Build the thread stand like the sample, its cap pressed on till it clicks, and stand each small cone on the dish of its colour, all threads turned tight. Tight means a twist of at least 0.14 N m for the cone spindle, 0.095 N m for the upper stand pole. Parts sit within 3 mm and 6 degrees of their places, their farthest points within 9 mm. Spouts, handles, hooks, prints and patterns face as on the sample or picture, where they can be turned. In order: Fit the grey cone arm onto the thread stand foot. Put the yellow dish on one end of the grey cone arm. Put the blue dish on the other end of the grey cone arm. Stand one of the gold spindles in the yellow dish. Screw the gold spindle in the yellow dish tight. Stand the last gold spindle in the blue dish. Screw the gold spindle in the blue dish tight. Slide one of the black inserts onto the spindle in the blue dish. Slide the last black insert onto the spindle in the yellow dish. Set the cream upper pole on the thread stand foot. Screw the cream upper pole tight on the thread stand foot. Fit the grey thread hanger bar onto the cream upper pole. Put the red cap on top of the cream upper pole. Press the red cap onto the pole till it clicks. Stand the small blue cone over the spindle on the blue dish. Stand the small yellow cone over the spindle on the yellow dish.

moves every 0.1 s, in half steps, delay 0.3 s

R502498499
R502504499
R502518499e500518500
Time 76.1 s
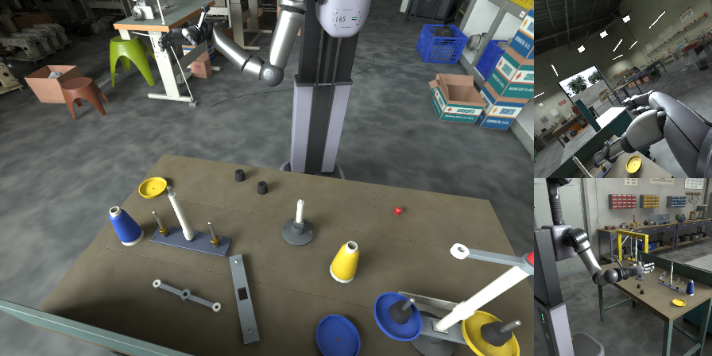C545 R427569470521504402403488479081t513490603i518589604m503590605r489590602e502603487

R502536499e500536500
R502554499e502552499
R502564499e502558501
R502564499e502560501
R504562499e502560499
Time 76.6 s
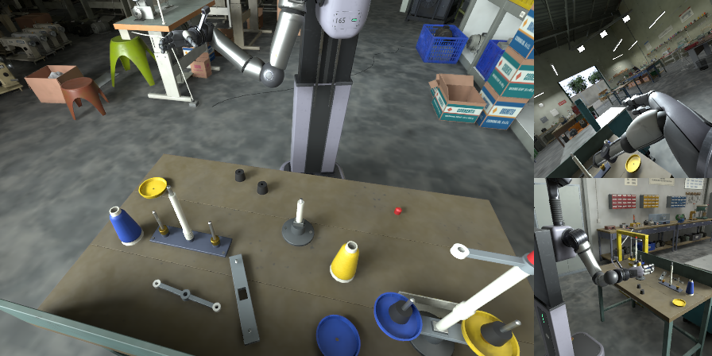C545 R427572470521504402403488479081t513490603i518589604m503590605r489590602e502607487

R504552499e498558501
R502538499e494550500
hold
hold
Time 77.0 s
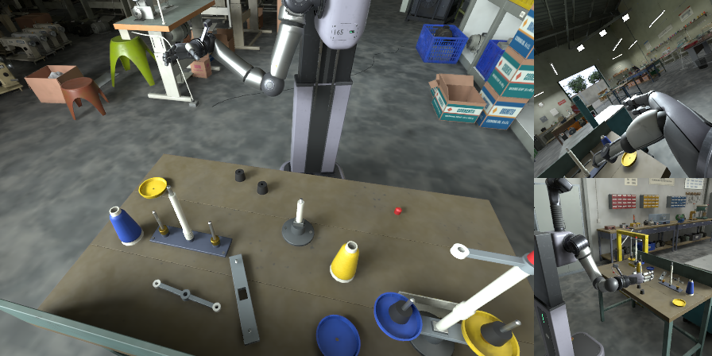C545 R427581470521504402403488479081t513490603i518589604m503590605r489590602e502614488

hold
hold
hold
hold
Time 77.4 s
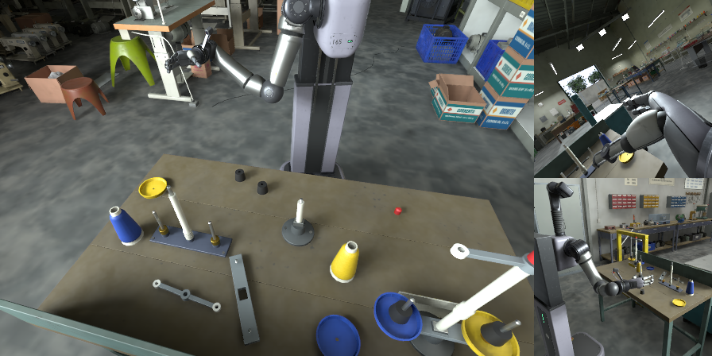C545 R427586470521504402403488479081t513490603i518589604m503590605r489590602e501620487

R501496498498500501500
R501492498495502504500
R501484496489502505500
R500476494484504509500
R498468494478506510500
R496460495472508512500
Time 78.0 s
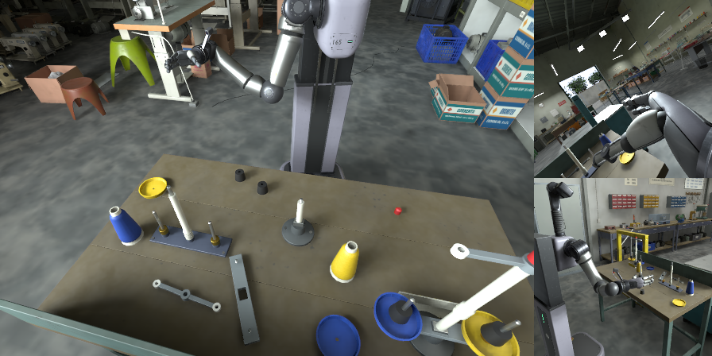C545 R427585470520503402403487479081t513490603i518589604m503590605r489590602e501620487

R497454497469510515500e499482451
R496446499463512516500
R495440504457514518500
R494436508451518518500
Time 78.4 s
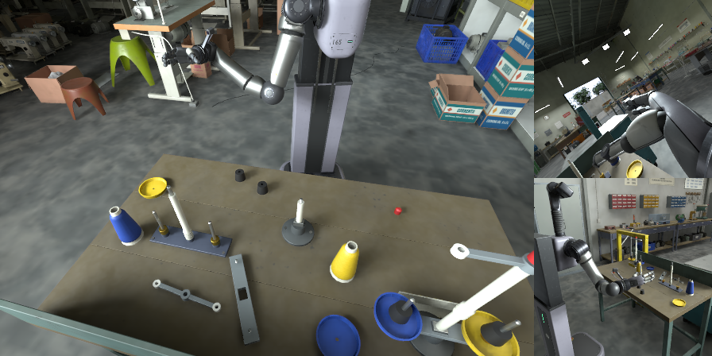C545 R426579469517490402404478486081t513490603i518589604m503590605r489590602e502618481

R494432514445520517500e503460427
R496430522441524518500e503450420
R494430533436528517500e502442417
R495432543431532515500e502434417
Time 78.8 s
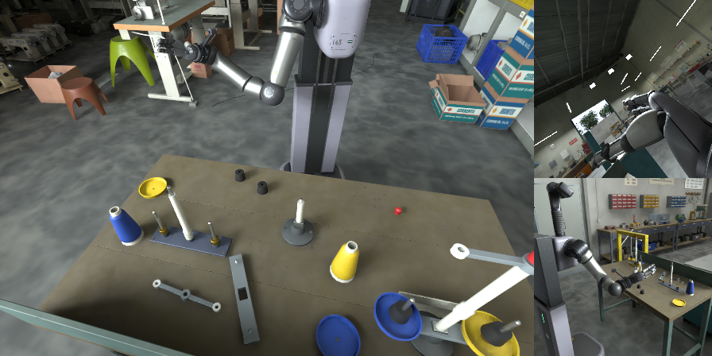C545 R425569470510468406406467501081t513490603i518589604m503590605r489590602e502614472

R496438553426534512500e502426417
R496446563424536508500e502416417
R497456571419538506500
R499468579415540500500
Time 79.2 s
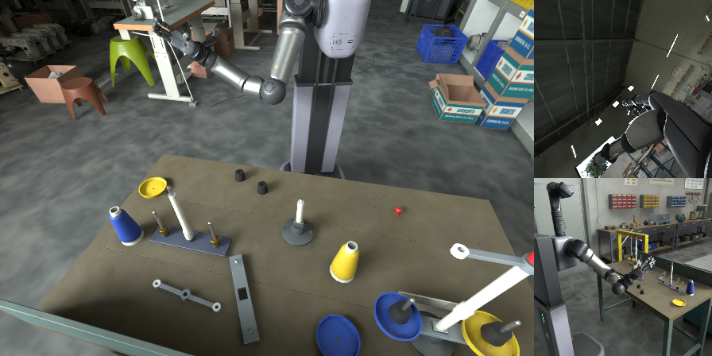C545 R423557476501437422411464528081t513490603i518589604m503590605r489590602e502604459

R498484583412542495500
R500502585408542488500
R502522582404540483500
R503540574402536477500
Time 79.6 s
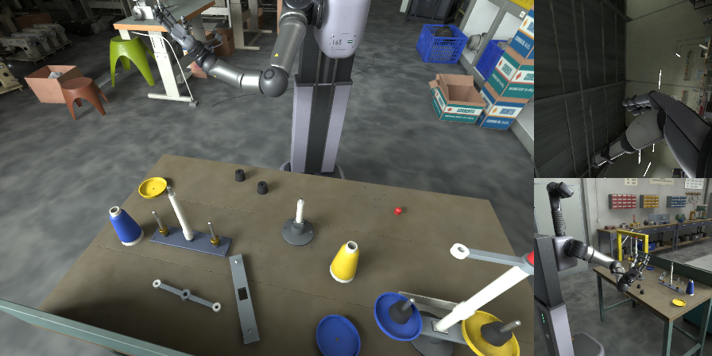C545 R422551487490413452419479555081t513490603i518589604m503590605r489590602e503594449

R505560563399532473500
R507574548398528468500
R508584531395524466500
R513582511396518468500
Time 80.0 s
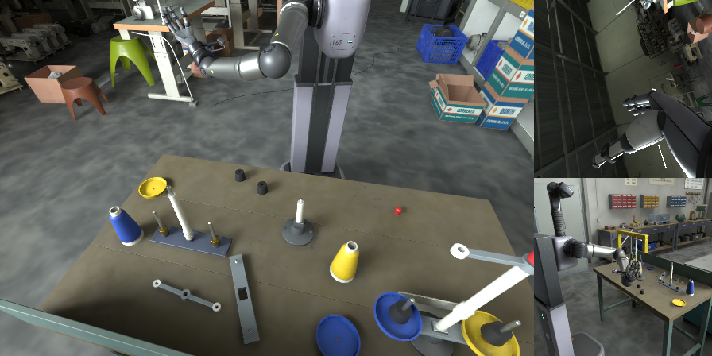C545 R422554501476403504433519572081t513490603i518589604m503590605r489590602e503574440

R519572493398516476500
R524558481402514483500
R528546472403516487500
R530538465406516488500
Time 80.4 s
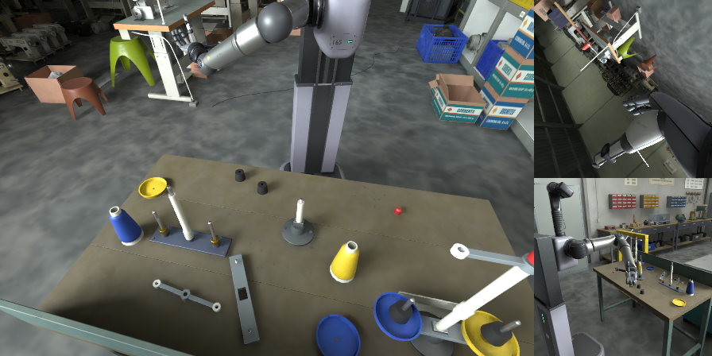C545 R423568508465425557449566556081t513490603i518589604m503590605r489590602e503549438

R530530457406516490500
R529526448406514490500
R529520440406512490500e500378608
R529514430406510488500e501390618
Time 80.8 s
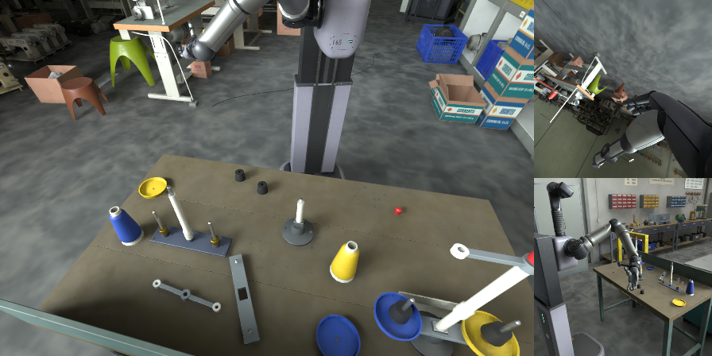C545 R427577504467466588458589518081t513490603i518589604m503590605r489590602e503524445

R530524398402500481500e495406626
R542556327397478470500e482434611
R565590258401454465500e471470570
R593606218410438465500e464500526
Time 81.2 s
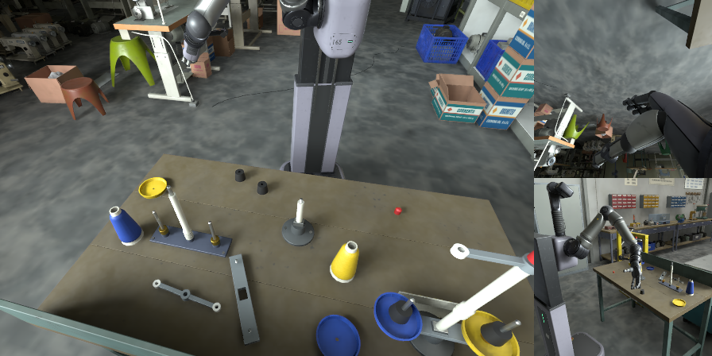C545 R432583493472522594465588469081t513490603i518589604m503590605r489590602e504500465

R624600209418432466500e462518498
R650580221421436468500e461524486
R668556243423444469500e462528483
R680530264421460468500e460530484
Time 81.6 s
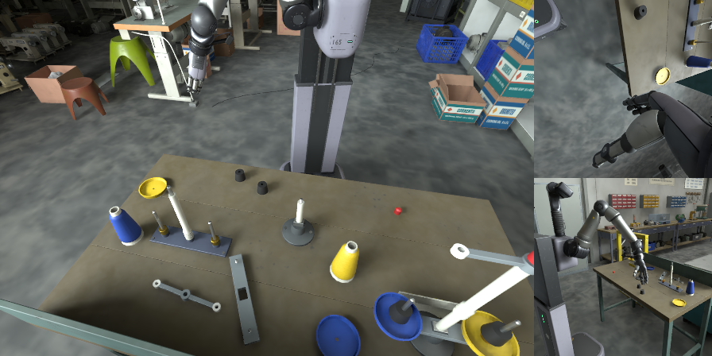C545 R440597459461564566490569428081t513490603i518589604m503590605r489590602e501497473

R687510287419482462500
R683492313417514448500
R665478343420546435500e438544494
R632470375430572424500e433548498
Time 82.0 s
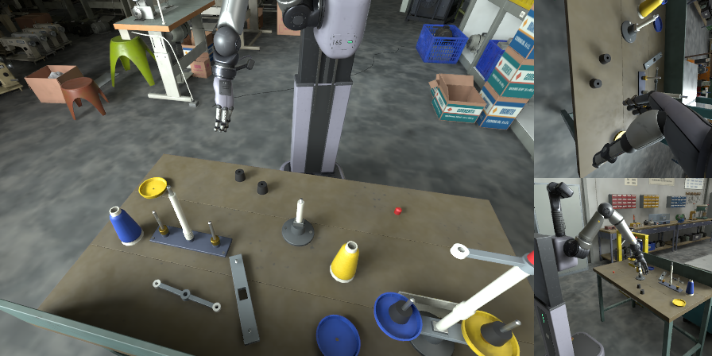C545 R469606413463591517524527407081t513490603i518589604m503590605r489590602e495502470

R597464405441586421500e434550501
R565466433456592421500e436550503
R541468452465590425500e441548506
R523472469473586431500e448544506
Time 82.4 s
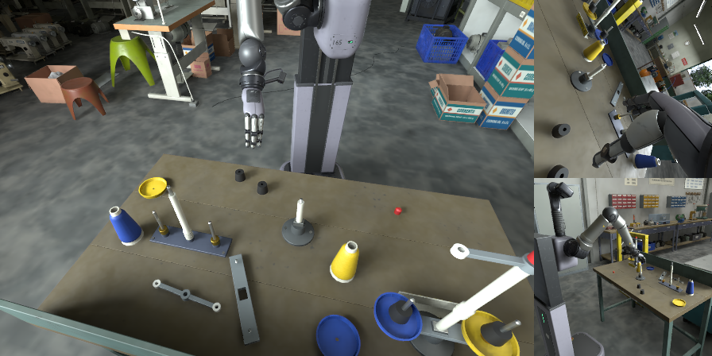C545 R491603392493599487503488401081t513490603i518589604m503590605r489590602e489506469

R512476482479578439500e456540508
R504480491485570446500e463536508
R499484498489562453500e469532508
R497488503493554460500e473528507
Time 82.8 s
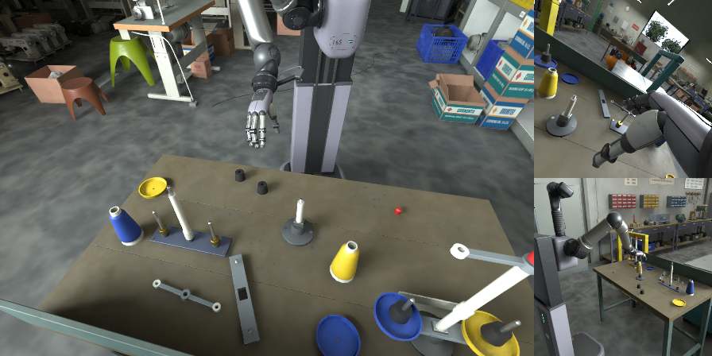C545 R498598383521591465450479416081t513490603i518589604m503590605r489590602e480513470

R495490505497546468500e479522506
R496494507499536475500e483518505
R498496507499528482500
R500498506499518488500
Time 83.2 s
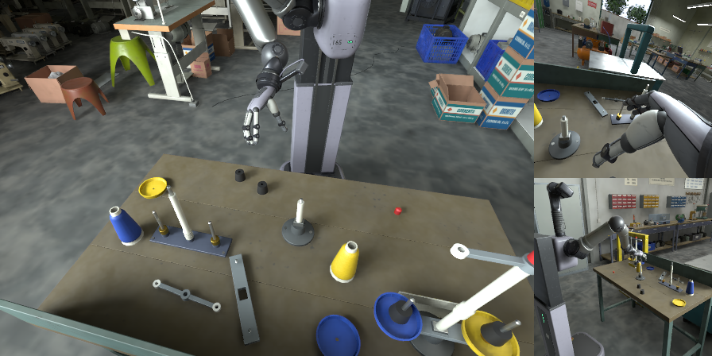C545 R498595382529582450420493441081t513490603i518589604m503590605r489590602e474519471

hold
hold
R501498502499502498500
hold
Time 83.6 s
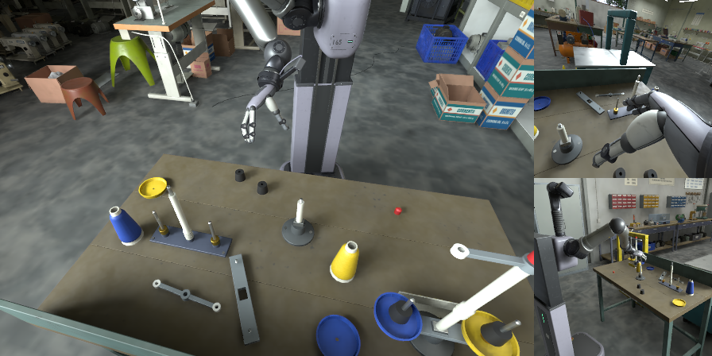C545 R497595383530579446413499451081t513490603i518589604m503590605r489590602e473520471

hold
hold
hold
hold
R504498501
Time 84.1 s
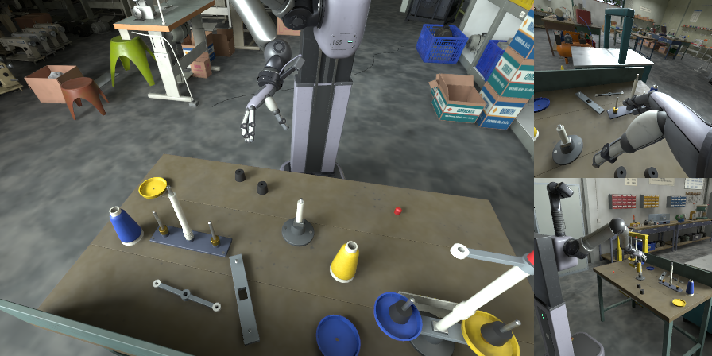C545 R497595383530579446412500452081t513490603i518589604m503590605r489590602e472520472

R504496501
hold
hold
R502498501
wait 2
B501500499
B507502497
B518505492
B530509486
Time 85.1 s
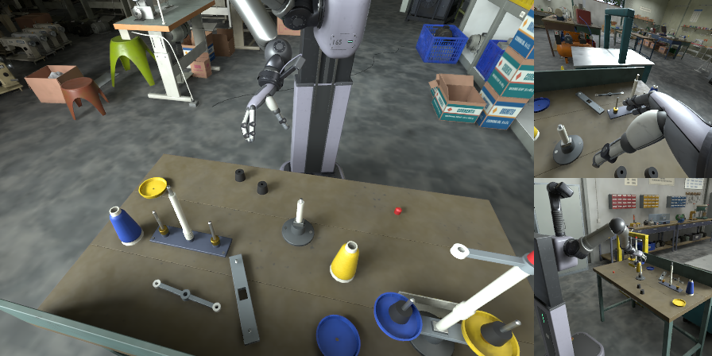C545 R497595383530579446412500452081t513490603i518589604m503590605r489590602e472520472

B540511481
B549513478
B556515475
B561516472
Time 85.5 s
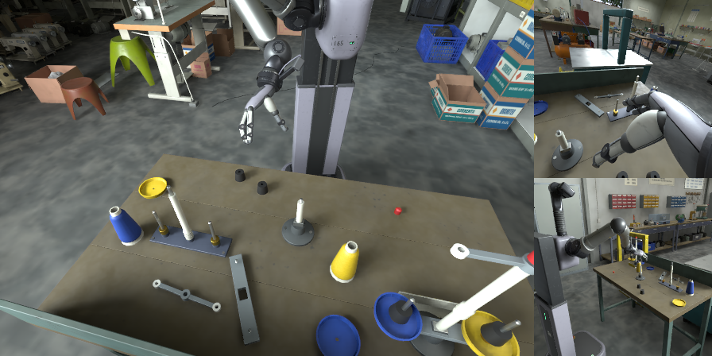C545 R496594379529578445411500454081t513490603i518589604m503590605r489590602e473520467

B564517470
B565517469
B563517470
B560516472
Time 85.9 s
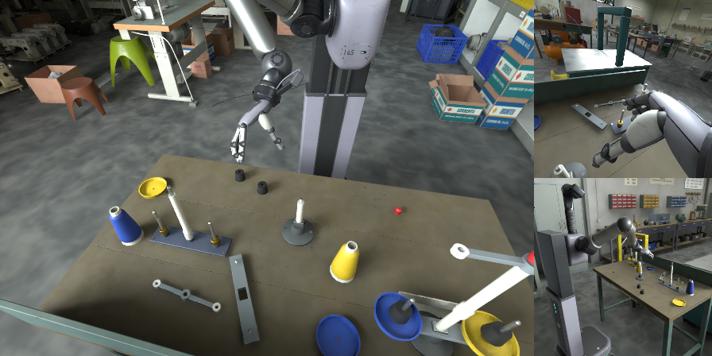C545 R491594358524579443408500462081t513490603i518589604m503590605r489590602e476520446

B555515475
B548513478
B539510482
B528508486
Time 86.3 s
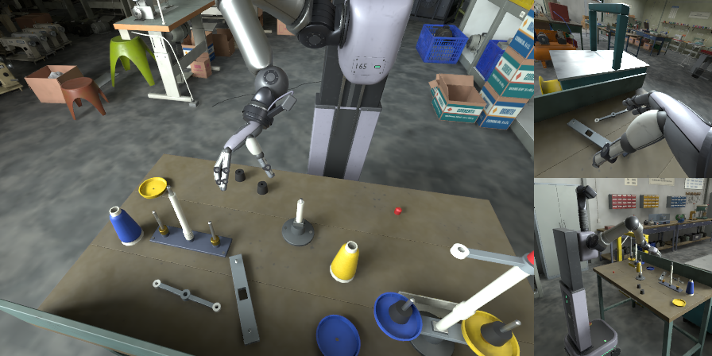C545 R484595337519579441405500470081t513490603i518589604m503590605r489590602e477520428

B517505492
hold
hold
hold
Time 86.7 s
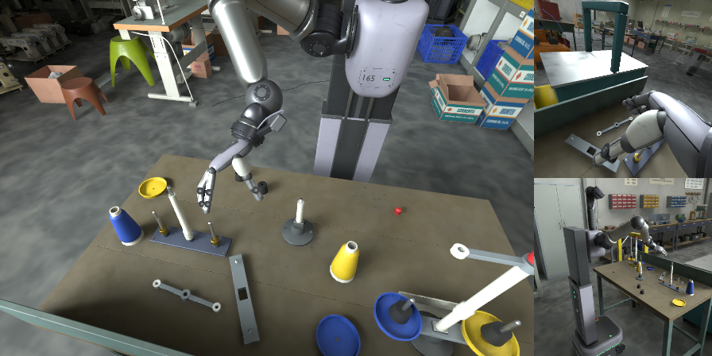C545 R479595326516579440403500475081t513490603i518589604m503590605r489590602e476520419

hold
hold
hold
Ri499500500m500493500r500498500
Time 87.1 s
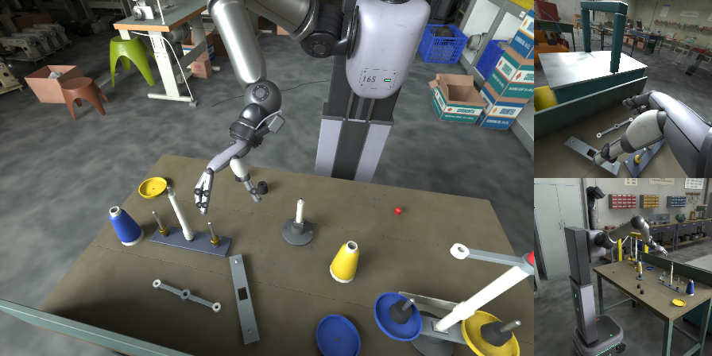C545 R479594327516578440403500475081t513490603i518589604m503590605r489590602e476520418

Ri497500500m500474495r500479500
Ri496500500m501455478r501454487
Ri496500500m502457461r502450465
Rm501474464r502468457
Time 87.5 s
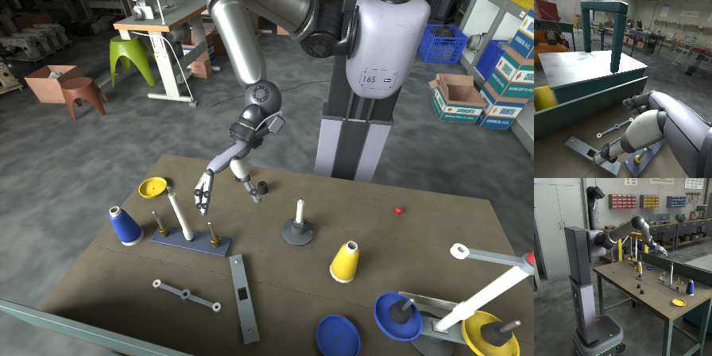C545 R479595326516579440403500475081t513490603i518589604m503588605r489589602e477520418

Rr502488469
Rm501498492r501498488
Rr500499495
R502504499t500504501i500495501m500500499r500500496
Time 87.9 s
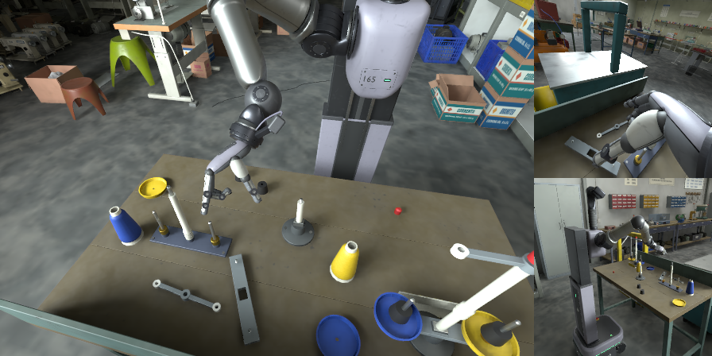C545 R479595326516579440403500475061t513490603i513588604m505538570r491536571e477520418

R501524497t500512501i500488501
R501552493t500512501i500488501
R499588487t500513500i500492499
R499620482i500496499
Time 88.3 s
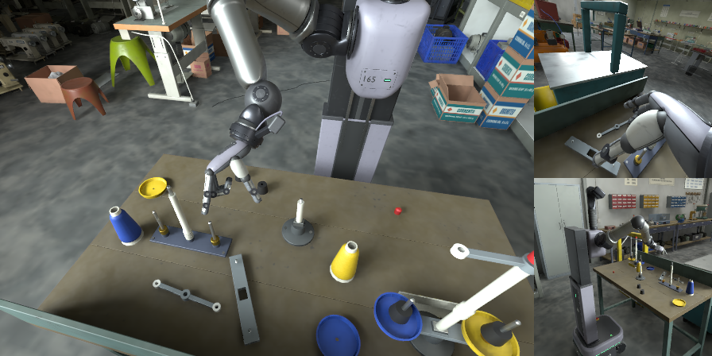C545 R479595326516579440403500475059t513490603i513586605m505536563r492534557e476520418

R497644479t500513500i500490500m500500499r500500499
R496658477t500504500i500497500m500500499r499500500
R497662479500500500500t501513499i501487499r500500499
R498654480t500498500i500502500m500500501r500500501
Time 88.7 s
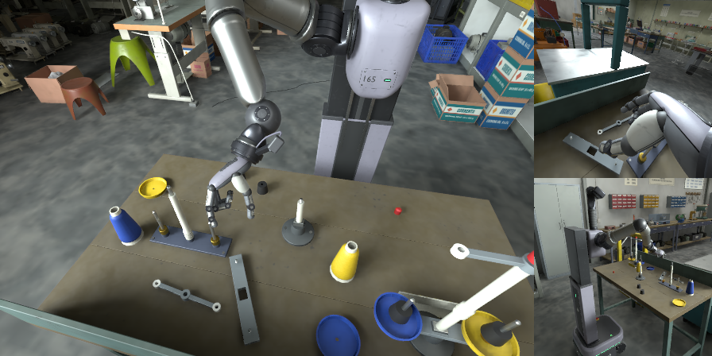C545 R479609324516579440403500475036t513506604i513573605m505537563r492534555e476529409

R498630485m500500501
R500600491
R502562495
hold
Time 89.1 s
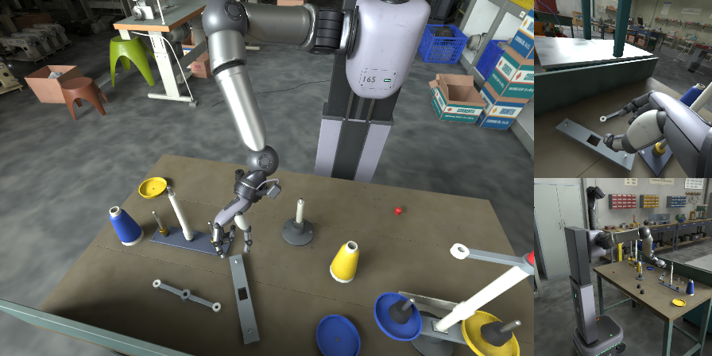C545 R478630320516579440403500475022t513515604i513563605m505537562r492534555e477541399

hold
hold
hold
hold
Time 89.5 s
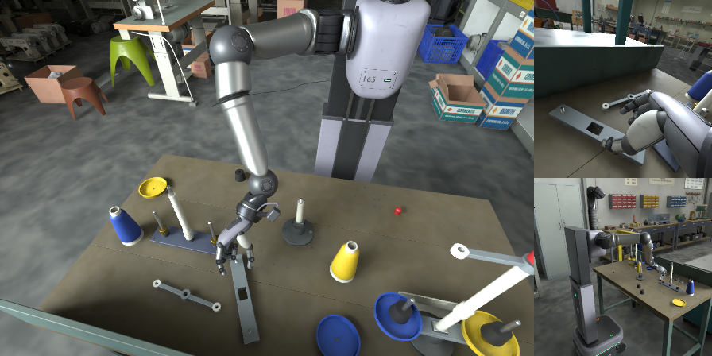C545 R478643319516579440403500475031t513509605i513570606m505537563r492534556e479551394

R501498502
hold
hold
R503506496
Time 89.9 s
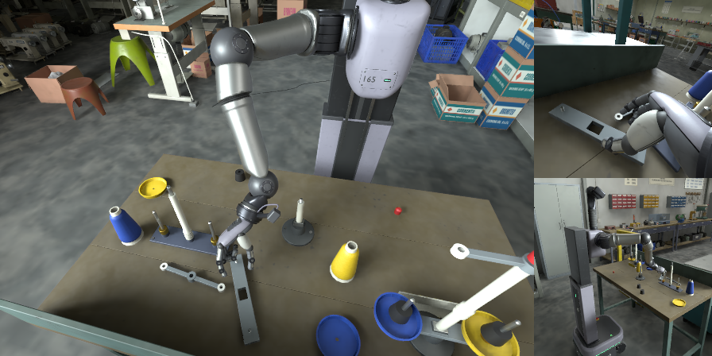C545 R478644319516579440403500475031t513509605i513570606m505537563r492534556e479551394

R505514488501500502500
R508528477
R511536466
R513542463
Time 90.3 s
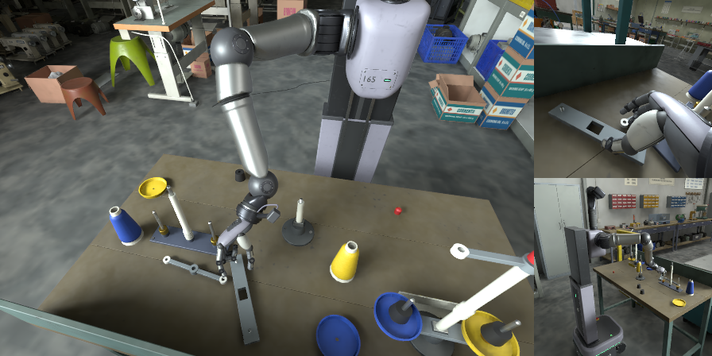C545 R478644319516579440403500475031t513509605i513570606m505537563r492534556e480551394

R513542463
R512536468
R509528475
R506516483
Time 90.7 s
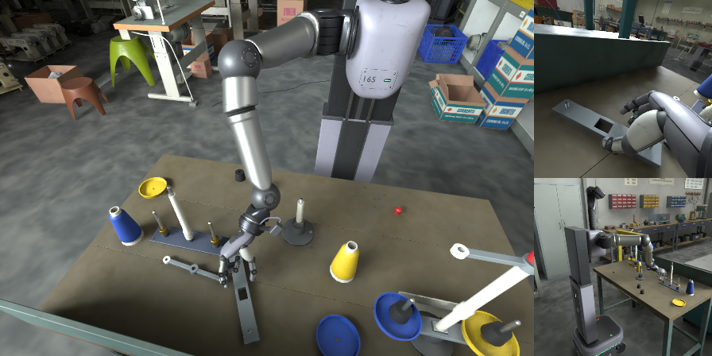C545 R479651313515579441403500475031t513509605i513570606m505537563r492534556e485557388

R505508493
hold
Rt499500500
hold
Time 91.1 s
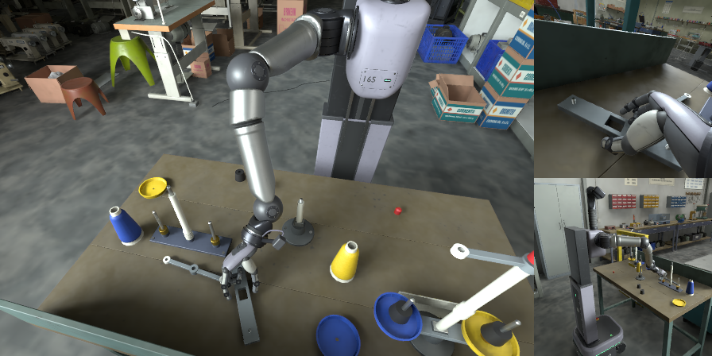C545 R480654310515579441403500475032t513509605i513570606m505537563r492534556e487561386

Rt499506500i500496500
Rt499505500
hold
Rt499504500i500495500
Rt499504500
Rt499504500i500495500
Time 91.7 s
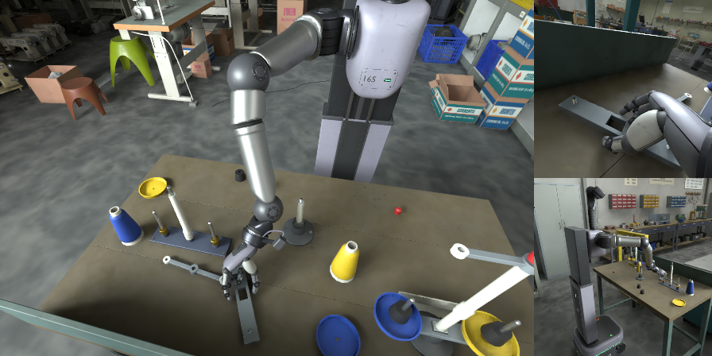C545 R480654309515579440403500475027t514512605i513567606m505537563r492534556e488561385

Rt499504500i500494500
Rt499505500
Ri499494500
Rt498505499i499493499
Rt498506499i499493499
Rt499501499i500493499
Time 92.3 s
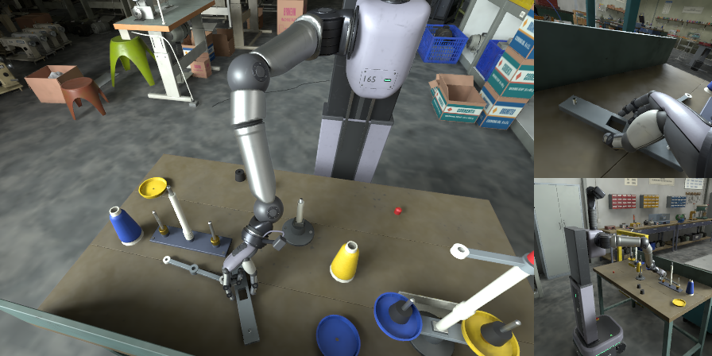C545 R480654309515579440403500475021t514516605i513562606m505537563r492534556e488561385

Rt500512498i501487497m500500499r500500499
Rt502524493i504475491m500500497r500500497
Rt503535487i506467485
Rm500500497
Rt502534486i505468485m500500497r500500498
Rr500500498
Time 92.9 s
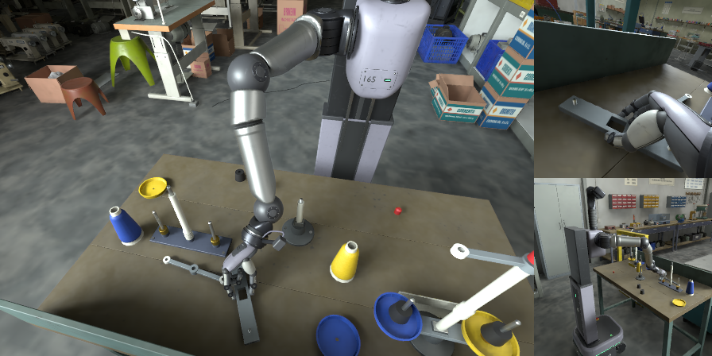C545 R480654309515579440403499475016t514518605i513558605m505537561r492534555e488561385

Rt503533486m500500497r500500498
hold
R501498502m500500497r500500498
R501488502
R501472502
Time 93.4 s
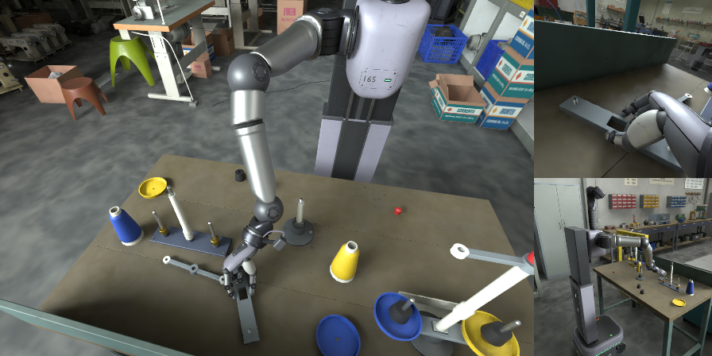C545 R480654309515579440403499475015t513519604i512557605m505537556r492534551e488561385

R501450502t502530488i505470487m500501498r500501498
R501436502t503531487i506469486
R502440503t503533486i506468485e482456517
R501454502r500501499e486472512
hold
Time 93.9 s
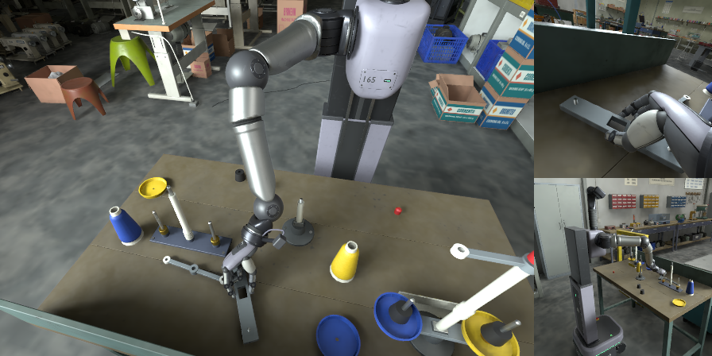C545 R480651309515579441403500475015t513520604i513557605m505537554r492534549e487559386

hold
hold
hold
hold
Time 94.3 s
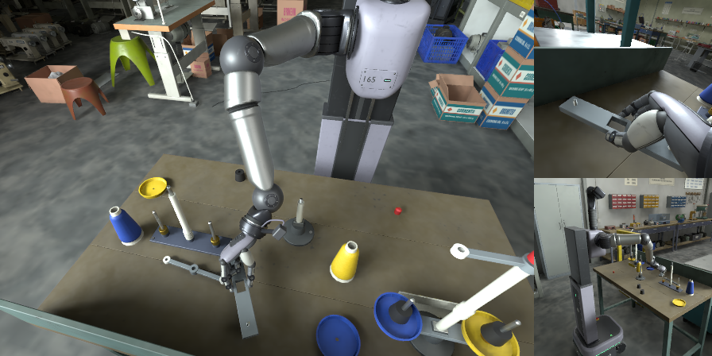C545 R480644309515579441403500475015t513520604i512557605m505538553r492535547e485553388

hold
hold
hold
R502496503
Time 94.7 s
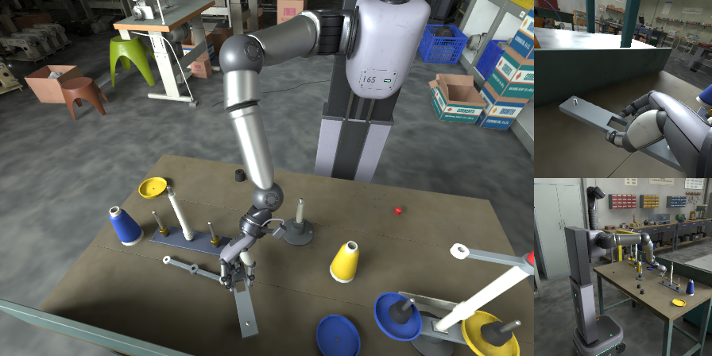C545 R480644309515579441403500475015t513520604i512557605m505538553r492536547e485553388

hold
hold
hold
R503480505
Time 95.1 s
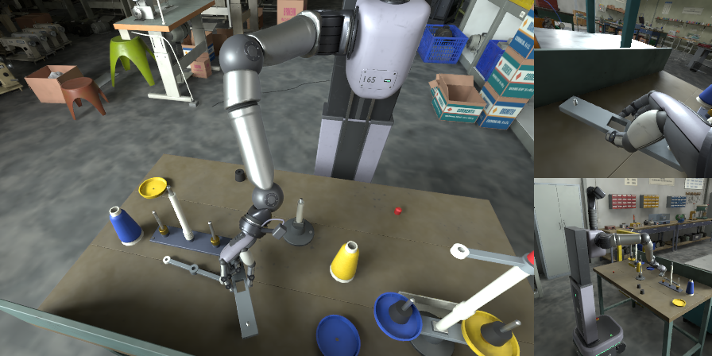C545 R480644309515579441403500475015t513520604i512557605m505538553r492536547e485553388

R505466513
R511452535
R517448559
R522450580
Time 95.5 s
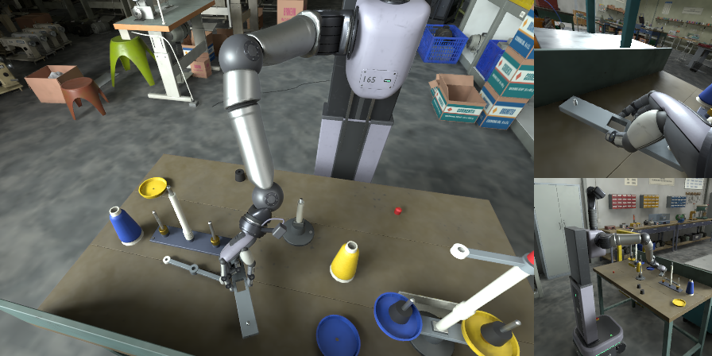C545 R480642310515579441403500475015t513520604i512557605m505538553r492536547e484551389

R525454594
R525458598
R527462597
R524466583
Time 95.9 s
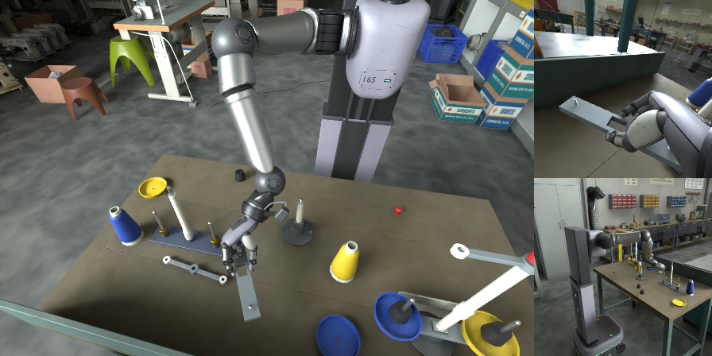C545 R482635318515579441403500475015t513520604i512557605m505538553r492536547e479544396

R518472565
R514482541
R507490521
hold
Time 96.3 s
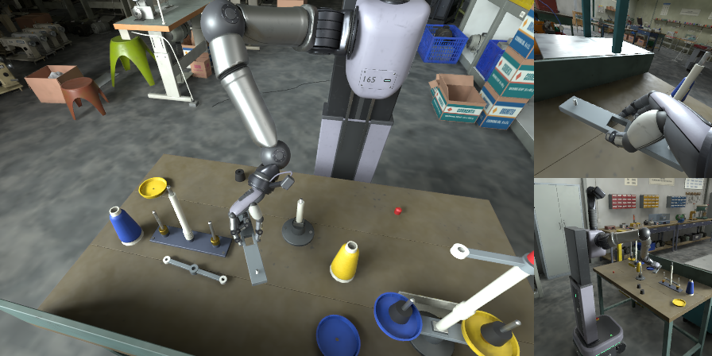C545 R485630331515579441403500475015t513520604i512557605m505538553r492536547e475540404

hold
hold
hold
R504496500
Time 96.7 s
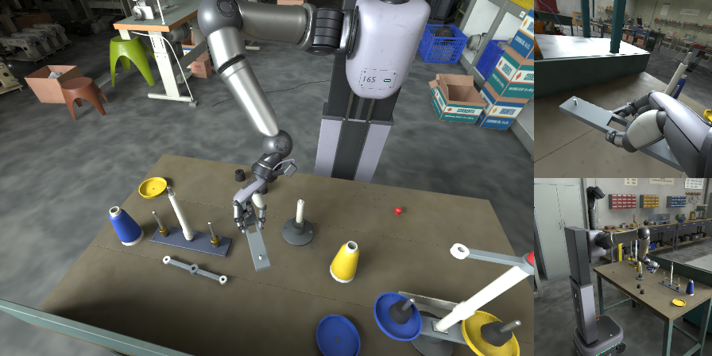C545 R486628336515579441403500475015t513520604i512557605m505538553r492536547e473539407

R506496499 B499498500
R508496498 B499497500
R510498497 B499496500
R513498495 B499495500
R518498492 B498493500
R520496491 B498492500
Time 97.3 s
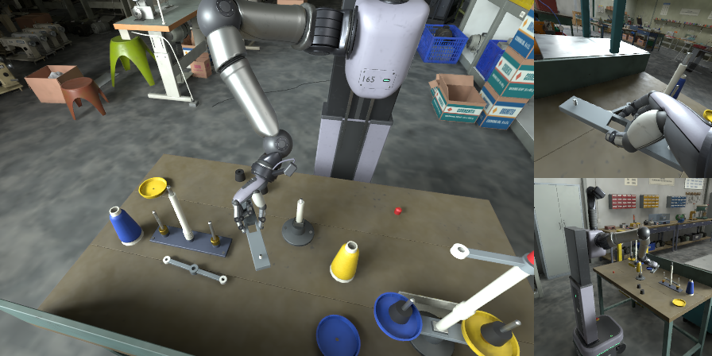C545 R486628337515579441403500475015t513520604i512557605m505538553r492536547e473539407

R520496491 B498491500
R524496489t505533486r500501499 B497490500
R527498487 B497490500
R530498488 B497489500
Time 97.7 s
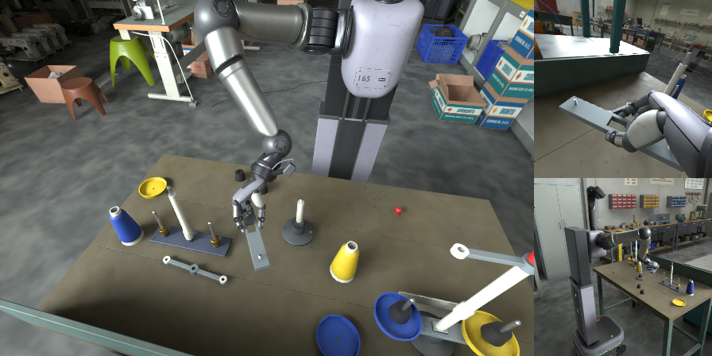C545 R486628337515579441403500475015t513520604i512557605m505538553r492536547e471539406

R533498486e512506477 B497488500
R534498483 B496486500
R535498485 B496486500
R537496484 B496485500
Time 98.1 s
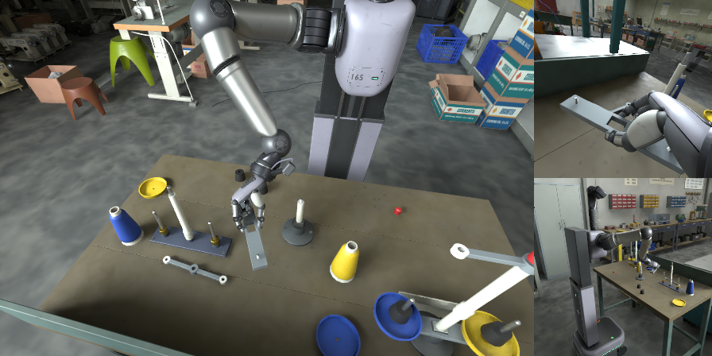C545 R486628337515579441403500475015t514520604i512557605m505538553r492537546e469539405

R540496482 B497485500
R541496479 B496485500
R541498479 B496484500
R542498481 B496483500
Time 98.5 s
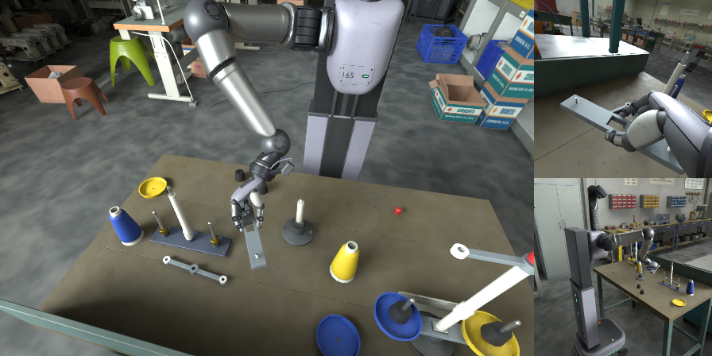C545 R485628337515579441403500475015t514520604i512557605m505538553r492537546e466540404

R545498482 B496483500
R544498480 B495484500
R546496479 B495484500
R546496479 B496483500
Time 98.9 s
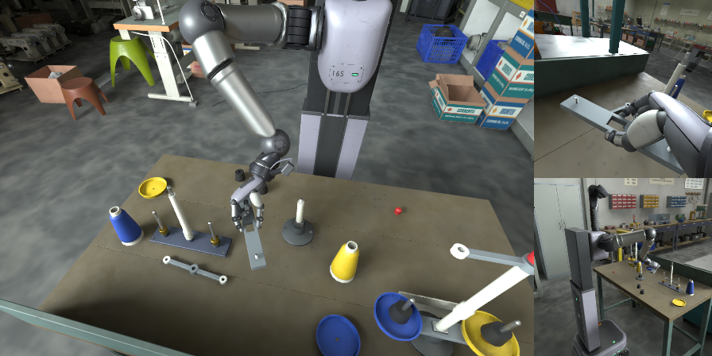C545 R485628337515579441403500475015t514520604i512557605m505538553r492537546e464540402

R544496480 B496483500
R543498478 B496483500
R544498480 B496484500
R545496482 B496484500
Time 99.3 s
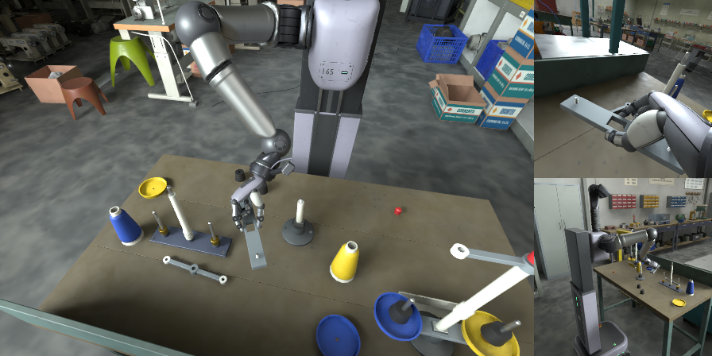C545 R485628337515579441403500475015t514520604i512557605m505538553r492537546e461541401

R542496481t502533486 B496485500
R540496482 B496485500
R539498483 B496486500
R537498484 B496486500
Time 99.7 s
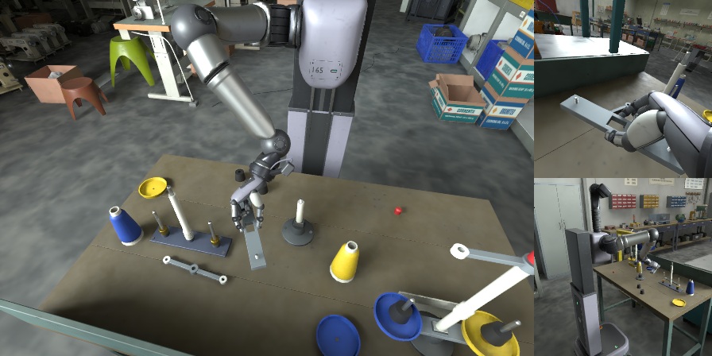C545 R485628337515579441403500475015t514520604i512557605m505538553r492537546e460542400

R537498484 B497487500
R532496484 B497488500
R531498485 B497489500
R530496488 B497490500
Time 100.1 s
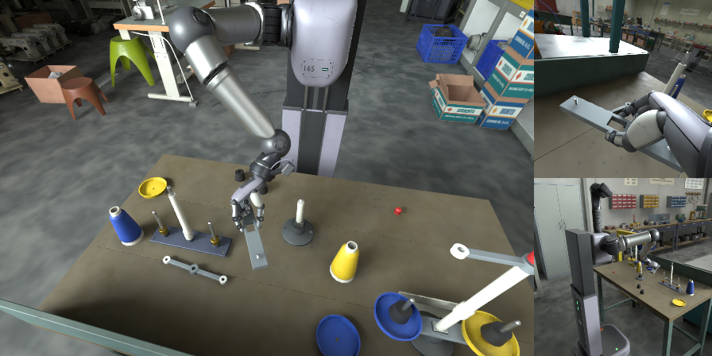C545 R485628337515579441403500475015t513520604i512557605m505538553r492537546e459543400

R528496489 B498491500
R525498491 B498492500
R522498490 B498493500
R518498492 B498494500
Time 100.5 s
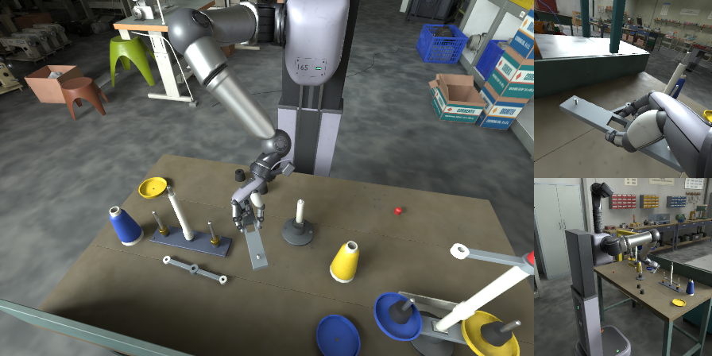C545 R486628337515579441403500475015t513520604i512557605m505538553r492537546e458544399

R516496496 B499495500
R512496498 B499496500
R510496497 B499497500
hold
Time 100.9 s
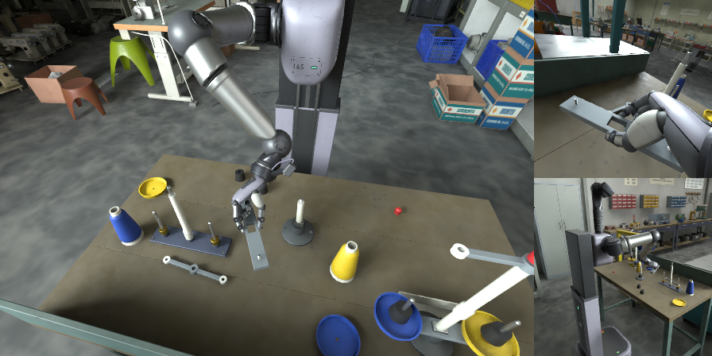C545 R486628337515579441403500475015t513520604i512557605m505538553r492537546e458544399

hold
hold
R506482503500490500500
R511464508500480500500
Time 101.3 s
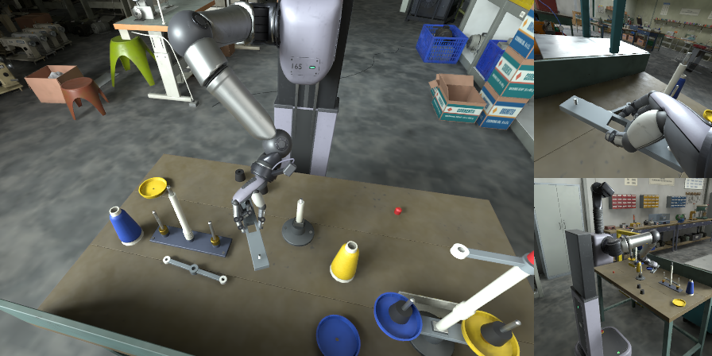C545 R486628337515579441403500475015t513520604i512557605m505538553r492537546e458545399

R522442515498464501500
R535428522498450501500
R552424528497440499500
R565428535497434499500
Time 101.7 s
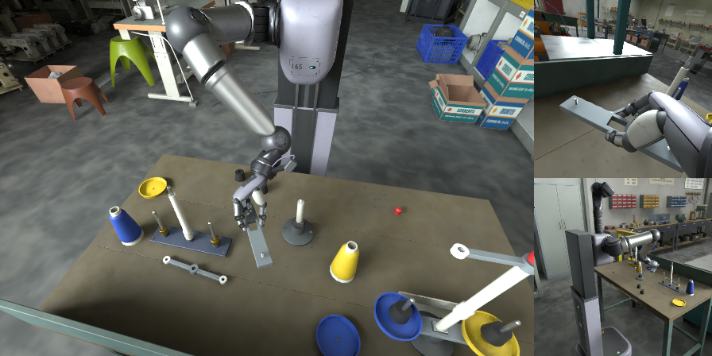C545 R488624337520579442406500467015t513520604i512557605m505538553r492537546e456541401

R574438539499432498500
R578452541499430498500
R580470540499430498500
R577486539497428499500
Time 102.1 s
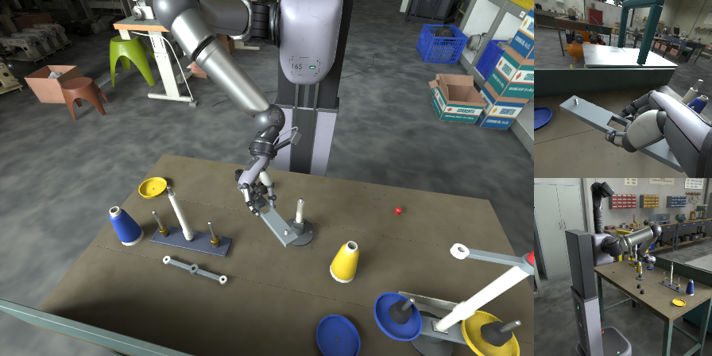C545 R497614342538578451422499438015t513520604i512557605m505538553r492537546e451532407

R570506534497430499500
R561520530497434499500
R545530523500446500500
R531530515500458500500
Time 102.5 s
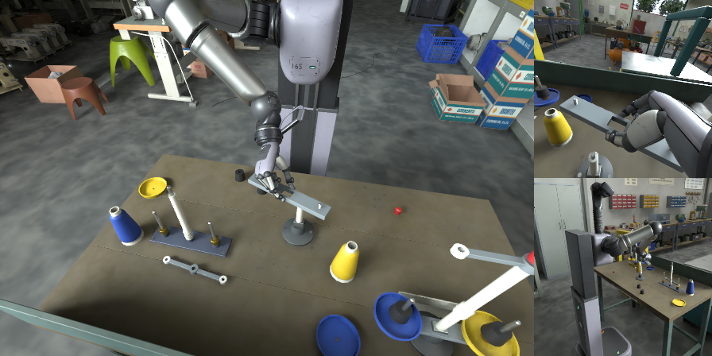C545 R508610347552578466446499416015t513520604i512557605m505538553r492537546e449529410

R518522508500472500500
hold
hold
hold
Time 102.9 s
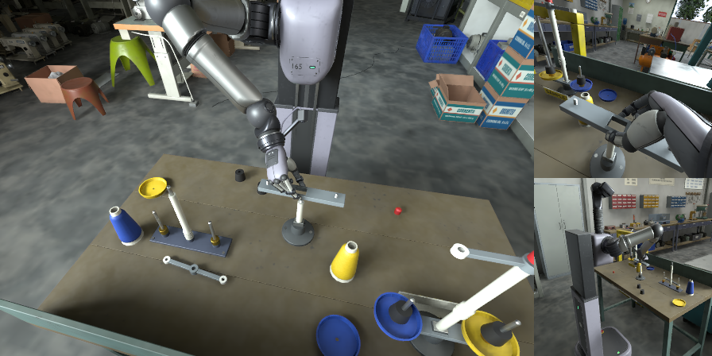C545 R515615351560578482472499404015t513520604i512557605m505538553r492537546e447533410

R501498502
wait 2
R501500502
R502504499
R502506499
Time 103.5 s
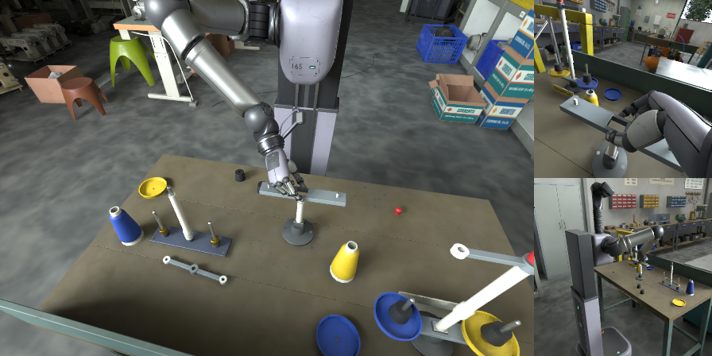C545 R516616352561578485477499403015t513520604i512557605m505538553r492537546e446534410

R501508497499500503500
R502508499
R500510500
R501514502
R501518502
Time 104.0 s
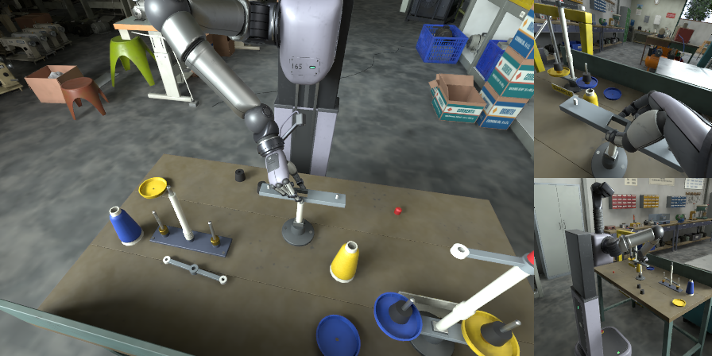C545 R516617351561578484477499403015t513520604i512557605m505538553r492537546e446535410

R501532502
R503550501
R503570501e495572487
R503586501e496588489
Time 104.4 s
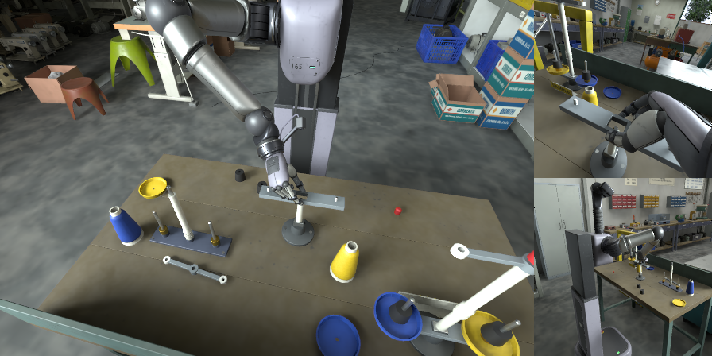C545 R516620351560578484477498403015t513520604i512557605m505538553r492537546e446538409

R501586502e497586490
R499580503e504574491
R501564502
R502552503
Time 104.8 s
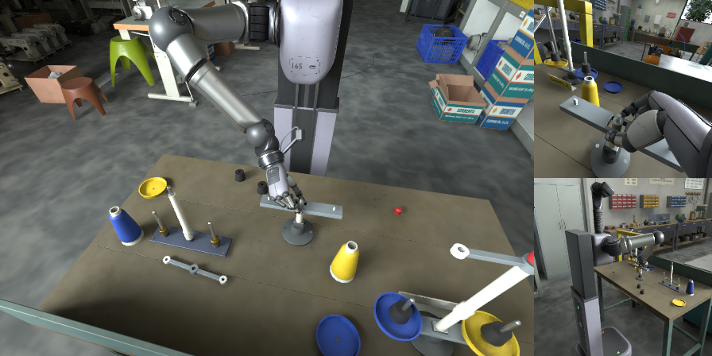C545 R516631351560578484477498403015t513520604i512557605m505538553r492537546e445550407

R501538502
R501530502
hold
R501510502
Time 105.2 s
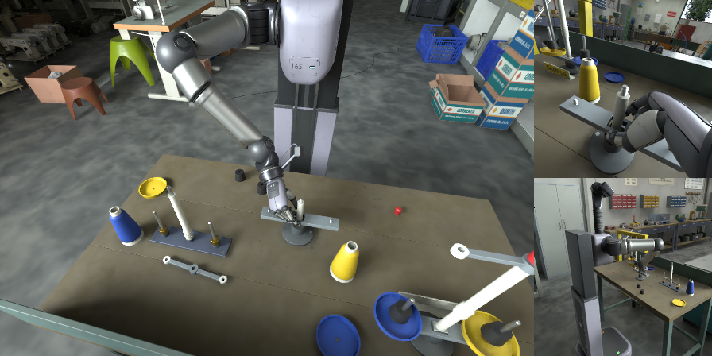C545 R516640351560578484477498403015t513520604i512557605m505538553r492537546e446557406

hold
hold
hold
Rt501518495i503482495
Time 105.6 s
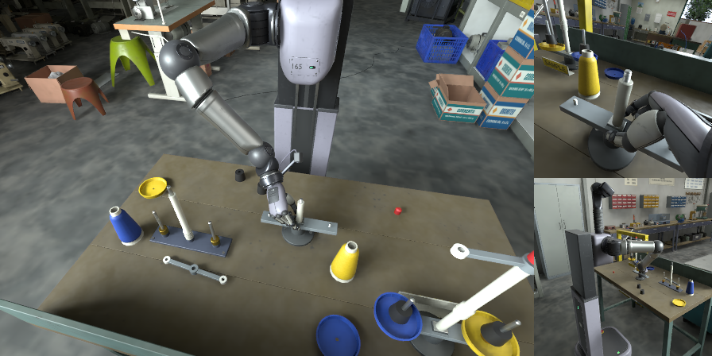C545 R516644351560578484477498403015t513520604i512557605m505538553r492537546e447560406

Rt499500500i500499500
Rt500498500i500501500
R503502501t500497500i500502500
Rt500497500i500503500
R503500501t500493500i500507500m500499502r500499502
Rt499493500i500509500m500499506r500498506
Ri501506500m500499507r500498505
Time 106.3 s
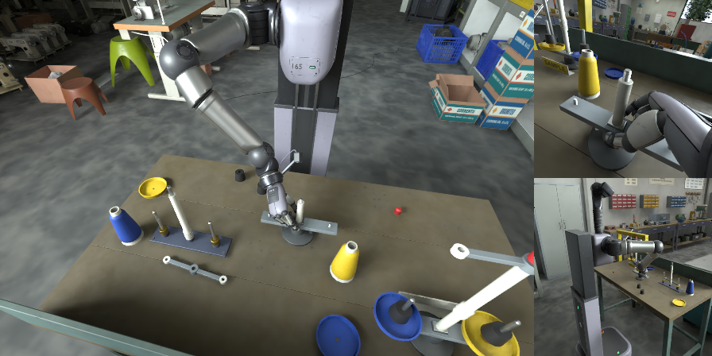C545 R515644351560578484477498403019t513517604i512560606m505538553r492537546e447560406

Rt500498500m500499506r500498508
Rm500500504r500499507
R498496501i500499500r500500506
R495490503t500501500r500501505
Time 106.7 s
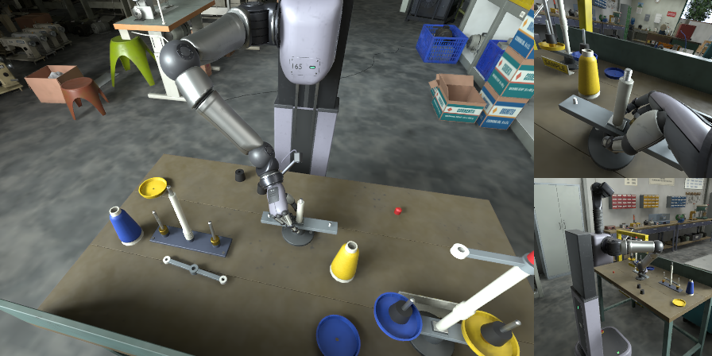C545 R516644351560578484477498403030t513510604i513569606m505536559r492534551e447560405

R484480504m500500501
R474468507r500500499
R464458509r500500497
R458450512r500500496
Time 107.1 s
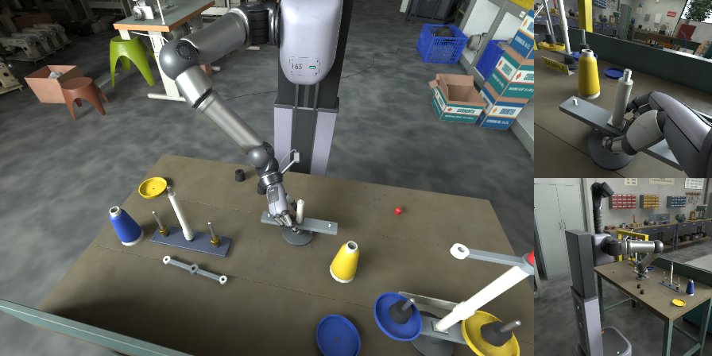C545 R515644351560578484477498403029t513510604i513568606m505536562r492534559e446559406

R460450511
R466460510
R478472506
hold
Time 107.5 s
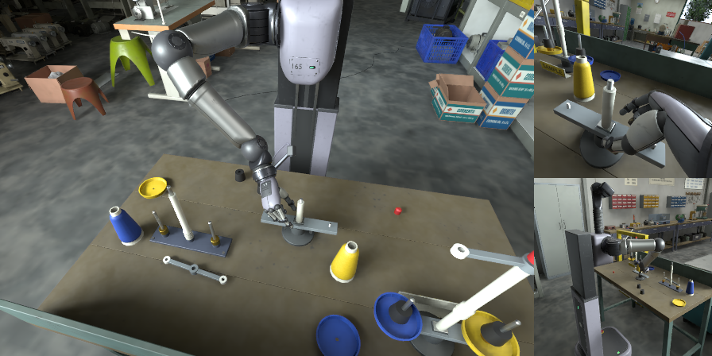C545 R510639352560578484477498403029t513510604i513568606m505536562r492534557e442555409

R497492502
hold
hold
hold
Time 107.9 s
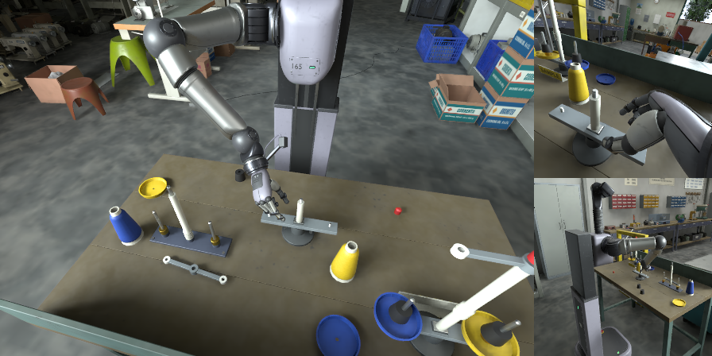C545 R506633353560578484477498403029t513511604i513568606m505536562r492534555e439550413

hold
hold
R502500499
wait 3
Ri500501499
Rt500495500i500507499m500501504r500500501
Rt500481499i501522496m499509519r500499511
Rt499469493i503534490m498538534r498520535
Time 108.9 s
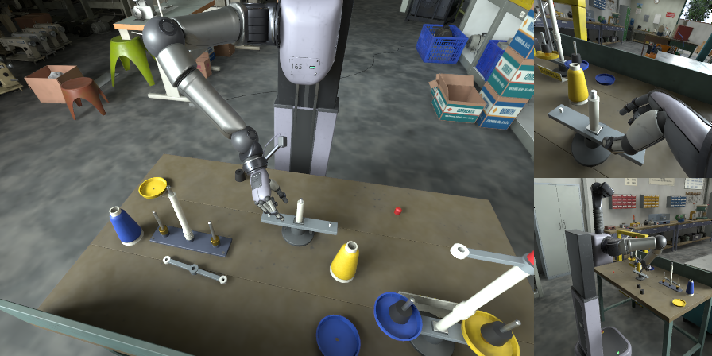C545 R505633353560578484477498403029t513511604i513568606m505536562r492534555e438550413

Rt498466487i505532487m498566526r495558538
Rt500475485i503521488m499565508r497574520
Ri502510493r500560497
Ri501504496
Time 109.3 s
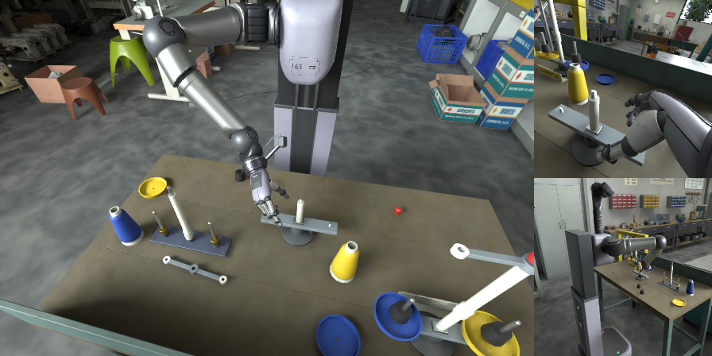C545 R505633353560578484477498403075t512488602i515595600m504555591r490540580e438550413

hold
R498500501t500502503i500496504m500496504r500495504
R481500511500508504500t500509508i500489509m500489509r500488509
R456502520502516508500t500511509i500489509m500488509r500488509
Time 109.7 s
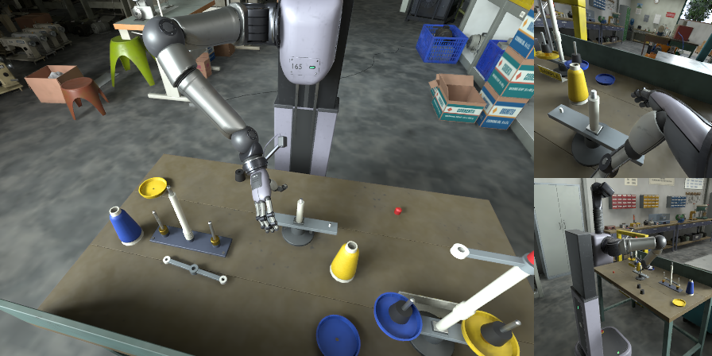C545 R505633353560578484477498403081t513469589i518609590m503610591r489610588e438550413

R424502536505530513500t500510507i500493505m500495504r500495504
R396502547508540518500i500495503m500496503r500497502
R376502556510548522500t500501501m500499500r500498501e463466553
R362500561512552525500t500503500i500491504m500494502e461466561
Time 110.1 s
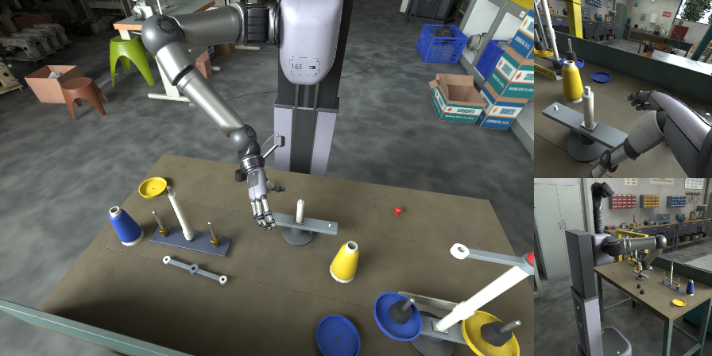C545 R501634355558580482472498404081t512477597i517600598m503600600r489599597e438549414

R356500562516556525500t500497498i500499500m500498501
R354500563518556524500t500502501i501500500m501500500
R354500563520558523500t500511504i500496502m500498501
R353500564521558521500t500501500i500502499m500501500
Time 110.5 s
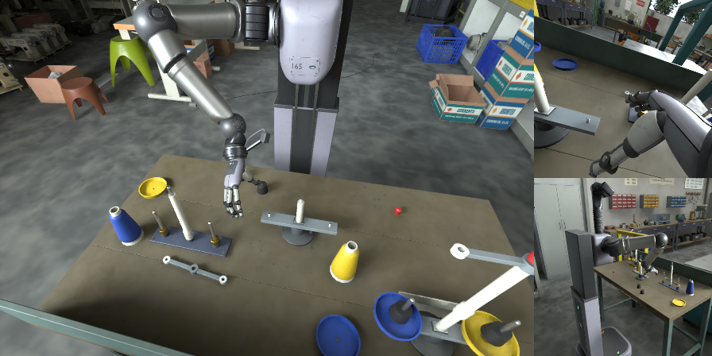C545 R482634363543586474450498414081t513482599i517593601m503596601r489597598e432544421

R352500563522558520500t500499499i500502499
R352502563524556519500t500495498e486472549
R351506561526556518500e489476543
R351508561527556515500
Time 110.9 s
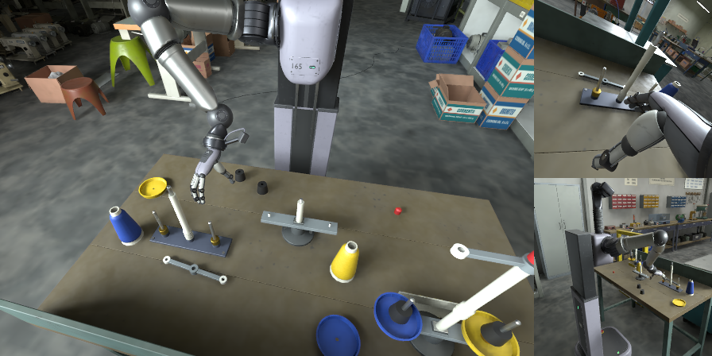C545 R455635374522594473423499436081t513485600i518594601m503596602r489597598e427537433

R350512559527558512500
R350516559528558509500
R355520556527556508500e502494499
R362522552526552506500e501504493
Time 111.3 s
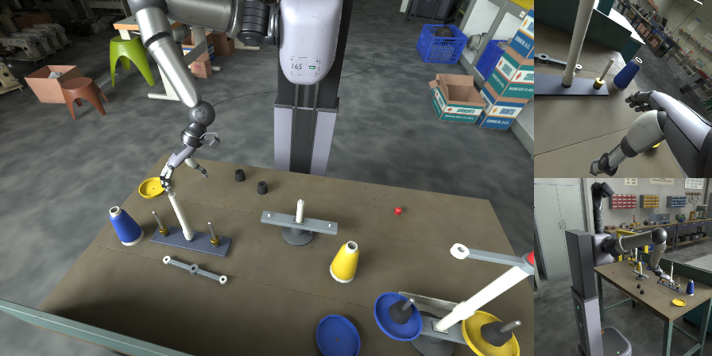C545 R431636383508598482408500461081t512483599i518596600m503597601r489597598e426534439

R385520544522544506500e498514492
R409518535518534504500e499514489
R444512522
R472504511505512502500
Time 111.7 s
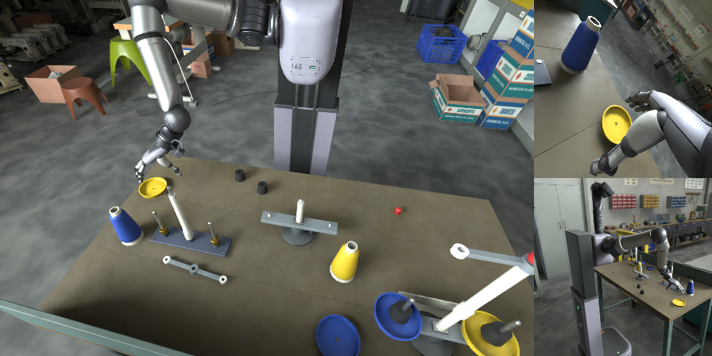C545 R409640392501600495401500489081t512483599i518596600m503597601r489597598e426534439

hold
R498498501
hold
hold
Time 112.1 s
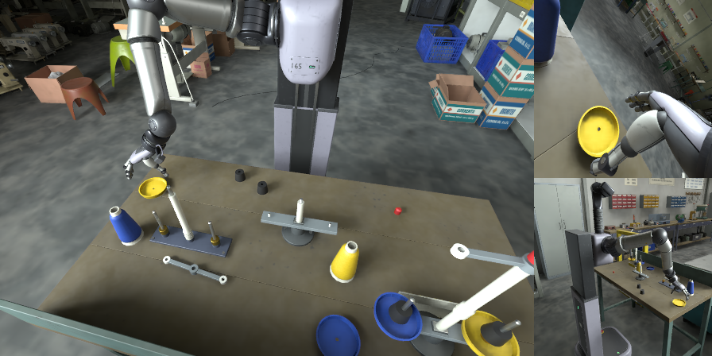C545 R402642395500600500400500498081t512483599i518596600m503597601r489597598e426535438

R500506500
R502518499
R502534499
R502548499
R501554497500498500500
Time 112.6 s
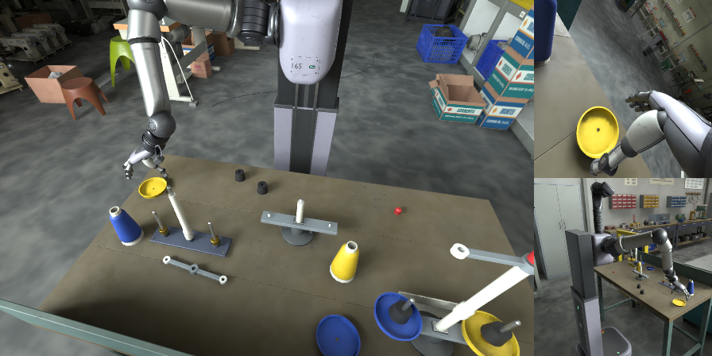C545 R402642395500600500400500499081t512483599i518596600m503597601r489597598e426535437

R502554499
R502546499
R503536501500500500500
R503522501
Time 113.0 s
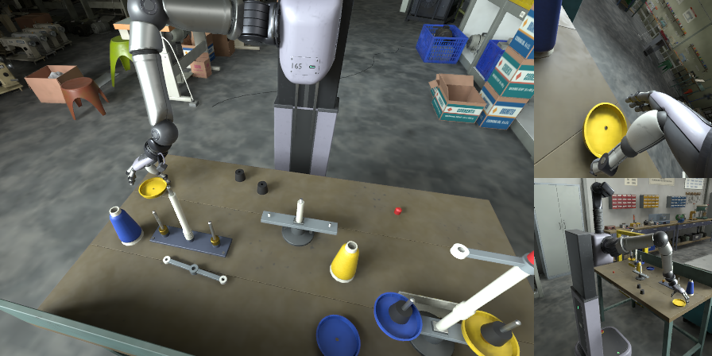C545 R402650395500600500400500498081t512483599i518596600m503597601r489597598e426542433

hold
hold
hold
hold
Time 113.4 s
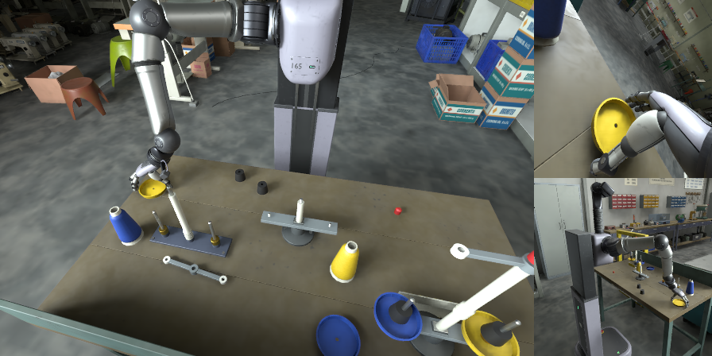C545 R402655395500600500400500498081t512483599i518596600m503597601r489597598e426545431

Rt500505503i500496503m500495503r500495503
hold
Ri500494504m500494503r500495503
Rt500506502i500492503m500493502r500495502
Rt500506502m500492502r500495501
Rt500503501i500499500r500495501
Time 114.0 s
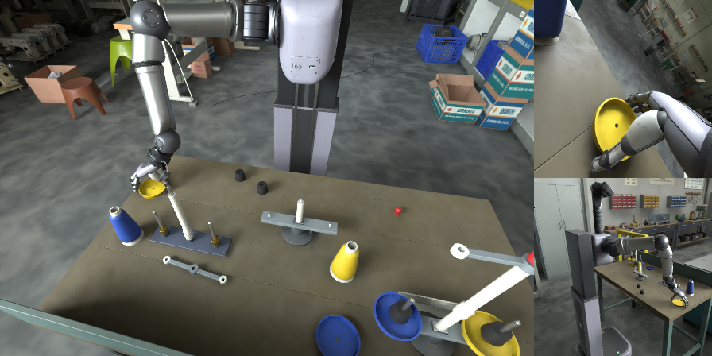C545 R402655395499600500400499498081t512486602i518593603m503596603r490593601e426545430

Rt501499500i500501500r500494500
Rr500495500
Ri500501500r500495500
Rt500501500i500499500m500499500r500498500
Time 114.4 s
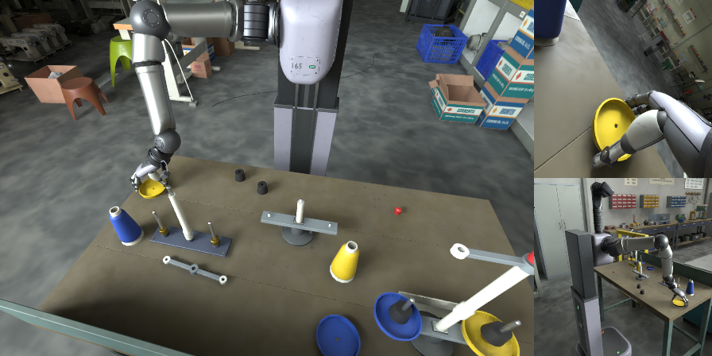C545 R401655395499600500400499498081t512489603i518589604m503593604r490588602e426545430

Rt500506502i500497501m500498500r500503500
Rt500511503i500494502m500496501
Rt500512503m500495501
Rt500510502i500494502
R501498502t500511503i499490503m500493502r500499500
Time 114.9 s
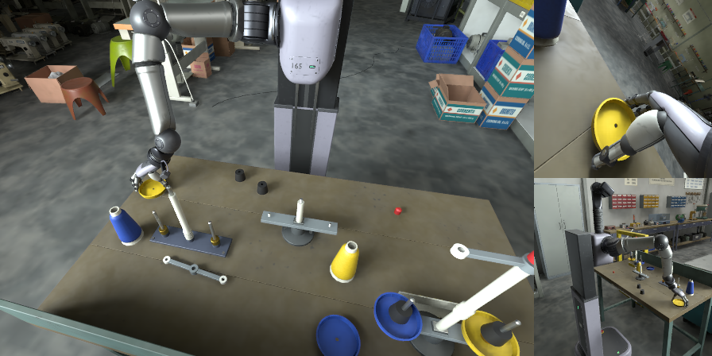C545 R402655394499600500400499498081t513488603i518590604m503594603r490583602e426545430

R501488502i499489503r500497500
R503472501
R503450501
R502440499t501511503i499492503
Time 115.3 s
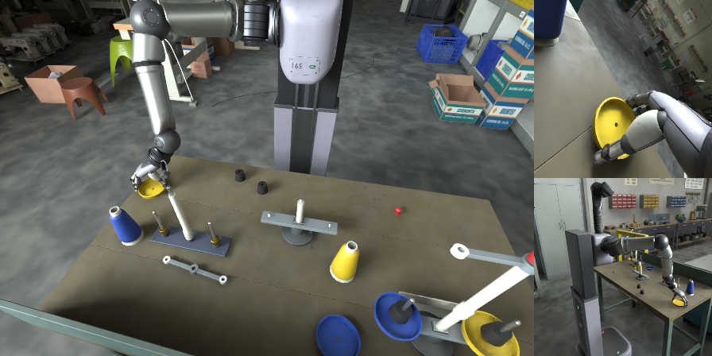C545 R402655394499600500400499498081t512491604i518590604m503591604r490585602e426545431

R503444501
R501458502
Rr500498500
hold
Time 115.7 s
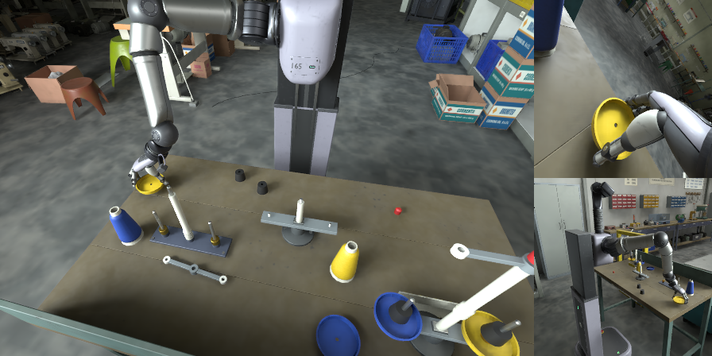C545 R402648394500600500400500498081t512490603i518590604m503587605r490583602e426540433

hold
hold
Rr500501500
hold
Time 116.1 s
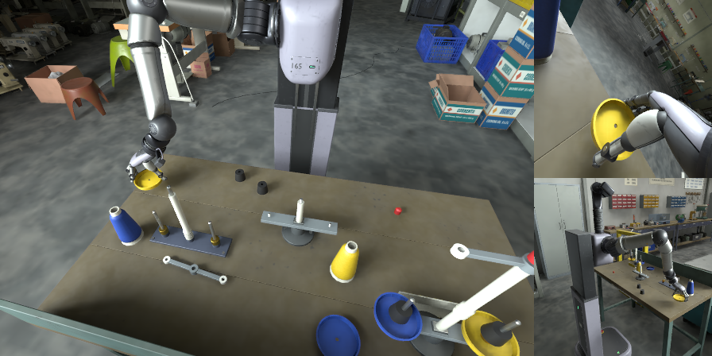C545 R402644395500600500400500498081t513489603i518589604m503586606r489582602e426537436

R506488499500496500500
R513470495500488500500r500499500e499482519
R533454486500478500500e503468521
R560442473500468500500e509458516
R586440461500462500500
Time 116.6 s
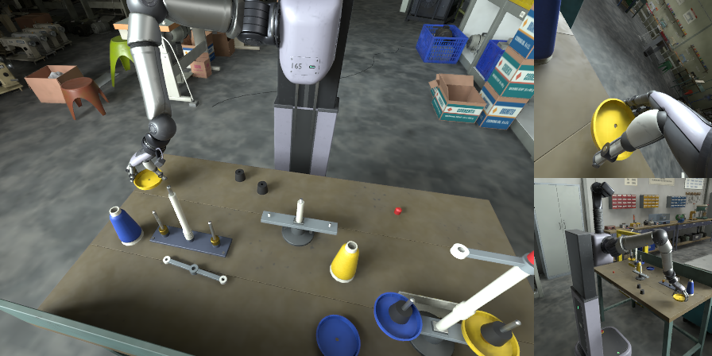C545 R402643394500600500400500496081t513489603i518589604m503586606r489583602e426536436

R604446453500460500500
R601454455500464500500
R589462462500470500500
R562470472500478500500
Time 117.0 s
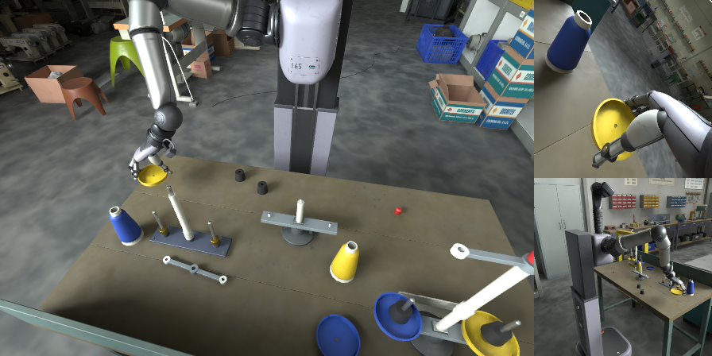C545 R411635390500600500402500481081t513489603i518589604m503586606r489583602e427531438

R537482484
hold
R508496498
hold
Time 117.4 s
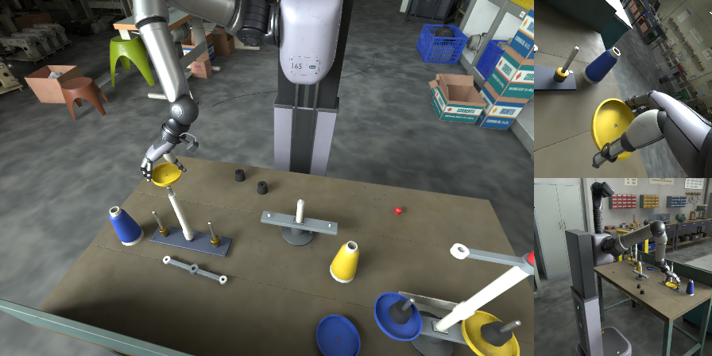C545 R424629384500600500406500465081t513489603i518589604m503586606r489583602e431525434

hold
hold
B501503500
B502511500
B505524500
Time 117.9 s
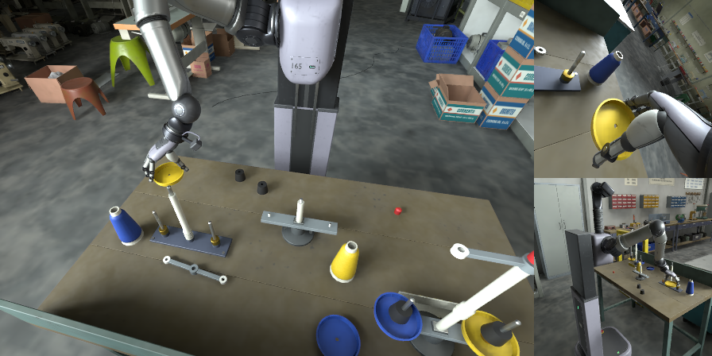C545 R425629384500600500407500464081t513489603i518589604m503586606r489583602e432524434

B508537500
B510548500
B511556500
B513561500
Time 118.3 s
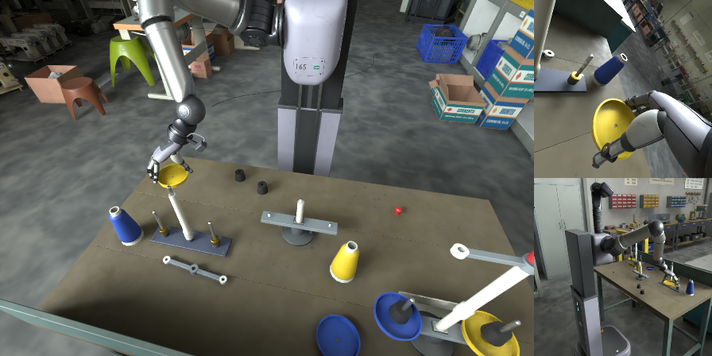C545 R430629381500600500407500464081t513489603i518589604m503586606r489583602e436524432

B513563500
B513562500
B512558500
B511552499
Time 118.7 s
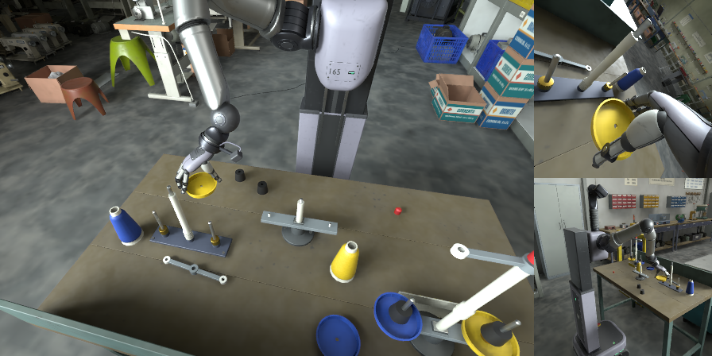C545 R453629371500600500407500464081t513489603i518589604m503586606r489583602e457524422

B509544499
B507534500
B505522501
hold
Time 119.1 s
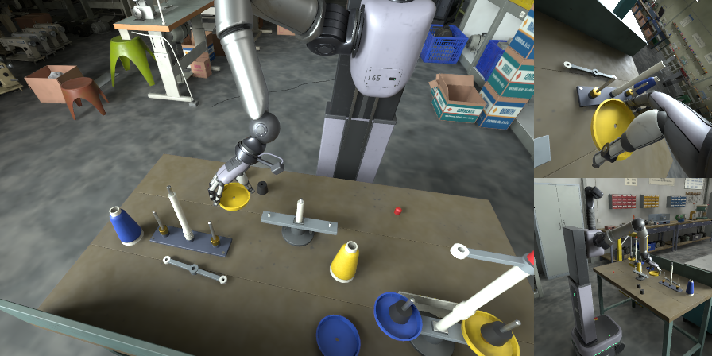C545 R476629360500600500407500464081t513489603i518589604m503586606r489583602e480525412

hold
hold
hold
hold
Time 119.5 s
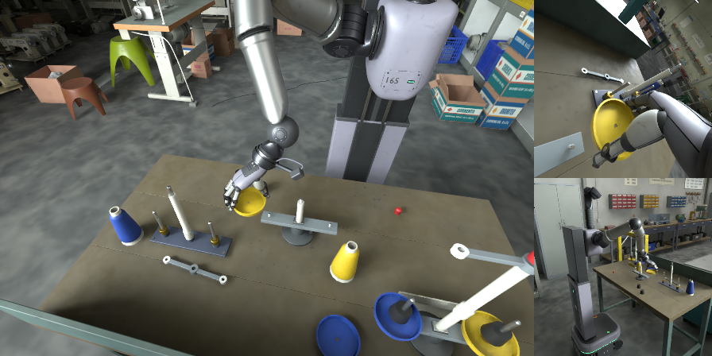C545 R483629356500600500407500464081t513489603i518589604m503586606r489583602e490525407

hold
hold
hold
R498486485500498500500
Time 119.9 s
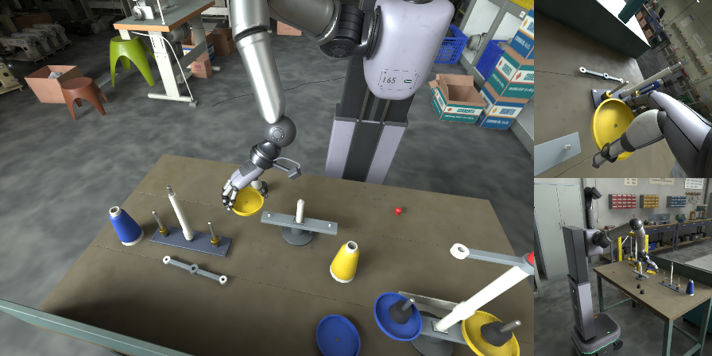C545 R483629357500600500407500464081t513489603i518589604m503586606r489583602e489524407

R498470467
R499450441498494501500
R504434422498492501500
R517422408497488499500
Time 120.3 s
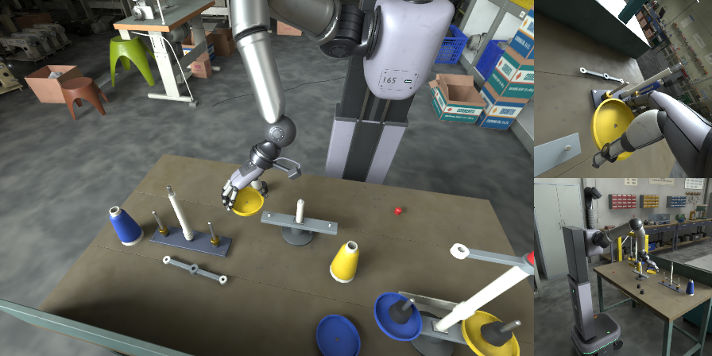C545 R482628356500600500407500464081t513489603i518589604m503586606r489583602e489524407

R534416401497486499500
R561422404497484499500
R585432414497484499500
R610450434497482499500
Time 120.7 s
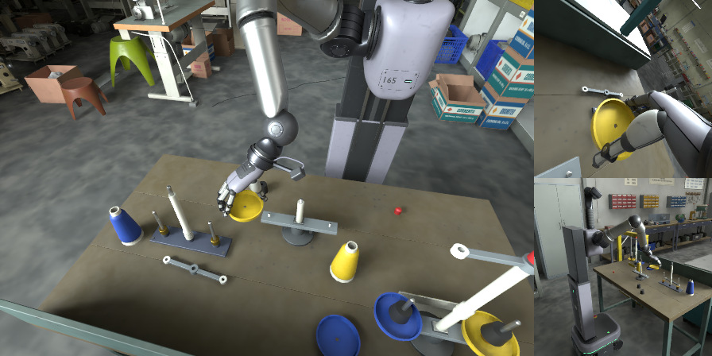C545 R483619344500600499408500460081t513489603i518589604m503586606r489583602e494520405

R625470453497482499500
R636494476497482499500
R638516496497482499500e544498457
R633538517497484499500
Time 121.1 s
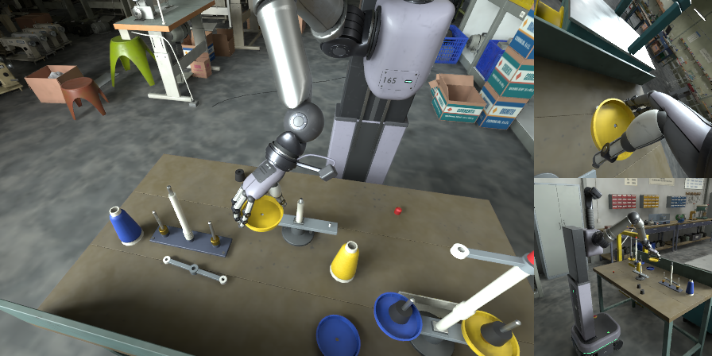C545 R496609331501600498412500452081t513489603i518589604m503586606r489583602e501515399

R626556532498484497500
R612572547498484497500
R599584557499486498500
R580594565499486498500
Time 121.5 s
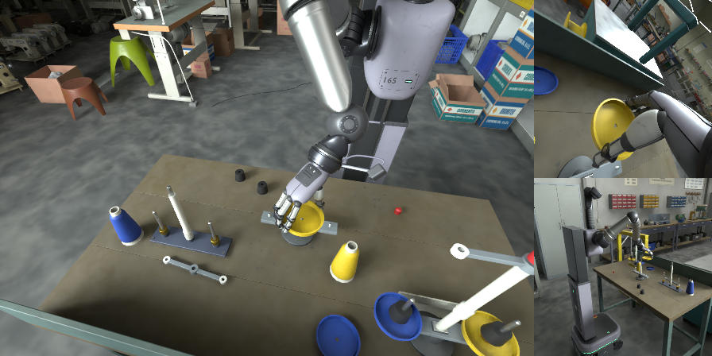C545 R516611330501600497417499444081t513489603i518589604m503586606r489583602e509514392

R562596566499488498500
R545584560499490498500
R529568548499492498500t501511503i500492502m500501500r499499501
R516542532
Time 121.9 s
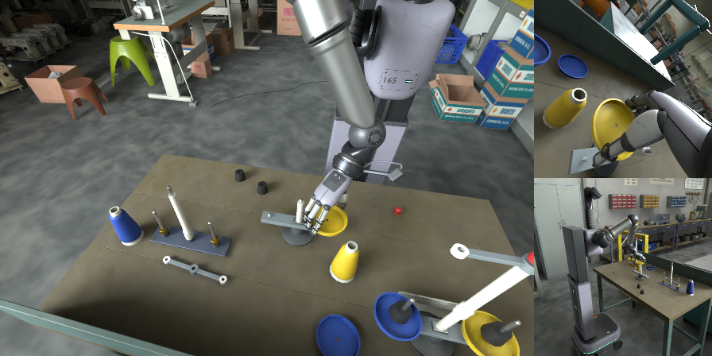C545 R532627340502600496422499437081t513489603i518589604m503586606r489583602e515521382

Rm500499500r500499500
hold
R502502503
hold
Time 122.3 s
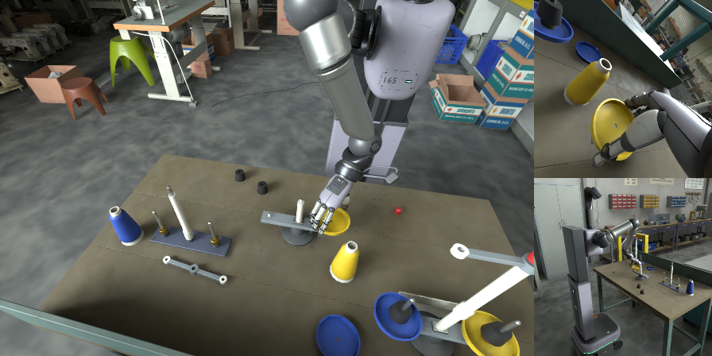C545 R536635346503600496424499434081t513489603i518588604m503587606r489582603e517528377

hold
R501502502
R501504502499500503500
R501506502
R501508502500500504500
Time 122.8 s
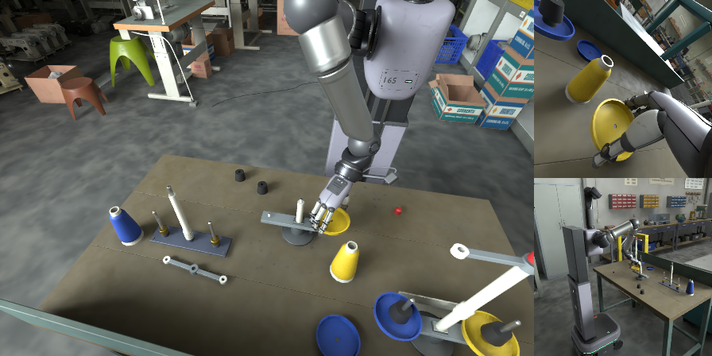C545 R536636346503600496424500434081t513489603i518588604m503586606r489582602e517528377

R503510501
R503512501
R502514499
R500514500
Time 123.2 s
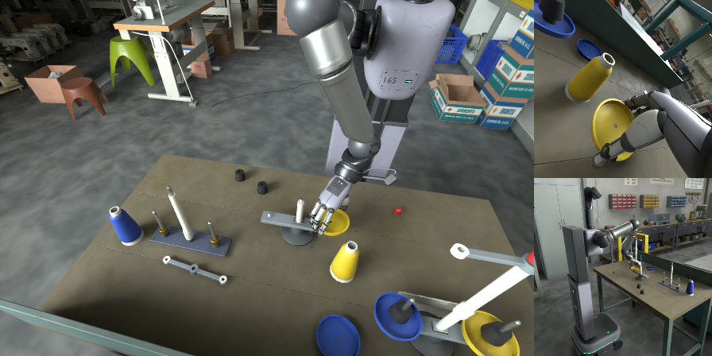C545 R536637346501600496424498434081t513489603i518588605m503586606r489582602e517529376

R500518500
R501520502
hold
R503508501
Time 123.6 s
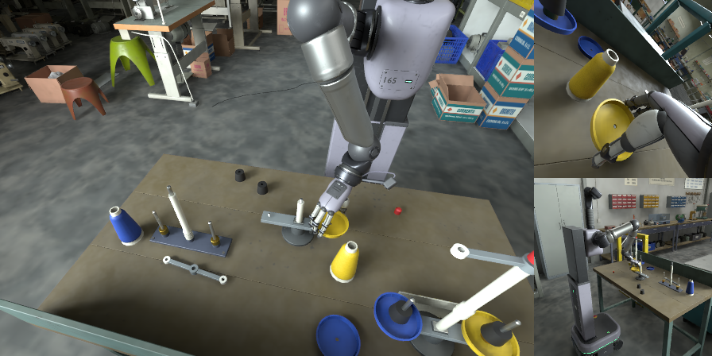C545 R536639346501600496425498434081t513489603i518588605m503586606r489582602e518531375

hold
hold
hold
Rt500506502i500497501
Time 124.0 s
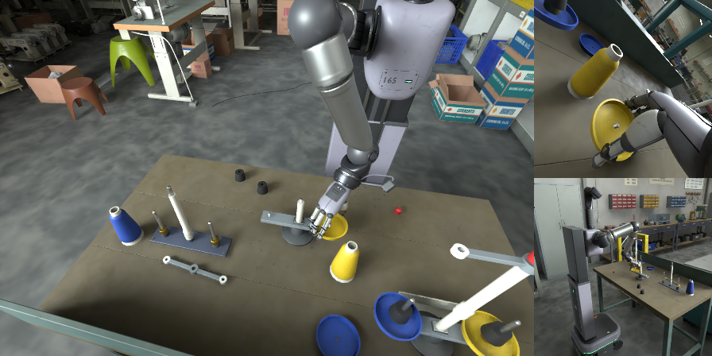C545 R536641346501600496424498435081t513489603i518588605m503586606r489582602e518533374

Rt500501500i500501500
Rt500499499i500502499m500502500r500502500
Rt500498499i500503499m500504500r500503500
Rt500496498i500504498m500505499r500505500
Rt502495497i500507496m500507497r500510498
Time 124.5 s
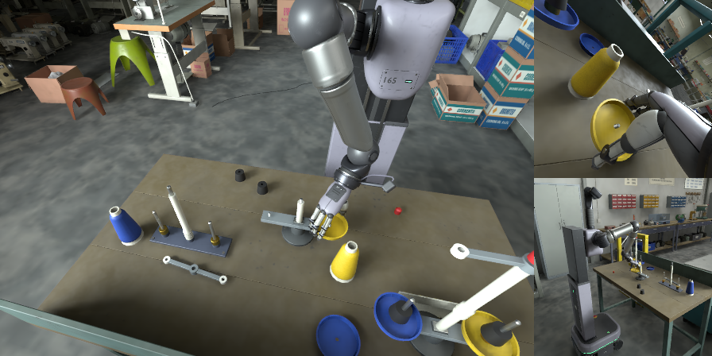C545 R536642346501600496424498434081t513487602i518589604m503586606r489582602e518533374

Rt500497498i500505497r500511497
Rt501499500m500504498
Ri500503498
Ri500503498
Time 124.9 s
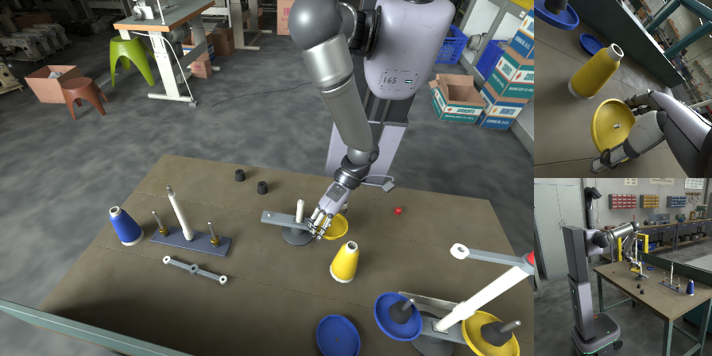C545 R536642346501600496424498434081t514482600i518592603m503593603r489592601e518533374

Rt499501500i500503498
hold
Rr501500500
hold
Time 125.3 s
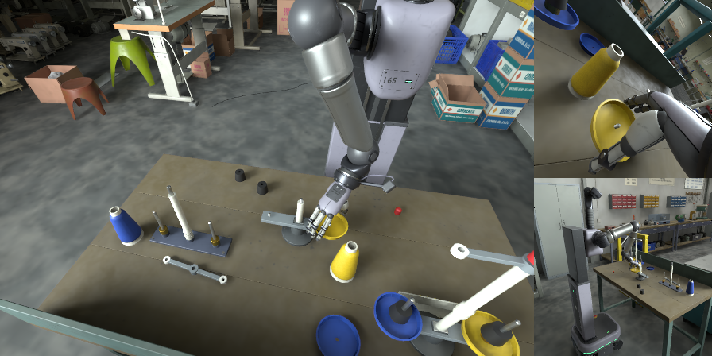C545 R536642346501600496424498434081t513484601i518592603m503595603r489595599e518533374

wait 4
R501492502
R501480502
R501460502
R502438499e488450527
R502430499
R503434501
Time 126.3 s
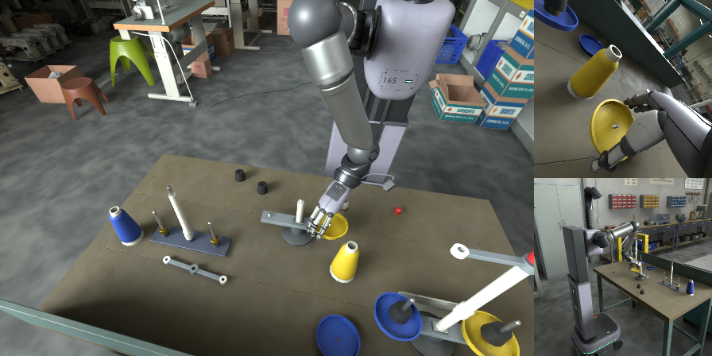C545 R536640346501600496425498434081t513484601i518592603m503595603r490595599e518533375

R501452502
R503470501
hold
hold
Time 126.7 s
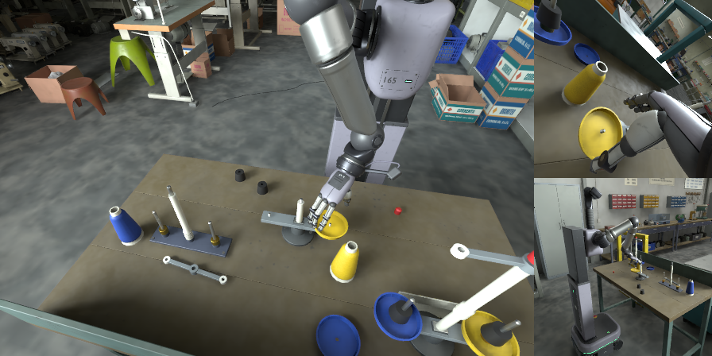C545 R536630346501600496424498435081t513484601i518592603m503595603r490595599e517525379

hold
hold
R496488477500496500500t499498499i500506497m500502499r500502499
R491476452500492500500
R486458414500486500500
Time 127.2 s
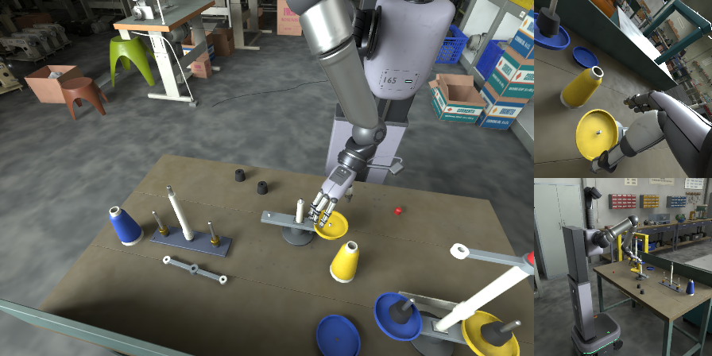C545 R536628346501600496425498434081t513484601i518592603m503595603r490595599e516522381

R482444386501480502500i500504497
R481434359501474502500
R482432345501466502500e505494502
R485446334503456501500
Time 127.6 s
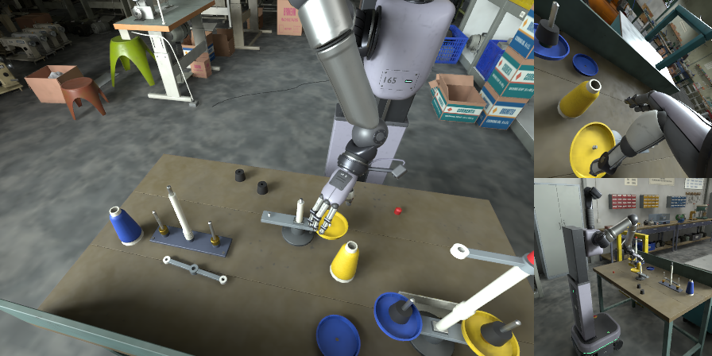C545 R534624338501600496428498431081t512482600i518594602m503597602r490597598e516520382

R490470331503446501500
R496520342501438502500
R501570359499436503500
R504612388499442503500
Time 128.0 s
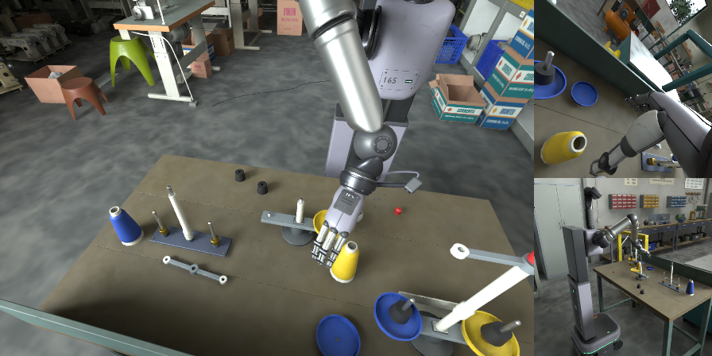C545 R531615315501600498441499419081t512482600i517594602m503597602r490597598e517518382

R504632413499452503500
R502626439499464503500
R502604458498474501500
R501568477498484501500
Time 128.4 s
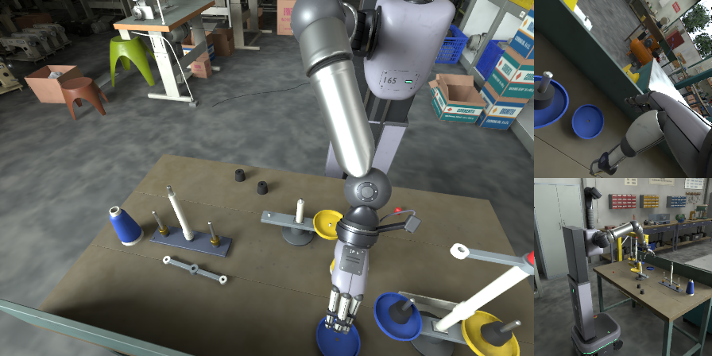C545 R531625293501600500470500405081t512482600i517594602m503597602r490597598e519533374

R501538490
hold
hold
hold
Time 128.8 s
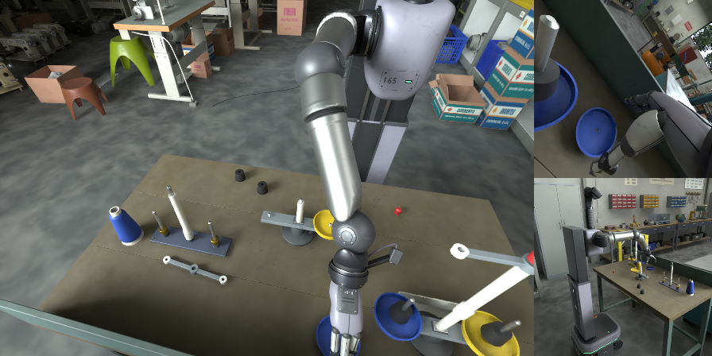C545 R531640286500600500483500401081t512482600i517594602m503597602r490597598e522552369

hold
R501506502
R501516502
R504532503
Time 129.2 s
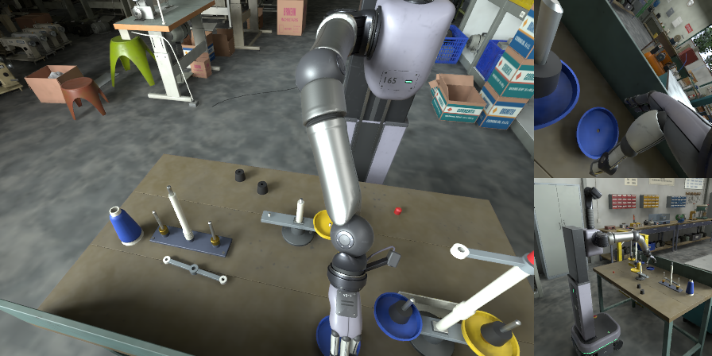C545 R531641286500600500484500401081t512482600i517594602m503597602r490597598e522554369

R504546503
R504554503
R501554502
R501546502
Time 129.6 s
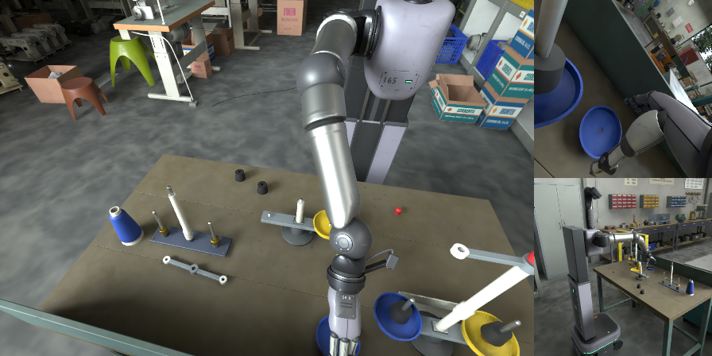C545 R531646286500600500484500401081t512482600i517594602m503597602r490597598e523558369

R501536502500500500500
R501522502
hold
hold
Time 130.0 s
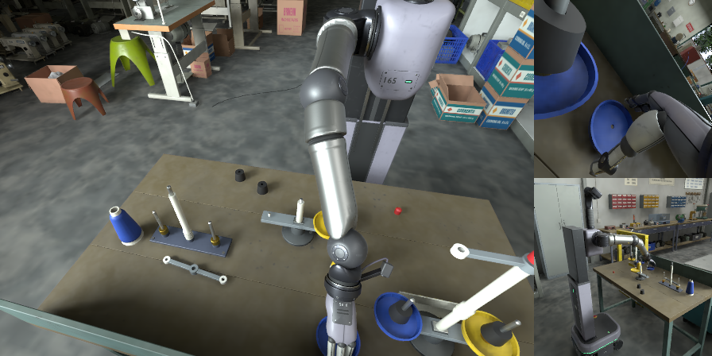C545 R531653286500600500484500401081t512482600i517594602m503597602r490597598e525563369

hold
hold
Rt500507503i500490503m500494503r500495503
hold
Rt500506503i500496502m500494503r500494503
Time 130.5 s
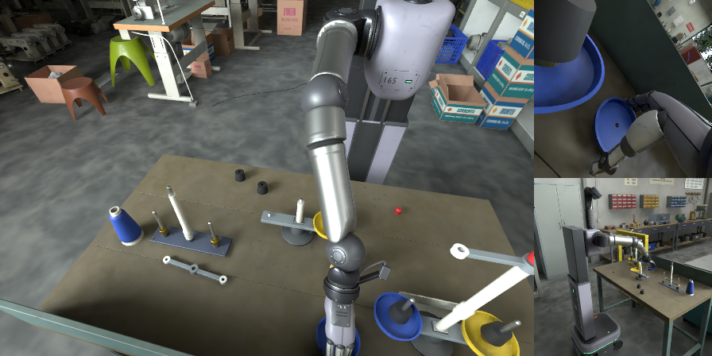C545 R531655286500600500484500401081t512482600i517594602m503597602r490597598e526567369

Rt501500500i500502499m500494502r500494502
Rm500493501r500494501
hold
Rr500495500
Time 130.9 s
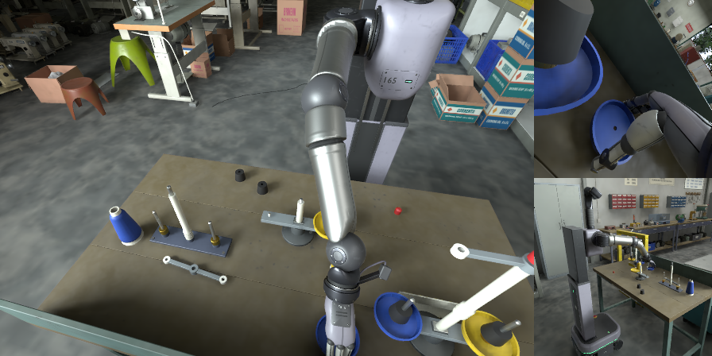C545 R531654286500600499484499401081t512485601i517587605m503594604r490592601e526566369

Rt500501500m500496501r500495500
Rr500495500
Rr500495500
Rt500505502i500498501m500501500r500502500
Rt500509503i500496501m500499500
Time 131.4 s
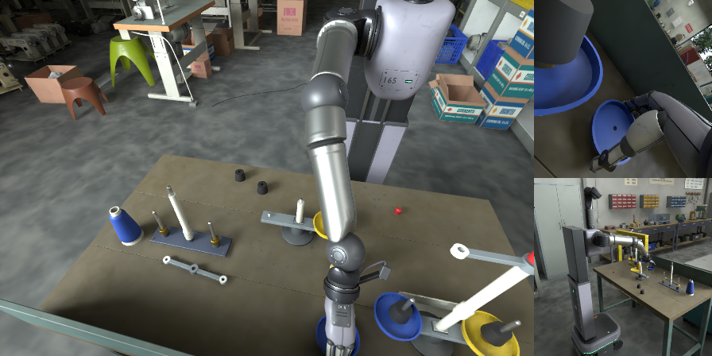C545 R531654286500600499484499401081t513485601i517587605m503591604r490584602e526566369

Rt500511503i500495501m500498500
Ri500494502m500497501
Ri500492502m500495501
hold
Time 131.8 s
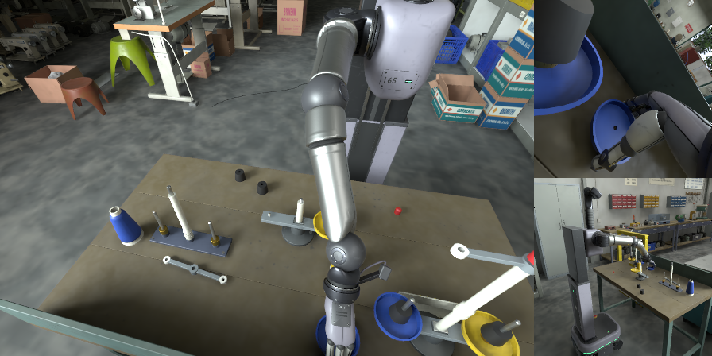C545 R531655286500600499484499401081t513487602i517587605m503592604r490583602e526566369

R502498503t500505501r500499500
R502488503m500496501
R502472503
R502450503
R501440502t501505501i499491502m500501500
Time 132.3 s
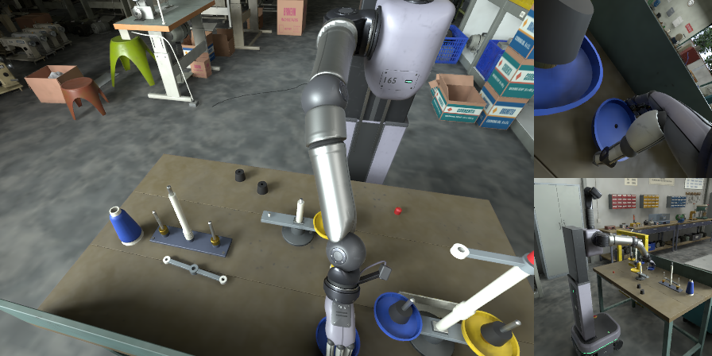C545 R531654286500600499484499401081t513491603i518587605m503590604r490584602e526566369

R501442502
R504456503
hold
hold
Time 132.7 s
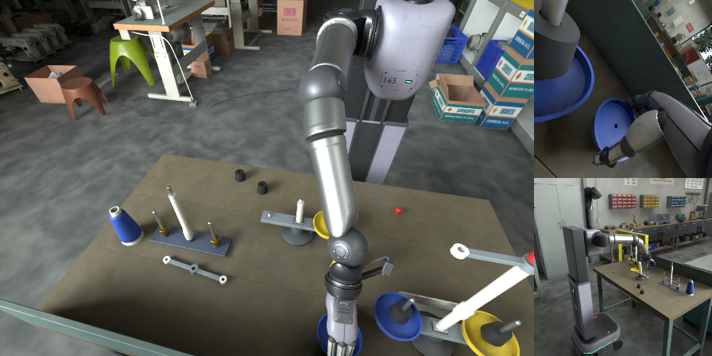C545 R531649286500600500484500401081t513490603i518587605m503587605r490583602e524561369

R501494502
hold
hold
Rt499504501i500492502
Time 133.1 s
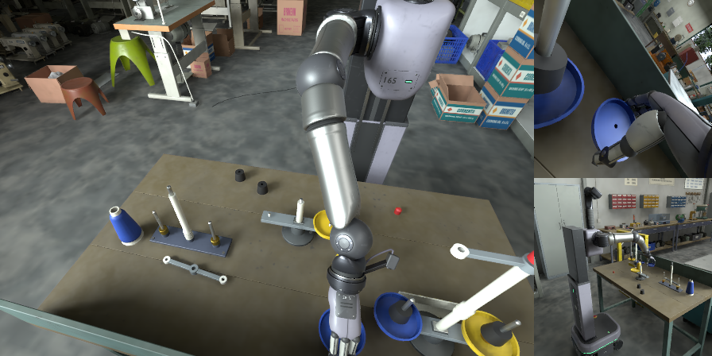C545 R531644286500600500484500401081t514490603i517587605m503588605r490583602e523556369

hold
R500496504
R494488517500506500500
R483476535500512500500
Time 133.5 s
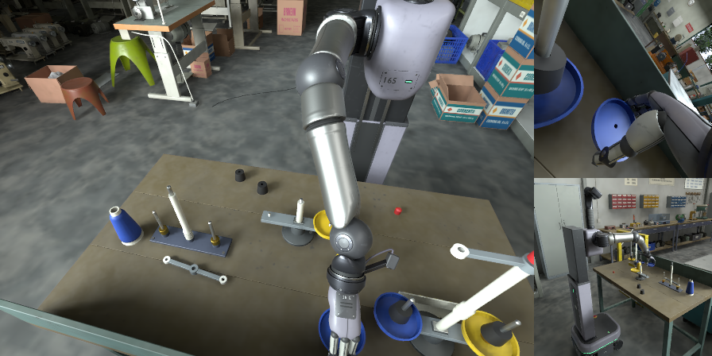C545 R531644286500600500484500401081t514490603i518586605m503588605r490583602e522556369

R466460558501522502500
R451446580501530502500
R436434594501536502500
R427428603500538500500
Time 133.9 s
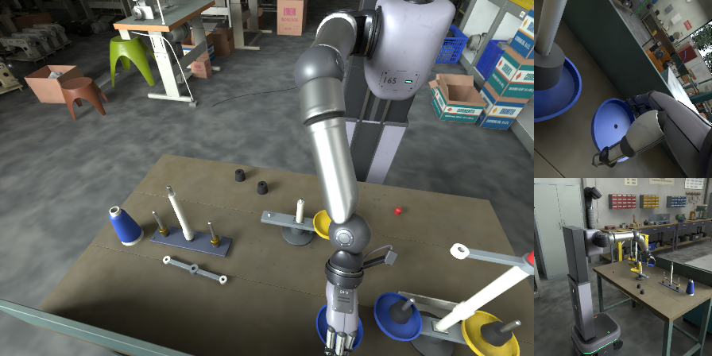C545 R529641290500600500479500402081t513489603i518586605m503588605r490583602e521550370

R422426606500540500500i499491502
R420428607503542501500
R418434611503544501500
R419444617503544501500
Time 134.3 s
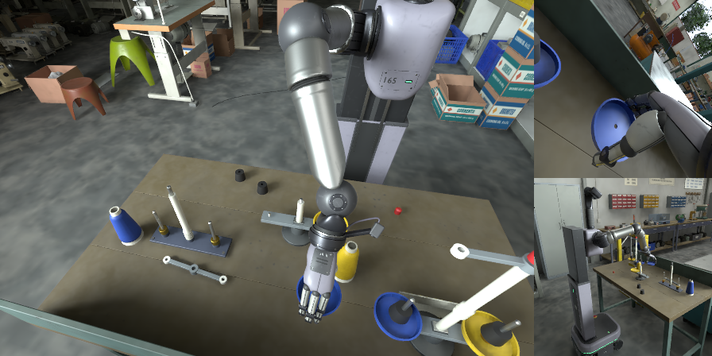C545 R519632302499600500463500407081t513490603i518586605m503588605r490583602e514538375

R422460622503546501500
R430478629503546501500
R441506632503548501500
R456530635503546501500e449506561
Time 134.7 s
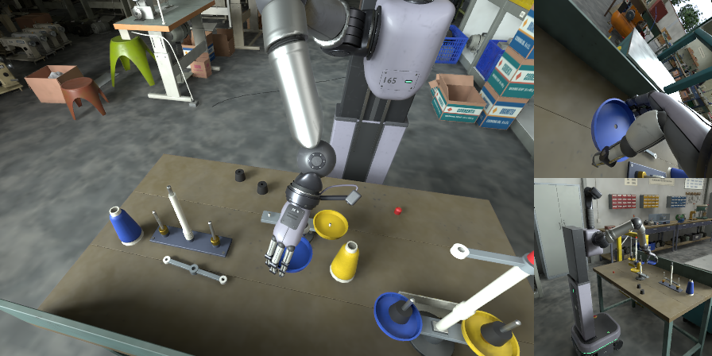C545 R506623319499600501443500418081t513490603i517586605m503588605r490583602e504526387

R475554627503542501500e454528540
R489568616503538501500
R500568594503530501500
R507558570501522502500
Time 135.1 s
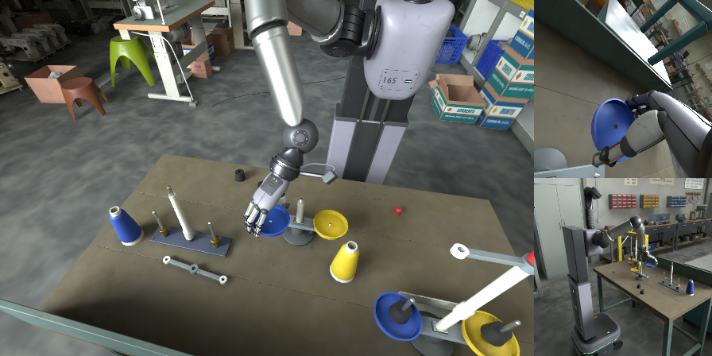C545 R497624340500600502425501434081t513490603i517586605m503588605r490583602e496522398

R508538543
hold
hold
hold
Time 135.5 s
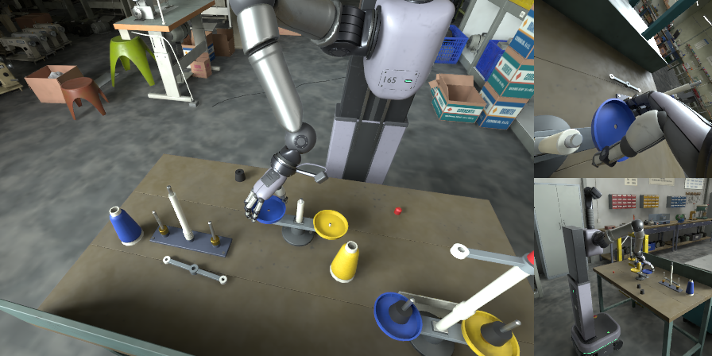C545 R496634354500600503415501447081t513490603i517586605m503588605r490583602e491528401

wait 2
R500502500
R500504500501500497500
R502508499
R501508497
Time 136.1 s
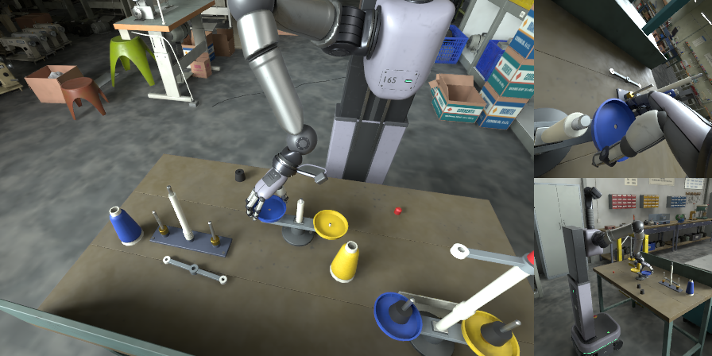C545 R497636356499600503414501448081t513490603i517586605m503588605r490583602e491530400

R502510499
R502510499
R503514501
R502516499
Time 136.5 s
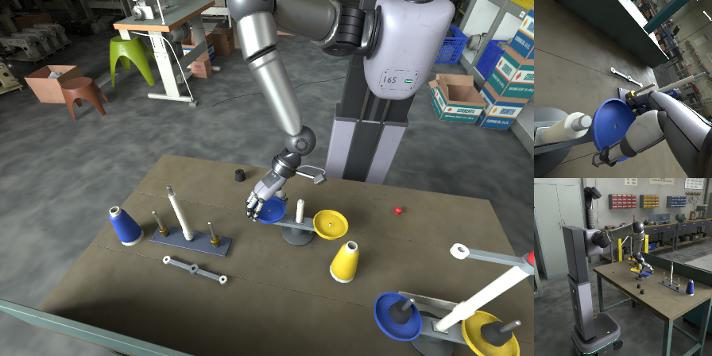C545 R497637355501600503414502448081t513490603i517586605m503588605r490583602e490531400

R502518499
R500518500
R501514502
hold
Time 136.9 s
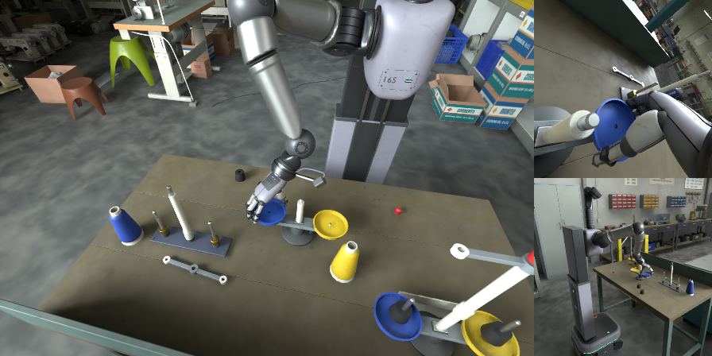C545 R497639355501600503414502448081t513490603i517586605m503588605r490583602e491532399

hold
R503500501
hold
hold
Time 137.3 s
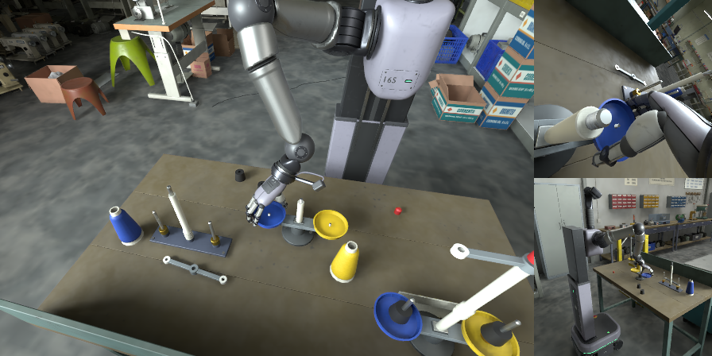C545 R496642355501600503414502448081t513490603i517586605m503588605r490583602e491534398

Rt500502500i500496501
Rt500501500i500499500
Rt500498500i500501500m500502500r500502500
Rt500497500i500502500m500503500r500503500
Rt500497499i500503499m500505499r500505500
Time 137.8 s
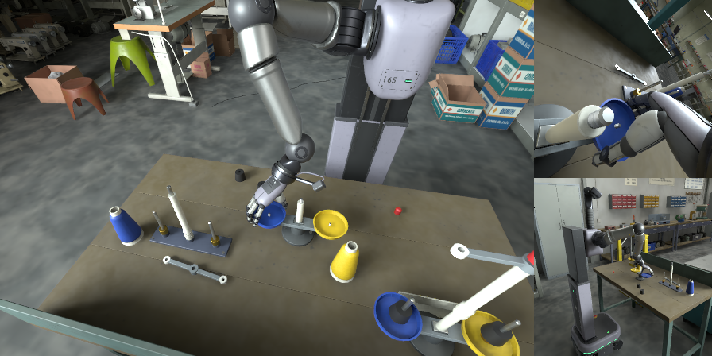C545 R497642355501600503414502448081t513490603i517587604m503588605r490583602e491534397

Rt500495498i500506497m500507497r500509498
Rt500493496i500509494m500505497r500509497
Rt499496498i500510494m500502499
Rt499499499i500503498
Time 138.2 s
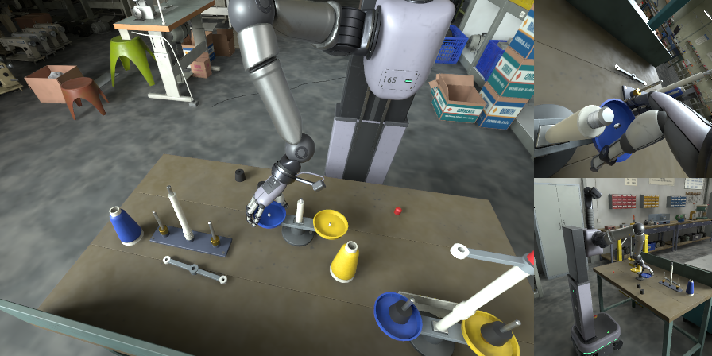C545 R497642355501600503414502448081t513485602i517590604m503592604r490588602e491534397

Rt500502501i500499501
hold
Rt500502500i500497501
Rt500502500
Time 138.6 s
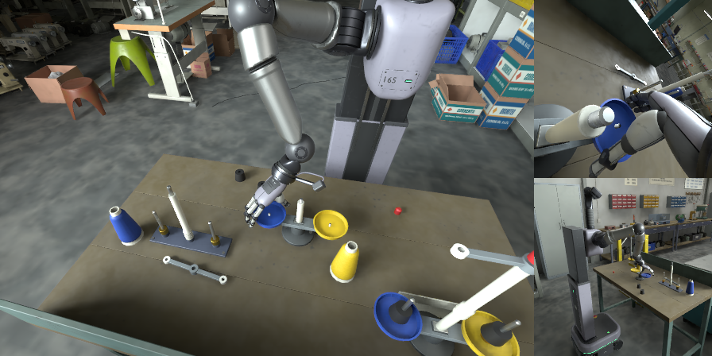C545 R497642355501600503414502448081t513481600i517597600m503596602r490595599e491534397

hold
R502492499
R502480499
R503460501
R501438502e495458537
R501428502e499454539
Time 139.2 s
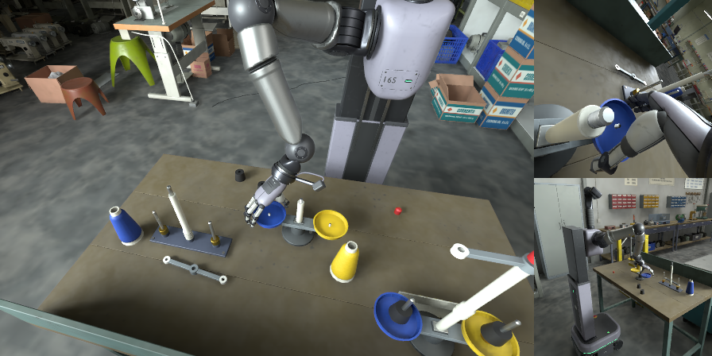C545 R497641355501600503414502448081t513484600i517594601m503595603r490595599e491534398

R501434502
R503452501
R503472501
R502486499
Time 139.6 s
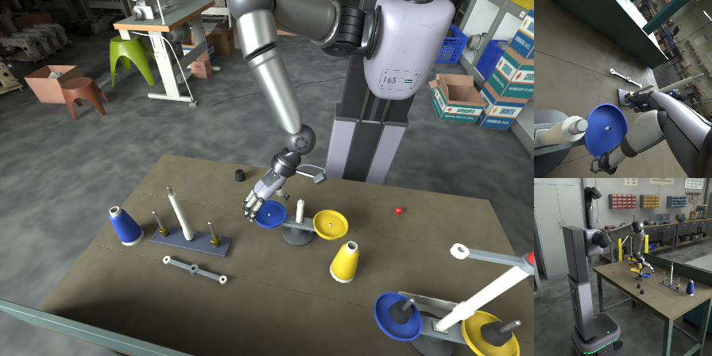C545 R496633355501600503414502448081t513484600i517594601m503595603r490595599e490527403

hold
hold
hold
Rm500499500
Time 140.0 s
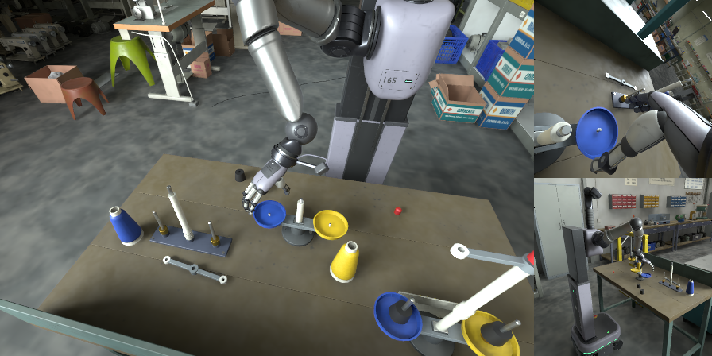C545 R496628355501600503414502448081t513484600i517594601m503595603r490595599e491525405

Rt500501501i499499501m500485500r500493502
Rt500503502i497497502m501460492r500466499
Rt500505503i496495503m501449473r501443479
Rm502459463r501450461
Ri498497501m501480469r502473459
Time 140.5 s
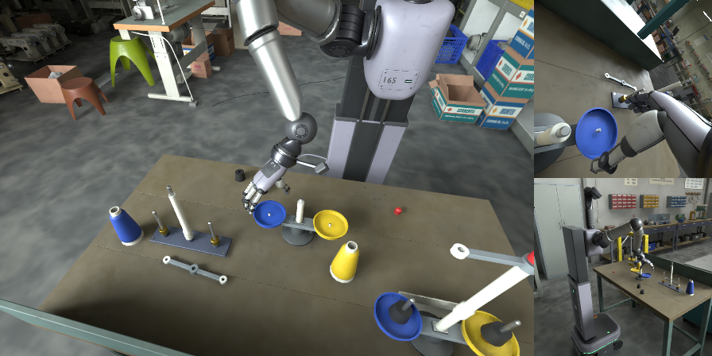C545 R496628355501600503414502448081t513484601i517594601m503586603r490591600e491524405

hold
hold
Rm500499498r500500497
R496498500497506499500t500508501i500492501
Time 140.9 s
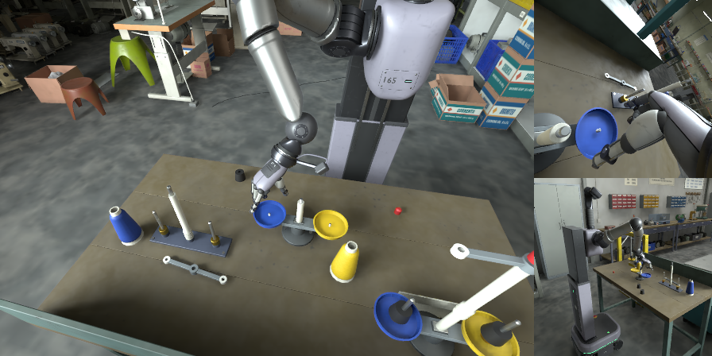C545 R496628355501600503414502448062t513489603i513588604m505538566r491534561e491524405

R484498500491516496500t500512501i500488501r500500499
R466496501484528493500t500513501i500488500
R447496500476542490500t500513500
R433496499469554490500t500512500i500493499
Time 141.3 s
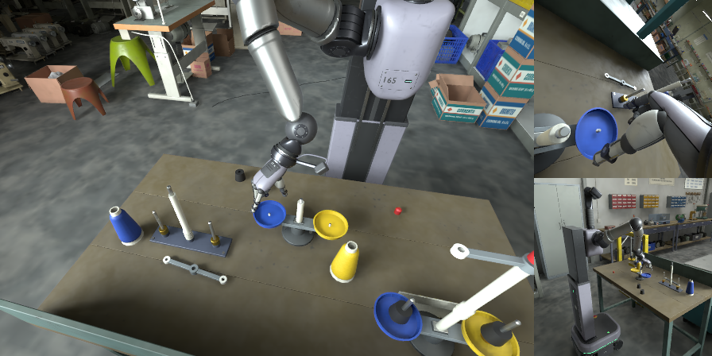C545 R496628355501600502414502450054t513493604i513582606m505536563r491534556e491524405

R424498499463562491500t500508500i500493500
R419506499459566493500m500500499r500500499
R418516500457568497500m500501500r501500500
R419532499457568501500t500503500i500496500r501500500
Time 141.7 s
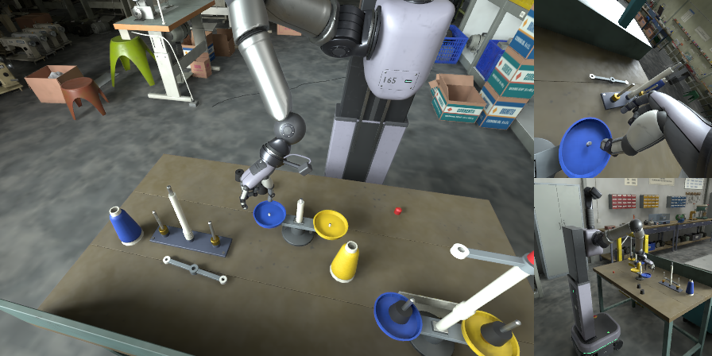C545 R486628354505599486403502474030t513510604i513569605m505536563r491534556e486528412

R422550500459566505500t500503500r500500501
R431560500463560507500t500501500i500498500r499500500
R444562499470548508500t500506499i500494499m500499499r499500499
R461550499479534507500t500501500i500498500m500499500r500500499
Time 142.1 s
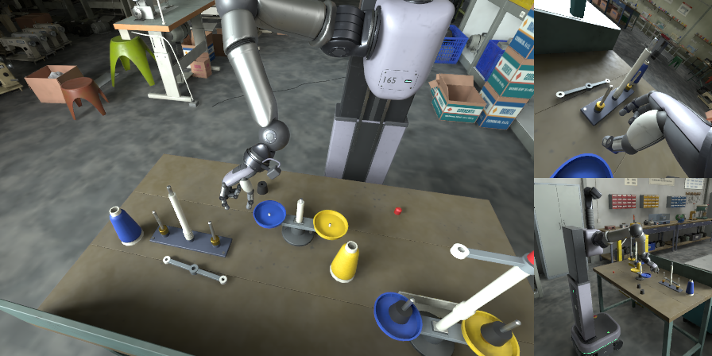C545 R475631354499594466400501505026t513512605i513565605m505537562r492534555e482534416

R479530500487520505500t500506499i500494499m500500499
Rt500499500i500502500m500500501r500500501
hold
Rm500500501
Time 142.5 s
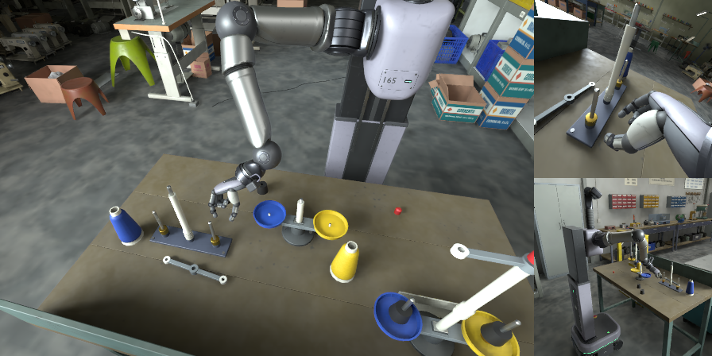C545 R466639353486588454405500530021t513516604i513561605m505536562r492534555e481543411

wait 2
R499504494
R497510486
R492520473
R487528461
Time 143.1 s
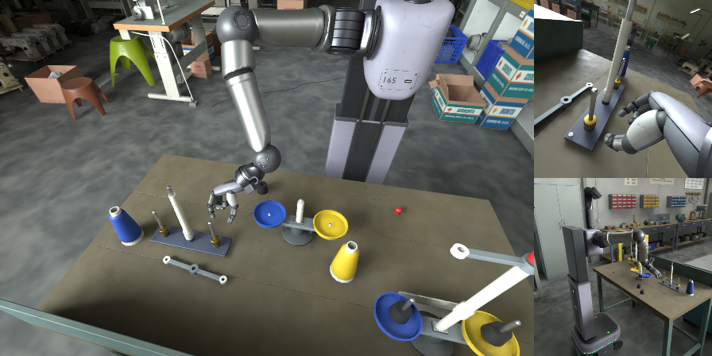C545 R465641353484586452406500533022t513515604i513563605m505536563r491534556e482545410

R486532455
R488530454
R490526462
R493520472
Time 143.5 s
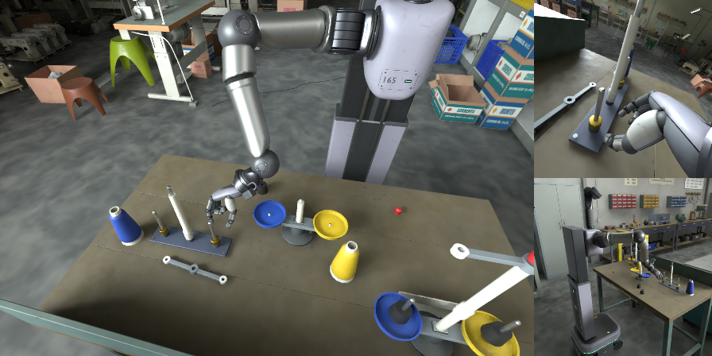C545 R463644349484586453406500533022t513515604i513563605m505536563r491534556e484548404

R497512483
R500506491
hold
hold
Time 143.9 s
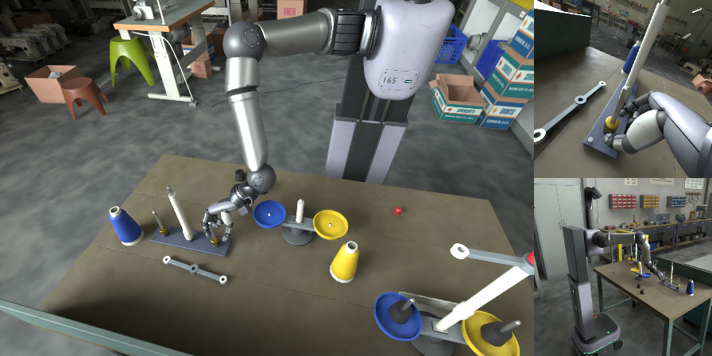C545 R461648343484587453406500533022t513515604i513563605m505536563r491534556e486550399

hold
Rt500504500i500497500
Rt500505500i500496500
hold
Rt500504500i500496500
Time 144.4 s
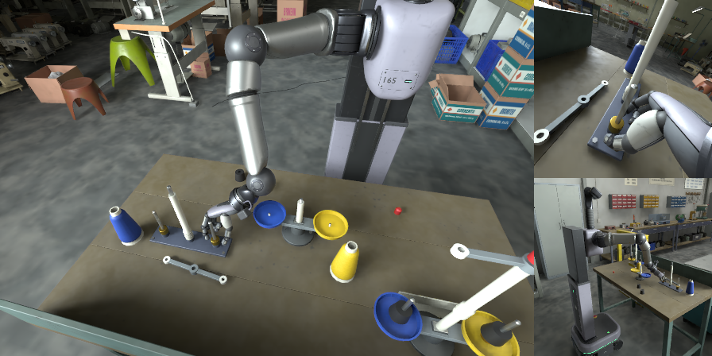C545 R461649342484586452405500533021t513516604i513563605m505536563r491534556e487551398

Rt500503500
Rt500503500i500497500
Rt500503500i500497500
Rt500503500i500497500
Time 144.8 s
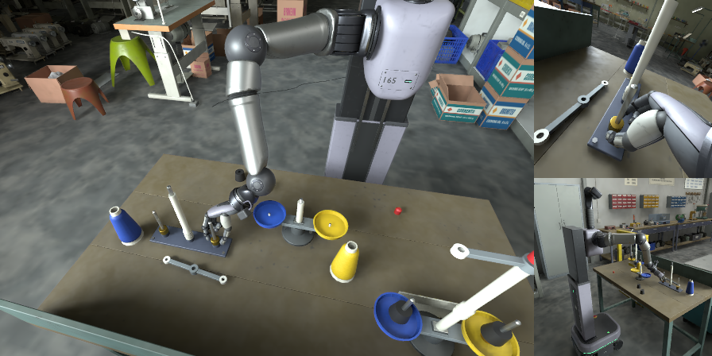C545 R461649342484586452405500533014t513520604i513558605m505536563r491534556e487551398

Rt500503500i500497500
Rt500499500i499500500
Rt500503499i500497499m500500499r500500499
Rt500508498i501493498m500500497r500500497
Rt501511497i502490497
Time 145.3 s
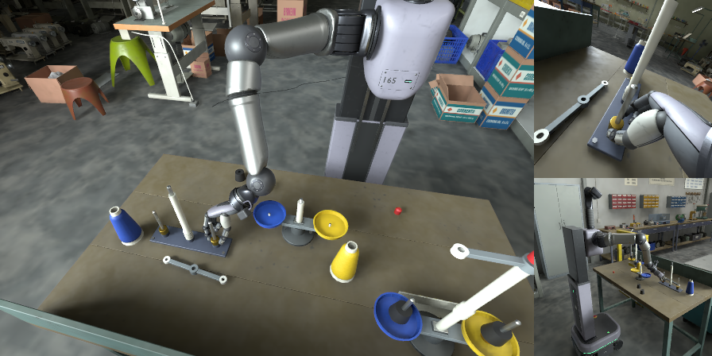C545 R461649342484586452405500533010t513523604i513556605m505536563r491534556e487551398

Rm500500497
R501496502m500500497r500500498
R501488502i501490498r500500498
R501476502m500500497r500500498
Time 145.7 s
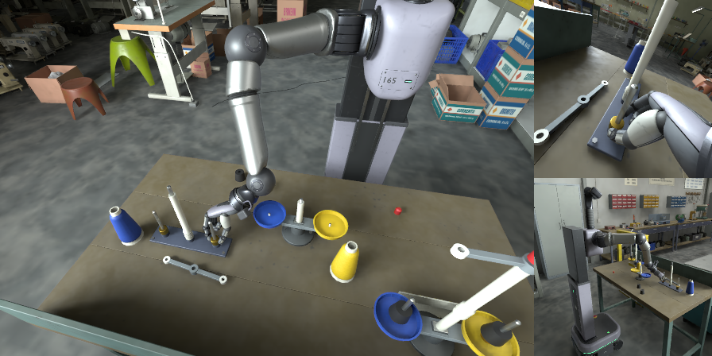C545 R461649342484586452405500533008t513525604i514554605m505537560r491534553e487551398

R503460501r500500498
R503450501e488470527
R502448499m500500498r500501498e488474527
R501456502
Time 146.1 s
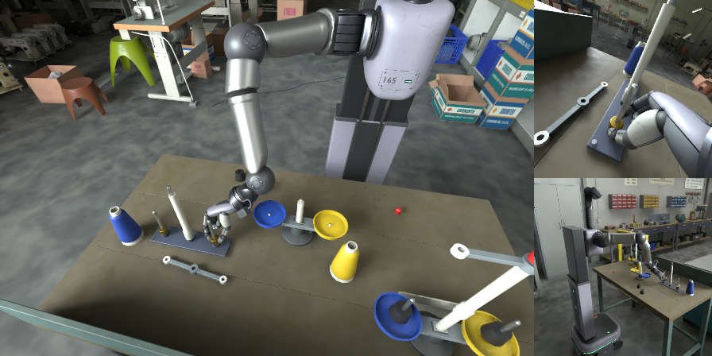C545 R461647342484586453405500533008t513525604i514554605m505537557r491534551e486551399

R503470501
Rm500501498r500501498
hold
hold
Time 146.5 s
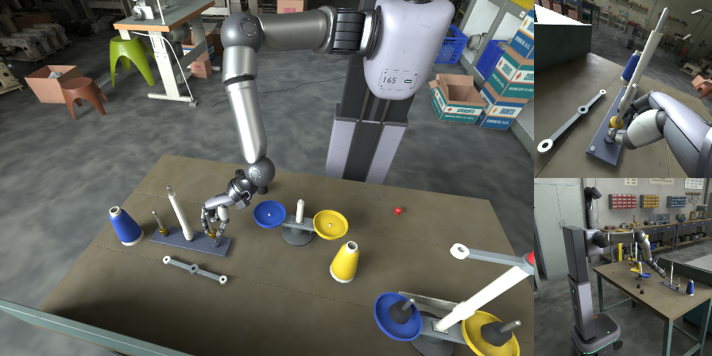C545 R461639342484586452405500533008t513525604i514554605m505537555r491535549e484546403

hold
R511492482
R524484461501498502500
R545474438501494502500
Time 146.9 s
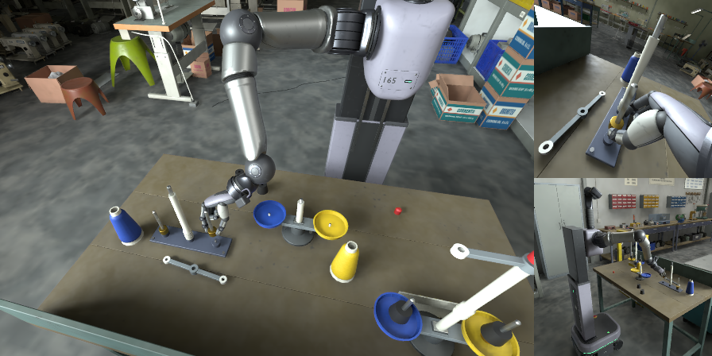C545 R461639342484586453406500533008t513525604i514554605m505538553r491535547e484545404

R564464423501492502500
R586454420501490502500
R604446423501490502500
R619442438501490502500
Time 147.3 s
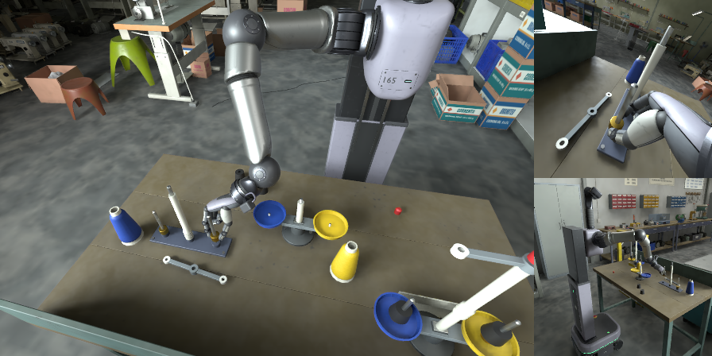C545 R466636335484587453405499531008t513525604i514554605m505538553r491535547e487544398

R629442455501488502500t503509498r500501500
R637444474501488502500
R641448490501488502500
R642456508501488502500
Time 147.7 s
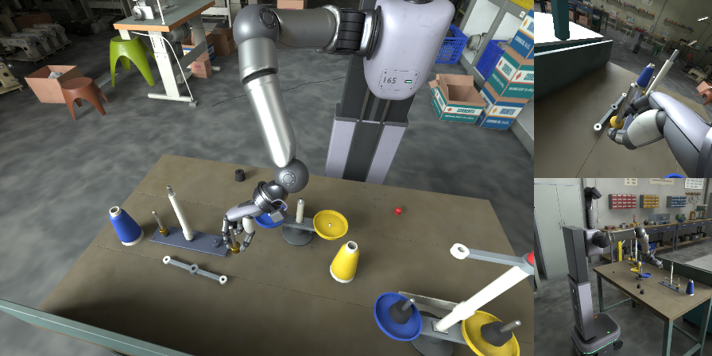C545 R483628324486587452403498525009t513525604i514554605m505538553r491536547e494540390

R643464523501488502500e544478468
R642478540500488504500e542484469
R637492556500488504500
R627512571500488504500
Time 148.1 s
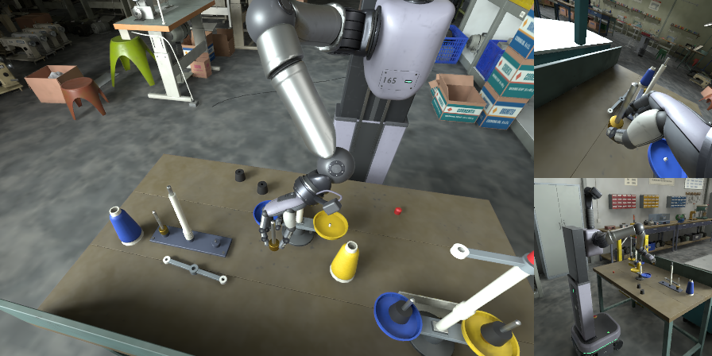C545 R502621323488587452402498520009t515525604i514554605m505538553r491536547e500536386

R615532582501488502500
R595554587501488502500t500509498i501491497
R574566587501488502500
R551568575
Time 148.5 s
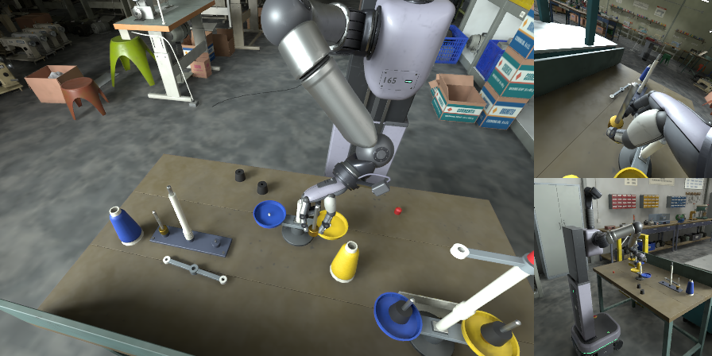C545 R523621331489587451401495514009t515525604i514554605m505538553r491536547e507534381

R533558559500494500500
R519538538500496500500
hold
hold
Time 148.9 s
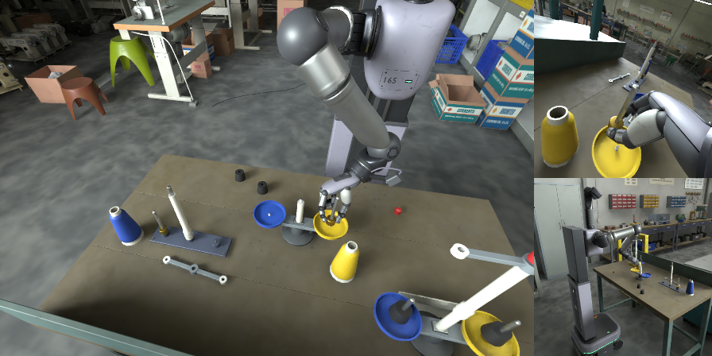C545 R534631344491587451400494508009t514524604i513554605m505538553r491536547e514540375

R502502503
hold
hold
R501502502
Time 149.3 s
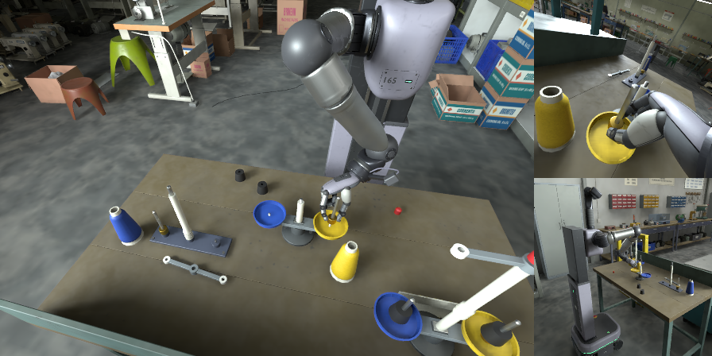C545 R536634347492587451400494506009t514524604i513554605m505538553r491536547e516544373

R501504502502500499500
R502508503
R502508503
R504508503
R503510501
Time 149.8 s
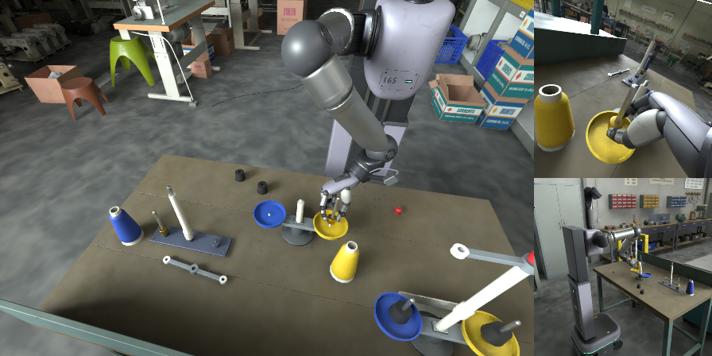C545 R536635347492587451400495506009t514524604i513554605m505538553r491536547e515544373

R503510501
R501512502
R501512502
R501510502
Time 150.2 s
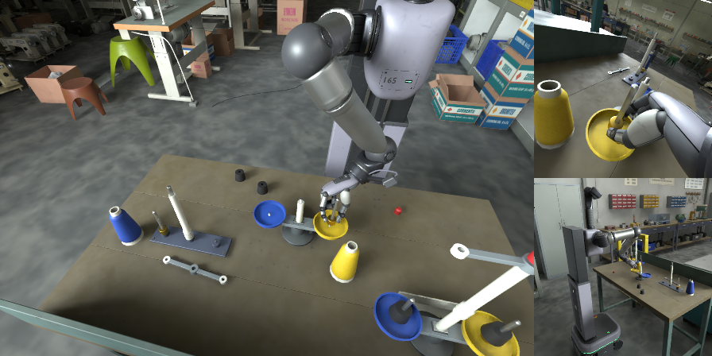C545 R536637347492587451400495506009t514524604i513554605m505538553r491536547e516546372

hold
R503502501
hold
hold
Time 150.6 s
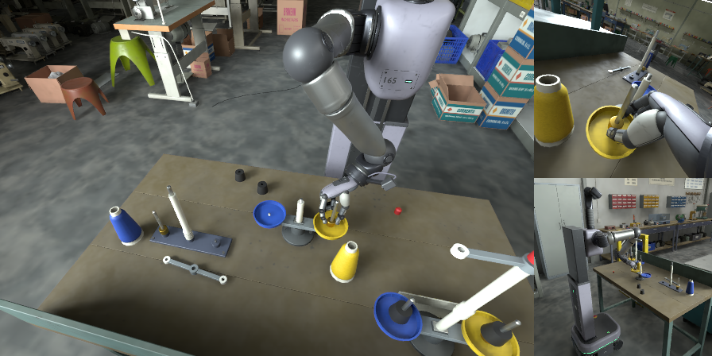C545 R536638348492587452400495506009t514524604i513554605m505538553r491536547e516547372

hold
R500498500500504496500t500512496i501489496
R500498500499516489500i501488496
R503498498499554489500t501514496i502486496
R508500498499594494500t501513496
R510500497499626498500
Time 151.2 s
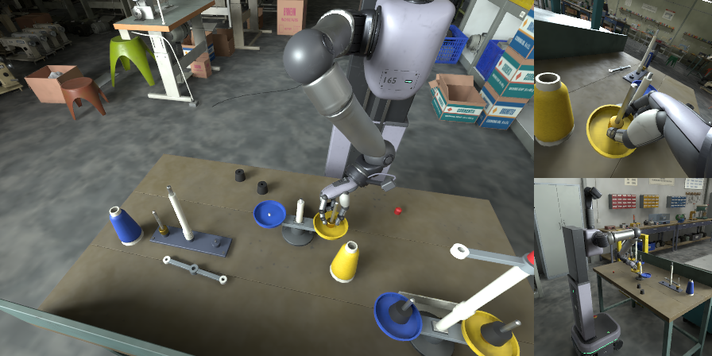C545 R536639348493587452400496507008t513525604i513554605m505538553r491536547e516547372

R511500496500644500500
R510498494500650500500
R509498495502652499500e521546493
R508498493502652499500
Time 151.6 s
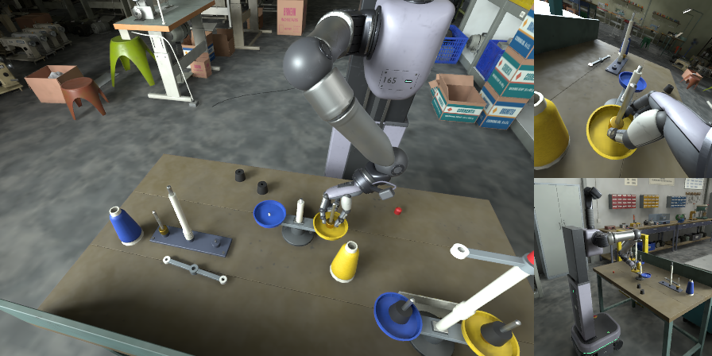C545 R536639347474587458415500553008t512525604i514553605m505538553r491536547e518554371

R505498493500652500500t504514496
R503500489500652500500
R499498489500648500500
R497498490500628500500
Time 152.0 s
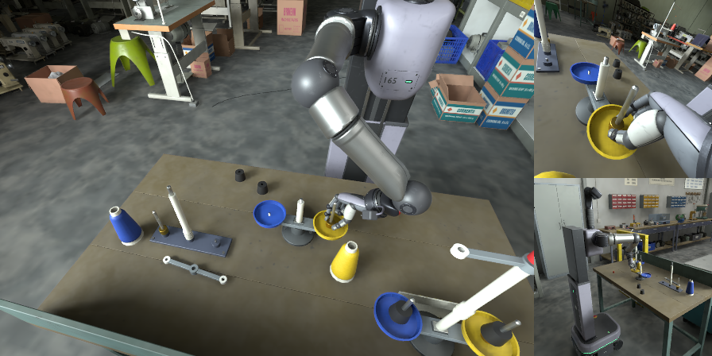C545 R536639347453587486470500595008t512525604i514553605m505538553r491536547e521560370

R498498492500602500500t503511497i501490497
R498498497500568500500t501504499i500497499
R499498498500538500500t500499500i500501500
R501498502500518500500t500498500i500502500
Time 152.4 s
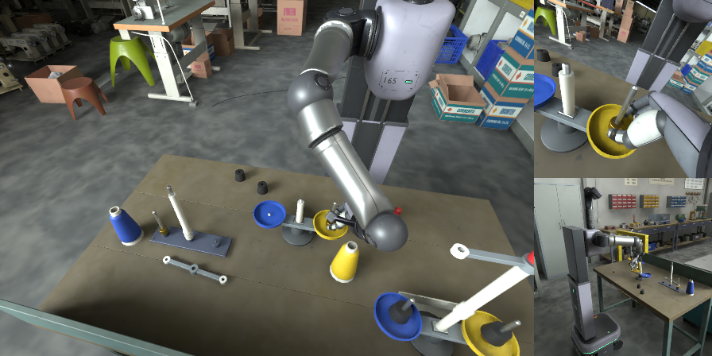C545 R536639347459587526553500585008t513525604i514553605m505538553r491536547e517567372

Rt500496500i500503500
Rt500496500i500503500
hold
Ri500502500m500499504r500499504
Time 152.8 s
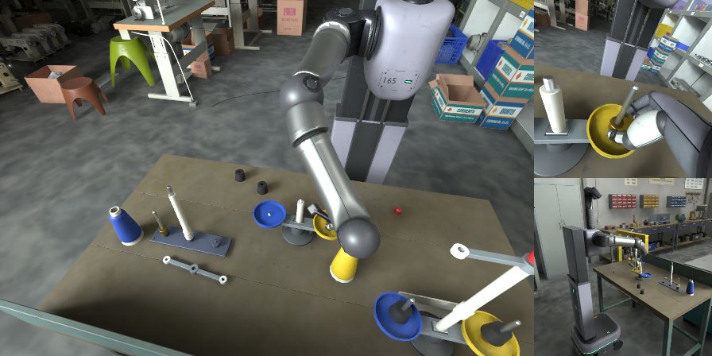C545 R536639346466587535571500570011t512523604i513556605m505538553r491536547e515568373

Rm500499506
Ri499502500m500499506r500499504
R503498501498494501500t500499500m500500505r500499504
R503498501498484501500m500500504r500499504
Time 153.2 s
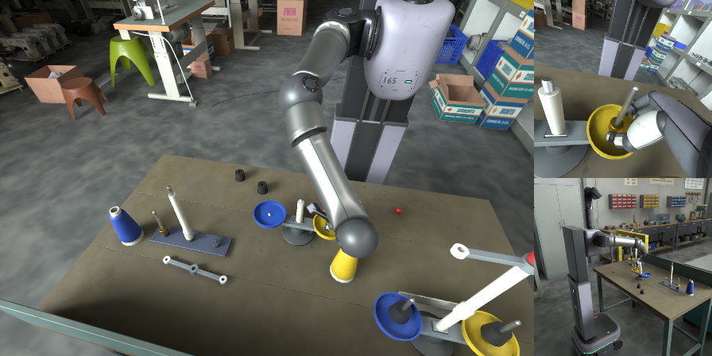C545 R536639347466587535572499570016t512519604i513559605m505537555r491536549e515568373

R505498504498444501500m500500502r500499503
R505498509500402500500m500500502
R506498510500368500500
R506498510500352500500
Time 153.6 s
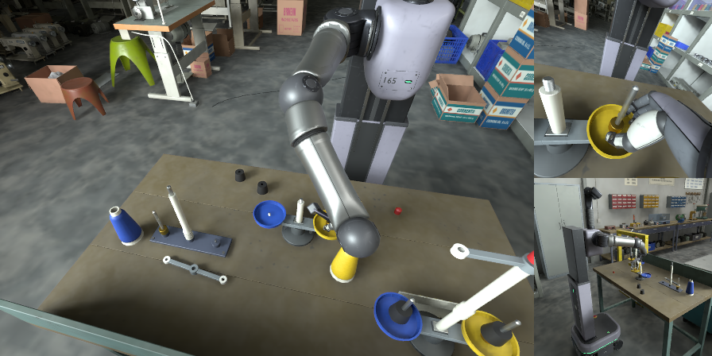C545 R536639346464587533568500573017t512519604i513560605m505536561r491534554e516567373

R501498511500346500500
R500498512502344499500
R497496511502344499500
R497496511502344499500e487442505
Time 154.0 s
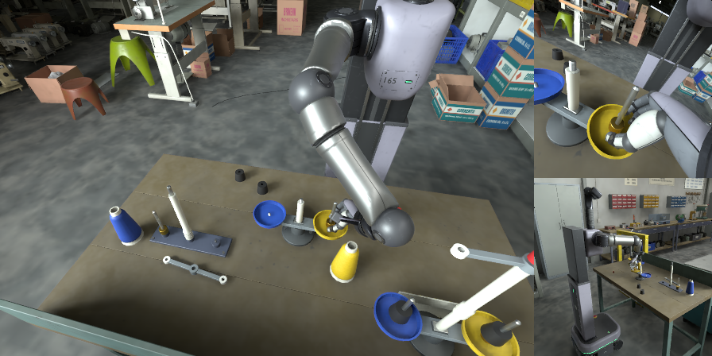C545 R536639347452588508518501598017t512519604i512561605m505536562r491534555e520563370

R494496510502344499500
R494498510502344499500
R493498508502344499500
R497498506502348499500t500503500i500495500
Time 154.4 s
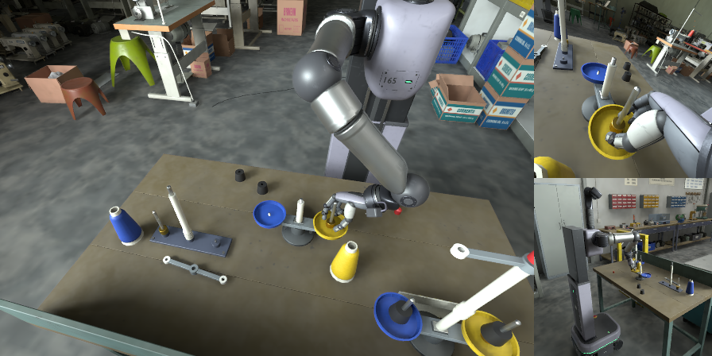C545 R536639347462588470439501579017t512519604i512561605m505536562r491534555e520554370

R498498505503368501500t500504500i500494500
R501498506503394501500i500494500
R500498504503430501500t500499500i500494500
Ri500494500
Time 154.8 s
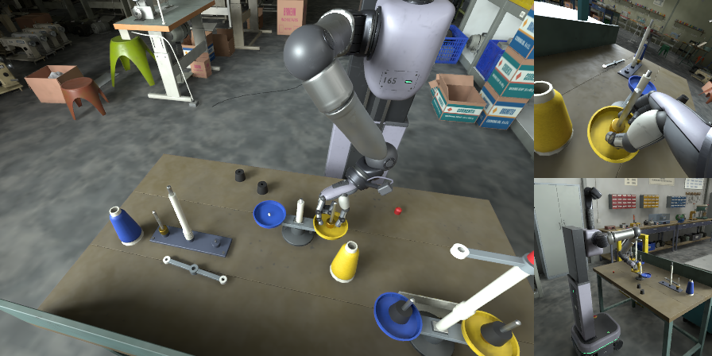C545 R535639347496588452400500508016t512519604i512560606m505536562r491534555e516544373

R503498501500482500500t500501500i500497499
Rt501508498i501493497m500500499r500500499
R504498500500502500500t501514497i502488495m500500497r500500497
R504498500500514500500t501514496i502486495
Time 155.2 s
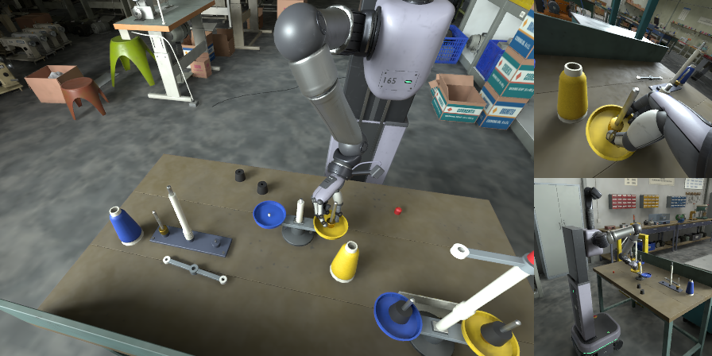C545 R535639347518588457408500462012t512520604i513553606m505536563r491534555e512538376

R506498499500554500500m500500497
R509498500500598500500t501512497m500500497r500500498
R512498500500632500500t502512497r500500498
R513498502500648500500m500500497r500500498e533570472
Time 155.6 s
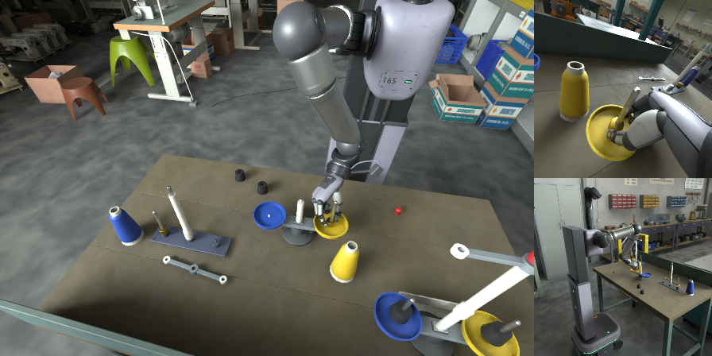C545 R535639347518588457408500461009t512523604i513552605m505536560r491534553e512538376

R515498503500654500500e527572478
R514498501503656501500m500500497r500501498
R513500499502656499500
R512500498502656499500
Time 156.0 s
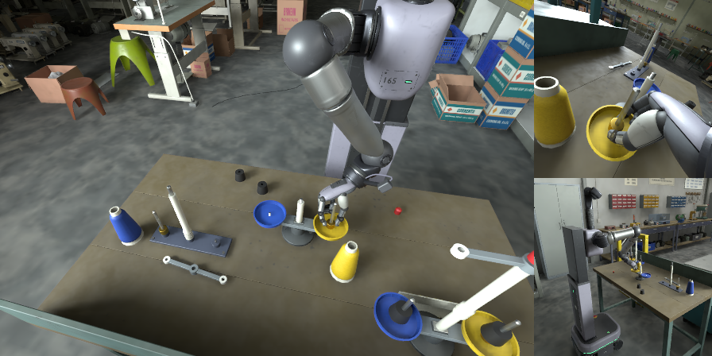C545 R535639346492588453402501518009t512523604i513552605m506536557r491534550e517545372

R509500495502656499500m500501498r500501498
R506498494502656499500
R502498492502656499500
R500498491500652500500
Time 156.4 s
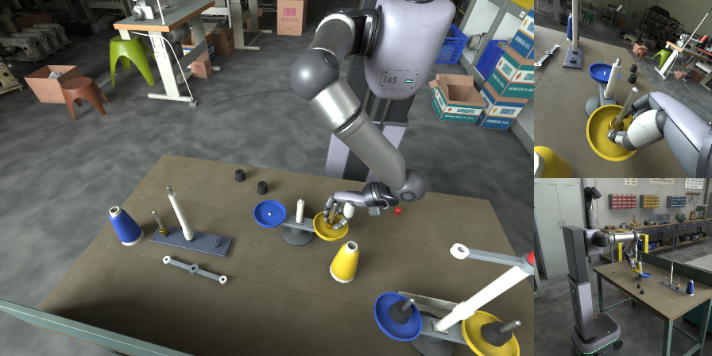C545 R536639347460588475448501585009t512523604i513552605m506537554r491535549e520556370

R498498492500632500500
R496498493500606500500t502510498i502490497
R498498497500570500500t501503499i501497499
R499498498500540500500t500499500i500501500
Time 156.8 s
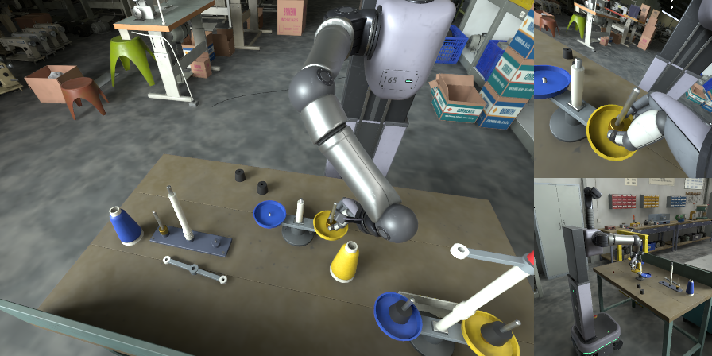C545 R536639347457588517538500593009t512523604i513552605m506538553r491536547e517565372

Rt500498500i499502500
Rt501496500i500503500
R503498501500498500500t501496500i500503500
R503498501500484500500t500498500
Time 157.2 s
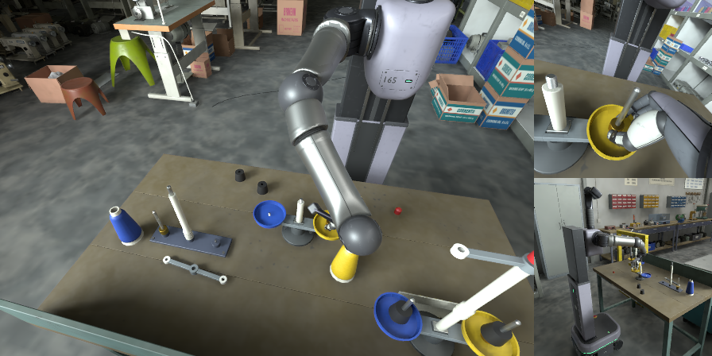C545 R536639347466588532569500572011t511522604i513553605m506538553r491536547e514566374

R505498504500446500500i500503500m500499504r500499504
R507498508498402501500t501500500i500503500m500499506
R506498510498368501500m500499507r500499504
R506498510500352500500m500500505r500499505
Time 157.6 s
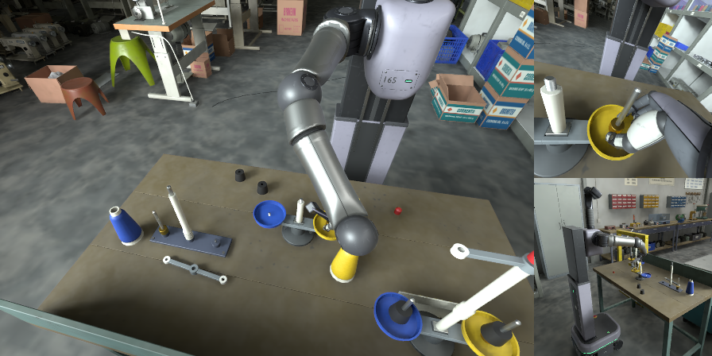C545 R536639347467588533570500572016t512519604i513556605m506538553r491536547e514567374

R501498511500346500500t500500501i500501500m500500504e518458487
R499498510501344502500e508454493
R497498511501344502500r500500502
R496496509501344502500
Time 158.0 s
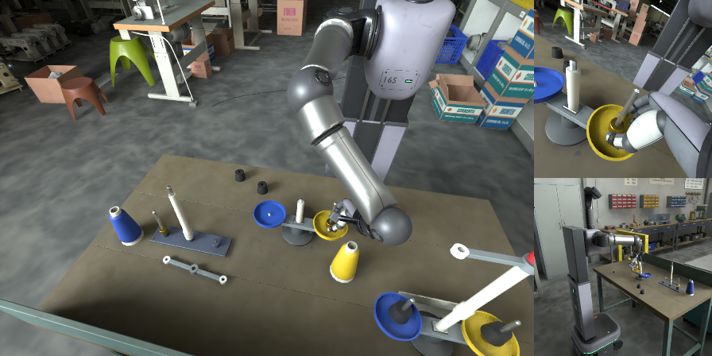C545 R536639347454588503508501600017t513519604i513559605m506536560r492534553e520561370

R496498509500344500500
R495498507502344499500
R495498507502344499500
R495498507502348499500t500505500i500496500
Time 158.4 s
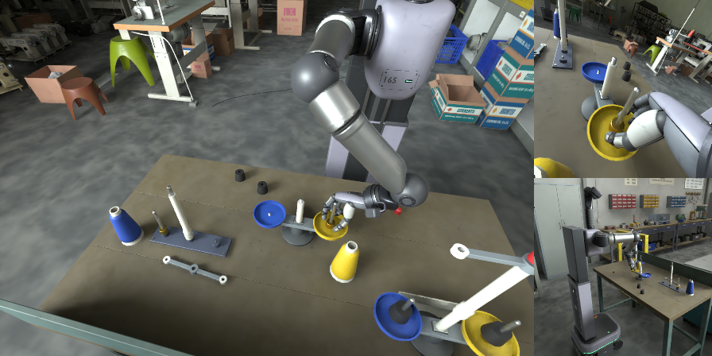C545 R535639347463588471439500579017t513519605i513560605m506536562r492534555e520555370

R497498506502368499500t500506500
R499498507502394499500t500506500i500495500
R501498506500430500500t500500499i500495500
R502498503500462500500t499500499i500495500
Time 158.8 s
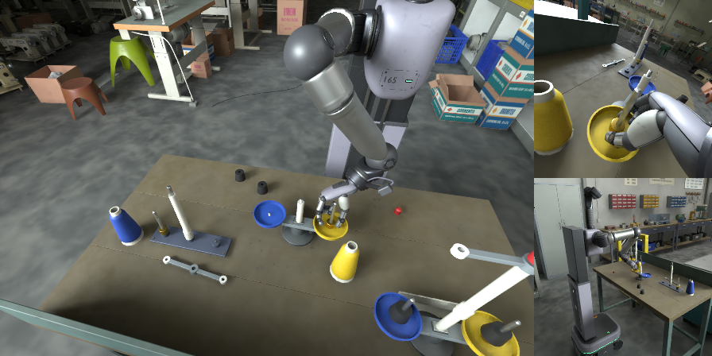C545 R535639346497588453400500508016t513519605i513559605m506536562r492534556e516544373

R502498499500482500500i500495500
R502498499t499504499i500497499
R502498499500502500500t500510498i501493497m500500498r500500498
R504498500500516500500t501515496i502488495m500500497
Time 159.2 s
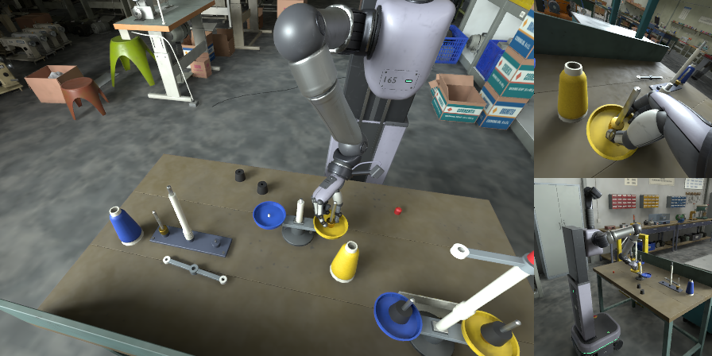C545 R535639348519588457408500461011t513521604i513554606m506536562r492534556e512538376

R506498499498554501500t501515496i502487495r500500497
R509498500498598501500m500500497
R512498500498630501500t502514496i502488496m500500497r500500498
R513498502501648502500r500500498
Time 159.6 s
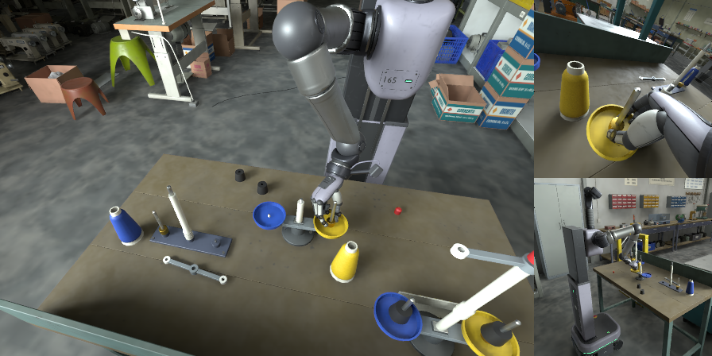C545 R535639347518588457407501463008t512523604i513552605m506536560r492534554e513539375

R515498503503654501500m500500497r500500498e529570479
R514498501502656499500e521574484
R513500499502656499500m500500497r500500498
R511498499502656499500
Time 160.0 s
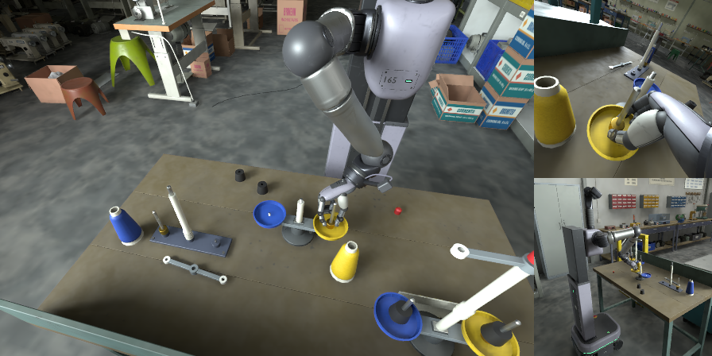C545 R535639346492588453402500518008t512524604i513552605m506536557r492534552e517546372

R510500497502656499500
R506498494502656499500t503513496m500501499r500501498
R504498491500656500500
R501498490500652500500
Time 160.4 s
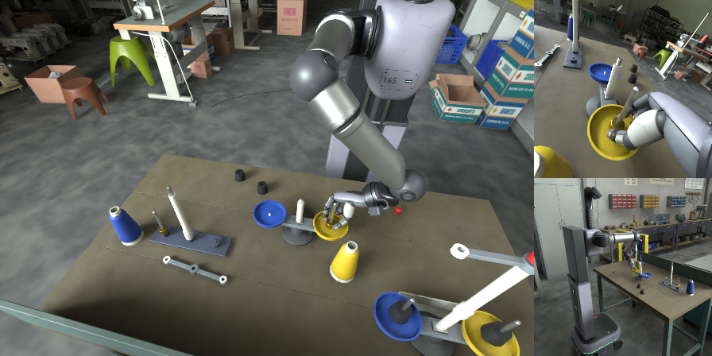C545 R536639347460588475448501585008t512524604i513553605m506536554r492534549e520557370

R500498491500634500500
R498498492500608500500t502510497i502490497r500501499
R498498497500570500500t500503499i500497499r500501500
R499498498500540500500t500499500i500501500r500500501
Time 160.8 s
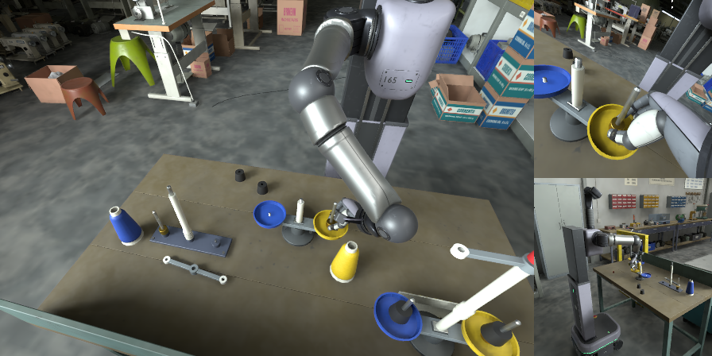C545 R536639347456588517538500593009t513524604i513553605m506537553r492535548e517566372

Rt500498500i499502500r500499501
Rt501497500i500503500
Rt501497500i500503500
Ri500503500
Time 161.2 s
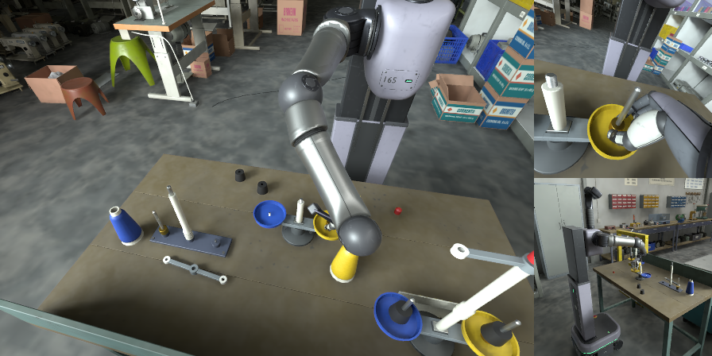C545 R536639347466588533569500572010t512523604i513554605m506537553r491536548e514567374

Ri500503500m500499504r500499503
Rm500499506r500499505
Ri500502500m500499506
R501498502500496500500m499500505r500500504
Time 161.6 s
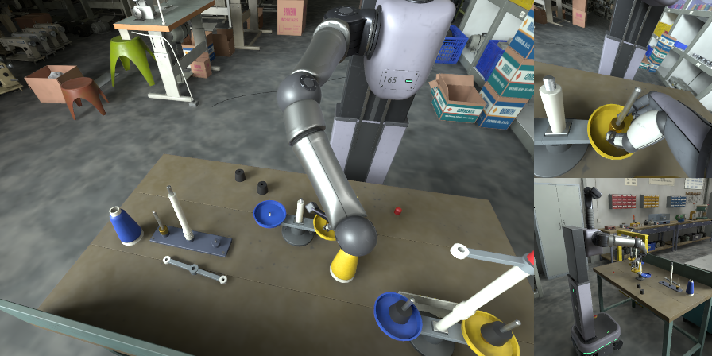C545 R536639346467588533571500570015t513520604i513558605m506537553r492535548e514567374

R502498503500484500500m499500504r500500503
R505498504500444500500t500499500
R507498508500402500500
R507498508500368500500
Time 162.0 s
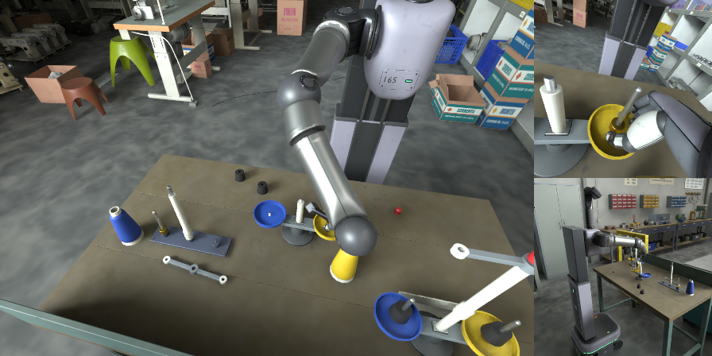C545 R536639347467588533570500572016t513519604i513560605m505536561r492534554e514567374

R506498510500352500500
R503496510500346500500
R500496512500346500500
R499498510500344500500e496450497
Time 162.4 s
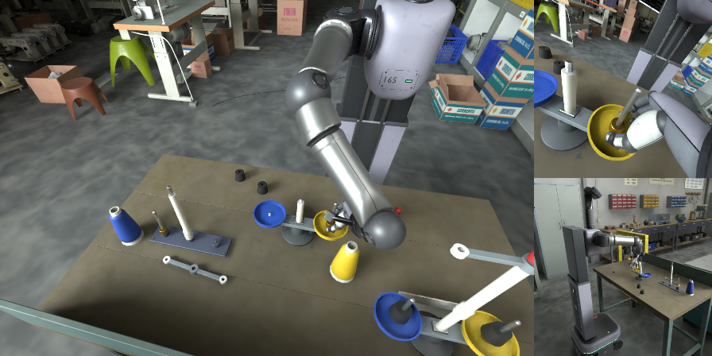C545 R536640347454589508518500598017t513519604i513560605m505536562r492534555e519563371

R496498509500344500500
R496498509500344500500
R495498507500344500500
R495498507500344500500
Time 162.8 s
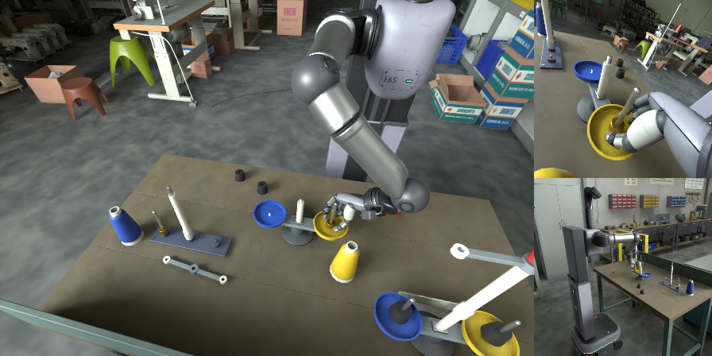C545 R536639347460588475448501585017t513519604i513560605m505536562r492534555e520557370

R494498506500348500500t500503500i500497500
R497498506502368499500i500496500
R501498506502394499500t500503500i500496500
R503498505502430499500t500498500i500496500
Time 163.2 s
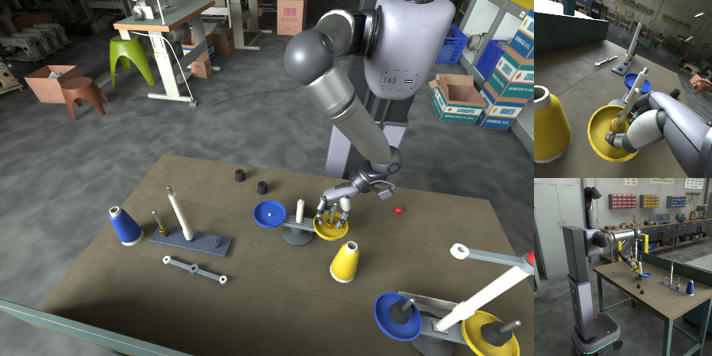C545 R535639346492588453402500518017t513519604i513560605m505536562r492534555e517548372

R502498503500460500500i500496500
Ri500496500
R502498499i500496500
R502498499500502500500i500495500
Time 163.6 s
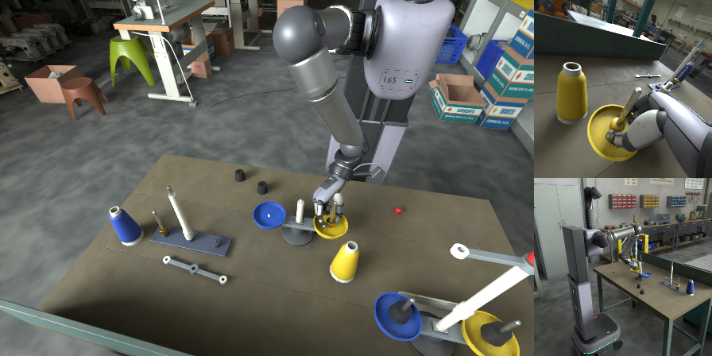C545 R535639347518588457408501462014t513519604i513555605m505536562r492534555e511539376

R504498500500514500500t500503500i500497499
R506498499498554501500t500508499i501493497m500500498r500500498
R509498500498598501500t501513497i502488495m500500497
R512498500501632502500t501512497r500500497
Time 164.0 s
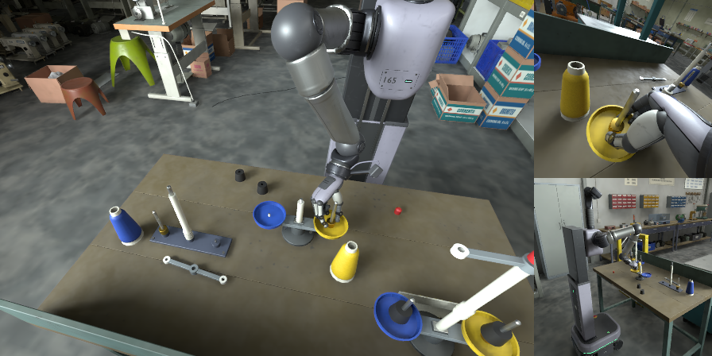C545 R535639347519588457408501461013t513519604i513552606m505536562r492534555e511539376

R514500501501648502500t502512497i502488496m500500497
R515498503503654501500r500500498
R515498503502656499500m500500497r500500498
R516498500502656499500r500500498
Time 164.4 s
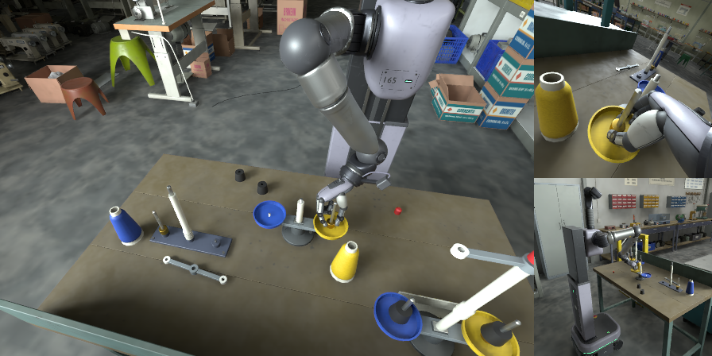C545 R535639346492588453402500518009t512522603i513551604m505536559r492534552e516546372

R514500497502656499500
R512498493502656499500m500500497r500501498
R509498492500656500500
R506498490500656500500
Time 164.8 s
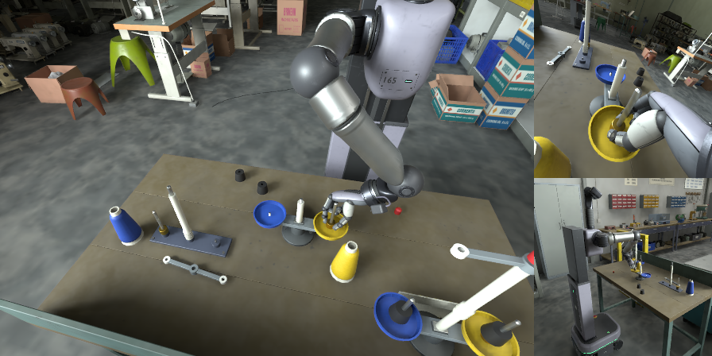C545 R535639347462588471439500579008t512523603i513551605m505536557r492534550e520554370

R503498489500652500500t501510498m500501498r500501498
R501498490500634500500
R501498493500608500500t500508498i501490497
R500498496500570500500t500503499i500497499m500500501r500500501
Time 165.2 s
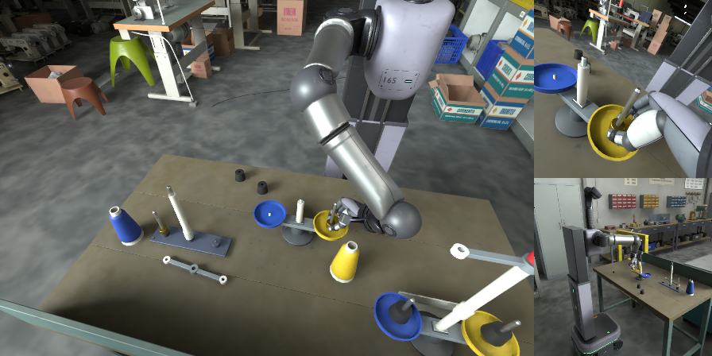C545 R536639347454588508518500598009t513523604i513551605m505536554r492535549e520562370

R501498497500538500500t500500499i500501500
R502498499500518500500t500499500i500503500m500499501r500499501
Rt500498500i500504500
R501498502500498500500t500498500
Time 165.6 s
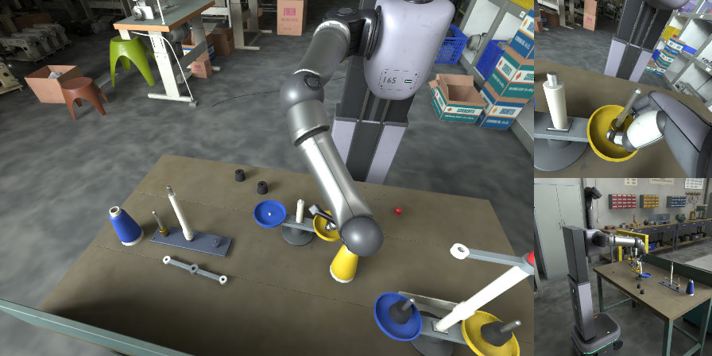C545 R536639346466588533569500572011t513521604i513552605m505537553r492535548e515567373

R501500502500484500500t500498500
R503500505498444501500t500499500i500503500m500500502r500500502e521496488
R507500508498402501500i500504500m500500505r500499504
R506498510500370500500m500500505r500499505
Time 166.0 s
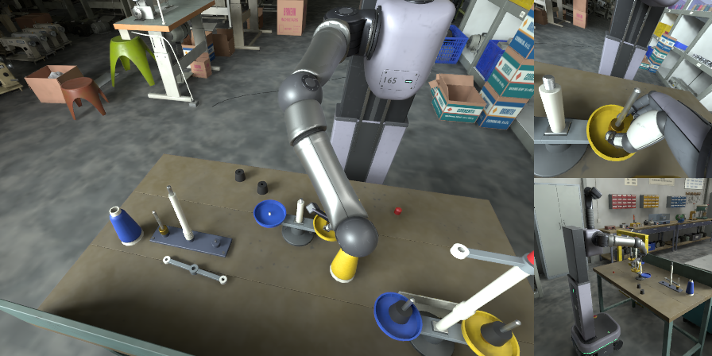C545 R536639346467588533570500572015t513519604i513556605m505536554r492534548e514567373

R506496510500352500500m500500505r500500504
R501496511500346500500t500500501m500500504r500500503
R499496510500344500500m500500502
R497498511500344500500m500500502
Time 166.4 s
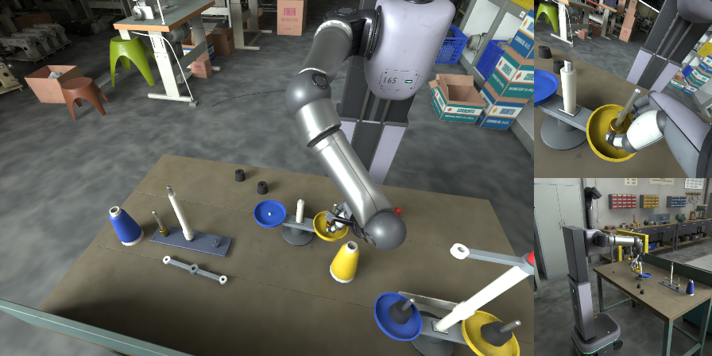C545 R536640347455588513528501596017t513518604i513559605m505536558r492533553e518565371

R496498509501344502500r500500501e490444503
R496498509501344502500e478440510
R495498507500344500500
R495498507502344499500
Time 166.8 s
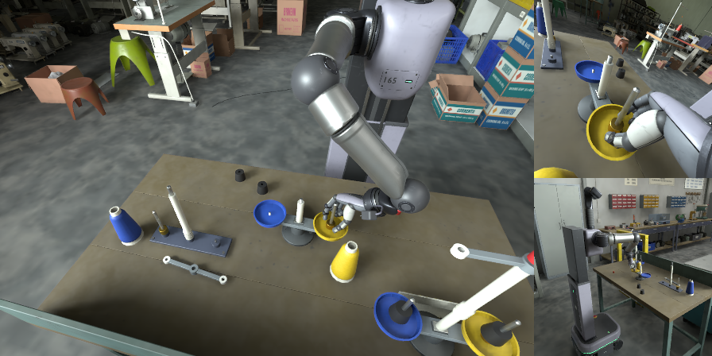C545 R536640347460588475448501585017t513518605i513560605m505536562r492534555e520557370

R497498506502348499500t500505500i500497500
R498498508502368499500t500506500
R501498506502394499500i499496500
R501498506500430500500t499500499i499496500
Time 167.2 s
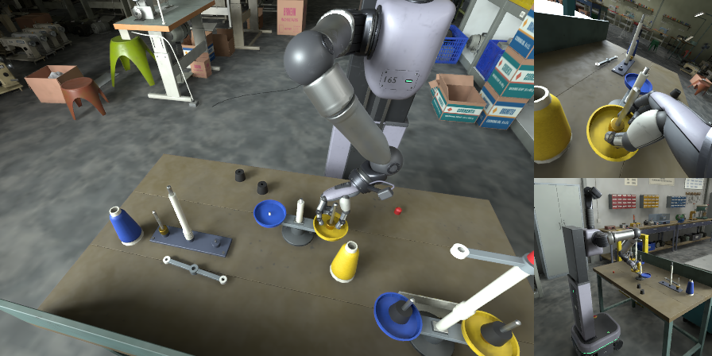C545 R535640346492588453402500518017t513519605i513560605m505536562r492534555e517548372

Ri500496500
R501498502500482500500t499499500i500496500
Ri500499500
R503498498500500500500t500506499i501495498m500501499r500500499
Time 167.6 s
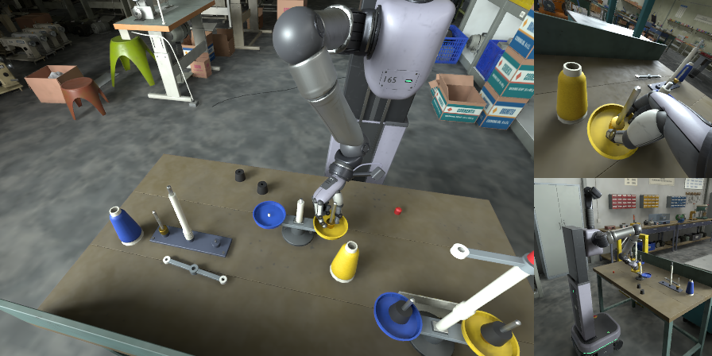C545 R535640347517588456407500464011t513522604i512556605m505536562r492534555e512540376

R504498500500514500500t501511497i502490497m500500498r500500497
R506498499500554500500t501514496i502487496m500500497
R509498500498598501500
R511498499498632501500i502487496m500500497r500500498
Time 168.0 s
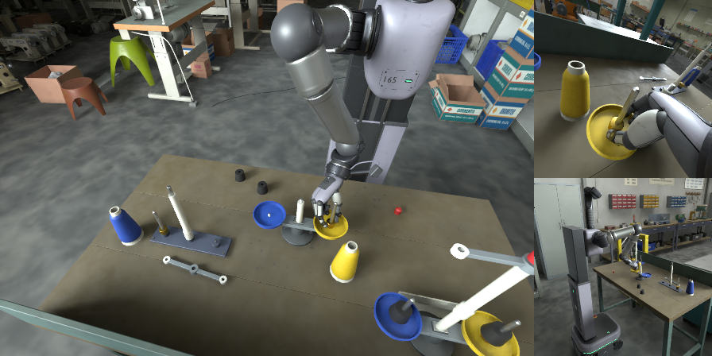C545 R535639347519588457408501461009t512524604i513554605m505537561r492534554e511539376

R514498501501648502500t502513497r500500498
R514498501503654501500m500500497r500500498
R514498501502656499500t503513496r500500498
R512500498502658499500
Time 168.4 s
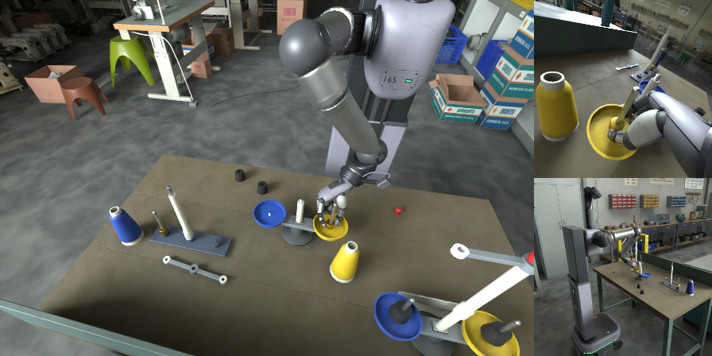C545 R535639346497588452400500508008t512524604i513553605m505536558r492534552e515544373

R511500496502658499500m500500498r500501498
R509498495502656499500
R506498494502656499500
R502498492500656500500m500501498r500501499
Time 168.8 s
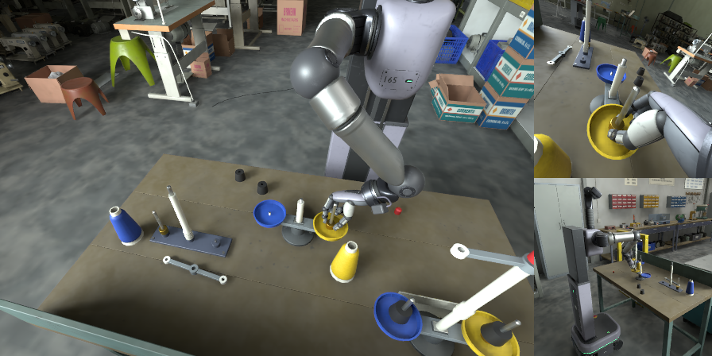C545 R536640346460588475448501585008t512524604i514553605m505536556r492534549e520556370

R500498491500652500500
R498498492500632500500
R499498494500606500500t502510498i501491497r500501499
R498498497500570500500t501503499i500497499r500500499
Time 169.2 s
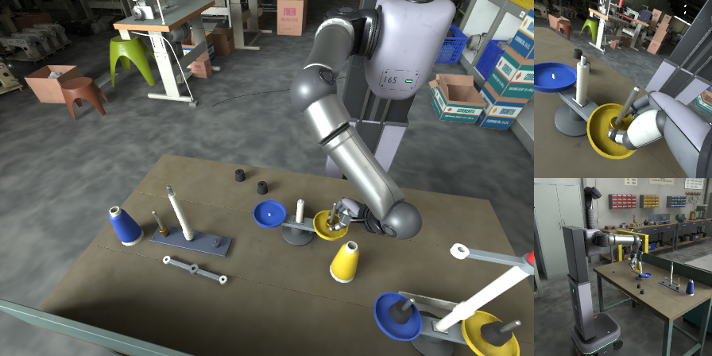C545 R536640347455588513529500596008t512524604i514553605m505537553r492535548e519564371

R499498498500540500500t500499500i500501500m500500501r500499500
Rt500498500i500502500r500499501
R503498501500508500500t500497500i500503500
Rt500496500i500503500
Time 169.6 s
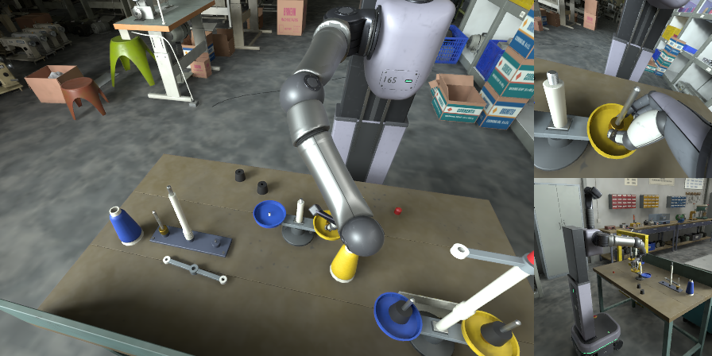C545 R536640346465588532568500574010t512524604i513554605m505537553r492536547e515567373

hold
Ri500502500m500499504r500499503
Rt501499500i500502500m500500505r500499505
Rm500500505
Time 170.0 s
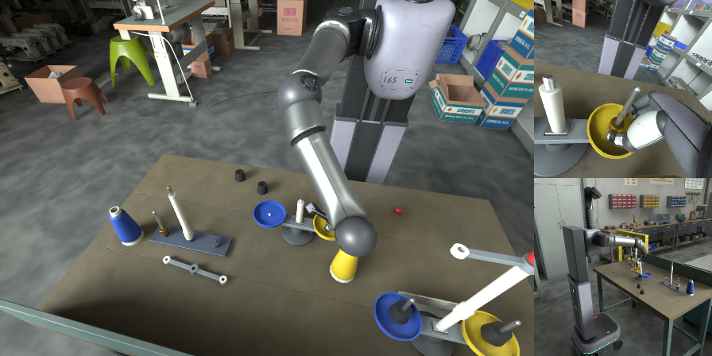C545 R536640346467588534572500570015t512520604i513558605m505537554r492535548e514567374

R501498502500494500500m500500505r500500504e500506500
R501498502500482500500i499501500r500500503
R503500505500444500500
R507498508500402500500
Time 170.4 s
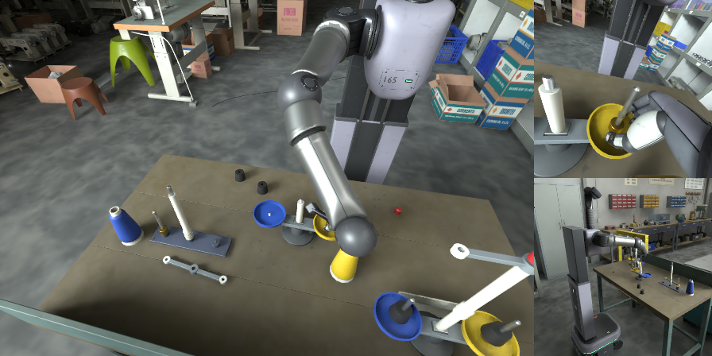C545 R536640346467588533571500570017t513519604i513559605m505537560r492534553e514567374

R508498509500370500500
R506498510500352500500
R501496511500346500500
R499498510500344500500
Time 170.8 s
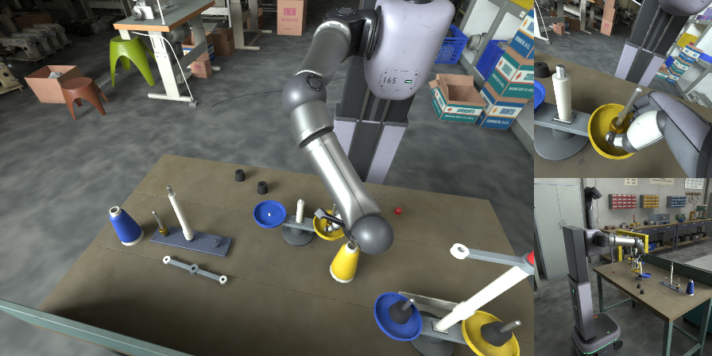C545 R536640347459589521546500589017t513519604i512560605m505537562r492534555e516567372

R497498511500344500500
R497498511501344502500
R494496510501344502500e476442511
R493496508500344500500e469436518
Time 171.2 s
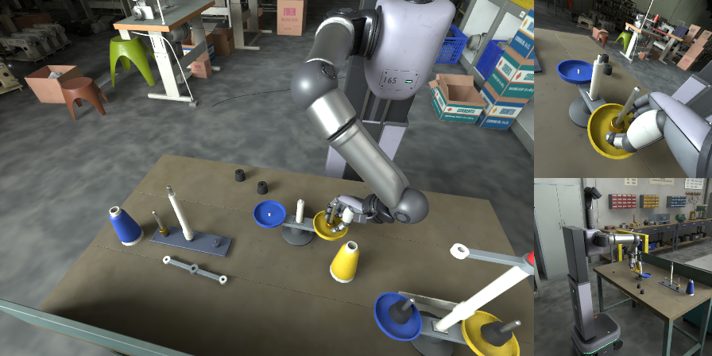C545 R536640347458588479457501590017t513519604i512560605m505537562r492534555e520558370

R495498507500344500500
R495498507502348499500t500503500i500496500
R499498507502368499500t500504500i500495500
R501498506502394499500i500495500
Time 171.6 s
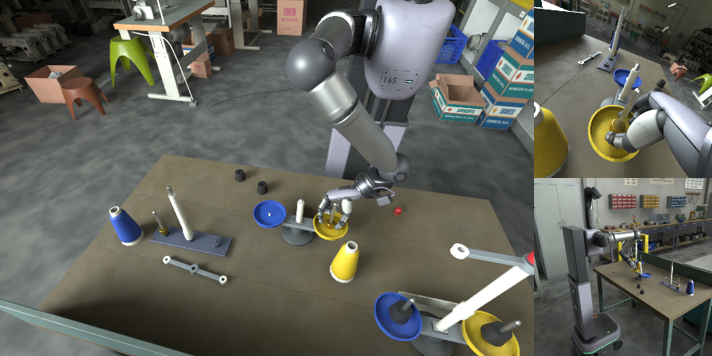C545 R535640346482588456407500538017t513519604i512560605m505537562r492534555e518551371

R503498505502430499500t500498500i501495500
R501498502500462500500i501495500
R501498502500482500500i500495500
Rt500501500i500499499
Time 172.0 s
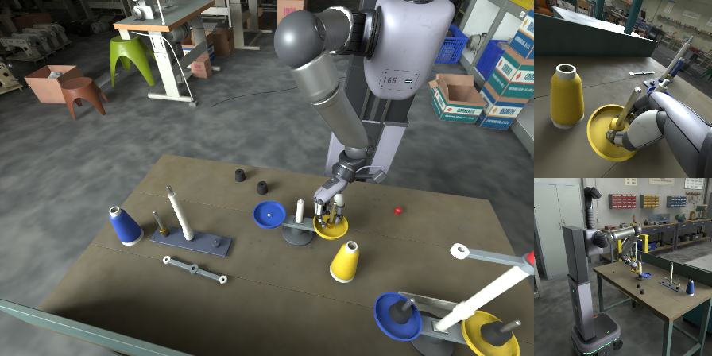C545 R535640347514588455405500470012t513521604i513556605m505537562r492534555e512541375

R503498501500500500500t500506499i500495498r500500499
R503498501500516500500t501511498i502491497m500500497r500500498
R504498500498556501500t501514497i502487496
R509498500498598501500r500500498
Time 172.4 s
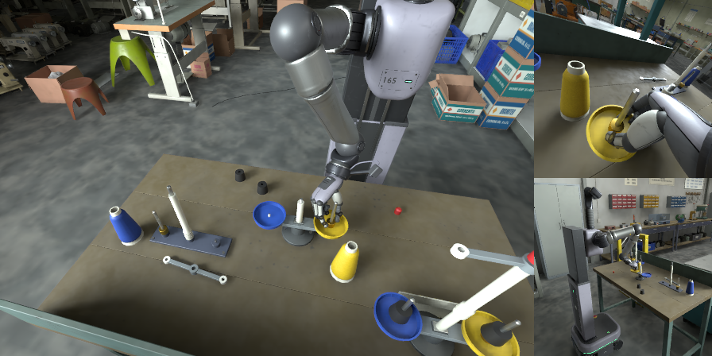C545 R535640347520588457409500459013t513520604i513553605m505537562r492534555e511539377

R511498499500630500500t501513497i501487496m500500497r500500498
R514498501500648500500i502487496r500500498
R514498501503654501500m500500497r500500498
R515500503503656501500i502487495m500500497r500500498
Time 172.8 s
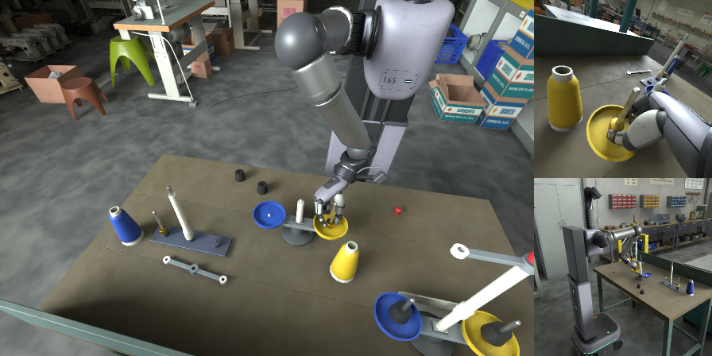C545 R535639347506588453401500489009t512522604i513551605m506537559r492534553e513542375

R515500498502656499500
R512500498502656499500t503513497m500500498r500500498
R510498494502656499500
R508498493502656499500m500501498r500501498
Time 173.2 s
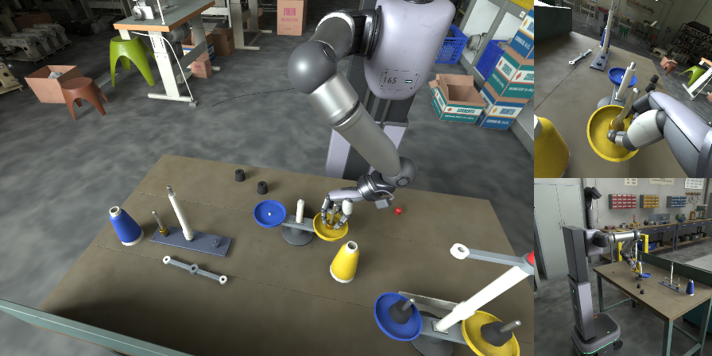C545 R535639346469588463424500565009t512522604i513551605m506537555r492534550e518552371

R504498491500656500500
R501498490500652500500
R498498492500634500500
R496498493500606500500t501510497i502491497r500501499
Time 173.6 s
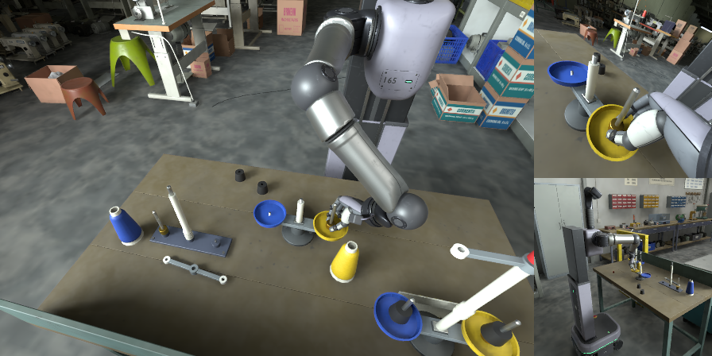C545 R536640347453588499498500600010t513522604i513551605m506538553r492534548e520561370

R498498497500570500500t500503499i500497499r500501500
R499498498500538500500t500499500i500501500r500499500
R500498500500518500500t501498500i500502500r500499501
Rt501497500i500503500
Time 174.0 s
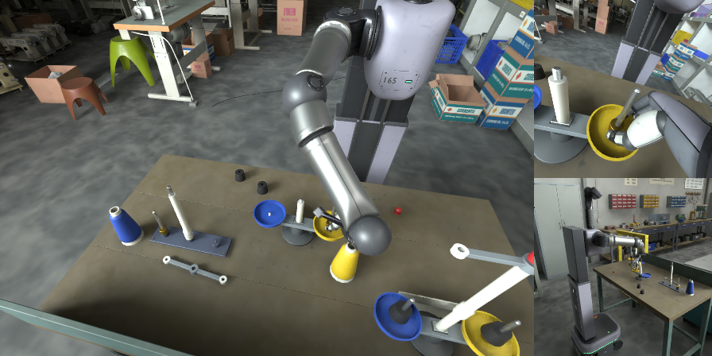C545 R536640346464588531565500576010t512522604i513552605m506538553r492536547e515567373

R503498501500498500500t501496500i500503500
R504498503500484500500t500497500i500503500
R505500504500444500500t500499500i500504500m500499504r500499503e522498490
R507500508500402500500i500504500m500500505r500499505
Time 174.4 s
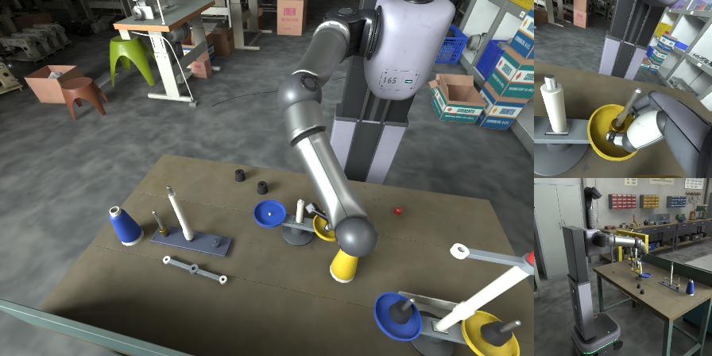C545 R536640346467588533571500570014t513519604i513554605m506538553r492535548e514567374

R506498510500370500500t500501500m500500505
R506498510500352500500m500500505r500500504
R501496511500346500500m500499504
R500498512500344500500m500499504r500500502
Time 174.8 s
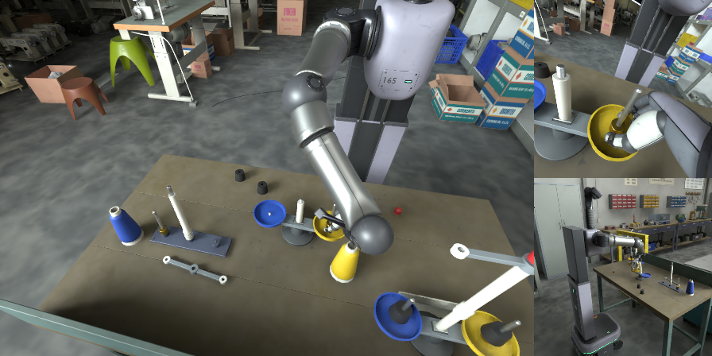C545 R536640347457588517538500593018t513518604i513559605m506537557r492534552e518566372

R497498511500344500500
R496498509500344500500
R496498509500344500500
R493498508500344500500e470436517
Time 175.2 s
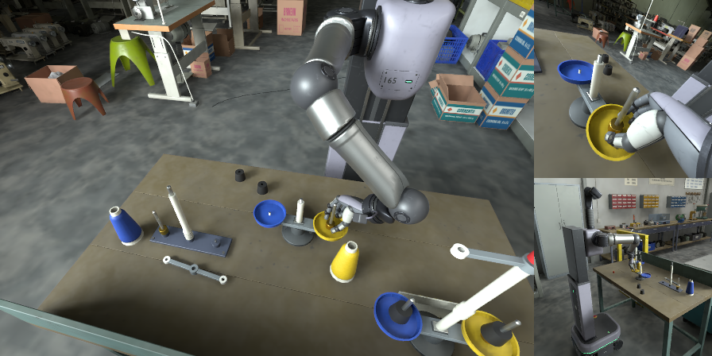C545 R536640347458588479457501590017t513518604i513560605m506536562r492534555e520558370

R495498507500344500500e463434523
R495498507502348499500t500503500i500497500e459436530
R498498505503368501500t500504500i500496500e464444529
R501496506503394501500i500496500
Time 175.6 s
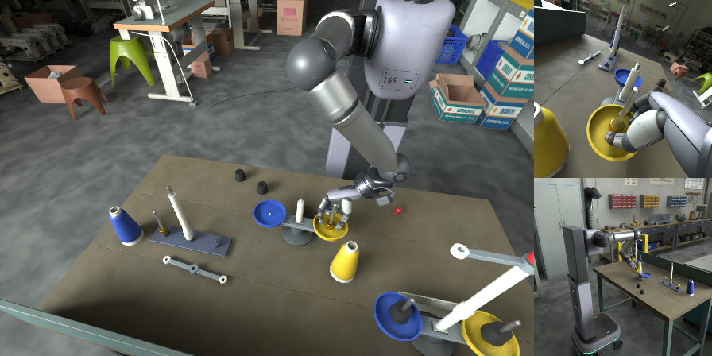C545 R535640346482588456407501538017t513518604i513560605m506536562r492534555e518550371

R503498505500430500500t499499500i499496500
Ri500496500
R503498501500482500500t500499500i500499500
Rt500505500i501496499m500500499
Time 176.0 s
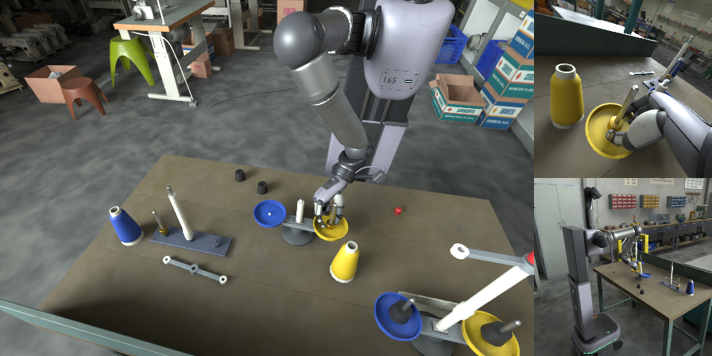C545 R535640347514588455405500470012t513522604i513556605m506536562r492534555e512541375

R502498499500500500500t500510498i501492497m500500498r500500498
R503498501500514500500t501514497i502487496m500500497
R504498500500554500500r500500497
R509498500498598501500t501512497i502487496m500500497
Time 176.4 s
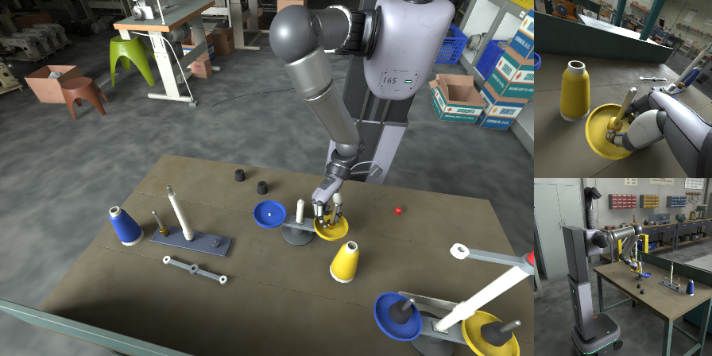C545 R535640347519588457409500459011t513522604i513554605m506536562r492534555e510539377

R512500500500632500500r500500498
R514500501501648502500t502513496i502488496m500500497r500500498
R514500501501654502500r500500498
R513500499503656501500
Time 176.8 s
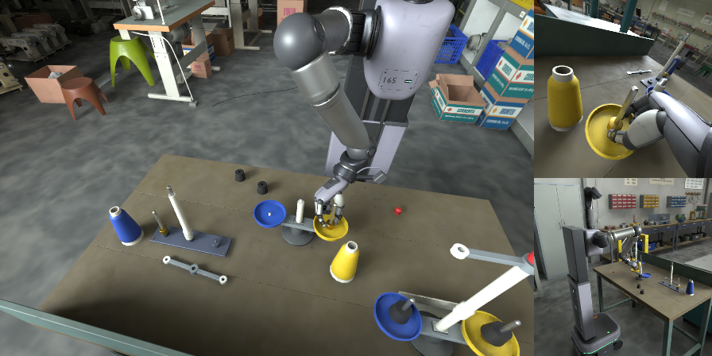C545 R535639347506588453401500488008t512523604i513552605m506536559r492534552e512542375

R511500496502658499500m500500497r500500498
R510500494500658500500
R507500492500658500500
R504500491500658500500t503513496m500501499r500501499
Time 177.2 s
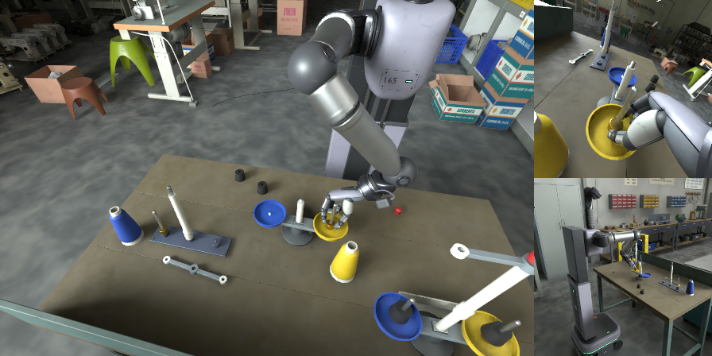C545 R536640347470588463423500564008t512523604i514552605m506536556r492534550e518552371

R500500491500658500500
R497498490500654500500
R495498491500634500500
R494498494500608500500t503510498i501491498m500500499r500501499
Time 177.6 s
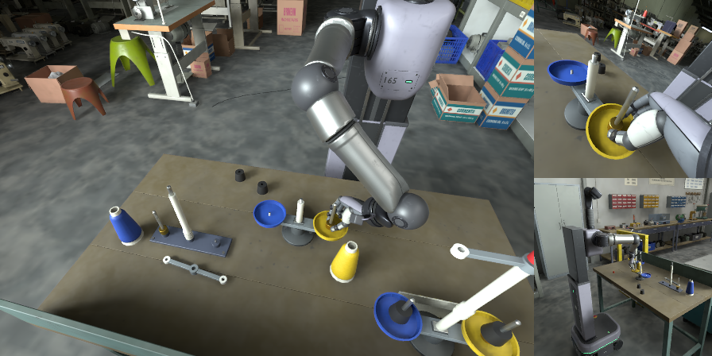C545 R536640347453588498497500600009t512524604i514552605m506537554r492534548e520561370

R495498496501572502500t501503499i500497499m500500499r500500499
R496500497501542502500t500499500i500501500m500500501r500499500
Rt500497500i500501500m500500501r500499501
R498500501t500496500i500502500
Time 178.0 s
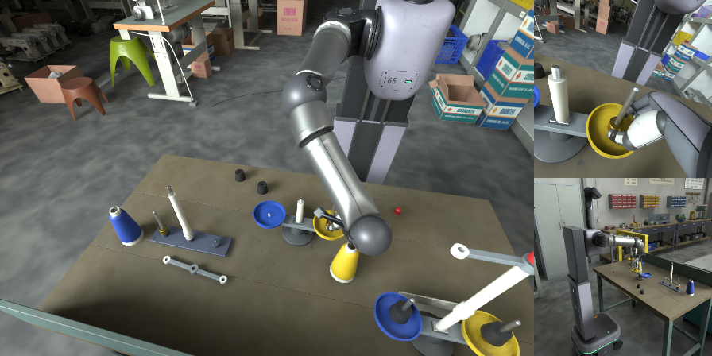C545 R536640346463588529562500579009t512524604i513553605m506537553r492535548e516567372

Ri500502500
hold
Ri500502500m500500501r500500501
Ri500502500m500499504r500500504
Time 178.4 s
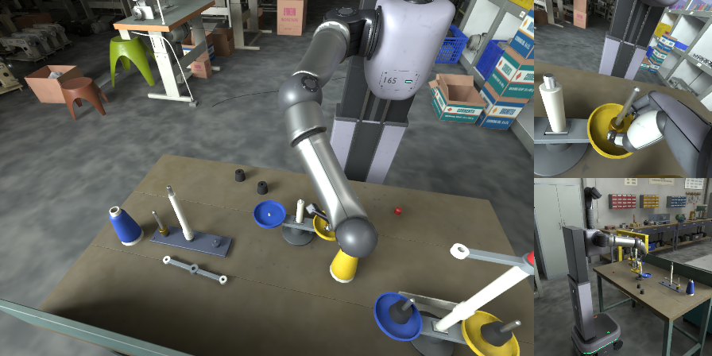C545 R536640346467588534571500570013t512521604i513556605m506537554r492534548e514568374

R503498501t501499501i500503500m500500505r500499505
R503498501500496500500m499500505r500500505
R504498503500484500500m499500505
R505498504498446501500r500500502
R507498508497402499500i499500500m500500502e528486484
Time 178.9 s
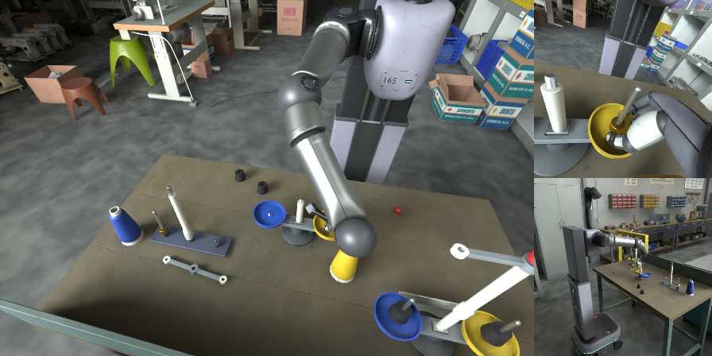C545 R536640346467588534571500570017t512519604i513559605m506537558r492534552e514568374

R506498510500368500500m500500501
R506498510500352500500
R501496511501346502500
R500496512500346500500
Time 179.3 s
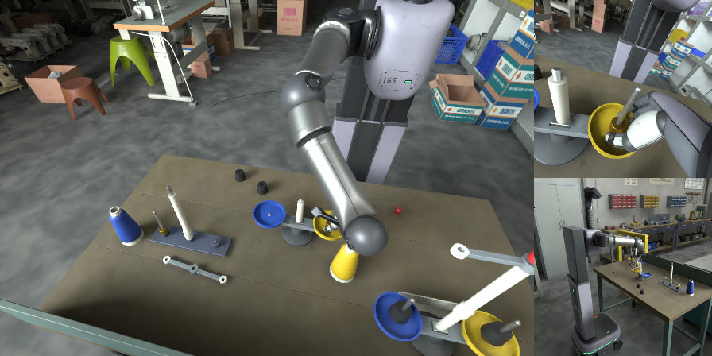C545 R536640346460588525554501584017t513518605i513560605m505537562r492534555e516567372

R497498511500344500500
R497498511500344500500
R496498509503344501500
R496498509503344501500
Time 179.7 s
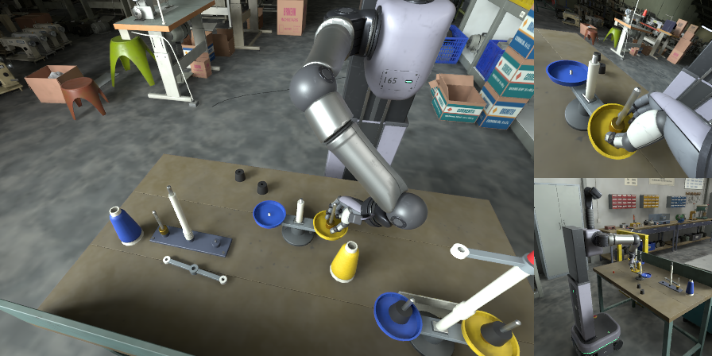C545 R536640347456588483467501594017t513518605i512560605m505536562r492533555e519558370

R495498507503344501500
R495498507502348499500t500505500i500496500
R497498506502368499500t500506500i500495500e459444532
R501496506502394499500i500495500
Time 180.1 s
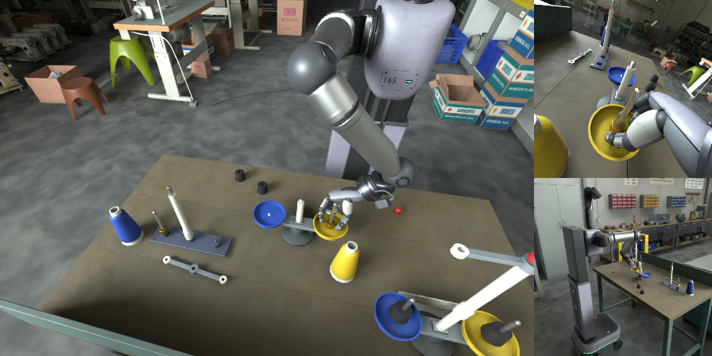C545 R535640346478588458412500547017t513518605i512560605m505536562r492533555e518551371

R503498505500430500500t500500499i501494500
R501498502500462500500t499499500i500495500
R501498502500482500500i500494500
R502498499t500503499i500498499
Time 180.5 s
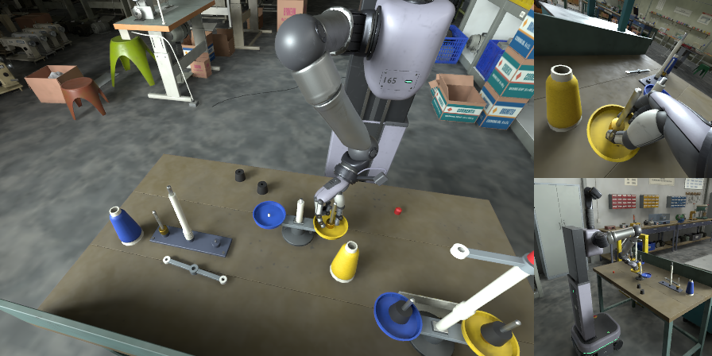C545 R535640347514588456405500470012t513522605i513556605m505536562r492533555e511540376

R503498501500502500500t500509498i501493497m500500499r500500499
R503498501500514500500t501514496i502488495m500500497r500500497
R504498500498554501500t501514496i503486495
R507498501498598501500m500500497
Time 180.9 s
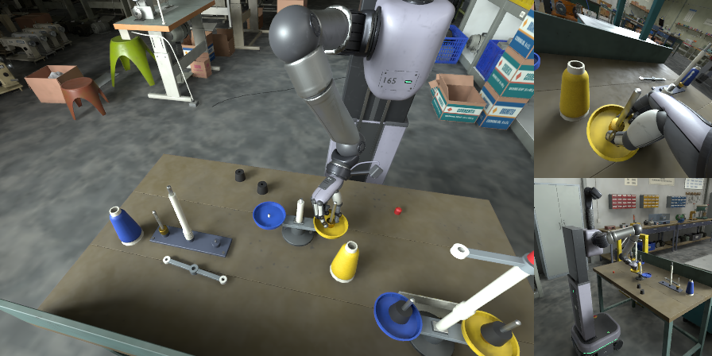C545 R535640347519589458409500459011t513521605i513552606m505537562r492533555e510539377

R512498500498632501500i502487496m500500497r500500498
R514498501500648500500t501511497i500489496r500500498
R514498501502654499500t502512497i501488496m500500497r500500498
R514498501502656499500t503512497i502487495r500500498
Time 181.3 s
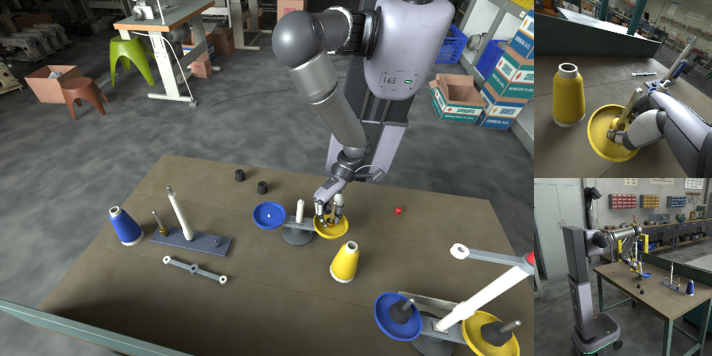C545 R535640347510588454402500480008t513523604i514551605m505537559r492533552e512542375

R514498501502656499500t503513497m500500498r500500498
R512498498502656499500m500500498r500501498
R510498494502656499500
R507498492502656499500
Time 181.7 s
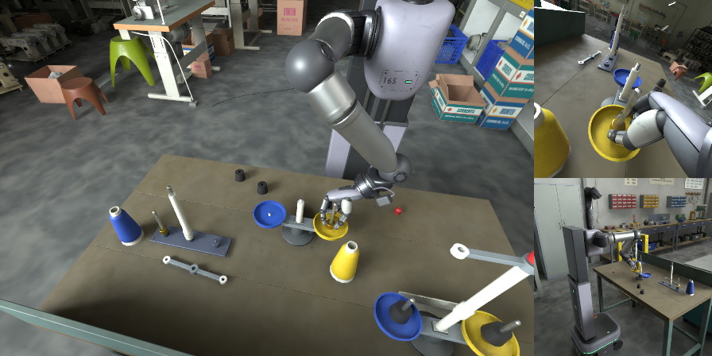C545 R535640346474588460418501557008t512523604i514551605m505537556r492534550e518552371

R506498490502656499500m500501498r500501499
R502498492500652500500
R501498493500632500500
R499498494500606500500t502509498i501490497
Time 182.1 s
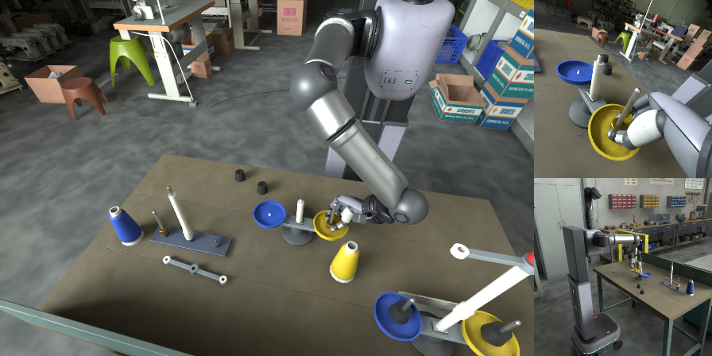C545 R536640347453588494487501599008t513524604i514552605m505537554r492534548e520561370

R500498496500570500500t500503499i500497499
R501498497500540500500t500499500i500501500m500500501
Rt500498500i500502500
Rt500497500i500503500
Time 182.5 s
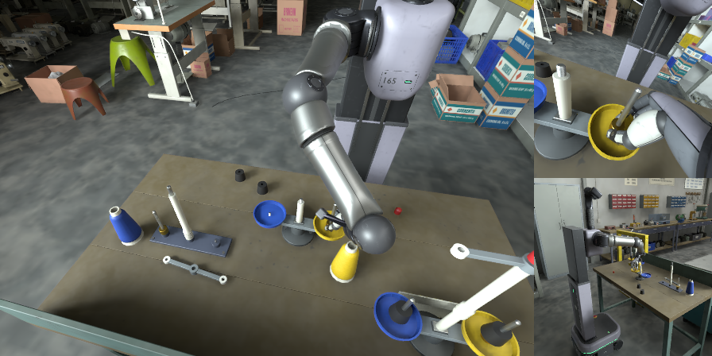C545 R536640347462588527558500582009t513523604i514552605m505538552r492535547e516567373

R503498501500498500500t500496500i500504500
R504498503500486500500
R505498504500446500500t500499500i500504500m500499504r500499503
R507498508500402500500m500499506r500498505e535490480
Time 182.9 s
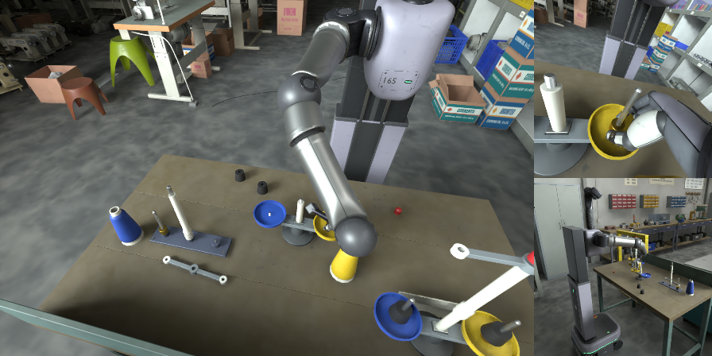C545 R536640346467588533571500570013t513521604i514554605m505538553r492535547e514568374

R506498510498368501500i499502500m500499506r500498505
R506498510500352500500m500500505r500500505
R501496511500346500500
R499498510500344500500
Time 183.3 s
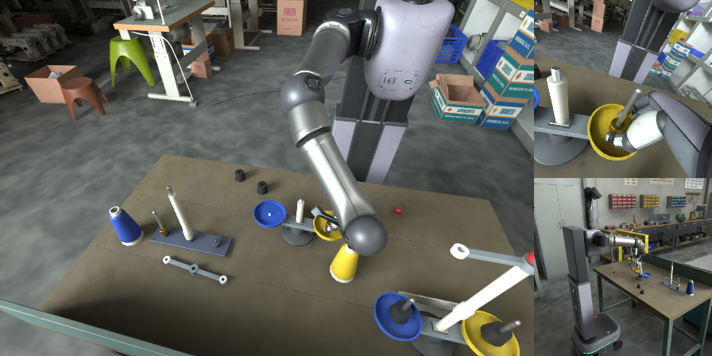C545 R536640347459589522546500589017t513519604i514559605m505537558r492534551e518566372

R497498511500344500500m500500501r500500501
R497498511500344500500m500500501
R496498509501344502500
R495498507501344502500
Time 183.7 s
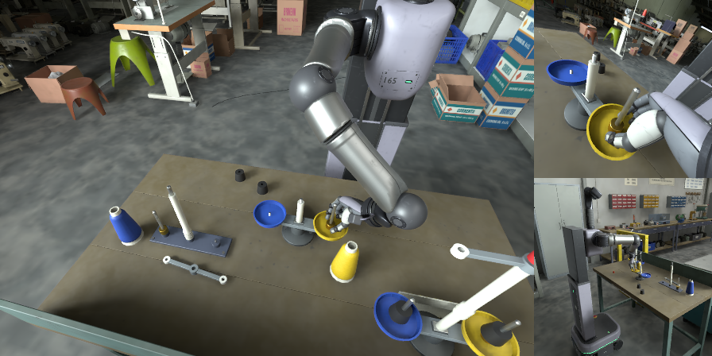C545 R536640347455588488477501597017t513519604i513560605m505537561r492534555e520561370

R495498507500344500500
R495498507502348499500t500504500i500496500e459436530
R497498506502368499500t500505500i500495500e454442533
R499498507502394499500i500495500
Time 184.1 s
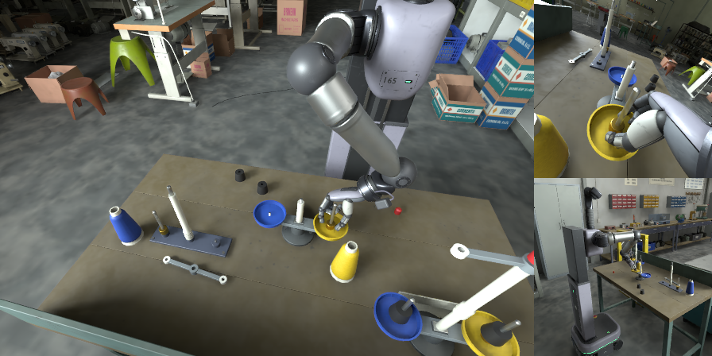C545 R535640346478588458412500547017t513519604i513560605m505537562r492534555e518551371

R501498506500430500500t500499500i500495500
R502498503500460500500i500495500
Ri500495500
Rt500506499i501495499
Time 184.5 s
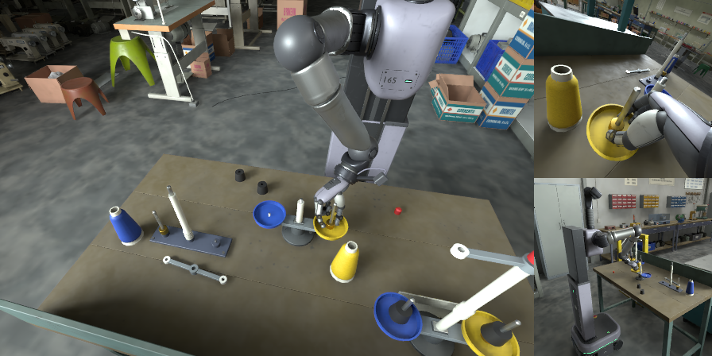C545 R535640347514588455405500470012t513522605i513555605m505537562r492534555e511541376

R503498501500502500500t500511498i501491497m500500498r500500498
R504498500500514500500t500509498i501493497m500500497
R506498499500554500500t500509498i501492497r500500497
R508498498500598500500t501509498m500500497
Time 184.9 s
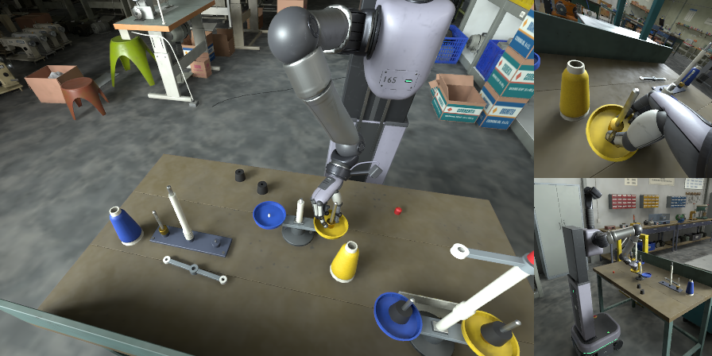C545 R535640347519588457409500459011t513521604i513552606m505537562r492534555e510540377

R511498499501632502500i501491497r500500498
R514498501501648502500t501507499i501493498m500500497r500500498
R515498503501654502500t501509498i501492498r500500498
R515498503502656499500t502510498i502491497m500500497r500500498
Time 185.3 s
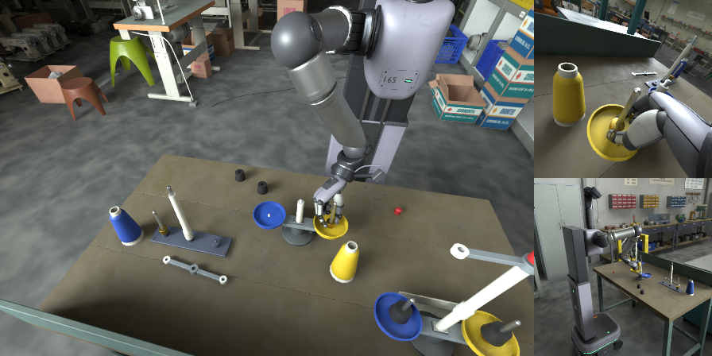C545 R535640347510588454402501480009t512523604i513552605m505537559r492534552e512542375

R514500501502656499500t502511497i502489496r500500498
R512500498502656499500t502512497i502487496m500500498r500501498
R510498494502656499500t503514496i502486495m500501498
R508498493502656499500
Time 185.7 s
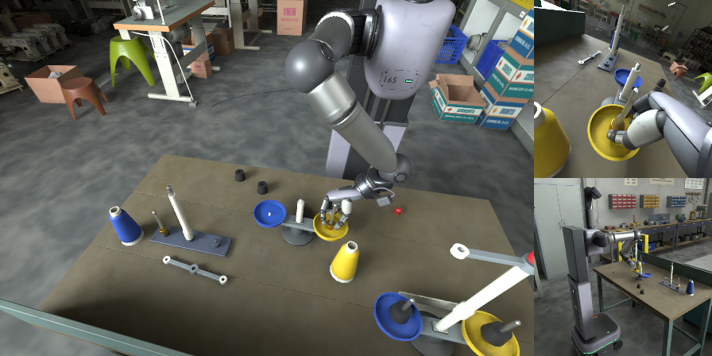C545 R535640346470588463424501565009t512523604i513552605m505537555r492534550e519555370

R504498491500656500500t502514496r500501499
R501498490500652500500
R500498491500634500500
R499498494500608500500t501511498i501489497
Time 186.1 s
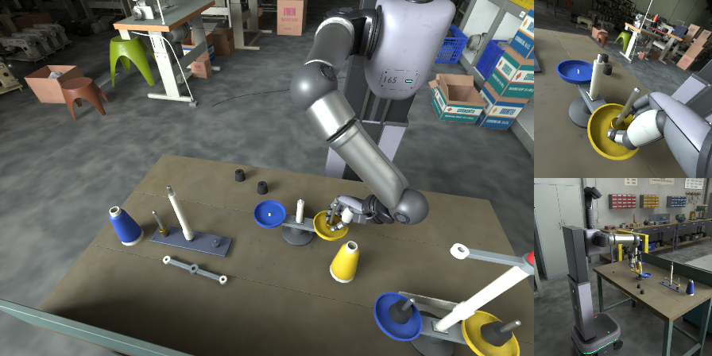C545 R536640347454588493487501599009t513524604i513552605m505538553r492535548e520562370

R498498497500570500500t500504499i500496499
R499498498500540500500t500499500i500501500
R500498500t500498500i500502500
Rt501497500i501503500
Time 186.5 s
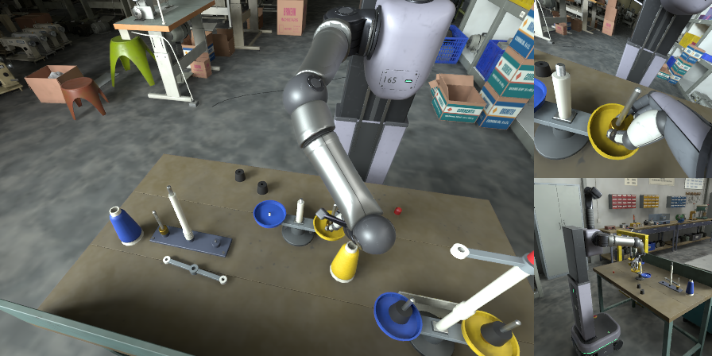C545 R536640346462588527558500581009t513523604i513552605m505538553r492536547e516567373

Rt501496500i501504500
Ri500503500
Rt500499500i499504500m500499504r500499504
Rm500499506r500498505
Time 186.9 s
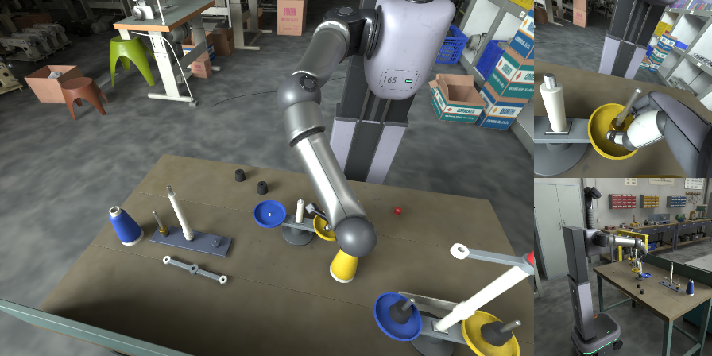C545 R536640346467588533571500570013t513521604i514555606m505538553r492536547e514568374

Rm500499506r500498505
R503498501500496500500m500500505r500499504
R504498503500484500500m500500504r500500503
R505498504500444500500m500500502e523500487
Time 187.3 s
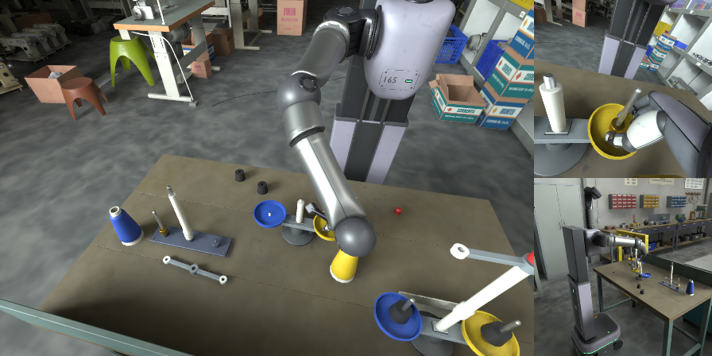C545 R536640346467588533571500570017t513519604i513559606m505537556r492534550e514568374

R507500508500402500500m500500501r500500502
R508498509500368500500r500500501
R505498509500352500500
R501496511501346502500
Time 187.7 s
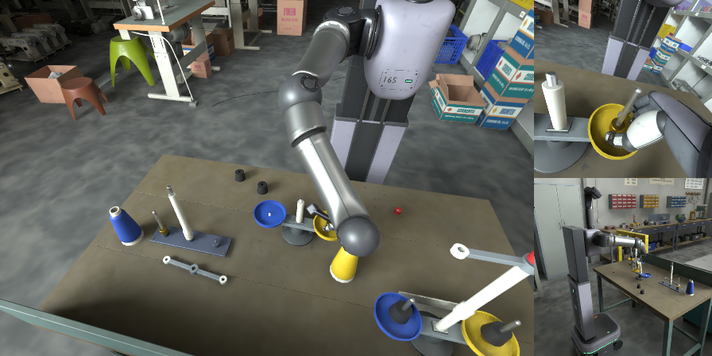C545 R536640347463589528560500580017t513519604i513560606m506537562r492534555e516567373

R499498510501344502500m500500501
R497498511501344502500
R497498511500344500500
R496498509500344500500
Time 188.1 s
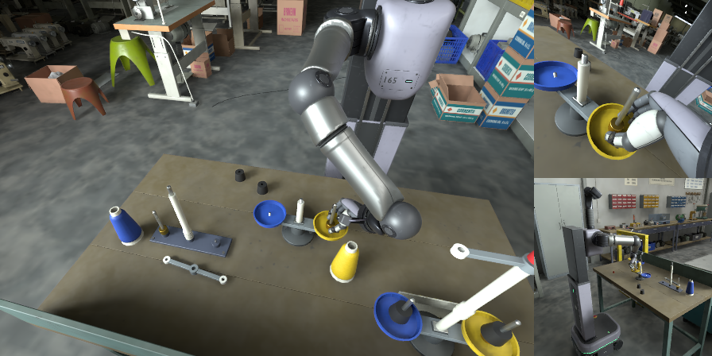C545 R536640347454589498497501600017t513519604i513560606m506537562r492533555e519563371

R496498509502344499500
R495498507502344499500e463434523
R495498507502348499500t500504500i500495500
R497498506502368499500t500505500i500494500
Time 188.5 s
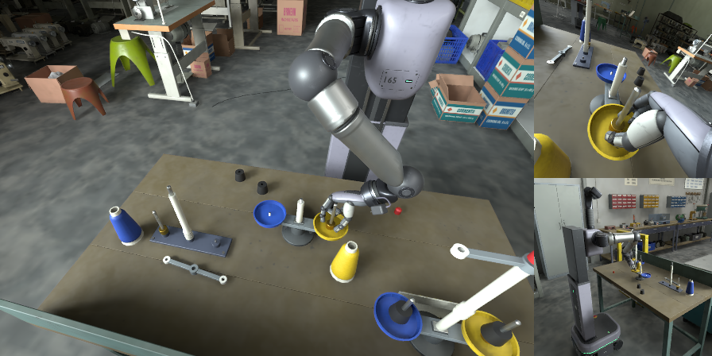C545 R535640346470588463424501565017t513519604i513560606m506536563r492533555e518554370

R501496506500394500500i500494500
R502496503500430500500t499499500i500494500
Ri500494500
R503498501500482500500t499502499i500497499
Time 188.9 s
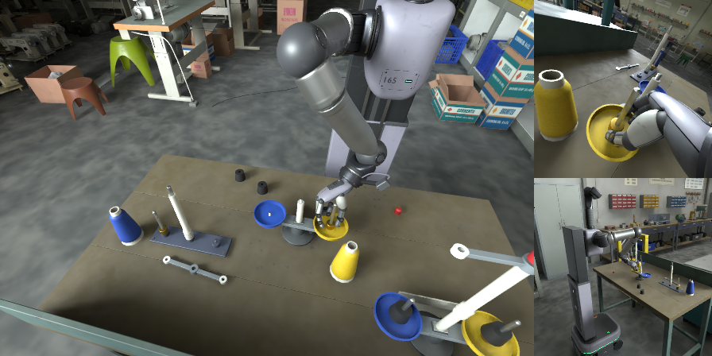C545 R535640346505588453401500489013t513521605i513557606m506536563r492533555e513544374

Rt500508499i501494498m500500499r500500499
R503500501500502500500t500510498i501492497m500500497r500500497
R503498501500514500500
R504498500500554500500i501491497m500500497
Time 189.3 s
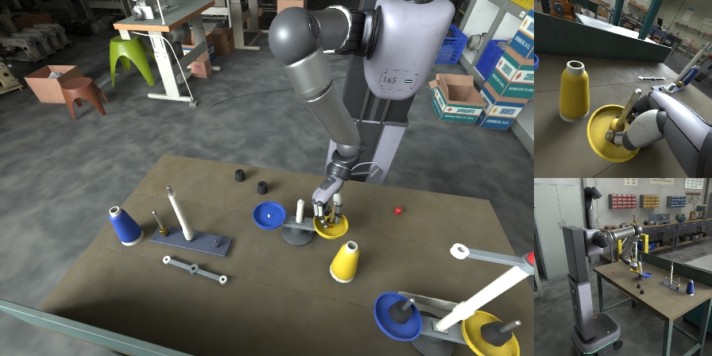C545 R535640347519588457408500460011t513521605i513552606m506537563r492533555e510540377

R507498501498598501500t500509498m500500497r500500498
R512498500501632502500t501509498i502491497r500500498
R514500501501648502500m500500497r500500498
R515498503503654501500t502511497i502489496r500500498
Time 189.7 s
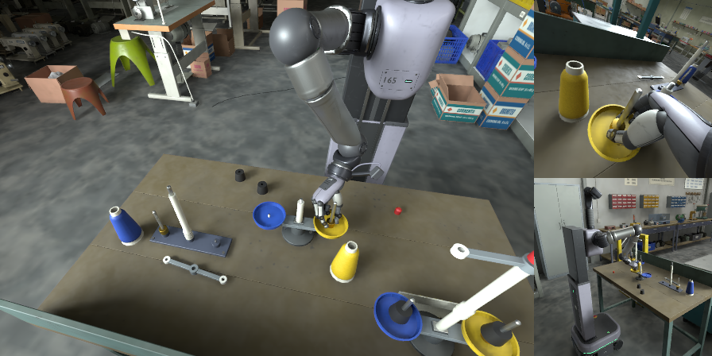C545 R535640347516588456406501466009t513523604i513552605m506537560r492533553e511541376

R514498501502656499500t502512497i501488496m500500497r500500498
R514498501502656499500t502513496i501486495r500501498
R514498497502656499500t502514496i502485495m500500498r500501498
R512498493502656499500m500501498
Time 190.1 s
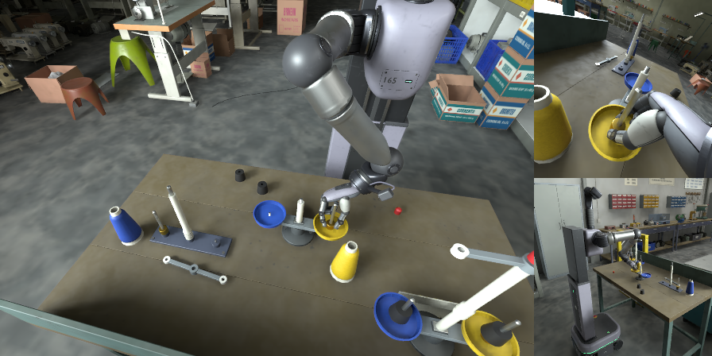C545 R535640346482588456408500538008t512523604i514551605m506537556r492534550e517550371

R509498492502656499500i502486495r500501499
R506498490500656500500t502512497
R504498491500652500500e475548516
R501498490500634500500
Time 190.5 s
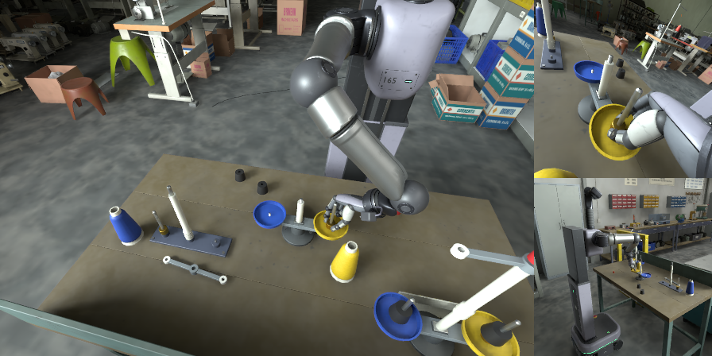C545 R535640347454588489477500597008t513525604i513552606m506537553r492535548e520562370

R501498493500608500500t501510497i502489496r500501499
R502498495500570500500t500504499i501497499r500501500
R501498497498538501500t499500500i500501500r500499500
R502498499498518501500t499499500i499503500r500499501
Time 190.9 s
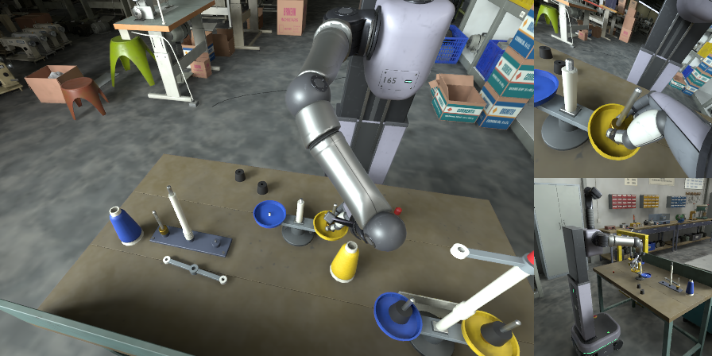C545 R536640347458588522546500589009t514524604i513551605m506538553r492535547e517567372

Ri499501500
R503498501500500500500t500499500i500502500
R503498501501488502500t500495500i500507500m500500501r500500501
R504498503502458503500i500506500m500501503r500499504
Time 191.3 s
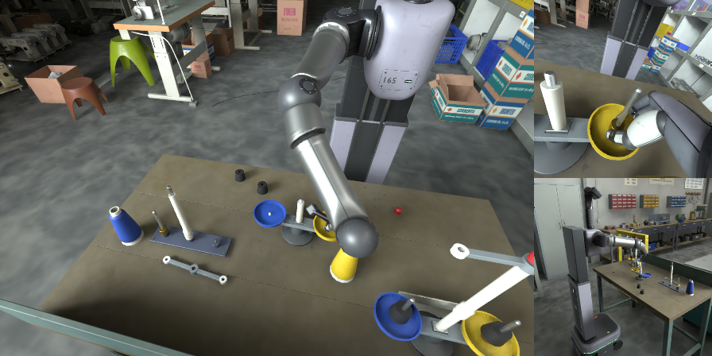C545 R536640346467588533571500571012t513522605i513554605m506538553r492535548e514569374

R506500506504424507500t500497500m500498506r500499505
R507500508505398509500t499500500m500498506r500499505
R508500509504384511500m499499506r500500504
R507498508502380512500e543456478
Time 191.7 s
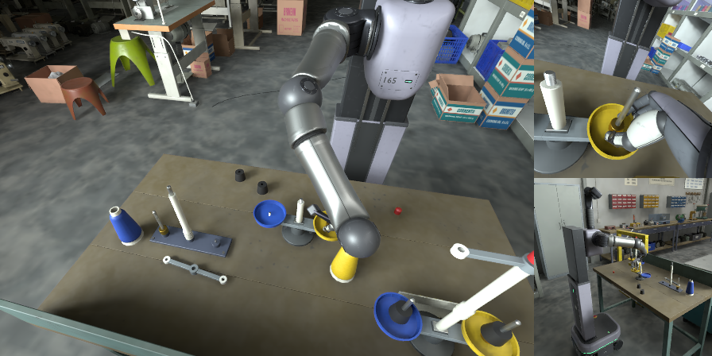C545 R536640346463588530563500578019t513518605i513560605m506538555r492534550e517568373

R503498510501382513500t500499500i500501500m500500502e538454478
R502498508500398512500t500499500m500500501
R500498509500418509500
R501498506501446506500
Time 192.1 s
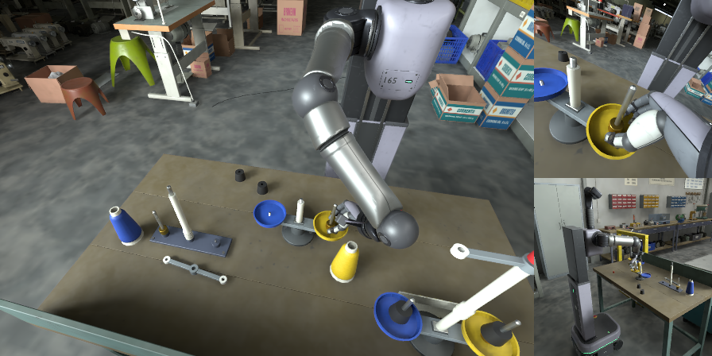C545 R536640346447585503508501600018t513518605i513561605m505536561r492534555e523563369

R500498504499470503500
R501498502499486503500
R501498502
hold
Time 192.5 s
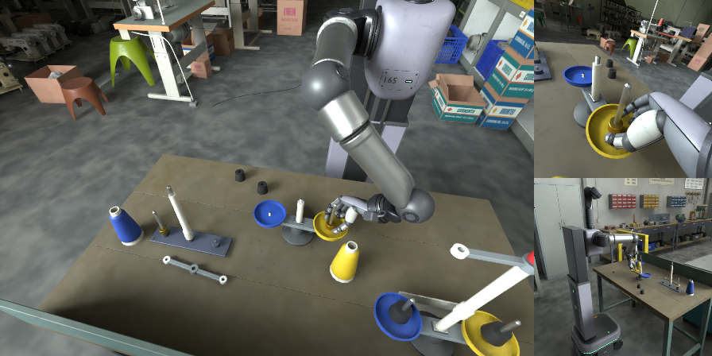C545 R536640347447582480465500594019t513517605i513561605m505536562r492534555e526559368

R501498502500500500500
hold
hold
R502500499
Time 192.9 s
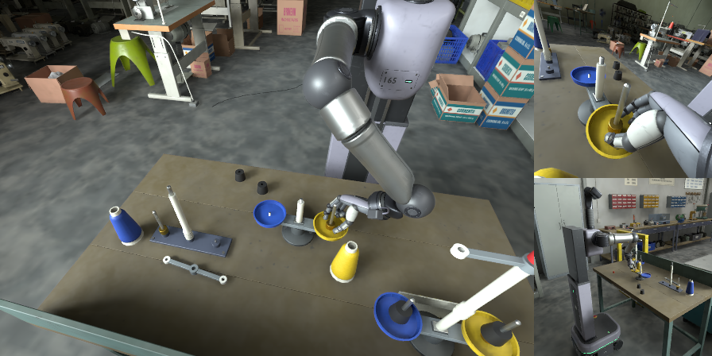C545 R536640347447582478462500592019t513517605i513561605m505536562r492534555e526559368

R501498497t500505500i500495500
Rt500506500
R500498500t500506500i500494500
Rt500505500i500494500
Rt500505500i500494500
Rt500501500i500497500
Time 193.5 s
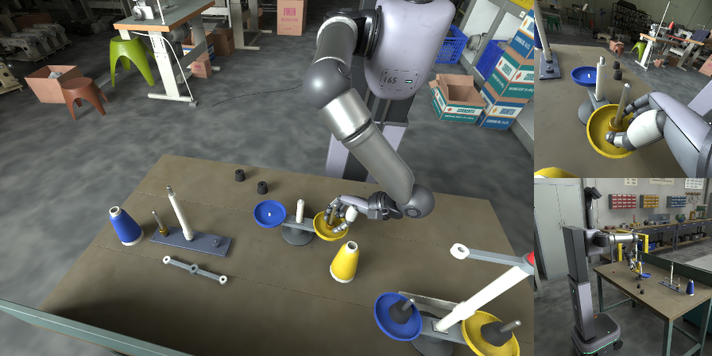C545 R536640346447582478462500592014t513521605i513558606m505536562r492534555e526559368

Rt501512496i502488496m500500499
Rt503523491i504478491m500500498r500500497
Rt504531486i506471485m500500497
hold
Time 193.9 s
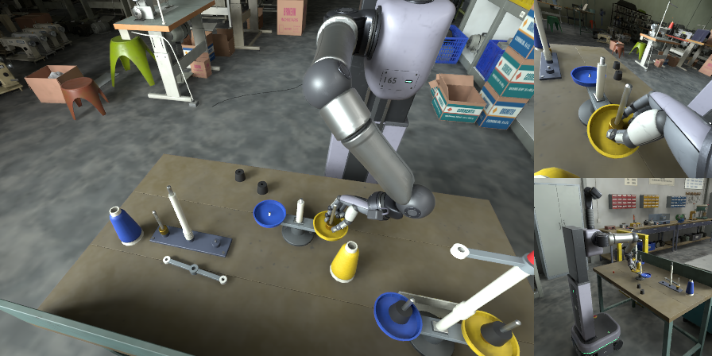C545 R536640346447582478462500592010t512523605i513555606m505536562r492534555e526559368

Rt504530486i504471485m500500497r500500498
Rr500500498
Rm500500497r500500498
hold
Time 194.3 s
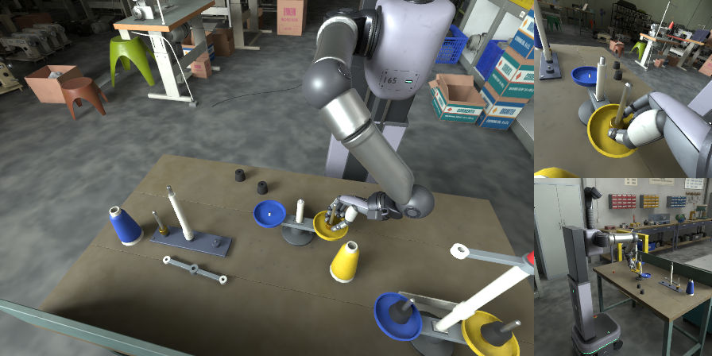C545 R536640346447582478462500592007t512525604i513553605m505536559r492534552e526559368

R503498501500502500500i505471485m500500497r500500498
R503498501500512500500
R503498501500522500500
R504498500500532500500t505530486m500501498r500501498
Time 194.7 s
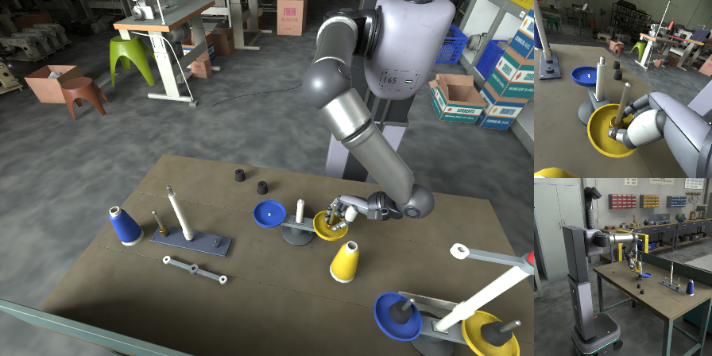C545 R536640346447582478462500592007t512526604i514553605m505536555r492534550e526559368

R503498498500536500500
R503498498500538500500
R502498499500538500500
R502498499500540500500r499501500
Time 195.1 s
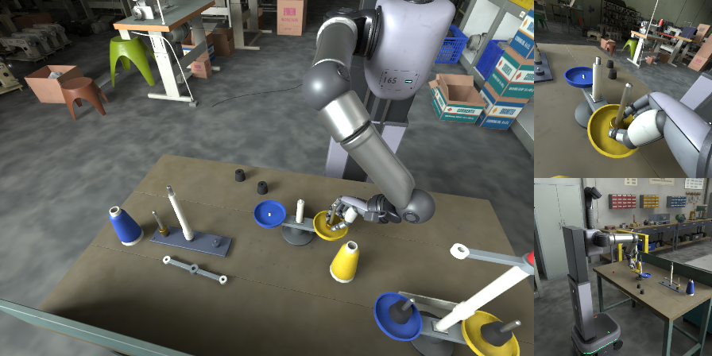C545 R536640346445582484473500596007t512525604i513553605m505537553r492535548e526560368

R502498499500540500500
R502498499500540500500
R502498499500538500500
R502498499500538500500
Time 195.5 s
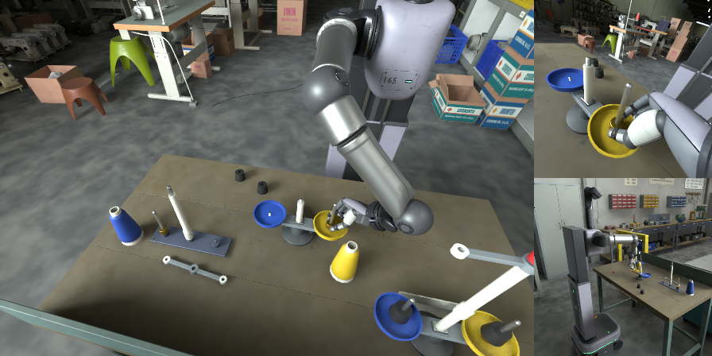C545 R536640346443582498496500600007t512525604i513553605m505537553r491536547e526563368

R502498499500538500500
R502498499500540500500
R502498499500538500500
R503498501500528500500
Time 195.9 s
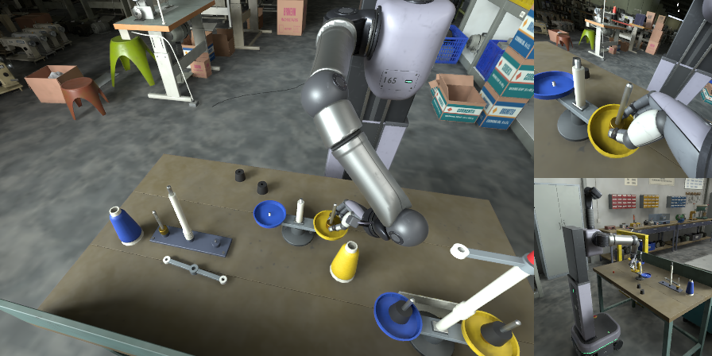C545 R536640346444582508514500599007t511525604i513553605m505537553r491536547e525564368

hold
Rt507530487i506472486
hold
hold
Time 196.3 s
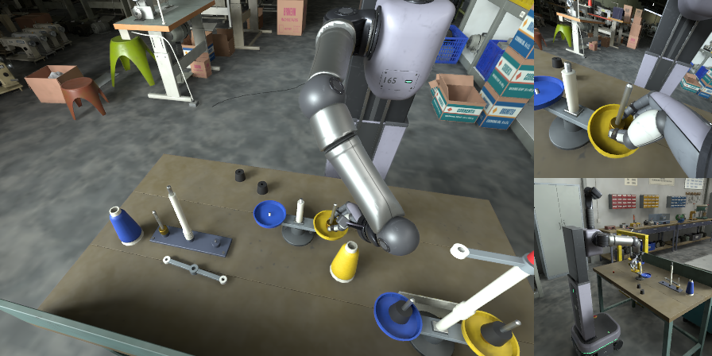C545 R536640346446582519532500595007t511525604i513553605m505537553r491536547e525566369

R501498502t504516495i503485495
Rt499500500i500500501
Rt500499500i500501500
Rt499497500i499502500
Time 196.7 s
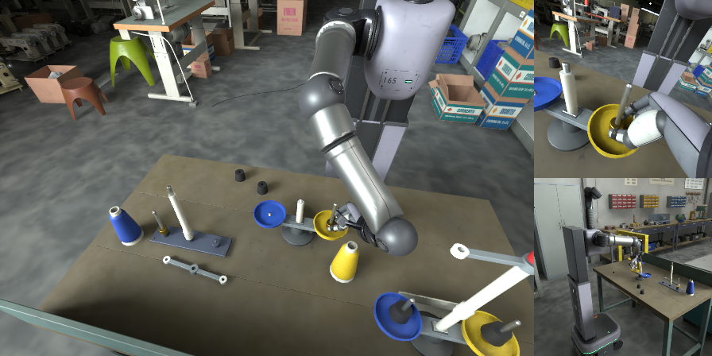C545 R536640346446582519533500594008t511525604i513553605m505537553r491536547e525567369

Rt500497500i500503499
Rt501493499i500507499m500500502r500499502
Rt501494500m500500505r500499504
Rt502496500i500504500m500500506r501499504
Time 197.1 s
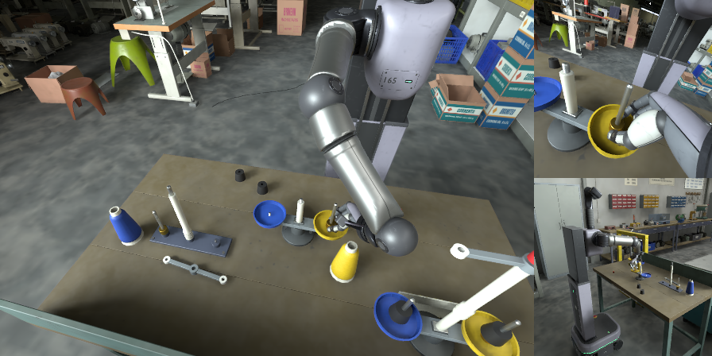C545 R536640347446582519533500594012t511522604i513556606m505537553r491536547e524567369

Rt501499500m500500505r501499505
Rm500500504r500499504
R502498503500488500500m500499504r500499504
R503498505500464500500
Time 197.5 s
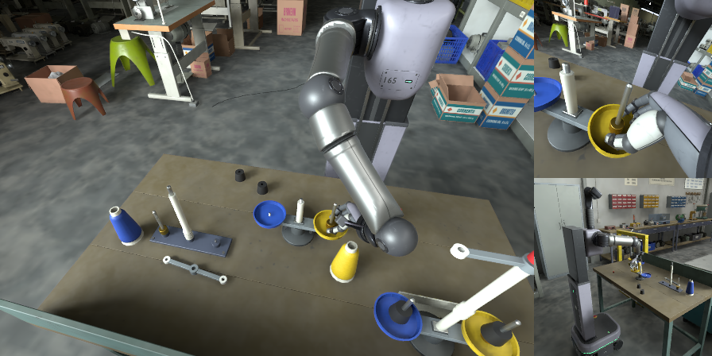C545 R536640347446582519533500594020t512517604i513562605m505537558r491535551e524567369

R504498507500442500500
R504498507498428501500
R502500508498424501500
R500498509500422500500
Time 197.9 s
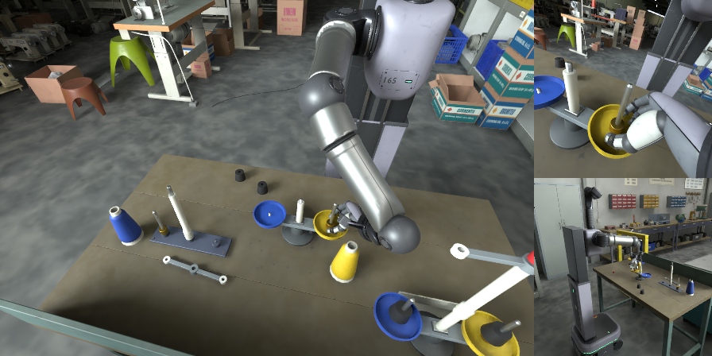C545 R536640347445582514524500597020t512517604i513562605m505536562r492534555e525566369

R500498509500434500500
R501498506500456500500
hold
hold
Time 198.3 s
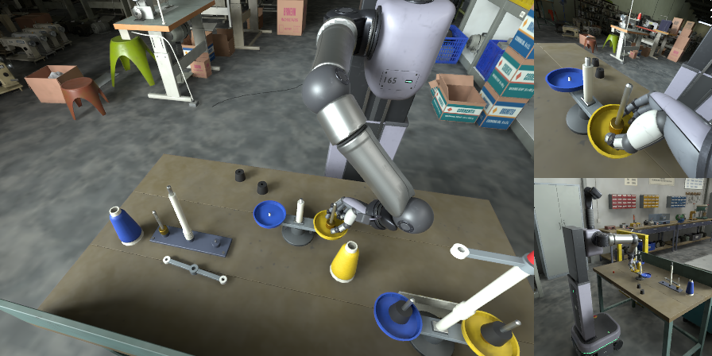C545 R536640347444582488480500598019t512517604i513562605m505536562r492534556e526560368

hold
hold
hold
R502498499501500502500t500503500i500496500
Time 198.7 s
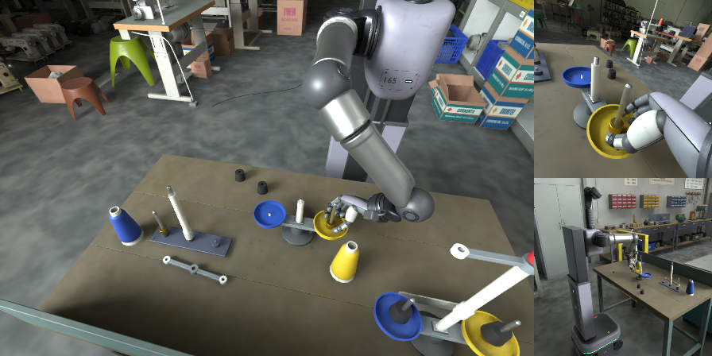C545 R536640347446582483470500595019t512517604i513562605m505536562r492534556e526559368

Rt500504500i500495500
Ri500495500
Rt500503500i500495500
Rt500503500i500495500
Rt500503500i500495500
Rt500503500i500499500
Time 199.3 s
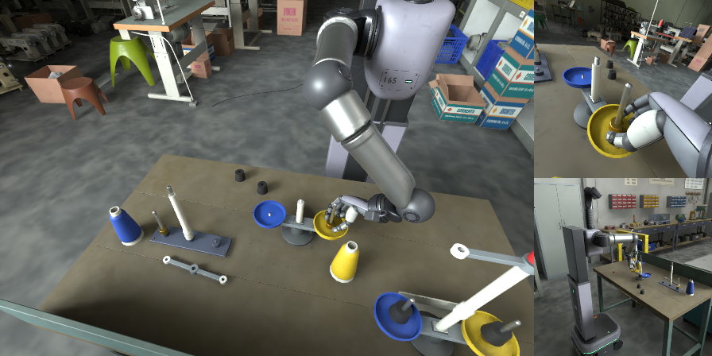C545 R536640347445582483470500595014t512521604i513557605m505536562r492534556e526559368

Rt500499500i500498499
Rt501514496i502483494m500500499r500500499
Rt503529488i505469485m500500497r500500497
Rt505539479i508463476
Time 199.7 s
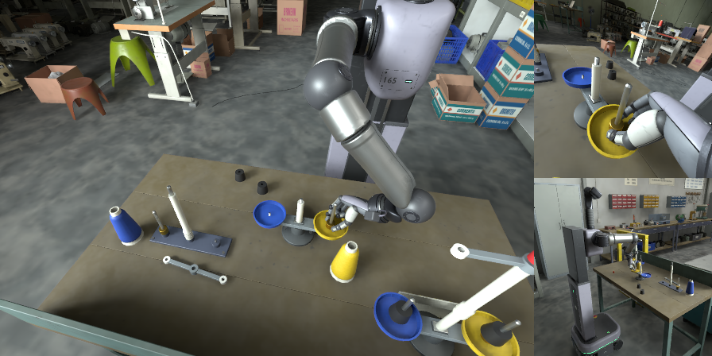C545 R536640347445582483470500595010t513523604i513555606m505536562r492534556e526559368

Ri508464477m500500497
Rt506538479m500500497r500500498
Rr500500498
Rm500500497r500500498
hold
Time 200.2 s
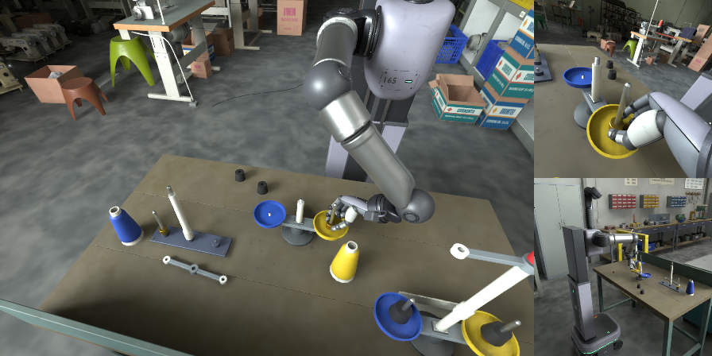C545 R536640347445582483470500595007t512525604i513552605m505536559r492534553e526559368

R501498502500502500500i508463476m500500497r500500498
R503498501500512500500
R502498499500524500500
R502498499500534500500m500501499r500501498
R503498498500538500500
R503498498500542500500
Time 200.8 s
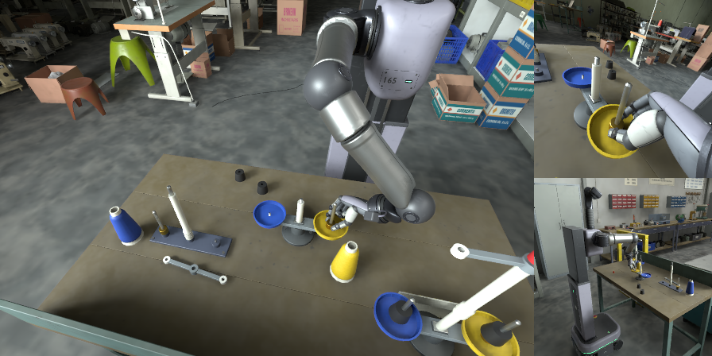C545 R536640347445582484472500596007t512525604i513552605m505536554r492534549e526560368

R503498498500542500500
R502498499500542500500t510536480m500501499r500501499
R503498498500542500500
R503498498500542500500
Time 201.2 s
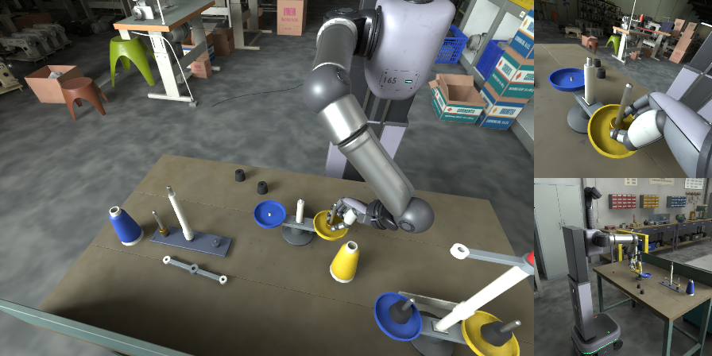C545 R536640347443582496493500600006t509526603i514552605m506537553r492535548e526562368

R502498499500540500500
R502498499500530500500
hold
Rt514536480r500501500
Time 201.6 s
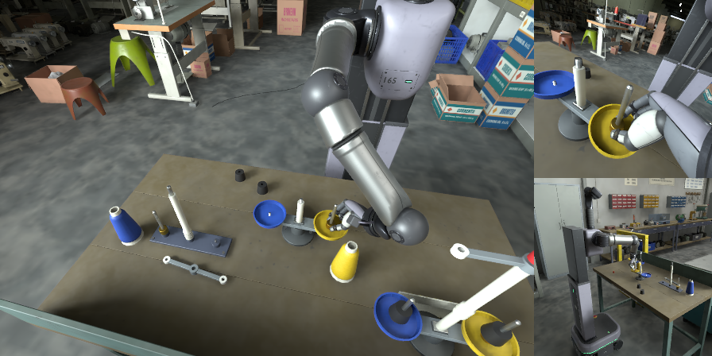C545 R536640347444582509515500599007t508526603i514552605m505538552r492536547e525565369

hold
hold
hold
hold
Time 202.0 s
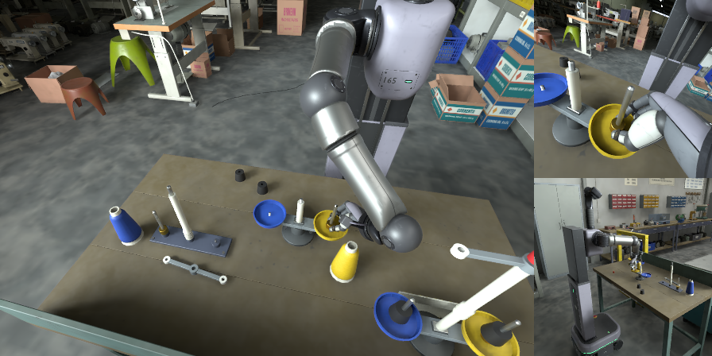C545 R536640346445582514524500597006t507526603i514552605m505538552r492536547e525565369

Rt508520493i502479491
Rt499500500i500499500
Rt500498500i498502500
Rt499497500i493504500
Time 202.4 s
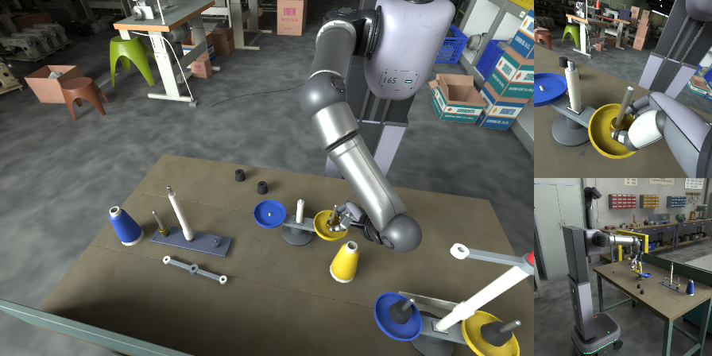C545 R536640346445582514525500597007t507526603i515552605m505538552r492536547e525565369

Rt500497499i497503499
Rt502492500i499507499m500499502r500499502
Rt504492501i498508500m500499506r500499504
Rt504495501i498505500m500498506r500499504
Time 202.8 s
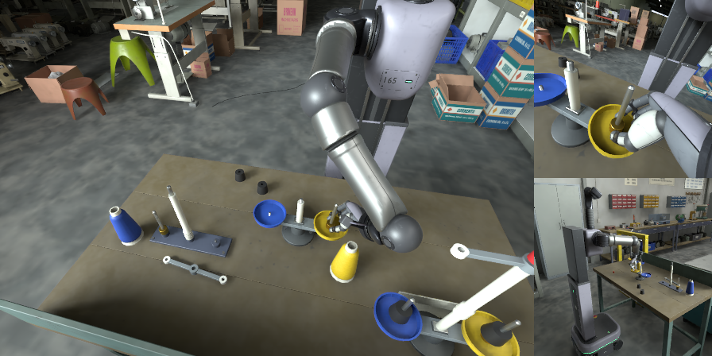C545 R536640347445582514525500597010t507524603i516555606m505538552r492536547e525565369

Rt503498501m500499506r500499505
Rt502500501m500500504r500499504
R507494501m500500503r500499504
R517488497
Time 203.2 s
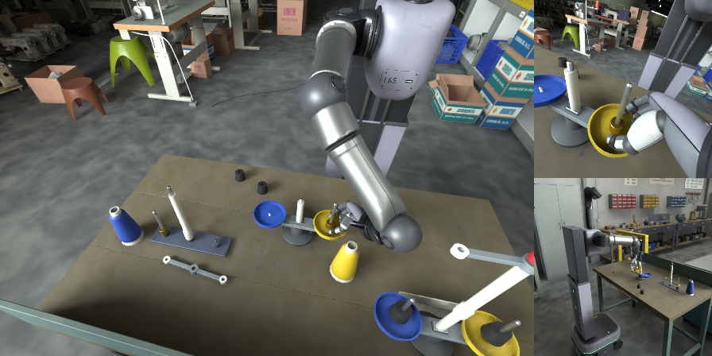C545 R536640347445582514525500597021t510516604i514562605m506537557r492535550e525566369

R533476493m500500501
R550462488
R557456487e540476485
R552460487
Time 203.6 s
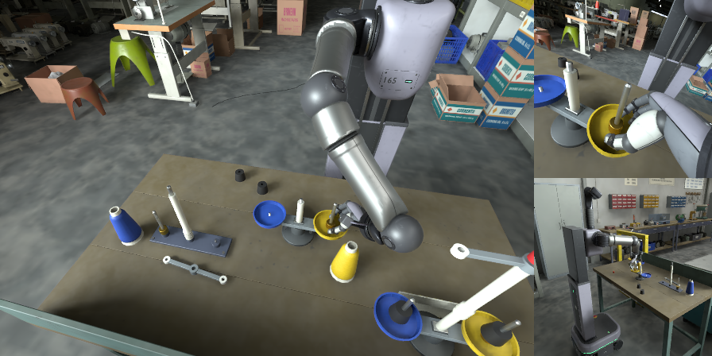C545 R537639346445582514525500597021t512516605i513562605m505536562r492534555e526565368

R539470492
hold
R511490499
hold
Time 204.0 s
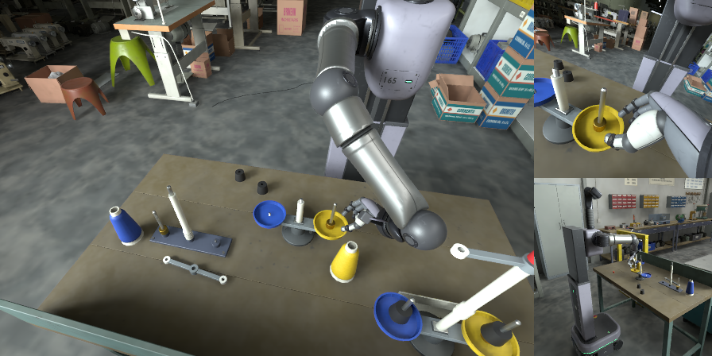C545 R544634344445582514525500597021t512516605i513562605m505536562r492534555e530562367

R503498501
hold
hold
R503480510t500499500i499501500e494474501
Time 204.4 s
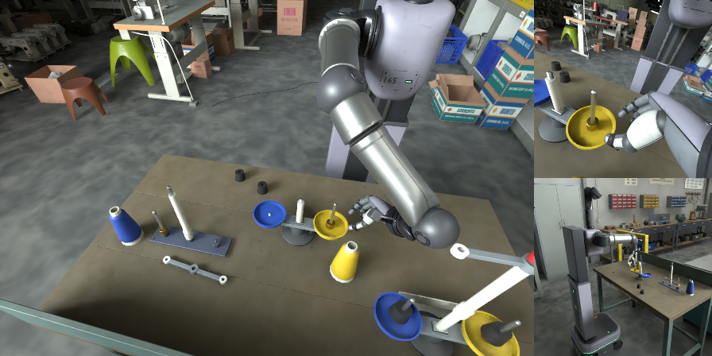C545 R547632344445582514525500597021t512516605i513562605m505536562r492534555e532561366

R507462524
R512446555i500501500
R520440585e454428512
R525442610e451424518
R529448621e458432519
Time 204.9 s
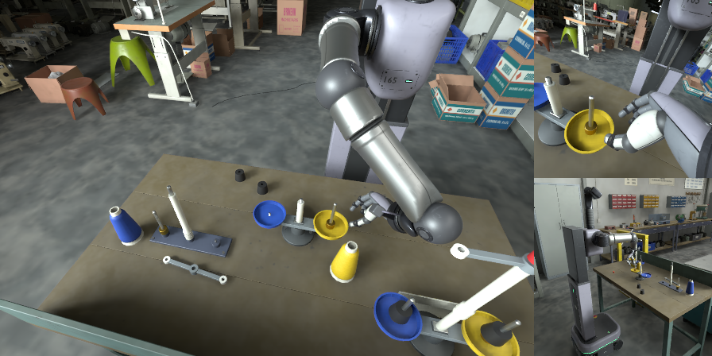C545 R548629345445582514525500597021t512516605i512563605m505536562r492534555e531559366

R526456612e462450519
R521464591
R513476559
hold
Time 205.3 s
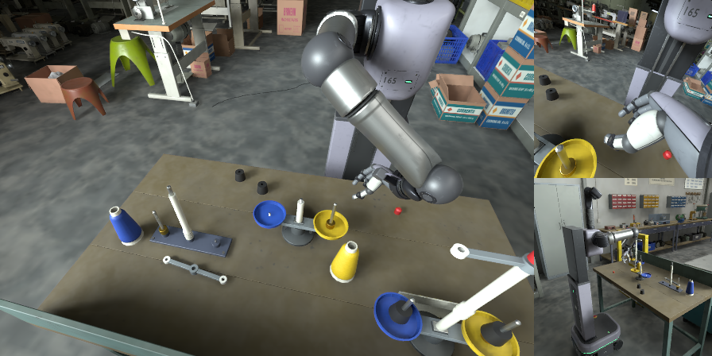C545 R552620363445582514525501597022t512516605i513563605m505536562r492534555e523546369

hold
hold
hold
hold
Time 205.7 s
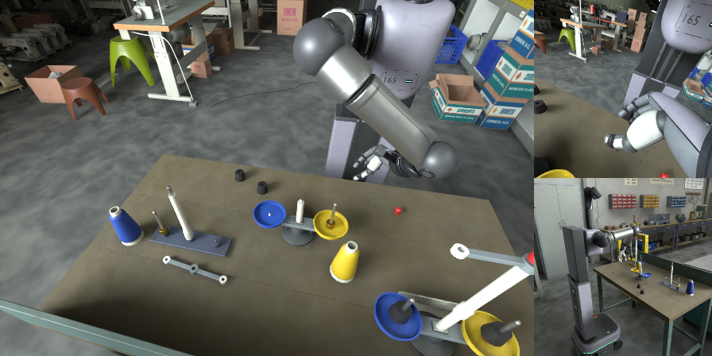C545 R553617370445582514525500597022t512516605i513563605m505536562r492534555e521543371

B498496500
B493485500
B485471500
R495498507500500500500 B479459500
B477454500
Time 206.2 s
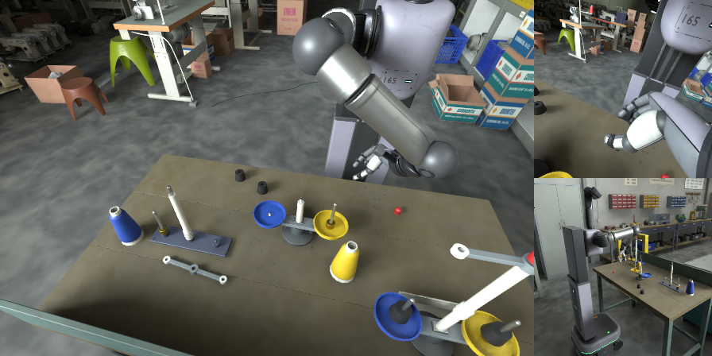C545 R552617371444582515525500597022t512516605i513563605m505536562r492534555e518543372

B479457500
B483467500
B490481500
hold
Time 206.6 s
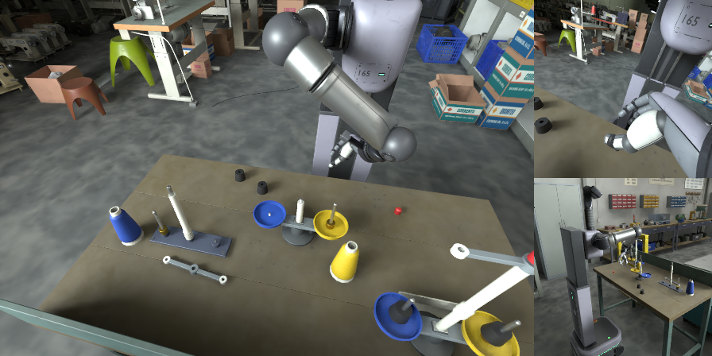C545 R537617384445582514525500597022t512516605i513563605m505536562r492534555e507543382

hold
hold
hold
hold
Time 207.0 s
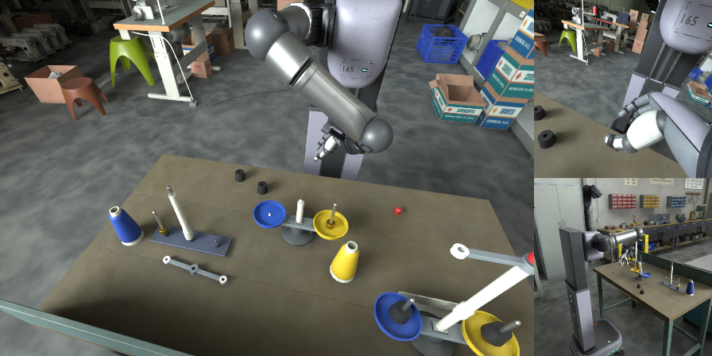C545 R532617389444582515525500597022t512516605i513563605m505536562r492534555e499543389

hold
hold
hold
R479498496500488500500
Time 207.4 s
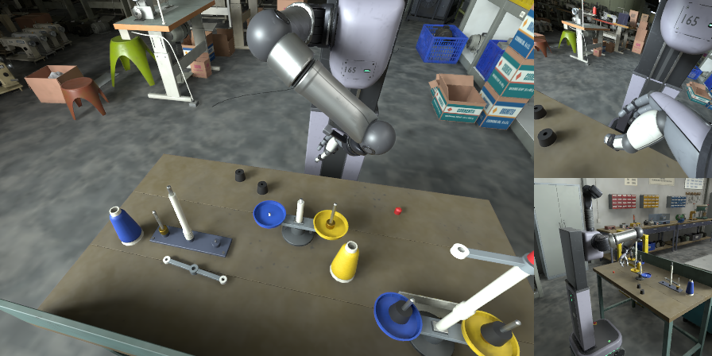C545 R532617389445582515525500597022t512516605i513563605m505536562r492534555e499543389

R451498491499474498500
R413498484499454498500
R384498478501438497500
R361498473501424497500
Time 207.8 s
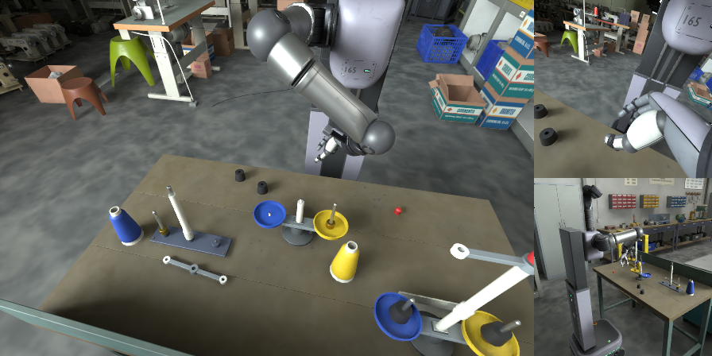C545 R531617388444582513523500597022t512516605i513563605m505536562r492534555e499543389

R344496468501416497500
R337498468501412497500
R333500468501412497500
R333504468501412497500
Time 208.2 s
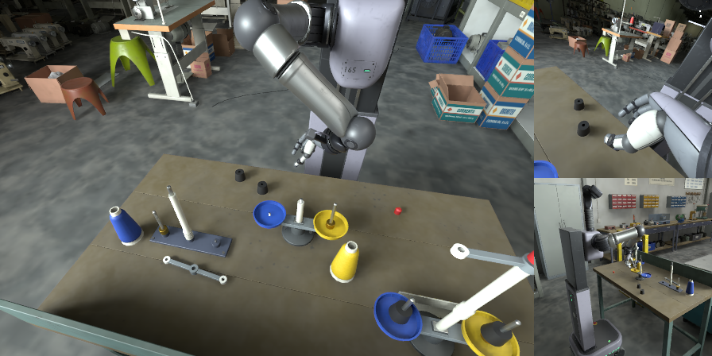C545 R509617383445583491485500599022t512516605i513563605m505536562r492534555e490538394

R333510468501410497500
R334516465503410498500
R334524465503410498500
R334534465503410498500e422506619
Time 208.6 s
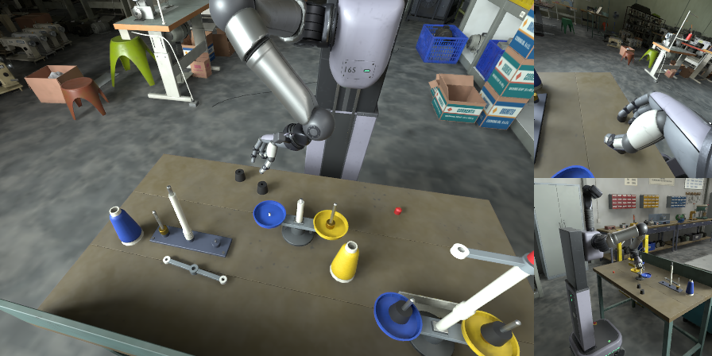C545 R483618377456584468442501581022t512516605i513563605m505536562r492534555e477532407

R334542465502410499500
R335554464503412501500
R338564465503414501500
R346572467503416501500
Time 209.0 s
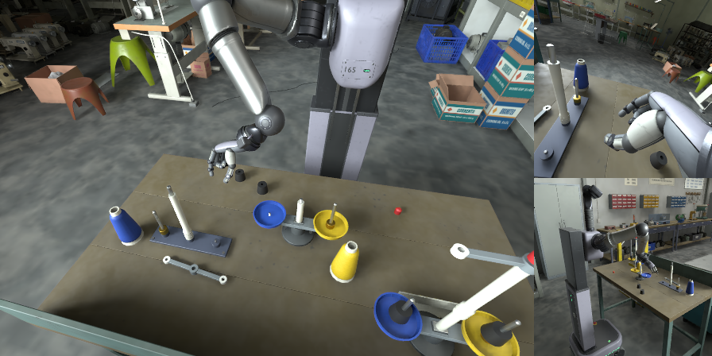C545 R461622371474585455414501551022t512516605i513563605m505536562r492534555e468531419

R355576471504422503500
R380570478504436503500
R407558486504450503500
R443536493
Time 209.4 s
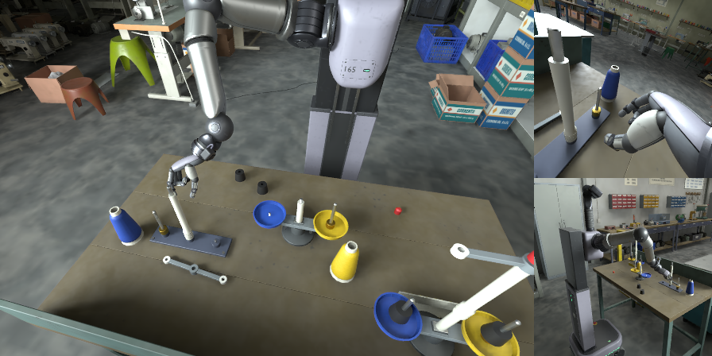C545 R437631364496586448400501508022t512516605i513563605m505536562r492534555e460536432

hold
R488506500500494500500
hold
hold
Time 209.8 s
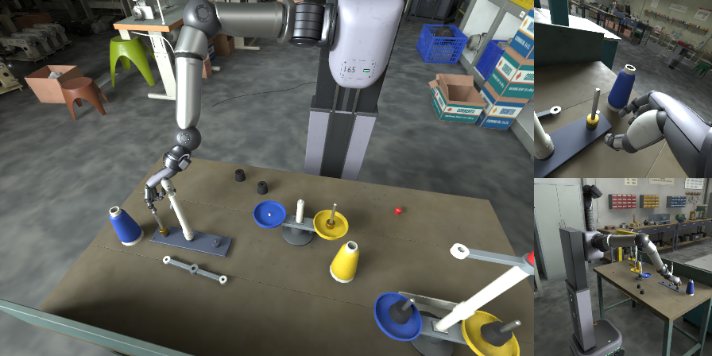C545 R423640362509587451402500483022t512516605i513563605m505536562r492534555e458545433

hold
R503502494
R506508485
R507516471
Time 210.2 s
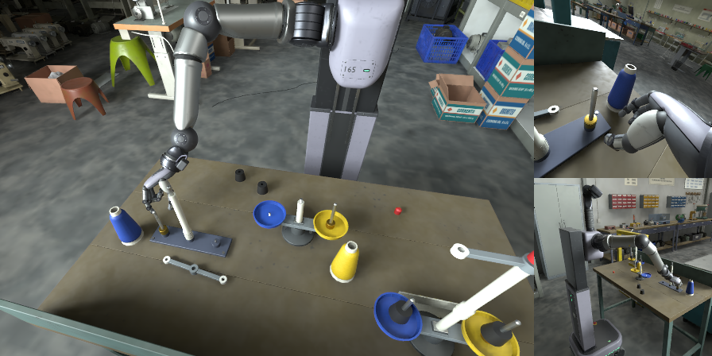C545 R422641362510587451402500481022t512516605i513563605m505536562r492534555e458547434

R510526460
R509530454
R511530455
R510526460
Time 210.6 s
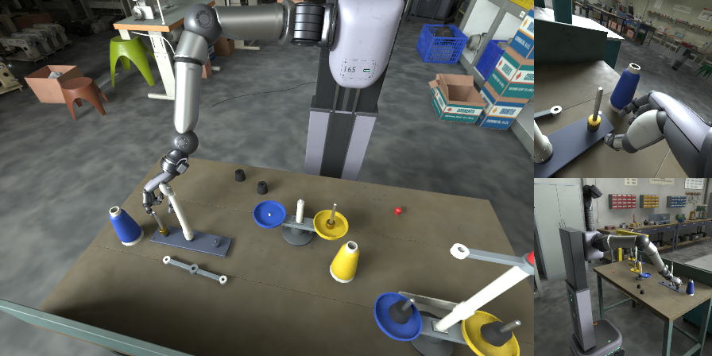C545 R422642359510587451402500481022t512516605i513563605m505536562r492534555e458548431

R508520470
R505512481
hold
hold
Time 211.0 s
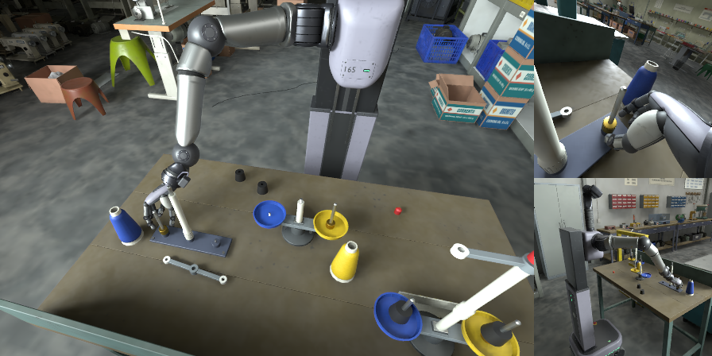C545 R424647353510587451402500481022t512516605i513563605m505536562r492534555e461552424

hold
R503498501
Rt501505500i500495500
hold
Rt501505500
Rt500505500i500495500
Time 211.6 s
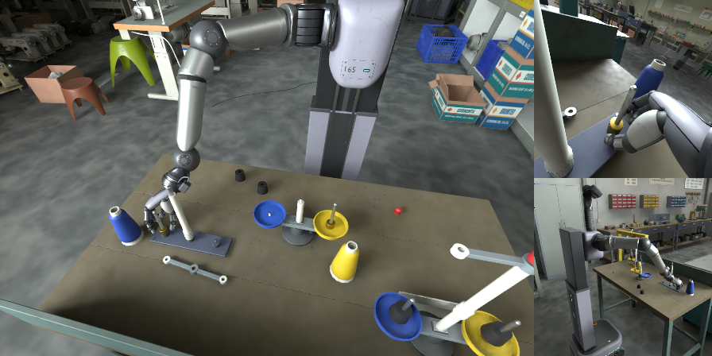C545 R424649351510586451402500481022t512516605i513563605m505536562r492534555e462554421

Rt500504500
Rt500504500i500495500
Rt500504500i500495500
Rt500501500i500499500
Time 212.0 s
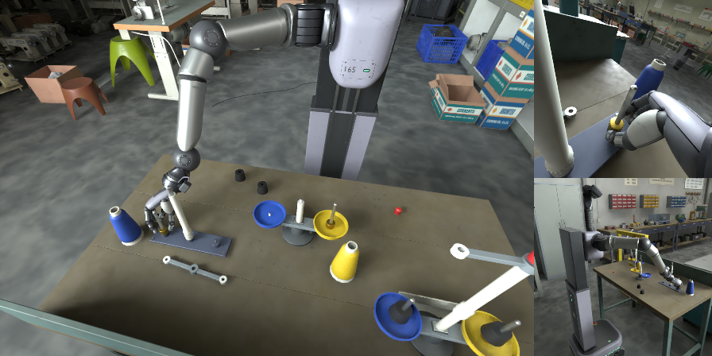C545 R424649351510587451402500481014t513521605i513558605m506536562r492534555e462554421

Rt500505498i500495498
Rt500509497i501491497m500500498r500500498
Rt501512497i502489497m500500497
Rt501511497r500500498
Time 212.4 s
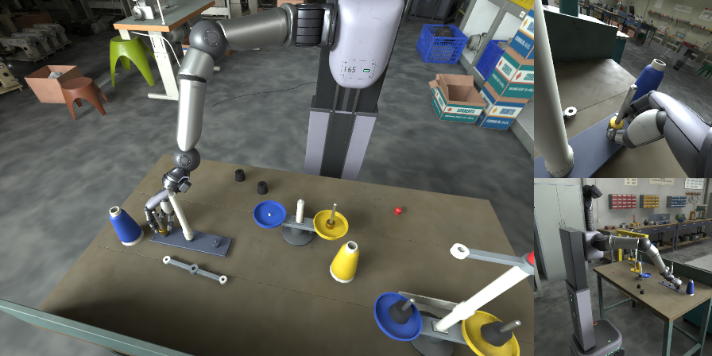C545 R424649351510586451402500481010t513523605i513555606m506536562r492534555e462554421

Rm500500497r500500498
Rm500500497r500500498
R501492502r500500498
R501484502m500500497r500500498
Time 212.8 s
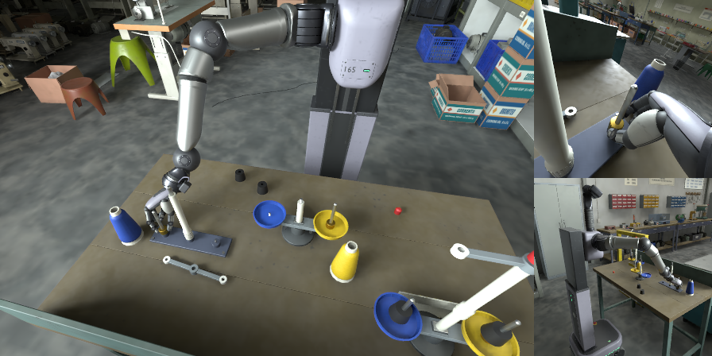C545 R424649351510587451402500481008t513524604i513554605m506537559r492534553e462554421

R501470502
R501454502m500500498r500500498
R503448501
R503450501m500501498r500501498
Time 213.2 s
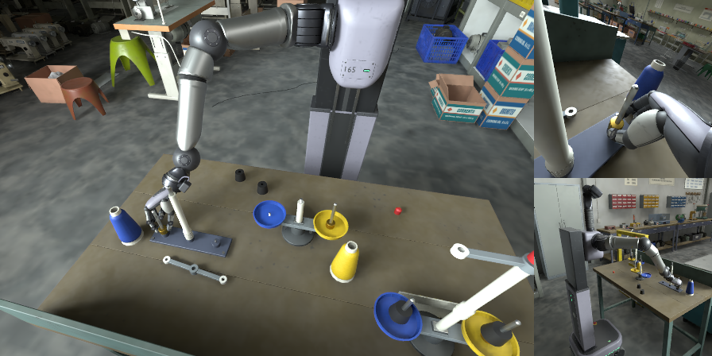C545 R424648351510587451402500481008t513525604i514554605m506537556r492534551e462554421

R503462501
hold
hold
Rt502510497r500501499
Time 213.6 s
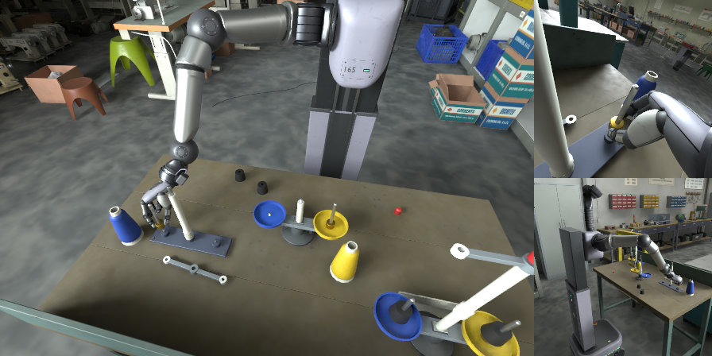C545 R424641351510586451402500481008t513525604i514554605m506537554r492535548e462546423

hold
hold
hold
R502496499
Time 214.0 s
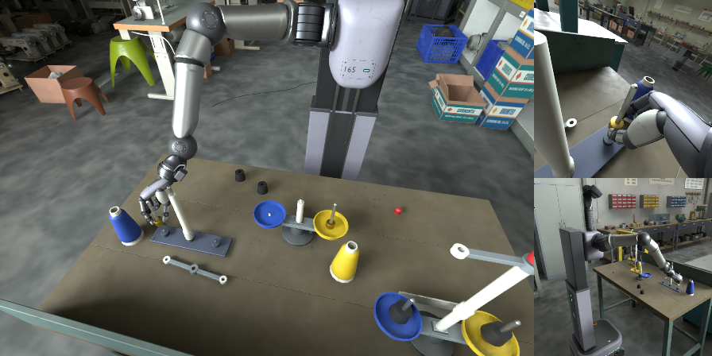C545 R424639351510586451402500481009t513525604i514554605m506538553r492535548e462545423

R502494499
hold
hold
hold
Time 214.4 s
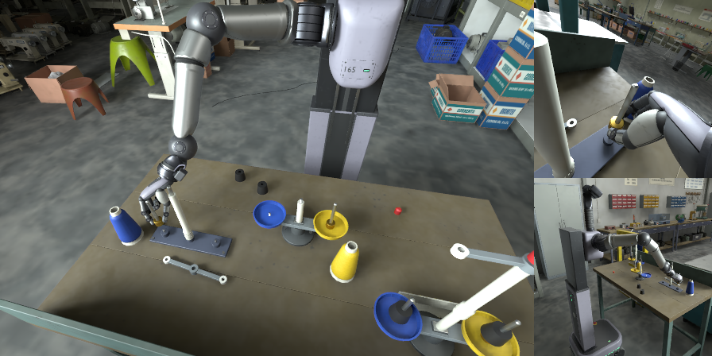C545 R424639351510587451402500481009t513525604i514554605m506538553r492536547e462545423

R503498514500502500500
R504498532500506500500
R503498558500508500500e478494556
R503496579500508500500
R504496592500508500500
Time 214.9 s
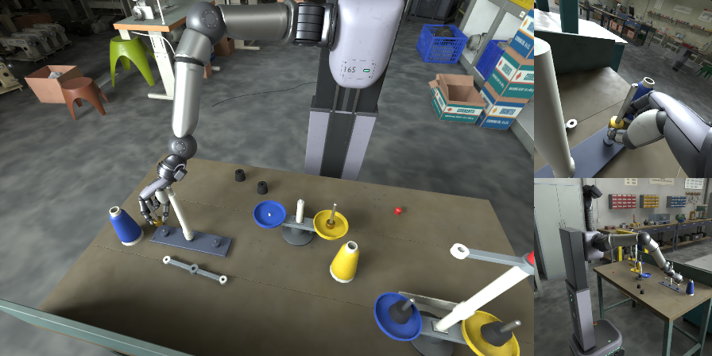C545 R424638352509587451402500482009t513525604i514554605m506538553r492536547e462545424

R505498596500508500500
R508498583500508500500
R508500567
R507500542
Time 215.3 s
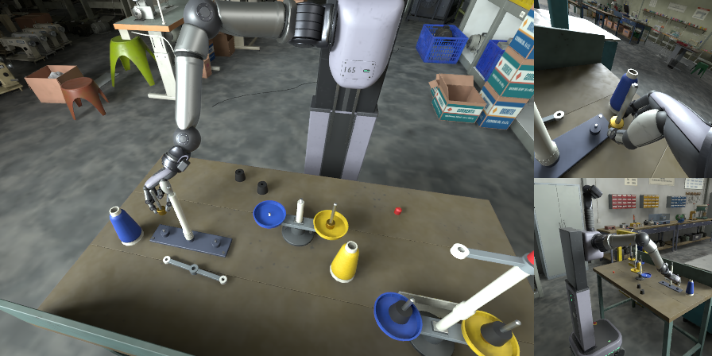C545 R424638363507587450401500486009t513525604i514554605m506538553r492536547e458544436

hold
hold
hold
R501498502
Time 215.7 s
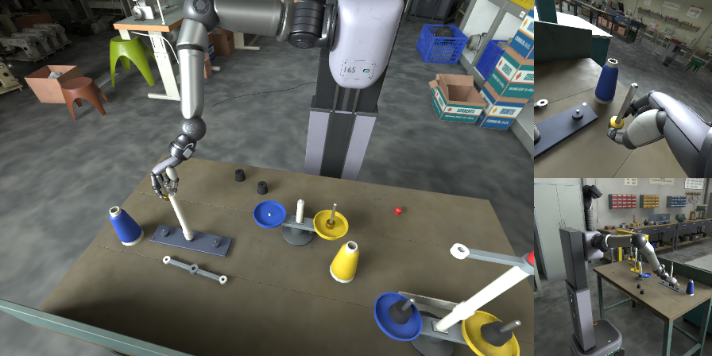C545 R425638373506587450401500489009t513525604i514554605m506538553r492536547e456544445

hold
B501499500
B507493500
B517483500
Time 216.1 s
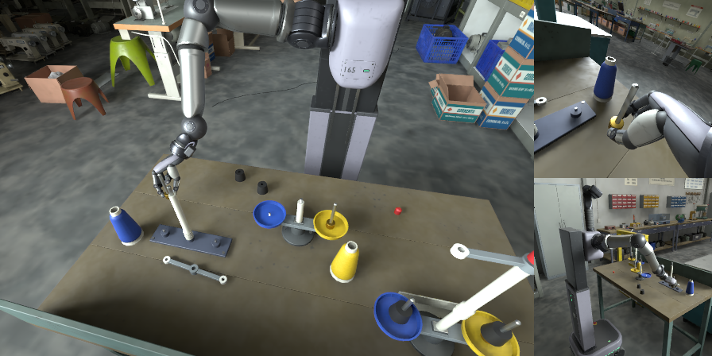C545 R425638374506587450401500489009t513525604i514554605m506538553r492536547e456544445

B527474500
B529472500
B524477500
B513488500
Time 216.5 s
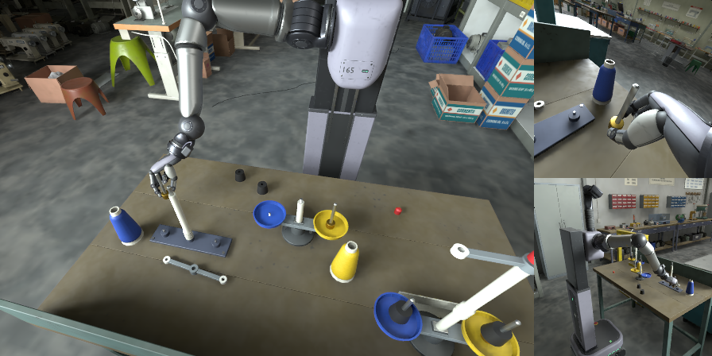C545 R422637372505586450401500489009t513525604i514554605m506538553r492536547e452544443

hold
hold
hold
hold
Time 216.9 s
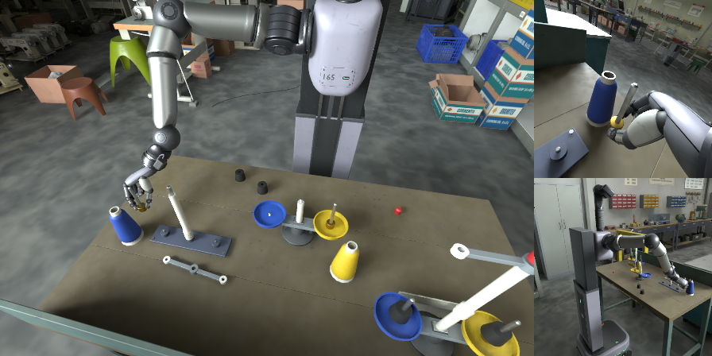C545 R409639363506587451401501489009t513525604i514554605m506538553r492536547e441543435

hold
hold
hold
hold
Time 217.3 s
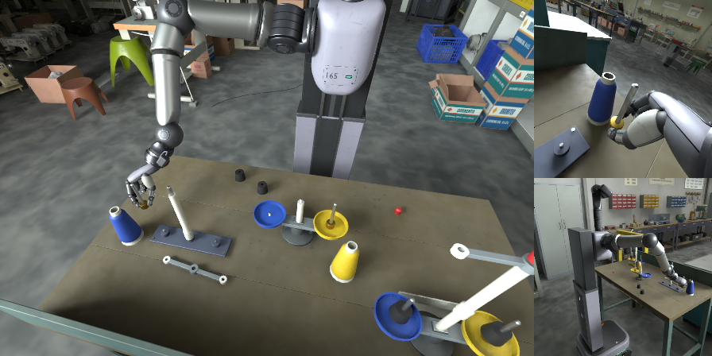C545 R410638364506587450401500489009t513525604i514554605m506538553r492536547e441544435

Re504492482
Rt502510498i501489497e510476465
Re515470446
Re520466438
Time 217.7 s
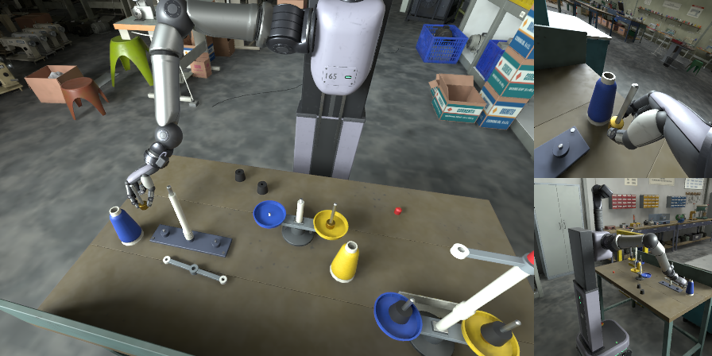C545 R410638364506587450401500489009t513525604i514554605m506538553r492536547e441544435

Re525466433
Re523474439
R501498502
hold
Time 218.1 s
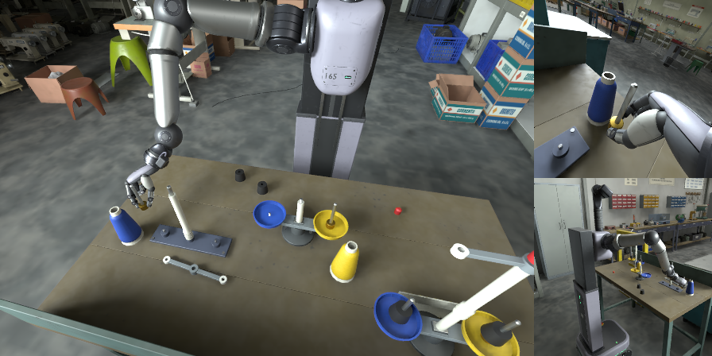C545 R410638364506587450401500489009t514524605i513554605m506538553r492536547e444538426

hold
hold
hold
hold
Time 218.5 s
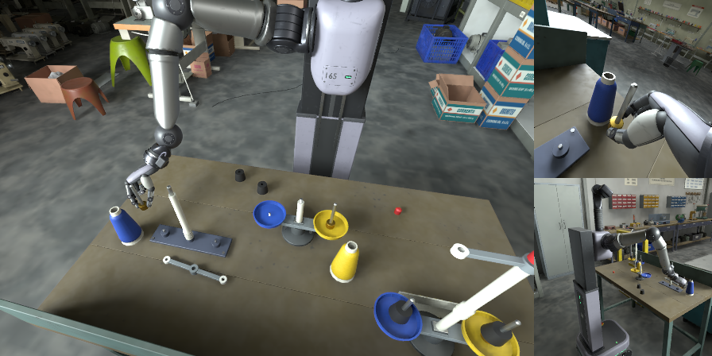C545 R410638364506587450401500489009t514524605i513554605m506538553r492536547e446536422

R522496499
R546494497500502500500
R578492493501502502500
R605488491501504502500
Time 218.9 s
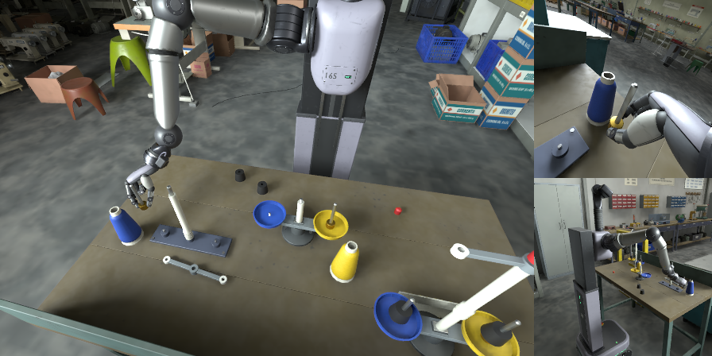C545 R410638364506587450401500489009t514524605i513554605m506538553r492536547e446536421

R627486489499504503500
R638484489499504503500
R644482490499504503500t500510497i502489496
R645480489501504502500
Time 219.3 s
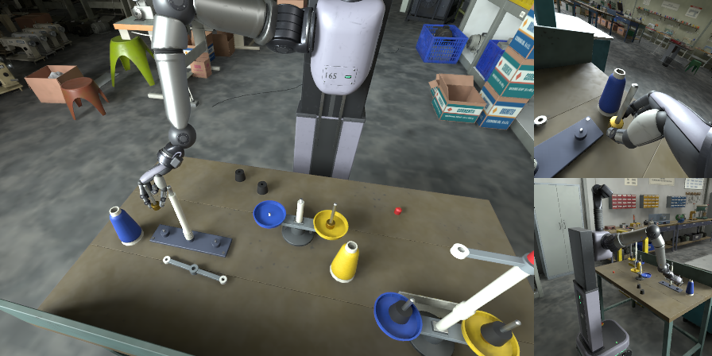C545 R421637363505587450400500490009t514524605i513554605m506538553r492536547e448533418

R648480490501504502500
R648482490501504502500
R648486490
R648488490501502502500
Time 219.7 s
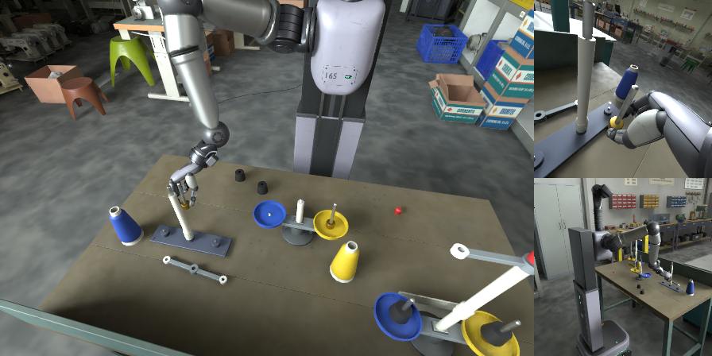C545 R446634361502586450400498493009t513524604i514553605m506538553r492536547e455529408

R650492489501504502500
R648496490501504502500
R645502489501504502500
R637506492
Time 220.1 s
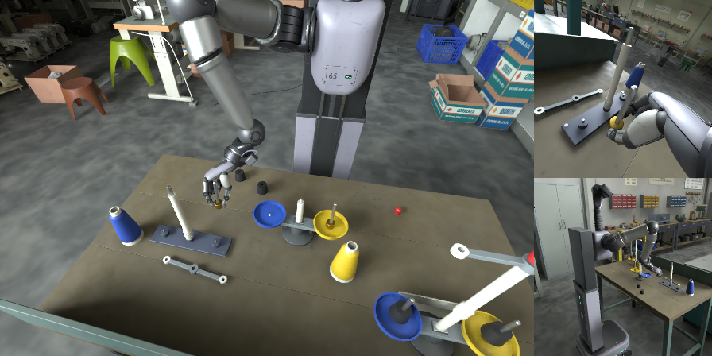C545 R466633359500587450400497495009t513524604i514553605m506538553r492536547e461530399

R617510492501502502500
R591510495
R558508497
R532504500
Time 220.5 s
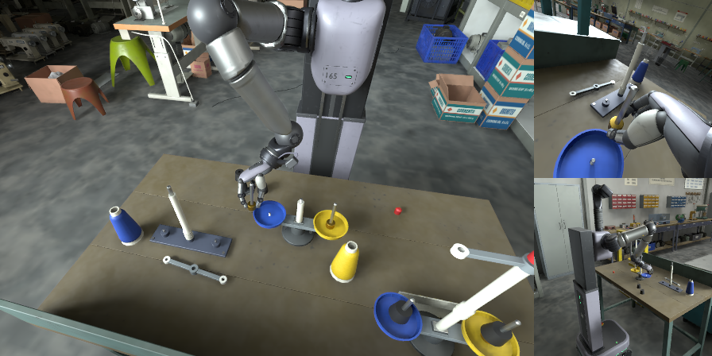C545 R490633357498587451400496497009t513524604i514553605m506538553r492536547e476536385

hold
hold
hold
hold
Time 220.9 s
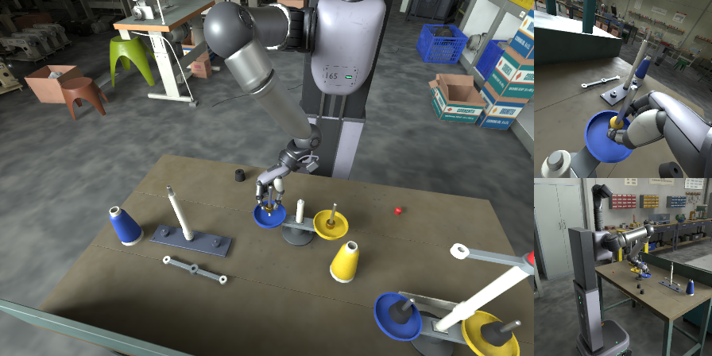C545 R497635357498587451400496498009t513524604i514553605m506538553r492536547e480538382

R499504498
R499508498
R499512498t502511497i501490497
R500512500500502500500
R500512500
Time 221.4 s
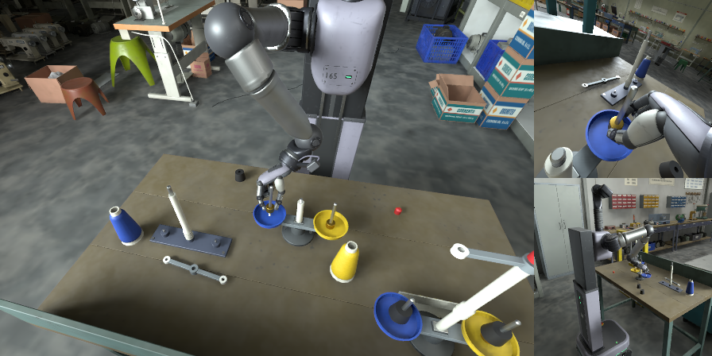C545 R497635357498587451400496497009t513524604i514553605m506538553r492536547e481539381

R503512501
R503512501
R503512501
hold
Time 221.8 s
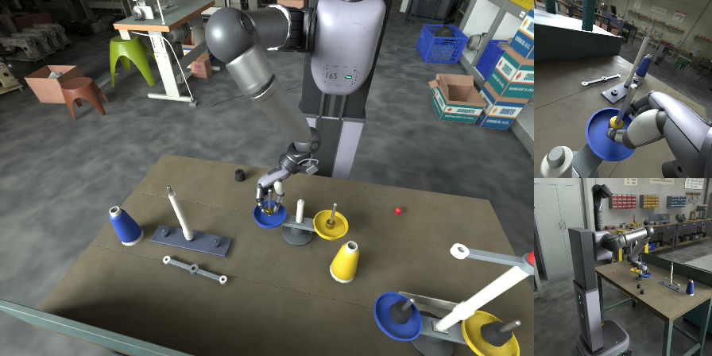C545 R497637357497587451400496498009t513524604i513553605m506538553r492536547e481540381

hold
hold
hold
R500500500498504497500t501512496i501489496
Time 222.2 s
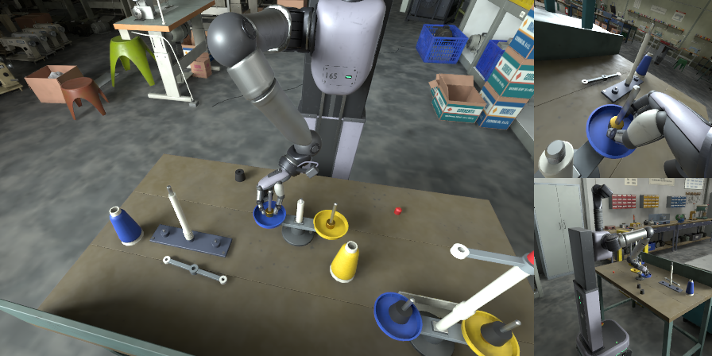C545 R497639357497587451400496498009t514524604i513553605m506538553r492536547e482542380

R502500499498514492500t501513496i502488496
R503500498498550492500i502487496
R508498498500586496500t501513496
R510498497499598498500
R511498499500588500500t501510497i501490497
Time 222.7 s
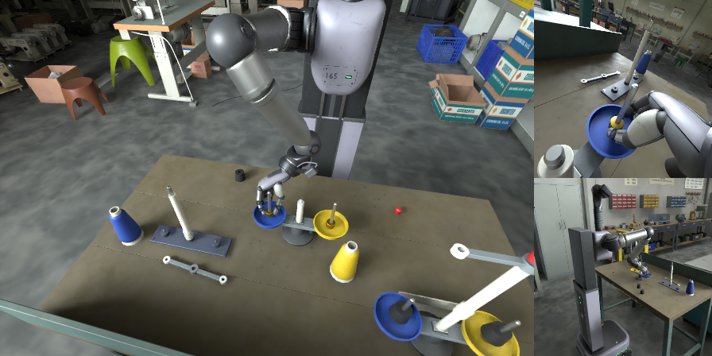C545 R497639356497587450400498502008t513524604i513553605m506538553r492536547e481542380

R509498500500560500500t501503499i500497499
R505498502500534500500t501499500i500501500
R504498500500516500500t501498500i501502500
Rt501496500i501503500
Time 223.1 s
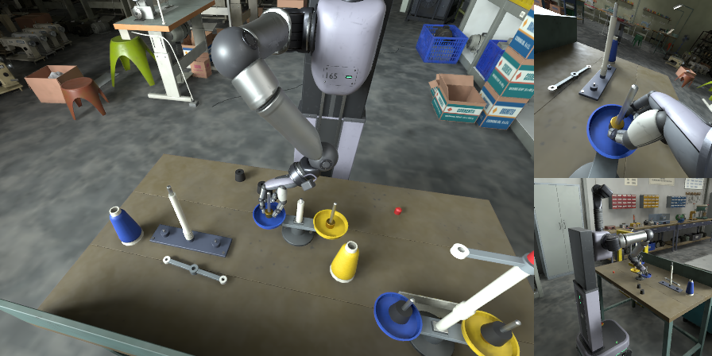C545 R497639356474587457414500551009t512524604i513554605m506538553r492536547e483548379

R503500501500500500500i500503500
R501500502500486500500t500497500
R497498502500448500500m500499503r500499503
R493498504502404499500i500501500m500500505r500499504
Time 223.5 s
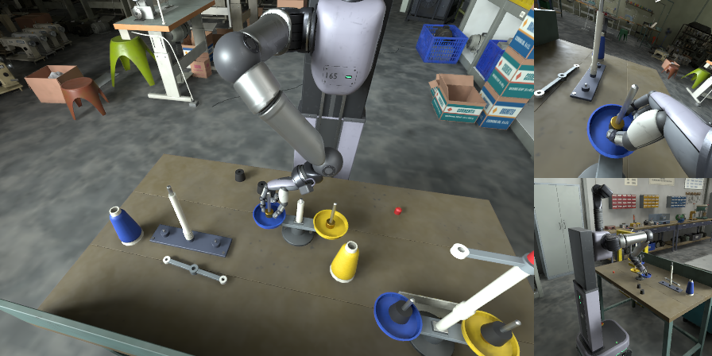C545 R497639356472587459418500557013t513522604i513557605m506538553r492536547e483549378

R490498503502372499500t500499500i500501500m500500505r500499504
R491498505502356499500i500501500m500500505r500499505
R495498503502350499500m500500504r500499504
R497496502503348501500m500499504r500499503e446438546
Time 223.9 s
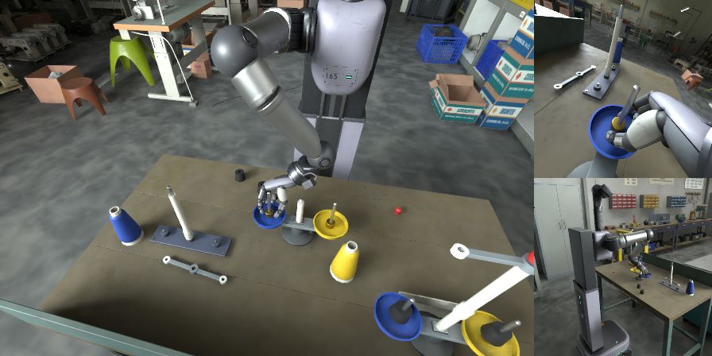C545 R496639355489587451402500521016t513519604i513559605m506537557r492535551e482544380

R500496500503348501500
R500496500501348502500r500500501
R500496500501358502500
R498498501501368502500e416490579
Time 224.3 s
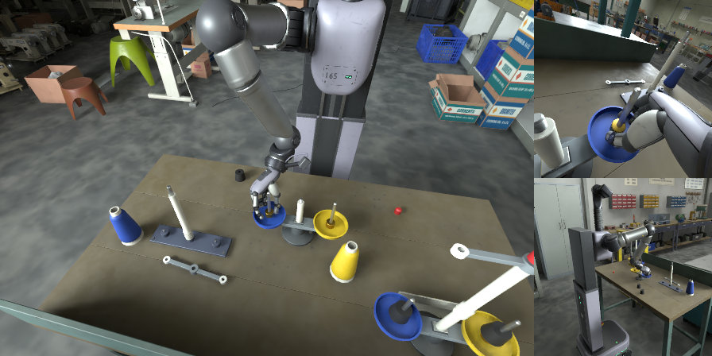C545 R496639355523587456412500453016t513519604i513560605m506536562r492534555e477537384

R498498501501382502500
R496500500499400503500
R492500498498418505500e442526556
R490500494497428506500e489510509
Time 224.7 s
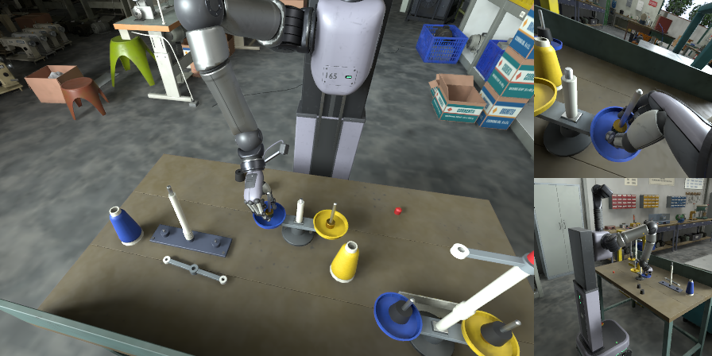C545 R498639355547587484468500405016t513519604i513560605m506536562r492534555e466531394

R493500492498432505500e538492458
R501500493499414503500
R506500494501390502500i500499500
R509500500504382503500t500504501i500495500
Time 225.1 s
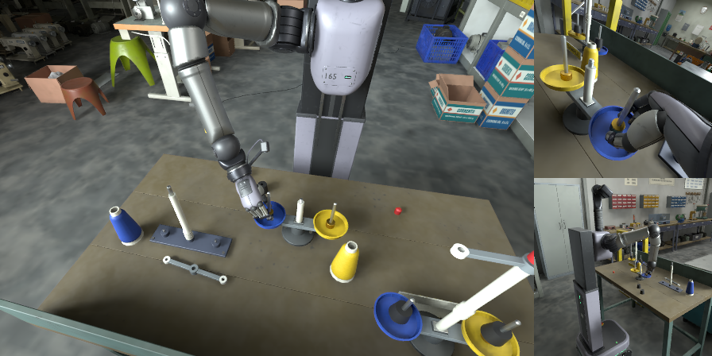C545 R496639355548587505513499401016t513519604i513560605m506536562r492534555e456535403

R509500504505392502500
R506498506504422503500t500499500i500495500
R504498503503452501500i500495500
Ri500495500
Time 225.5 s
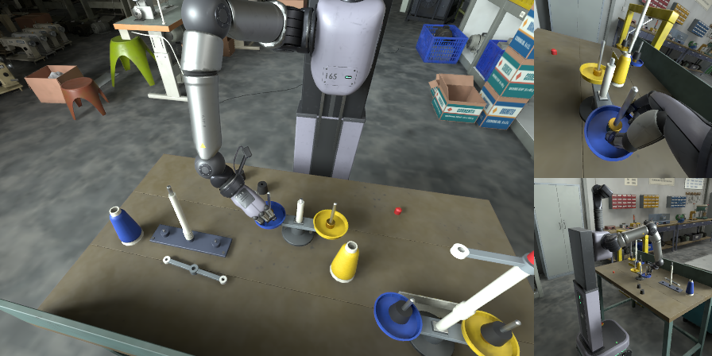C545 R497639355535588531567499426013t513521605i513556605m506536562r492534555e474535386

R501498502500490500500t500505499i500497499
R501498502500498500500t501511498i501493497m500501498r500500498
R501498502500508500500t501515497i502489496m500500497
R499498503500540500500t501514497i502487496r500500497e466482526
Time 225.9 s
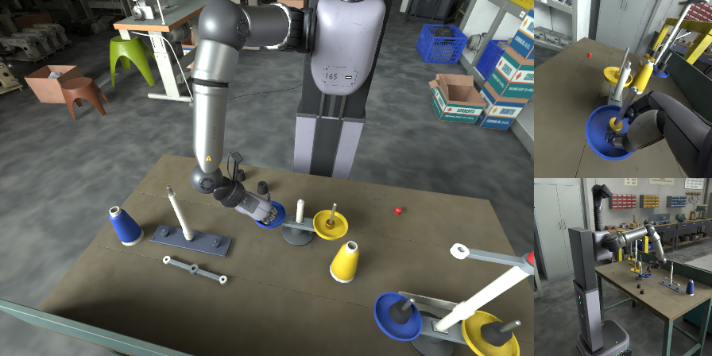C545 R497639355528588538581500441013t513519604i513553606m506536562r492534555e478537383

R497498504498584501500i502487496m500500497
R497498506498602501500r500500498
R499498510500596500500m500500497r500500498
R500498509503580501500t502514496r500500498e411496582
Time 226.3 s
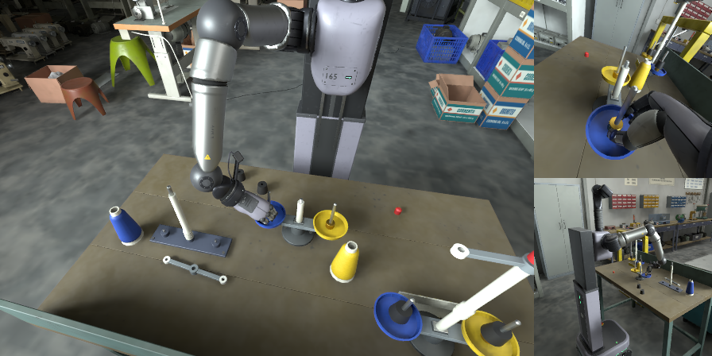C545 R496639355534588533570499429008t512523604i513552605m506536559r492534552e475536386

R502498508503570501500e409514590
R504496507502566499500m500500497r500500498e416522588
R506496510502564499500e461508545
R506498510503564498500e512484493
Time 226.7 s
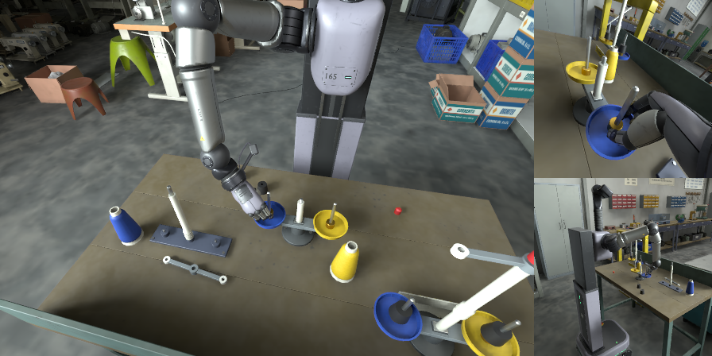C545 R496639355544588515533499406008t512523604i513552605m506536557r492534550e464533395

R505500509503564501500m500501498r500501498e556468448
R502502503501566502500e579468428
R502502503500574504500e603472414
R502502503500598504500t506513497r500501499e617486409
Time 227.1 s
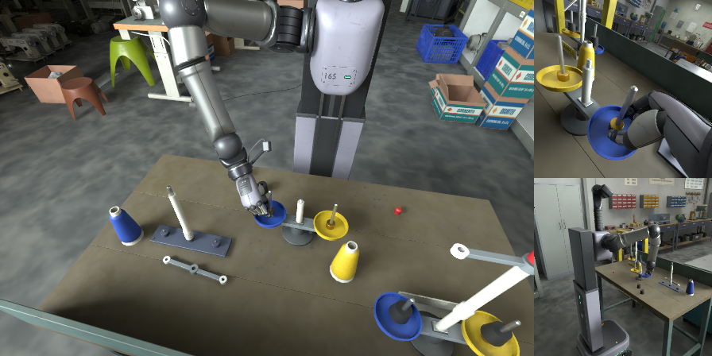C545 R497638356549587500499500400008t511524604i513552605m506537554r492534549e456534404

R503500505500620504500
R505500504498638505500
R507500508498646505500
R509502509501650506500
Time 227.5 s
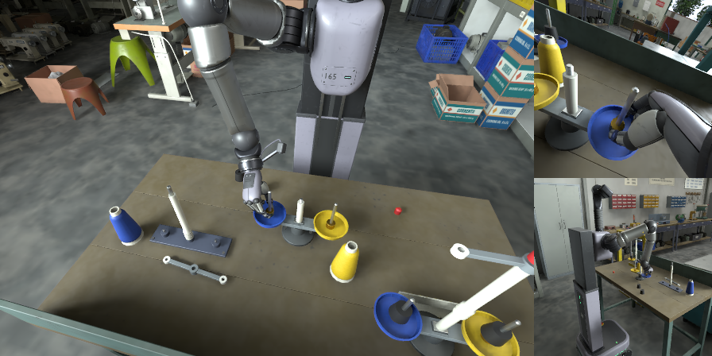C545 R497639356545587480458501409009t510524604i513552605m506538553r492535547e469530392

R511502508502652503500
R515500506502654503500
R515500503501648502500
R514500501501628502500
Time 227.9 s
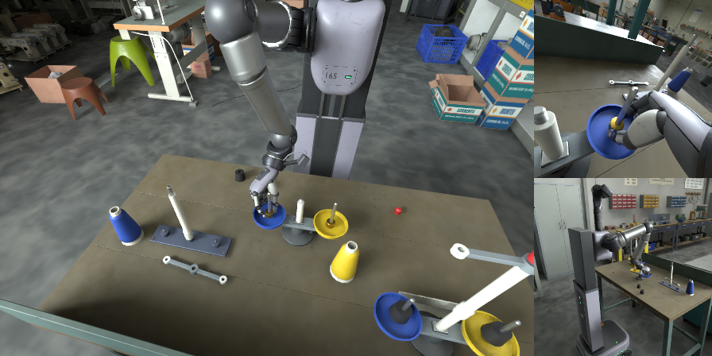C545 R496639355517588455407500464009t512524604i513553605m506538553r492536547e482533383

R512500500501600502500t503509498i501492498
R509498500501564502500t500502500i500498500
Rt499499500i500501500
R504498500498516501500t499497500i500502500
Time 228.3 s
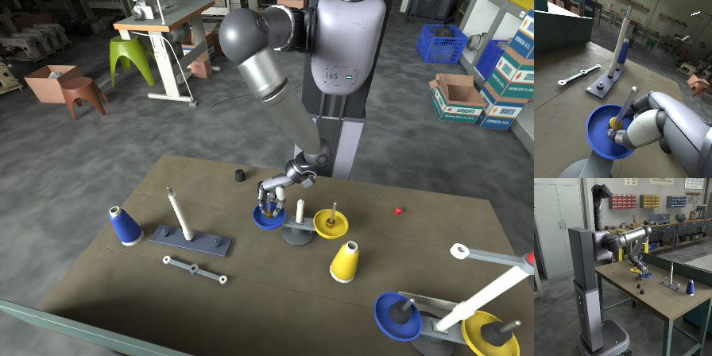C545 R497639356480588458410500543009t513524604i513553605m506538553r492536547e488542378

Rt500496500i500503500
R502498499498498501500t500495500i500505500m500500501r500500501
R500498500500480500500t500497500m500499505r500499504
R497498502500438500500t500499500m500498506r500499505
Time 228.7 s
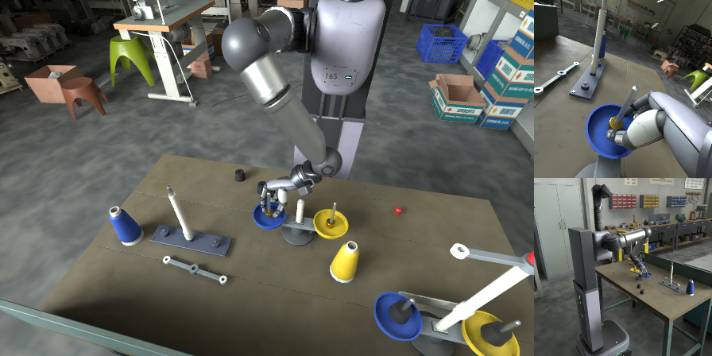C545 R497639356473588462417500556012t512522604i513555606m506538553r492536547e488544377

R492498502500398500500m499499506r500499505
R490500503500368500500m499500505r500499505
R491498505500354500500
R495498503502350499500m500500502
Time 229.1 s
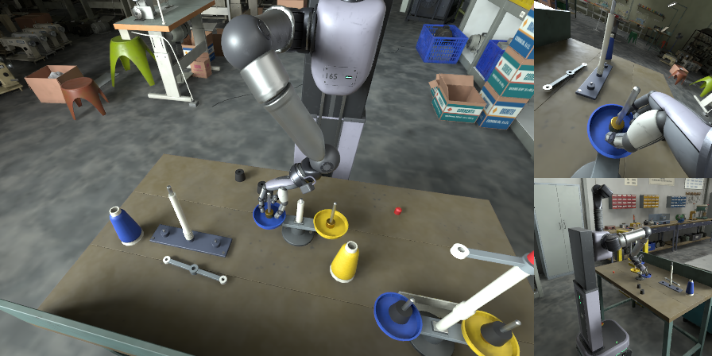C545 R497639356480588457409500542017t512518604i513560606m506536558r492535551e488543378

R497498502502348499500m500501501r500500501
R500498500502350499500
R501498502502352499500
R501498502500362500500m500500501e412482561
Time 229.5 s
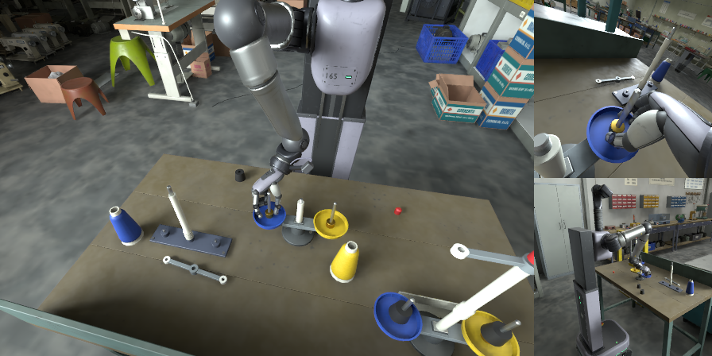C545 R496639355515588455405499468017t512519604i513560606m505536561r492534555e486535380

R501498502500370500500
R498498501498378501500
R494500497499388503500e441514542
R492500493497396504500e494508501
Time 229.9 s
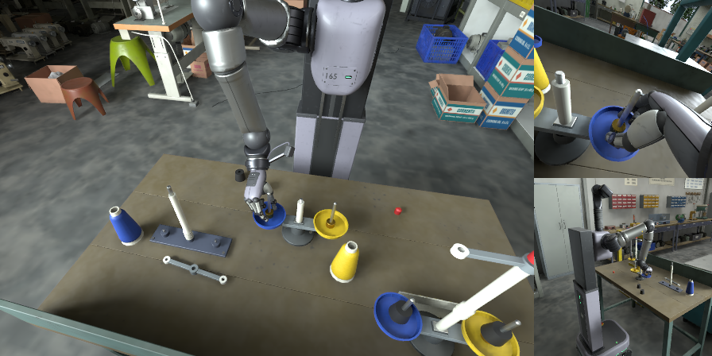C545 R497639355545588482462500407017t512519605i513560606m505536562r492534555e472529390

R493502492497392504500e547510457
R501502493499378503500
R506502499504372503500t501505500i500493500
R506500503505382502500
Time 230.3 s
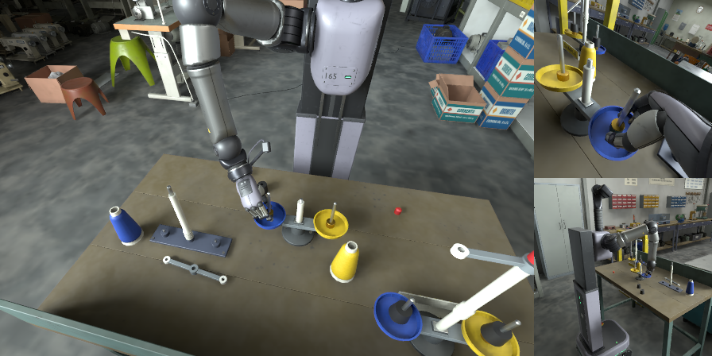C545 R496639355548588504512498401017t512519605i513560606m505536562r492534555e466531395

R506500506505408502500t500505500i500493500
R505498504503442501500t500499500i501493500
Rt500502499i501494498
Rt500508498i501490497m500500498r500500499
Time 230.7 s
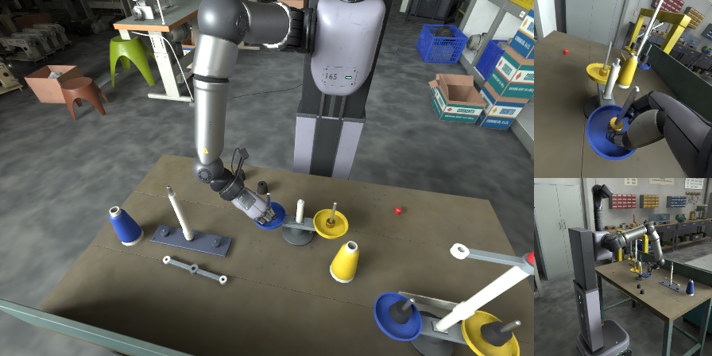C545 R496639355533588534573499432011t513522605i513555606m505536562r492534555e481536382

Rt501515496i502487495m500500497r500500497
R501498502500498500500t501515496i502486495
Ri502485495m500500497
Rm500500497r500500498
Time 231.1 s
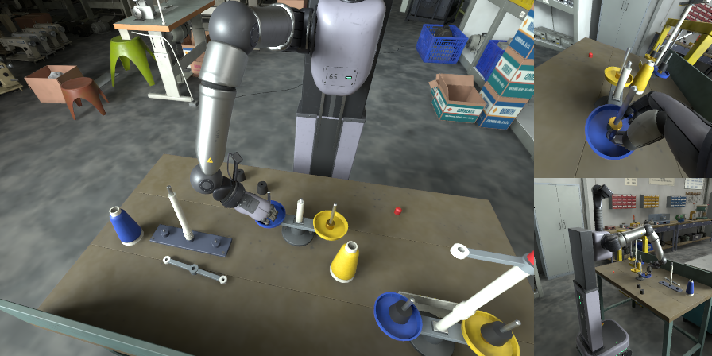C545 R497639355528588538581499442009t513523604i513552606m505537562r492534555e483538381

Rt501514496r500500498
R501498502500502500500m500500497r500500498
R501498502500506500500
R499498503500530500500m500500498r500500498
R497498504500570500500m500500498e451468535
R497498506498602501500
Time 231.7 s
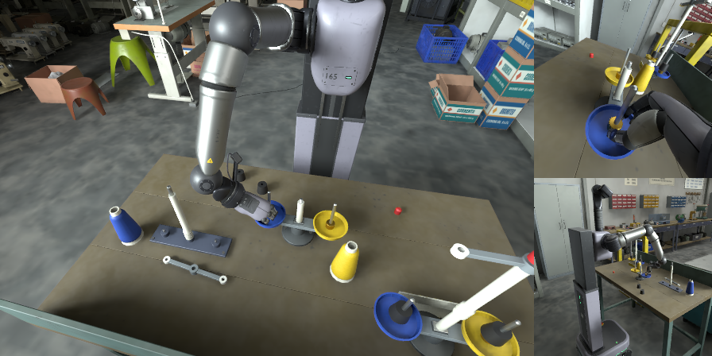C545 R497639355528588538581499442008t513524604i513552606m505537556r492534550e483538381

R498498508500614500500m500501498r500501498
R499498510501610502500e400472584
R501498511503602501500
R507498512504596500500e454490544
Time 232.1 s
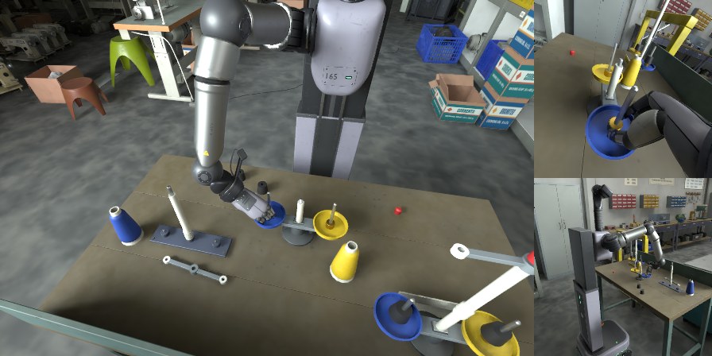C545 R496639355540588525556498417008t512523604i513552606m505537554r492534549e474533387

R507498512505592497500r499501500e511486496
R507500512504594500500e566484454
R505500509503610501500e606488427
R504502507500626504500t506514497e614500425
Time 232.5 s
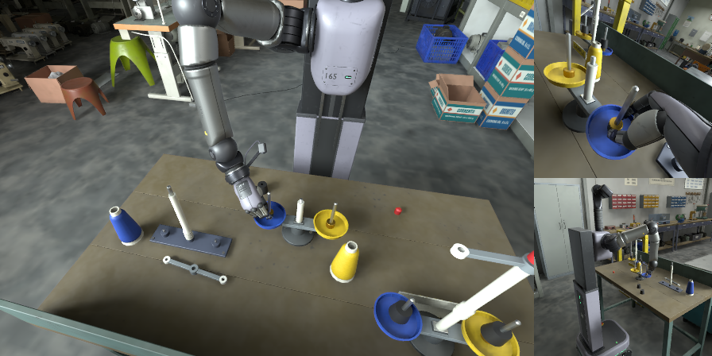C545 R496639355547588503509498400009t512523604i513552606m505538553r492535547e464531396

R503502510501640506500e607514433
R505502509499646507500t508514497e590524445
R508502509501650506500e576530455
R509502509500652504500e562536463
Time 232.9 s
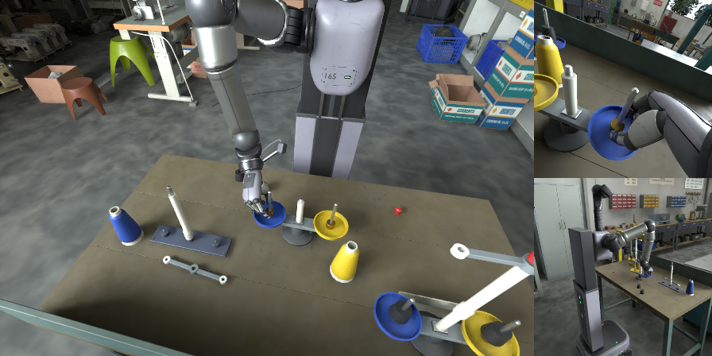C545 R497639356544587479455501411008t509524604i513552606m505538553r491536547e476529388

R513500507499654503500
R516498505501652502500
R515498503501634502500
R514498501501610502500t503512496i502489496
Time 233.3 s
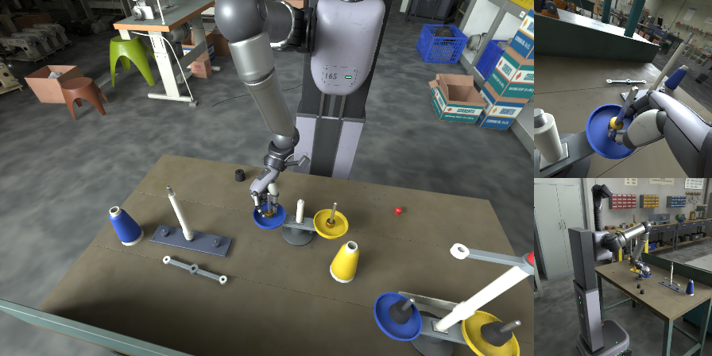C545 R496639356511588454402500478009t513524605i513552606m505538553r491536547e489534379

R510498501501574502500t501505499i501496499
R507498501500542500500t499499500i500501500
R504498500500520500500t499498500i499502500
Rt500497500i500502500
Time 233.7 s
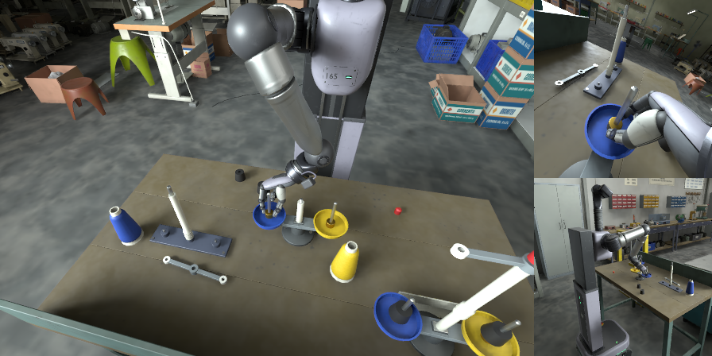C545 R497639356481588457408500540009t514523605i513552606m505538553r491536547e492539377

R501500502500500500500t501496500i500503500
R501500502500488500500t500496500i500507499m500500503r500499503
R497498502498452501500t500498500i500505500m500499506r501498505
R494498501498410501500i500503500m500500505r501498506
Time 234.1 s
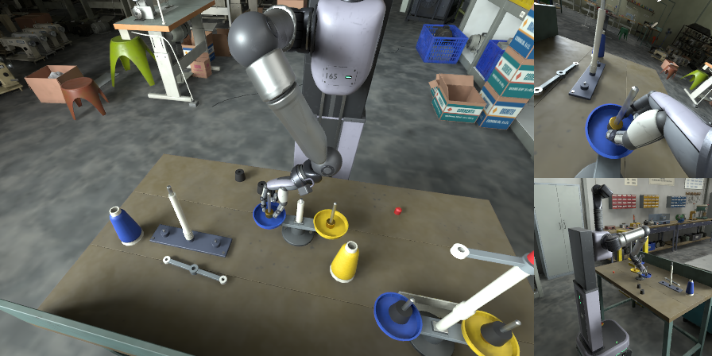C545 R497639356473588462418500557013t513521605i513555606m505538553r491536547e492541377

R492498502498374501500m500500505r500499505
R492498502500358500500m500499503r500500503
R493498504502350499500m500499503
R497498502502348499500m500500502r500500501
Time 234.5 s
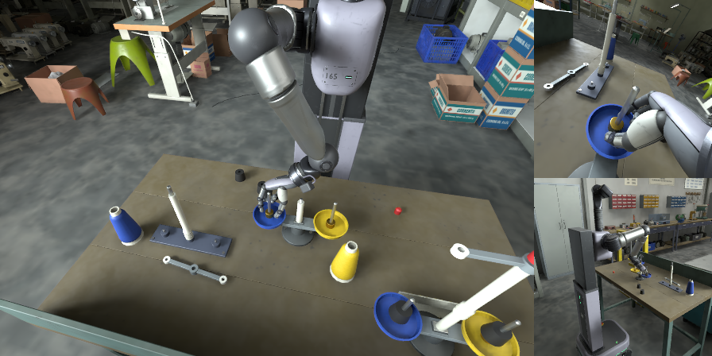C545 R497639356481588457408499539018t513518605i513561606m505537558r492534552e492539377

R499498503502350499500
R501498502502352499500m500500501
R503498501502358499500e409482551
R502498499502364499500
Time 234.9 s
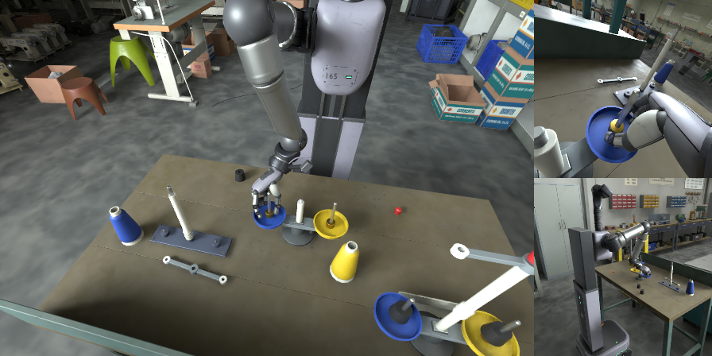C545 R496639355521588457411499455018t513518605i513561606m505537562r492534555e487531381

R499498498500370500500e415500552
R494500497497376504500e463504523
R493500495497378504500e520514482
R497500495499374503500e560522455
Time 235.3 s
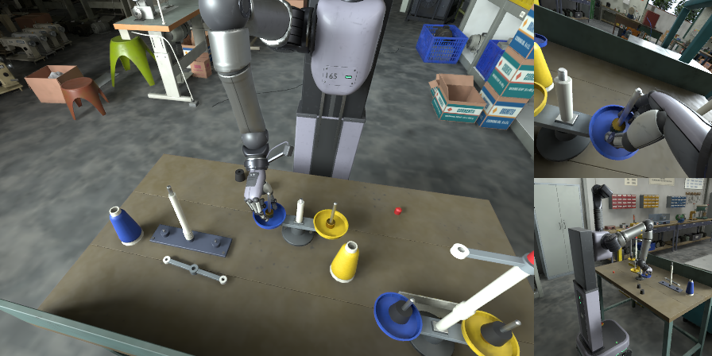C545 R497639355544588480458500409018t513518605i513561606m505536562r491534555e478529387

R505500497502364503500t500502500i500497500
R507500501504370503500t500506500i500493500
R506500503505386502500
R503500505504420500500t499505500i500493500
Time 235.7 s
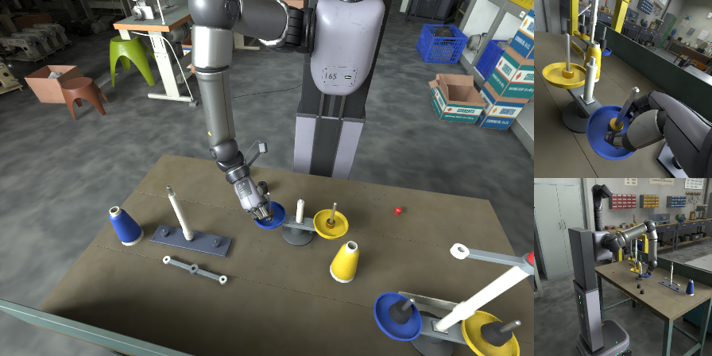C545 R496639355546588508522498402018t513518605i513561606m505536562r491534555e476530387

R504500503503452501500t499505500i500493500
Rt500503499i501494498
R502500503500490500500t500507498i502490497m500500498r500500498
R501498502500498500500t500512496i502486495m500500497
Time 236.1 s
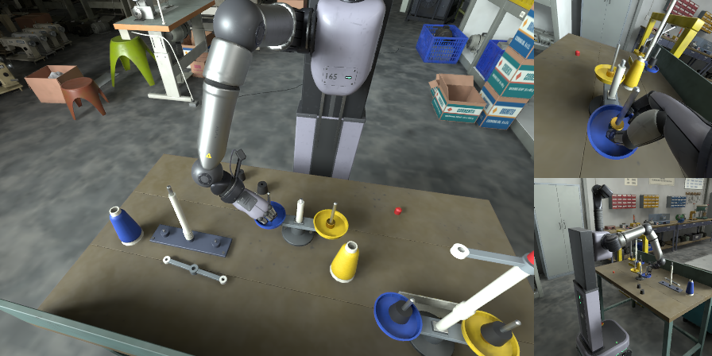C545 R497639355532588535575499434010t513523605i513555606m505536562r491534555e486537380

R501498502500506500500t500513496r500500497
R499498503500540500500t500514496i502485495m500500497
R497498504498584501500i503484495m500500497r500500498
R495498507498620501500r500500498
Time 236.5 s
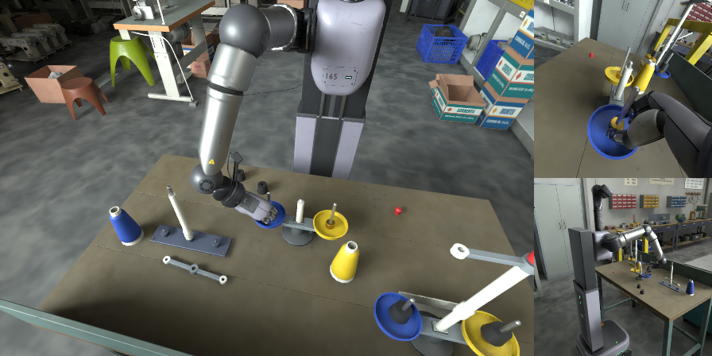C545 R497639356528588538581500442008t514524605i513553606m505537561r491534554e488539379

R496498509498638501500m500500497r500500498e410448564
R498498513502638499500t502514496r500500498e416462563
R502498515503632498500m500500497r500501498e451476539
R503498514506628499500t502515495r500501498e498488508
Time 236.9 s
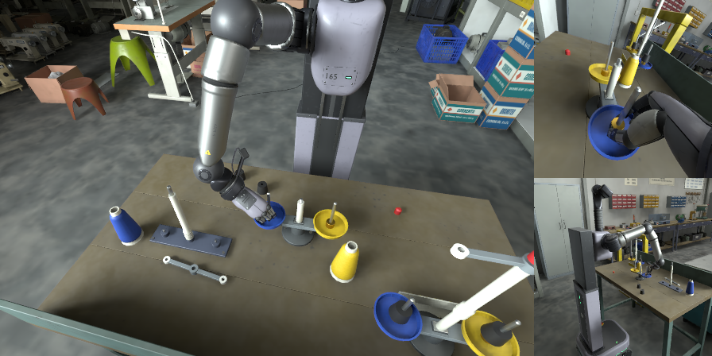C545 R497639355539588526557499418008t513524604i514553606m505537557r492534551e483534382

R503500514504630500500e537496479
R502502512504634503500m500501499r500501498e559508462
R502502512502640503500e573518454
R502502512503646505500t505514496m500501499r500501499
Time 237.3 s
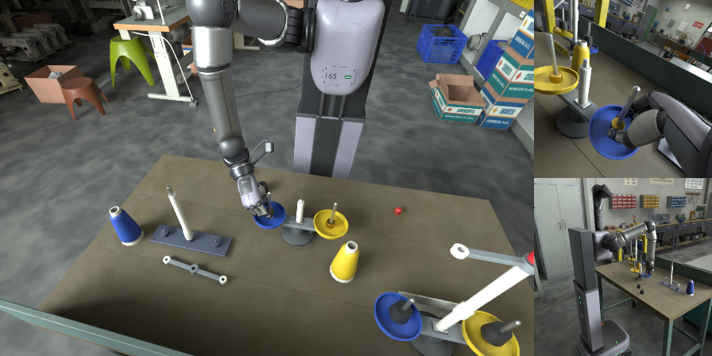C545 R497639355548587493489498401007t512525604i514552606m506537554r491534549e474529389

R504502511502650503500
R506500510502654503500
R509500509501654502500
R512500509501652502500
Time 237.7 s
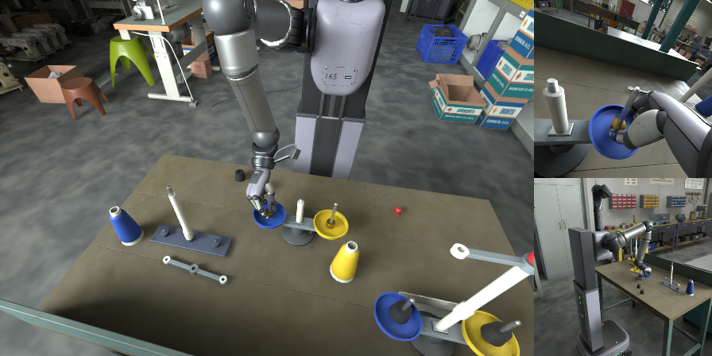C545 R497639355532587464425500434008t511525604i514553606m506538553r491535547e483531383

R514500508503634501500
R513498507503610501500t503512497i501488496
R510498506502574499500t501505499i500495499
R506498503502544499500t500499500i500501500
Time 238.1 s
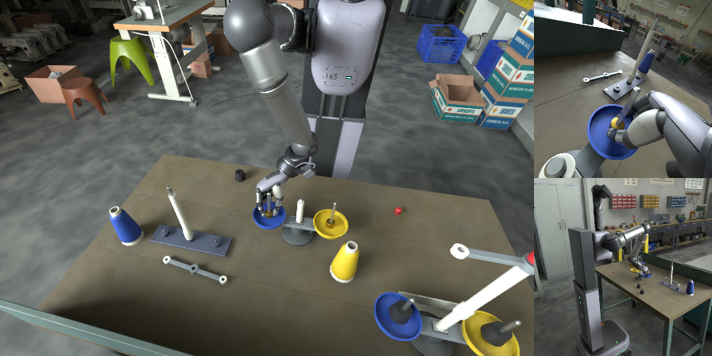C545 R496639355496588452400500508008t513524604i514552606m506538553r491536547e490536378

Rt500498500i500502500
Rt500497500i500502500
Rt500496500i500503500
Rt500495500i500507499m500499504r500499503
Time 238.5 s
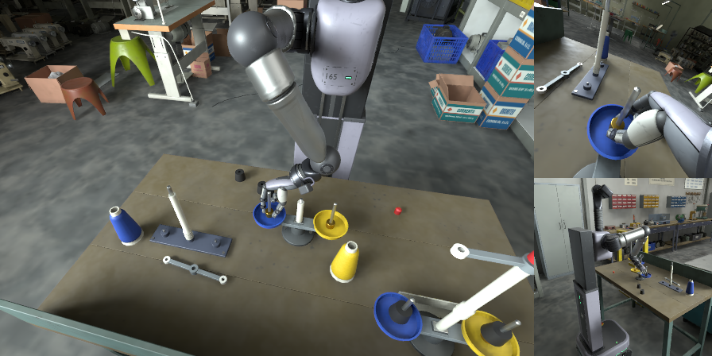C545 R497639356474588461417500555010t513523605i514554606m506538553r491536547e491542377

Rt500497500i500505499m500498506r500498505
Rt500499500i499503499m500499506r500498506
Rm500500505r500499505
Rm500500504r500500504
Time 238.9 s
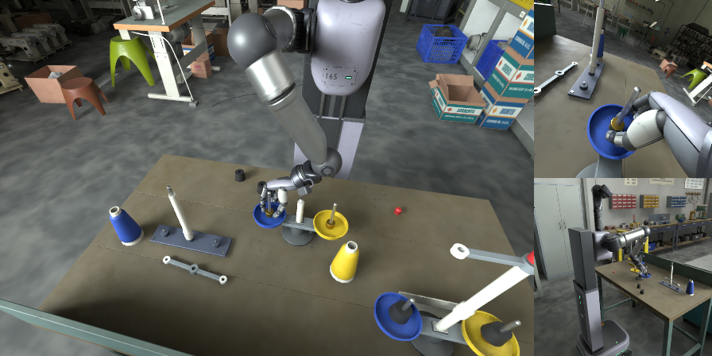C545 R497639356473588462418500557017t513519605i514559606m506537555r492535548e491542377

R501500502
hold
hold
R501500502500496500500
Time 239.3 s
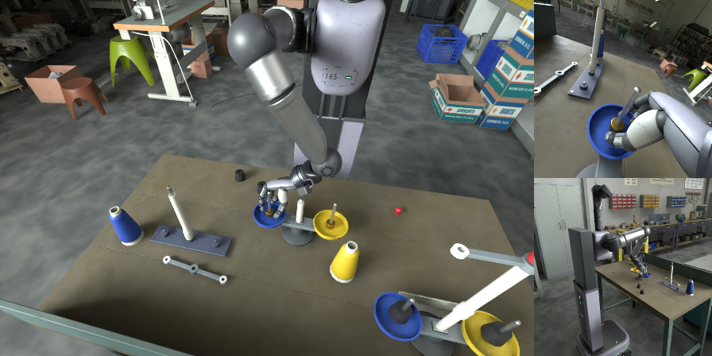C545 R497639356473588462418500557018t513518605i513561605m506536561r492533554e491542377

R501500502500484500500
R497498502498446501500
R492498502498404501500
R492498502499372498500e490454515
R493498504502356499500e479454519
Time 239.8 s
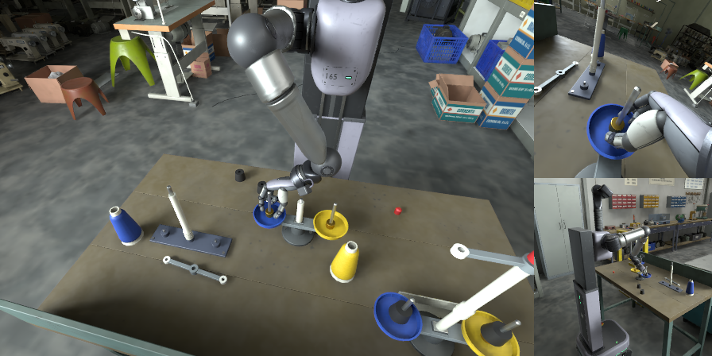C545 R497640356475588461415500553018t513518605i513561605m506536562r492534555e491541377

R495498503502350499500e467458523
R497498502502348499500
R499498503501350497500
R501498502501352497500t499501500
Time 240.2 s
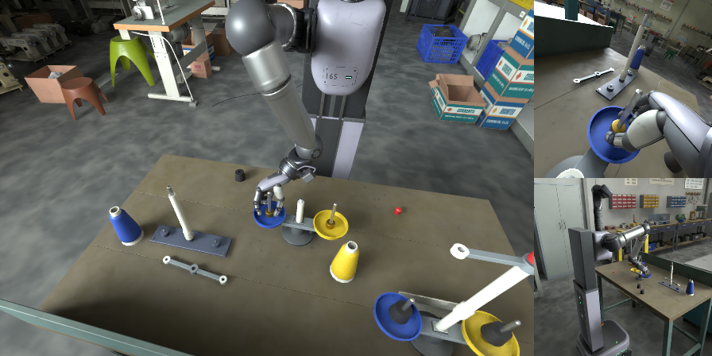C545 R496639356499588452400499501018t513518605i513561605m506536562r492534555e490536379

R501498502500358500500e417482551
R499498498500366500500
R496500497498372501500e423500550
R493500495497378504500e470504517
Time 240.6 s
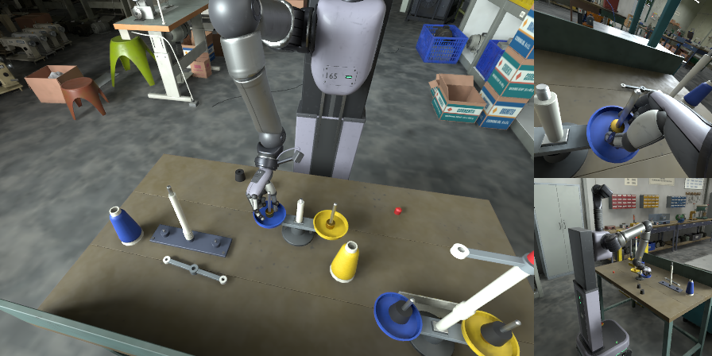C545 R496639355534588466430500429018t513518605i513561605m506536562r492534555e482531383

R491500496497380504500e527512478
R495502496500372504500e566524449
R503502496502362503500t500503500i500498500
R506500499504370503500t500505500i500496500
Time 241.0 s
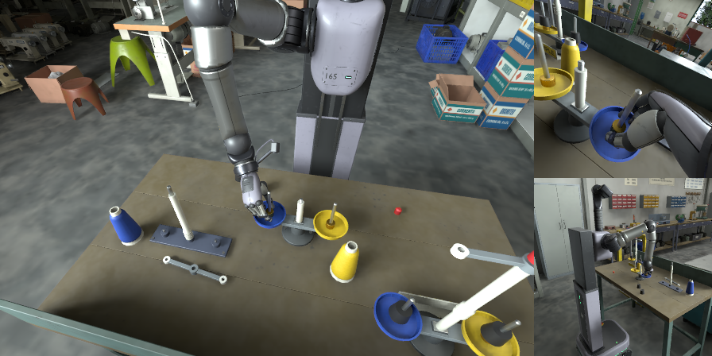C545 R497639355549587495492499400017t512519605i513561605m506536562r492534555e471530390

R505500504505390502500t500501500
R503500505505424502500t500499500i500496500
R505498504503456501500i500496500
R504498503i500496500
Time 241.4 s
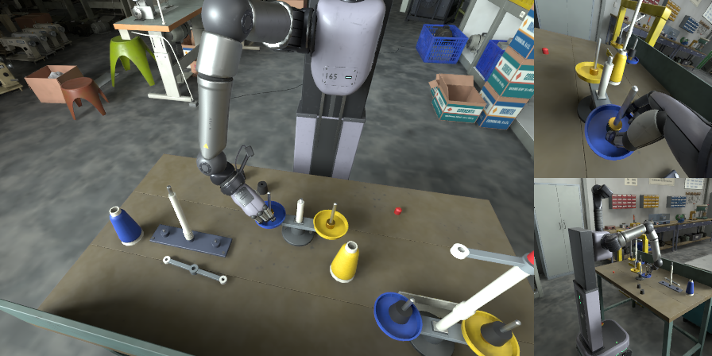C545 R496639355539588525557498418014t513521605i513559605m506536562r492534555e482534382

R504498503500490500500t500504499i500498499
R501498502500500500500t501510498i501494498m500501499r500500498
R501498502500508500500t501514496i502489496m500500497
R499498503498544501500t501513497i502488497r500500497
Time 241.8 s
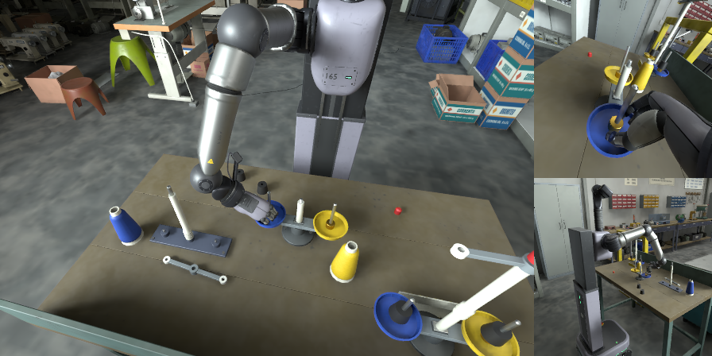C545 R496639356528588538581500441013t512520605i513555605m506536562r492534555e487539379

R498498505498588501500m500500497
R497498506498622501500m500500497r500500498e423444555
R497498511500638500500i501489496r500500498
R501498513502636499500t502513496m500500497r500500498
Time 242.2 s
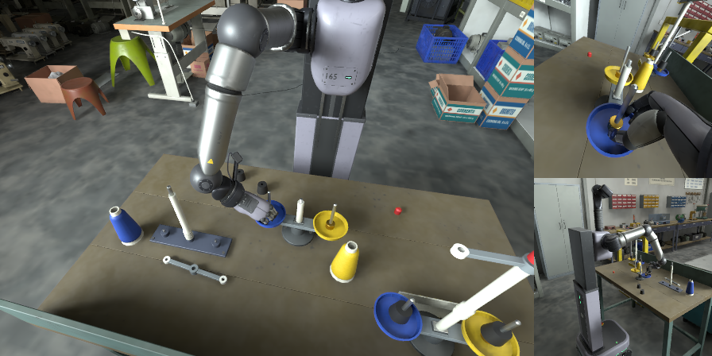C545 R496640356532588535574500433008t512525604i513554605m506536559r492534553e485536380

R504498516503630498500
R506498515506624499500i502490497m500500497r500501498
R507500512504626500500
R506502510504632503500
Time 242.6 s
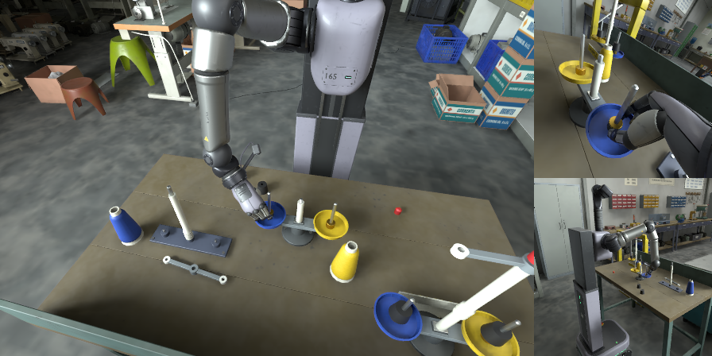C545 R496639355547588504513498401008t512524604i513553604m506536556r492534550e473530389

R503502510502640503500t506512497i502488496m500501499r500501498
R503502510503646505500
R506502510501650506500
R509502509500652504500
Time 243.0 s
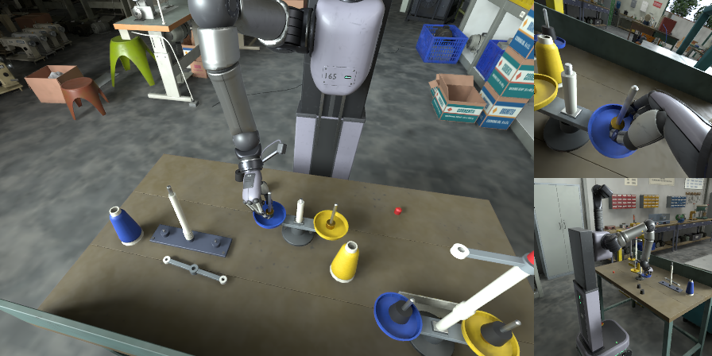C545 R497639356542587475447501415007t509525603i513554605m506536554r491535549e478530386

R511500508500654504500
R512500505501652502500
R513500502501634502500i501490497r500501500
R510500501503610501500t503511497i501492498
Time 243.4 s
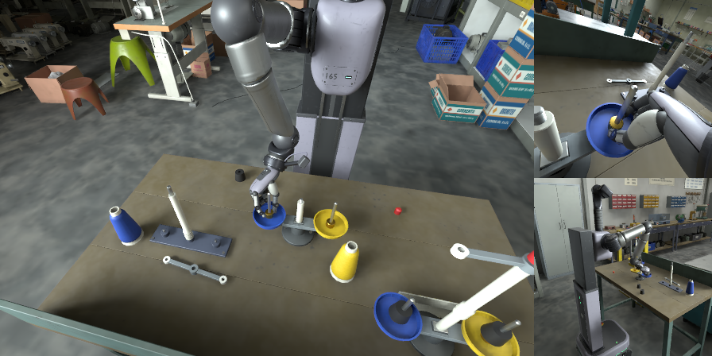C545 R496639356516588455405500468008t512524604i514553605m506537553r491536547e486534381

R507498501501574502500t501504499i500497499r500500499
R504498500500544500500t499499500i500501500r500499500
Rt499498500i500502500
Rt500497500i500503500
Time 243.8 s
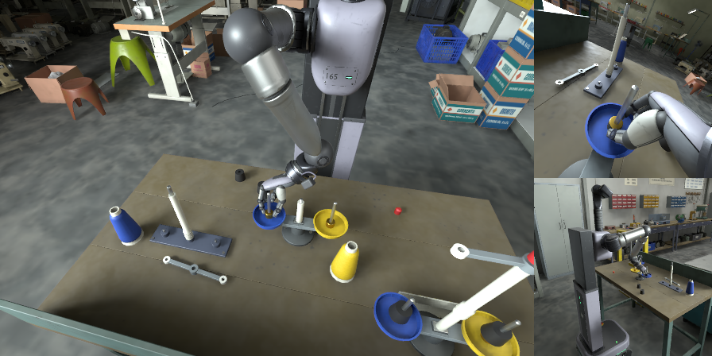C545 R497640356479588458411500545009t513524604i513553605m506537553r491536547e489542377

R500498500498500501500
R501498502498488501500
R497498502498452501500t500498500i500502500m500499504r500499504
R494498501500408500500i500503500m500500505r500498505
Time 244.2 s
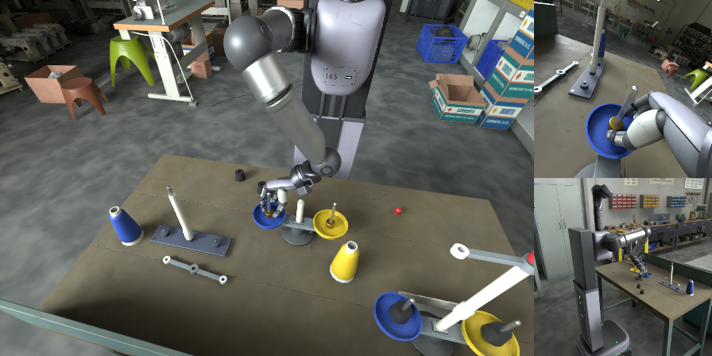C545 R497640357474588461417500556013t512521604i513555605m506537553r491535547e489543377

R492498502500374500500m500500505r500499506
R493498504500358500500i499502501m499500505r500500505
R495500503500352500500m499500504
R497500502502350499500m500500503r500500502
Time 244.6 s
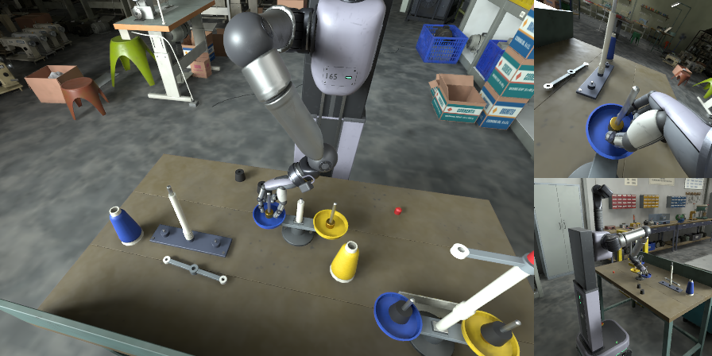C545 R496640356485588455405500531016t513519604i513558605m506537557r492534551e489539378

R498498501502350499500
R500498500502350499500m500500501
R501498502500356500500
R500498500500364500500e411490559
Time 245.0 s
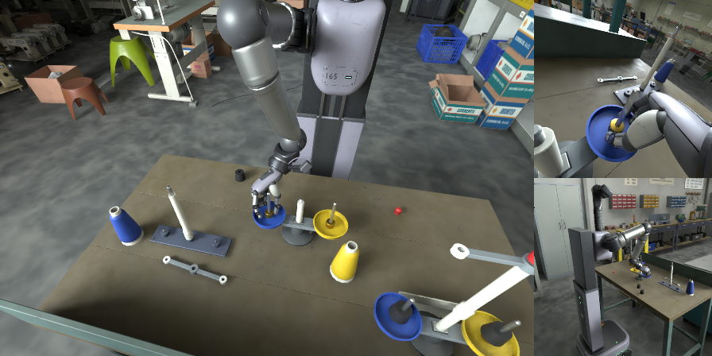C545 R496640355517588455407499464018t513518604i512560606m505537561r492534555e486534381

R498498501498372501500e420498554
R495498496499378503500e461506524
R493500495497382504500e518508483
R497502495500378504500e560520452
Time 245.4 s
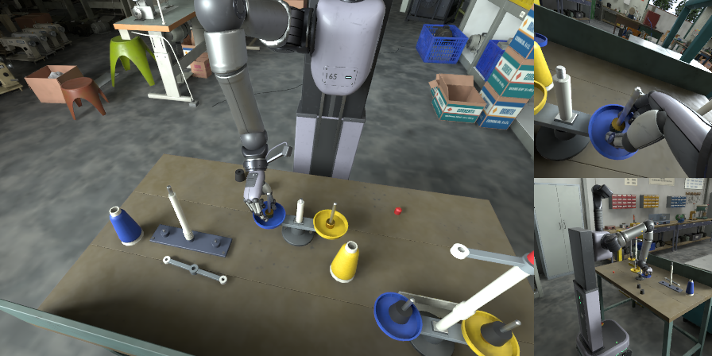C545 R497639356546587484466500406017t513518604i512560606m505537562r492534555e472530390

R504502495502366503500t500501500i500498500
R506500499504368503500t500505500i500493500
R506500503505384502500
R505498504504416500500t500505500i501493500
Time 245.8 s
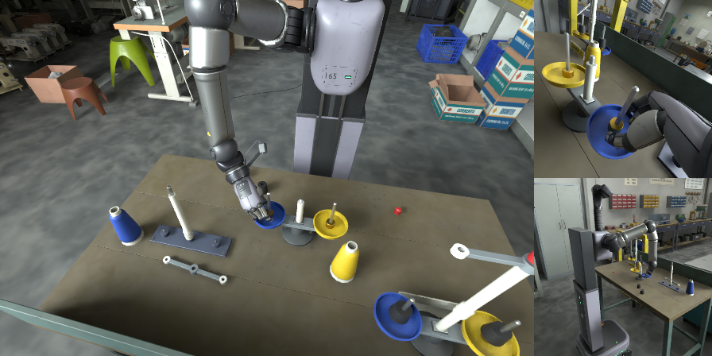C545 R496639355547588508521498402017t513518604i512560606m505537562r492534555e474531388

R503498505503450501500t500504500i501496499
R502498503500474500500t500499500
Rt500505499i501491498r500500499
Rt501510497i502486496m500500497r500500497
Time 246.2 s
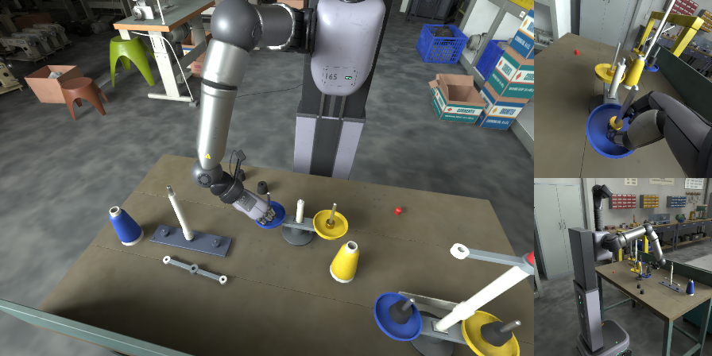C545 R496640355532588535575500434011t513523604i513555606m505537562r492534555e485537380

Rt501513496i503483494
hold
Rt501513496i503483494m500500497r500500498
Ri502483494r500500498
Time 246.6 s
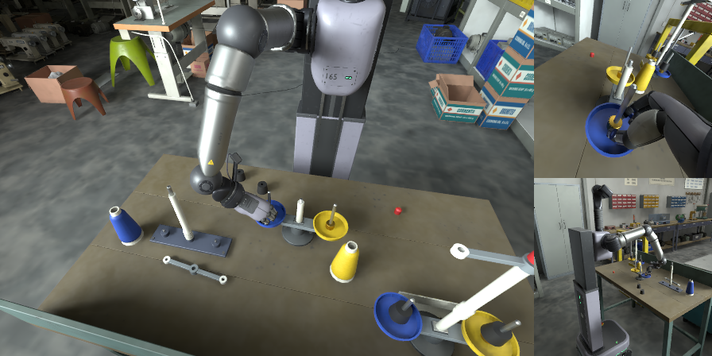C545 R496640356528588539582500442009t513524604i513554606m505537561r492534554e487539379

R502498503500504500500m500500497r500500498
R502498503500508500500m500500497r500500498
R500498504500538500500
R497498506500580500500m500500498r500501498
R496498509498612501500e429448549
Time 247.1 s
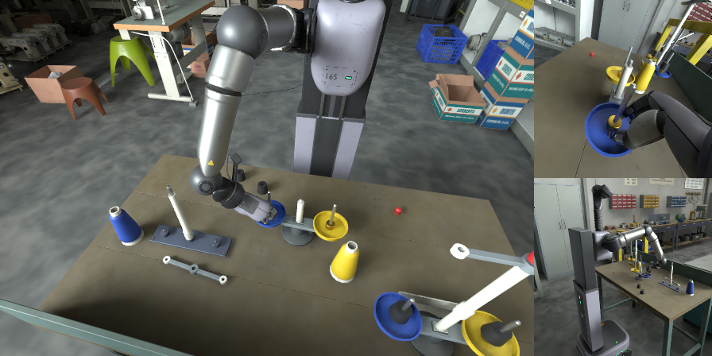C545 R496640356528588539582500442008t513525604i514553606m505537556r492534551e487539379

R497498511500626500500t502509498i501489497m500501498r500501498e413452562
R500498512502626499500t502506499i500493498m500501499r500501499e410462569
R505498513503622498500t502507499i500492498e437476551
R506498515504618500500i501493498m500500501e480486521
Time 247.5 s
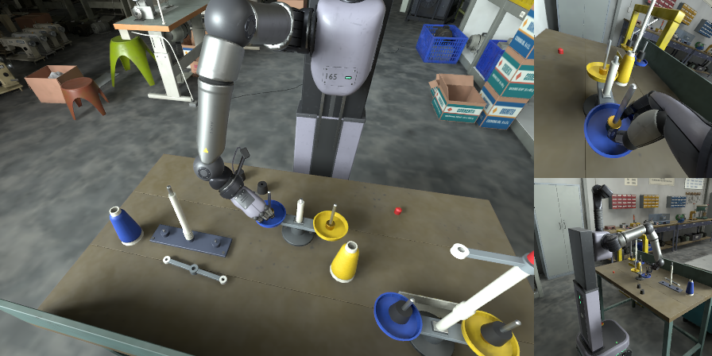C545 R496640355541588523552498415008t512524604i514552605m505537554r492535548e482535382

R508498514504620500500t502510497i501491497e521494488
R507500512504626503500t504512497i502489497m501500500e551502464
R504502511502634503500t505513497i502487496m500500499e566514454
R504502511503642505500t506514496i503485495r500501499
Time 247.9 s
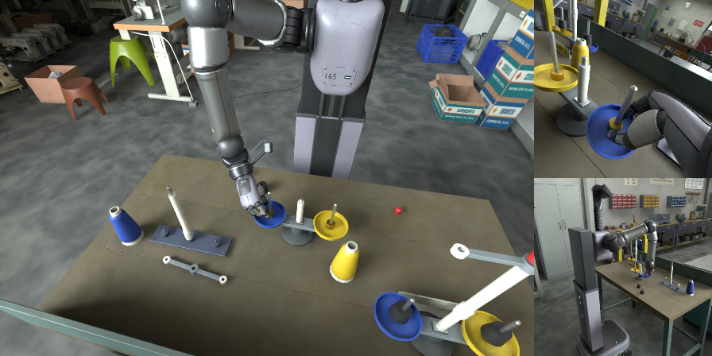C545 R496639356548587494489499401010t511523605i513552606m505538554r492536548e471530391

R507502512503648505500i503484494
R509502511502652503500
R512502509502654503500
R513500507501654502500t504514496
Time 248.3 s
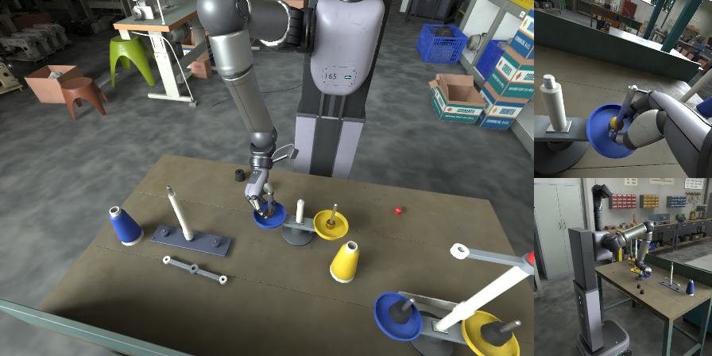C545 R496639356533587465427501432008t511524604i513553606m505538553r492536547e479531385

R515500506501646502500
R514498504501626502500
R513498502501596502500t502509498i501492498
R508498502501560502500t500502500i500499500
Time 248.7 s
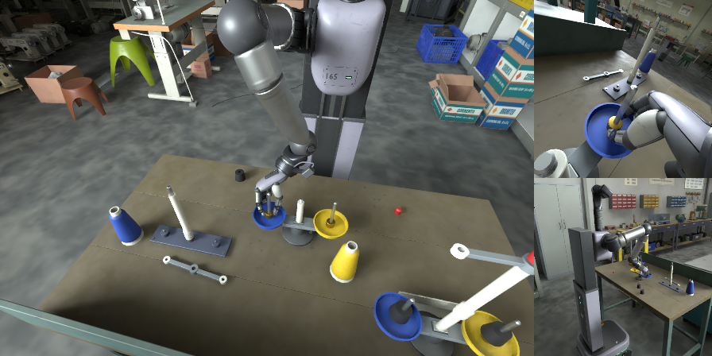C545 R496640356493588453401501516009t513523604i514551605m505538553r492536547e488539379

R505498502500532500500t500499500i500501500
R503498501500514500500t500497500i500502500
Rt500496500i500503500
R501500502500496500500t500495500i500506500m500500501r500499501
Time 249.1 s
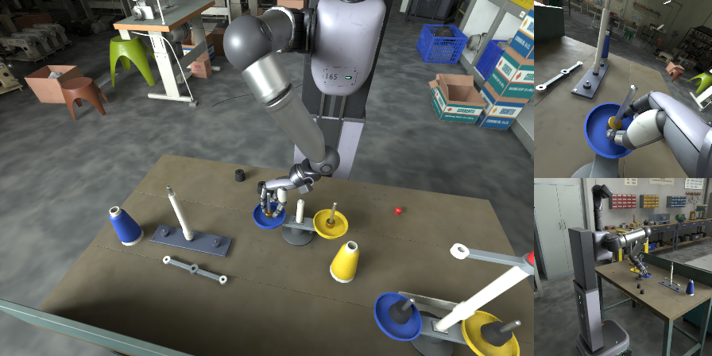C545 R497640357475588460416500554011t513522605i514553606m505538553r492536547e489543377

R499500503500476500500t500498500m500499505r500499504
R497498502500434500500i499504500m500500505
R492498502498394501500t500501500m500500505r500499505
R492498502500366500500m500500505r500499504e482452517
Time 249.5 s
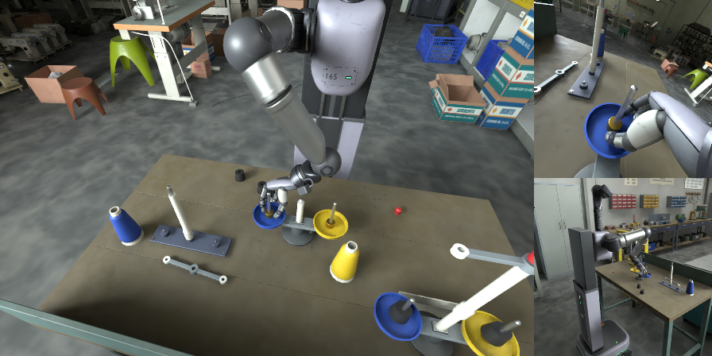C545 R497640357474588461417500556017t513518605i514557606m505538553r492536547e489543377

R493498504500354500500m500499503r500499504e475454521
R495498503502350499500m500499503r500499503
R498498501502348499500m500500502
R500498500502350499500
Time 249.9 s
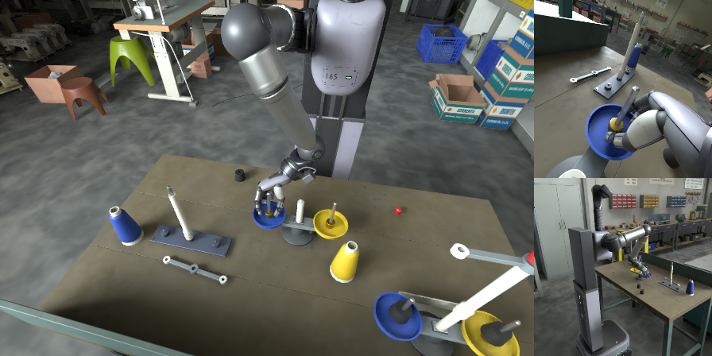C545 R496640356497588452400499505018t513518605i513560606m505537560r492534553e489539378

R501498502502354499500
R501498502499360498500e417482556
R500498500500366500500
R497498499498374501500e431502548
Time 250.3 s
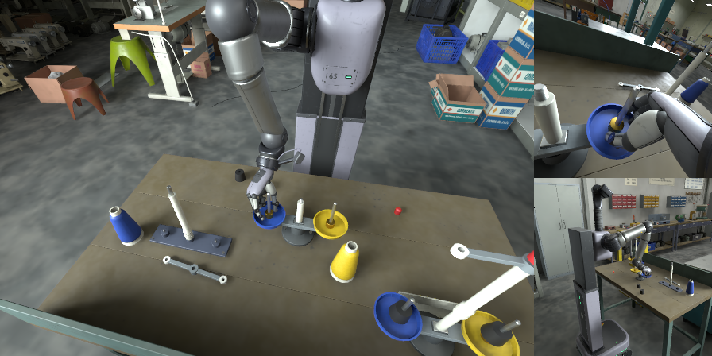C545 R496640356536588468433500425017t513518605i513560606m505536562r492534555e480531385

R494500497497380504500e483504510
R494500494497382504500e534512471
R499502494500372504500e572524444
R505500497502364503500t500505500i500494500
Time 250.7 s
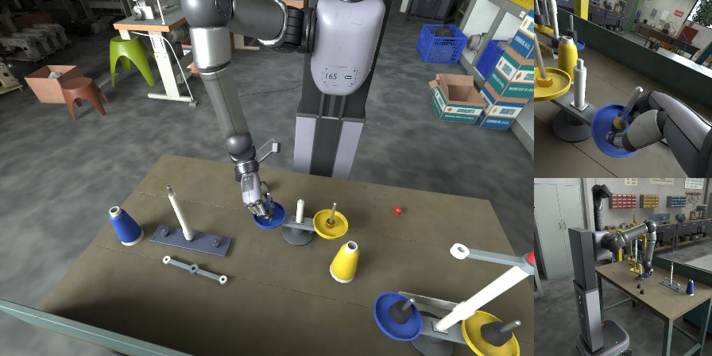C545 R497639356549587497496499400017t513518605i513560606m505537562r492534555e470530391

R505500502505374502500i500493500
R505500504505396502500t500505500i500493500
R505500504505432502500t500505500i501492500
R505500504503462501500t500502500i501495499
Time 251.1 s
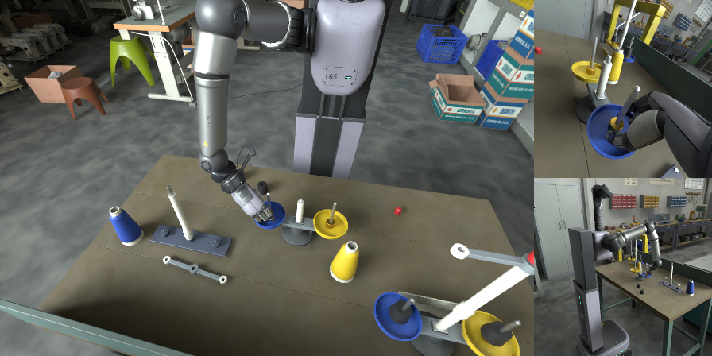C545 R496640355541589523553498415014t513520605i513557606m505537562r492534555e478533385

R502500503500482500500t500506498i501490497m500500499r500500499
Rt500511496i502485494m500500497r500500497
R499498503500500500500t501513496i503484494
R499498503500514500500i503484494m500500497
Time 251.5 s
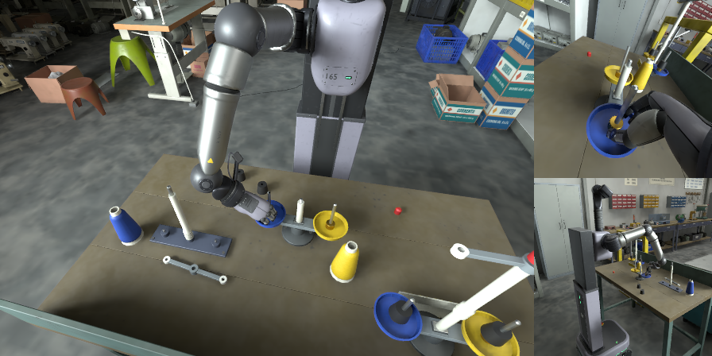C545 R496640356528588538580500440010t513523605i513554607m505537562r492534555e486538380

R497498504498554501500m500500497r500500498
R497498506498594501500r500500498
R496498509498620501500m500500497r500500498e418450558
R497498511500628500500e403458573
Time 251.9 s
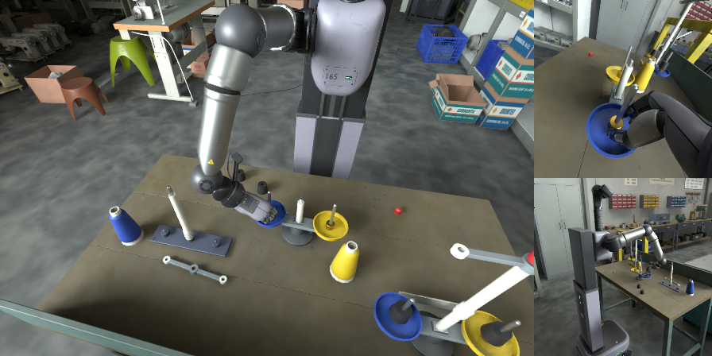C545 R496640356529588538579500439008t513525604i514553606m505537559r492534552e486539379

R500498512502624499500t501513496i502486495m500500497r500500498
R503498514503618498500
R506498515506614499500
R505498513504620500500m500501498r500501498e535496476
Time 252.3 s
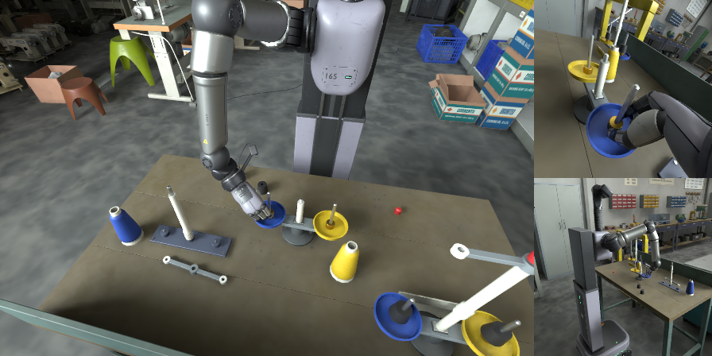C545 R496640356546588508522497403008t513524604i514553605m506537556r492534550e472531389

R504500511504628503500e559506458
R504502511502636503500e569518447
R504502511502644503500t505513496r500501499e572528448
R506502510502648503500e569536452
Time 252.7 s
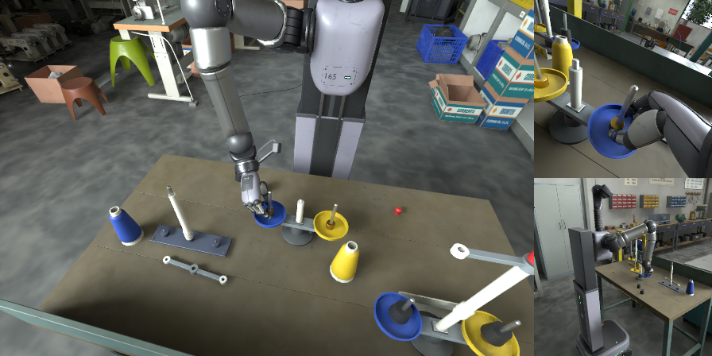C545 R497639356545587480460500408008t510524604i514553605m506538553r492535548e473530389

R508502509502652503500e557542459
R509500509502654503500e543550467
R513500507502654503500
R514500508503640501500
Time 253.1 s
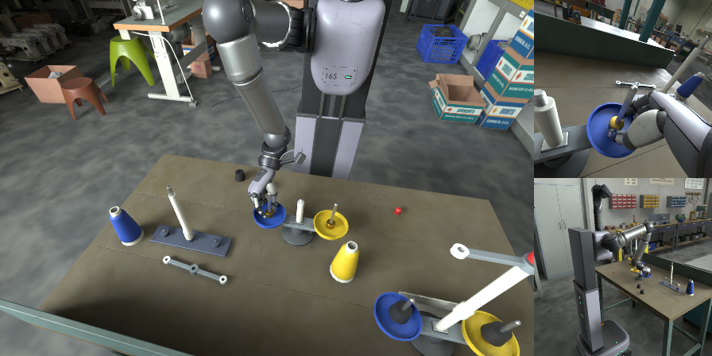C545 R496640356523588458412501453009t512524604i514553605m506538553r492535547e481533383

R513500507503618501500t503513496i501488496r500501500
R509498504503586501500t501507499i500494499
R506498503501552502500t499500500i501500500r500499500
R504498503500526500500t500498500i501501500r500499500
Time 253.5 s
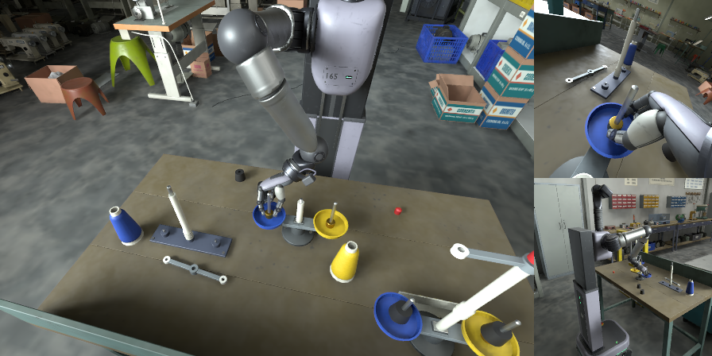C545 R496640356486588454404500529009t513523604i514552605m506538553r492535547e487541379

Rt500497500i501503500
Rt500496500i500504500
hold
Rt500499500i499504500m500499503r500499502
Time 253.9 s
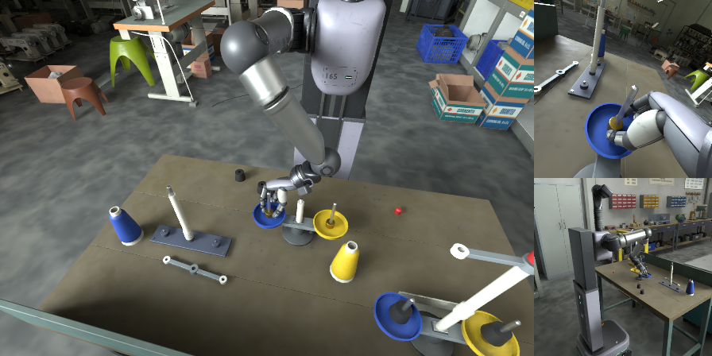C545 R497640357473588461417500556012t513521604i514554606m506538553r492535547e488545377

Rm500500505r500499504
Rm500500505r500498505
R503498501500498500500i499501500m500500505r500499505
R501498502500494500500m500500504r500500505
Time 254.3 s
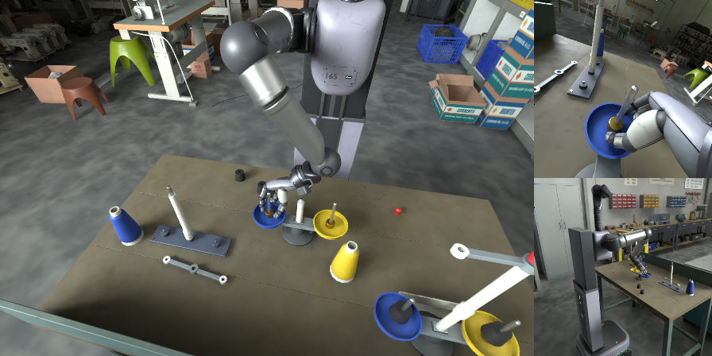C545 R497640357473588461418500557017t513518604i514559606m506537555r492534549e487545377

R498498501500464500500m500499504
R494498501500420500500
R491498500498382501500
R492498502500360500500
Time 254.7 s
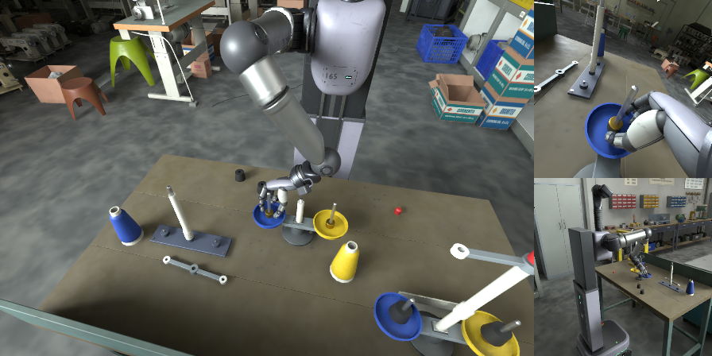C545 R497640357475588460415500553017t513519604i513560606m506537561r492534555e487544378

R495498503500352500500
R497498502502350499500
R498498501502348499500
R500498500502348499500
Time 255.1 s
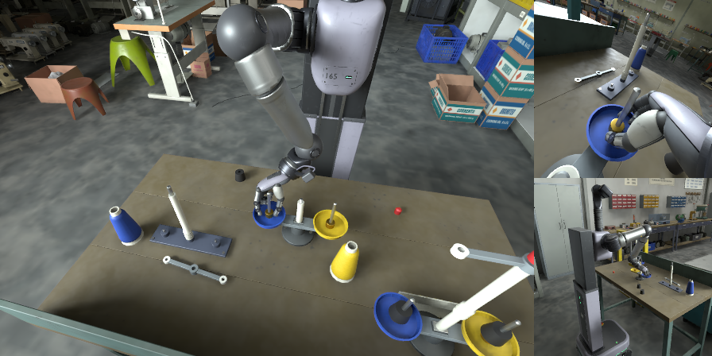C545 R496640356500588452400499499017t513519604i513560606m506536562r492534555e487539379

R500498500502352499500e419474557
R500498500500362500500
R499498498500372500500
R496498497498382501500e427508555
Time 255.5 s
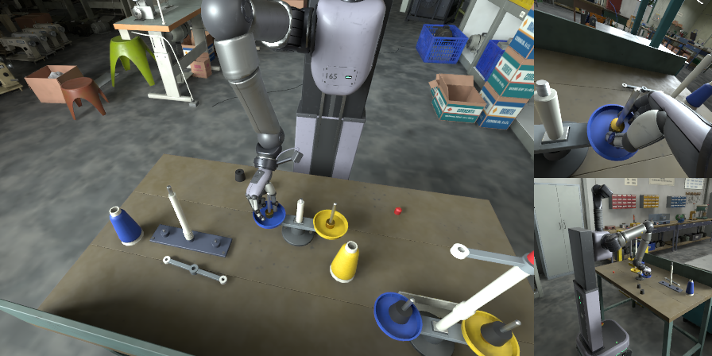C545 R496640355535588467431500427017t513519604i513560606m506536562r492534555e480532384

R493500495497390504500e473508517
R492500493498392505500e526512474
R497502495498382505500e570518440
R504500495502370503500t500504500i500495500
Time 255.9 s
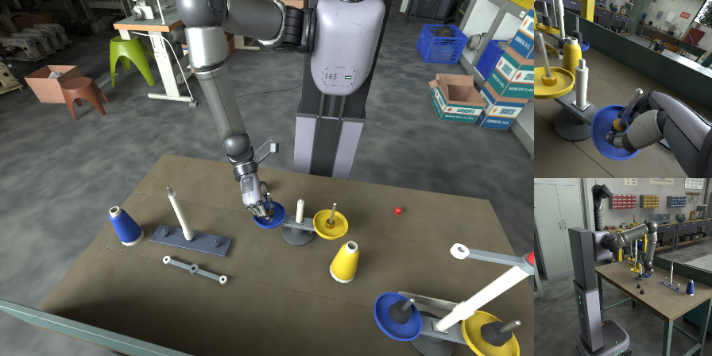C545 R497639356549587499500499400017t513519604i513560606m506536562r492534555e466531394

R507500501504376503500t500505500i500494500
R506500503505396502500i500494500
R505498504504430500500t500499500i501493500
R504498503t499500500i500497499
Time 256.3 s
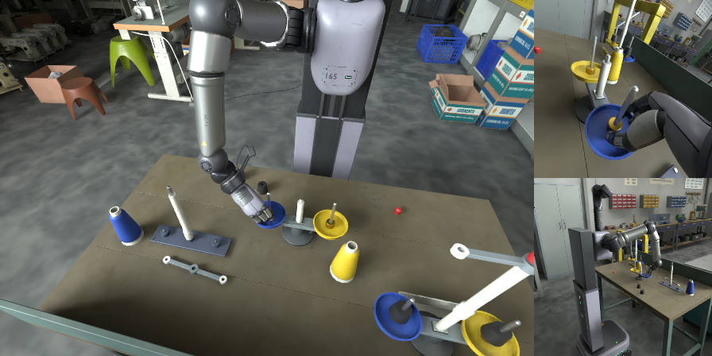C545 R496640355540589523553498415014t513520604i513558606m506536562r492534555e474533387

R502498503500482500500t500506499i501492498m500500499r500500499
Rt501511497i502489496m500500497r500500497
R501498502500500500500t501514496i502485495
R501498502500514500500t501512497m500500497
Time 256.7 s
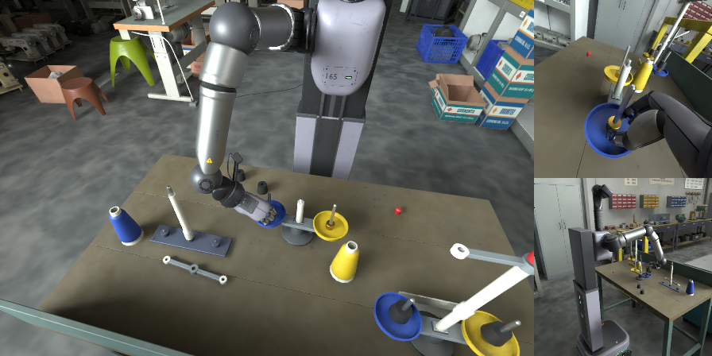C545 R496640355528588538580500440011t513522604i513554606m506536562r492534555e483538381

R500498504500554500500t501512497i502484495m500500497r500500498e464474525
R497498506498594501500i503485495r500500498
R498498508500614500500t502513496m500500497r500500498
R499498510500616500500i502487495r500500498e402466578
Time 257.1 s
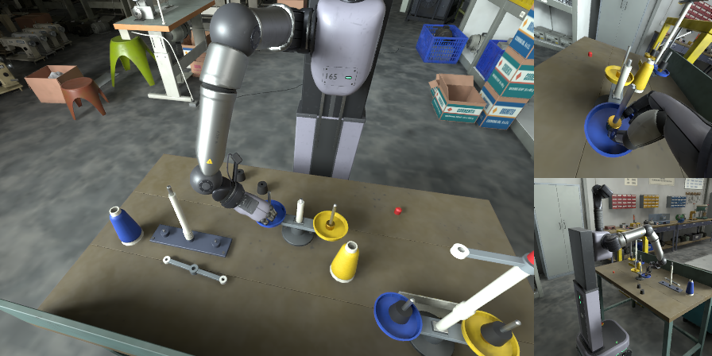C545 R496640355531588536577500436007t512524604i513552605m506537558r492534552e482538381

R501498511502610499500e404482579
R505498513503604498500t503514496m500500498r500501498e434490558
R508498514506600499500e494488510
R507500512504600500500e548488466
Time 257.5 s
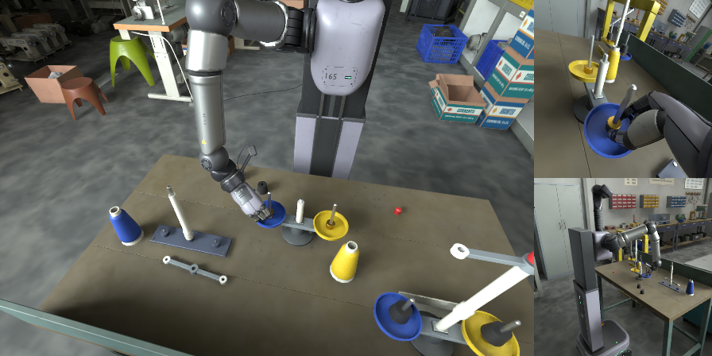C545 R496640355545588514533498406008t512524604i513551605m506537556r492534550e473533388

R508500509504612503500t505514496m500501499r500501499e584492441
R507502508500628504500e592506435
R507502508500640504500t508514496m500501499r500501499e589518438
R507502508501646506500
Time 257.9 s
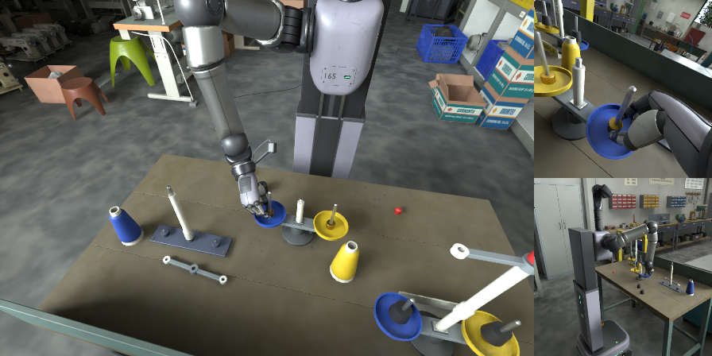C545 R496639356547587487472501404008t508524604i513552605m506537554r492535548e470530391

R509502509501650506500
R513502507501652506500t508512497
R514502504500654504500
R514500501501652502500
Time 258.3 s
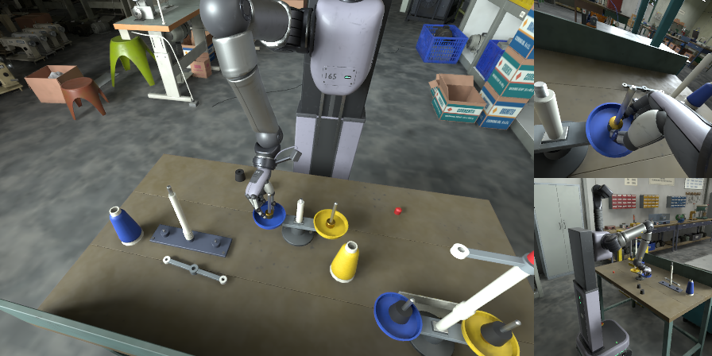C545 R496640356525588459413501450008t510525604i513552605m506538553r492536547e483533383

R513500499501634502500
R512500498500610500500t504512497i502490497
R508500498500574500500t501505499i500496499
R504500495498542501500t499499500i500501500
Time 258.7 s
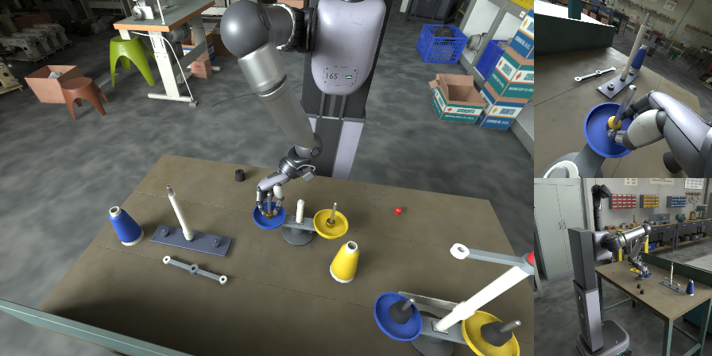C545 R496640357492588454402500518009t512523604i513551605m506538553r492536547e488538379

R500498496499520503500t500498500i500502500
R501498497t500497500i500503500
R502498499501500502500t501496500i500504500
R500500500500490500500t501496500i500506500m500499504r500499503
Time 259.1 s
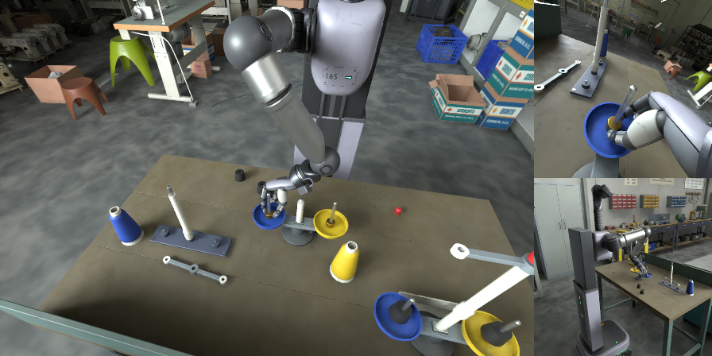C545 R497640357475588461416500555011t512522604i513553605m506538553r492536547e489543377

R497500502500452500500t501498500m500498506r500499504
R494498501498410501500m500498506r500499504
R492498502498374501500t500501500m499500505r500499505
R492498502500356500500m499501504r500499504e477450520
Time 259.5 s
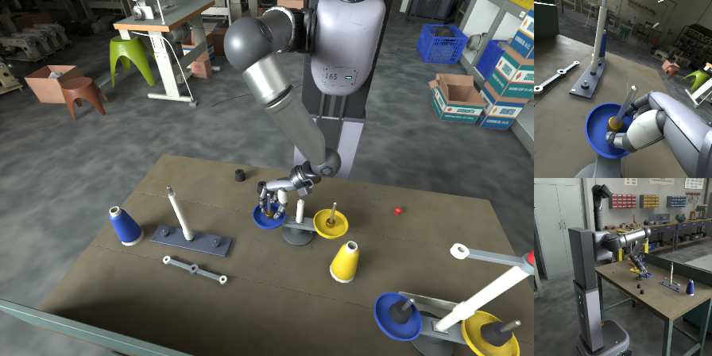C545 R497640356475588461416500554017t512518604i513558605m506537555r492535549e489543377

R495498503502350499500r500499503
R497498502502348499500r500500502
R498498501501350497500
R501498502501352497500
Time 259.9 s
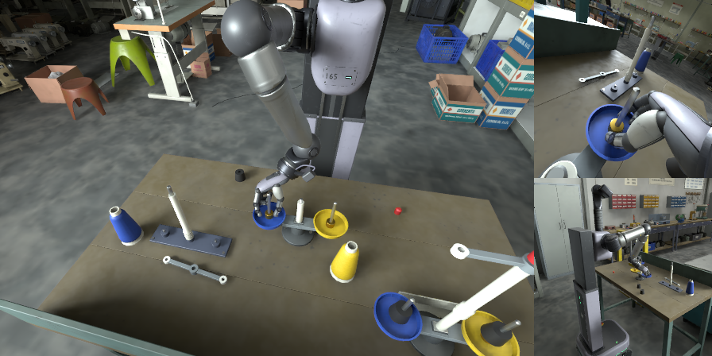C545 R496640355502588452400499493017t513518604i513560605m505536561r492534554e489537379

R501498502502358499500
R500498500500364500500e414488560
R499498498498372501500
R494500497497380504500e453504531
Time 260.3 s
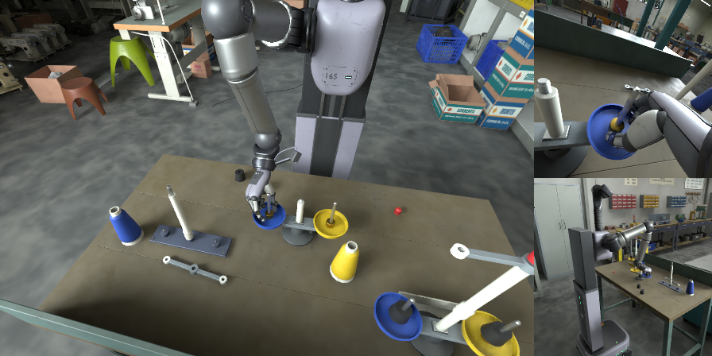C545 R496640355537588469435500424017t513519604i513560605m505537562r492534555e480532384

R491500496497386504500e510506490
R494502494498382505500e558518452
R503500496502368503500
R506500499504368503500t500504500i500495500
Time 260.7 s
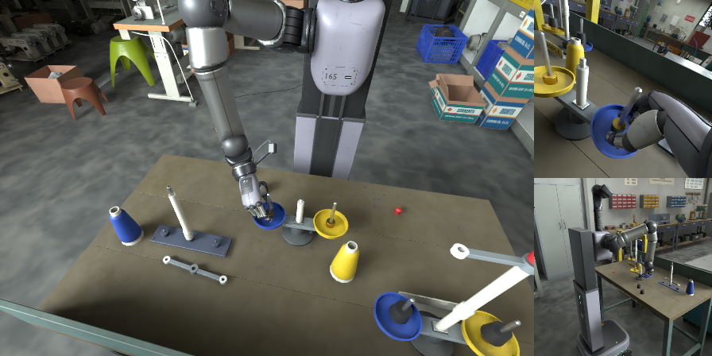C545 R497640355549587498497499400017t513519604i513560605m505537562r492534556e469530392

R506500503505382502500
R505500504505412502500t500504500i500495500
R505498504503446501500t500504500i500495500
Rt500504500i499500500
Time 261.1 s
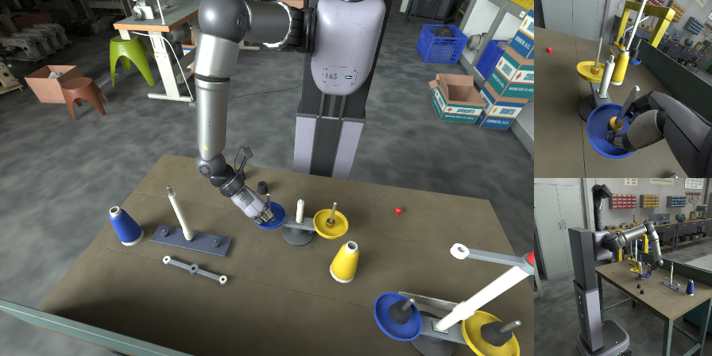C545 R496640355536588530566499425013t513521604i513557605m505537562r492534556e481536382

hold
R501498502500496500500i500495499
R503500501t500505498i501489497m500500498r500500498
Rt500504499i501491498m500500497
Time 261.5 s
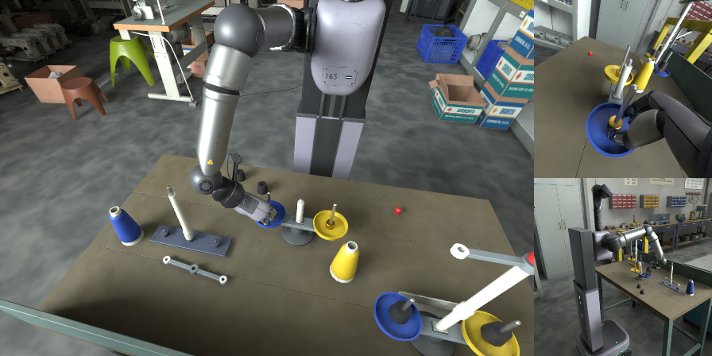C545 R496640356528588538581500441010t513524605i513556606m505537562r492534556e485539379

Rt500505499i501491498r500500497
R501498502t500506498m500500497
R501498502500502500500t500507498r500500498
R501498502500506500500i501491498m500500497r500500498
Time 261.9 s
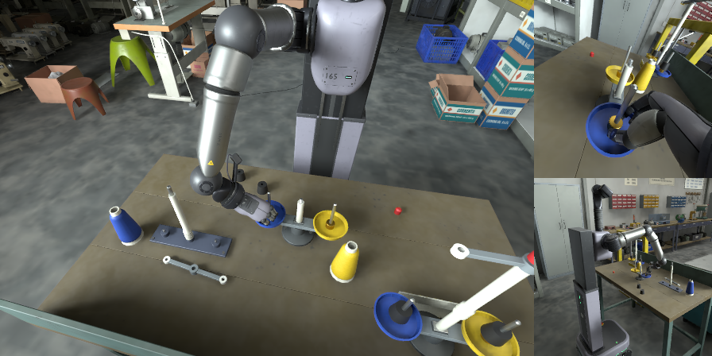C545 R496640355528588539582500442009t513524604i513554605m505537559r492534553e486539379

R499498503500534500500t500507498r500500498
R498498505498576501500m500500497r500500498
R497498506498608501500t500508498r500500498e428450552
R496498509500622500500t501509498m500500498r500500498
R500498512502622499500t502510498m500501498r500501498e404466574
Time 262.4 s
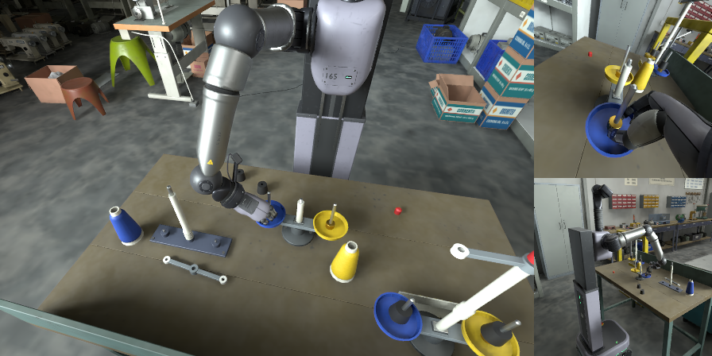C545 R496640355531588536576500435008t512524604i513553606m505537556r492534551e483537381

R503498514503618498500i501491497e429478558
R506498515504614500500t502511498e470486528
R508500514504614500500t503512497i502490497r500501499e526492485
R506502510503622501500t504514496i502489496e559498458
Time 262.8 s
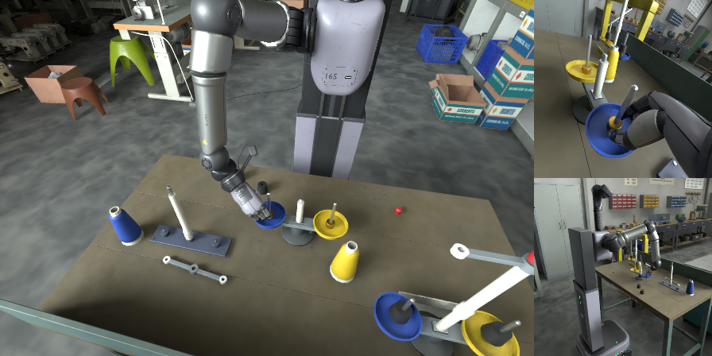C545 R496640355545588513531498405009t512524604i513553606m505537554r492534548e473532388

R505502509502630503500t505515495i502486495e575510446
R503502510502640503500e578520447
R504502511503646505500t506514496e576528451
R506502510503650505500e570536456
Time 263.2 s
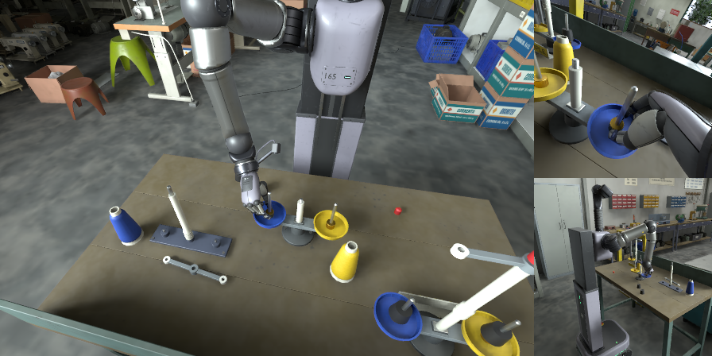C545 R497640356547587485470500405009t510524604i513553606m505538553r492536547e472530390

R509500509500652504500e555542462
R511500508500654504500
R513498507501652502500
R514498504501632502500
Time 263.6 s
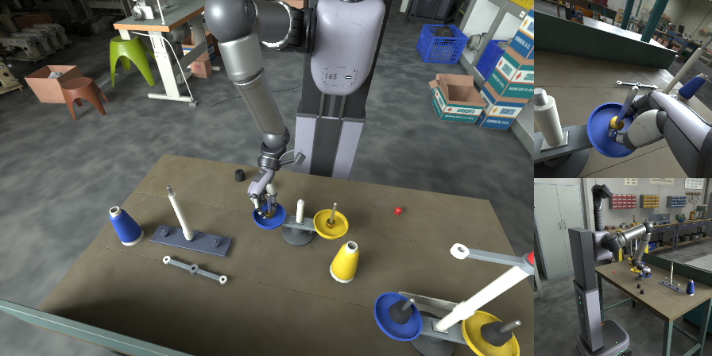C545 R496640356524588459413501452009t511525604i513553605m505538553r492536547e483533382

R513498502501606502500t502511497i502491497
R508498502501570502500t500504499i500497499
R505498502500540500500t500499500i500501500
Rt500498500i500502500
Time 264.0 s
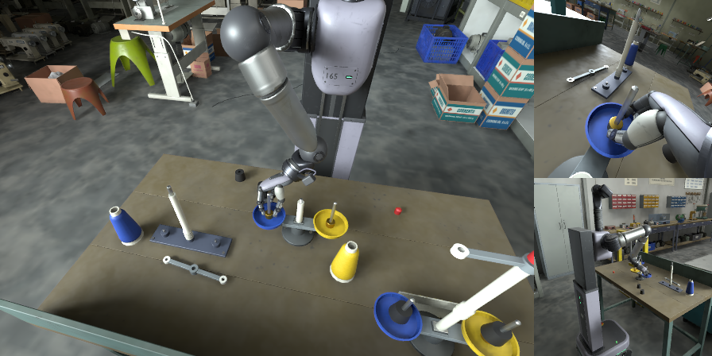C545 R496640356487588454404500528009t513523604i513552605m505538553r492536547e488540378

R503500501500508500500t501497500i500503500
R501500502500500500500t501496500i500504500
R501500502500486500500i500505500m500498503r500499504
R497498502500446500500m500500505
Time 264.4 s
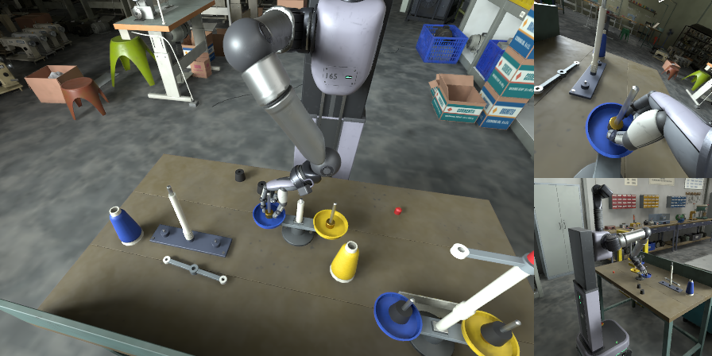C545 R497640357474588461417500556012t512522604i513554605m505538553r492536547e489544377

R494498501500404500500m500500505r500499504
R492498502500372500500m500500505r500499504
R492498502500356500500m500500502r500499504
R495498503500350500500m500500502
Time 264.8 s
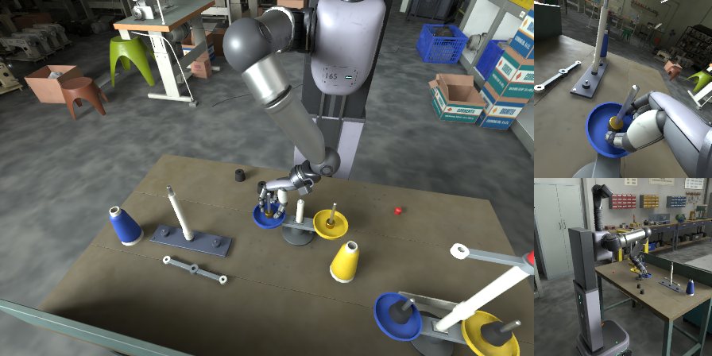C545 R497640356479588458410500544017t513518604i513560605m505537556r492535550e489541378

R497498502502348499500m500500502r500500502
R498498501502350499500m500500503
R501498502502352499500m500500502
R501498502502358499500e414480555
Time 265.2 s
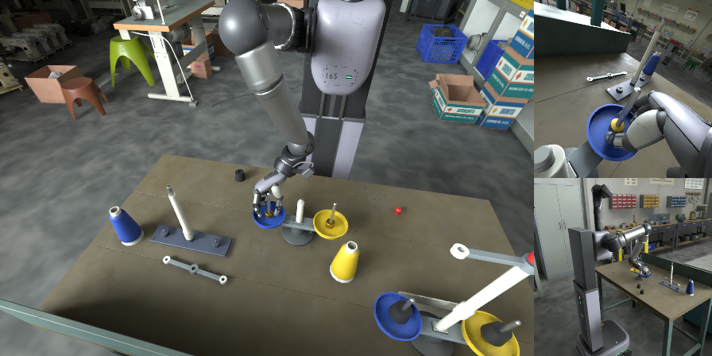C545 R496640355513588454404499471018t513518604i513560605m505537560r492534555e486534381

R501498502500364500500
R499498498498372501500e418500558
R495500496499378503500e466508521
R493502495497382504500e521510481
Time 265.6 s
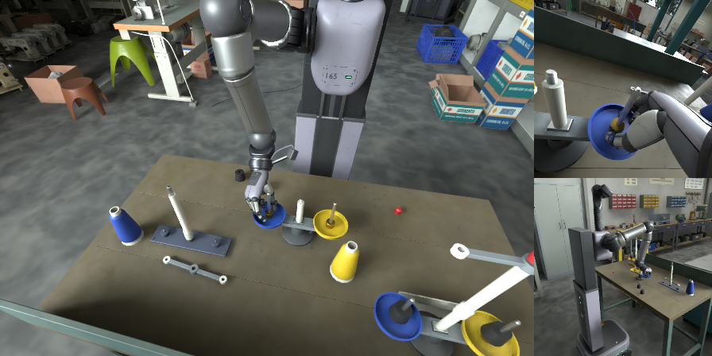C545 R497640355540588473444500417018t513518604i513560605m505537562r492534555e478531386

R497502495499376503500e563522449
R503502496501364502500t500501500i500499500
R507500501504370503500t500505500i500495500
R506500503505388502500
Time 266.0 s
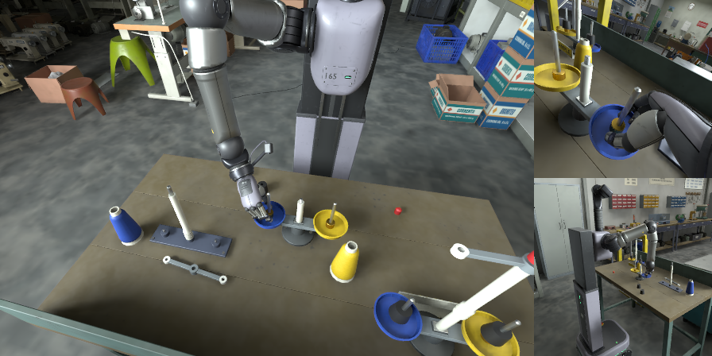C545 R496640355548588502507498400018t513518604i513560605m505537562r492534555e471531390

R506500506505420502500t500504500i500495500
R505500504503452501500t500504500i500495500
Ri500497500
Rt499501500i499500500
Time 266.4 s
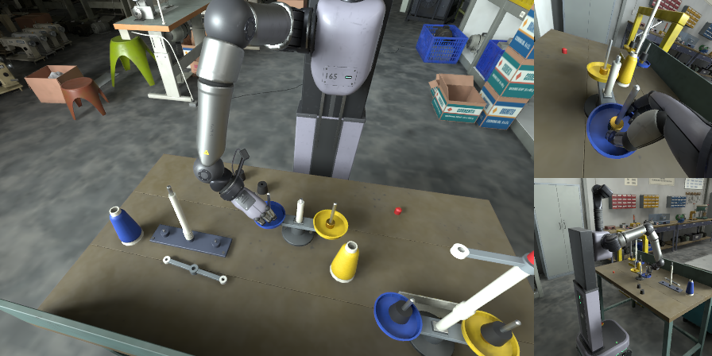C545 R496640355533588533572499431012t513522604i513556605m505537562r492534555e485538380

Rt500503499i501494498
R501498502500506500500t500509497i501488496m500500498r500500498
R499498503500536500500t501513496i503484495m500500497
R497498504500576500500t500512497i502486496r500500497
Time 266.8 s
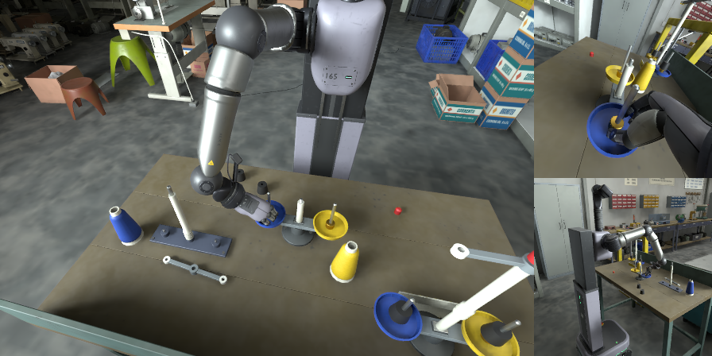C545 R496640356528588538582500442010t513524605i513555606m505537562r492534555e486539379

R495498507498610501500t500507498i501491498m500500497e427452550
R496498509500628500500t500505499i500495499r500500498
R500498512503630501500t501505499m500500497r500500498
R503498514504624500500r500500498
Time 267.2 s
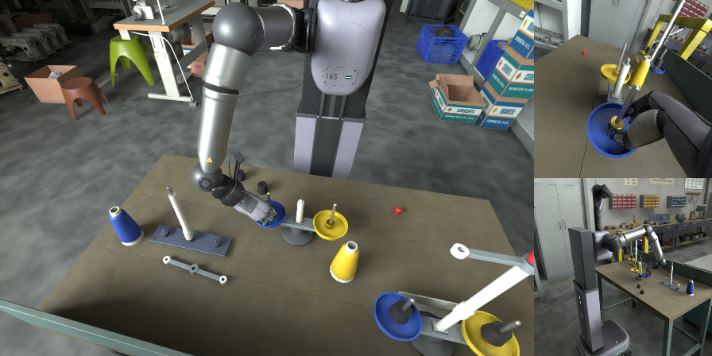C545 R496640356536588531567499426008t513524604i513553605m505537559r492534553e481535382

R503500514504620500500i501494498m500500497r500500498
R503500514504624500500
R501500511503622501500t505508498i501492497r500501499
R500502512502610503500t505509498m500500499r500501499
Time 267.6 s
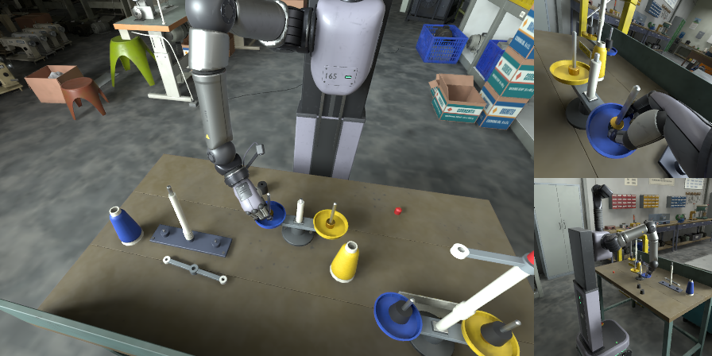C545 R496640355547588504513498401009t511524604i513554606m505537557r492534551e472531390

R495502512503588505500t503506499i501495499
R494502510502556503500t499501500i500500501r500499500
R494500506502532503500t498498500i500502500m500500501r500499501
Rt498497500i500503500
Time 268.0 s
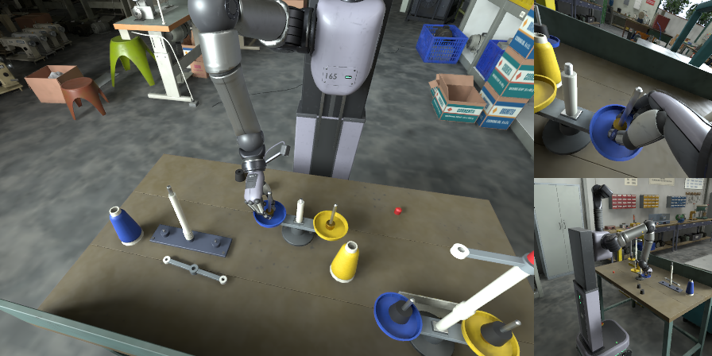C545 R498640356543587476452500412007t513525604i513552605m505537554r492535549e475531387

Rt498501500i500500499
R499500503500498500500t498500500i500501500
R500500500496482497500t498496499i500504500
R498500497494448494500
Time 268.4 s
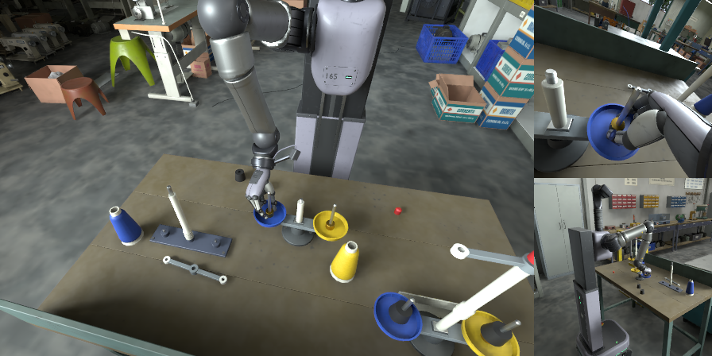C545 R496640357534588468431500427012t512521604i514555605m505537555r492534550e479532385

R499500494493416488500t498495499
R497500495495398487500t498496500e425502551
R494500497495392487500i500502500m500500501r500500501e436508545
R493500499497402490500t501500501m500499504r500500503
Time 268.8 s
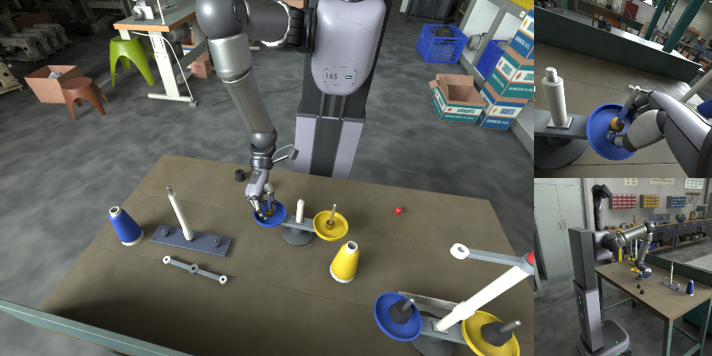C545 R496640356538587470438500422015t512519604i514558605m505537555r492534550e477532386

R494502501499416494500i499502500m500500505r500500504e487516505
R495502503500440496500t502502500m500500505r500500504
R497502504501462497500
Rt501501500m500500502
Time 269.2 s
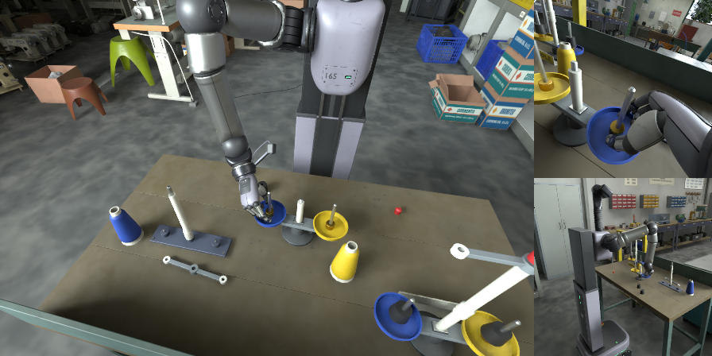C545 R497640355556583492487499401020t510516604i514560605m505537556r492534551e467533393

Rr500500501
Rm500500501
hold
hold
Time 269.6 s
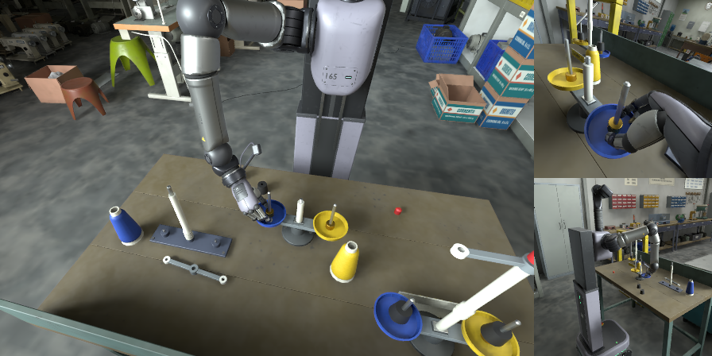C545 R496640356557582507513500401018t513518604i513561605m505537561r492534555e467535392

Rt500499500
hold
Rt499498500
R504498500
hold
Rt499499501
hold
R503500501
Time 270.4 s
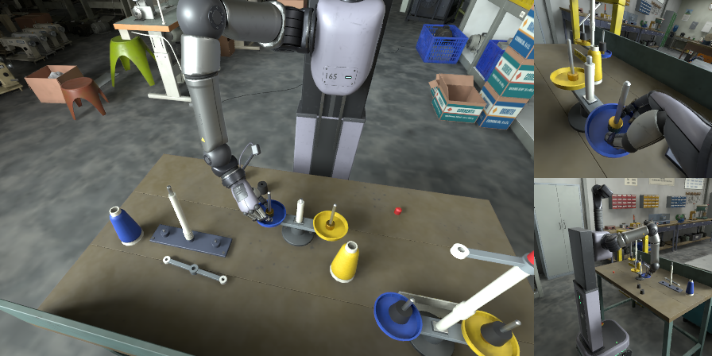C545 R496640356557582508514500401019t513517604i513561605m505537562r492534555e467535391

hold
hold
R504498503
R503496505501500502500t500500499
R503496505
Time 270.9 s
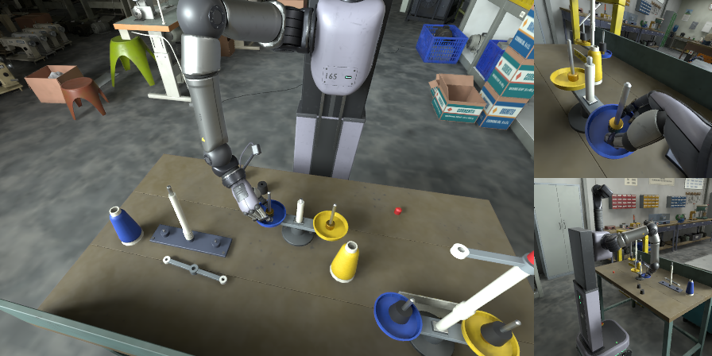C545 R496640356557582508514500401019t513517605i513561605m505537562r492534555e467535391

hold
hold
hold
Rt500505500i500496500
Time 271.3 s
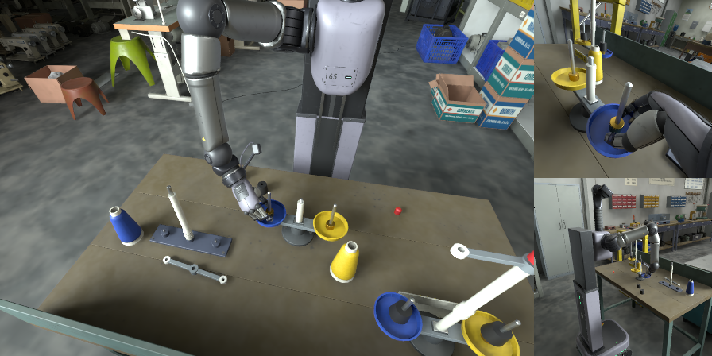C545 R496640357557582508514500401019t513517605i513561605m505537562r492534555e467534392

hold
Ri500495500
Rt500504500i500495500
Rt500503500i500495500
Rt500503500i499500500
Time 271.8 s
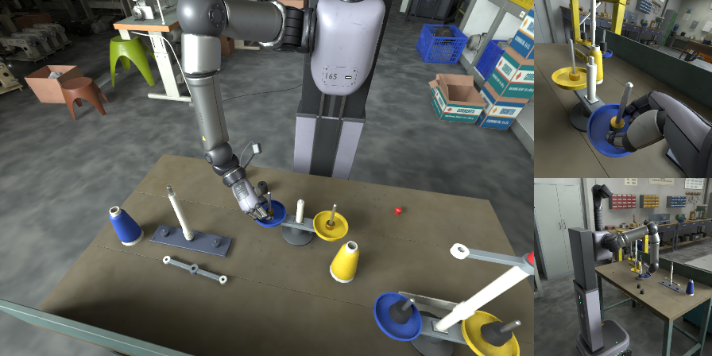C545 R496640357557582508514500401015t513520604i513558605m505537562r492534555e467534392

Rt500503500i500501500
Rt500505499i501492498
Rt501516495i503480493m500500498r500500498
Rt503526489i506471487m500500497
Rt503528488i506470486r500500497
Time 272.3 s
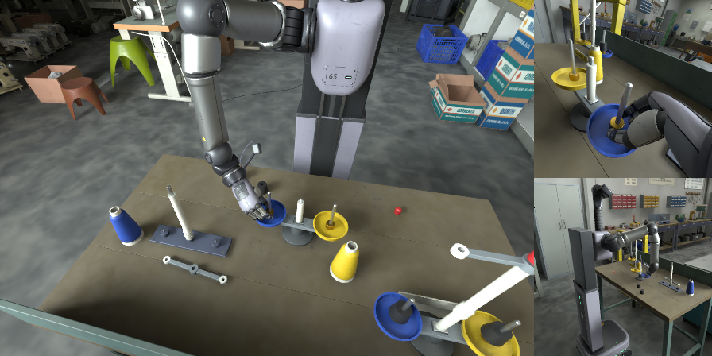C545 R496640357557582508514500401009t513524604i513556606m505537562r492534555e467534392

Rt503528487m500500497
Rr500500498
Rm500500497r500500498
Rr500500498
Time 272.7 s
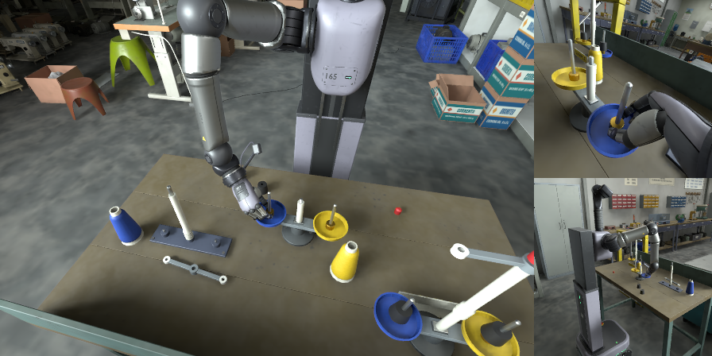C545 R496640357557582508514500401007t513526604i513553605m505537559r492534553e467534392

hold
R501498502500506500500m500500498r500500498
R502498503500516500500
R502498503500528500500
R502498503500534500500m500501498r500501498
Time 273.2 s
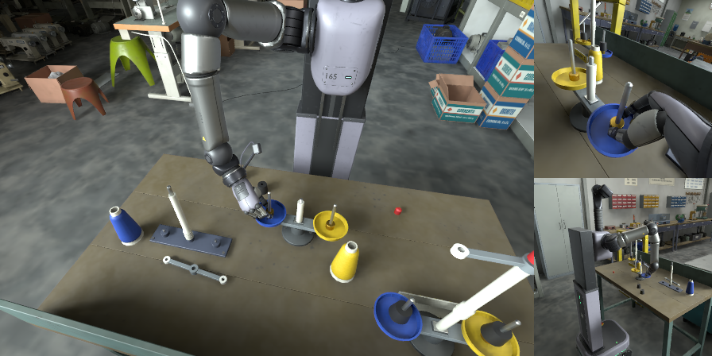C545 R496640357557582508513500401007t513526604i513554605m506537556r492534550e467534392

R502498503500538500500
R502498503500538500500
R502498503500538500500
R502498503500538500500r500501499
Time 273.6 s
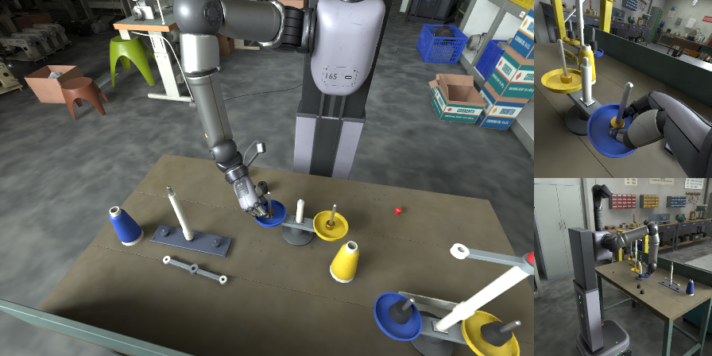C545 R496640357558582498498500400007t511526604i513554605m506538553r492535548e465534394

R502500503501540502500
R502500503501540502500
R501500502501540502500t508526488
R501500502500540500500
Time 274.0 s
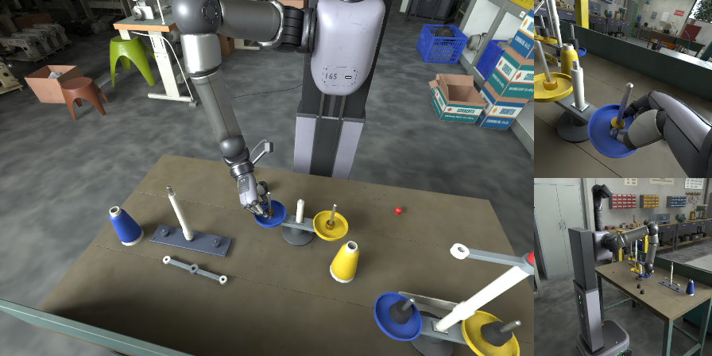C545 R497640357556582487477500403007t510527603i513554605m506538553r492536547e465534394

R501498502500538500500
R502498503500540500500
R502498503500532500500
R502500503501522502500
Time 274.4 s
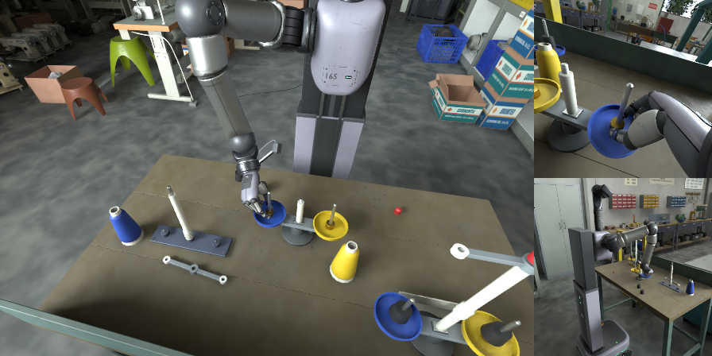C545 R496640357553582477460500409007t511526603i513553605m506538553r492536546e466534392

hold
hold
hold
Rt508528488
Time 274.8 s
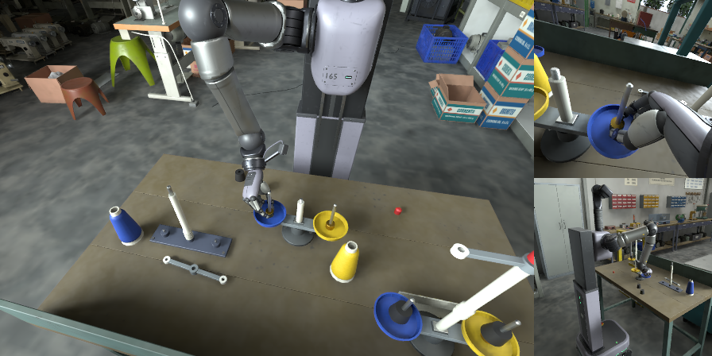C545 R497640357548582469445500416007t510526603i513553605m506538553r492536546e468535391

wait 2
Rt505515496i502485495
Rt500500499i500499500
Rt500499500i500501500
Rt500498500i500502500
Rt501497500i500503499
Rt501494500i500507499m500499502r500499502
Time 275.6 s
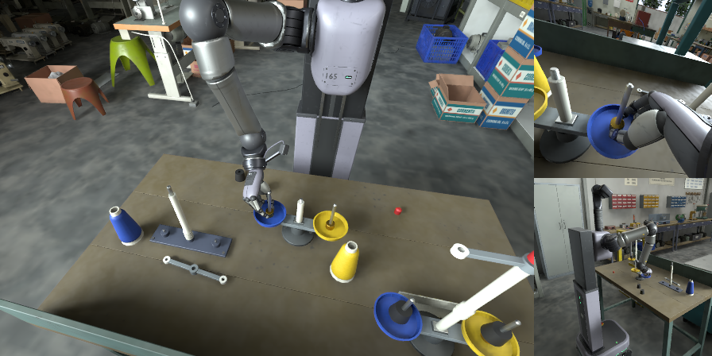C545 R496640357548582469445500417008t510525604i513554606m506538553r492536546e468535390

Rt502493501i500506500m500500505r500499504
Rt502496501m500500505r500499504
R502498499499488498500m500500505r500499505
R503498496499464498500m500499504r500499505
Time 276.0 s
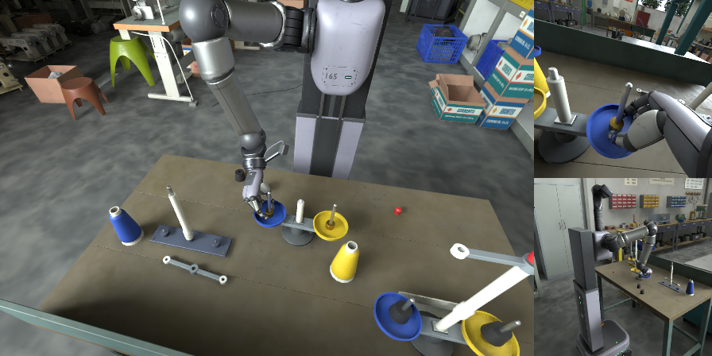C545 R496640357548582469444500417014t510521604i513557605m506538553r492536547e468535390

R501498493499442498500m500499504
R499498494500428500500
R497498495498422501500r500500501
R497498495499422503500
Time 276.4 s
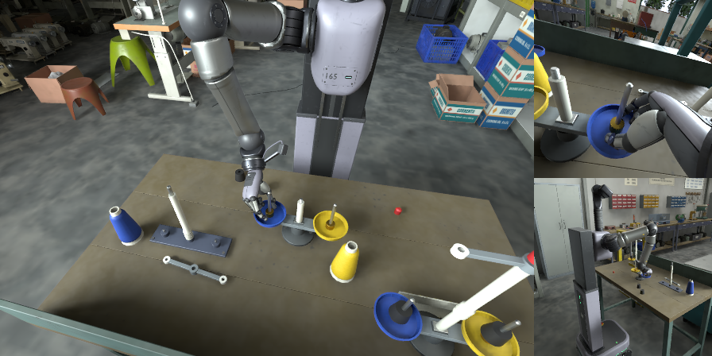C545 R497640357550582471449500414020t512517605i513562605m506537560r492534553e467535391

R496500497499434503500
R497500499502456503500
R501502502501476502500
hold
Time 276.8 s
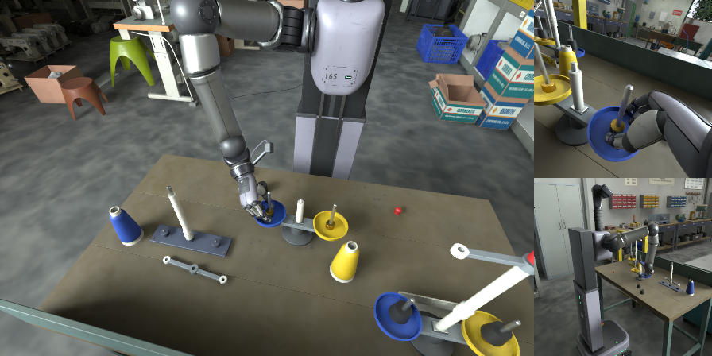C545 R497640356558581494491500400020t512517605i513562605m506536562r492534555e462534396

hold
R503498501
hold
hold
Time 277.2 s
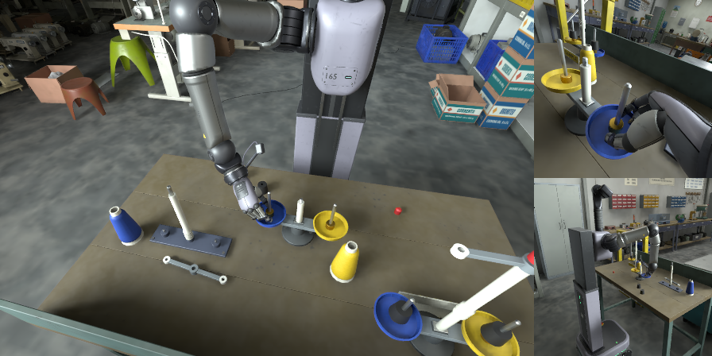C545 R496640356557582503505500400020t512517605i513562605m506536562r492534555e463535396

R502496503
R503496505
hold
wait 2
Rt500505500i499496500
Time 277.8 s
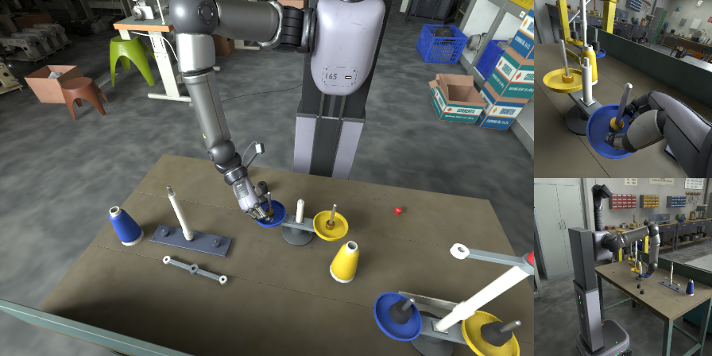C545 R496640357557582503506500400020t512517605i513562605m506536562r492534555e463534396

Ri499495500
Rt501505500i500495500
Rt500505500i500494500
Rt500504500i500494500
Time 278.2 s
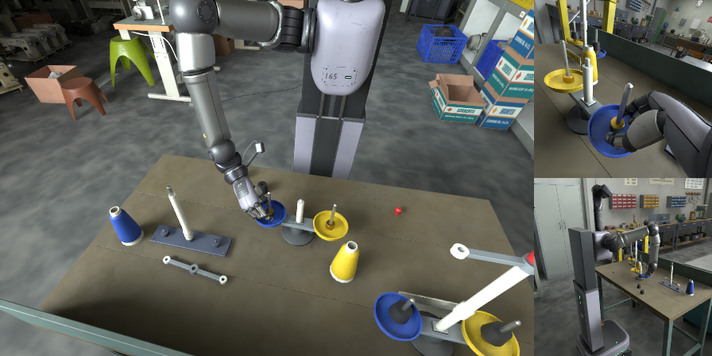C545 R496640357558582503506500400015t512520605i512559605m506536562r492534555e463534396

Rt500504500i500496500
Rt501507498i502492498
Rt502523491i504477490m500500498r500500498
Rt504535481i507465479m500500497
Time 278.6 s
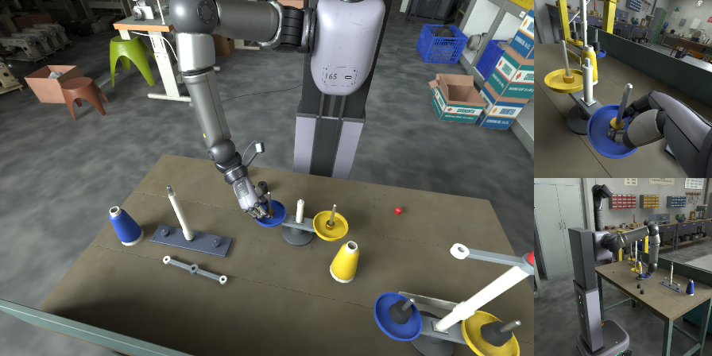C545 R496640357558582503506500400009t513524605i512555606m506536562r492534555e463534396

Rt505538478i507462476r500500497
Rm500500497
Rm500500497r500500498
Rr500500498
Rm500500497r500500498
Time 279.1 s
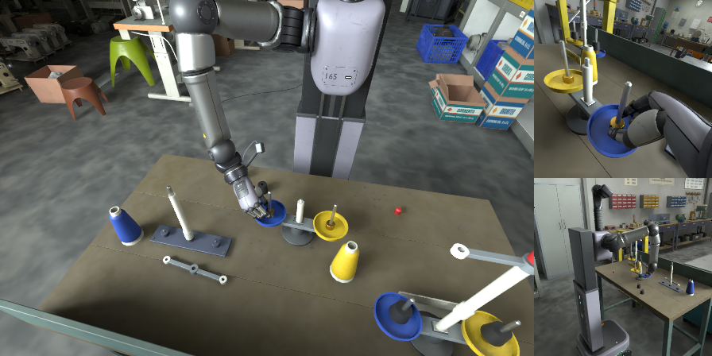C545 R497640357557582503506500400006t512526604i514553605m506536560r492534552e463534396

hold
Rt507537478m500500497r500500498
R501498502500502500500
R501498502500512500500
R501498502500524500500i508462476m500501499r500501499
R501498502501534502500
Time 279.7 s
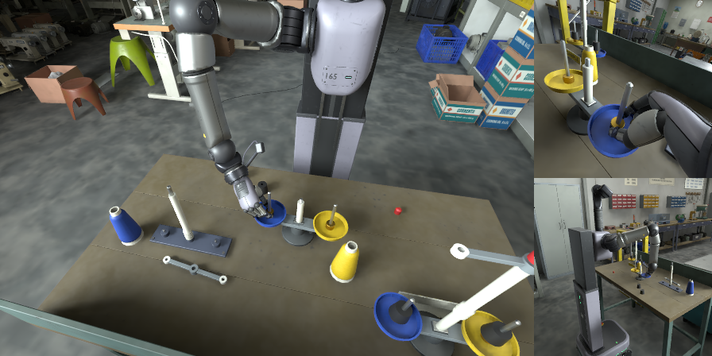C545 R497640357558582503506500400006t512527604i513553605m506536555r492534550e463534396

R502498503501540502500
R501498502501542502500
R501498502500542500500t509536479r499501499
R501498502500542500500
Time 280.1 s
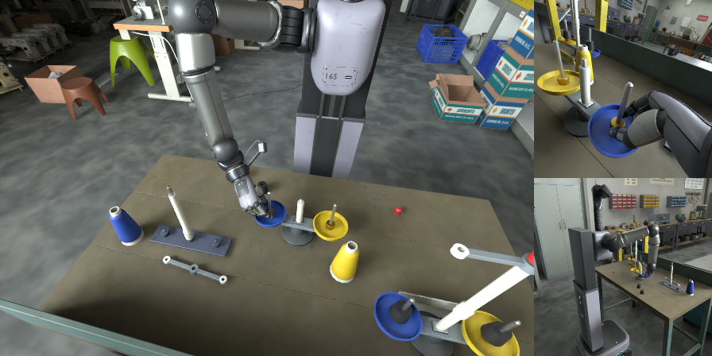C545 R497640357557582496494500400006t511527604i513553605m506537553r492535548e461534397

R499500503500542500500
R499500503500542500500
R499500503501540502500t514536479r500501500
R499500503499532503500
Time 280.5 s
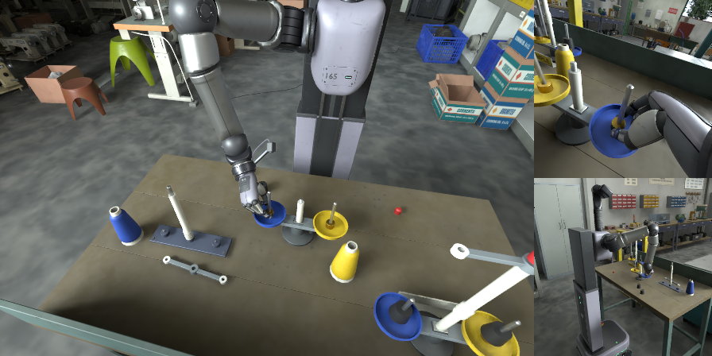C545 R497640357556582486475500403005t508528603i514553605m506537553r491536547e462534396

hold
hold
R496498500500504500500
hold
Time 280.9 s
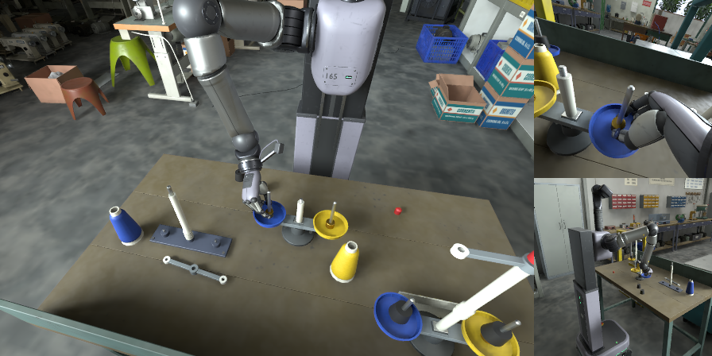C545 R497640357552582475455501410005t507528603i514553605m506537553r491536547e465534394

hold
hold
Rt510528487i504470484
Rt504510497i501489496
Rt500499500i500501500
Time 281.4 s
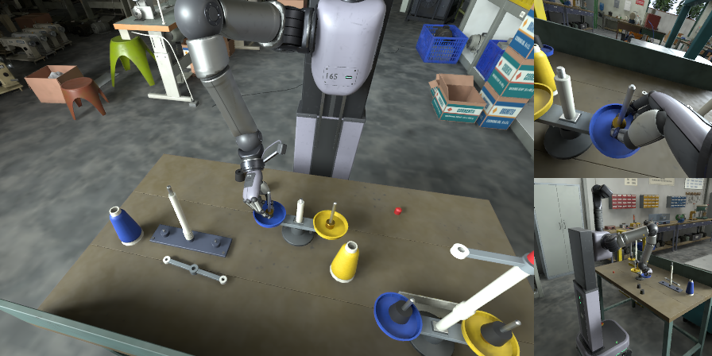C545 R497640356550582473452500412005t510528603i514553605m506537553r491537547e465535393

R498498501t500498500i500502500
Rt500498500i500503500
Rt500497500i500503500
Rt502491500i499508500m500499504r500499503
Ri498507500m500500505r501498505
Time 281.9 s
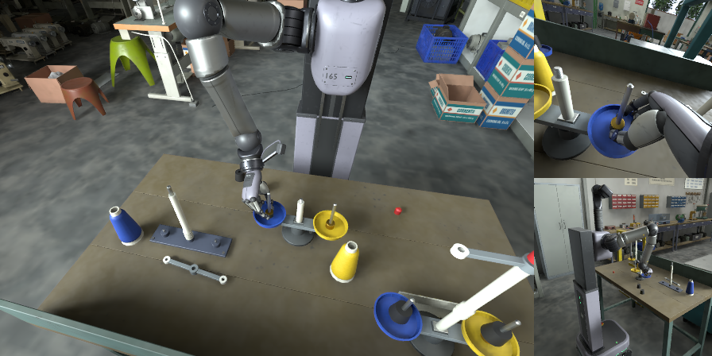C545 R496640356550582473452500412010t509524604i515556606m506537553r491537547e465535393

Rt502495501i498503500m500500505r501498505
Rm499500505r500498505
R501498502m499500504r500499504
R494492506t501500500m500500503
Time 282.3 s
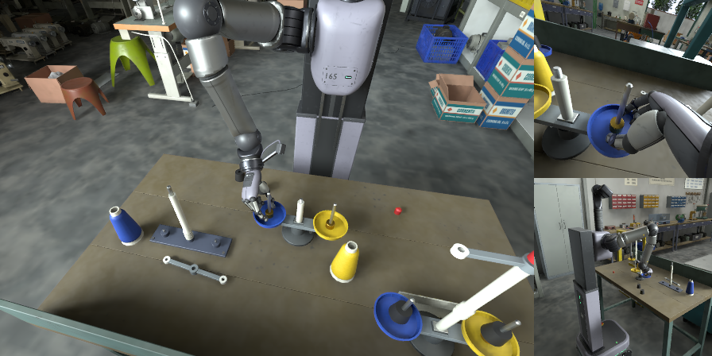C545 R496640357550582473452500412022t511516604i513563606m506537558r492535551e465535393

R484484512
R465470520t501500500m500500501
R453458526
R454458528
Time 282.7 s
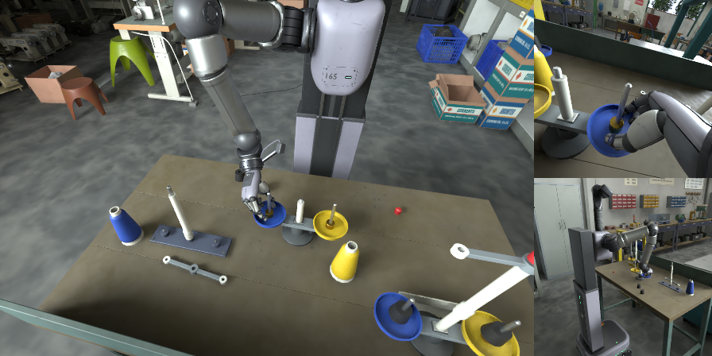C545 R495639357550582473452500412021t512516605i513562606m505537562r492534555e464534394

R461464524
R477478515
hold
hold
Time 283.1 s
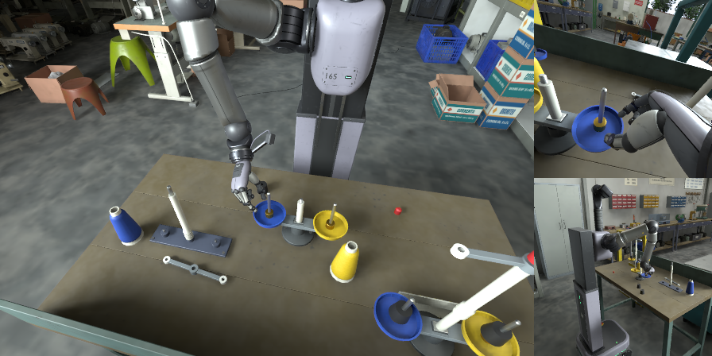C545 R489634361550582473452500412021t513516605i513562606m505537562r492534555e461529400

hold
hold
hold
hold
R500498500
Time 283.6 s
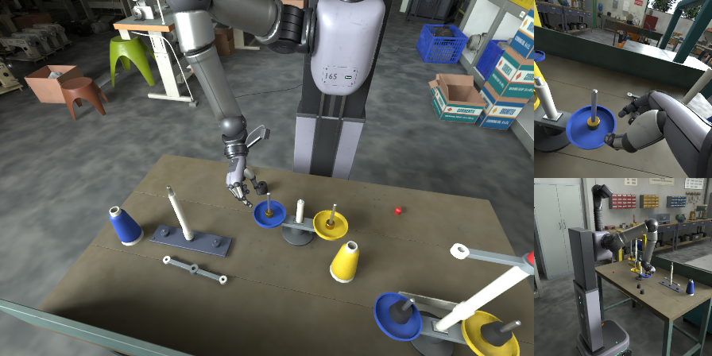C545 R487632362550582473452500412021t513516605i513562606m505537562r492534555e460526404

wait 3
R502498499 B499500500
B490500500
B477500500
B467499500
B469499499
B481500499
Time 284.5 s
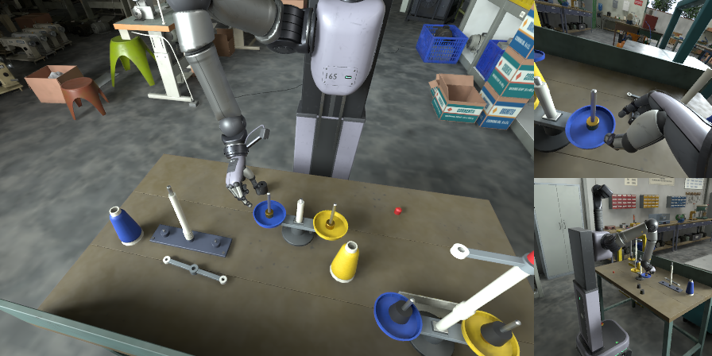C545 R486632362550582473452501412021t513516605i513562606m505537562r492534555e460526405

hold
hold
hold
hold
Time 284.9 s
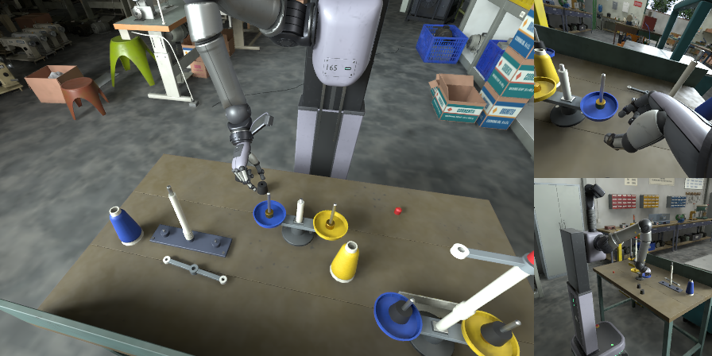C545 R489631376550582472452500412021t513516605i513562606m505537562r492534555e462526417

hold
hold
hold
R495500487500512500500t500499500i500501500
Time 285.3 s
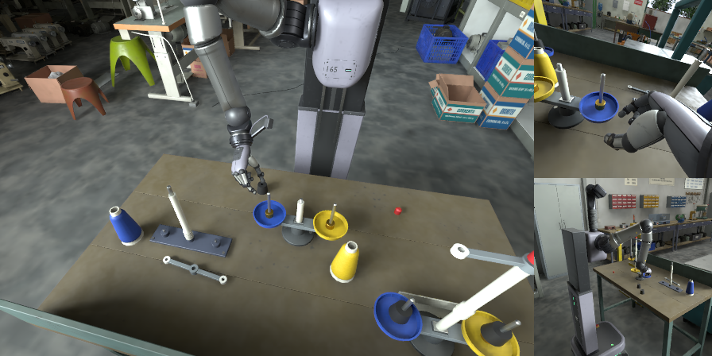C545 R489632374550582473452500412021t513516605i513562606m505537562r492534555e462526416

R489498476500526500500t500491500i500509500
R481498462501546502500
R477496455501562502500
R476496461501576502500
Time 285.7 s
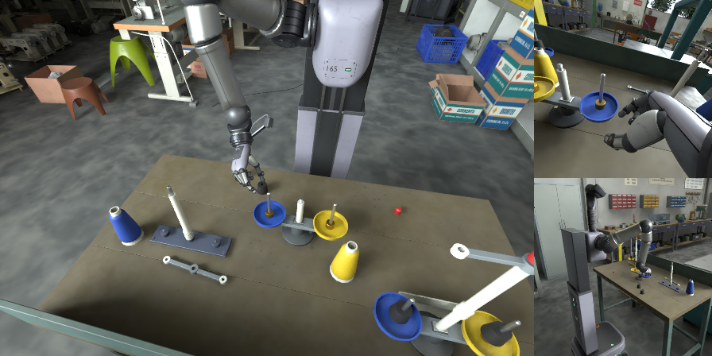C545 R489632374550582472451500413021t513516605i513562606m505537562r492534555e463526416

R477496472501584502500
R481496490502588503500
R484496509504590503500
R488498527504590503500
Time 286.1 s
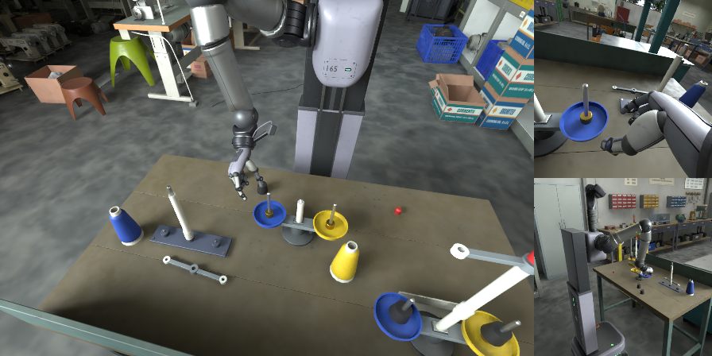C545 R484631367538582457424501435034t512508605i513571606m505537562r492534555e469526409

R492500543503590501500
R496502562503590501500
R501506575503590501500
R504510589504590503500
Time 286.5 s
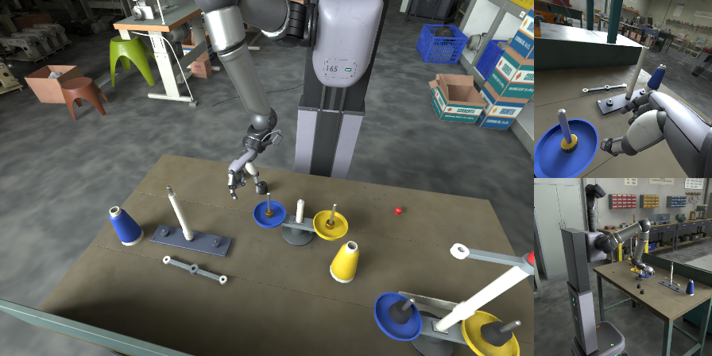C545 R481631367514583445403501477034t512507605i513571606m505537562r492534555e475527404

R507514602504590503500
R511518613503590501500
R511524622503590501500
R514530627503588501500
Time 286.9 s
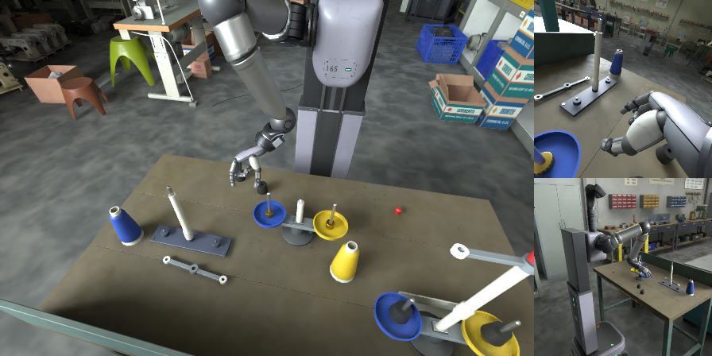C545 R480632376491583445402501518034t512507605i513571606m505537562r492534555e476531401

R514534627503584501500
R513532612503570501500
R512528590502554499500
R508518560502534499500
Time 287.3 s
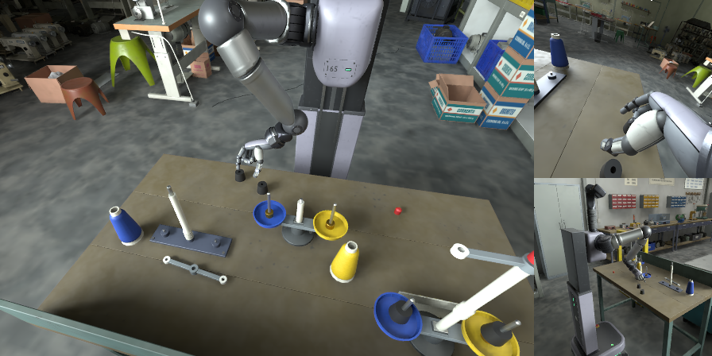C545 R481636397464584459425501566034t512507605i513571606m505537562r492534555e474542399

hold
hold
hold
hold
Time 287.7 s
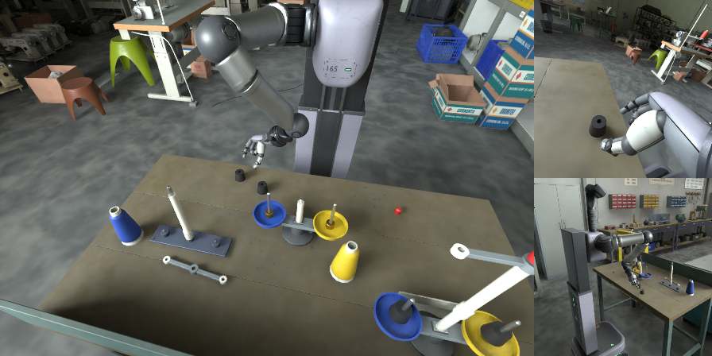C545 R482640410455584471446500584034t512507605i513571606m505537562r492534555e471548399

hold
R495506496
R486514492
R472528483
R462538478
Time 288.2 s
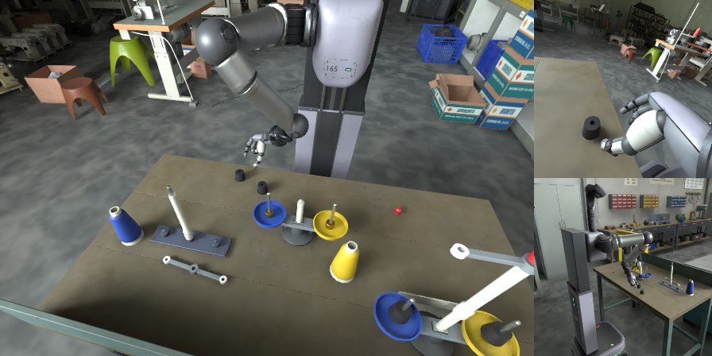C545 R482641412454584472448500586034t512507605i513571606m505537562r492534555e471548400

R461546476500502500500
R467548477
R474542482
R482534489
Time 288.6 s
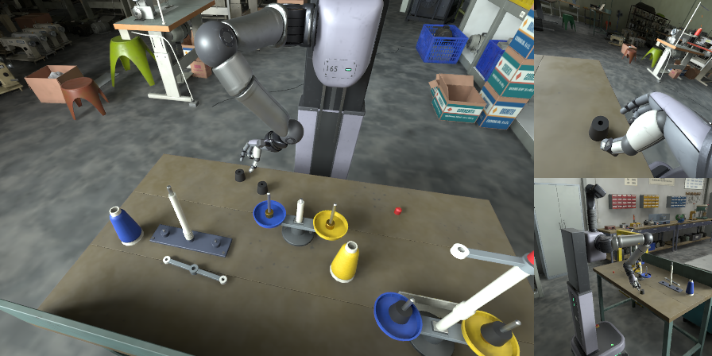C545 R478645409454585473449500586034t512507605i513571606m505537562r492534555e470550400

R492522493
hold
hold
hold
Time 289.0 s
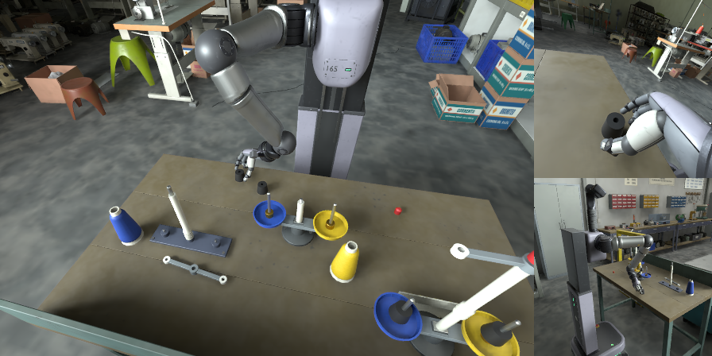C545 R473652407454585473449500586034t512507605i513571606m505537562r492534555e470554400

hold
Rt500505500i500497500
hold
Rt500505500i500497500
Rt500504500i500496500
Rt500504500i500495500
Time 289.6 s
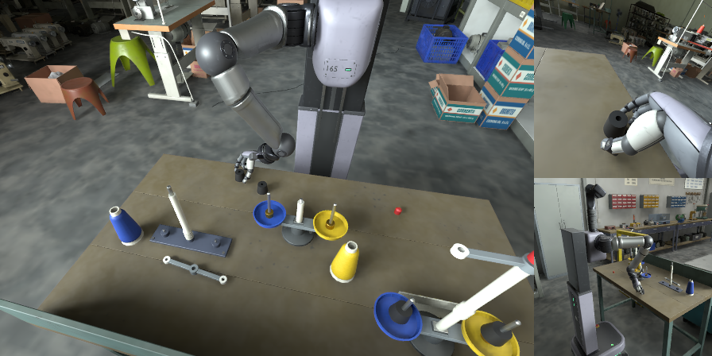C545 R473653406454584473449500586030t513510605i513569606m505537562r492534555e470555400

Rt500504500i500495500
Rt500504500i500494500
Rt500504500i500493500
Rt500504500i500493500
Rt500505500
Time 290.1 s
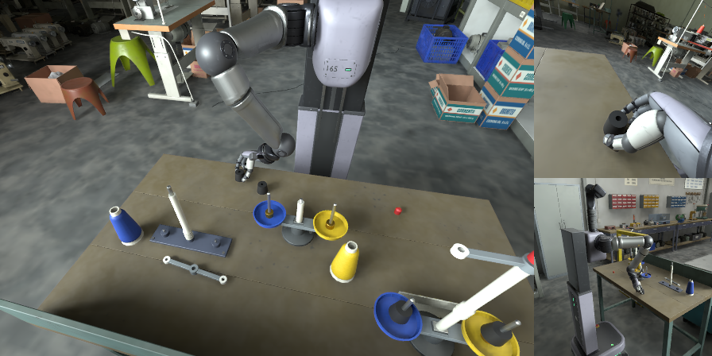C545 R473653406454585473449500586022t513515605i513564606m505537562r492534555e470555400

Rt500504499i500495499
Rt500508498i501491497m500500498r500500498
Rt501512497i502487496m500500497
Rr500500497
Rt501513497m500500497
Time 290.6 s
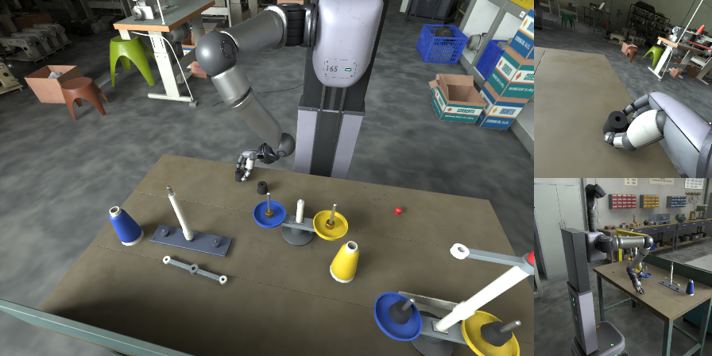C545 R473653406454584473449500586018t513518605i513559606m505537562r492534555e470555400

Rr500500498
R501494502m500500497r500500498
R501484502
R500468500m500500497r500500498
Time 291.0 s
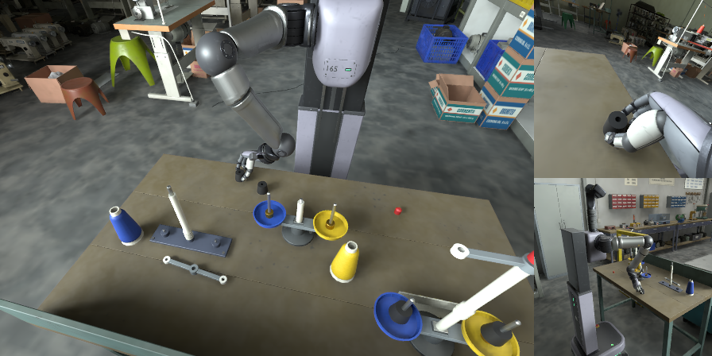C545 R473653406454584473449500586017t513518604i513558605m505537558r492534552e470555400

R502450499
R503442501m500500498r500500498
R503446501
R503458501m500501498r500501498
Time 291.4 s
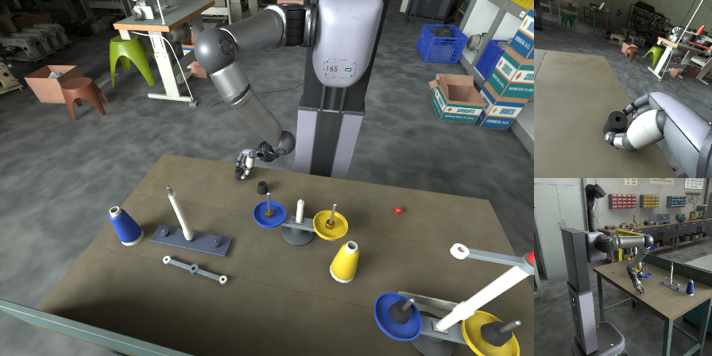C545 R473649406454585473449500586017t513518604i513558605m505537555r492534550e469552401

hold
hold
hold
Rr500501499
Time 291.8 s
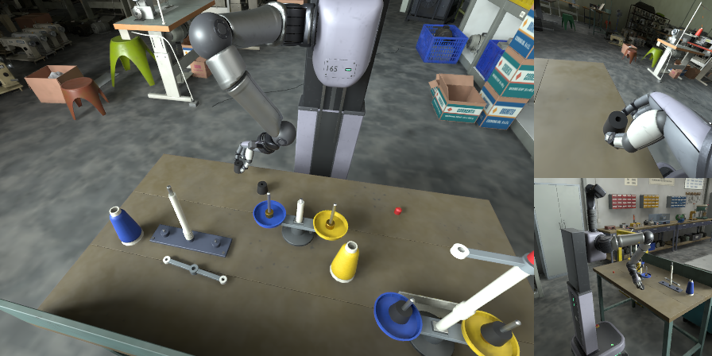C545 R473643407454585473449500586017t513518604i513558605m505537553r492534548e468546403

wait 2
R500486484498496501500
R497470467500492500500
R498448444500486500500
R501430424500480500500
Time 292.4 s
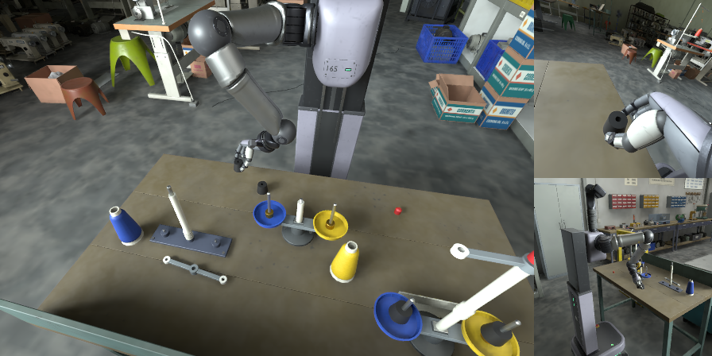C545 R473642407454585473449500586017t513518604i513558605m505538552r492536547e467545403

R505416407500476500500
R511408397500470500500
R519406395500466500500
R528406395500462500500
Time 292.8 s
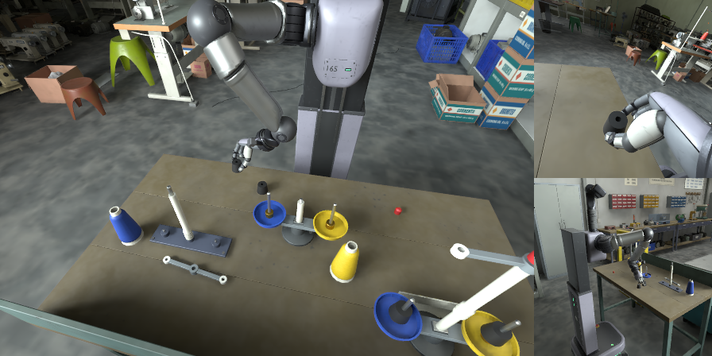C545 R472636399456585470444500583017t513518604i513558605m505538552r492536547e468539404

R542408399498458501500
R556416400498454501500
R572430404500446500500
R582448410500440500500
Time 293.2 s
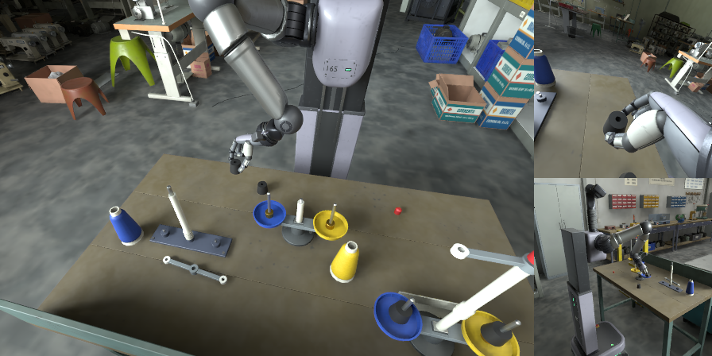C545 R475622383462585463431500572017t513518604i513558605m505538552r492536547e471528406

R585476422500436500500
R577500433500436500500
R561522449500444500500t502512497i501488497r500501500
R542530465500454500500
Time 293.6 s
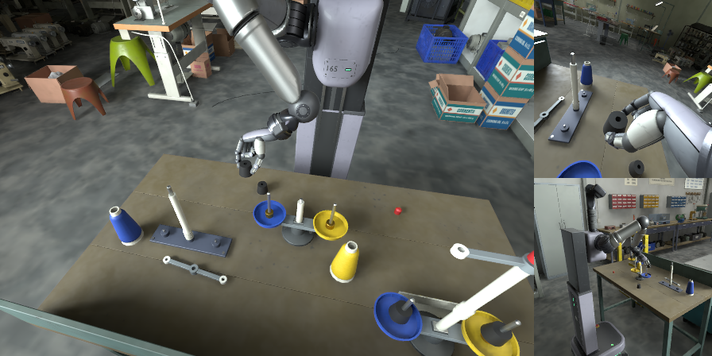C545 R484610368473585454414500551017t513518604i513558605m505538552r492536547e477521406

R525524479
R513514490500484500500
hold
hold
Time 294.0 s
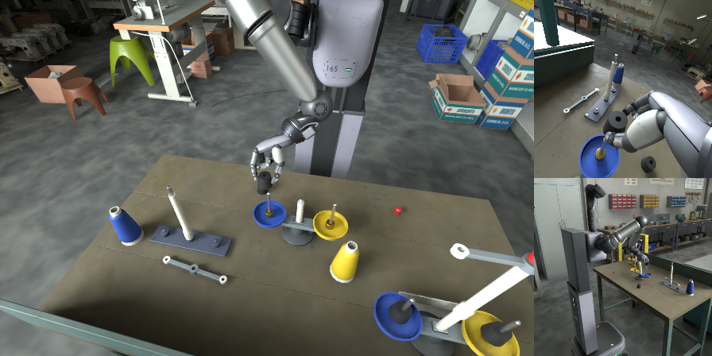C545 R496612358490585448402500520017t513518604i513558605m505538552r492536546e482522402

hold
hold
R501504502
R501510502499500503500
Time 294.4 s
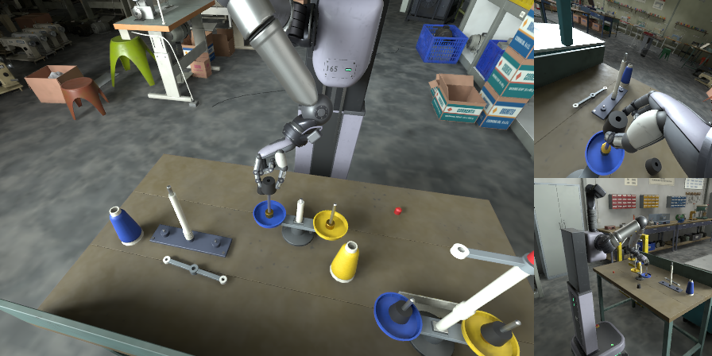C545 R497614357492585448401500515017t514518604i513558605m505538552r492537547e483522401

R501514502
R502514499
R502514499
R503516501
R501524502
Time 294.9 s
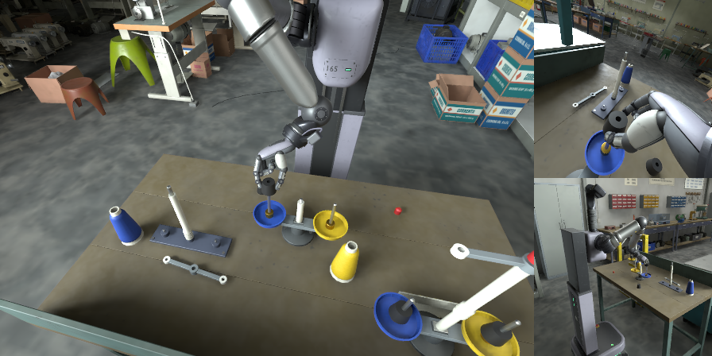C545 R497615357491585448401499515017t514518604i513558605m505538552r492537547e483523401

R501536502t500512498
R501556502
R501572502
R501576502
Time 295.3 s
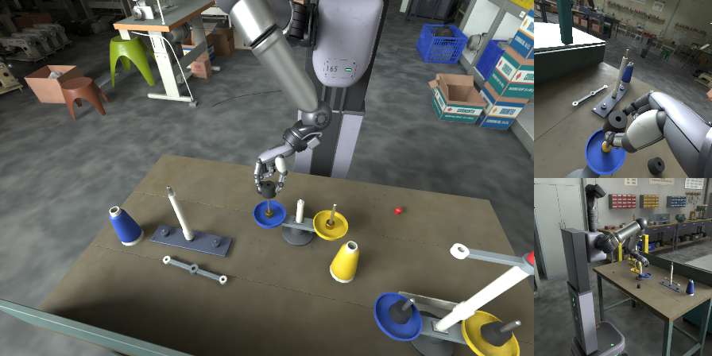C545 R497618357491585448401499516017t514518604i513558605m505538552r492537547e484525399

R503570501
R503554501
R503538501
R503522501
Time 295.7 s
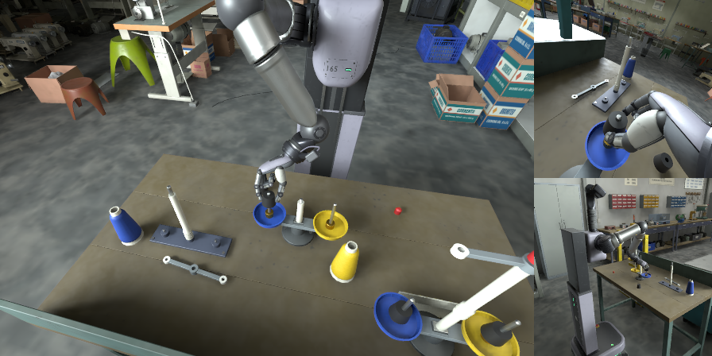C545 R496629357491585448401499515018t513518604i513558605m505538552r492537547e486534394

hold
hold
R501500502
hold
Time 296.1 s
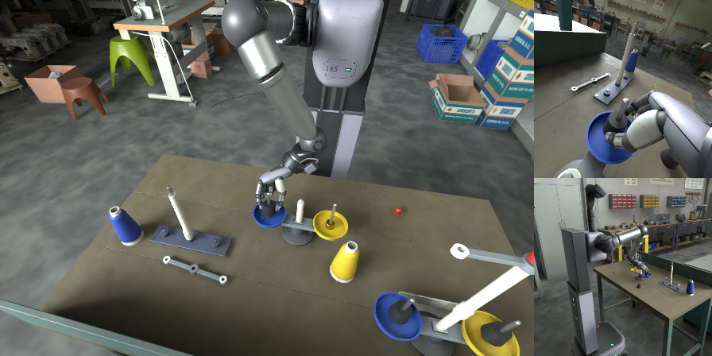C545 R497635357491585448401499515017t513518604i513558605m505538552r492537547e487538393

hold
Rt500506499i501494499
Rt499500500i500500501
Rt500499500i500502500
Rt500497500i500502500
Rt500496500i500503499
Rt500492500i500509500m500499502r500499502
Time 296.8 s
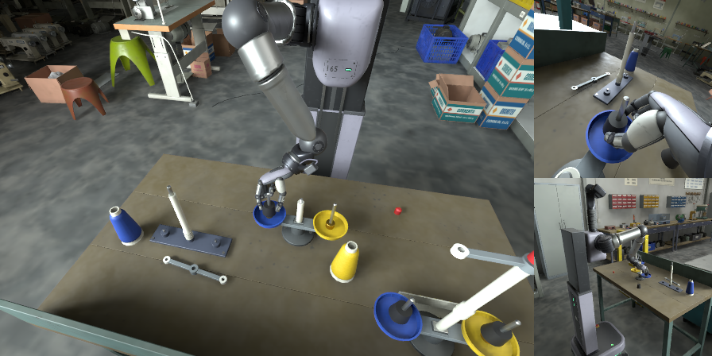C545 R497635357491585448401499515019t513517605i513559606m505538552r492537547e487538392

Ri500509500m500500505r500499504
Rt499495500m500500505r500499505
Rm500500505r500499505
Rm500500505r500499504
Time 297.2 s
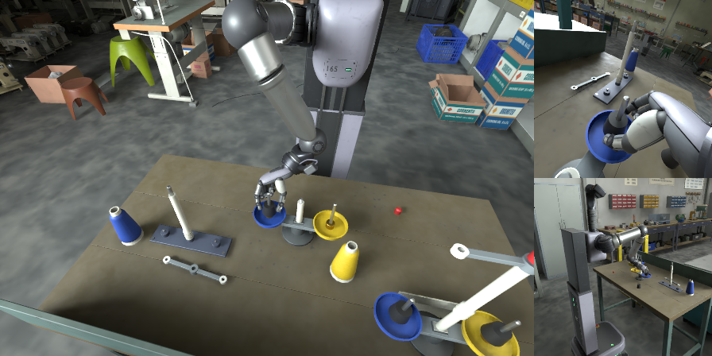C545 R496635357491585448401499515027t513511605i513566605m505537554r492536548e487538392

R502496503m500499504r500499504
R503490510e493496504
R505478518t500501500e491488508
R507466528m500500501
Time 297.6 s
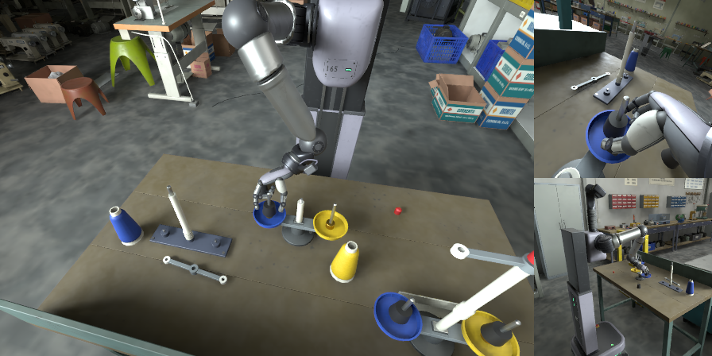C545 R496635357491585448401499515033t513508605i513570605m505537559r492535553e487538392

R508454539
R508446546
R508446546
R507456537
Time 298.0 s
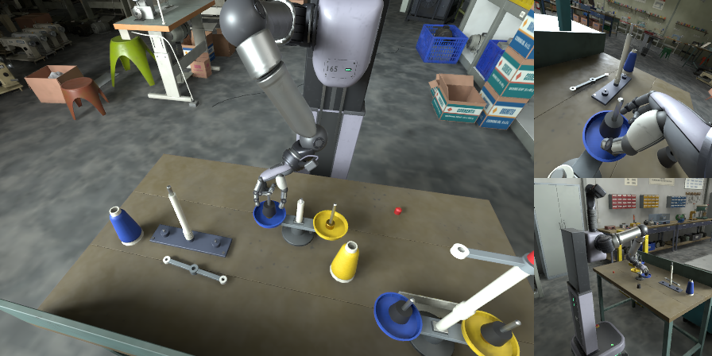C545 R497632360491585448401499515032t513508605i513570605m505536562r492534555e486535394

R505470525
R503484514
hold
hold
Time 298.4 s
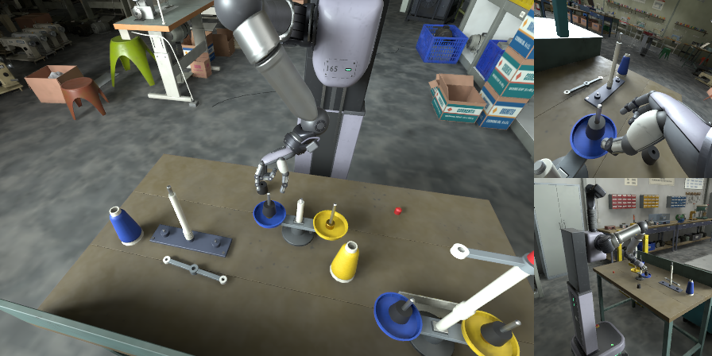C545 R498625366491585447401499515032t513509605i513570605m505537562r492534555e484530396

hold
hold
R504508523500512500500t500498500i500502500
R504520548500524500500
R505532587498540501500
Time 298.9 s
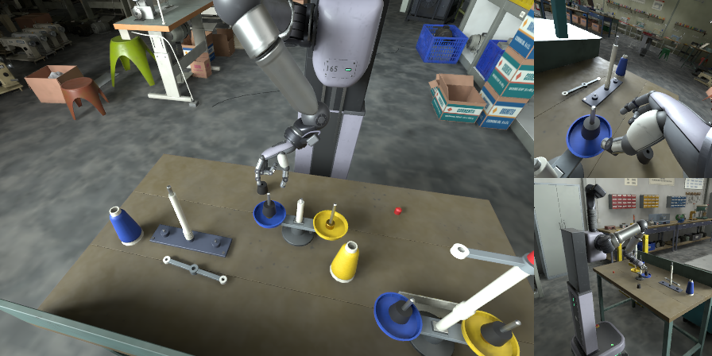C545 R498623367491585448401499515032t513509605i513570605m505537562r492534555e484529397

R504542617498554501500
R505556635498562501500
R506566637498562501500
R505568614498554501500
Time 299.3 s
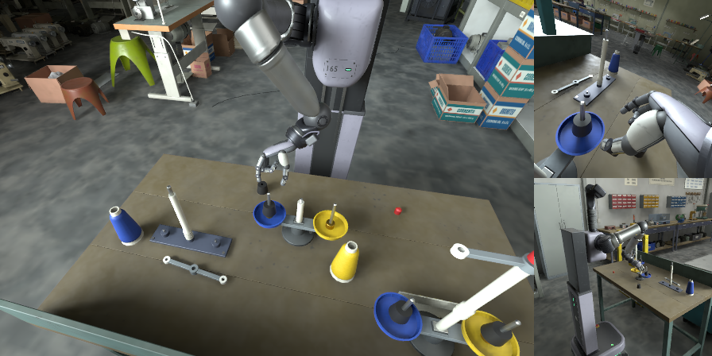C545 R498626373486585449403499525034t512507605i513571605m505537562r492534555e485532396

R503560588498540501500
R503542554498526501500
hold
hold
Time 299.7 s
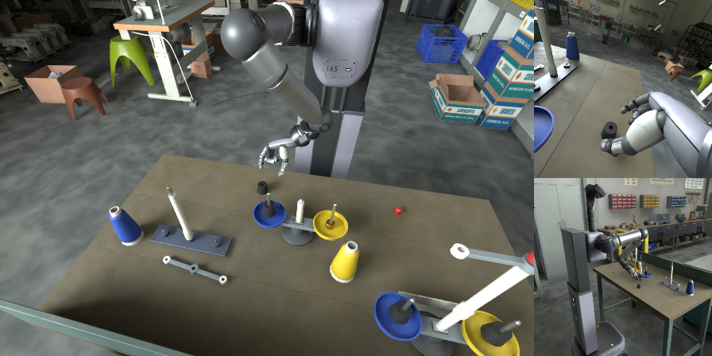C545 R498637395469584455418500557035t512507605i513572605m505537562r492534555e487548391

hold
hold
hold
R497504495
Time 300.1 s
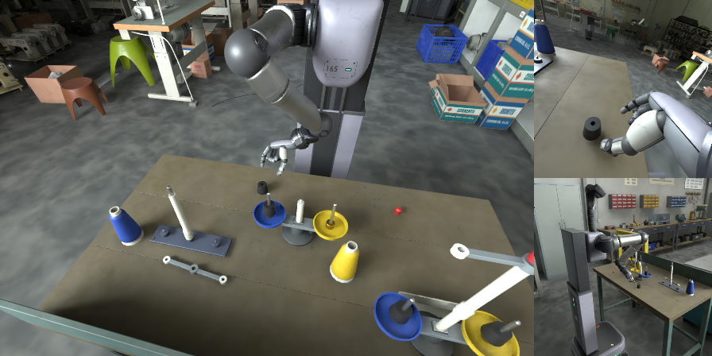C545 R498641400465584457423500563035t512507605i513572605m505537562r492534555e487552390

R490512487
R481526474
R473540465
R472548463
R475548468500498500500
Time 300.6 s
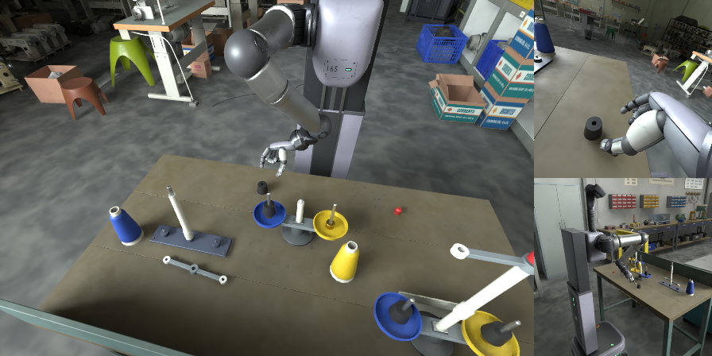C545 R498642399465584458423500563035t512507605i513572605m505537562r492534555e487552391

R482542476
R488534484
R492522491
hold
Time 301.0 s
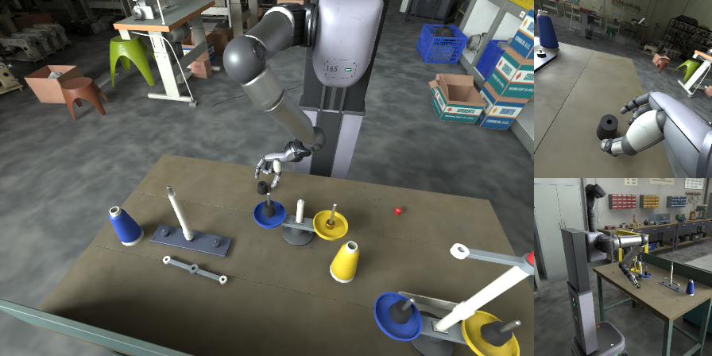C545 R493650393465584458422500563035t512507605i513572605m505537562r492534555e486556391

R499504498
hold
hold
Rt500505500i500495500
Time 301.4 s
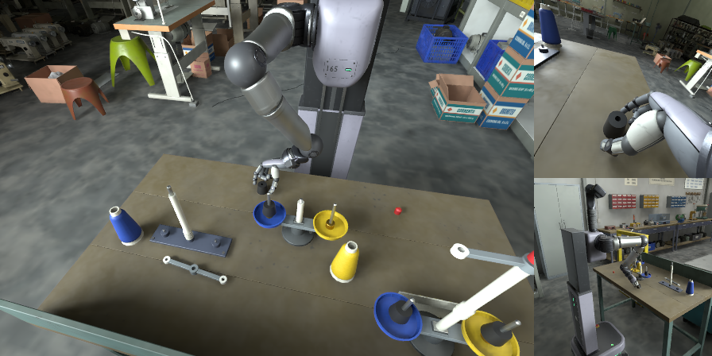C545 R492653392466584457422500563035t512507605i513572605m505537562r492534555e486557391

hold
hold
Rt500504500i500495500
Rt500504500i500495500
Ri500495500
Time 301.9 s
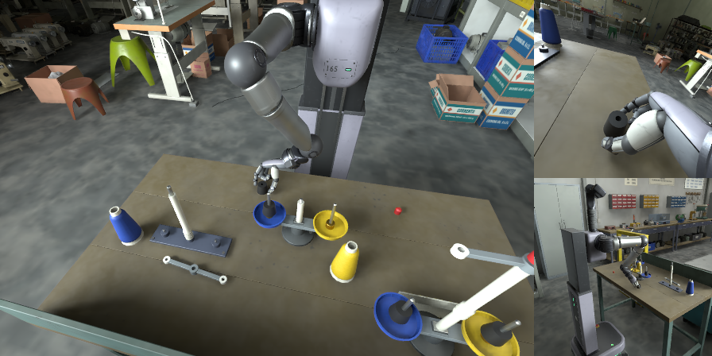C545 R492653392466584457422500563029t513511605i513567605m505537562r492534555e486558391

Rt500504500i500495500
Rt500504500i500494500
Rt500504500i500494500
Rt500501500i500498500
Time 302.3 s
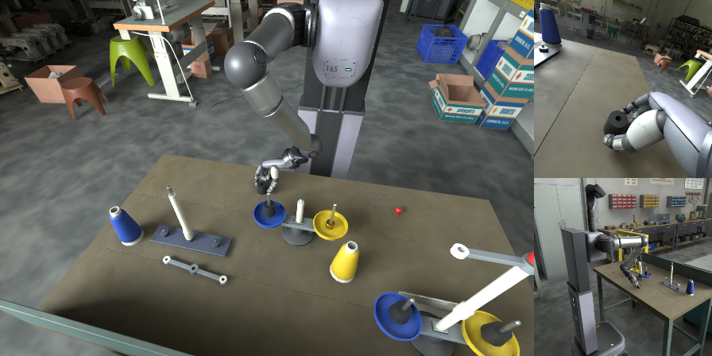C545 R492653392466584457422500563022t513514605i513562605m505537562r492534555e486558391

Rt500505499i500495499m500500499r500500499
Rt500510498i501491498m500500497r500500497
Rt501513498i502488497
Rm500500497
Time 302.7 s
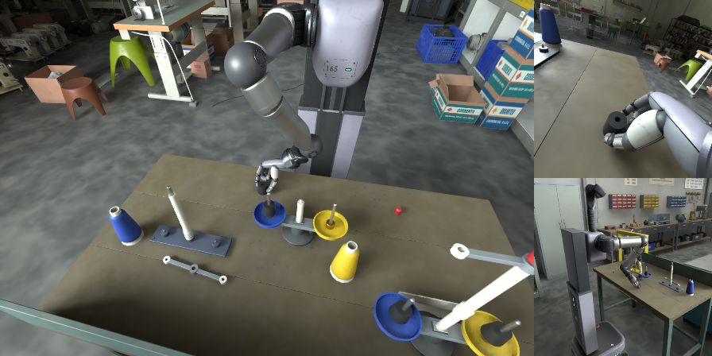C545 R492653392466584457422500563019t513516605i513559606m505537562r492534555e486558391

Rt501513498i502487497m500500497r500500498
Ri501487497r500500498
R503494501m500500497r500500498
R503484501r500500498
R503468501
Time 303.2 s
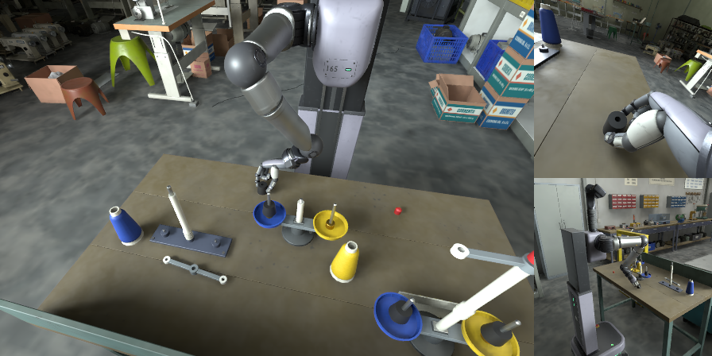C545 R492653392466584457422500563017t513518605i513558606m505537558r492534552e486558391

R500450500t501513497m500500498r500500498
R500442500
R501446502
R501460502m500501498r500501499
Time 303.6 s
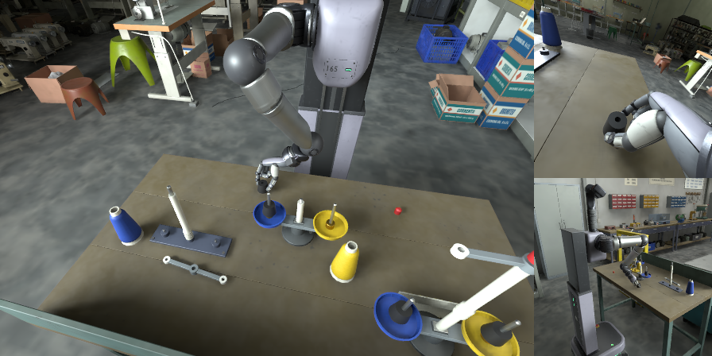C545 R492650392466584457422500563017t513517605i513558606m505537556r492534550e486556391

R503476501
hold
Rr500501499
hold
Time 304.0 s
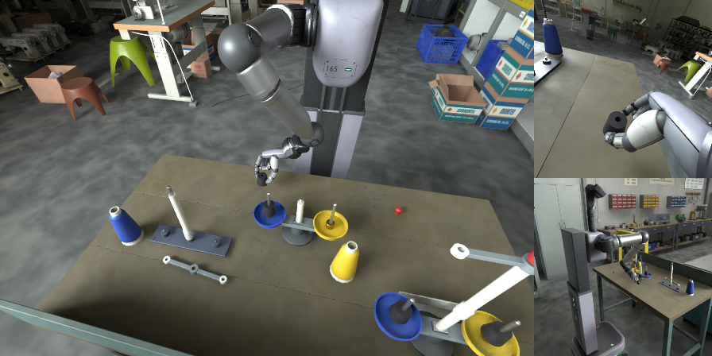C545 R492643392466584457422500563018t513518605i513558606m505537553r492535548e484549392

hold
Re485512506
Re465528515
Re448544525
hold
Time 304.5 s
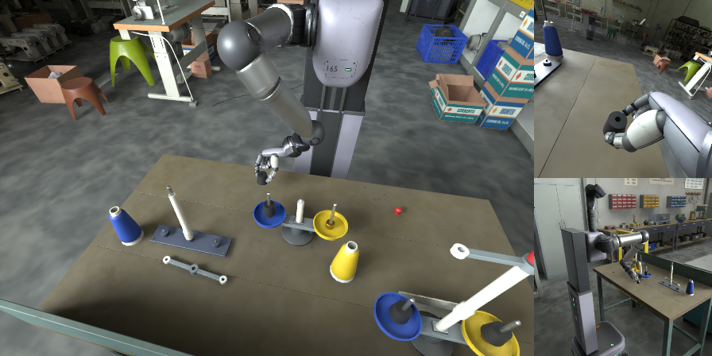C545 R492642392466584457422500563018t513518605i513558606m505538553r492536547e484548392

R500498500
hold
hold
hold
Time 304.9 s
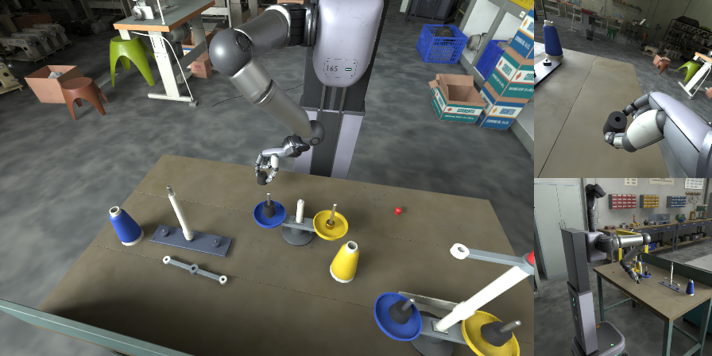C545 R492642392466584458422500563018t513518605i513558606m505538553r492536547e478553395

R502496499
R508482493500494500500e474516515
R517464486500488500500e482500513
R528440473500478500500e503462501
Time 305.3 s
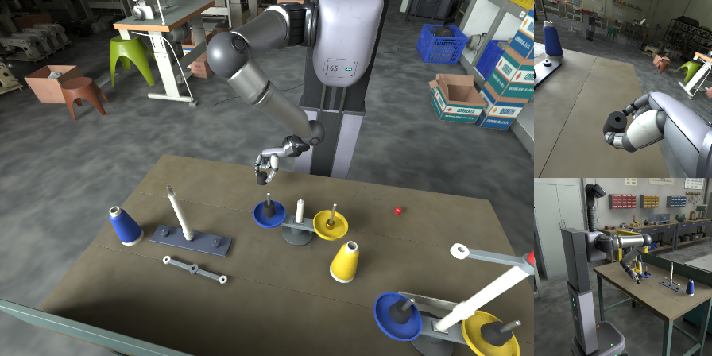C545 R492642392466584457422500563018t513518605i513558606m505538553r492536547e477554396

R539420460500472500500e525430491
R550408451501466502500e537416488
R557400443501462502500e546400492
R561400438501460502500e547400499
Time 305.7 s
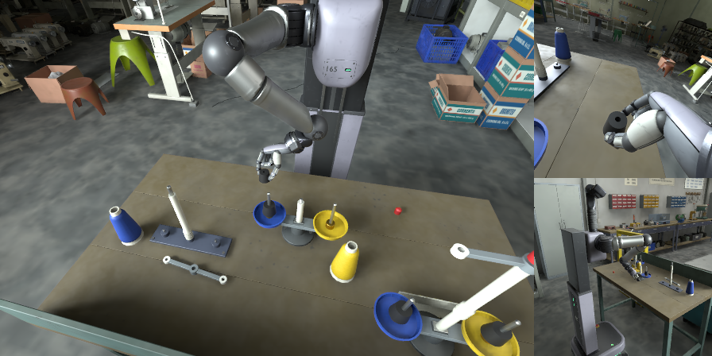C545 R494636389469584455418500557018t513518605i513558606m505538553r492536547e474553397

R564400434500458500500
R569404431500456500500t500512497
R572408427500456500500
R574416424500452500500
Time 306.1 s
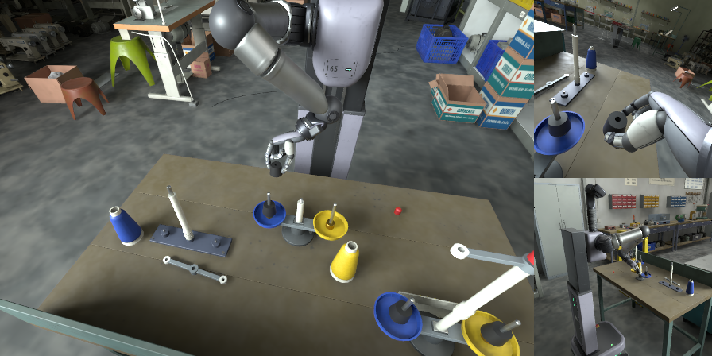C545 R504619379480584450407500537018t513518605i513558606m505538553r492536547e482535396

R578422419498450501500
R581434415498444501500
R584448413498440501500
R579474416501436502500
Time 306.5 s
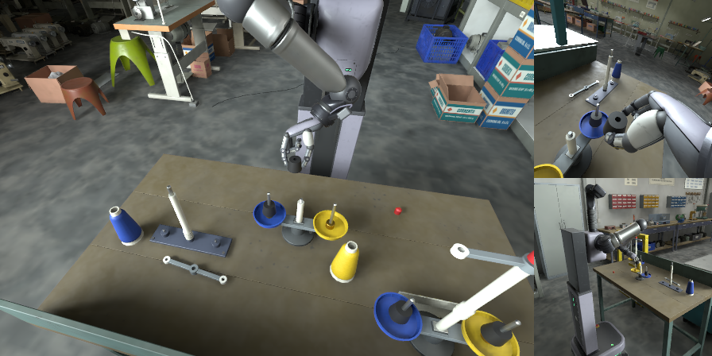C545 R514607368491584447401500517018t513517604i513558606m505538553r492536547e486527397

R571502423500436500500
R557536438500436500500
R542564453498438501500
R527574471500448500500
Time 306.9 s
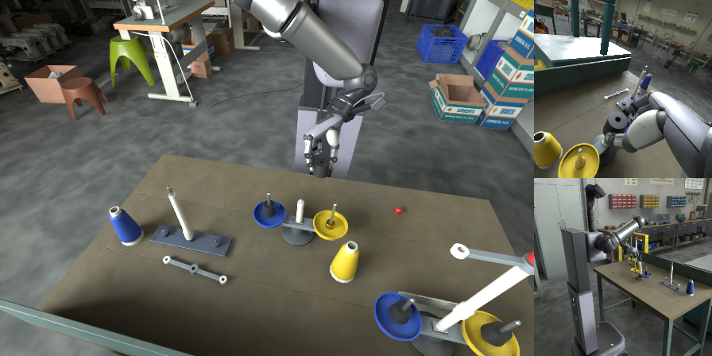C545 R529600354510584447402499481018t512517604i513558606m505538553r492536547e490522398

R514570485500460500500
R507548496
R504526500500488500500
R503510501
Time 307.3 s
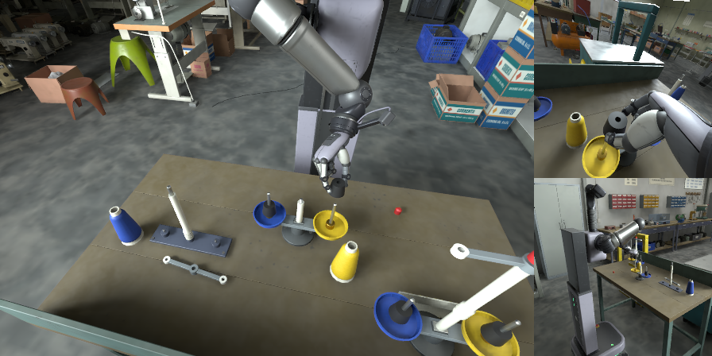C545 R535610347524584452412499453018t512517604i513558606m505538553r492536547e490527395

hold
hold
hold
R500504500
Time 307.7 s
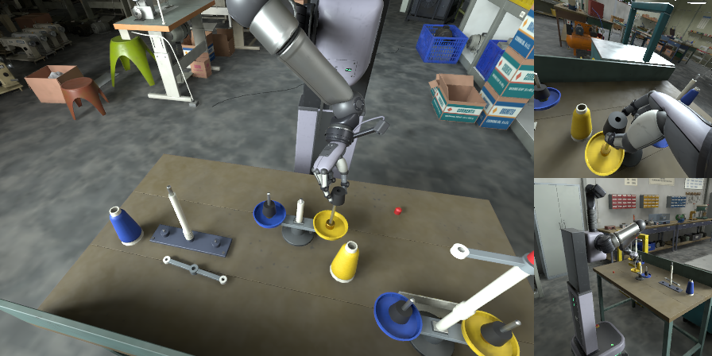C545 R535613347527584453414499449018t512517604i513558606m505538553r492536547e490529395

R499508498499500498500
R499512498
R500514500
R501514502
R501516502
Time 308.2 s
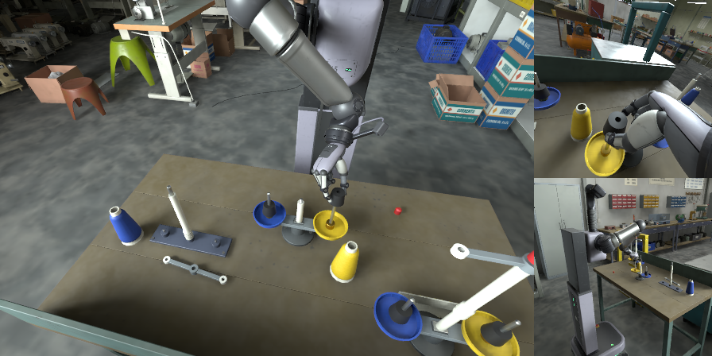C545 R535614347527584453414499449018t512517604i513558606m505538553r492536547e490530394

R501526502
R501540502
R501560502e510548481
R503574501e511562478
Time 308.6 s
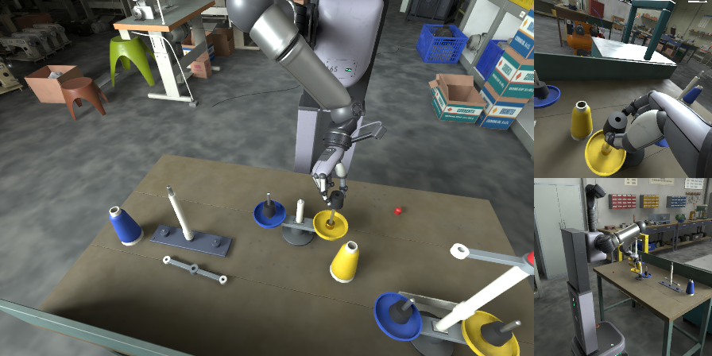C545 R535617347527584453414499449018t512517604i513558606m505538553r492536547e490531394

R503576501e512560480
R501568502
R501552502
R501538502
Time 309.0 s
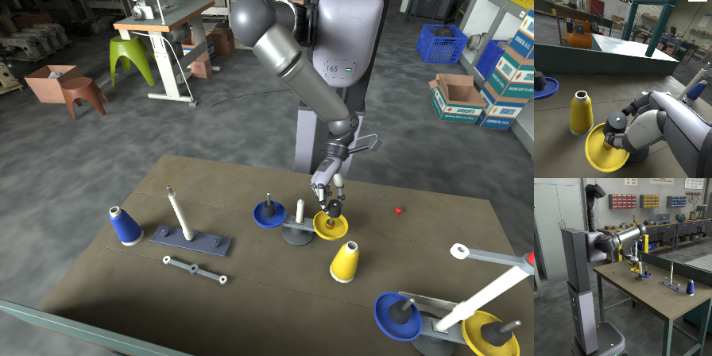C545 R535626347527584453414499449018t512517604i513558606m505538553r492536547e492537391

hold
R503510501
hold
hold
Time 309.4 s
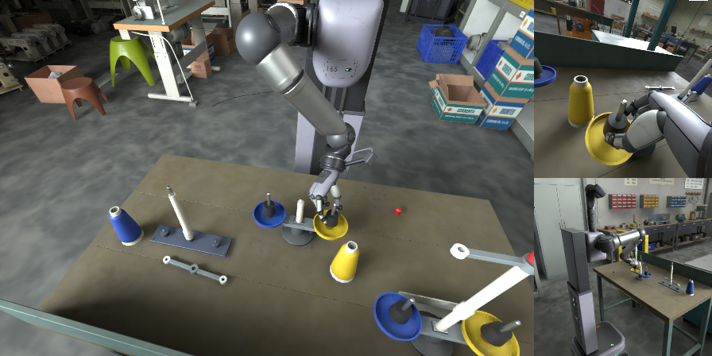C545 R535635347527584453414499449018t512517604i513558606m505538553r492536547e494545389

R501500502
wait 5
R499500503
hold
hold
R500500500
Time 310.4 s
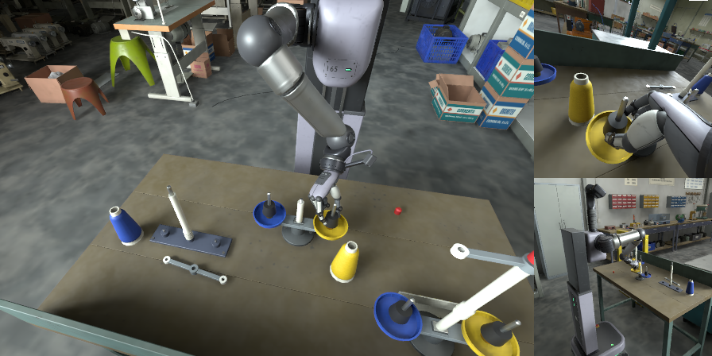C545 R535635347527584453414499449018t513517604i513558606m505538553r492536547e494545389

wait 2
Rt500506499i501494499
Rt500501500i500501500
Rt500499500i500502500
Rt500498500i500503500
Rt500496500i500503500
Rt500492500i500509500m500499502r500499502
Rt500492500i500509500m500499506r500499504
Rt500496500m500499507r500498505
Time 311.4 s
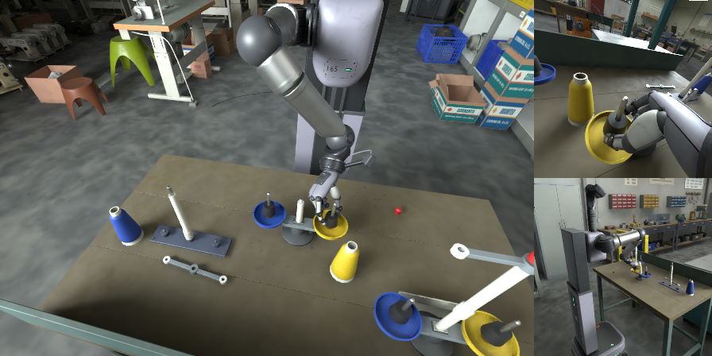C545 R535635347527584453414499449022t513514604i513561606m505538553r492536547e494545389

Rm500499506r500499505
Rm500500504r500499504
R500496504r500500503
R498490508m500501502
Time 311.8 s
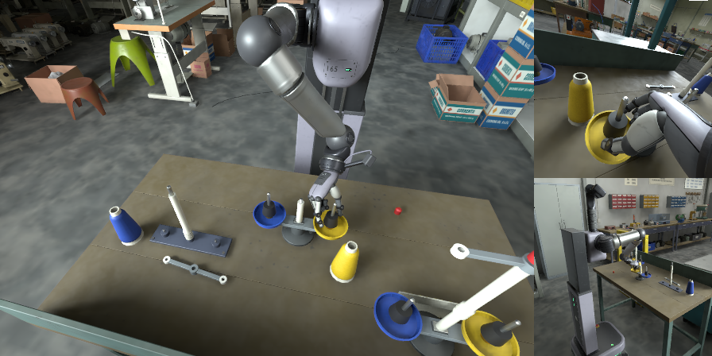C545 R535635347527584453414499449032t512508605i513570606m505536559r492534551e494545389

R493480516
R487466526
R482456533
R477446541
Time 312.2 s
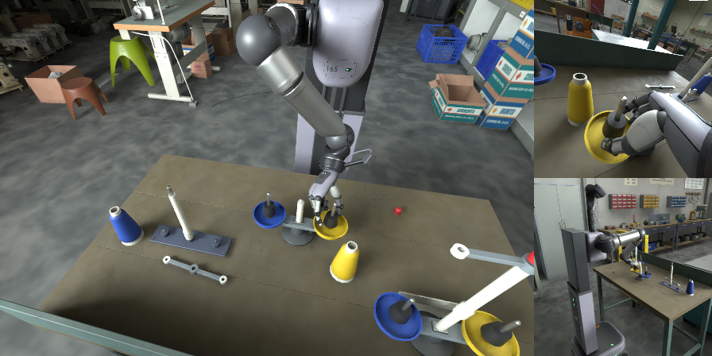C545 R534634348527584453414499449033t512508605i513570606m505537562r492534555e493544389

R479448540
R482456533
R489470522
hold
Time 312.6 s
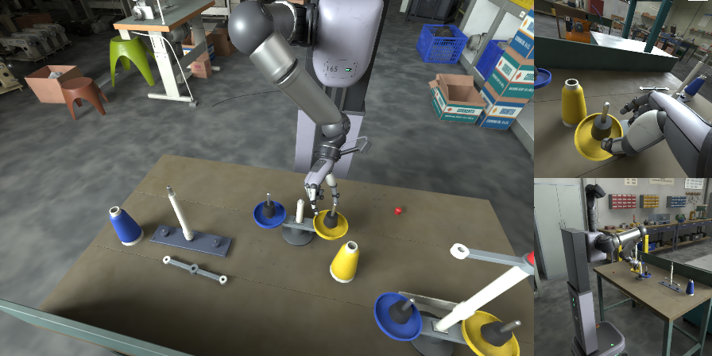C545 R531627353527584453414499449033t512508605i513570606m505537562r492534555e489538392

hold
hold
R501498502
hold
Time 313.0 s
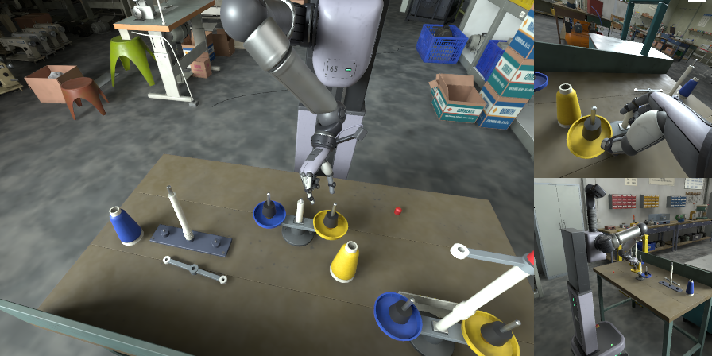C545 R529623356527584453414499449033t512508605i513570606m505537562r492534555e487535394

hold
R497482486500504500500t500505500i500496500
R490462469499510498500
R475434448497518499500t500505500
R456414435497528499500t500501500
R426408438497536499500t500505499i500494499m500500499
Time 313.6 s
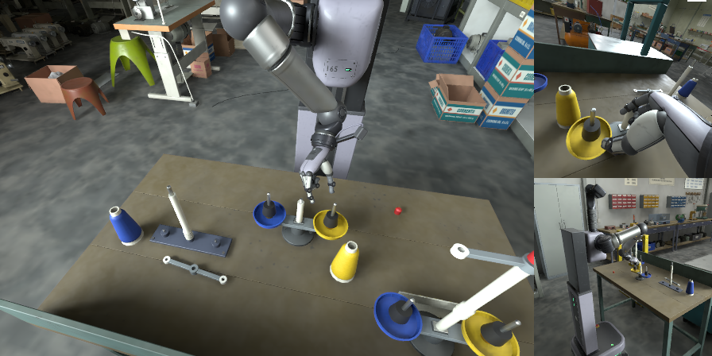C545 R529622355527584453414499449030t513510605i513568606m505537562r492534555e487534394

R398414450496544497500t500502500i500497500m500499500
R371438474495546498500t500503500i500495500e436472554
R354464497495548498500t500500501i500501500m500500501e427492555
R345490518496546500500
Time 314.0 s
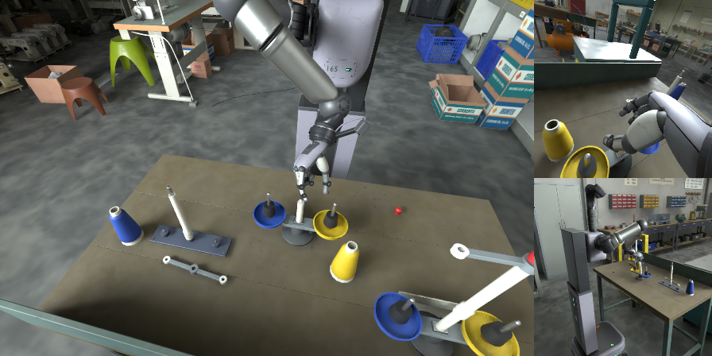C545 R519608345519583447406499465022t513515604i513563605m505537562r492534555e482526400

R342510534496544500500t500499500
R344526544496542500500
R347536550496540500500
R350542552496540500500
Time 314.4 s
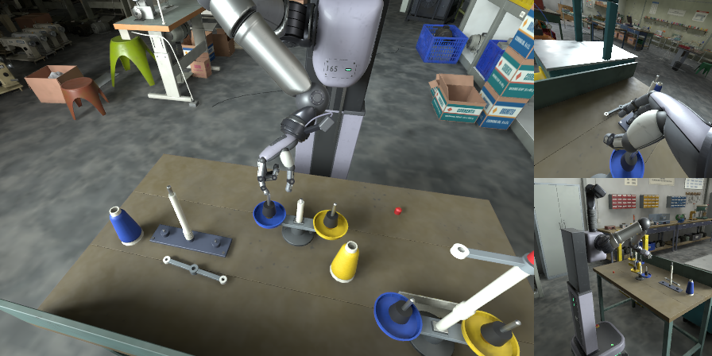C545 R498604345507582443401500487022t513515605i513563605m505536563r492534555e473524407

R352546551496538500500
R355548545497538502500
R363546538498538501500
R383540529498534501500e468534532
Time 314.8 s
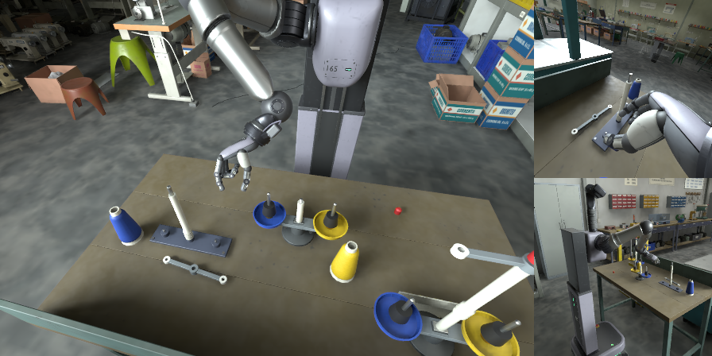C545 R470611353494580440401500511023t513515605i513564605m505537563r492534555e460529418

R407530518498528501500
R440518511
hold
hold
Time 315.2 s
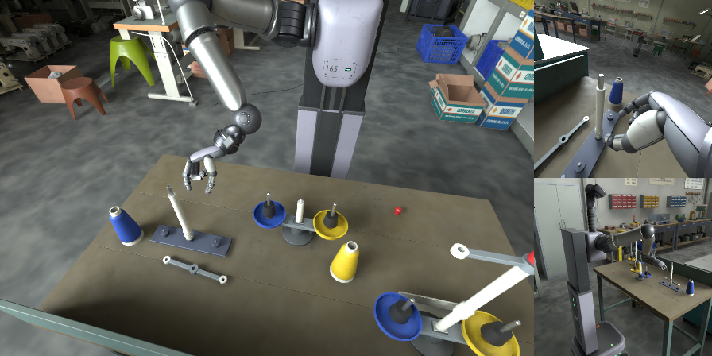C545 R450618358483579441404500529023t513515605i513564605m505537563r492534555e454534424

hold
hold
hold
hold
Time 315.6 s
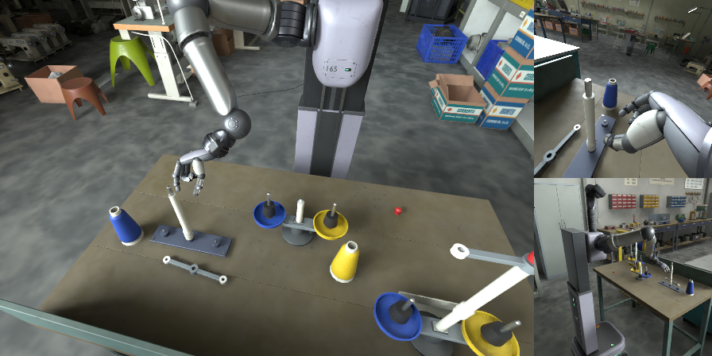C545 R446619358480579442405500533023t513515605i513564605m505537563r492534555e453535424

hold
R504498500
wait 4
R501500493
R498506485
R494514469
R490520458
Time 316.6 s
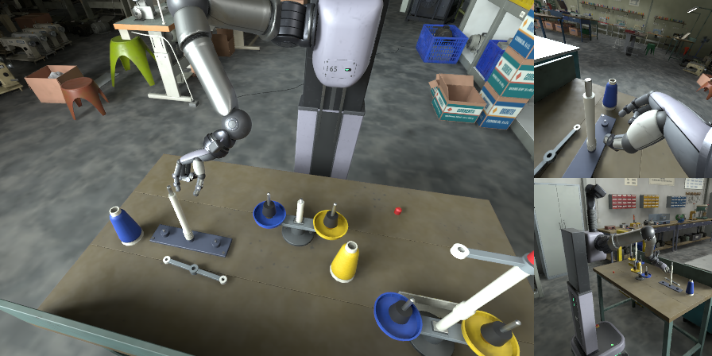C545 R446619358480579442405500533023t513515605i513564605m505537563r492534555e453535424

R487524452498500501500
R488524454
R490520462
R492514470
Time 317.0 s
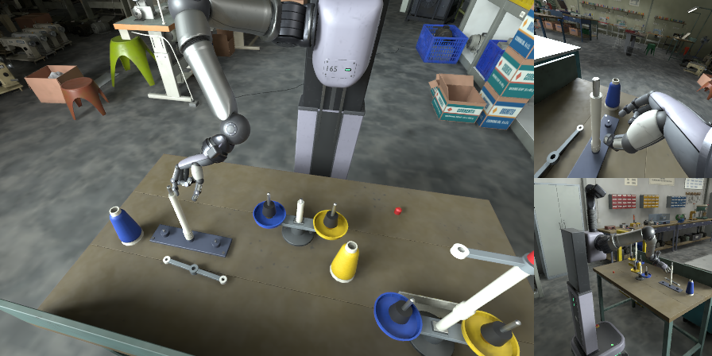C545 R445620354480579442405500533023t513515605i513564605m505537563r492534555e455536421

R496508481
hold
hold
hold
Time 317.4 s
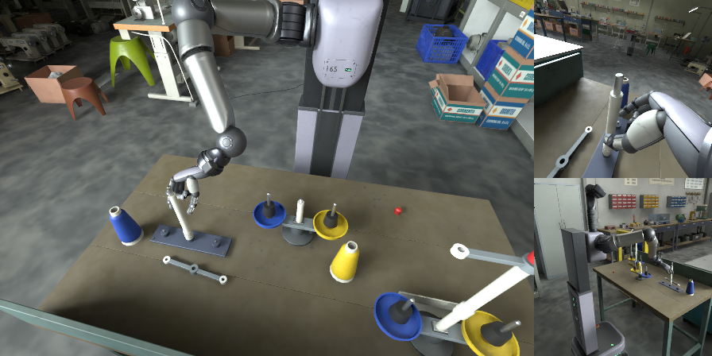C545 R443624347480579442406500533023t513515605i513564605m505537563r492534555e458539415

hold
Rt500506500i500495500
hold
Ri500495500
Rt500505500i500495500
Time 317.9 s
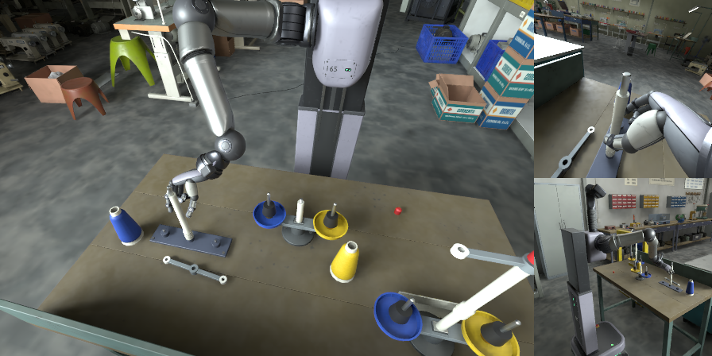C545 R443625347480579442405500533021t513516605i513563605m505537563r492534555e458540415

Rt500504500i500495500
Rt500504500i500495500
Rt500504500i500495500
Rt500504500i500495500
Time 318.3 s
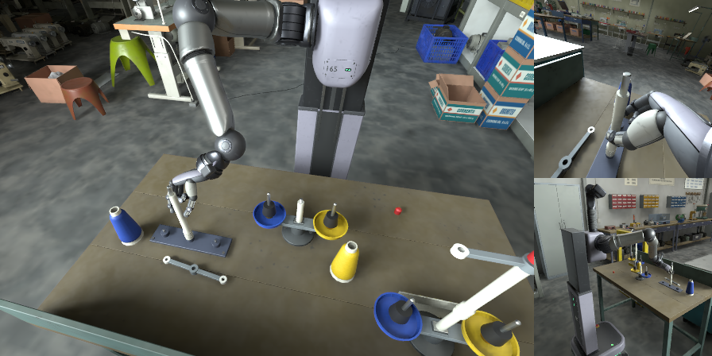C545 R443625347480579442405500533011t513522605i513556605m505537563r492534555e458540415

Rt500505500i501495500
Rt500501500i500498500
Rt500505498i501494498m500500499
Rt500510496i501490496m500500497r500500498
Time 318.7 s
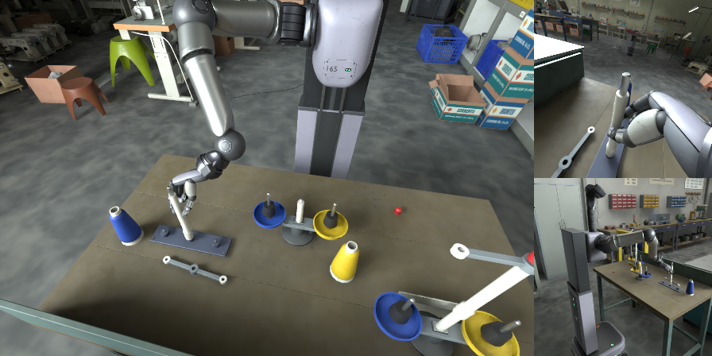C545 R443625347480579441405500533006t513526605i513552606m505537563r492534555e458540415

Rt501513496i502488496
Rm500500497r500500497
Ri502489496m500500497
Rr500500498
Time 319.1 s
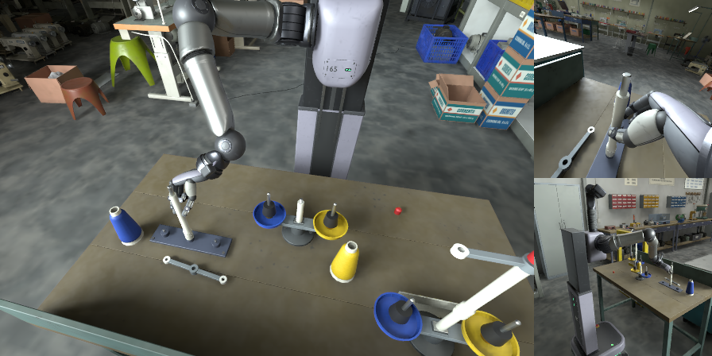C545 R443625347480579442405500533004t512527604i513550605m505537561r492534554e458540415

Rm500500497r500500498
hold
R503494501m500500497r500500498
R501484502
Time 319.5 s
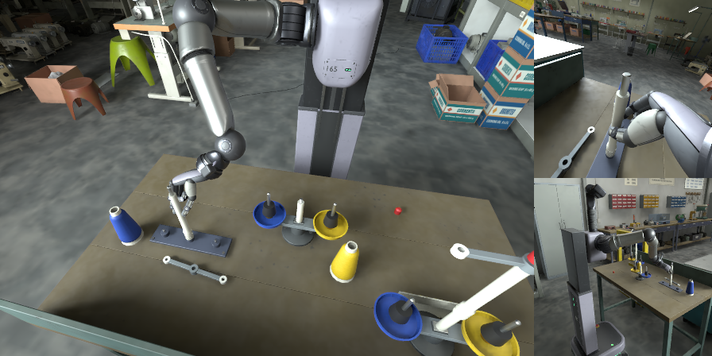C545 R443625347480579442405500533004t513527604i513550605m506537557r492534551e458540415

R500470500t502512496m500500498r500500498
R501454502
R503448501m500501498r500501498
R503450501
R503462501
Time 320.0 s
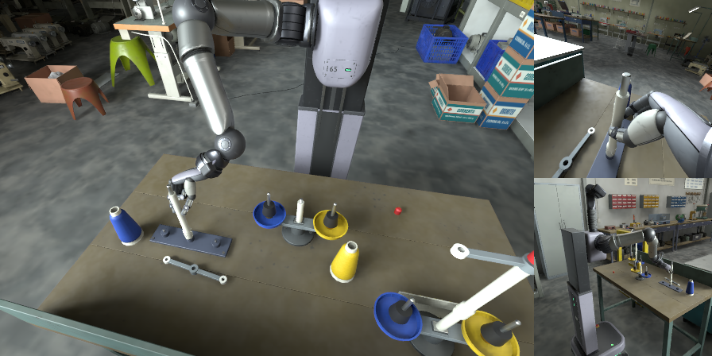C545 R443622346480579442405500533004t513527604i513551605m506537554r492534549e457538416

hold
Rr499501500
hold
hold
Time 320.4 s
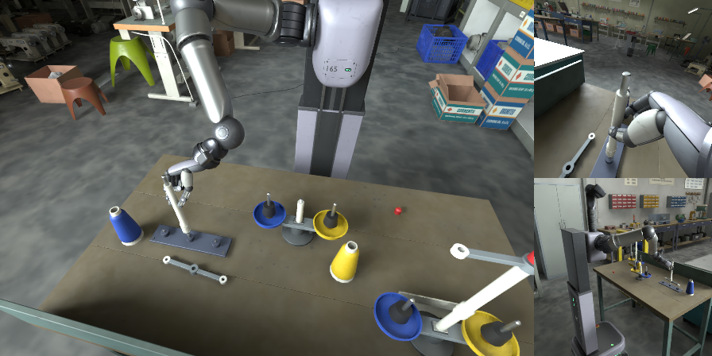C545 R443616346480578441405500533004t513527604i513551605m506538553r492535547e457535418

hold
R515482503500498500500
R531466503500494500500
R556446501500488500500
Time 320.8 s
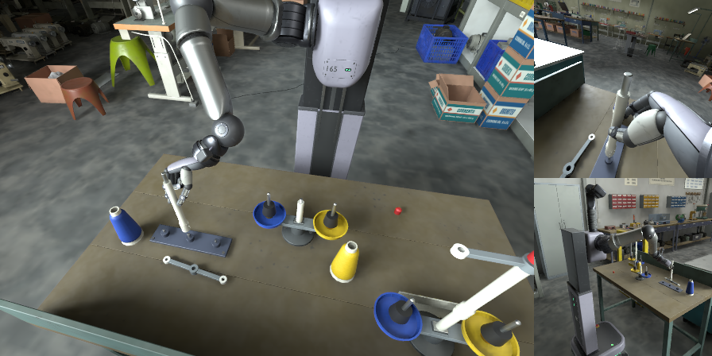C545 R443615347480579442405500533004t513527604i513551605m506538553r491536547e457534419

R577430498500484500500
R595422490500478500500
R608418483501476502500e520458503
R615422476501474502500e527460491
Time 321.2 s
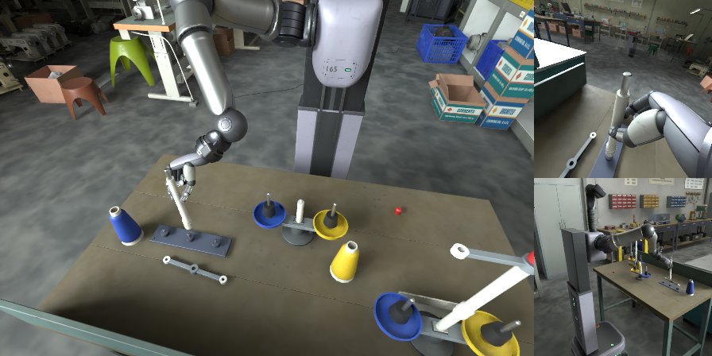C545 R446611347481579441405500530004t513527604i513551605m506538553r491536547e457532420

R620430473501472502500
R626440475500470500500
R630450482500470500500
R635462495500470500500
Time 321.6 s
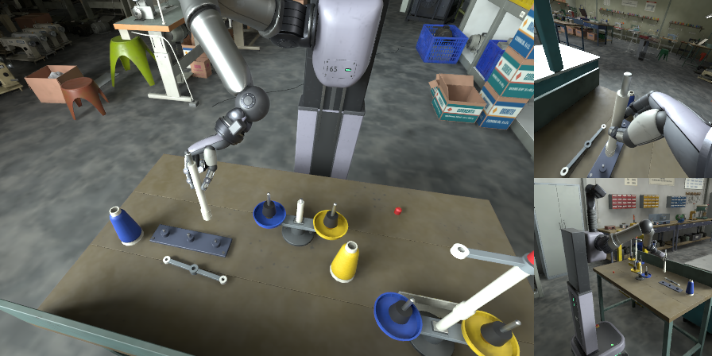C545 R464598344489579439401499517004t513527604i513551605m506538553r491536547e461524420

R638474512500470500500
R636486534500472500500
R630494551500474500500
R620502566500476500500
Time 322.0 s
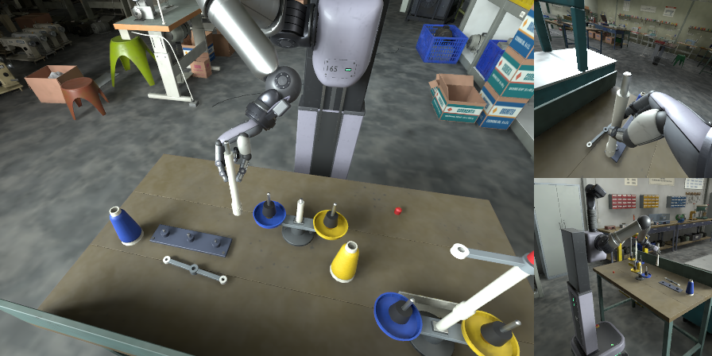C545 R484590341499579438400499501004t513527604i513551605m506538553r491536547e468518416

R607506573500480500500
R587506568501484502500
R565506558503488501500
R540504539
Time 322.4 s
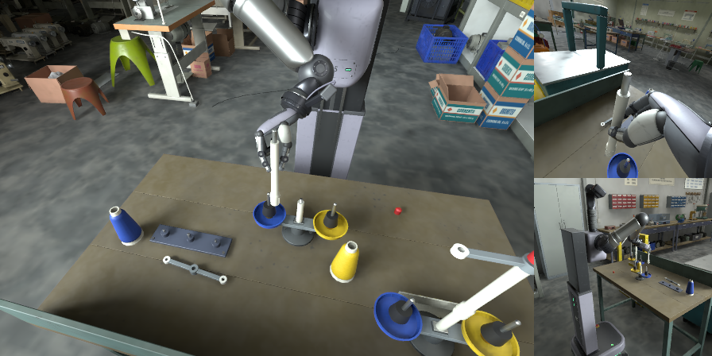C545 R502590347506579439401499489004t513527604i513551605m506538553r491536547e473516413

hold
hold
Rt503511497
hold
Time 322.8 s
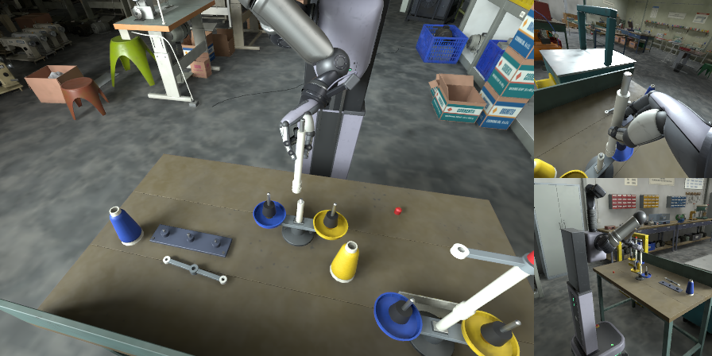C545 R514591357510579440402499481004t513527604i513551605m506538553r491536547e478514411

hold
R503500494
R505502488
R507506480
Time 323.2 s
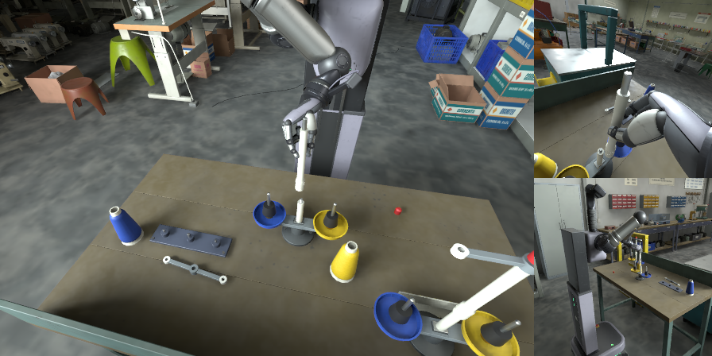C545 R515591358511579440402499481005t514527604i513551605m506538553r491536547e479514410

R508506477
R508508477497500499500
R506506478
R506504485
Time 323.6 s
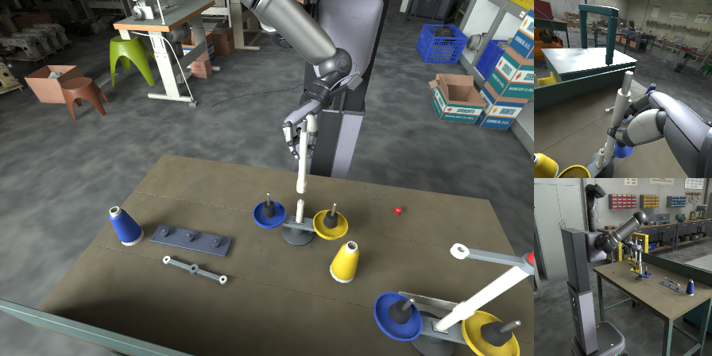C545 R515592356511579440402499481005t515527604i513551605m506538553r491536547e480514409

Rt500512496
R503504498e497508495
R503506501
R503510501
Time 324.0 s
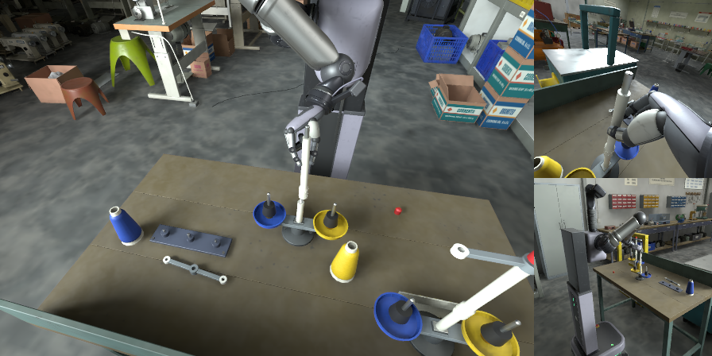C545 R516593353511579439402499481005t515527604i513551605m506538553r491536547e481515408

R502512499
R502514499
R503514501
R501512502
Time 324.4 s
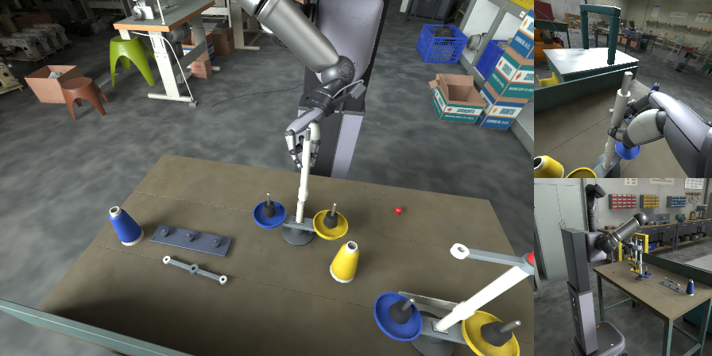C545 R516594352511579439402499481005t514527604i513551605m506538553r491536547e481517406

hold
R500510500503500501500
hold
hold
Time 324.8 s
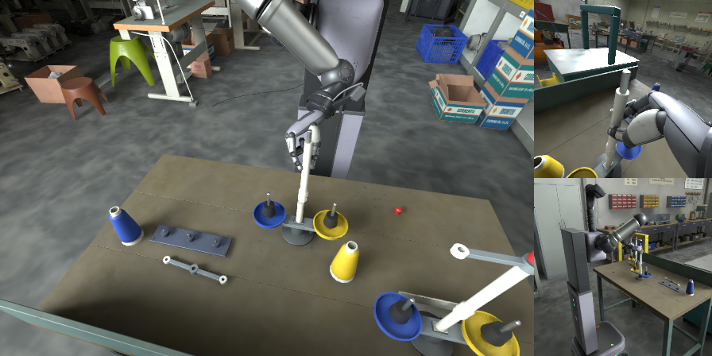C545 R517595352511578439402499481004t515527604i514550605m506538553r491536547e481517406

hold
R501504502
R499500503
R499496503
R498492501t498511496
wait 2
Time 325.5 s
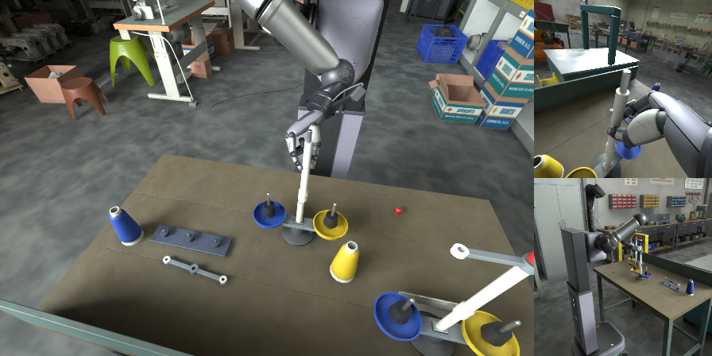C545 R517595352511579439402499481004t515527604i514550605m506538553r491536547e481517406

R503496501
Rt502512497
hold
hold
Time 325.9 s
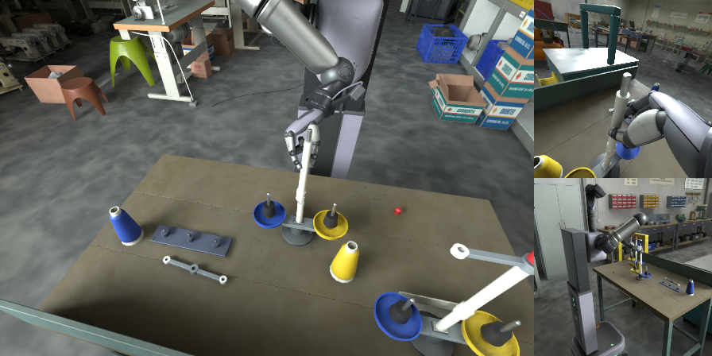C545 R516594352511579440402499481005t512527604i513550605m506538553r491536547e481516407

R500498500501500497500
hold
R500498500502500495500
R502498499502500495500
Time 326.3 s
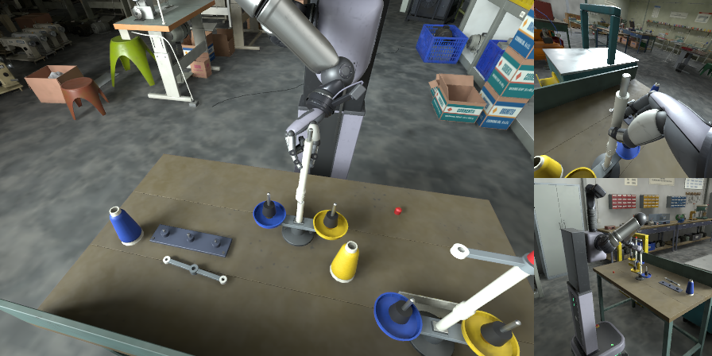C545 R516594352511579440402499481005t512527604i513550605m506538553r491536547e481516407

hold
hold
hold
R501500502
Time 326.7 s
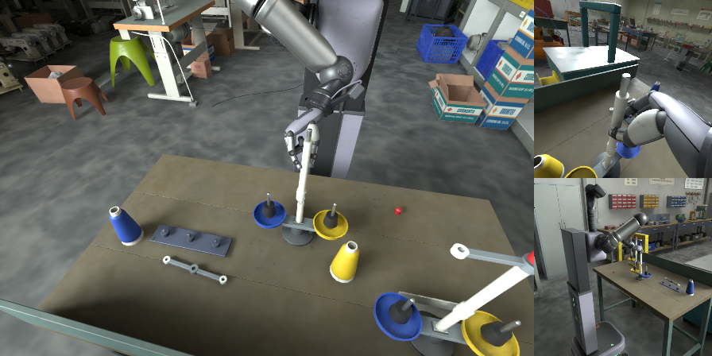C545 R516594352513579440402501481005t512527604i513550605m506538553r491536547e480517407

R501504502
R501508502t503512496
R503510501
R502510499
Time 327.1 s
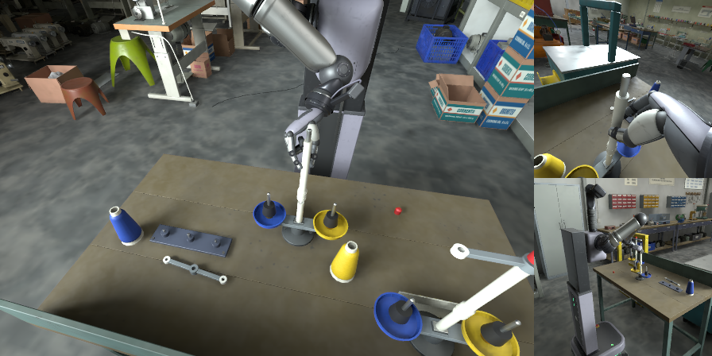C545 R516594352514579440402502481005t512527604i513550605m506538553r491536547e479517408

R502508499
R503506501
hold
hold
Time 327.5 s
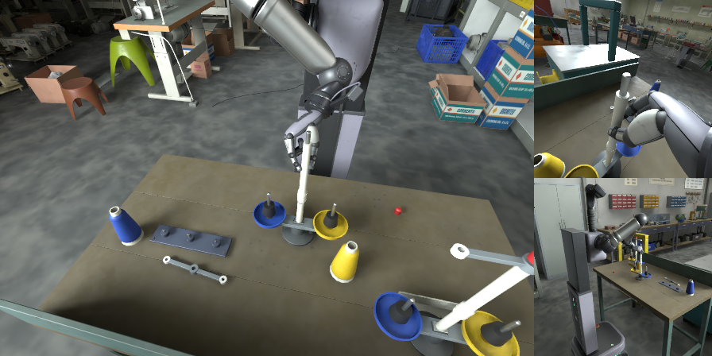C545 R516595352514579440402502481005t513527604i513550605m506538553r491536547e479517407

hold
hold
Re477526497
Re463544496
Re450564494
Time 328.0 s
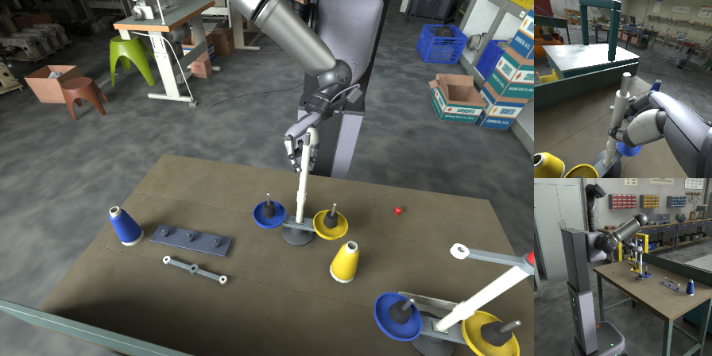C545 R516596352514579440402502481004t513527604i513551605m506538553r491536547e480518406

Re453566494
hold
hold
hold
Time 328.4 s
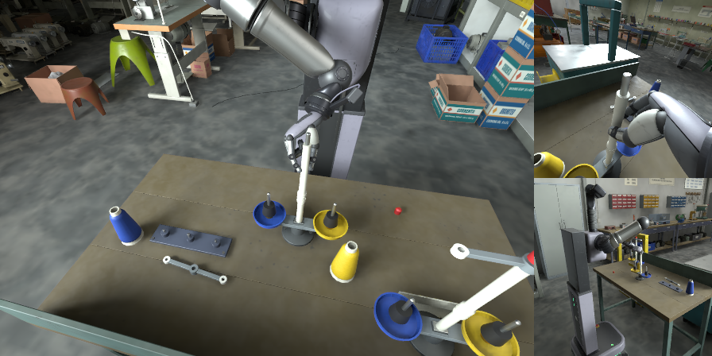C545 R516596352514579441402502481004t513528604i513551605m506538553r491536547e474526405

hold
hold
R503500501499504503500
R504500500498514505500t502512496i502487495
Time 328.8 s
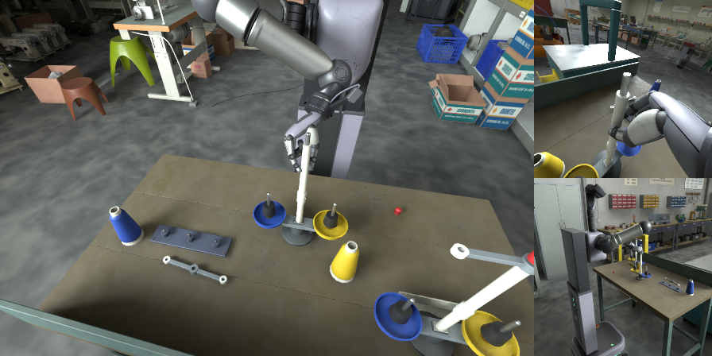C545 R516596352514579440402502481004t513528604i513551605m506538553r491536547e472529405

R507500501500548504500t502513496i502486495
R511500499501586502500e605492441
R512500498501614502500e643474440
R514500497501626502500e663462452
R514500497499616503500e647468468
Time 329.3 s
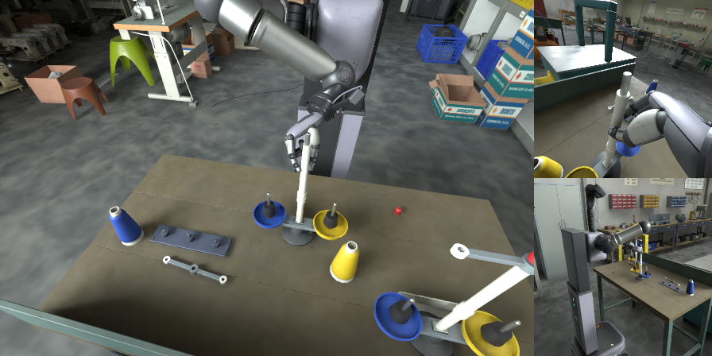C545 R516596352505579439400501493004t513527604i513550605m506538553r491536547e478529400

R511500496498594501500t502511497i502491497e619480479
R507500496498562501500t500504499i500497499e576492489
R505498497498536501500t500499500i500501500
Rt499497500i499501500
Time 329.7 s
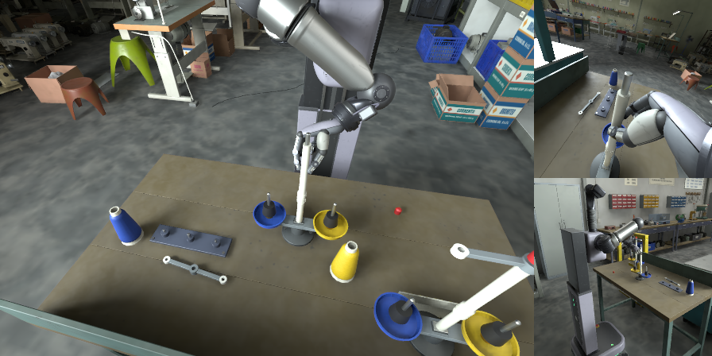C545 R517596352468580449415500553004t514527604i513550605m506538553r491536547e501524394

R502500499t500496500i500502500
R500502500500498500500t500495500i500503500
R500504500502488499500t500494500i500507500m500498503r500499504
R497516502503454496500m500500505
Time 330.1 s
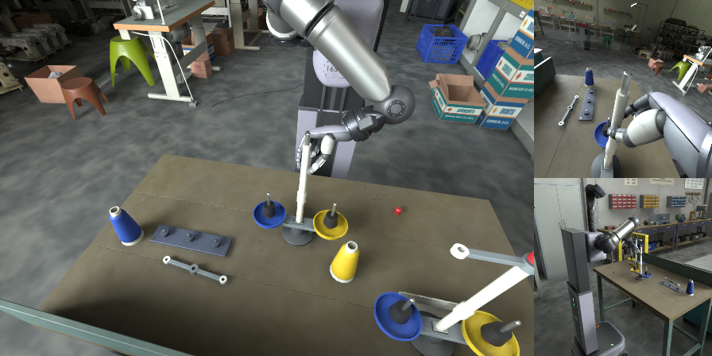C545 R517596352457579456428500570008t514525604i513553605m506538553r491536547e506524393

R493530504504416495500t499497500m500500505r500499505
R490542506509386495500m500500505r501499504
R490548506511372496500m500500504r501499504
R491550505512366498500m500499504
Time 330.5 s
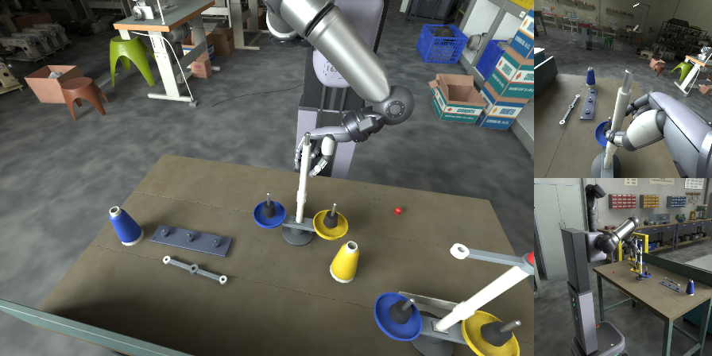C545 R517597352460579454424500565015t513520604i513559605m506537555r491535550e505523394

R495550503513366499500
R497550502512364500500
R498550501511364503500
R498550501510364506500
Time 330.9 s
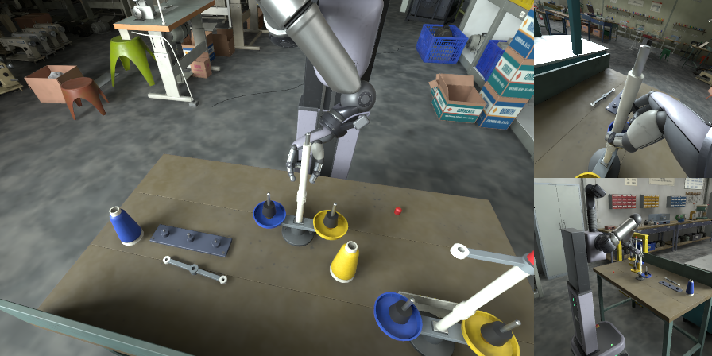C545 R516605351501583444400500498017t513519604i513560605m506536561r492534555e492517400

R499548498508366507500t500504500i500496500
R499542498507384508500t500505500i500495500
R497536499504406507500i500495500
R496524500501438506500t500504500i500495500
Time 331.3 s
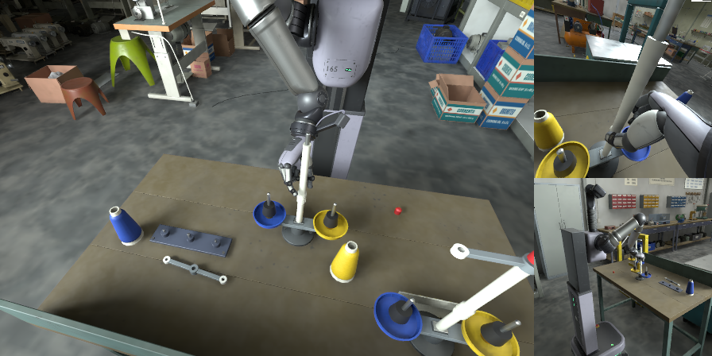C545 R516612351531586459420500440017t513519604i513560605m506536562r492534555e481517406

R498512501t500504500i500495500
Ri500499500
R503502501500494500500t500502499i500496499
R503502501500500500500t500506498i501491497m500500499r500500499
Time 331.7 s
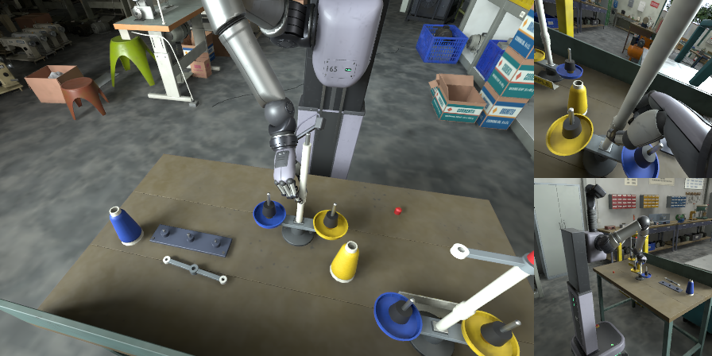C545 R516619351545588483464500407010t513523604i513555605m506536562r492534555e471522411

R503502501500512500500t500511496i502485495m500500497r500500497
R504500503500548500500t500512496i502485495
R506500506500584500500m500500497
R507500508500614500500m500500497r500500498e591492437
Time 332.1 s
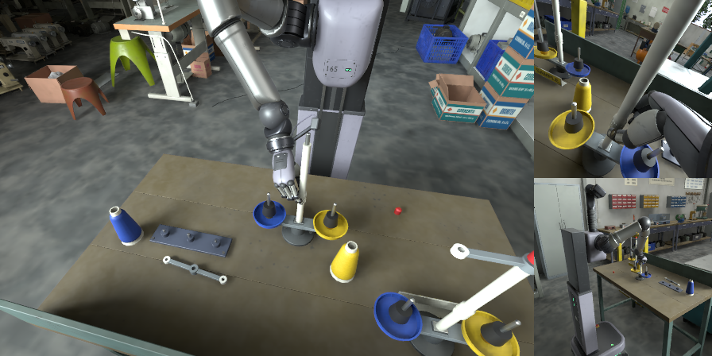C545 R516619351545588486470500405008t513525604i513554605m506536562r492534555e469523411

R507500508501628502500t502513497i502487496r500500498e600506432
R507500508501634502500m500500497r500500498
R509500508502636503500
R511500508502636503500t503514496m500500497r500500498
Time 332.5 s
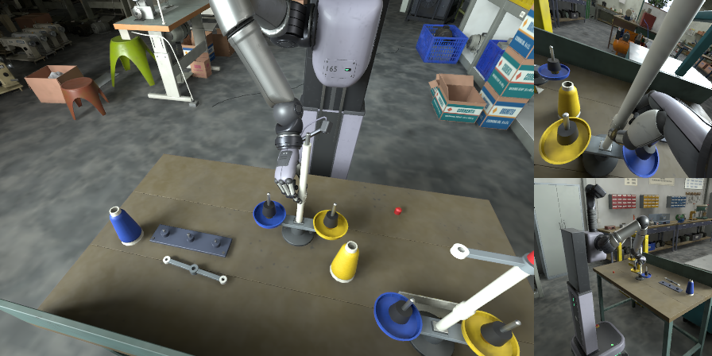C545 R516619351536588468433501426007t511525604i513552605m506536558r492534552e481521403

R514502504501636502500
R514502504501636502500
R514500501500634500500t502515495i502489496m500501499r500501499
R513500499502616499500
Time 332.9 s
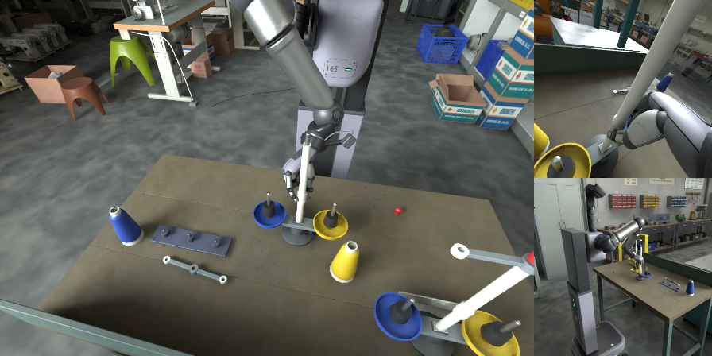C545 R516619351506588453401500488008t512524604i513552605m506536555r492534549e495527394

R511500499502594499500t501511497i501491497
R507500501500562500500t500503499i500496499
R505500502500534500500t500498501i500499500m500499501r500499501
Rt500497501i500501500
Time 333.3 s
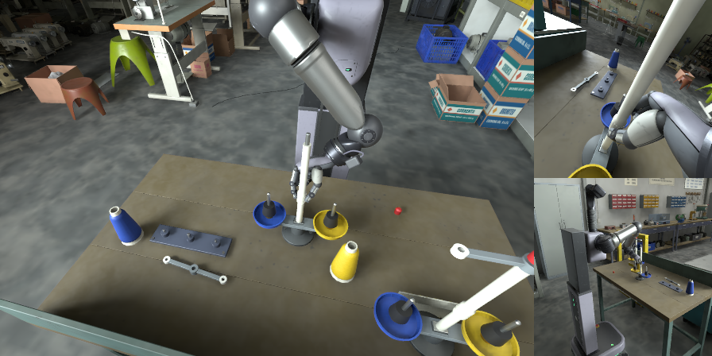C545 R516619352478588458412500548007t513525604i513553605m506537553r492535548e501534390

R503500501500506500500t500496500i500502500
R503500501500500500500t500495500i500503500
R501498502500488500500t500496500i500505500m500500504r500500503
R498498501500452500500m500500505r500500504
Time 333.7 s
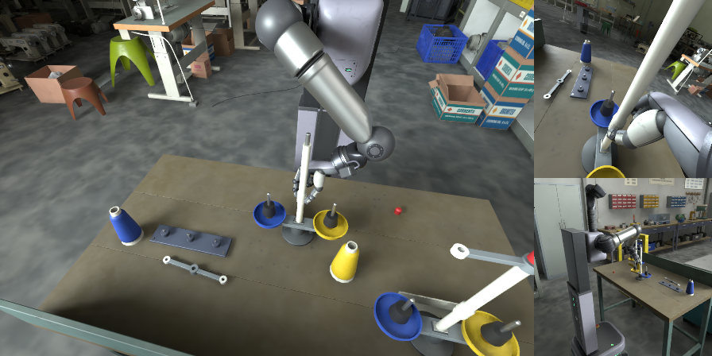C545 R517619352468588466428500569010t513523605i513554606m506536554r492534549e504538388

R495498503500416500500m499500505r500500505
R493498504500386500500m499500504
R492498507500372500500m500500503r500500502
R494498506500366500500m500500502r500500501
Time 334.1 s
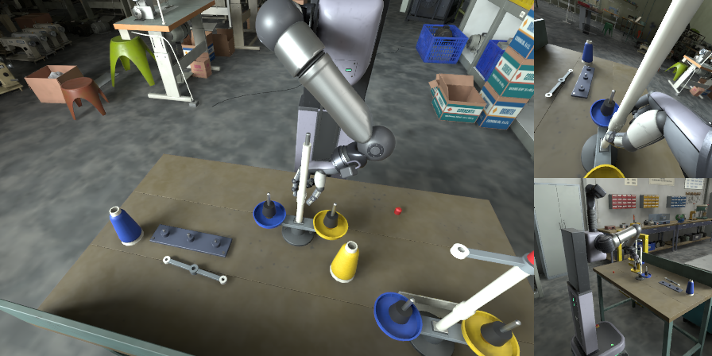C545 R517620352470588464424500565016t512519605i513559605m506536557r492534551e503537388

R494498506502366499500
R495498503502366499500m500501501
R497498502502366499500e401466560
R498498501500364500500
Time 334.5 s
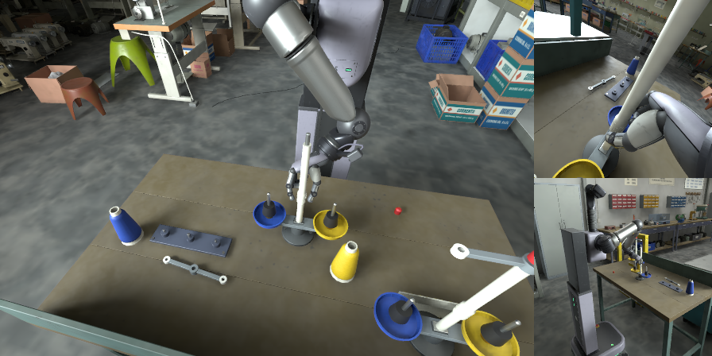C545 R516619351497588453400500507017t512518605i513560605m505536561r492534555e497528393

R500498500499366498500t500505500i500495500
R498500501500384500500t500506500
R498500501500406500500i500494500
R498500501499438503500t500505500i500494500
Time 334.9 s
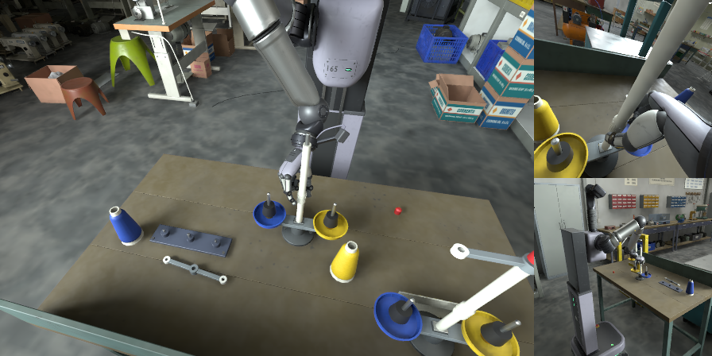C545 R516619351529588463420500440018t512518605i513560605m505537562r492534555e483521402

R500500500500464500500t500504500i500494500
R500498500t500503499i500496499
R501498502500494500500t500508498i501491497m500500498r500500499
Rt501513496i503486495m500500497r500500497
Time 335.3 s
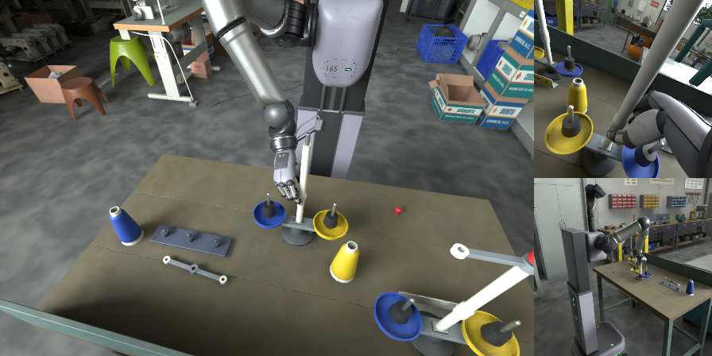C545 R516619351544588483464500407010t513524605i513555606m505537562r492534555e471522410

Rt501514496i503485495
Rt501515495i503484494m500500497
R503498501i502484495m500500497r500500498
Rr500500498
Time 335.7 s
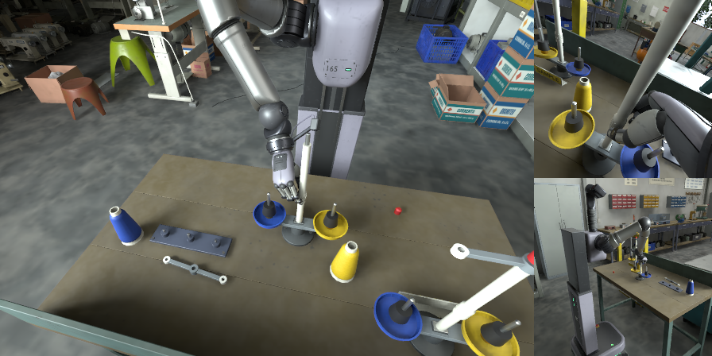C545 R516620351545588486470500404007t513525605i513553606m505537560r492534553e469523411

R503498501500504500500t500510497i501489496m500500497r500500498
R503498501500514500500t500507498i501491497r500500498
R504498503500548500500m500500498r500501498
R505498504500584500500t500508498m500500498
R507498508501614502500t501509498
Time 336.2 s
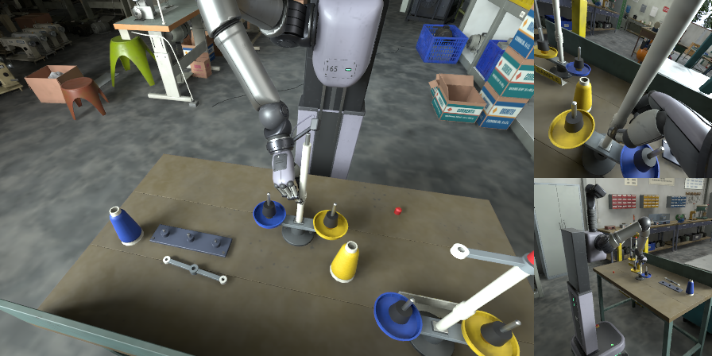C545 R516620351545588486470500405007t513525604i513553606m506537556r492534550e470523411

R507500508499628503500t502510497i501490497m500501498r499501499e602504433
R508500509500632504500t503512497i501489497
R508500509500634504500t503514496i501488496
R509500508501636502500t503515496i501487496r500501499
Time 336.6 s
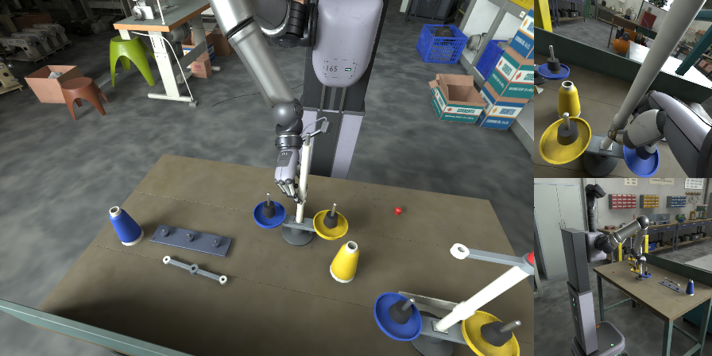C545 R516619351536588469433501426008t511525604i514553605m506537554r492535548e482521403

R510500506501636502500t503516495
R512500505501636502500i502487496
R513500502500632500500
R513500502502616499500
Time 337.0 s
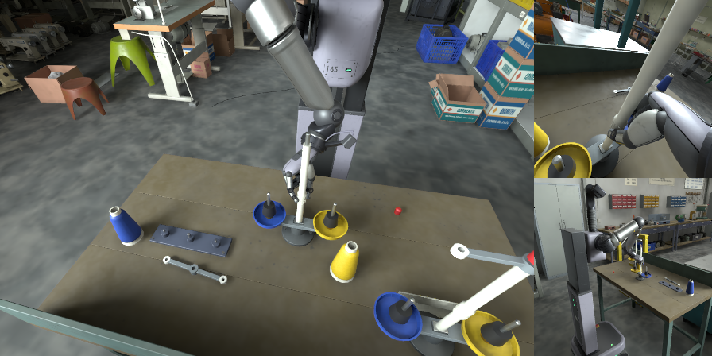C545 R516619351510588454402500479008t512524605i513552605m506538553r491536548e493525396

R510498501502594499500t502512497i502490497
R508498502502560499500t501504499i501496499
R505498502500534500500t500499500i500500499
Rt499497500i499501500
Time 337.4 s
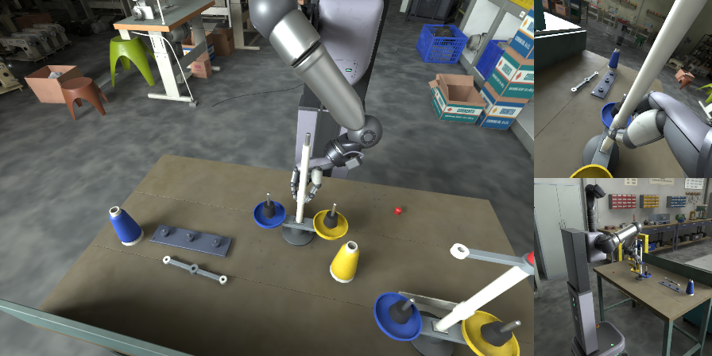C545 R516620351475588460416500554007t512525604i513552606m506538553r491536547e503536389

Rt499496500i499502500
R504500503500498500500t500495500i500503500
R502500503500488500500i500506499m500498503r500499504
R499500503500454500500m500500505
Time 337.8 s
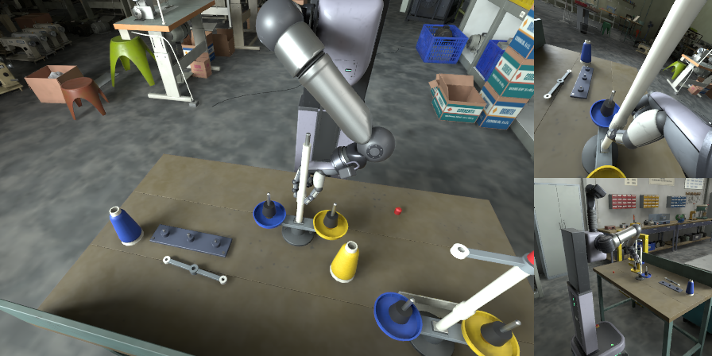C545 R516620351467588466428500569010t512523604i513554606m506538553r491536547e504538388

R495498503500416500500i500503500m500500505r500499504
R491498505500386500500m500500505r500499504
R492498507500372500500m500500504r500499504
R494498506502366499500m500499504
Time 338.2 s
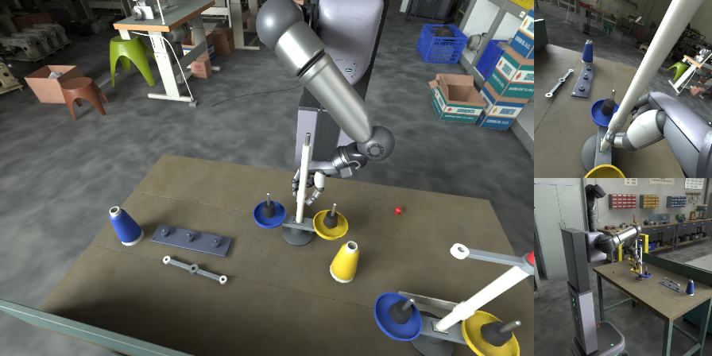C545 R517620352470588464424500565017t512519604i513560605m506537555r491535550e504537388

R496498505502366499500r500499502
R495498503502364499500
R497498502502364499500r500500501
R498498501500364500500
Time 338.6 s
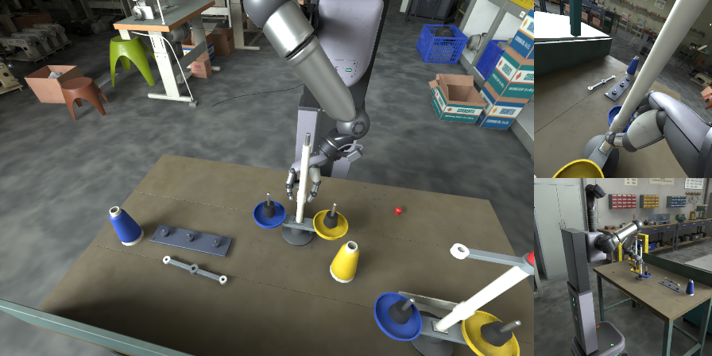C545 R516620351496588453400500507018t512519604i513561605m506537561r491534554e497528393

R500498500500368500500t501504500i500495500
R501498502500384500500t501505500
R498500501500406500500t500505500i500494500
R498500501500438500500t500504500i500494500
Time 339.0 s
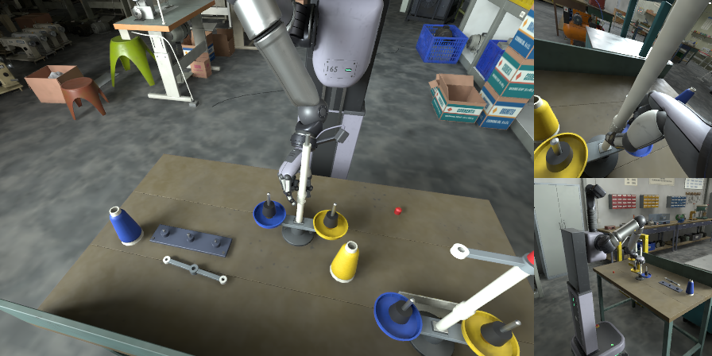C545 R516620351532588465426500432017t512519604i513560605m506536562r491534556e481520404

Rt500504500i500494500
R501500502500484500500t500504500i500499500
Rt500504499i501494498r500500499
R501498502500500500500t500509497i502488496m500500498r500500498
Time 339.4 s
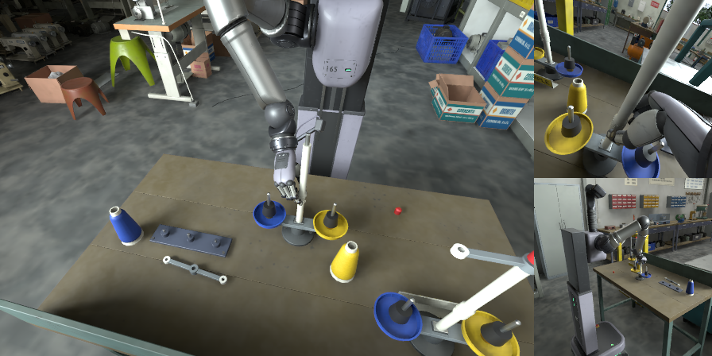C545 R516619351544588483464501407010t513524604i513555606m506536562r491534556e472522410

R501498502500512500500t500512495i503483494m500500497r500500497
R504498503500548500500t500512496e535490476
R506498506500586500500t500513496m500500497r500500498
R507498508501614502500m500500497r500500498
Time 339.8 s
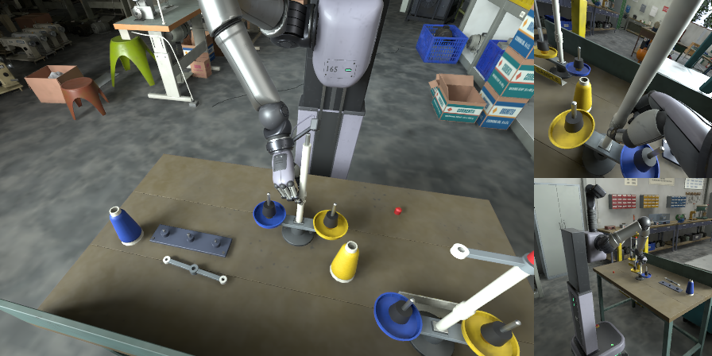C545 R516620351545588486470500405007t513525604i513554606m506536562r491534555e470522411

R506498510500628504500t502514496r500500498
R508500509500634504500m500500497r500500498
R508500509500636504500e594534438
R509500508499636503500m500500497r500501498
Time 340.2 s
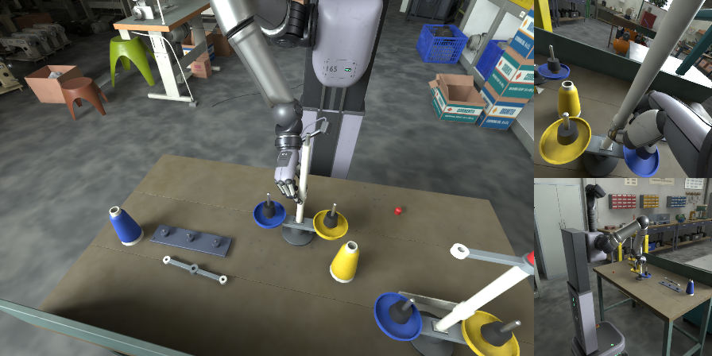C545 R516620351539588472439501421007t512525604i514552605m506536558r491534552e478521406

R510498506501636502500
R512498505501636502500
R513498502502632499500m500501499r500501498
R512500500500616500500
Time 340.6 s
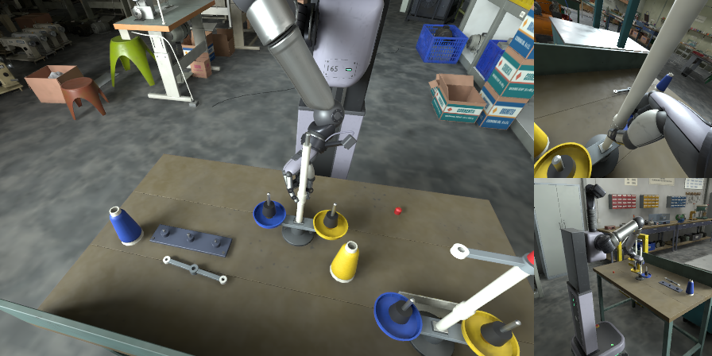C545 R516620351510588453402500480007t512524604i514552605m506536555r491534550e493524396

R512500500502592499500t502511497i501490497
R508498502500560500500t501504499i500497499r500500501
R505498502500534500500t500499500i500501500m500499501
Rt499497500i500501500r500499501
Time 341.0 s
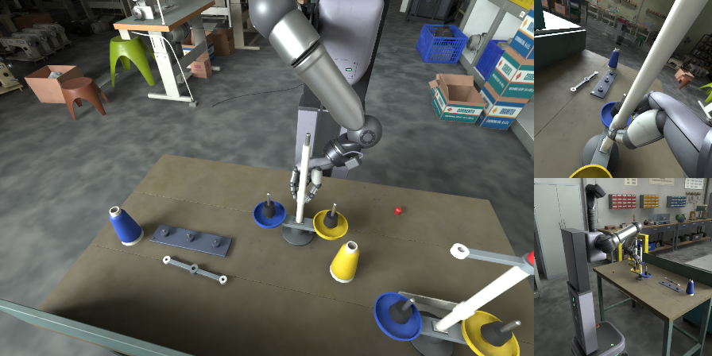C545 R516620351477588458412500548007t512525604i514552605m506537553r491536548e502534390

Rt499496500i500502500
R503500501500498500500t500495500i500503500
R501500502500488500500i500505499m500500504r500499503
R499500503500454500500i500504500m500500505r500499505
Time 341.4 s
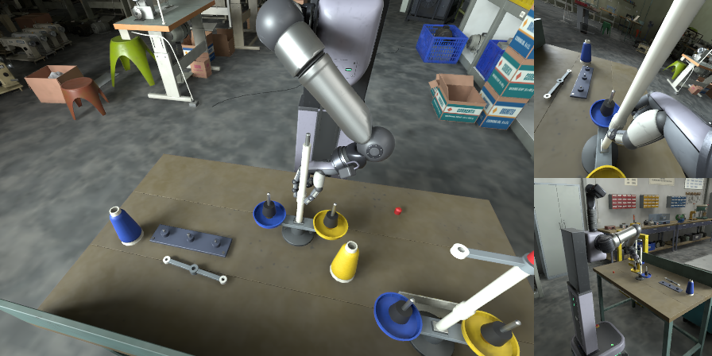C545 R516620352467588466428500569010t512523604i513555606m506537554r491535548e504538388

R495498503500416500500m500500505
R494498506500386500500i499501500m499500505r500500504
R492498507500372500500
R494498506502366499500
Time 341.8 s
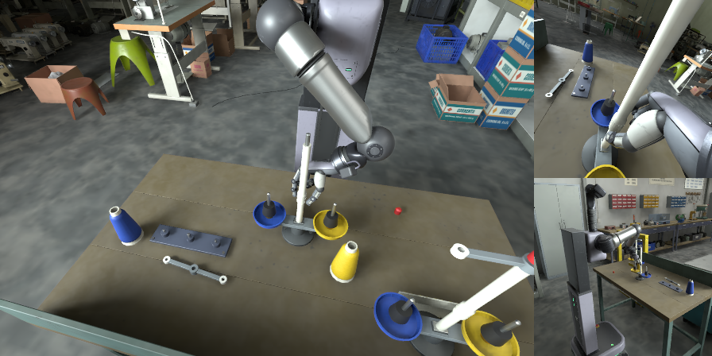C545 R517620352470588464424500565016t512519604i513559605m506536557r491534551e504537388

R494498506502366499500r500500501
R495498503502364499500
R497498502500364500500
R498498501500364500500
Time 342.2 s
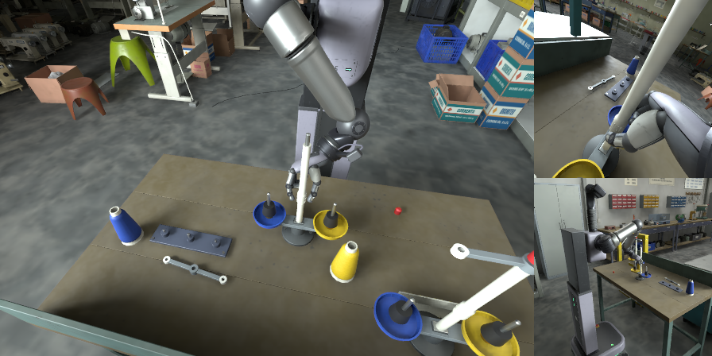C545 R516620351497588452400500507017t512518604i513560605m505536562r491534555e497528393

R500498500500368500500t500504500i500496500e391494568
R500498500500384500500t500505500
R498500501500406500500i500495500
R498500501498438501500t500504500i500495500
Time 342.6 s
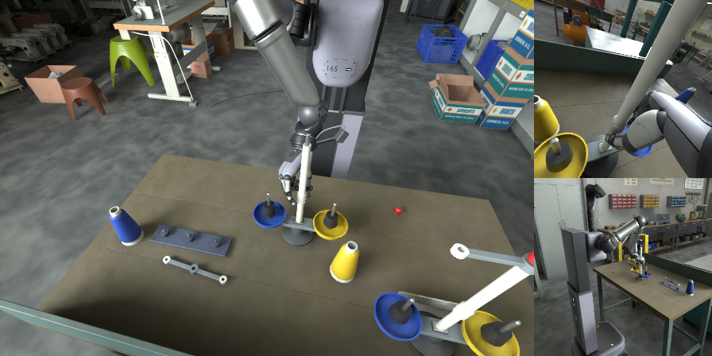C545 R516620351532588465426500432017t512518604i513560605m505536562r491534555e481520404

R498500501500464500500t500504500i500495500
Ri500495500
Rt500499500i500498500
R503498501t500504499i501493498r500500499
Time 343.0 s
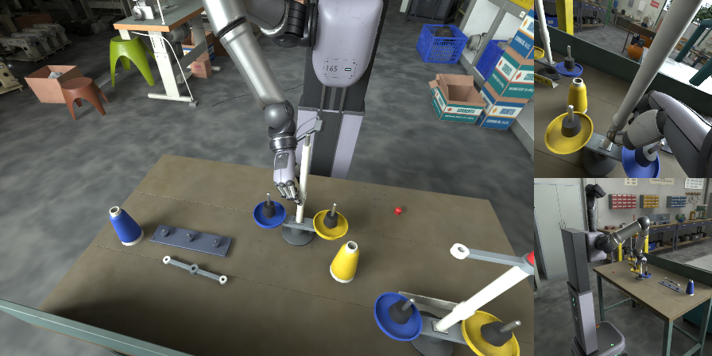C545 R516620351544588483464500407010t512523604i513556605m505536562r491534555e471522410

Rt501510497i502488496m500500498r500500497
Rt501514496i502485495m500500497
hold
Rt501514496m500500497r500500498
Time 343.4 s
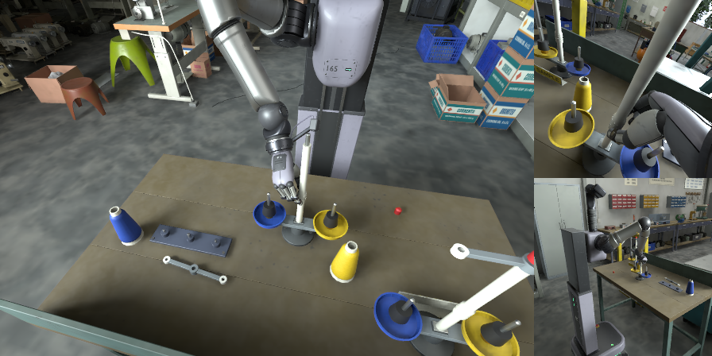C545 R516620351545588486471501404008t513525604i513553605m505536561r491534554e469523411

R504498503498504501500r500500498
R504498503498514501500t501513496m500500497r500500498
R504498503500548500500i503485495r500500498
R506498506501584502500
R506498506501614502500m500500498r500501498
R507498508501628502500
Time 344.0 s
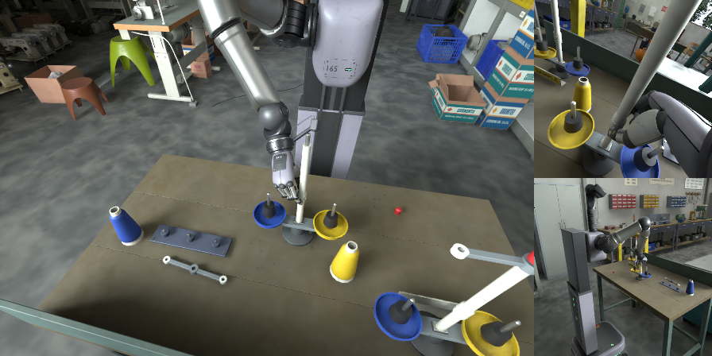C545 R516620351545588485468500405007t513526604i513553605m505536557r491534551e470523411

R508500507499634503500
R508500507500636504500t505514496i501487495m500501498r500501499
R510500506500636504500
R512500505501636502500
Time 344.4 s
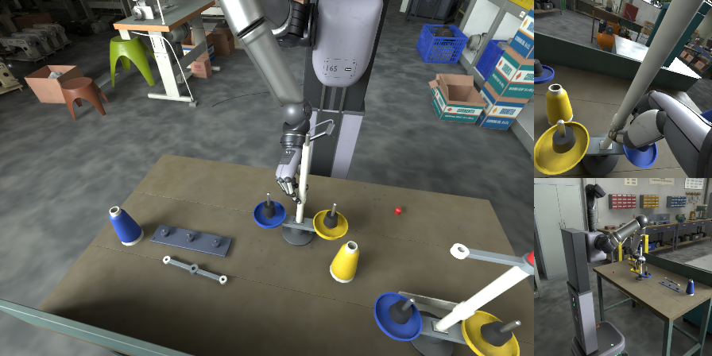C545 R516620351533588466427501432007t510525604i514552605m505536555r491535549e482520403

R513500502501636502500
R513498499500634500500
R512498500502618499500
R511498499502594499500t503512497i501491497r500501499
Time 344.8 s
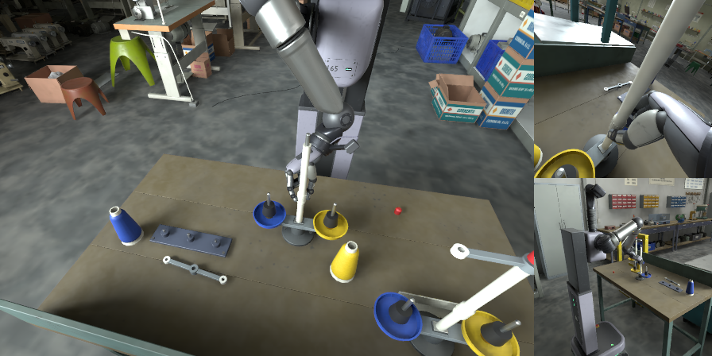C545 R516620352497588452400500506008t512524604i513552605m505537553r491536548e499528392

R506498499502562499500t501504499i501496499r500500499
R504498500500534500500t499498500i500500499r500499500
R503498501500516500500t499497500i500501500r500499501
Rt500496500i500502500r500500501
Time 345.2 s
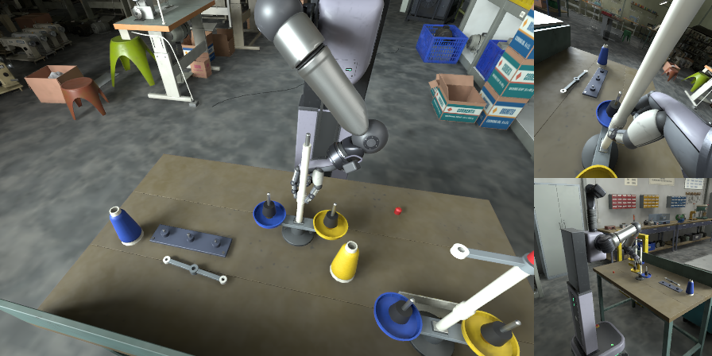C545 R516620352471588463421500562008t512525604i513553605m505537553r491536547e504536389

R503500501500500500500t500495500i500503500
R501500502500488500500t501496500i500505500m500501503r500499503
R497500504498454501500m500500505r500499505
R495498503498416501500m500500505e470460517
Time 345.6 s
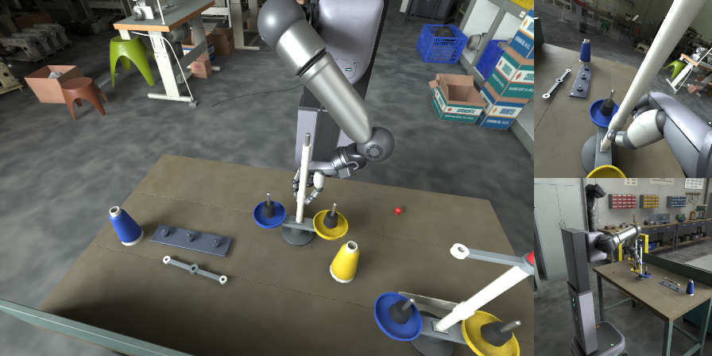C545 R516620352468588466428500570012t511522604i513555605m505537553r491535548e505537388

R493498504500386500500m500500505r500499504
R492498507500372500500r500499503
R494498506502366499500
R496498505502366499500m500500502
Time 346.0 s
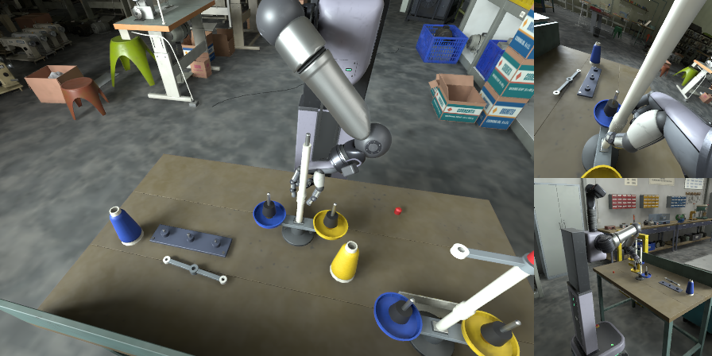C545 R516620351477588458413500549018t512518604i513560605m505537558r491534552e502533390

R497498502502366499500
R497498502500366500500
R497498502500364500500
R498498501500366500500t501504500i500496500m500499501
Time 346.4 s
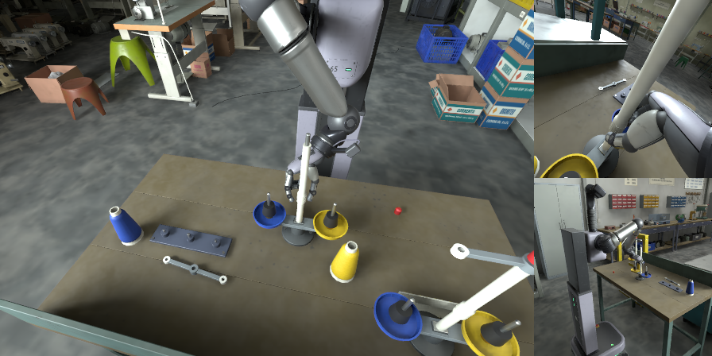C545 R516620351505588453401500489018t512518604i513560605m505537560r491533555e495525395

R499500503500384500500
R498500501500406500500t500504500i500496500
R498500501500438500500t500504500i500495500
Rt500504500
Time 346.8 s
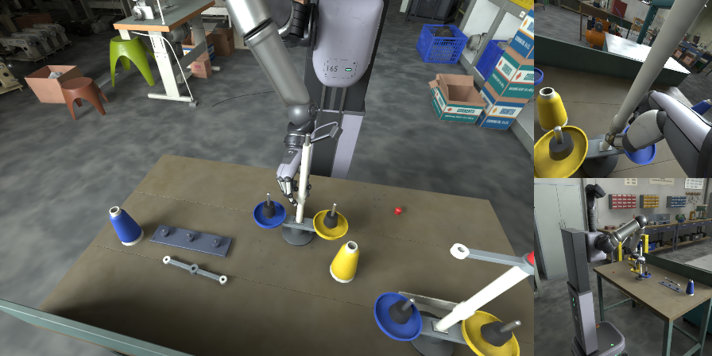C545 R516620351535588468432500426017t512519604i513560605m505537562r491533555e481520404

R500498500500484500500
R503498501t500499500i500499500
R503498501498502501500t500504499i501493498
R503498501498512501500t501509497i502488496m500500498r500501498
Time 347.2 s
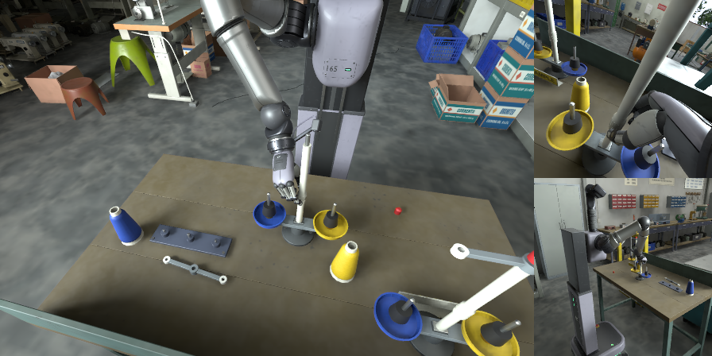C545 R516620352545588485467501405010t513524604i513555606m505536562r491533555e471522410

R505498502500548500500t501513496i502485495m500500497r500500497
R507498505500584500500
R507498508501614502500t501513496m500500497r500500498e597488441
R507500508501628502500i502488496r500500498
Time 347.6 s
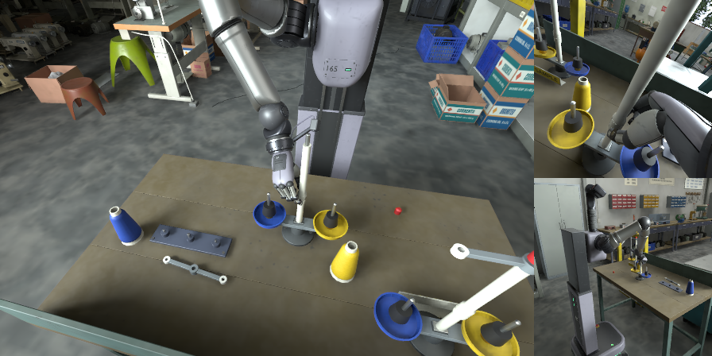C545 R516620351545588484467500406008t513525604i513554605m505536561r491534554e472522409

R507500508502634503500t503513496m500500497r500500498
R508500507500636504500t504514496r500500498
R510500506500636504500
R512500505501638502500t504514496m500500497r500501498
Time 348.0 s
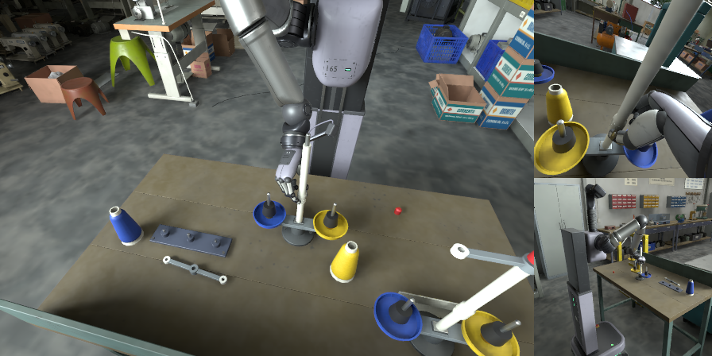C545 R516620351530588463421501439007t511524604i513552605m505536558r491534551e487521400

R513500502501638502500
R512498500500634500500
R512498500500616500500
R510498501502594499500t502511497i501492498m500501499r500501499
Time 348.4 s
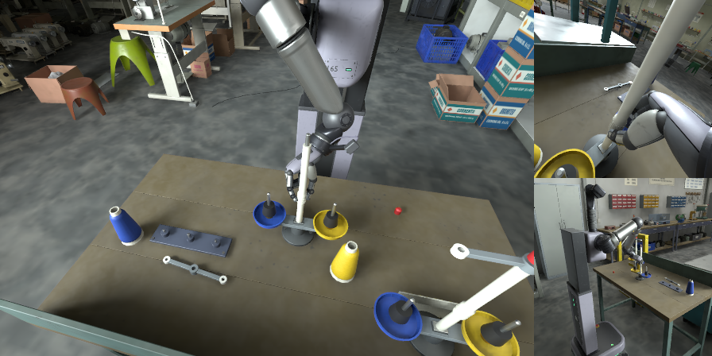C545 R516620351497588452400500506008t512524604i513552605m505536555r491534549e499528392

R507498501502562499500t501503499i501497499m500501500r500500499
R504498500500536500500t500499500i500500499m500500501r500500501
Rt500497500i500501500m500499501r500499501
Rt500496500i500502500
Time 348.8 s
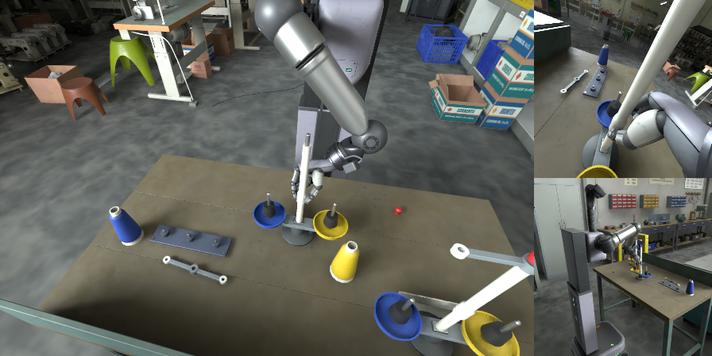C545 R516620352471588463421501562008t512524604i513553605m505537553r491535548e504536389

R501500502500498500500t500496500i500503500
R501500502500488500500
R497500504500454500500t500499500i500502500m500500501
R496498505500416500500i500502500m500500504r500500503
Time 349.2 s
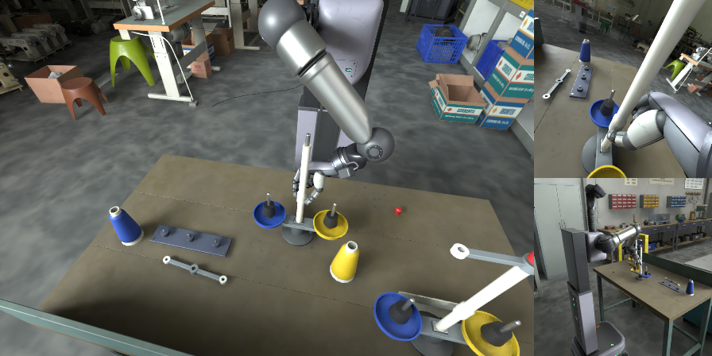C545 R516620352467588466429500570012t512521604i513555605m505536554r491534549e505537388

R494498506500386500500t501499500i500502500m500500505r500499505
R494498506500372500500m500500505
R494498506500366500500i500501500m500500504r500500504
R493498504502366499500e432442545
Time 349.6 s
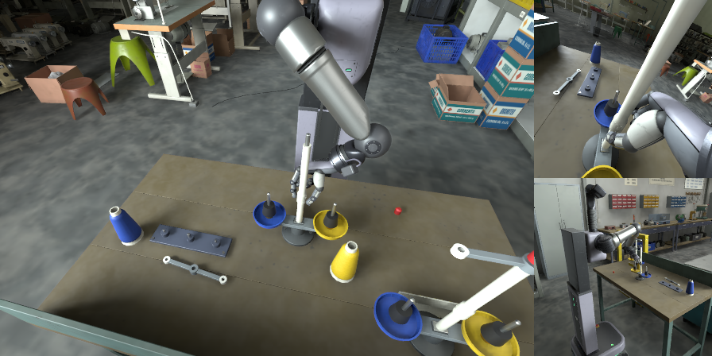C545 R516620351477588458413500549015t512519604i513558605m505536557r491534550e502532390

R495498503502366499500e418454551
R497498502502364499500m500501501
R498498501500364500500
R500498500500366500500t500503500i500498500
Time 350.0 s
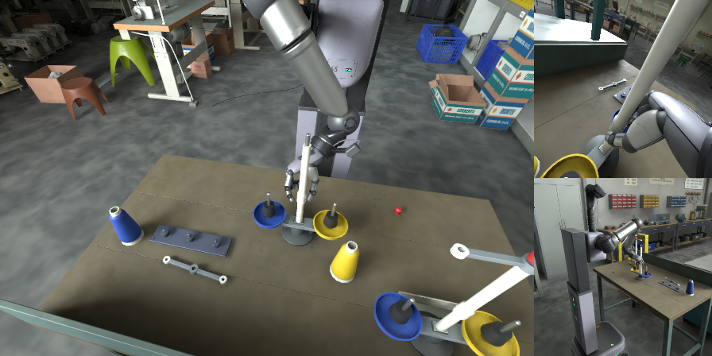C545 R516620351505588453401500489017t513519604i513559605m505536561r491534555e496525395

R501498502500384500500t500504500i500497500
R498500501500406500500
R497500502498438501500t500503500i500497500
R498500501499464503500t500503500i500497500
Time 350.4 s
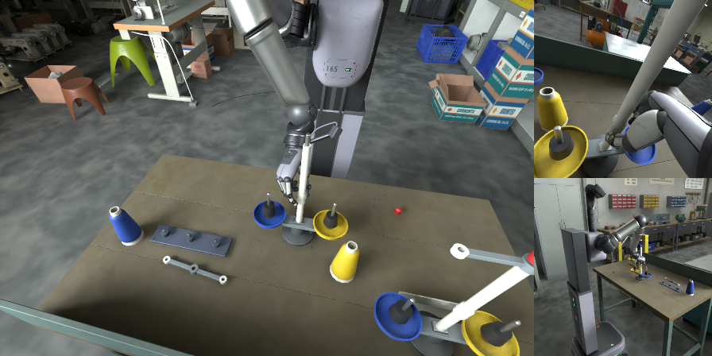C545 R516620351535588468432501426017t513519604i513559605m505537562r491534555e481520404

Ri500497500
Rt500503500i500496500
R503498501500498500500i500501500
Rt500501500i500498500
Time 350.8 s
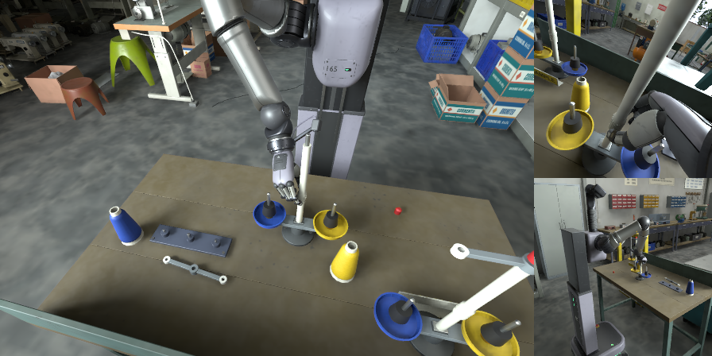C545 R516620352545588485468500405011t513523604i513556605m505537562r491534555e471522410

Rt501506499i501493498m500500499r500500499
Rt501511497i502487496m500500497r500500497
Rt501512496i502486495
R503498501500504500500t501513496i502486496m500500497
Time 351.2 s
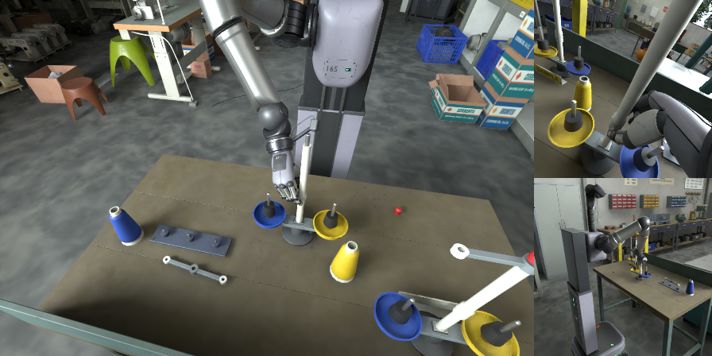C545 R516620352545588486471500404009t513524604i513556605m505537562r491534555e471522410

R503498501500514500500m500500497r500500498
R505498502500548500500r500500498
R507498505500584500500m500500497r500500498e573486454
R508500507501614502500
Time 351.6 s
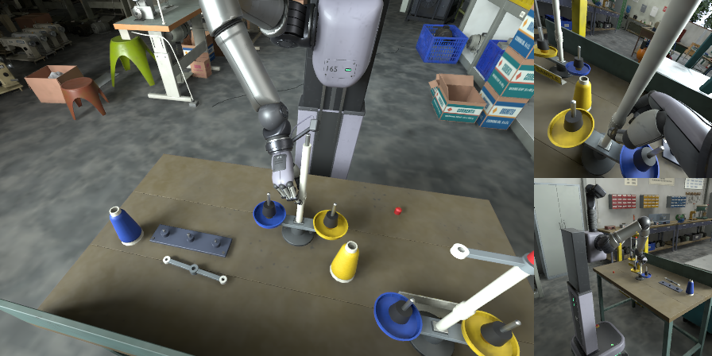C545 R516620352545588486470500405007t513526604i513554605m506537559r491534552e471522410

R507500508499628503500t503513496m500500498r500501498
R507500508500634504500t504513496m500500498
R508500507500636504500
R509500504501636502500t505514496m500501498r500501498
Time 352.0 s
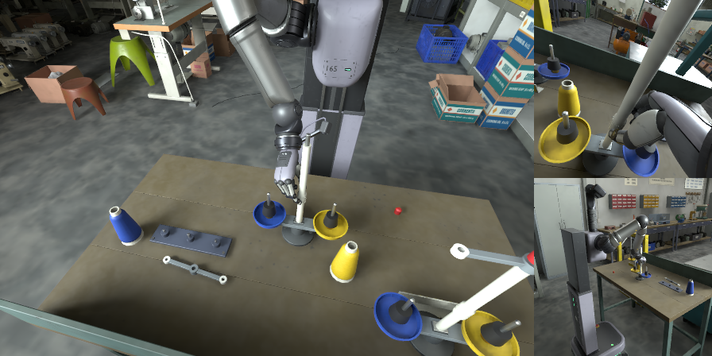C545 R516620351539588472440501420007t511525604i513553605m506537556r491534550e479520405

R511500503501638502500i501490497
R512500500501638502500
R512500500501634502500
R511500499500616500500
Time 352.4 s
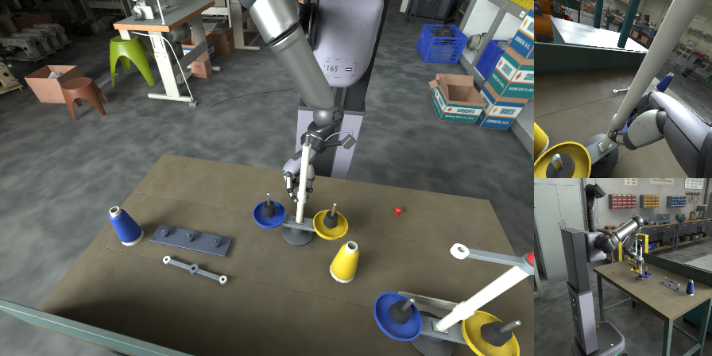C545 R516620352506588453401500488008t511524604i513552605m506538553r491535548e498525394

R508500498500594500500t503511497i501492497
R506500499500562500500t501503499i501497499
R502500499500536500500t499499500i500500499
Rt499497500i500501500
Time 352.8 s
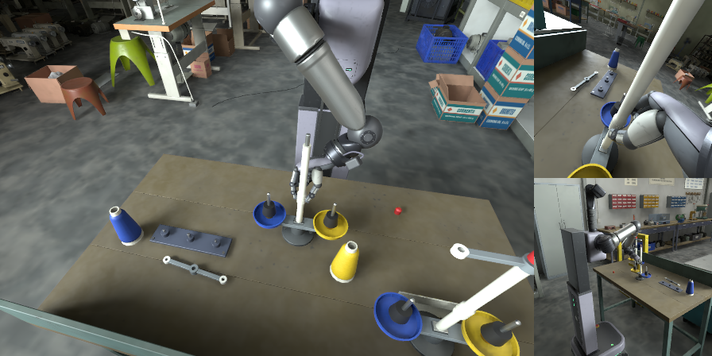C545 R516620352475588460415500553008t512525604i513553605m506538553r491536547e505534389

Rt500496500i500502500
R501498502500500500500t500495500i500504500
R501498502500488500500t500497500
R499498503500454500500t501498500i500503500m500499504r500499504
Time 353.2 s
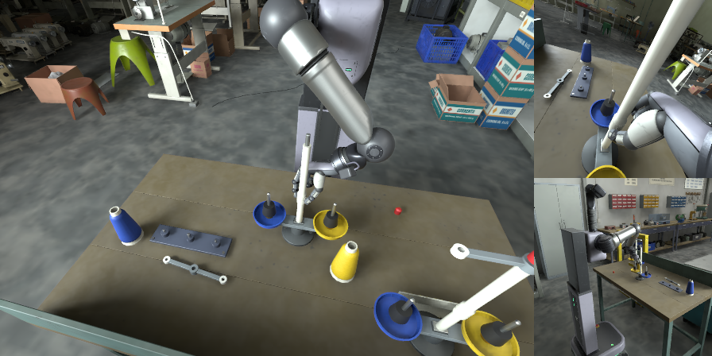C545 R516620352467588466428500569010t511523604i513555605m506538553r491536547e506537388

R496498505500416500500i500502500m500498506r500498505
R494498506500386500500m500498506r500498505
R494498506500372500500m500500505r500499505
R494498506502366499500m500501504e439440539
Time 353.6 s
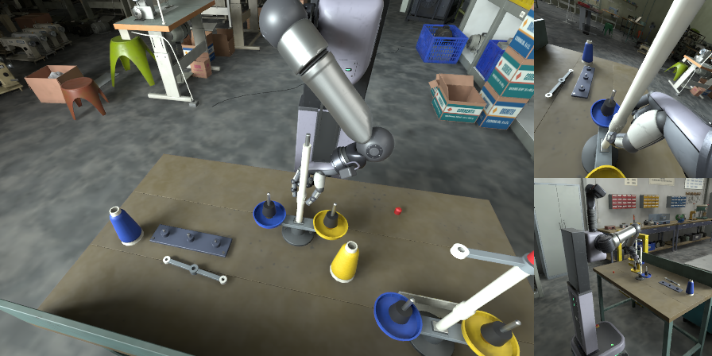C545 R516620351469588464424500565016t511519604i513558605m506538553r491535548e505536388

R493500504502366499500t501499500
R495500503502364499500
R497498502502364499500
R498498501502364499500
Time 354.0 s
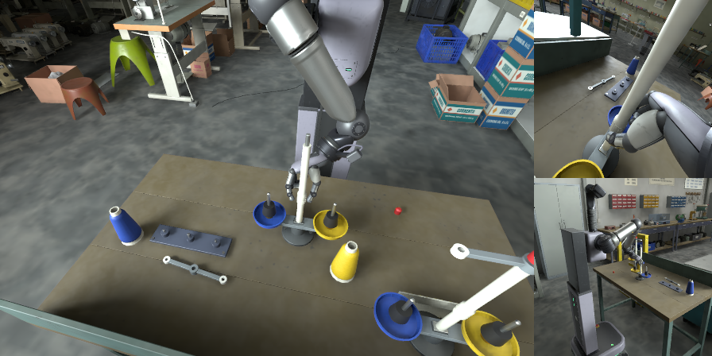C545 R516620351496588452400500507016t512519604i513560605m506536561r491533554e499526393

R500498500500368500500t500503500i500497500
R500498500500384500500t500504500
R498500501500406500500i500497500
R498498501498438501500t500503500i500497500
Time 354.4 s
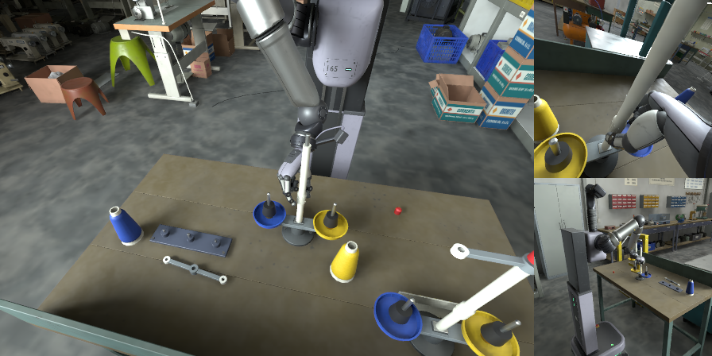C545 R516620351529588463420500439018t513518604i513560605m506537562r491533555e486520401

Rt500503500i500497500
R501498502500484500500i500496500
R503500501500494500500t500503500i500496500
R503500501500500500500i500501500
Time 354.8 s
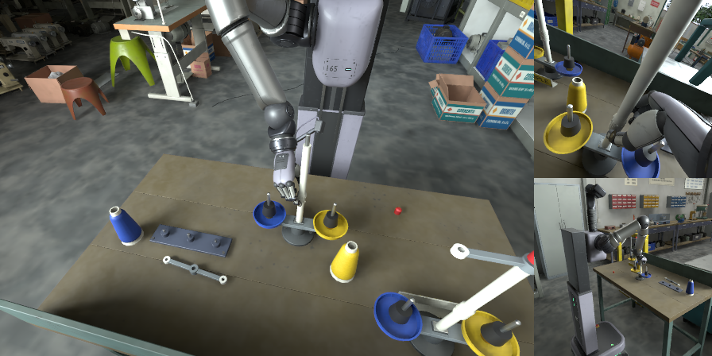C545 R516620351544588483464501407012t513522604i513556605m506537562r491533555e473521409

R503500501500512500500t500501501
R504498503500548500500t500503499i501494498
R506498503500586500500t501509497i502488497m500500498r500501498
R507500505501614502500t501513496i502485496m500500497r500500497e602488440
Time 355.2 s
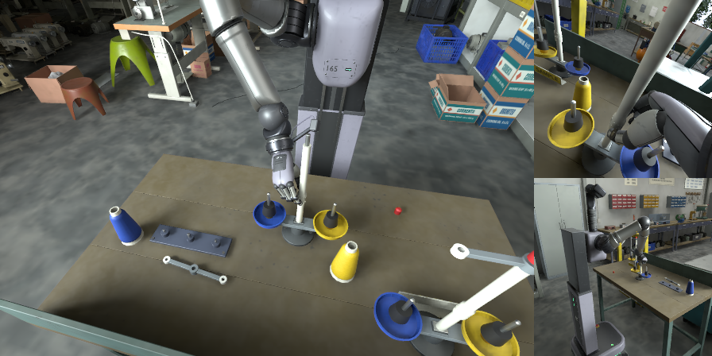C545 R516620352545588486470500405009t513524604i513555605m506537562r491533555e471522410

R507500508499628503500t502514496i501488496
R507500508500634504500m500500497r500500498
R508500507500636504500t504514496r500500498
R510500506501636502500t504514496i502490497m500500497r500500498
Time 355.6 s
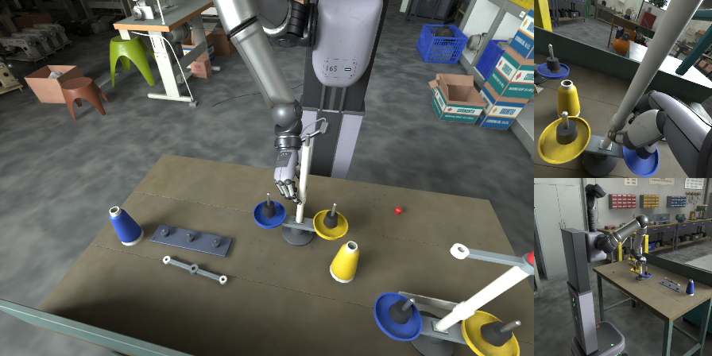C545 R516620351536588469433501426008t511524604i513552605m506537560r491534553e484520402

R512500505501636502500t504514496r500500498
R513500502500636500500
R512500500500634500500t504515496m500500498r500501498
R511500499502618499500
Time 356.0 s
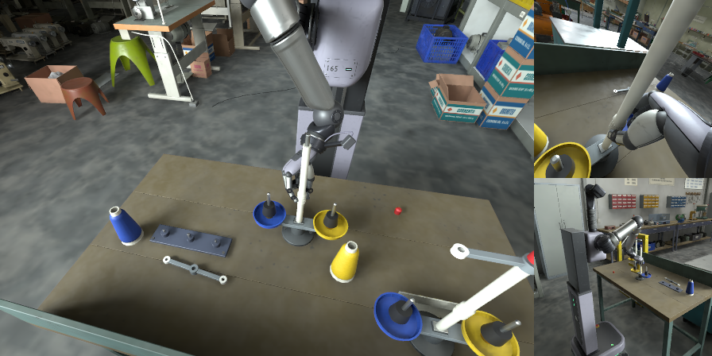C545 R516620351506588453401500488008t511524604i513552605m506537557r491534550e498525394

R508500498502594499500t503511497i501492498
R506500499502562499500t501503499i500497499m500500501r500500501
R503500498500536500500t500499500i500500499r500499501
Rt499497500i500501500
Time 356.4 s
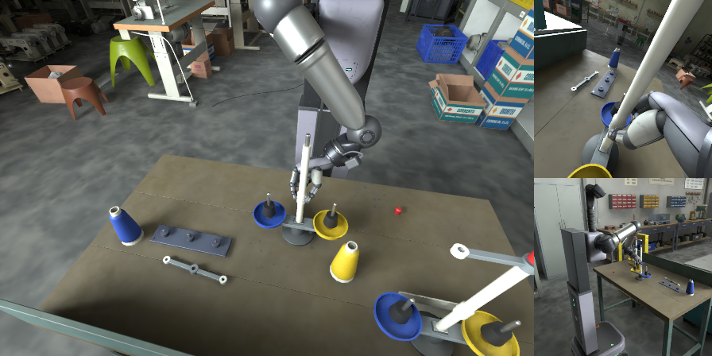C545 R516620352475588460415500553008t512525604i514552605m506537555r491535548e505534389

Rt499496500i500502500
R501498502500500500500t500495500i500503500
R501498502500488500500t500497500i500503500
R497498504500454500500m500500501r500500501
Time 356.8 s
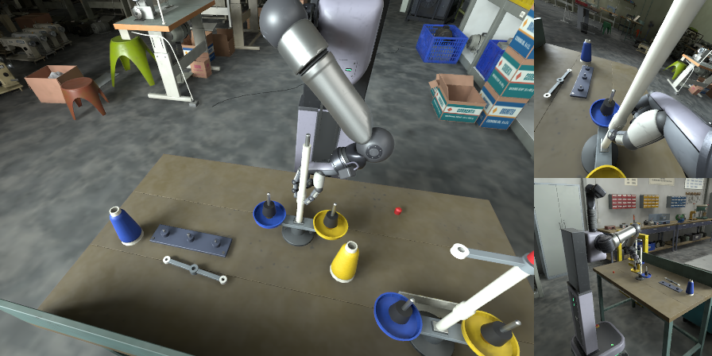C545 R516620352468588466428500569010t511523604i513554605m506537556r491534549e506537388

R495498503500416500500t501499500i500502500m500499503r500500503
R491498505500386500500i499502500m500500505r500500504
R494498506500372500500m499500505r500500504
R494498506500366500500r500500503
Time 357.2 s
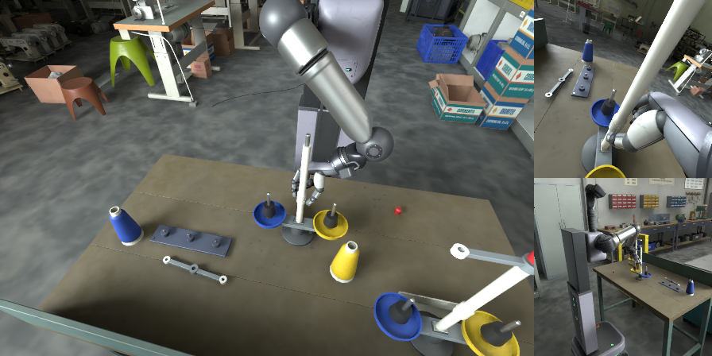C545 R516620352470588464424500565016t511519604i513557605m506537556r491534549e505536389

R496500505502366499500i500501500
R495498503502364499500m500500501r500500501
R497498502502364499500
R498498501500364500500
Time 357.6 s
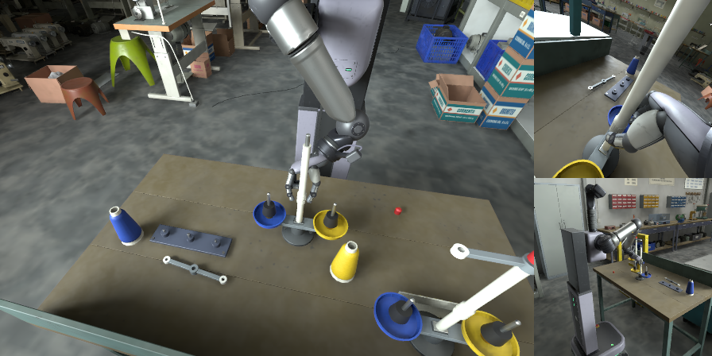C545 R516620351497588452400500507017t512519604i512559605m505537561r491534554e500526393

R501498502500368500500t501503500i500497500
R499500503500384500500t501504500i500496500
R498500501500406500500
R498500501500438500500t500504500i500496500
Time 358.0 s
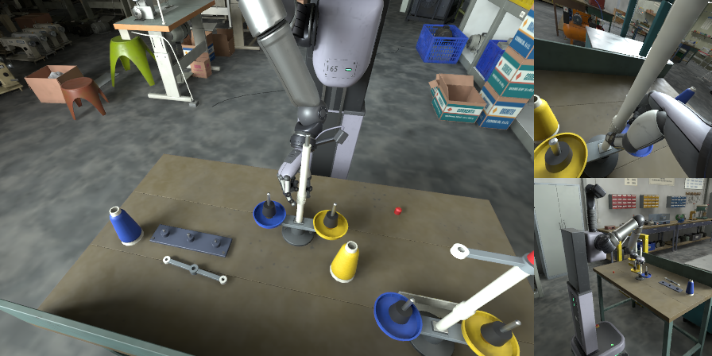C545 R515620351529588463420500439017t512518604i513560605m505537562r491534555e487519401

R498500501498464501500i500496500
Rt500503500i500496500
Rt500503500i500501500
R503498501500498500500t500502500i500497499
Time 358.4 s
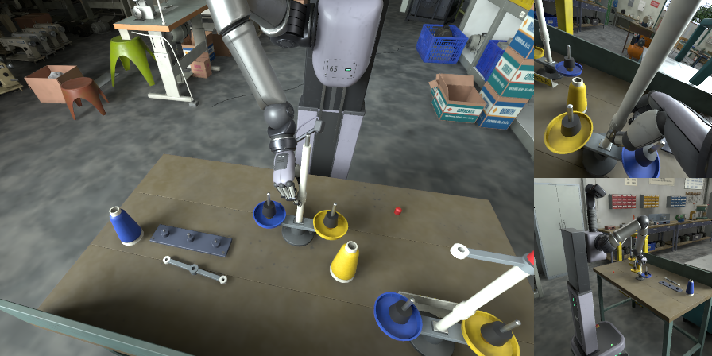C545 R516620351544588483464501407012t513522604i513556605m505537562r491534555e474521409

Rt500506498i501491497m500500498r500500499
Rt501511497i502485496m500500497r500500497
Rt501512496
Ri502486496m500500497
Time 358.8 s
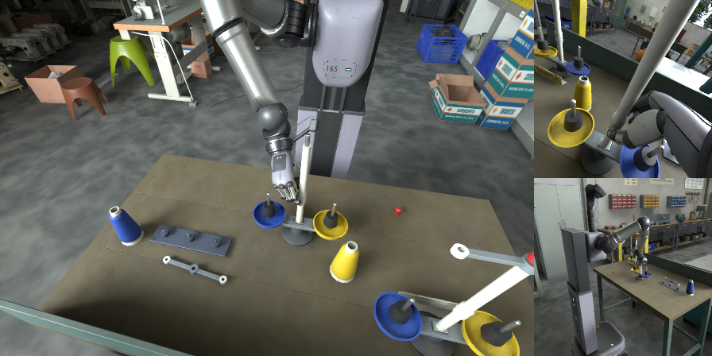C545 R516620352545588486471500404009t513525604i513556605m505537562r491534555e471522410

R503498501500504500500t501510497i502489497r500500498
R504498503500514500500t500505499i501493498m500500497r500500498
R505498502500548500500t500504499i501494498r500500498e543488474
R507498505501584502500m500500497r500501498
R508500507501614502500t501506499
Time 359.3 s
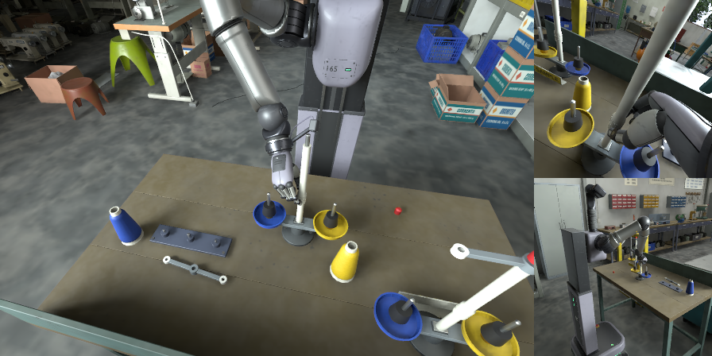C545 R515620352545588486470500405008t513525604i513554605m505537558r491534551e472521410

R507500508502628503500t502509498i501493498
R507500508500634504500t503510497i501492498m500501498r500501498e606516440
R507500508500636504500t504511497i502491498
R508500507499636503500t504513496i501490497
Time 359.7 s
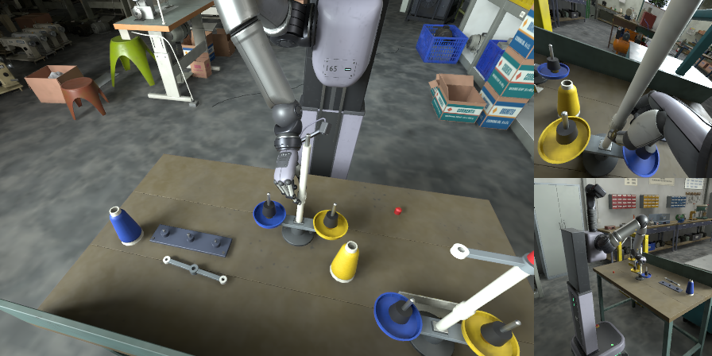C545 R516620351536588469433501426009t511524604i513553605m505537555r491535549e485519402

R512500505501638502500t504515496r500501499
R513500502501638502500i501490497
R512500500502634499500
R512500500502616499500t505515496
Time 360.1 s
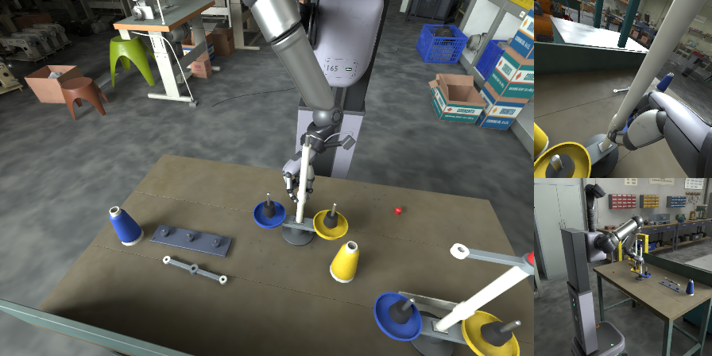C545 R516620351506588453401500488009t511523604i513552605m505538553r491535547e499525394

R509500500502594499500t503511497i501492497
R504500500500562500500t501503499i501497499
R503500501500536500500t499499500i500500499
Rt499497500i500501500
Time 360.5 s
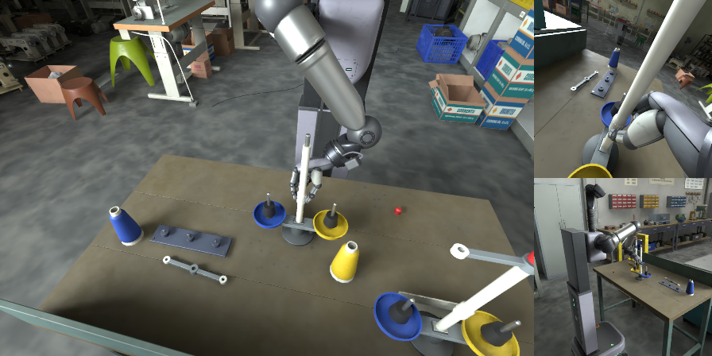C545 R516620352478588458412500547008t511525604i513553605m505538553r491536547e504532390

Rt500496500i500503500
R502498499500498500500t500496500i500504500
R500498500500488500500i500504500m500500501r500500501
R498498501500454500500t501498500i500503500m500499504r500499504
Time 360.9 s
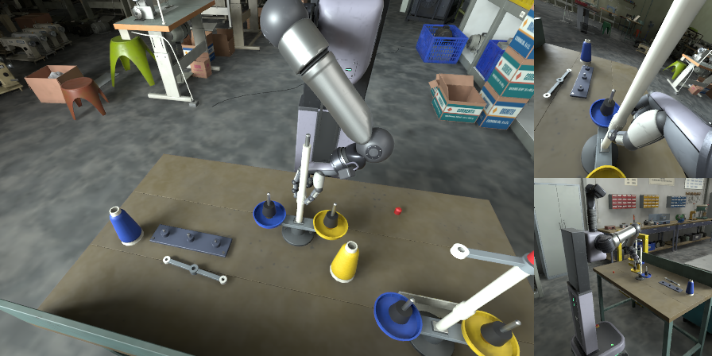C545 R516620352468588466428500570011t511522604i513554605m505538553r491536547e506537388

R496498505500416500500i500502500m500500505
R494498506500386500500i500502500m500500505r500499504
R492498507500372500500m500500505r500499504
R494498506500368500500m500499504r500499504
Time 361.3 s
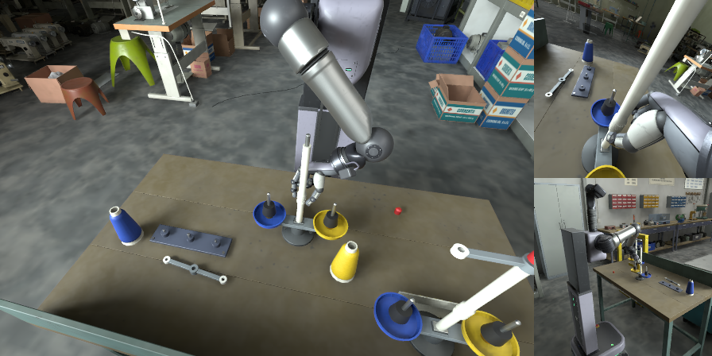C545 R516620351470588464424500565016t511519604i513558605m505538554r491536548e506536389

R493498504500366500500m500500502r500499503
R495498503502366499500t501500500m500500501
R497500502502364499500m500500501r500500501
R498500501502364499500
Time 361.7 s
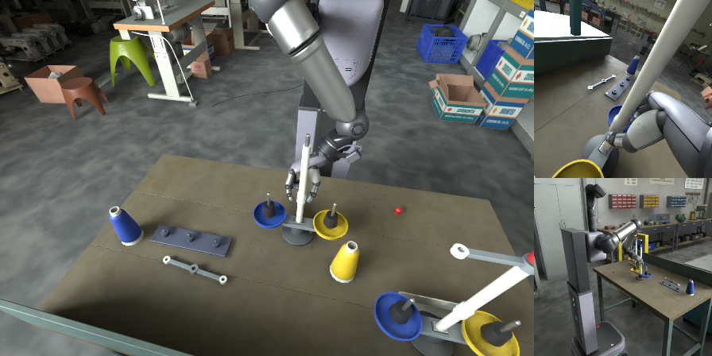C545 R515620351501588452400500498017t512519604i513560605m505537561r491534554e498524395

R500500500500366500500t500503500i500497500
R499498503500384500500t500504500i500496500
R498498501500406500500
R498498501498438501500t500503500i500496500
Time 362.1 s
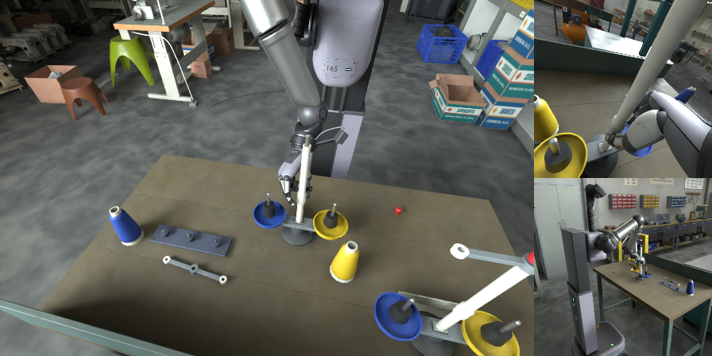C545 R516620351532588465426501433017t513519604i513560605m505537562r491534555e484519403

Rt500503500i500496500
R501500502498484501500i500496500
R503500501500494500500t500503500i499500500
R503500501500500500500t500499500i500499500
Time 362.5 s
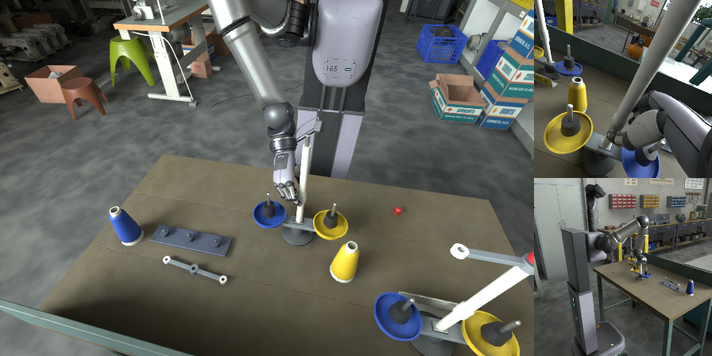C545 R516620351544588483464501407012t513523604i513556605m505537562r491534555e474520408

R503498501500512500500t500504499i501494498r500500499
R504498503500548500500t501509498i502488497m500500497r500500497e544486475
R506498503500584500500t501513496i502486495
R507500508501614502500i502487496
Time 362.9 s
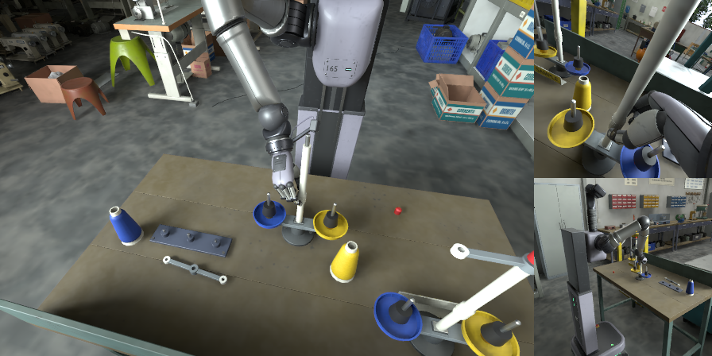C545 R516620352545588486470500405010t513524604i513555605m505537562r491534555e472521409

R507500508501628502500t502514496m500500497r500500498
R507500508500634504500t503514496r500500498
R508500507500636504500m500500497r500500498e599528447
R510500506502638503500t504514496i501489497m500500497r500500498e583544451
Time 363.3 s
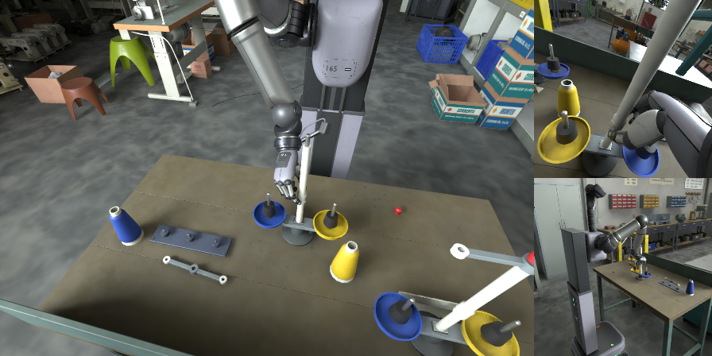C545 R516620351539588472440501420008t511525604i513552605m506537559r491534553e481519404

R511500503501638502500e567556455
R510500501501638502500m500500498r500501498
R512500500500634500500
R511500499502616499500m500501498r500501498
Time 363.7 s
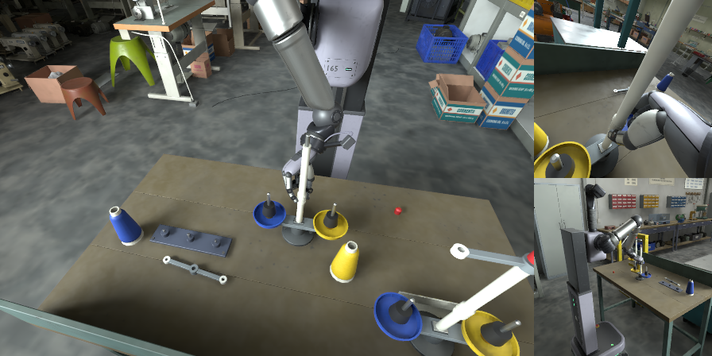C545 R516620352506588453401500488008t511524604i513552605m506537555r491534550e499524394

R508500498502594499500t503511497i501492497
R506500499500562500500t501503499i500497499m500500501r500500501
R502500499500536500500t500499500i500500499m500499501
Rt500497500i500501500
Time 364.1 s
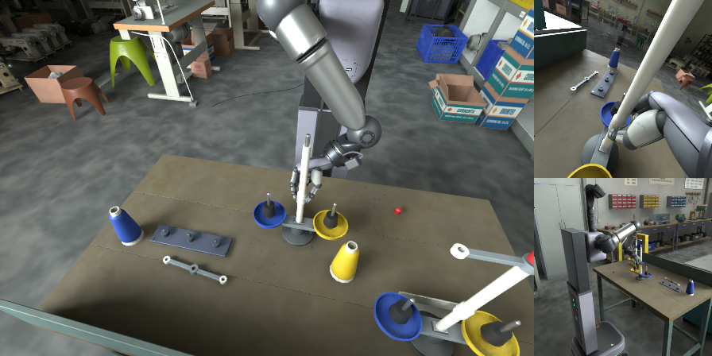C545 R516620352478588458412500547008t511524604i513552605m506537554r491535548e505532390

Rt500496500i500502500
R500500500500500500500t500496500i500504500
R501498502500488500500t501496500i500506500m500499503r500499503
R499498503500454500500t501498500m500500505r500499504
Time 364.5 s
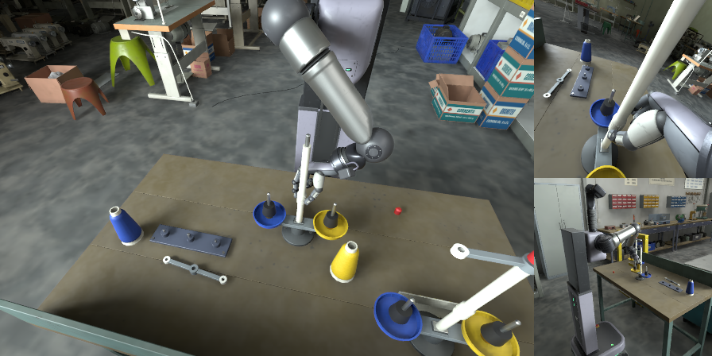C545 R516620352468588466428500569011t511522604i513554605m506537554r491535549e506536388

R496498505500416500500m500500505r500499504
R494498506500386500500m500500505r500500503
R492498507500372500500r500500503
R494498506500368500500
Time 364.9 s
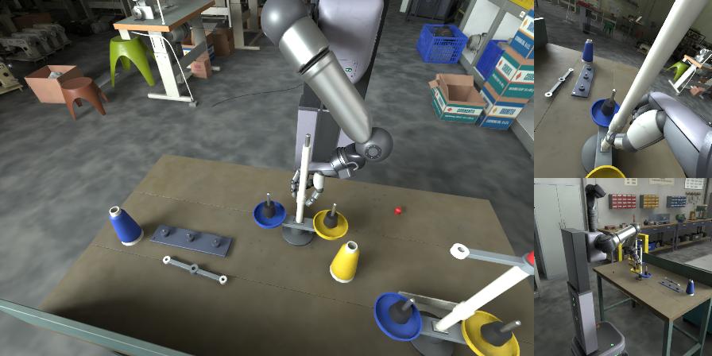C545 R516621352470588464424500565017t512518604i513559605m506536557r491534551e506535389

R495498503500366500500m499501501
R497498502502366499500
R497498502502364499500
R498498501502364499500
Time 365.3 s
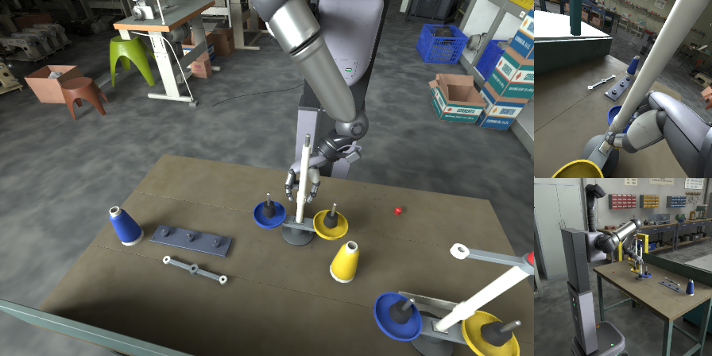C545 R515620351496588453400500507018t512518604i513560605m506536561r491534555e501526393

R498500501500366500500t501503500i500497500
R499500503500384500500t501504500i500496500
R498500501500406500500
R498500501498438501500t500503500i500496500
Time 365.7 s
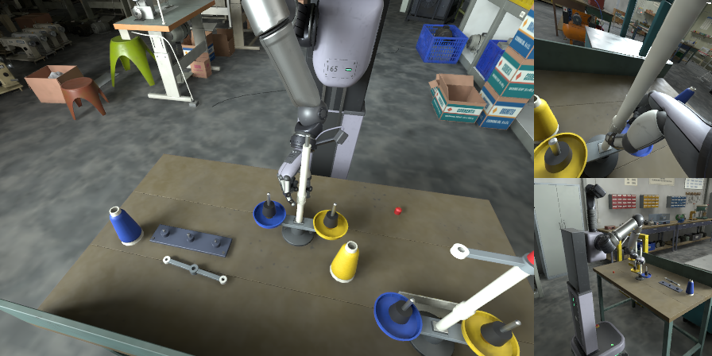C545 R515620351529588462420500440018t512518604i513560605m505537562r491534556e489519401

R498500501498464501500t500503500i500496500
Ri500496500
Rt500503500i499500500
R503498501
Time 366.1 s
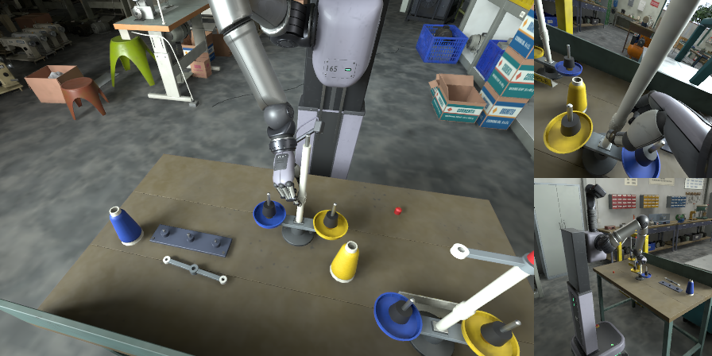C545 R516620352544588483464501407012t513522604i513557605m505537562r491534556e475520408

Rt500501501
Rt500502500i501493499r500500499
Rt500506498i501490497m500500497r500500497
Rt500504498i501492498
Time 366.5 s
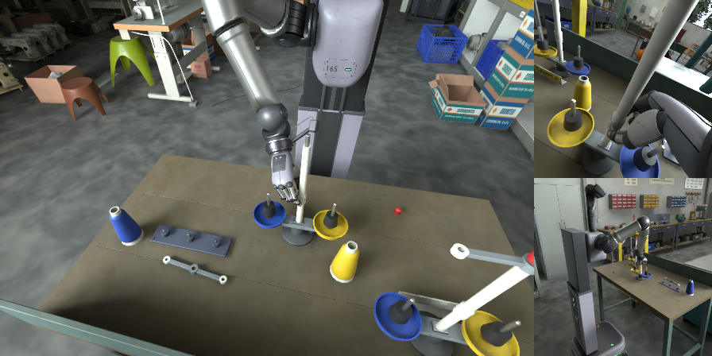C545 R515620352545588486470500404009t513524605i512556605m505537562r491534555e472521409

R503498501501504502500t500506498i501492498
R504498503501514502500m500500497r500500498
R506498503500548500500r500500498e545486474
R507498505500584500500r500500498
R507498508500612500500t502507499m500500498r500500498
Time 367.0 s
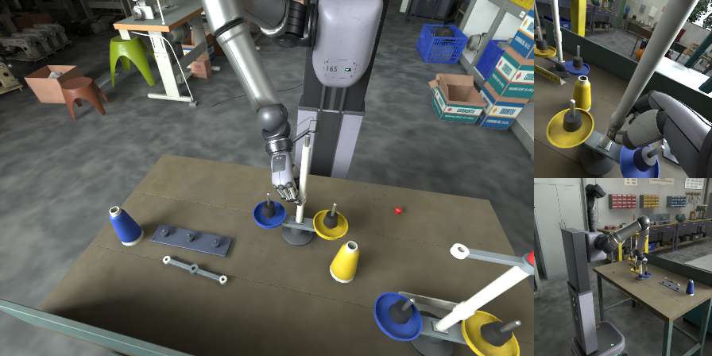C545 R515621352545588486469500405008t513525604i513554605m505537559r491534553e472521409

R507500508501628502500t503509498i501492498m500500498r500501498
R507500508502634503500t504511498i502491498m500500498r500501498
R508500507500636504500t504513497i501490497m500500498r500501498
R510500506502638503500t504514496i501490497m500500498
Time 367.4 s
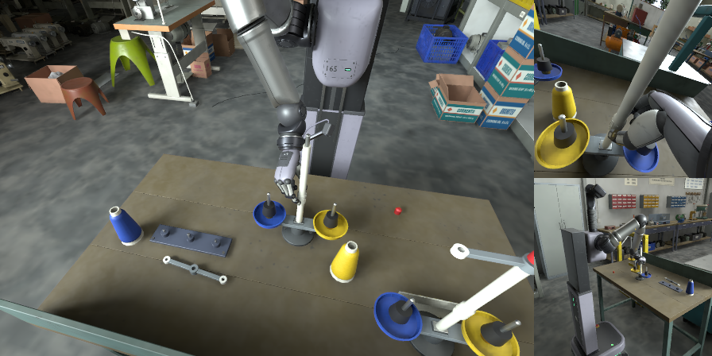C545 R516620351533588466427501432009t511524604i513553605m505537556r491534550e486519402

R511500503501638502500t505517495i502489496m500501498r500501498e567556455
R513500502501638502500e551566460
R512500500500634500500
R511500499500616500500t505515495
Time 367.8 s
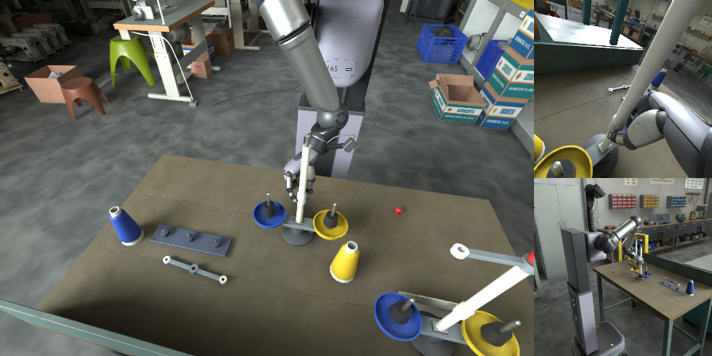C545 R516620352502588453400500497008t511524604i513552605m505537553r491535548e501523394

R508500498502594499500t504512497i501491497
R503500498500562500500t501504499i500497499
R502500499500536500500t500498500i500500499
Rt499497500i500501500
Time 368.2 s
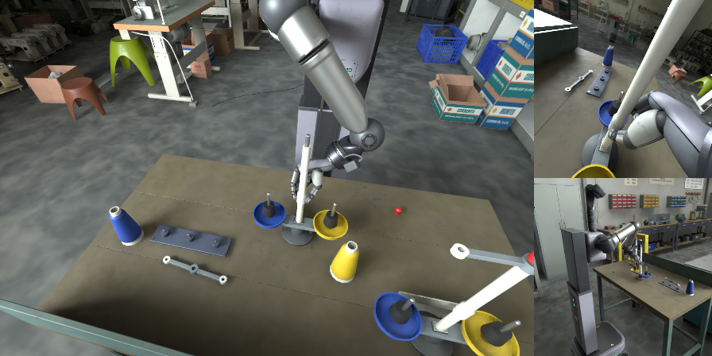C545 R516621352475588460415500553008t511525604i514553605m505538553r491536547e505531390

Rt500496500i500502500
R500498500500500500500t500495500i500504500
R501498502500488500500t501496500i500505500m500498503r500499504
R497498504500454500500m500498506
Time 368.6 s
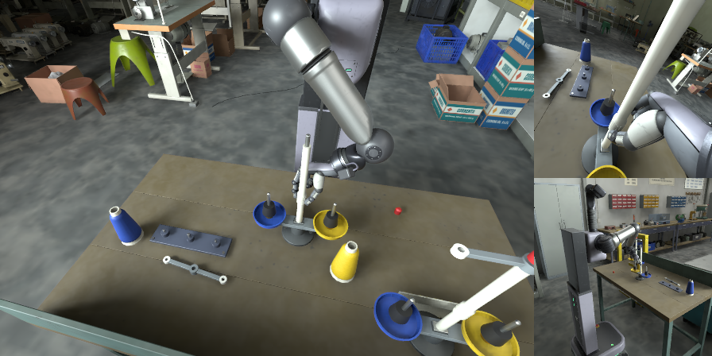C545 R516621352467588466428500570011t511522604i513554605m505538553r491536547e507536388

R496498505500416500500t501500500m500498506r500500505
R493498504500386500500t501500500m500500505r500499505
R494498506500372500500i499501500m500501504
R493498504500368500500m500500502r500499503
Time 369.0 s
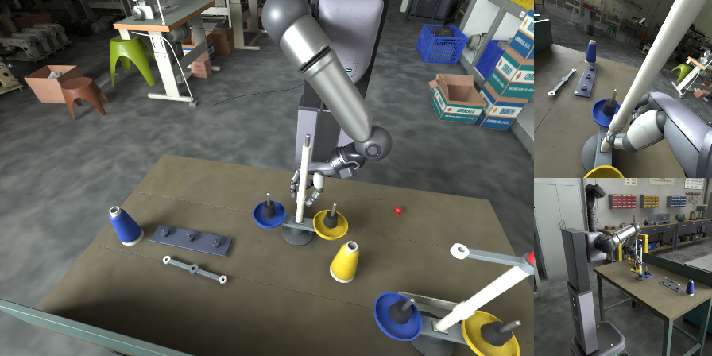C545 R516621351474588461417500555017t511518604i513559605m505536558r491535551e506533389

R493498504502366499500m500500502
R495498503502364499500
R497498504502364499500
R499498503502364499500
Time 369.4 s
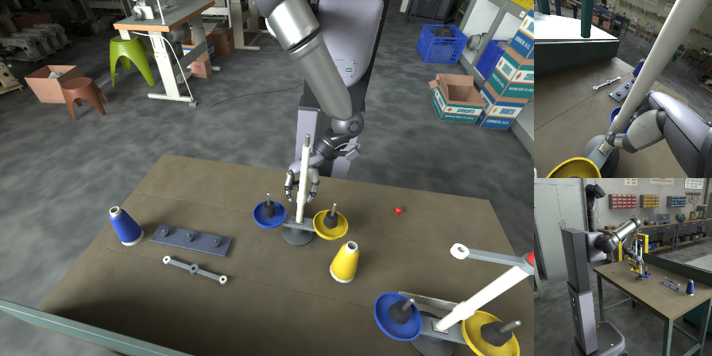C545 R515621351505588452401500490017t512518604i512560605m505536561r491534555e499523395

R500498500500368500500t500503500i500496500
R498500501500384500500t500504500
R498500501498406501500i500495500
R497500502498438501500t500503500i500495500
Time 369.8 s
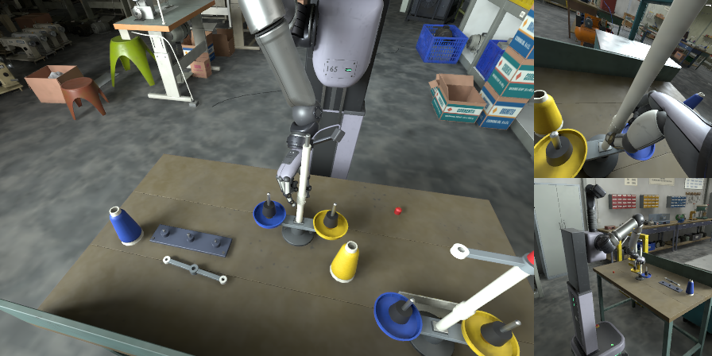C545 R516620351532588465426501433017t512518604i512560605m505536562r491534555e490519401

Rt500503500i500495500
R500500500500484500500i500495500
Rt500503501i500499500
R503498501500500500500t500503500
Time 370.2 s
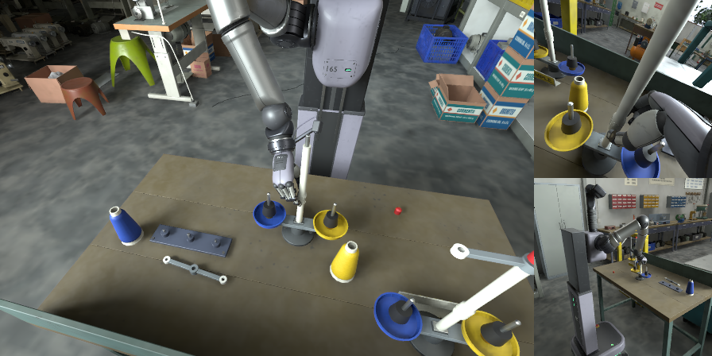C545 R515621352545588485467500405010t512523604i513555606m505536562r491534555e474521409

R504498503500512500500t501501500i501494499
R505498502500548500500t501506498i502488497m500500499r500500499
R506500503501584502500t501511496i503484495m500500497r500500497
R508500507501614502500t501513496i502484495e614484442
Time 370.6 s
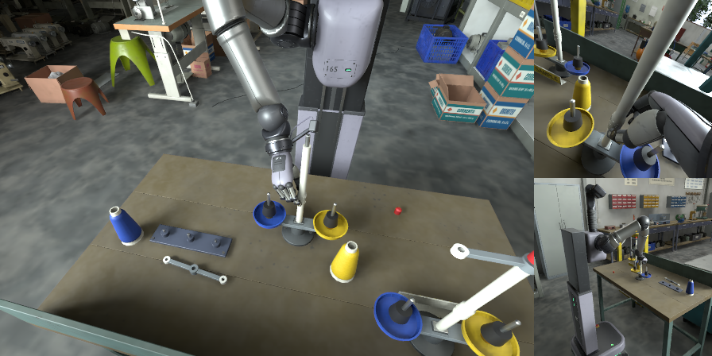C545 R515621352545588485468500405009t513524605i513555606m505536562r491534555e473521409

R508498509500628504500t502515496m500500497e618496440
R508500509500634504500t504515495m500500497r500500498
R508500507500636504500r500500498
R510500506501638502500t505515496i502487495m500500497r500500498
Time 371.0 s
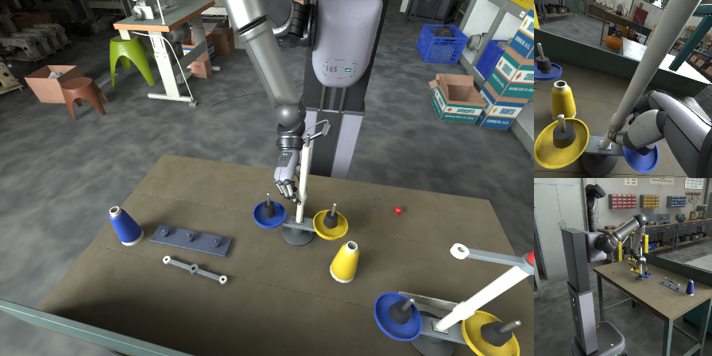C545 R516620351536588469433501426007t510524604i513551605m505536560r491534553e483518404

R514500504501638502500
R513500502501638502500m500500497r500501498
R513500499501634502500
R512500498500618500500
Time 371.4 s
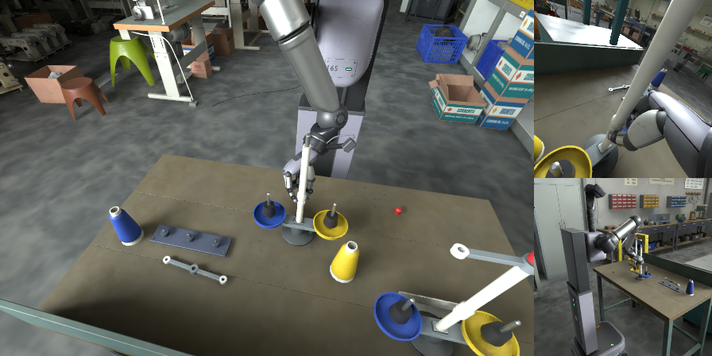C545 R515621352502588453400500497008t510522604i513550605m505536556r491534550e501523394

R510500497500594500500t504512497i501491497m500501499r500500499
R505500497500562500500t501503499i500496499m500501500
R503500498500536500500t500498500i500499500m500500501r500500501
Rt500496500i500501499
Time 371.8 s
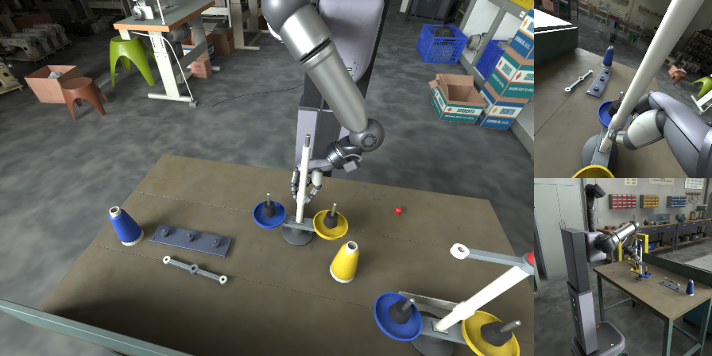C545 R516621352475588460415500553008t511524604i513551605m505536554r491535549e506531390

Rt500496500i500502499
R500498500500500500500t500495500i500503499
R501498502500488500500t501497500i500507500m500500502r500499503
R497498504500454500500t502499500r500499504
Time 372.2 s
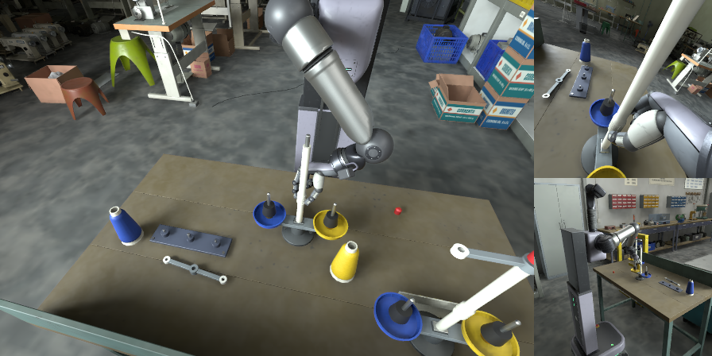C545 R516621352467588466428500570011t510521604i513553605m505537555r491535549e508535388

R496498505500416500500m500500505r500499504
R493498504500386500500i500501500m500500505r500500503
R493498504500372500500m500500505r500500502
R494498506502366499500
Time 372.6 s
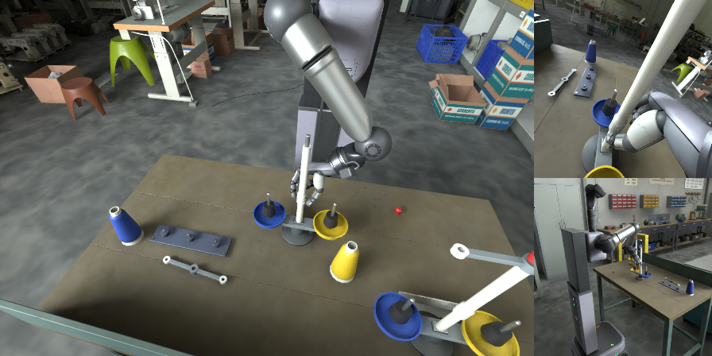C545 R516621352471588462421500561018t511518604i513560605m505537556r491534552e508534389

R494498506502366499500r500500501
R495498503502366499500
R497500502502364499500
R498500501502364499500
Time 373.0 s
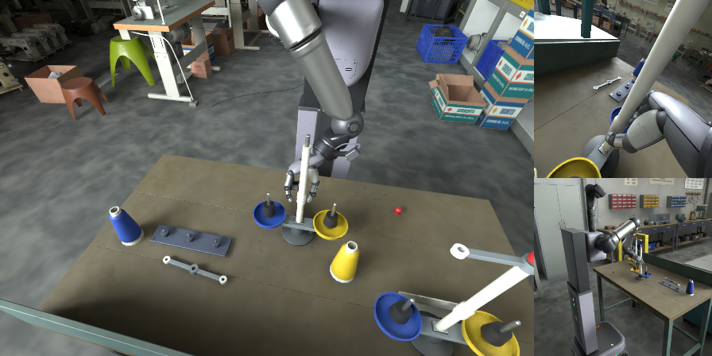C545 R515621351501588452400500498018t512518604i513560605m505536562r491534555e503524393

R500500500500366500500t501503500i500497500
R499498503500384500500t501504500i500496500
R497500502498406501500
R497498502498438501500t500503500i500496500
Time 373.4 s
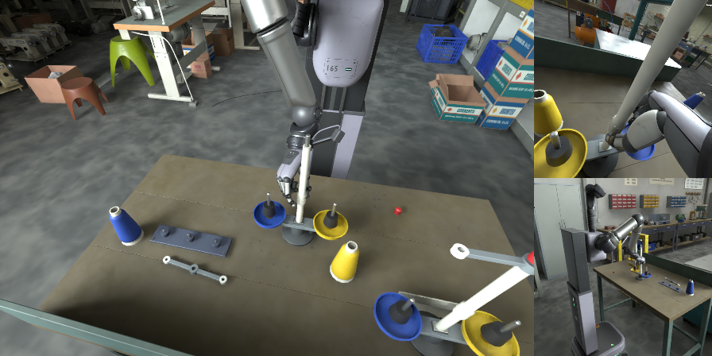C545 R516621351535588469432501426017t512519604i513560605m505536562r491534555e487518402

R498500501498464501500t500503500i500496500
Ri500496500
Rt500503500i500501500
Rt500503500
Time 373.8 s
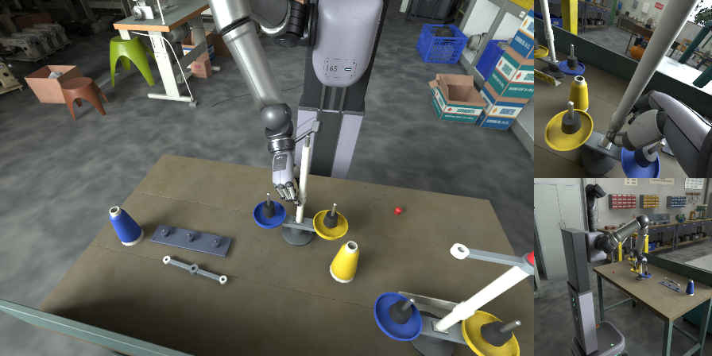C545 R515621352545588484466500406011t513522604i513556605m505536562r491534555e476520408

hold
Ri500496499
Rt500505498i501491498m500500498r500500498
Ri501493499m500500497
R503498501501504502500r500500497
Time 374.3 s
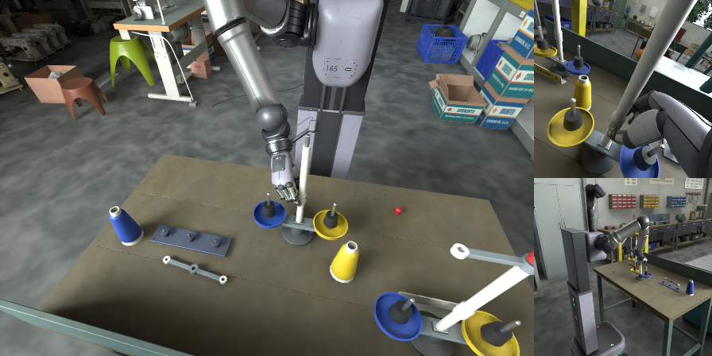C545 R515621352545588486470500404008t513525604i513555605m505536562r491534555e473521409

R503498501500514500500t501505499m500500497
R505498502500548500500r500500498e548486475
R507498505500584500500t501506499i501494498m500500497r500500498
R508498507501612502500t501508498i500494498r500500498
R508498507501628502500t502510498i500493498m500500497r500500498
R508500507500634504500t504512497i501492498r500501498
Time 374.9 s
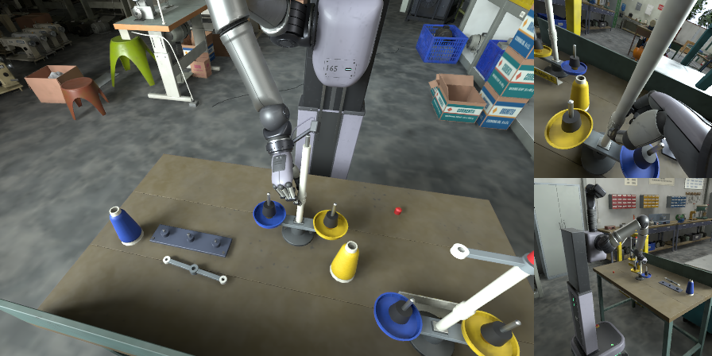C545 R515621352544588483463500407008t512525604i513554605m505537558r491534552e476520408

R507500505500636504500t505513496i502491497m500500498r500501498
R509500504502638503500t505515496i502490497m500501498r500501498
R511500503501638502500t505516495e562556458
R512500500500638500500t505515496r500501499
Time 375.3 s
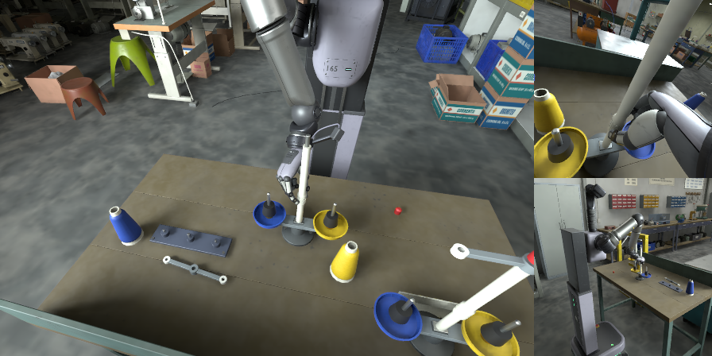C545 R516621351527588460416501446008t510524604i513552605m506537555r491534550e493518399

R512500500500634500500r500501499
R509500500502618499500t506515496
R508500498502594499500t505512497i501493498
R503500498502562499500t501504499i500497499
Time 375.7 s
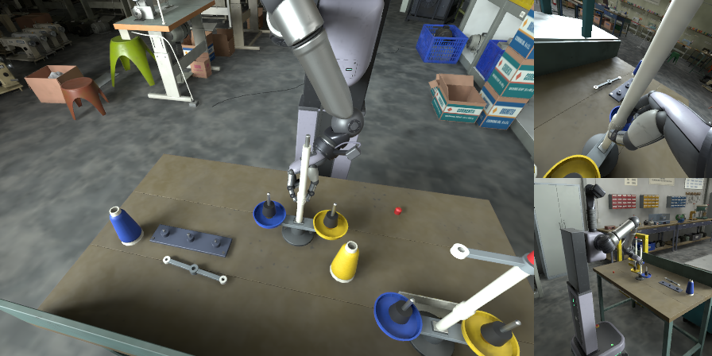C545 R516621352489588454403500524008t510524604i513552605m506538553r491536548e506528391

R502500499500536500500t499499500i500500499
Rt499497500i500501500r500500501
R500500500t500496500i500503500
R500498500500498500500t500496500i500503500
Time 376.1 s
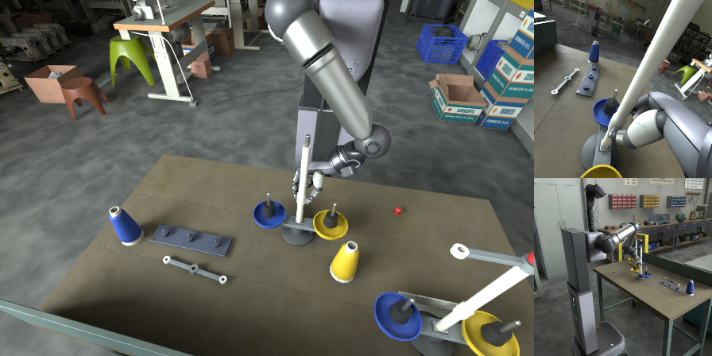C545 R517621352469588465425500567009t511524604i513553605m506538553r491536547e508535389

R500498500500486500500i500503500m500500501r500499501
R497498504500450500500t502498500i500503500m500499504r500499503
R493498504500412500500i500503500m500498506r500498505
R492498507500382500500m500499506r500499505
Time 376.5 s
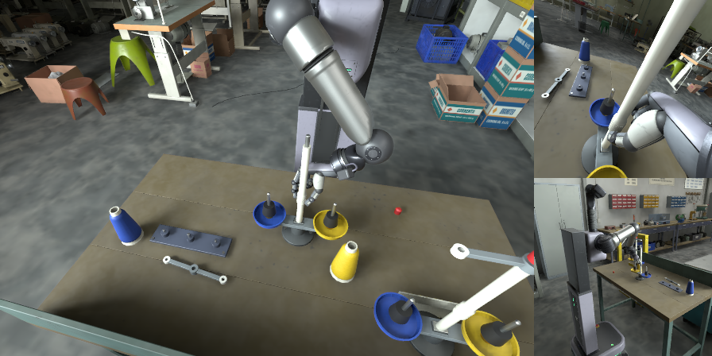C545 R516621352468588466428500570014t510520604i513556605m506538553r491536548e508535389

R491498505500366500500m500500505r500499504
R493498504500360500500r500500503
R495498503502358499500i499501501m500501502
R497500504502356499500r500500501
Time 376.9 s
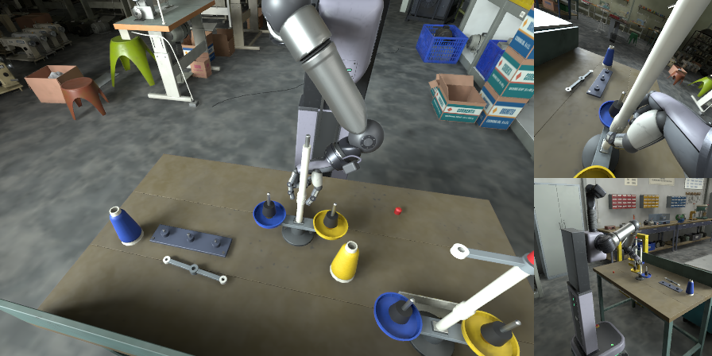C545 R516621351485588455405500531016t512519604i513559605m506536559r491534553e505526392

R499500503502356499500
R499500503502356499500
R500498500500360500500t500503501i500494500
R498500501500378500500t500504501i500493500
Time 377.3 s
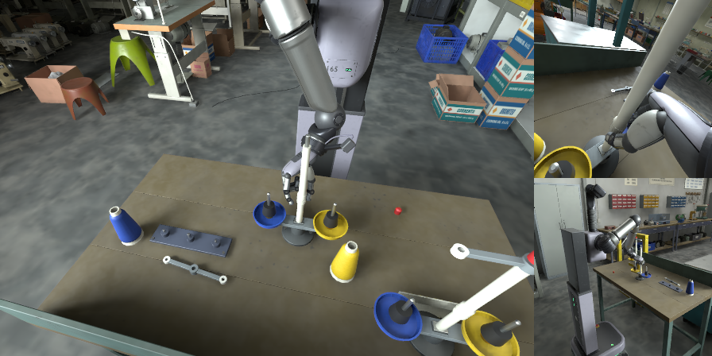C545 R515621351516588455406500466018t512518604i513561606m506537562r491534555e498519397

R496500500498402501500t500504500i500493499
R494500501499436503500t500506500i501493500
R496500500499464503500t500506500i500498500
R498498501498482501500
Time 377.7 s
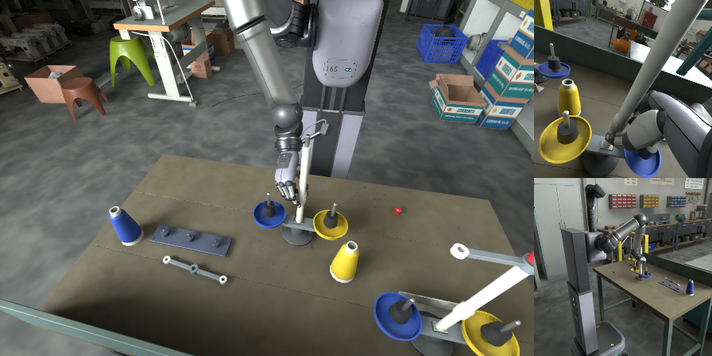C545 R516621351543588479453501412014t512520605i512556606m506537562r491534555e480519406

Rt500503499i501493498
R501500502500500500500t500507497i502487496m500500499r500500499
R503500501500512500500t501512496i503482494m500500497r500500497
R505498504500546500500t501513496i503482494
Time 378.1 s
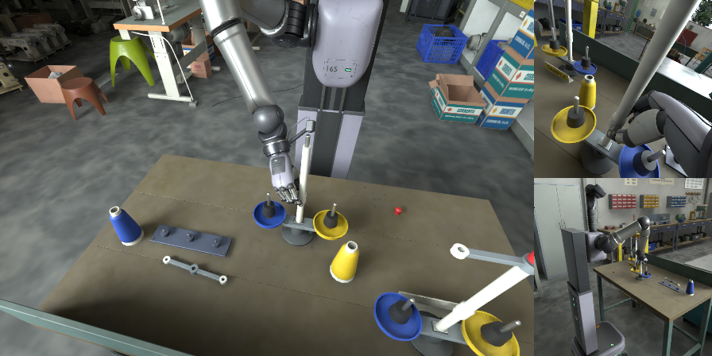C545 R516621352546588491480501402009t513525605i512555606m506537562r491534555e471522410

R506498506500582500500t501513496m500500497
R507498508501608502500m500500497r500500498e620468444
R505498509499622503500t502514496r500500498
R505498509500628504500m500500497r500500498
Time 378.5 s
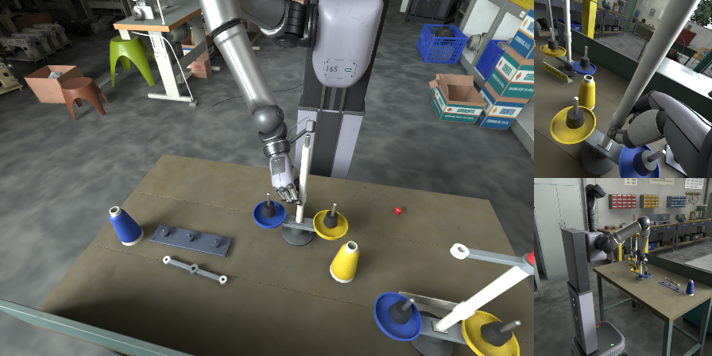C545 R515621351546588488475500403007t513525604i513553606m506537560r491534553e473521409

R505500509500630504500
R508500507500632504500t504515496i502485495m500500498r500500498
R510500506501628502500t505516495i502487495m500500498
R510500506501612502500
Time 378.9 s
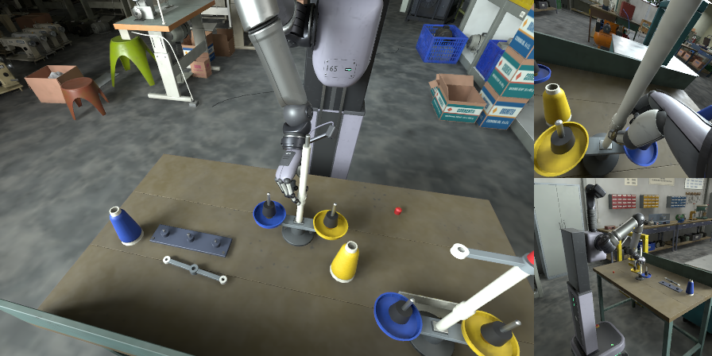C545 R516621351532588465425501434008t510524604i513551606m506537557r491534551e490517401

R509500504501590502500t504512497i502490497r500501499
R506500503501560502500t501504499i501496499r500501500
R505498502500534500500t499499500i500501500m500500501r500500501
R503498501500518500500t499497500i499501500
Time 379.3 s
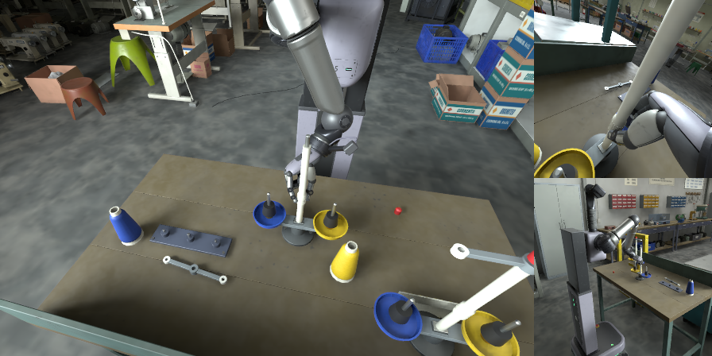C545 R516621352503588453400500494008t511523605i513551605m506537554r492534549e504521395

Rt500499500
R501500502500500500500t501498500i500501499
R501500502498488501500t501494500i500507499m500500501r500500501
R498500501494456501500t501495500i500509499m500501503r500499503
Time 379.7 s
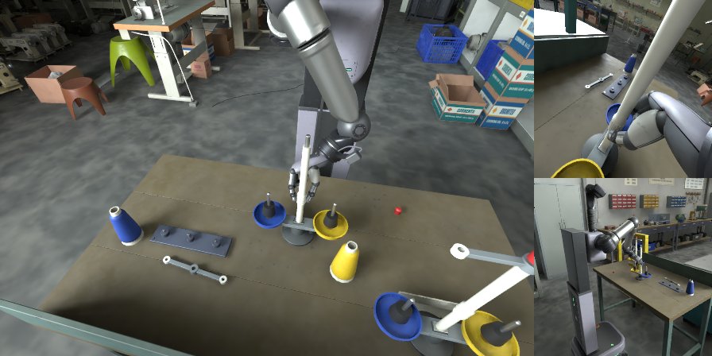C545 R516621352490588454402500521011t510521605i513553606m506537555r492534550e507525393

R494498501488420500500t502498500i500506500r500499504
R492498502486394499500m499500505r500500504
R493500504485382494500i500501501e434468530
R497500506488394495500m500499504r500500502
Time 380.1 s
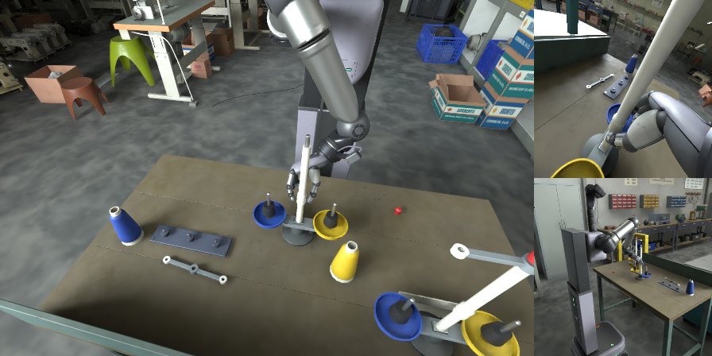C545 R516621351495587452400500510019t511517605i513560605m506538557r492534551e506523394

R499502507492412493500r500500501
R501500506495442496500
R502500503496466497500
hold
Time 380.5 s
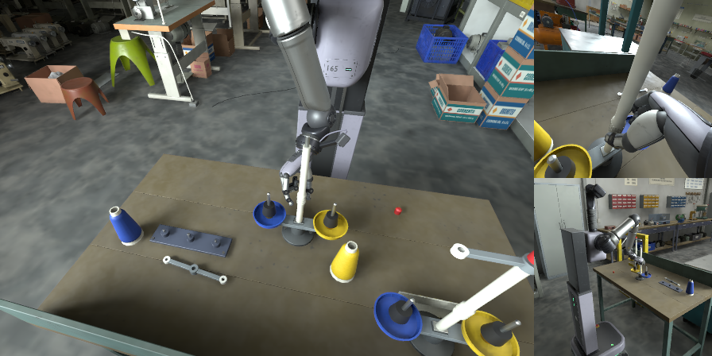C545 R515621351526583451411500454019t513518605i513562606m505537561r492534555e496518398

R503498501
hold
hold
hold
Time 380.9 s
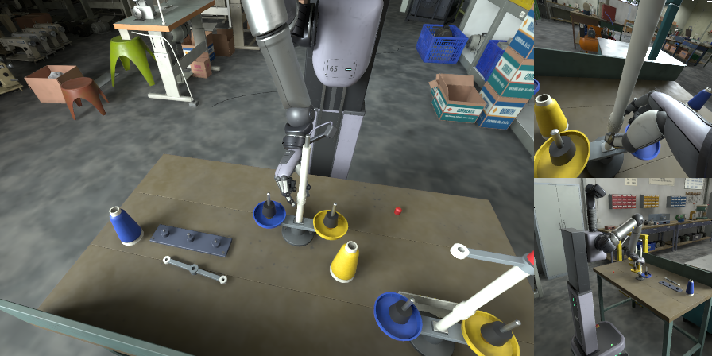C545 R515621352536582455422500438019t513518605i513562606m506537562r492534555e492519399

R503496501
R504496500t500504500i500494500
Rt500505500i500493500
Rt500505500i500493500
Rt500505500i500493500
Rt500504500i501493500
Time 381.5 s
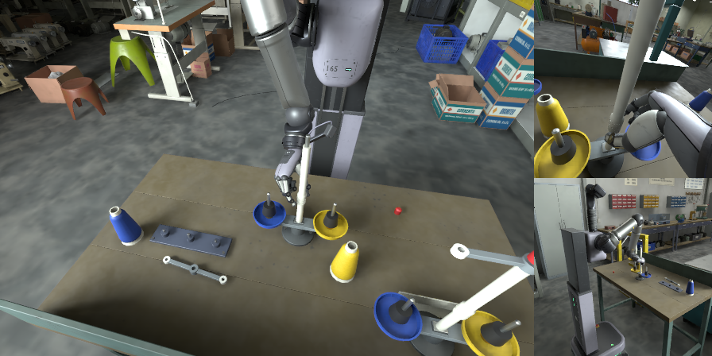C545 R515621352536582455422500437018t513518605i513561606m506537562r492534555e492518400

Rt500504500i500498499
Rt501510497i502486495m500500499r500500499
Rt502521492i504476490m500500497r500500498
Rt503529487i506468484r500500497
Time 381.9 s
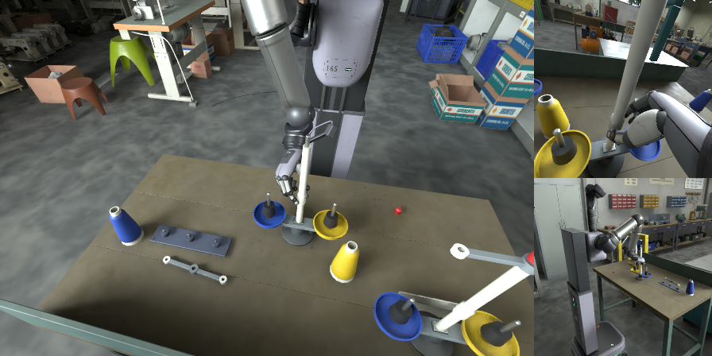C545 R516621352536582455422500437009t513524605i513554606m506537562r492534555e492518400

Rm500500497
Rt503529487i506469484m500500497r500500498
Rr500500498
Rm500500497r500500498
hold
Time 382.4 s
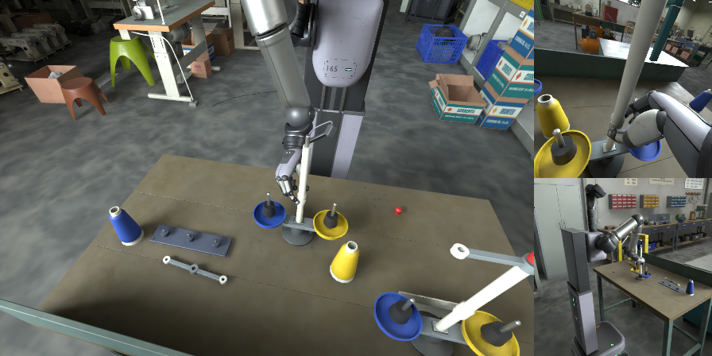C545 R516621352536582455422500437007t513525604i513552606m506537559r492534553e492518400

Rm500500498r500500498
R503498501500510500500m500500498r500501498
R504498503500522500500
R504498503500532500500
R505498504500536500500t505528487m500501498r500501499
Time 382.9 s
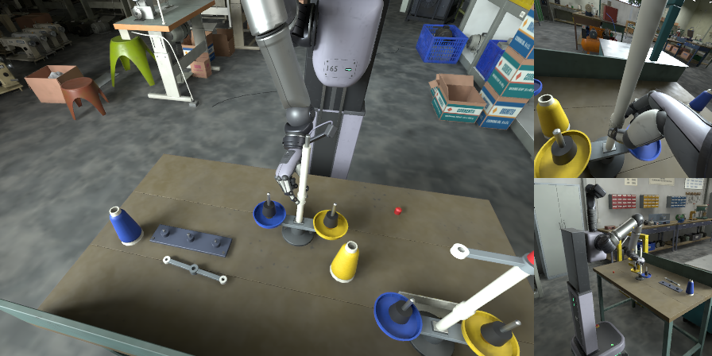C545 R516621352536582455422500438007t512526604i513552606m506537555r492534549e492518399

R505498504500538500500
R505498504500540500500
R505498504500540500500
R506498503501540502500
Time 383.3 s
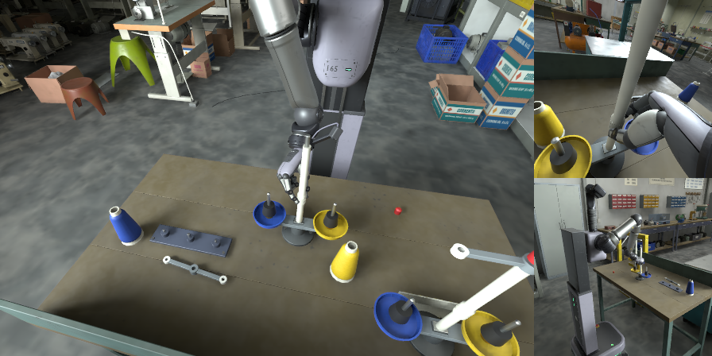C545 R516621352528582450412500452007t512526604i513552606m506538553r492535548e497519398

R505498502501538502500
R505498502501538502500
R504498503500538500500
R504500503500540500500
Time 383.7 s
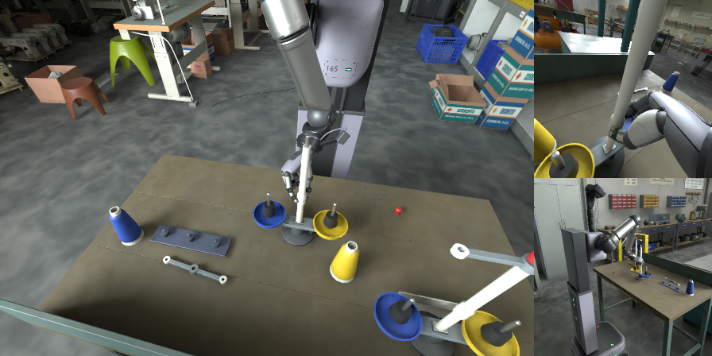C545 R516621352518582445405500470007t511526604i513552606m506538552r492535548e500520396

R504498503500540500500t508528487r500501499
R504498503500538500500
R504498503498528501500
hold
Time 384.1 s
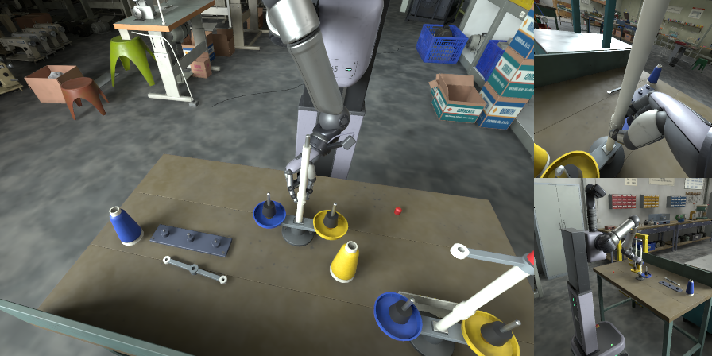C545 R516621352505582443400501492007t510526604i513552606m506538552r492536548e504522394

Rt510528487
hold
hold
hold
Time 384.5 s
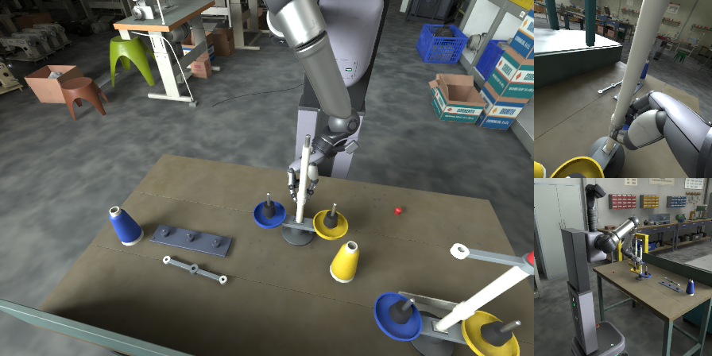C545 R516621352498582442400500504006t510526603i513552606m506538552r491536547e506524393

hold
hold
R498498501
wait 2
Rt508522492i504477490
Rt503508498i501492497
Rt500499500i500501500
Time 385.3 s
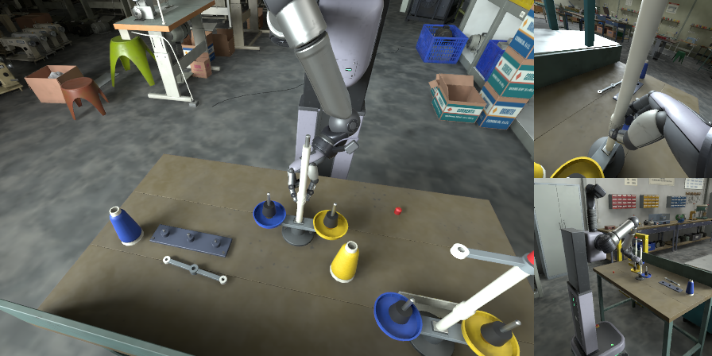C545 R516621352498582442400500504007t510526604i513552606m506538552r491536547e506524393

Rt500498500i500502500
Rt500498500i500503500
Rt501497500i500504500
Rt502493500i500508500m500499504r500499504
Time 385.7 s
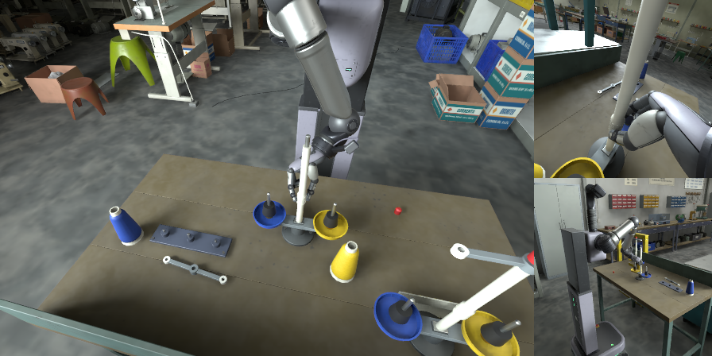C545 R516620352498582442400500504010t510523604i513553606m506538552r491536547e506524393

Rt503493500m500499505r500497505
Rt502497500r500498506
Rm499500505r500499504
R501498502500496500500m499500505r500500503
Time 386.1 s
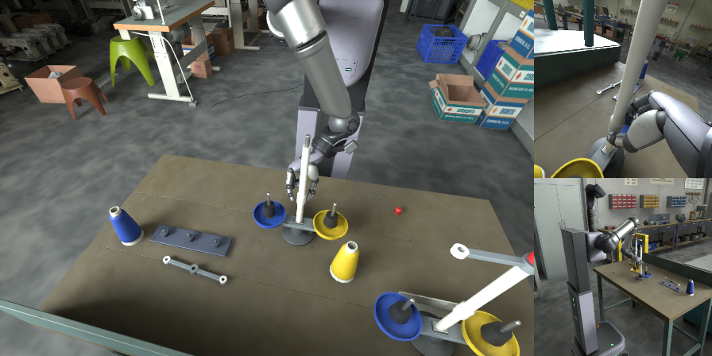C545 R516620352497582442400500505017t511518604i513559606m506537554r492536549e506524393

R498498501500478500500r500500502
R496498500500456500500m500500502
R496498500500438500500m500500501r500500501
R496500500500428500500
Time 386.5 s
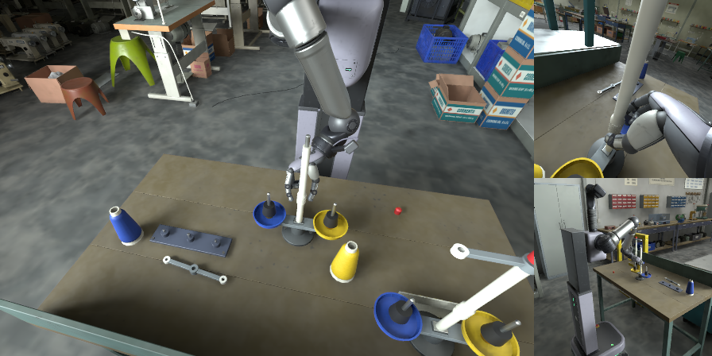C545 R516620352498582442400500503020t512517604i513562606m505537560r492534554e506524393

R497500502500426500500m500500501
R497500502502428499500
R497498504502448499500
R499498503
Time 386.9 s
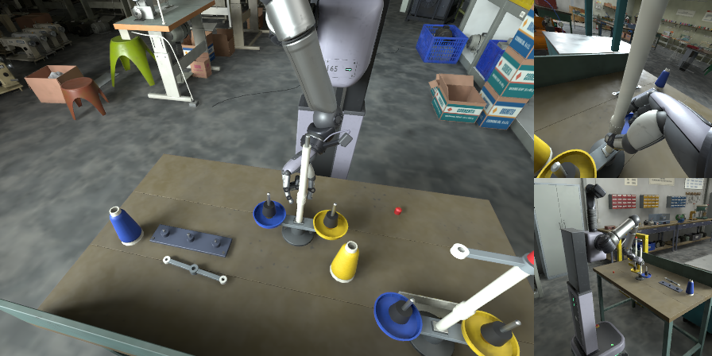C545 R515620352519582445405500468020t512517604i513562606m505537562r492534555e501520396

R502500503500486500500
hold
hold
R502498499
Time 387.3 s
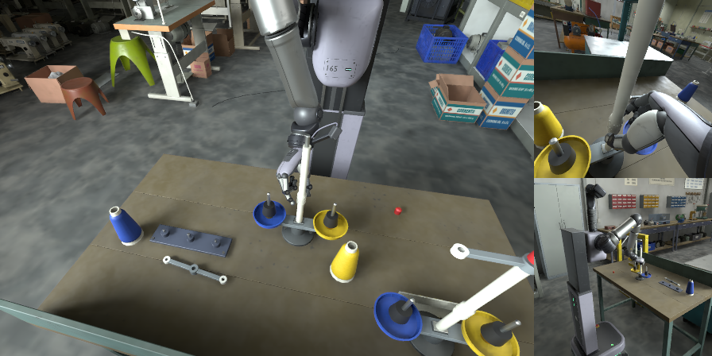C545 R515620352531582451415501447020t512517604i513562606m505537562r492534555e496518398

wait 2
R504498500
R504498500t500504501i499493500
R504498500501500502500
Rt500504500i500493499
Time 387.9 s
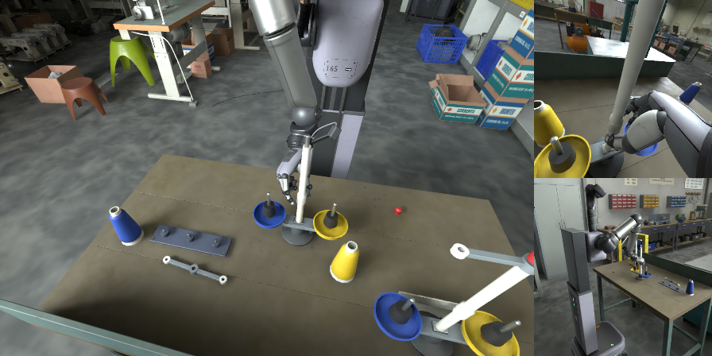C545 R515620352531582451416500447020t512517604i513562606m505537562r492534555e496518398

Rt500505500i501492500
Rt500505500i501493500
Ri500499500
Rt500501500i500498499
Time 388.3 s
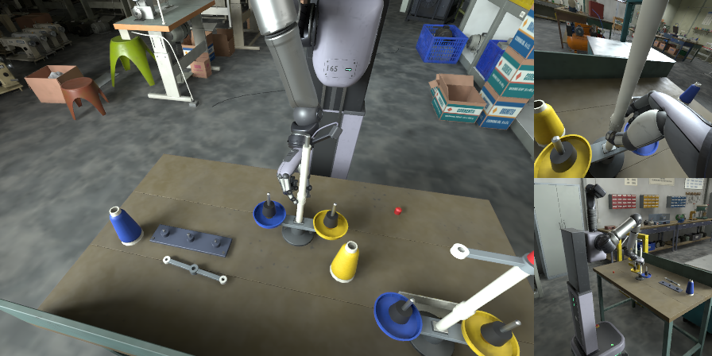C545 R516620352531582452416500446013t512521605i513555606m505537562r492534555e496518398

Rt501511497i502485495m500500499r500500499
Rt502522492i504473489m500500497r500500497
Rt504529487i507467483
Rt503529487m500500497
Rm500500497r500500498
Rr500500498
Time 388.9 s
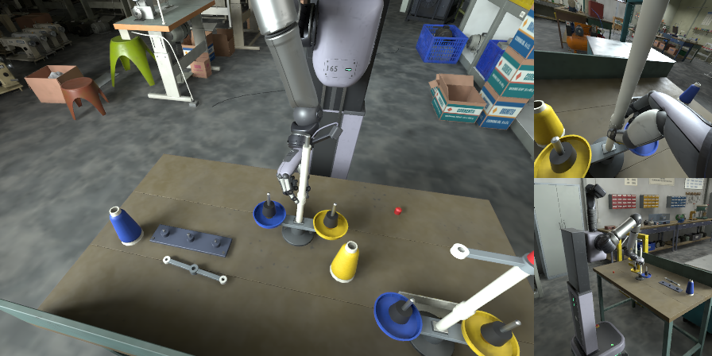C545 R516620352531582452415500447007t513525604i514551606m505537561r492534553e496518398

Rt504529487m500500497r500500498
hold
Rm500500498r500500498
R504498503500506500500m500500498
R504498503500516500500
R504500503500526500500m500500498r500501498
R505500504500532500500
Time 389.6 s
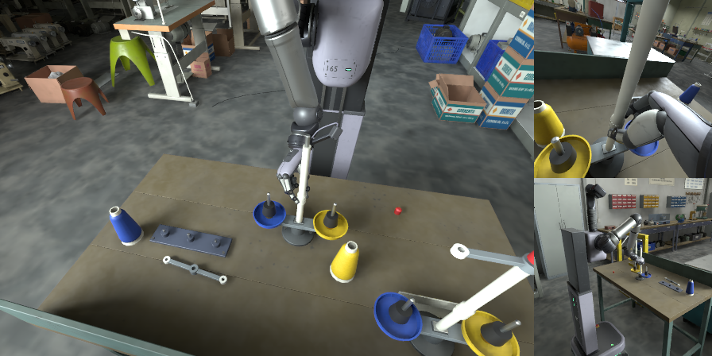C545 R516620352530582452415500447007t512525604i513551606m505537556r492534549e496518398

R505500504500536500500
R505500504500536500500
R505500504500536500500m500501499r500501499
R505500504500536500500
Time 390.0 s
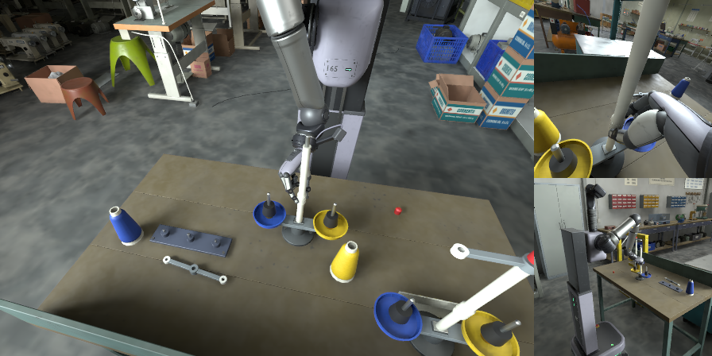C545 R516620352523582448408500460007t510525604i513551606m505537553r492535547e500519397

R505500504500538500500
R505500504501538502500t509528487
R504500503501532502500
hold
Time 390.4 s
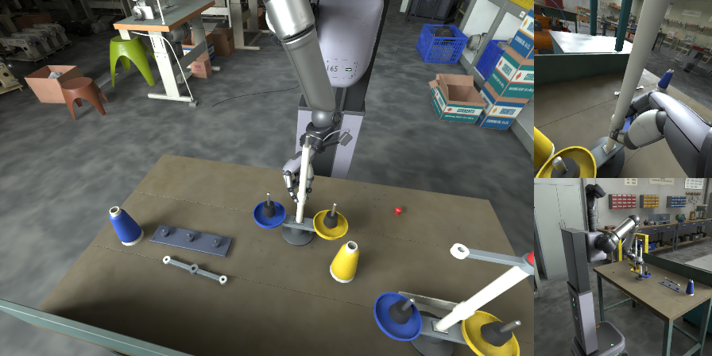C545 R516620352514582444403501476007t508526604i513552606m505538553r492536546e502520396

Rt513527488
R500500504
hold
R502500499498502501500
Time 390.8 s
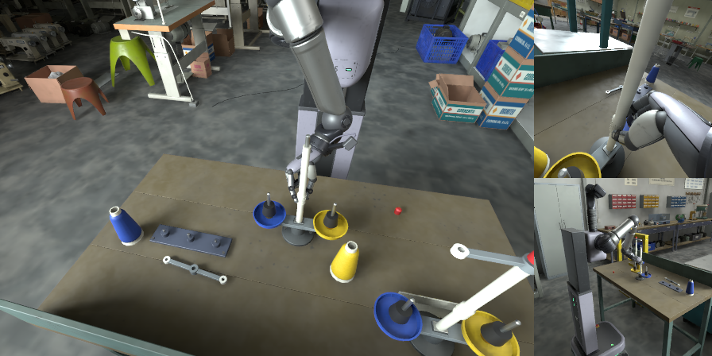C545 R516620352506582443400500491006t506527603i514552606m505538553r492536546e505521395

hold
hold
hold
Rt506515496i502483494
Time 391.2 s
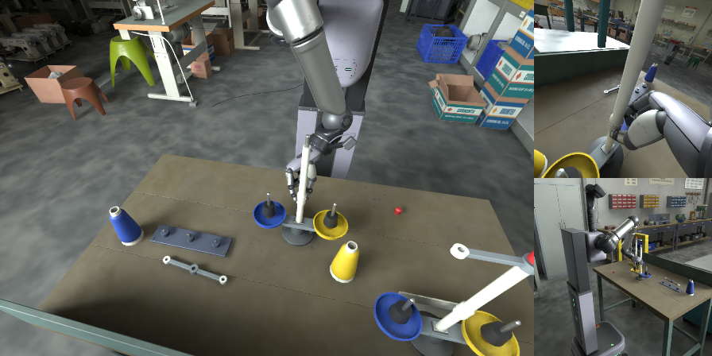C545 R516620352505582443400500492006t509526603i513552606m505538553r492536546e505522394

Rt500501500i500499500
Rt500499500i500501500
Rt500498500i500502500
Rt501497500i500503500
Rt502492500i500508499m500500502r500499502
Rt504489501i500509499m500499505r500498505
Rt503494501i500506499r500498505
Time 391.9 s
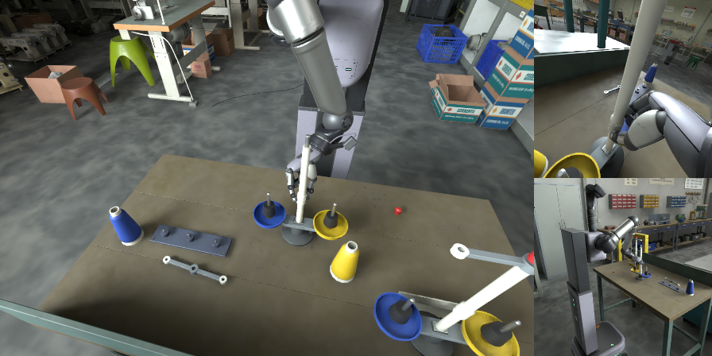C545 R516620352505582443400500492010t508524604i513554606m505538553r492536546e505522394

Rt502498501i500502500m500500505r500499505
Rt501501500m500500505r500500504
R501496506r500500503
R500490516m500499503r500500502
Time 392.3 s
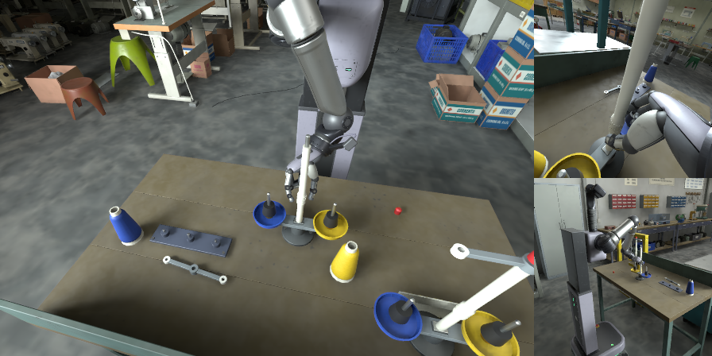C545 R516620352504582443400500492022t511515604i513563605m505537557r492534550e506522394

R498480533
R496470555r500500501
R496468562
R497470557
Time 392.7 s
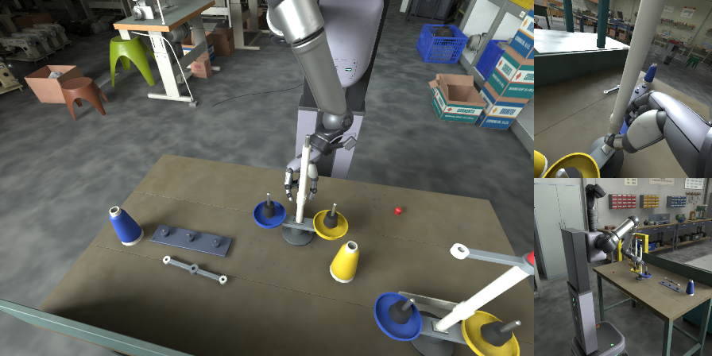C545 R516620353504582443400500492021t512516604i513563606m505537562r492534555e505521395

R499478542
hold
hold
R500496504
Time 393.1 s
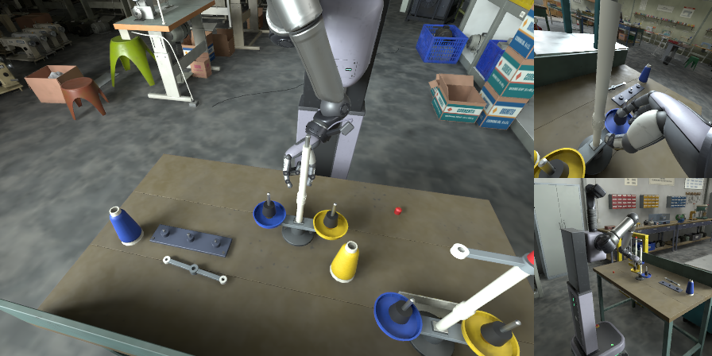C545 R515616361504582443400500492021t512516604i513563606m505536562r492534555e504517398

hold
R501498502
hold
hold
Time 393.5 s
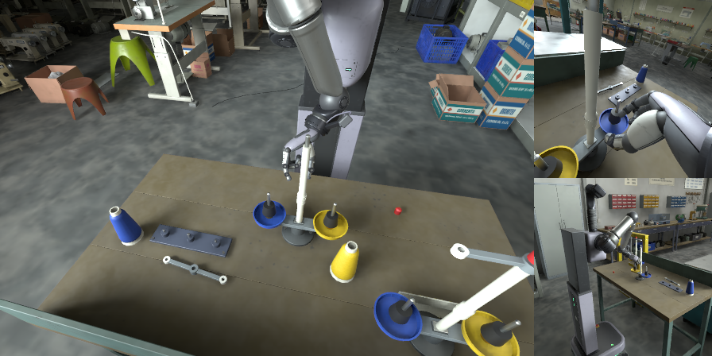C545 R515614364504582443400500492021t512516604i513563606m505536562r492534555e504515399

hold
R503502501
hold
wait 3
B500496500
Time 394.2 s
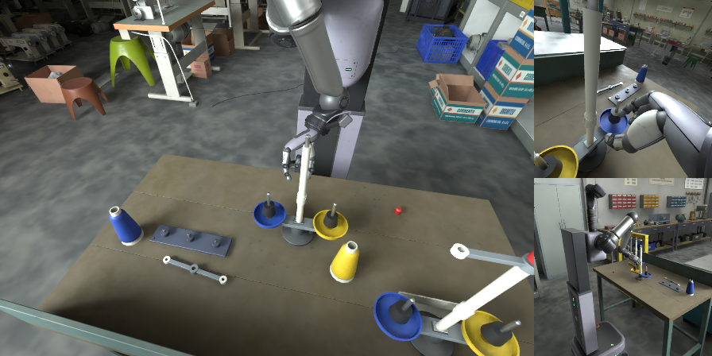C545 R515614364504582443400500492021t512516604i513563606m505536562r492534555e504515399

B500485500
B500470500
B500456500
B500446500
B500443500
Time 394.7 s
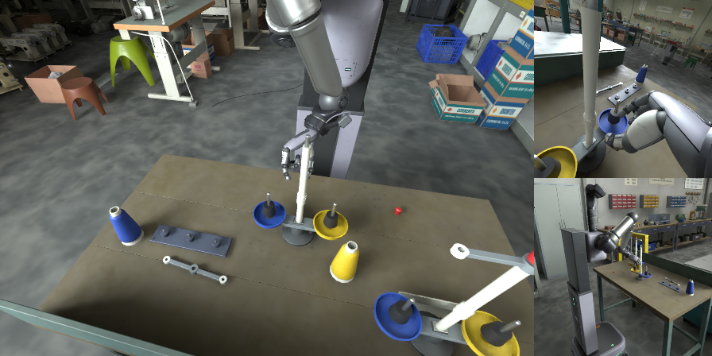C545 R514614364504582443400499492021t512516604i513563606m505536562r492534555e502515399

B500446500
B500455500
B500468500
B500485500
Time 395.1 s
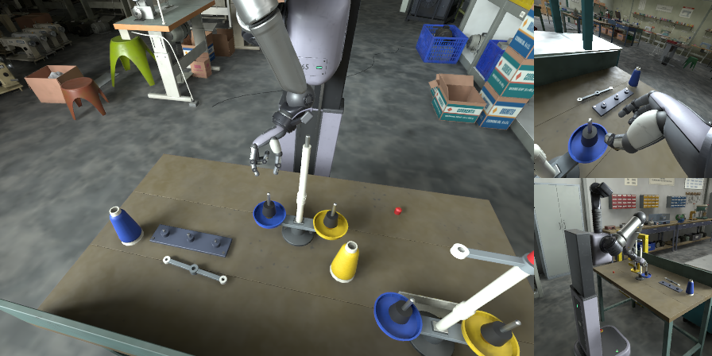C545 R489614370504582443400500492021t512516604i513563606m505536562r492534555e476515405

hold
hold
hold
hold
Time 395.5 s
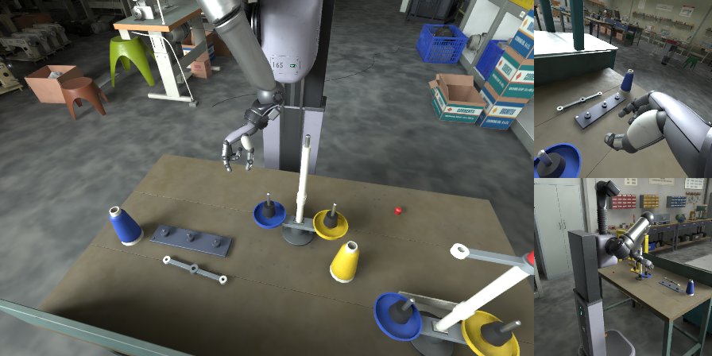C545 R477614373505582443400500492021t512516604i513563606m505536562r492534555e467515407

hold
hold
hold
hold
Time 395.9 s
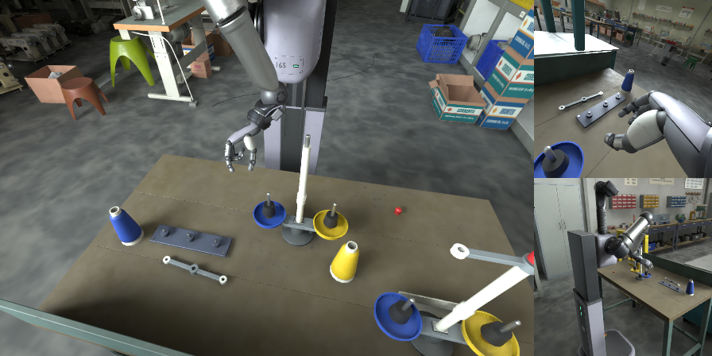C545 R479614373504582443400500492021t512516604i513563606m505536562r492534555e467515407

Re479512496
Re451528491
Re427546488
Re416558490
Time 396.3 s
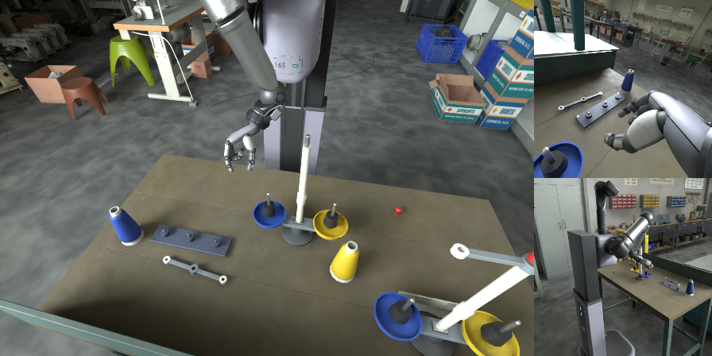C545 R479614373504582443400500492021t512516604i513563606m505536562r492534555e467515407

Re418560493
hold
hold
hold
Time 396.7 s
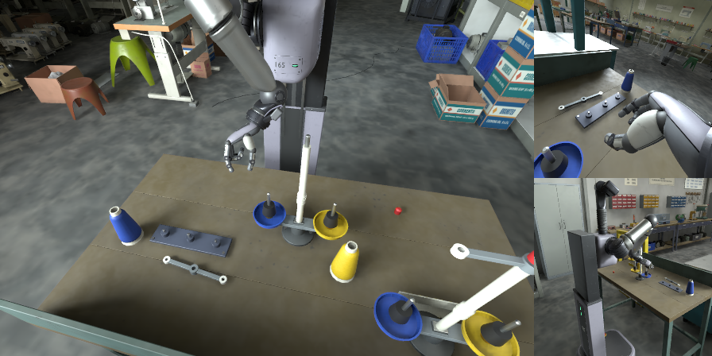C545 R479614373504582443400500492021t512516604i513563606m505536562r492534555e455523405

hold
hold
R491500480500496500500t501499500i500501500
R480500456500494500500t501498500i500502500
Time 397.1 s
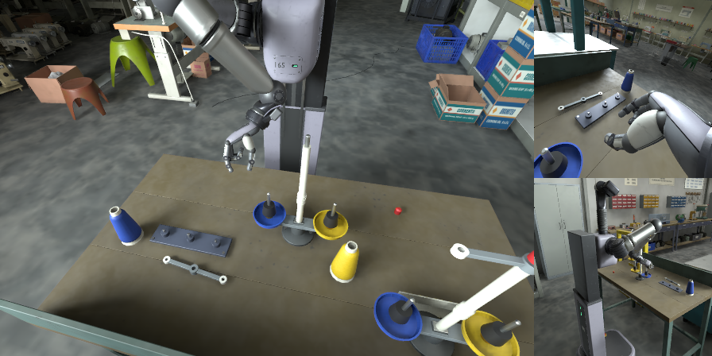C545 R479614373504582443400500492021t512516604i513563606m505536562r492534555e452526405

R464498424500488500500t500498500
R449498398497482499500
R433498382497476499500
R419500373497468499500
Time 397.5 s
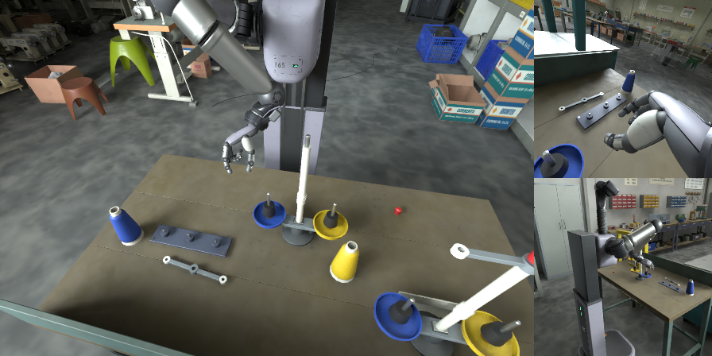C545 R477615369505582443400500490023t513515604i513564606m505536562r492534555e450525406

R405510381497456499500e432518534
R393528395496446500500
R391562421495442498500
R396594446495444498500
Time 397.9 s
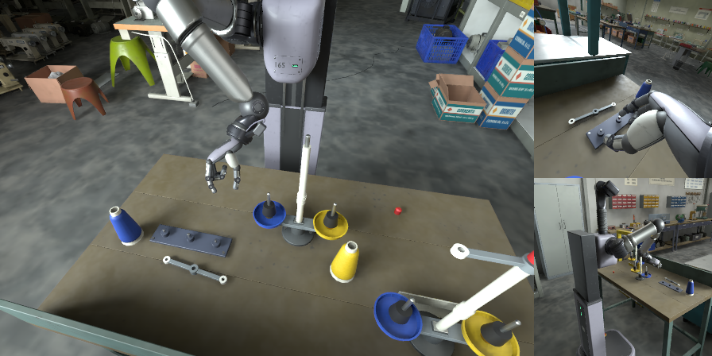C545 R469615353512582443402501480024t513514604i513565606m505536562r492534555e445525409

R412618462497450499500
R428626470498458501500
R446612473500470500500
R460590479500480500500
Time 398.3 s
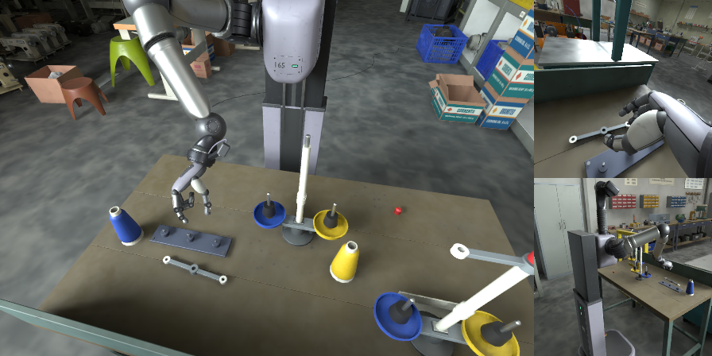C545 R453622338528580447411501453024t513514604i513565606m505536562r492534555e433533414

R477556488500488500500
R488530495
hold
hold
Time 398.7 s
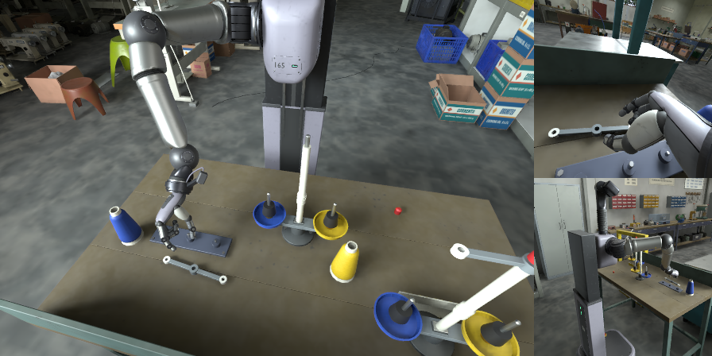C545 R443641333538580453423500437024t513514604i513565606m505536562r492534555e428551414

hold
R503498501
hold
hold
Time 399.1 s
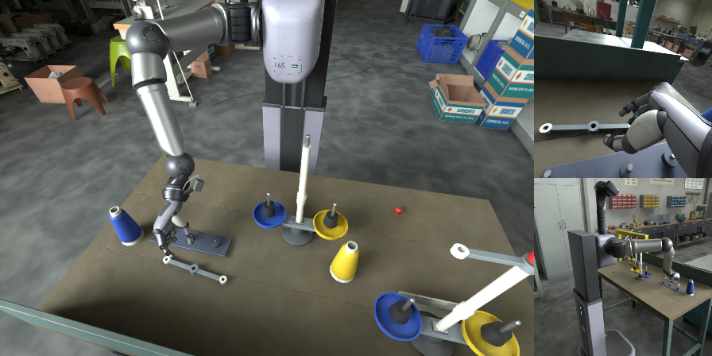C545 R442643333539580454424500435024t513514604i513565606m505536562r492534555e428552414

hold
R504496503
hold
hold
R503498501
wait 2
R506506494
R512514489
R520528479
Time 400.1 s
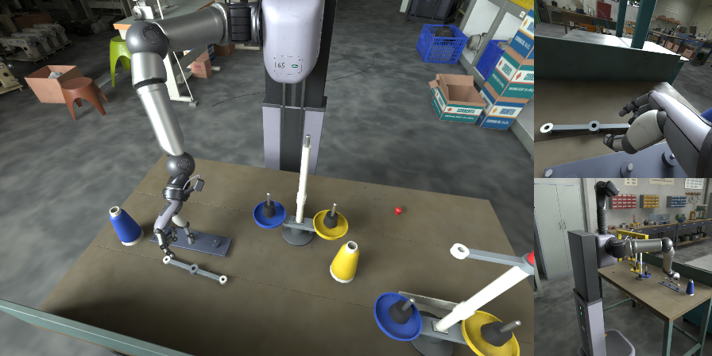C545 R442643333539580454424500435024t513514604i513565606m505536562r492534555e428552414

R527538471
R531544469
R531544469
R525536475
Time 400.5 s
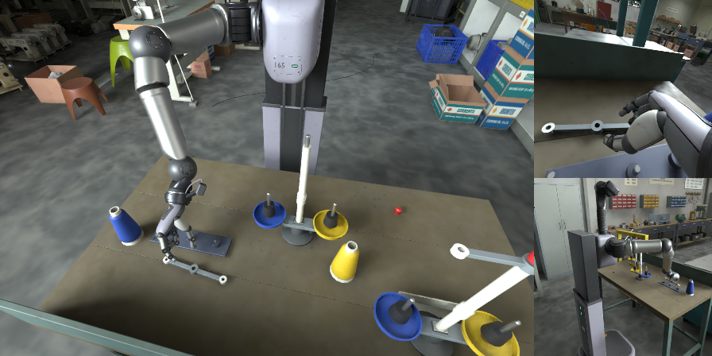C545 R444647330539580454424500435024t513514604i513565606m505536562r492534555e431556411

R520528479
R514518488
R509508492
hold
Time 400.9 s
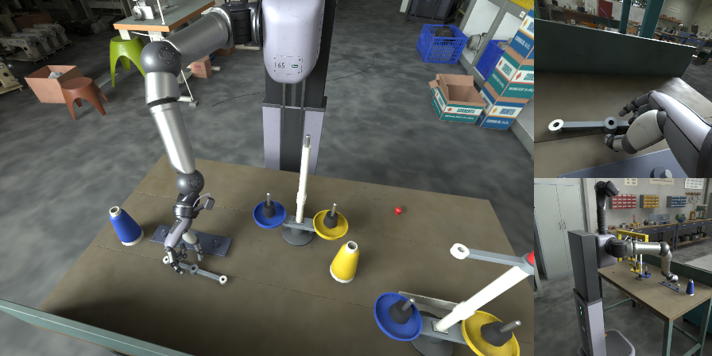C545 R448653326539580454424500435024t513514604i513565606m505536562r492534555e436562407

hold
hold
Rt500504500i500495499
Rt500505500i500494500
Rt500505500
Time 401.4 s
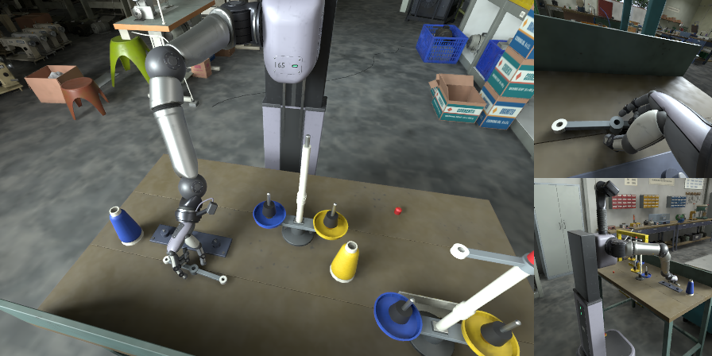C545 R449654325539580454424500435024t513514604i513565606m505536562r492534555e437563407

Rt500505500i500496500
Rt500504500i500494500
Rt500504500i500494500
Rt499504500i500494500
Rt499504500i500493500
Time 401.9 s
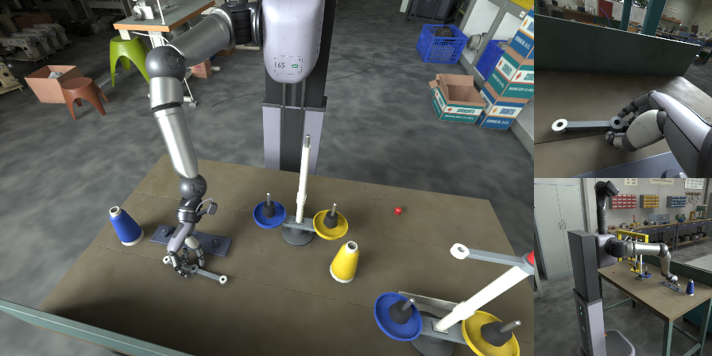C545 R449654325539580454424500435016t513519605i513559606m505536562r492534555e437563407

Rt499504500i500493500
Rt500503499i500495498
Rt500509497i501490496m500500499r500500499
Rt501515495i502485494m500500497r500500497
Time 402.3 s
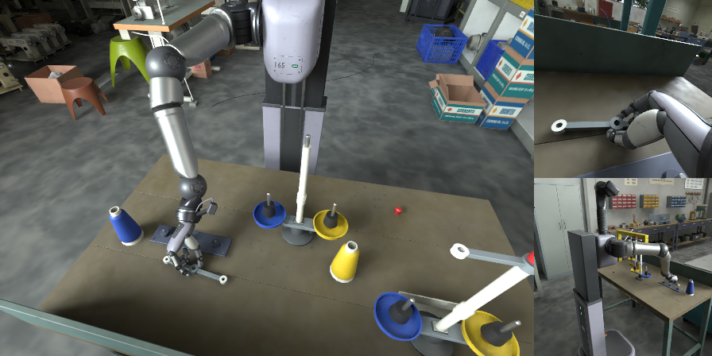C545 R449654325539580454424500436010t513522605i513554606m505536562r492534555e437563407

Rt501516495i502484494
Rt501516495i503485495m500500497
Rm500500497r500500498
R501490502r500500498
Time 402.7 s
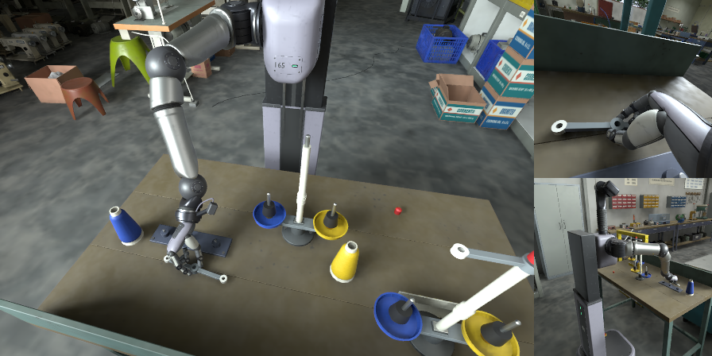C545 R449654325539580454424500435009t513523604i513552605m505537561r492534554e437563407

R501478502t500510498i501489497m500500497r500500498
R500458500t500506499i500493498r500500498
R501442502t501506499m500500498r500500498
R500440500m500500498r500501498
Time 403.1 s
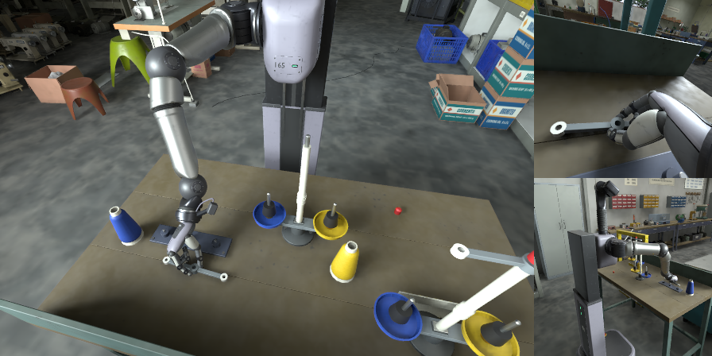C545 R449654325539580454424500435008t513524604i514552606m505537557r492534551e437563407

R501448502m500501498
R503466501
hold
hold
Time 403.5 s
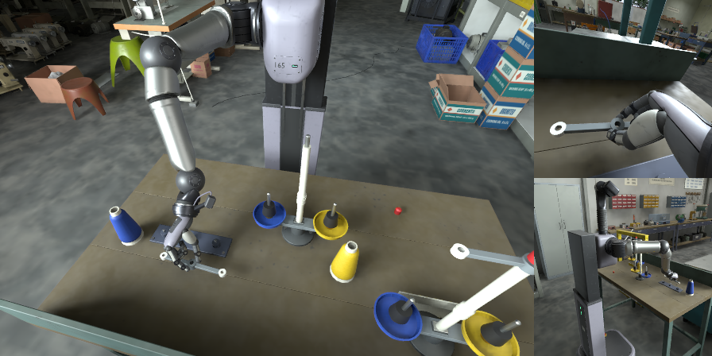C545 R449646325539580454424500436009t512523604i513552606m505537555r492534549e436555407

hold
hold
Re493508504
Re480516514
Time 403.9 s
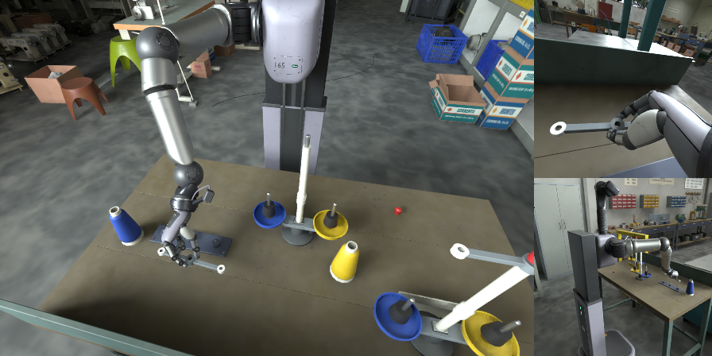C545 R449643325539580454424500435010t513523604i513552606m505538554r492535548e435553407

R503498501t502508498r500501500
hold
R503496501497500499500
Re454556544
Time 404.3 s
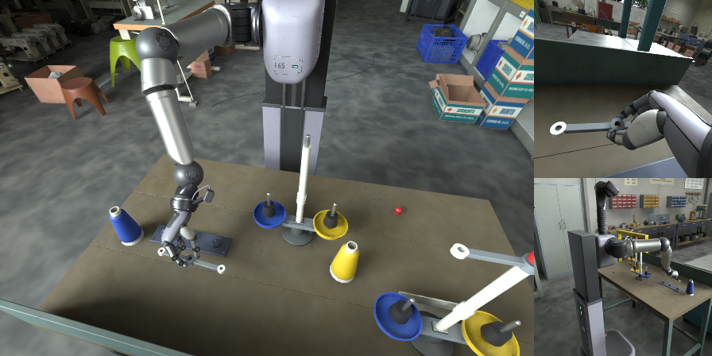C545 R449643325539580454424500435010t513523604i513552606m505538554r492535548e435554408

Re451562548
hold
R493494499t501509498i501492498r500500499
Rt501507498i501493498
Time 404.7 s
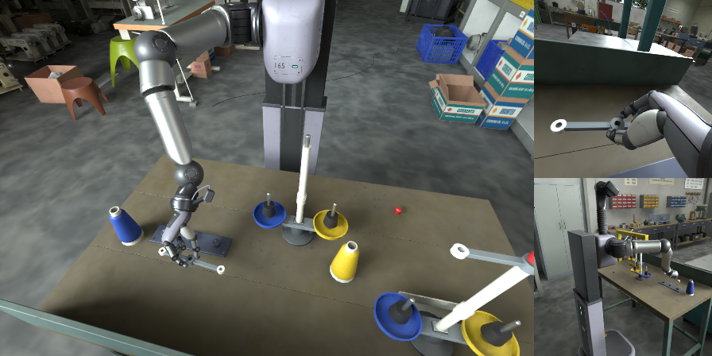C545 R450643325540579454424500435009t514523604i513552606m505538554r492536548e432557410

hold
hold
Ri500493498
hold
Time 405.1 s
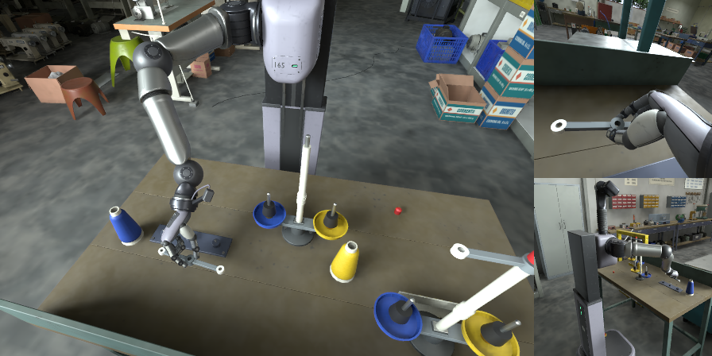C545 R449643325539579453424500436009t514523604i513553606m505538554r492536548e427563415

R506486503
R515464506
R524434510
R533404514501498502500
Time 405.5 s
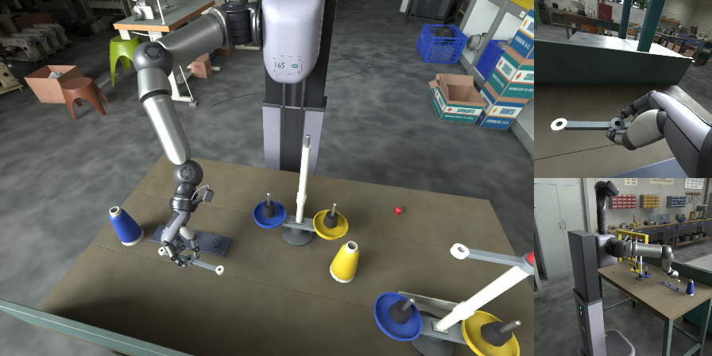C545 R449643325540579453424500436009t514523604i513552606m505538554r492536547e427563415

R539384517e483418519
R546370520503498501500e485414522
R551364522t500509498i501491497
R557362523t500511498i502490497
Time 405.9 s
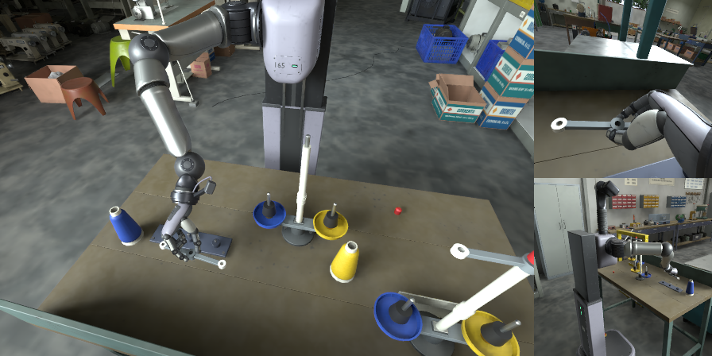C545 R452635325540579453424500435009t514523604i513552606m505538554r492536547e426557416

R560362526t500512497i502488496
R566364527503496501500t501514496i502487496m500500499
R571366529t501515496i502486495r500501499e512422521
R578370532t501516495i502485494
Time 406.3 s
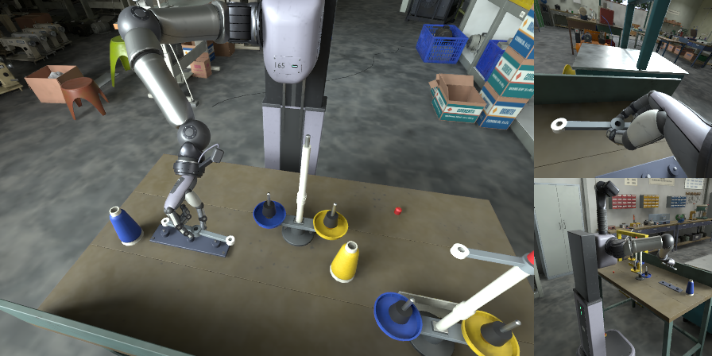C545 R459615328540579454424500435009t513523604i513552605m505538554r492536547e424544419

R583374533t501515495
R590380537503496501500
R598390539
R607402543503496501500
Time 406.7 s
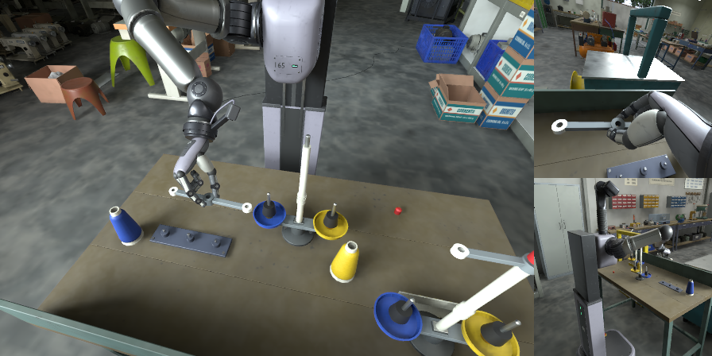C545 R469594332540580455425501434008t513524604i513552605m505538553r492536547e426531422

R619418548503496501500
R628436552503496501500
R631458553503496501500
R632478552503494501500
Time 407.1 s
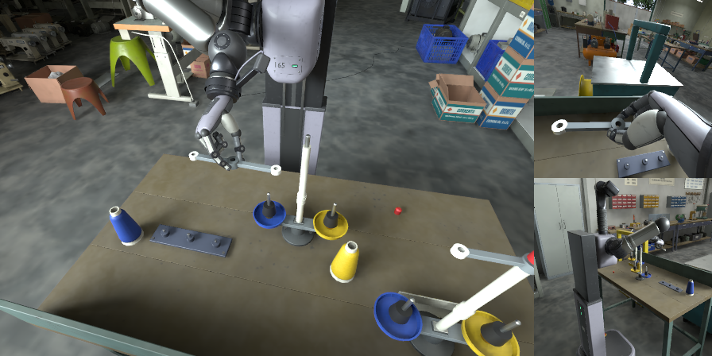C545 R483577338541580457426501433008t513524604i513552605m505538553r492537547e431520423

R618494546e569480468
R598502539502496499500t501510497i502490497
R567506529t501506499i501494499
Rm500500501r500499501
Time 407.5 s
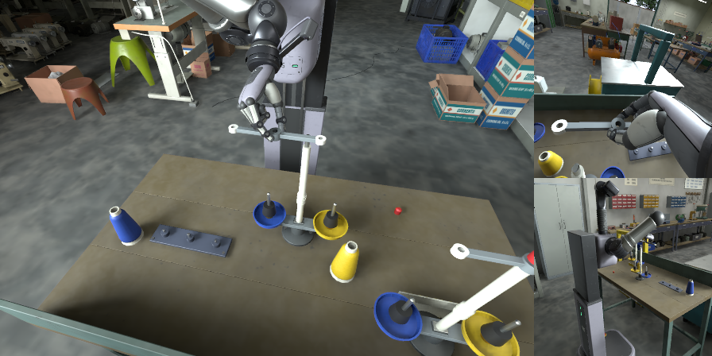C545 R505569347541581459428502431008t513524604i513552605m505538553r492537547e445511419

R518502508i501493498
hold
hold
hold
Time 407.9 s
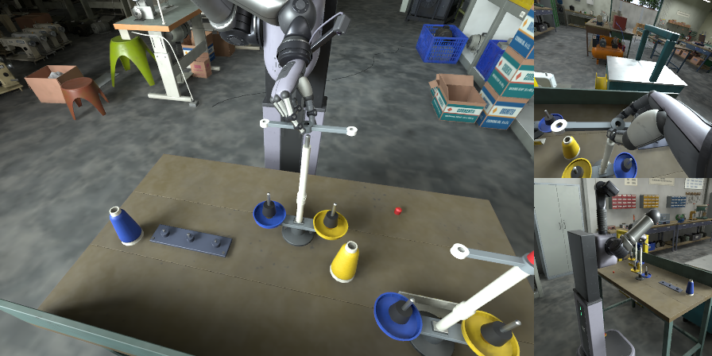C545 R515569351542581460428503430009t513523604i513553606m505538553r492536547e449511417

hold
hold
hold
R500500500
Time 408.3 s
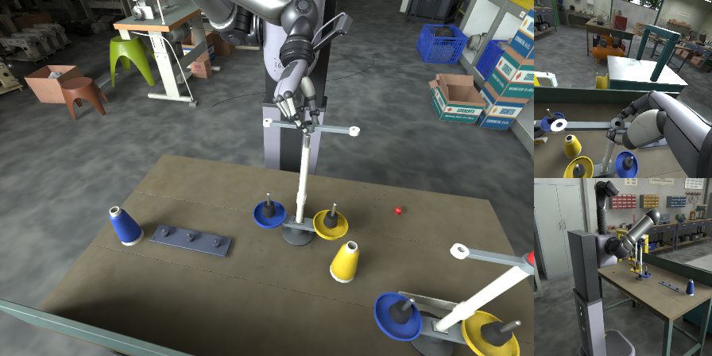C545 R516570351542581460429503430009t513523604i513552605m506538553r492536547e450511416

hold
hold
hold
R501502502501498502500
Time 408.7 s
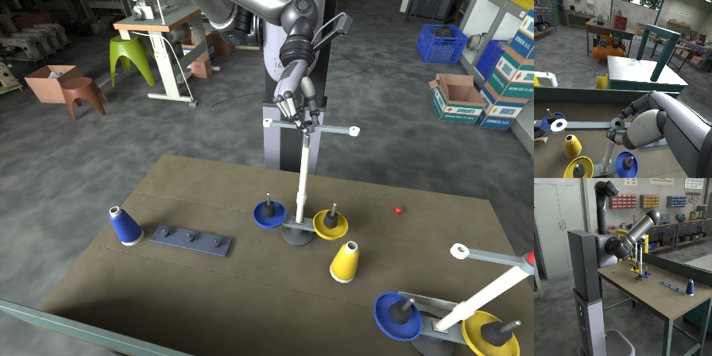C545 R516570351542581460429503430009t513523604i513552605m506538553r492536547e450511416

R501504502502496503500
R501508502501494506500
R500508500
R503510501500496504500
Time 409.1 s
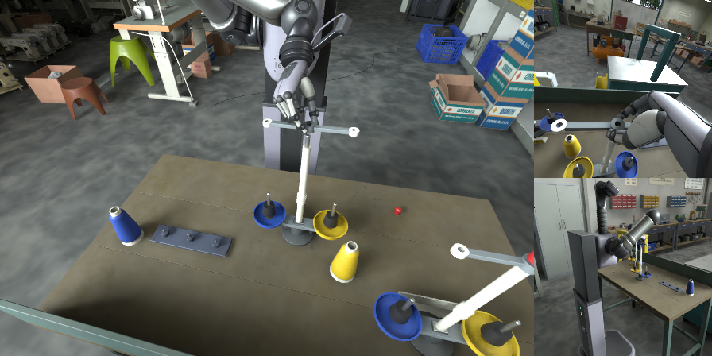C545 R516570351542582461429503430009t513523604i513552605m506538553r492536547e450511416

R503512501
R503516501
R501520502
R501524502
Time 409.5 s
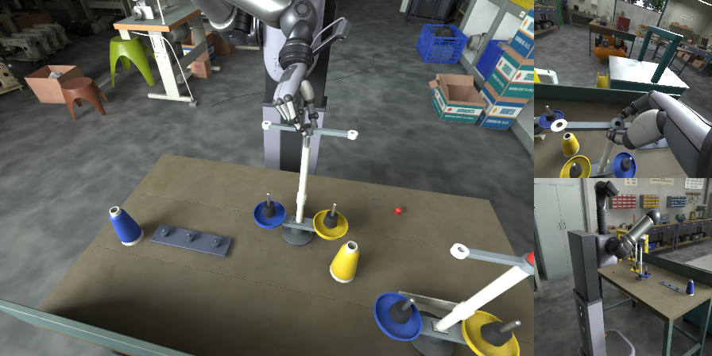C545 R516572351541583462431501428009t513523604i513552605m506538553r492536547e450511416

R501530502
R503530501
R503530501
hold
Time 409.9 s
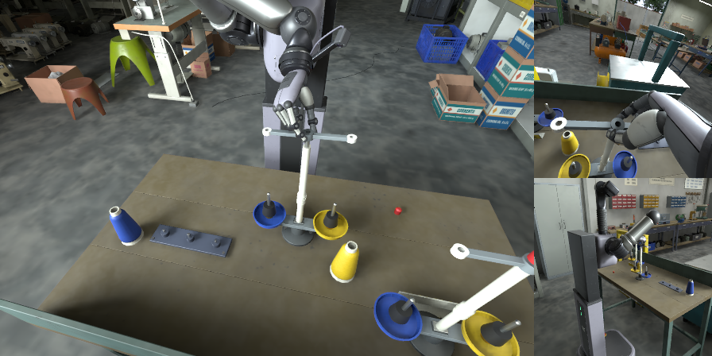C545 R516575351541583462431501428009t513523604i513552605m506538553r492536547e451513415

R501512502
hold
hold
Rt500508498
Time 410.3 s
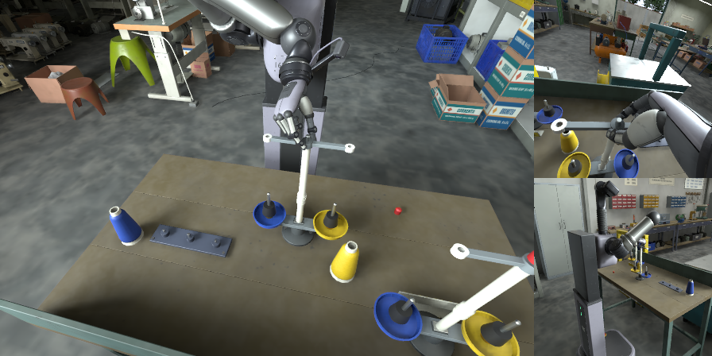C545 R516579351541583462431501428009t513523604i513552605m506538553r492536547e451514413

hold
Rt500507498i501494498
Rt500502500i500498500
Rt500499500i500501500
Rt500497500i500502500
Rt500496500i500503500
Rt500496500i500504500
Rt500494500i500508500m500499504r500499503
Rt499496500m500500505r500499504
Rt499498500m500500505r500499505
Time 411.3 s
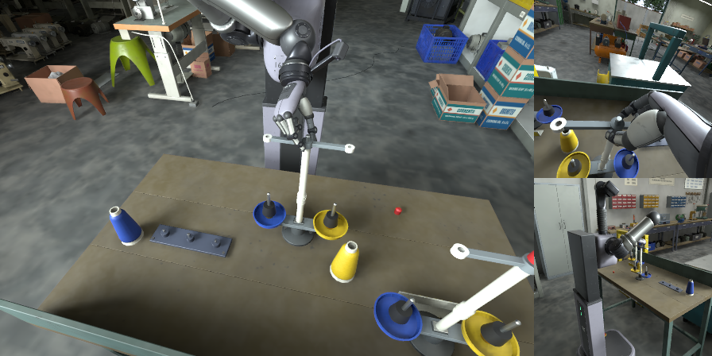C545 R516580351541583462431501428014t514520605i513555606m506538554r492536547e451514413

Ri499502500m500500505r500499505
hold
R497492504
R493486508m500500501r500500501
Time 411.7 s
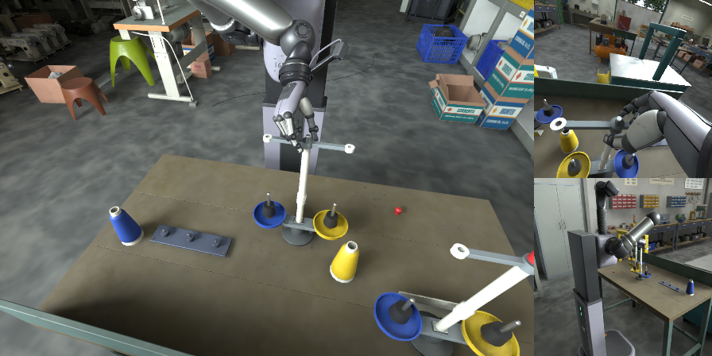C545 R516580351541583462431501428022t513516605i513562606m505537559r492534552e451514413

R485474518
R477464524
R471454530
R469448534
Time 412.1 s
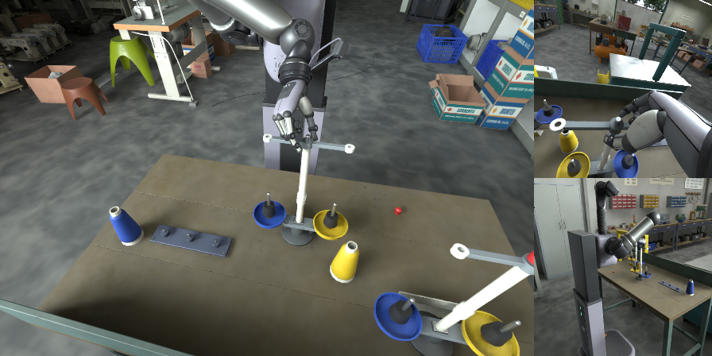C545 R515579352541583462431501428022t513516605i512563606m506537562r492534555e451514414

R471454530m500500501
R479466523
R489478513
hold
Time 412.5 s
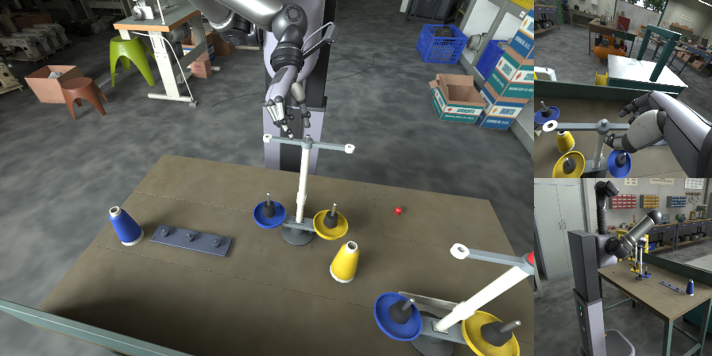C545 R511573356541583462431501428022t513516605i512563606m506537562r492534555e446511419

hold
hold
hold
R497500483
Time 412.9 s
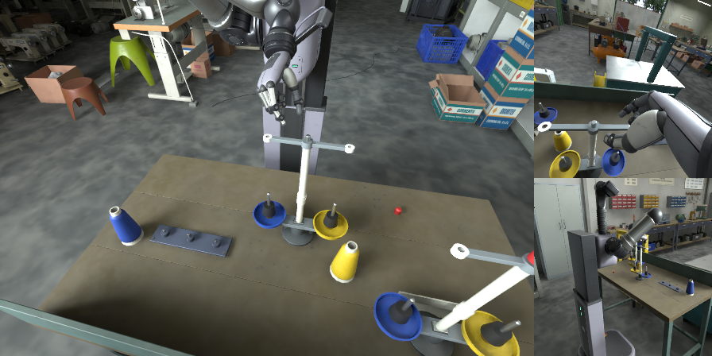C545 R508568359541583462431501428022t513516605i512563606m506537563r492534555e442509423

R493500463
R485500433
R479500411
R476500396
R476500392
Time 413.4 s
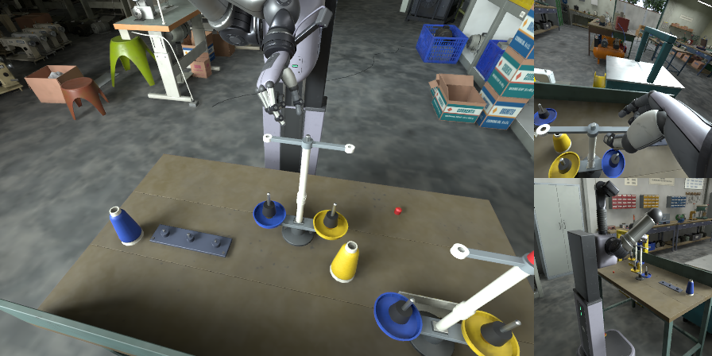C545 R508568357541583462431501428022t513516605i512563606m506537563r492534555e442510423

R478500404
R482500423
R489498451
hold
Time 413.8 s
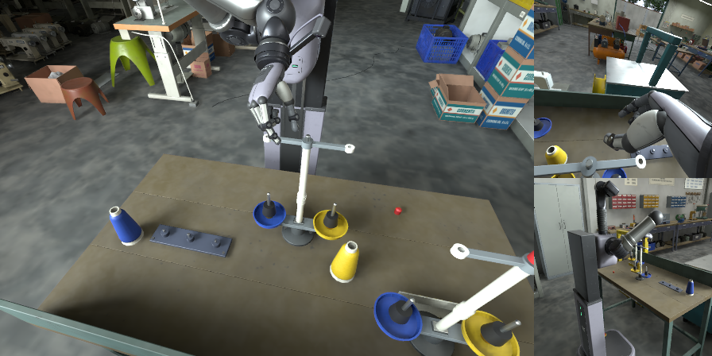C545 R504568340541583462431502428022t513516605i512563606m506537563r492534555e444514417

hold
hold
hold
B500501500
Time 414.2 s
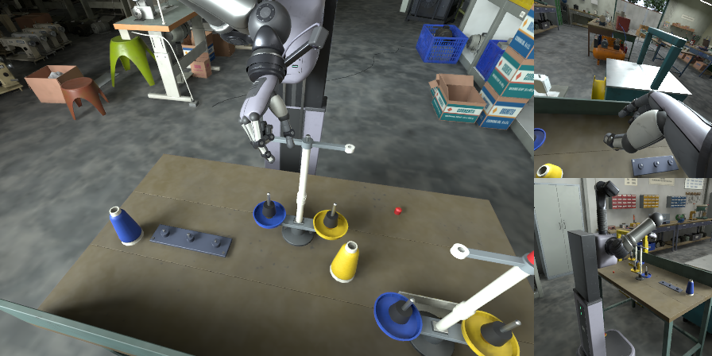C545 R502568332541583462431501428022t513516605i512563606m506537563r492534555e445516415

B497508500
B493521500
B488536500
B484547500
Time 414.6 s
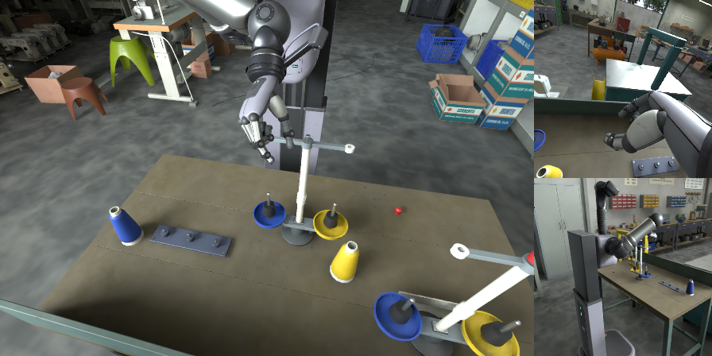C545 R502568332541583462431501428022t513516605i512563606m506537563r492534555e447516415

B482553500
B482554500
B483549500
B486540500
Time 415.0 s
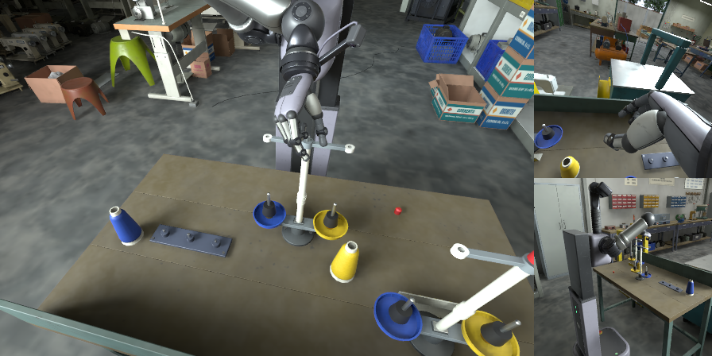C545 R519568333541583462431501428022t513516605i512563606m506537563r492534555e460516416

B491527500
B496512500
hold
hold
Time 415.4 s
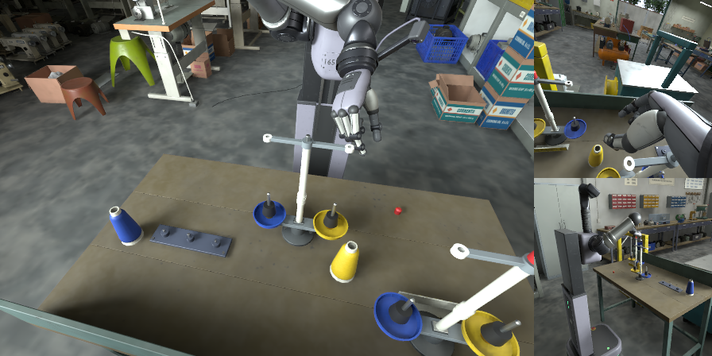C545 R540568336541583462431501428022t513516605i512563606m506537563r492534555e482516419

hold
hold
hold
hold
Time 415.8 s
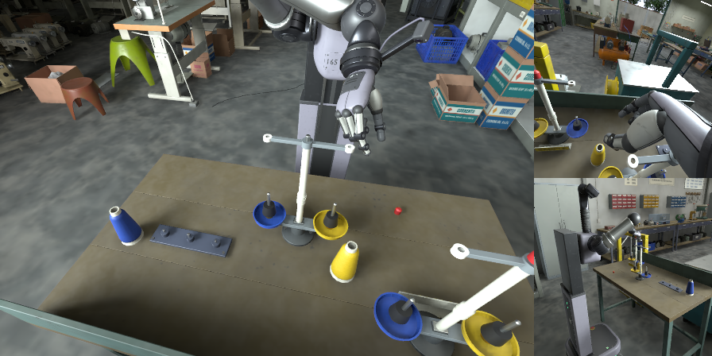C545 R540568336541583462431501428022t513516605i512563606m506537563r492534555e485516419

hold
R517498509500488500500
R535500517500474500500
R559504519500456500500
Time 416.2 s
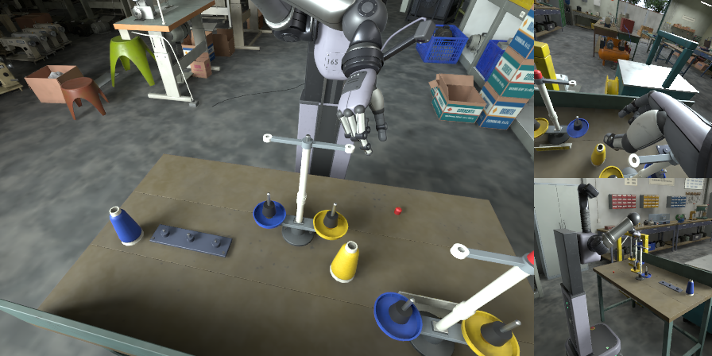C545 R541568336541583462431501428022t513516605i512563606m506537563r492534555e485516419

R574516518500440500500
R587546513499428503500
R591580511498424501500
R588612517498430501500
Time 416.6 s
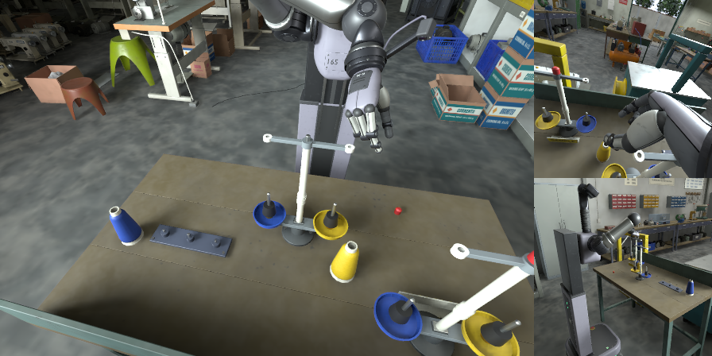C545 R547569338546583468442501419022t513516605i512563606m506537563r492534555e484516419

R577634527500440500500
R568646540500450500500e508588454
R562654550500458500500
R555656556500464500500
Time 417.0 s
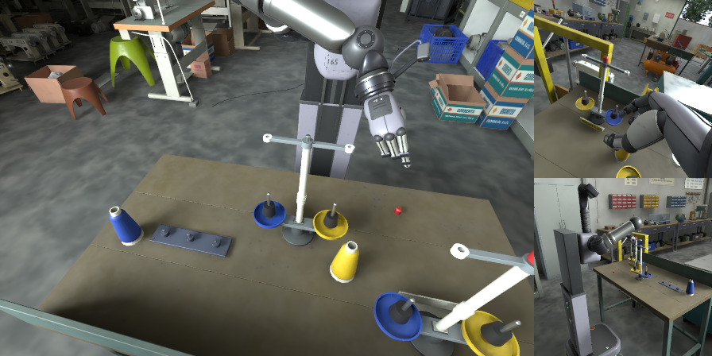C545 R560581340554584488477500403022t513516605i512563606m506537563r492534555e485523414

R552656560500468500500
R548654565499472498500e507626475
R547652568499476498500
R543646568499478498500
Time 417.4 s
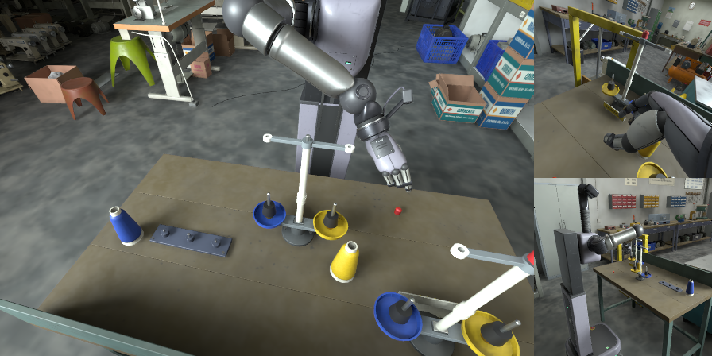C545 R570605348555584500500500400022t513516605i512563606m506537563r492534555e486536407

R539636565500482500500e514628501
R532616557500486500500
R526590545500490500500
R517558530498492501500
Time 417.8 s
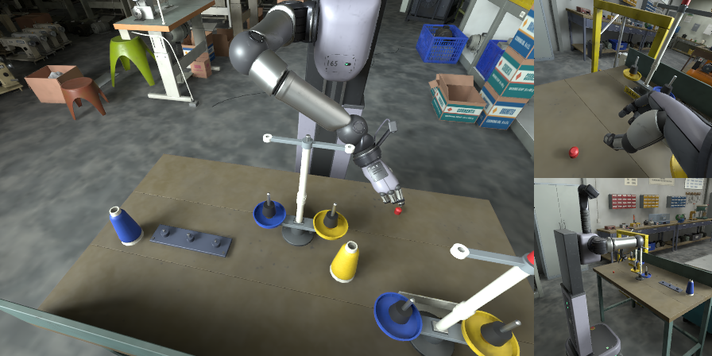C545 R576629358555583507513500401022t513516605i512563606m506537563r492534555e488556404

hold
hold
R502502503500500500500
R501500502
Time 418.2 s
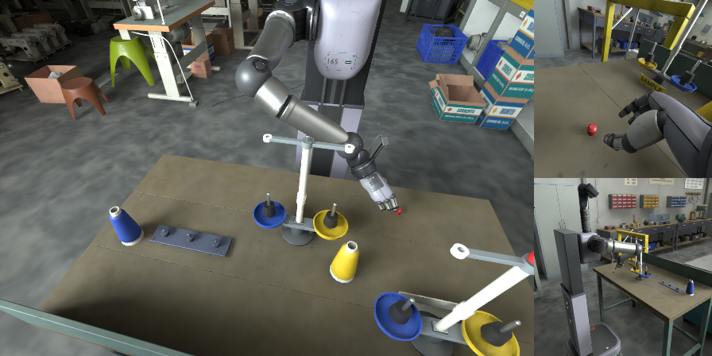C545 R580642364554584510519500402022t513516605i512563606m506537563r492534555e489570405

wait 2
R507504501
R515510503
R531522506
R542532509
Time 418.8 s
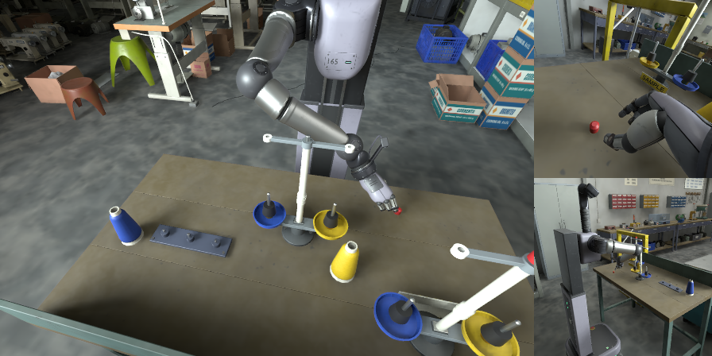C545 R580643365554584510519500402022t513516605i512563606m506537563r492534555e490572405

R545540511
R540542510
R532538507
R522532506
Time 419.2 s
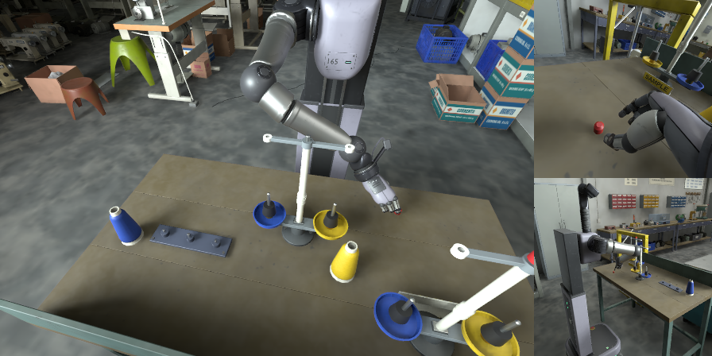C545 R584646365554584511519500402022t513516605i512563606m506537563r492534555e493575405

R514520504
hold
hold
hold
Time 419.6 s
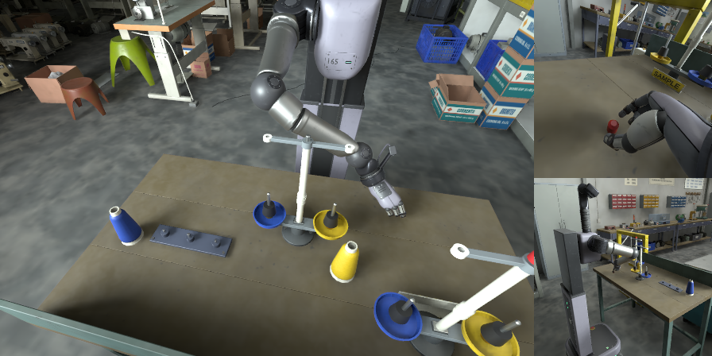C545 R589653367554584510519500402022t513516605i512563606m506537563r492534555e499581405

hold
Rt499505500i500494500
hold
Rt500505500i500494500
Rt500505500i500494500
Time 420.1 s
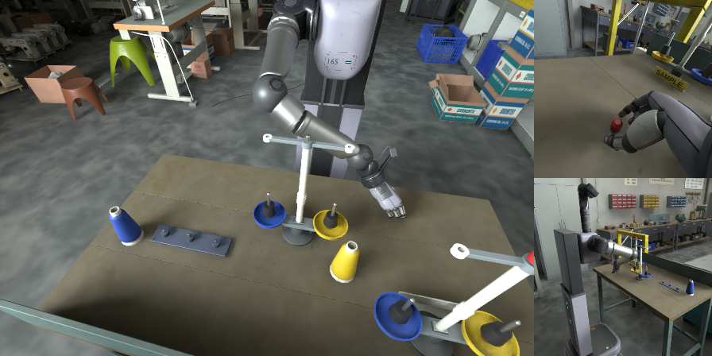C545 R590654367554584510519500402022t513516605i512563606m506537563r492534555e499581405

Rt500504500i500494500
Rt500504500i501494500
Rt500504500i501493500
Rt500503500
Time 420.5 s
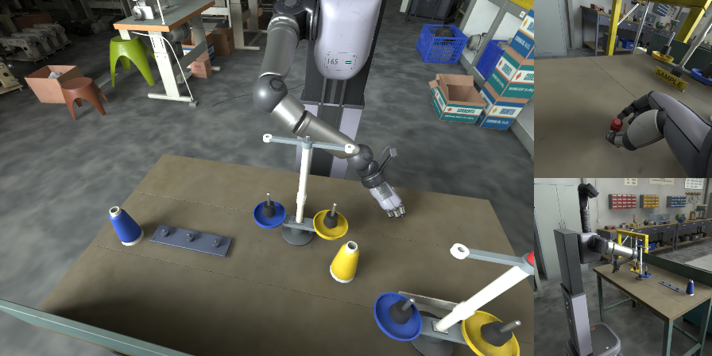C545 R590654367554584510519500402013t512521605i512556606m506537563r492534555e499581405

Rt501504499i501495498m500500499
Rt501509497i501491496m500500497r500500498
Rt501513496i502489495
Rm500500497r500500497
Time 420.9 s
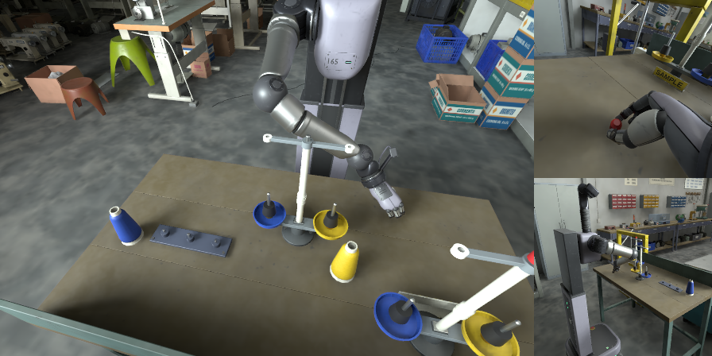C545 R590654367554584510519500402008t512524605i513551606m506537563r492534555e499581405

Ri502489496m500500497
Rr500500498
R501494502m500500497r500500498
R501484502
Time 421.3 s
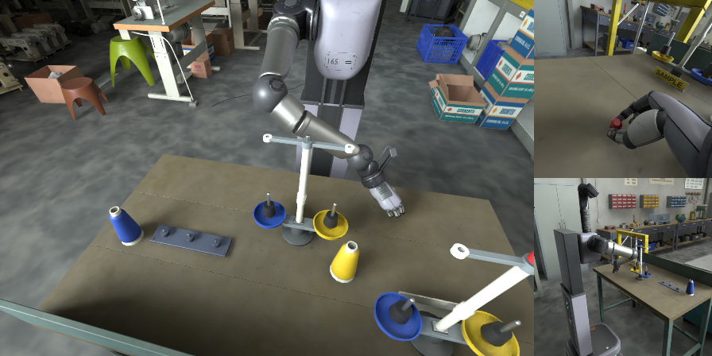C545 R590654367554584510519500402006t512525604i513550605m506537560r492534553e499581405

R500468500m500500497r500500498
R500450500
R500442500t502512497m500500498r500501498e487462489
R501446502
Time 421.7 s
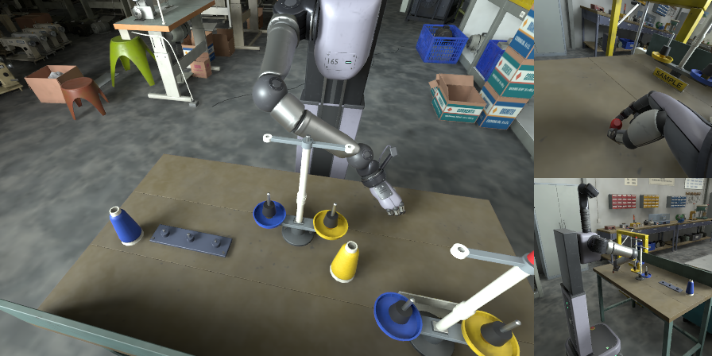C545 R590652367554584510519500402006t512525604i513550605m506537556r492534550e499580405

R501460502m500501498r500501498
hold
hold
hold
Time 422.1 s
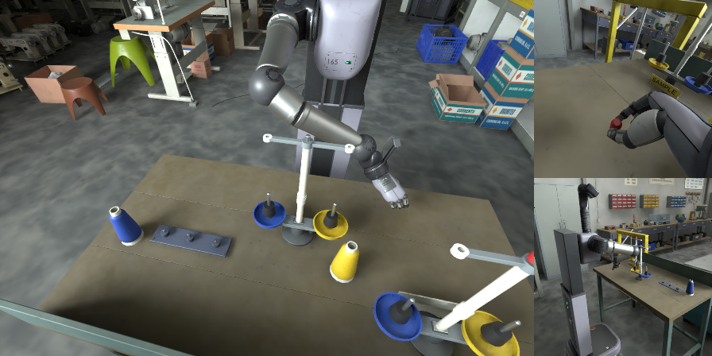C545 R590644367554584510519500402007t513525604i513550605m506537554r492535548e497574403

Rr500501500
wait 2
R496480500500504500500
R487458498500508500500
R475426496500514500500
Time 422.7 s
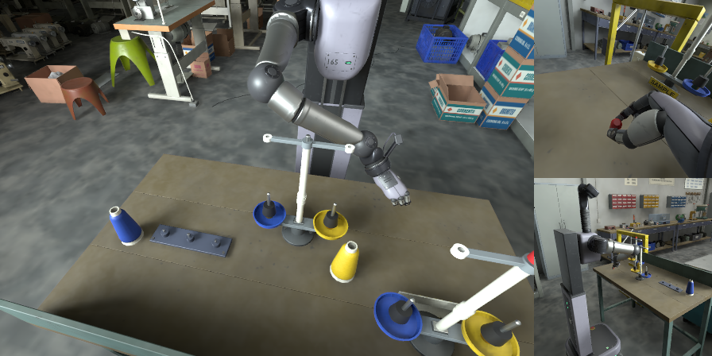C545 R590643367554584510519500402007t513525604i513550605m506538552r492536547e496573403

R465402495500518500500e462438501
R458386494500524500500e453428506
R453376494500526500500e453424510
R448372493501528502500e451418514
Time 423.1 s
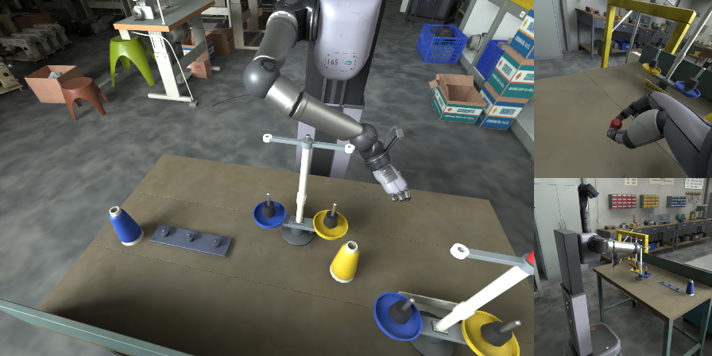C545 R587636366554584508514500401007t513525604i513550605m506538552r492536547e494570403

R443370493501530502500
R441372492501532502500
R436372492500536500500
R432374490500538500500
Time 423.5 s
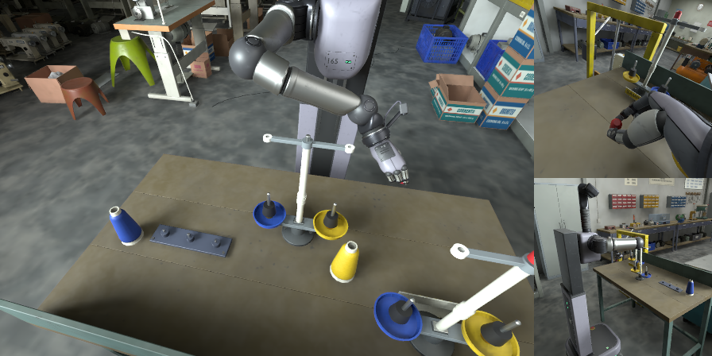C545 R580617364555584500500500400007t513525604i513550605m506538552r492536547e487559404

R428378490500540500500e460428539
R422384489501542502500e464434541
R415388488501546502500e463442544
R407394486501552502500
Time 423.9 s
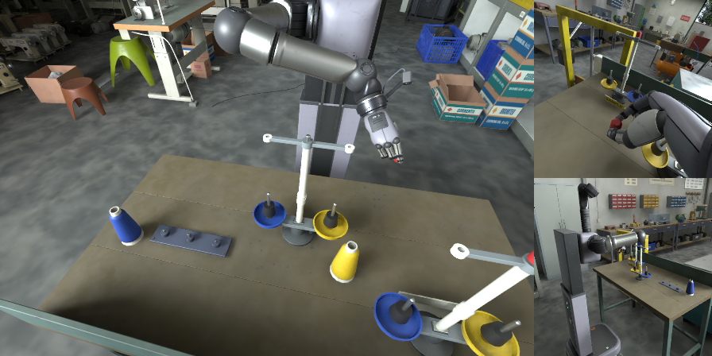C545 R570597363554584490481500402007t513525604i513550605m506538552r492536547e480545408

R402404484500556500500
R393416482500560500500
R388430480500564500500
R381448480501566502500
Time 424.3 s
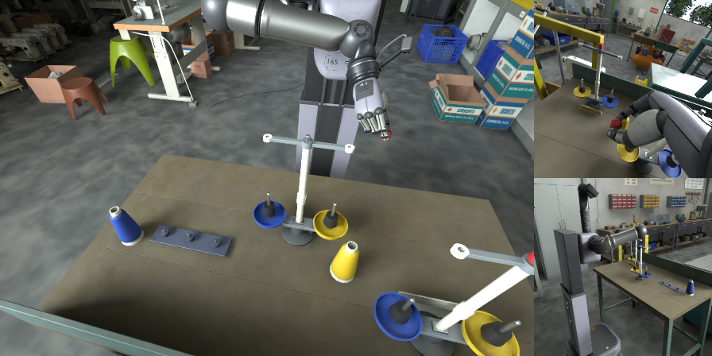C545 R556580360550584477457501410007t513525604i513550605m506538552r492536547e474536415

R378466479501568502500
R383482479501568502500e483498519
R388494480501564502500e487500514
R405502482500554500500e491506508
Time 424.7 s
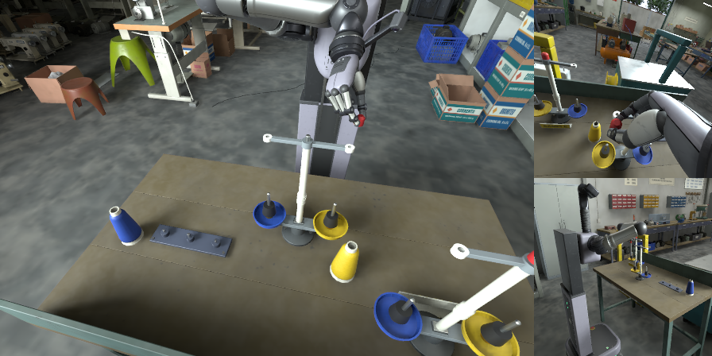C545 R535569356538584460426501432007t513525604i513550605m506538552r492536547e469529423

R426506487500544500500e495506503
R454506492
R477504497499516503500
hold
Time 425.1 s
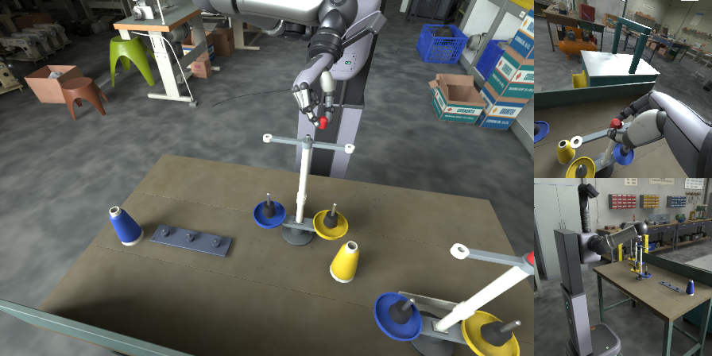C545 R520568353525584452410501456007t513525604i513550605m506538552r492536547e467529424

hold
hold
R503498501500500500500
hold
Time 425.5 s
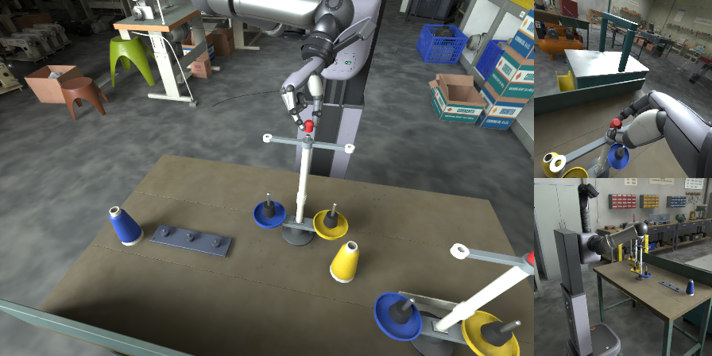C545 R515569352520584449407501465007t513525604i513550605m506538552r492536547e467530425

R504504500t502513496i501490497
R504510500502498499500
R504514500
R503514501
R503514501
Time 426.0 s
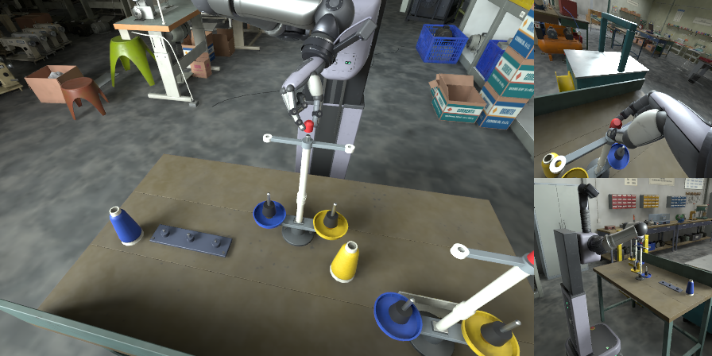C545 R515570352520584450406501465007t513525604i513551605m506538552r492536547e467530424

R503514501
R503516501
R503516501t501511497i502488496
hold
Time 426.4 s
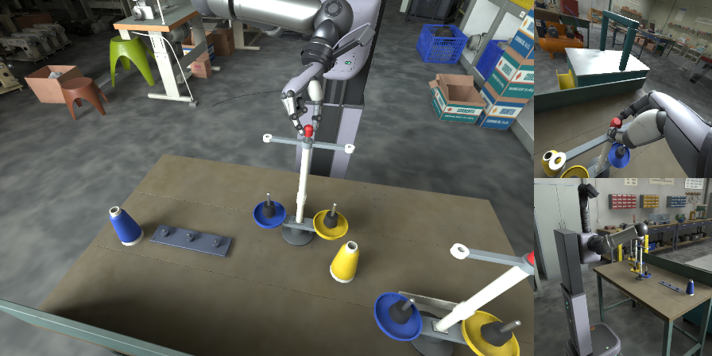C545 R516572352520584450407501464006t513526604i513551606m506538552r492536547e467530424

hold
hold
hold
Rt500509498i501491497
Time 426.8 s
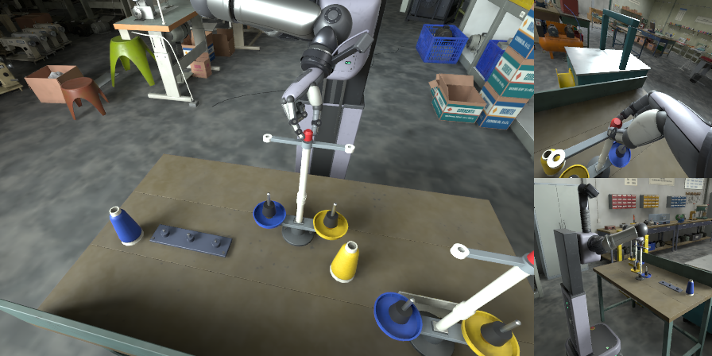C545 R516574352520584450407501464006t513526604i513551606m506538552r492536547e467531424

Rt500503499i500497499
Rt500499500i500501500
Rt500498500i500502500
Rt501497500i500503500
Rt500496500i499504500
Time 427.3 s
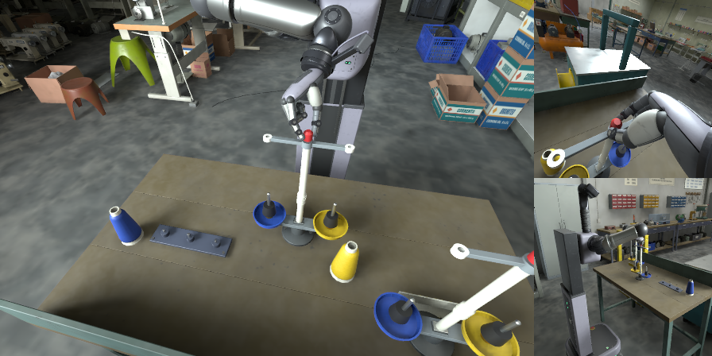C545 R516574352520584450407501464007t513525604i513551606m506538552r492536547e467531424

Rt500493500i500508500m500499504r500499504
Rt499496500m500499503
Rm500499507r500499505
Rm500499506r500499504
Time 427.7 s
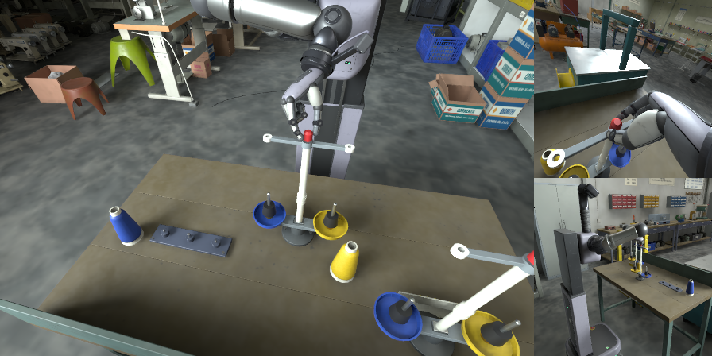C545 R516574352520584450407501464012t514522604i513554606m506538552r492536547e467531424

R501498502m499500505r500499504
R499490510m499500503
R495478519
R490460535m500500501
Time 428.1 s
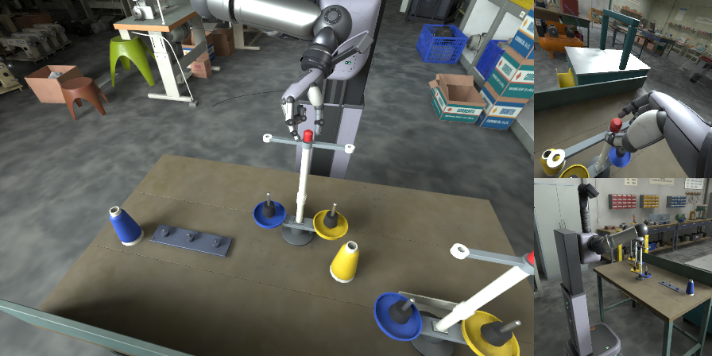C545 R516574352520584450407501464018t513518604i513561606m506536560r492534553e467531424

R485448547
R485446547
R486454540
R492470527
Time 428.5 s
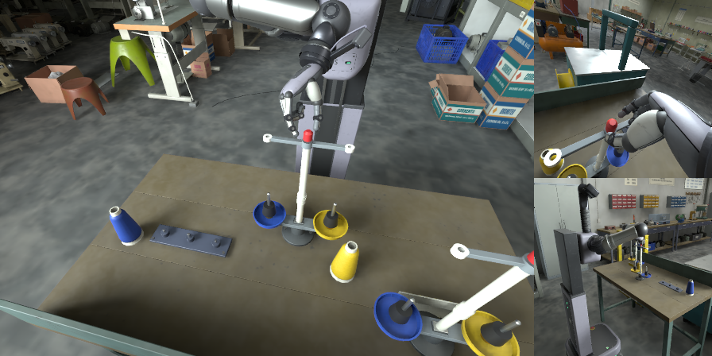C545 R514571355520584450407501464019t513518604i513561606m505536562r492534555e464530427

hold
hold
hold
hold
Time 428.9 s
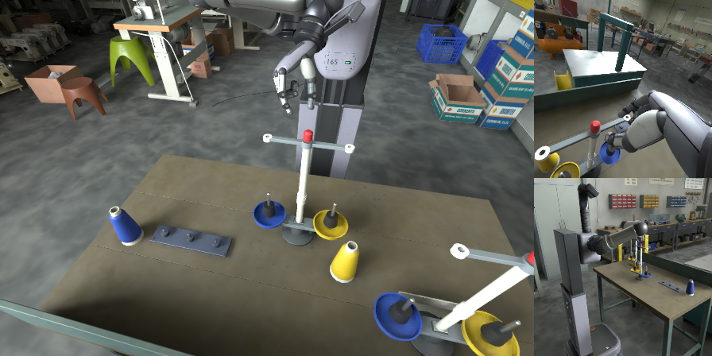C545 R512564361521584450407501464019t513518604i513561606m505536562r492534555e462528432

Rt504501500i500502500m500500501
Rt524513498i500518499m500500512r500499506
Rt541531488i501540491m498524539r499507528
Rt540547474i506546483m498568537r496541545
Rt518553463i507537481m499586513r494578527
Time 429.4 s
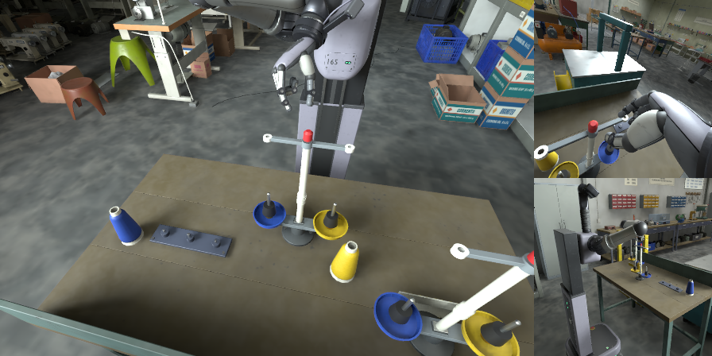C545 R512564361521584450407501464019t515518604i513563606m505536563r492534555e462528432

Rt494544468i507519487m501566489r495578501
Rt489524481i505508493m501530484
Rt493507496i502499501m500507494
Rt497495505i496481514m499483510r500497502
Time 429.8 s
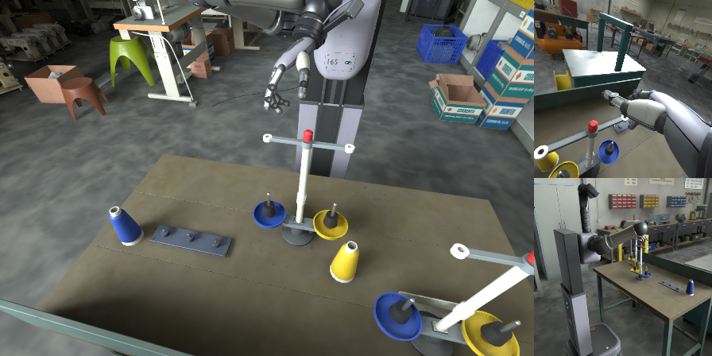C545 R512564361520584450407501464029t560569576i519612589m503608601r487588601e462528432

Rt494483510i493453522m499442512r502459515
Rt485472509i493435516m501419485r505425497
Rt475464501i497446505m502435462r506427466
Rt476469494i500469498m502469462r503457458
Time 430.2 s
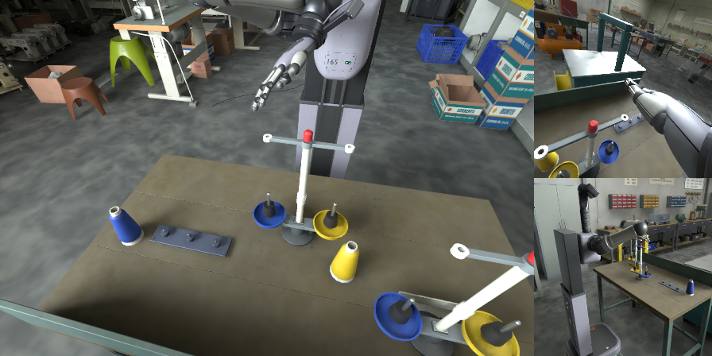C545 R512564361520584450407501464015t550582568i519606595m503613598r486614590e462528432

hold
Ri500496499m501499493
Rt498497499r500500495
R506500494501500502500t498497499i500496499r500501496
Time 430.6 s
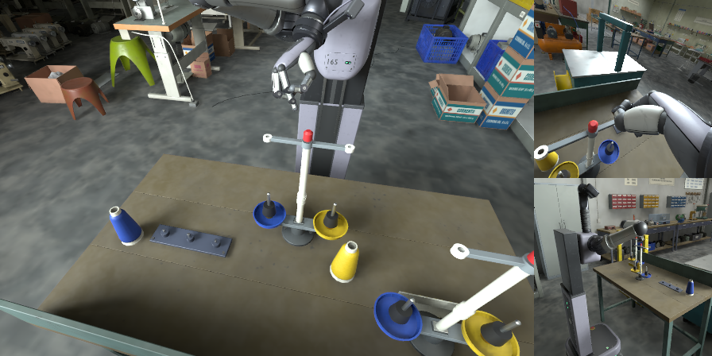C545 R512564361520584450407501464000t527549572i514546606m505537569r491534567e462528432

R509500483506500503500
R518504467512500505500
R526508449518500508500
R529518445519500510500
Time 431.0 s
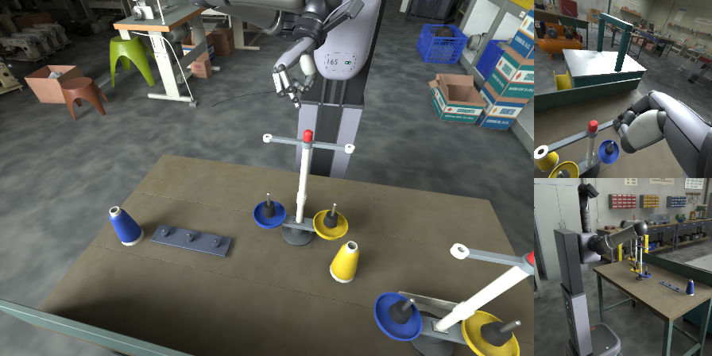C545 R512564361520584450407501464000t519538568i514542605m506536563r491534556e463527431

R522530458514500508500
R514536476507500505500
R507532492
R502528499
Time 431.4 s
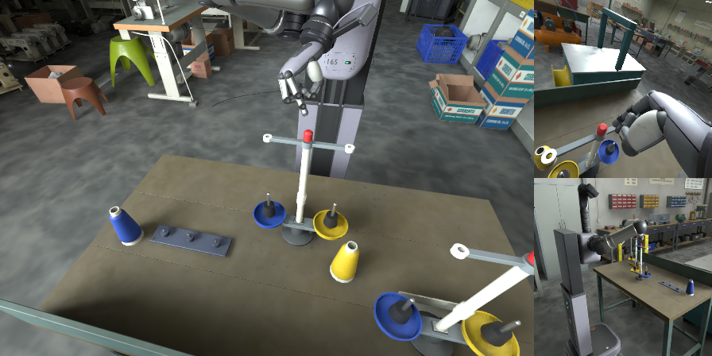C545 R515566354517589458407501464000t518537568i514540605m506536563r491534555e469526424

R503524501
R504524503
R504530500e498518492
R504536500i500502501
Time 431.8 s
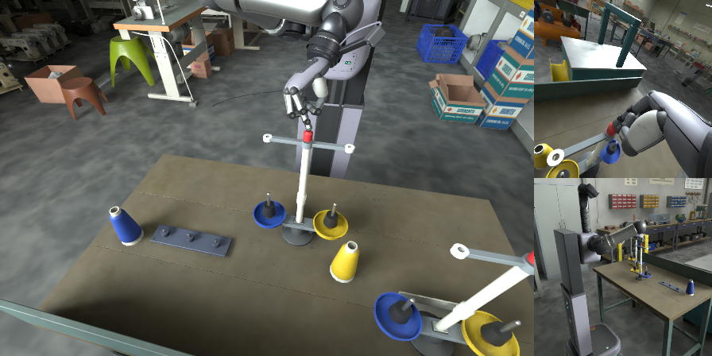C545 R516570352515590460407500464000t518537568i515539604m506536563r491534555e470527422

R506540499
R506542499
hold
R508534498
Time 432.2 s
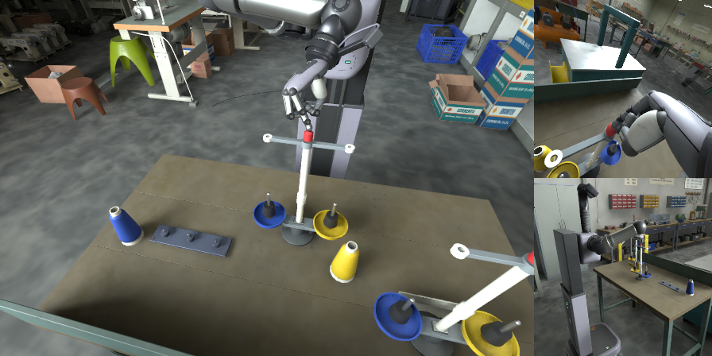C545 R515571352515590458407499465000t518537568i515537603m506536563r491534555e470528422

R508522498
R507498501i499505502
R505466504502498499500
R496450518494500497500i498505502
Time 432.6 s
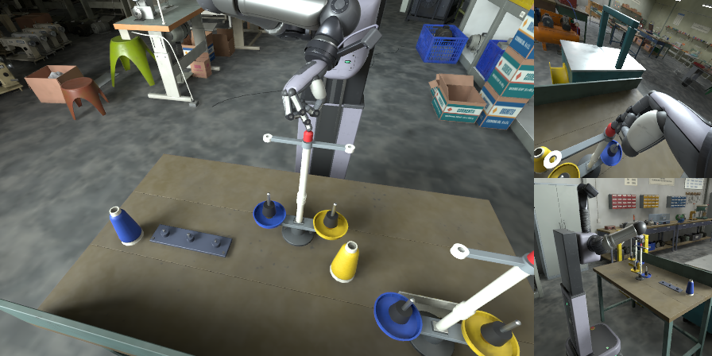C545 R515571352515589457406499465000t518537568i516537603m506536563r491534555e470529422

R488448539480500493500
R481464552474500490500i499500500
R484484548476500490500i500499500
R489494534483500494500
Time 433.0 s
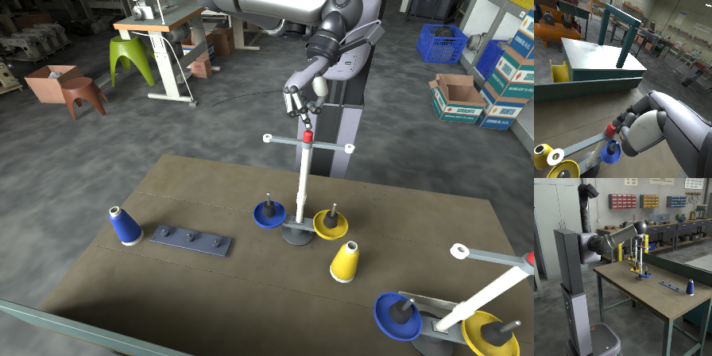C545 R516569353516590459407500464000t518537568i514541605m506536563r491534555e469527423

R498498517491500496500
hold
hold
hold
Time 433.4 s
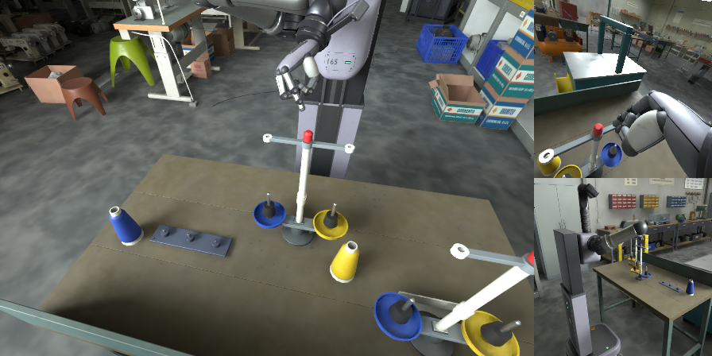C545 R513564360520583448407500464000t518537568i514541605m506536563r491534555e463527431

hold
Rt500500502i500502501
Rt499498515i498514503
Rt497484532i498531503
Rt496465534i499542499
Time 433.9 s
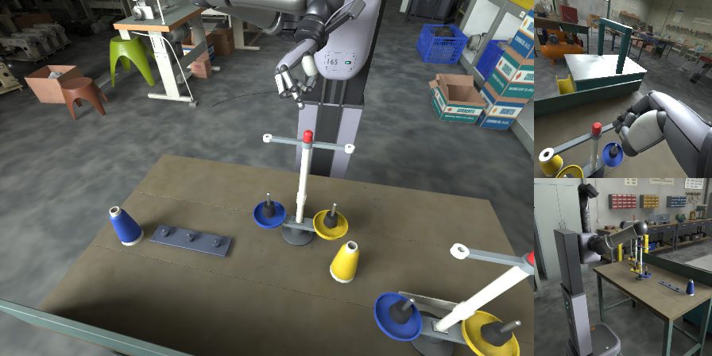C545 R513564360521582446407500464000t518537568i514541605m506536563r491534555e462527432

Rt496456521i500536496
hold
Ri500510497
Rt499493498
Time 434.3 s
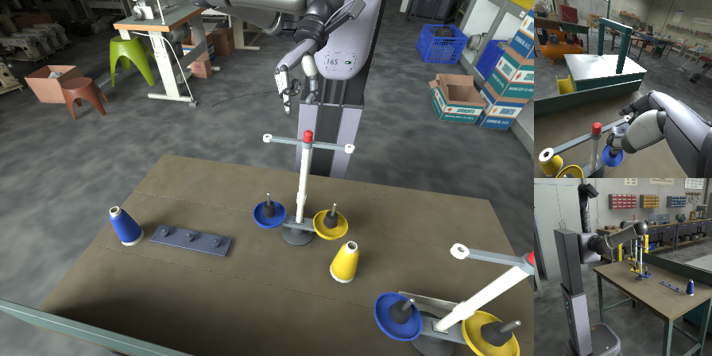C545 R513564360521582446407500464027t514516603i512574608m506536563r491534555e462527432

Rt500497499
hold
hold
R503506494t500512501i500492501
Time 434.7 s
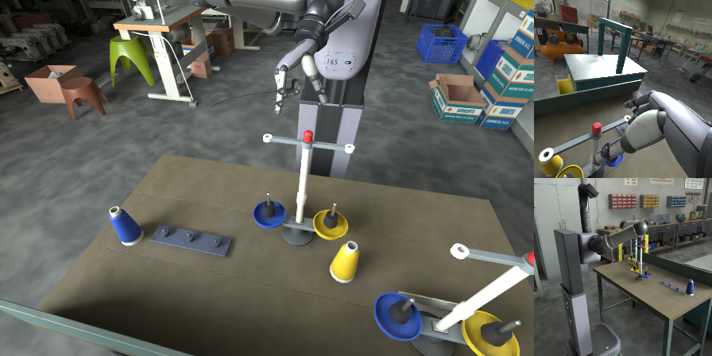C545 R513564360521582446407500464060t513490603i513587604m506536563r491534555e462527432

R507514487t500516501i500488501
R511526475t500515500i500488500
R515536466t500512500
R516542463t500513500i500493499
R515542469t500508500i500488500e515522469
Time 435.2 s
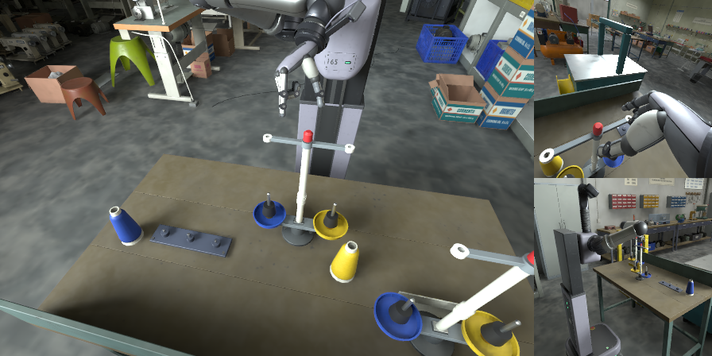C545 R513565359521582446407500464042t513502605i513577607m506536563r491534555e462528431

R512536477t500505500i500492500
R509528483t500502500i500495500
R507518492t500499500
Rt500504499i500494499m500500498r500500499
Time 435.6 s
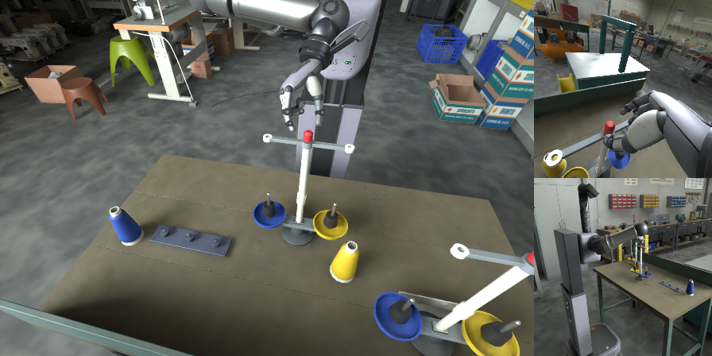C545 R515572353521582447407500464023t513515604i513564605m506536563r491534555e465531425

Rt500502500i500498500m499500500r501500500
Rt500503500i500497500m499500500
Rm500500501r500500501
Rt500504500i500496500
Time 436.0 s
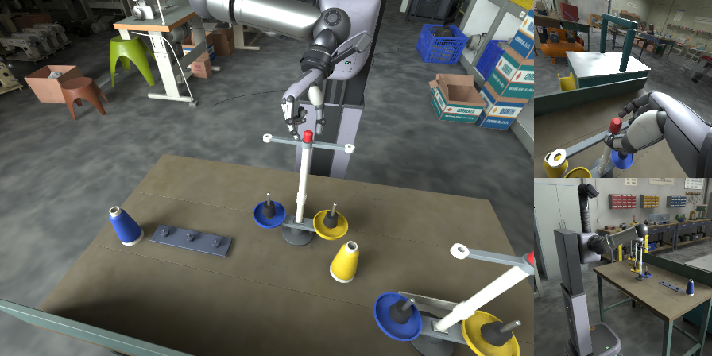C545 R516574352521582446407500464019t513517604i513561605m505536562r492534555e466532424

Rt500504500i500496500
Rt500504500i500496500
Rt500504500i500496500
Rt500504500i500496500
Rt500504500i500496500
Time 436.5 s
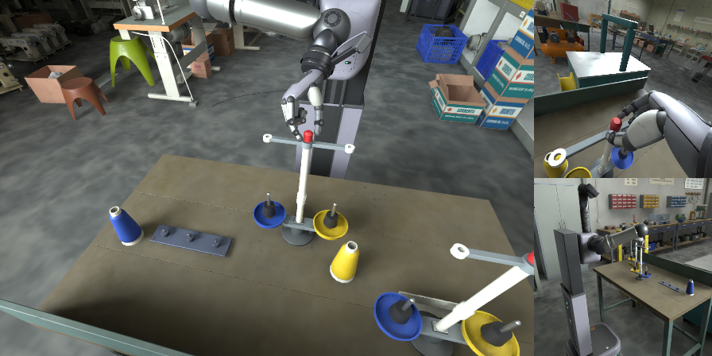C545 R516575352521582446407500464014t513521604i513557605m505536562r492534556e466532424

Ri500495500
Rt500504500i500499500
Rt500502499i501497499r500500499
Rt500505498i501494498m500500498r500500497
Rm500500497
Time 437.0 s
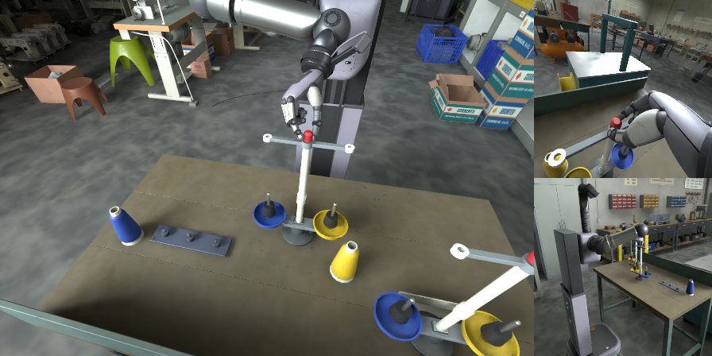C545 R516574352521582446407500464007t513525604i513553606m505536562r492534556e466532424

R502498499t500506499
R503496501m500500497r500500498
R503494501m500500497r500500498
R503492501i501494499r500500498
hold
Rm500500498r500501498
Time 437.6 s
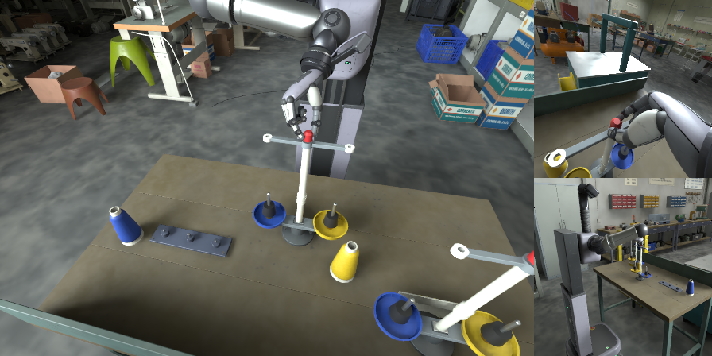C545 R516574352521582446407500464006t513526604i513552605m506537558r492534552e466532424

hold
hold
Rt501503499i500497499
Rt501500500i500501500m500500501r500499501
Rt500499500i500502500
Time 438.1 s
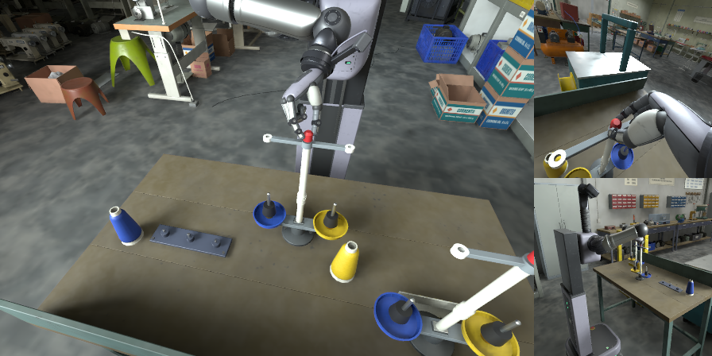C545 R516574352521582447407500464006t512525605i513552606m506537556r492535549e466532424

Rt500497500i500503500
Rt500496500i500504500
Rt500493500i500508500m500500502r500500501
Ri500506500r500500503
Rm500500504r500500504
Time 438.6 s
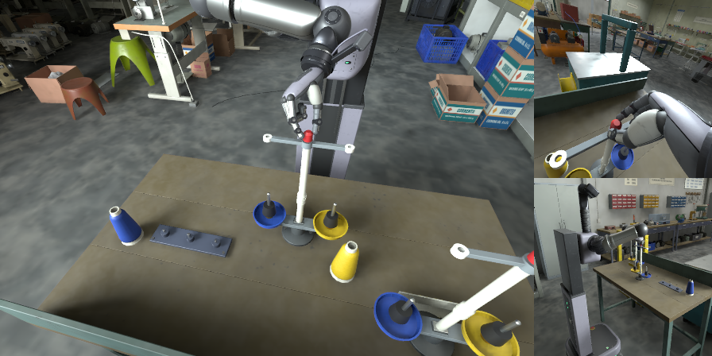C545 R516573352521582446407500464009t512524605i513554606m506537557r492534550e466531424

Rt501499500m500500504
Rr500500502
R500494504
R498484513r500500501
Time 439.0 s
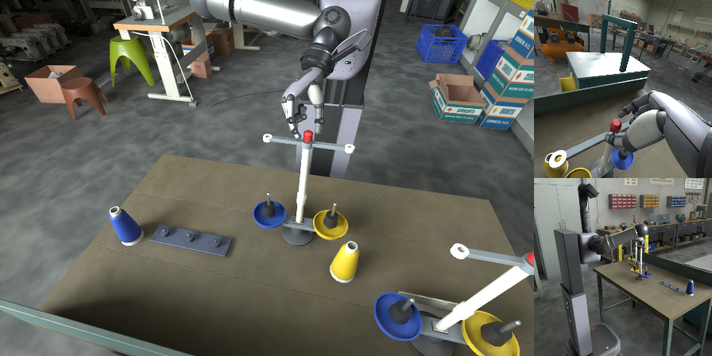C545 R516574352521582446407500464019t512518605i513561606m506537560r492534554e466531424

R492468527
R487452542
R484444548
R484450546
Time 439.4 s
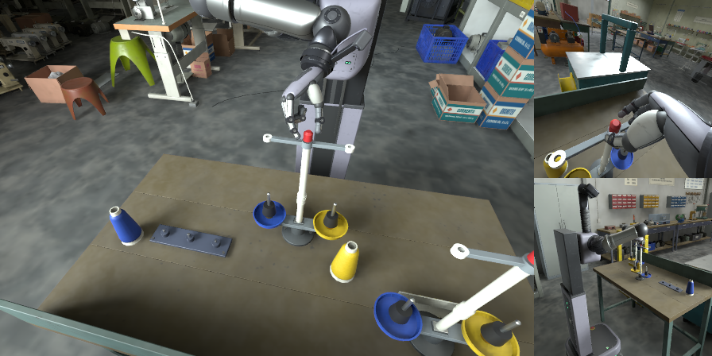C545 R516573353521582446407500464019t513517605i513561606m506537562r492534555e466531425

R489462534
hold
R500490509
hold
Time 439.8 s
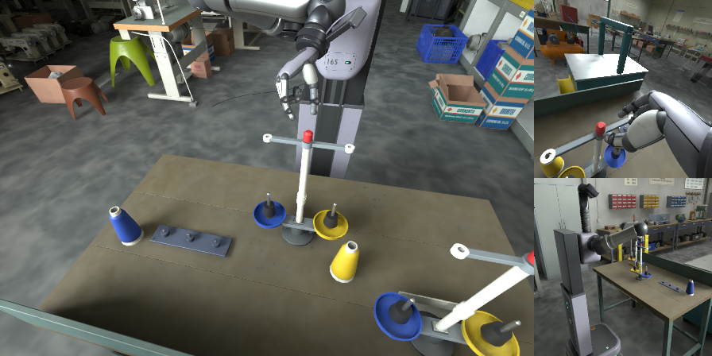C545 R513565360521582446407500464019t513517605i513562606m506537562r492534555e462528432

hold
hold
R478498501500504500500t500492500i500507500
R449498499500510500500t500484500i500515500
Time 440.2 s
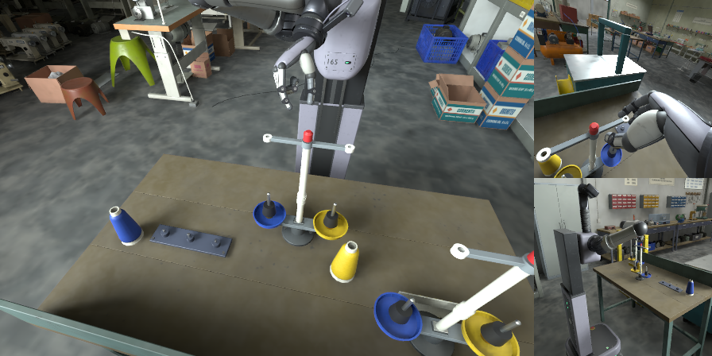C545 R512563361521582446407500464019t513517605i513562606m506537562r492534555e461528433

R407498495498518501500
R374498488498524501500
R350502482498528501500e457538559
R336508473500530500500t500499500e461542554
R330516467500532500500
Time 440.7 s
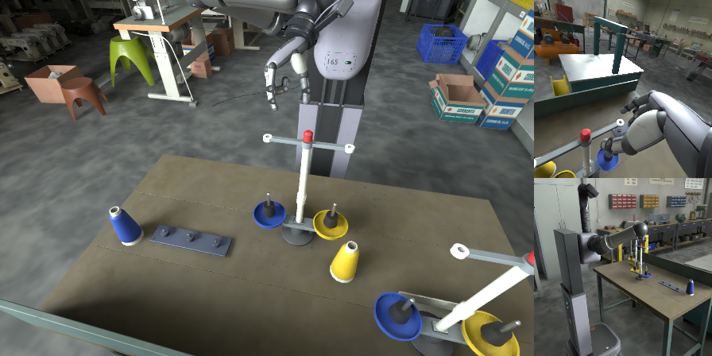C545 R506563361519582445405500468038t513505605i513574606m506537562r492534555e459529436

R329524466498532501500
R330536467498532501500
R332550471498532501500
R336564478498532501500
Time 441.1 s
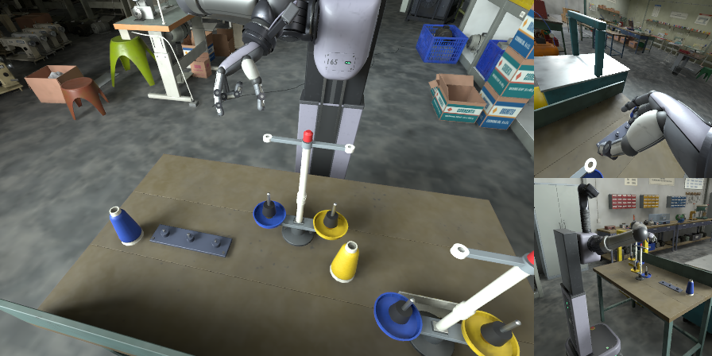C545 R481564357510581443402501483042t513502605i513576606m506537562r492534555e453535444

R340580485499530503500
R350596495499528503500
R359610506499528503500
R373622519498526501500e491546505
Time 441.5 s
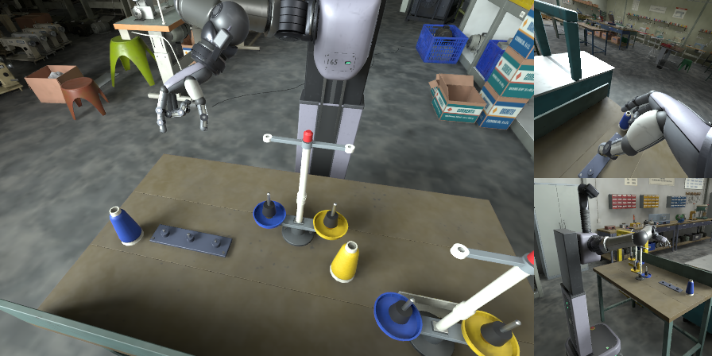C545 R454571352501581442400501500042t513502605i513576606m506537562r492534555e450540448

R383632529498524501500e492550509
R394640539498522501500
R402644546498522501500
R415644553498520501500
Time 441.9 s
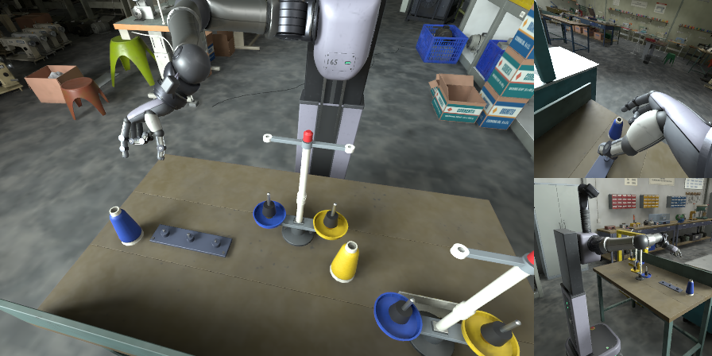C545 R429590352491581442401500516042t513502605i513576606m506537562r492534555e448547449

R427638555498516501500
R443618550500514500500
R459590541
R476556527501506502500
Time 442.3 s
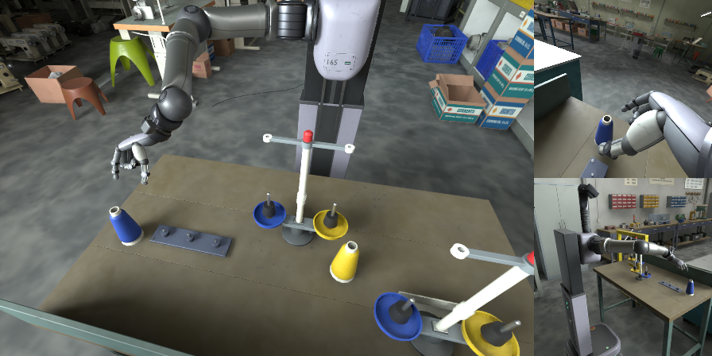C545 R415609358485581443404500526042t513502605i513576606m506537562r492534555e448553449

hold
hold
hold
hold
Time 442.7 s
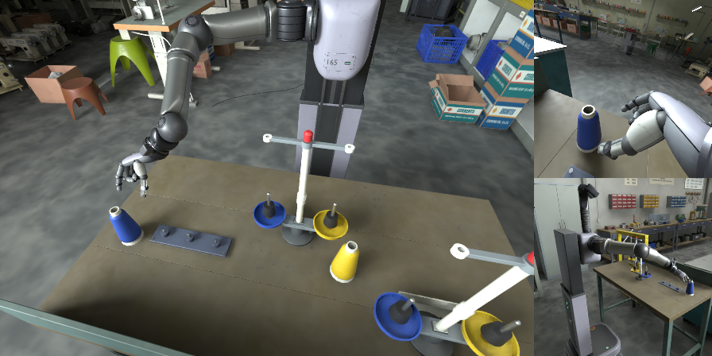C545 R407625365481580444405500532042t513502605i513576606m506537562r492534555e448557449

hold
R499504489
R494510478
R487522461499500498500
R482532448
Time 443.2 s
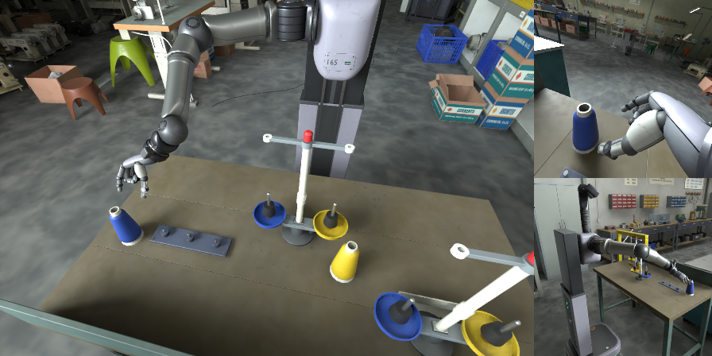C545 R406627366480580444405499532042t513502605i513576606m506537562r492534555e448558448

R481534442
R482534444
R486528451
R489522460
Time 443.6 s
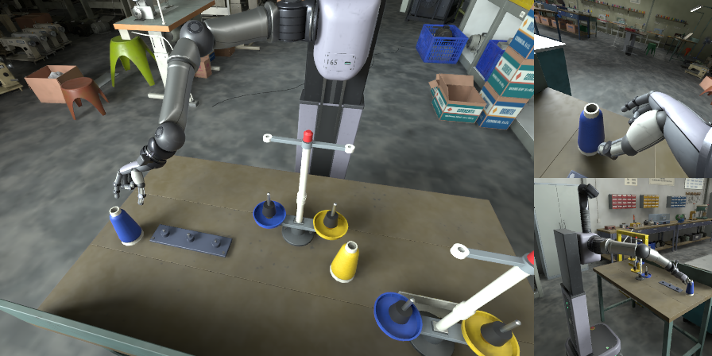C545 R404630361481581444405500532042t513502605i513576606m506537562r492534555e450560442

hold
R498504488
hold
hold
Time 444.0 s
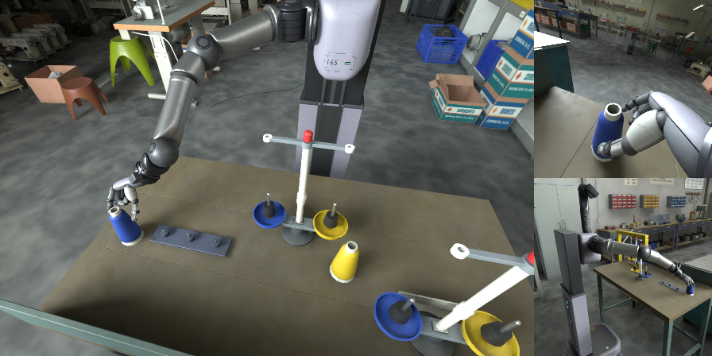C545 R401635352481581444405500532042t513502605i513576606m506537562r492534555e457566430

hold
Rt500503500i500498500
Rt500504500i500497500
hold
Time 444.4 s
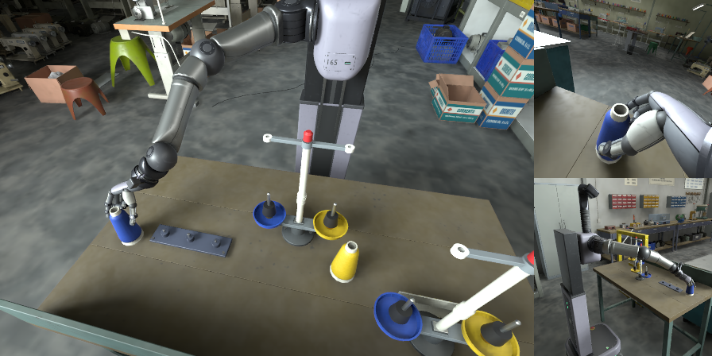C545 R401636351481580444405500532041t513503605i513575606m506537562r492534555e458566430

Rt500503500i500497500
Rt500503500
Rt500503500i500497500
Rt500503500i500497500
Rt500503500
Rt500503500i500497500
Rt500504500i500496500
Rt500504500
Rt500504500i500495500
Rt500504500i500495500
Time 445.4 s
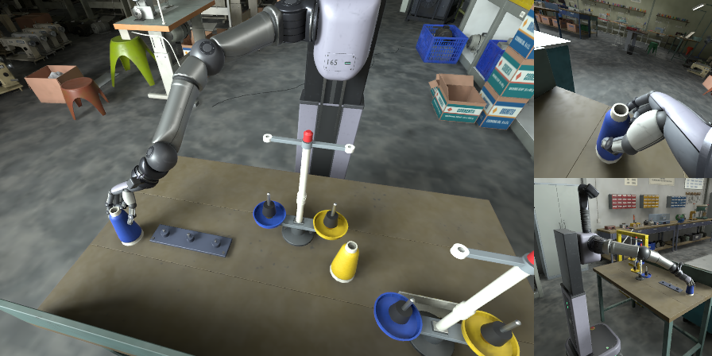C545 R401636351481580444405500532031t512510605i513569606m506537562r492534555e458566429

Rt500504500i500494500
Rt500500499i500498500
Rt500506499i500492498
Rt501513498i501486497m500500497r500500497
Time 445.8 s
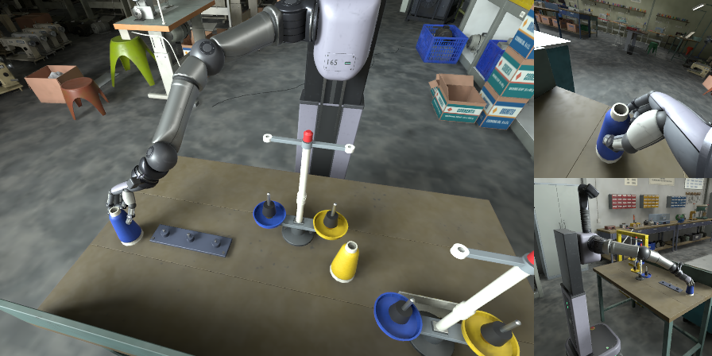C545 R401636351481580444405500532024t513514605i513564606m506537562r492534555e458566429

Rt501519496i502483495
R503498501i502484496
Rt501519496i502483496m500500497r500500498
R503496501r500500498
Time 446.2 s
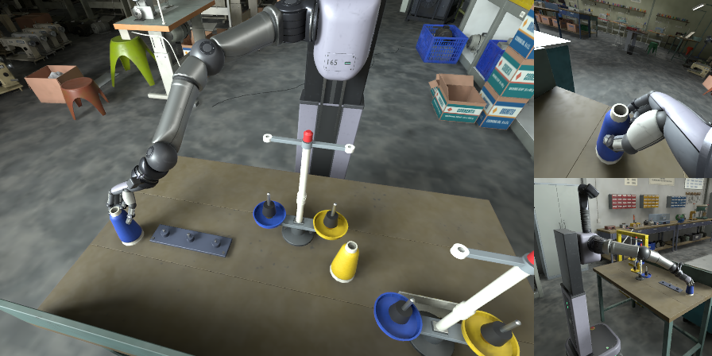C545 R401636351481580444405500532022t513514604i513561605m506537561r492534555e458566429

R503488501m500500497r500500498
R503476501
R501456502m500500497r500500498
R501442502
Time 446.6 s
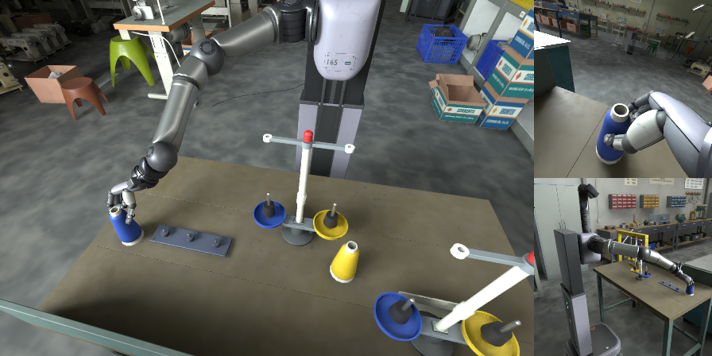C545 R401636351481580444405500532021t513515604i512561605m506537557r492534551e458566429

R501440502
R503450501m500501499r500501498
R503466501
R503480501
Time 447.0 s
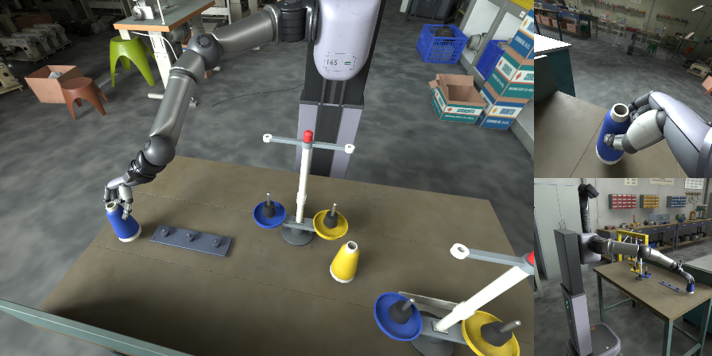C545 R401629351481580444405500532021t512515604i512561605m506537554r492534549e456562432

hold
Rm500500499r500501499
hold
hold
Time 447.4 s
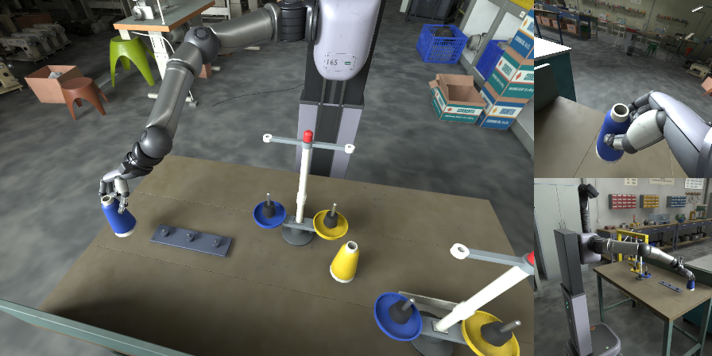C545 R401625351481580444405500532022t512515604i512561605m506538553r492535547e455560433

hold
hold
R501496502
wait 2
R503476501500498500500
R505454502500494500500
R510420501498488501500e480468539
R517394502500482500500e475458553
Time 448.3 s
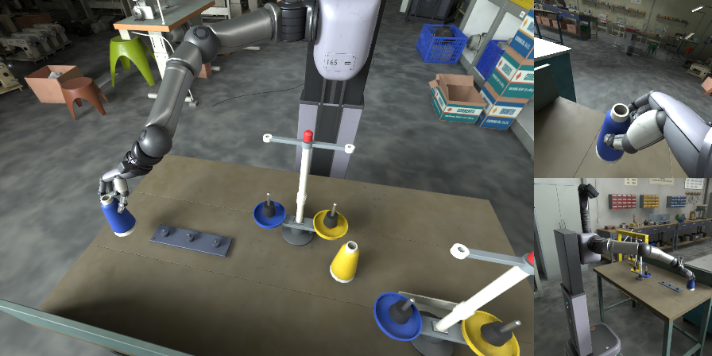C545 R401625351481580444405500532022t512515604i512561605m506538552r492536547e455560433

R530376504500478500500e473456566
R544368505500474500500
R566374507500470500500
R586386506500468500500
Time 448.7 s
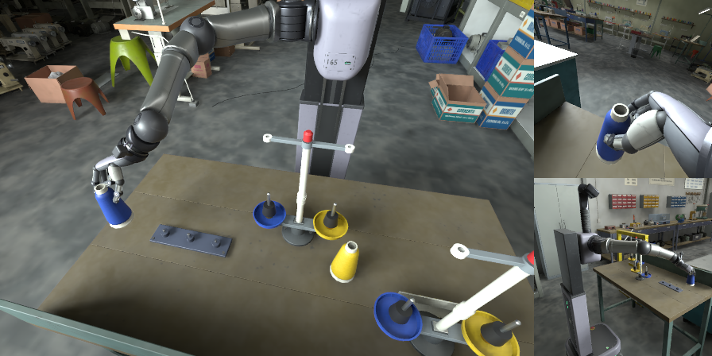C545 R402613351485580443404500526022t512515604i512561605m506538552r492536547e452555438

R606406509500466500500
R622426509500466500500
R634448509500466500500
R640466508500466500500
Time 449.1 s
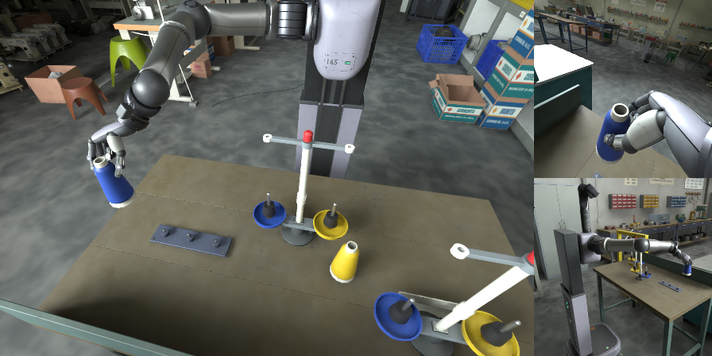C545 R414593352495580441400500509022t512515604i512561605m506538552r492536547e448548450

R643482509500468500500
R646496510500468500500
R646508510500470500500
R646514510500470500500
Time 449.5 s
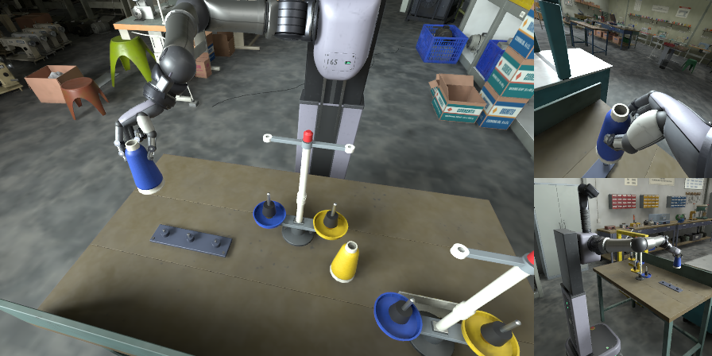C545 R432586353504580441400500493022t512515604i512561605m506538552r492536547e447547455

R645520508500470500500e504502482
R645526508500472500500e504502475
R643530509500472500500e506504467
R643534509499472498500
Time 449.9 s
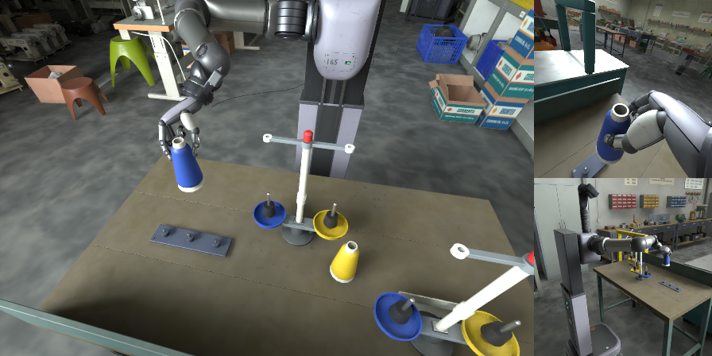C545 R458588354515580442403500475022t512515604i512561605m506538552r492536547e447546456

R638534509499470498500
R631532509501470497500t500518496
R611528509502474499500
R586520506502480499500
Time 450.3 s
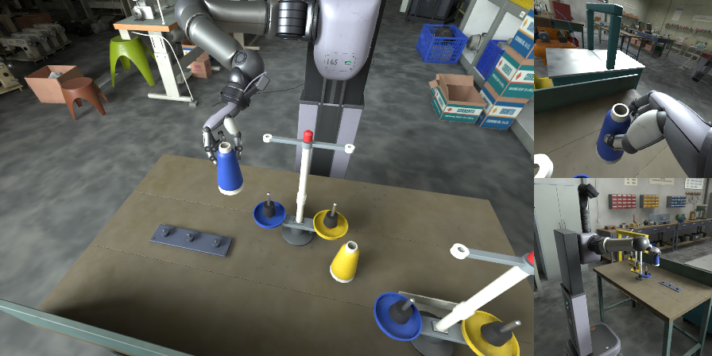C545 R480593355523580445408500461022t512515604i512561605m506538552r492536547e448546449

R556512505500486500500
hold
hold
hold
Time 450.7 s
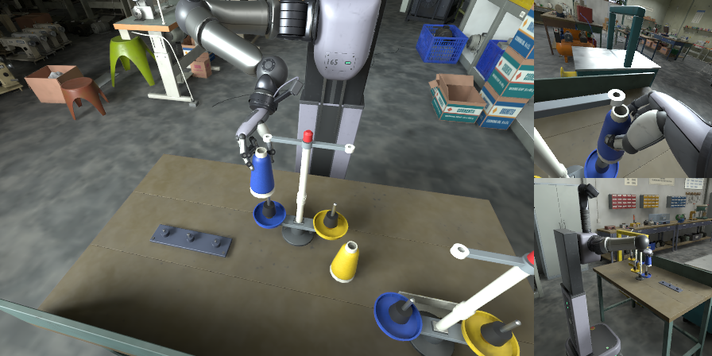C545 R494596356529580448413500451021t511516604i512561605m506538552r492536547e450546444

hold
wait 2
R502504499
R501508497501500497500
R501512497
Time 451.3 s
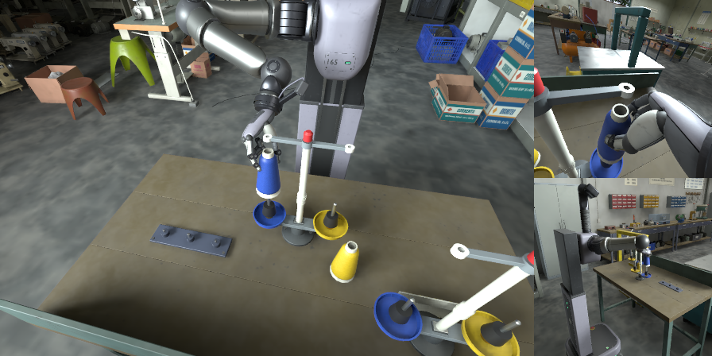C545 R496597357531580449414500449021t511516604i512561605m506538552r492536547e451546443

R501512497
R502514499
R503518501
R503534501
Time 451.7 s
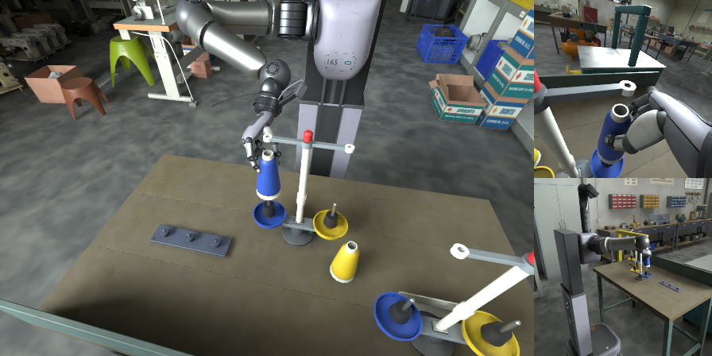C545 R496599356532580449414501449021t511516604i512561605m506538552r492536547e451546442

R503552501
R503574501
R503586501e505540481
R503588501
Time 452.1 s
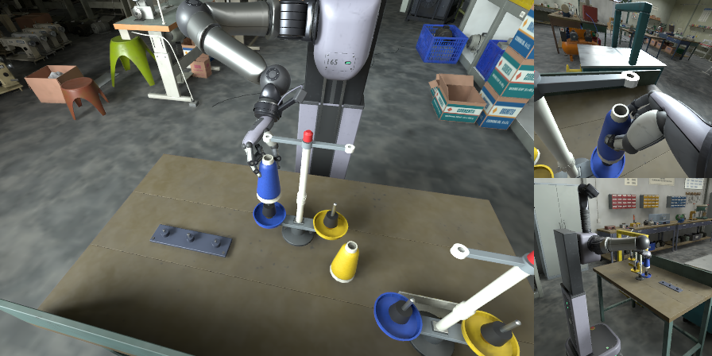C545 R496603356532580449414502449021t511516604i512561605m506538552r492536547e451548441

R503580501
R504562503t503518496
R502546503
hold
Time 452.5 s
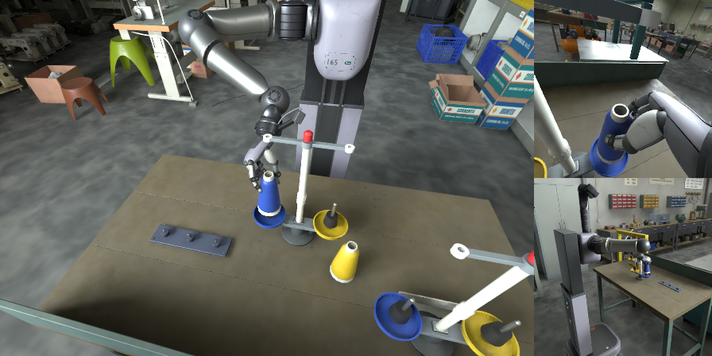C545 R496617356532580449414501449021t511516604i512561605m506538552r492536547e452553438

R501512502
hold
hold
hold
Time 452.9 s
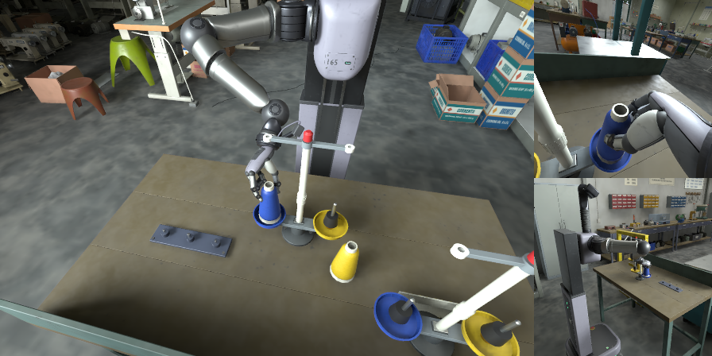C545 R496622356532580449414501449021t512516604i512561605m506538552r492536547e453556437

hold
hold
R502502499
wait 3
Rt500513497i502486497
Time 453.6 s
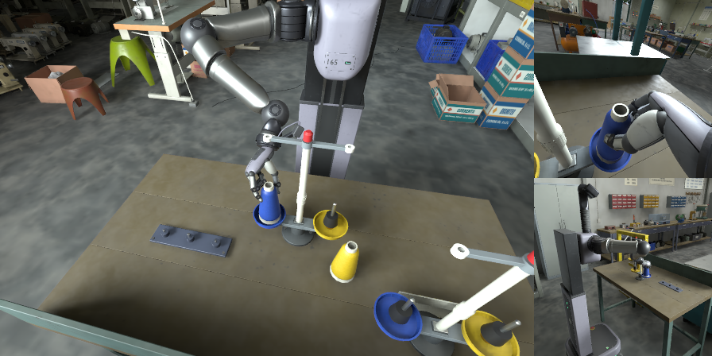C545 R496623356532580449414501449021t513516604i512561605m506538552r492536547e453556437

Rt500505499i501495499
Rt500499500i500501500
Rt500498500i500502500
Rt500497500i500503500
Rt500496500i500504500
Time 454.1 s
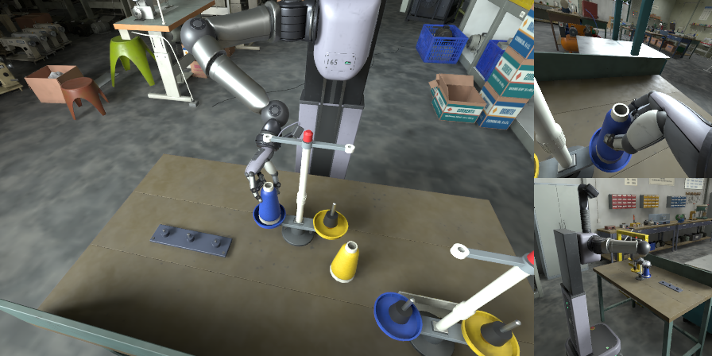C545 R496623356532580449414501449022t513515604i513562605m506538552r492536547e453556437

Rt500489500i500512500m500499504r500499504
Rt500491500i500510500m500499505r500498505
R503498501m500500505r500498506
Rm500500505r500499505
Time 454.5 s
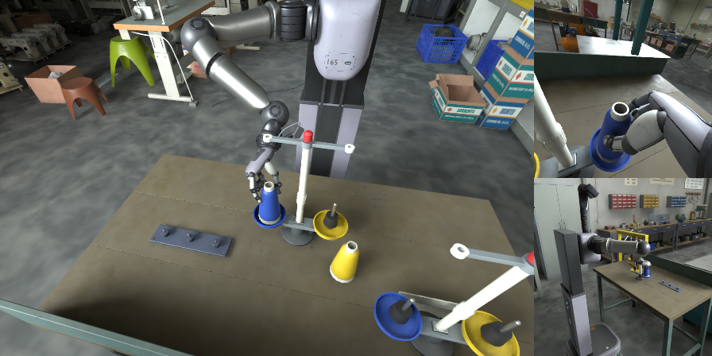C545 R496623356532580449414502449027t513512604i513565605m506538552r492536547e453556436

Rm500500505r500500504
R499494507
R493488516
R484478529
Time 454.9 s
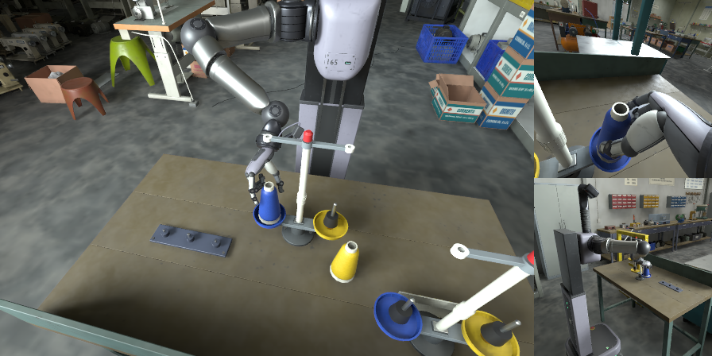C545 R496623356532580449414502449040t513504604i512575605m506537558r492534553e453556436

R478470542
R470462553
R467460560
R470464553
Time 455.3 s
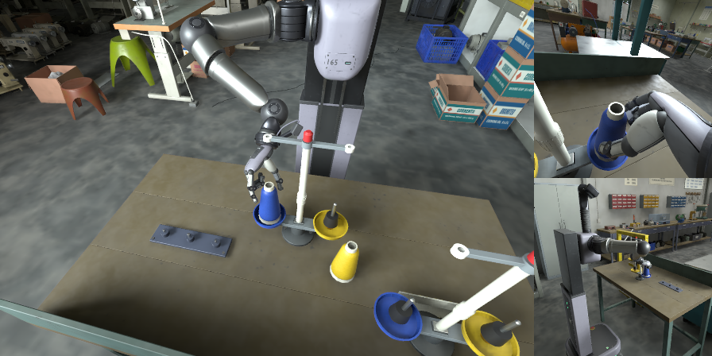C545 R495621359532580449414501449040t513503604i512575605m506537562r492534555e451555441

R480472541
R489482525
hold
hold
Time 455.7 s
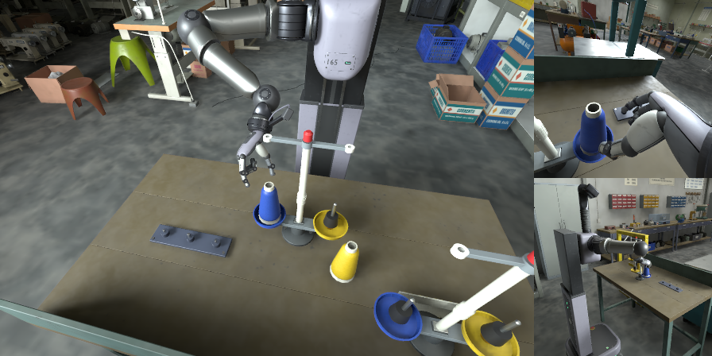C545 R490616366532580449414501449040t513503604i513575605m506537562r492534555e447554450

hold
hold
R500476500t500499500i500501500
R500450500
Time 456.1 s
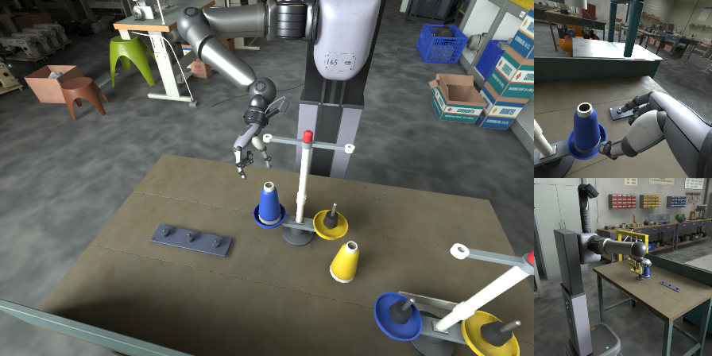C545 R489614370532580449414501449040t513503604i512575605m506537562r492534555e446554455

R502412499i500501500
R503384501
R503360501
R503346501
R503340501
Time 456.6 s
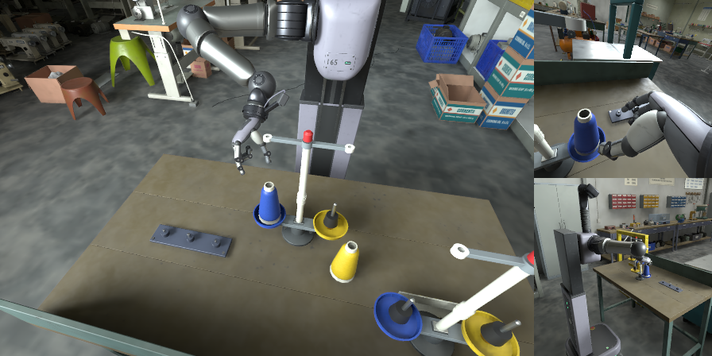C545 R488608370532580449414502449042t513502604i512576605m506537562r492534555e446552457

R503338501e505464509
R503340501e505464502
R504348500
R504370500
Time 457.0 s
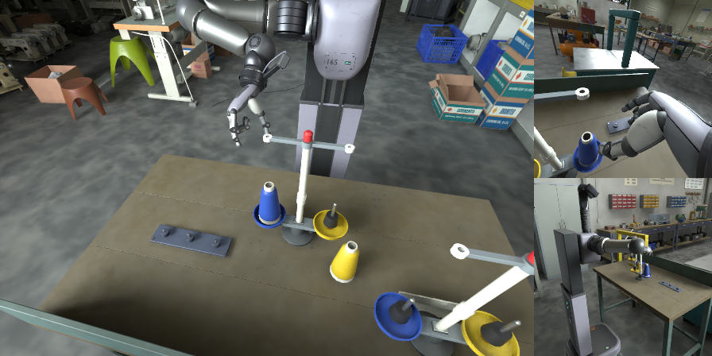C545 R488583369532580449414501449042t513502604i512576605m506537562r492534555e446545462

R505398502
R504434503
hold
hold
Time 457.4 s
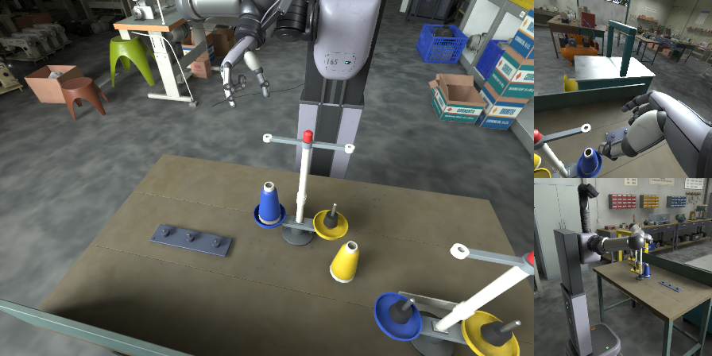C545 R488560369532580449414502449042t513502604i512576605m506537562r492534555e447539461

hold
hold
hold
B500502500
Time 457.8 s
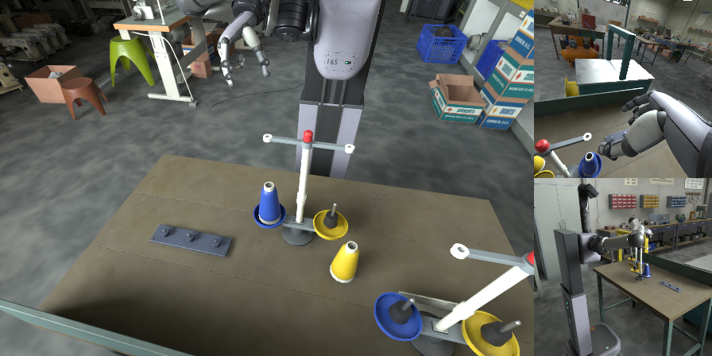C545 R488554370532580449414502449042t513502604i512576605m506537562r492534555e448538461

B500509500
B500519500
B500529500
B500539500
B500547500
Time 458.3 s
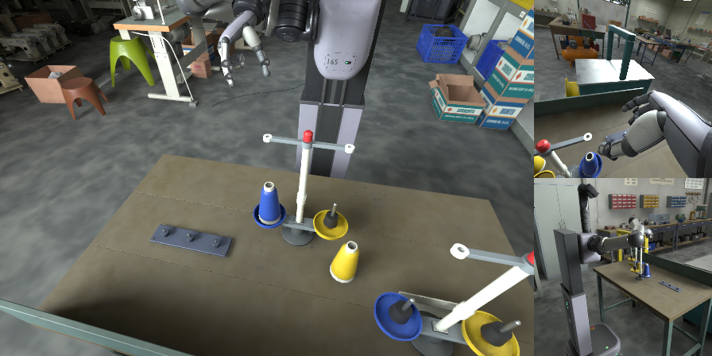C545 R489554370532580449414502449042t513502604i512576605m506537562r492534555e449538460

B500555500
B501560500
B501565500
B500568500
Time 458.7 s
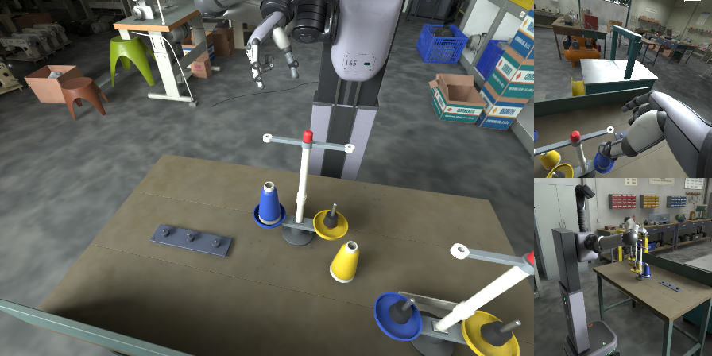C545 R505554366532580449414502449042t513502604i512576605m506537562r492534555e464538456

B500570500
R503498501 B500569500
B500568500
B500565500
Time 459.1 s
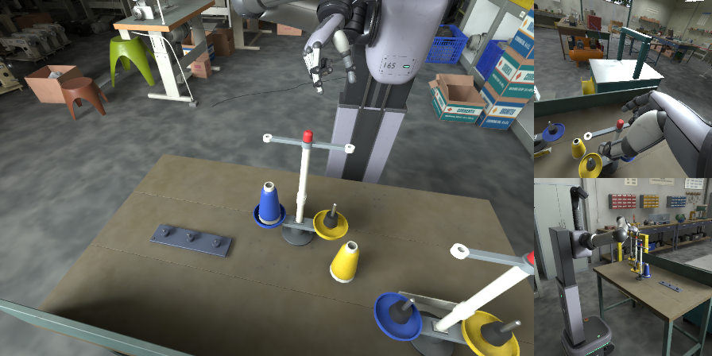C545 R535554358532580449414502449042t513502604i512576605m506537562r492534555e498538449

B500561500
B500554500
B500547500
B500539500
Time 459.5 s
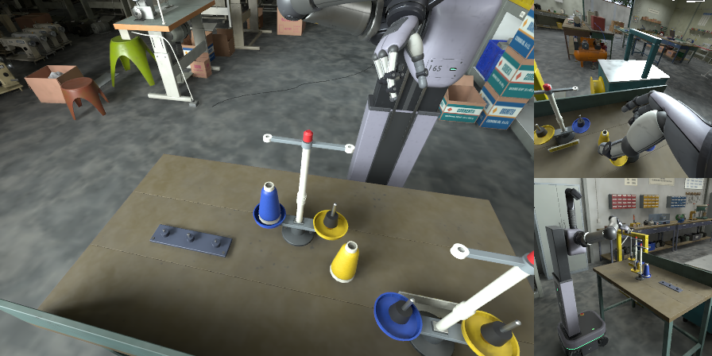C545 R563554352532580449414502449042t513502604i512576605m506537562r492534555e525538442

B500531501
B500521501
B500511500
hold
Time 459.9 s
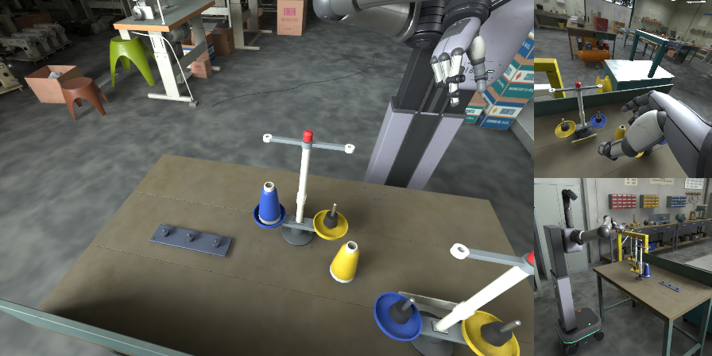C545 R582554347532580449414502449042t513502604i512576605m506537562r492534555e542538438

hold
hold
hold
hold
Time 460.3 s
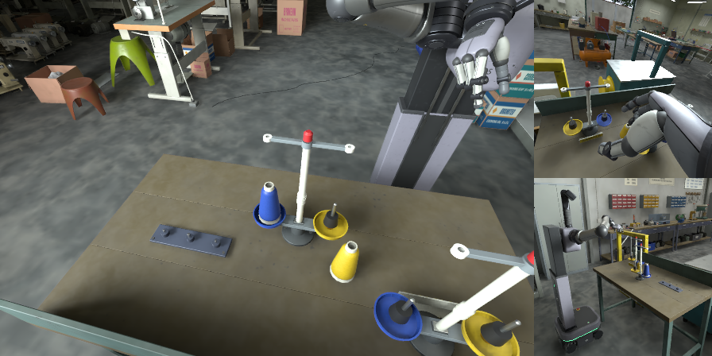C545 R586554347532580449414502449042t513502604i512576605m506537562r492534555e545538437

hold
hold
R500502500500502500500
R492522498500512500500
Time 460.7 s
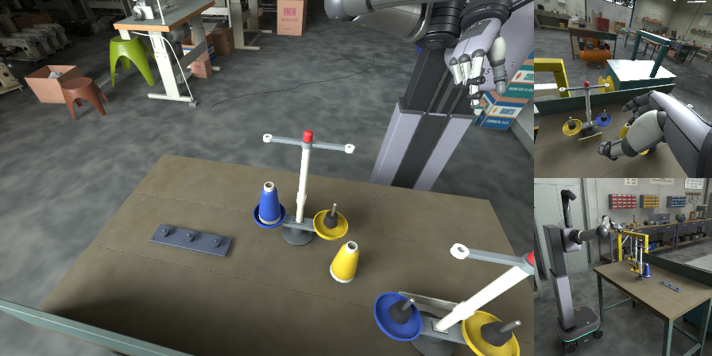C545 R586554347532580449414502449042t513502604i512576605m506537562r492534555e545538437

R483548494500524500500
R464584488501542502500
R449612483501558502500
R437636478501572502500
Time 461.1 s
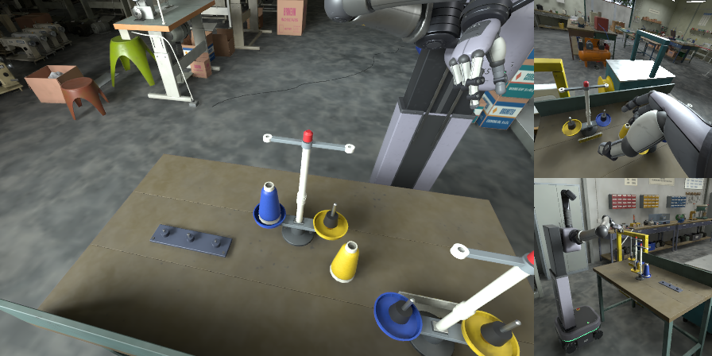C545 R585556346531580448413502451042t513502604i512576605m506537562r492534555e545538437

R432648476499580503500
R427656477499584503500
R427660477499584503500e526534403
R427662477499582503500e531546400
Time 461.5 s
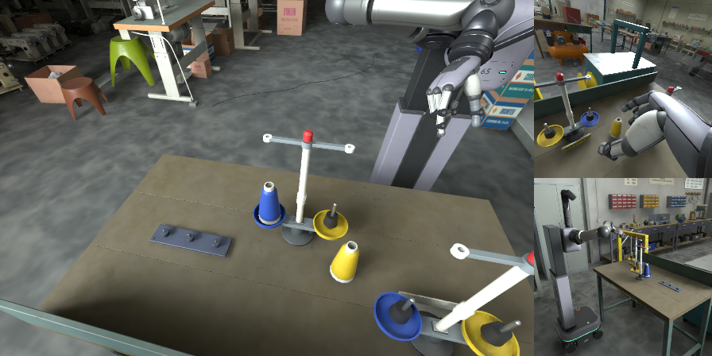C545 R578570344517580443403502474042t513502604i512576605m506537562r492534555e545540433

R429662476499580503500e539556398
R434660477501574502500e545562401
R443652480501568502500e547572412
R453630485501556502500
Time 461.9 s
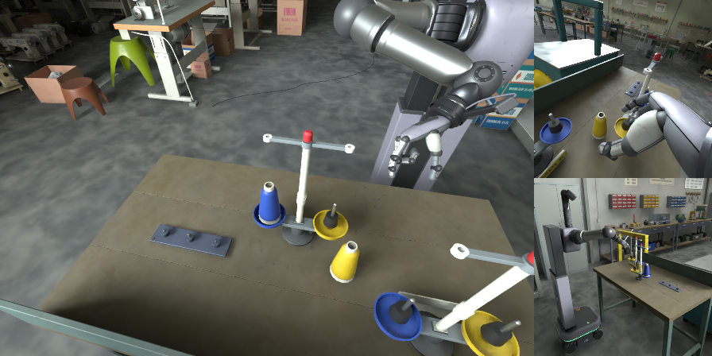C545 R565595340490581442402501519042t513502604i512576605m506537562r492534555e549544418

R465602490501542502500
R479562496499526503500
R492532498
hold
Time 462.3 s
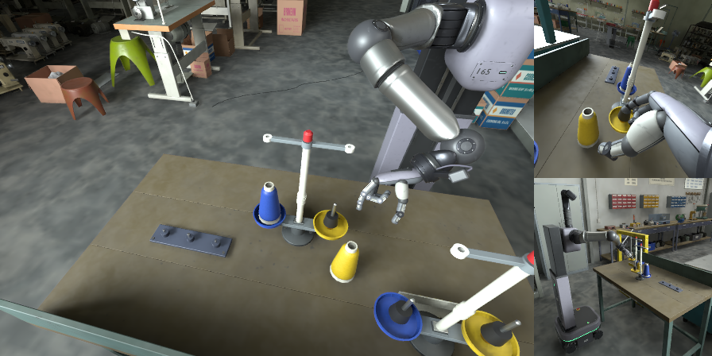C545 R554619336469581450416500554042t513502604i512576605m506537562r492534555e555554404

R500502500500502500500
hold
hold
R496504493
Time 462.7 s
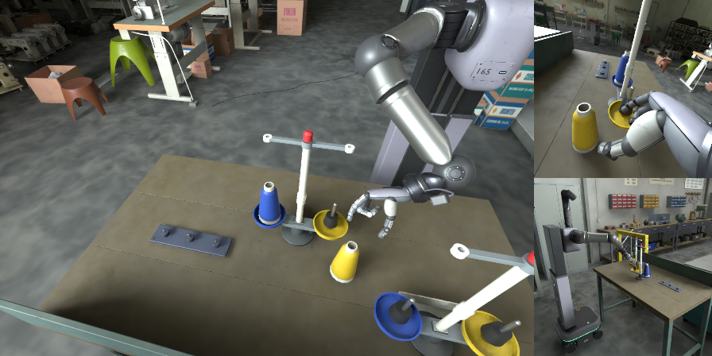C545 R551627336462581454422500563042t513502604i512576605m506537562r492534555e559558400

R488510484
R476520470
R465528458
R460532454
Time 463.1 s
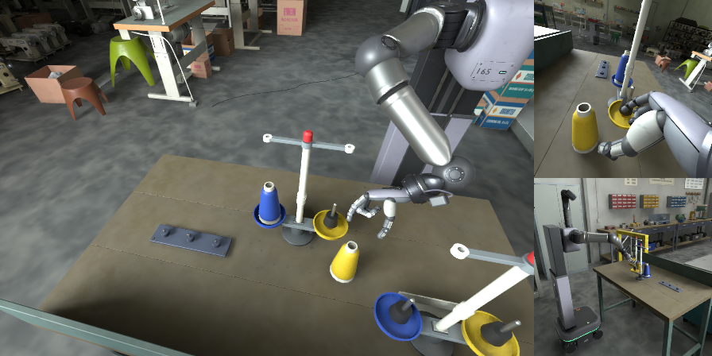C545 R551627335462581454423500563042t513502604i512576605m506537562r492534555e559559400

R463532454
R469528460
R476522470
R485512481
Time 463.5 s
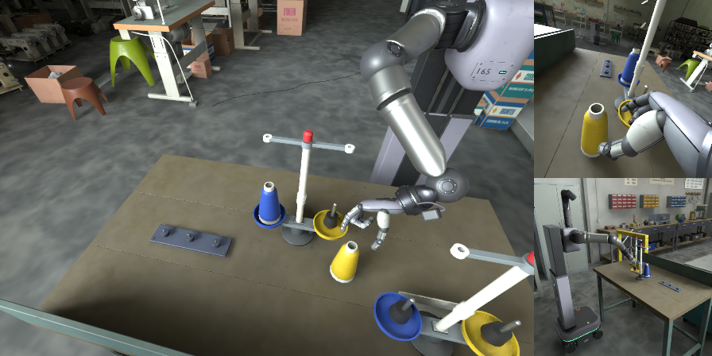C545 R545632329463581455423500563042t513502604i512576605m506537562r492534555e563562395

R492506491
hold
hold
hold
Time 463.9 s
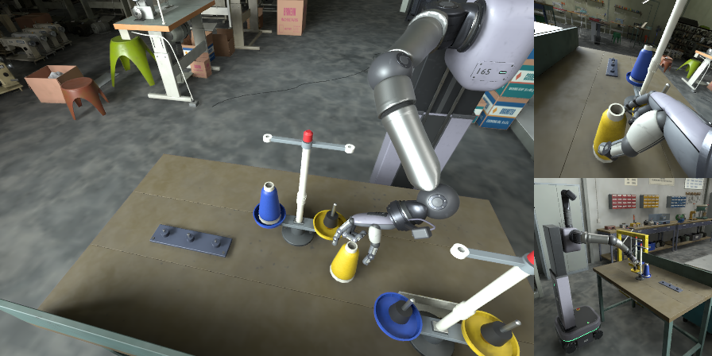C545 R542635324463581455423500563042t513502604i512576605m506537562r492534555e566565393

Rt500505500i500496500
Rt500506500i500495500
hold
Rt500505500i500495500
Ri500495500
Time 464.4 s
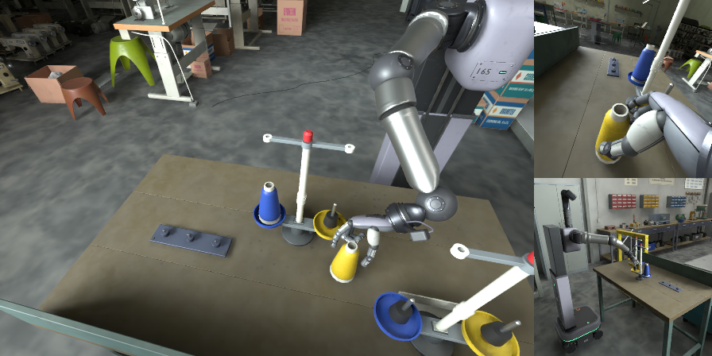C545 R541636324463581454422500563039t513504604i512574605m506537562r492534555e567565393

Rt500504500i500495500
Rt500504500i500495500
Rt500504500i500495500
Rt500504500i500495500
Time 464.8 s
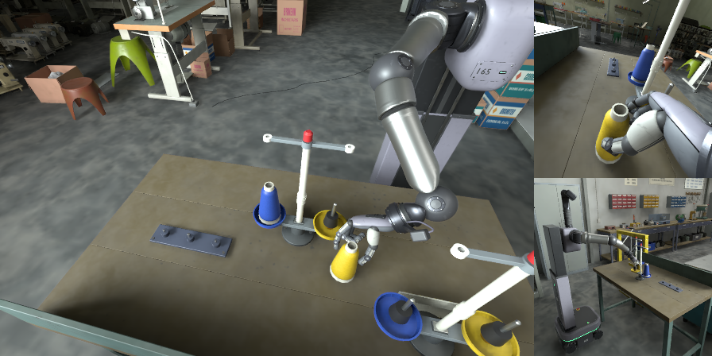C545 R541636324463581454422500563030t513510604i513567605m506537562r492534555e567565393

Rt500504500i500495500
Rt500504500i500497500
Ri501496499
Rt500510499i501489498m500500498r500500498
Rt501516497i502483496m500500497
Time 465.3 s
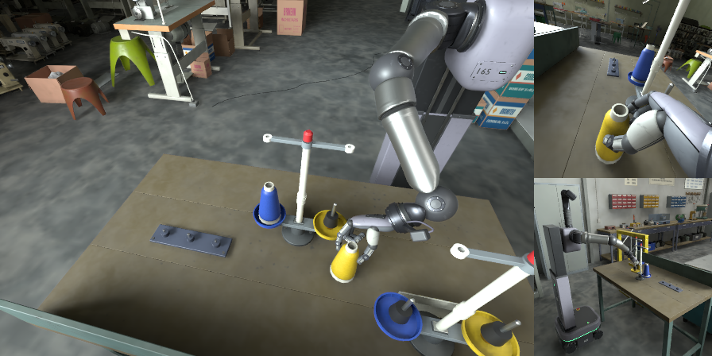C545 R541636324463581454422500563023t513514604i512562606m506537562r492534555e567565393

Rt501517497r500500497
Rt501519496i502483496m500500497
R503496501r500500498
R503488501t501518496m500500497r500500498
R503476501r500500498
R503456501
R503442501i503482495m500500498r500500498
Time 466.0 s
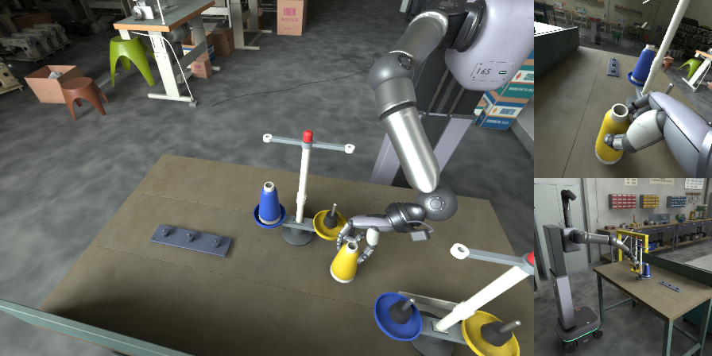C545 R541636324463581454422500563021t513516604i512561605m506537557r492534551e566565393

R501442502
R501450502
R501466502m500501498r500501498
hold
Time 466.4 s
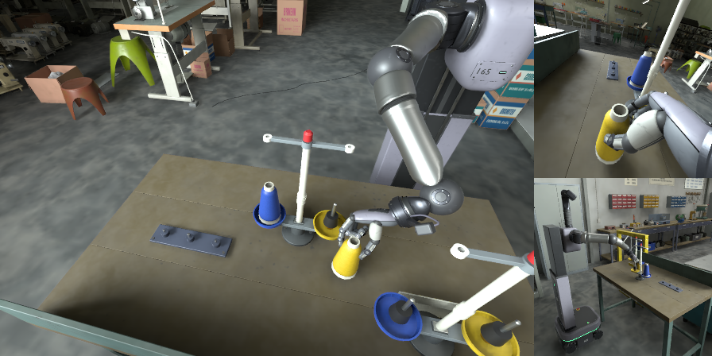C545 R541630324463581454422500563021t513516604i513561605m506537555r492534549e565562394

hold
hold
Rt502518496r500501500
hold
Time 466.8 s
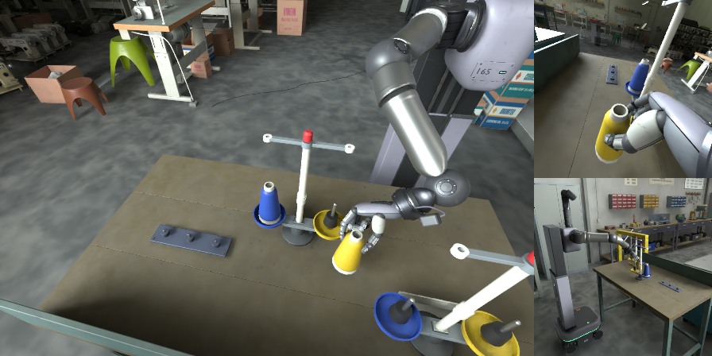C545 R541625324463581454422500563021t512516604i513561605m506538553r492535547e564559395

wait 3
R503496501
hold
hold
B500504500
B500516500
B500529500
B500534500
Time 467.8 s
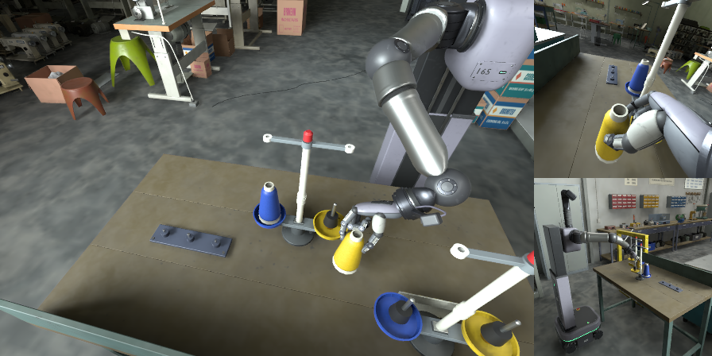C545 R541624324463581454422500563021t513516604i513561605m506538553r492536547e564559395

B500527500
hold
R490502506499500498500
hold
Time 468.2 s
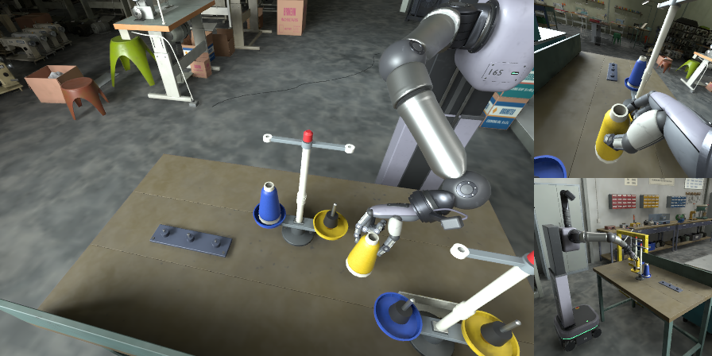C545 R553624321462581454422499563021t513516604i513561605m506538553r492536547e576559392

hold
Rt503518496i501483496
hold
hold
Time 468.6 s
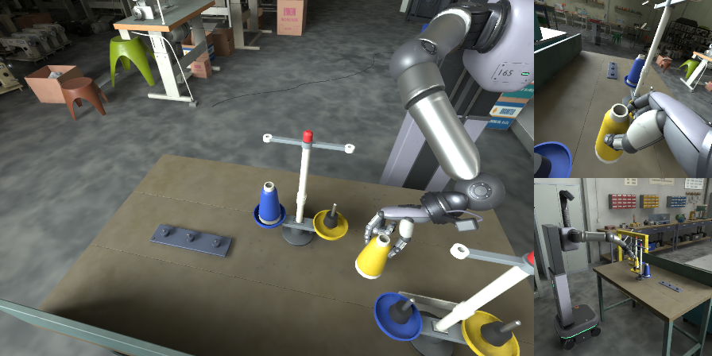C545 R553625321463581454422500563021t513516604i513561605m506538553r492536547e576559392

hold
R504490519
R508478539
R508464567
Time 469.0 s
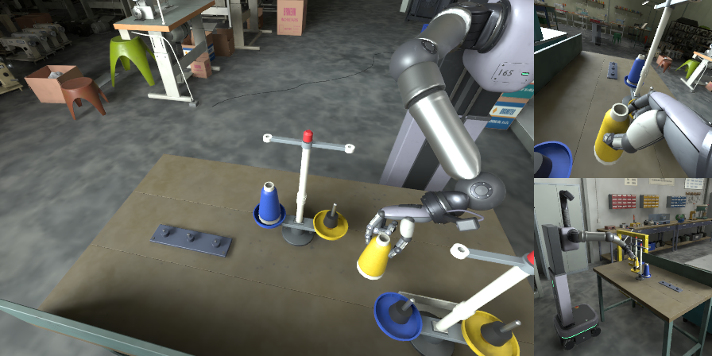C545 R554624321463581454422500563021t514516604i512561605m506538553r492536547e576559392

R506452588
R505442603t500517496
R504434610
R500424610
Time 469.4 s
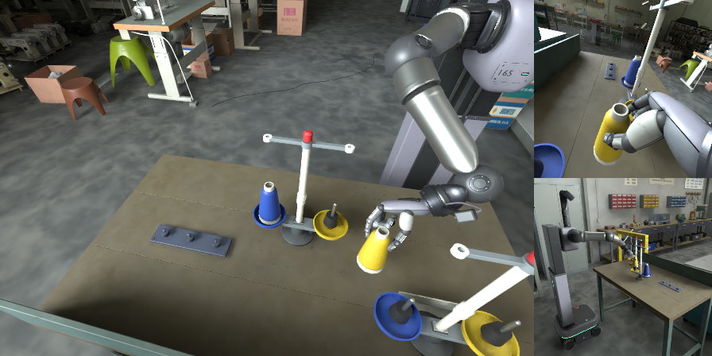C545 R554621327463581454422500563021t515516604i512561605m506538553r492536547e570555398

R490416604
R471408578
R450408546
R430424505501500497500
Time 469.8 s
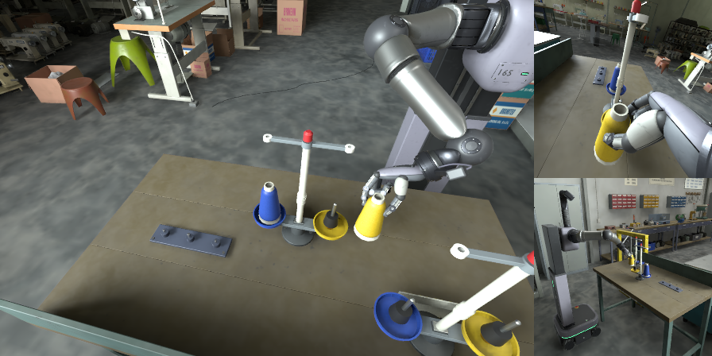C545 R554613341463581454422500563021t514516604i512561605m506538553r492536547e563550409

R418448477
R423476472t499517496i503482495
R435496486e497510506
R460504498
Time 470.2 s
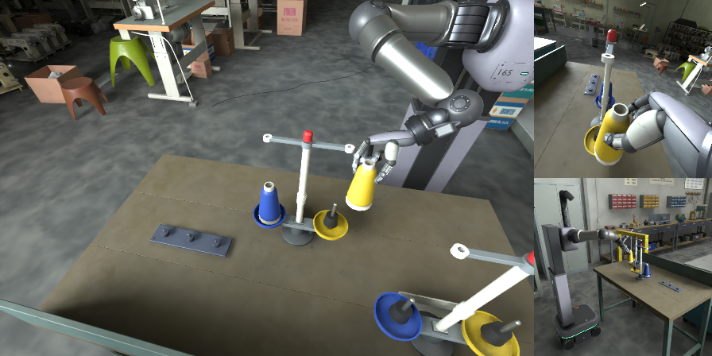C545 R548599351463581454422501563021t514516604i512561605m506538553r492536547e558546423

hold
hold
hold
hold
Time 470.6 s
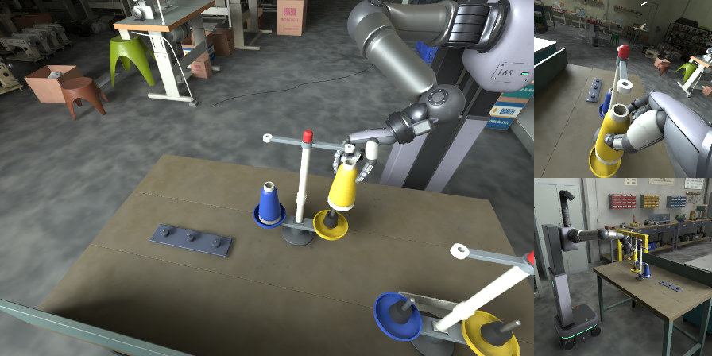C545 R536597348464581454422501563021t512516604i512561605m506538553r492536547e557547424

R501500502499500503500
R501504502500500504500
R503508501
R503510501
R502512499
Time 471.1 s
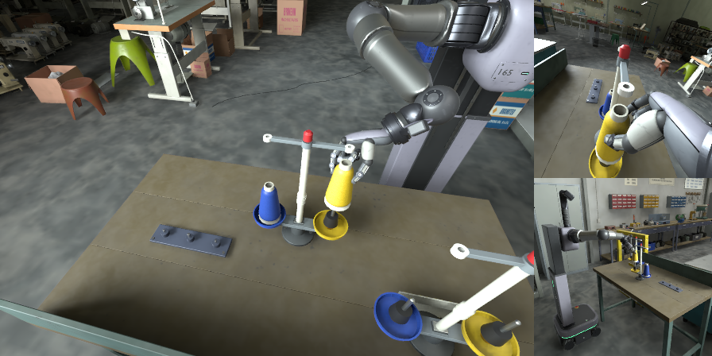C545 R536597348464581454422501563021t512515604i512561605m506538553r492536547e557547425

R503518501
R503532501
R503550501
R501570502
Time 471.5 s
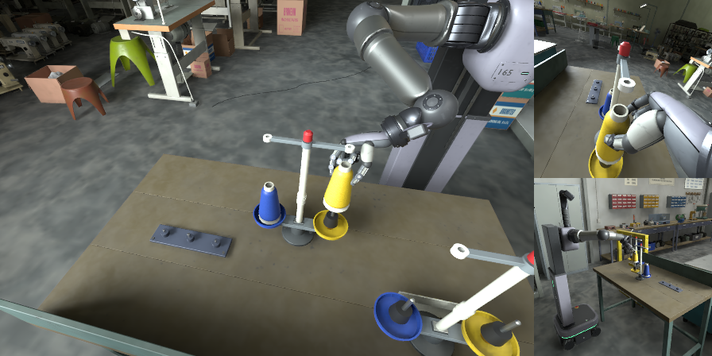C545 R536599348463581454422500563021t512515604i512561605m506538553r492536547e558548424

R501582502
R501586502
R503582501
R503564501
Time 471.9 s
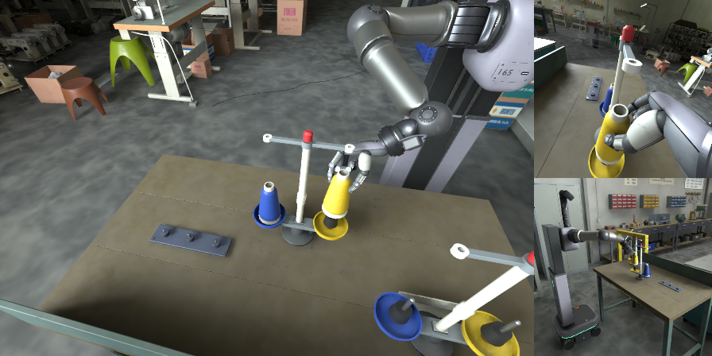C545 R536607348462581454422499563021t512515604i512561605m506538553r492536547e558550422

R503546501
hold
hold
R503502501
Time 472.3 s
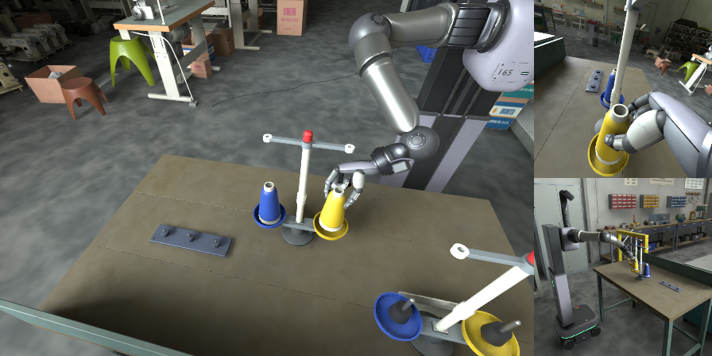C545 R536619348462581454422499563021t512515604i512561605m506538553r492536547e559553419

hold
hold
Rt501509499i501491499
Rt500501500i500500501
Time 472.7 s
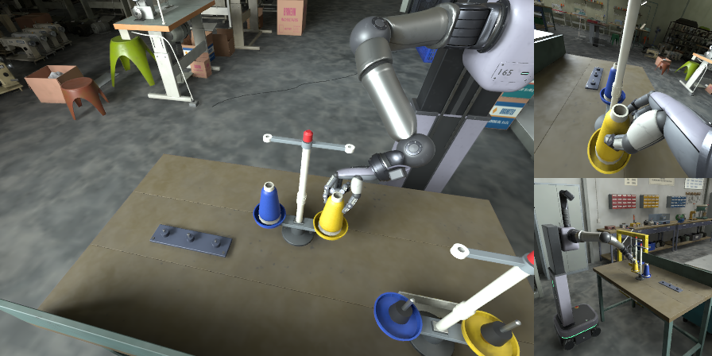C545 R536622348462581454422500563021t512515604i512561605m506538553r492536547e559554418

Rt500499500i500501500
Rt500497500i500502500
Rt500496500i500503499
Rt500492500i500509500m500499502r500499502
Rt500490500i500512500m500499506r500499504
Rt500493500m500498506r500498505
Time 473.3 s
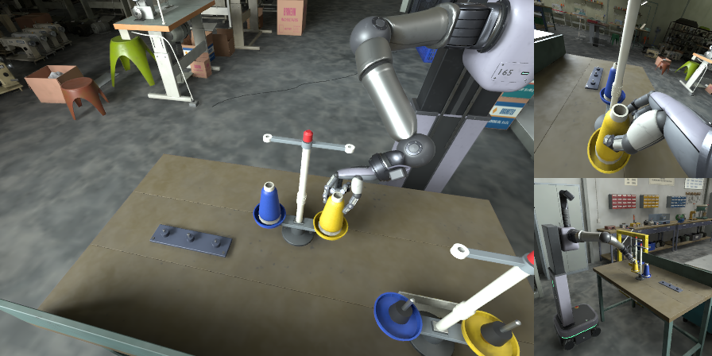C545 R536622348462581454422499563025t512513604i512563606m506538553r492536547e559554418

Rm500499506r500499505
Rm499500504r500499504
R505496504r500500503
R511490512m500501502
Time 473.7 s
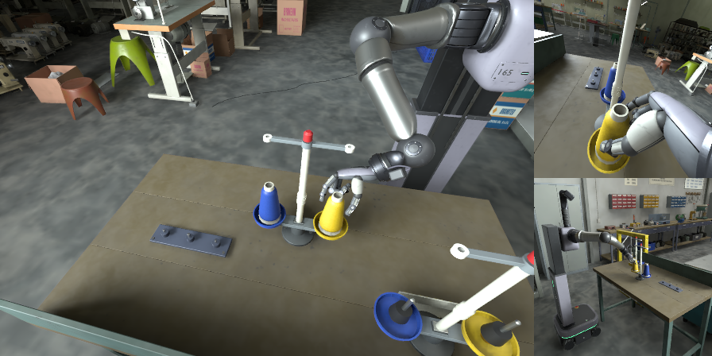C545 R536622348463581454422499563038t512504605i512574606m506536558r492535551e559554418

R519482521
R528474533
R537464546
R548456558
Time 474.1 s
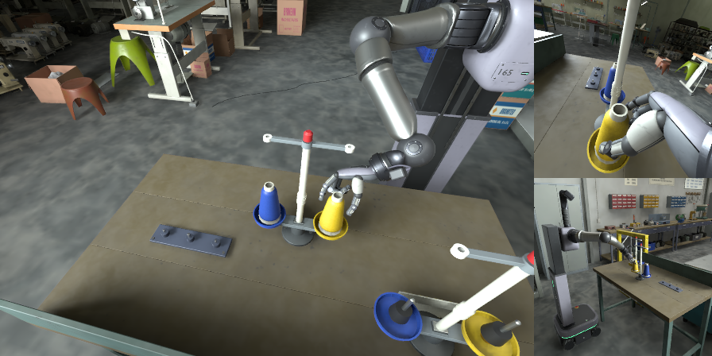C545 R537622348463581454422500563040t512503604i512575606m505536562r492534555e559553419

R556448567
R560444574
R556448567
R547458554
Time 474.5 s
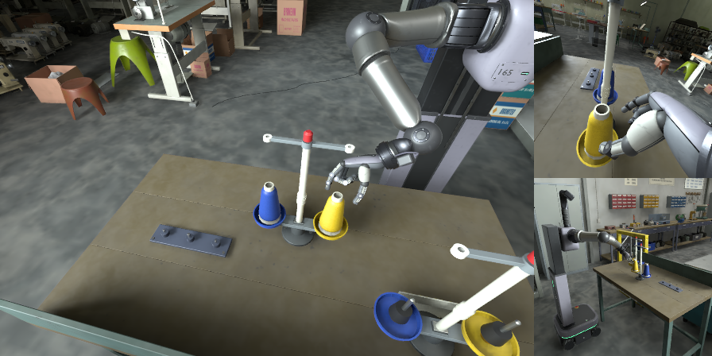C545 R541617354463581454422500563040t512503604i512575606m506537562r492534555e557552424

R531472535
hold
hold
hold
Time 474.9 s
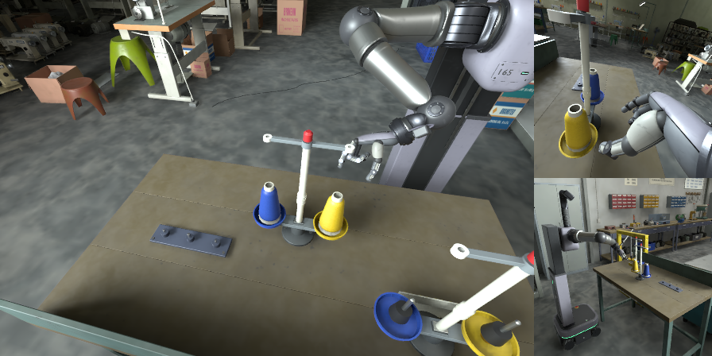C545 R549609365463580454422500563040t512503604i512575606m506537562r492534555e555552433

R503498501
hold
hold
hold
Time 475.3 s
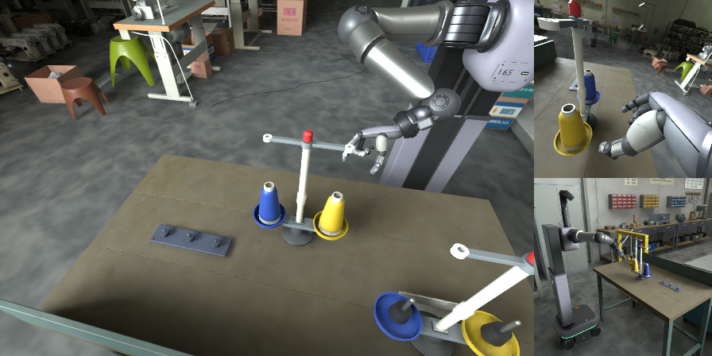C545 R551608367463581454422500563040t512503604i512575606m506537562r492534555e555552435

hold
hold
hold
hold
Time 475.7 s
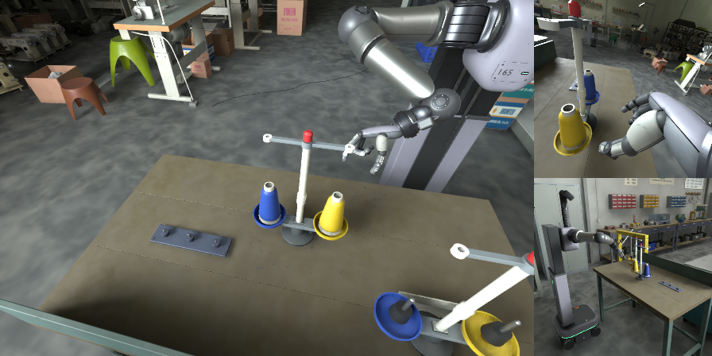C545 R551608367463581454422500563040t512503604i512575606m506537562r492534555e555552435

hold
hold
hold
hold
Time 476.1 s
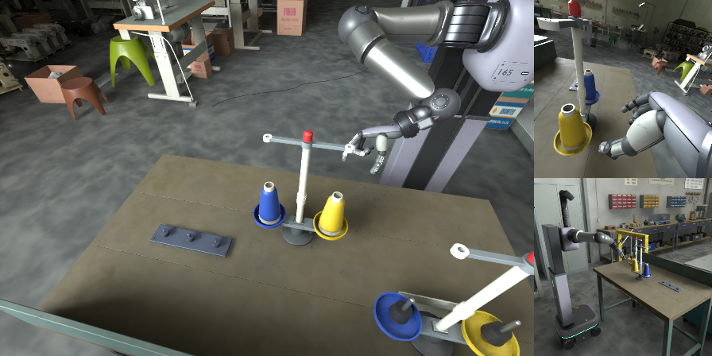C545 R551608367463581454422500563040t512503604i512575606m506537562r492534555e555552435

done
